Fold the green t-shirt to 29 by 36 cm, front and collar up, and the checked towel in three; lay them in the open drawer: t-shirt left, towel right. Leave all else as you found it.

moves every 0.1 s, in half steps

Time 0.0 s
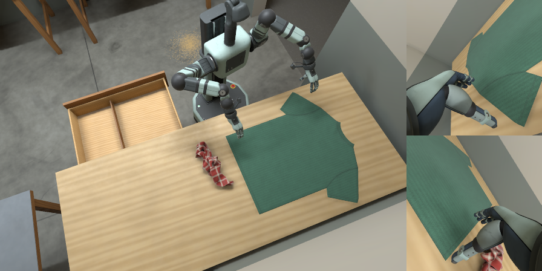C568 R533837391500600501554501416081t513490603i518589604m503590605r489590602e457776433 L638825457500600501445499584080t513510603i518411604m503411605r489410602e570754513

R501498502 L501500502
R501494502 L501496502
R499484503e502486499 L499484503e502486499
R499470504e501470497 L499470504e502470499
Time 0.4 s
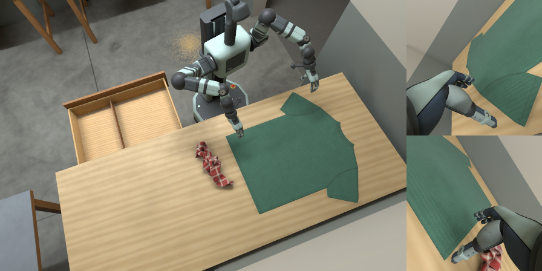C568 R533834391500600501554501416081t513490603i518589604m503590605r489590602e457774433 L638823457500600501445499584080t513510603i518411604m503411605r489410602e570753513

R499458504e501460497 L499458504e503460497
R501450502e504454501 L501450502e502458499
R501446502e503454503 L501446502e503458501
R501450502e503456501 L501452502e503458501
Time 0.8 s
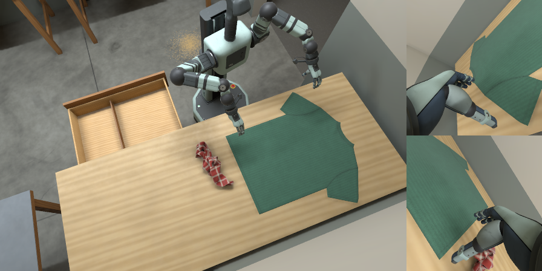C568 R533824391500600501554501416081t513490603i518589604m503590605r489590602e457765434 L638813457500600501445499584080t513510603i518411604m503411605r489410602e570744513

R501456502e502458499 L501456504e502458499
R499460503e501460497 L499460503e503460497
R499458503e501460497 L499460503e503460497
R501458502e503460497 L499460503e503460497
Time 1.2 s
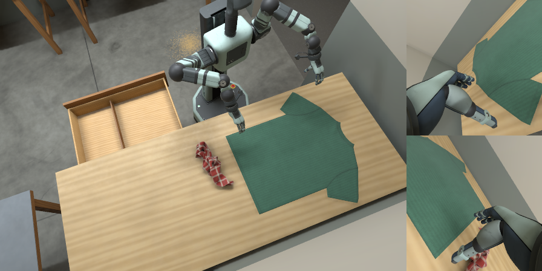C568 R533815391500600501554501416081t513490603i518589604m503590605r489590602e457756434 L638804457500600501445499584080t513510603i518411604m503411605r489410602e570735513

R501458504e504458499 L501458504e503460497
R501458504e502458499 L501458504e503460497
R499456503e502458499 L501458502e503460497
R499458503e501460497 L499460503e503460497
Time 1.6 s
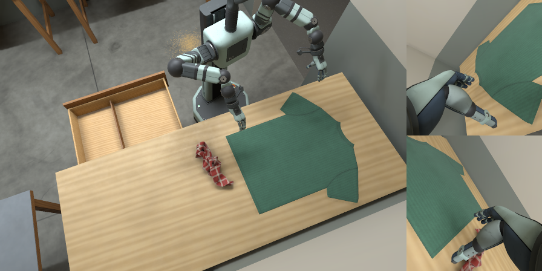C568 R533806391500600501554501416081t513490603i518589604m503590605r489590602e457747434 L638795457500600501445499584080t513510603i518411604m503411605r489410602e570726513

R499468503e502462495 L499468503e504460494
R501480502e502474495 L501480502e504472494
Le504490494
hold
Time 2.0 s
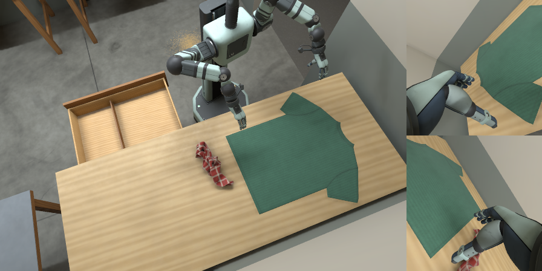C568 R533803391500600501554501416081t513490603i518589604m503590605r489590602e457742433 L638792457500600501445499584080t513510603i518411604m503411605r489410602e570720513

hold
hold
hold
L499498504e508496510
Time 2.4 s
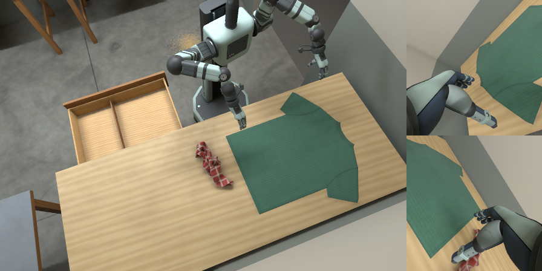C568 R533803391500600501554501416081t513490603i518589604m503590605r489590602e457742433 L638792457500600501445499584080t513510603i518411604m503411605r489410602e570720513

Le516490522
Le519490525
hold
hold
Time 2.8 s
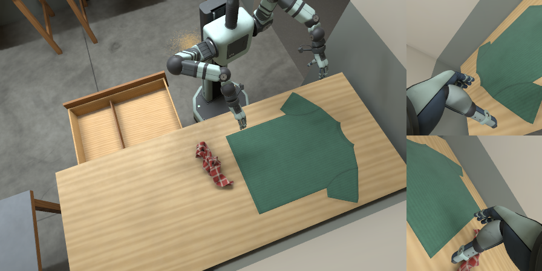C568 R533803391500600501554501416081t513490603i518589604m503590605r489590602e457742433 L638792457500600501445499584080t513510603i518411604m503411605r489410602e573718517

hold
B500500499
B506503490
B516508474
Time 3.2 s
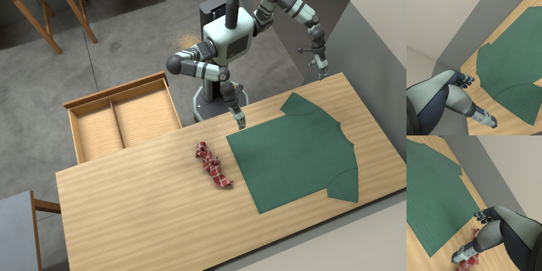C568 R532803391500600501553501415081t513490603i518589604m503590605r489590602e457742433 L638792456500600501446499584080t513510603i518411604m503411605r489410602e573718516

B527513456
B533515445
B534516444
B529514452
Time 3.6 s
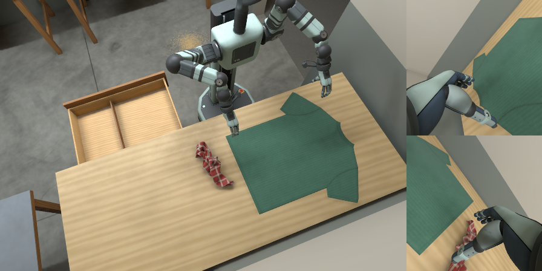C568 R524803380500600501539501408081t513490603i518589604m503590605r489590602e456742435 L638793427499600501460499592080t513510603i518411604m503411605r489410602e583718500

B519509468
hold
hold
hold
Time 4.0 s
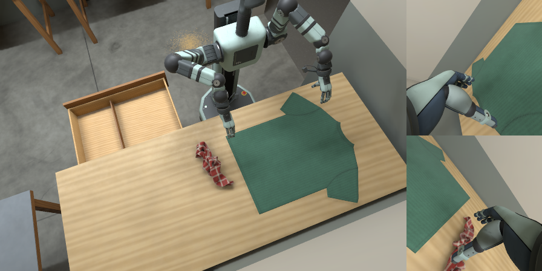C568 R520802380500600501535500406081t513490603i518589604m503590605r489590602e454742437 L636791423500600501464499593080t513510603i518411604m503411605r489410602e585718495

hold
hold
hold
hold
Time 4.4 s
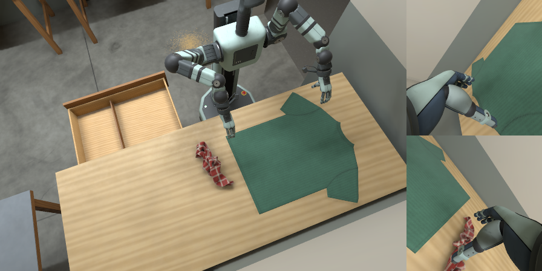C568 R521803379500600501535501406081t513490603i518589604m503590605r489590602e455742436 L637792421500600501464499593080t513510603i518411604m503411605r489410602e585718494

hold
R501504508t500501500i500499500m500499500r500499500 L501506508t500499500i500501500m500501500r500501500
R503514508t500504501i500496501m500496500r500496500 L503520508500502500500t500496501i500504501m500504500r500504500
R507528508t500507501i500493501m500492500r500493500 L507542508500504500500t500493501i500507501m500508500r500508500
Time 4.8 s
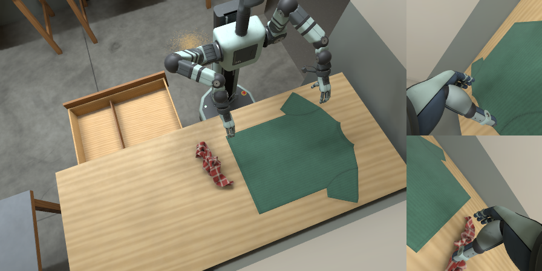C568 R521805380500600501535501406081t513492604i518586605m503587605r490587602e455742436 L637795423500600501465499594080t513508604i518414605m503413605r490413602e586718493

R510540509t500509501i500491501m500490500r500490500 L508562512500506500500t500491501i500509501m500510500r500510500
R514554514t500511500i500490500m500489500r500489500 L509576520500506500500t500489500i500510500m500511500r500511500
R513562519t500511500i500489500m500489500r500489500 L509584526498508501500t500489500i500510500m500511500r500511500
R513564519t500511500i500489500m500489500r500489500 L508588533498508501500t500489500i500511500m500511500r500511500
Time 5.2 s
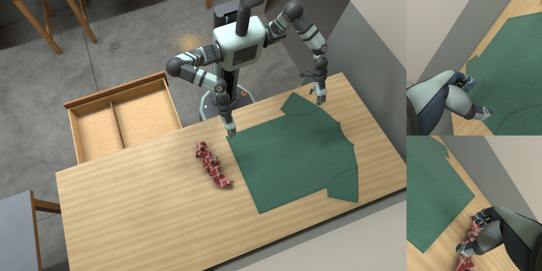C568 R523815382500600501535501406060t513503604i518575605m503576605r490576602e456745433 L638809426500600501469499595060t513497604i518425605m503424605r490424602e591720488

R512562517t500511500i500489500m500489500r500489500 L506586536498508501500t500489500i500511500m500511500r500511500
R512564517t500506500i500496500m500495500r500495500 L504584537500508500500t500494500i500504500m500505500r500505500
R512564517497500499500t500504500i500496500m500495500r500495500 L503582537500508500500t500496500i500504500m500505500r500505500
R510562516t500503500i500497500m500497500 L500580542500508500500t500497500i500503500m500503500
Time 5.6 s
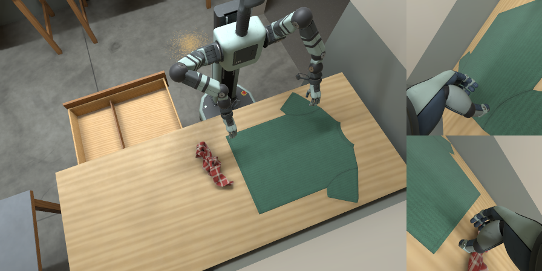C568 R526831386500600500535500406041t513512605i518566606m503566605r490566602e460749427 L639830434500600500476500597041t513488605i518434606m504434605r490434602e602725483

R509562514t500508499i500494499m500497499e517530471 L499578545498508501500t500491499i500506499m500503499
R510562516t499500500i500499500m500499500e519534470 L498574547498508501500t499500500i500501500m500501500
R510562516t500503500i500498500m500499500 L495574553500508500500t500497500i500502500m500501500
R507560513t500498500i500501500 L493570558499506498500t500502500i500499500
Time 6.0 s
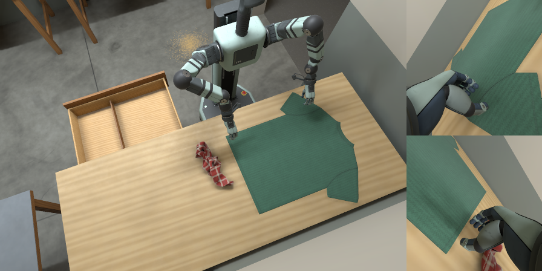C568 R528845389500600500535500406035t512516604i518563605m503564605r490564602e464755422 L638846445500600500481500598034t513484604i518437605m504436605r490436602e617732479

R506560511500498500500i500501500 L489566563500506500500
R505556509t500499500 L485558567500506500500i500499500
R503554509 L484552567
R503546508 L485538560
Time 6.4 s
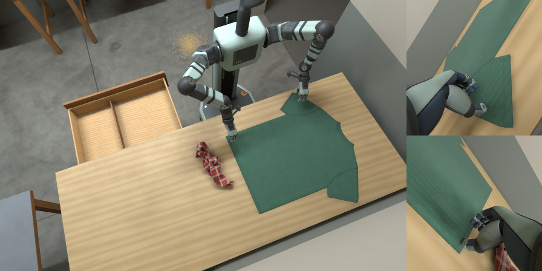C568 R529857390500600500536500407036t512515604i518564605m503563605r490564602e468761417 L635858458500600500484500599035t513485604i518436605m504437605r490436602e634743481

R501538504 L486528550
R499524503 L489518536
R497514503 L492510524
hold
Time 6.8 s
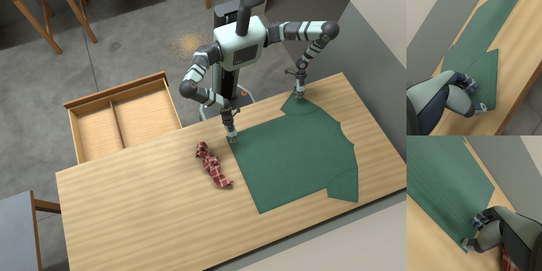C568 R529862390500600500536500407036t512515604i518564605m503563605r490564602e469765415 L633862464500600500484500599035t513485604i518436605m504437605r490436602e643749486

L498500505
hold
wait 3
L497498503
R499498503
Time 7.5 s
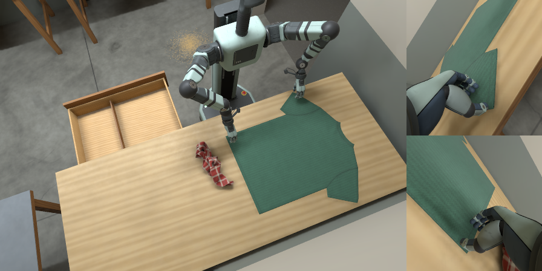C568 R529862390500600500536500407036t512515604i518564605m503563605r490564602e469765415 L633862465500600500484500599035t513485604i518436605m504437605r490436602e643749486

hold
hold
R499500503
R497506499 L501506502
R497514497 L500514500
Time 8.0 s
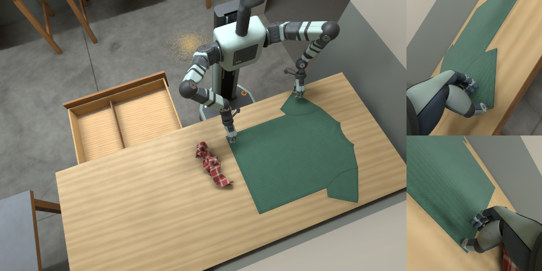C568 R529862390500600500536500407036t512515604i518564605m503563605r490564602e469766415 L633862465500600500484500599035t513485604i518436605m504437605r490436602e644750486

R497518497 L500516500
R497516499 L498516501
R498512501 L499512503
R498508501 L499506503
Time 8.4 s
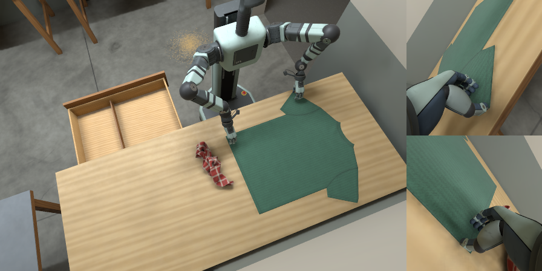C568 R528866390500600500536500407036t512515604i518564605m503563605r490564602e470768414 L633866465500600500484500599035t513485604i518436605m504437605r490436602e646754485

L499502503
hold
Rm500501500
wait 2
R499502503 L499502503m500499500
R499504503
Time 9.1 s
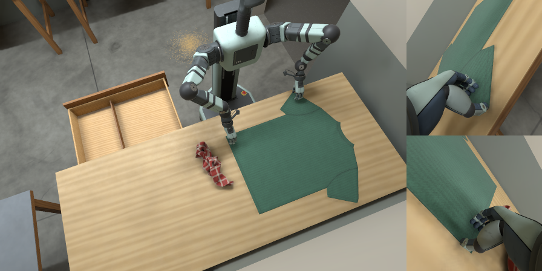C568 R528866390500600500536500407036t512515604i518564605m503563605r490564602e470768414 L633866465500600500484500599035t513485604i518436605m504437605r490436602e646754485

L500504500
R498504501m500501501
R500506500
L499504503
Lt500500501
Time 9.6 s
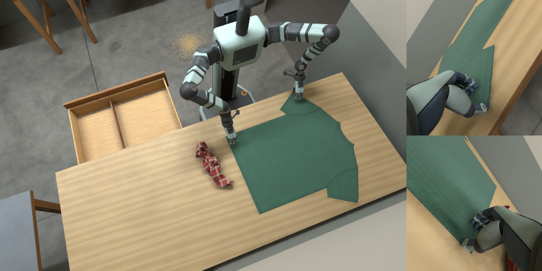C568 R528866390500600499536499407036t512515604i518563605m503563605r490564602e470769414 L633866465500600499484500599036t512485604i518436605m504437605r490436602e646755485

Rt500502500i500499500m500499500r500498500 Lt500499501i500502500m500501501r500502500
Rt501505500i500498500r500495500 L500504500t501495500i500503500m500501500r500505500
R499504498t501517497i500491499m500496499r500494500 L501504497t502482496i500510498m500505499r500506500
R501504497t503530491i500484496m500492498r500495500 L501504496t503468489i500518495m500509497r500505500
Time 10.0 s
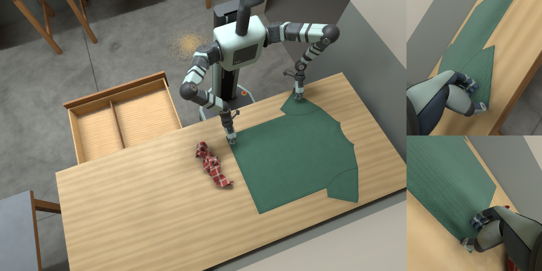C568 R528866389501600500536499407030t513519604i518561605m503561605r490560602e470769414 L633866464500600500484500599029t513481604i517439605m504438605r490440602e646754485

R501506497t504538482i499477492m500487496r500496500 L501504496t504463483i499522493m500512497r500504500
R500504500t504528485i499480493m500488497r500495500 L499502498i499518494m500511497r500505500
R500502500t502515492i499486495r500494500 L499500498t502484492r500505500
R501502497t502512494i500487496 L499502498t502486494i500514496m500505500r500505500
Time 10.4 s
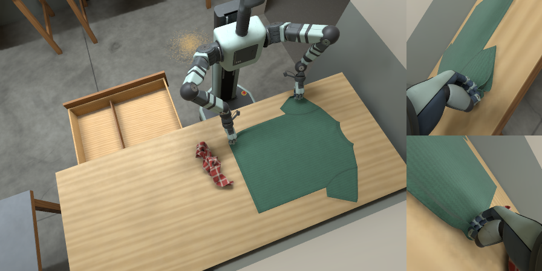C568 R529867388500600500536500407000t514540598i517551603m503552603r490555602e470769414 L633867463500600500484500599000t513460598i516449603m503449602r490445602e645754484

R501504496t502514493i500485495m501493498r500496500 L499504496t503485493m500505500r500504500
R501506496r500496500 L501504496i500515495m500506499r500504500
R501506496t503518491i500483494m500492498 L500504494t503482490i500518494m500507498r500504500
R502506495t503521488i500481492m500491497r500497500 L500504494t504478487i500520492m501508497
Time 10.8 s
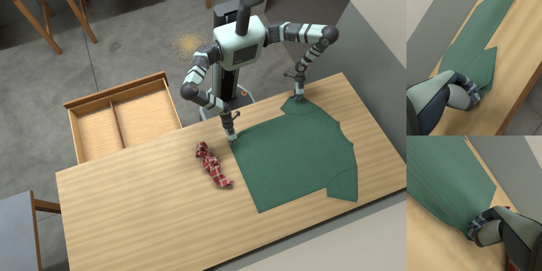C568 R529867387501600499536499407000t514540599i517550604m504550603r490549602e471769414 L633867462500600499484501599000t513461600i516450604m503451603r490450602e645754483

R502506495t504522487i500480491m500490497 L502506493t504477486i501521491m501509497r500503500
R501506496t503523486i499479491m501489496r500497500 Lt504475484i500521490m501509496r500503500
R501506497t503524485i499478490 L501504497i499522490m500509496
R499504498r500498500
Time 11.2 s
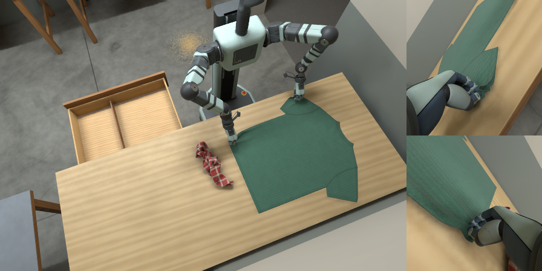C568 R530866386501600499536499407000t514540600i518550605m504549604r490546602e471769414 L634867461500600499484501599000t514461600i517450605m504452604r490454602e644754482

Rt503525484i499478489m500489495r500498500 Lt504475484r500501500
Ri499477489r500498500 Lt503474483i498523489m501508496r500501500
Lm501508496r500501500
Lt503474483r500501500
Rt504526484m500489495r500499500
Rt504526483 Lm501508496r500501500
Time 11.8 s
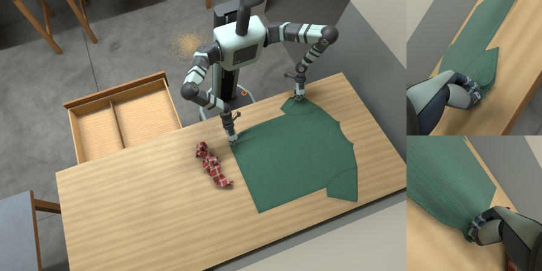C568 R530866386501600500536499407000t514540600i517550605m503548605r490544602e471769414 L634866461500600499484501599000t515460600i519450605m503454603r490456602e644754482

Ri500476488
Rt504526483m502489494r500499500 Lt503473483i498524489
Ri500475488m502489494
L498502501m500509496
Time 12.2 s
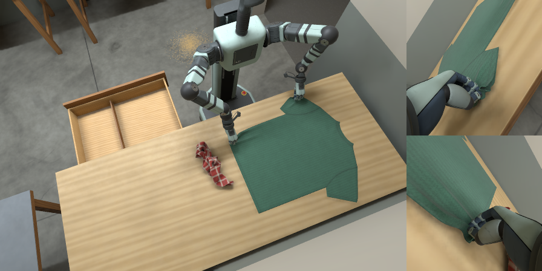C568 R530866386501600500536499407000t514540600i517550605m504547605r490543602e471769414 L634866461500600499484501599000t515460601i518450605m504454603r490456602e644754482

R498504501 L500498500504500499500t503473482i499525488r500501500
R498500501 L502490499506500500500
R498498501i499475488 L501480497507500502500i499526487
R498492501 L501468496509500501500t503473482m500509496r500501500
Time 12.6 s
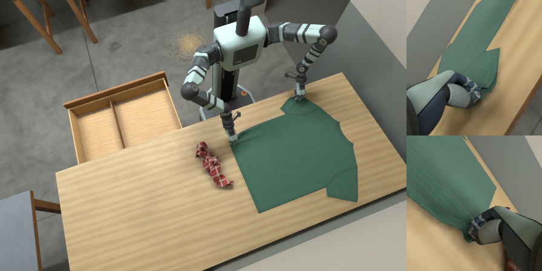C568 R530866386500600500536500407000t514540601i517550606m504547605r490543602e471768414 L634864461499600503484497599000t515459601i517449606m504455604r490457602e639749480

R500488500501502502500m500488494 L500460494511502500500
R499484498t503526482r500499500 L500454489513502502500i498527487r500501500
R501482496 L505450485516500503500m500508496r500501500
R502482495i498475487 L508448480516500503500t503473482r500501500
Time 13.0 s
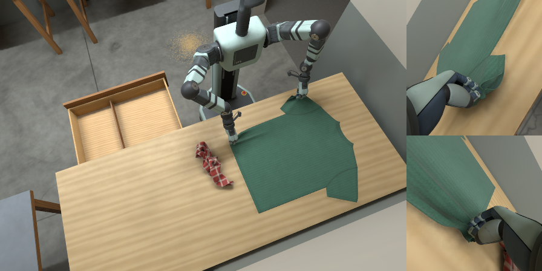C568 R530864385499600500535500406000t515541600i518550606m504545604r490542602e472766414 L634857459498599511485489598000t516458601i518449606m504457604r490458602e625737478

R502482495 L508448476515500501500t503473481i498528486r500501500
R504482492 L511450471513500502500t503474482r500501500
R505482490 L514450463513500502500r500501500
R505484490 L515454459513500502500i498529486
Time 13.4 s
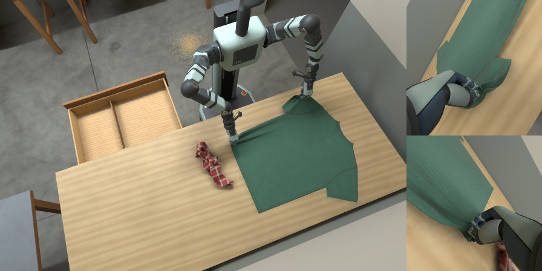C568 R531860383499600500535500406000t515541600i518550606m504545604r490542602e472764415 L637844452497597523485477596000t515456600i518448606m502459603r490459602e611730478

R505484490 L516456456511500500500m502506497
R505486490t504527482 L516460456
R505486490 L516462456503500501500t503474481m501507496r500501500
R504488488 L518466455
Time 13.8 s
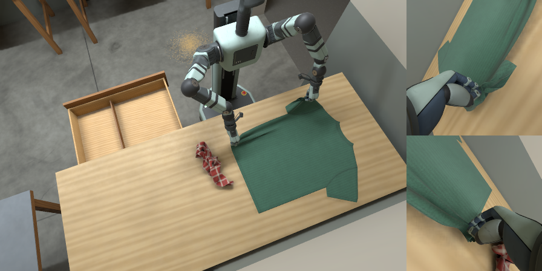C568 R532857381499600500535500406000t515541601i518550606m504545604r490542602e472762415 L641836442496596528485472595000t516457601i519448607m504459603r490460602e606728479

R506488487i498474487 L519468453
R506488487 L519472451i497530485
R506490487r500499500 L519476451497500499500
R504492488m500489494 L517480453496500499500
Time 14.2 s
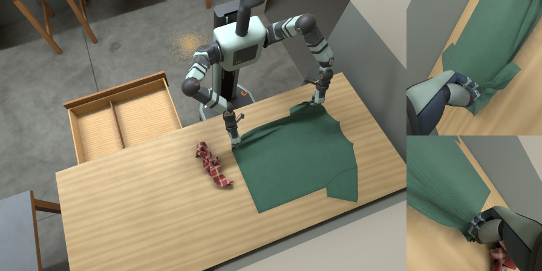C568 R533855377499600500535501406000t515541601i519550606m504545604r490542602e473761415 L645830431496596528485472595000t516457601i519449607m503462602r490461602e607729477

R504492488 L516482454493500498500t503473481
R506494487 L516484456491500499500
R506494487t503527481i497473487m503491495 L516488456491500499500
R504496488 L518494455491500499500
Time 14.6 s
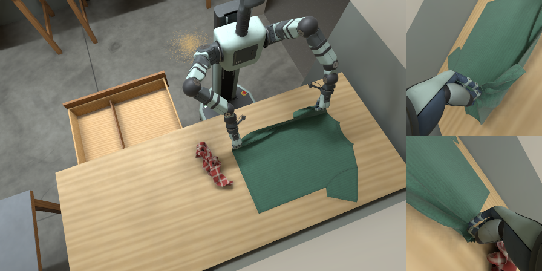C568 R534854374499600500535500406000t515542601i519550606m501543604r490541602e475761415 L649827421497597523485477596000t516456601i519448607m503462601r490461602e610732476

R505498490 L518498455491500499500i497531485r500501500
R505500490r500499500 L516502456489500500500
R504500488 L516504456489500498500m501504498
R503500490 L514508461490500497500t503474481
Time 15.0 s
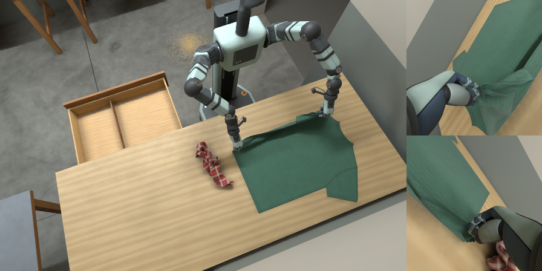C568 R535854371499600500535501406000t515541601i518550606m503543604r490540602e476761415 L653827411497599516485484598000t516455600i518448607m503464601r490461602e614736473

R503500490 L513508466493500498500
R504502492 L510508475494500500500i498532484
R502500495 L508506480494500500500t503476482
R501500497 L506504487t505481486i497528486
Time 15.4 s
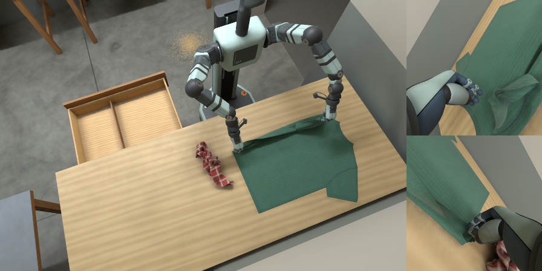C568 R536854369499600500535501406000t515541601i518550606m503543604r490540602e477762414 L655829404498599512485488598000t511447596i517460603m504465600r490461602e618740470

L504502492i498519489
Lt506484488i498516491m501502499
Lr500496500
hold
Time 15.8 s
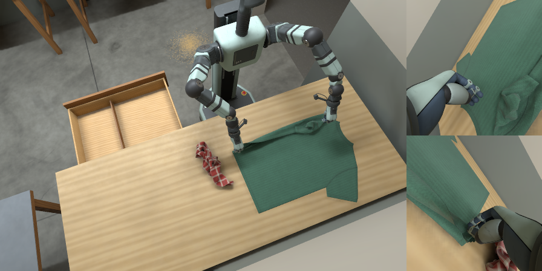C568 R536854369499600500535501406000t515541601i518550606m503543604r490540602e477762414 L656830403498599511485489598000t512445595i517463602m504464600r490461602e618741470

Lm500503499r500497500
Lt505487490i498515491
Lt502493497i499511493m499499501
Lt500500502i499507495m499495503
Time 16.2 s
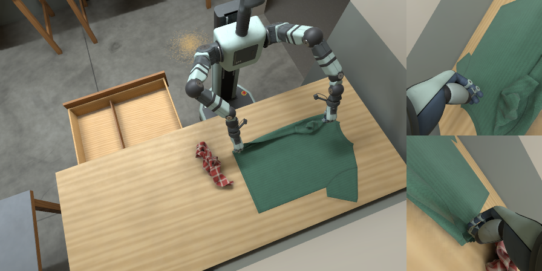C568 R536854369499600500535500406000t515541601i518550606m503543604r490540602e477762414 L656830403498599511485489598000t513444595i518463603m504467599r490458602e618741470

Lt499507506i501502497m498492503
Lt501511507i503499499m498491504r500499500
L499502503t499524510i504488502m497482506r499490502
L497506503498498501500t497537510i503472503m496469506r497474502
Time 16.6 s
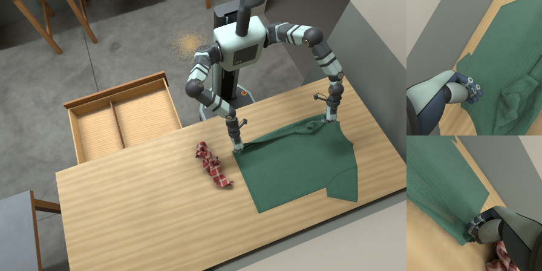C568 R536854369499600500535500406000t515541601i518550606m503543604r490540602e477762414 L656830403498599511485489598000t512450600i520460602m503460602r489456603e618741470

L496512506t498546506i503465501m498464502r500469500
L494516508497496499500i501471500m500475500r500475498
L495522510497496497500t501524499i500483499m502484499r502487498
L493524511495494498500t501512499i497493500m502493500r501494499
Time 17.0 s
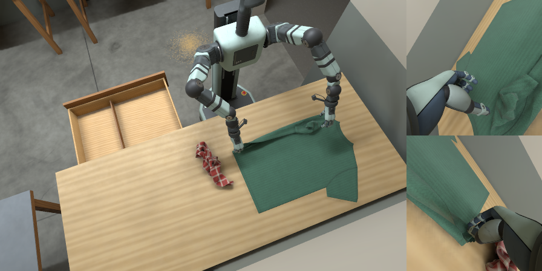C568 R536854369499600500535500406000t515541601i518550606m503543604r490540602e477762414 L655833404498600510483490598051t510491607i522427603m501427605r489426603e617742469

L493526511494494500500t502506499i497497501
L493528511494494500500i497499501m501499500
L493528511496492499500
L493524509495492498500
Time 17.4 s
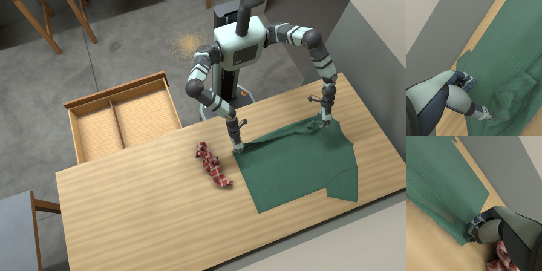C568 R536854369499600500535500406000t515541601i518550606m503543604r490540602e477762414 L654840406499600505477495597064t512499606i519422604m503422605r489423602e617743468

L493524509495494498500t501500499
L493522511495494498500i499500501m501500500
L495522510494494500500
L494520508496492499500
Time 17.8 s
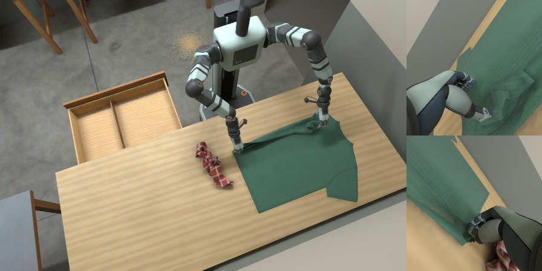C568 R536854369499600500535500406000t515541601i518550606m503543604r490540602e477762414 L653845407500600501473499596064t512499605i518422605m503422605r489423602e617744467

L494518508497492499500
L494516506500494500500
L494514506500494500500
L496514506500494500500
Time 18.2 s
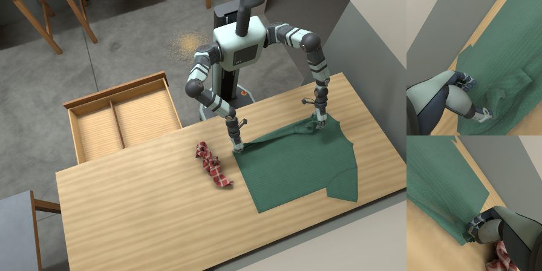C568 R536854369499600500535500406000t515541601i518550606m503543604r490540602e477762414 L652849408500600500468500595064t512499605i518422605m504422605r489423602e616745465

L496514506500494500500
L496516506
L498520505500498500500
L499524503
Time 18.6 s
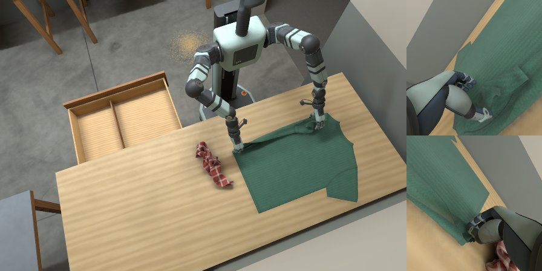C568 R536854369499600500535500406000t515541601i518550606m503543604r490540602e477762414 L651852409500600500465500594064t512499605i518422605m504422605r489423602e616747464

L501526502
L501528502
L499524503
L499518503
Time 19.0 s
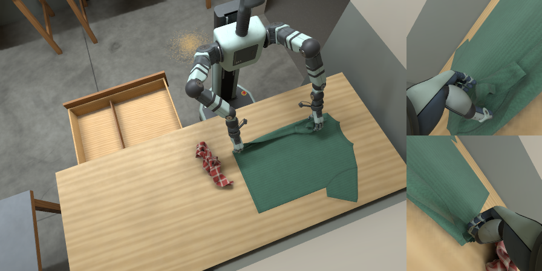C568 R536854369499600500535500406000t515541601i518550606m503543604r490540602e477762414 L651858409500600501465500594064t512499605i518422605m504422605r489423602e617752462

L499512503
L499506503
L499502503
hold
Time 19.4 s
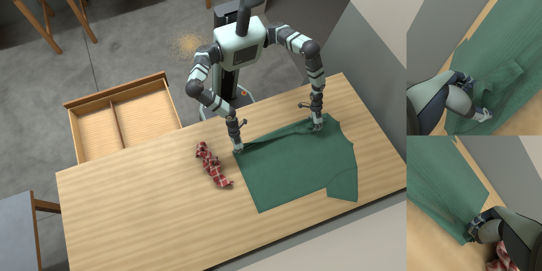C568 R536854369499600500535500406000t515541601i518550606m503543604r490540602e477762414 L651860409500600500465500594064t512499605i518422605m504422605r489423602e618753461

hold
L500500500t500501500i500501500m500501500
Lt500497500i500504500m500504500r500503500
L499500503i500505500m500505500r500504500
L499500503i500505500m500505500r500504500
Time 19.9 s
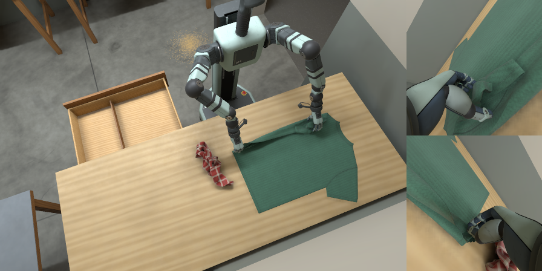C568 R536854369499600500535500406000t515541601i518550606m503543604r490540602e477762414 L651861409500600501465500594059t512497605i518425605m504425605r489425602e618753461

L499502503t500497500i500505500m500505500r500505500
Lt500497500i500505500m500505500r500505500
Lt500497500i500505500m500505500r500505500
L501500502t500497500i500505500m500505500r500505500
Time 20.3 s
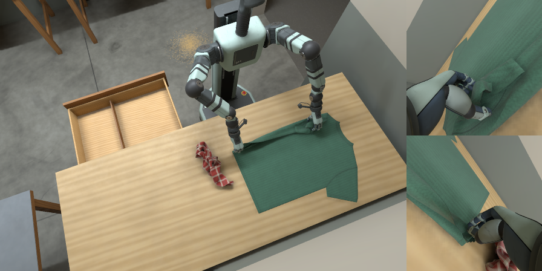C568 R536854369499600500535500406000t515541601i518550606m503543604r490540602e477762414 L651861409500600500465500594052t512495605i518430605m504430605r489430602e618754461

L501502502t500497500i500505500m500505500r500505500
Lt500497500i500505500m500505500r500505500
Lt500496500i500505500m500505500r500505500
Lt500496500i500505500m500505500r500505500
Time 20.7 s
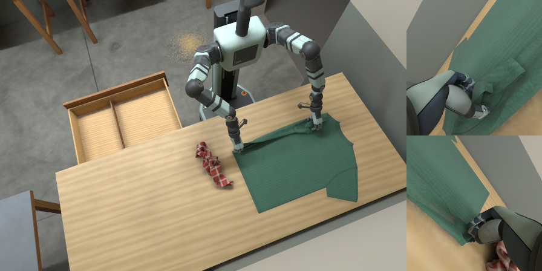C568 R536854369499600500535500406000t515541601i518550606m503543604r490540602e477762414 L651862409500600500465500594043t512491605i518436605m504436605r489435602e618754461

Lt500496500i500505500m500505500r500506500
Lt500495500i500505500m500505500r500506500
Lt500495500i500505500m500505500r500506500
Lt500494500i500505500m500505500r500506500
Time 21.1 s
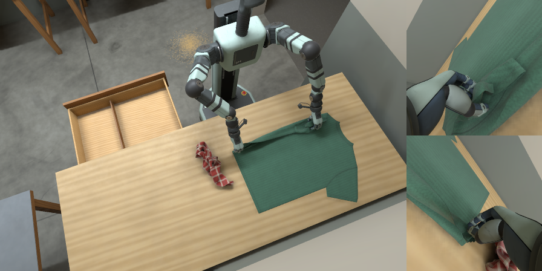C568 R536854369499600500535500406000t515541601i518550606m503543604r490540602e477762414 L651862409500600500465500594030t512486605i518443605m504443605r489443602e618754461

Lt500494500i500505500m500505500r500506500
Lt500494500i500505500m500505500r500506500
Lt500494500i500505500m500505500r500506500
Lt500494500i500506500m500505500r500506500
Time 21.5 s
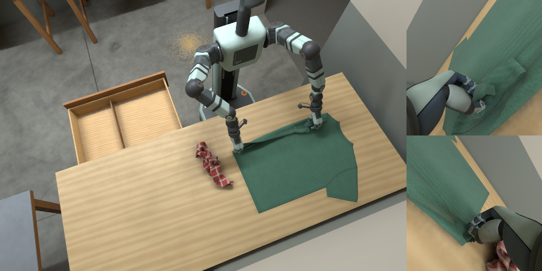C568 R536854369499600500535500406000t515541601i518550606m503543604r490540602e477762414 L651862409500600500465500594018t513479605i518448606m504449605r489450603e618754461

Lt500494500i500506500m500505500r500506500
Lt500494500i500506500m500505500r500506500
Lt500493500i500506500m500505500r500506499
Lt500493500i500506499m500505500r500506499
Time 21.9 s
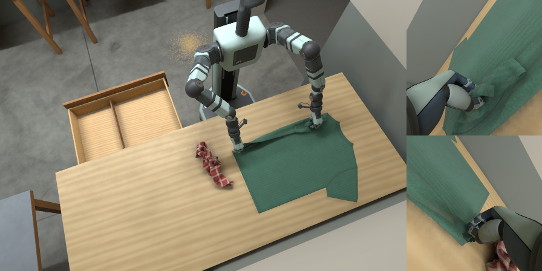C568 R536854369499600500535500406000t515541601i518550606m503543604r490540602e477762414 L651862409500600500465500594005t513473605i518455606m504455605r489457603e618754461

Lt500493499i500507498m500505500
Lt500492499m500505500
Lm500506499
Lt500490497m500503498
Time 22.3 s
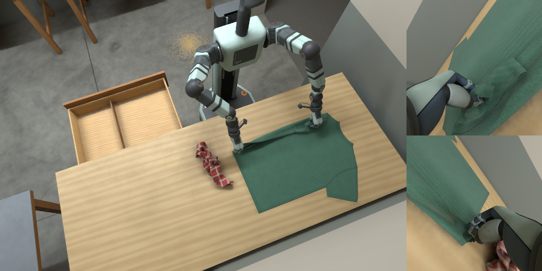C568 R536854369499600500535500406000t515541601i518550606m503543604r490540602e477762414 L651862409500600500465500594000t513470606i518457606m503458607r489461602e618754461

Lt501484495i499508497m500505497
Lt502480492i498511495m500506496
hold
Lt501481493
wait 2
L498496501
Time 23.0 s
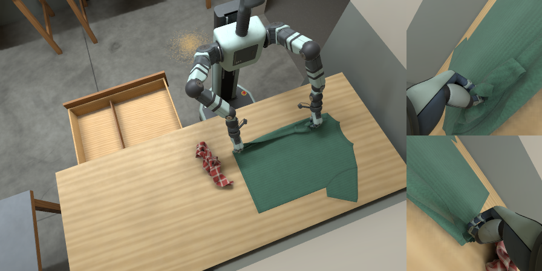C568 R536854369499600500535500406000t515541601i518550606m503543604r490540602e477762414 L651862409500600500465500594000t512468605i517456606m502459606r489462602e618754461

R501498502 L500492500
L501484497
R500500500 L504478492498502501500
R502500499 L506472487498504501500
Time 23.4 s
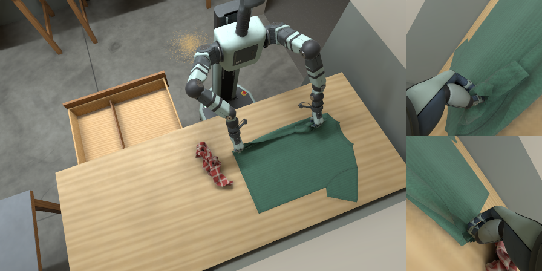C568 R536854369499600500535500406000t515541601i518550606m503543604r490540602e477762414 L651859408500600500465500594000t512468605i517456606m502459606r489462602e618753461

R502500499 L510472486500504500500
R501500497 L510474481500504500500
R501502497 L510480481500504500500
R503502497 L513486476500504500500
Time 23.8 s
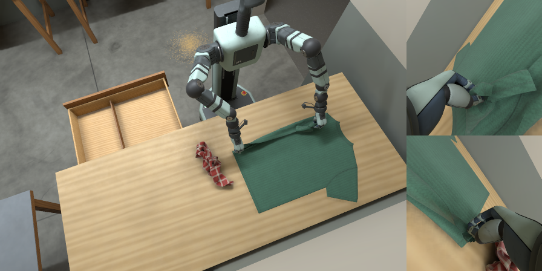C568 R537855368499600500535500406000t515541601i518550606m503543604r490540602e478763414 L653854405500600500468500595000t512468605i517456606m502459606r489461602e619751462

R503502497 L512494474500504500500
R502504495 L515498471498506501500
R502504493 L516500469497506499500
R504506492 L518502466499506498500
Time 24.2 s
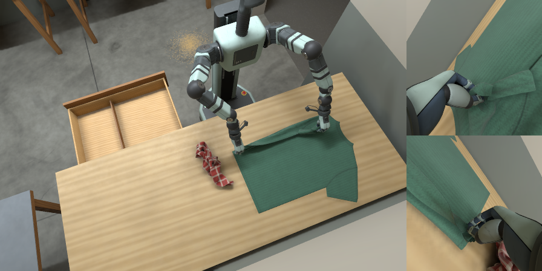C568 R537856366499600500535501406000t515541601i518550606m503543604r490540602e479764413 L657853398500600500472500596000t512468605i517456606m502459606r489462602e621755461

R504506494 L517502464500506500500
R502508493 L517500464498506501500
R502508493503500501500 L518502466498506501500
R502508493507500502500 L515506469497506499500
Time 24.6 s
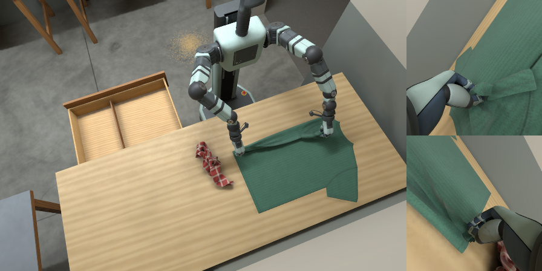C568 R538858365499600501535501406000t515541601i518550606m503543604r490540602e481765413 L661854389500600499477501597000t512468605i517456606m502459606r489462602e624763460

R504510492512500504500 L513512472497504499500
R504512492513500506500 L512516474496504499500
R502514495512500504500 L511520477
R503512497511500502500 L510520481496502499500
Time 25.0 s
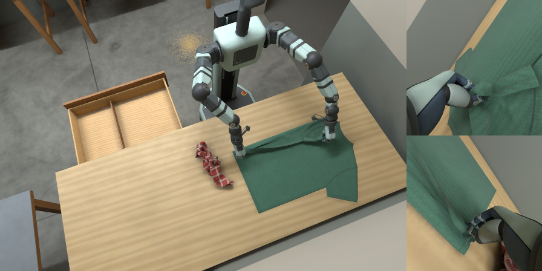C568 R539861363496599510535511407000t515541601i518550606m503543604r490540602e485767412 L664858383500600498480502598000t512468605i517456606m502459606r489462602e627772459

R501510497510500503500 L507518485
R499506498507500502500 L504512492497502499500
R499502498505500502500 L501506497
R498500501 L500500500
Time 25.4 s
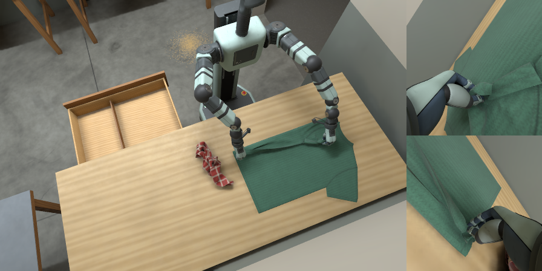C568 R539862362494598516535517408000t515541601i518550606m503543604r490540602e488768411 L665861381501600496481504598000t512468605i517456606m502459606r489462602e629778458

hold
hold
R499500503
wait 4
Rt503524484i498476488m501493496r500502500 Lt502484495i500510497m501503498r500499501
Rt500508496i499488495m501502499r499508500 Lt501495497i501500499m501495499r499491501
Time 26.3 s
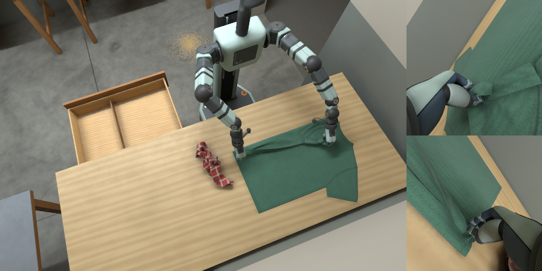C568 R539863362494598516535518408000t515541601i518550606m503543604r490540602e488768411 L665861380501600496481504598000t513468605i517456606m502458606r489461602e629778458

R500498500t498487503i499503499m501512501r499518502 Lt500507499i501487501m501487500r500486501
Rt498479504i499508499m501514501r500513500 L498500501t500512499i500485500m501488499r500485500
R500500500t498476504i499509499m500514501 L498500501497500499500t500514500i499485499m501486500
R499500498t499484502m500507501r501506499 L498500501496500499500t500508500i500494499m500492500r500491499
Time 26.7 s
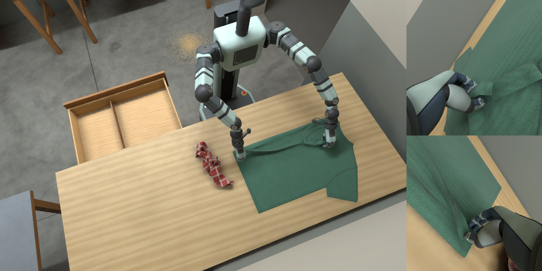C568 R539863362494598516535518408013t513529604i518554605m504555605r489554603e488769411 L665862380501600496481504598016t513475604i518445606m503447605r489448603e629778458

R499498498t500494500i500503500m500502500 L498498501496500499500m500496500
R499498498t500500499 L498500501i500501500
R501498497499498498500t500501500i500499500 L499500498496500499500
R501498497t500501500 L501500496
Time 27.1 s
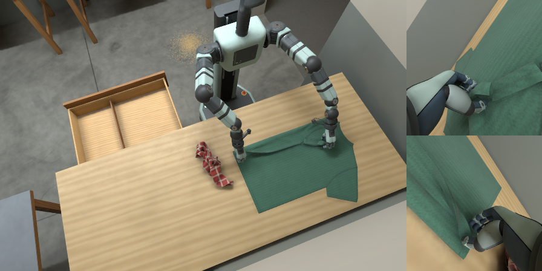C568 R540863361494598516535517408027t513519604i517559605m504559605r490559602e489769411 L666862379501600493481508598026t513480604i518441605m503441605r489441602e629779458

R501498497 L501500496496500499500
L501500496495500498500
R500498500498500501500 L501500496493500498500
R499496498 L500500494491500499500
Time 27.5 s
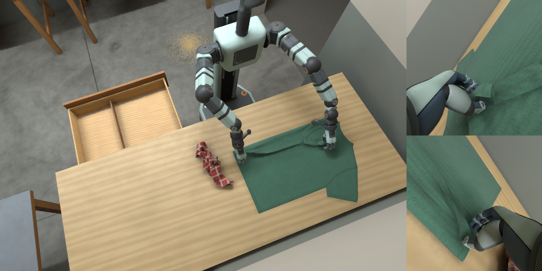C568 R540863360494599516536517408026t513520604i517558605m504559605r490559602e489769411 L666862378502599489481511597026t513480604i518442605m503441605r489441602e629780458

R501494497497500499500 L503500490490500497500
R501492497 L504500488489500498500
R500490500497500499500 L504500486489500498500
R500488500496500499500 L503500484489500498500
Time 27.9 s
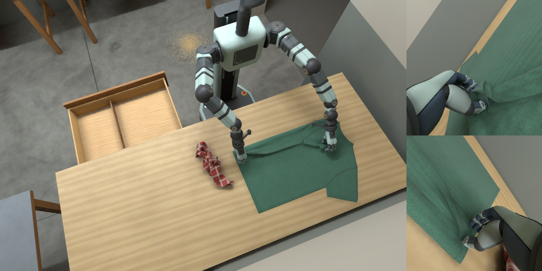C568 R540861359495599514536515408026t513520604i517558605m504559605r490559602e489768411 L667863374504598481481519596026t513480604i518442605m503441605r489441602e630784459

R501488497495500498500 L504498482489500498500
R501488496 L505500483489500498500
R501488496495500498500 L505498483489500498500
R502488495 L505496483487500498500
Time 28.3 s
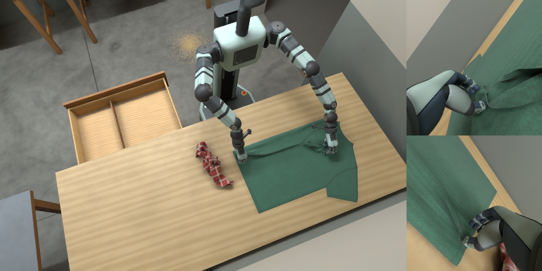C568 R541859358496599512536513408026t513520604i517558605m504559605r490559602e488767411 L668863370505597475482526595026t513480604i518442605m503441605r489441602e631790459

R502488493495500498500 L505496483489500498500
R502488493495500498500 L505496485489500498500
R501488496495500498500 L504496488490500497500
R501490496496500499500 L501494491493500498500
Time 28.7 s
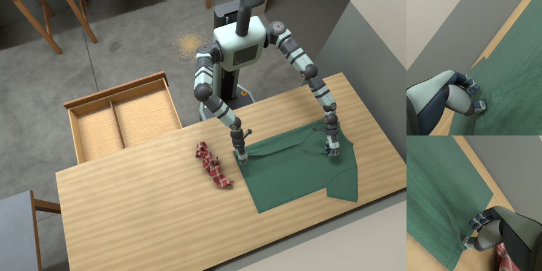C568 R541857356498600508536508407026t513520604i517558605m504559605r490559602e487767412 L670863365507594466483535592026t513480604i518442605m503441605r489441602e632798460

R501494497 L501494496496500499500
R500496500 L498496501496500499500
L498498505
hold
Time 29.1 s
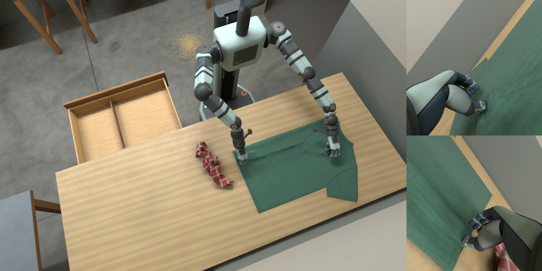C568 R542856356497600507536507407026t513520604i517558605m504559605r490559602e488766412 L671863363507593463483537591026t513480604i518442605m503441605r489441602e631805462

hold
hold
hold
R496494501497500499500t500496500i500504500m500504500r500504500 L493486505503498501500t500504500i500496500m500496500r500496500
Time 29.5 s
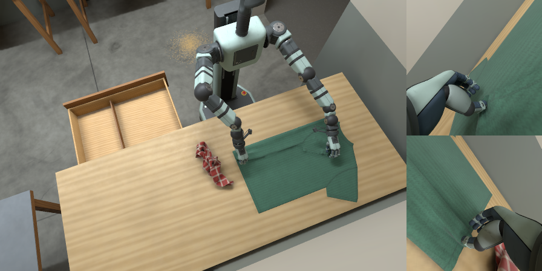C568 R542856356497600507536507407027t513520604i517558605m504559605r490560602e488766412 L671863363507593464483537591026t513481604i518441605m503441605r489440602e631805462

R494488500t500495500i500505500m500505500r500505500 L491476505507494502500i500495500m500495500r500495500
R487482500497502499500 L486462509511490502500t500504500
R482480502495502498500 L482456515514486504500
R480484503 L479462518517484505500
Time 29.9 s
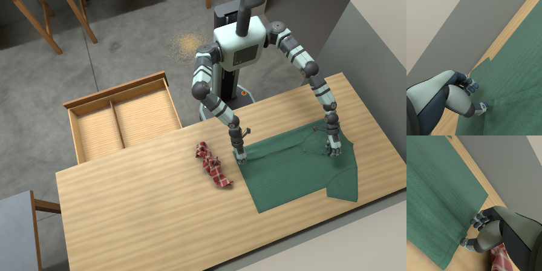C568 R539853355499600504535504407036t513515604i517563605m504564605r490564603e485764412 L669856365507595471475530592035t513484604i518437605m503437605r489436602e629788458

R480490503496500499500 L476476521520484508500
R479494501496500499500 L471486525522482509500
R477496502497500499500 L466488531524482508500
R475494502497500499500 L460490536524482508500e455456488
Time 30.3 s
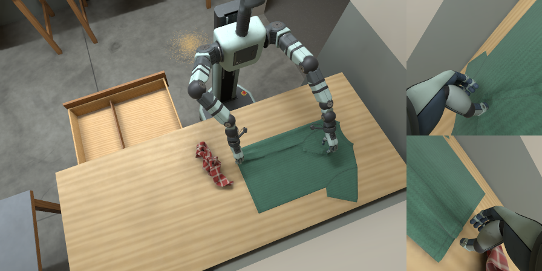C568 R534852355499600501535501406036t513515604i517563605m503564605r490564603e480763413 L662852371504599489461512591035t513485604i518437605m503436605r489436602e623775455

R476496504497500499500 L456492539522482507500e458460489
R480498505497500499500 L463494534517484507500
R487498505 L475496526512490504500
L486500514
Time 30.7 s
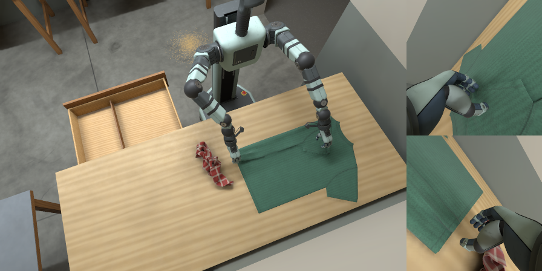C568 R531852356500600500535500406036t513515604i517563605m503564605r490564603e476763414 L656851377501600499452501588036t513485604i518437605m503436605r489436602e616766454

L496500506501498502500
L501500504501500502500
hold
hold
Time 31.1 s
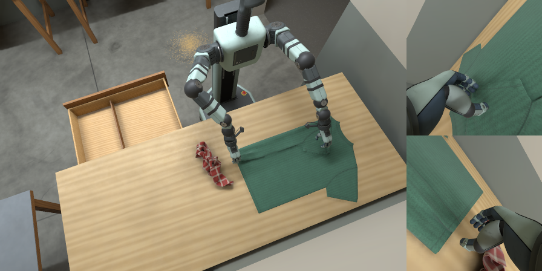C568 R531852356500600500535500406036t513515604i517563605m503564605r490564603e476763414 L655851377500600500451500587036t513485604i518437605m503436605r489436602e616766454

R499498503 L499498503
B504500500
B510501500
B518503500
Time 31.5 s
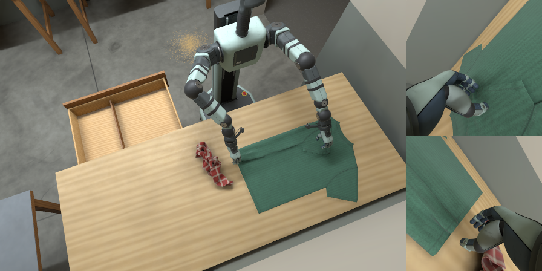C568 R531851355500600500535500406036t513515604i517563605m503564605r490564603e477763413 L656851376500600500451500587036t513485604i518437605m503436605r489436602e616766453

R503502497500500500500 B525504500
B532504500
R503500501 B537505500
B542506500
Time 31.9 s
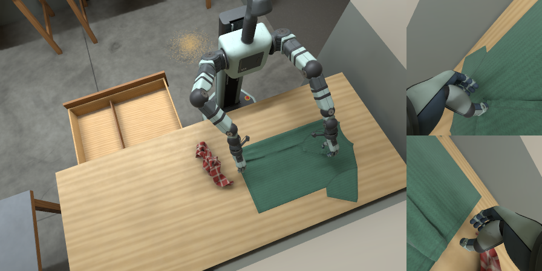C568 R538852343500600500535500407036t513515604i517563605m503564605r490564603e483763401 L662852364500600500451500587036t513485604i518437605m503436605r489436602e623766441

B546506500
B548506500
B550507500
B552508500
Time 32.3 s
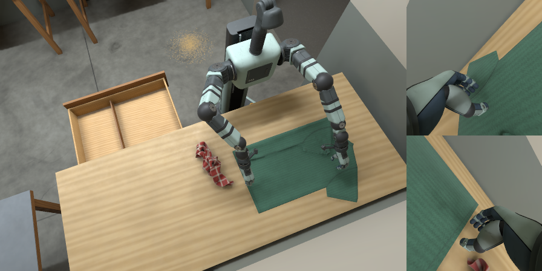C568 R549852322500600500535500406036t513515604i517563605m503564605r490564603e493763383 L674851344500600500451500587036t513485604i518437605m503436605r489436602e632766423

B551507500
B549507500
B548507500
B544506500
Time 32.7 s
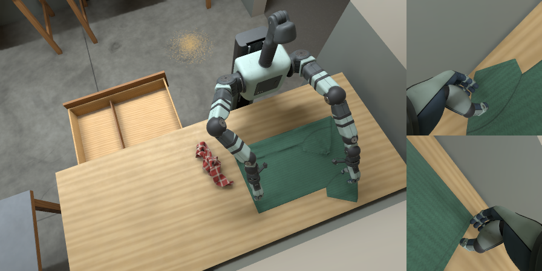C568 R560852303500600500535500406036t513515604i517563605m503564605r490564603e503763364 L684851325500600500451500587036t513485604i518437605m503436605r489436602e643766404

B540505500
B535505500
B529504500
B522503500
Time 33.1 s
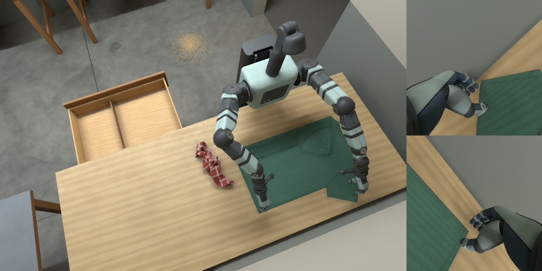C568 R566852292500600500535500406036t513515604i517563605m503564605r490564603e511762351 L690852313500600501451500587036t513485604i518437605m503436605r489436602e650766391

B515502500
B507501500
hold
hold
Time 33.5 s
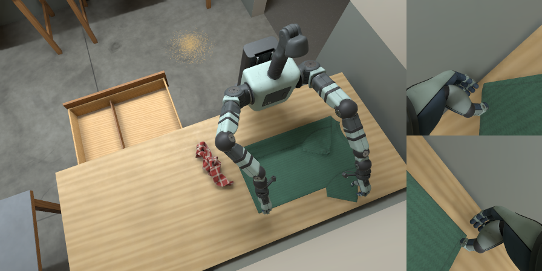C568 R568851289500600500535500406036t513515604i517563605m503564605r490564603e512762347 L692851310500600500451500587036t513485604i518437605m503436605r489436602e652765387

hold
hold
hold
hold
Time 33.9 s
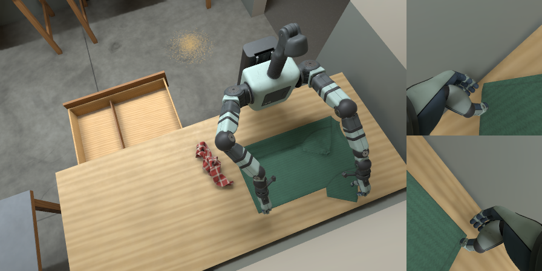C568 R568852288500600500535500406036t513515604i517563605m503564605r490564603e513763347 L692852310500600500451500587036t513485604i518437605m503436605r489436602e652766387

hold
hold
R499502503 L500502500
R499508503 L503508497
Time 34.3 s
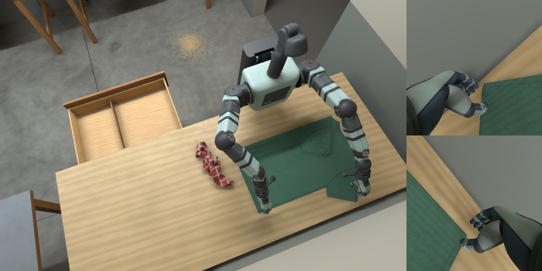C568 R568852289500600500535500406036t513515604i517563605m503564605r490564603e513763347 L692852310500600500451500587036t513485604i518437605m503436605r489436602e652766387

R499516503 L506516492
R499520503 L507520489
R499522503 L503524490
R498524501 L502524493
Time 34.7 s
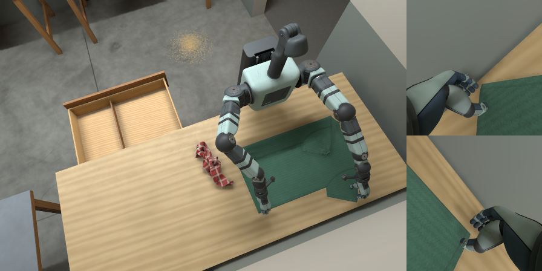C568 R567857288500600500535500406036t513515604i517563605m503564605r490564603e513765346 L693857307500600500451500587036t513485604i518437605m503436605r489436602e654772386

R499526503 L502526495
R499526503 L503526497498500501500
R501528502 L502528499
R501528502 L500526500
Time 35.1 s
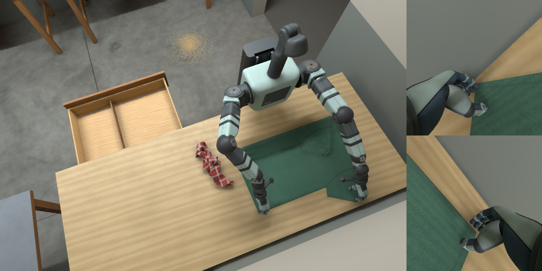C568 R567863288500600500535500407036t513515604i517563605m504564605r490564603e514769345 L694863306500600500451500587036t513485604i518437605m503436605r489436602e655779385

R501522502 L500522500
R499514503 L499514503
L499506504
R499500504
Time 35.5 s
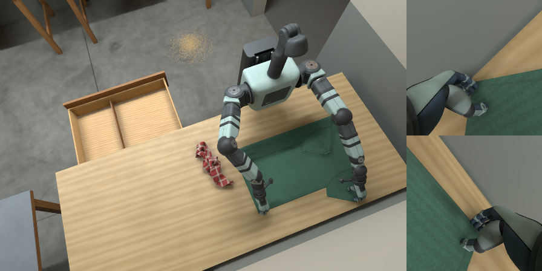C568 R567866288500600500535500406036t513515604i517563605m503564605r490564603e515771344 L694866306500600500451500587036t513485604i518437605m503436605r489436602e655783385

hold
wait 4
L499496504
hold
hold
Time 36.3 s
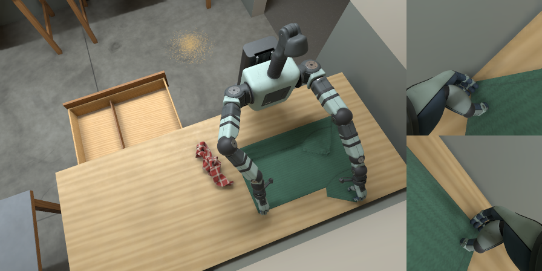C568 R567866289500600500535500406036t513515604i517563605m503564605r490564603e515771344 L694866306500600500451500587036t513485604i518437605m503436605r489436602e655783385

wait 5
R501500502 L499500504
R501502502 L499502504
R501504502 L499504503
R499504503 L499504503
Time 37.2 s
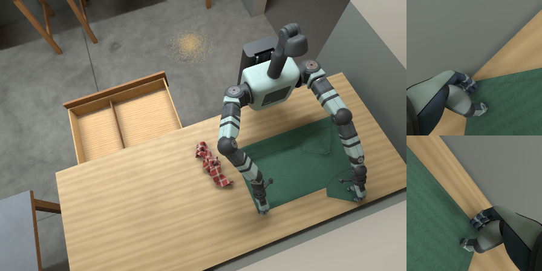C568 R567866288500600500535500406036t512515604i517563605m503564605r490564603e516771344 L694866306500600500451500587036t513485604i518437605m503436605r489436602e655783385

R499504503 L499506504
L499506504
R499506503 L499508503
Rt500501500r500499500 Li500501500
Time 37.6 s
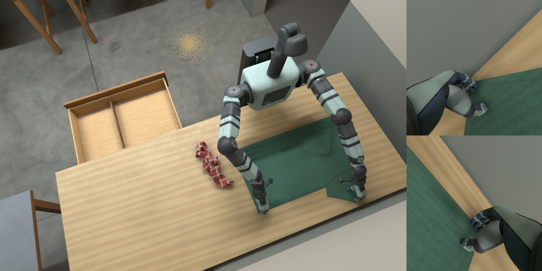C568 R567866289500600500535500406036t512515604i517563605m503564605r490564603e516771344 L694867306500600500451500587036t512485604i518437605m503437605r489436602e655784385

Rr500496500 L498506505t500498500r501504500
R498506505t501508499i500496500m500498500r500494500 L496508508t501492499i500504499m500502500r501506500
R498504507t501515497i500492499m500496499 L496508508t501486498i500508499m500504500
R496504508t502517496i500491498m500495499 L497506510t501483496i500509498m500505499
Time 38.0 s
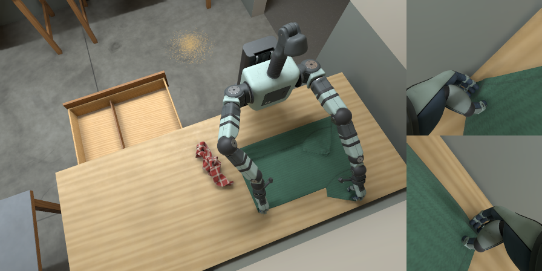C568 R567867289500600500535500407024t513523603i517559605m504561605r490559603e516771344 L694867306500600500451500587025t513478603i518442605m503439605r490441602e655784385

R498504505t501515497i500492498m500495499r500497500 L496506508t501485497i500508499m500505499r500503500
R496502506i500494499m500495500r500497500 L496506508t501489498i500507499m500505500r500504500
R496502508t500506499i500495500m500496500r500496500 L495504510m500504500
R496504508i500496500m500496500r500496500 L494504513t500496499i500505499m500504500r500504500
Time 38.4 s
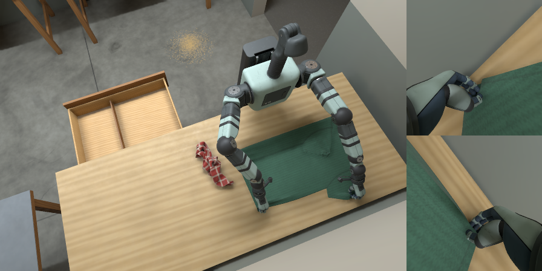C568 R567867290500600499535499407007t514535601i517552604m504556604r490555602e515771344 L693867307500600499451501587005t514465601i518449603m503445604r490445602e655782385

R496504508t500505499i500495499m500496500r500496500 L495506510t500496499i500504499m500504500r500504500
R495504510r500497500 L496506508t500496499i500504499m500504500r500504500
R495504510t500504499i500496499m500497500r500497500 L496506508i500504499r500504500
R497506510t500504499i500495499m500497500r500497500 L495506510t500496499m500502500
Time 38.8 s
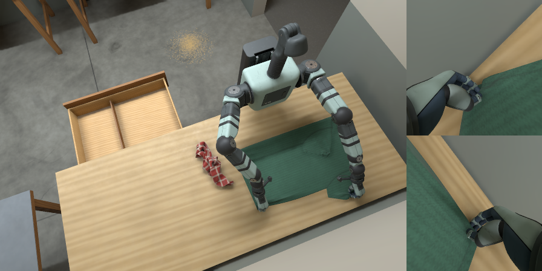C568 R566867291501600499535499406003t514536601i518550603m504553604r490551602e514771344 L693867308500600499451501587001t514463601i518451603m503449603r490449602e654781385

R496506508t500505499 L493506511i499505499m500502500r500502500
R495506510m500497500 L495506510t500495498r500502500
Rt501506498i500494498r500498500 Li500506499
Rm500497500 Lm500502500
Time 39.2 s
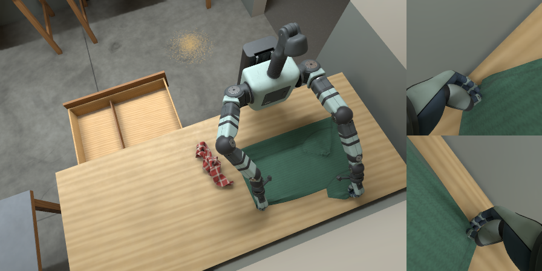C568 R566867292501600499535499406001t514537601i518550604m504551604r490549602e514771345 L692867309500600499451501587000t513463601i517451604m503450603r490452602e654779385

Ri499493498m500497499 L498508507t501494498r500501500
Li499506498r500501500
Rm500497499 Li499507498m500501500r500502500
Rt500507497i500493498r500499500 Lt501493498m500501500
hold
Li500508498m500502500
Rm500496499 Lt501493497r500501500
L498508505t501492497
R498506505 L498506505i499509497m500501500r500502500
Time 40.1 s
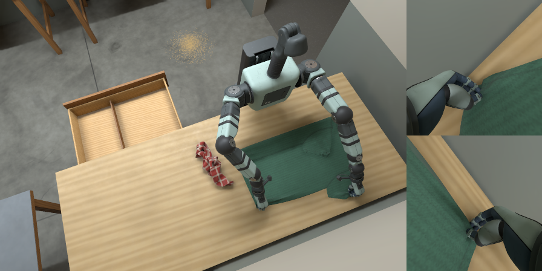C568 R566867292501600499535499406001t514537601i518550604m503551604r490547602e514771345 L692867309500600499451501587000t513463602i518451605m503453603r490454602e654779385

R498504505i500492498 L496502506m500501500
R498500505 L496494508
R498496505r500499500 L496482508m500501500
R498492505t501508497m500496499 L496470508t501491496i500510497m500501500
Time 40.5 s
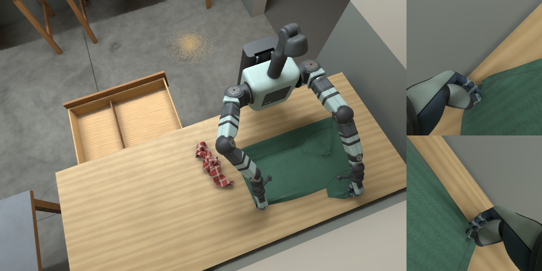C568 R566867292501600500535499406001t514536602i518549605m503550604r490547602e513770345 L692866310500600500451500587000t513463602i517451605m503454603r490456602e654777385

R498488505 L497464510r500501500
R498486505t500509497i499492497 L496464512m500501500
R498486505r500499500 L496466514t502490496
R498486505m500496498 L496468514
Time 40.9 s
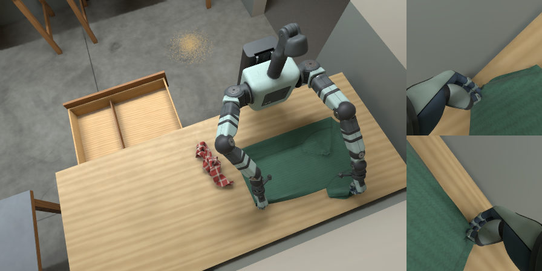C568 R566865293500600500535500406001t514536602i518549605m503550605r490546602e512768345 L691859311500600500451500587000t512462602i518452605m503455604r490456602e653769386

R498486507 L495468517m500501499r500501500
R498488507t501509496 L494470519i499510496
R498488507 L493470522
R496488508 L492470524m500501500
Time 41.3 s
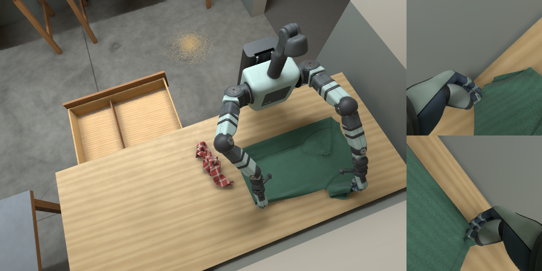C568 R565862294500600500535500406000t514536602i517549605m503550605r490545602e511767346 L690853314500600500451500587000t513462602i518452605m503456603r490457602e651761388

R497488510 L490470527
R497488510 L490472527
R497490510 L490476527
R498492507 L493482522502502499500
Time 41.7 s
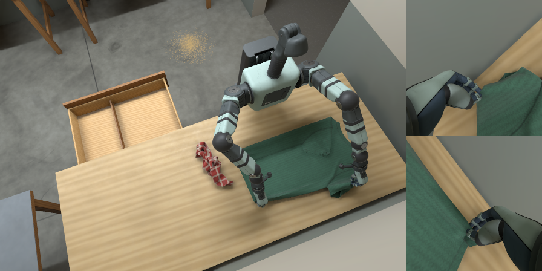C568 R565860295500600500535500407000t514536602i517549605m503550605r490545602e510765347 L688846320500600500451500587000t513462602i518452605m503456603r490457602e649753391

R498494505 L496488514
L499494509500500500500
hold
hold
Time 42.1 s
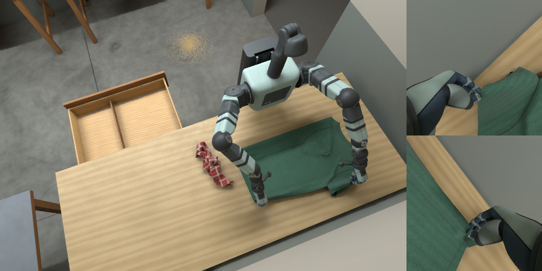C568 R564859296500600500535500406000t514536602i517549605m503550605r490545602e509765347 L687845322500600500452500588000t513462602i518452605m503456603r490457602e649751392

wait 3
L499498503
hold
R501498504 L499496504
R499496504 L499492509
R499494504 L496488514497500499500
R498492505497500499500 L493484517
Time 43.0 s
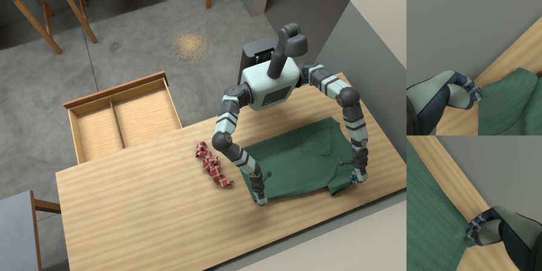C568 R564859296500600500535500406000t514536602i517549605m503550605r490545602e509764347 L687844323500600500452500588000t513462602i518452605m503456603r490457602e648750393

R498492507 L493478522497500499500
R499490509497500499500 L490476527497500499500
R497490510496500499500 L491474533497500499500
R498490511496498499500 L487474536497500497500
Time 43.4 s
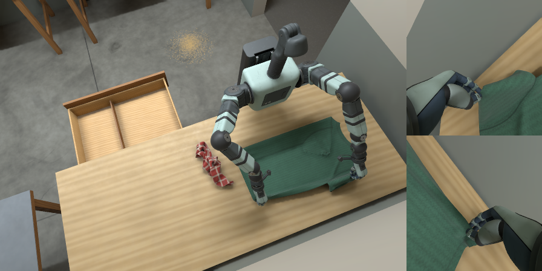C568 R564857297501600498535498406000t514536602i517549605m503550605r490545602e508763348 L685840327501600498452502588000t513462602i518452605m503456603r490457602e646743397

R498490511496498499500 L486478539497500497500
R496492512496500499500 L486482539497500499500
R496494512495500498500 L487488541497500499500
R496494512495500498500 L487490541495500498500
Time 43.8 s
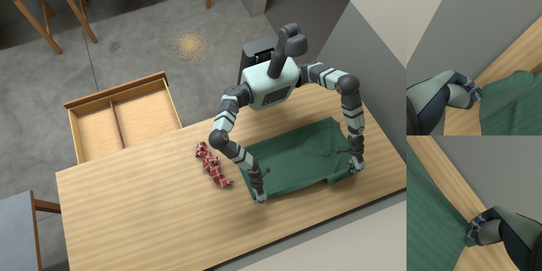C568 R563856299502600495536494407000t514536602i517549605m503550605r490545602e505763349 L683835335503600495452505587000t513462602i518452605m503456603r490457602e643737401

R494496513495500498500 L485492541495500498500
R495496515493500498500 L484494544495500498500
R496496514493500498500 L484496544495500498500
R498498511493500498500 L486498543
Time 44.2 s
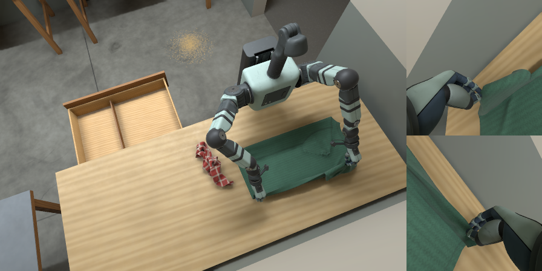C568 R562855301503599490536490407000t514536602i517549605m503550605r490545602e503763350 L679834343505600492452510587000t513462602i518452605m503456603r490457602e641732405

R495500510495500498500 L486504543497500499500
R496502512495500498500 L485508541495500498500
R498502511492500496500 L485514541495500498500
R497502510 L487516541495500498500
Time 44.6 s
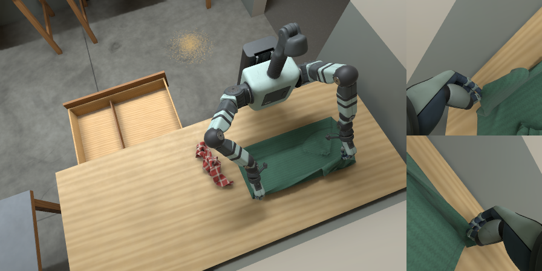C568 R562856303506599485536484408000t514536602i517549605m503550605r490545602e500764351 L675836353506599488452514587000t513462602i518452605m503456603r490457602e640730408

R496502508495500498500 L487518541495500498500
R497504510493500498500 L487522541497500497500
R497506510493500498500 L487524541497500497500e502512487
R497504510495500498500 L486524539495500498500e505514483
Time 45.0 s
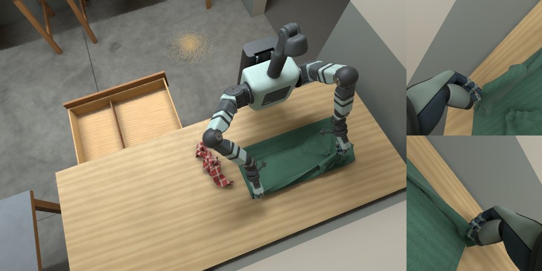C568 R561857305507598481536480409000t514536602i517549605m503550605r490545602e499765351 L673840361509598485452517586000t513462602i518452605m503456603r490457602e640731406

R497504510495500498500 L488526538e511518483
R497506510495500498500 L488528538496500499500
R498508507495500498500 L488530538495500498500
R498506507496500499500 L489532534495500498500
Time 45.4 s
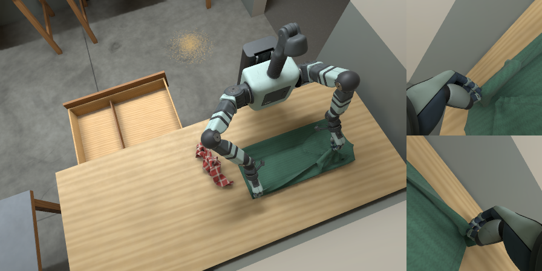C568 R561858306509597478535476409000t514536602i517549605m503550605r490545602e497767351 L670845368510598482453520586000t513462602i518452605m503456603r490457602e643735403

R498506507496500499500 L489530529
R498506507 L492528526497500499500
R500506506497500499500 L495522521
R500504506497500499500 L495518517497500499500
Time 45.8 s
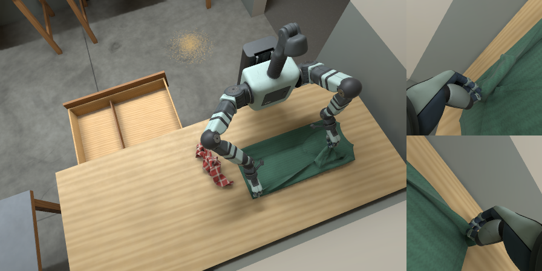C568 R560860307509596475535474410000t514537602i517549605m503550605r490545602e497769351 L668852374511597480453523585000t513462602i518452605m503456603r490457602e648742399

L496512512
L498506507
L499502504
hold
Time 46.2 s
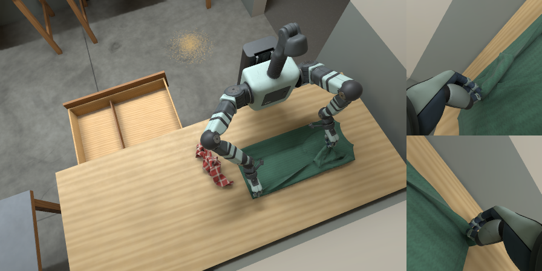C568 R560860307509596475535473410000t514537602i517549605m503550605r490545602e496769351 L667854375512597479453524585000t513462602i518452605m503456603r490457602e649744397

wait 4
L503500501
hold
hold
R499500504 L500502506
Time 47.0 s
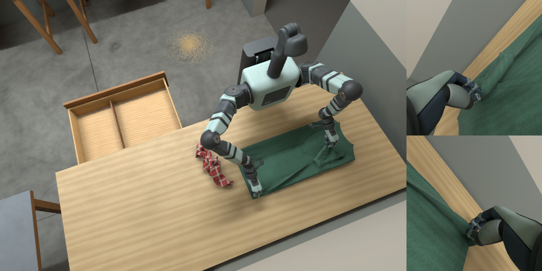C568 R560860307509596475535473410000t514537602i517549605m503550605r490545602e496769351 L667854375512597479453524585000t513462602i518452605m503456603r490457602e649744398

R498500507502500499500 L499504509501500502500
R495500510504500501500e494504502 L498508511503500503500
R494500513505502502500e496502501 L497512516505500502500
R495502515506502504500 L495514517508500504500
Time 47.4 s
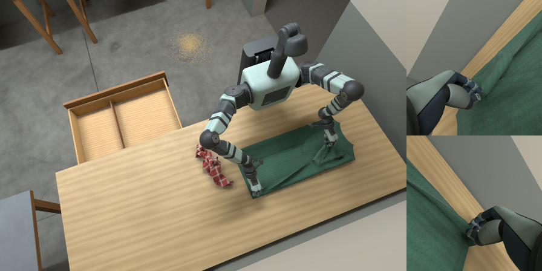C568 R559860309509597477534475409000t514536602i517549605m503550605r490545602e495770351 L667856377510598481453521585000t513462602i518452605m503456603r490457602e652745398

R495504515508500504500 L497514516508500504500
R496504514507500502500 L498514513506500504500
R496504512507500502500 L496514514506500504500
R496504512508500504500 L496512512508500504500
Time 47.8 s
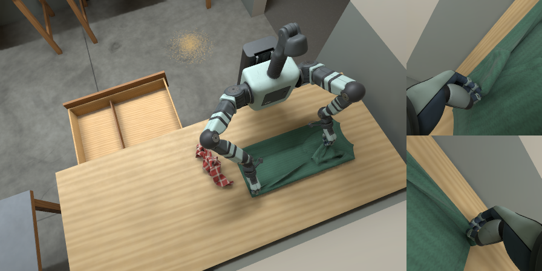C568 R559861311507598482535480408000t514536602i517549605m503550605r490545602e496769351 L666859379508599486452516586000t513462602i518452605m503456603r490457602e653747397

R495504510508500504500 L497512510508500504500
R497504510 L498510507
R498502507503500501500 L500506506503500501500
hold
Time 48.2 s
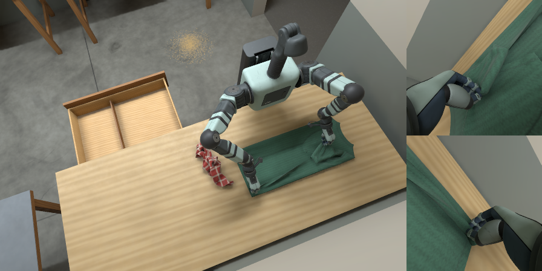C568 R558863313505599486535485408000t514536602i517549605m503550605r490545602e496768351 L665862381506599490452511587000t513462602i518452605m503456603r490457602e653748396

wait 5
Rm501496499
Rt500503499i500496499m501499500r499503500 Lt501497499i499505498m500497501r499496501
R501498502503500501500t499492501i500504500m500505500r499508500 L499500503501500502500t500509502i499496500m500491502r499489501
Rt499485502i500509500m500508500r500509500 Lt500517502i500490500m500489501r500486500
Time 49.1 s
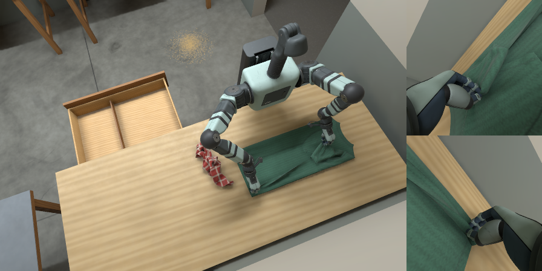C568 R558863313505599487535486407002t514535602i518549605m504551605r489548602e497768351 L665862381505599491452511587000t512463602i518452605m503453604r489454603e653748396

R501498502503500501500t499484502i500510500m500509500r500508500 L501500504503502501500t500518502i500489500m500488501r500490499
R499498503505500502500m500505501r500508500 L501498504504502501500t500512501i500492500r500492500
R499498504505500502500t500495501i500503501 L499498504503502503500r500496500
R499498504505500502500 L498500505503502503500m500499500
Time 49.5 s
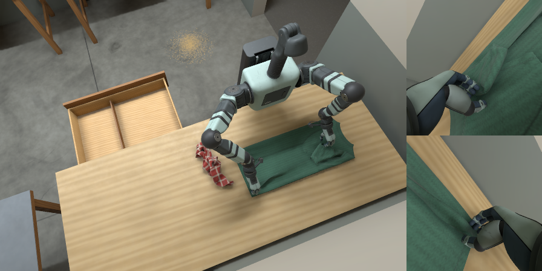C568 R557863313504599490535490407026t513520604i518559605m503559606r489558602e498767351 L665861381504600493453508588026t512480604i517441605m503441605r489442602e654747398

R500498506507500502500 L499500509503502503500
R498498507507500502500i500499500 L498498507503502501500
R498498507505500502500 L499498509504502501500
R498498505505500502500 L499500509505502502500
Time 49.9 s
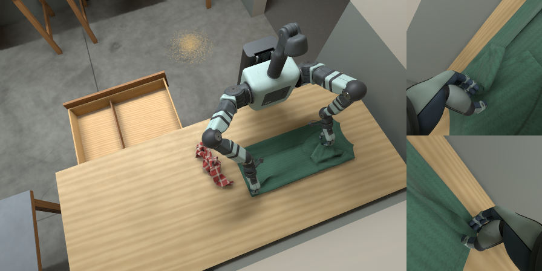C568 R557863315502600495535495407026t513520605i517559606m503558606r489559602e498766351 L664862383502600496454505589027t512481604i517441605m503441605r489441602e654746399

R496498508505500502500 L497500510506504504500
R498500511505500502500 L498500511508506504500
R496500514508500504500 L498500513508506504500
R493500517508500504500 L497500516508504504500
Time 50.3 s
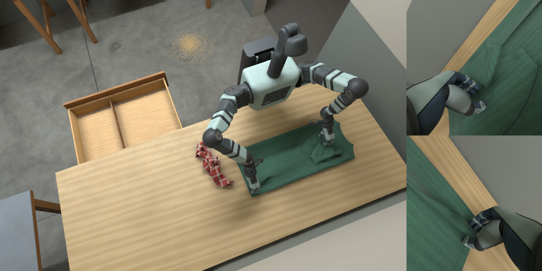C568 R557863316501600499535499406026t513520605i517559606m503558606r489559602e499764351 L664862385500600500457500590027t512481604i517441605m503441605r489441602e657744401

R494500519505500502500 L496500518508504504500
R492502520505500502500 L496502518510506503500
R492500520507500502500 L496502518510506503500
R492498520507500502500 L498500518508508504500
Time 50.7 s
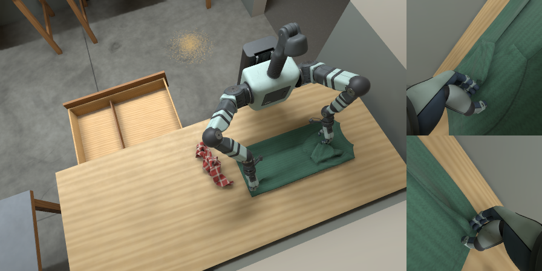C568 R555863320499600504535505407026t513520605i517559606m503558606r489559602e499763352 L663862388497600508461492592027t512481604i517441605m503441605r489441602e658743403

R494498519 L496498518508508504500
R495498521503500503500 L496498518508508504500
R494498519505500502500 L496500518507508502500
R493498517 L498500518505508502500
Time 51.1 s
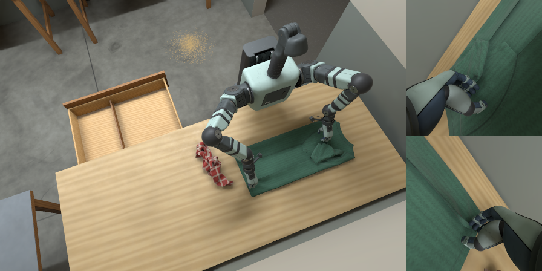C568 R554863324497600508535508407026t513520605i518559606m503558606r489559602e498762352 L662862392495599513467486593027t512481604i517441605m503441605r489441602e660742405

R493498515503500501500 L497500516505508502500
R494498513503500501500 L498500513
R497500510 L499500509503504501500
R498500507
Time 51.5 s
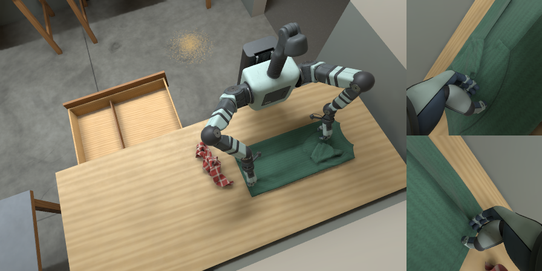C568 R553863327496599509535510407026t513520605i518559606m503558606r489559602e497762353 L661862395495599516470483594027t512481604i517441605m503441605r489441602e663742407

L499498503
hold
hold
hold
R501496502500498500500t500498500i500503500m500503500r500503500 L503498501t500503500i500496500m500496500r500496500
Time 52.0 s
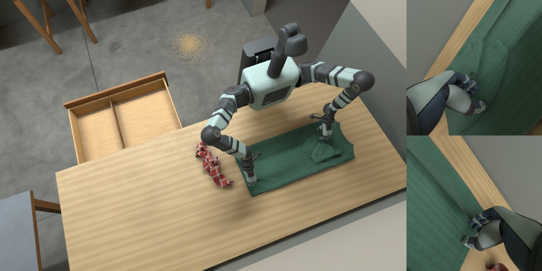C568 R552863327496599510536510407026t513520605i518559606m503558606r489559602e497762353 L661862395494598517471482594027t512481604i517441605m503441605r489441602e662741407

R501494502t500494500i500506500m500506500r500506500 L502496499t500507500i500493500m500493500r500492500
R501490504500496500500t500493500i500507500m500507500r500506500 L502492499502500499500t500510500i500490500m500490500r500489500
R499486504498494501500t500495500 L501490497t500512500i500489500m500489500r500489500
R499480504497490499500 L502486493502500499500m500491500r500492500
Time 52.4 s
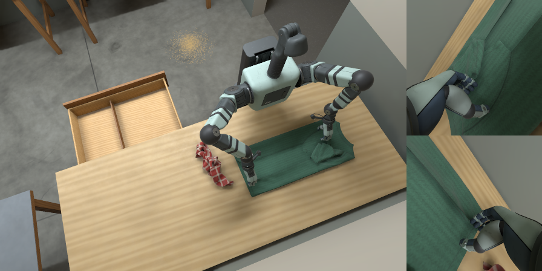C568 R553861327496600509539510408039t512514605i518565606m503565606r489565602e496761354 L662861394495598518471482594049t512491604i517430605m503430605r489429602e660740407

R503478508497488499500 L505482490503500501500i500495500
R504476511497486499500 L505480490r500498500
R505474513497484499500e476500515 L506480487504500501500
R505476513497484499500 L507480485504500501500
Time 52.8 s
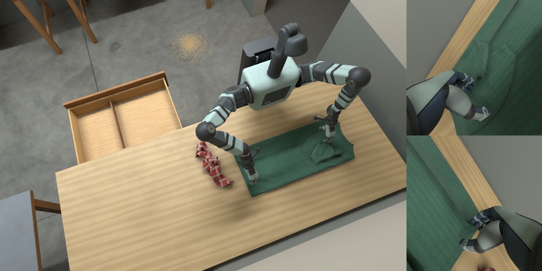C568 R554856329496600507549508413040t512513605i518566606m503566606r489566602e491760357 L663857391494598520471479593055t512495604i518427605m503426605r489426602e655736409

R503482514497482499500 L507478483
R506486517497476499500 L509478482
R507490521499470498500 L510478480497498499500
R509492525499466496500 L510480480495496498500
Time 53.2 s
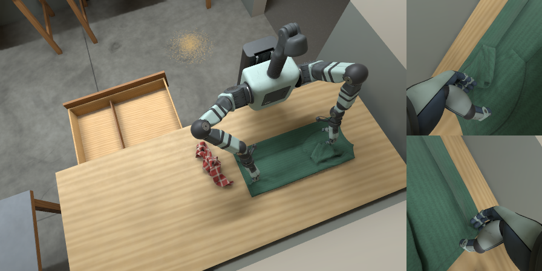C568 R555853333497600505564506424040t512513605i518566606m503566606r489566602e486761360 L665852386494598520470480593056t512495604i518427605m503426605r489426602e651732410

R510492528497466497500 L509480478493496498500
R513492531497464497500 L511480477493496498500
R515494535497464499500 L513480476493496498500
R513496536497466499500 L513482476493496498500
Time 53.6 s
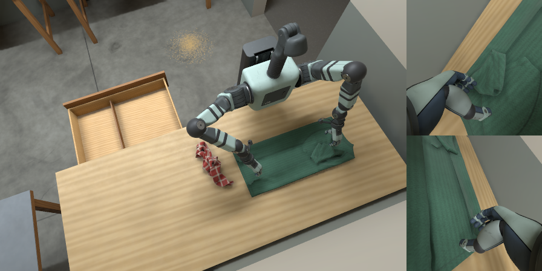C568 R557852339497600502582503443040t512513605i518566606m503566606r489566602e481763363 L667848381495599515467485593056t512495604i518427605m503426605r489426602e649730412

R513496536499466496500 L511484477493496498500
R511496536499464496500 L509488478493496498500
R510496535497464497500 L510490480495498498500
R507498531499466498500 L509494482495498498500
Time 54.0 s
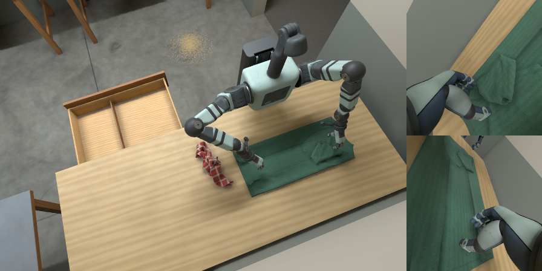C568 R560852345500600500593500464040t512513605i518566606m503566606r489566602e478765365 L669846376496599511465489593056t512495604i518427605m503426605r489426602e648729412

R506498530500468500500 L507496483495498498500
R506498528500468500500 L507496485495500498500
R504500530500468500500 L507496485493500498500
R502500531500470500500 L508498487493500498500
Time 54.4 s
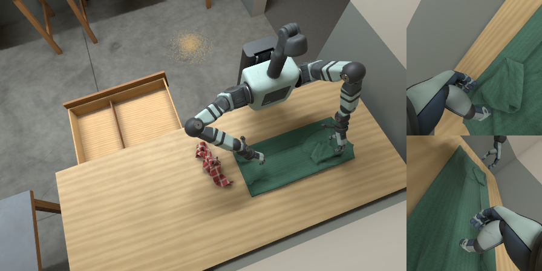C568 R561852352500600500599500490040t512513605i518566606m503566606r489566602e478765365 L671845372498600506464494593056t512495604i518427605m503426605r489426602e648730411

R502500531500470500500 L506498487495500498500
R502500529500468500500e506500494 L506498487495500498500
R501500527500470500500e510500492 L506498487495500498500
R500500525500472500500e510496492 L505498490496500499500
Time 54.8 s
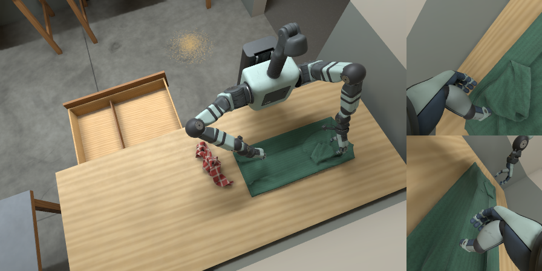C568 R561852357500600500600500510040t512513605i518566606m503566606r489566602e479765364 L672845369500600503464497593056t512495604i518427605m503426605r489426602e648731410

R500500523500476500500e510496492 L504498492496500499500
R500500519501480502500e512496492 L503500497
R501500515500484500500e510496492 L503500497497500499500
R500500511500490500500e507498495
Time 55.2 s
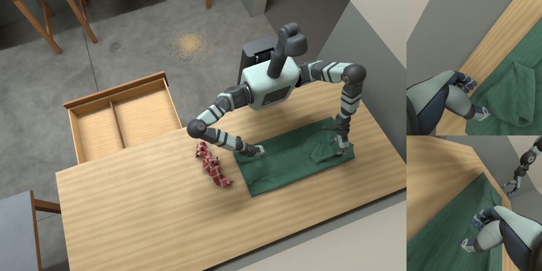C568 R561852361500600500597500526040t512513605i518566606m503566606r489566602e481764362 L673845367500600501464499593056t512495604i518427605m503426605r489426602e649732410

R498500507500494500500
hold
L501498502
R501498502
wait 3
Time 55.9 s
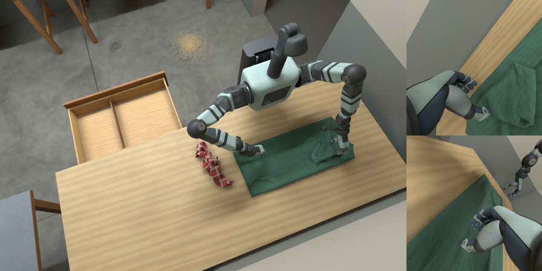C568 R561852361500600500596500528040t512513605i518566606m503566606r489566602e481764362 L673845367500600501464500593056t512495604i518427605m503426605r489426602e649732410

L502504499t500497500i500503500m500503500r500503500
L502508495t500494500m500501500
L504516488t500498500i500501500m500501500r500501500
L505524485t500497500i500501500m500501500r500501500
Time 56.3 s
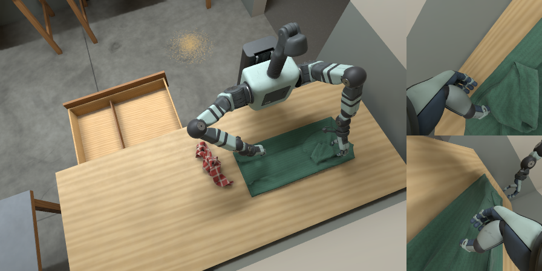C568 R561852361500600500596500528040t512513605i518566606m503566606r489566602e481764362 L673848365500600501464499593050t512491604i517429605m503428605r489428602e650733408

L504530488498500501500t500501500m500502500
L504530492
L502532495m500501500
L501534497
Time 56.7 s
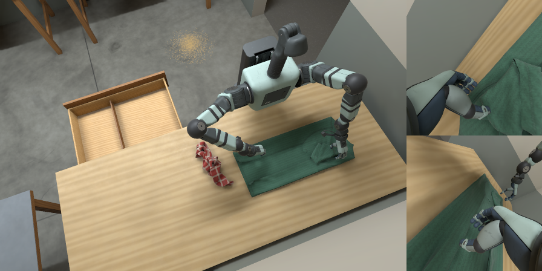C568 R561852361500600500596500528040t512513605i518566606m503566606r489566602e481764362 L674855363500600500464500593050t512492604i517429605m503429605r489429602e653739403

L502536499
L500538500
L500530500
L501520502
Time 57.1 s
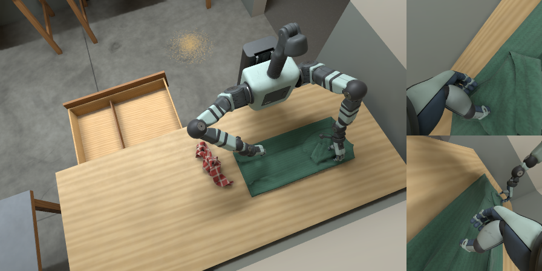C568 R561852361500600500596500528040t512513605i518566606m503566606r489566602e481764362 L674862362500600500464500593050t512492604i517429605m503429605r489429602e655746399

L501510502
hold
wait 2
Lt500496500i500504500m500503500r500503500
Lt500495500i500505500m500505500r500505500
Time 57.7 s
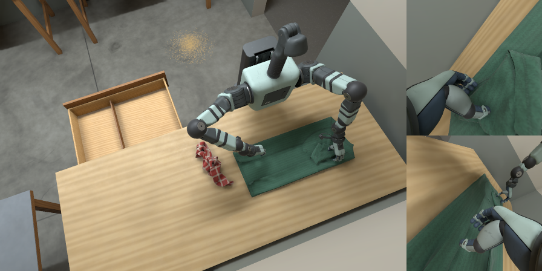C568 R561852361500600500596500528040t512513605i518566606m503566606r489566602e481764362 L674863362500600500464500593047t512490604i517431605m503431605r489430602e656747398

Lt500495500i500505500m500505500r500505500
Lt500496500i500505500m500505500r500505500
Lt500496500i500505500m500505500r500505500
Lt500496500i500505500m500505500r500505500
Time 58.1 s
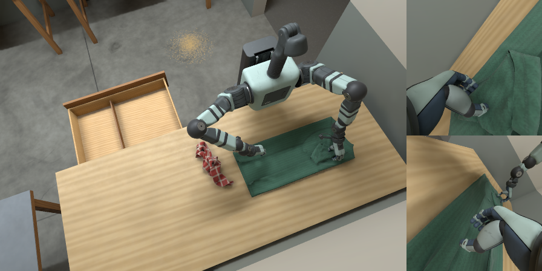C568 R561852361500600500596500528040t512513605i518566606m503566606r489566602e481764362 L674863362500600500464500593036t513485604i517437605m503437605r489437602e656747398

Lt500496500i500505500m500505500r500505500
Lt500496500i500505500m500505500r500505500
Lt500496500i500505500m500505500r500505500
Lt500496500i500505500m500505500r500505500
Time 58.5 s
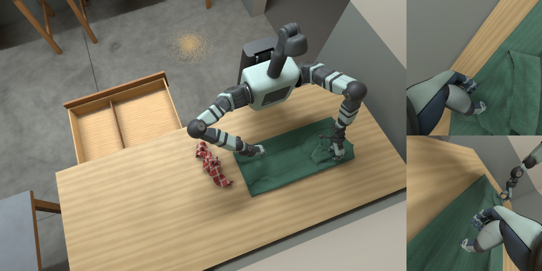C568 R561852361500600500596500528040t512513605i518566606m503566606r489566602e481764362 L674863362500600500464500593027t513482605i517443605m503442605r489442602e656747398

Lt500496500i500505500m500505500r500506500
Lt500495500i500505500m500505500r500506500
Lt500495500i500505500m500505500r500506500
Lt500495500i500505500m500505500r500506500
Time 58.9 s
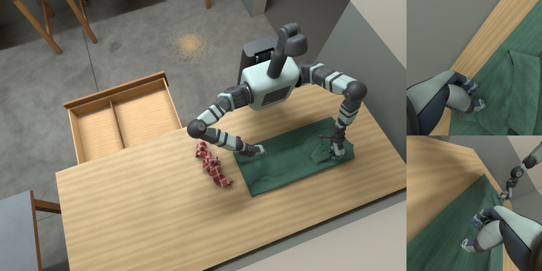C568 R561852361500600500596500528040t512513605i518566606m503566606r489566602e481764362 L674863362500600500464500593014t513476605i517449605m503449605r489450602e656747398

Lt500495500i500505500m500505500r500506500
Lt500495500i500506500m500505500r500506500
Lt500495500i500506500m500505500r500506500
Lt500495500i500506500m500506500r500506500
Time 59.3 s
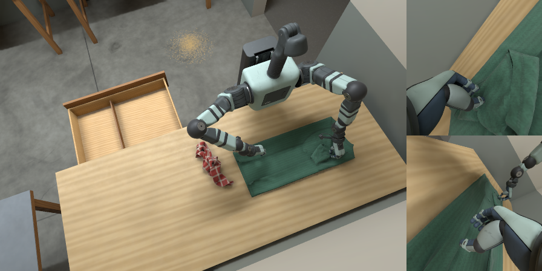C568 R561852361500600500596500528040t512513605i518566606m503566606r489566602e481764362 L674863362500600500464500593003t513471605i517455606m503455606r489457603e656747398

Lt500494500i500506499m500506500r500506499
Lt500494500i500506498m500506500
Lt500493499m500505499
Lt500493498m500503498r500501500
Lt501486495i499508497m501505497
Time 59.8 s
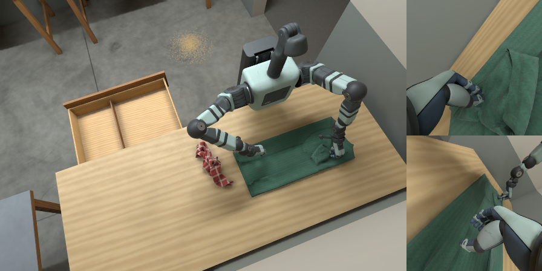C568 R561852361500600500596500528040t512513605i518566606m503566606r489566602e481764362 L674863362500600500464500593000t513469606i518457606m503459606r489462602e656747398

Lt501481492i498512495m501506496
Lt502480492i498513495
L499498504
hold
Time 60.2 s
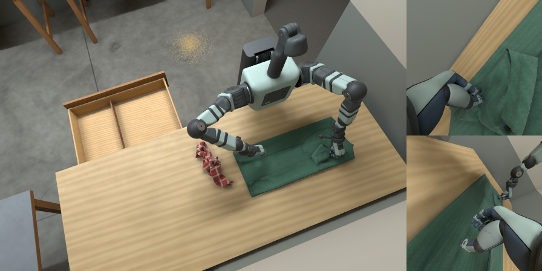C568 R561852361500600500596500528040t512513605i518566606m503566606r489566602e481764362 L674863362500600500464500593000t512470605i514458605m503459606r489462602e656747398

L499500504
L499500504
hold
L499498504
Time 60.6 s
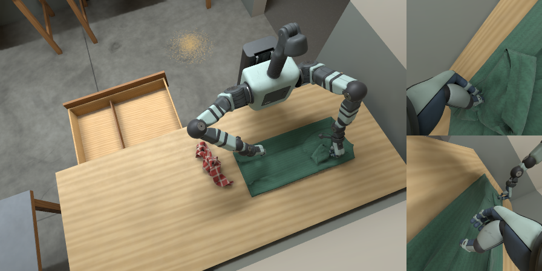C568 R561852361500600500596500528040t512513605i518566606m503566606r489566602e481764362 L674863363500600500464500593000t512470605i514458605m503459606r489462602e656747398

hold
L499500504
L499500504
hold
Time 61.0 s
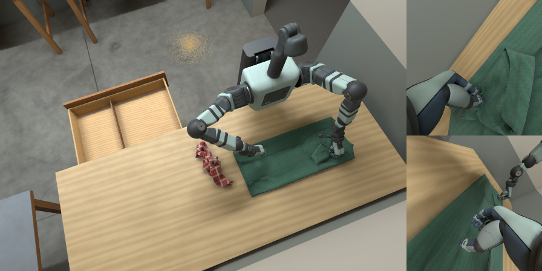C568 R561852361500600500596500528040t512513605i518566606m503566606r489566602e481764362 L674863363500600500464500593000t512470605i514458605m503459606r489462602e656747398

L499498504
hold
L499498504
hold
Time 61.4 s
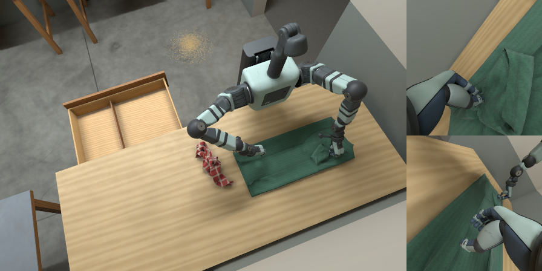C568 R561852361500600500596500528040t512513605i518566606m503566606r489566602e481764362 L674863364500600500464500593000t512470605i514458605m503459606r489462602e656747399

L499500504
hold
hold
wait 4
L499494504
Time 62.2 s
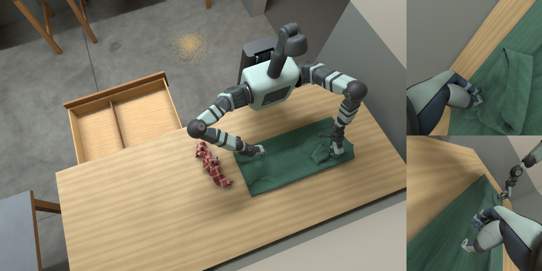C568 R561852361500600500596500528040t512513605i518566606m503566606r489566602e481764362 L674863364500600500464500593000t512470605i514458605m503459606r489462602e656747399

L499488504
L499482509
L496476514
L493476517
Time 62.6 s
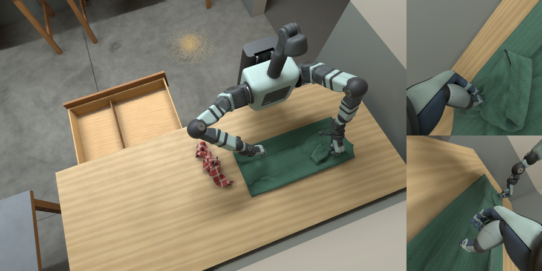C568 R561852361500600500596500528040t512513605i518566606m503566606r489566602e481764362 L673859365500600500464500593000t512470605i514458605m503459606r489462602e655743401

L493478522
L492482526503500501500
L491486529505500502500
L489490534505500502500
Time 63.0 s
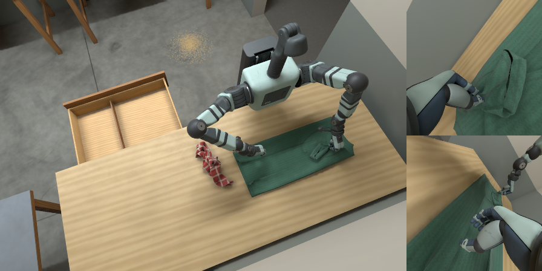C568 R561852361500600500596500528040t512513605i518566606m503566606r489566602e481764362 L671855371499600502464498593000t512470605i514458605m503459606r489462602e654739404

L488492538507500502500
L487496536507500502500
L487502534508500504500
L488506532506500504500
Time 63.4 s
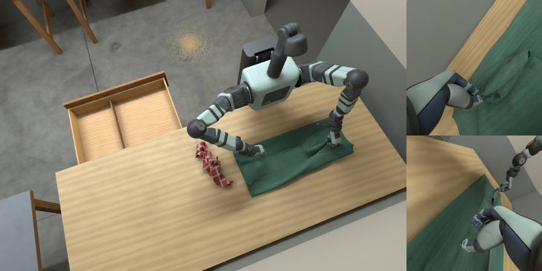C568 R561852361500600500596500528040t512513605i518566606m503566606r489566602e481764362 L668855378497600507464492593000t512470605i514458605m503459606r489462602e653737406

L489508529505500502500
L493508522504500501500
L495506515
hold
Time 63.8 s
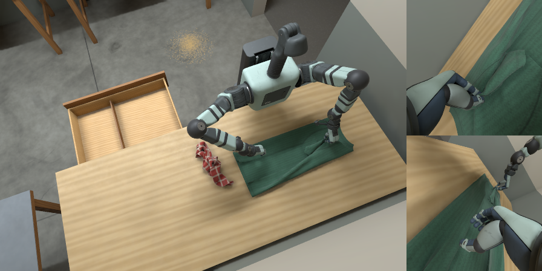C568 R561852361500600500596500528040t512513605i518566606m503566606r489566602e481764362 L666856382497599510464490593000t512470605i514458605m503459606r489462602e654737406

L499500503501500502500
hold
L501498502500500500500
hold
hold
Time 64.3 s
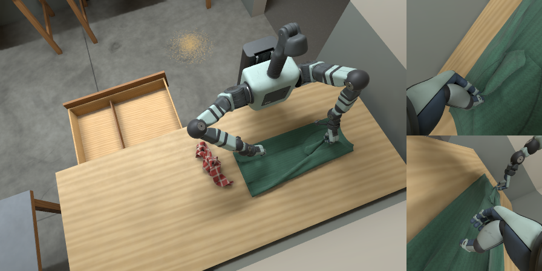C568 R561852361500600500596500528040t512513605i518566606m503566606r489566602e481764362 L666856382496599510464489593000t512470605i514458605m503459606r489462602e654737406

L501500502
hold
L502498499
L502494495
L507492489497500499500
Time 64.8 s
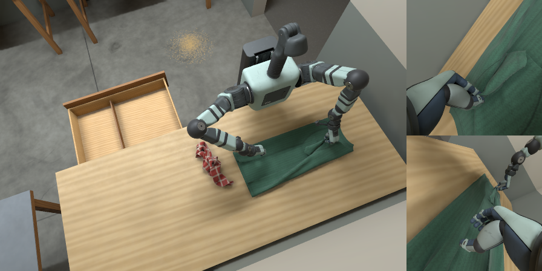C568 R561852361500600500596500528040t512513605i518566606m503566606r489566602e481764362 L666856381496599510465489593000t512470605i514458605m503459606r489462602e654737406

L509490482495500498500
L511488477495500498500e488498496
L510488475495500498500e487500494
L510492475495500498500e494502494
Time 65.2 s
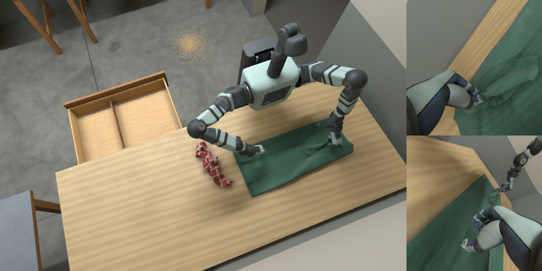C568 R561852361500600500596500528040t512513605i518566606m503566606r489566602e481764362 L669854376498600506464494593000t512470605i514458605m503459606r489462602e652736406

L512496474495500498500e500506494
L514500474496500499500e501510491
L513502472493500498500
L511502473
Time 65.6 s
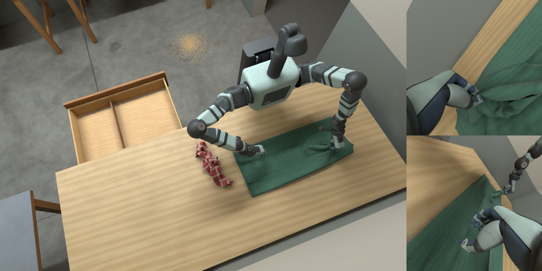C568 R561852361500600500596500528040t512513605i518566606m503566606r489566602e481764362 L671854369500600502464498593000t512470605i514458605m503459606r489462602e652738404

L511504473495500498500
L512506474
L510508475496500499500
L509512478
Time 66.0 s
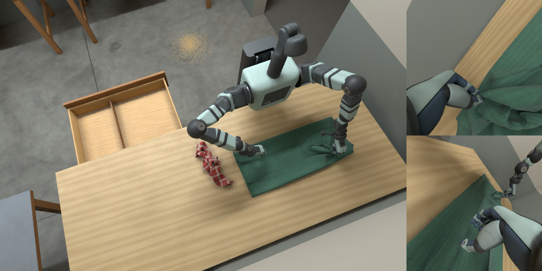C568 R561852361500600500596500528040t512513605i518566606m503566606r489566602e481764362 L674855364500600500464500593000t512470605i514458605m503459606r489462602e653740402

L509514482
L504512488
L502508493
hold
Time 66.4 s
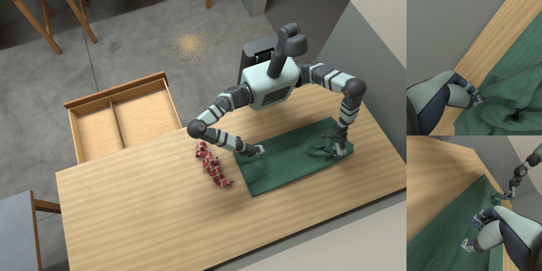C568 R561852361500600500596500528040t512513605i518566606m503566606r489566602e481764362 L675858361500600500464500593000t512470605i514458605m503459606r489462602e653743400

hold
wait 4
L503494501
L504490499
L503484497
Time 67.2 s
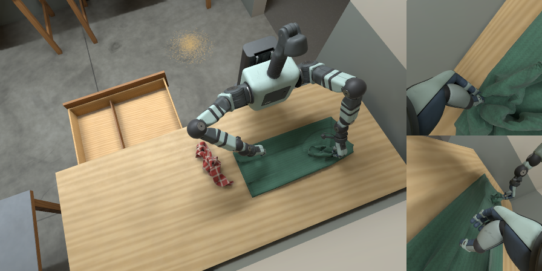C568 R561852361500600500596500528040t512513605i518566606m503566606r489566602e481764362 L675857360500600500464501593000t512470605i514458605m503459606r489462602e653743400

L504476494
L507470491
L508470487
L509472484
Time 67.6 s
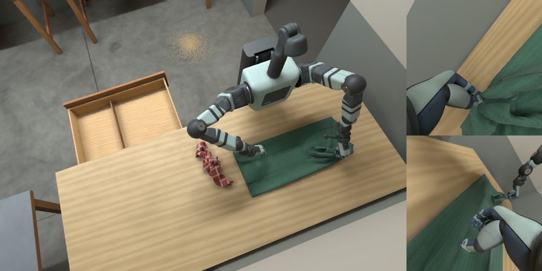C568 R561852361500600500596500528040t512513605i518566606m503566606r489566602e481764362 L676852358500600500464500593000t512470605i514458605m503459606r489462602e652739402

L511478483
L510486481503500501500
L510492480
L512496479500500500500
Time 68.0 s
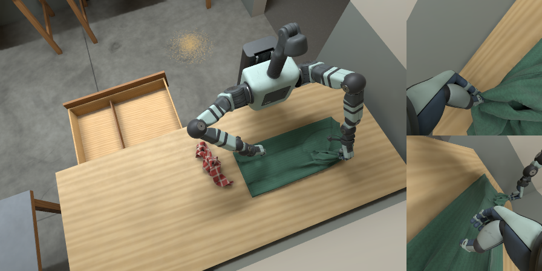C568 R561852361500600500596500528040t512513605i518566606m503566606r489566602e481764362 L678849354500600501464499593000t512470605i514458605m503459606r489462602e651739403

L513498476
L514498474
L514498474
L515500476
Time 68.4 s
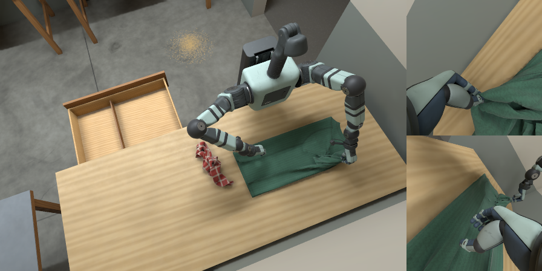C568 R561852361500600500596500528040t512513605i518566606m503566606r489566602e481764362 L681849349500600501464499593000t512470605i514458605m503459606r489462602e652741401

L515502476
L513508476
L511514477
L509520482
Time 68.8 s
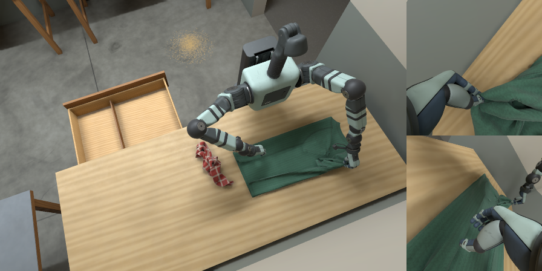C568 R561852361500600500596500528040t512513605i518566606m503566606r489566602e481764362 L684850342500600501464499593000t512470605i514458605m503459606r489462602e653745399

L508520487
L506516492
L504508494
L502502499
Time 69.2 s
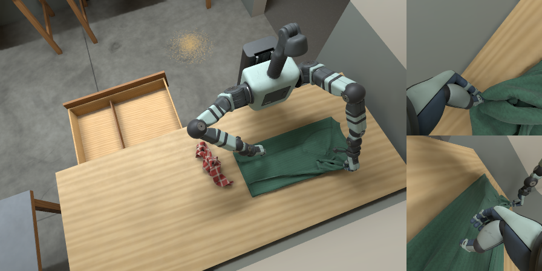C568 R561852361500600500596500528040t512513605i518566606m503566606r489566602e481764362 L685854340500600501464499593000t512470605i514458605m503459606r489462602e654748397

hold
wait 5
L501500502t502482494i502510496m501504498r500498500
L501502502t501494497i503500499m500494499r499490501
L500504500t501507499i503486501m500486500r499484501
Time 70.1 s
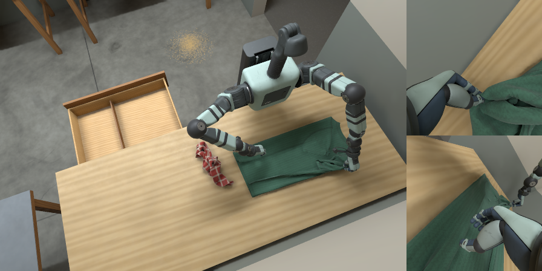C568 R561852361500600500596500528040t512513605i518566606m503566606r489566602e481764362 L686854339500600501464500593000t512469605i516458605m504458606r489459602e655749396

L500506500t500512499i502483501m500482500r500480500
L500508500t500515500i501480500
L501508502t500509500i500490499m500491500
L499506503i500497499
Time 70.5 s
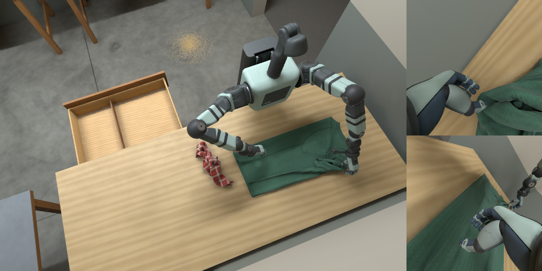C568 R561852361500600500596500528040t512513605i518566606m503566606r489566602e481764362 L686856339500600501464500593029t513482604i518439606m504441606r489440602e655750396

L499506503
hold
Lt500501500i500499500m500499500r500498500
L501500502t500504500i500495500m500496500r500495500
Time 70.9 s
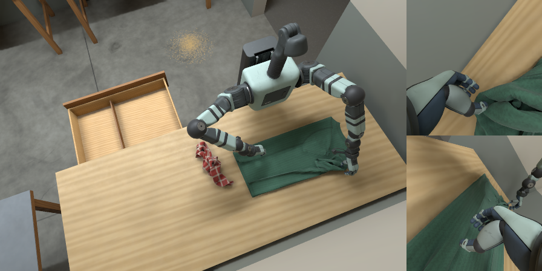C568 R561852361500600500596500528040t512513605i518566606m503566606r489566602e481764362 L685857339500600501464500593031t513483604i518439605m503439605r489439602e655751395

Lt500506500i500493500m500494500r500493500
hold
hold
Lt500502500
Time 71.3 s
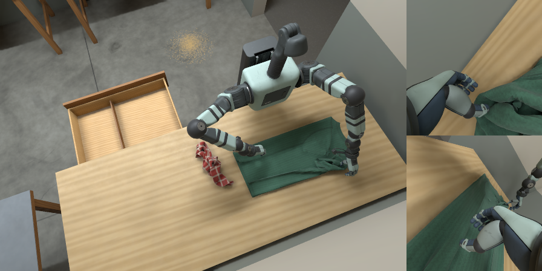C568 R561852361500600500596500528040t512513605i518566606m503566606r489566602e481764362 L686857339500600501464500593043t513488604i518433605m503433605r489432602e655751395

L501498502
L499490503
L499482504
L498472507
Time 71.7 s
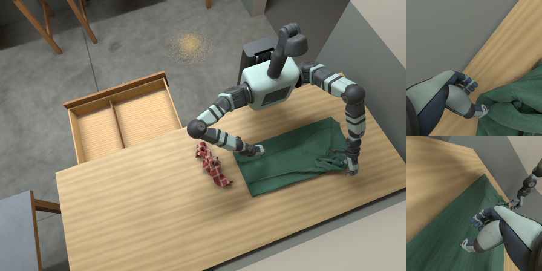C568 R561852361500600500596500528040t512513605i518566606m503566606r489566602e481764362 L685856339500600501464500593044t513489604i518432605m503433605r489432602e655750396

L498466507
L496458512
L493452517
L490448520
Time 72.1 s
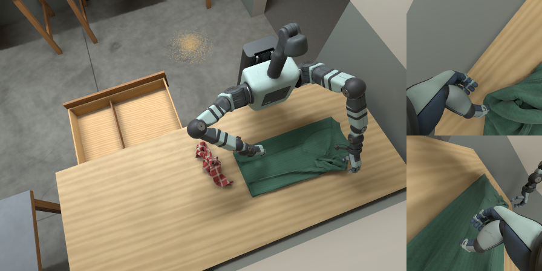C568 R561852361500600500596500528040t512513605i518566606m503566606r489566602e481764362 L684846342500600500464500593044t513489604i518432605m503433605r489432602e652743400

L490452525
L489464529
L488476532
L486484537
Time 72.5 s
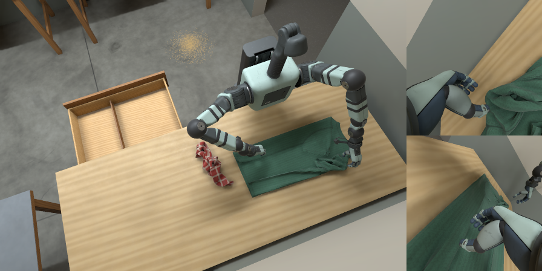C568 R561852361500600500596500528040t512513605i518566606m503566606r489566602e481764362 L681839348500600500464500593044t513489604i518432605m503433605r489432602e649735406

L486488537
L487492534
L488496532
L492498524
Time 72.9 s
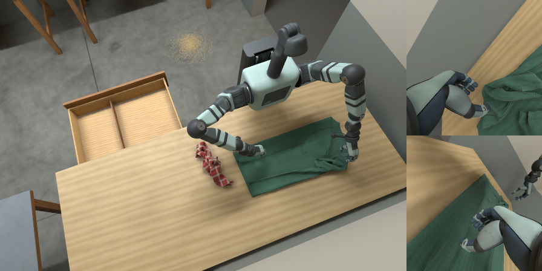C568 R561852361500600500596500528040t512513605i518566606m503566606r489566602e481764362 L679837354500600500464500593044t513489604i518432605m503433605r489432602e648731409

L495498515
hold
hold
hold
L500500500500504500500t500503500i500497500m500497500r500497500
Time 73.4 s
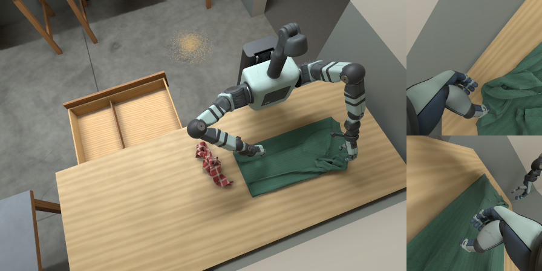C568 R561852361500600500596500528040t512513605i518566606m503566606r489566602e481764362 L678837355500600500464500593044t513489604i518432605m503433605r489432602e647731410

L498500501500508500500t500507500i500493500m500493500r500493500
L496502499500514500500t500510500i500490500m500490500r500490500
L494504496500520500500t500510500i500491500m500490500r501490500
L491508493500526500500
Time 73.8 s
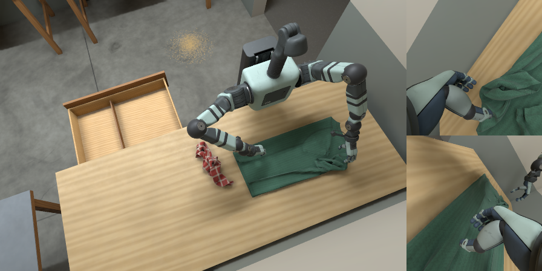C568 R561852361500600500596500528040t512513605i518566606m503566606r489566602e481764362 L677838354500600500474500596062t512498604i518423605m503423606r489423602e650731410

L490512491500532500500
L490514491498534501500r500499500
L489516493498534501500
L489518493499534498500
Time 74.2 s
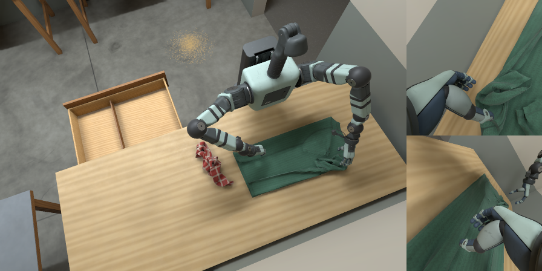C568 R561852361500600500596500528040t512513605i518566606m503566606r489566602e481764362 L675842352500600500501500600068t512501604i518421605m503420605r490420602e656735409

L489520493500534500500
L488520491500534500500
L488522491500532500500
L488526491500530500500
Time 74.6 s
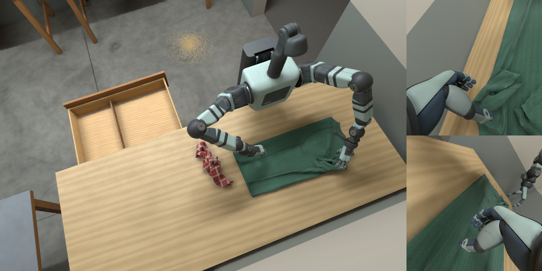C568 R561852361500600500596500528040t512513605i518566606m503566606r489566602e481764362 L672847350500600500525500597068t512501604i518421605m503420605r490420602e660741406

L489528493498528501500
L490532495498522501500
L493534498500518500500
L498536501500510500500
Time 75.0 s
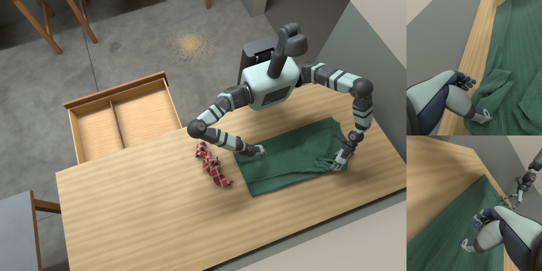C568 R561852361500600500596500528040t512513605i518566606m503566606r489566602e481764362 L671854348500600500540500591068t512501604i518421605m503420605r490420602e663748402

L500534500
L501532502
L499526503500500500500
L499518503
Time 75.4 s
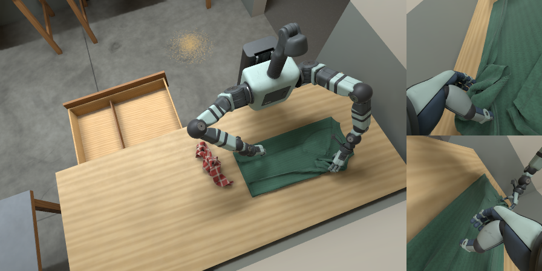C568 R561852361500600500596500528040t512513605i518566606m503566606r489566602e481764362 L671860348500600500541500591068t512501604i518421605m503420605r490420602e665753400

L501510502
L501504502
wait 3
Lt500496500i500504500m500503500r500503500
Lt500494500i500505500m500505500r500504500
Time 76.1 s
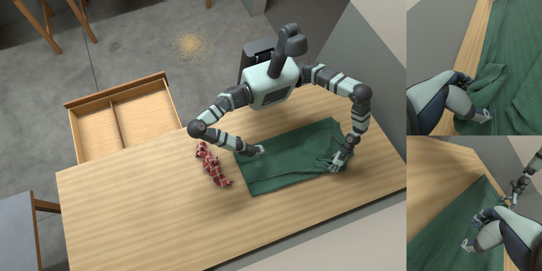C568 R561852361500600500596500528040t512513605i518566606m503566606r489566602e481764362 L671861348500600500541500591067t513501604i518421605m503421605r490420602e666755399

Li500505500r500504500
Lt500495500i500505500m500505500r500505500
Lt500495500i500505500m500505500r500505500
Lt500495500i500505500m500505500r500505500
Lt500495500i500505500m500505500r500505500
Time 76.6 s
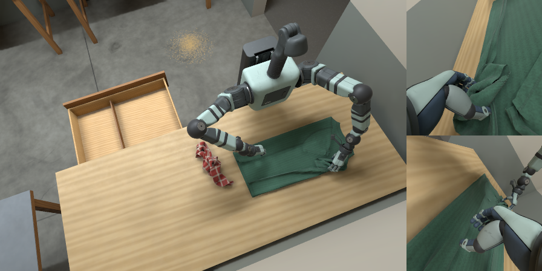C568 R561852361500600500596500528040t512513605i518566606m503566606r489566602e481764362 L671861348500600500541500591051t513493604i518430605m503429605r490428602e666755399

Lt500495500i500505500m500505500r500505500
Lt500495500i500505500m500505500r500505500
Lt500496500i500505500m500505500r500505500
Lt500496500i500505500m500505500r500505500
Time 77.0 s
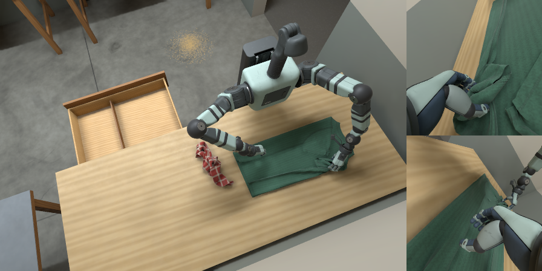C568 R561852361500600500596500528040t512513605i518566606m503566606r489566602e481764362 L671861348500600500541500591041t513488604i518435605m503434606r490433602e666755399

Lt500496500i500505500m500506500r500505500
Lt500496500i500505500m500506500r500505500
Lt500496500i500505500m500506500r500505500
Lt500496500i500505500m500506500r500505500
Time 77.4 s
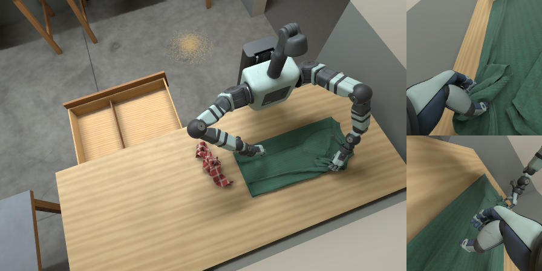C568 R561852361500600500596500528040t512513605i518566606m503566606r489566602e481764362 L671861348500600500541500591029t513483604i518441605m503441606r490439602e666755399

Lt500496500i500505500m500506500r500505500
Lt500496500i500505500m500506500r500505500
Lt500496500i500505500m500506500r500505500
Lt500495500i500505500m500506500r500505500
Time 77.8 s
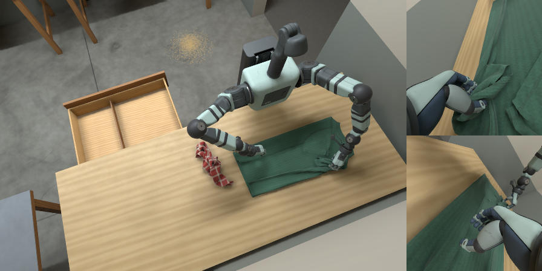C568 R561852361500600500596500528040t512513605i518566606m503566606r489566602e481764362 L671861348500600500541500591018t513479604i518447605m503448606r490445602e666755399

Lt500495500i500505500m500506500r500505500
Lt500495500i500505500m500506499r500506500
Lt500495500i500506500m500506499r500506500
Lt500495500i500506500m500506500r500506500
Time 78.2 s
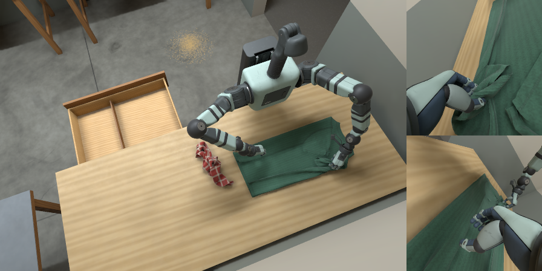C568 R561852361500600500596500528040t512513605i518566606m503566606r489566602e481764362 L671861348500600500541500591007t513474605i518453606m503455605r490452603e666755399

Lt500494500i500506500m500505500r500506500
Lt500494500i500507499m500506500r500506500
Lt500493499i500507498m500505499r500506499
Li500504499m500503499
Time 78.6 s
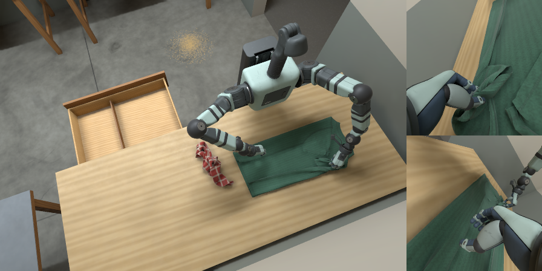C568 R561852361500600500596500528040t512513605i518566606m503566606r489566602e481764362 L671861348500600500541500591002t513472606i518457606m503458607r490458603e666755399

Lt500488496i499506497m501505497
Lt501481494i498510496m501507496
Lt502477492i498512495m501508496r500501500
hold
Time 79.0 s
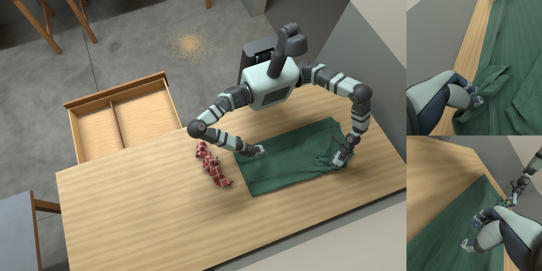C568 R561852361500600500596500528040t512513605i518566606m503566606r489566602e481764362 L671861348500600500541500591001t512472606i517459605m503459607r490461602e666755399

Li500512495
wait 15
L501494502500498500500
L504488501500496500500
L508476497500492500500
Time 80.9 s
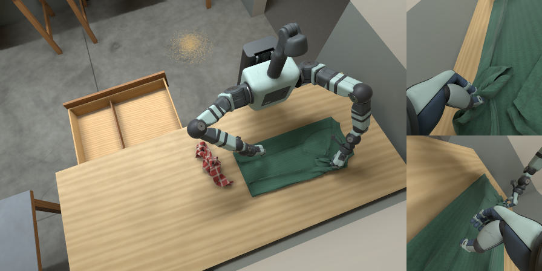C568 R561852361500600500596500528040t512513605i518566606m503566606r489566602e481764362 L671860348500600500539500592000t512472606i515458605m503459607r490462602e665754400

L509466497500488500500
L511460494498484501500
L513460493500484500500
L513456489500484500500
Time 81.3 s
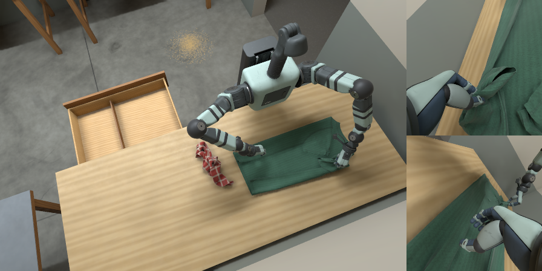C568 R561852361500600500596500528040t512513605i518566606m503566606r489566602e481764362 L673854347500600500531500595000t512472606i515458605m503459607r490462602e664748403

L513456489500482500500
L513456489500482500500
L512456487500480500500
L512456485500480500500
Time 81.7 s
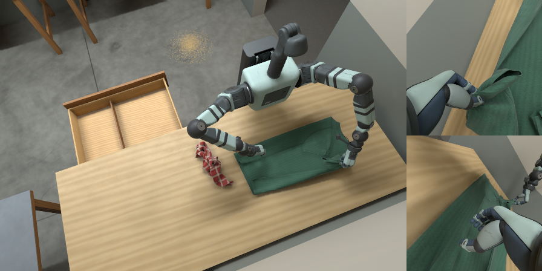C568 R561852361500600500596500528040t512513605i518566606m503566606r489566602e481764362 L676845344500600500518500598000t512472606i515458605m503459607r490462602e660742405

L514456485500480500500
L514458485500482500500
L514460485500482500500
L509470490500486500500
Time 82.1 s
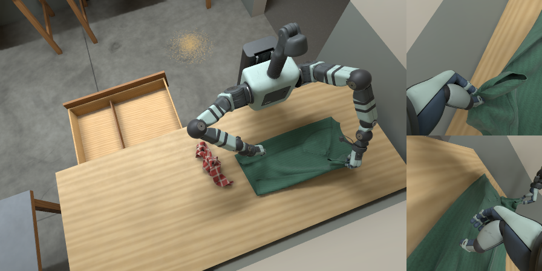C568 R561852361500600500596500528040t512513605i518566606m503566606r489566602e481764362 L679835340500600500502500600000t512472606i515458605m503459607r490462602e657737407

L506480494
L503492497500496500500
hold
hold
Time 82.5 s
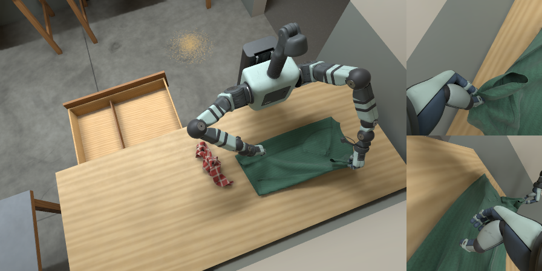C568 R561852361500600500596500528040t512513605i518566606m503566606r489566602e481764362 L680832338500600500498500600000t511472606i515459605m503459607r490462602e656736408

hold
hold
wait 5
L500500500
L499502496
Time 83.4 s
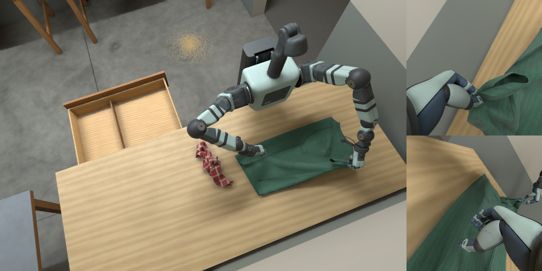C568 R561852361500600500596500528040t512513605i518566606m503566606r489566602e481764362 L680833338500600500498500600000t511472606i515459605m503459607r490462602e656737408

L497504491498498501500
L492508484497496499500
L492512477499494498500
L493516473500494500500
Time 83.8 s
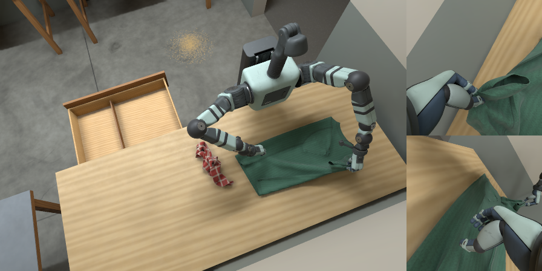C568 R561852361500600500596500528040t512513605i518566606m503566606r489566602e481764362 L678835335500600500495500600000t511472606i515459605m503459607r490462602e655739405

L492518471500494500500
L494522470500494500500
L496522472498494501500
L496524472498492501500
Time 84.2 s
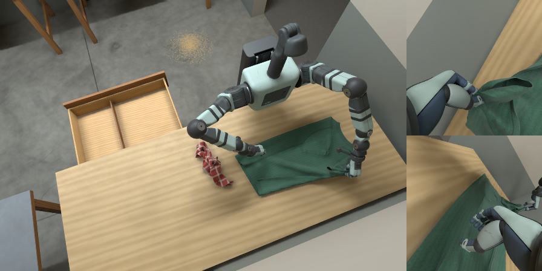C568 R561852361500600500596500528040t512513605i518566606m503566606r489566602e481764362 L677839329500600500492500600000t511472606i515459605m503459607r490462602e654744400

L496526470500492500500
L498528469500494500500
L499532468497494499500
L502532470497494499500
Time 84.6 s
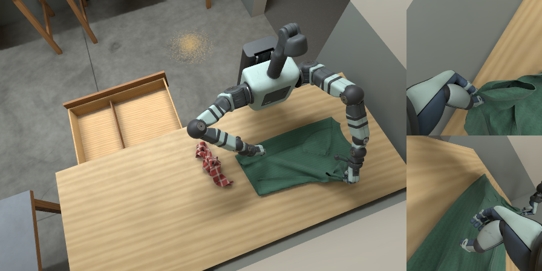C568 R561852361500600500596500528040t512513605i518566606m503566606r489566602e481764362 L677845322500600500487500599000t511472606i515459605m503459607r490462602e653751395

L501532472500492500500
L501532474500494500500
L500534477500494500500
L501532478
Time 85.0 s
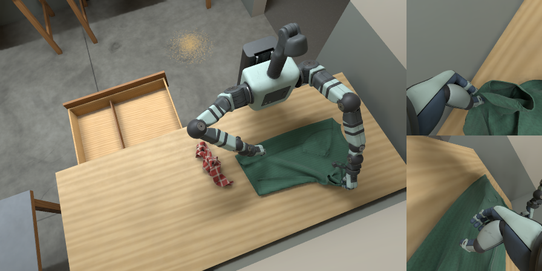C568 R561852361500600500596500528040t512513605i518566606m503566606r489566602e481764362 L677853315500600500482500598000t511472606i515459605m503459607r490462602e653759390

L503530480498496501500
L503530484498496501500
L502526489
L501520491500498500500
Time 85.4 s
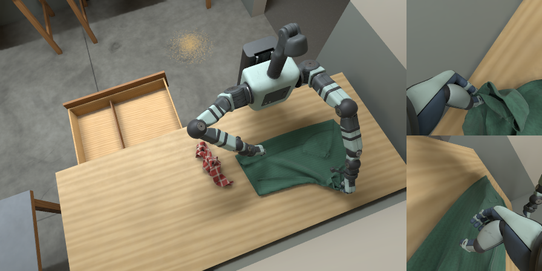C568 R561852361500600500596500528040t512513605i518566606m503566606r489566602e481764362 L677860311500600500479500598000t511472606i515459605m503459607r490462602e654767387

L502514493
L501508497
hold
hold
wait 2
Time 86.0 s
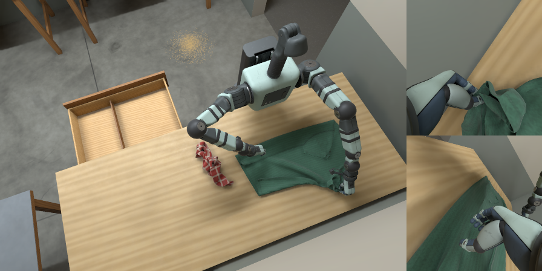C568 R561852361500600500596500528040t512513605i518566606m503566606r489566602e481764362 L678862309500600500479500598000t512471606i515459605m503459607r490462602e654770387

hold
L501500502t503481493i501510496m501505496r499498501
Lt502493497i502498500m500494499r499489501
Lt501507499i502484501m500481501r499480501
Lt501512499i502480501m500481499r500482500
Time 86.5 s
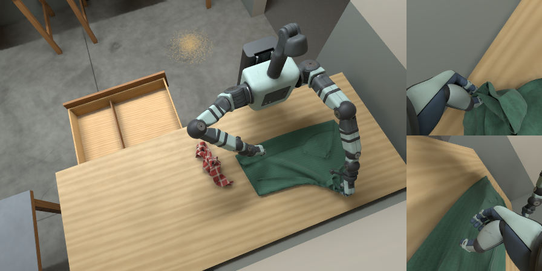C568 R561852361500600500596500528040t512513605i518566606m503566606r489566602e481764362 L678862309500600500479500598010t513473605i517452607m503448607r488448603e654770387

Lt500515499i501479499m500485498
Lt500509500i501489499r501492499
Lm500497500
hold
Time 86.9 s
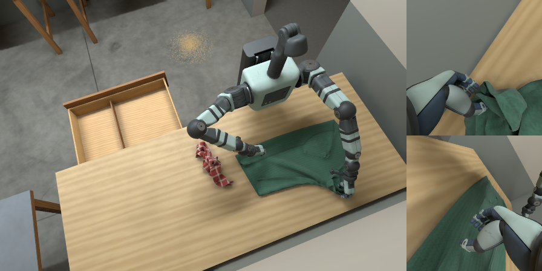C568 R561852361500600500596500528040t512513605i518566606m503566606r489566602e481764362 L678862309500600500479500598034t513484604i518437605m503438605r489439602e654770387

Lr500498500
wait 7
Lt500503500i500497500m500497500r500497500
Lt500504500i500495500m500495500r500495500
Lt500504500i500496500
hold
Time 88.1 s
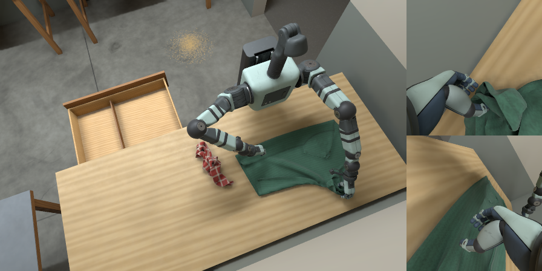C568 R561852361500600500596500528040t512513605i518566606m503566606r489566602e481764362 L678862309500600500479500598042t513488605i518433606m503433606r489433602e654770387

hold
hold
L501494502
L501490502
L503482501
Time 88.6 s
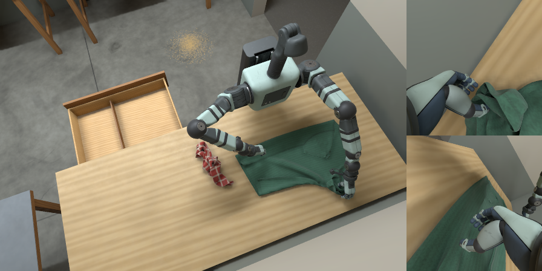C568 R561852361500600500596500528040t512513605i518566606m503566606r489566602e481764362 L678861309500600500479500598043t513489605i518433605m503432606r489432602e654770387

L504474501
L505470502500496500500
L506470504500492500500
L506468506500490500500
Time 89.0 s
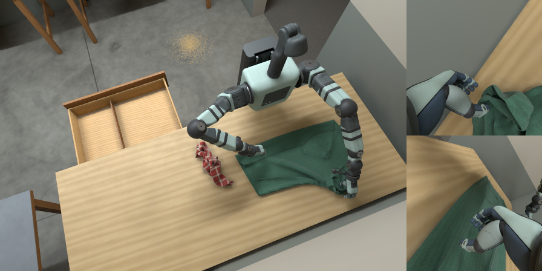C568 R561852361500600500596500528040t512513605i518566606m503566606r489566602e481764362 L679856309500600500476500597043t513489605i518433605m503432606r489432602e653766388

L511464507500490500500
L513462508500490500500
L517462511500490500500
L519462510500490500500
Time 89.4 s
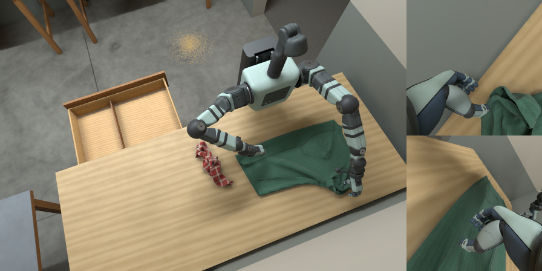C568 R561852361500600500596500528040t512513605i518566606m503566606r489566602e481764362 L681848310500600500469500595043t513489605i518433605m503432606r489432602e652760390

L517466511500492500500
L512474509500494500500
L508482506500496500500
L504490505
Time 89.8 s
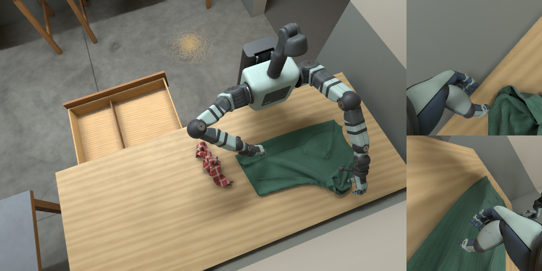C568 R561852361500600500596500528040t512513605i518566606m503566606r489566602e481764362 L684843311500600500464500593043t513489605i518433605m503432606r489432602e653756391

hold
hold
hold
L498502501t500498500i500502500m500502500r500502500
L495506498
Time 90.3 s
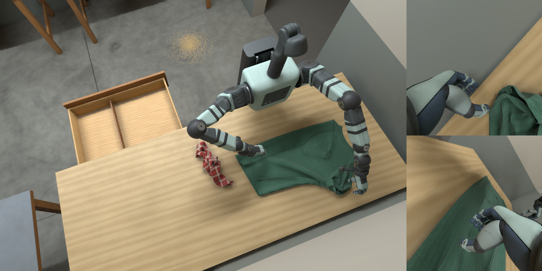C568 R561852361500600500596500528040t512513605i518566606m503566606r489566602e481764362 L684843311500600500464500593043t513488605i518433605m503433606r489432602e652756391

L488514491
L483520487
L482526485
L483528487
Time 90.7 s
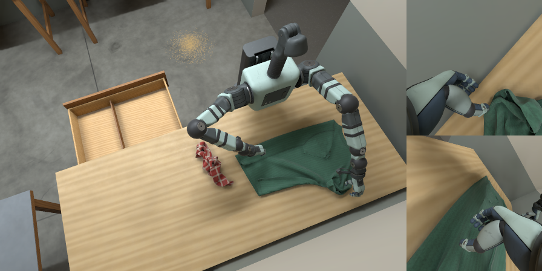C568 R561852361500600500596500528040t512513605i518566606m503566606r489566602e481764362 L681847309500600500464500593040t513487605i518434606m503434606r489434602e651760389

L487530492
L492530494
L494530496
L495532498
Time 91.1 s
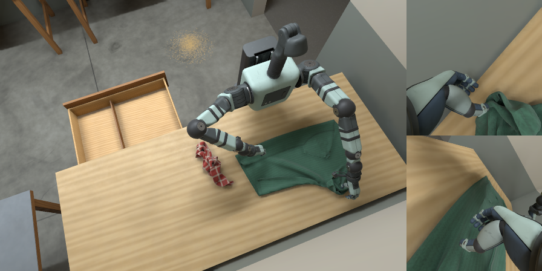C568 R561852361500600500596500528040t512513605i518566606m503566606r489566602e481764362 L679854307500600500464500593040t513487605i518435606m503434606r489434602e650766387

L495534498
L496536499
L498536501
L499534503
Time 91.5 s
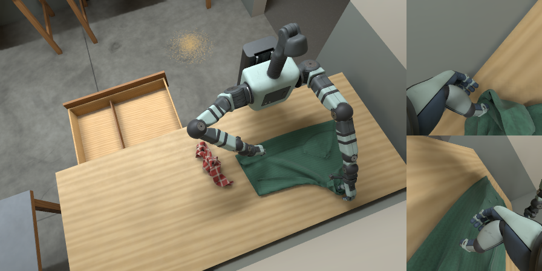C568 R561852361500600500596500528040t512513605i518566606m503566606r489566602e481764362 L678860306501600500464500593040t513487605i518435606m503434606r489434602e650772385

L501526502
L501516502
hold
hold
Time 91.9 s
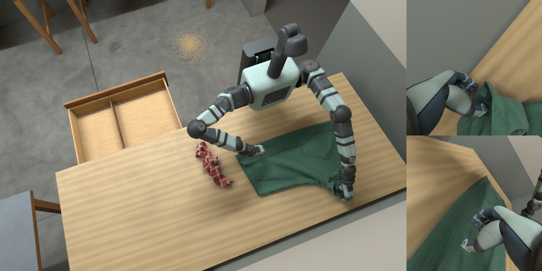C568 R561852361500600500596500528040t512513605i518566606m503566606r489566602e481764362 L678865305501600500464500593040t513487605i518435606m503434606r489434602e650775384

hold
hold
Lt500501500
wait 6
Lt500499500i500502500m500502500r500502500
Lt500495500i500505500m500506500r500505500
Li500505500r500505500
Lt500495500i500506500m500506500r500505500
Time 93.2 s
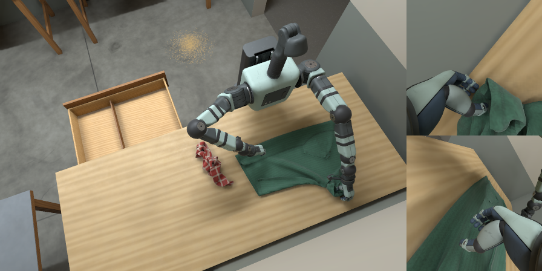C568 R561852361500600500596500528040t512513605i518566606m503566606r489566602e481764362 L678865306501600500464500593033t513484605i518438606m503439606r489438602e650775384

Lt500495500i500506500m500506500r500505500
Li500506500m500506500r500505500
Lt500495500i500506500m500506500r500505500
Lt500495500i500506500m500506500r500505500
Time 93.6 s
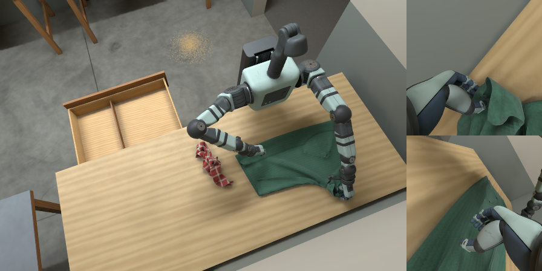C568 R561852361500600500596500528040t512513605i518566606m503566606r489566602e481764362 L678865306501600500464500593022t513480605i518445606m503445606r489443602e650775384

Lt500495500i500506500m500506500r500505500
Lt500495500i500506500m500506500r500505500
Lt500494500i500506500m500506500r500505500
Lt500494500i500506500m500506500r500505500
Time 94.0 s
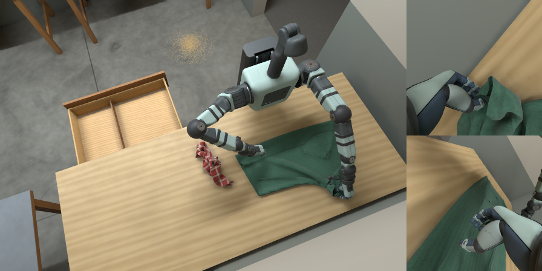C568 R561852361500600500596500528040t512513605i518566606m503566606r489566602e481764362 L678865306501600500464500593010t513475605i518452606m503452606r489449602e650775384

Lt500494499i500507499m500506499r500505500
Lt500493499i500507498m500507499r500506500
Lt500493499i500506498m500506499r500506500
Lr500506500
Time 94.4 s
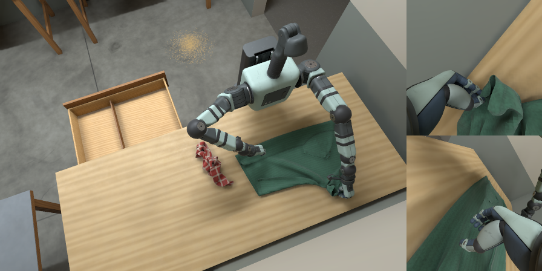C568 R561852361500600500596500528040t512513605i518566606m503566606r489566602e481764362 L678865306501600500464500593000t513471605i518458605m503459606r489456603e650775384

Lt499499499m500504499r500506500
Lt500495499i499501500m500502499
Lt500488497i499504499m501504498
Lt501482494i498507497m501505497
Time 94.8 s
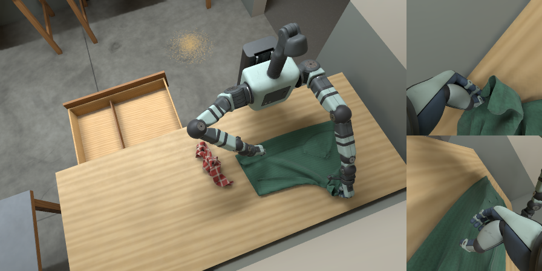C568 R561852361500600500596500528040t512513605i518566606m503566606r489566602e481764362 L678865306501600500464500593000t513471605i518458606m503460606r489462603e650775384

Lt501480493i498510496m501506497
Lm501507497
hold
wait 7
L503496503
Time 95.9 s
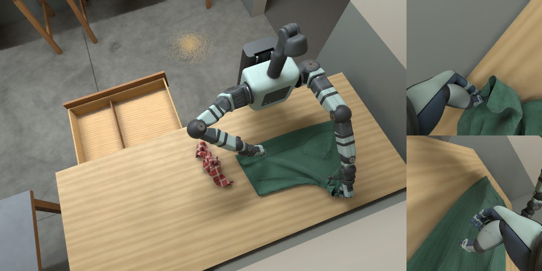C568 R561852361500600500596500528040t512513605i518566606m503566606r489566602e481764362 L678865306501600500464500593000t512470605i516458605m504459607r489462603e650775384

L508490504
L514482504
L518476502
L520472503m500508496
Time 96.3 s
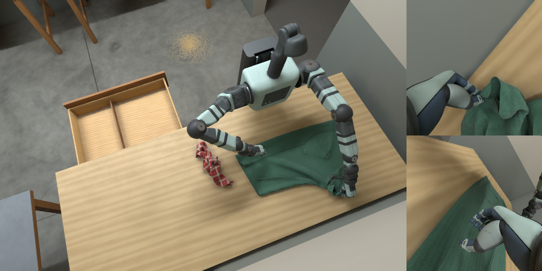C568 R561852361500600500596500528040t512513605i518566606m503566606r489566602e481764362 L680862306500600500464500593000t512470605i516458605m504459607r489462603e652774385

L524474507
L526476508500496500500
L526478508500494500500t502480493i501510496
L527478510500494500500
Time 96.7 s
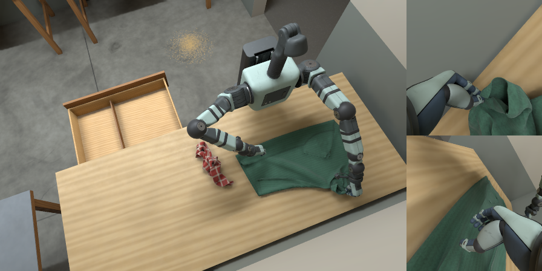C568 R561852361500600500596500528040t512513605i518566606m503566606r489566602e481764362 L684858306500600500463500593000t512470605i516458605m502460606r489462603e654771386

L529480511501494502500
L532482512499492503500
L529486511498492501500t501480492i497511495
L522488509
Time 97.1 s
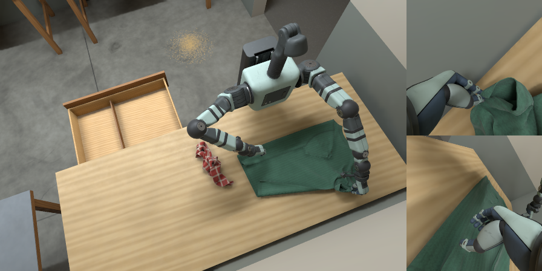C568 R561852361500600500596500528040t512513605i518566606m503566606r489566602e481764362 L691854308499600500458500591000t514469605i519458605m502460606r489462603e656769388

L513492508500498500500
L506496506500498500500
hold
L501498502
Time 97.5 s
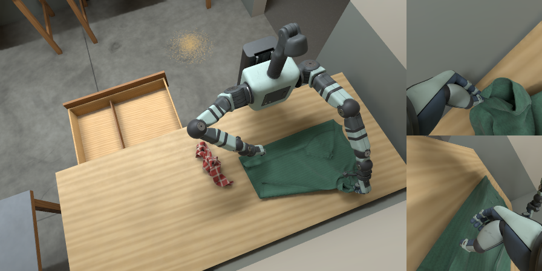C568 R561852361500600500596500528040t512513605i518566606m503566606r489566602e481764362 L693853309499600500456500590000t512469605i515457605m502460606r489462603e657769389

hold
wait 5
L497496503
L495492504
L493488505500502500500
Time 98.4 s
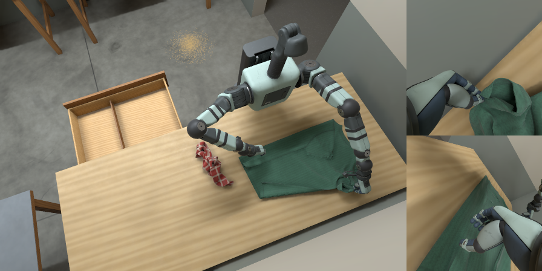C568 R561852361500600500596500528040t512513605i518566606m503566606r489566602e481764362 L693853309500600500456500590000t512469605i515457605m502460606r489462603e657768389

L489484506
L484478508500502500500
L481472511500502500500
L478468514500504500500
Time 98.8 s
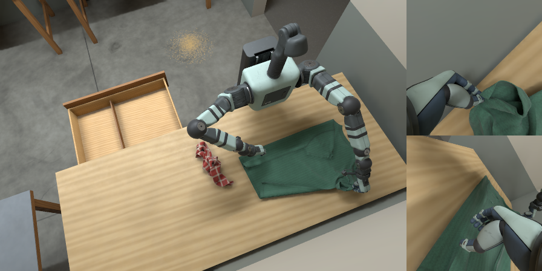C568 R561852361500600500596500528040t512513605i518566606m503566606r489566602e481764362 L690849310500600500457500590000t512469605i515457605m502460606r489462603e655763389

L475468519500504500500
L476468523500504500500
L478468527502504499500
L480468533502504499500
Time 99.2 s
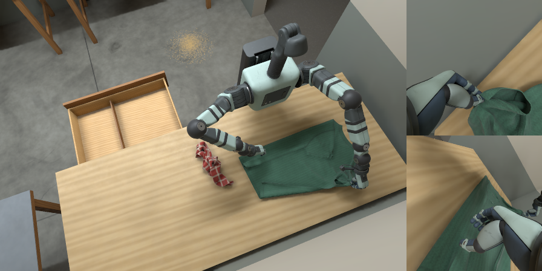C568 R561852361500600500596500528040t512513605i518566606m503566606r489566602e481764362 L685842314500600500460500592000t512469605i515457605m502460606r489462603e652754393

L479468537500504500500
L479472542500504500500
L479476543500504500500
L480482545500504500500
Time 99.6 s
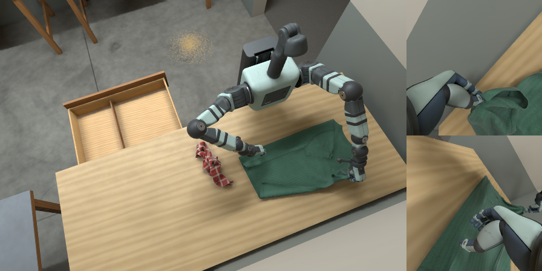C568 R561852361500600500596500528040t512513605i518566606m503566606r489566602e481764362 L680836322500600500463500593000t512469605i515457605m502460606r489462603e650744398

L480490545500504500500
L480496545e484474516
L481498547
L481498549
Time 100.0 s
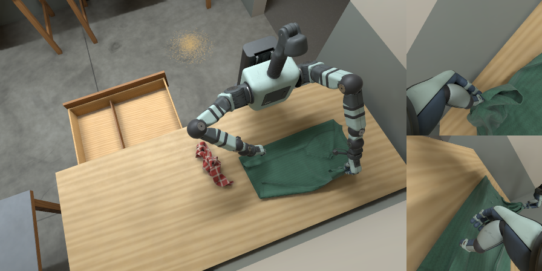C568 R561852361500600500596500528040t512513605i518566606m503566606r489566602e481764362 L675835332500600500464500593000t512469605i515457605m502460606r489462603e647737402

L481500549
L481500547
L483502547
L484508546
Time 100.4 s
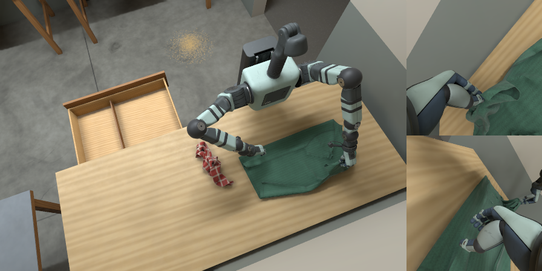C568 R561852361500600500596500528040t512513605i518566606m503566606r489566602e481764362 L671835341500600500464500593000t512469605i515457605m502460606r489462603e645732407

L486516545497500499500
L486522543
L486528543497500499500
L487530541497500499500
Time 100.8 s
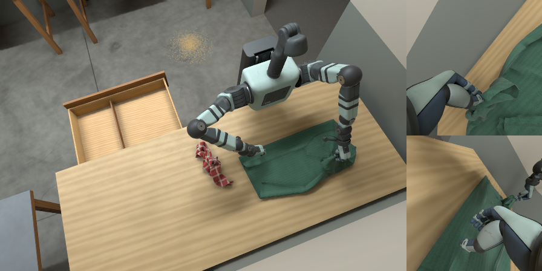C568 R561852361500600500596500528040t512513605i518566606m503566606r489566602e481764362 L668840350501600498464502593000t512469605i515457605m502460606r489462603e644731408

L486532539
L486532539498500501500
L487530536496500499500
L489532536
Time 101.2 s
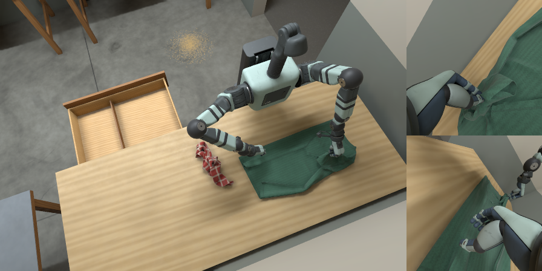C568 R561852361500600500596500528040t512513605i518566606m503566606r489566602e481764362 L665846358502600496464504593000t512469605i515457605m502460606r489462603e646734406

L491530533497500499500
L491530529
L492526524497500499500
L494520519
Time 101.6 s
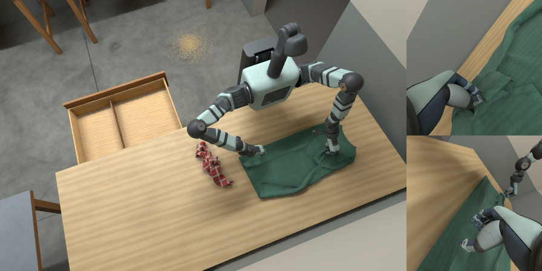C568 R561852361500600500596500528040t512513605i518566606m503566606r489566602e481764362 L663853364503600495464506593000t512469605i515457605m502460606r489462603e648738403

L495516515498500501500
L497510510
L498506507
hold
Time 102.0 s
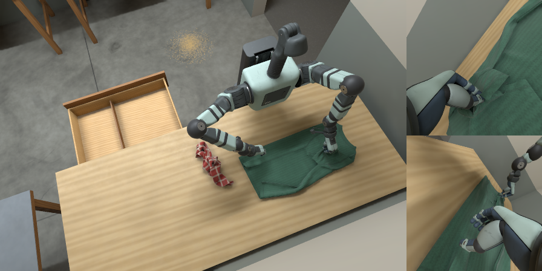C568 R561852361500600500596500528040t512513605i518566606m503566606r489566602e481764362 L662855366503600494464507593000t512469605i515457605m502460606r489462603e649740401

hold
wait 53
R502498495500502500500
R505498485500506500500 L501502504
R509498471500510500500
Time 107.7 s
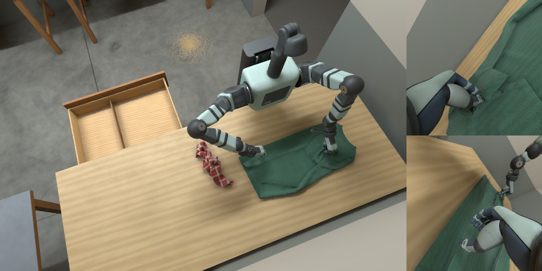C568 R561852360500600500596500527040t512513605i518566606m503566606r489566602e482764362 L662855366502600494464507593000t512469605i515457605m502460606r489462603e650740401

R512500457500512500500 L501504504
R515500448500516500500 L499504504
R517498441498518501500 L499506504
R515498442498520501500 L500506506
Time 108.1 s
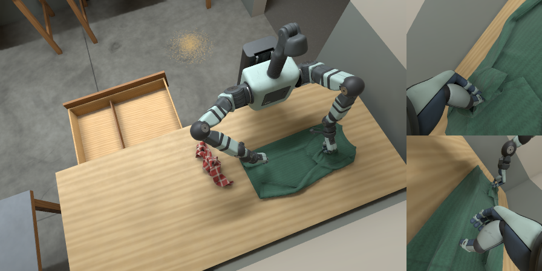C568 R564852350500600501599500517040t512513605i518566606m503566606r489566602e486763359 L662857366502600494464507593000t512469605i515457605m502460606r489462603e650741400

R515498442500520500500 L500506506
R518500443500520500500 L500506506
R518502443498520501500 L500506506
R516506443498518501500 L502506506
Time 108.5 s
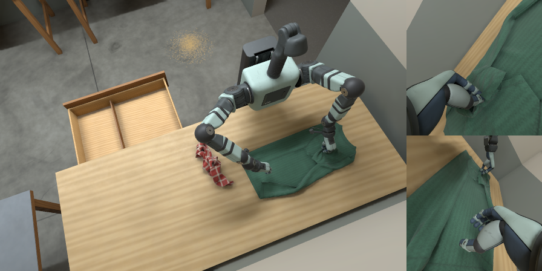C568 R567852337499600500600501502040t512513605i518566606m503566606r489566602e491763356 L662858367502600494464506593000t512469605i515457605m502460606r489462603e651742400

R516510443499518498500 L502506506
R516518450499518498500 L500506506
R514522457500518500500 L500506506
R508526469500512500500 L500506506
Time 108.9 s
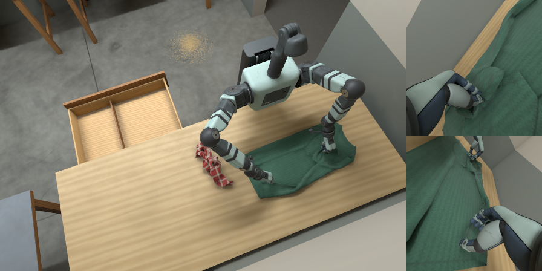C568 R571856324500600501599500487040t512513605i518566606m503566606r489566602e497765352 L662860368503600494464506593000t512469605i515457605m502460606r489462603e652744399

R504528482498506501500e512524487 L502506506503500501500
R501530491498502501500
R501530496 L501502504503500501500
R502524499
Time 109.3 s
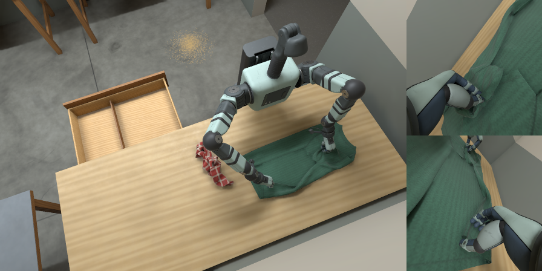C568 R571862321499600500599501484040t512513605i518566606m503566606r489566602e499770349 L662861369502600495464505593000t512469605i515457605m502460606r489462603e652744399

R503516501
R501506502
hold
hold
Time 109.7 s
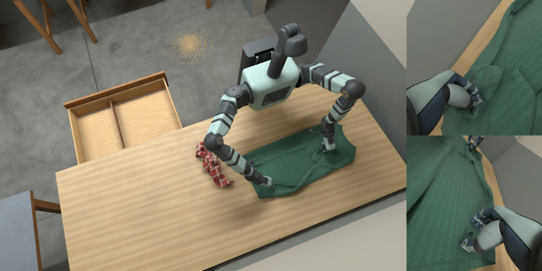C568 R572865321500600500599500484040t512513605i518566606m503566606r489566602e500771349 L662861369502600496464504593000t512469605i515457605m502460606r489462603e652744399

hold
Rm500500499
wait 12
R503498501t500504500i500496500m500498501r500497500
R504498501t500505500i500494500m500496501r500495500
R507498502t500505500m500495501r500495500
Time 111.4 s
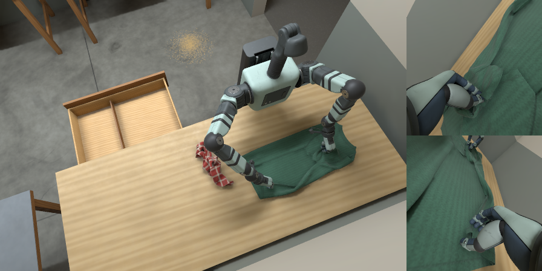C568 R572865321499600500599501484034t513516605i518562606m503563606r489562602e500771349 L662861369502600496464504593000t512469605i515457605m502460606r489462603e652744399

R507498502t500505500i500494500m500495500r500495500
R507500502t500505500i500493500m500494500r500495500
R505500502i500493500m500494500r500495500
R504498501t500505500i500493500m500494500r500494500
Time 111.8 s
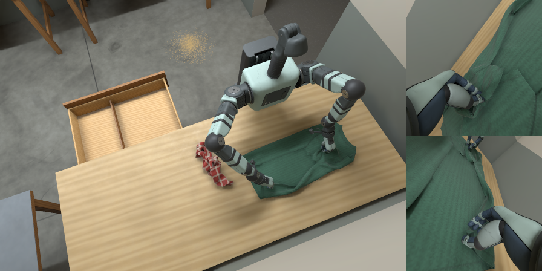C568 R574865321499600500599501484022t513521605i518554606m503557606r489556602e502771348 L662861369502600496464504593000t512469605i515457605m502460606r489462603e652744399

R504498501t500505500i500493500m500494500r500494500
R504498501t500505500i500493500m500494500r500494500
R504498501t500505500i500493500m500494500r500494500
Rt500505499i500493499m500494499r500494500
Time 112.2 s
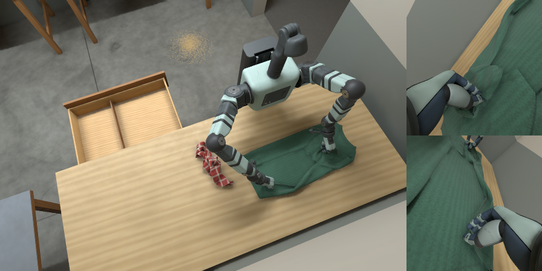C568 R574865320500600500599500484011t513526605i518548606m503551606r489550602e502771348 L662861369502600496464504593000t512469605i515457605m502460606r489462603e652744399

Rt500505500i500492499m500493500r500494500
Rt500505500i500493499m500494500r500494500
Rt500504500m500494500r500494500
Rt500506499m500493499r501494500
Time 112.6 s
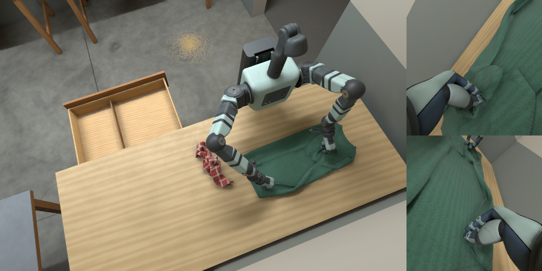C568 R575865320500600500599500484002t513529605i518542605m503544606r489543603e502771348 L662861369502600496464504593000t512469605i515457605m502460606r489462603e652744399

Rt500505499m500497499r501495499
Rt501511497i499494498m500497498
Rt501517494i499491496m501496497
Rt502521493i498489495m501494497
Ri498488495
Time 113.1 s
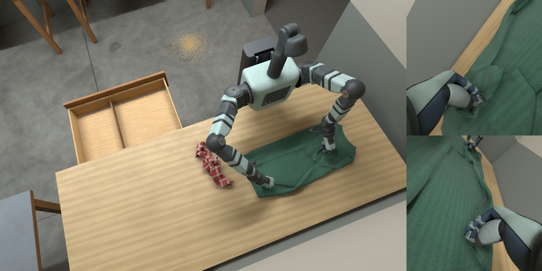C568 R575865320499600500599501484000t512530605i517542605m503542606r490538602e502771348 L662861369502600496464504593000t512469605i515457605m502460606r489462603e652744399

Rt502519493
Rm500495497
hold
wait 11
R498496501
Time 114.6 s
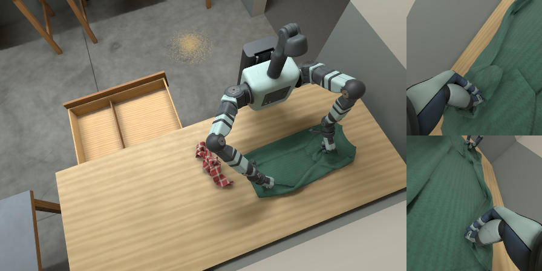C568 R575865320499600500599501484000t511530605i515542605m503541605r490538602e502771348 L662861369502600496464504593000t512469605i515457605m502460606r489462603e652744399

R494492500
R485486499
R480482497
R476484493
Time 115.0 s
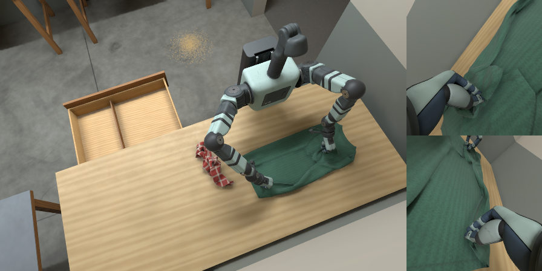C568 R572863320500600500599500484000t511530605i515542605m503541605r490538602e500770349 L662861369502600496464504593000t512469605i515457605m502460606r489462603e652744399

R474486492500498500500
R471490491500488500500
R473494489500478500500
R473496489500474500500
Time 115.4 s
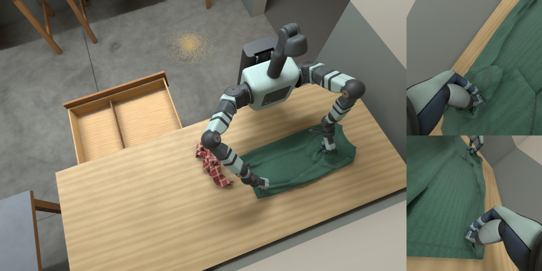C568 R566861317500600500600500493000t511530605i515542605m503541605r490538602e497769350 L662861369502600496464504593000t512469605i515457605m502460606r489462603e652744399

R473498489500474500500
R474504488500472500500
R477510489500472500500
R483510493500480500500
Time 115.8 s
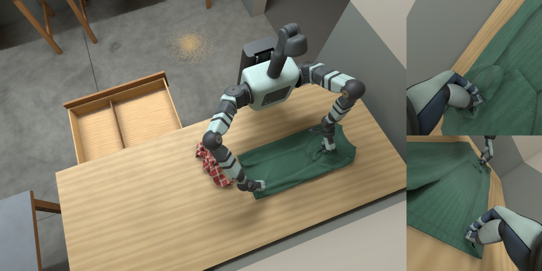C568 R561862314500600500599500513000t511530605i515542605m503541605r490538602e499769349 L662861369502600496464504593000t512469605i515457605m502460606r489462603e652744399

R490508497500488500500
R496504499500494500500
R498500501
hold
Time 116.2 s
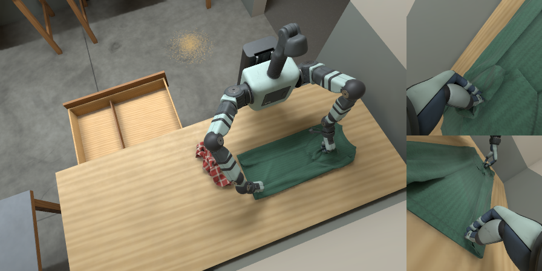C568 R559863314500600500598500519000t511530605i515542605m503541605r490538602e500770349 L662861369502600496464504593000t512469605i515457605m502460606r489462603e652744399

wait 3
Rm501496498 Lm502506496
Rt502512495i502493497m501502499r499505501 Lt501488496i502505498m501500498r499494500
Rt501498498i502506500m500512500r499513501 Lt501502499i502492501m500488501r499486501
Rt501489499i502513500m500517500r499520501 Lt500512499i502484500m499480500r499477501
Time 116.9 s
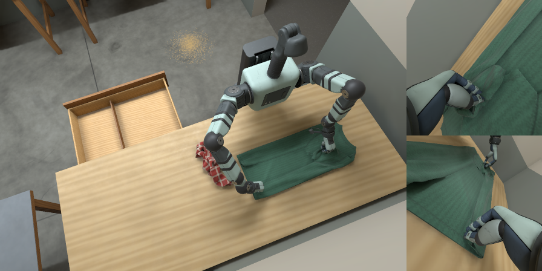C568 R559863314500600500598500518001t512530605i516542605m503545605r489543603e500770349 L662861369502600496464504593000t513468605i517456606m503457606r489457603e652744399

Rt501488500i501519501r500516500 Lt500515499i501482500m500483499r500485500
Ri501517499m500510500r501508499 Li501487499m500489498r502493499
Ri501509499r501505499 Lt500506500i500494499r501496499
Ri500502499 Li500499500
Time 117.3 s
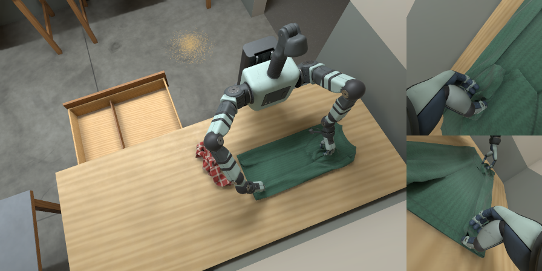C568 R559863314500600500598500518029t513518605i517561605m503560605r490558602e500770349 L662861369502600496464504593030t513482604i518439605m503440605r490442602e652744399

Rr500503500
Ri500500501
hold
L499500504
hold
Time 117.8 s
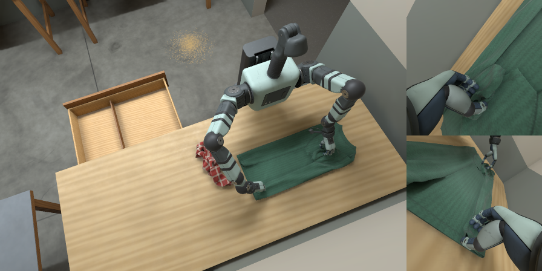C568 R559863314500600500598500518031t513517605i518561606m503561605r490561602e500770349 L662861369502600496464504593031t513482604i517439606m503439605r489439602e653744399

R499498503
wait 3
L501498504
R499498503t500499500i500501500m500502500r500502500 Lt500502500i500498500m500498500r500498500
R499496503t500496500i500505500m500505500r500505500 L501496502t500505500i500495500m500495500r500495500
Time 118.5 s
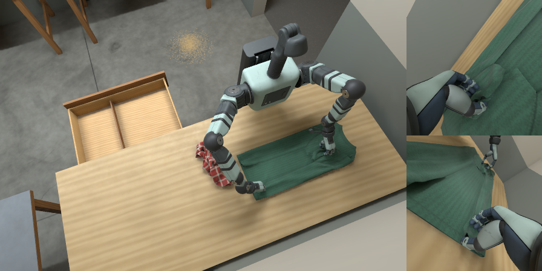C568 R559863314500600500598500518032t513517605i518561606m503562605r490562602e500770349 L662861369502600496464504593032t513483604i517438606m503438605r489438602e653744399

Rr500505500
Lt500503500
Rt500498500
hold
R501496502 L501498504
R501488502 L501490504
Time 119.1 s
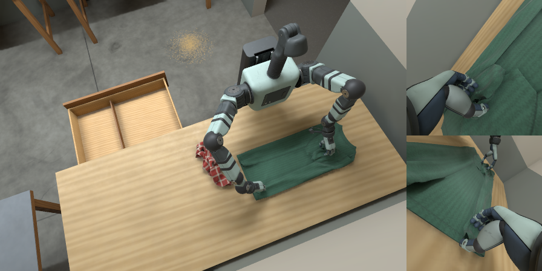C568 R559863313500600500598500518040t513513605i518566606m503566605r490566602e500770349 L662861369502600496464504593040t513487604i517434606m503434605r489434602e653744399

R499480504 L503480503
R499474509498498501500 L506470504503502501500
R499468515 L508464504503504501500
R499464534500496500500e480480516 L515454499503506501500
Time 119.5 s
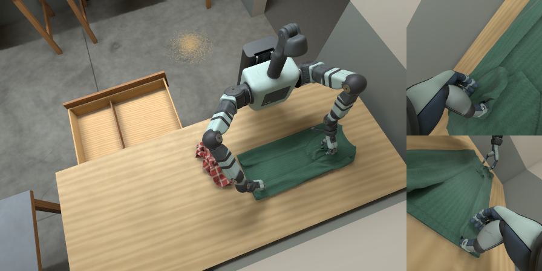C568 R559858315500600500598500519040t513513605i518566606m503566605r490566602e498766351 L663855369501600497466503594040t513487604i517434606m503434605r489434602e652738404

R500464555500494500500e471478521 L523448494503508501500
R501468570500494500500e468478524 L526446491503510501500
R503474580500494500500 L524448489504510501500
R503486586 L518454485504510501500
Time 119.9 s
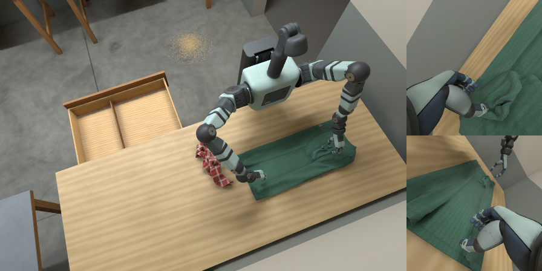C568 R559851328500600500597500523040t513513605i518566606m503566605r490566602e491761356 L668844367500600500472500596040t513487604i517434606m503434605r489434602e653730413

R502494589500496500500 L512462481502508499500
R502500590501496502500 L509468482500508500500
R505502592501496502500 L507472483500508500500
R506502583500496500500 L507478485500508500500
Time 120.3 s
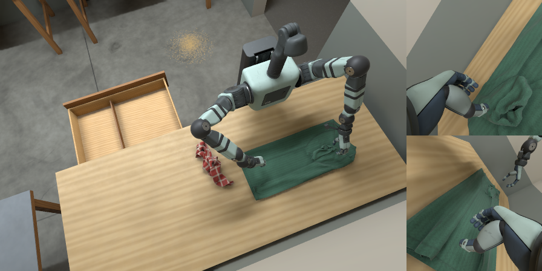C568 R560851347500600500597500526040t513513605i518566606m503566605r490566602e485760361 L670837363500600501478499598040t513487604i517434606m503434605r489434602e652727417

R504502571 L506486487500506500500
R503502550 L504492492
R502502529 L501496497498502501500
R501502515 L502496499
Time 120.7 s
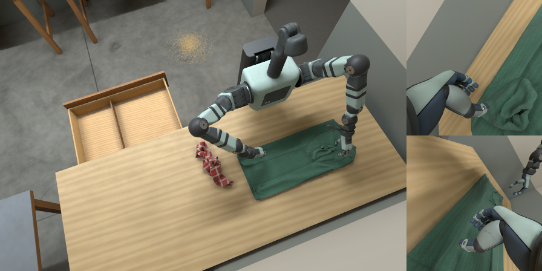C568 R560852358500600499596500527040t513513605i518566606m503566605r490566602e483760362 L671835361500600501481499598040t513487604i517434606m503434605r489434602e652727418

R500500506
hold
hold
L499502503
L499504504500498500500
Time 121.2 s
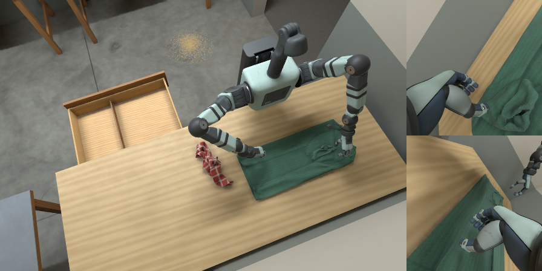C568 R560852359500600500596500527040t513513605i518566606m503566605r490566602e483760362 L671835361500600500481500598040t513487604i517434606m503434605r489434602e652727418

L500508506500496500500
L501512508500494500500
L500518511500494500500
L500524513500492500500
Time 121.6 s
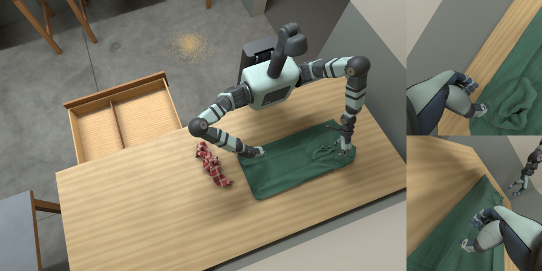C568 R560852359500600500596500527040t513513605i518566606m503566605r490566602e483760362 L671837362500600500478500598040t513487604i517434606m503434605r489434602e653728417

L500528513500488500500
L501532515500486500500
L501536515499486498500
L500540513499488498500
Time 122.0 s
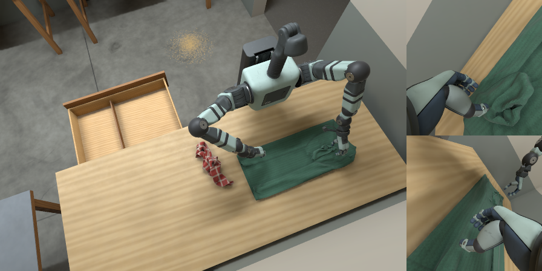C568 R560852359500600500596500527040t513513605i518566606m503566605r490566602e483760362 L671845365500600500469500595040t513487604i517434606m503434605r489434602e653731412

L500540511500490500500
L501542508
L501544508
L501546508
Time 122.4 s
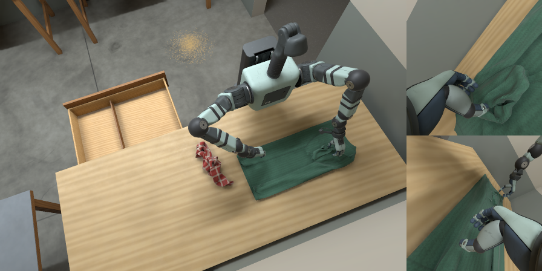C568 R560852359500600500596500527040t513513605i518566606m503566605r490566602e483760362 L671854366500600501464500593040t513487604i517434606m503434605r489434602e656738406

L501540508
L498534511
L493526522
L489518534
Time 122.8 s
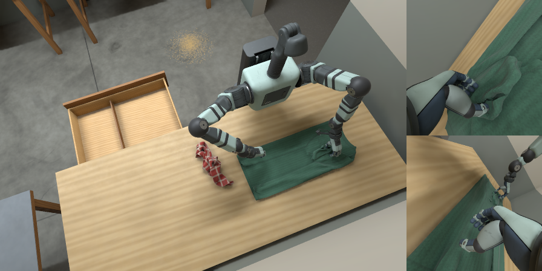C568 R560852359500600500596500527040t513513605i518566606m503566605r490566602e483760362 L670862369500600501465500594040t513487604i517434606m503434605r489434602e659744402

L485510541503498501500
L483504542505500502500
L482498538508500504500
L483492536508500504500
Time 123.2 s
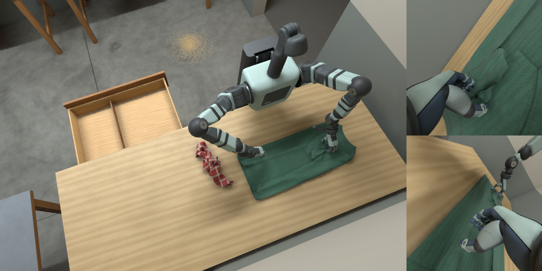C568 R560852359500600500596500527040t513513605i518566606m503566605r490566602e483760362 L667863377499600504464496593040t513487604i517434606m503434605r489434602e660744403

L488478526507502502500
L491466516507502502500
L494460502503504501500
L497460491500506500500
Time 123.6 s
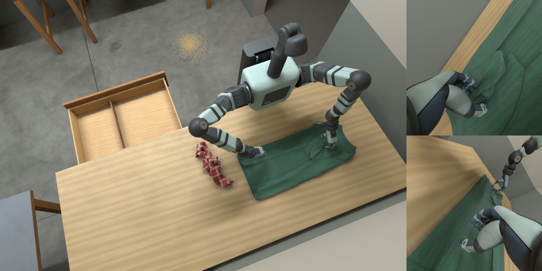C568 R560852359500600500596500527040t513513605i518566606m503566605r490566602e483760362 L665858380498600508465492593040t513487604i517434606m503434605r489434602e657738407

L498460482500506500500
L498460477497506499500
L500462477497506499500
L500466477497508499500
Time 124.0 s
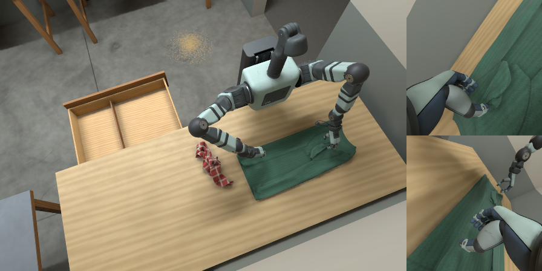C568 R560852359500600500596500527040t513513605i518566606m503566605r490566602e483760362 L664850376498600507470493595040t513487604i517434606m503434605r489434602e652731412

L502468476496510499500
L504468475496510499500
L506470475496510499500
L503472473494510500500
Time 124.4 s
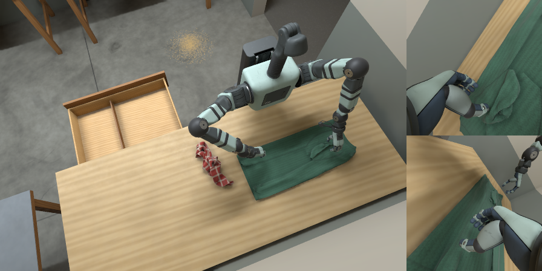C568 R560852359500600500596500527040t513513605i518566606m503566605r490566602e483760362 L665842369499600504477496597040t513487604i517434606m503434605r489434602e651728415

L503478478496510499500
L503482480495508498500
L503486484496506499500
L504488486
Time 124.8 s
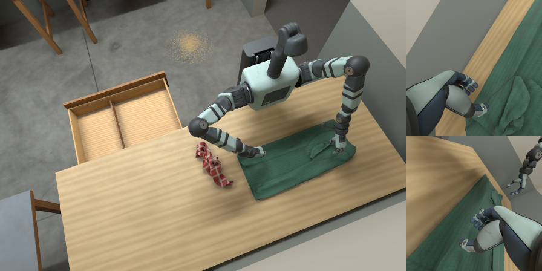C568 R560852359500600500596500527040t513513605i518566606m503566605r490566602e483760362 L665838364500600501483499599040t513487604i517434606m503434605r489434602e651727417

L504494492500502500500
L503496497499502498500
L500498500
hold
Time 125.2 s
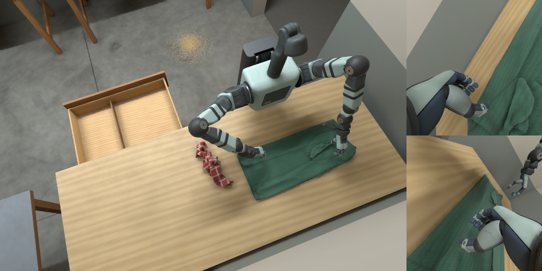C568 R560852359500600500596500527040t513513605i518566606m503566605r490566602e483760362 L666837363501600500484500599040t513487604i517434606m503434605r489434602e651727417

hold
hold
L495500498498502501500
L487500492498506501500
R501498504 L475500483500510500500
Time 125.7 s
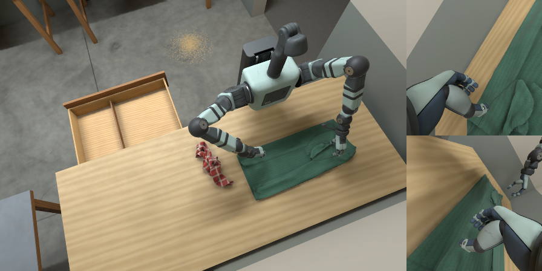C568 R560852359500600500596500527040t513513605i518566606m503566605r490566602e483760362 L665838362500600500485500599040t513487604i517434606m503434605r489434602e651727417

R502498506 L463502475500516500500
R500500506 L447504466501522502500
R500500506 L436506457501526502500
R500498506 L428506453500528500500
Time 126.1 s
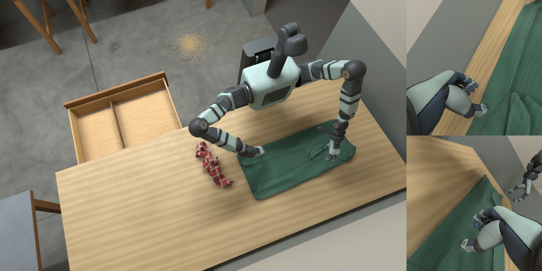C568 R561852359500600500596500527040t513513605i518566606m503566605r490566602e483760362 L656838355500600500499500600040t513487604i517434606m503434605r489434602e647729412

R500498506e500506500 L426506452500530500500
R501498508e496506499 L424508453500530500500
R501498508 L426508454498530501500
R502498506 L427508456499530503500
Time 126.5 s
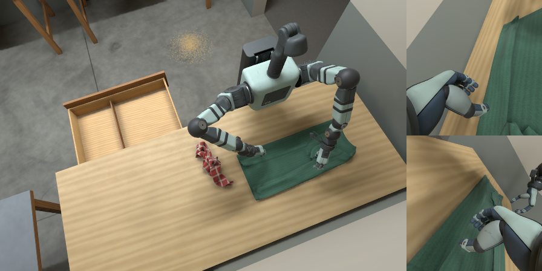C568 R561851360500600500596500527040t513513605i518566606m503566605r490566602e482761362 L640840345500600500520499598040t513487604i517434606m503434605r489434602e642733404

R503500508 L425510457499530503500
R503500508 L425510457498528501500
R501498508 L426512458500528500500
L424512459500528500500
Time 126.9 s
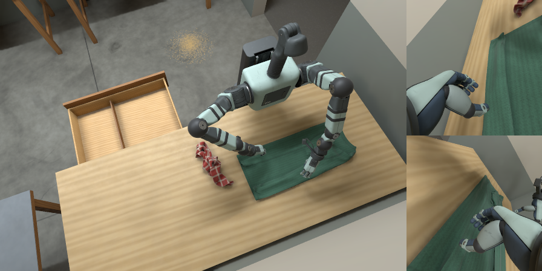C568 R561852362500600500596500527040t513513605i518566606m503566605r490566602e483761362 L622843333500600500544500590040t513487604i517434606m503434605r489434602e636739397

R502498506 L422512460498528501500
R502500506 L423512462498526501500e487544469
R503500508 L425514461500526500500e498550469
R503500508 L425514461500526500500e495554468
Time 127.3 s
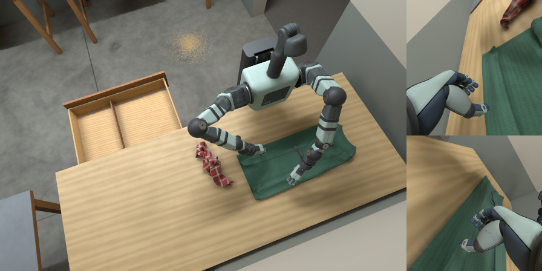C568 R561852362500600500596500527040t513513605i518566606m503566605r490566602e483762362 L605846324500600501561500579040t513487604i517434606m503434605r489434602e633748391

L423516462498526501500e488558466
R500500506 L425516463498526501500e489564468
R500500506500498500500 L429516466498524501500e487568471
R502500506 L439514473500520500500e481562477
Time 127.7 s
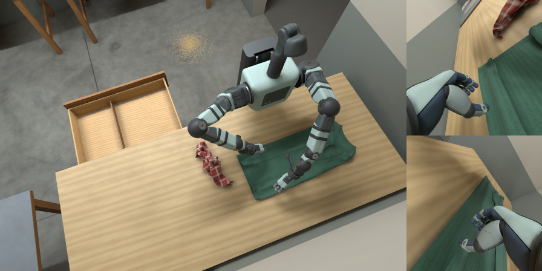C568 R561852363500600500596500528040t513513605i518566606m503566605r490566602e483762362 L589850315500600500575500566040t513487604i517434606m503434605r489434602e630761384

R502498506 L453510481500516500500
R502498506 L467506486498512501500
L481504494498506501500
hold
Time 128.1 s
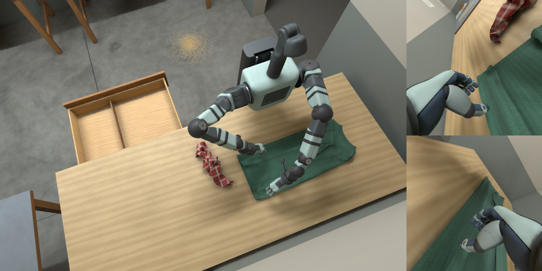C568 R561852364500600500596500528040t513513605i518566606m503566605r490566602e483761362 L581852312500600500581500559040t513487604i517434606m503434605r489434602e626768382

hold
L503498501
hold
hold
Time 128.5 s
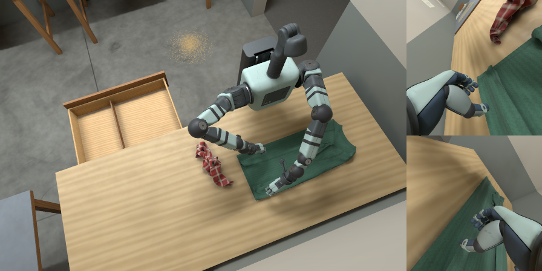C568 R561852364500600500596500528040t513513605i518566606m503566605r490566602e483761362 L581852311500600500581500559040t513487604i517434606m503434605r489434602e626769382

hold
hold
R501500504
R503500503
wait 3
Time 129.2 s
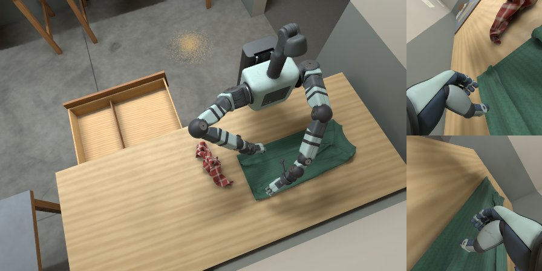C568 R561852364500600500596500528040t513513605i518566606m503566605r490566602e483761362 L581852311500600500581500559040t513487604i517434606m503434605r489434602e626769382

B500496500
B498485500
L499498503500502500500 B497471500
B496461501
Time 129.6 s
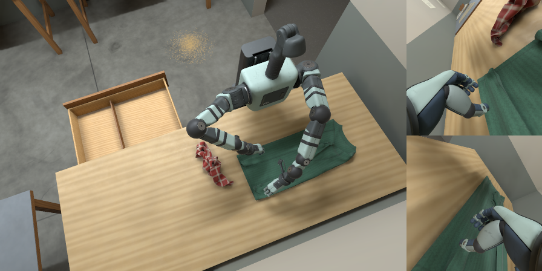C568 R557852363499600499596501528040t513513605i518566606m503566605r490566602e477762360 L577852310499600500581501559040t513487604i517434606m503434605r489434602e620769380

B496459501
B497466500
B498481500
R513496506
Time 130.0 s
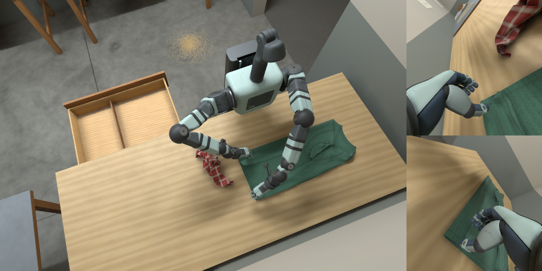C568 R540852358501600500596499528040t513513605i518566606m503566605r490566602e464761356 L560852306500600501581499558040t513487604i517434606m503434605r489434602e606769377

hold
R506498506501500502500
hold
hold
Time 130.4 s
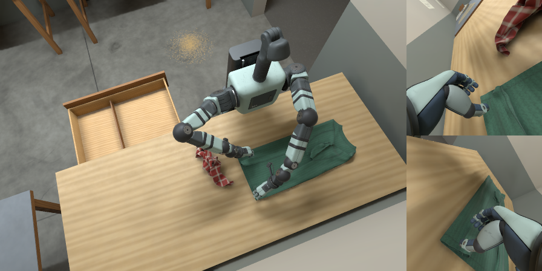C568 R543852359499600500596501528040t513513605i518566606m503566605r490566602e465761357 L563852307499600500581501559040t513487604i517434606m503434605r489434602e607769377

hold
hold
hold
hold
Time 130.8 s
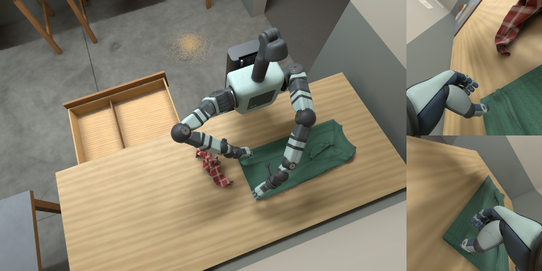C568 R542852359500600500596500528040t513513605i518566606m503566605r490566602e464761357 L562852306500600500581500559040t513487604i517434606m503434605r489434602e607769377

hold
R499506503499500498500 L501504502499502498500
R499512503501500496500 L502512499501502497500
R499520504502500493500 L506520498503504497500
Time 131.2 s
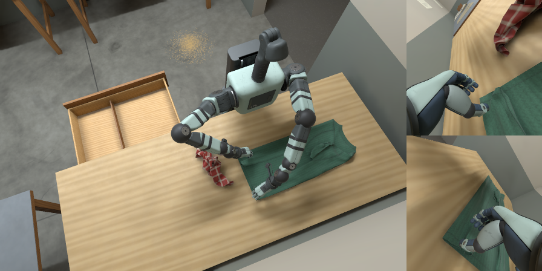C568 R542854359501600500596499528040t513513605i518566606m503566605r490566602e464763356 L562853306501600501582499558040t513487604i517434606m503434605r489434602e606770376

R499526504502502493500 L507526495502506495500
R499528504502502493500 L507528495502506495500
R498530505 L506530498502504495500
R499530504501500497500 L504528501
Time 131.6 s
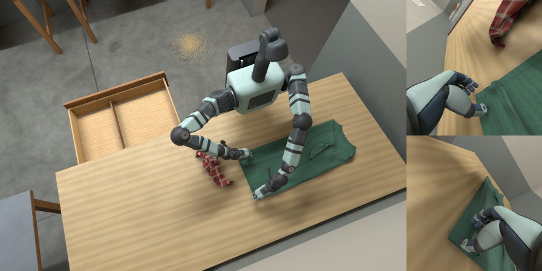C568 R542860359506600502596494527040t513513605i518566606m503566605r490566602e463768355 L564860305504600503584495555040t513487604i517434606m503434605r489434602e605777375

R501528504 L504528501
R501524502 L503524501
R501516502 L501516502
R501508502
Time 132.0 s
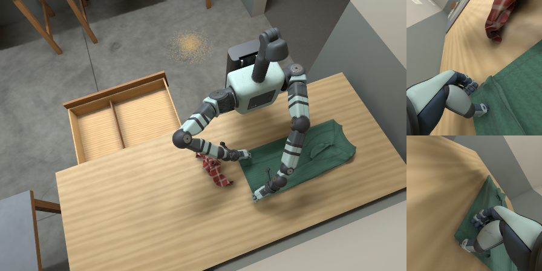C568 R542865360507600502596493527040t513513605i518566606m503566605r490566602e465771353 L564865304505600503584494554040t513487604i517434606m503434605r489434602e604782375

L501500504
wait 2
Lm501500501
hold
R501502504 L501500502
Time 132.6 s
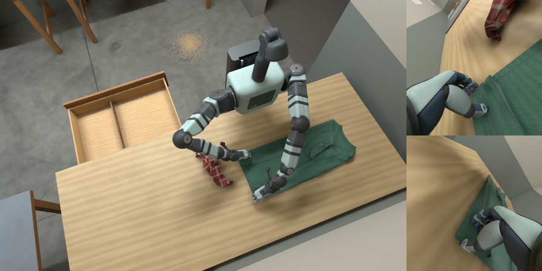C568 R542865360506600502596493527040t513513605i518566606m503566605r490566602e465771353 L564865304505600503584494554040t513487604i517434606m504434605r489434602e604782375

L501502502
L501504504
R501502502
Lm499499500
L501502504
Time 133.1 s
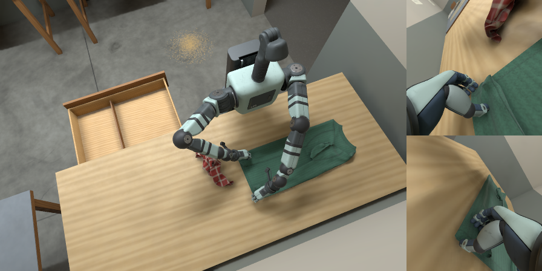C568 R542865360506600502596493527040t513513604i518566606m503566605r490566602e465771352 L564866304505600503584495554040t513487604i517434606m504435605r489434602e604783375

L501504504
Ri500499499
R501504502 L503504503500500500500
Rt500502500i500498500m500499500r500498500 Lt500498500i500502499m500501500r500502500
R503502503t500504500i500498500r500495500 L506504504t500495500i500503500r500505500
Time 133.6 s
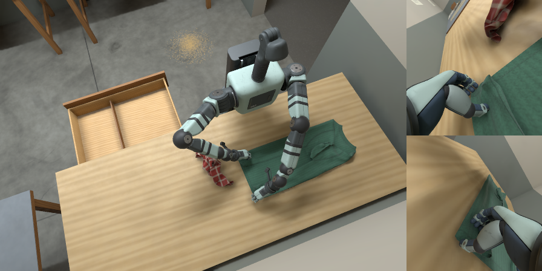C568 R542866360506600502596493527040t513513604i518565605m503565605r490566602e465771352 L564866304504600502584495554039t513487604i517435605m503435605r489434602e604783375

R506502504t501512499i500494500m500497500r500495500 L506504506t501488499i500507499m500503500r500506500
R506502504t501518496i500491498m500495499r500496500 L509504507t501482497i500510499m500505500
R508502504t502518496i500490498m500494499r500496500 L507504508t501482496i500510498m500506500r500504500
R508502504t501514496i500491498m500494499r500495500 L507504508t501486496i500509498m500506499r500504500
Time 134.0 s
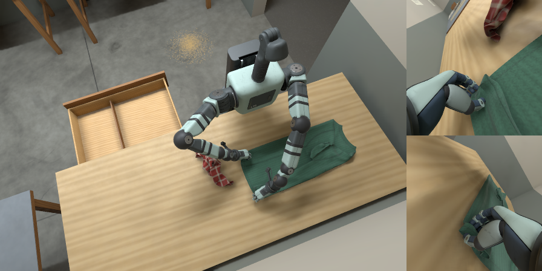C568 R543866360506600502596493527022t513526603i518559604m503562604r490561602e466771352 L565866305504600502584495554021t513475603i517442605m503439604r489440602e605782375

R506500504i500493499m500495500r500495500 L507502508t501491497i500508498m500506499r500506500
R506500504t500506499i500493499m500496500r500496500 L507502508i500506499m500505500
R506502504m500496500r500496500 L507502508t500496499r500504500
R506502504t500505499i500494499m500496500r500496500 L509502507t500495499i500505499m500503500r500503500
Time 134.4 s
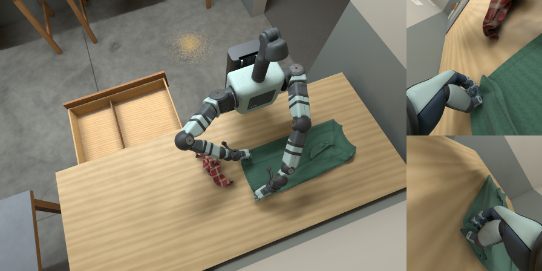C568 R544866360507600502596493527008t514534601i518553604m503556604r490555602e467771351 L566867305504600502584495554006t514466600i518449603m503445603r489446602e606781375

R506502504t501506498i499494499 L509504507t501495499i500505499m500503500r500503500
R508502504t501507498i499494499m500497500r500497500 L508504506t501495499i500506499r500503500
R508502504i500493499m500497500r500497500 L508502506t501494498m500503500
R508502504t501508497i500493498m500497499 L509504507i499507498r500502500
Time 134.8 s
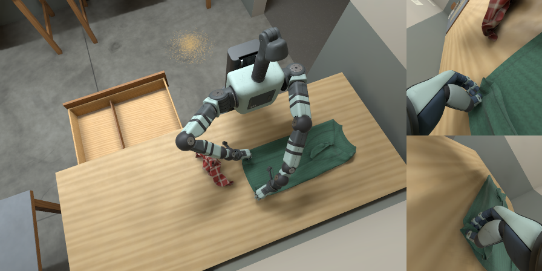C568 R546866361507600502596493527005t513534601i517551604m503552604r490551602e469771350 L567867306504600502584495554003t513464601i518449604m503448603r489449602e606781375

R508502504t501509497i500493498m501497499r500498500 L509504507t501493498m500503501r500502500
Ri499493498m501497499r500498500 L509504507i499508498
R505502502t501510497 L507504508m500503500r500502500
R505502502r500498500 Lt501492497i500509497r500502500
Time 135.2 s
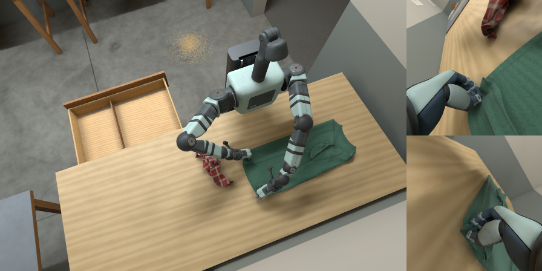C568 R547866361507600502596493527004t513534602i517550604m504550604r490549602e470771349 L568867307504600502584495554002t513464601i517450605m503450604r489451602e607780375

Rt501510496i500492497m500497499 L504506505t501491497i500509497m500503500r500502500
Rt501510496r500498500
hold
Lt501490496i500510497m500504499r500502500
L504506505
hold
Rt501511496
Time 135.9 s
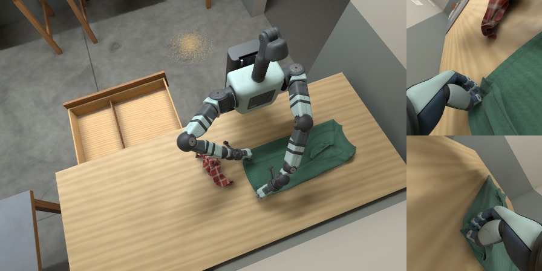C568 R547866361507600502596493527003t513535602i517550604m504550604r489548603e470771349 L568866307504600502584495554001t513464602i518450605m503451604r489454603e607780375

Li499510496
R503498503 L506502506
R508494504498498501500m500497500 L509494507t501489496
R513484506497496503500 L513484508499502503500
R519470510498496505500i500491497r500498499 L518470509498504505500
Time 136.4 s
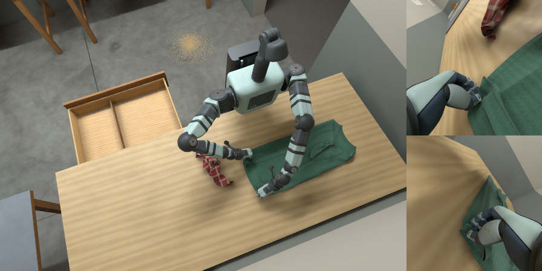C568 R548864361506600501596494529003t513535602i517550604m504550604r489548603e471770349 L569865307504600502584496554001t513464602i518450605m503451604r489455603e609778375

R526458514498494507500 L525458510498504505500i499511496m501505498r500501499
R531454515496494508500t502512495m500496498 L528450513498504505500
R533454516498496507500 L533450514
R535452515i499490497 L533452514501502502500
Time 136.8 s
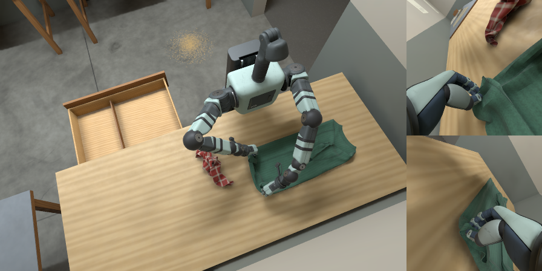C568 R554855364500600500595500532002t513535602i518550605m504549604r489547602e479761348 L575856309500600500585499552001t513464602i517450605m504451604r489456602e614769377

R535452515 L535454515
R536454517r500498500 L536452517
R536456519 L538452516
R538456518 L540454518
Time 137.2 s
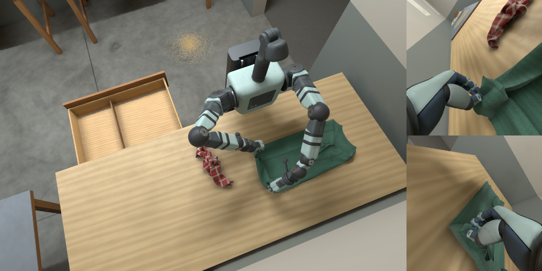C568 R561846367500600500595500532002t513534603i518549605m504549604r489546602e485753349 L582846312500600501586499552001t513464602i517451605m504451604r489456602e619760381

R540456518 L540456518
R540458518 L540458518
R540458518 L542458517
R540460518 L541460519
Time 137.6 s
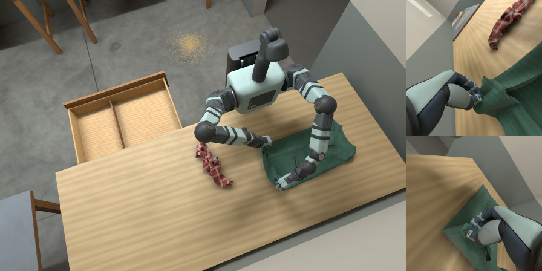C568 R570837370500600500595500532002t513534603i518549605m504549604r489546602e492745351 L591837315500600501586500552001t513464602i517451605m504451604r489456602e624752385

R543460519 L543460519
R543462519 L543460519
R543462519 L545462518
R543464519e531484508 L543464519
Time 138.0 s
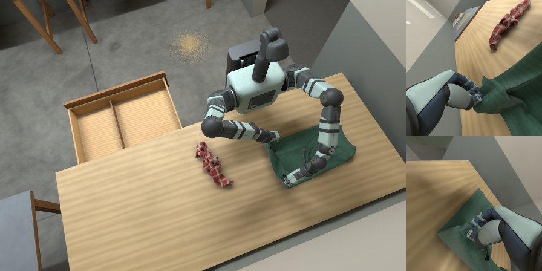C568 R579828373500600500595500532002t513534603i518549605m504549604r489546602e499739355 L600829319500600501586500552001t513464602i517451605m504451604r489456602e630746391

R536470517 L536470517499500498500
R528476513 L530476513
R519484510 L520482508
R513490506 L511488507
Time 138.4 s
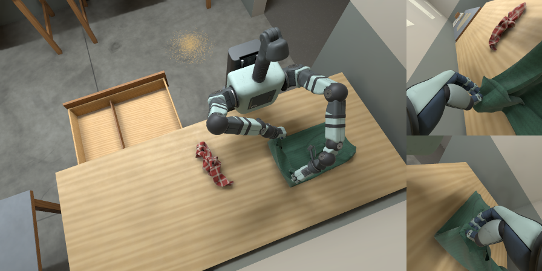C568 R585823376500600500595500532002t513534603i518549605m504549604r489546602e504737356 L607824321500600501586499552001t513464602i517451605m504451604r489456602e632743394

L506494504
R501498502
hold
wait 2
L499500503
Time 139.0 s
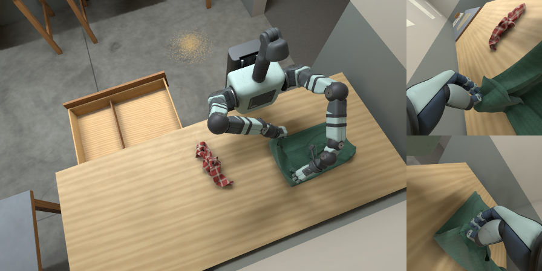C568 R586823376500600500595500532002t513534603i518549605m504549604r489546602e505736357 L607823322500600501586499552001t513464602i517451605m504451604r489456602e633743395

L497500503
R498500501
hold
hold
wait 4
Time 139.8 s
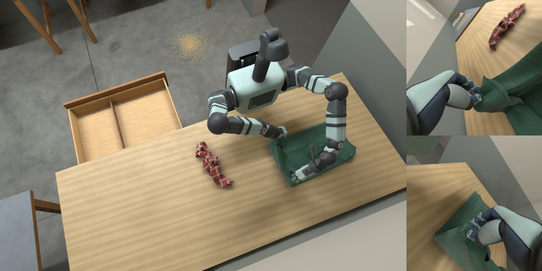C568 R586823376500600500595500532002t513534603i518549605m504549604r489546602e505737356 L607823322500600501586499552001t513464602i517451605m504451604r489456602e633743395

B500503500
B500512500
L501498502 B500524500
B499537500
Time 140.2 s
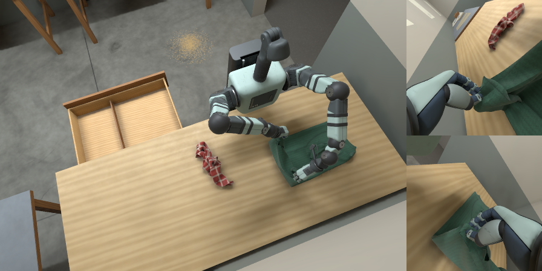C568 R588823376500600500595499532002t513534603i518549605m504549604r489546602e509736358 L609823322501600501586499552001t513464602i517451605m504451604r489456602e637743397

L511498507499500503500 B499548500
B499555500
B500560500
L496500501 B499561500
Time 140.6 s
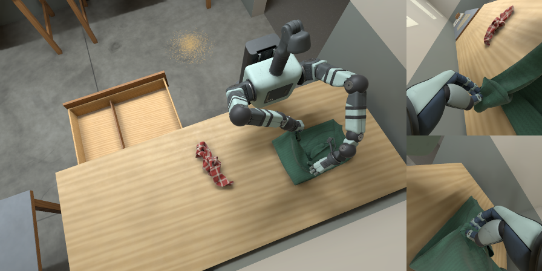C568 R612823386500600500595500532002t513534603i518549605m504549604r489546602e531736367 L633823332500600501586500552001t513464602i517451605m504451604r489456602e659743405

B499560499
B499556499
B500548500
B500539501
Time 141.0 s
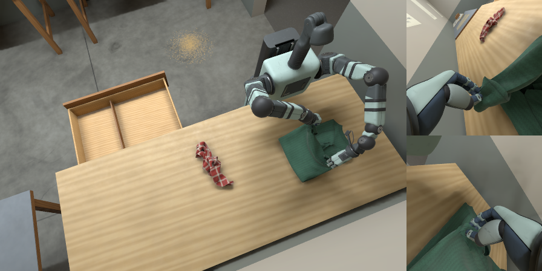C568 R632823394500600500595500532002t513534603i518549605m504549604r489546602e552736376 L653823340500600501586500551001t513464602i517451605m504451604r489456602e681743414

B500528500
B499515500
hold
hold
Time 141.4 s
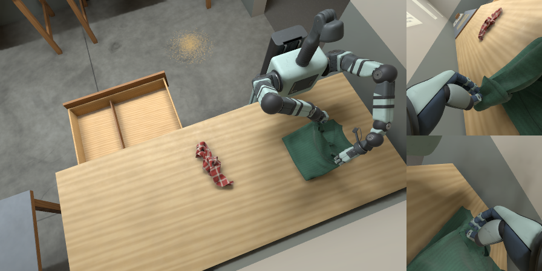C568 R642823398500600500595500532002t513534603i518549605m504549604r489546602e559737379 L663823344500600501586500552001t513464602i517451605m504451604r489456602e688743417

R494498502
hold
hold
hold
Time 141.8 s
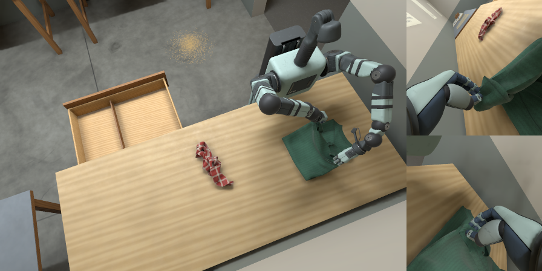C568 R640823398500600500595500532002t513534603i518549605m504549604r489546602e559736379 L661823343500600501586500551001t513464602i517451605m504451604r489456602e688743417

hold
hold
hold
hold
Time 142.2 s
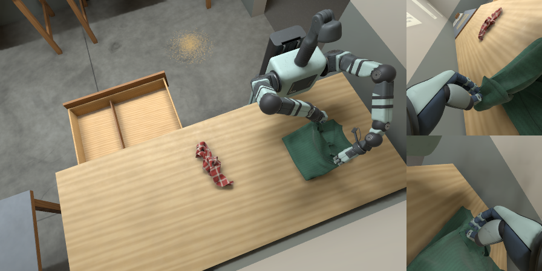C568 R641823398500600500595500532002t513534603i518549605m504549604r489546602e559736379 L662823344500600501586500552001t513464602i517451605m504451604r489456602e688743417

hold
hold
R504500505 L503500503
R511504507 L510504505
R520508510 L522508507
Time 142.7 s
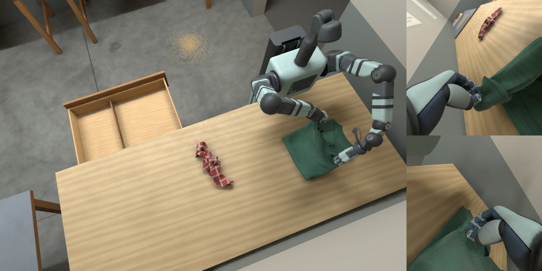C568 R642823398500600500595500532002t513534603i518549605m504549604r489546602e561736378 L663824344500600501586500552001t513464602i517451605m504451604r489456602e688743417

R529512511 L531512510
R537518514 L538518512
R543524519 L543522512
R543526519 L543526512
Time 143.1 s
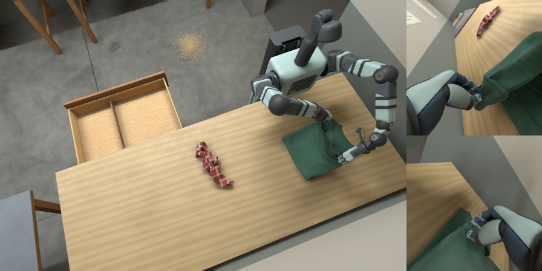C568 R649827401500600500595500532002t513534603i518549605m504549604r489546602e571738378 L670828346500600501586500551001t513464602i517451605m504451604r489456602e692745418

R540528518 L541526513497500499500
R536530517 L537530514
R533532516 L533532516
R533536514 L533536514
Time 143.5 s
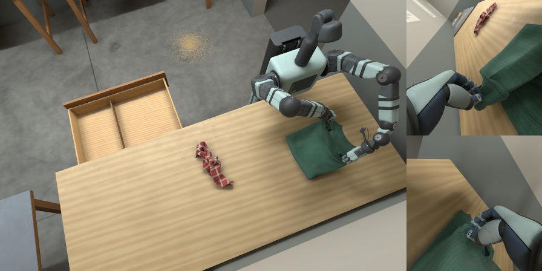C568 R658834404500600500595500532002t513534603i518549605m504549604r489546602e582742377 L679834349500600500586500551001t513464602i517451605m504451604r489456602e696748418

R531540515 L530538513
R528542513 L530540513
R527542511 L528542513
R527542511 L526542512
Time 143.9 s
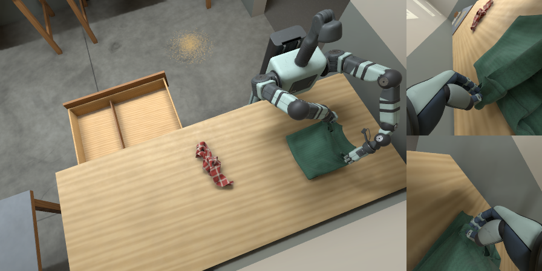C568 R664843407500600500595500532002t513534603i518549605m504549604r489546602e593748377 L686843351500600500586500551001t513464602i517451605m504451604r489456602e700753417

R526542512 L524542513
R524542513 L525542510
R521542512 L522542509
R519538510e526540495 L518536509
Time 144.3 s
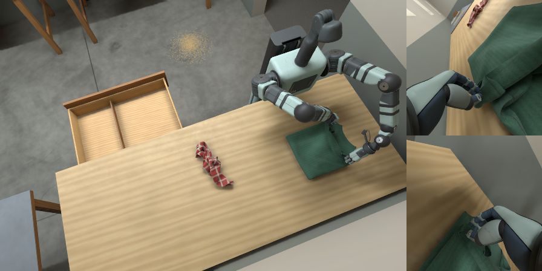C568 R670851409499600500595500532002t513534603i518549605m504549604r489546602e601756377 L691852353500600500586500551001t513464602i517451605m504451605r489456602e704759416

R515532507 L515530507
R508522506 L508522506
R503512503 L504512505
R501506502 L501504504
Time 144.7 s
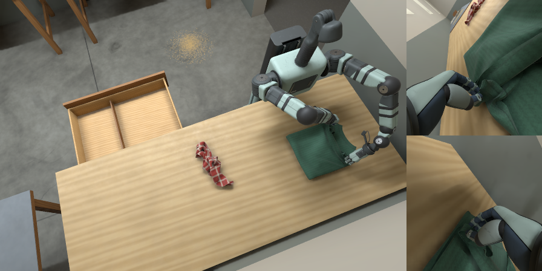C568 R673858410500600500595500532002t513534603i518549605m504549604r489546602e605761377 L694858354500600500586500551001t513464602i517451605m504451605r489456602e705763415

hold
hold
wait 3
R496496501
hold
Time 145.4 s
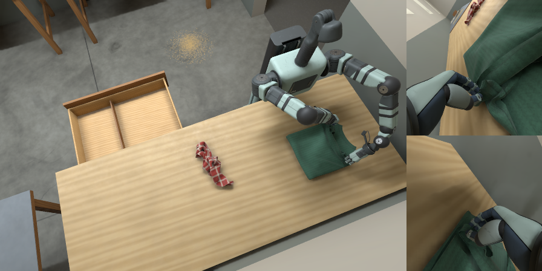C568 R673858410500600500595500532002t513534603i518549605m504549604r489546602e605761377 L694858354500600500586500551001t513464602i517451605m504451605r489456602e705763415

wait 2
R498500501
R498502501 L498500501
R498504501 L499502503
R501506502 L497504503
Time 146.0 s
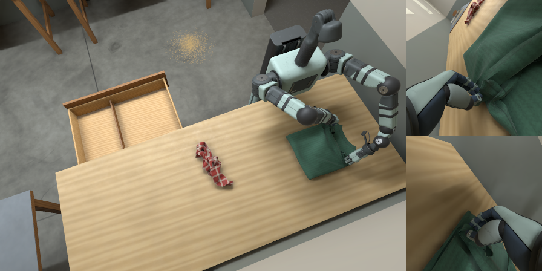C568 R673859410500600500595500532002t513534603i518549605m504549604r489546602e605761377 L694859354500600500586500551001t513464602i517451605m504451605r489456602e705763415

R501506502 L499506503
R501508502 L499508503
R501508502t501506498i500495498m500499500r500503500 L499506503t501495498i500506498m499501499r500497501
R501506502t500495501i500503500m500505501r500509500 L501504504t500507501i501497500m499495501r500491501
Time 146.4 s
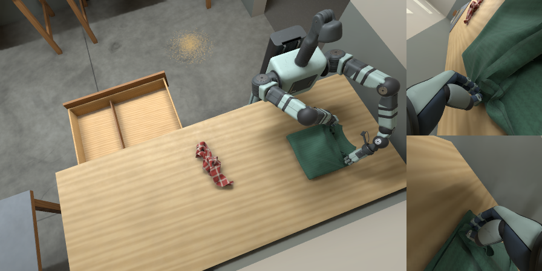C568 R674860410500600500595500532003t513534603i518549605m504549604r489546602e606763377 L694860355500600500586500551001t513464603i517451605m504451605r489455602e706765414

R501502504t499487502i500509500m500509501r500512500 Lt499515502i501492500m500491501r500487500
R501500504t500486502i500509501m500509501r500510500 L501500504t499516502i500490501m500491501
R501498504t500486501i500508500 Li500493500m500494500r500493500
R503498501t500494500i500503500 L501500502t500505500i500497500m500498500
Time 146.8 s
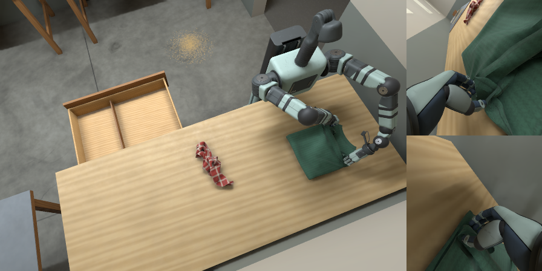C568 R674861410500600500595500532027t513520605i518559605m504558605r489558602e607763377 L695861355500600500586500551026t512480605i518442605m503441605r489442602e706765415

R503500501t500499500 L501498504
R503500501i500499500 L503498503
R501498504 L503498503
R504498505 L504500505
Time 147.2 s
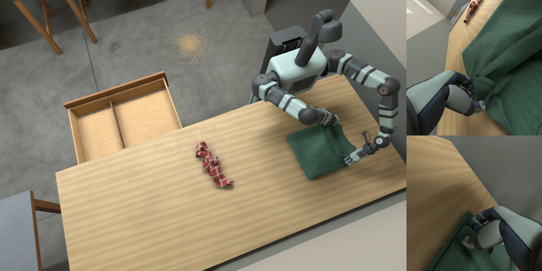C568 R675861410500600500595500532026t513520605i518559605m504559606r489559602e607764378 L696861355500600500586500551026t512480604i518442605m503441605r489442602e706765415

R506498504 L506498506
R508500506 L508498506
R511498507 L513498506
R515498507 L515498507
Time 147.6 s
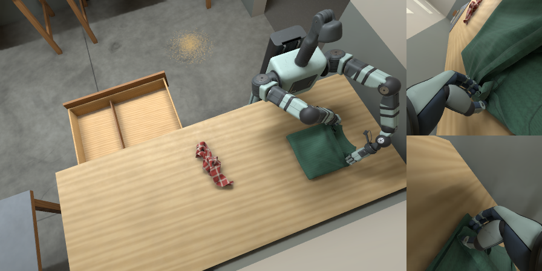C568 R678861411500600500595500532026t513520605i518558605m504559606r489559602e609764379 L699861356500600500586500551026t512480604i518442605m503441605r489442602e708765416

R518498509e510512503 L518498509
R519498510t500499500i500502500m500501500r500502500e508518499 L518496509t500502500i500498500m500498500r500497500
R519498510t500498500m500502500e509518501 L519496510
R518496509e509518501 L519496510
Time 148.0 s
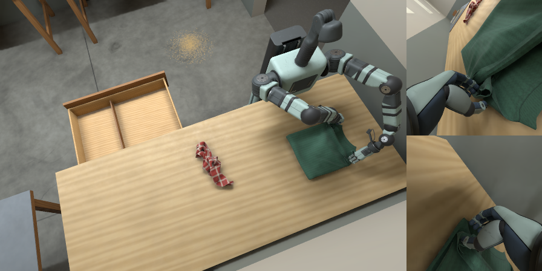C568 R683861413500600500595500532029t513519605i518560605m504560606r489560602e611767379 L704861358500600500586500551029t512482604i518440605m503440605r489439602e710766417

R519494510e510516503 L520494510
R520492510e507514502 L520492510
R518492509 L516490509
R511490507t500499500i500501500m500501500r500502500 L511488507t500502500i500498500m500498500r500499500
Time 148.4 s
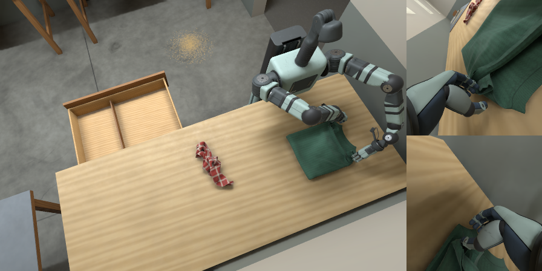C568 R687859415500600500595500532030t513518605i518560605m504561606r489561602e613769380 L708859360500600500586500551030t512482604i518440605m503439605r489439602e712766419

R506484504t500496500i500505500m500505500r500505500 L506484504t500505500i500495500m500495500r500495500
R501480502t500495500r500505500 L501480502
R496476501 L496476501
R496472501 L496472501
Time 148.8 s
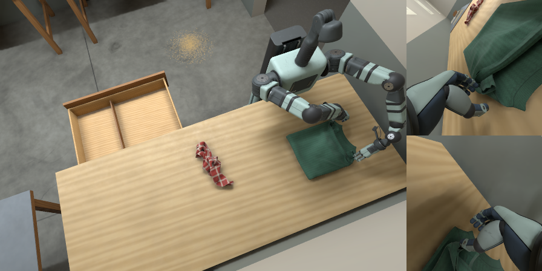C568 R687855415500600500595500532039t512514605i518565605m504565606r489566602e613767381 L708855360500600500586500551039t512486604i518435605m503435606r489434602e712763420

R498472501 L496472501
R498474501 L497472503
R496478501 L497476503
R496480501 L498480501
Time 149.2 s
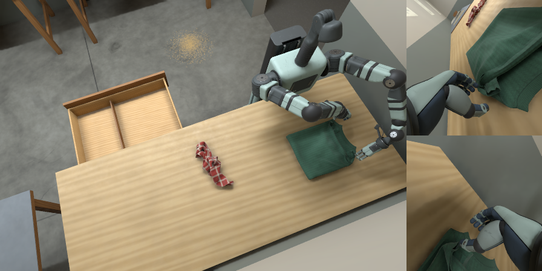C568 R687850415500600500595500532040t512513605i518565605m504566606r489566602e611763381 L708850360500600500586500551039t512487604i518435605m503434606r489434602e711760422

R498486501 L498486501
R498492501 L498490501
hold
hold
hold
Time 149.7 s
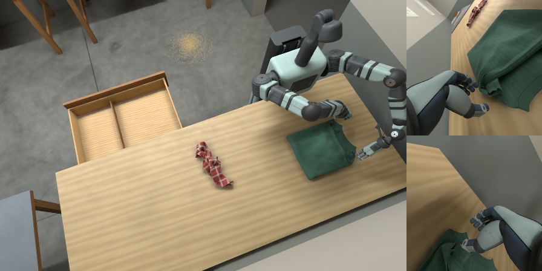C568 R687849415500600500595500532040t512513605i518565605m504566606r489566602e611762382 L709849360500600500586500551039t512487604i518435605m503434606r489434602e711759422

R495496498t500497500i500503500m500503500r500503500 L496496501t500503500i500496500m500497500r500497500
R492494494500504500500t500495500i500505500m500505500r500505500 L496496501500498500500t500505500i500495500m500495500r500495500
R487492488500508500500 L494492502500496500500
R483488481499512498500 L495490504500494500500
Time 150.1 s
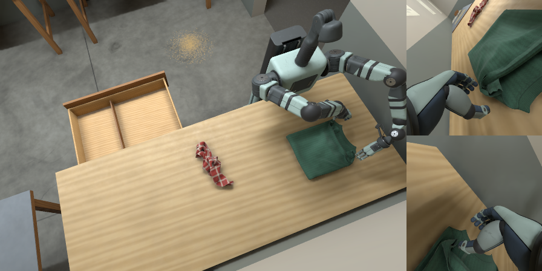C568 R686848413500600500596500528048t512509605i518570605m504570606r489570602e610761381 L708848360500600500585500553048t512491604i518430605m503430606r489429602e711758423

R475484473499516498500 L494486506500494500500
R471480466500520500500 L494482506500492500500
R466476459500524500500 L494480506500490500500
R462474452500528500500 L494478506500488500500
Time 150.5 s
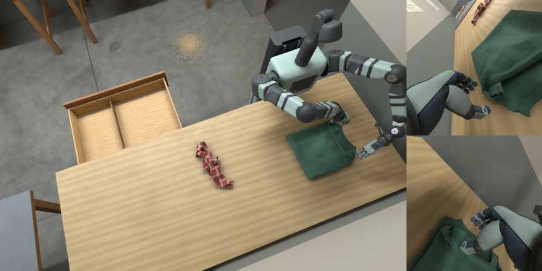C568 R681844406500600500599500515049t512508605i518570605m504570606r489571602e603757378 L708845361500600500582500558049t512491604i518430605m503430605r489429602e710754425

R455472446500530500500 L492476507500488500500
R452470443500534500500e446478481 L490474508500486500500
R450470443500534500500 L490474508500486500500
R450472443500534500500 L492476507500486500500
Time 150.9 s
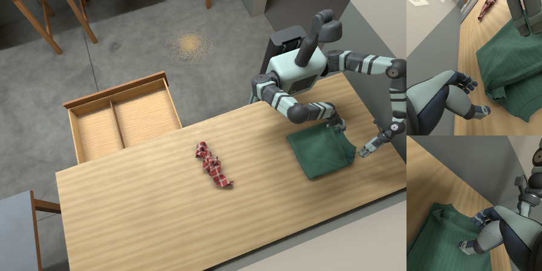C568 R670837393500600500599500488049t512508605i518570605m504570606r489571602e592751374 L706839362499600500575501567049t512492604i518430605m503430605r489429602e709748428

R448474444500536500500 L492478507500486500500
R448476444500536500500 L492478507500486500500
R447478447498534501500 L492480507499486498500
R448480448498536501500 L490482508502484499500
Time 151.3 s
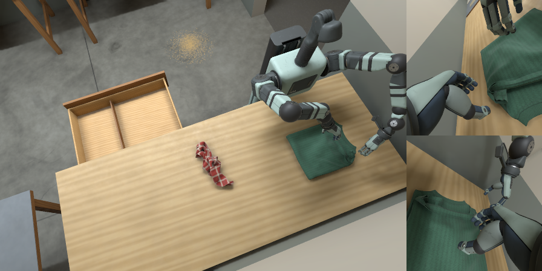C568 R661833382500600500594500466049t512508605i518570605m504570606r489571602e582746374 L705836363500600500568500573049t512492604i518430605m503430605r489429602e707743431

R447480451500536500500 L490482508500486500500
R447482453500536500500 L492484507500486500500
R447484453500536500500e463492498 L492484507500486500500
R447486453500534500500 L490486508500486500500
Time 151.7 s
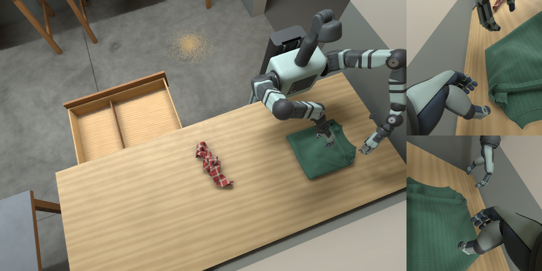C568 R650830372500600500581500442049t512508605i518570605m504570606r489571602e574742374 L704833365500600500560500580049t512492604i518430605m503430605r489429602e705739434

R447486453500534500500 L490486508500486500500
R446486455500536500500 L490486508500488500500e496488514
R447486457500536500500 L492486507500486500500
R446486455498536501500 L492486507500486500500
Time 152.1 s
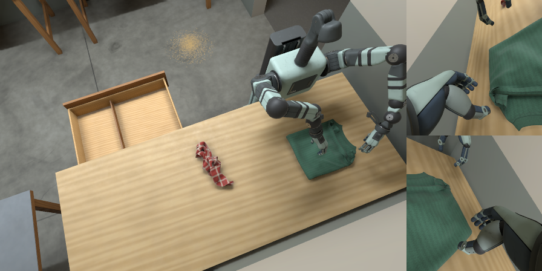C568 R639827361501600500563500423049t512508605i518570605m504570606r489571602e567740376 L702830366500600500551500586049t512492604i518430605m503430605r489429602e704735437

R446488455498536501500 L492486507500488500500
R444488456500536500500 L492486507499488498500
R445488458500536500500 L490488508500486500500
R445488458500536500500 L490488508500486500500
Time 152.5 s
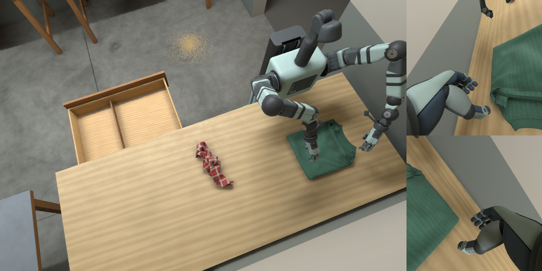C568 R626824351500600500538500407049t512508605i518570605m504570606r489571602e562738377 L700827367500600500541500591049t512492604i518430605m503430605r489429602e701732440

R447490459500536500500 L492490507500486500500
R447490459500536500500e487502498 L492490507500486500500
R445490460498536501500e486504496 L492490507500488500500
R444492462500536500500 L492492507500488500500
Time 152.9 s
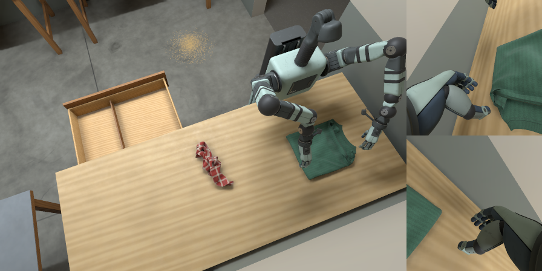C568 R614822342500600500512500401049t512508605i518570605m504570606r489571602e558738378 L699825368500600500532500595049t512492604i518430605m503430605r489429602e699729442

R444492462500536500500 L492492507500486500500
R445492464500534500500 L491492510500486500500
R448494467500534500500 L492492507500488500500
R452496472498530501500 L492496507500490500500
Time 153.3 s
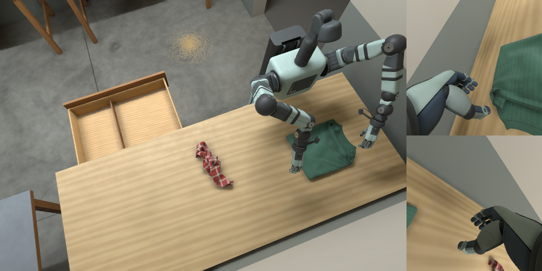C568 R603821334500600500486500401049t512508605i518570605m504570606r489571602e555738378 L697824370500600500523500597049t512492604i518430605m503430605r489429602e696727443

R460496476499526503500 L496496506500490500500
R465496480500522500500e509492507 L496498506500492500500
R471498485500518500500 L495498504500494500500
R477498489500514500500 L495498504500494500500
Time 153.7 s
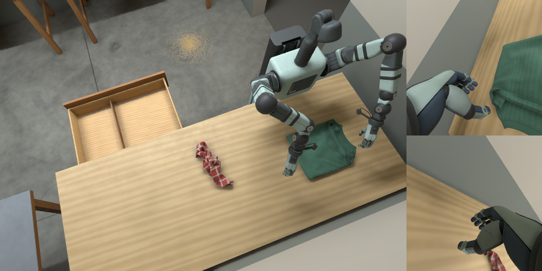C568 R596821330500600500471500404049t512508605i518570605m504570606r489571602e555737379 L696824370500600500517500598049t512492604i518430605m503430605r489429602e694726444

R485498493500510500500
R490500497 L497498503500498500500
R496500499500502500500
hold
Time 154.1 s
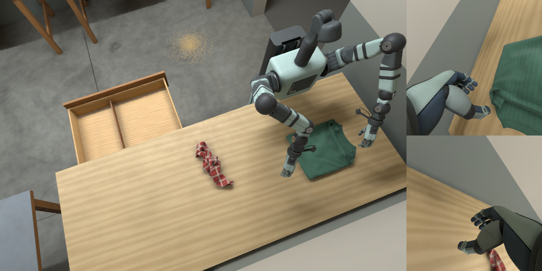C568 R594821329500600500467500405049t512508605i518570605m504570606r489571602e555737379 L696824370500600500516500599049t512492604i518430605m503430605r489429602e694725444

hold
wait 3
R501498504
hold
hold
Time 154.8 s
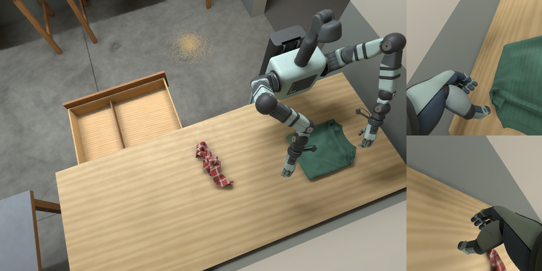C568 R595821329500600500467500405049t512508605i518570605m504570606r489571602e555737379 L696824370500600500516500599049t512492604i518430605m503430605r489429602e694725444

hold
B498498500
B493492500
B486484500
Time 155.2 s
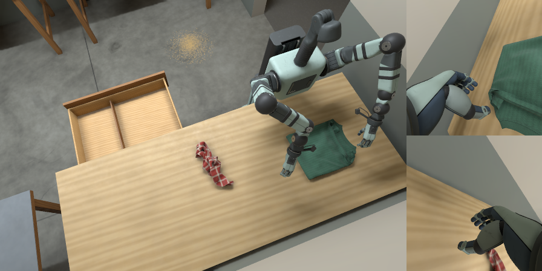C568 R594821329500600500467500405049t512508605i518570605m504570606r489571602e554737379 L695824371499600500516500599049t512492604i518430605m503430605r489429602e692725445

B478476500
B471468500
B465461499
B460455499
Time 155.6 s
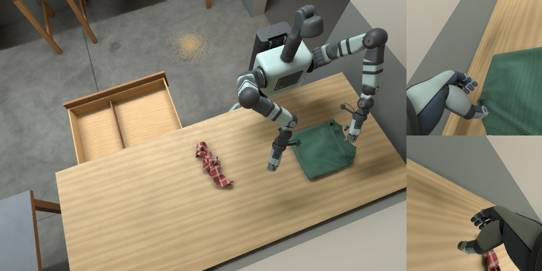C568 R574821337500600500467500406049t512508605i518570605m504570606r489571602e537737386 L675824378499600500516500599049t512492604i518430605m503430605r489429602e676725451

B457453499
B455451500
B455450500
R501500502 B456451499
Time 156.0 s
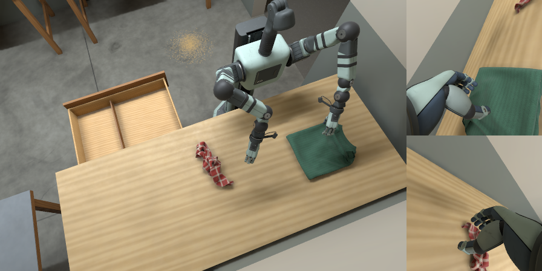C568 R550821346500600500467500405049t512508605i518570605m504570606r489571602e511737396 L652823387500600500516500599049t512492604i518430605m503430605r489429602e650725461

B458454499
B462458499
B467463500
B473469500
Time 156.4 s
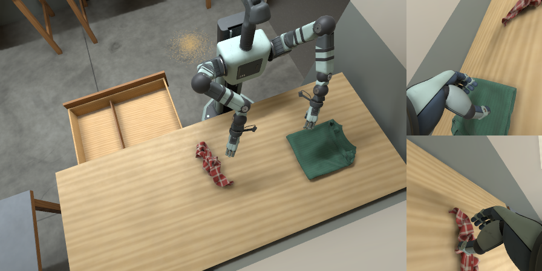C568 R524821356500600500467500406049t512508605i518570605m504570606r489571602e488737405 L626823397500600500516500599049t512492604i518430605m503430605r489429602e627726470

B479476500
B486485500
hold
hold
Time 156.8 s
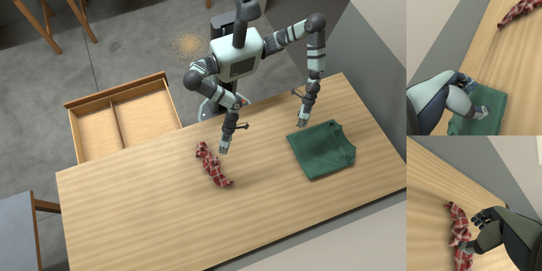C568 R517821359500600500467500406049t512508605i518570605m504570606r489571602e479737408 L619823400500600500516500599049t512492604i518430605m503430605r489429602e618726473

hold
hold
hold
hold
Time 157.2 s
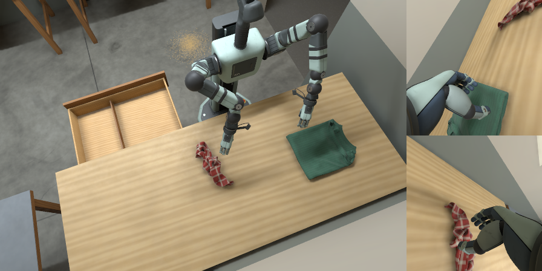C568 R518821358500600500467500406049t512508605i518570605m504570606r489571602e479737408 L620824399499600500516500599049t512492604i518430605m503430605r489429602e618725473

hold
hold
hold
R504502492500496500500
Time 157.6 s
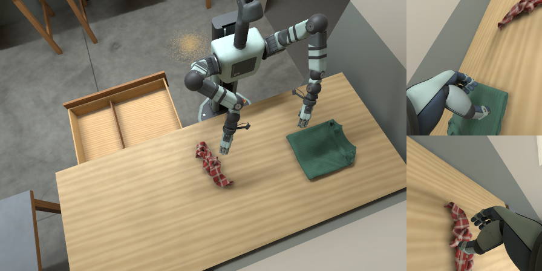C568 R518821358500600500467500405049t512508605i518570605m504570606r489571602e479737408 L620824399500600500516500599049t512492604i518430605m503430605r489429602e618725473

R505504479500490500500
R509510461500482500500
R514516444500476500500
R518524436500470500500
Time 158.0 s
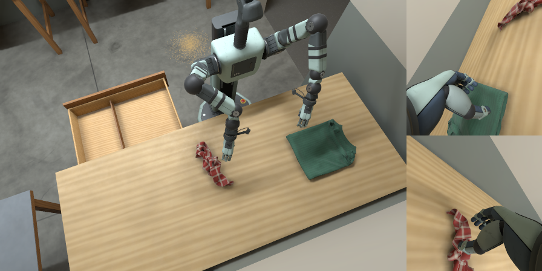C568 R521824348500600501481501402049t512508605i518570605m504570606r489571602e479740406 L620823400500600500516500599049t512492604i518430605m503430605r489429602e618725473

R520530436498468501500
R517536439497468499500
R516538443499468498500
R514540449500466500500
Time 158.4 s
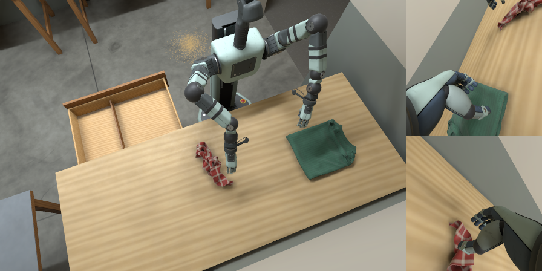C568 R525832335500600501505501400049t512508605i518570605m504570606r489571602e479748400 L620824399500600500516500599049t512492604i518430605m503430605r489429602e618725473

R515542452498468501500
R512548455498472501500
R513552459499474498500
R511556464499476498500
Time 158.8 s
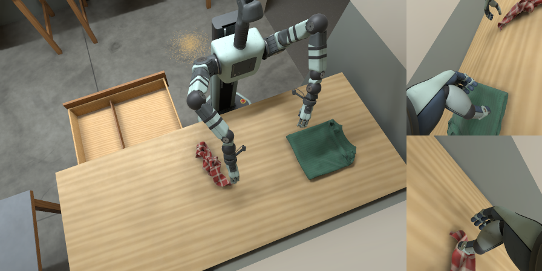C568 R528843325500600500526500404049t512508605i518570605m504570606r489571602e480757395 L620824399500600500516500599049t512492604i518430605m503430605r489429602e618725473

R508556469500480500500
R506544481500486500500
R505526490499490498500
R501512497
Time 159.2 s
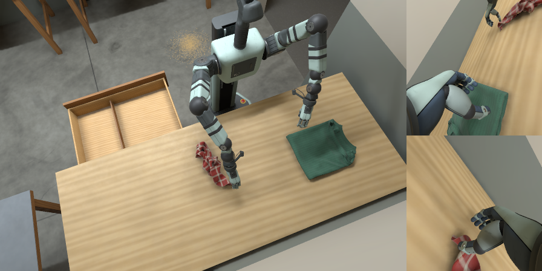C568 R529852321500600500536500407049t512508605i518570605m504570606r489571602e483765392 L620824399500600500516500599049t512492604i518430605m503430605r489429602e618725473

hold
R499498503498500501500
hold
hold
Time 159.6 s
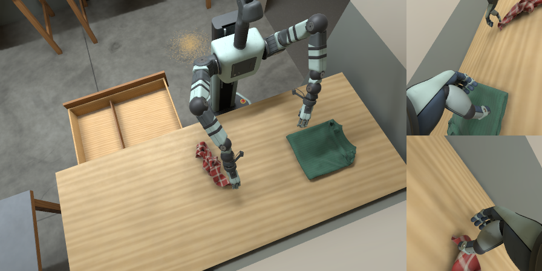C568 R529852321500600500536500407049t512508605i518570605m504570606r489571602e483765391 L620824399500600500516500599049t512492604i518430605m503430605r489429602e618725473

R497504503
R494510502
R489520500
R489526498
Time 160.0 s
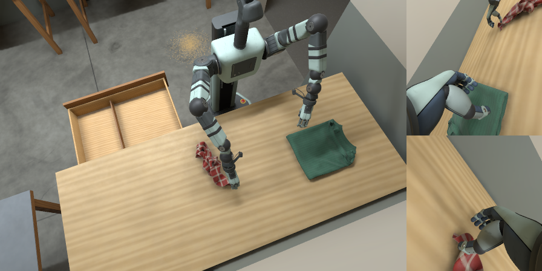C568 R528855321500600500536500407049t512508605i518570605m504570606r489571602e482767391 L620824399500600500516500599049t512492604i518430605m503430605r489429602e618725473

R491530499
R494528500
R496526501
R497524503
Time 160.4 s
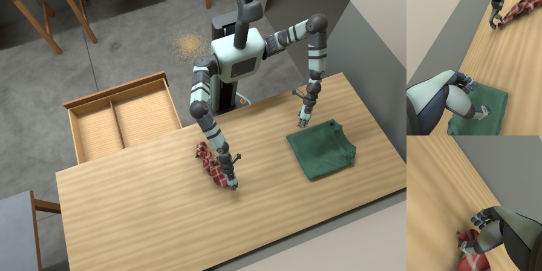C568 R526861320500600500536500407049t512508605i518570605m504570606r489571602e483771390 L620824399500600500516500599049t512492604i518430605m503430605r489429602e618725473

R499524503e501526496
R499520503
R499516503
R499508503
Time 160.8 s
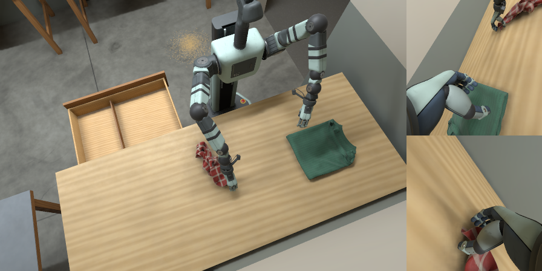C568 R526865320500600500536500407049t512508605i518570605m504570606r489571602e483774389 L620824399500600500516500599049t512492604i518430605m503430605r489429602e618725473

R501504502
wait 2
R499498503
Rt500503500i500498500m500498500r500498500
Rt500506500i500495500m500495500r500495500
Rm500495500
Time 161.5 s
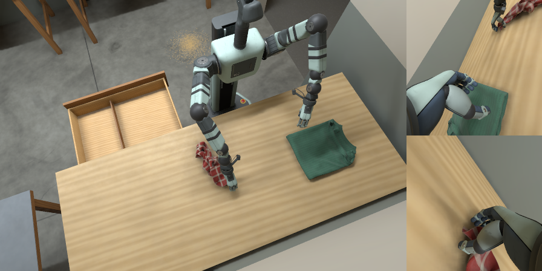C568 R526866320500600500536500407048t512509605i518569605m504570606r489570602e483775389 L620824399500600500516500599049t512492604i518430605m503430605r489429602e618725473

Rt500505500i500495500m500495500r500495500
Rt500504500i500495500m500494500r500495500
Rt500504500i500495500m500494500r500494500
Rt500504500i500495500m500494500r500494500
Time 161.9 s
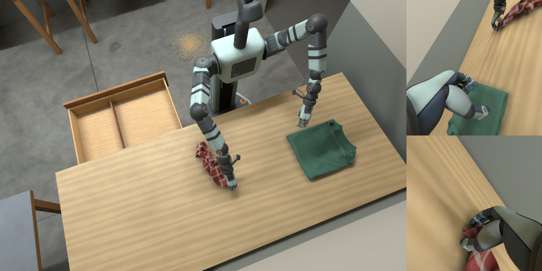C568 R526866320500600500536500407033t512516605i518562605m504562606r489562602e483775389 L620824399500600500516500599049t512492604i518430605m503430605r489429602e618725473

Rt500504500i500495500m500494500r500494500
Rt500505500i500495500m500494500r500494500
Rt500505500i500495500m500494500r500494500
Rt500505500i500495500m500494500r500494500
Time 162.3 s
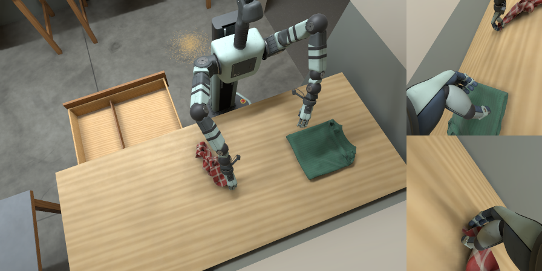C568 R526866320500600500536500407022t513521605i518556605m504555606r489555603e483775389 L620824399500600500516500599049t512492604i518430605m503430605r489429602e618725473

Rt500505500i500495500m500494500r500494500
Rt500505500i500495500m500494500r500494500
Rt500505500i500495500m500494500r500494500
Rt500506500i500495500m500494500r500494500
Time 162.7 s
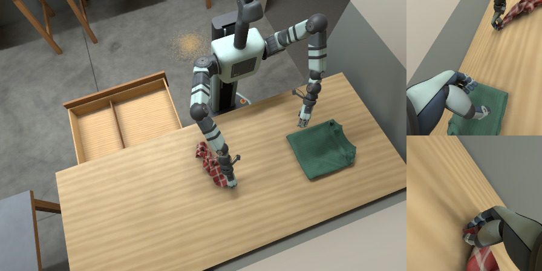C568 R526866320500600500536500407010t513527605i518550605m504548606r489548603e483775389 L620824399500600500516500599049t512492604i518430605m503430605r489429602e618725473

Rt500506500i500494500m500494500r500494499
Rt500506500i500494500m500494499r500494499
Rt500506499i500494499m500494499r500494500
Rt500507500i500494499
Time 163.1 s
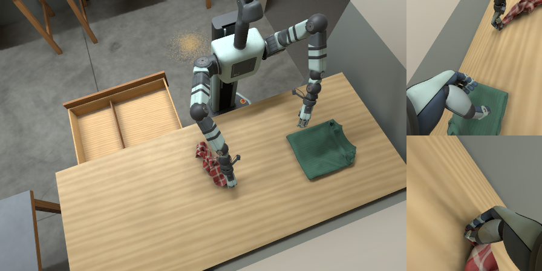C568 R526866320500600500536500407000t513531605i518545606m503542606r489541602e483775389 L620824399500600500516500599049t512492604i518430605m503430605r489429602e618725473

Rt500506500i500494499
Rt500503499
Rt500512496i499494498m500494497
Rt501520493i498490496m501492496
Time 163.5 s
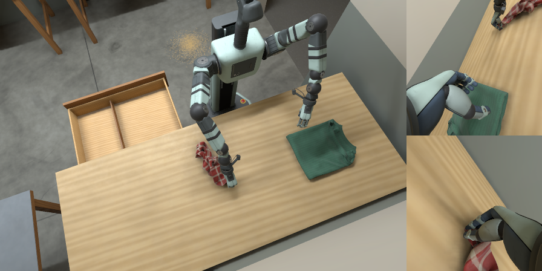C568 R526866320500600500536500407000t513530606i518543606m503542607r489539603e483775389 L620824399500600500516500599049t512492604i518430605m503430605r489429602e618725473

Rt502526491i498488495m501491496
hold
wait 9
R499498503
R499496503
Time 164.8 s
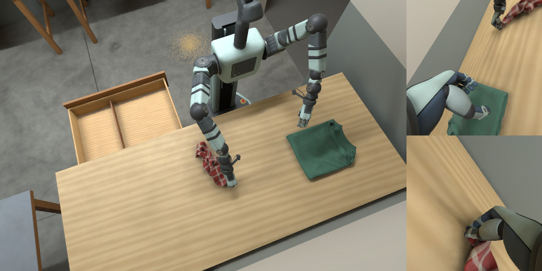C568 R526866320500600500536500407000t513533606i517543606m503543608r489538603e483775389 L620824399500600500516500599049t512492604i518430605m503430605r489429602e618726473

R499490503m501490494 L501498502498502501500
R499484504 L501498502496502501500
R499476504 L501498504496502499500
R499472504497500499500 L503498503494502500500
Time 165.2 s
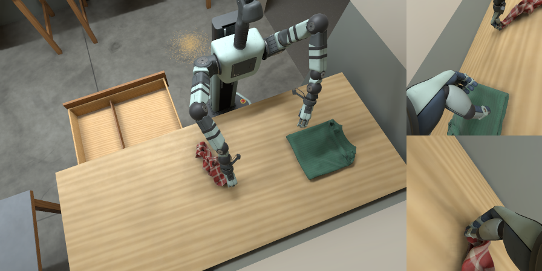C568 R526864321500600500536500407000t513534606i517543606m506543608r489538603e482773390 L620824399499600499517501598049t512492604i518430605m503430605r489429602e619726474

R498466507 L503498501494504500500
R499462509497500499500 L503498501494504502500
R499454509 L504498501492504503500
R500450511497500499500 L506498500490504501500
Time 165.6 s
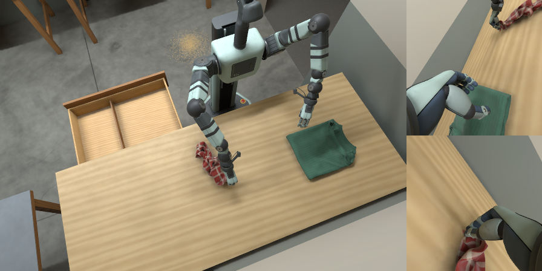C568 R526857322501600498536498407000t513534606i517543606m506543608r489538603e479767391 L620823399498600494520506598049t512492604i518430605m503430605r489429602e622727475

R500446513497500499500 L504498501490506501500
R500444513497500499500 L504498501490506501500
R501444515493500498500 L504498499490506501500
R502444516490498495500 L506498498489508504500
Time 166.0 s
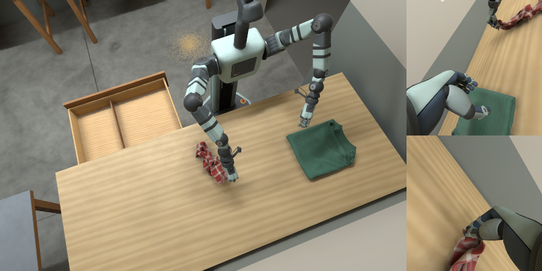C568 R526844324502600495536494407000t513534606i517543606m506543608r489538603e476759394 L622823398497599486524514596049t512492604i518430605m503430605r489429602e626729477

R502442516487496494500 L506496498487510505500
R502438518485496495500 L506496500485512505500
R504438522485496493500e467476520 L506496498485512505500
R506438523485496493500e467480520 L506496498485512505500
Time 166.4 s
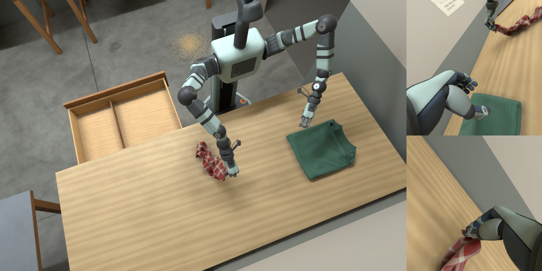C568 R527831327507599484538483409000t513534606i517543606m506543608r489539603e469753399 L623823397491597477531525592049t512492604i518430605m503430605r489429602e632733479

R506436523485496493500 L506496498485512505500
R506436523485496493500 L505496496485512505500
R509436525485496493500 L507496495485510505500
R509438525485498495500 L505496496487510507500
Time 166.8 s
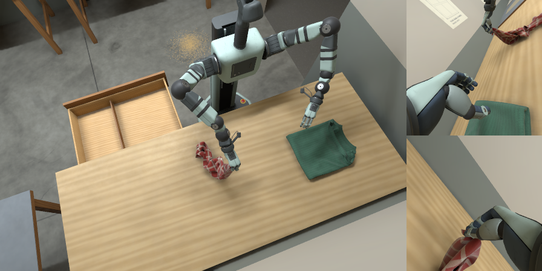C568 R529818332513596474539471413000t513534606i517543606m506543608r489538603e462748405 L624822396485593467537536585049t512492604i518430605m503430605r489429602e639738481

R510436522485498495500 L505496496486512507500
R510436522485496493500 L503496497485512505500
R509440520485494493500 L504496499485512505500
R509440520484494491500 L502496499487512507500
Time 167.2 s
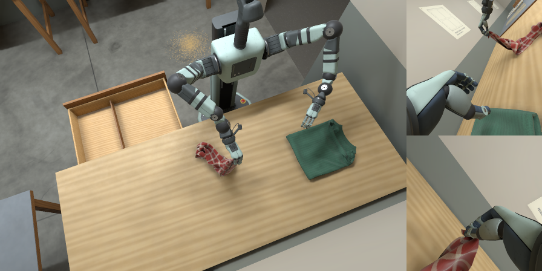C568 R531806335517592465540461417000t513534606i517543606m506543607r489538603e458744410 L625821394479589460542545579049t512492604i518430605m503430605r489429602e644744482

R511440519484496491500 L503496497488510508500
R513440519487496492500e484496514 L503496497489510510500
R513440519487494492500e483498512 L503498497487512511500
R513440519484494491500 L503498497487512511500
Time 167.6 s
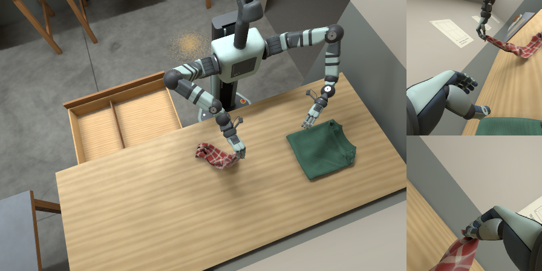C568 R534793339524586456540449423000t513534606i517543606m506543607r489538603e454742414 L625821393469584455545555571049t512492604i518430605m503430605r489429602e649751482

R515440518484494491500 L502496495488512508500
R516440520486494490500 L501496497488510508500
R516440520486494490500 L501496497487510511500
R517440519486494490500 L501498497487510511500
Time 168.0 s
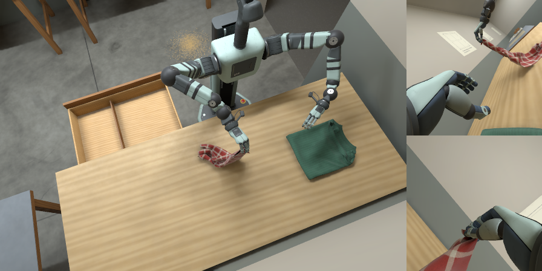C568 R539779342533578447539437433000t513534606i517543606m506543607r489538603e452740417 L626820392458576450546565560049t512492604i518430605m503430605r489429602e652759480

R517442519485494493500 L501498496489512510500
R519442519485494493500 L501496496489512510500
R519444519486496490500 L499496496488510508500
R519446517486496490500 L499498498488510508500
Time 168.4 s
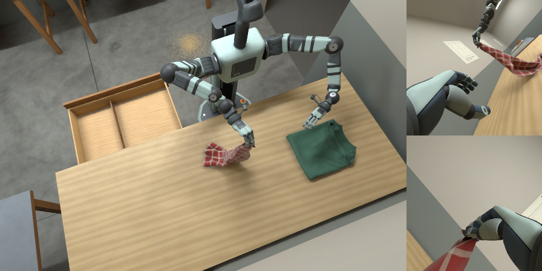C568 R543768345539571441538429440000t513534606i517542606m506543607r489538603e451738420 L626820391450569448546572552049t512492604i518430605m503430605r489429602e655767478

R517448517487494492500m498490495 L499498498488510508500
R515454514487494494500 L499498498490508508500
R513460512490496495500 L499496498492508507500
R510468511492498494500 L497498499494506506500
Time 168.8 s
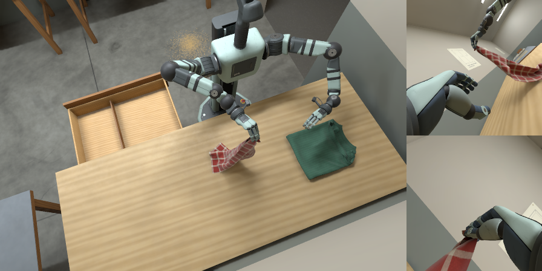C568 R547757348545562436536422449000t513534606i516542605m503541607r489538603e452737421 L626819390442561446544579542049t512492604i518430605m503430605r489429602e656775476

R510472509494498494500e502504493 L497498499493504505500
R507480508494498496500e500510487 L498498501495504504500
R504486505e500512487
R501490504e499510490 L496498501498502501500
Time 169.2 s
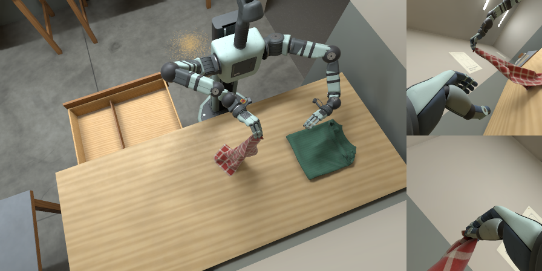C568 R549752349548558434534419453000t513534606i516542605m503541607r489538603e452738420 L626819389439558446543582538049t512492604i518430605m503430605r489429602e656778474

Re499506492
hold
hold
hold
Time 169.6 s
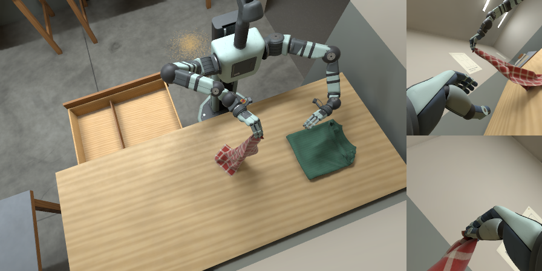C568 R549751349548558434534419453000t513534606i516542605m503541607r489538603e452738419 L626819389438557446543582537049t512492604i518430605m503430605r489429602e656779474

hold
hold
hold
hold
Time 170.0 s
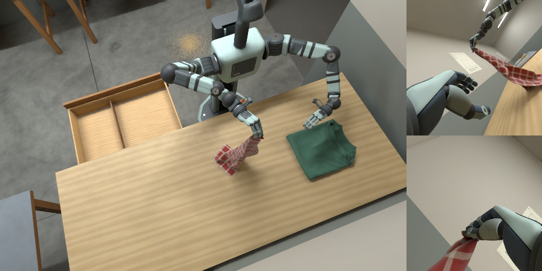C568 R549752349548558434534419453000t513534606i516542605m503541607r489538603e452738419 L626819389438557446543582537049t512492604i518430605m503430605r489429602e656779474

hold
hold
hold
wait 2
R499502503
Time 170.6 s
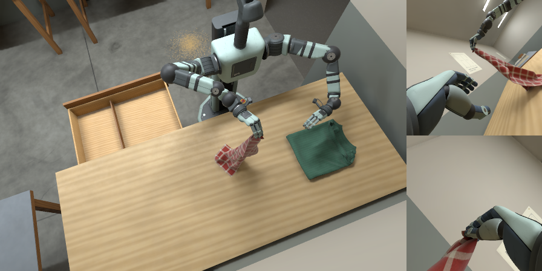C568 R549752349548558434534419453000t513534606i516542605m503541607r489538603e452738419 L626819389438557446543582537049t512492604i518430605m503430605r489429602e656779474

R501504502 L499498503502500499500
R503510501500498500500 L500498506503500497500
R505516502503498501500 L501498508504498494500
R507524502503498503500 L501498508504498494500
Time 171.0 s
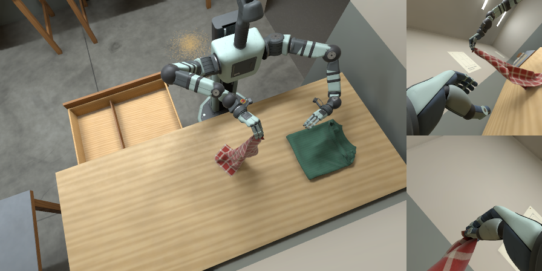C568 R550754349548559435535419452000t513534606i516542605m503541607r489538603e452739418 L626819390440560447545580539049t512492604i518430605m503430605r489429602e656777475

R511528502503498503500 L500498511506498494500
R513536502503498503500 L503500514509496490500
R516542503506498504500 L503500514511496488500
R520548502506498506500 L502500516511496488500
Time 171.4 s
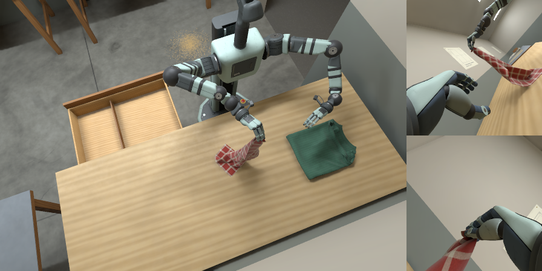C568 R554762349547562438538422450000t513534606i516542606m503541607r489538603e455739416 L627820392445566449549575545049t512492604i518430605m503430605r489429602e655770477

R522550501506498506500 L502500518511496488500
R523552500506496504500 L502502518512496487500
R524554502508496504500 L500502517512496487500
R523554500508498506500 L499502515512496487500
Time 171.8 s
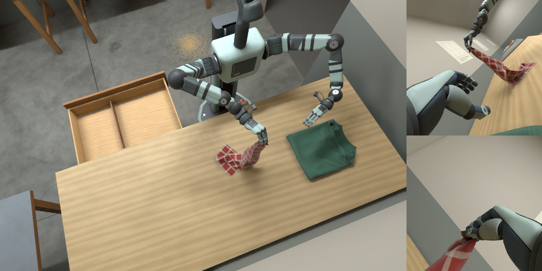C568 R559773349546567442542426447000t513534606i516542606m503541607r489538603e460740412 L628820396453575454553566553049t512492604i518430605m503430605r489429602e654762480

R523554500506498506500 L500502517512494487500
R525554500506496506500 L500504517512494487500
R525554500508496506500 L500504517512496487500
R527556499509496507500 L498504518513496489500
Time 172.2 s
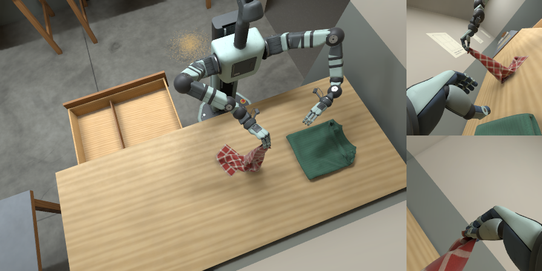C568 R565786349544573447546431444000t513534606i517543606m503541607r489538603e468741407 L629822399462583460557556561049t512492604i518430605m503430605r489429602e650754482

R529554498509496507500 L498506518511494490500
R529556498509498507500 L498508518511494490500
R529554498507498508500e540522475 L498508518511494490500
R529556498507496508500e540526475 L495508517511494490500
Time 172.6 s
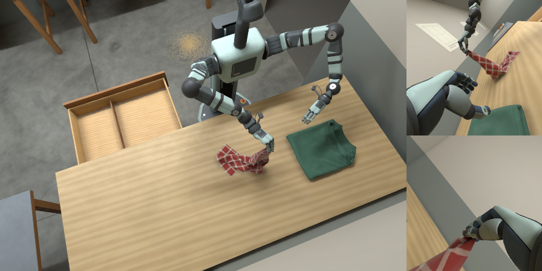C568 R570797348541578452551437441000t513534606i517543606m503541607r489538603e476745402 L629823402469588465558547567049t512492604i518430605m503430605r489429602e647747482

R528556496509496507500 L495506517511496490500
R528556496509498507500 L495508517513496489500
R529556498509498507500 L495508517513494489500e483478500
R529554498508496506500 L493508517511494490500e483480500
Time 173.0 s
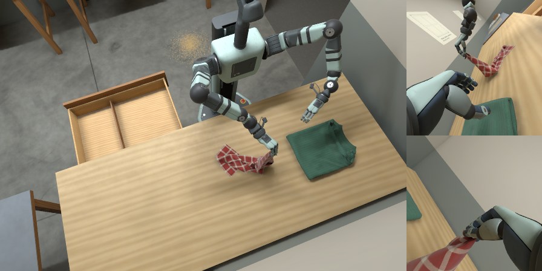C568 R577809348537583458556444439000t513534606i517543606m503541607r489538603e485749398 L629826406477593472558536573049t512492604i518430605m503430605r489429602e643742483

R527552499508496506500 L493508517511494490500t501497500i500502500m500502500r500502500
R525552498507498508500 L495508515512494492500t501498500i500501500r500505500
R525554498507498508500 L495508515512494492500t501493500i500503500
R525552500506498506500 L495508515512494492500t500498500i500501500m500502500r500501500
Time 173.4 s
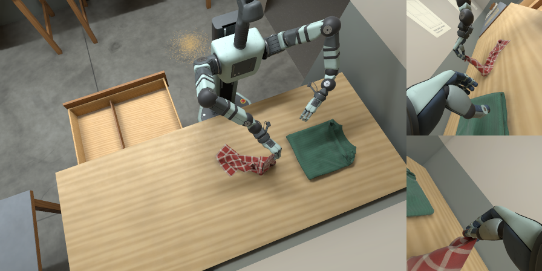C568 R584823347533588465560452437000t513534606i517543606m503541607r489538603e494755396 L628828410485597480557525578045t513489604i518431605m503431606r489433602e638737482

R525552500506498506500 L493508515510494492500t500498500i500501500r500501500
R523550500506498506500 L493508515511494494500t500492499i500505499m500504499
R523550498506498506500 L495508515511494494500t499500500i500501500m500502500
R523550498506496506500 L494508513512494492500t500496500i500503500m500502500
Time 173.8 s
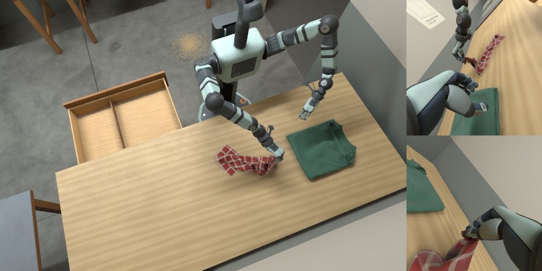C568 R590834347529591470563458435000t513534606i517543606m502541607r489538603e502761394 L628830413491599488554516583036t513483604i518435605m503434605r489434602e634734480

R523550500508496506500 L492508513512494492500t500504500i500499500m500500501
R521548499506498506500 L492508513510494492500t500503500m500499500
R516542498506498506500 L494508513508494493500m500500499
R515536501506498504500 L495506510509494495500m500500499
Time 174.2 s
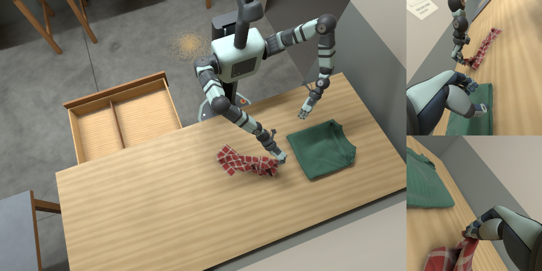C568 R594843346526593474566464435000t513534606i517543606m502541607r489538603e509768394 L627832415496600494551507585039t513486604i518434605m503434606r489434602e630731478

R513530502504498505500 L494504508507496495500
R509522501503500503500e514530497 L494502506505498496500
R506516500503500501500e510524499 L496502506503498497500
R502512499501500502500 L495502504504498499500
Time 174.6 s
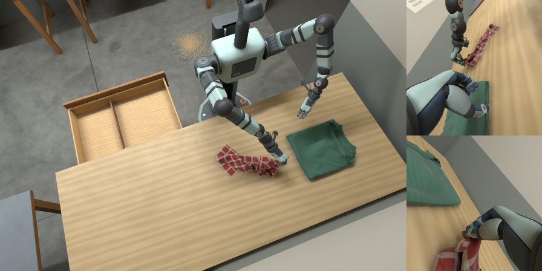C568 R597850346523595478568468434000t513534606i517543606m502541607r489538603e513773394 L627833417500600499549501587040t512487604i518434605m503434605r489434602e627730477

R501506502
R499502503
L497498503
hold
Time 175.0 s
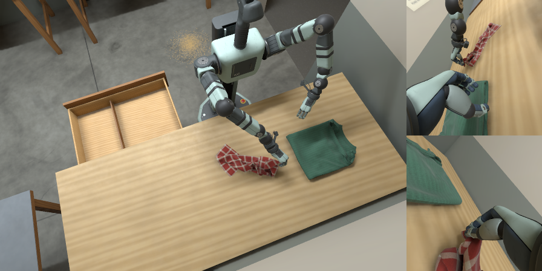C568 R597851346523595478568468434000t513534606i517543606m502541607r489538603e514774394 L626834417500600500549500587040t512487604i518434605m503434605r489434602e627730477

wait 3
R496498501
L497498499
hold
R496498501
hold
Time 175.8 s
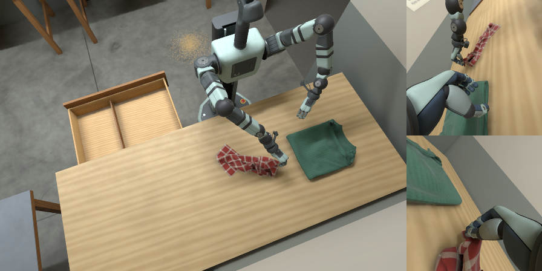C568 R597851346523595478568468434000t513534606i517543606m502541607r489538603e513774394 L626834417500600500549500587040t512487604i518434605m503434605r489434602e627730477

hold
R498500501t501519493i500490496m501494496r500502500 Lt500496501i500503501m500503501r500504500
R498502501t500505497i501502499m501505498r500507500 Lt500498500i500501500m500500501
R501506502t500488499i501514500m500514500r500518501 Lt501492499i500504500m500502500
R501510502t499482499i501517500m501516500r500519500 Lt500498500i500502500m500502500
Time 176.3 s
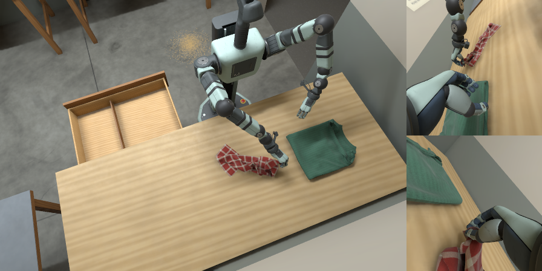C568 R598852346523595478568468434006t513531605i518550606m503549606r489549603e514774394 L626834417500600500549500587033t513482604i518437605m503436605r489437602e627730477

R503512501t500480499i500517499m501514499r500513500 Lt500497500i500502500
R503514501t500488500i500509500m501510499r501508499 Lt500491498i500506499m500504499
R505516502t500496500i500503500m500505499r501505499 Lt500499500i500501500m500501500
R505516502 L496498501t500503500
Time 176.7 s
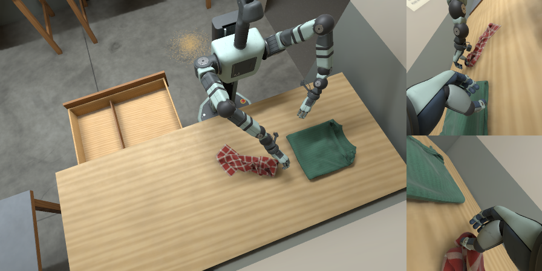C568 R599856346522595478568469434033t513516605i518562606m504561605r490560602e515777394 L626834417500600500549500587025t513477603i518441605m503439605r489437602e627730477

R505510502i500499500r500502500
R503506503 Lt500504501
R501502504
R501496502
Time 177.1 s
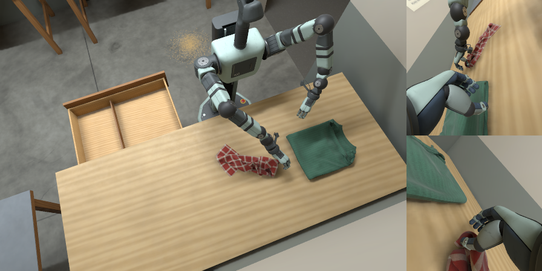C568 R600857347523595478568469434032t513517605i518562606m503562605r490562602e517779395 L626834417500600500549500587032t513483605i518439605m503438605r489437602e627730477

R501492502 L496500501
R501490502502498499500 L494500502
R496482501504492505500 L491500499500494500500
R494466500505486509500 L484502497499490498500
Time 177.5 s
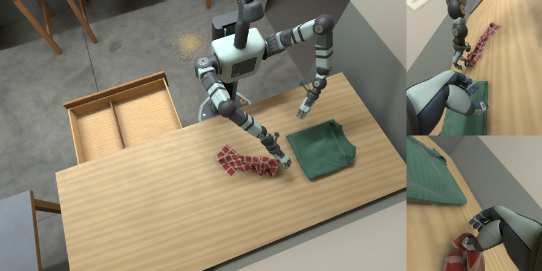C568 R600855347521596481572471436032t513517605i518562606m503562605r490562602e517777395 L625834417499600500546500589032t513483605i518439605m503438605r489437602e627730476

R487446500508480512500 L473504495499486498500
R483432500511476513500 L461506491500484500500
R478434499511474513500 L455506488500482500500
R477448500509474514500 L455508488499484498500
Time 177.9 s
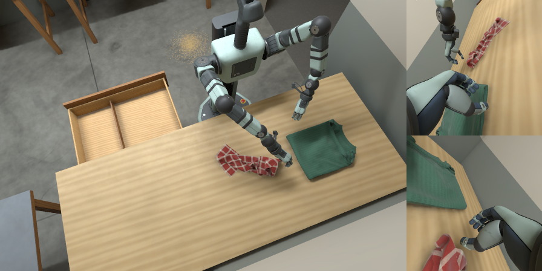C568 R597842347514599491584483449032t513517605i518562606m503562605r490562602e514768396 L618836414500600500535500594032t513483605i518439605m503438605r489437602e622728473

R474472499506470511500 L460508489499486498500
R475490500503466508500 L464506489500490500500
R472498499500466506500 L467504491498492501500
R470498500499466504500 L468504492498492501500
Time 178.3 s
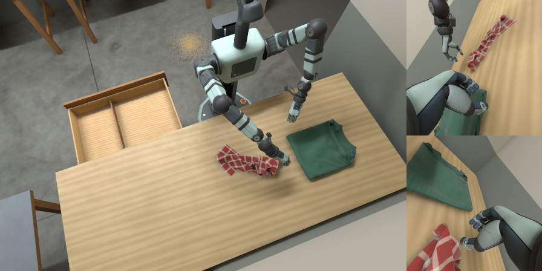C568 R591840346510599496595489470032t513517605i518562606m503562605r490562602e511766395 L610837412501600500528500596032t513483605i518439605m503438605r489437602e617727469

R468498501499464504500 L468504492500490500500
R466500501499464504500 L468504492500490500500
R464500500499466504500 L469504492500492500500
R463500503500466506500 L469504492500492500500
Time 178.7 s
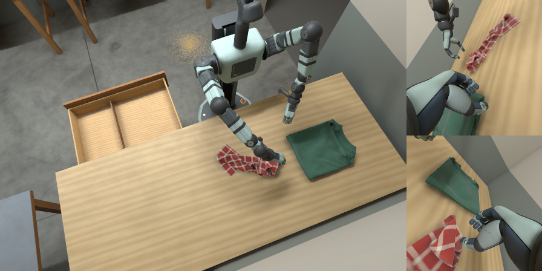C568 R585840346508600497599492493032t513517605i518562606m503562605r490562602e508768393 L605838410501600500522500598032t513483605i518439605m503438605r489437602e611727465

R460498501500466506500 L469504492500492500500
R460498501499464504500 L470504494500492500500
R458498500501466504500 L472502493500492500500
R456498501502466506500 L473502495500492500500
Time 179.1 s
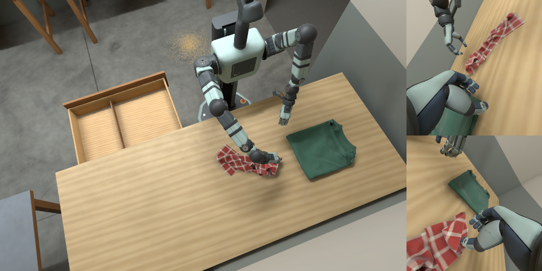C568 R577840346505600499598495519032t513517605i518562606m503562605r490562602e506771392 L599839408501600500516500599032t513483605i518439605m503438605r489437602e604727461

R454500502500466506500 L475502494498492501500
R456500503499468504500 L477502495500492500500
R461500503499474504500 L480502497500492500500
R466498501499478503500 L483500495500494500500
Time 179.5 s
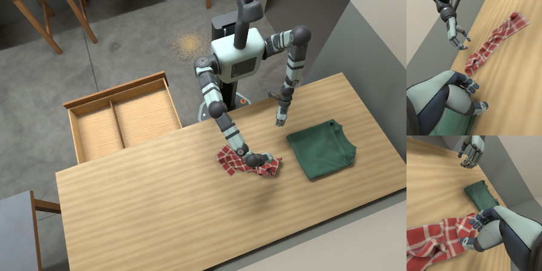C568 R567840346501600500591499542032t513517605i518562606m503562605r490562602e505774391 L594840406501600500510500600032t513483605i518439605m503438605r489437602e598727459

R473496501501482502500 L486500496500496500500
R478498504501486502500 L491498499500496500500
R484500503501490502500 L494498500
R491498503499494503500
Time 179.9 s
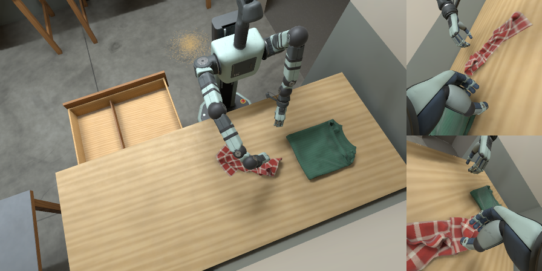C568 R562840346500600501586500551032t513517605i518562606m503562605r490562602e505776391 L592840405501600500507500600032t513483605i518439605m503438605r489437602e594727458

hold
hold
hold
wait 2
R500498506 L501500502
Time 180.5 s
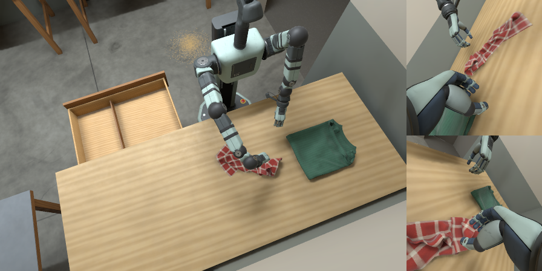C568 R562840346499600500586501551032t513517605i518562606m503562605r490562602e505776391 L592840405501600500507500600032t513483605i518439605m503438605r489437602e594727458

L501500504
hold
hold
hold
B500496500
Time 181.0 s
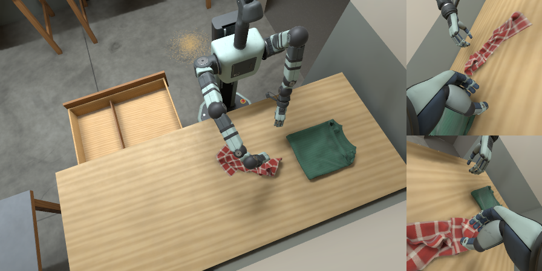C568 R563840346499600500586501551032t513517605i518562606m503562605r490562602e505775391 L592840406501600500507500600032t513483605i518439605m503438605r489437602e595727458

B500486500
B500471500
B499457500
R487500498501500497500 B499448500
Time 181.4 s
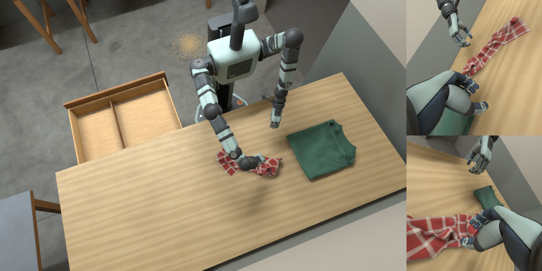C568 R557840344499600500586501551032t513517605i518562606m503562605r490562602e495775387 L586840403500600500507500600032t513483605i518439605m503438605r489437602e584727454

B499445499
B499448499
B499456500
B500467501
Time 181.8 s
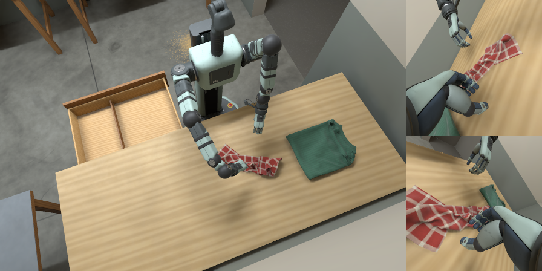C568 R530840334500600501586500551032t513517605i518562606m503562605r490562602e474776380 L560840394501600500508499600032t513483605i518439605m503438605r489437602e563727447

B500482500
hold
hold
hold
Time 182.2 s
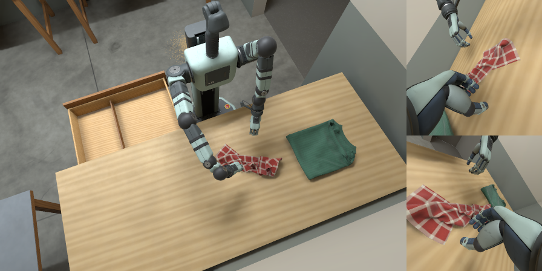C568 R527840333500600500586500551032t513517605i518562606m503562605r490562602e470776378 L557840393501600500507500600032t513483605i518439605m503438605r489437602e560727445

hold
hold
hold
hold
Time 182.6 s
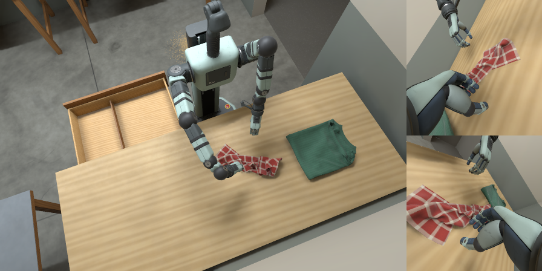C568 R527840333500600500586500551032t513517605i518562606m503562605r490562602e470776378 L556840393501600500508500600032t513483605i518439605m503438605r489437602e559727445

hold
hold
R499500504 L491500499
R498502505500498500500 L478500493500498500500
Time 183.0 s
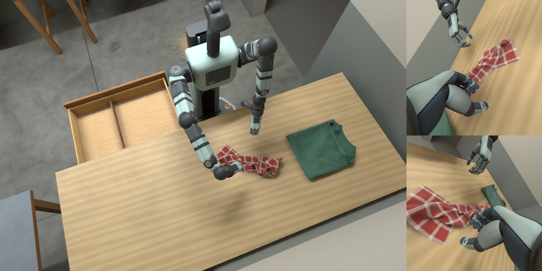C568 R527840333500600500586500551032t513517605i518562606m503562605r490562602e470776378 L557840393501600500507500600032t513483605i518439605m503438605r489437602e559727445

R496508506500494500500 L460502482500496500500e467508484
R496512508500494500500 L445506477500494500500e472512482
R496516508500494500500 L439510473500492500500e485518476
R497520510500492500500 L439514473498492501500e491524469
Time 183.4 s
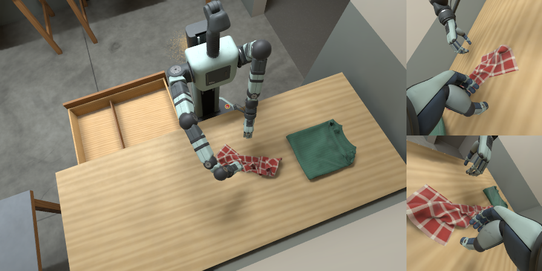C568 R527842334500600501584500554032t513517605i518562606m503562605r490562602e470778378 L547841388501600501504499600032t513483605i518439605m503438605r489437602e553729441

R497522510497490499500 L439516473498492501500e494530464
R497524510497492499500 L440520475501492502500e497536461
R496524508500492500500 L444522475501492502500e500540460
R497526510500492500500 L449524476498492501500e502546457
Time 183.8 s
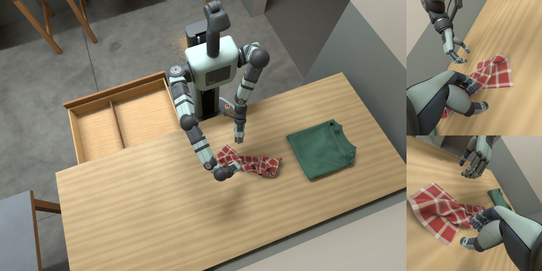C568 R526848335500600500580500560032t513517605i518562606m503562605r490562602e471782378 L533846381500600501497499600032t513483605i518439605m503438605r489437602e552736434

R499528509500494500500 L451528477498492501500e503552454
R497530510500494500500 L455534480e500560453
R496530508500494500500 L460540482500496500500e505564454
R496530508500494500500 L462542484500496500500e506568458
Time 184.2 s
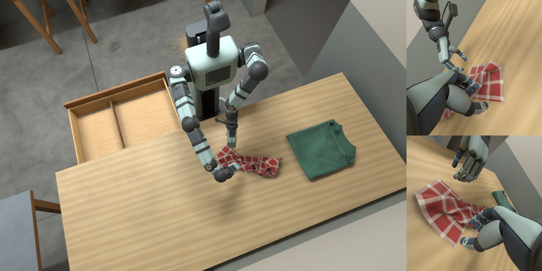C568 R526854336500600500577500563032t513517605i518562606m503562605r490562602e472787378 L525852377500600500493500600032t513483605i518439605m503438605r489437602e552747425

R498524507500496500500 L475534490e504554469
R500514506 L485522495e502536482
R500504506498498501500 L493508498e503520490
hold
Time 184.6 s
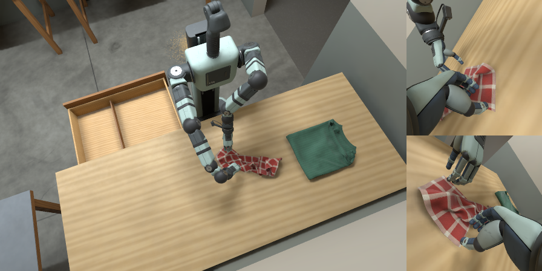C568 R525859336500600500576500566032t513517605i518562606m503562605r490562602e473791378 L520859374500600500492500600032t513483605i518439605m503438605r489437602e552755420

L501498504498498501500
hold
L501498502500500500500
L501498502
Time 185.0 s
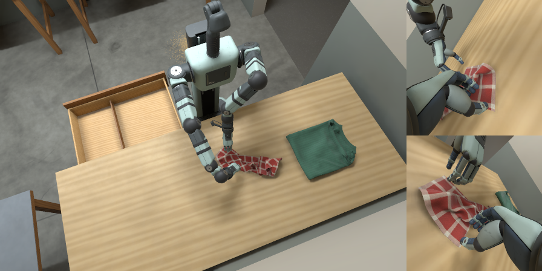C568 R525859336500600500575500566032t513517605i518562606m503562605r490562602e473791378 L520859374500600500491500600032t513483605i518439605m503438605r489437602e552756420

L501500502
R500504506502500499500 L503504503498500501500
R500510506501502497500 L507510502e514520491
R500516506503502497500 L506516500496500499500e519526489
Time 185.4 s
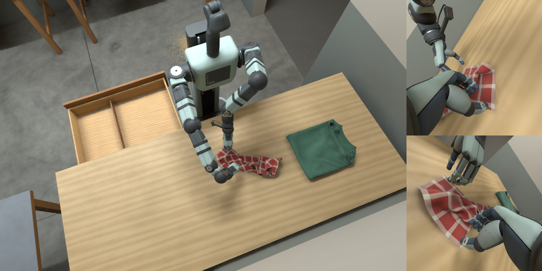C568 R526860336501600501576499565032t513517605i518562606m503562605r490562602e474792379 L520860374500600499492501600032t513483605i518439605m503438605r489437602e553757419

R502518506503500497500 L506520500494500500500e515530488
R501522508503500497500 L505520502496500499500e507526491
R498518507 L505520502
R498514505 L503516501
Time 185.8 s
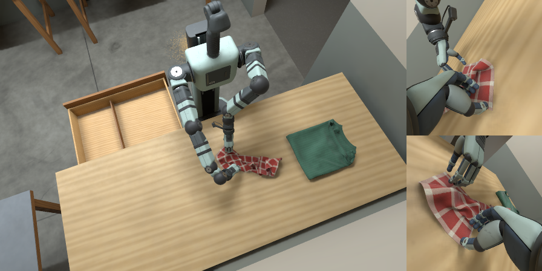C568 R526864336503600503576496565032t513517605i518562606m503562605r490562602e475799380 L521864374500600497491503600032t513483605i518439605m503438605r489437602e555762418

R500512506 L501514502
hold
hold
hold
hold
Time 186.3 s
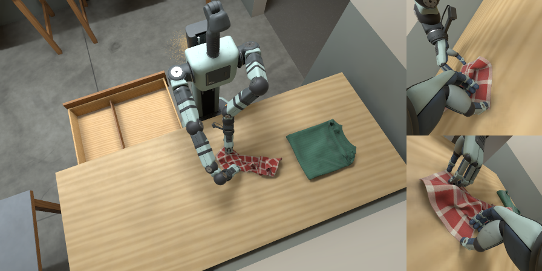C568 R526866336503600503576496565033t513517605i518562606m503562605r490562602e476801381 L521866374500600497492503600032t513483605i518439605m503438605r489437602e555763417

hold
R498500505 L501500504
L501502504
R498502507 L501504502
L501506502
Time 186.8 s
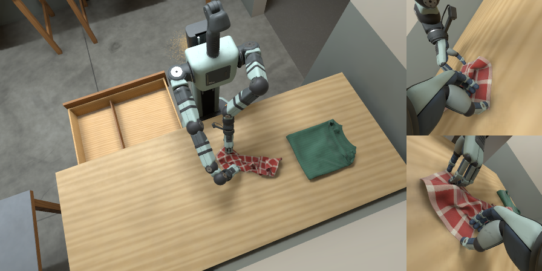C568 R526866336503600503576496565032t513517605i518562606m503562605r490562602e476802381 L521866374500600496491504600032t513483605i518439605m503438605r489437602e555764417

hold
hold
L501504502
R500504506
Rt500501500i500499500r500497500 Lt500497500i500503500m500503500r500503500
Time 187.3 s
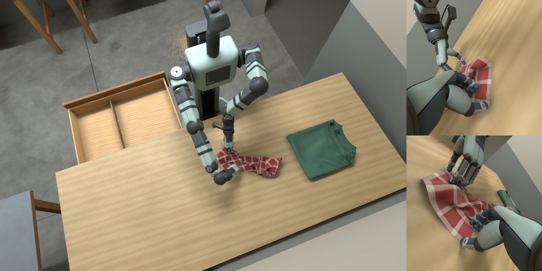C568 R526866336503600502576496565032t513517605i518562606m503562605r490562602e477802381 L521866374500600497491503600032t513483604i518439605m503438605r489437602e555764417

R501502508t500507499i500495499m500498500r500494500 L502504499t500493499m500502500r500507500
Rt501514497i500492498m500496499r500494500 L501504497t501487497i500506499m500504499
R501502508t501518496i500490498m500495499 Lt502482495i500509498m500505498r500505500
R503502509t501515496i500492498m500495499r500497500 L501502497t501485496r500503500
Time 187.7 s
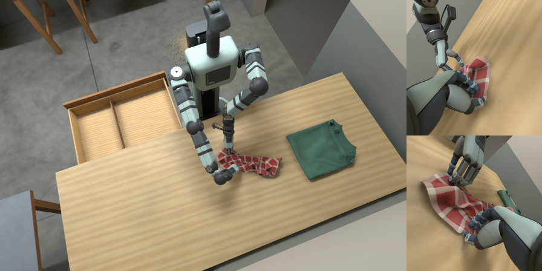C568 R526867337503600503576496565012t513530602i518553604m503558604r490556602e476802381 L521867373500600497491503600012t514469601i518446604m503443604r489444602e555764417

Ri500494499m500495499r500497500 Li499506499m500504500r500503500
R501500510t501506498i500496499r500496500 L500500500m500503500
Ri500497500m500496500 L502502499t500497500i500503500m500503500r500503500
R501500508t500503500i500497500r500497500 L501500497t499510505i501497502m500500501r500503500
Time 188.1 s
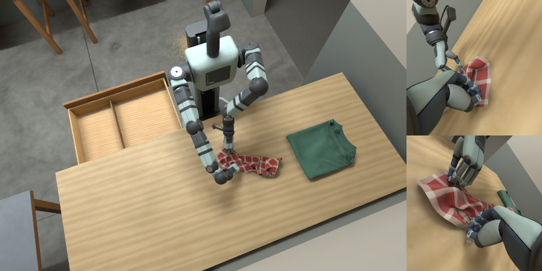C568 R527867337503600503576496565003t514536600i518549603m503553604r490552602e476801380 L521867372500600496492504600001t514463600i517451603m504447604r489448602e555764417

R503500508t500503500m500497500 L501500497t499508505i501499502m500502502r500506500
R503502509t500505499i499496499m500497500r500497500 L501500497t499505504i500500502r500506500
Ri499495499m500497500r500497500 Lt499500502i500503501m500504501r500506500
R501502508t500506498m500497499r500497500 L502504499t500498501i500505500m500505500r500506500
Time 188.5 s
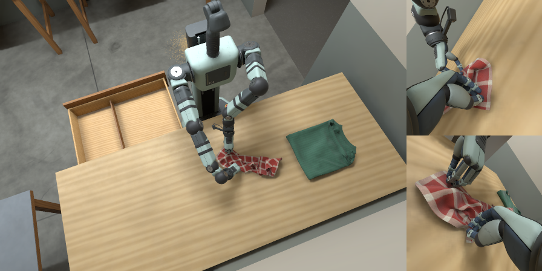C568 R527867338503600503576496565001t514536601i517549604m503551604r490549602e476801380 L521867372500600496492504600004t513467604i518451606m504449606r489454603e555764417

Ri500494498 Lt500496501i500506500m500506500r500506500
Rt501507498i500494498m500497500r500498500 Lt500495500i500506500m500506500r500506500
R499504504 Lt500494500i500506499m500506500r500505499
Ri500493498 Lt500494499i500507498m500506500
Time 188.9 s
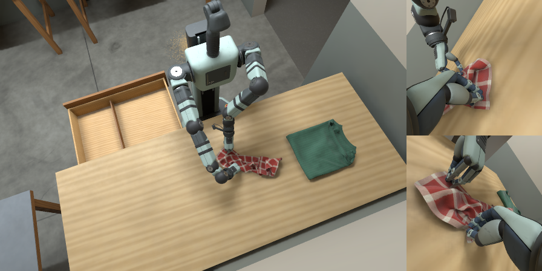C568 R528867338503600502576496565000t513537601i517548604m503549604r490547602e476801380 L521866372500600497492503600000t513464605i518456606m503456606r489460603e555764417

Rt501508497r500498500 Lm500506499
Ri500492498m501497499 Lt500491498i499504499m500502499
Lt501484495i498508497m500502498
Rt501509497 Lt502478491i498512495m500504497
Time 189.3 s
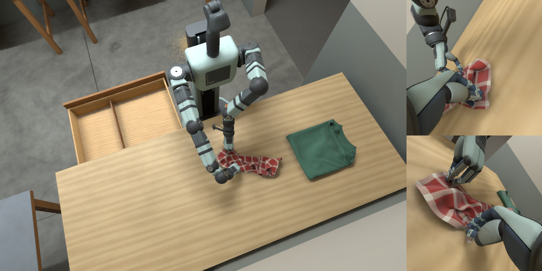C568 R528867338503600502576496565000t513536602i518547605m504548604r490545602e476801380 L521867372500600497492503600000t512463605i518457606m503460605r489462602e555764417

Ri499492497m500497499r500499500 L501504502t503478492
Lt503480492
Li498512495
R498502505t501510496 L501500502
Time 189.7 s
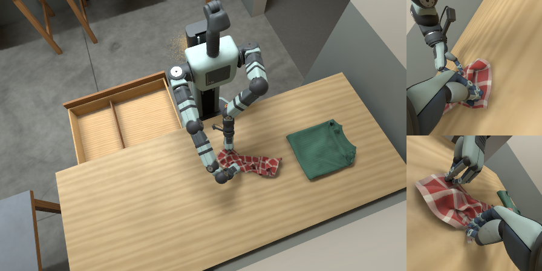C568 R528867338503600503576496565000t513537602i518548605m504548604r490544602e476801380 L521867372500600497492504600000t511460604i519458605m503460604r489462602e555764417

R499498503 L501496504
R497492499 L501490504
R497484499m500497499 L501484504
R497476499r500499500 L501480504m501504498
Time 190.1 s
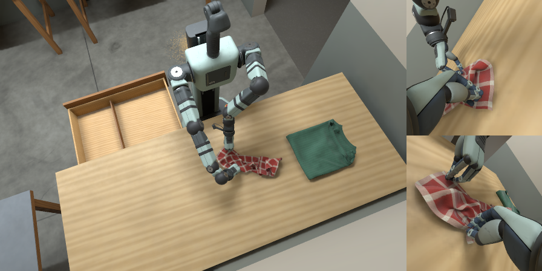C568 R528866337503600503576496565000t513537602i517548605m504547604r490544602e477801381 L522865372500600497492503600000t511459604i519458605m503460604r489462602e555763417

R497474497i500491497 L502480506
R497478499 L501484504
R498484501 L501488504t501504500i499500500m501498501r501496500
R499486503 L501490504
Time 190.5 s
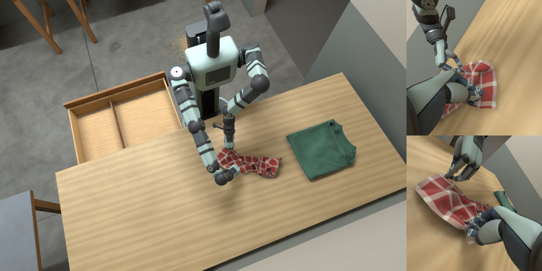C568 R527861335503600503576496565000t513537602i518547605m503546604r490543602e478801381 L522862372500600497491503600000t512462605i519458606m503460605r489460602e556760418

R498494507
Ri499491496m500497499
Lt501498499i499502499
Lt501497499
hold
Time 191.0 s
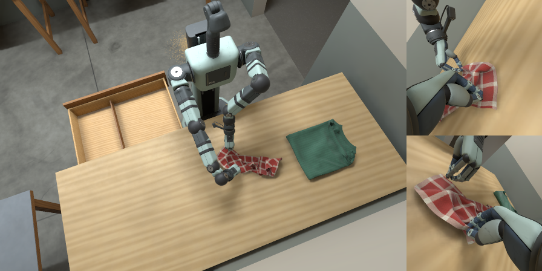C568 R527861335503600503576496565000t513537602i519547605m503546604r490543602e478801381 L522861372500600497491503600000t512464604i518458605m504459605r490458602e556760418

Ri498491497 Li500501500
Lt500497499
hold
Rt502510496r500499500 Li500501500
hold
Lt500498499
Ri500490496
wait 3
Rt501511496 L501498502t500497499
hold
Lm499500500
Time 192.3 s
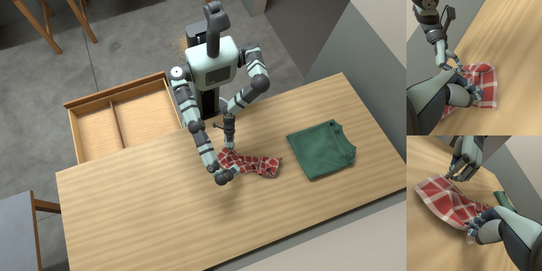C568 R527861335503600503576496565000t513537602i518547605m503546604r490542602e478801381 L522861372500600497492503600000t512464604i518457606m504459605r490458602e556760418

Lt500498499
hold
Rm500497499
Li500501499
hold
Rr500499500 Lm501500500
hold
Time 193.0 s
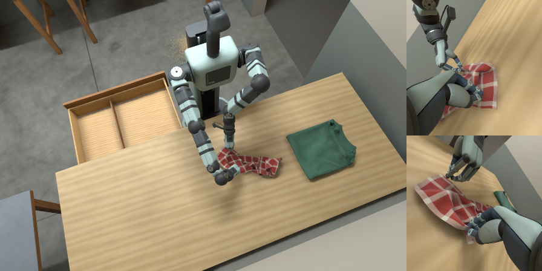C568 R527861335503600503576496565000t513538603i518547605m503546604r490542602e478801381 L522861372500600497491503600000t511464604i518459605m503459605r490458602e556760418

hold
Li501499500
hold
Lt500498499
hold
hold
hold
Lt500497499
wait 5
Lt499498498
hold
hold
Lt499498499i501498500
Lt499505501i502492502m500493501r499493501
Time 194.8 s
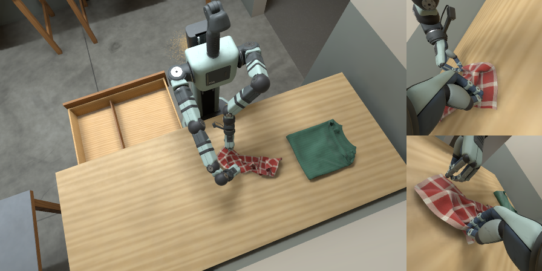C568 R527861335503600503576496565000t513538603i518547605m503546604r490541602e478801381 L522861372500600497491503600000t511465603i519459605m504459605r490458602e556760418

L499500503t499515501i501482502m500486501r499487501
L499500503497498499500t499520501i502478502m500482502r500484501
Lt500516500i500483500m500487499r501489499
L499500503496498501500t501509500i499490498m500491499r500491499
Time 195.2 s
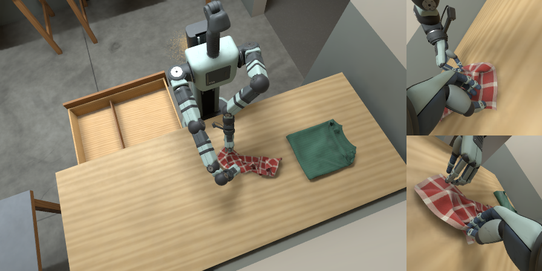C568 R527861335503600503576496565000t513538603i518547605m503546604r490541602e478801381 L522862372501600496491504599023t510479604i521442607m504445606r489445603e555760418

L499500503496498501500t501503500i498497499
L499502503497498499500i498499499
L499502503497498499500t501499500
hold
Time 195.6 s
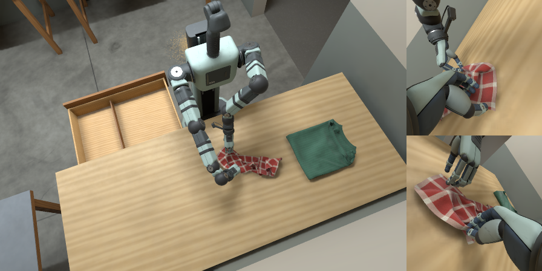C568 R527861335503600503576496565000t513538603i518547605m503546604r490541602e478801381 L522862372501600494489506599034t511485604i519437606m504439605r489438602e554761418

L501502502496498501500i500501500e502512495
L501504502i500501500e506516494
L501506502t501499501i499501500e514522493
L501508502e514524493
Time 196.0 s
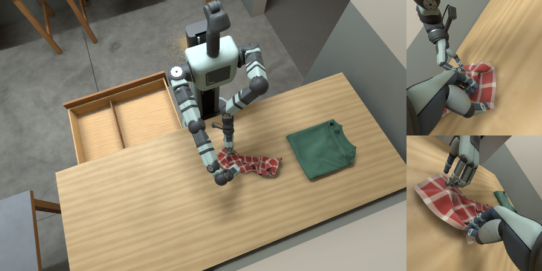C568 R527861335503600503576496565000t513538603i518547605m503546604r490541602e479801381 L521863372501600492488508599033t512484604i518438606m504439605r489438602e555763417

L501512502e506520494
L501514502e498516494
L499510503e499512496
L499506503e497510497
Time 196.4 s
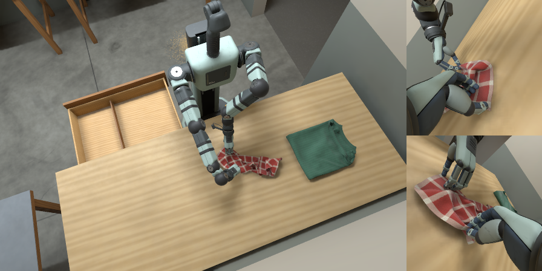C568 R527861335503600503576496565000t513538603i518547605m503546604r490541602e479801381 L521866372501600492488508599032t513483605i517438606m504439605r489438602e556766416

Le499508498
hold
hold
L501502502
L501504502
Lt500500499
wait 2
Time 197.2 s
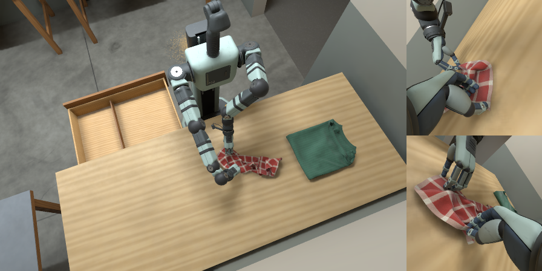C568 R527861335503600503576496565000t513538603i518547605m503546604r490541602e479801381 L521866372500600492488508599032t512483604i517438606m504439605r489438602e556766416

L501504502
hold
L501506504t501499501
hold
L501506502499500498500
L501506502
hold
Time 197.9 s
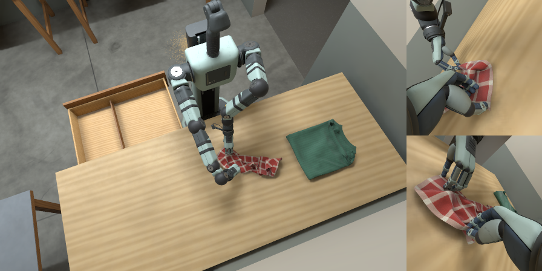C568 R527861335503600503576496565000t513538603i518547605m503546604r490541602e479801381 L521866372501600492488508599032t513483604i517438606m504439605r489438602e555766416

hold
L501506502500500500500i500502499r500503500
L502506499503500501500t500495499i500504499m500501500r500506500
L501504497504500501500t500499500i500502500r500501500
L501504497t500499500r500502500
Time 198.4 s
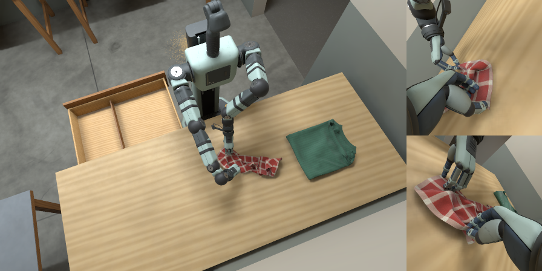C568 R527861335503600503576496565000t513538603i518547605m503546604r490541602e479801381 L521866372501600494488506599029t513481604i517441605m504439605r489442602e556766416

Lt500495500i500501500m500501500r500503500
L502504499t501488498i500506499m500503500
L501504497t502482496i500509498m500505499
Lt502485496i500508498m500505499r500502500
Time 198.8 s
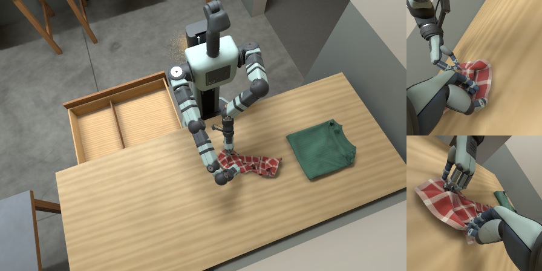C568 R527861335503600503576496565000t513538603i518547605m503546604r490541602e479801381 L521867371501600495488505599016t513473603i517445604m504442605r489445602e556767416

L502502499t501489497i500507499m500505499r500503500
L502502499i500505499m500504499r500504500
R498496507 L500502500m500504499r500504500
L500502500t500497499i500503499m500504499r500504500
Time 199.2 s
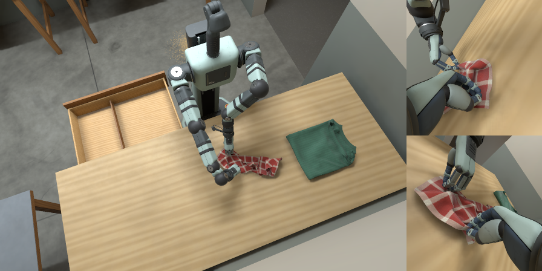C568 R527861335503600503576496565000t513538603i518547605m503546604r490541602e479801382 L522867370501600494488506599001t514463600i517452603m504447604r489448602e556767416

L501498502t498510504i500497502m500499502r500502500
L501498504t498508504i500498502m500501502r500504500
Lt499506504i500499502m500501502r500505500
Lt499502502i500502501m500503501
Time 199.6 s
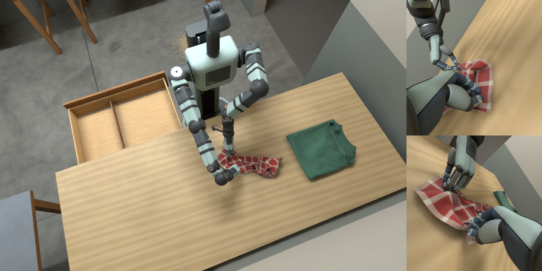C568 R527861335503600503576496565000t513538603i518547605m503546604r490541602e479802382 L522867370501600494488506599004t513467603i517451605m504449605r489452602e556767416

Lt500500501i500504500m500504500r500505500
Lt499508501i500497500m500498500r500493500
L501500504t499514501i500492500m500492500r500489500
R498496507e494490496 L501498504t499520501i500488500m500487500r501490500
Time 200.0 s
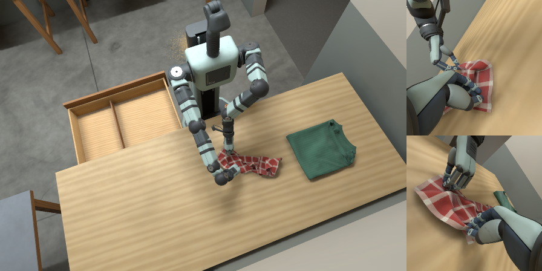C568 R527861335503600503576496565000t513538603i518547605m503546604r490541602e479802382 L522867370501600494488506599003t513467603i517451605m504450605r489453602e556767416

R498494507e492480494 L501494504t500523500i500488500m500488500r501490500
R498492505e494484496 L501488504t500524499i500488500m500489500r500489500
R498492507500502500500e495490498 L501482504498502501500t501521498i500490500m500492500r500489500
R498488507e495488498 L502476506t500504500r500491500
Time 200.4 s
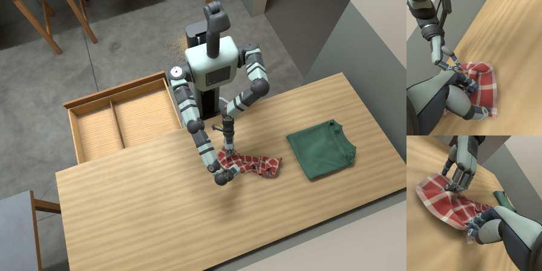C568 R527860335503600503576496565000t513538603i518547605m503546604r490541602e477798380 L522865370501600494489506599048t513495603i517435605m504434605r490437602e557765417

R498484507498502501500e490484495 L505472507498502501500t500495501r500495500
R498484507498504501500e487484494 L507472508497504499500t500491501
R499480504500506500500e490478495 L510470509497506499500t500494501
R500476506501508497500e485470493 L513470512496506499500
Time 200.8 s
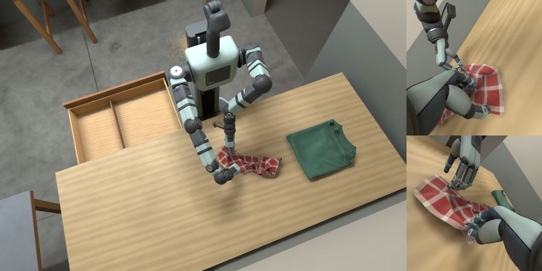C568 R527857335502600502578497563000t513538603i518547605m503546604r490541602e474792379 L523860371501600493491507599046t513491604i517432605m504432605r490432602e559760419

R500470506501514496500 L522470520492510501500
R498464507501520496500 L530472525490514501500
R499462509502524495500 L539476533490516501500
R501458508504524492500 L549476538487516500500
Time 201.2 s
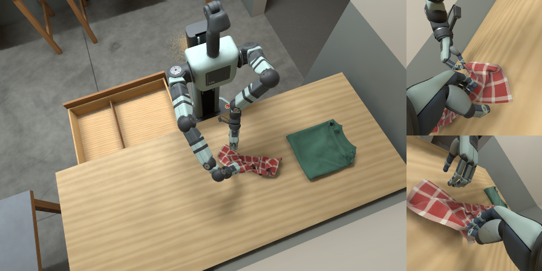C568 R527851335506600503584494553000t513538603i518547605m503546604r490541602e467781377 L528854375499599487499513599044t513489605i517432605m504432605r490432602e568754423

R502454506504522492500 L556476539487514500500
R500452506502522495500 L562478542490514501500
R501450508502522495500 L563480541490516501500
R501448508502522495500 L566480542487516500500
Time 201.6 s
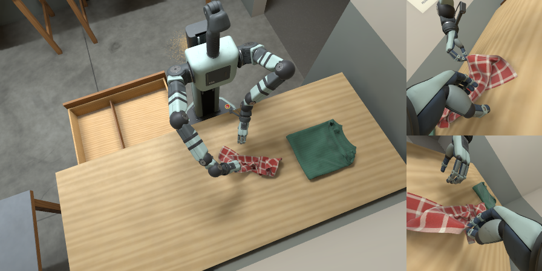C568 R528841336511599504592488536000t513538603i518547605m503546604r490541602e458771377 L541849384496598479512522597044t513489605i517432605m504432605r490432602e587751433

R503446508504524492500 L567478538487516500500e628532592
R503444509504524492500 L563478535487516500500e620544604
R501446510502524493500 L558478531487516500500e600552609
R501446510501524491500 L556478525486516503500e582552613
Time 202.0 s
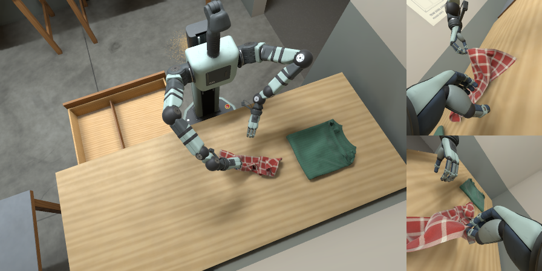C568 R529829338517598503597483519000t513538603i518547605m503546604r490541602e451763380 L554844391492595470522531593044t513489605i517432605m504432605r490432602e612759455

R501442510500524487500 L554476521485516505500
R504440511499526485500 L554476519483516506500
R505438515499526485500 L555476519483514506500
R508436516497526486500 L557478518483514506500
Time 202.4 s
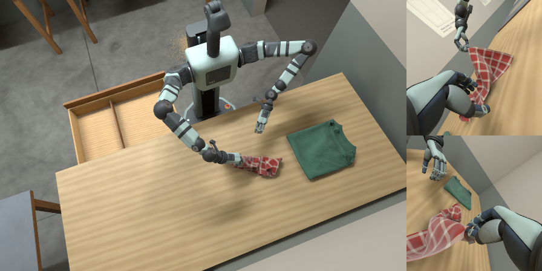C568 R530817340527596499596473501000t512538603i518547605m503546604r490541602e442756383 L565839395484590461530543585044t513489605i517432605m504432605r490432602e623769479

R510432516497526486500 L557478516483516506500
R510432518499526485500 L554476515483516506500
R513432519499526485500 L551476514483514506500
R513432519499526485500 L548478515484514508500
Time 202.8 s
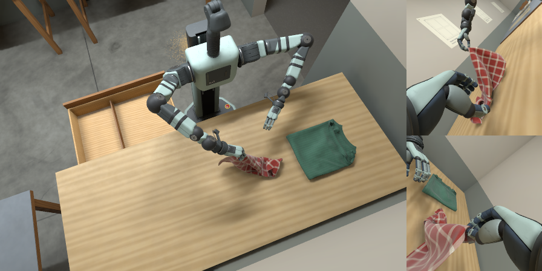C568 R533804342534594492592465485000t512538603i518547605m503546604r490541602e436749388 L575835397475585453536553576044t513489605i517432605m504432605r490432602e624780498

R513432519497526486500 L545478514484516508500
R513432519497526486500 L543478514486516507500
R513434519497526486500 L541478513486514507500
R513434519495528487500 L538478512486512507500
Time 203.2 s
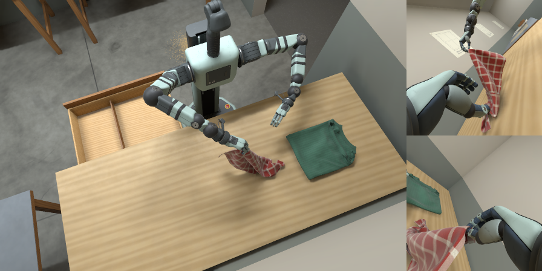C568 R536790346541589483584455468000t512538602i518547605m503546604r490541602e433743393 L585830399465577446541564565044t513489605i517432605m504432605r490432602e622792508

R513434519493528487500 L533480509487510507500
R513434519491528486500 L533480509490510508500
R515434518489528487500e518468526 L531478508492510507500
R516436520490528489500 L528480507492510507500
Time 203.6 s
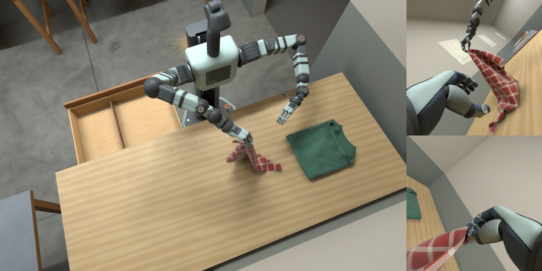C568 R540774349545583467569444454000t512538602i518547605m503546604r490541602e435735400 L593826401455569443542573555044t513489605i517432605m504432605r490432602e622794509

R516436520490526489500 L527480505490508508500
R515440518490524489500 L525482506490508508500e509458478
R514444516492524488500 L521482505492508507500e509460471
R512450515492522490500 L514484504493508505500e506470470
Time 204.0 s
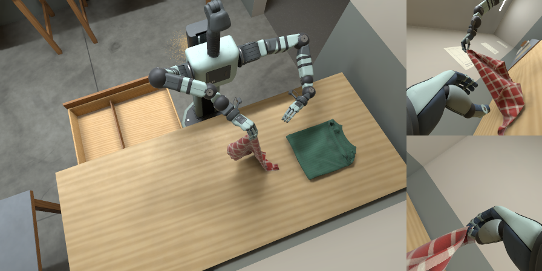C568 R544761352544577453554436446000t512538602i518547605m503546605r490541602e443727407 L599822401448562441540578547044t513489605i517432605m504432605r490432602e624787504

R511458513493518492500 L510486503493506505500e506482475
R508466512494516494500 L508490504495506504500
R505472509495512493500 L505492502497504503500
R505478507496508495500 L503492503496504501500
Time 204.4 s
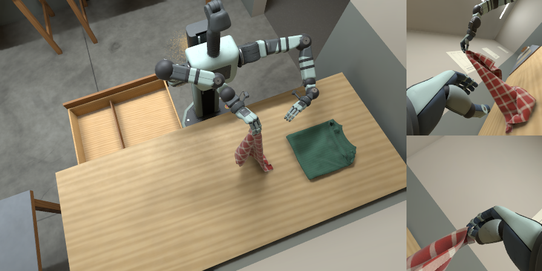C568 R547753354542572445544431443000t512538602i518547605m503546605r490541602e449723413 L602820402444559441540581543044t513489605i517432605m504432605r490432602e625785500

R501484504497506497500 L501494502496502501500
R499490504499504498500 L499496503
hold
hold
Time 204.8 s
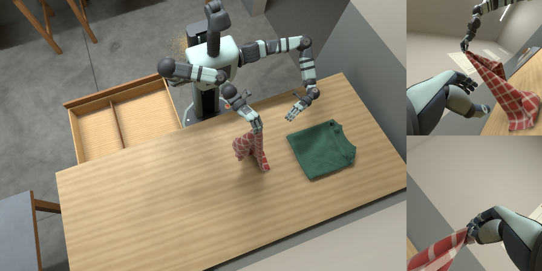C568 R548751355541571443542430443000t512538602i518547605m503546605r490541602e451722414 L603820402443557441540582541044t513489605i517432605m504432605r490432602e625785499

hold
hold
hold
hold
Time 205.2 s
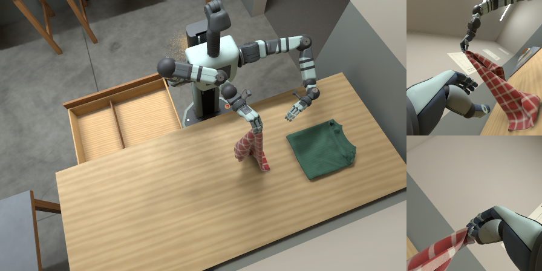C568 R548751355541571443542430443000t512538602i518547605m503546605r490541602e451722414 L602820402443557441540582541044t513489605i517432605m504432605r490432602e625785499

R494498500 L494496502
hold
R494500500
hold
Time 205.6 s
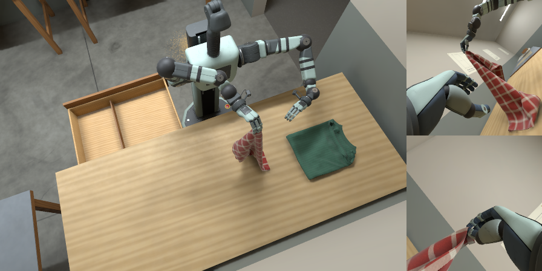C568 R547751354541571443542430443000t512538602i518547605m503546605r490541602e451722414 L602819402443557441540582541044t513489605i517432605m504432605r490432602e625785499

hold
hold
hold
hold
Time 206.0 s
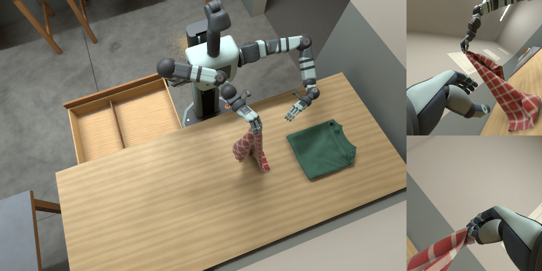C568 R547751354541571443542430443000t512538602i518547605m503546605r490541602e451722414 L602819402443557441540582541044t513489605i517432605m504432605r490432602e625785499

hold
hold
hold
hold
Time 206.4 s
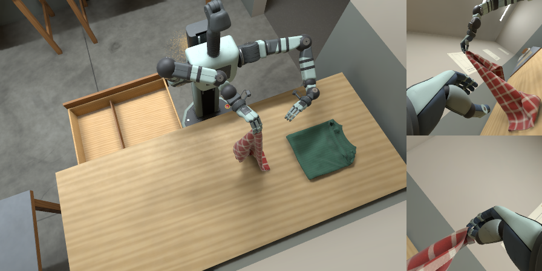C568 R547751354541571443542430443000t512538602i518547605m503546605r490541602e451722414 L602819402443557441540582541044t513489605i517432605m504432605r490432602e625785499

hold
hold
hold
hold
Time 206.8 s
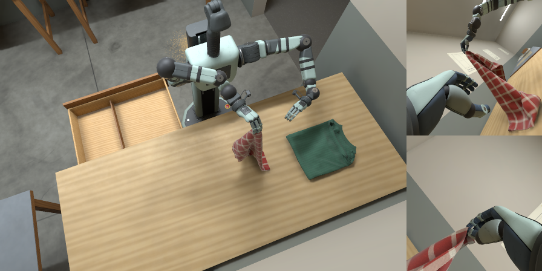C568 R547751354541571443542430443000t512538602i518547605m503546605r490541602e451722414 L602819402443557441540582541044t513489605i517432605m504432605r490432602e625785499

hold
hold
hold
hold
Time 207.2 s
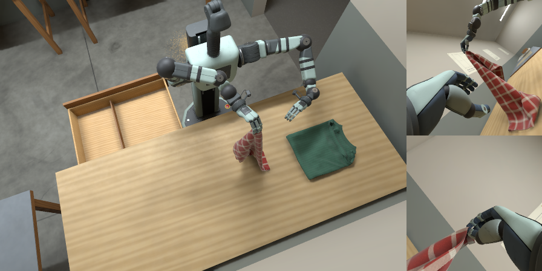C568 R547751354541571443542430443000t512538602i518547605m503546605r490541602e451722414 L602819402443557441540582541044t513489605i517432605m504432605r490432602e625785499

hold
hold
hold
hold
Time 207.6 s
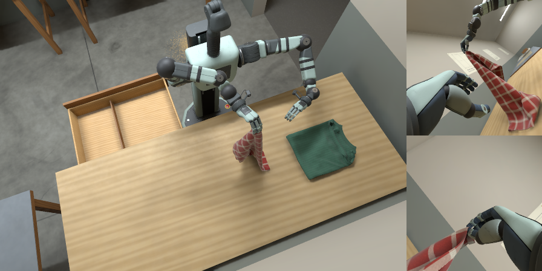C568 R547751354541571443542430443000t512538602i518547605m503546605r490541602e451722414 L602819402443557441540582541044t513489605i517432605m504432605r490432602e625785499

hold
hold
hold
hold
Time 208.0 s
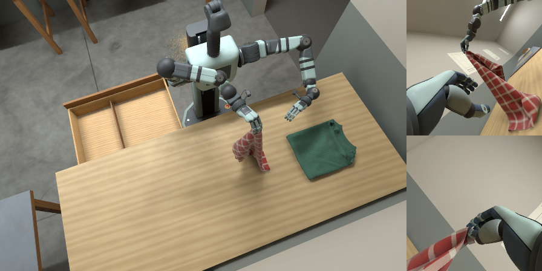C568 R547751354541571443542430443000t512538602i518547605m503546605r490541602e451722414 L602819402443557441540582541044t513489605i517432605m504432605r490432602e625785499

hold
hold
hold
hold
L494496502501500502500t500498500i500502500m500502500r500502500
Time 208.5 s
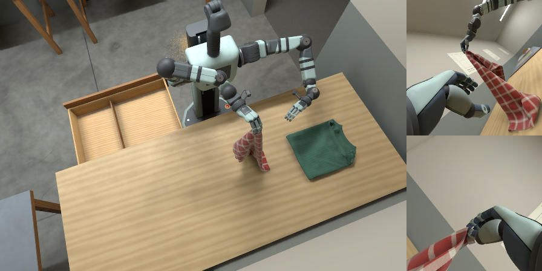C568 R547751354541571443542430443000t512538602i518547605m503546605r490541602e451722414 L602819402443557441540582541044t513489605i517432605m504432605r490432602e625785499

L491494499501498504500t500497500m500501500
L486492496503496508500t500492499i500505500m500502500
L480492492502494512500t500499500i501500500m499500500
L475490490504492518500i501500500m500501500
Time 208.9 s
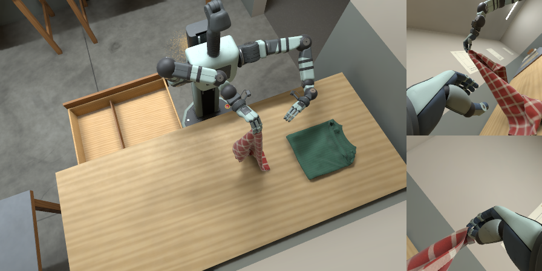C568 R547751354541571443542430443000t512538602i518547605m503546605r490541602e451722414 L599818400441554440532584544038t513485604i518435605m503434605r490434602e625785499

L469486485505490521500i500499500
L464484483507486525500
L459484481508484529500
L457484481507484531500
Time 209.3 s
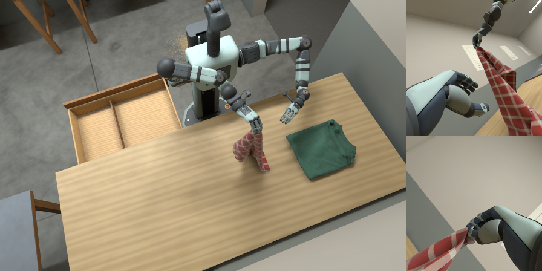C568 R547751354541571443542430443000t512538602i518547605m503546605r490541602e451722414 L593815396438547437514585550040t513487605i518434605m504434605r490434602e625785498

L457484481507486531500
L457486481509486531500
L457486481509484531500
L458486483507484531500
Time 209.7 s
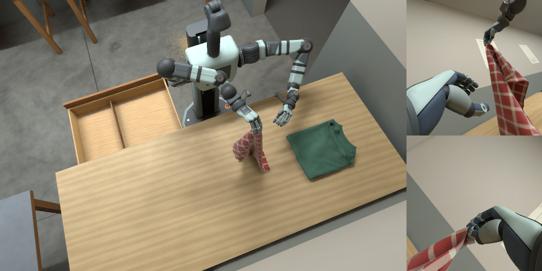C568 R547751354541571443542430443000t512538602i518547605m503546605r490541602e451722414 L583812391436535432485581556040t513487605i518435605m504434605r490434602e625785493

L459486485507484531500
L459486485509486531500
L459488485509486531500
L459488487507484531500
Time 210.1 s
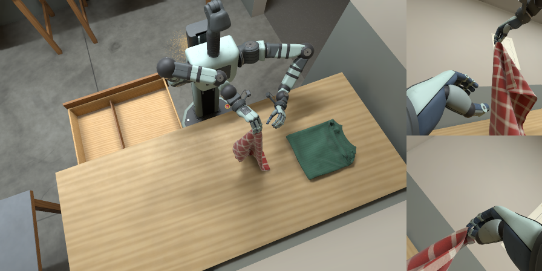C568 R547751354541571443542430443000t512538602i518547605m503546605r490541602e451722414 L575809387437524427461571558040t513487605i518435605m504434605r490434602e626785485

L459488487507484531500
L460488489508484529500
L460490489508484529500
L461492491507484531500e484534436
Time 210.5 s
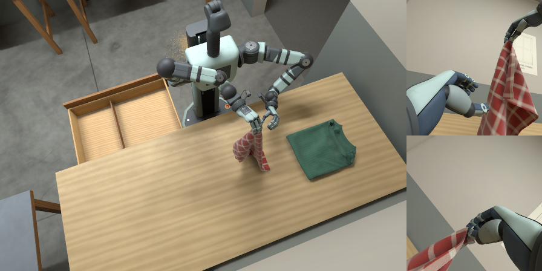C568 R547751354541571443542430443000t512538602i518547605m503546605r490541602e451722414 L568807384442515420439557556040t513487605i518435605m504434605r490434602e624788472

Re503502497 L462492490507486531500e480552439
L461490491509486531500e474566444
L461490491509484531500e467588450
R496500501 L463494492508486529500e460616470
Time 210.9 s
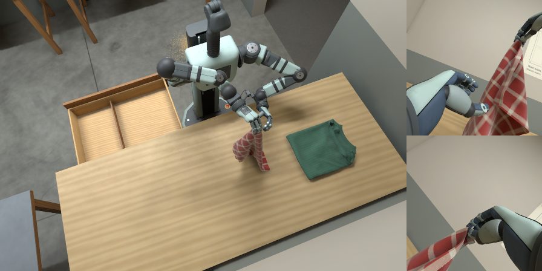C568 R547751354541571443542430443000t512538602i518547605m503546605r490541602e451722414 L561805382447509416424540552040t513487605i518435605m504434605r490434602e619802460

L468492494506486528500e444636486
L469492496505486526500e420652495
L469492496506486528500e382662497
L473494497507486527500e354652501
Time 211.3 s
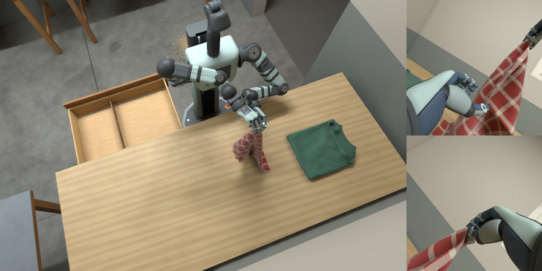C568 R547751354541571443542430442000t512538602i518547605m503546605r490541602e451722414 L553803380455503411413518545040t513487605i518435605m504434605r490434602e602834458

L478496497507486525500e339622500
L482498496505486521500e347582499
L484498497504488518500e368550498
L487498500503492514500e402528499
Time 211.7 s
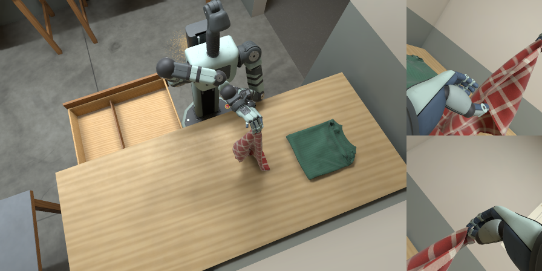C568 R547751354542571443542430443000t512538602i518547605m503546605r490541602e451722414 L550803379462501408408504538040t513487605i518435605m504434605r490434602e570853458

L492498501503496508500e435514502
L494498502501498504500e465506502
hold
hold
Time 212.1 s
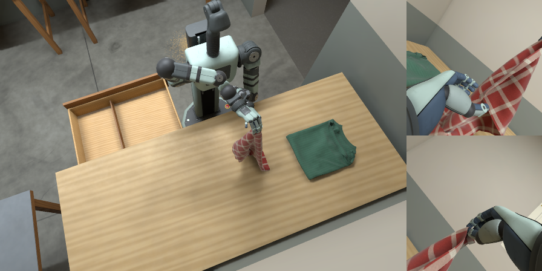C568 R547751354542571443542430443000t512538602i518547605m503546605r490541602e451722414 L549803379464500407407500536040t513487605i518435605m504434605r490434602e560855458

hold
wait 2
L501498502
hold
hold
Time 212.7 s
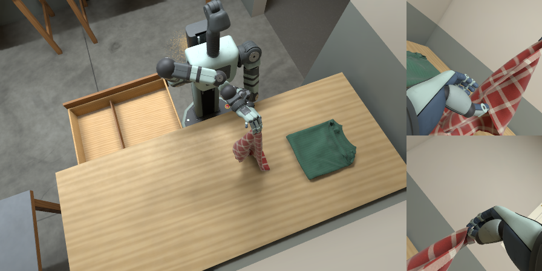C568 R547751354542571443542430443000t512538602i518547605m503546605r490541602e451722414 L549803379464500407407500536040t513487605i518435605m504434605r490434602e561855458

hold
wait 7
L500498494e499500498
L503498484e499498498
L503498478e502496495
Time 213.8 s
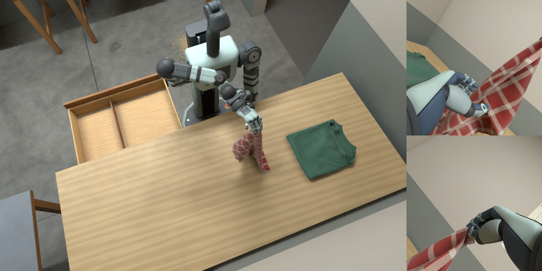C568 R547751354542571443542430443000t512538602i518547605m503546605r490541602e451723414 L549803376464500407407500536040t513487605i518435605m504434605r490434602e560855458

L505498477e509494495
L503498478
L502498482
hold
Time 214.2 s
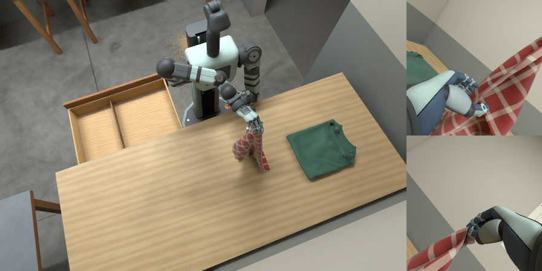C568 R547751354542571443542430443000t512538602i518547605m503546605r490541602e451722414 L550802372464500407407500536040t513487605i518435605m504434605r490434602e563854456

L502498499
hold
hold
L498496501t500498500i500502500m500502500r500502500
L497492499t500495500i500505500m500505500r500505500
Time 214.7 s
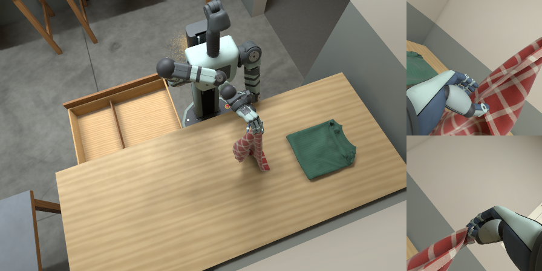C568 R547751354542571443542430443000t512538602i518547605m503546605r490541602e451722414 L550802371464500407407500536039t513487605i518435605m504435605r490434602e563854456

L499492498t500495500r500505500
L499494498t500495500i500505500m500505500r500505500
Lt500495500i500505500m500505500r500505500
Lt500499500i500501500m500501500
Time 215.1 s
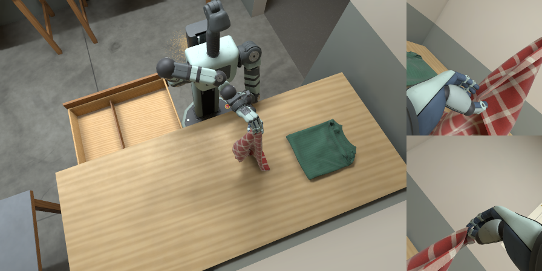C568 R547751354542571443542430443000t512538602i518547605m503546605r490541602e451722414 L550801370464500407407500536027t513481605i517441605m504441605r490440602e563853455

L499498503t500494499i500503500m500502500r500506500
Lt500499500i500501500r500501500
Lt500496500i500505500m500505500r500503500
Lt500496500i500505500m500505500r500505500
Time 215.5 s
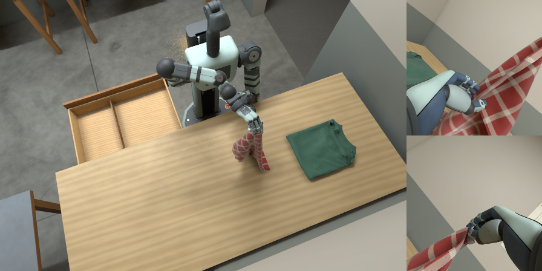C568 R547751354542571443542430443000t512538602i518547605m503546605r490541602e451722414 L550801370464500407407500536022t513478605i517444605m504443605r490444602e563853455

Li500505500m500505500
Lt500495500i500505500m500505500r500505500
Lt500496500i500505500m500505500r500505500
Lt500496500i500505500m500505500r500505500
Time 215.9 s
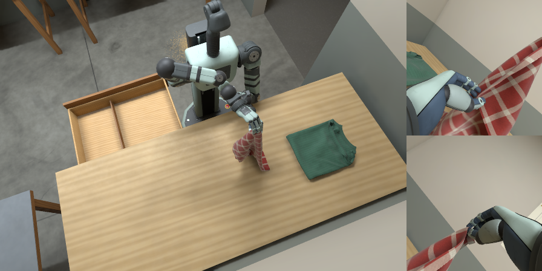C568 R547751354542571443542430443000t512538602i518547605m503546605r490541602e451722414 L550801370464500407407500536010t513473605i517450605m504449605r490451602e563853455

Lt500496500i500505500m500505500r500505500
Lt500496500i500505500m500505500r500505500
Lt500496500i500506500m500505500r500505500
Lt499495500i500506499m500505500r500506500
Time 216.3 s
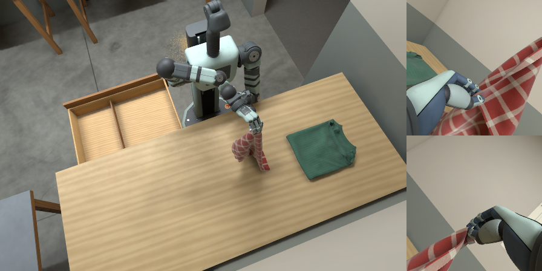C568 R547751354542571443542430443000t512538602i518547605m503546605r490541602e451722414 L550801370464500407407500536000t513468605i518455606m504455606r490457603e563853455

Lt499495500i500506499m500506500r500505500
Lt500494499i500506498m500506499
Lt500492499m500505499
Lt501489497i499505498m500503498
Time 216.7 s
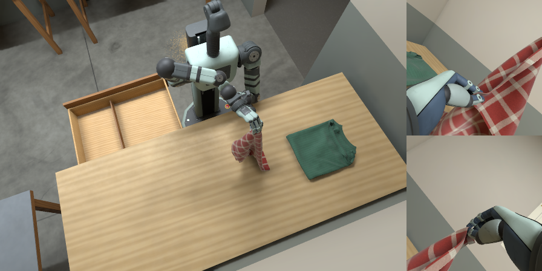C568 R547751354542571443542430443000t512538602i518547605m503546605r490541602e451722414 L550801370464500407407500536000t512469606i518458605m503459606r490461603e563853455

Lt501482494i499509497m500505497
Lt502477491i498512495m501507496
hold
hold
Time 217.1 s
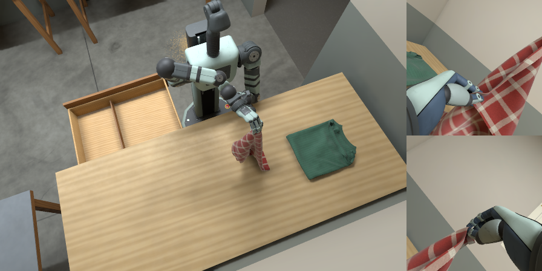C568 R547751354542571443542430443000t512538602i518547605m503546605r490541602e451722414 L550801370464500407407500536000t511467606i516458605m504459606r490462603e563853455

hold
Li501513495
hold
hold
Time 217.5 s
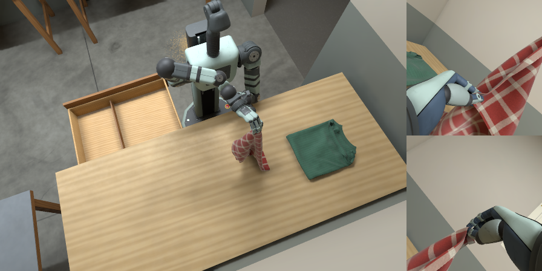C568 R547751354542571443542430443000t512538602i518547605m503546605r490541602e451722414 L550801370464500407407500536000t512467606i514458605m504460606r490462603e563853455

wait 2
R499498503 L501496502
R498498501 L503494501501500497500
R497496499 L507490502502500493500
R494496496 L511484500501502491500
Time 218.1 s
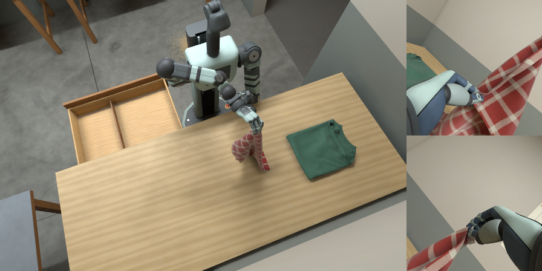C568 R547751354542571443542430443000t512538602i518547605m503546605r490541602e451722414 L551800370464502407407502536000t512467606i514458605m504460606r490462603e563853454

R494494494 L516480498502504487500
R493494492 L520476497505504483500
R492494490500498500500 L524472496505504479500
R490492489 L526466495505506477500
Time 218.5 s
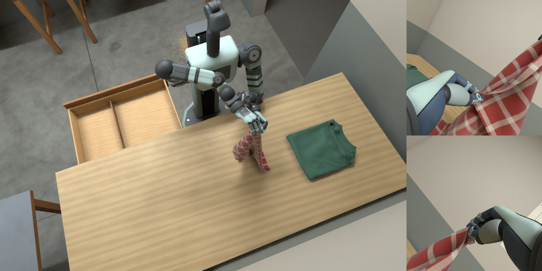C568 R546750352542571443542430443000t512538602i518547605m503546605r490541602e449723413 L555797369462507408408510539000t512467606i514458605m504459606r490462603e570850451

R489492487500498500500 L527462493506506475500
R491492486 L528460494506506475500
R493492487500498500500 L521466495505504477500e580468516
R495494493 L514478497503504484500e562478525
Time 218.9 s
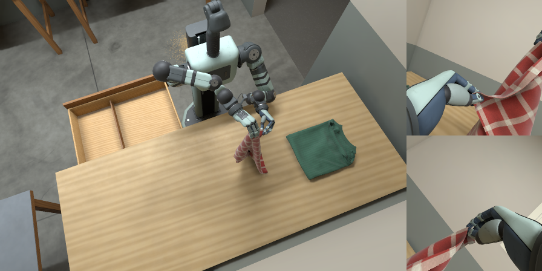C568 R544749349542571444543430443000t512538602i518547605m503546605r490541602e447724412 L561790367460518410413525543000t511467606i514458605m504459606r490462603e587842451

R494496496 L506476498500504487500e557474524
R494496496 L504478499502504489500e566460525
R495494493 L501480497502504489500e577438519
R495496493500498500500 L501484497502506487500e585410512
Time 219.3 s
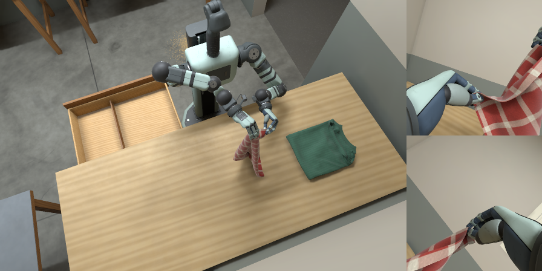C568 R543748347543571444543430443000t512538602i518547605m503546605r490541602e446724411 L563785366461524411418533546000t511467606i514458605m504459606r490462603e601832456

R495496493 L509488497504504486500e572404504
R493494492 L518488496506502487500e545424497
R493494492 L516482492506504487500e524444489
R493494487500498500500 L518472490506506481500e517446488
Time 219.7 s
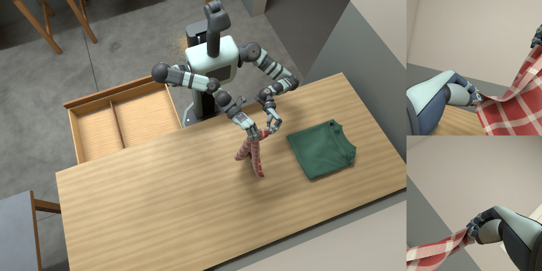C568 R542747345543571445544430444000t512538602i518547605m503546605r490541602e445725410 L567782364462531413422540548000t511467606i514458605m504459606r490462603e612816455

R493492486 L521464486508506474500e519438487
R492490484 L522460486509508471500e519432493
R494490483500498500500 L521460486507508472500e520432503
R496492482 L521460486507506472500e516436503
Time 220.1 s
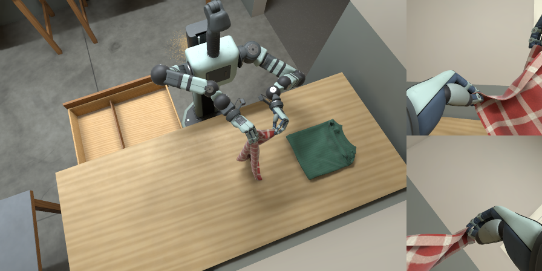C568 R541746341544571445544430444000t512538602i518547605m503546605r490541602e444726408 L572776361464541416432550554000t511467606i514459605m504459606r490462603e617802454

R496494482501498502500 L520460484507506472500e511442500
R496492482 L519458483507506472500e508444499
R496492482 L519458483507506472500e506446498
R496492482 L519458483505506473500e504448499
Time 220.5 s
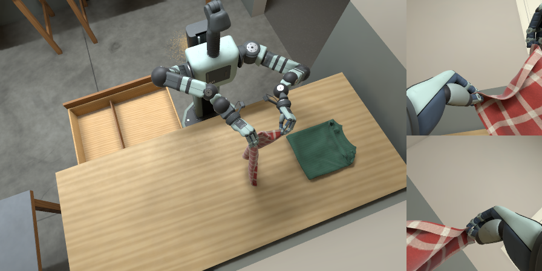C568 R541745337544572446546431444000t512538602i518547605m503546605r490541602e445727407 L577768357470552420446559559000t511467606i514459605m504459606r490462603e618789455

R495492480502498499500 L521458482505506473500e500448500
R497492480 L520458480507506472500e495448498
R497492480 L518458479507506472500e492448494
R497492480501498502500 L517458477508506474500e488454489
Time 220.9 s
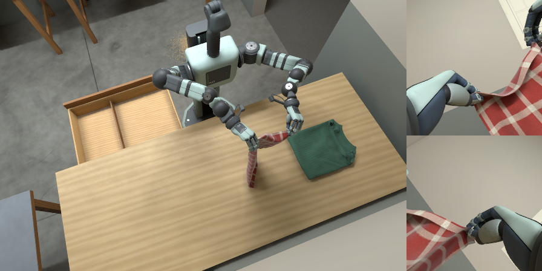C568 R541743332544573447546431444000t512538602i518547605m503546605r490541602e446728405 L583759352479562425463566565000t511467605i515459605m504459606r490462603e618778454

R499492479 L518458479506506475500e484456484
R499494479 L517458477505506473500e481462481
R499494479 L517458477505506473500e477462476
R501490478500500500500 L515458478506506475500e474460475
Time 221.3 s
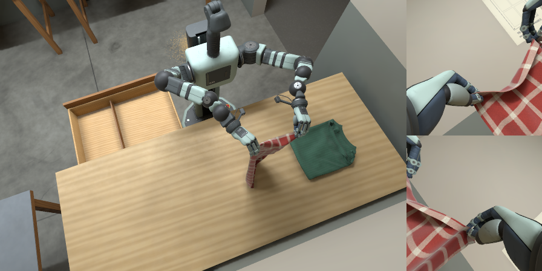C568 R541742327544573448547432444000t512538602i518547605m503546605r490541602e448730403 L588750347488569429480569570000t511467605i515459605m504459606r490462603e614769451

R502492480 L514462478506506475500e473460478
R501494485500498500500 L512468481505504479500e474466480
R500494487 L509472484504504482500
R499496490 L506478487504502486500
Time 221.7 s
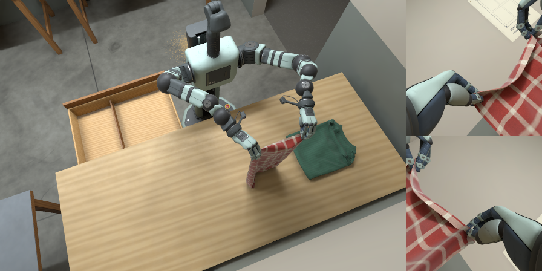C568 R542741323544574449548432444000t512538602i518547605m503546605r490541602e451731402 L591744343496573432492568573000t511467605i515459605m504459606r490462603e609762447

R500496494500500500500 L506480492502502489500
R499496498 L502488495
L501492497501500496500
R498498501500500500500
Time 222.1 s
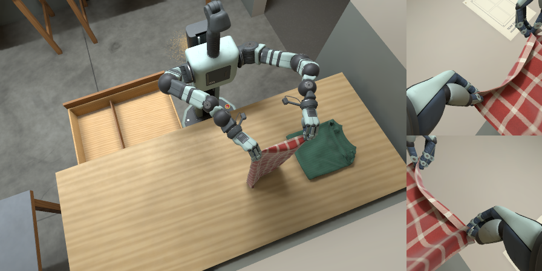C568 R542741321544574449548432444000t512538602i518547605m503546605r490541602e452731401 L593741340501574433498567574000t511467605i515459605m504459606r490462603e606758446

L497498503
hold
hold
hold
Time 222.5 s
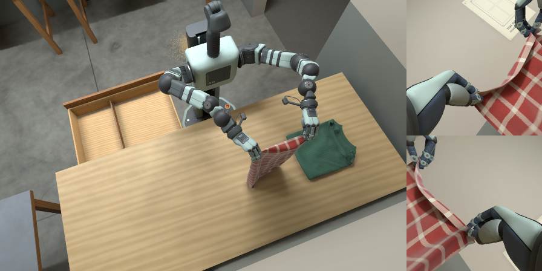C568 R542741321544574449548433444000t512538602i518547605m503546605r490541602e452731401 L593741340501574433498567574000t511467605i515459605m504459606r490462603e606758446

hold
R499498504
hold
hold
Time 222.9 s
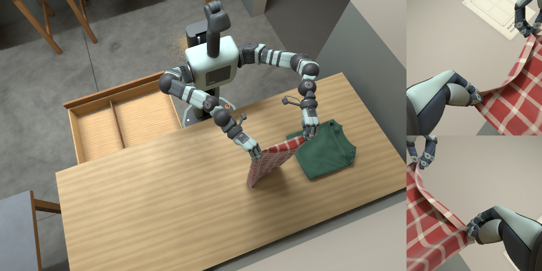C568 R542741321544574449548433444000t512538602i518547605m503546605r490541602e452731401 L593741340501574433498567574000t511467605i515459605m504459606r490462603e606758446

R497498503
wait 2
R497498503500496500500
R496496501501492502500
R496496499501486502500 L498496501
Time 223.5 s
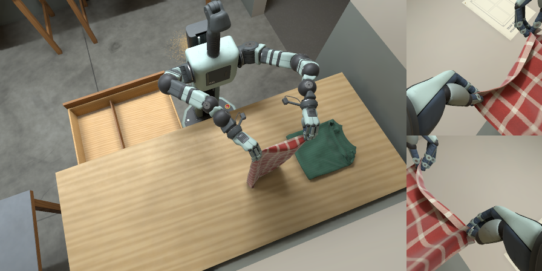C568 R542740321545574450550433446000t512538602i518547605m503546605r490541602e451732401 L593741340501574433498567574000t511467605i515459605m504459606r490462603e606758446

R496496499503480501500 L498494501498500501500
R495494498503476501500 L498492501
R497492497501474502500 L499492503497500499500
R497492499501472504500 L499492503
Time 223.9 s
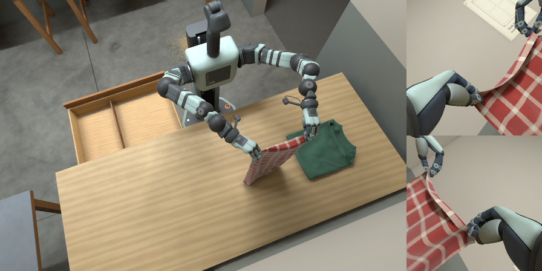C568 R542739321551575459560434454000t512538602i518547605m503546605r490541602e450735398 L593740340501573432498568573000t511467605i515459605m504459606r490462603e606758446

R497494499503472503500 L501492502
R497492499503472501500 L501492502
R497492499501472502500 L501494502498500501500
R497492499501470502500 L501494502
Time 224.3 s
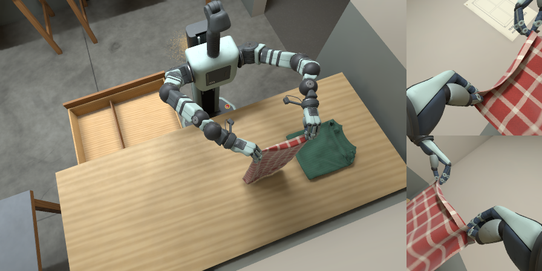C568 R542738320557577472569436466000t512538602i518547605m503546605r490541602e453739393 L593738340501573431498569573000t511467605i515459605m504459606r490462603e605757446

R497494499501472504500 L501494502497500499500
R497494499501474504500 L501492502
R498494501501476502500 L501494502
R497498503502482499500 L499494503
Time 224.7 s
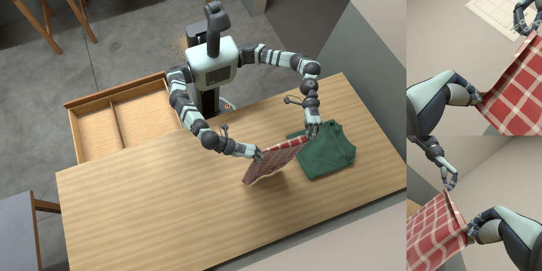C568 R542737320560579484576438480000t512538602i518547605m503546605r490541602e464747389 L594737340501572431499569572000t511467605i515459605m504459606r490462603e605757446

R495500504502490499500
R494500506500496500500
hold
hold
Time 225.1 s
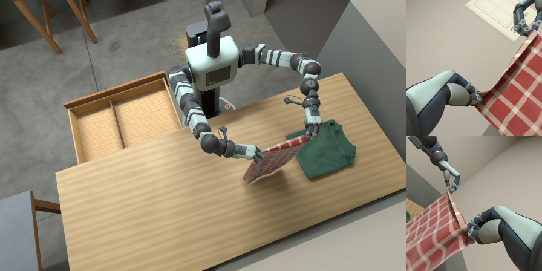C568 R542737320560579487577439484000t512538602i518547605m503546605r490541602e473751388 L594737340501572431499569572000t511467605i515459605m504459606r490462603e605757446

hold
R496500506
hold
hold
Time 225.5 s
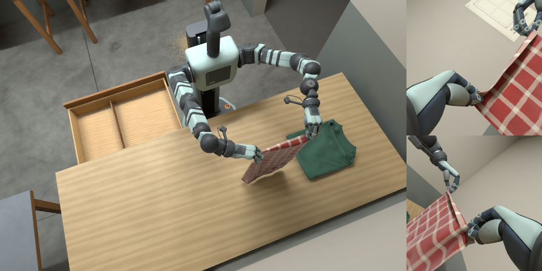C568 R542737320560579487577438484000t512538602i518547605m503546605r490541602e473751388 L594737340501572431499569572000t511467605i515459605m504459606r490462603e605757446

hold
hold
hold
hold
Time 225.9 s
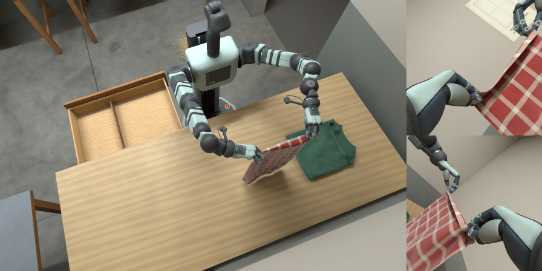C568 R542737320560579487577438484000t512538602i518547605m503546605r490541602e473751388 L594737340501572431499569572000t511467605i515459605m504459606r490462603e605757446

hold
hold
hold
hold
hold
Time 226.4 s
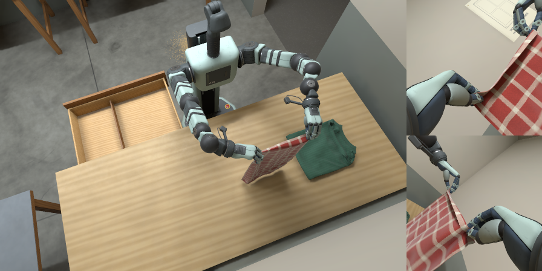C568 R542737320560579487577438484000t512538602i518547605m503546605r490541602e473751388 L594737340501572431499569572000t511467605i515459605m504459606r490462603e605757446

R494502508e480490498 L498500505
R494502513e457480498 L494502508
R490502519e444478499 L493504515
R486506526500498500500e441480500 L489504523
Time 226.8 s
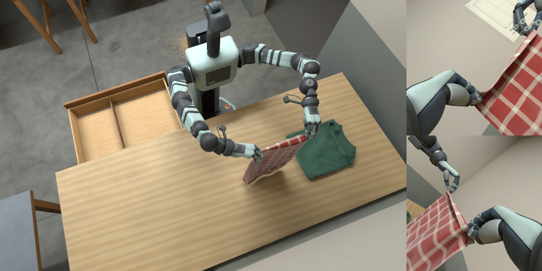C568 R542737321560579487577438484000t512538602i518547605m503546605r490541602e464747388 L594738341501572431499569572000t511467605i515459605m504459606r490462603e606757447

R486510533 L487506530498502501500
R486512537500498500500 L487508534
R484512540 L486510539
R483512542 L483512542e516514516
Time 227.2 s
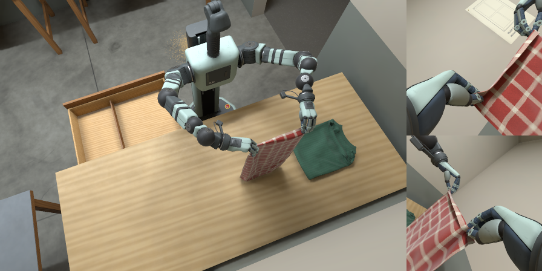C568 R538740329560579488577438484000t512538602i518547605m503546605r490541602e450743390 L591740349500571430499570571000t511467605i515459605m504459606r490462603e610760451

R483514542500498500500 L483514542e515518514
R483514542 L484512540
R484516540 L484514538
R484520540 L486520537
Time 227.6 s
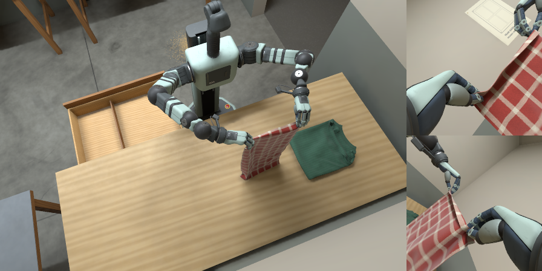C568 R535744337561579488577438485000t512538602i518547605m503546605r490541602e439741393 L587743357500571430499570571000t511467605i515459605m504459606r490462603e614763455

R486524537 L487524536
R486526533 L487526534
R486528533e470498511 L486528533
R486528533e471498513 L488528532
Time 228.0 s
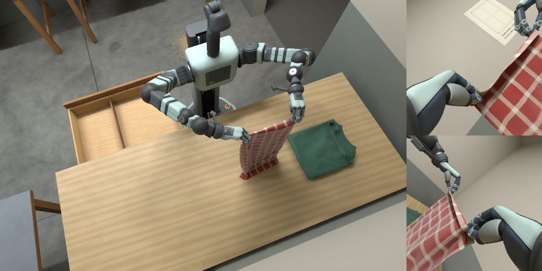C568 R533749344561579488577438485000t512538602i518547605m503546605r490541602e430741396 L585749363500572430499570572000t511467605i515459605m504459606r490462603e617766460

R486528533e473504507 L488528532
R485530531e474510505 L488528532
R487530530e474510505 L487530530
R487530530e476510504 L487530530
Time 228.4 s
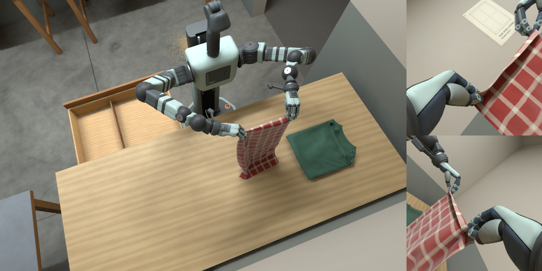C568 R531755349561579488577438485000t512538602i518547605m503546605r490541602e424743398 L583755369500572430499570572000t511467605i515459605m504459606r490462603e620769465

R487530530e478510504 L487530530
R489532529e478510504 L489530529
R489530527e482510502 L489530527
R490528525e484512502 L490530525
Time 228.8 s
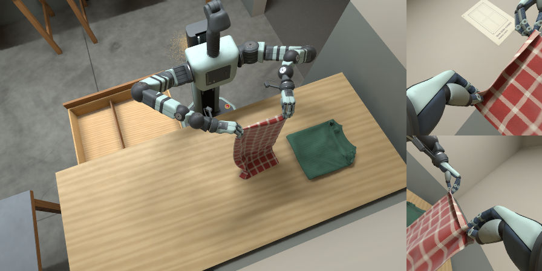C568 R528762355561579489577438485000t512538602i518547605m503546605r490541602e419745399 L580762375500572430499570572000t511467605i515459605m504459606r490462603e622772470

R490524520 L492526520
R493520517 L493520515
R495512510 L496512512
R496506508 L496506508
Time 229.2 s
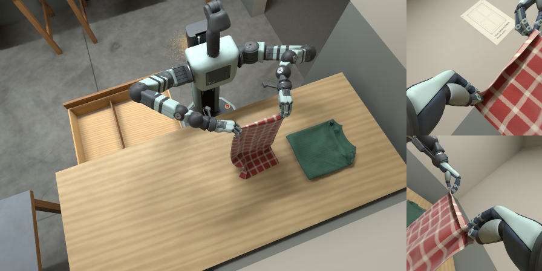C568 R527767358561579489577438485000t512538602i518547605m503546605r490541602e416746399 L579767378500572430499570572000t511467605i515459605m504459606r490462603e623774473

R498502505 L498502505499500498500
hold
hold
hold
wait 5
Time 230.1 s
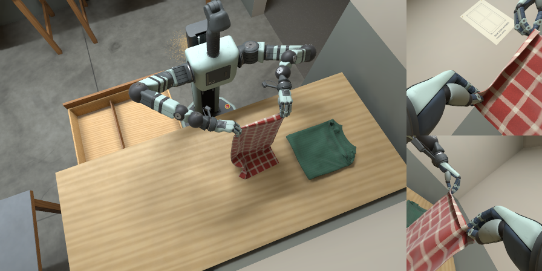C568 R527767359561579489577438485000t512538602i518547605m503546605r490541602e416747400 L579767378501572430499570572000t511467605i515459605m504459606r490462603e623774473

R504500505 L505498507500502500500
R510502511 L508500512500504500500
R517504517 L515502518500508500500
R520506520500502500500 L519506523500510500500
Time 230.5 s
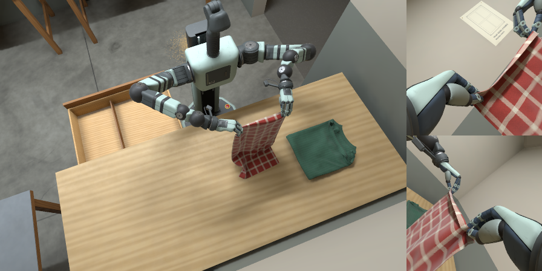C568 R529768360560579489577438485000t512538602i518547605m503546605r490541602e417746399 L581767380498572430501570572000t511467605i515459605m504459606r490462603e624776477

R519508523 L519510525e507512549
R515510524 L515510524
R511514524 L511514524
R508516523 L508518523
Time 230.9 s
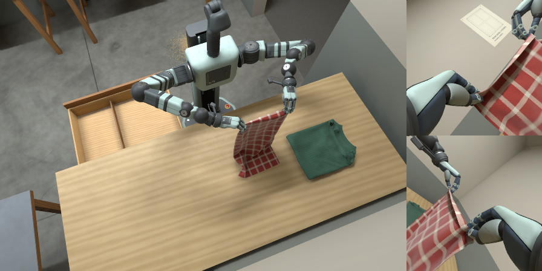C568 R533770365560579488577439484000t512538602i518547605m503546605r490541602e418745399 L585770385496572430503570571000t511467605i515459605m504459606r490462603e625778486

R505514520 L505516520
R502512516 L503512516
R499506509
hold
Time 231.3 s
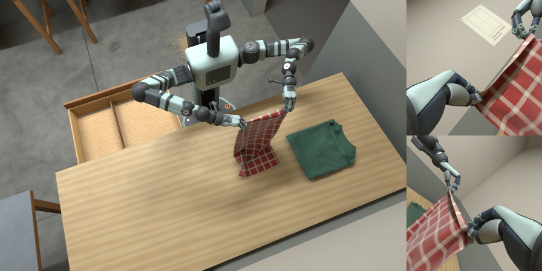C568 R534773368560579488577439484000t512538602i518547605m503546605r490541602e419745399 L586773388496572430503570572000t511467605i515459605m504459606r490462603e625780491

hold
L499500503
hold
hold
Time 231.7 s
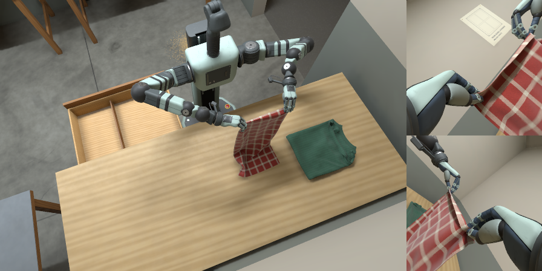C568 R534773368560579488577438484000t512538602i518547605m503546605r490541602e419745399 L586773388496572430503570572000t511467605i515459605m504459606r490462603e625780491

hold
hold
hold
R497492503498498501500 L496490501502500499500
R497482503499496503500 L497482503
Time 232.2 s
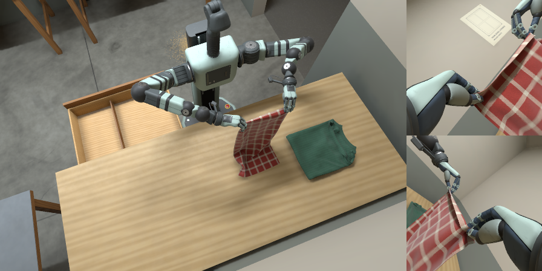C568 R534772368560579488577439485000t512538602i518547605m503546605r490541602e419745399 L586772388496572431503569572000t511467605i515459605m504459606r490462603e625779491

R495468504501494504500 L495468504502502499500
R496456506501492504500 L493456505
R496450506499490504500 L494448506504500499500
R495446504499490504500 L492446507504500499500
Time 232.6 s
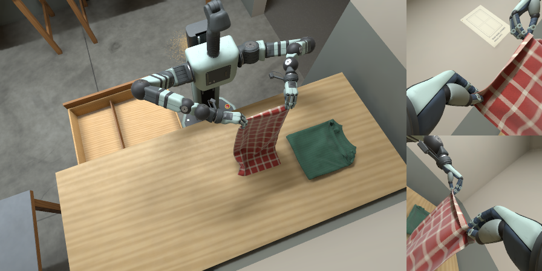C568 R533764369558581492580441489000t512538602i518547605m503546605r490541602e420742401 L585764388496573432504568573000t511467605i515459605m504459606r490462603e625775487

R493446505499490504500 L492446507504500499500
R494444506499490504500 L494446506
R494446508501492504500 L494446506
R496446508501492504500 L493446509e488462491
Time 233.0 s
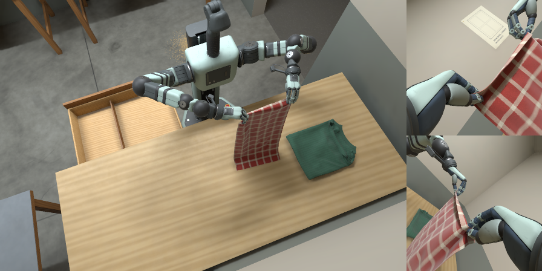C568 R533753369556583496583444495000t512538602i518547605m503546605r490541602e422738403 L584753389497575433504567574000t511467605i515459605m504459606r490462603e623768482

R497444510499492504500 L493444509e487458498
R495444510499492504500 L493444511
R495448510499492503500 L493450509
R494452508501494502500 L493454509e487468498
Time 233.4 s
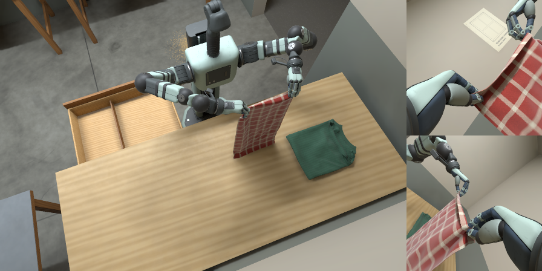C568 R532741371554584499584446500000t512538602i518547605m503546605r490541602e425735405 L583742391497574433504567574000t511467605i515459605m504459606r490462603e620760481

R496464506501496502500 L494466506e488472502
R496478506501496502500 L496476506
R498490505 L497488503
hold
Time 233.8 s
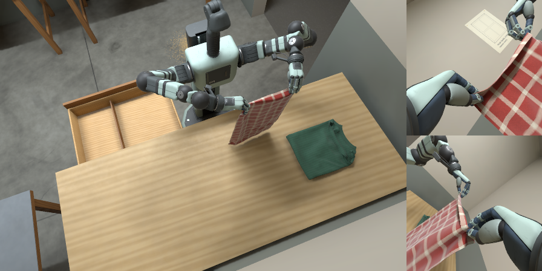C568 R532736372553585501585447502000t512538602i518547605m503546605r490541602e427733405 L583736392497574433504567574000t511467605i515459605m504459606r490462603e619756481

R498498501
hold
hold
L497498503500502500500
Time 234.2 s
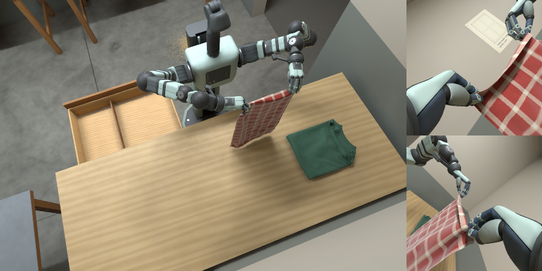C568 R532736372553585501585447502000t512538602i518547605m503546605r490541602e428733405 L583736391497574433504567574000t511467605i515459605m504459606r490462603e619756481

hold
L499498503500500500500
hold
hold
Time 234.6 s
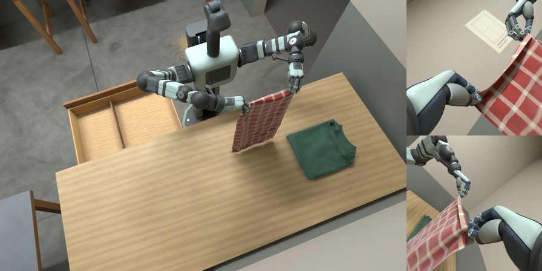C568 R532736372553585501585447502000t512538602i518547605m503546605r490541602e427733405 L583736392496575433504567574000t511467605i515459605m504459606r490462603e619756481

hold
hold
hold
hold
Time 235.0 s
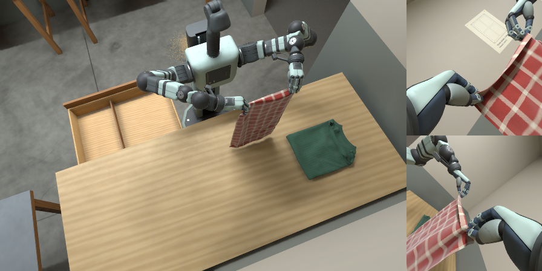C568 R532736372553585501585447502000t512538602i518547605m503546605r490541602e427733405 L583736392496575433504567574000t511467605i515459605m504459606r490462603e619756481

hold
hold
hold
hold
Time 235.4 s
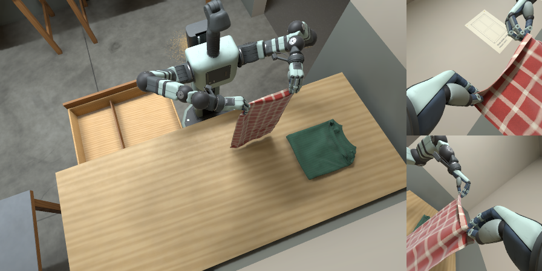C568 R532736372553585501585447502000t512538602i518547605m503546605r490541602e427733405 L583736392496575433504567574000t511467605i515459605m504459606r490462603e619756481

hold
hold
hold
hold
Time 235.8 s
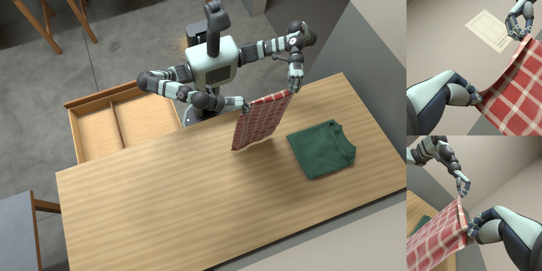C568 R532736372553585501585447502000t512538602i518547605m503546605r490541602e427733405 L583736392496575433504567574000t511467605i515459605m504459606r490462603e619756481

hold
hold
hold
hold
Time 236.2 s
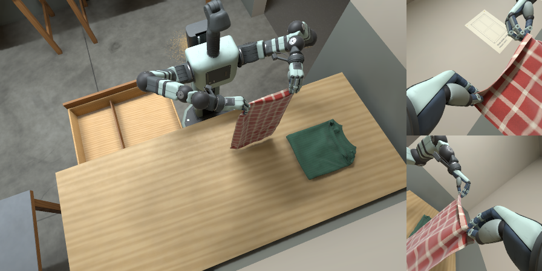C568 R532736372553585501585447502000t512538602i518547605m503546605r490541602e427733405 L583736392496575433504567574000t511467605i515459605m504459606r490462603e619756481

hold
hold
hold
hold
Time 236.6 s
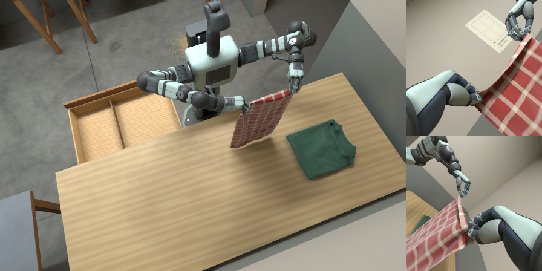C568 R532736372553585501585447502000t512538602i518547605m503546605r490541602e427733405 L583736392496575433504567574000t511467605i515459605m504459606r490462603e619756481

hold
hold
hold
hold
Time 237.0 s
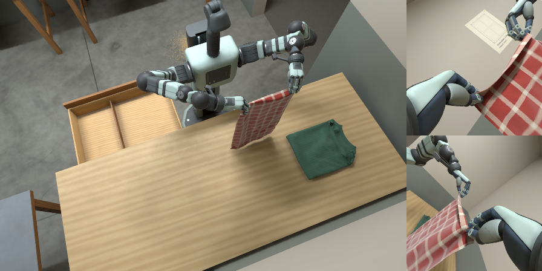C568 R532736372553585501585447502000t512538602i518547605m503546605r490541602e427733405 L583736392496575433504567574000t511467605i515459605m504459606r490462603e619756481

hold
hold
hold
hold
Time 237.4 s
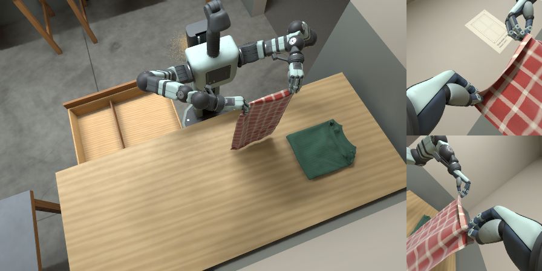C568 R532736372553585501585447502000t512538602i518547605m503546605r490541602e427733405 L583736392496575433504567574000t511467605i515459605m504459606r490462603e619756481

hold
hold
hold
hold
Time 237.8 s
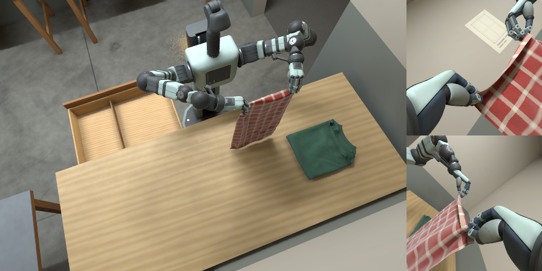C568 R532736372553585501585447502000t512538602i518547605m503546605r490541602e427733405 L583736392496575433504567574000t511467605i515459605m504459606r490462603e619756481

hold
hold
R500500500 L500500500
R501502497 L501502496
R503506490 L501506491
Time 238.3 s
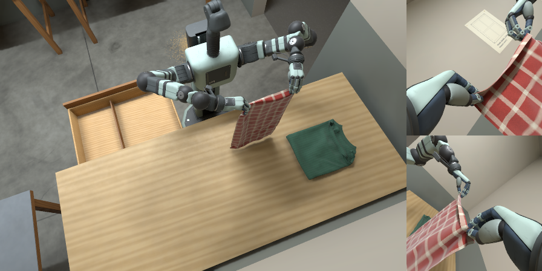C568 R532736371553585501585447502000t512538602i518547605m503546605r490541602e428733405 L583737391496575433504567574000t511467605i515459605m504459606r490462603e619757481

R503510484 L503510484
R505514479 L507512478
R508514474 L508514474
R510512469499502498500 L508512469
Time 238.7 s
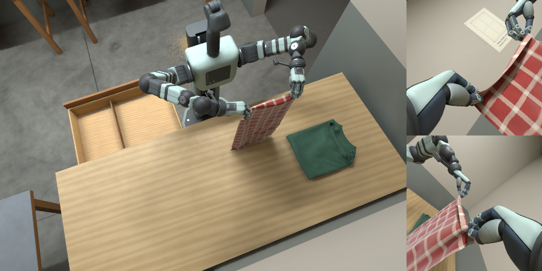C568 R534739367553585501585447502000t512538602i518547605m503546605r490541602e430734403 L585739386496575434504567574000t511467605i515459605m504459606r490462603e619758479

R511512466 L511512466
R511512466 L511512466
R511512466 L511512466
R512512468 L512514468
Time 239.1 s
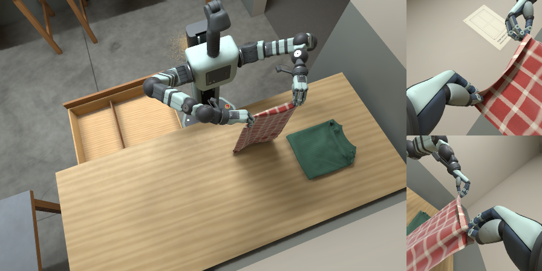C568 R536742360553585500585447501000t512538602i518547605m503546605r490541602e435736399 L587742380496575434504567575000t511467605i515459605m504459606r490462603e619759476

R511516471 L511516471
R509520471 L509518471
R509522471 L509520471
R509524471 L509524471
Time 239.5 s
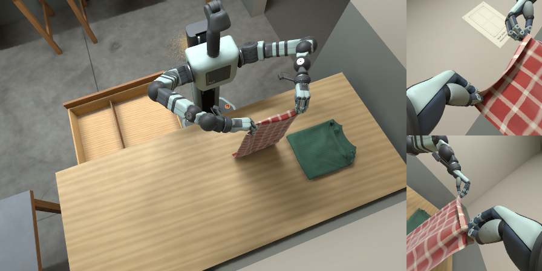C568 R539746353553585500585447501000t512538602i518547605m503546605r490541602e440738395 L590746373496575434504567575000t511467605i515459605m504459606r490462603e620761474

R510528473 L510526473e504520482
R508526476 L508526474
R508526476 L508526474
R507526476 L508526476
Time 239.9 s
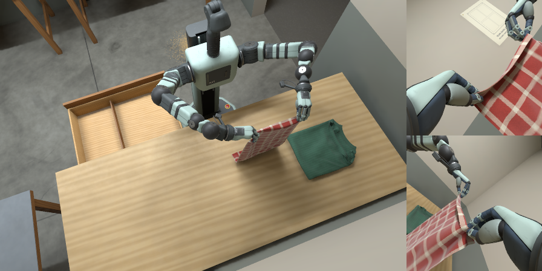C568 R542752346553585500585447501000t512538602i518547605m503546605r490541602e443741392 L593752366496575434505567574000t511467605i515459605m504459606r490462603e620764471

R507526476 L507526476
R508528476 L507526476
R508528476 L508528476
R507528478 L509528478
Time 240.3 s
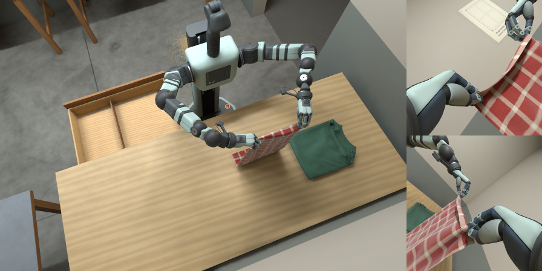C568 R544759340553585500585447501000t512538602i518547605m503546605r490541602e447745389 L595759360496575434505567574000t511467605i515459605m504459606r490462603e621767469

R506526481 L506526481
R504522486 L504520486
R500516489 L503516490
R500512494 L500510494
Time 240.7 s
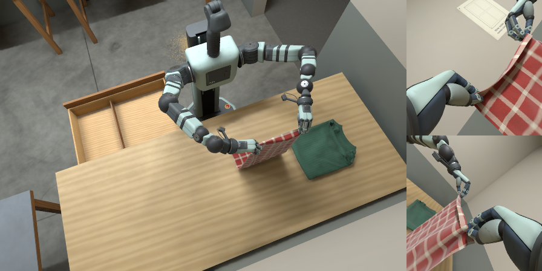C568 R545764336553585500585447501000t512538602i518547605m503546605r490541602e450748386 L596764356496575433505567574000t511467605i515459605m504459606r490462603e621769467

R499506498 L499506496
R498502501
hold
hold
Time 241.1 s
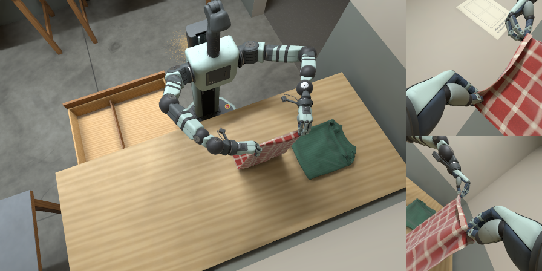C568 R545765336553585500585447501000t512538602i518547605m503546605r490541602e450749386 L596765356496575433505567574000t511467605i515459605m504459606r490462603e621770467

hold
hold
hold
hold
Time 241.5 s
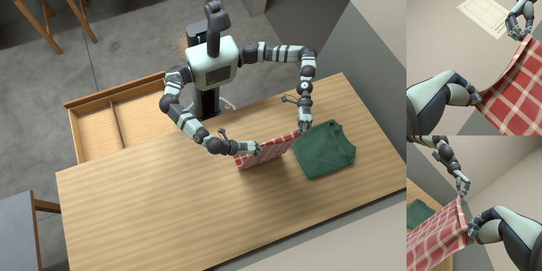C568 R545765336553585500585447501000t512538602i518547605m503546605r490541602e450749386 L596765356496575433505567574000t511467605i515459605m504459606r490462603e621770467

hold
hold
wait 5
R498500501 L498500501
R499502498 L499502498
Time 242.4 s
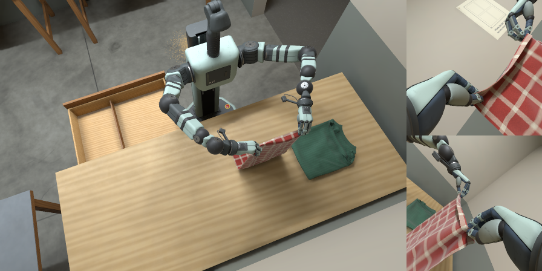C568 R545765335553585500585447501000t512538602i518547605m503546605r490541602e450749386 L596765356496574433505567574000t511467605i515459605m504459606r490462603e621770467

R502506495 L502504493
R503510490501498502500 L502508489
R504514486 L504514486
R505518483 L505518483503498501500
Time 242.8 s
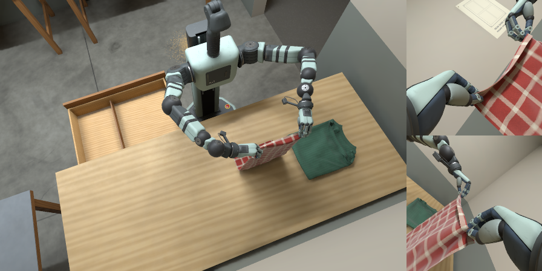C568 R546766334552585501585448502000t512538602i518547605m503546605r490541602e454751385 L597766354496575433505567574000t511467605i515459605m504459606r490462603e621771466

R504524482499500503500 L506522481
R504526482 L505526479
R505532483501502502500 L506532481502500499500
R505536485501502502500 L503534484
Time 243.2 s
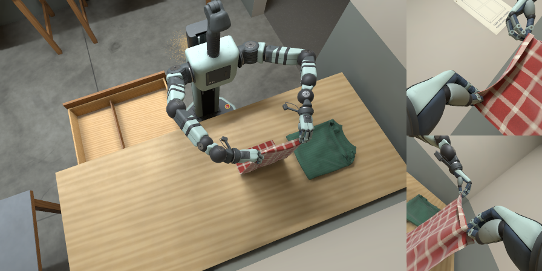C568 R548772329551586501586449502000t512538602i518547605m503546605r490541602e458756383 L599772349496575435504566575000t511467605i515459605m504459606r490462603e620772463

R501536491499504503500 L501536491502500499500e500520487
R498536501499504503500 L499536498504500499500
R494534513499504503500 L493534511504500501500
R490532520501502502500 L490532520504500501500
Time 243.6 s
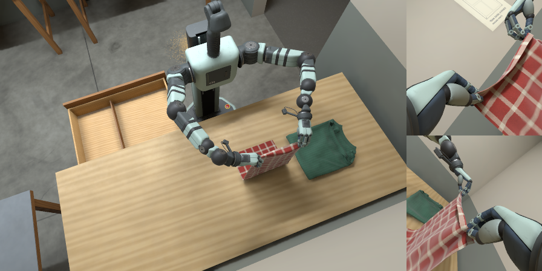C568 R549781328549587499587451499000t512538602i518547605m503546605r490541602e457757382 L599781348496577437504563577000t511467605i515459605m504459606r490462603e621776463

R488532526501502504500 L490532525506500498500
R489532527 L490532525506500498500
R489530527499502503500e472502499 L488530526506500500500
R488530526499502504500e475502500 L488530526
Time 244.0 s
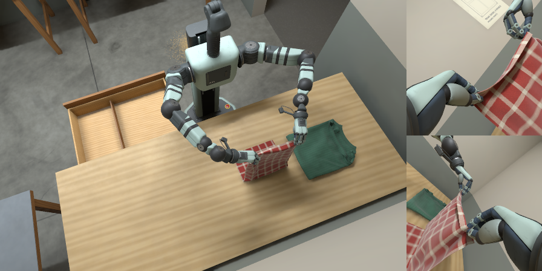C568 R547788332548588499588452498000t512538602i518547605m503546605r490541602e450755383 L598788352497580440504561579000t511467605i515459605m504459606r490462603e622778467

R487528528e482498502 L487528528504500501500
R487528530e482496504 L489528529506500500500
R487528530501502504500e482498502 L489526529
R487526530 L487526530504500499500
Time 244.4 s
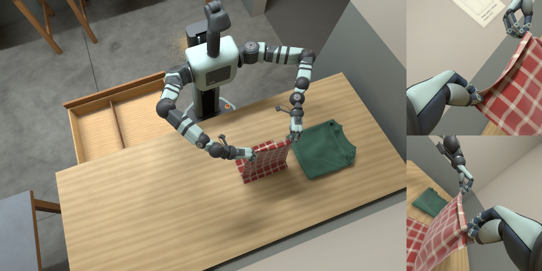C568 R544795339545589499589455497000t512538602i518547605m503546605r490541602e445754383 L595795359497582443504557582000t511467605i515459605m504459606r490462603e624780471

R486526533499502504500 L485526531506500498500
R486526533 L487526530506500500500
R486526533499502503500 L485526531504500501500
R487526530 L487528530504500501500
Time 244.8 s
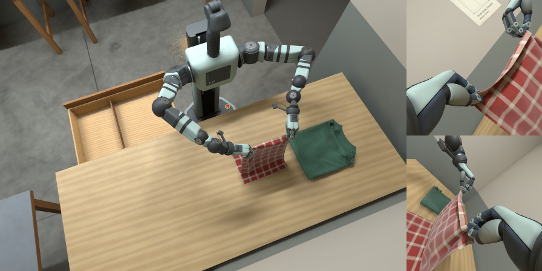C568 R542800344543590498590457496000t512538602i518547605m503546605r490541602e441753385 L593800364497584445504555584000t511467605i515459605m504459606r490462603e624781475

R487526530501500504500 L487526528506500498500
R487528530501500504500 L487526528506500498500
R487526530499502504500 L487526528506502500500
R487526528 L489524529506500500500
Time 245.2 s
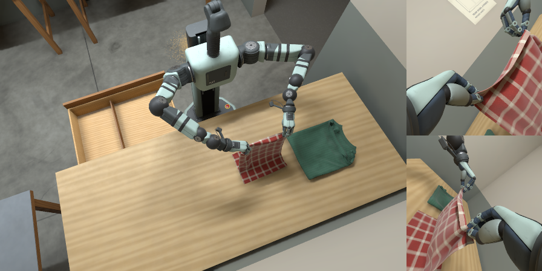C568 R540806351541591498591459495000t512538602i518547605m503546605r490541602e438753385 L591806370497586448504552586000t511467605i515459605m504459606r490462603e625782479

R488522526501502502500 L490520527506500500500
R489518523501500502500 L488518521
R492514520501500502500 L491516516504500499500
R495512515 L493512515504500499500
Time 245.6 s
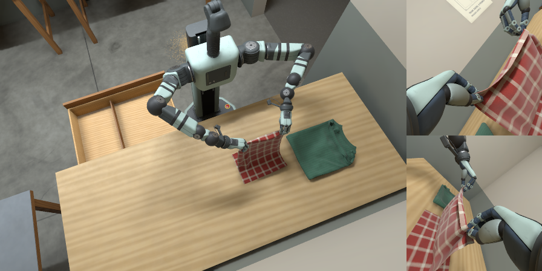C568 R538811356539592498592461494000t512538602i518547605m503546605r490541602e436753386 L589811376497588452504548588000t511466605i515459605m504459606r490462603e625783481

R495508510 L495506510
L496502508
R497500503
L499500503
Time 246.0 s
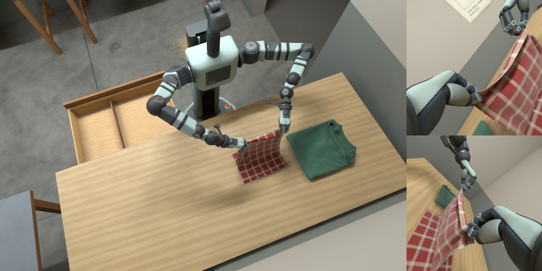C568 R537812357539592498592461494000t512538602i518547605m503546605r490541602e435753386 L588812377497588453504547588000t511466605i515459605m504459606r490462603e625783482

hold
hold
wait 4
R494500508499502503500 L496498506502500499500
R493500515 L493500511
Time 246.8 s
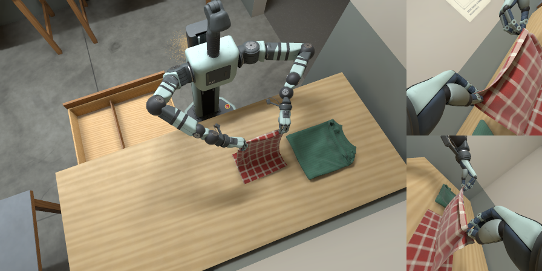C568 R537813358539592497592461494000t512538602i518547605m503546605r490541602e435752386 L588813377497588453504547588000t511466605i515459605m504459606r490462603e625783482

R489500523 L491498516504500499500
R489500527501500502500 L491500518504500501500
R489500527499500504500 L490500519504500501500
R489502527 L492502520504500501500e501504502
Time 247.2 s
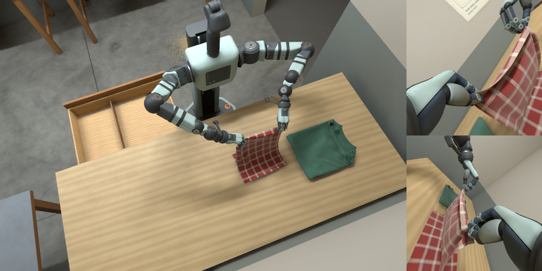C568 R535813363537593497593463493000t512538602i518547605m503546605r490541602e433751388 L587813381497590456504544590000t511466605i515459605m504459606r490462603e625782483

R489500523 L493500517504500499500
R491500518501500502500 L494500513504500499500
R495500510 L494498506
hold
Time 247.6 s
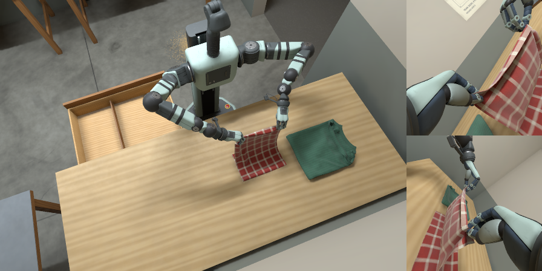C568 R534813366535593497593464493000t512538602i518547605m503546605r490541602e432750389 L586813383498591458504542591000t511466605i515459605m504459606r490462603e625782484

hold
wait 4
R497500503 L499500503
R497502503 L498502505
R498506505 L496506508502500499500
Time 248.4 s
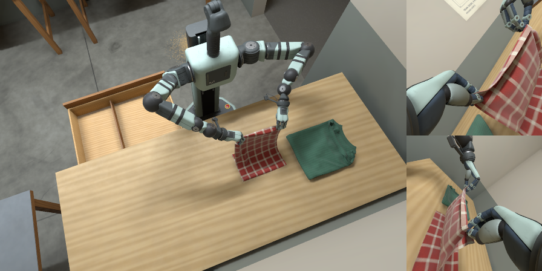C568 R534813366535593497593465493000t512538602i518547605m503546605r490541602e432750389 L586813383498591458505542591000t511466605i515459605m504459606r490462603e626782484

R496512506501500502500 L494510508504500499500
R494516508 L495516510504500501500
R494522508499500504500 L494522513504500501500
R496528508499500504500 L494528513506500500500
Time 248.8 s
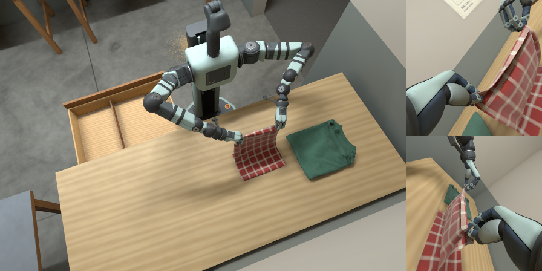C568 R533816367534594497594466493000t512538602i518547605m503546605r490541602e432750388 L585816385498592460505540592000t511466605i515459605m504459606r490462603e626783485

R498530507501500504500 L494530513508502499500
R498534507501502504500 L493534511508502499500
R498536505499502504500 L495538510510500499500
R499538503499502504500 L498538505510500499500
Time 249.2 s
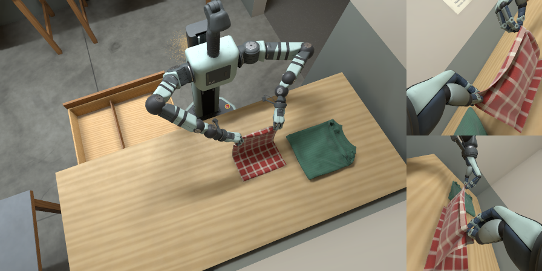C568 R533824369531595497595469492000t512538602i518547605m503546605r490541602e435752387 L584824388498594465505535594000t511466605i515459605m504459606r490462603e626784484

R499536498500502506500 L499534498510500499500
R502534489500502506500 L500534489510500499500
R506532481499502504500 L504532482510500499500
R508532480501502504500 L507530476508500499500
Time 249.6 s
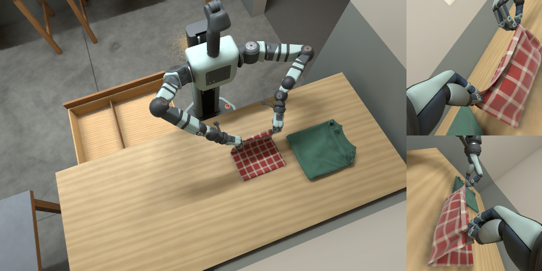C568 R533832366527596497596473491000t512538602i518547605m503546605r490541602e439755384 L584832386499596474506526596000t511466605i515459605m504459606r490462603e625785479

R509530478501502504500e520524484 L508530476508500499500
R507526478 L507528476508500499500e495516468
R507526478499502503500 L507526476506500500500e494516470
R508526476499502504500 L508526476506498500500
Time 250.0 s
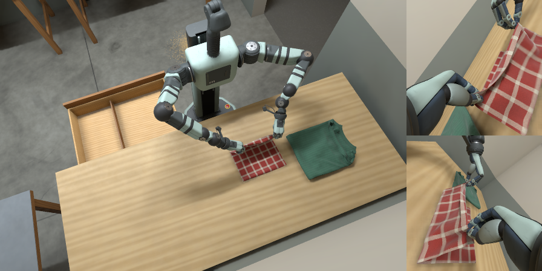C568 R536839361524597497596476489000t512538602i518547605m503546605r490541602e443759381 L587839381499598479506521598000t511466605i515459605m504459607r490462603e624787473

R510526475 L508524474506500500500m500508496
R510526473499500503500 L508524474506500500500
R509526471499502503500 L510524473506500500500
R510522473501502504500 L509522471506500500500
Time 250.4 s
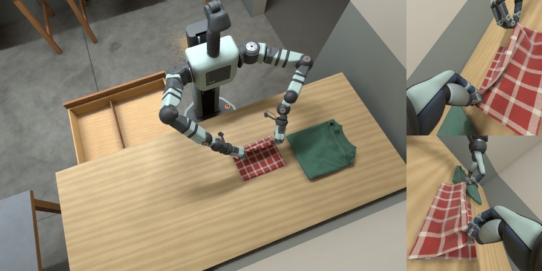C568 R538845355522598497597478489000t512538602i518547605m503546605r490541602e449763379 L589845375499599484506516599000t511466605i515459605m503459606r490462603e623789467

R510522473 L509522471506500500500
R510522473499500503500 L509522471508500497500
R510522473499502504500 L509522471508500497500
R511520471 L508520469506500500500
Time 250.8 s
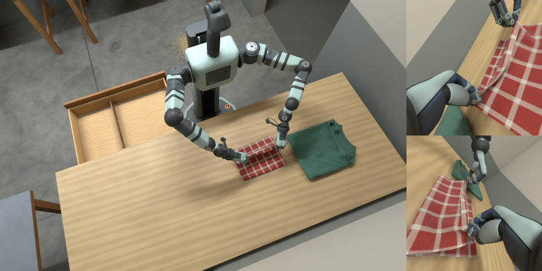C568 R540850349519598498597481488000t512538602i518547605m503546605r490541602e454768378 L591850368500599490506510599000t511466605i515459605m503459607r490462603e621789460

R511520471499502503500 L509520471506500500500
R510520473499502503500 L509520471506500500500
R509518471501502502500 L509518471506500500500
R511516471501502504500 L508516469506500498500
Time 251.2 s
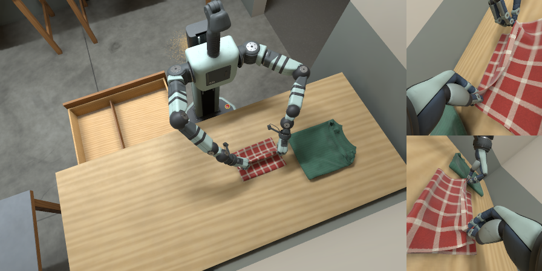C568 R543855342517599497598483486000t512538602i518547605m503546605r490541602e460773377 L594855362499600495506505600000t511466605i515459605m503459607r490462603e617790453

R511514473 L509516471506498498500
R508512476499502503500 L508514476
R506512481 L507510478504500501500
R505508483500502500500 L505506483
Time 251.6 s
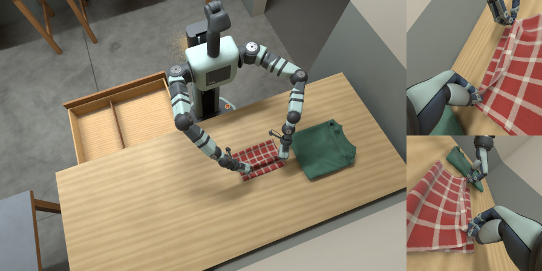C568 R545858337515599497598485485000t512538602i518547605m503546605r490541602e465777377 L596858356500600498505502600000t511466605i515459605m503459607r490462603e613791446

R504506488501502502500 L504504486502500499500
R502502493 L502504493
R501502496 L501502496502500499500
Le493510492
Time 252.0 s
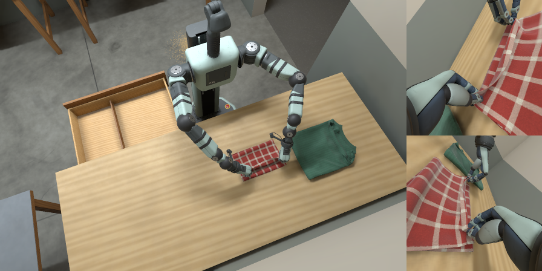C568 R546859334514599498598486484000t512538602i518547605m503546605r490541602e467779377 L597859354500600500505500600000t511466605i515459605m503459607r490462603e612791443

hold
hold
hold
hold
R499502498501502502500 L499502498504500499500
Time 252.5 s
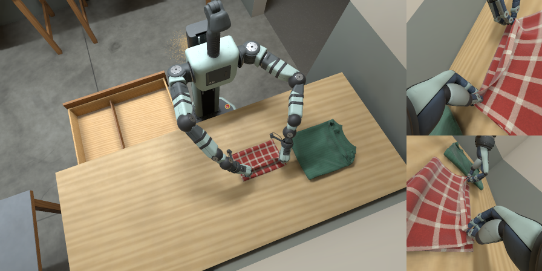C568 R546859334514599498598486484000t512538602i518547605m503546605r490541602e467779377 L597859354500600500505500600000t511466605i515459605m503459607r490462603e611792443

R501508496501506504500 L500508494508500499500
R502514493502508506500 L500514489513500500500
R502514489500510506500 L502516489515500499500
R503514490500508506500 L501514491515500499500
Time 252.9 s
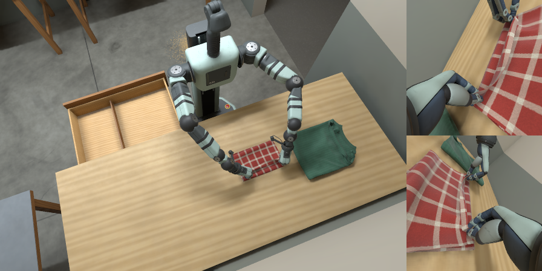C568 R546861333510599498597490480000t512538602i518547605m503546605r490541602e470781378 L598862352500600507505493600000t511466605i515459605m503459607r490462603e606792437

R500510494500508506500 L500510494512500498500
R499504498
L498498501502500499500
L499498503
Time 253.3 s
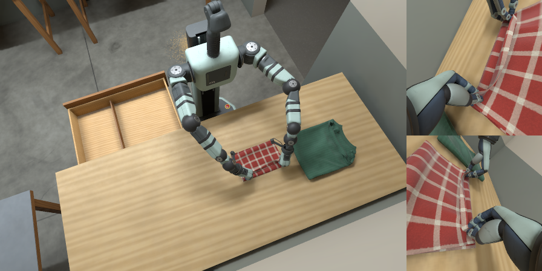C568 R547864331507600498597493476000t512538602i518547605m503546605r490541602e473782378 L598864351501599514505486599000t511466605i515459605m503459607r490462603e602791433

hold
hold
hold
R500498500t502509496i499491497r500501500 L498496501t504481493i502510496m501506497r500499500
R504496501t502502499i499495498m501499499r500504500 L499496496t503487495i502507497m501504497r500498500
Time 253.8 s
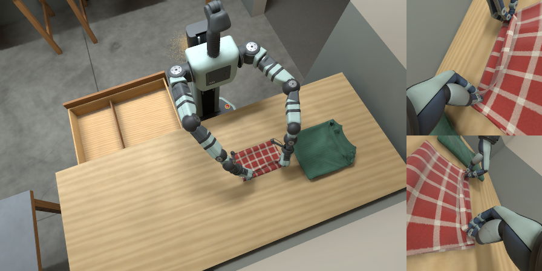C568 R547863331507600498597493476000t512538602i519547605m503546605r490542602e473783378 L598863350501599514505486599000t511466605i516459605m503459607r490461602e602791433

R504496501t501492502i499503500m501505501r500510500 L498494494t502498498i502499500m500497498r500493500
R504494501i499502500m500503501r500507500 L497494497t501497499m500499498r500497500
Rt501488502i499506500m500506501r500508500 L497494497t501501499i501496500m500496499r500495500
R503496503t500495501i500502500m500501500r500502500 L497496497
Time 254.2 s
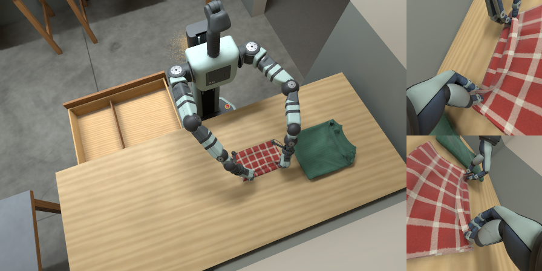C568 R548863331507600498597493476010t513528604i517550605m503551605r490551602e474783379 L598863349501599514505486599000t512467605i518455606m503455605r490456602e601791432

R506496498t500495500i500504500m500504500r500504500 L498496494t502504499i501494499m500494499r500494500
R507496495t500499500i500501500m500501500r500501500 L499496492t501502500i500497500m500498500r500497500
R506496494t500496500i500504500m500504500r500504500 L500496489t500504500i500496500m500496500r500495500
R505496490t500493500i500507500m500507500r500507500 L502496489t500506500i500495500m500494500r500493500
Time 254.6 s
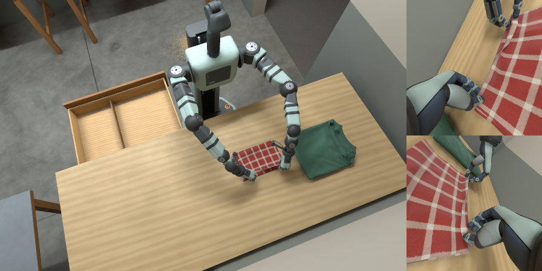C568 R550862329507600498597493476014t513526604i518553605m503553605r490553602e476784379 L598862347501599514505486599005t513469604i518451605m503452605r490452602e598791429

R505496485t500492500i500508500m500508500r500508500 L504496486t500509500i500492500m500491500r500491500
R507494483 L505496483t500511500i500490500m500489500r500491500
R507492483 L505494483500500500500r500492500
R505488483 L505490483
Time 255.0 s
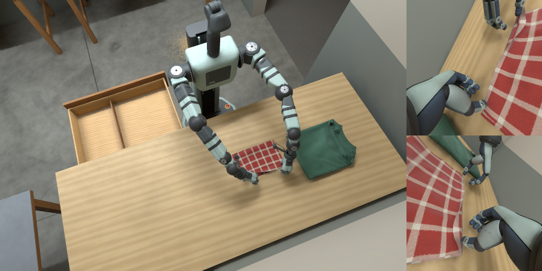C568 R552861325507600498597493476029t513519604i518560605m503561605r490561602e480788381 L600862342501599514505486599026t513480604i518441605m503441605r490441602e592791425

R504480486 L504480488
R501470491 L502470493
R497456499 L498456501
R496446508 L494446508
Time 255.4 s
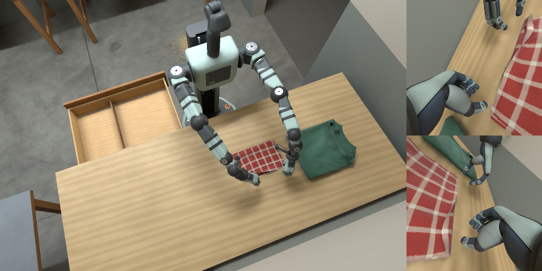C568 R553854322507600498597493476030t513518604i518561605m503561605r490561602e482788382 L601854339501599514505486599029t513481604i518440605m503439605r490439602e585788421

R493440515 L492442520
R490446520 L492444526
R491466518 L494464519e520488510
L495486510
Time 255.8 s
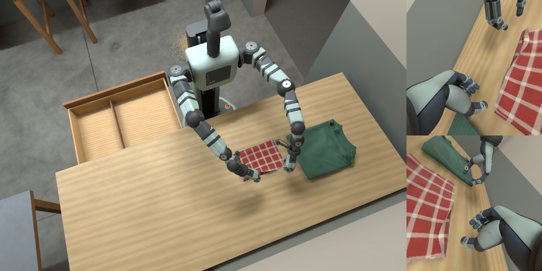C568 R552846325507600498597493476030t513518604i518561605m503561605r490561602e477776381 L600845342501599513505487599029t513482604i518440605m503439605r490439602e592782425

hold
R498500501
hold
hold
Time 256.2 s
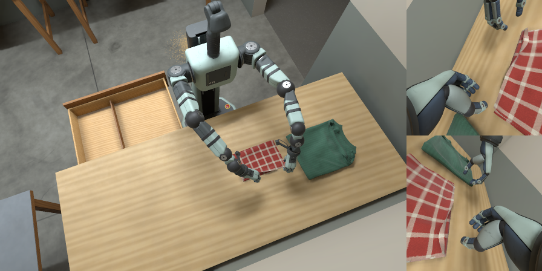C568 R552846325507600498597493476030t513518604i518561605m503561605r490561602e477776381 L600845342501599514505486599029t513482604i518440605m503439605r490439602e592782425

R498496505 L498498507
R497496503 L496500508
L496500508
hold
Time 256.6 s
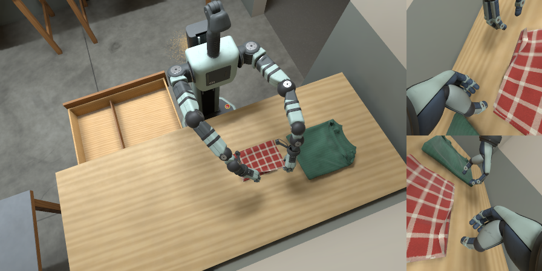C568 R552845325507600498597493476030t513518604i518561605m503561605r490561602e477776381 L600846343501599514505486599029t513482604i518440605m503439605r490439602e593782426

hold
hold
R498498505500504500500t500497500i500503500m500503500r500503500 Lt500504500i500496500m500496500r500496500
R498498505502508499500t500496500i500504500m500504500r500504500 L498498505498498501500
R498498505503516501500 L496500508496498499500i500496500
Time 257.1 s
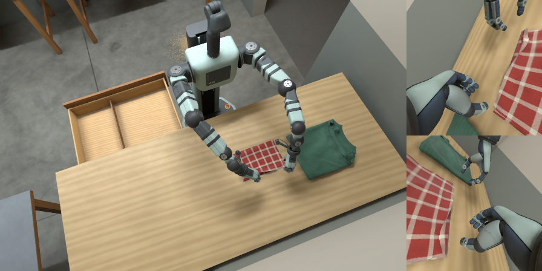C568 R552846325507600499596493471035t513516604i518563605m503564605r490564602e477776381 L600845343500599513504487599036t513484604i518437605m503436605r489436602e594782426

R496500506501526502500 L494504508496496499500
R497504510501530502500 L494506508496496499500
R494506508501530504500e503498501 L494508508494496500500
R496508508501530504500 L497510510494496500500
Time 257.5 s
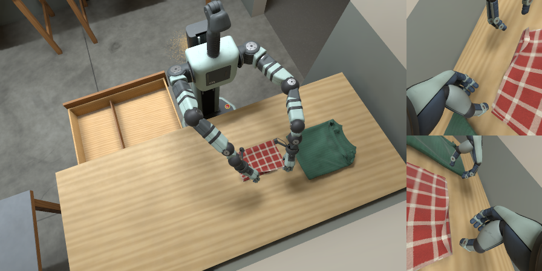C568 R551847327504600498587496452038t513514604i518564605m503565605r490565602e476772381 L599847344500600509502491600037t513485604i518435605m503435605r489435602e599784430

R496512508501532504500 L496514508494496500500
R496512508503532501500 L496514508494496500500
R494514508503530501500 L496516508494494500500
R494520508501526502500 L494520508494494500500
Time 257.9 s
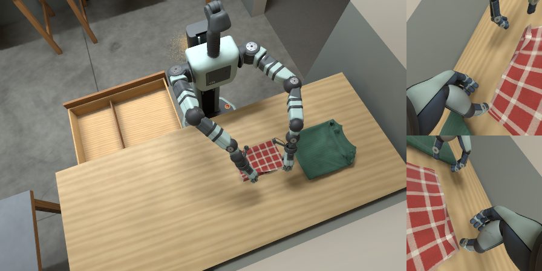C568 R551849328502600499576498435038t513514604i518564605m503565605r490565602e478772382 L599850345500600505499495600037t513485604i518435605m503435605r489435602e603787433

R496526508501522502500 L494524508494496500500
R496534508501518502500 L496530508496496499500
R496536506501516502500 L498532507496496499500
R496530506503512501500 L498524505496498499500
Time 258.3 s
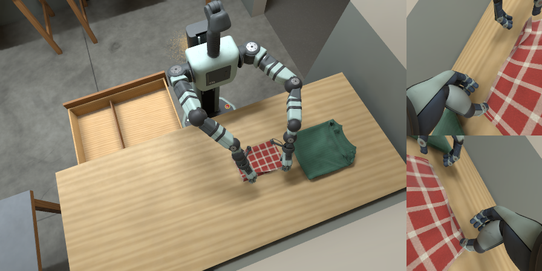C568 R550856329501600500565499424038t513514604i518564605m503565605r490565602e481775382 L598857346500600502495499600037t513485604i518435605m503435605r489435602e605791436

R495518504 L498514505
R495506504500502500500 L497506503
hold
hold
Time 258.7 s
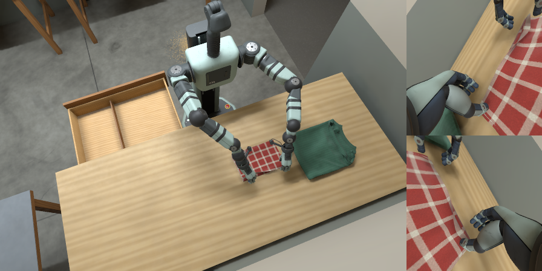C568 R550859329500600500563500422038t513514604i518564605m503565605r490565602e482776382 L598859346500600500495500600037t513485604i518435605m503435605r489435602e606792437

R498498501
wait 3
R496500501 L498498501
R496500499 L497496499
hold
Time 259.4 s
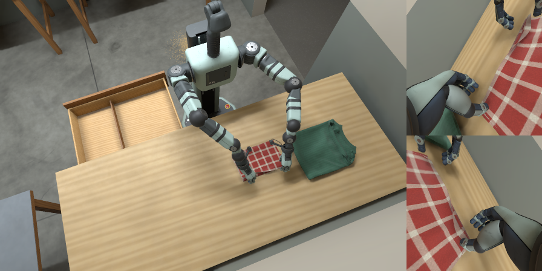C568 R550859329500600500563500423038t513514604i518564605m503565605r490565602e482777382 L598859346500600500495500600037t513485604i518435605m503435605r489435602e606792436

L498498501
hold
hold
R499510503 L497510503
R499520503500502500500 L498520505498498501500
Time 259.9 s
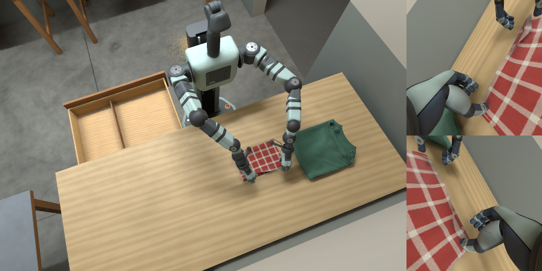C568 R550859329500600500563500423038t513514604i518564605m503565605r490565602e482777382 L598859346500600500495500600037t513485604i518435605m503435605r489435602e605792436

R499526503 L498526505
R499524503 L499524504e495522498
R497514503 L497516503
hold
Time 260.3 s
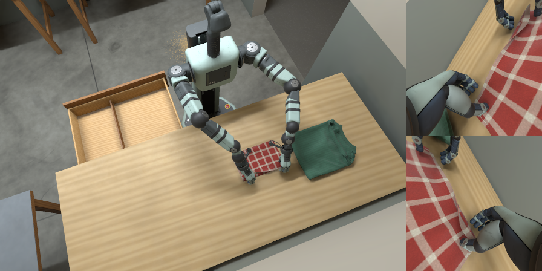C568 R550865329500600500563500422038t513514604i518564605m503565605r490565602e483781382 L598865346500600500494500600037t513485604i518435605m503435605r489435602e606796437

hold
hold
hold
R498500501 L499500503
R498504501 L499502503
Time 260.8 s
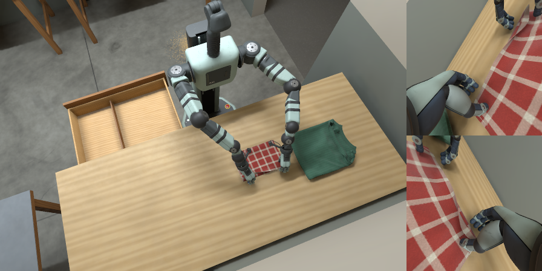C568 R550865329500600500563500422038t513514604i518564605m503565605r490565602e483781382 L598865346500600500494500600037t513485604i518435605m503435605r489435602e606796437

L499504503
R497504503 L499504503
R497504503 L496504501
R497504503t500502500i500499500m500498500r500498500 L496504501t500498500i500501500m500501500r500502500
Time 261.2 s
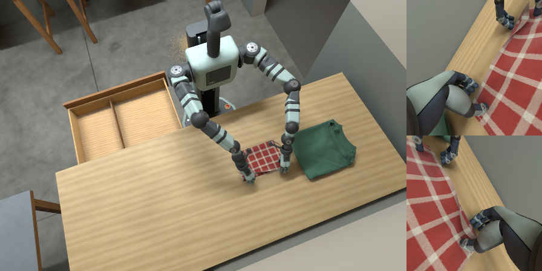C568 R550866329500600500563500422038t512515604i518564605m503565605r490565602e483782382 L598866346500600500494500600037t513485604i518435605m503435605r489435602e605797437

R497504503t500504500m500499500r500496500 L497504503m500500501r500504500
R496504506t501509499i500496500m500498499r500494500 L498504507t501493500i500504500m500501500r500505500
R494504506t500503500i500498500m500497500r500498500 L498504507t500498500i500502500m500502500r500502500
R493504505i500499500m500499500r500498500 L498504507t500497500i500505500m500505500r500503500
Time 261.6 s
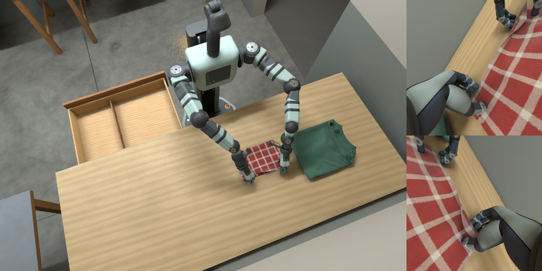C568 R550866330500600500563500422031t512519604i518562605m503562605r490560602e483782382 L598867347500600500494500600032t512482604i518438605m503436605r490439602e606797437

R495504504t501507499i500496500m500497500r500497500 L498504505t500497500m500505500
R495504504t501513497i500492499m500495499r500496500 L498504507i500504500m500505500r500504500
R494504506t502516496i500491498m500494498 L498504507t501497501i500504500m500505500r500504500
R494504506t501514496i500492498m500495499r500497500 L498506507i500504500m500505500r500504500
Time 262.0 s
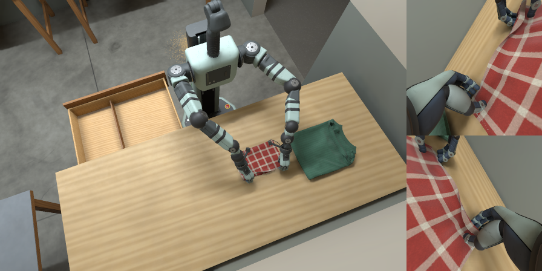C568 R549867330500600501563500422015t513529602i518556604m503558604r490557602e482781382 L598867348500600500494500600024t512479604i518442605m503442605r490443602e606797438

Rt501509498i500494499m500496500r500496500 L498506507t500497500i500504500m500505500r500504500
R495500504m500497500 L499506509t500496500i500505500m500505500r500504500
R493502505t500504499i500496499m500496499r500496500 L499506509t500496500i500505500m500505500r500506500
R494502506t500504499i500495499m500496499r500497500 L499504509i500505500m500505500r500506500
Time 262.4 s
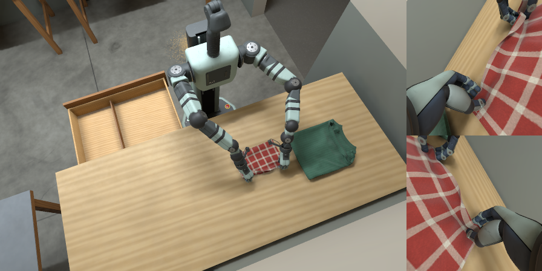C568 R548867331500600500563500422003t514537600i518551604m503554604r490553602e481781382 L598867349500600500494500600015t512475604i518447605m503448605r490448602e607797439

R494504506t500504499m500496500r500497500 L497506510t500496500i500505500m500505500r500506500
R494504506 L497506510t500496500i500505500m500506500r500506500
R494504506t500504499i499495499m500497500r500498500 L499506509t500496500i500506500m500506500r500506500
Rt500505498i499494498m500497499r500498500 L498506507t500496500i500506499m500506499r500506500
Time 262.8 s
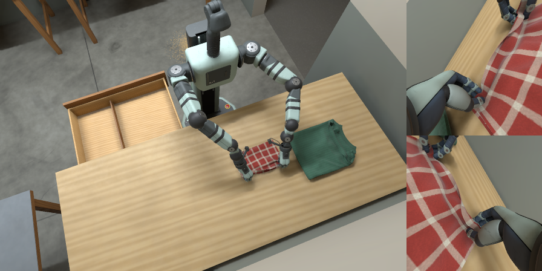C568 R548867332501600500563500422001t514537601i518551604m503551604r490550602e480780381 L598867350500600499494501600006t512471604i518452606m503454606r489455603e608797440

R495506504i499493498m500497499r500498500 Lt500496500i500507499m500506499r500506500
Rt500506498i500493498m500497499r500498500 Lt500495500i500507499m500506500r500505499
Lt500494500m500505500
Lt500496499i499506498m500505499
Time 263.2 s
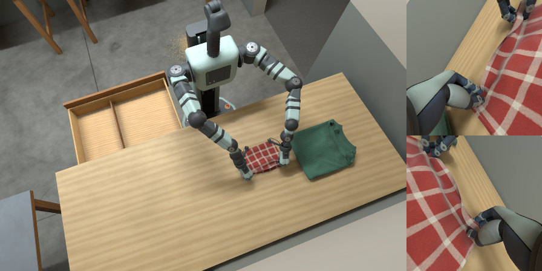C568 R548867332501600500563499422001t514537601i517551604m503550604r490548602e480780381 L598867350500600499494501600000t512470605i519456606m503458606r489461602e608797440

Lt501490497m501504498
Rt500506498m501497499r500499500 Lt502483494i498510496m501507496
Lt503478492i498512495m501508496
Ri500492498
Rm500496499
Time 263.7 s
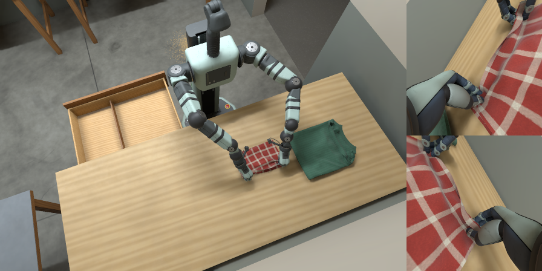C568 R548867332501600500562499422001t515537601i518551605m504551604r490547603e480780381 L597867350500600499495501600000t511469605i516457606m501459606r489462602e608797440

hold
Rt500507498r500499500 Li501513495
R497506503t500507497 L501504504
R497502503t500508497i499492497r500498500 L501502504
R497496503i499491497m500496498 L501496504t504478492m503508496
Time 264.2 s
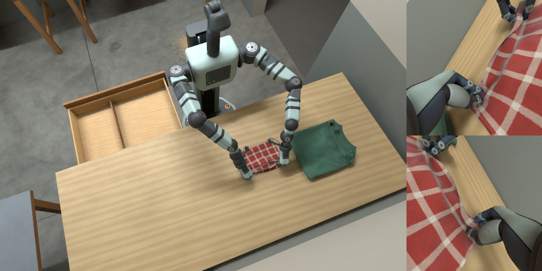C568 R548867332501600500563500422001t515537602i518551605m504550605r489547603e480780381 L598867350500600499495501600000t510468605i521461605m501459606r489462602e608797440

R497488503 L500488506502502499500
R497480503498500501500 L498480507
R496476506496500499500 L496476506497500499500
R496476506495500498500m500496499 L496476506494500500500
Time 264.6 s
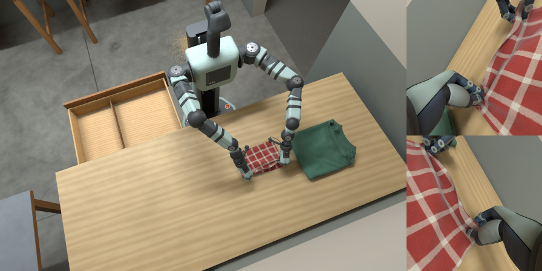C568 R547864333500600499563499422001t515537602i518550605m503550604r489546603e479777381 L598864351500600500495500600000t511467605i521461605m505458607r489462602e609795441

R496476506497500497500 L496476508494500500500
R496480506497500497500 L496480508496500499500
R495484504497500497500 L496484506496500499500
R497490503 L498490505
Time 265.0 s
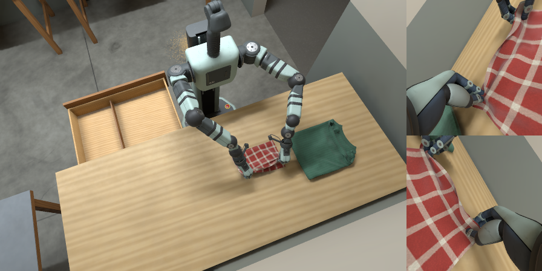C568 R547860333502600497563496422000t515537602i518550605m503549605r489546603e477773381 L597860352500600496495504600000t512467605i521461605m505458607r489462602e612794444

hold
hold
L496498501
R496498501
Lt503481492i495508496
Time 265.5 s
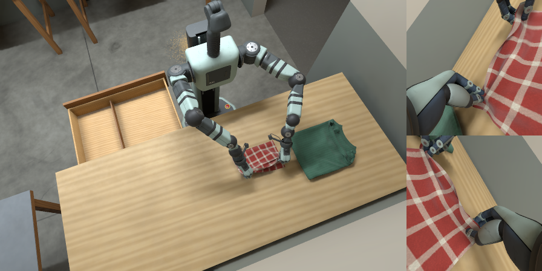C568 R547859333502600496563496422000t515537602i518550605m503549605r489546603e477773381 L597859352500600495495505600000t512467605i521461605m505458607r489462602e612793444

L499500503t502489496i496503499m499503497r500495501
L498504501502500499500t502500499i498494501m499495498r500493500
L498506501504498499500t502505499i500490500m498492498r500489501
L497506499506498500500t503498500i500497500m499500498r500497500
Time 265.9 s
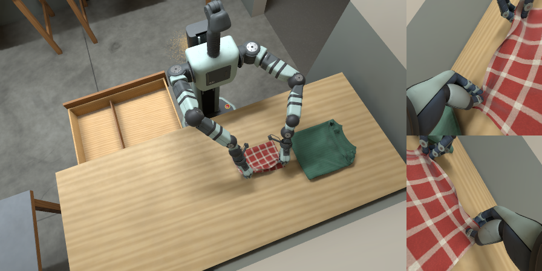C568 R547859333502600496563496422000t515537602i518550605m503549605r489546603e477773381 L597860352500600497494503600003t512469604i518454606m504453605r489453602e611793443

L499504498506496500500t502501500i500495499m499498500r500496500
L497502497506496500500t501504500i500495499m500496500r500495500
L496498495t500509500i500491500m500491500r500492500
L497496492504498501500t500502500i500499500m500499500r500498500
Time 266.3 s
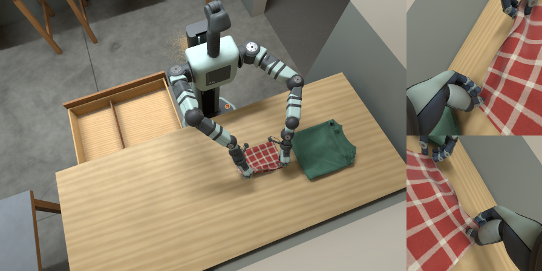C568 R547859333502600496563496422000t515537602i518550605m503549605r489546603e477773381 L597861351500600501492499600013t513473604i518448605m503448605r489448602e609793440

L499496492504498501500t500502500i500498500m500498500r500498500
L499496492504498501500t500504500i500496500m500496500r500496500
L497494491504498499500t500508500i500492500m500491500r500492500
L496494489504498499500t500511500i500489500m500489500r500490500
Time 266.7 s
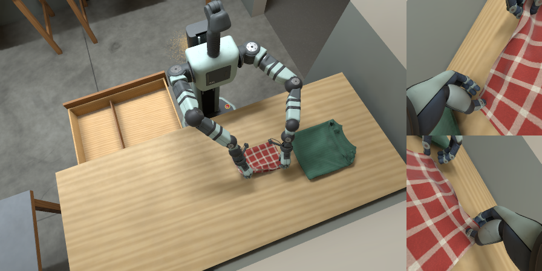C568 R547859333502600496563496422000t515537602i518550605m503549605r489546603e477773381 L598860349500600504491496599020t513477605i518444605m503444605r489444602e606792437

L496496489504498501500t500512500i500489500m500489500r500489500
L498498488504498501500t500509500i500491500m500492500r500491500
L498502488506498500500m500495500
L499504490506496500500
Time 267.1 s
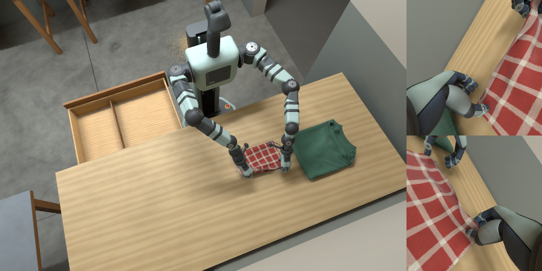C568 R547859333502600496563496422000t515537602i518550605m503549605r489546603e477773381 L598861346499600509489491599042t513488605i518433605m503433605r489433602e602791432

L498502494
L497500499502498499500
hold
hold
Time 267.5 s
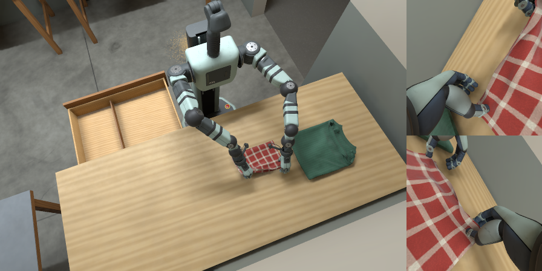C568 R547859333502600496563496422000t515537602i518550605m503549605r489546603e477773381 L597861345499599510488490599043t513488605i518433605m503432605r489432602e599791430

hold
L498506507498500501500
L499514509496500501500
L499518509496500501500
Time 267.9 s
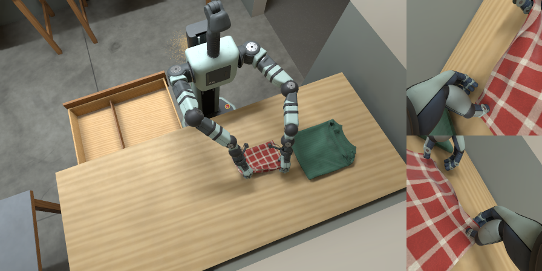C568 R547859333502600496563496422000t515537602i518550605m503549605r489546603e477773381 L597863346499600509488491599043t513488605i518432605m503432605r489432602e600792431

L497516510496500499500
L496510508
hold
hold
hold
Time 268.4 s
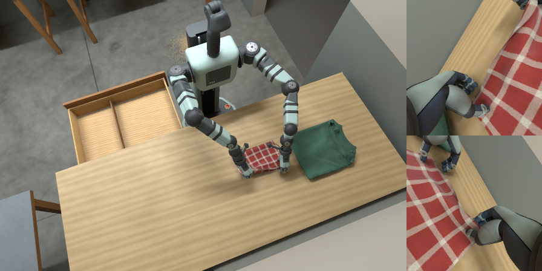C568 R547859333502600496563496422000t515537602i518550605m503549605r489546603e477773381 L597865347499600507488493599043t513488605i518432605m503432605r489432602e602794433

hold
L499500503
L499502503
L497504503
L497504503
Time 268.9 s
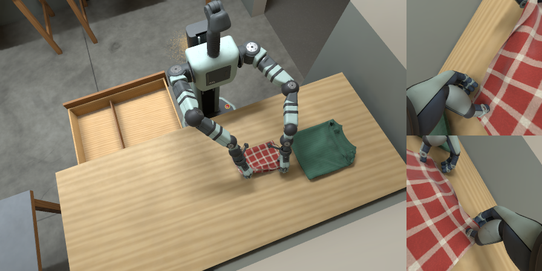C568 R547859333502600496563496422000t515537602i518550605m503549605r489546603e477773381 L597866347499600507488493599043t513488605i518432605m503432605r489432602e602794433

hold
L499502503t500497500i500503500m500503500r500503500
L498502505t500493500m500501500r500506500
L496502508t500497500i500501500m500501500r500501500
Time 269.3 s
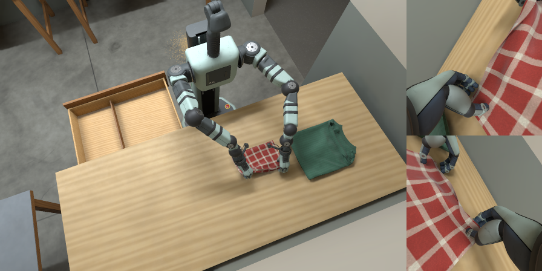C568 R547859333502600496563496422000t515537602i518550605m503549605r489546603e477773381 L597867347499600507488493599039t513486605i518434605m503434605r489435602e602795433

L497500510t500497500i500503500m500504500r500503500
L497500510t500497500i500505500m500505500r500504500
L499502509m500505500r500504500
L498502507t500496500i500505500m500505500r500505500
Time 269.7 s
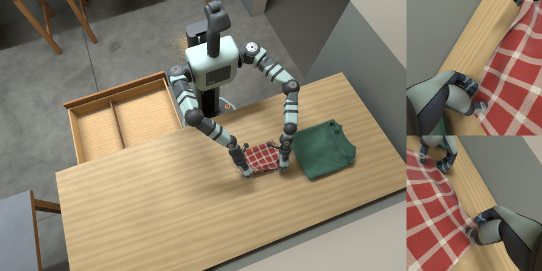C568 R547859333502600496563496422000t515537602i518550605m503549605r489546603e477773381 L597867348499600507488493599031t513482605i518438605m503438605r489439602e603795434

L496502508t500498500i500501500m500501500r500504500
L497502510t500491498i500505499m500502499r500504500
L497504510t501485496i500509498m500504499r500504500
L499504509t501484495i499510498m500505499
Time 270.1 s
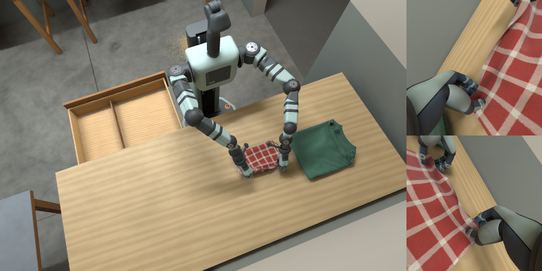C568 R547859333502600496563496422000t515537602i518550605m503549605r489546603e477773381 L597867349499600507488493599016t513472603i518445604m503442604r489444602e604795435

L499502509t501488496m500505499r500502500
L499502509t501493498i500505499r500502500
L498502507m500503500r500503500
L496502508t500496499i500504499m500503500
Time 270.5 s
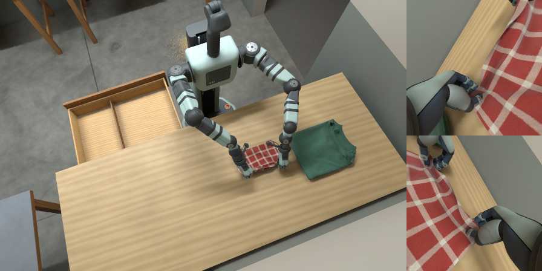C568 R547859333502600496563496422000t514537602i518550605m503549605r489546603e477773381 L597868350499600507488493599005t514465601i518449603m503446604r489447602e605795436

L497502510t500496499r500503500
L497502510t500495499i500505500m500503500
Lr500502500
Lt500495499i500505499r500502500
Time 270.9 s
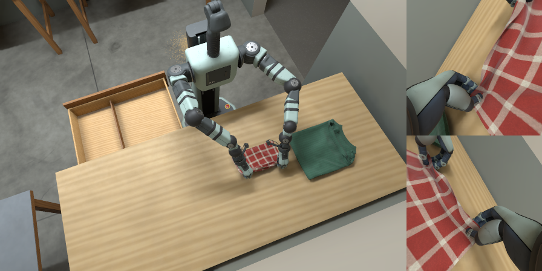C568 R547859333502600496563496422000t515537602i518550605m503549605r489546603e477773381 L597867351499600507488493599003t514464601i518450604m503448604r489450602e606795437

L499504504t500493498i499506498m500504499r500503500
Li499507498
hold
Lt501493497
Lt501492497r500501500
hold
L499502504
R499496503 L499498504500502500500m501503499
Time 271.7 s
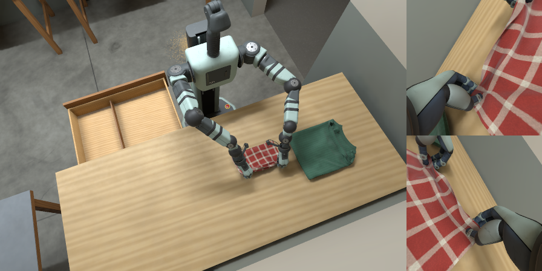C568 R547859333502600496563496422000t515537602i518550605m503549605r489546603e477773381 L596867351499600507488493599002t514464602i517450604m503449604r489452603e606795437

R497492503497500499500 L499492504497502499500i500508498r500501499
R498486505 L499480504495502498500m500504499
R496482506499500496500 L498470505493500498500r500501500
R494480506499500496500 L498468505493502498500t500491497r500501500
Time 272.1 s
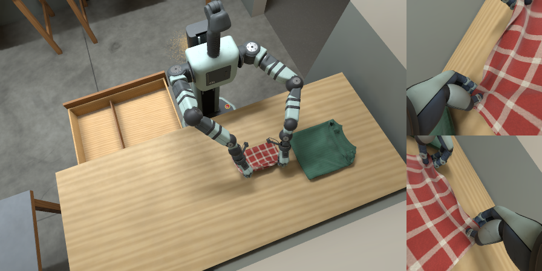C568 R547857334504600495562494422000t514537602i518550605m503549605r489546603e476771381 L597863352500600503489497599002t514464602i517450605m503450604r489453602e608793439

R494482508497500497500 L496468506493502498500i500508497r500502500
R496482508495500498500 L496468506491502499500i500509497
R496484508497500497500 L496470508489502500500t501490496m501504499
R495484510497500497500 L495472510489504500500
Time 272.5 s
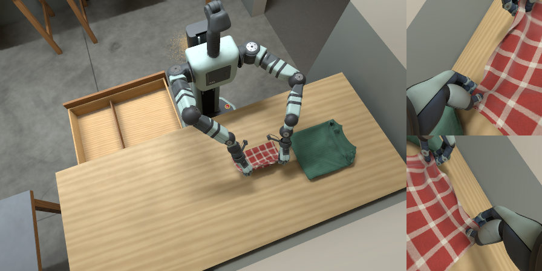C568 R546854335506600493562491422000t514537602i518550605m503549605r489546603e474768381 L596858353500600498491503600002t514464602i518450605m503450605r489454602e611791443

R495482510497500497500 L494472513491504499500
R493482511497500497500 L495470515491504499500t500490496
R493486511497500497500 L493472517491504499500
R493486509497500497500 L491476518491504499500
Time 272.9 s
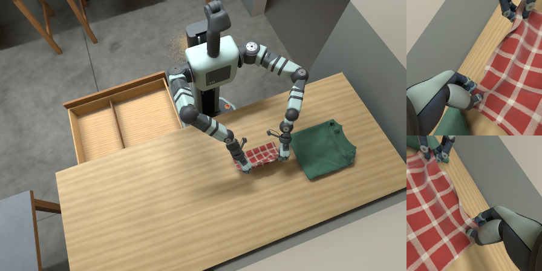C568 R545850337508599490562487423000t514537602i518550605m503549605r489546603e471765381 L595852356501599490494510599001t514464602i518450605m504450605r489454602e615789448

R494488508 L493480515492502501500r500501500
R496490508497500499500 L495486510494502500500m500504498
L498492505e504508505
hold
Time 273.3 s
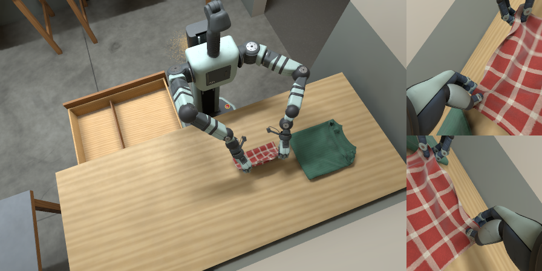C568 R545849338509599489562486423000t514537602i518550605m503549605r489546603e470764382 L595849357501599486495514599001t514464602i518450605m504451605r489455602e617789452

hold
hold
hold
L497498503
R497496503 L497496503
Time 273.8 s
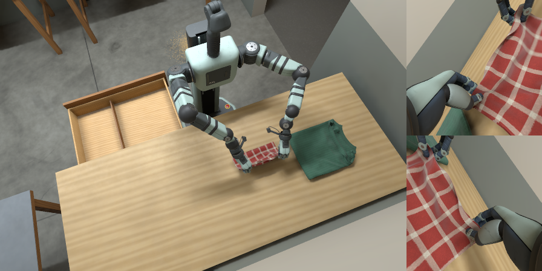C568 R545849338509599489562486423000t514537602i518550605m503549605r489546603e470764382 L595849357501599486495514599001t514464602i518450605m504451605r489455602e617790452

R496494506 L498494505
R494490508 L494490508
R492484513 L492482513
R490476519 L491474518
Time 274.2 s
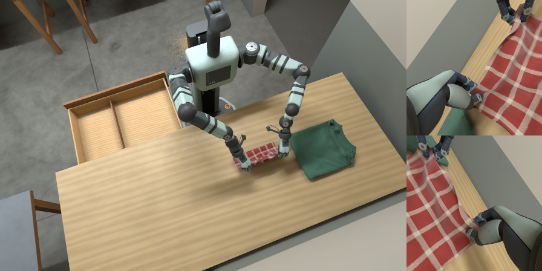C568 R544846340509599489562486423000t514537602i518550605m503549605r489546603e469762382 L594847359501599487495513599001t514464602i518450605m504451605r489455602e617789453

R488472521 L488468521
R485466524 L487466524
R485466529 L486464526
R485464529500498500500 L484462527
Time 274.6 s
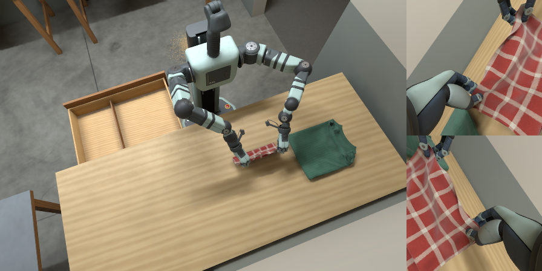C568 R542841344509599489562486423000t514537602i518550605m503549605r489546603e466756384 L592841363501599486495514599001t514464602i518450605m504451605r489455602e619785456

R484464527e479480505 L484462527
R483464525 L484464527
R482464526502500499500 L483462525
R480464526503500501500 L480462526
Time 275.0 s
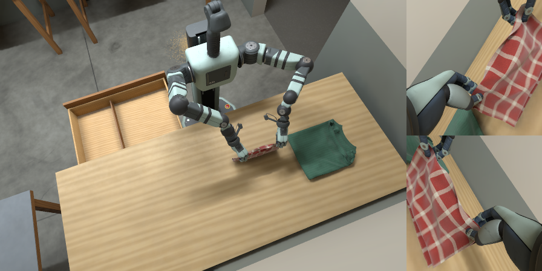C568 R539833350509599489563486423000t515537602i518550605m503549605r489546603e461751386 L589833369501599486495514599001t514464602i518450605m504451605r489455602e620781459

R477464525 L477462525503500501500
R475462524501500502500 L475462524e496486495
R472464523503500501500 L471464521
R471466519 L469464521502500499500
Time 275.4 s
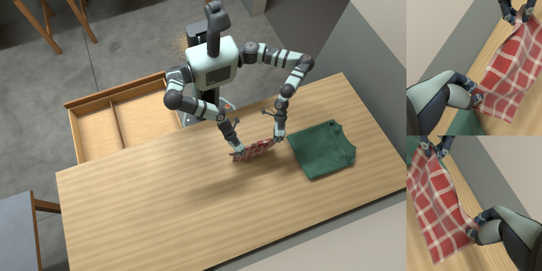C568 R534825355508599491563488423000t514537602i518550605m503549605r489546603e456745389 L583825374500599488495512599001t514464602i518450605m504451605r489455602e620778459

R470466517503500501500 L467466520504500499500
R468468518 L466468518
R467472516501500502500 L467470516503500501500
R467474514503500503500 L464474513503500501500e486468486
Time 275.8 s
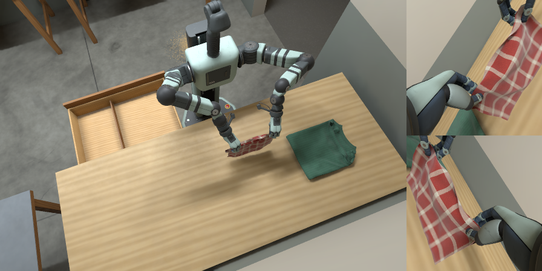C568 R527818359507599492563489423000t514537602i518550605m503549605r489546603e449740392 L577818377500599490495510599001t514464602i518450605m504451605r489455602e618772457

R464474511 L462476511504500501500e481458483
R458478508503500501500 L458478508e477456483
R457482505503500501500 L458480506504500499500e474456482
R461484503 L461482503e475460483
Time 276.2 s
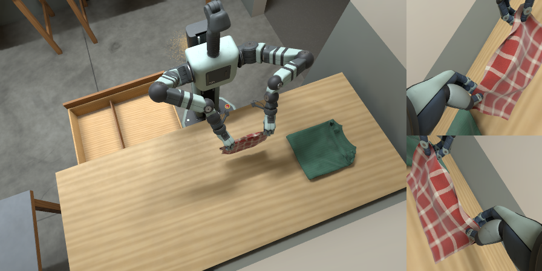C568 R519814360506600494563492423000t514537602i518550605m503549605r489546603e440738395 L569814379501600492495508600001t514464602i518450605m504451605r489455602e613763454

R469486502501500502500 L467486503e480470486
R477492502 L475492502e485482488
R485494501501500502500 L486494503503502501500e490490491
R492496501 L492498503
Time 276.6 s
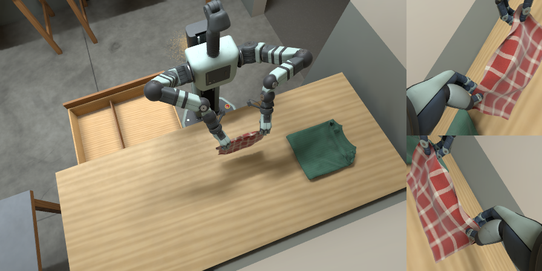C568 R515812360505600494563493423000t514537602i518550605m503549605r489546603e435738397 L564812379500600494495506600001t514464602i518450605m504451605r489455602e610758452

L496498501500500500500
hold
hold
hold
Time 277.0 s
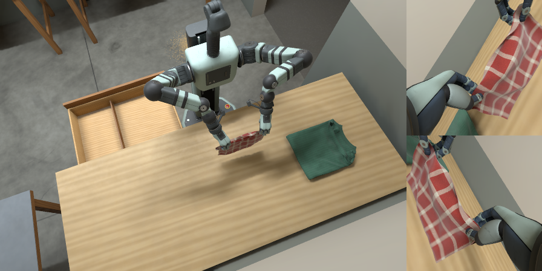C568 R515812360505600495563493423000t514537602i518550605m503549605r489546603e435738397 L564812379500600493495507600001t514464602i518450605m504451605r489455602e609758451

hold
hold
L501500502
hold
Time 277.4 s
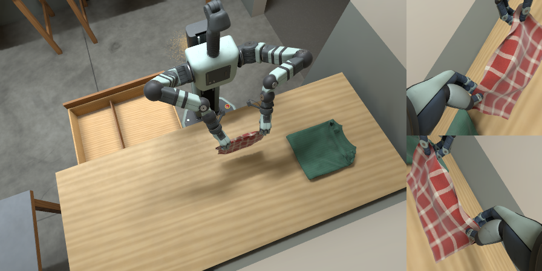C568 R515812360505600494563493423000t514537602i518550605m503549605r489546603e435738397 L564813379500600493495507600001t514464602i518450605m504451605r489455602e609758451

R499500504
hold
hold
hold
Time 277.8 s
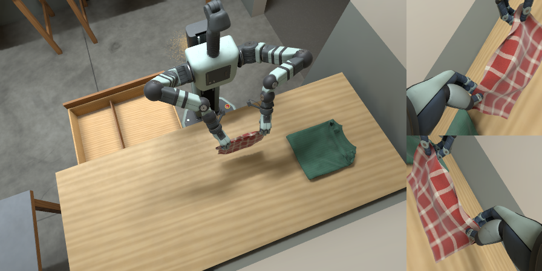C568 R515812360505600495563493423000t514537602i518550605m503549605r489546603e435738397 L564813379500600493495507600001t514464602i518450605m504451605r489455602e610758451

hold
hold
hold
hold
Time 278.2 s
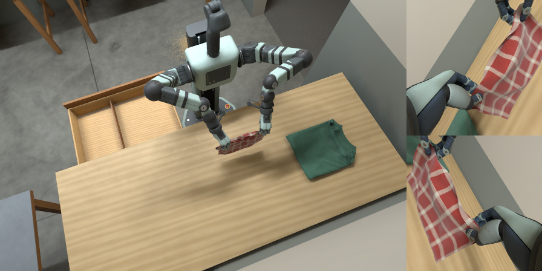C568 R515812360505600495563493423000t514537602i518550605m503549605r489546603e435738397 L564813379500600493495507600001t514464602i518450605m504451605r489455602e610758451

hold
hold
B499498495
B498496485
R496498501 B497492474
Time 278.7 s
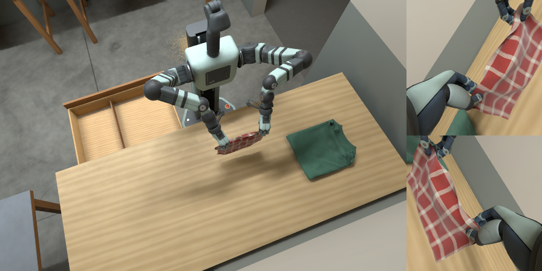C568 R512812360504600494562493422000t514537602i518550605m503549605r489546603e433738398 L562813378500600493497507600001t514464602i518450605m504451605r489455602e608758449

B496489464
B494486455
B493484446
B492482439
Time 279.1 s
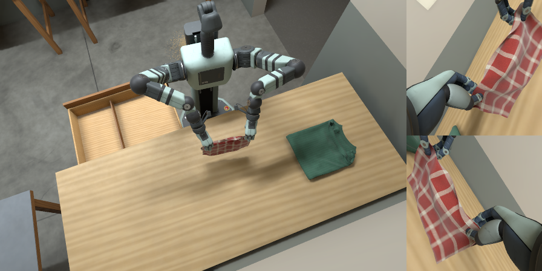C568 R493812359504600494553493415000t514537602i518550605m503549605r489546603e416738407 L545813371499600493507507600001t515464602i518450605m504451605r489455602e597758436

B491480432
B490478428
B490477423
B489477420
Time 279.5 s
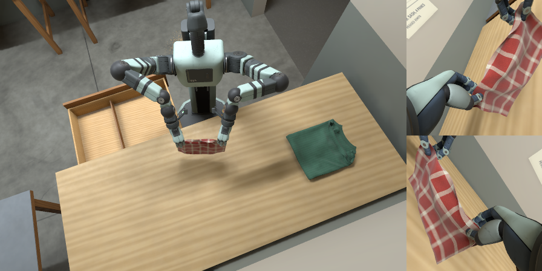C568 R453812364502600493532493405000t514537602i518550605m503549605r489546603e392738427 L506813364498600494530507595001t515464602i518450605m504451605r489455602e574758416

Rm500496498 B489476418
B489476420
B489477422
B489478424
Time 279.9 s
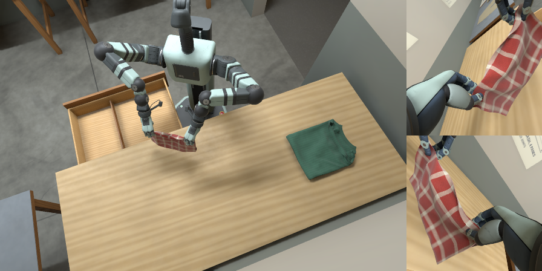C568 R419812377501600493511493401000t514537602i518550605m503549605r489546603e370738455 L470813366497600494550507587001t515464602i518450605m504451605r489455602e544758401

L503498503 B491479429
B492481434
B492483441
B493485449
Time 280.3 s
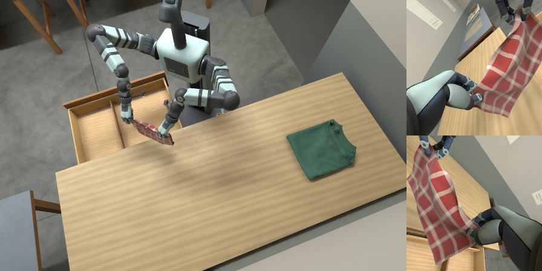C568 R386812398500600493488493401000t514537602i518550605m503549605r489546603e357738481 L434813376496600495568507573001t515464602i518450605m504451605r489455602e518758394

B495487459
B496490469
B497493478
B499497489
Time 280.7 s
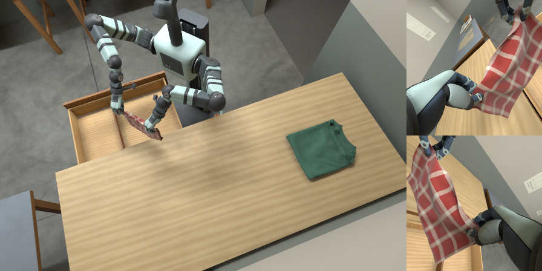C568 R373812410499600493478493403000t514537602i518550605m503549605r489546603e353738495 L418812383495600495575507566001t516464602i518450605m504451605r489455602e504758392

hold
hold
hold
hold
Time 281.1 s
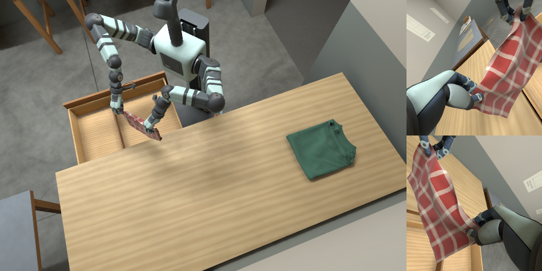C568 R373812410499600493478493403000t514537602i518550605m503549605r489546603e352738496 L418813383495600496575507566001t516464602i518450605m504451605r489455602e503758392

Rt500509496
hold
hold
hold
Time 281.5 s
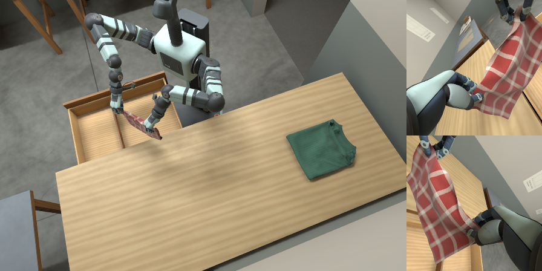C568 R372812411499600493478493403000t514537602i518550605m503549605r489546603e353738496 L418812383495600496575507565001t516464602i518450605m504451605r489455602e503758392

hold
hold
hold
hold
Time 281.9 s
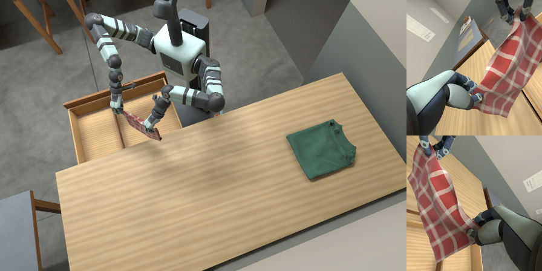C568 R372812411499600493478493403000t514537602i518550605m503549605r489546603e352738496 L418813383495600496575507565001t516464602i518450605m504451605r489455602e503758392

hold
hold
hold
B500499500
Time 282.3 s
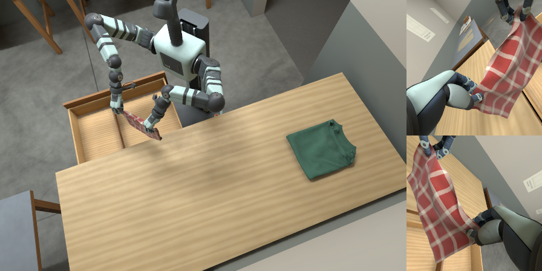C568 R372812411499600493478493403000t514537602i518550605m503549605r489546603e352738496 L418813383495600496575507565001t516464602i518450605m504451605r489455602e503758392

B498492501
B495481503
B493469505
B491458506
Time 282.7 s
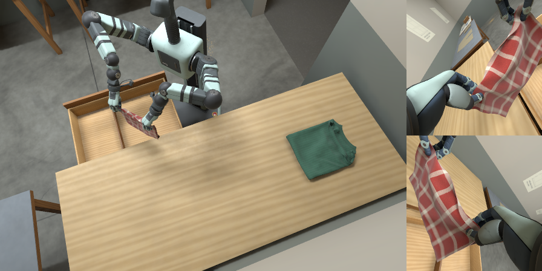C568 R367812416498600493479493402000t514537602i518550605m503549605r489546603e347738501 L413813389495600496575507566001t516464602i518450605m504451605r489455602e498758398

B488448507
B486442508
B486438509
B486437509
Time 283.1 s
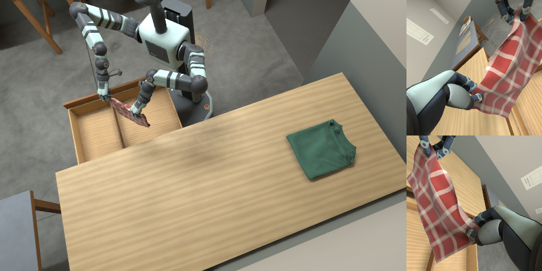C568 R352812430499600493481493402000t514537602i517550605m503549605r489546603e330738515 L398812404495600495573507568001t516464602i518450605m504451605r489455602e483758416

B486437509
B486440508
B487446507
B489453506
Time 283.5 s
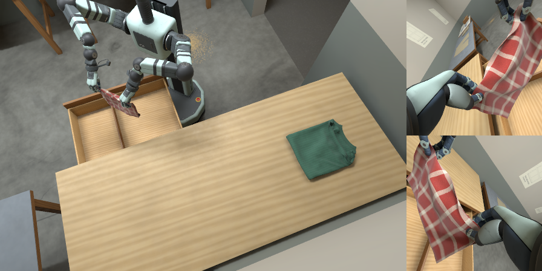C568 R333812448499600493484493402000t514537602i517550605m503549605r489546603e310738530 L380812423495600495571507570001t516464602i518450605m504451605r489455602e466758434

B492463505
B494475504
B497487502
hold
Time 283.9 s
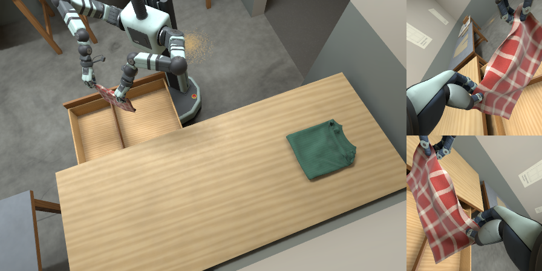C568 R326812453499600493485493401000t514537602i517550605m503549605r489546603e302738536 L373812429496600495571507570001t516464602i518450605m504451605r489455602e459758443

hold
hold
hold
hold
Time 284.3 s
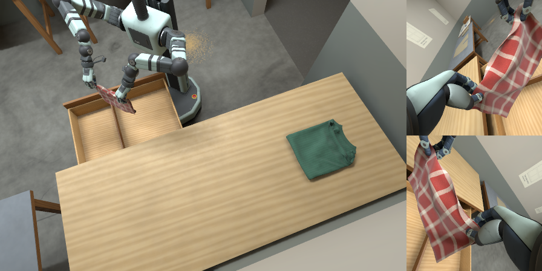C568 R327812452499600493485493401000t514537602i517550605m503549605r489546603e301738536 L375813428495600495571507570001t516464602i518450605m504451605r489455602e459758443

hold
hold
hold
hold
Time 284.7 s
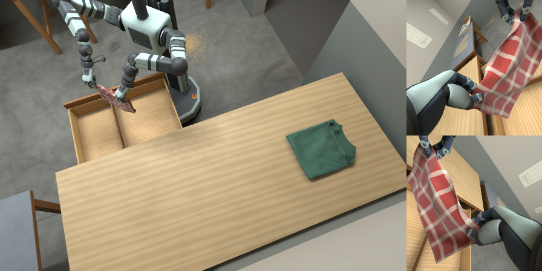C568 R327812453499600493485493401000t514537602i517550605m503549605r489546603e301738537 L374813428495600495571507570001t516464602i518450605m504451605r489455602e458758443

hold
hold
hold
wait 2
L497498499500502500500
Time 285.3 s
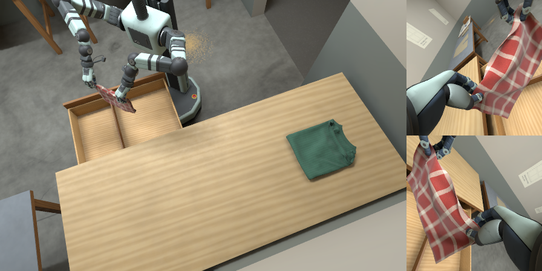C568 R327812453499600493485493401000t514537602i517550605m503549605r489546603e301738536 L374812428495600495571507570001t516464602i518450605m504451605r489455602e458758443

R499498503498502501500 L494498496500504500500
R495498504496506501500 L487498488498508501500
R493498505496508501500 L483498481498512501500
R492500503496510501500 L476500475499516503500
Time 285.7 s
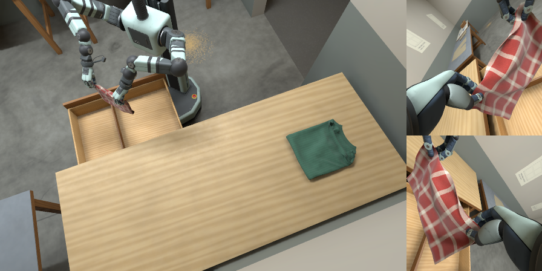C568 R326812453498600491480491402000t514537602i517550605m503549605r489546603e302738537 L371812425495600495576507565001t516464602i518450605m504451605r489455602e458759442

R492500503494510502500 L471500472499518503500
R492498503494512502500 L468498469499520503500
R491498503494512502500 L466496470499520503500
R492498503492512501500 L467498472499520503500
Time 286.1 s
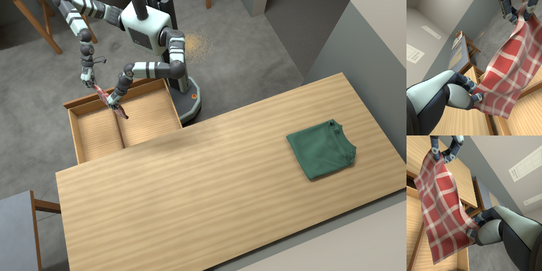C568 R324812453496599487472486405000t514537602i517550605m503549605r489546603e303737536 L364812418492600496584509553001t516464602i518450605m504451604r489455602e455762441

R494498502492512501500 L465498474497520503500
R494500502494512502500 L465498474497520503500
R496500501495510504500 L465500474499520503500
R496498499495512504500 L465498474499520503500e464514494
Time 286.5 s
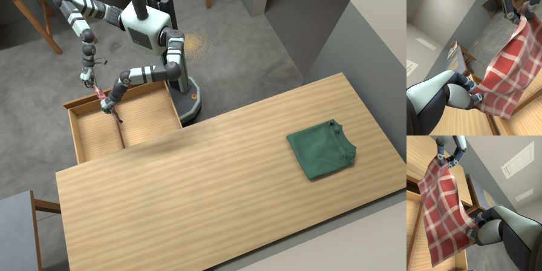C568 R322812453493598483465481408000t514537602i517550605m503549605r489546603e304736535 L356813412490599496591511540001t516464602i518450605m504451604r489455602e450763440

R496498499496512501500 L463498475499520503500e460514495
R497498499494512502500 L463498475499520503500
R497500499494512502500 L462498477499520503500
R499500498494512502500 L462498477499520503500
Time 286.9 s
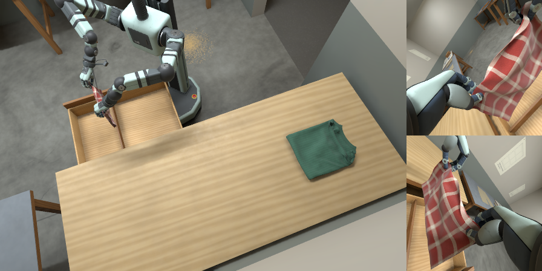C568 R321812452490597480457478413000t514537602i517550605m503549605r489546603e308734532 L348812406488599497596513526001t516464602i518450605m504451604r489455602e441765439

R499500496494512502500 L465500479499520503500
R499498496496510501500 L468498482499518503500
R499498498497508503500 L473498484498514501500
R500498500 L481498490498510501500
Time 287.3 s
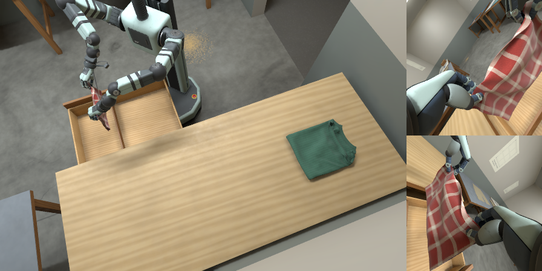C568 R321812450487597478451474417000t514537602i517550605m503549605r489546603e311733529 L341812401486599498598514514001t516464602i518450605m504451604r489455602e431765441

R501500502498504501500 L490498497500506500500
L496498501
L499498503
hold
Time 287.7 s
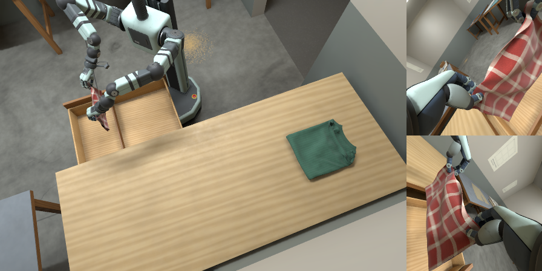C568 R321813450486597478450474417000t514537602i517550605m503549605r489546603e312733528 L340812401487599498598514512001t516464602i518450605m504451604r489455602e428765442

hold
hold
hold
hold
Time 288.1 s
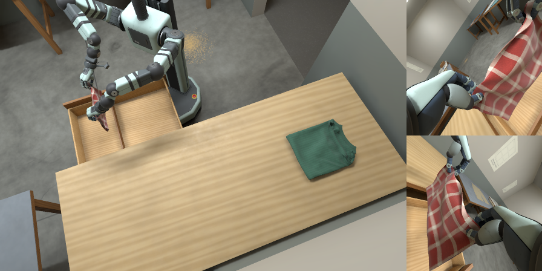C568 R321813450487597478450474417000t514537602i517550605m503549605r489546603e312733528 L340812401486599498598514512001t516464602i518450605m504451604r489455602e428765442

hold
R503498503 L505500502
R507498502 L508500504 B501499500
R510498503 L510498505 B503497499
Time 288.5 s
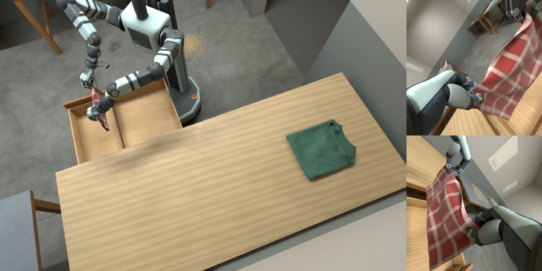C568 R321812450487597478450474417000t514537602i517550605m503549605r489546603e312733528 L340813401486599498598514512001t516464602i518450605m504451604r489455602e428766441

R512498504 L512498504 B504496499
R513500506 L512498504 B505495499
R515500505 L517498507 B505495499
R519498506500498500500 L522498507 B506494499
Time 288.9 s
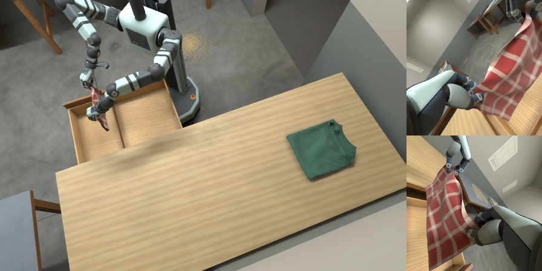C568 R321813450487597478450474417000t514537602i517550605m503549605r489546603e312732526 L340813401486599498598514512001t516464602i518450605m504451604r489455602e429765440

R524498508 L524498508 B507493499
R526498508 L526498508 B508492499
R526500508 L526500508 B509491499
R529500509 L529500509500498500500 B510490498
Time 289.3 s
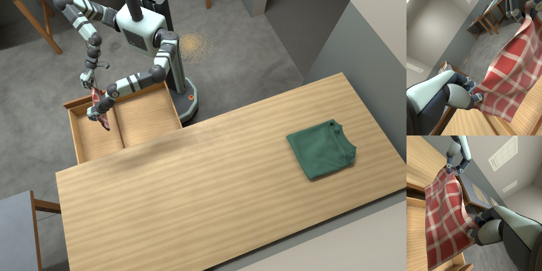C568 R321813450487597478450474417000t514537602i517550605m503549605r489546603e311730524 L340813401486599498598514512001t516464602i518450605m504451604r489455602e430765437

R529498509 L531498510 B510490498
R529498509 L533498509 B510490498
R534498511500498500500 L535498509e532512495 B511489498
R536498511 L536498511e535512496 B512488498
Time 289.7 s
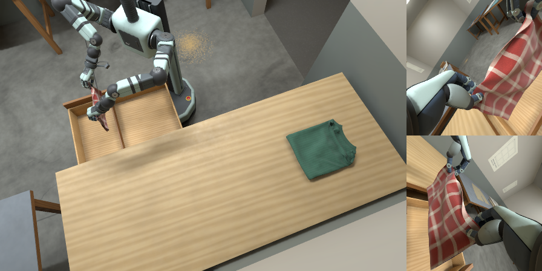C568 R321812450487597478450474417000t514537602i517550605m503549605r489546603e310728520 L340812401486599498598514512001t516464602i518450605m504451604r489455602e432766434

R533500509 L536500511 B512488498
R533500509 L535498509 B512488498
R536500511 L536498511500498500500 B512488498
R536498513500498500500e523500488 L538498512 B512488498
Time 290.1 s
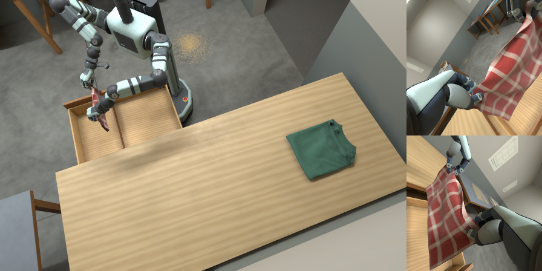C568 R321813450486597478450474417000t514537602i517550605m503549605r489546603e310727517 L340813401486599499598514512001t516464602i518450605m504451604r489455602e432767432

R536498511 L538498512 B512488498
R536500511 L536498511 B512488498
R534500511 L533498509 B511489498
R532500512 L533498509 B511489498
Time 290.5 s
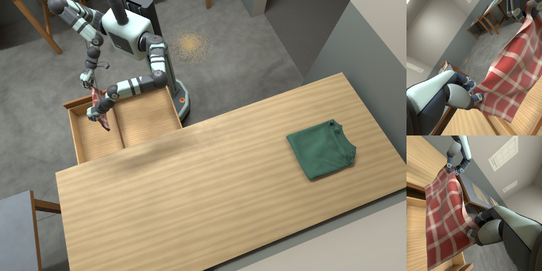C568 R321813450486597478450474417000t514537602i517550605m503549605r489546603e309726513 L340813401486599499598514512001t516464602i518450605m504451604r489455602e433767431

R531498510 L534498511 B511489498
R531498510 L531498510500498500500 B511489498
R527500510500498500500 L527500510 B510490498
R524500508 L527498510 B509491499
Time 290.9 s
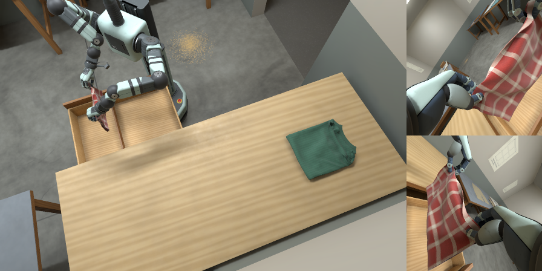C568 R321813450486597478450474417000t514537602i517550605m503549605r489546603e309725511 L340813401486599499598514512001t516464602i518450605m504451604r489455602e433768430

R524498508 L526498508 B508492499
R524498508 L524498508 B508492499
R520498508 L522498507 B507493498
R515500507 L515498507 B506494499
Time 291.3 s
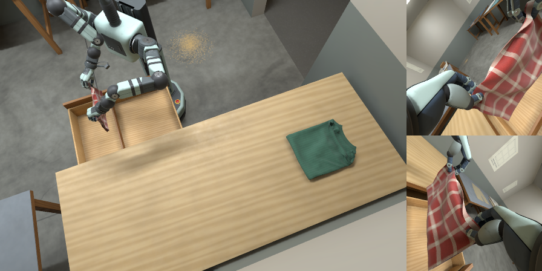C568 R321812450486597478450474417000t514537602i517550605m503549605r489546603e309725510 L340813401486599499598514512001t516464602i518450605m504451604r489455602e433769430

R513500506 L513498506 B505495499
R513498506 L513498506 B504496500
R508498506 L510498505 B503497499
R506498506 L508498504 B502498499
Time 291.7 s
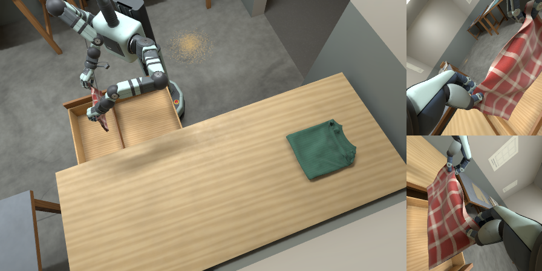C568 R321812450486597478450474417000t514537602i517550605m503549605r489546603e309725509 L340812401486599499598514511001t516464602i518450605m504451604r489455602e432769430

B501499500
L499500504
hold
hold
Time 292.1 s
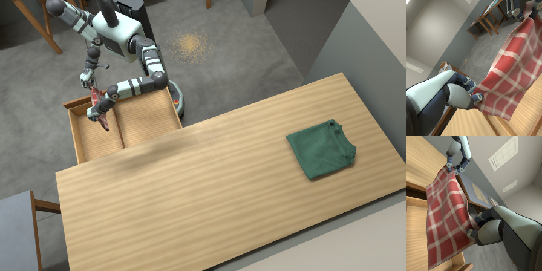C568 R321812450486597478450474417000t514537602i517550605m503549605r489546603e309725509 L340813401486599499598514511001t516464602i518450605m504451604r489455602e432769430

L499498503
R499500503
hold
hold
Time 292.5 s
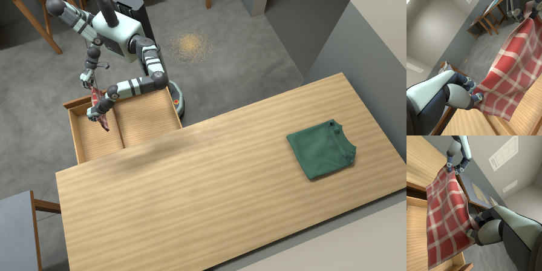C568 R321813450486597478450474417000t514537602i517550605m503549605r489546603e309725509 L340813401486599499598514511001t516464602i518450605m504451604r489455602e432769430

hold
B503497500
B511489500
B520480500
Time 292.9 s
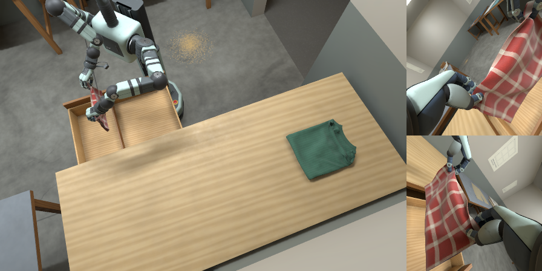C568 R319812449486596478450474417000t514537602i517550605m503549605r489546603e306725508 L337812400485599499598515511001t516464602i518450605m504451604r489455602e430769430

B524476500
B519482500
hold
hold
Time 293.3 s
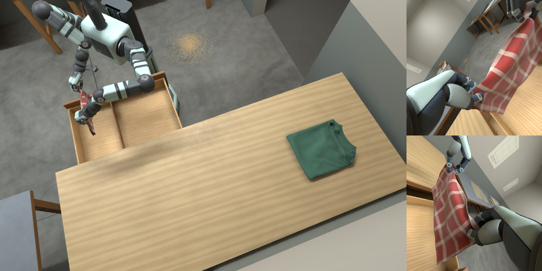C568 R305813446487597479450475417000t514537602i517550605m503549605r489546603e296725505 L324813396487599499599513511001t516464602i518450605m504451604r489455602e420769427

hold
hold
hold
hold
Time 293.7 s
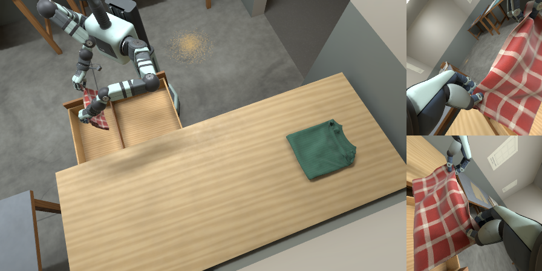C568 R310812447486597478450474417000t514537602i517550605m503549605r489546603e297725506 L329812398485599499598515512001t516464602i518450605m504451604r489455602e421769427

hold
hold
hold
hold
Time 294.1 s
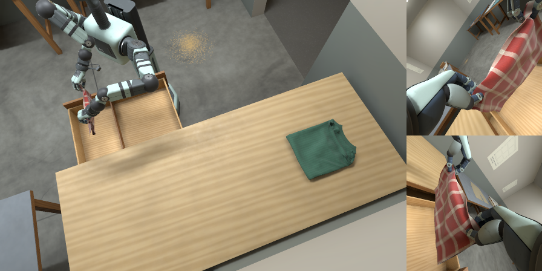C568 R309812447486597478450474417000t514537602i517550605m503549605r489546603e297725506 L328813397486599499598514511001t516464602i518450605m504451604r489455602e421769427

hold
hold
hold
hold
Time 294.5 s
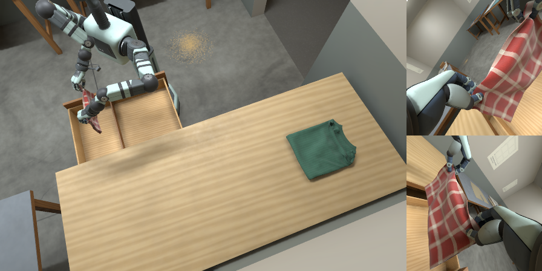C568 R309813447486597478450474417000t514537602i517550605m503549605r489546603e297725506 L328813397486599499598514511001t516464602i518450605m504451604r489455602e420769427

hold
hold
hold
hold
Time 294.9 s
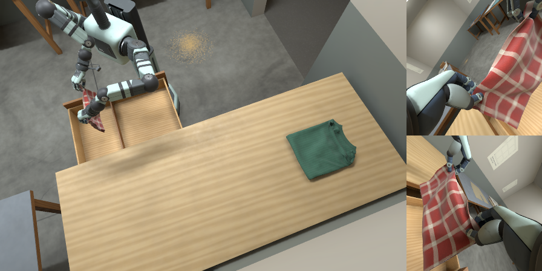C568 R309813447486597478450474417000t514537602i517550605m503549605r489546603e297725506 L328813397486599499598514511001t516464602i518450605m504451604r489455602e421769427

hold
hold
hold
hold
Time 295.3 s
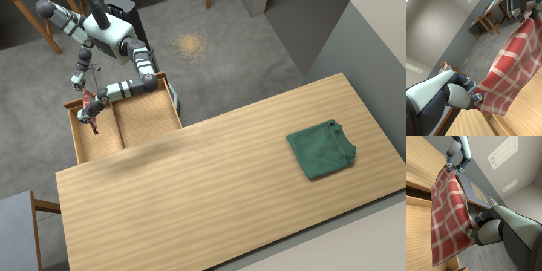C568 R309813447486597478450474417000t514537602i517550605m503549605r489546603e297725506 L328813397486599499598514511001t516464602i518450605m504451604r489455602e420769427

hold
hold
hold
hold
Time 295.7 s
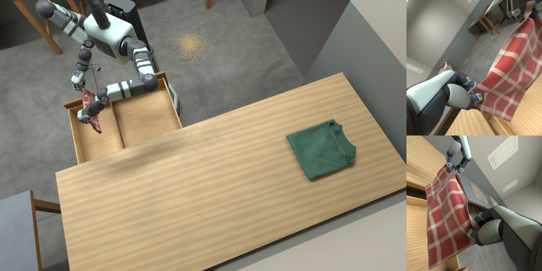C568 R309813447486597478450474417000t514537602i517550605m503549605r489546603e297725506 L328813397486599499598514511001t516464602i518450605m504451604r489455602e420769427

hold
hold
hold
hold
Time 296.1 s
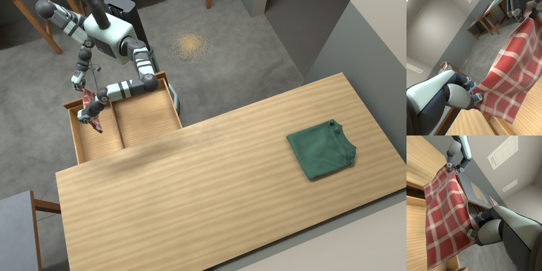C568 R309813447486597478450474417000t514537602i517550605m503549605r489546603e297725506 L328813397486599499598514511001t516464602i518450605m504451604r489455602e420769427

hold
hold
hold
hold
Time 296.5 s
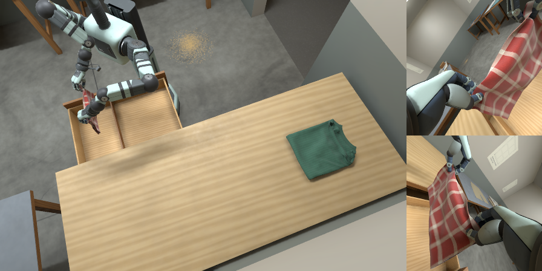C568 R309813447486597478450474417000t514537602i517550605m503549605r489546603e297725506 L328813397486599499598514511001t516464602i518450605m504451604r489455602e420769427

hold
hold
hold
hold
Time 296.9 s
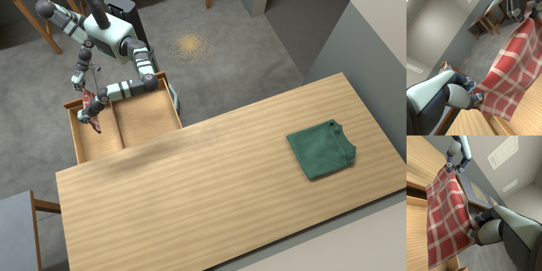C568 R309813447486597478450474417000t514537602i517550605m503549605r489546603e297725506 L328813397486599499598514511001t516464602i518450605m504451604r489455602e420769427

hold
hold
hold
hold
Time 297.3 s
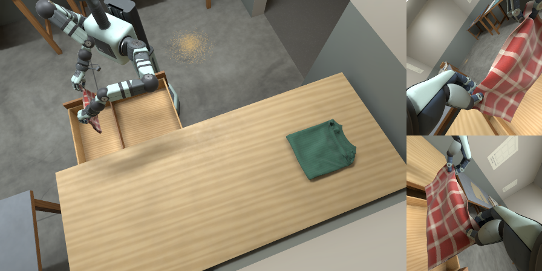C568 R309813447486597478450474417000t514537602i517550605m503549605r489546603e297725506 L328813397486599499598514511001t516464602i518450605m504451604r489455602e420769427

hold
hold
hold
hold
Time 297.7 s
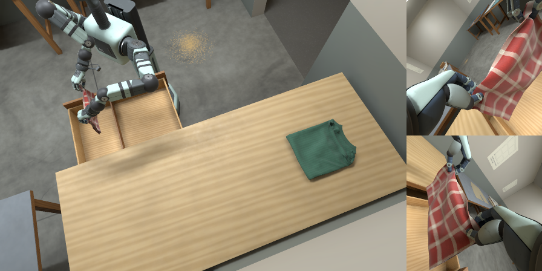C568 R309813447486597478450474417000t514537602i517550605m503549605r489546603e297725506 L328813397486599499598514511001t516464602i518450605m504451604r489455602e420769427

hold
R499504503 L499504503
R499514503e499518498 L499514503e497516499
R499528503e497532499 L499528503e497530499
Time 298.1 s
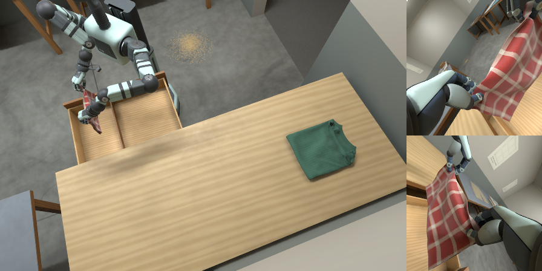C568 R309815447486597478450474417000t514537602i517550605m503549605r489546603e297726505 L328815397486599499598514511001t516464602i518450605m504451604r489455602e420770427

R499538504e497542499 L499538503e497540499
R499546503e501544496 L499544503e499544498
R499552504e504548492 L499552504e499548498
R501546504e502546495 L501546504e499546498
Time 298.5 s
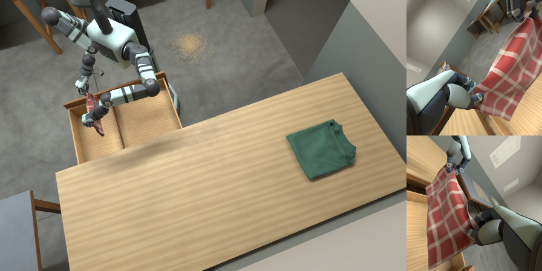C568 R309825447486597478450474417000t514537602i517550605m503549605r489546603e297735505 L328826397486599499598514511001t516464602i518450605m504451604r489455602e421780427

R501542504e499544498 L501540502e497542499
R499540503e497544499 L499538503e497542499
R499542503e497544499 L499540503e497542499
R499542503e497544499 L499540503e497544499
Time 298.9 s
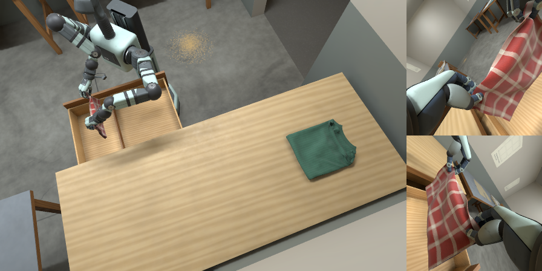C568 R309835447486597478450474417000t514537602i517550605m503549605r489546603e297745504 L328835397486599499598514511001t516464602i518450605m504451604r489455602e421789427

R499542503e497544499 L499540503e497544499
R499540504e497544499 L499542504e497544499
R499540504e499542498 L499540503e497542499
R499538503e499540498 L499538503e497540499
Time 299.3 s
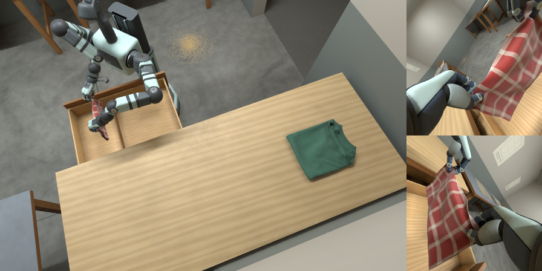C568 R309844447486597478450474417000t514537602i517550605m503549605r489546603e297754504 L328844397486599499598514511001t516464602i518450605m504451604r489455602e421798427

R499540503e499542498 L499538503e497540499
R499540503e499544498 L501540502e498542501
R501538502e498542501 L501538502e498542501
R501538502e498542501 L499538503e497542499
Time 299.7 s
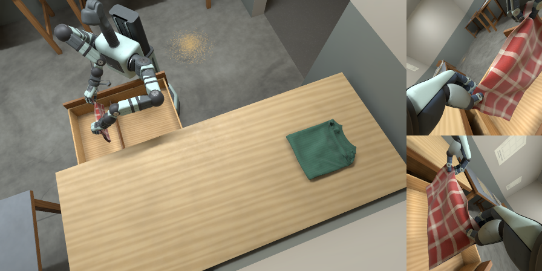C568 R309852447486597478450474417000t514537602i517550605m503549605r489546603e297763504 L328853397486599499598514511001t516464602i518450605m504451604r489455602e421807427

R499536504e497542503 L499534504e497542499
R499524504e494534506 L499524503e497534499
R499512503e495518504 L499510503
R499502503
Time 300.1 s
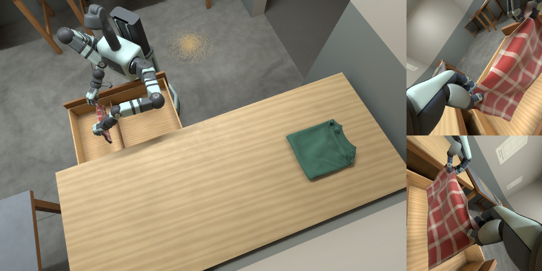C568 R309857447486597478450474417000t514537602i517550605m503549605r489546603e297769506 L328857397486599499598514511001t516464602i518450605m504451604r489455602e420814427

hold
hold
L501502502
hold
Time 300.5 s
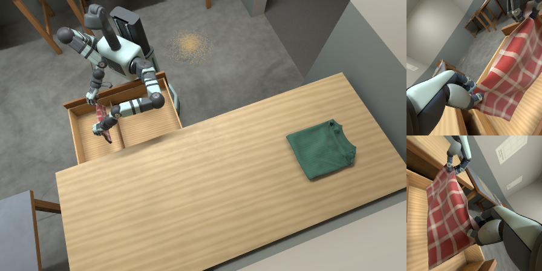C568 R309857447486597478450474417000t514537602i517550605m503549605r489546603e297769506 L328857397486599499598514511001t516464602i518450605m504451604r489455602e420814427

hold
hold
hold
hold
hold
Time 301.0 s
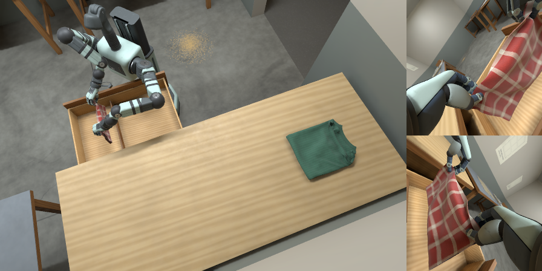C568 R309857447486597478450474417000t514537602i517550605m503549605r489546603e297769506 L328857397486599499598514511001t516464602i518450605m504451604r489455602e420814427

Re490506491
Re481514481
Re474518475
hold
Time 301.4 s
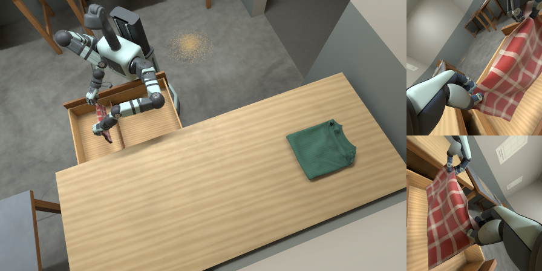C568 R309857447486597478450474417000t514537602i517550605m503549605r489546603e293771503 L328857397486599499598514511001t516464602i518450605m504451604r489455602e420814427

R501502502 L501500502
R501504504 L501504504
R501508504e513498502 L501508504
R501512502e518496504 L501510502
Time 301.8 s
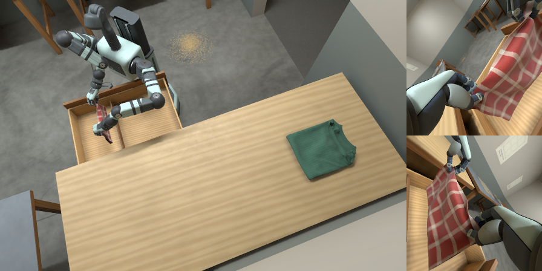C568 R309858447486597478450474417000t514537602i517550605m503549605r489546603e294772502 L328858397486599499598514511001t516464602i518450605m504451604r489455602e421814427

R503514501e521500499 L503514501
R503518503e519504493 L503518501
R503522503e516508486 L503522503
R503526501e514514480 L503526503
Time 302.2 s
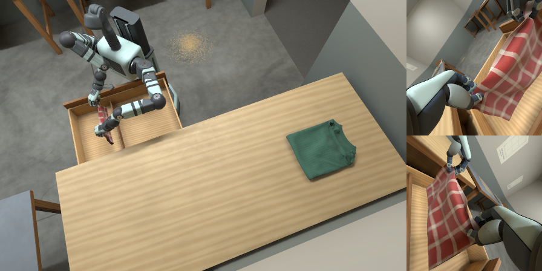C568 R310862447486597478450474417000t514537602i517550605m503549605r489546603e299772501 L329862397486599499598514511001t516464602i518450605m504451604r489455602e421816427

R501530502 L503528501
R501532502499500498500 L502528499498498501500
R501532504e497530467 L501530502
R499532503e483538459 L499532503
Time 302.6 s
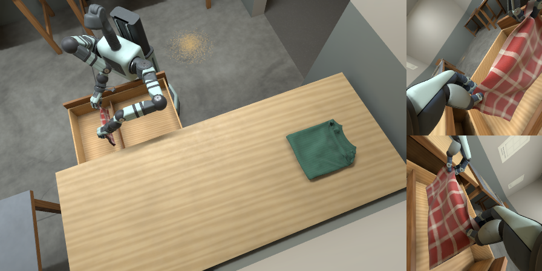C568 R311869447487597478450474417000t514537602i517550605m503549605r489546603e300777496 L329869397486599498598514512001t516464602i518450605m504451604r489455602e422819426

R496532501502500499500e481540458 L496532501
R496530501e485536465 L496532499
R496528501 L496528499
R491526499502502499500 L491524499
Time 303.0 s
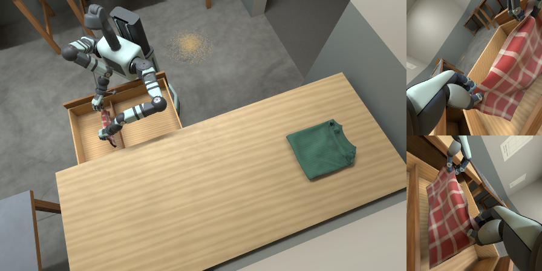C568 R310876446487597479450476417000t514537602i517550605m503549605r489546603e298784489 L329876397486599498598514512001t516464602i518450605m504451604r489455602e422822426

R482522496 L482520496
R474518492503502497500e489502498 L475518494499500498500
R471516491503502497500e489496504 L471516491
R471512491503504497500e481500500 L472512493499498498500
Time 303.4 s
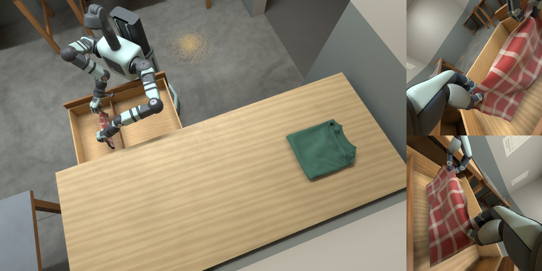C568 R305881444489598482448479417000t514537602i517550605m503549605r489546603e296785488 L323881395487599498598513512001t516464602i518450605m504451604r489455602e417822424

R474512492503504497500 L474514492501498497500
R474512492503502497500 L474512492501498497500
R474516492504502499500 L474514492
R476518492504504499500 L475516494499498498500
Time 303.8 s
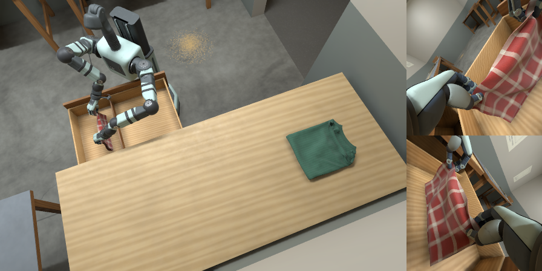C568 R300884443490598485446482418000t514537602i517550605m503549605r489546603e291787487 L319883393488599499598512514001t516464602i518450605m504451604r489455602e410823421

R476518493503504497500 L477520495
R477520495503504497500 L479520495
R476520493503504497500 L478520493500498500500
R478522493505504496500 L478520493
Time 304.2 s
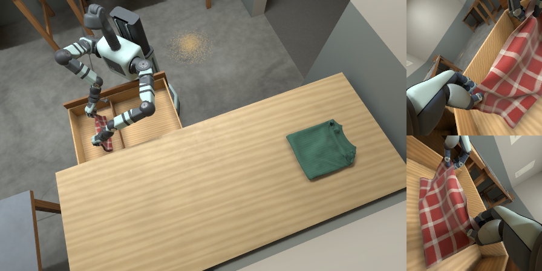C568 R295888441491599488443485419000t514537602i517550605m503549605r489546603e286790486 L314888391489599499598511515001t516464602i518450605m504451604r489455602e405825420

R478522493 L477522495499498498500
R479522495504502499500 L479522495
R481520494503504497500 L479522495
R479522495503504497500 L479522495499500498500
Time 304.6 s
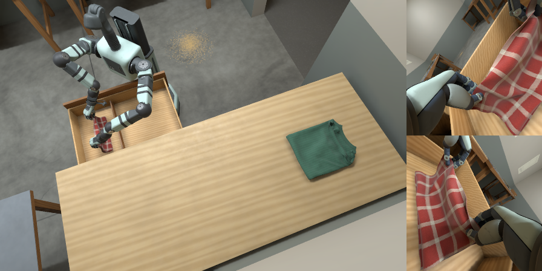C568 R290893439493599491441489420000t514537602i517550605m503549605r489546603e281793484 L309893390490599499598510516001t516464602i518450605m504451604r489455602e399827419

R479522495501504497500 L479522495
R479522495502504499500 L479520495501500497500
R483520495502504499500 L482518496
R483518495501502497500 L484516497499500498500e476520498
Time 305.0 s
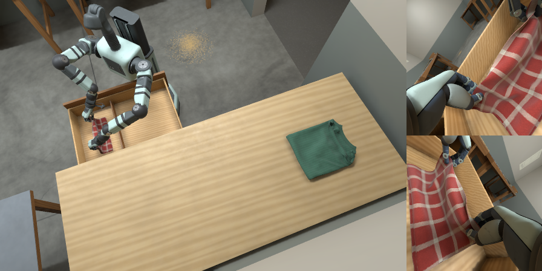C568 R286899437494600493438491422001t514537602i517550605m503549605r489546603e279797483 L305898388492600499598508516001t516464602i518450605m504451604r489455602e393829419

R486516496501502497500 L487516498e478518499
R489512498502502499500 L489514498499500498500
R491508499502502499500 L491508499
R494506500 L494506500
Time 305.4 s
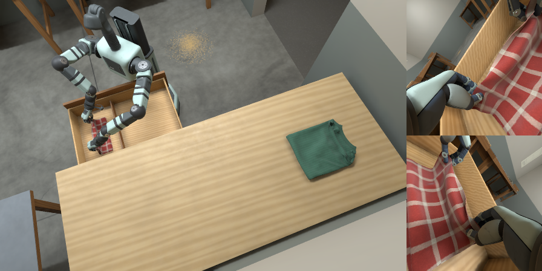C568 R284901436495600495437493422001t514537602i517550605m503549605r489546603e276799483 L303901387493600499599507516001t516464602i518450605m504451604r489455602e389831419

R496504499 L496504501
R498502501
hold
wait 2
L498498501
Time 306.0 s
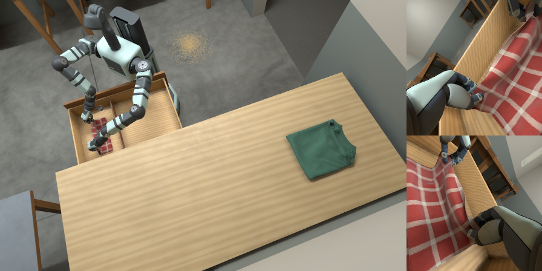C568 R283902436495600495437493422001t514537602i517550605m503549605r489546603e276800483 L302902387493600499599507516001t516464602i518450605m504451604r489455602e389832419

R499498503
L499498503
hold
hold
R498502501 L498500501
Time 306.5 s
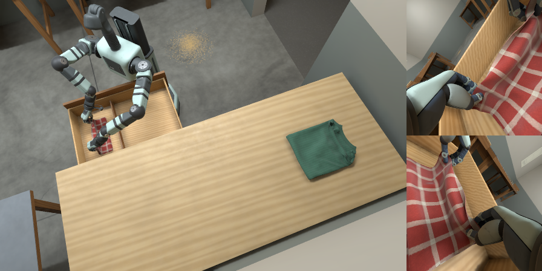C568 R283902436495600495437493422001t514537602i517550605m503549605r489546603e276800483 L302902387493600499599507516001t516464602i518450605m504451604r489455602e388832419

R496504499500502500500 L496502499
R491508499 L491508499
R489512500498502501500 L489512498
R487516498 L487514498499500503500
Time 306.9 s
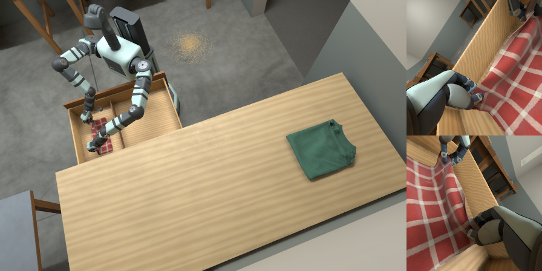C568 R282903436495600495437493423001t514537602i517550605m503549605r489546603e275801482 L301903386493600499599507516001t516464602i518450605m504451604r489455602e386833419

R487516498498504501500 L486514496
R484514497496504501500 L486516496499500503500
R484516497497502503500 L487514498
R486516496499502503500 L487514498501500502500
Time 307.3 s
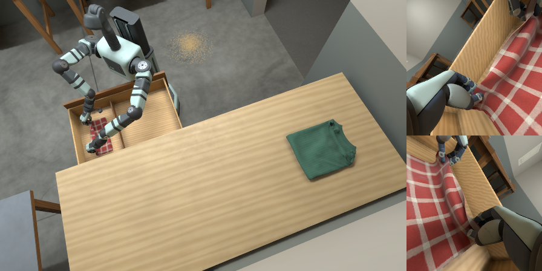C568 R278907435494600493435490425001t514537602i517550605m503549605r489546603e275805481 L297907385491600498598509515001t516464602i518450605m504451604r489455602e383835419

R488516496498504501500 L486516496499500504500
R487516498496504501500 L486516496
R487516498497504503500 L488514496499500503500
R489516498497504503500 L489514498499500503500
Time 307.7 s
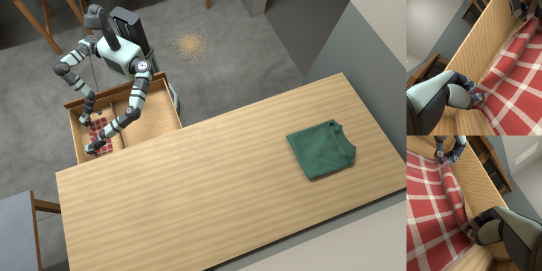C568 R275911434492599491433488427001t514537602i517550605m503549605r489546603e275808480 L294911384489599498598511515001t516464602i518450605m504451604r489455602e379838420

R489514498 L489514498499500504500
R490510497498502501500 L491510499
R494506500 L494506502
L498502501
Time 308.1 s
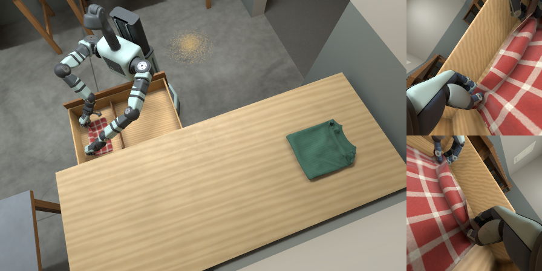C568 R273914433491599490432487428001t514537602i517550605m503549605r489546603e274811479 L292913383487599498598513515001t516464602i518450605m504451604r489455602e377841421

hold
hold
R498498501 L499496503
R496496499t500505498i500494498m501497499r500501500 L496496501t498494498i499507498m500502499r500498500
R494494500t499494501i500501500m501503500r500506500 L496494499t497505501i500500499m500497501r500493500
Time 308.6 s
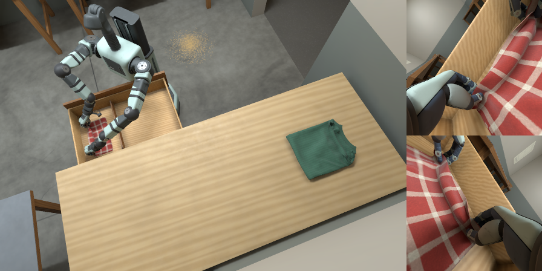C568 R273914433491599490432487428001t514537602i518550605m503549605r489546603e274811479 L292913383487599498598513515001t516464602i518450605m504451604r489455602e377841421

R494494500t499491502 L496494499t497508502i500499500
R494494500t499486502i500506500m500506500r500508499 L494492500t497512502i500494500m500494501r500491500
R493492498t499491502i500503500m500502500r500504499 L494490500t498508501i500497501m500498500r500497500
R493490498t500493501i500505500m500504500r500505500 L494488500t499507501i500495501m500496500r500496500
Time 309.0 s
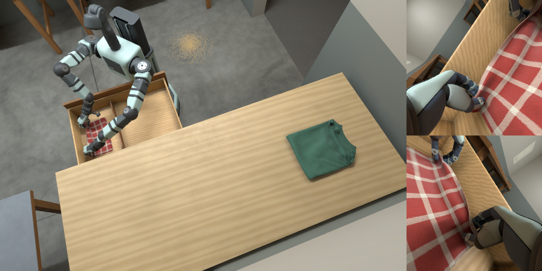C568 R271912432491599490432487428017t513525604i518554605m504554605r489553602e273810480 L291912382487599498598513515015t513474604i518446605m504446605r489446602e375840421

R496488499t500494500i500506500m500506500r500507500 L494488500t500507500i500494500m500494500r500494500
R496484499e491494505 L496484501
R496480499t500497500r500504500e490490508 L496480501
R496474501e493486509 L498474501
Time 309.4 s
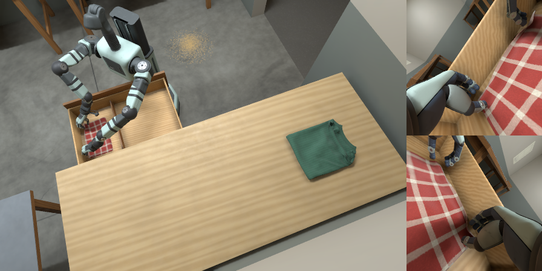C568 R270909431491599490432487428027t512520604i518559605m504560605r489560602e272807481 L289909382487599498598513515027t512481605i518441605m504441605r489441602e374839421

R499470503 L498468501
R501460504 L501458502
R503450503 L504450505
R508440504 L510442505
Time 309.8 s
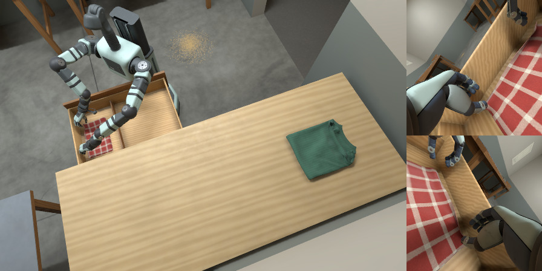C568 R270903432491599490432487428028t512519604i518560605m504560605r489560602e271801484 L289902382487599498598513515028t512481604i518440605m504440605r489440602e376834421

R513438506 L513436508e520472497
R516436509 L516434509
R516438509 L516438509
R518448509 L518448509
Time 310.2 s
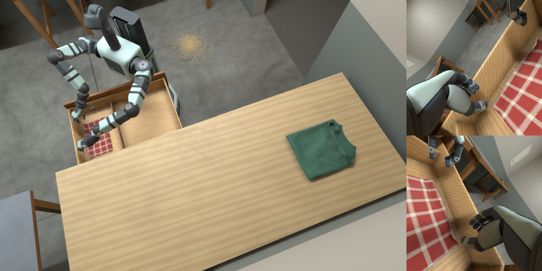C568 R273888433491599490432487428028t512519604i518560605m504560605r489560602e273791489 L292888383487599498598513515028t512481604i518440605m504440605r489440602e382827420

R516460509 L518458509
R510478505 L511476507
hold
hold
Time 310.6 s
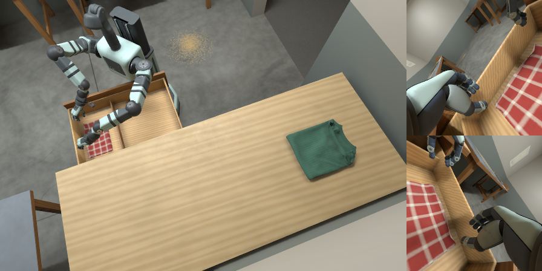C568 R276883434491599490432487428028t512519604i518560605m504560605r489560602e274787491 L295882384487599498598513516028t512481604i518440605m504440605r489440602e385823420

hold
R496496501498498501500t500498500i500502500m500502500r500502500 L502494506498498501500t500502500i500498500m500498500r500498500
R491490499498496501500t500494500i500505500m500505500r500505500 L507490508498494501500t500505500i500495500m500495500r500495500
R480484497500490500500t500491500i500508500m500508500r500509500 L510484511500490500500t500508500i500492500m500492500r500492500
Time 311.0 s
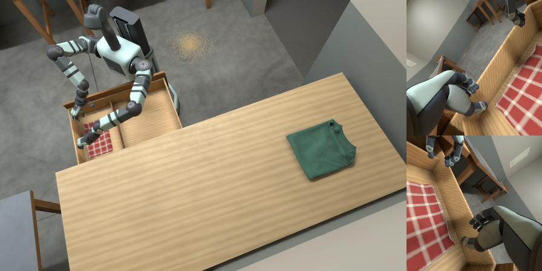C568 R275882433491599490433486427032t512517604i518562605m503562605r489562602e273787492 L295882385487599497598514517031t512483604i518439605m504438606r489438602e386823419

R470480494500484500500r500507500 L516480516501484502500t500507500i500493500m500493500r500493500
R461474491499480503500 L519474525499476503500t500505500
R455470488499476503500m500502500e438500547 L524470532498472501500
R453468487498474501500e434504553 L523468536500470500500
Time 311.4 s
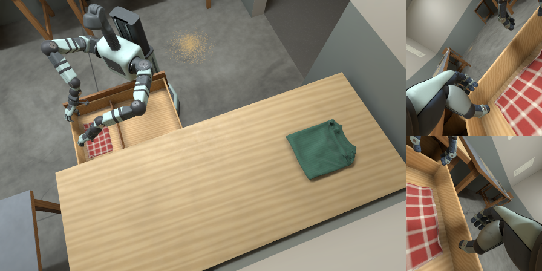C568 R267877431492599488444486418045t512510604i518568605m503568605r489569602e264785500 L299877389486599495593515532045t512489604i518432605m504432606r489432602e394820420

R450470486498472501500 L520470538500468500500
R452470485498472501500 L515472537500468500500
R457472488498472501500 L513474538501468502500
R462476488498472501500 L508478540501468502500
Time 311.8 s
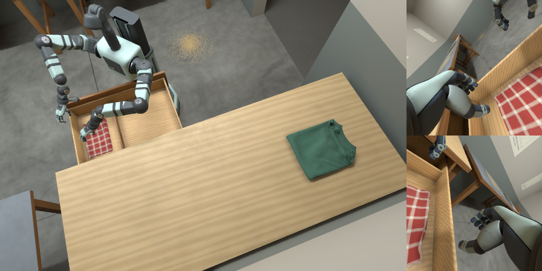C568 R257871427494599486462485409046t512510604i518568605m503569605r489569602e252786511 L303871396487599492583515554045t512490604i518432605m504432606r489431602e397816421

R462480488501470502500 L501480540500468500500e473482503
R464482487501470502500 L497482539500468500500
R466484487498470501500 L493484541500466500500
R469484485498470501500 L492486543500464500500
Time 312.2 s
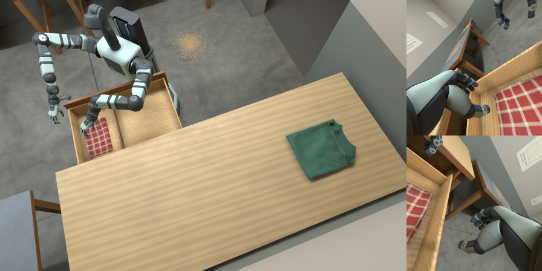C568 R251868425497599485480484403046t512510604i518568605m503569605r489569602e246789517 L303868403489599489570516570045t512490604i518432605m504432606r489431602e389811422

R471484485498472501500 L490486548500464500500e425448527
R475484483498472501500 L488486551500464500500e416438538
R476484481498472501500 L486486551500464500500e413440548
R478488480500470500500 L485490554500464500500e411446559
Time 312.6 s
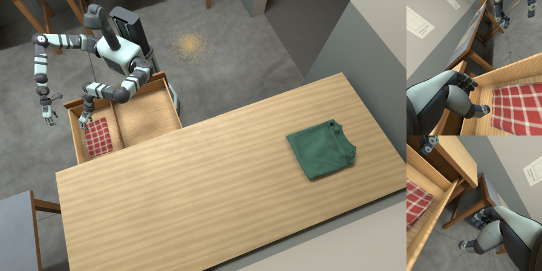C568 R244864420500599483504483402046t512510604i518568605m503569605r489569602e243792518 L300864414493599485547516587045t512490604i518432605m504432606r489431602e372799430

R480490480500470500500 L484492557501464502500e411448572
R484490478500472500500 L484492557501464502500e415448583
R486492479498474501500 L485492554500466500500e424456586
R491494482497478499500 L487496547498472501500e436472578
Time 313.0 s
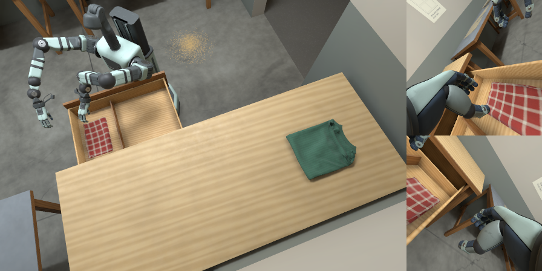C568 R239863416504599483525483405046t512510604i518568605m503569605r489569602e242797513 L296863426497599483522517596045t512490604i518432605m504432606r489431602e355787447

R495496487499482498500 L488498538498478501500e452486564
R499498490500488500500 L493500528500484500500e469492545
R500498494501492502500 L496500518502490499500e480494528
hold
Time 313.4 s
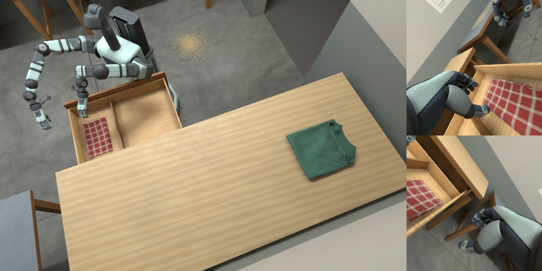C568 R238862413506598484534483408046t512510604i518568605m503569605r489569602e243800510 L294862432499598482510518598045t512490604i518432605m504432606r489431602e347785457

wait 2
L503498501
hold
R504496501 L504498501
hold
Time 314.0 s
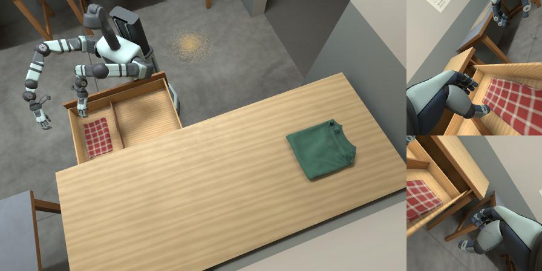C568 R238862413506599484535483408046t512510604i518568605m503569605r489569602e243800510 L294862432499598483510517598045t512490604i518432605m504432606r489431602e347785458

hold
hold
hold
R503488501e499496498 L503488501e500492500
R503472501e499480498 L503472501e500476500
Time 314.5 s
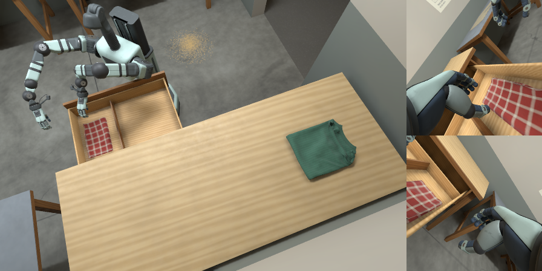C568 R238861413506598484535483408046t512510604i518568605m503569605r489569602e243799510 L294861432499598483510517598045t512490604i518432605m504432606r489431602e347784458

R503456501e499464498 L503456501e500462500
R503448501e501458497 L503448501e502456499
R503446501e501458497 L503448501e502456499
R503454501e501460497 L502454499e500458500
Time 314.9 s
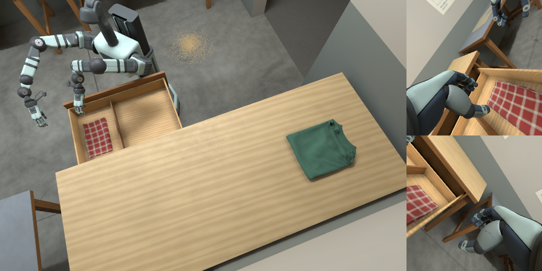C568 R238851413506598484535483408046t512510604i518568605m503569605r489569602e243790510 L294851432499598482510517598045t512490604i518432605m504432606r489431602e348774458

R503468501e498466494 L502468499e495466498
Re498482494 Le494482496
hold
hold
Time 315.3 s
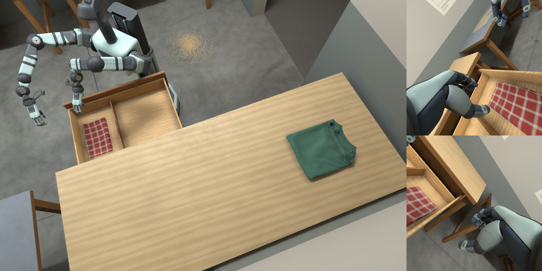C568 R238848413506599484535483408046t512510604i518568605m503569605r489569602e243785510 L294848432499598483510517598045t512490604i518432605m504432606r489431602e347770458

hold
L505496502
hold
B499503504
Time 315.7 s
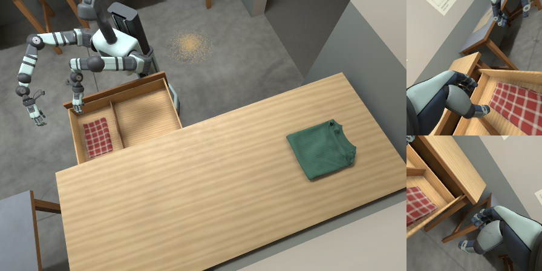C568 R239847413506598484535483408046t512510604i518568605m503569605r489569602e243785510 L294847432499598482510517598045t512490604i518432605m504432606r489431602e347770458

B498509512
B497516521
L508498497 B495523530
B493529539
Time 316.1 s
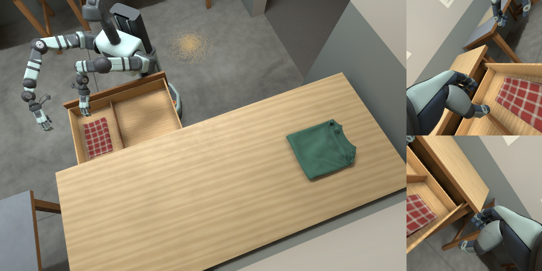C568 R255848403507598484541483410046t512510604i518568605m503569605r489569602e250785502 L309848426501598483503517598045t512490604i518432605m504432606r489431602e358769455

B491535547
B489540554
B488544560
B486548566
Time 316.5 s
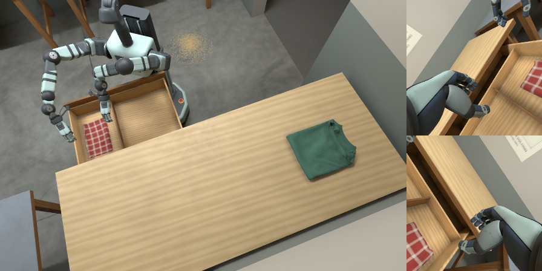C568 R296847384510599486555483419046t512510604i518568605m503569605r489569602e273785482 L346847416503598483486517598045t512490604i518432605m504432606r489431602e387769453

B485552571
B484556576
B484558579
B483560581
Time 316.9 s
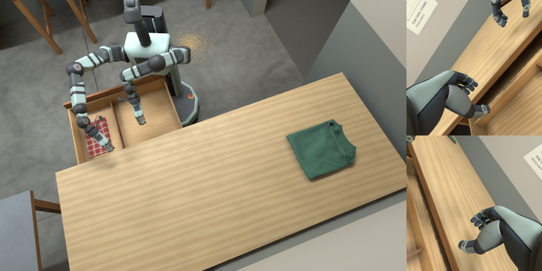C568 R348848371512599488571483431046t512510604i518568605m503569605r489569602e311785461 L391847412507598484467517593045t512490604i518432605m504432606r489431602e428769458

B482560582
B481561584
L501498504498500501500 B482561583
L501498504 B483560581
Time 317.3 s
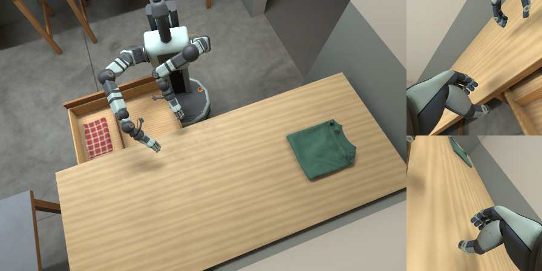C568 R423847371515599492587483453046t512510604i518568605m503569605r489569602e356785448 L453847421511598486443518580045t512490604i518432605m504432606r489431602e471769473

B483558580
B484555576
R499496504499500498500 B485552571
B487548565
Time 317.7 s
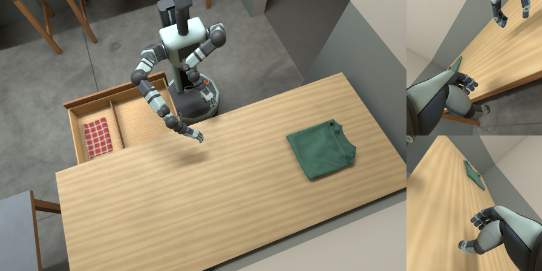C568 R482847385517598495595482473046t512510604i518568605m503569605r489569602e400785445 L499847441513598488427518566045t512490604i518432605m504432606r489431602e506770496

B488544560
L499498503 B490539553
B491534546
B493528537
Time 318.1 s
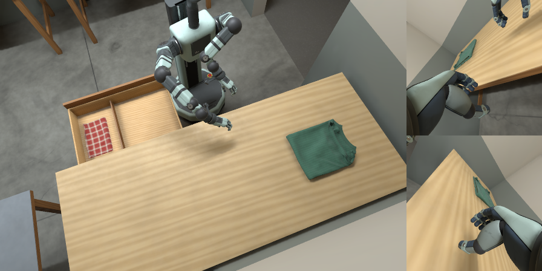C568 R516847401517598498598482487046t512510604i518568605m503569605r489569602e432785450 L526847459515598490418518555045t512490604i518432605m504432606r489431602e528769517

B494522530
B496516521
B498509512
hold
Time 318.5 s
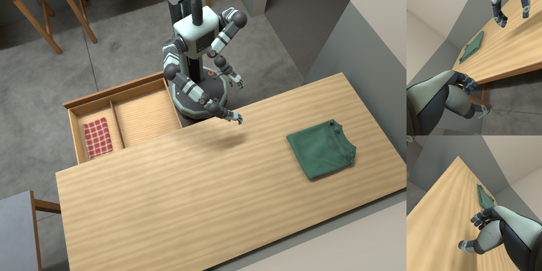C568 R532847410518598499598482493046t512510604i518568605m503569605r489569602e444785454 L538847469515598491415518549045t512490604i518432605m504432606r489431602e535769527

hold
hold
R499498503
hold
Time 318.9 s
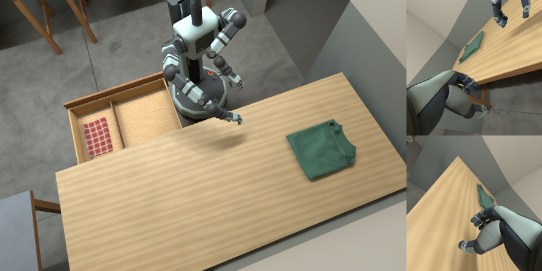C568 R531847410518598499598482493046t512510604i518568605m503569605r489569602e444785454 L537847468516598492415518549045t512490604i518432605m504432606r489431602e535770527

hold
hold
hold
hold
B502498501
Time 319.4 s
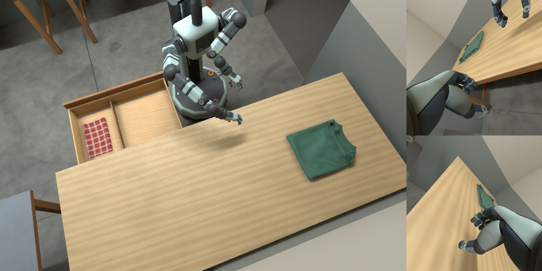C568 R531847410518598499598482493046t512510604i518568605m503569605r489569602e444785454 L537847468516598491415518549045t512490604i518432605m504432606r489431602e536769527

B507495505
B514491509
B521488512
B528484516
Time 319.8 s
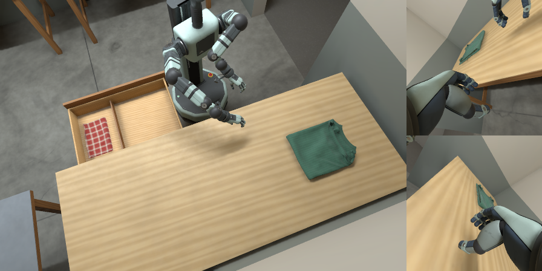C568 R536847404518598499598482496046t512510604i518568605m503569605r489569602e447786447 L540847463516598492413518547045t512490604i518432605m504432606r489431602e537770523

B534480520
B538477523
B543474526
B546473528
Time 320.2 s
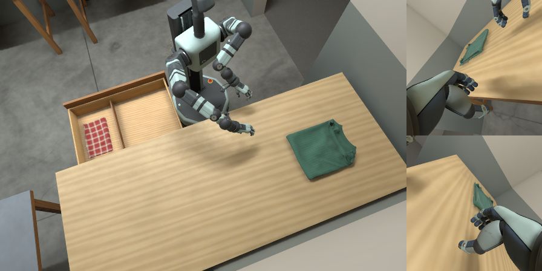C568 R550847389518598501598482503046t512510604i518568605m503569605r489569602e457785427 L550847448516598493410518541045t512490604i518432605m504432606r489431602e541770509

B551470530
B554469532
B557467534
B558466535
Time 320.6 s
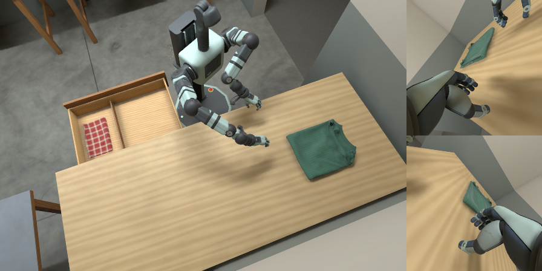C568 R570847371518598502598482513046t512510604i518568605m503569605r489569602e474785401 L564847430517598495407518532045t512490604i518432605m504432606r489431602e550770490

B559465535
B559466535
B558467535
B557467534
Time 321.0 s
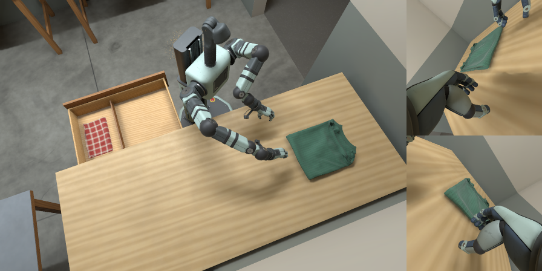C568 R593847354517598504596482523046t512510604i518568605m503569605r489569602e494785373 L581847412517598497404518522045t512490604i518432605m504432606r489431602e561769470

B555468533
B552470531
B548472529
B545473527
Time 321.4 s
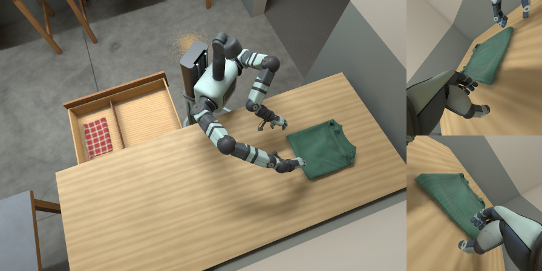C568 R615847341517598506593482532046t512510604i518568605m503569605r489569602e516785350 L598847397518598498402518513045t512490604i518432605m504432606r489431602e573769453

B539476524
B534479521
B528483517
B523487514
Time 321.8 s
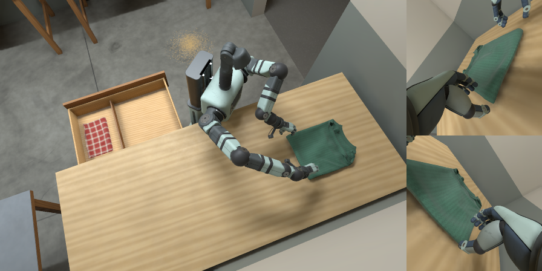C568 R629847333516598507591482537046t512510604i518568605m503569605r489569602e531785336 L609847389518598499402518507045t512490604i518432605m504432606r489431602e581769442

B517490510
B510494506
hold
hold
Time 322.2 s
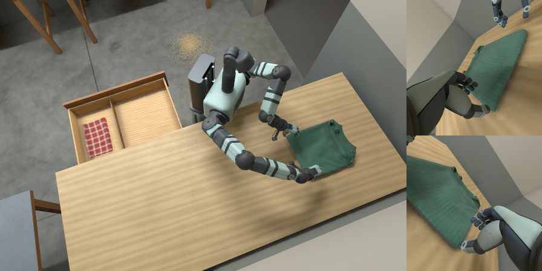C568 R634848332516598507591482538046t512510604i518568605m503569605r489569602e536785332 L612848387518598500402518506045t512490604i518432605m504432606r489431602e584769439

hold
hold
hold
hold
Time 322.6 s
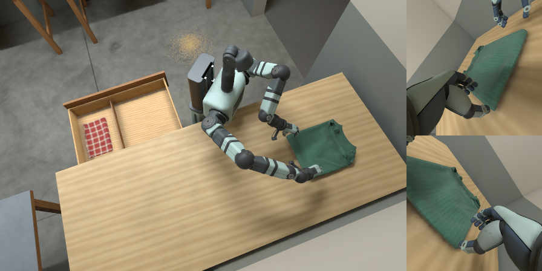C568 R633847332516598507591482538046t512510604i518568605m503569605r489569602e536785332 L612847387518598499402518506045t512490604i518432605m504432606r489431602e584769439

hold
hold
R499502503t500499500i500502500m500501500r500501500 L501502504t500501500i500499500m500499500r500499500
R503508501 L503508503500498500500e494502494
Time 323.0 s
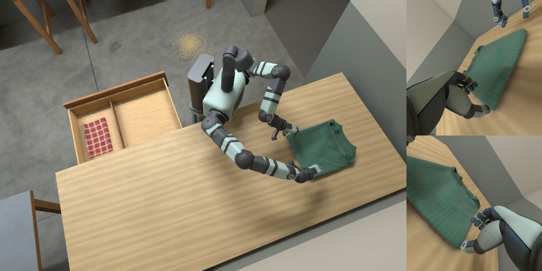C568 R633848332516598507591482538047t512510604i518569605m503569605r489569602e536785332 L612848387518598499402518505046t512490605i518431605m504431606r489431602e584770439

R505516502 L508516504500494500500e490502489
R506522504 L508522504498492501500e490506484
R508524504 L508526506498492501500e492510484
R508526504 L508528506500492500500e496514482
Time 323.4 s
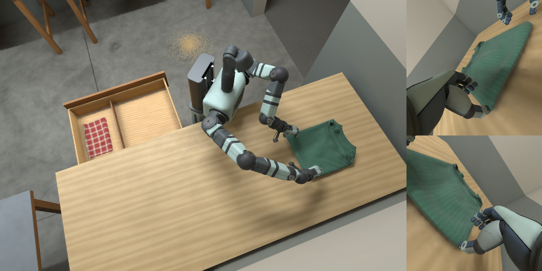C568 R635853332516598507591482538048t512509604i518570605m503570605r489570602e538788332 L614853388518598500402518500047t512491605i518431605m504431606r489431602e582770436

R506526504 L508526504500492500500e502520482
R506526504 L506526504500492500500e511528483
R503528503 L506528504500492500500e514528486
R503526503 L504528505498494501500
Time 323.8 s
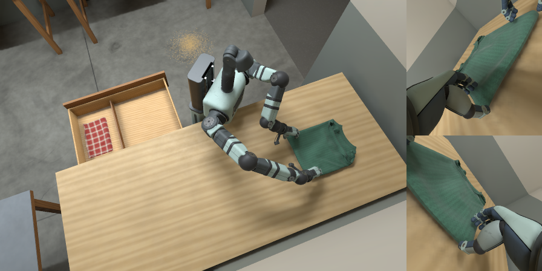C568 R636859332516598507591482538048t512509604i518570605m503570605r489570602e540792332 L616859388517598501402517494047t512491605i518431605m504431606r489431602e583775433

R503526503 L504526505
R501524504 L501526504500496500500
R501518504 L501520502
R501510502 L501512502
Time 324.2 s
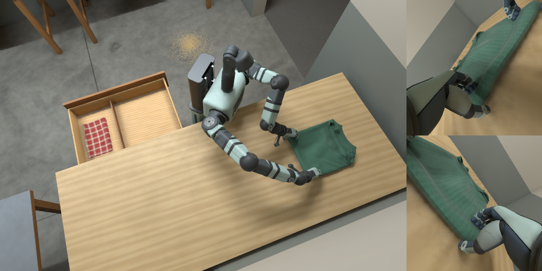C568 R637864332516598507591482538048t512509604i518570605m503570605r489570602e542795332 L616864388517598502402517492047t512491605i518431605m504431606r489431602e584779431

R499504503 L499504503
hold
L499500503
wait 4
L499500504
hold
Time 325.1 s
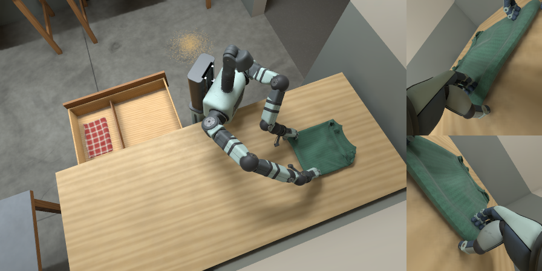C568 R637864332516598507591482538048t512509604i518570605m503570605r489570602e542795332 L616865388517598502402517492047t512491605i518431605m504431606r489431602e584779430

hold
Lm499499499
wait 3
Lm500500501
hold
hold
R499500503 L501500502m501501500
R501502502 L502502499
R501504502 L501502497
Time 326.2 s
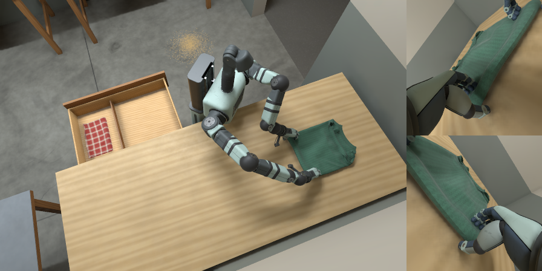C568 R637865332516598507591482538048t512509604i518570605m503570605r489570602e542796332 L617865388517598502402517492047t512491605i518431605m503430605r489431602e584779430

R499504504 L501502497
R499502504 L500502500
R499502503t500502500i500498500m500499500r500499500 Lt500498500i500501500m500501500r500501500
R501502504t501503500r500496500 L501502502t501497500r500504500
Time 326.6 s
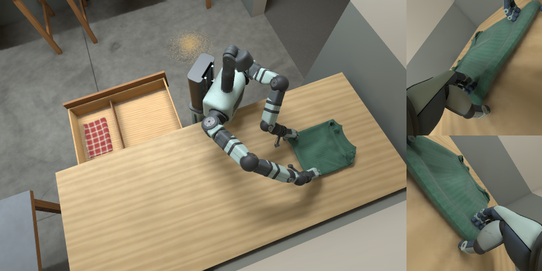C568 R637865332517598507591482538047t512509604i518569605m503569605r489569602e543796332 L617865388517598501402518492046t512490604i518431605m504431605r489431602e584780430

R504502505t501508499i500496500m500498500r500494500 L504502501t501492500i500504500m500502500r500506500
R504502505t501514499i500493500m500497500 L507502502t501486498i500508499m500504499
R504502505t501515498i500492500m500496500r500496500 L506502504t501485498i500509499m500505499r500504500
R504500505t501515497i500491499m500494499r500496500 L503502503t501485497i500510499m500506499r501505500
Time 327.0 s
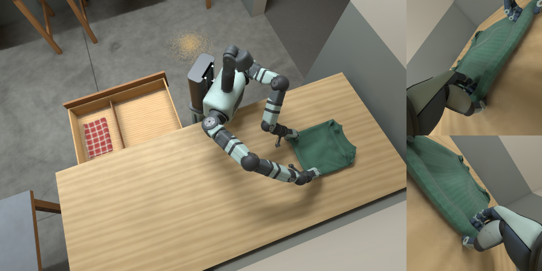C568 R638866333516598507591482538032t513520604i518564605m503566605r489564602e544797332 L618865388517598502402518492030t513479603i518437605m504435604r489436602e585780430

R503500503t501514496i500490498m500493499r500495500 L503500503t501487497i500510499m500507500r501505500
R503502503t501511497i500491498m500494499r500495500 L505500502t501490498i500510499m500506500r500505500
R504502505t500508498i500492499m500494500r500495500 L505502502t500492498i500509499m500506500r500505500
R504502505r500496500 L503502503t500493498i500509498m500506499r500506500
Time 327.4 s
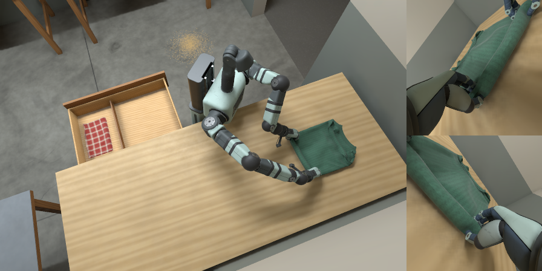C568 R639866333517598507591482538013t514532601i518556604m503559604r489558602e544797333 L619865388518598502402518492013t514468602i518444605m504441604r489442602e585780430

R503502503t500506499i500493499m500495500r500496500 L503502501
R503502503t500507499r500496500 L504502501t500492498i499508498m500505499r500505500
R504504505t500508498i499493499m500495499r500496500 L505502502i499508498m500505499
R504504505t501509497 L503502503
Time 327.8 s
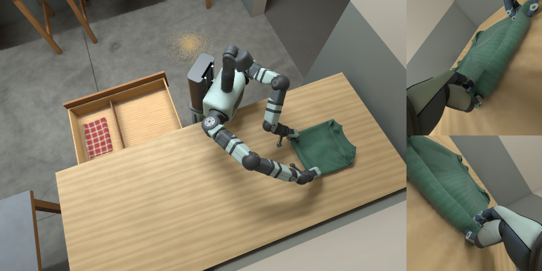C568 R640866334517598507591482538010t514532602i517553604m503555604r489554602e545798333 L620865388518598501402518492008t514467602i517447604m504446604r489447602e586780431

R504502505i499493499m500495500r500497500 L503502503t500492497i500508498r500503500
R503504503t501510497i500493498r500497500 L505502502m500504500
R503504503i500493498m500496499r500497500 L505504502t500491497i500508498r500503500
R503504503t500510497i500493498m500496499r500497500 L505504502
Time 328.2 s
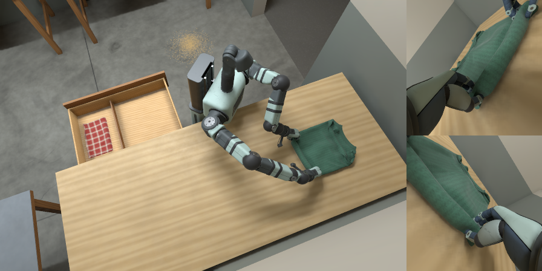C568 R641866334517598507590482538006t515533602i517551604m503553604r489551602e546798334 L621865388518598501402518492006t515467602i517448604m503447604r489449603e586780431

R503504503t500511496i500492498 L505502502i500508498m500504499
Rm500496499 Lt500490496i500508498r500502500
Rr500498500 Lm500504499
Ri500492497m500496499 Lt500489496i499509497r500502499
Rt500512495
R501504502r500498499 Lm500504499
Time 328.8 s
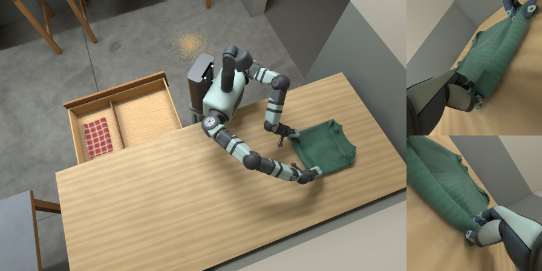C568 R642865334517598507590482538006t515533603i517550604m503551604r489549603e547798334 L622865388518598501402518492006t515467602i517449605m503449604r489451602e586780431

Li500509497r500502500
R499504503
Lt500488496
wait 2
R499500503 L499500504m501504498
R499494503 L499494504499500498500i500510497r501502499e491492499
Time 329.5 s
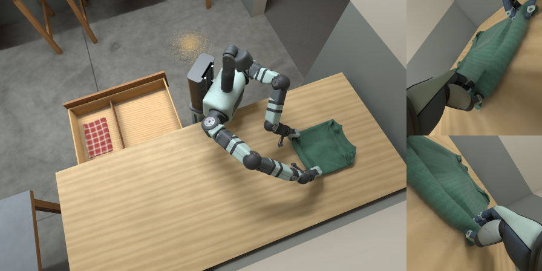C568 R642865334517598507591482538005t515533602i517551604m503551604r489549602e547798334 L622865388518598501402518492005t515467603i517449605m503449605r489451603e586780431

R501484502500500500500 L501484504499504496500e488486502
R499474503501500497500 L501474504501506496500
R499464503502500495500 L499466504501506496500t500488495m500505499r500502500
R499460503502500495500 L499462504500506494500
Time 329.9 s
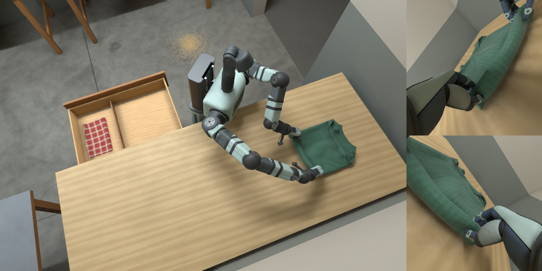C568 R642860334519598508590480538004t515534602i518550604m503550604r489548602e545796334 L622859388521598501402521496004t515466603i518449605m504450605r490453602e584776433

R499458503502500495500 L499460504500508494500
R499458504502500493500 L499460504500508494500
R498460505502498493500 L499460503500506494500t499488495i499511496
R497460503502498495500 L499462503500504494500r500502500e484478510
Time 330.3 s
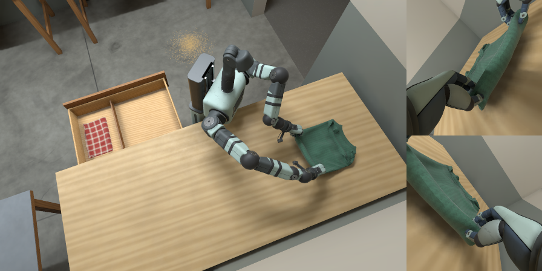C568 R642851335523597510589475539004t515534602i518551604m503550604r489548602e543792333 L623851388525597500403525501004t515466603i518449605m504450605r489453603e582771436

R497462503502498495500 L499462504499504492500e482476510
R499460503502498493500 L499462504499506492500t500487495e486478514
R499460503502498493500 L499460504500506494500e482476515
R497462503502498495500 L499462504500506494500e479476514
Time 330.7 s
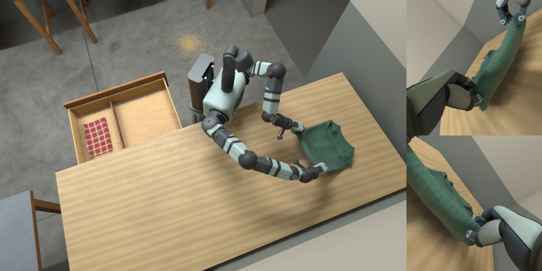C568 R642843335527596512587471539004t515534602i518551604m503550604r489548602e540790333 L623843388530595498405530505004t515466603i518449605m504450605r489454603e578765439

R497462503502498495500 L500464506500506494500m500505498e477478512
R497466503502498495500 L499468504498504494500e482482510
R499474503502498495500 L499476504499502496500
R499482504 L499484503499502498500
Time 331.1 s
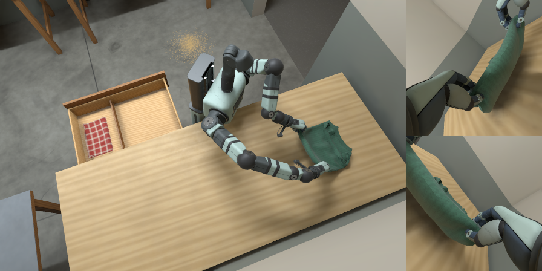C568 R642837335530594514585467540004t515534602i518551604m503550604r489548602e539788332 L623837389533594497406534507004t515466603i518449605m503450605r489454603e574761442

hold
hold
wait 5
R497498503
hold
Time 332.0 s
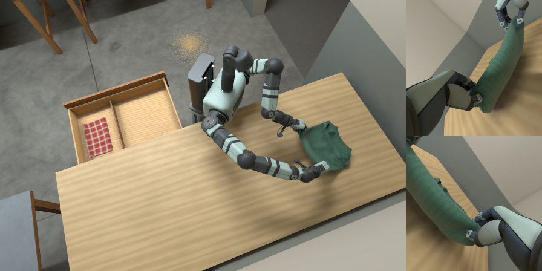C568 R642837335530594514585467540004t515534602i518551604m503550604r489548602e538788332 L623837389534594497406534508004t515466603i518449605m503450605r489454603e574761442

hold
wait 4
L499496503
R499496503
R499492503 L497492503499502498500
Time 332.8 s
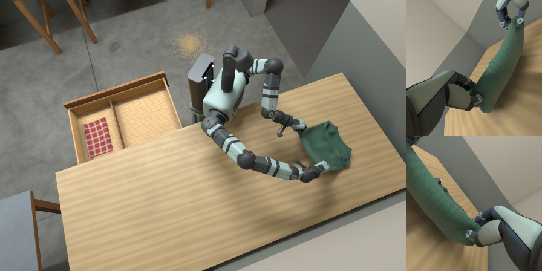C568 R642837335530594514585467540004t515534602i518551604m503550604r489548602e538787332 L623837389534594497406534508004t515466603i518449605m503450605r489454603e574760442

R499488504499500498500 L497490503
R498486505501500497500 L499486503
R497484503 L499484503499502498500
R498480501 L497480503
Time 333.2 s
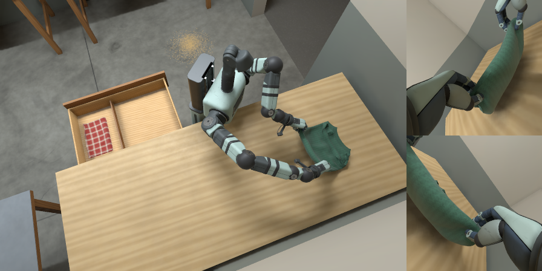C568 R642834335531594515585466540004t515534602i518551604m503550604r489548602e538787332 L623834389535594496407535509004t515466603i518449605m503450605r489454603e573759443

R499478503499500498500 L498478505499502498500
R498474505501500496500 L499476504499502496500
R497472503 L497474503499502496500
R496468501501500497500 L497468503501504496500
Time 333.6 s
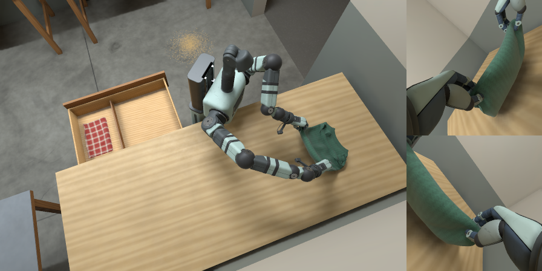C568 R642829335533593515584464539004t515534602i518551604m503550604r489548602e537785332 L623829389537593495408537510004t515466603i518449605m503450605r489454603e571757446

R497466503501500497500 L497466503501504496500
R495464504502500495500 L497464503499504496500
R495462504 L497462503499504496500
R495460504501500496500 L498460505499504496500
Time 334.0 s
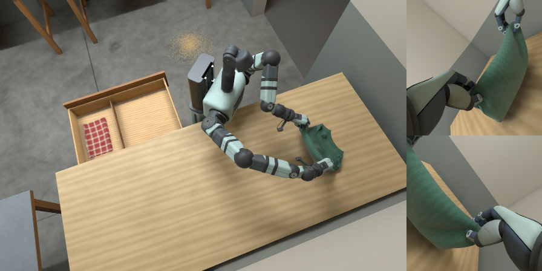C568 R642822335535592517584461539004t515534602i518551604m503550604r489548602e535783333 L622822389539592494409539513004t515466603i518449605m503450605r489454603e569754449

R495460504501500496500 L498462505499504496500
R495460504502502495500 L498462505499504496500
R495460504502502495500 L498462505500504494500
R495462504 L496462506500504494500
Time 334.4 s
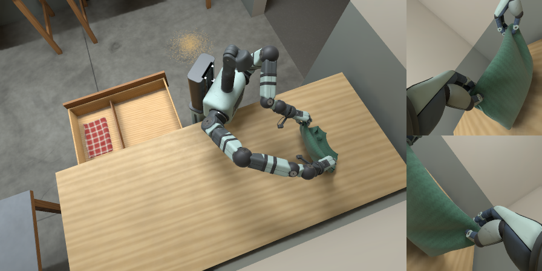C568 R641813336539591518582458538004t515534602i518551604m503550604r489548602e533780333 L622813389542590493411543516003t515466603i518449605m503450605r489454603e567752453

R495462504501500497500t500511496 L496462506499504496500
R495462504501500496500 L498462505499506496500
R493460505501502496500i500491497 L498460507499506496500
R491460505501504497500m501497499 L496460508499506496500
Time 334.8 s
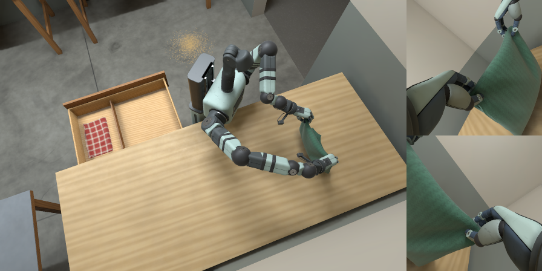C568 R640805336541589518582455537004t515534602i518551605m503551604r489548602e531778334 L622805390544589490413545519003t515466603i518449605m503450605r489454603e565749458

R490458508501504497500 L497460510499506498500
R488458508501504497500t500511496 L497458510499506498500
R487458507501504497500m500496499 L498458511499506498500
R486460507501504497500 L498458511499506496500
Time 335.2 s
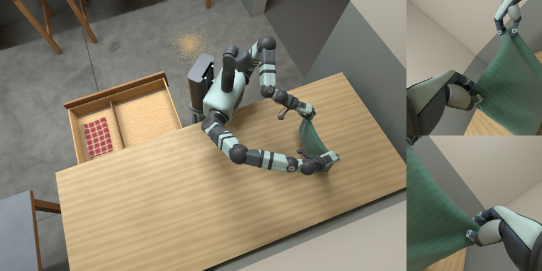C568 R638797337543589518582454534004t515534603i518551605m504550605r489548602e528774335 L622796391545589488414546523003t515466603i518449605m503450605r489454603e564747464

R484460510t500512495r500498500 L498460513499506496500
R482462510501504497500i499490497 L496462514499506496500
R482462510 L496462514499506498500e507496527
R481464511501504497500 L496464514499508498500e518500527
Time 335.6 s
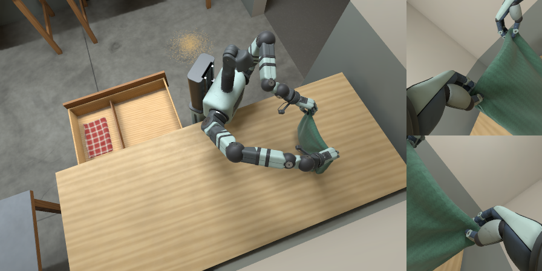C568 R635789338545588517582452531004t515534603i518551605m504550605r489548603e524770336 L621789393546588485416548527003t516466603i518449605m503450605r489454603e563746470

R482466509501504497500m500496498 L498468513499506498500e522502526
R488478508499502498500r501498500 L498480511499504498500e515502514
hold
hold
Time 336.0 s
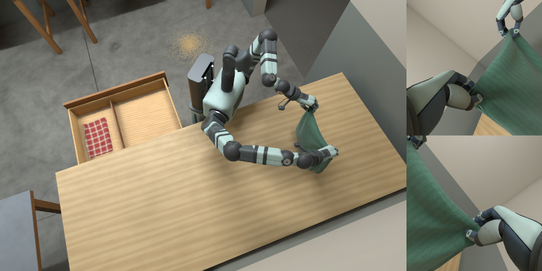C568 R633785339546587517582451530004t515534603i518551605m503550605r490547603e522768336 L621785395546587484418549529003t516466603i518449605m503450605r489454603e566746473

Rt500513495
hold
R499498503
Ri499489497 L499498504
hold
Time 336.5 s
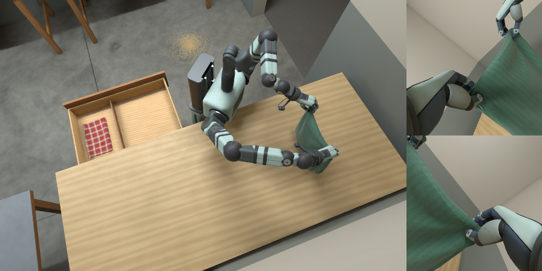C568 R633785339546587517582451530004t515534603i518551605m503550605r490547603e522768336 L621785395546587484418549529003t516466603i518449605m503450605r489454603e566746473

R495494504m500496498 L499494504
R487484507499502498500i500489496m500495499r500498499 L497484510499502498500
R480474509501504497500e482496496 L496476514499504498500
R476472515501506497500 L494474519499506498500
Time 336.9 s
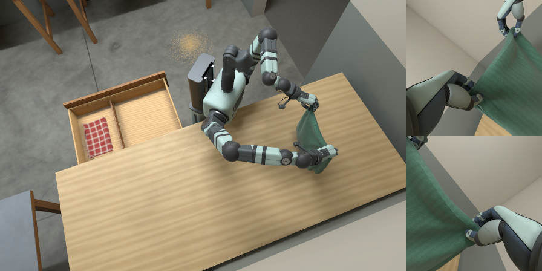C568 R632784339547587516582451529004t514534603i517550606m503550605r490547603e519767336 L621784395547587483418549530003t516466603i518449605m503450605r489454603e566745476

R476476515499506498500t500515494m500495498r500498499 L494476519497508499500
R474478518500508500500i499489496 L497478520497510499500e516504534
R471478519500510500500 L497478522500512500500e523508536
R468478522500510500500 L498480524500512500500e523508536
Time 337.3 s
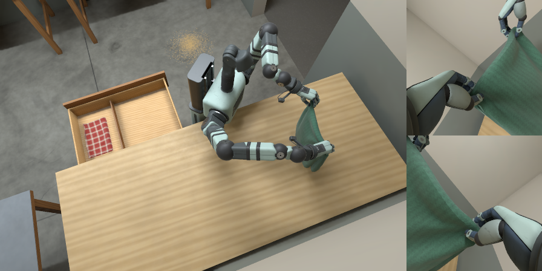C568 R626779342548586514583450524004t514533603i517550606m503549605r489546603e513765337 L620779399546586480421550534003t516466603i518449605m503451605r489454603e568746483

R464480525500510500500 L494480525500510500500e520508538
R463480526500510500500 L495480527500510500500
R461482527500510500500 L495482527500510500500
R461484527500510500500 L493484528500510500500e515510537
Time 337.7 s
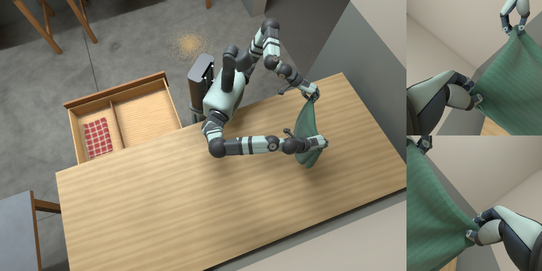C568 R618774347549586510585450517004t514533603i517550606m503549605r489546603e504761339 L620774404544587476424550542003t516466603i518449605m503451605r489454603e571747492

R461486529498510501500 L493486528500512500500e522514537
R461488529500510500500e469498502 L492488526500512500500e523516536
R461490529500510500500e473504495 L492490526500510500500e522516532
R461494527500510500500e478506493 L492494524500510500500e521516531
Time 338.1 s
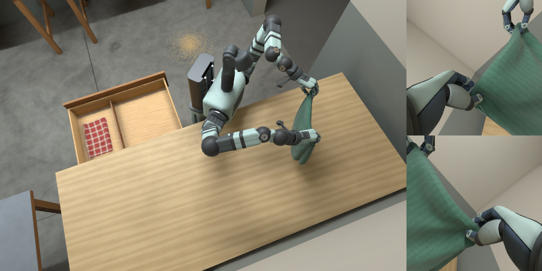C568 R611772352550586507586450512004t514533603i517550606m503549605r489546603e497761339 L618772409542587473427550547003t516466603i518449605m503451605r489454603e575750499

R463496526501510502500e481506494 L491494522500510500500e519516529
R465496527501510502500e484504497 L491496522500510500500e518518526
R465496527499510503500e487504498 L491496522500508500500e517518524
R463496528499510503500e489504498 L491498522501508502500e511514524
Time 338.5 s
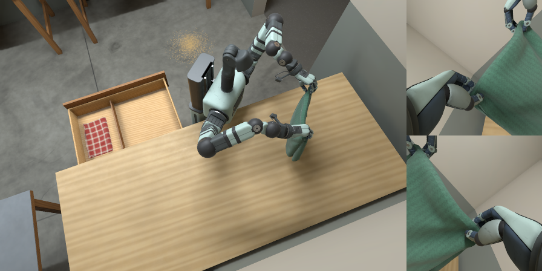C568 R603772358549587503587451504004t514533603i517550606m503549605r489546603e493762338 L616772414539587470431550553003t516466603i518449605m503451605r489454603e579754506

R463496528501510502500e490502497 L490498520503510501500
R465498527500510500500e491502499 L488496519502510499500
R465498527498510501500e496500499 L490496519500508500500
R467498527499508503500e498500501 L490498519501508502500
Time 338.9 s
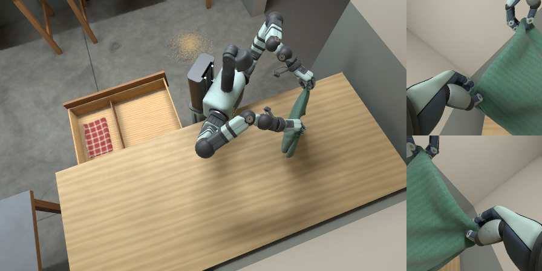C568 R595771364549587499587451498004t514533603i517550606m503549605r489546603e491762338 L615771417537587468434549558003t516466603i518449605m503451605r489454603e580757511

R471498525501508502500e501500502 L491498516501508502500
R474498522501508502500e503500501 L490498514501508502500
R475498519501506502500e504498501 L490498514500506500500e514512510
R478498516500506500500e503496501 L491498512500504500500e517512507
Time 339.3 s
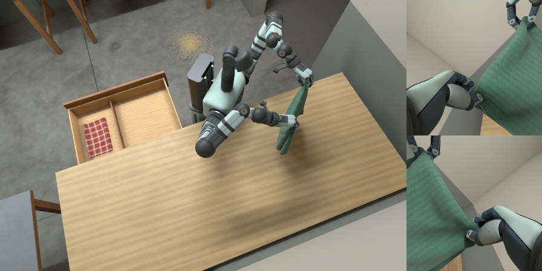C568 R590771368547588496588452493004t513533603i517550606m503549605r489546603e491762338 L613771420534588466437548562003t516466603i518449605m503451605r489454603e582760515

R480500516500506500500e501496504 L493500511500504500500e513510506
R484500514e503496503 L493498509502504499500
R485498512499502503500e505498502 L494498506502504499500
R486498509499502503500e507500502 L493498505
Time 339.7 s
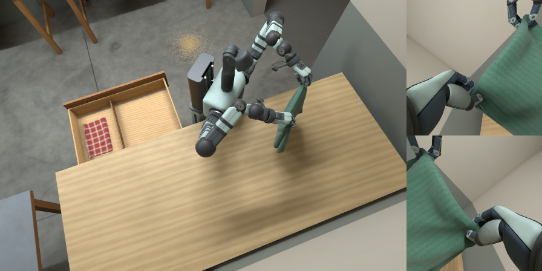C568 R587771371547588495588453491004t513533603i517550606m503549605r489546603e491761339 L612771422533588466439547564003t516466603i518449605m503451605r489454603e583761516

R490498508500502500500e506500500 L495500504501502502500
R493498505e508500497 L497498503
R495498504500502500500e508502497 L497498503
hold
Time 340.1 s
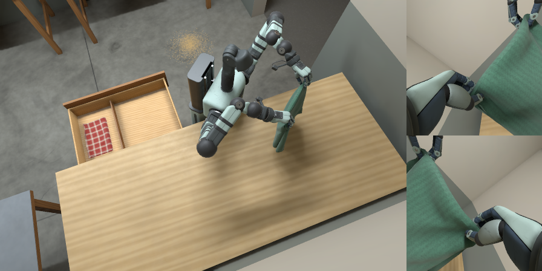C568 R585771372547588494588453490004t513533603i517550606m503549605r489546603e493762339 L611771422532589466439546564003t516466603i518449605m503451605r489454603e583762516

hold
hold
hold
hold
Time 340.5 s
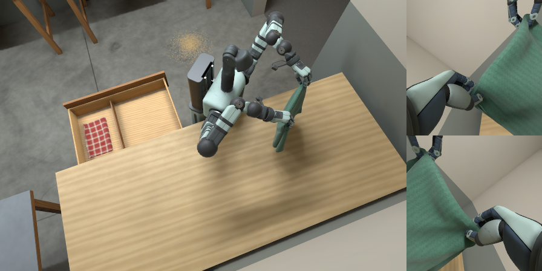C568 R585771372546588494588453489004t513533603i517550606m503549605r489546603e493762339 L611771423532589466439546564003t516466603i518449605m503451605r489454603e583762516

hold
R497500499 L497498499
hold
hold
hold
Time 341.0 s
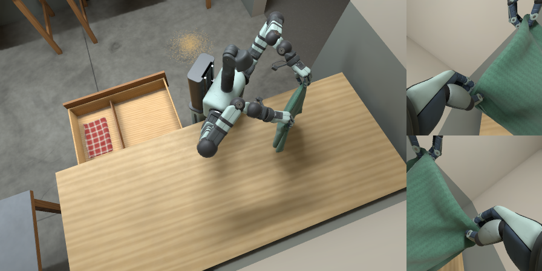C568 R585771371546588494588453489004t513533603i517550606m503549605r489546603e493762339 L611771422532589466439546564003t516466603i518449605m503451605r489454603e583761516

hold
hold
B497502498
B490506495
B482510490
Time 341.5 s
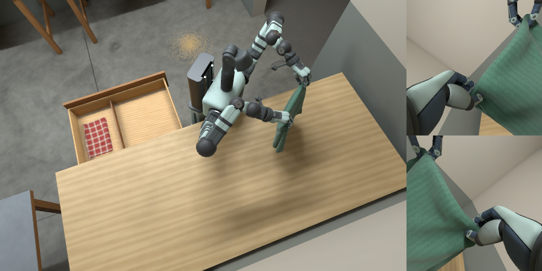C568 R584772372546589494588454488004t513533603i517550606m503549605r489546603e491762340 L610772423531589466440546565003t516466603i518449605m503451605r489454603e582761517

R493494509499500498500r500498500 L493496509497500499500 B475514486
B469518482
B462523479
B456526476
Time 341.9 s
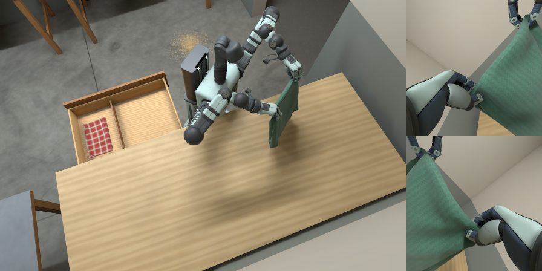C568 R572771381546588492587453484004t513533603i517550606m503549605r489546603e478762354 L601771430530588464443547568003t516466603i518449605m503451605r489454603e578762526

B452529473
B448532470
B443535468
B441535467
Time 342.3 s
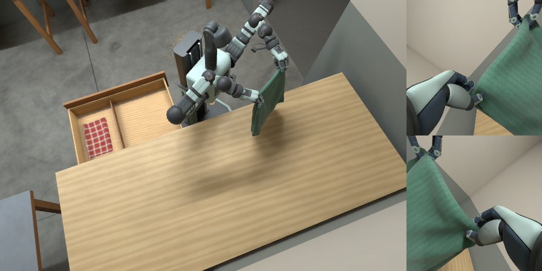C568 R553771398545588487585453477004t513533603i517550606m503549605r489546603e457762379 L586771444527588462449547572003t516466603i518449605m503451605r489454603e572762542

B440536466
B440537466
B439538465
B440537466
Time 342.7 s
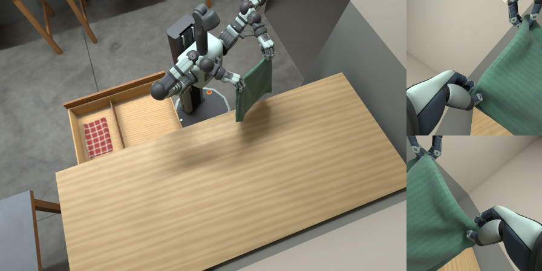C568 R533771420544588483582453468004t513533603i517550606m503549605r489546603e435762411 L571771463523588459457547577003t516466603i518449605m503451605r489454603e566762561

B442535467
B445533469
B448531471
B453528473
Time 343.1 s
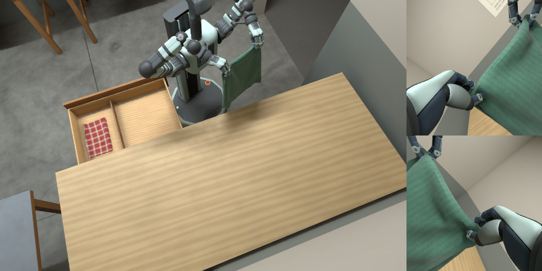C568 R515771444542588478578453460004t513533603i517550605m503549605r489546603e418762442 L557771483518588457465547581003t516466603i518449605m503451605r489454603e563762579

B459525476
B464521480
L499500498 B470517484
B478513487
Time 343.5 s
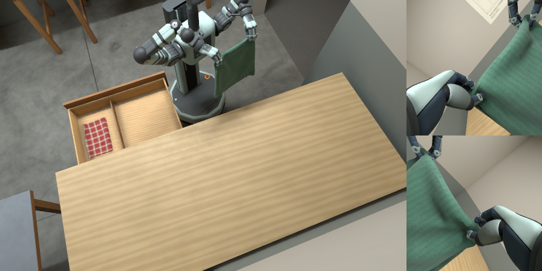C568 R506771459540588476576453455004t513533603i517550605m503549605r489546603e409762463 L550771495516588456470547583003t516466603i518449605m503451605r489454603e562762591

B485509491
B492505495
B497499498
B496493498
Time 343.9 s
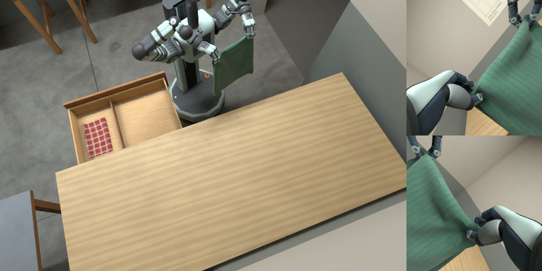C568 R504771462540588475575453454004t513533603i517550605m503549605r489546603e406762469 L549771497515588455471547583003t516466603i518449605m503451605r489454603e561762594

B490487495
B484481492
B478474488
B474468486
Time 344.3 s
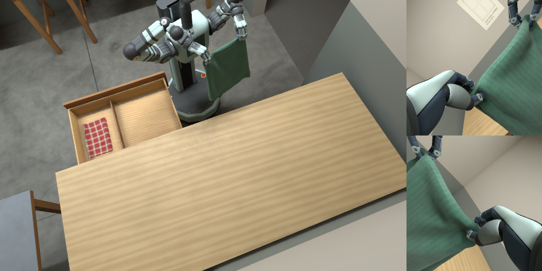C568 R489771460539588474574453452004t513533603i517550605m503549605r489546603e394762470 L535771495514588455473547584003t516466603i518449605m503451605r489454603e552762592

B470464484
B467459482
B463455480
B460451479
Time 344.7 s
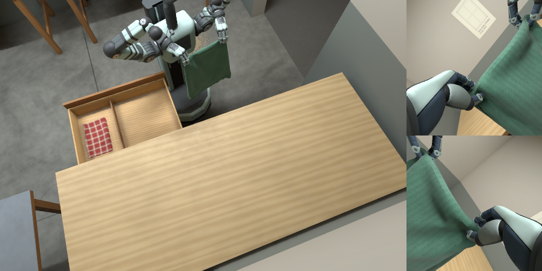C568 R461771459538588472571453448004t513533603i517550605m503549605r489546603e368762474 L508772491511588455478547586003t516466603i518449605m503451605r489454603e532762587

B457448477
B455446476
B454445475
B455445476
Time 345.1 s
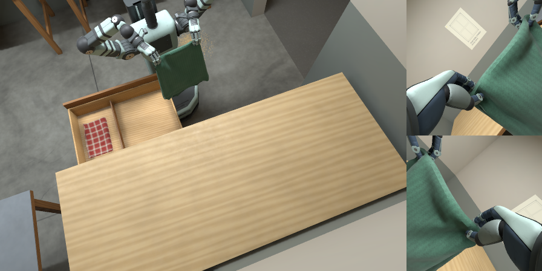C568 R423771460536588469567453443004t513533603i517550605m503549605r489546603e332762482 L472771489508588454484547587003t516466603i518449605m503451605r489454603e504762584

B454445475
B455446476
B457448477
B459450478
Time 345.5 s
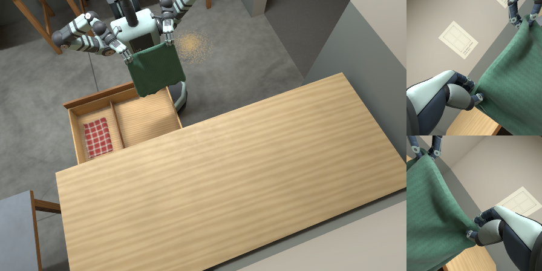C568 R391771464534588467564453439004t512533603i517550605m503549605r489546603e297762492 L442771489505588453490547588003t516466603i518449605m503451605r489454603e476762581

B461452479
B465457481
B468461483
Ri500489496 B472467485
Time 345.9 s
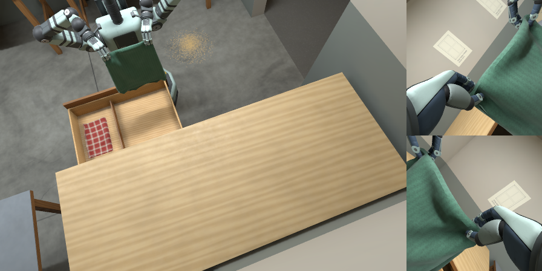C568 R357771469532588465560453435004t512533603i517550605m503549605r489546603e269762502 L410771491502588453495547588003t516466603i518449605m503451605r489454603e452762581

B477472487
B482477490
B487483493
B492490496
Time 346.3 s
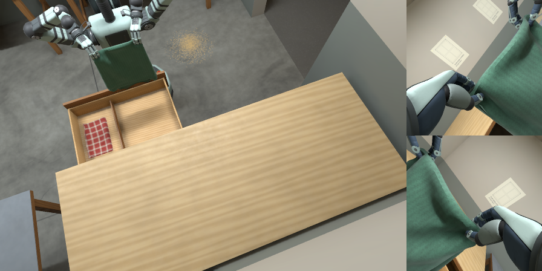C568 R343771472531588464558453433004t512533603i518550605m503549605r489546603e254762509 L397771493501588453498547588003t516466603i518449605m503451605r489454603e440762581

hold
hold
hold
hold
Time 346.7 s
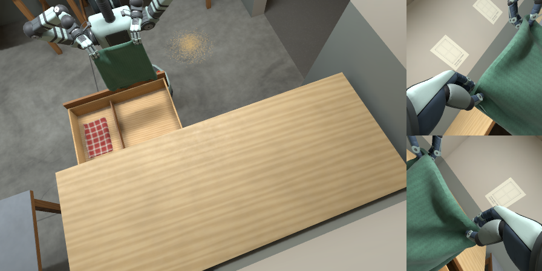C568 R344771472531588464558453433004t512533603i518550605m503549605r489546603e253762509 L398772492501588453498547588003t516466603i518449605m503451605r489454603e439762581

hold
hold
hold
hold
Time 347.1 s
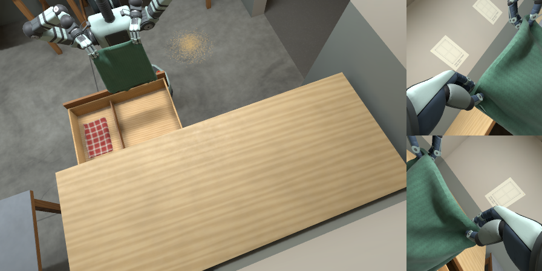C568 R344771472531588464558453433004t512533603i518550605m503549605r489546603e253762509 L397771493501588453498547588003t516466603i518449605m503451605r489454603e439762581

hold
hold
hold
hold
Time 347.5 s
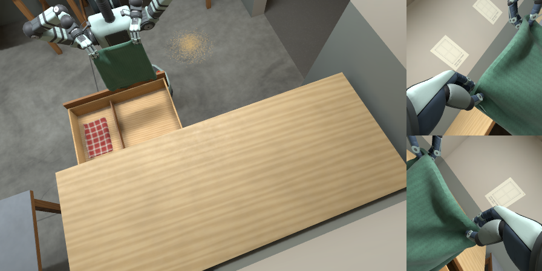C568 R344771472531588464558453433004t512533603i518550605m503549605r489546603e253762509 L397771493501588453498547588003t516466603i518449605m503451605r489454603e439762581

hold
hold
hold
hold
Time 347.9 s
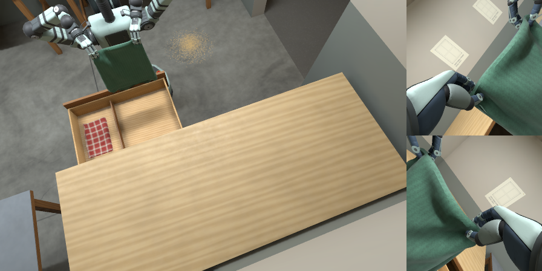C568 R344771472531588464558453433004t512533603i518550605m503549605r489546603e253762509 L397771493501588453498547588003t516466603i518449605m503451605r489454603e439762581

hold
hold
hold
hold
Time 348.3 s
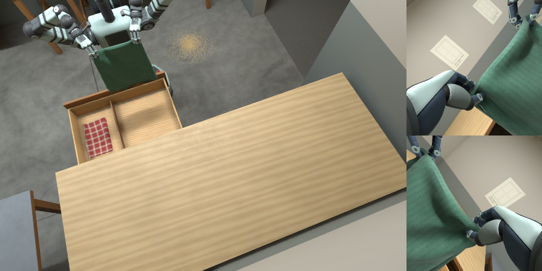C568 R344771472531588464558453433004t512533603i518550605m503549605r489546603e253762509 L397771493501588453498547588003t516466603i518449605m503451605r489454603e439762581

hold
hold
hold
hold
hold
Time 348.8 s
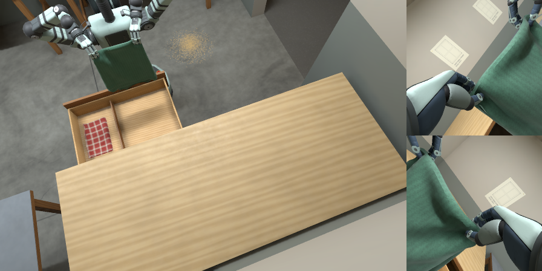C568 R344771472531588464558453433004t512533603i518550605m503549605r489546603e253762509 L397771493501588453498547588003t516466603i518449605m503451605r489454603e439762581

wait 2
R499500503 L499500503
R499512503e500514500 L499512503e500512500
R499528503e500530500 L499528503e500530500
R499542503e499542498 L499542503e502542499
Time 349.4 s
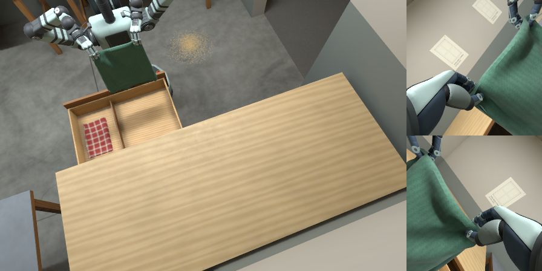C568 R344773472531588464558453433004t512533603i518550605m503549605r489546603e253765509 L397773493501588453498547588003t516466603i518449605m503451605r489454603e439765582

R499548503e499544498 L499548503e504544499
R499546503e499544498 L499546503e502544499
R499538503e502542499 L499538503e498542501
R499522503e505532502 L499522503e496532499
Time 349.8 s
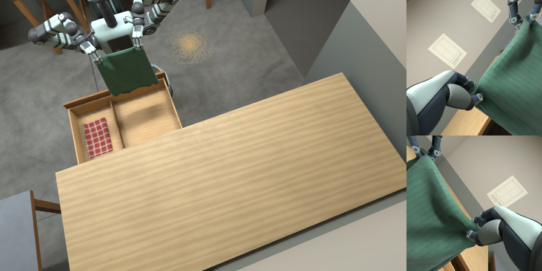C568 R344784472531588464558453433004t512533603i518550605m503549605r489546603e253774509 L397784493501588453498547588003t516466603i518449605m503451605r489454603e439774582

hold
R499498503
hold
hold
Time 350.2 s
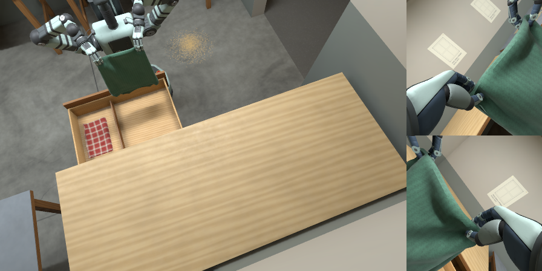C568 R344785472531588464558453433004t512533603i518550605m503549605r489546603e253776509 L397785493501588453498547588003t516466603i518449605m503451605r489454603e439776581

hold
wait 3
R499502503 L499502503
R497508503503502501500 L497508503502500499500
R495518504506502504500 L495518504506498500500
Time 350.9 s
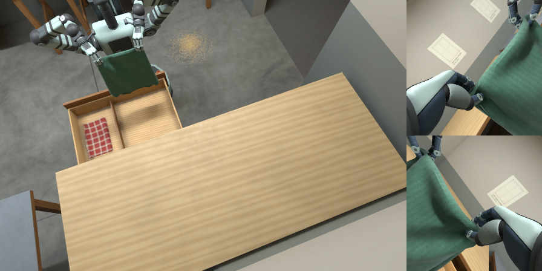C568 R343786472530589465558454433004t512533603i518550605m503549605r489546603e253776509 L397786493501588453498547588003t516466603i517449605m503451605r489454603e439776581

R493526505506502506500 L492526503511496500500
R491532503509504507500i499489496 L491534503513496500500
R491538503512506509500 L489540504513496502500
R492542507512504509500 L491542505513496502500
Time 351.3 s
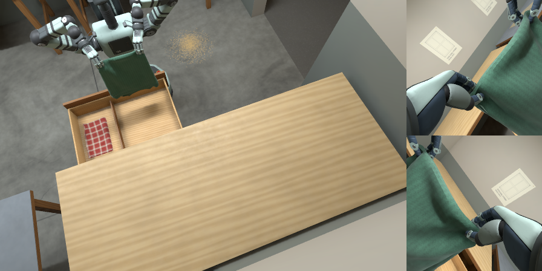C568 R342792473525592469558460429004t512533603i518550605m503549605r489546603e253776509 L395792493502592460496540592003t516466603i517449605m503451605r489454603e437774580

R492544507510504509500 L494542506515496501500
R493544509510504509500 L492542507515496499500
R495544510512506511500 L492542507515496499500
R497542510512504511500 L494542508515498501500
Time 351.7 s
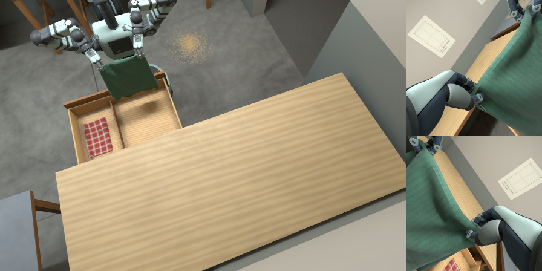C568 R340802474518595476558470424004t512533604i518550605m503549605r489546603e254776508 L394802495503595470492530595003t516466603i517449605m503451605r489454603e436773577

R497542510512500509500 L497544510516500503500
R497542510512500509500 L497544510513500502500
R495542510512500509500m501495498 L495542510513500502500
R496542512512500509500 L494542513515500501500e506506481
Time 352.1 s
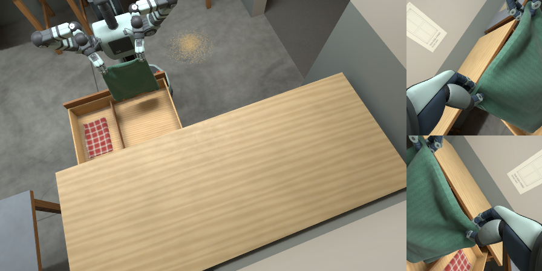C568 R339813476510598486559482421004t512533604i518549605m503549605r489546603e255777506 L393813497501598482491518598003t516466603i517449605m503451605r489454603e437774575

R496542514512500509500 L494542513515500501500
R496542514512500509500e507506483 L494542513513500502500
R495540515509500507500e505508483 L495538515511500500500
R495534515508500506500 L495534515509500501500
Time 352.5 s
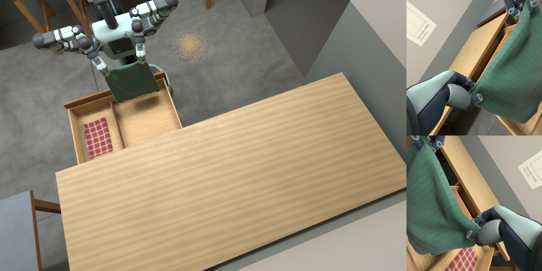C568 R338821479505600493560491420004t512532604i518549605m504549605r489546603e256778503 L392821499501600491491509599003t516466603i517449605m503451605r489454603e438775572

R495528515506500504500 L495528515509500501500
R496520512503500503500 L496520512
R496510508503500501500 L498510507
R499504504 L499504504
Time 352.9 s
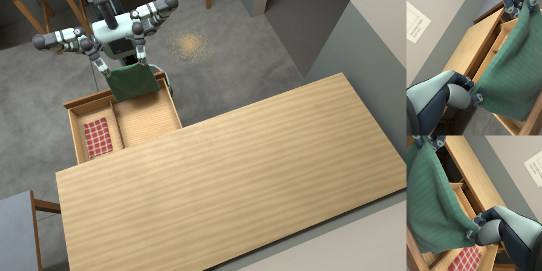C568 R337826481502600497560496420004t512532604i518549605m504549605r489546603e256778502 L391826502500600496491504600003t516466603i517449605m503451605r489454603e438776571

hold
hold
hold
L498498501502500499500
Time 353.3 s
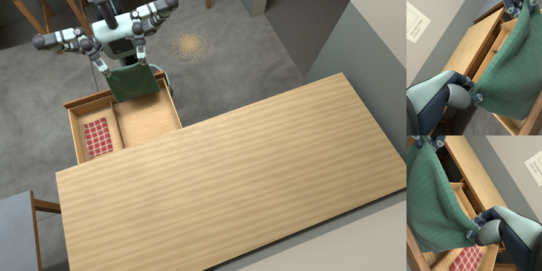C568 R338827482502600497560496420004t512532604i518549605m504549605r489546603e256778502 L391827502500600496491504600003t516466603i517449605m503451605r489454603e438776571

hold
hold
hold
R499498503
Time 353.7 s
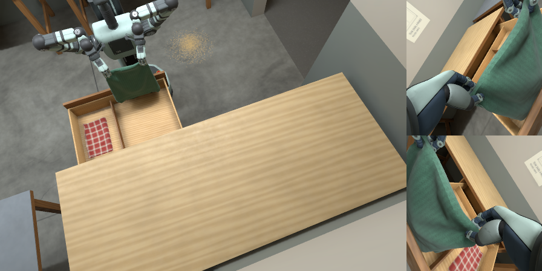C568 R338827481502600497560496420004t512532604i518549605m504549605r489546603e256778502 L391827502500600497491503600003t516466603i517449605m503451605r489454603e438776571

hold
hold
hold
hold
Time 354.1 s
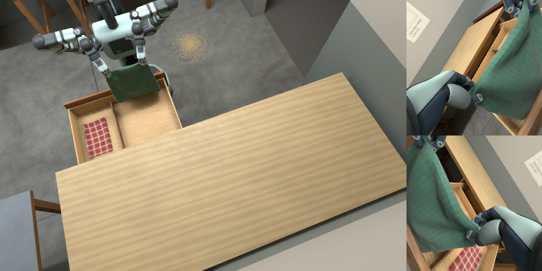C568 R338827482502600497560496420004t512532604i518549605m504549605r489546603e256778502 L391827502500600497491503600003t516466603i517449605m503451605r489454603e438776571

hold
hold
hold
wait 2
R500502500 L502502499
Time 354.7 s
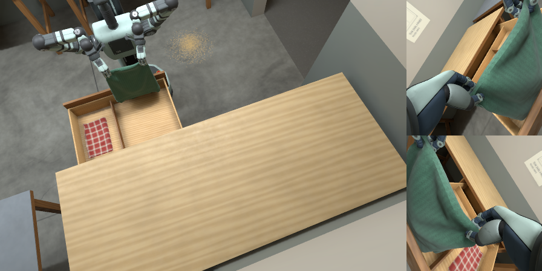C568 R338827482502600497560496420004t512532604i518549605m504549605r489546603e256778502 L391827502500600497491503600003t516466603i517449605m503451605r489454603e438776571

R501508496 L503508497
R502516489 L503514490500502500500
R507520483 L505520483
R510524475 L510526473
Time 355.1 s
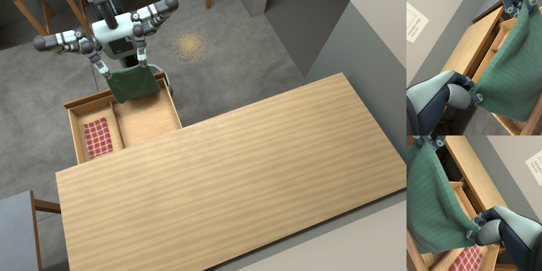C568 R338829480502600497560496420004t512532604i518549605m504549605r489546603e257780500 L391829500500600497492503600003t516466603i517449605m503451605r489454603e439777568

R513530470 L512530468
R511534471 L513534470
R510538473 L510538473
R511540477 L508540476
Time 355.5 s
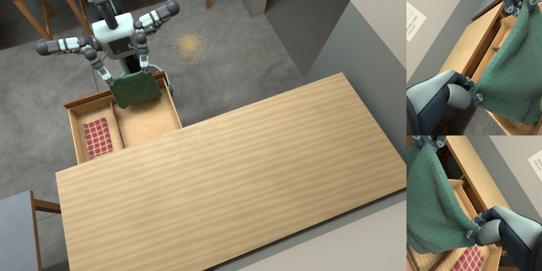C568 R340836473502600497560497420004t512532604i518549605m504549605r489546603e260782496 L394836493500600497492503600003t516466603i517449605m503451605r489454603e440779563

R509542478 L509542478
R508542476 L510540475
R510540473 L510538473
R512532468e517522471 L512534468e508524468
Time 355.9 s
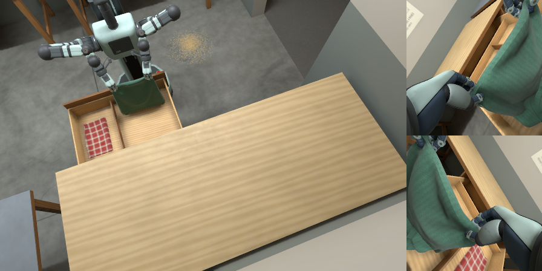C568 R343846468502600497560497420004t512532604i518549605m504549605r489546603e262786491 L396845488500600497492503600003t516466603i517449605m503451605r489454603e441783557

R514524463 L514526463e508524468
R515522459 L518520460
R517520458 L517520458
R516522460498500501500 L516522460
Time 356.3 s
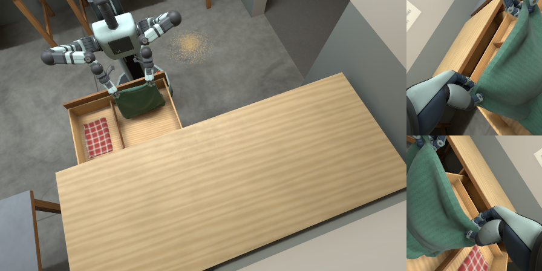C568 R346852458502600497560497420004t512532604i518549605m504549605r489546603e266790485 L400852478501600497492503600003t516466603i517449605m503451605r489454603e442787551

R514524461 L514524461
R514526463 L513526464
R514528467 L513528466
R511526473 L511524473
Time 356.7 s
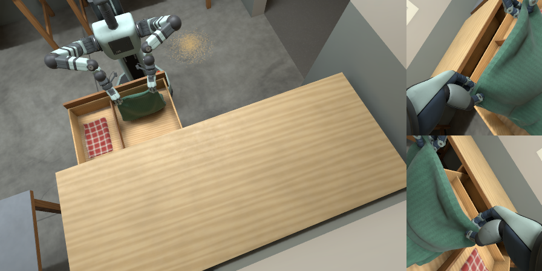C568 R349857450502600497560497420004t512532604i518549605m504549605r489546603e270793482 L402857471501600497492503600003t516466603i517449605m503451605r489454603e442791546

R509520478 L508520480
R505514485 L504514488
R502508493 L504508492
L501502497
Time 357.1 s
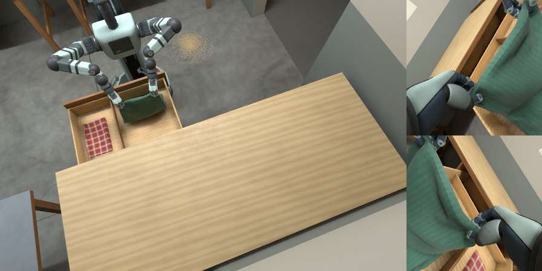C568 R351862446502600497560496420004t512532604i518549605m504549605r489546603e271795480 L404861466501600497492503600003t516466603i517449605m503451605r489454603e442793543

hold
R501498502
hold
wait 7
R499494504 L499496503
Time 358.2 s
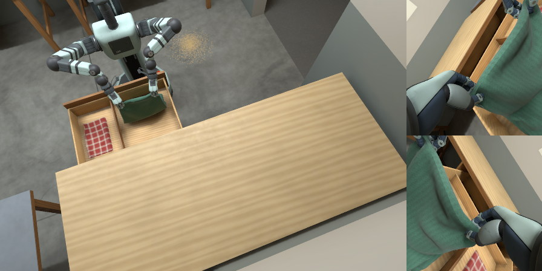C568 R351862446502600497560496420004t512532604i518549605m504549605r489546603e272795480 L404861466501600497492503600003t516466603i517449605m503451605r489454603e442793543

R498490505 L498492505501498502500
R495484510501502497500 L497484510499498503500
R493478515 L496478514499498503500
R491470518501502497500 L494470519499498503500
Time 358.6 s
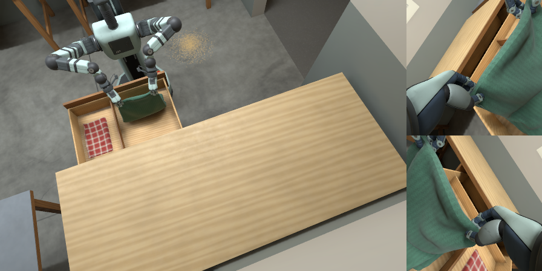C568 R350859447503600497559496420004t512532604i518549605m504549605r489546603e270794481 L404859468499600497491503600003t516466603i517449605m503451605r489454603e442792545

R492464520501502496500 L493464524497498503500
R490464520502502495500e484496510 L493464524498496505500e507494519
R490462520502502495500 L495462523498496505500
R490462520502502495500 L495462521499498504500
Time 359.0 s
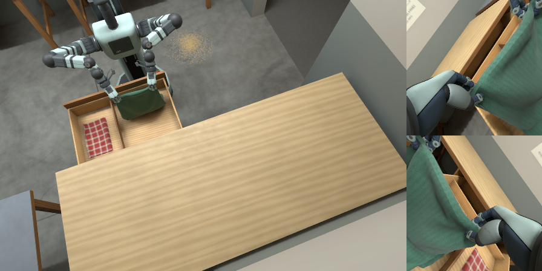C568 R348850452507600499558495419004t512532604i518549605m504549605r489546603e266792484 L402850472496600495488505599003t516466603i517449605m503451605r489454603e443790550

R490460520502502495500 L495460521498498505500
R490462520502500495500 L493462524498500505500
R492462520501500496500 L493462524498502505500
R490460520500500494500 L495460521496500506500
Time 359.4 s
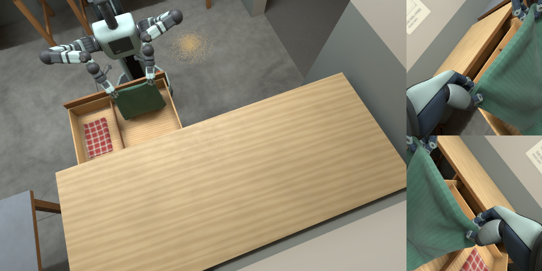C568 R347842456511599500557494418004t512532604i518549605m504549605r489546603e263789487 L401842477492599493488506599003t516466603i517449605m503451605r489454603e444787555

R490460520502500493500 L495460521496500506500
R490460519502500493500 L495460521498500505500
R491462516502500493500 L496462518498500507500
R491460516502500493500 L496460518498500507500
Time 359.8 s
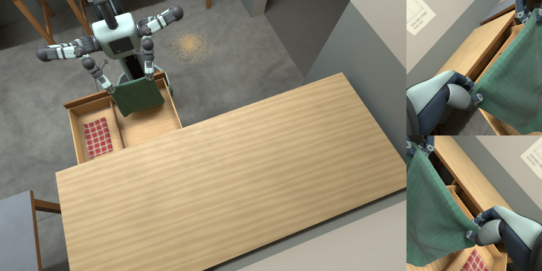C568 R345834459516599501557492418004t512532604i518549605m504549605r489546603e258788491 L400834480487599490487508599003t516466603i517449605m503451605r489454603e445786561

R493458515502498493500 L495460517496502508500
R493460515502498493500 L495460517496502508500
R494462513504500494500 L497460516
R493466511502500495500 L498466513498500505500
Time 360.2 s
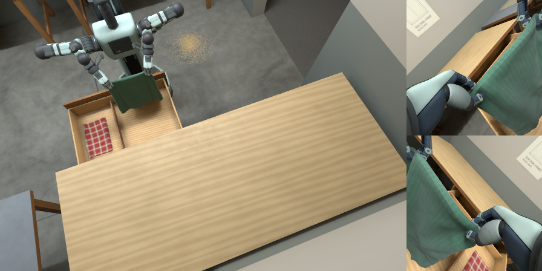C568 R344827462520598503557491418004t512532604i518549605m504549605r489546603e255787494 L399827483483598489488509599003t516466603i517449605m503451605r489454603e445784565

R495470510501500496500r501498499 L497472510498500505500
R496480508501500497500e497504499 L498480507
R499488504501500497500 L499486504
R498494501r500498499
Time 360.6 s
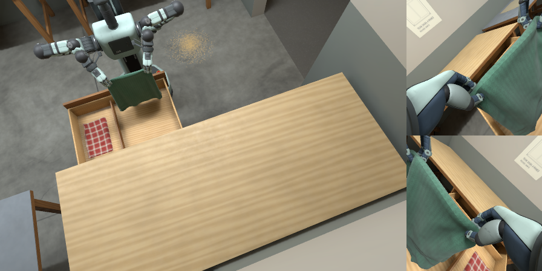C568 R343822463523597504557490418004t512532604i518549605m504548605r490546603e254787495 L399822484481597488488510599003t516466603i517449605m503451605r489454603e445784567

hold
hold
hold
L499498503499500503500
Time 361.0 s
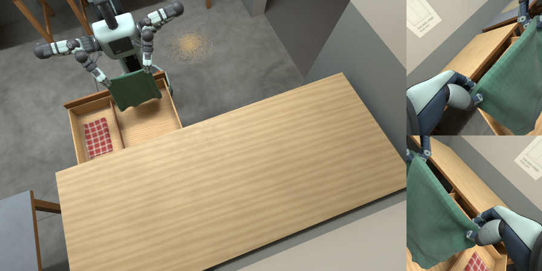C568 R343822463523597504557490418004t512532604i518549605m504548605r489546603e254787495 L399822484481597488488510599003t516466603i517449605m503451605r489454603e445784567

hold
L501498502500500500500
hold
hold
hold
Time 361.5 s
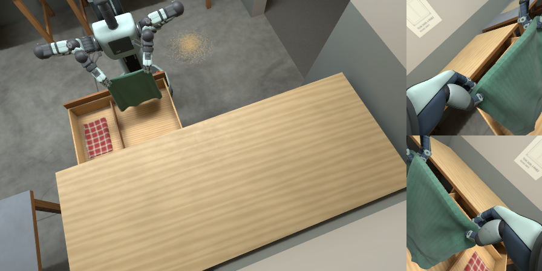C568 R343822463523597504557490418004t512532604i518549605m504548605r489546603e254787495 L399822484480597488488510599003t516466603i517449605m503451605r489454603e445784567

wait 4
R497498503 L497500503
R496498506 L493500505
R490498508501500502500 L490498508
R487498511 L487498511502500499500e497500492
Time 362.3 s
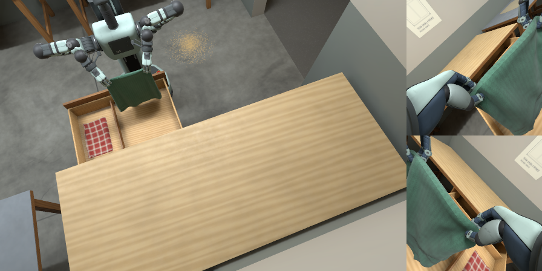C568 R342822464522597504557491418004t512532604i518549605m504548605r489546603e253787495 L397822485481597488488510599003t516466603i517449605m503451605r489454603e445784567

R482500515501500502500 L482500515e497498491
R478502516501500502500 L478502516502500499500e494492494
R476502517501500504500 L476502517502500499500
R476502517501500504500 L474502518504500499500
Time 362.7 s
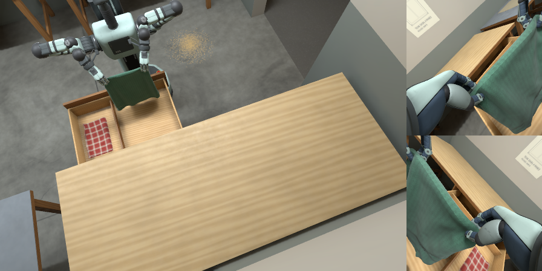C568 R337823467520598505557492418004t512532604i518549605m504548605r489546603e250788497 L393823488481598490488508599003t516466603i517449605m503451605r489454603e444782566

R477504519501500504500 L474504518
R477506519501500504500 L476506517504500499500
R479506518501500504500 L479506518
R481508517501500504500 L481508517503502497500
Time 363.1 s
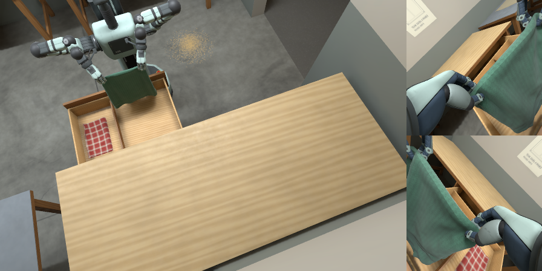C568 R333825470518598506557495418004t512532604i518549605m504548605r489546603e247789499 L388825491482598492488506599003t516466603i517449605m503451605r489454603e441780566

R481512519499500504500 L481510517
R483514519499500504500 L479514518503500497500
R484518516499500504500 L480518516503500497500
R487522511499500504500 L485524512503500497500
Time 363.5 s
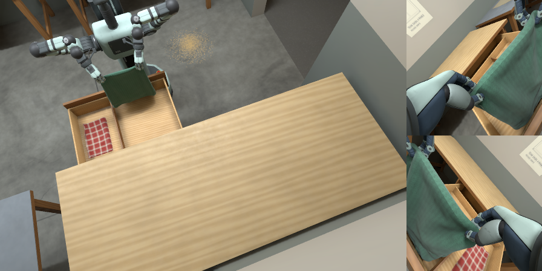C568 R329828474514599505557496418004t512532604i518549605m504548605r489546603e244791500 L384828494485599494488504599003t516466603i517449605m503451605r489454603e439778565

R489526506 L489526506
R492526501 L492528501
R493526498 L492526496
R492524494 L492524494
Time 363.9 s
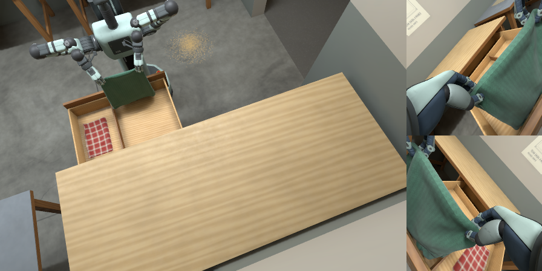C568 R327834473514599505557496418004t512532604i518549605m504548605r489546603e242793500 L382834494486599495488503599003t516466603i517449605m503451605r489454603e438778562

R487520492499498503500 L485518493499498498500
R481514488 L480514492
R478510485499498503500 L475510490499498498500
R477508483 L474510488499498498500
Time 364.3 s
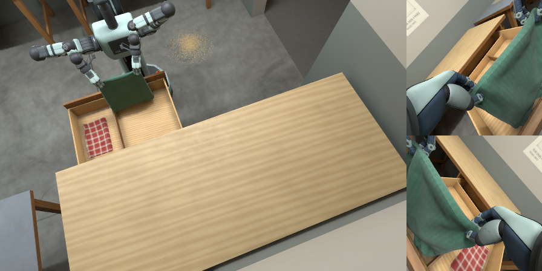C568 R323838470512599505559497419004t513532604i518549605m504548605r489546603e240797499 L378837492487599495487504599003t516466603i517449605m503451605r489454603e434776557

R481508481499498503500 L478510486499498498500
R488510483 L485510488501498497500e480500473
R493510486496498501500 L492510490
R496506489496498501500 L495506491499498498500
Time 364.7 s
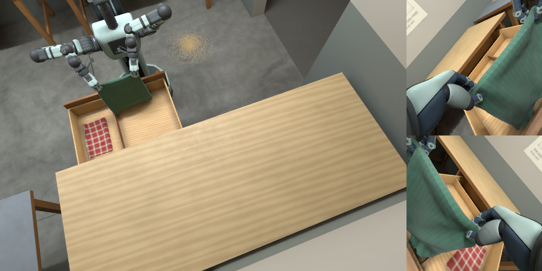C568 R321840466511599504560497420004t513532604i518549605m504548605r489546603e238801499 L375840489489599495486503599003t516466603i517449605m503451605r489454603e429775552

R499502492 L496504495
L497502499500498500500
R500500500
hold
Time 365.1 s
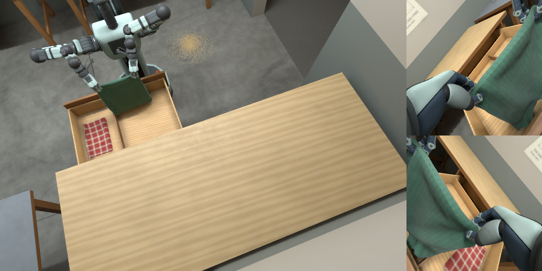C568 R320840465511599503560496420004t513532604i518549605m504548605r489546603e238801499 L374840488489599495484504599003t516466603i517449605m503451605r489454603e428775550

hold
hold
hold
hold
R503498503 L503498503
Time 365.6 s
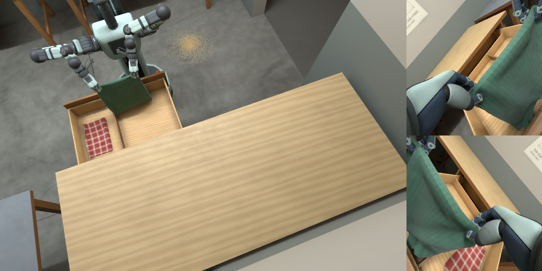C568 R320841465511599503560496420004t513532604i518549605m504548605r489546603e238801499 L374840488489599495484504599003t516466603i517449605m503451605r489454603e428775550

hold
hold
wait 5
R502500499 L502502499
R505504496501498502500 L505506496
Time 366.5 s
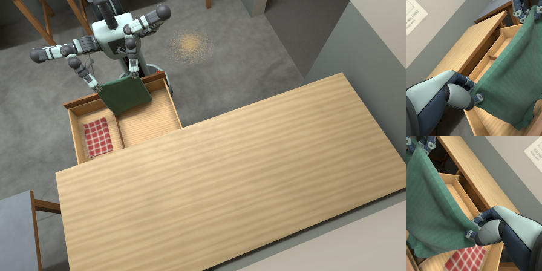C568 R321841465511599503560496420004t513532604i518549605m504548605r489546603e238801499 L375840488489599495484504599003t516466603i517449605m503451605r489454603e428775550

R511512490 L509512490499500498500
R516518484498498501500 L514518485499498498500
R518522479498498501500 L517522481501498497500
R518522474 L517524477501498497500
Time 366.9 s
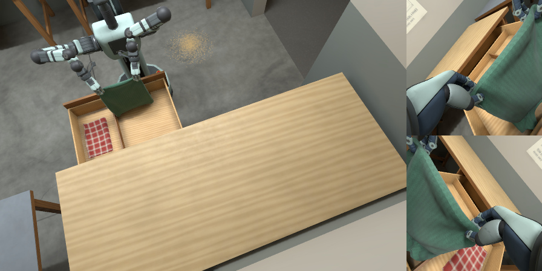C568 R323844461509599503561497421004t513532604i518549605m504548605r489546603e240801496 L377844484491599495484503599003t516466603i517449605m503451605r489454603e428777548

R520522472499500503500 L517522475499498496500
R522520471 L518520472
R521518469498500501500 L519518470499500498500
R521516469498500501500 L520516467
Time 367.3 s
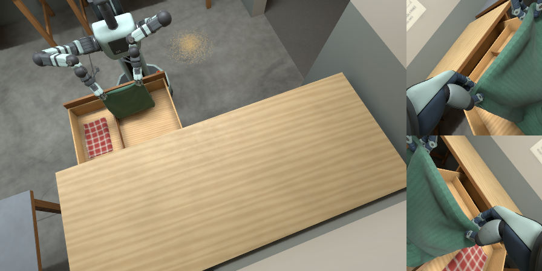C568 R328849454508600503561497421004t513532604i518549605m504548605r489546603e245800492 L381849478493600495483504598003t516466603i517449605m503451605r489454603e429780544

R519516470e524506477 L518518468499500498500
R519518470498500501500 L518518468
R517520471 L517520471
R517520471496500501500 L517520471499500498500e505524477
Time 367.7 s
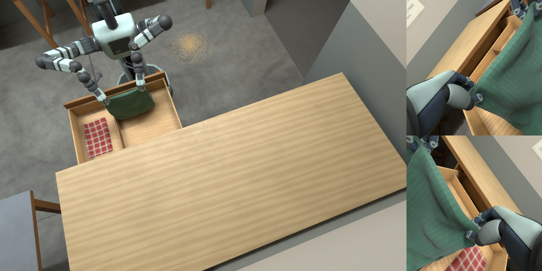C568 R331853448507600502562497421004t513532604i518549605m504548605r489546603e250801488 L384853471494600495483504598003t516466603i517449605m503451605r489454603e430783540

R518522472 L515522471
R516524473 L513524472
R513522476 L513522476
R510520480499500503500 L512520481499500498500
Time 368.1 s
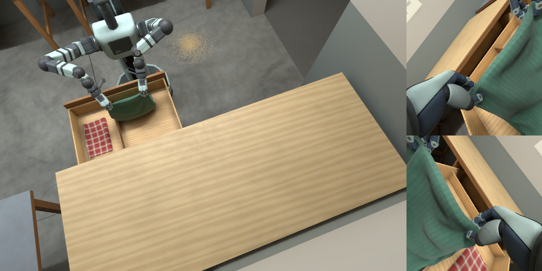C568 R334858441507600501562497421004t513532604i518549605m504548605r489546603e254802484 L387858465495600495483504599003t516466603i517449605m503451605r489454603e430788536

R508512487 L508514487
R506508494 L504506492
L502502499
hold
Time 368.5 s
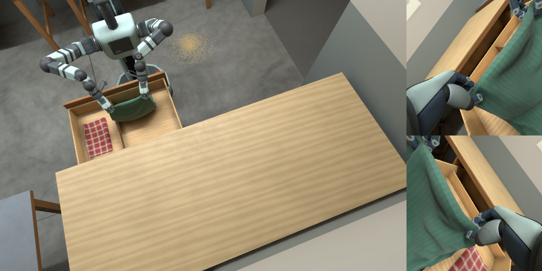C568 R336861438506600501562497421004t513532604i518549605m504548605r489546603e256803483 L389861462496600495483504599003t516466603i517449605m503451605r489454603e430789534

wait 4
L501498502
hold
hold
R502500499 L502502499
R505504496 L505504496
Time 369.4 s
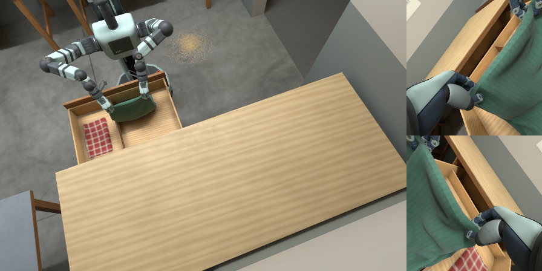C568 R336861438506600501562497421004t513532604i518549605m504548605r489546603e256803483 L389861462496600495483504599003t516466603i517449605m503451605r489454603e430789534

R509512488 L509510490500498500500
R514518485497500499500 L513516483
R516522479 L515522478499500498500
R517524475 L517526475
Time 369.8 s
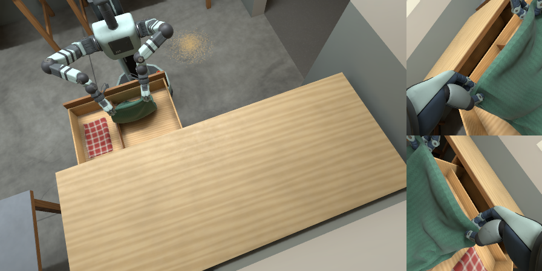C568 R338865435506600500562496421004t513532604i518549605m504548605r489546603e258804481 L391865458496600495483504598003t516466603i517449605m503451605r489454603e430792532

R518526474498500501500 L517528475
R518528474496500499500 L516526473
R516528473 L516526473499498498500
R514526474 L514528474
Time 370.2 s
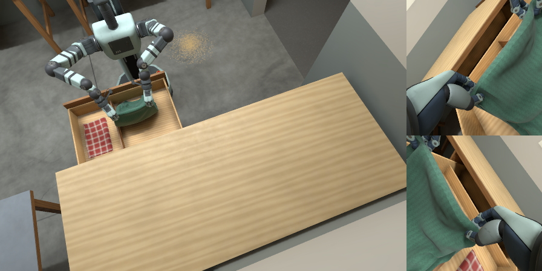C568 R342870429506600498562495421004t513532604i518549605m504548605r489546603e263807477 L395870453497600495483504598003t516466603i517449605m503451605r489454603e430796528

R514526474497502499500 L512528474497500497500
R514528474496500499500 L512528474
R514528474496500501500 L511528473497500499500
R512526474496500501500e524524485 L511528473497500497500e495532479
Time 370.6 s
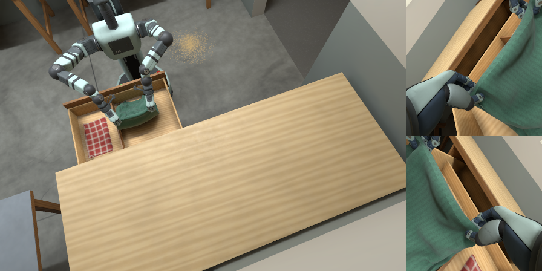C568 R345877422506600496561493421004t513532604i518549605m504548605r489546603e268810475 L397878446499600494482506598003t516466603i517449605m503451605r489454603e428801525

R512528474 L512528474
R512530474496500499500 L512528474497498499500
R511526477 L511526477497498499500
R510522480 L508522480
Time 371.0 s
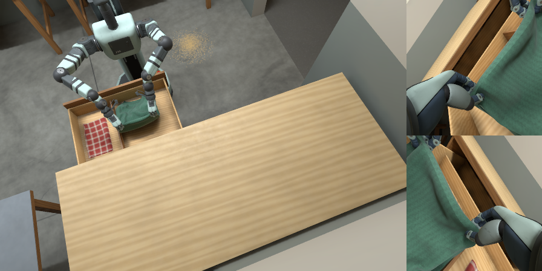C568 R347884416506600494562492422004t513532604i518549605m504548605r489546603e272814472 L400884440500600492482508598003t516466603i517449605m503451605r489454603e427806521

R508514487498500501500 L505516485499500498500
R504508494 L504510492499500498500
R502504499
L501498502
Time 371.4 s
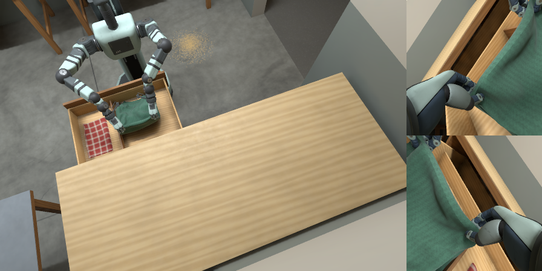C568 R348887414506600494562491422004t513532604i518549605m504548605r489546603e275816471 L401887437502600492482508598003t516466603i517449605m503451605r489454603e426808520

L501498502
hold
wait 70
R502500499 L502500499
R502502495 L503502497
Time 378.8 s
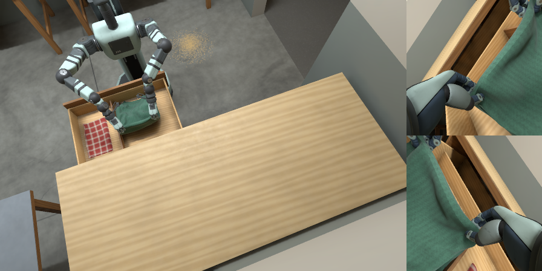C568 R348887414506600493562491422004t513532604i518549605m504548605r489546603e275816471 L401887437502600492482508598003t516466603i517449605m503451605r489454603e426809519

R503508490497500499500 L504508492
R504512488 L505512485498500501500
R507516483 L507518483
R510518480 L510520480497500499500
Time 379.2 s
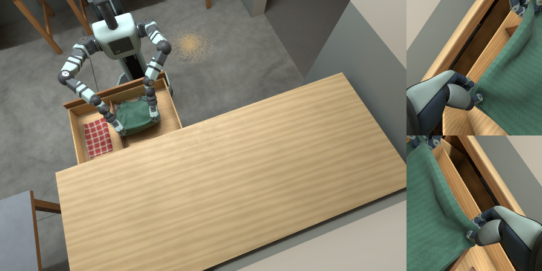C568 R350890410506600493562490422004t513532604i518549605m504548605r489546603e277818470 L402890433501600491482509598003t516466603i517449605m503451605r489454603e425811518

R512520479497502499500 L509522478
R509520478 L507522478497502499500
R507522478497500499500 L507520478496502499500
R510522480497500499500 L510522480
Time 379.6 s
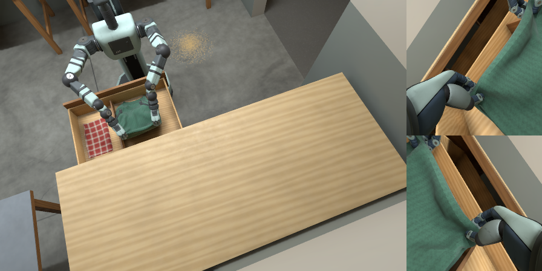C568 R351894405507599491561489421004t513532604i518549605m504548605r489546603e282821469 L404894429502599489483511598003t516466603i517449605m503451605r489454603e422816515

R510522480497500499500 L510522480
R507522478497500499500 L508522480496500501500
R508522480 L507522478
R508522480 L507524478497500499500
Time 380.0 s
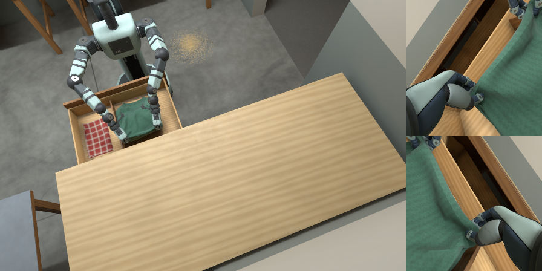C568 R354900400507599490561488422004t513532604i518549605m504549605r489546603e287826468 L406900423502599488483512598003t516466603i517449605m503451605r489454603e420821513

R510522480497500499500 L508524480
R508522480 L508524480
R508524480 L509524482498500501500
R509522482499500498500 L507524483
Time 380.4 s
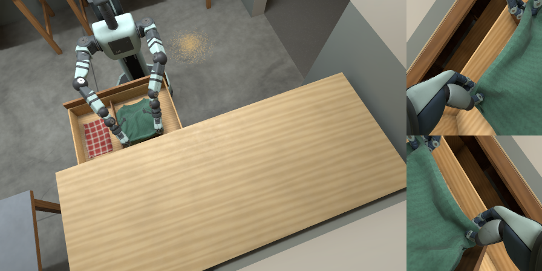C568 R355906395508599489561487422004t513532604i518549605m504549605r489546603e293831468 L408906418502599487483513598003t516466603i517449605m503451605r489454603e416828511

R507520485 L507520485
R504516488497500499500 L504516488497500499500
R504512492 L504512492
R501506497 L503506497
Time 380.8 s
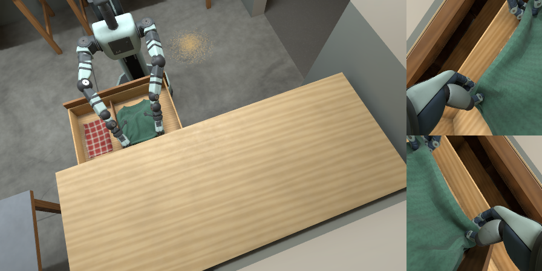C568 R356909392509599489561486422004t513532604i518549605m504549605r489546603e298836468 L408910415503599486484514598003t516466603i517449605m503451605r489454603e412833509

hold
L501498502
R499498503
hold
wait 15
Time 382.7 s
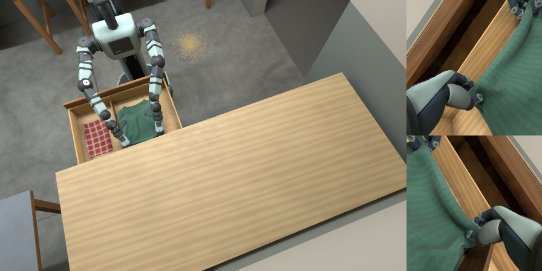C568 R356910392509599489561486422004t513532604i518549605m504549605r489546603e298836469 L409910415503599486484514598003t516466603i517449605m503451605r489454603e411834509

R501502502 L501502502
R500508500t501510497i500493498m500497499r500500499 L501508502t498493498i500507498m500502499r500499500
R502508499t500498500i500501500m500503500r500506500 L500510500t497504501i500500499m500497500r500493500
R502506499t500496501m500502500r500505499 L502506499t496507501i500499500r500494499
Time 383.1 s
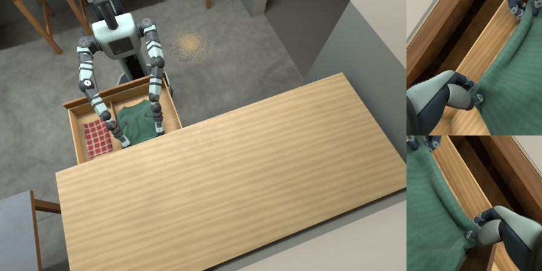C568 R357911391509599489561486422005t513532604i518550606m504549605r489547603e299838469 L409911414503599486484514598005t516467603i518449605m503450605r489453603e410836509

R502500499t500492501i500504500m500505500r501508499 L502502499t496511501i500495500m500494500r500492499
R502498499t500495501i500501500m500501500r500502500 L503498501t497507501i500498501m500498501r500497500
R502494499t500493500i500504499m500503500r500504500 L502494499t498508500i500496500m500496500r500495500
R500492500t500498500i500501500m499500500r500500501 L502490499t500502500i500499500m500499500r500498500
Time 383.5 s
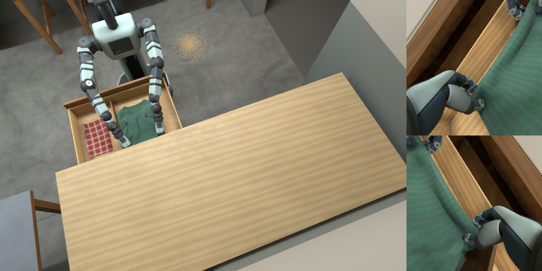C568 R357911390509599489561486422015t513525605i518553606m504553605r489553602e301839469 L409911413503599486484514598019t512477605i518445606m503446605r489446602e409837509

R500486500t500497500i500504500m500504500r500504500 L500488500t501503500i500496500m500495500r500495500
R500482500t500500499i500501500m500502500r500501500 L501484502t501500500i500499500m500498500r500498500
R501478502t500497500i500504500m500505500r500505500 L501478502t500503500i500496500m500495500r500495500
R499476503t500494500i500506500m500507500r500507500 L501474502t500504500i500495500m500495500r500495500
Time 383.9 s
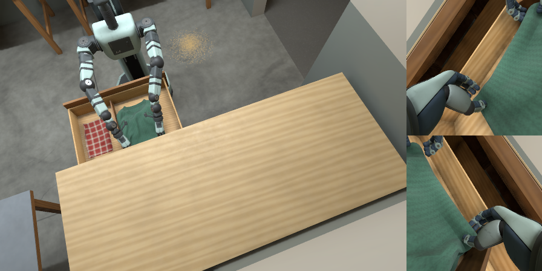C568 R357908390509599489561485422021t513523604i518556605m503556605r489556602e301837469 L409908413503599486484514598024t513479604i518443605m503442605r489442602e409835509

R499470503i500506500 L499470504m500496500
R499462504 L499462504t500503500
R498450507t500498500 L500450506
R496440512 L498440511
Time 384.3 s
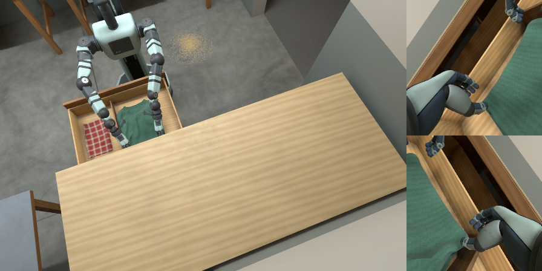C568 R357899390509599488561485422032t513517605i518562605m503562605r489563602e299831468 L409899413503599486483514598033t512483604i518438605m503438605r489437602e411829509

R492430520e470458498 L493430522e525452510
R490432527e466460499 L490432527
R494452519 L494454519
R499482509 L499484509
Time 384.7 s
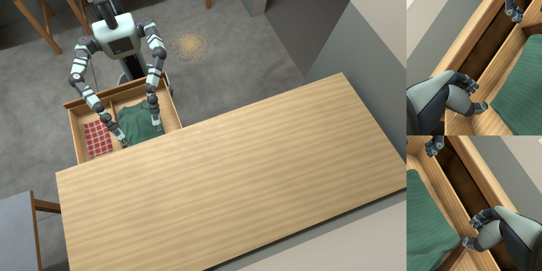C568 R356888394509599488561485422033t513517605i518562605m503562605r489563602e291822468 L408888417503599485483515597033t512483604i518438605m503438605r489437602e417818512

hold
L501500502
hold
R499496504t500499500i500501500m500501500r500501500 Lt500501500i500499500m500499500r500499500
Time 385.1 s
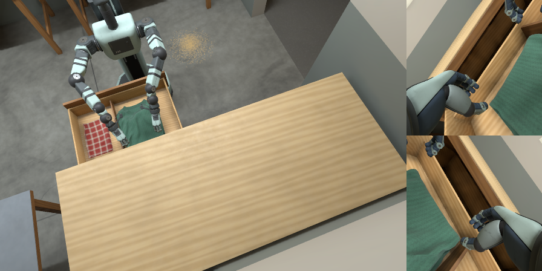C568 R356888394509599489561486422033t513517605i518562605m503562605r489563602e291822468 L408888417503599486483514598033t512483604i518438605m503438605r489437602e417818512

R498490507t500495500i500505500m500504500r500504500 L500492506t500505500i500495500m500495500r500495500
R497484510501502502500t500492500i500508500m500508500r500508500 L499484509501500502500t500508500i500492500m500492500r500492500
R495470515503502501500t500492500 L497470516503498501500m500493500
R492458524503502501500i500505500 L497458522504498501500
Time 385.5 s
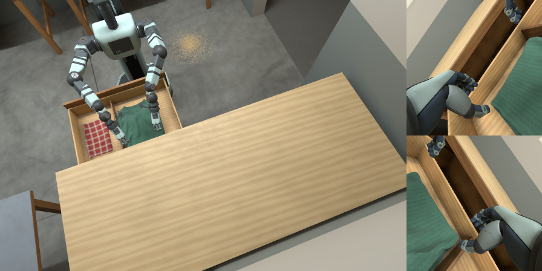C568 R355884396508599490560487421047t512510605i518569605m503570605r489570602e290819469 L407884419502599487483513598047t512490604i518431606m503431605r489430602e418815513

R487444530503502503500i500502500 L495446529m500498500
R485440535504504505500 L493438534504500501500
R486438539505504502500 L493436539504498501500
R485440541505504502500t500498500i500502500m500502500r500502500 L493440541505498502500t500501500i500499500m500499500r500499500
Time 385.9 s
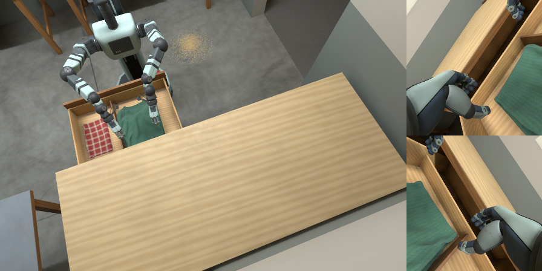C568 R352873402506599492558490420050t512508605i518570605m503570605r489571602e284810471 L406873425502599490482510598049t512491604i518430605m503430605r489429602e420805518

R483442542506504504500t500495500i500505500m500505500r500505500 L491444541507500502500t500505500i500495500m500496500r500495500
R482444545506504504500m500505500r500505500e479470514 L492444543506498500500t500506500m500495500
R481446547505504502500 L491446546504498501500i500496500
R478448546503504503500 L490448548505498502500
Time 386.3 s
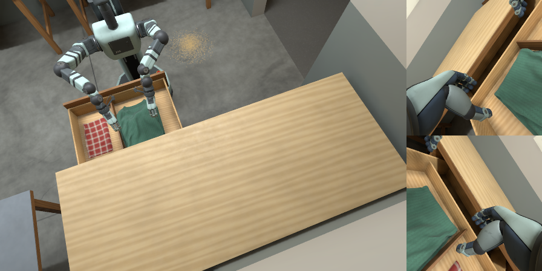C568 R348861411504600495556494418059t512504605i518575605m503575605r489575602e278803475 L404861434501600494480506598058t512496605i518425606m503425605r489425602e422796523

R479450548503506503500 L490450550507498502500
R478452550506506504500 L491450552506498500500
R474452554506506504500 L490452555506498500500e510472528
R474454554505506502500 L487454558507498502500
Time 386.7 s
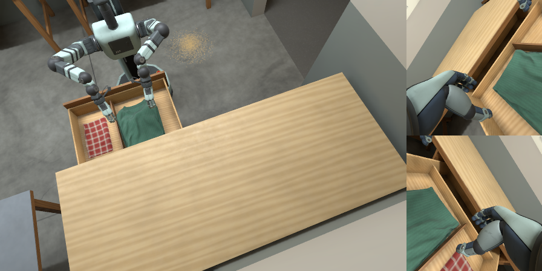C568 R343850423501600499552498415059t512503605i518575605m503575605r489576602e273796479 L402850446500600499479501598060t512497604i518425606m503425605r489425602e424789530

R473456556505506502500 L487458560
R471460557506504504500 L487460560504498501500
R474466552506504504500 L487464553504498501500
R479474542505504502500 L490472544504500501500
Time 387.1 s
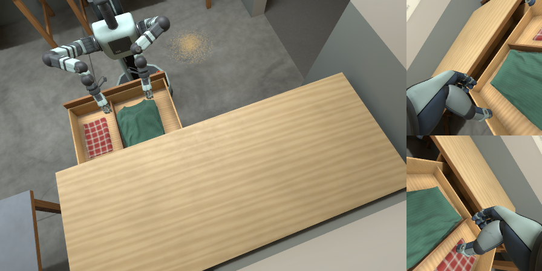C568 R337842434499600502549503413059t512503605i518575605m503575605r489576602e267791484 L399842458500600502477498597060t512497604i518425606m503425605r489425602e426783537

R485482529 L494482532504500501500
R491488518501502502500 L497490520
R497494510 L498494511
hold
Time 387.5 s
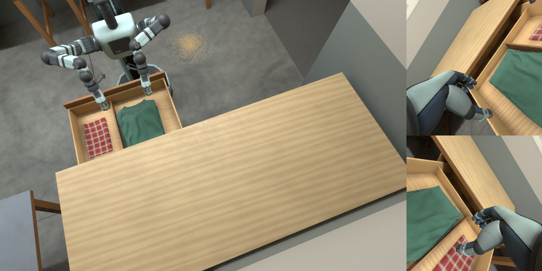C568 R335840437498600503548504412059t512503605i518575605m503575605r489576602e265789486 L398840461499600503477497597060t512497604i518425606m503425605r489425602e427781540

hold
R499498503
hold
hold
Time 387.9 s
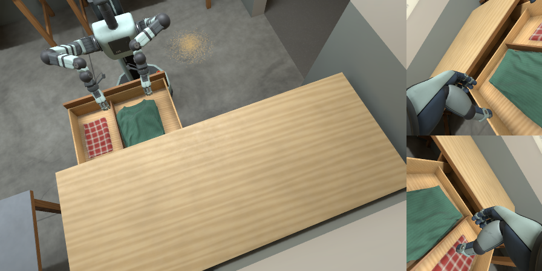C568 R335840437498600503548504412059t512503605i518575605m503575605r489576602e265789486 L398840461499600503477497597060t512497604i518425606m503425605r489425602e427780540

hold
hold
hold
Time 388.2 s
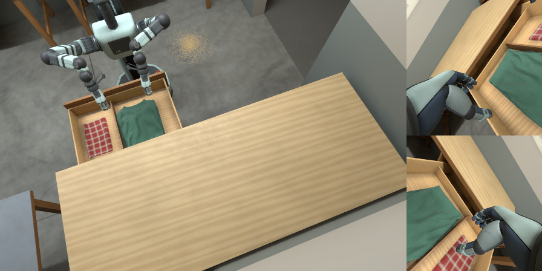C568 R335840437498600503548504412059t512503605i518575605m503575605r489576602e265789486 L398840461499600503477497597060t512497604i518425606m503425605r489425602e427780540

hold
L501498502
done
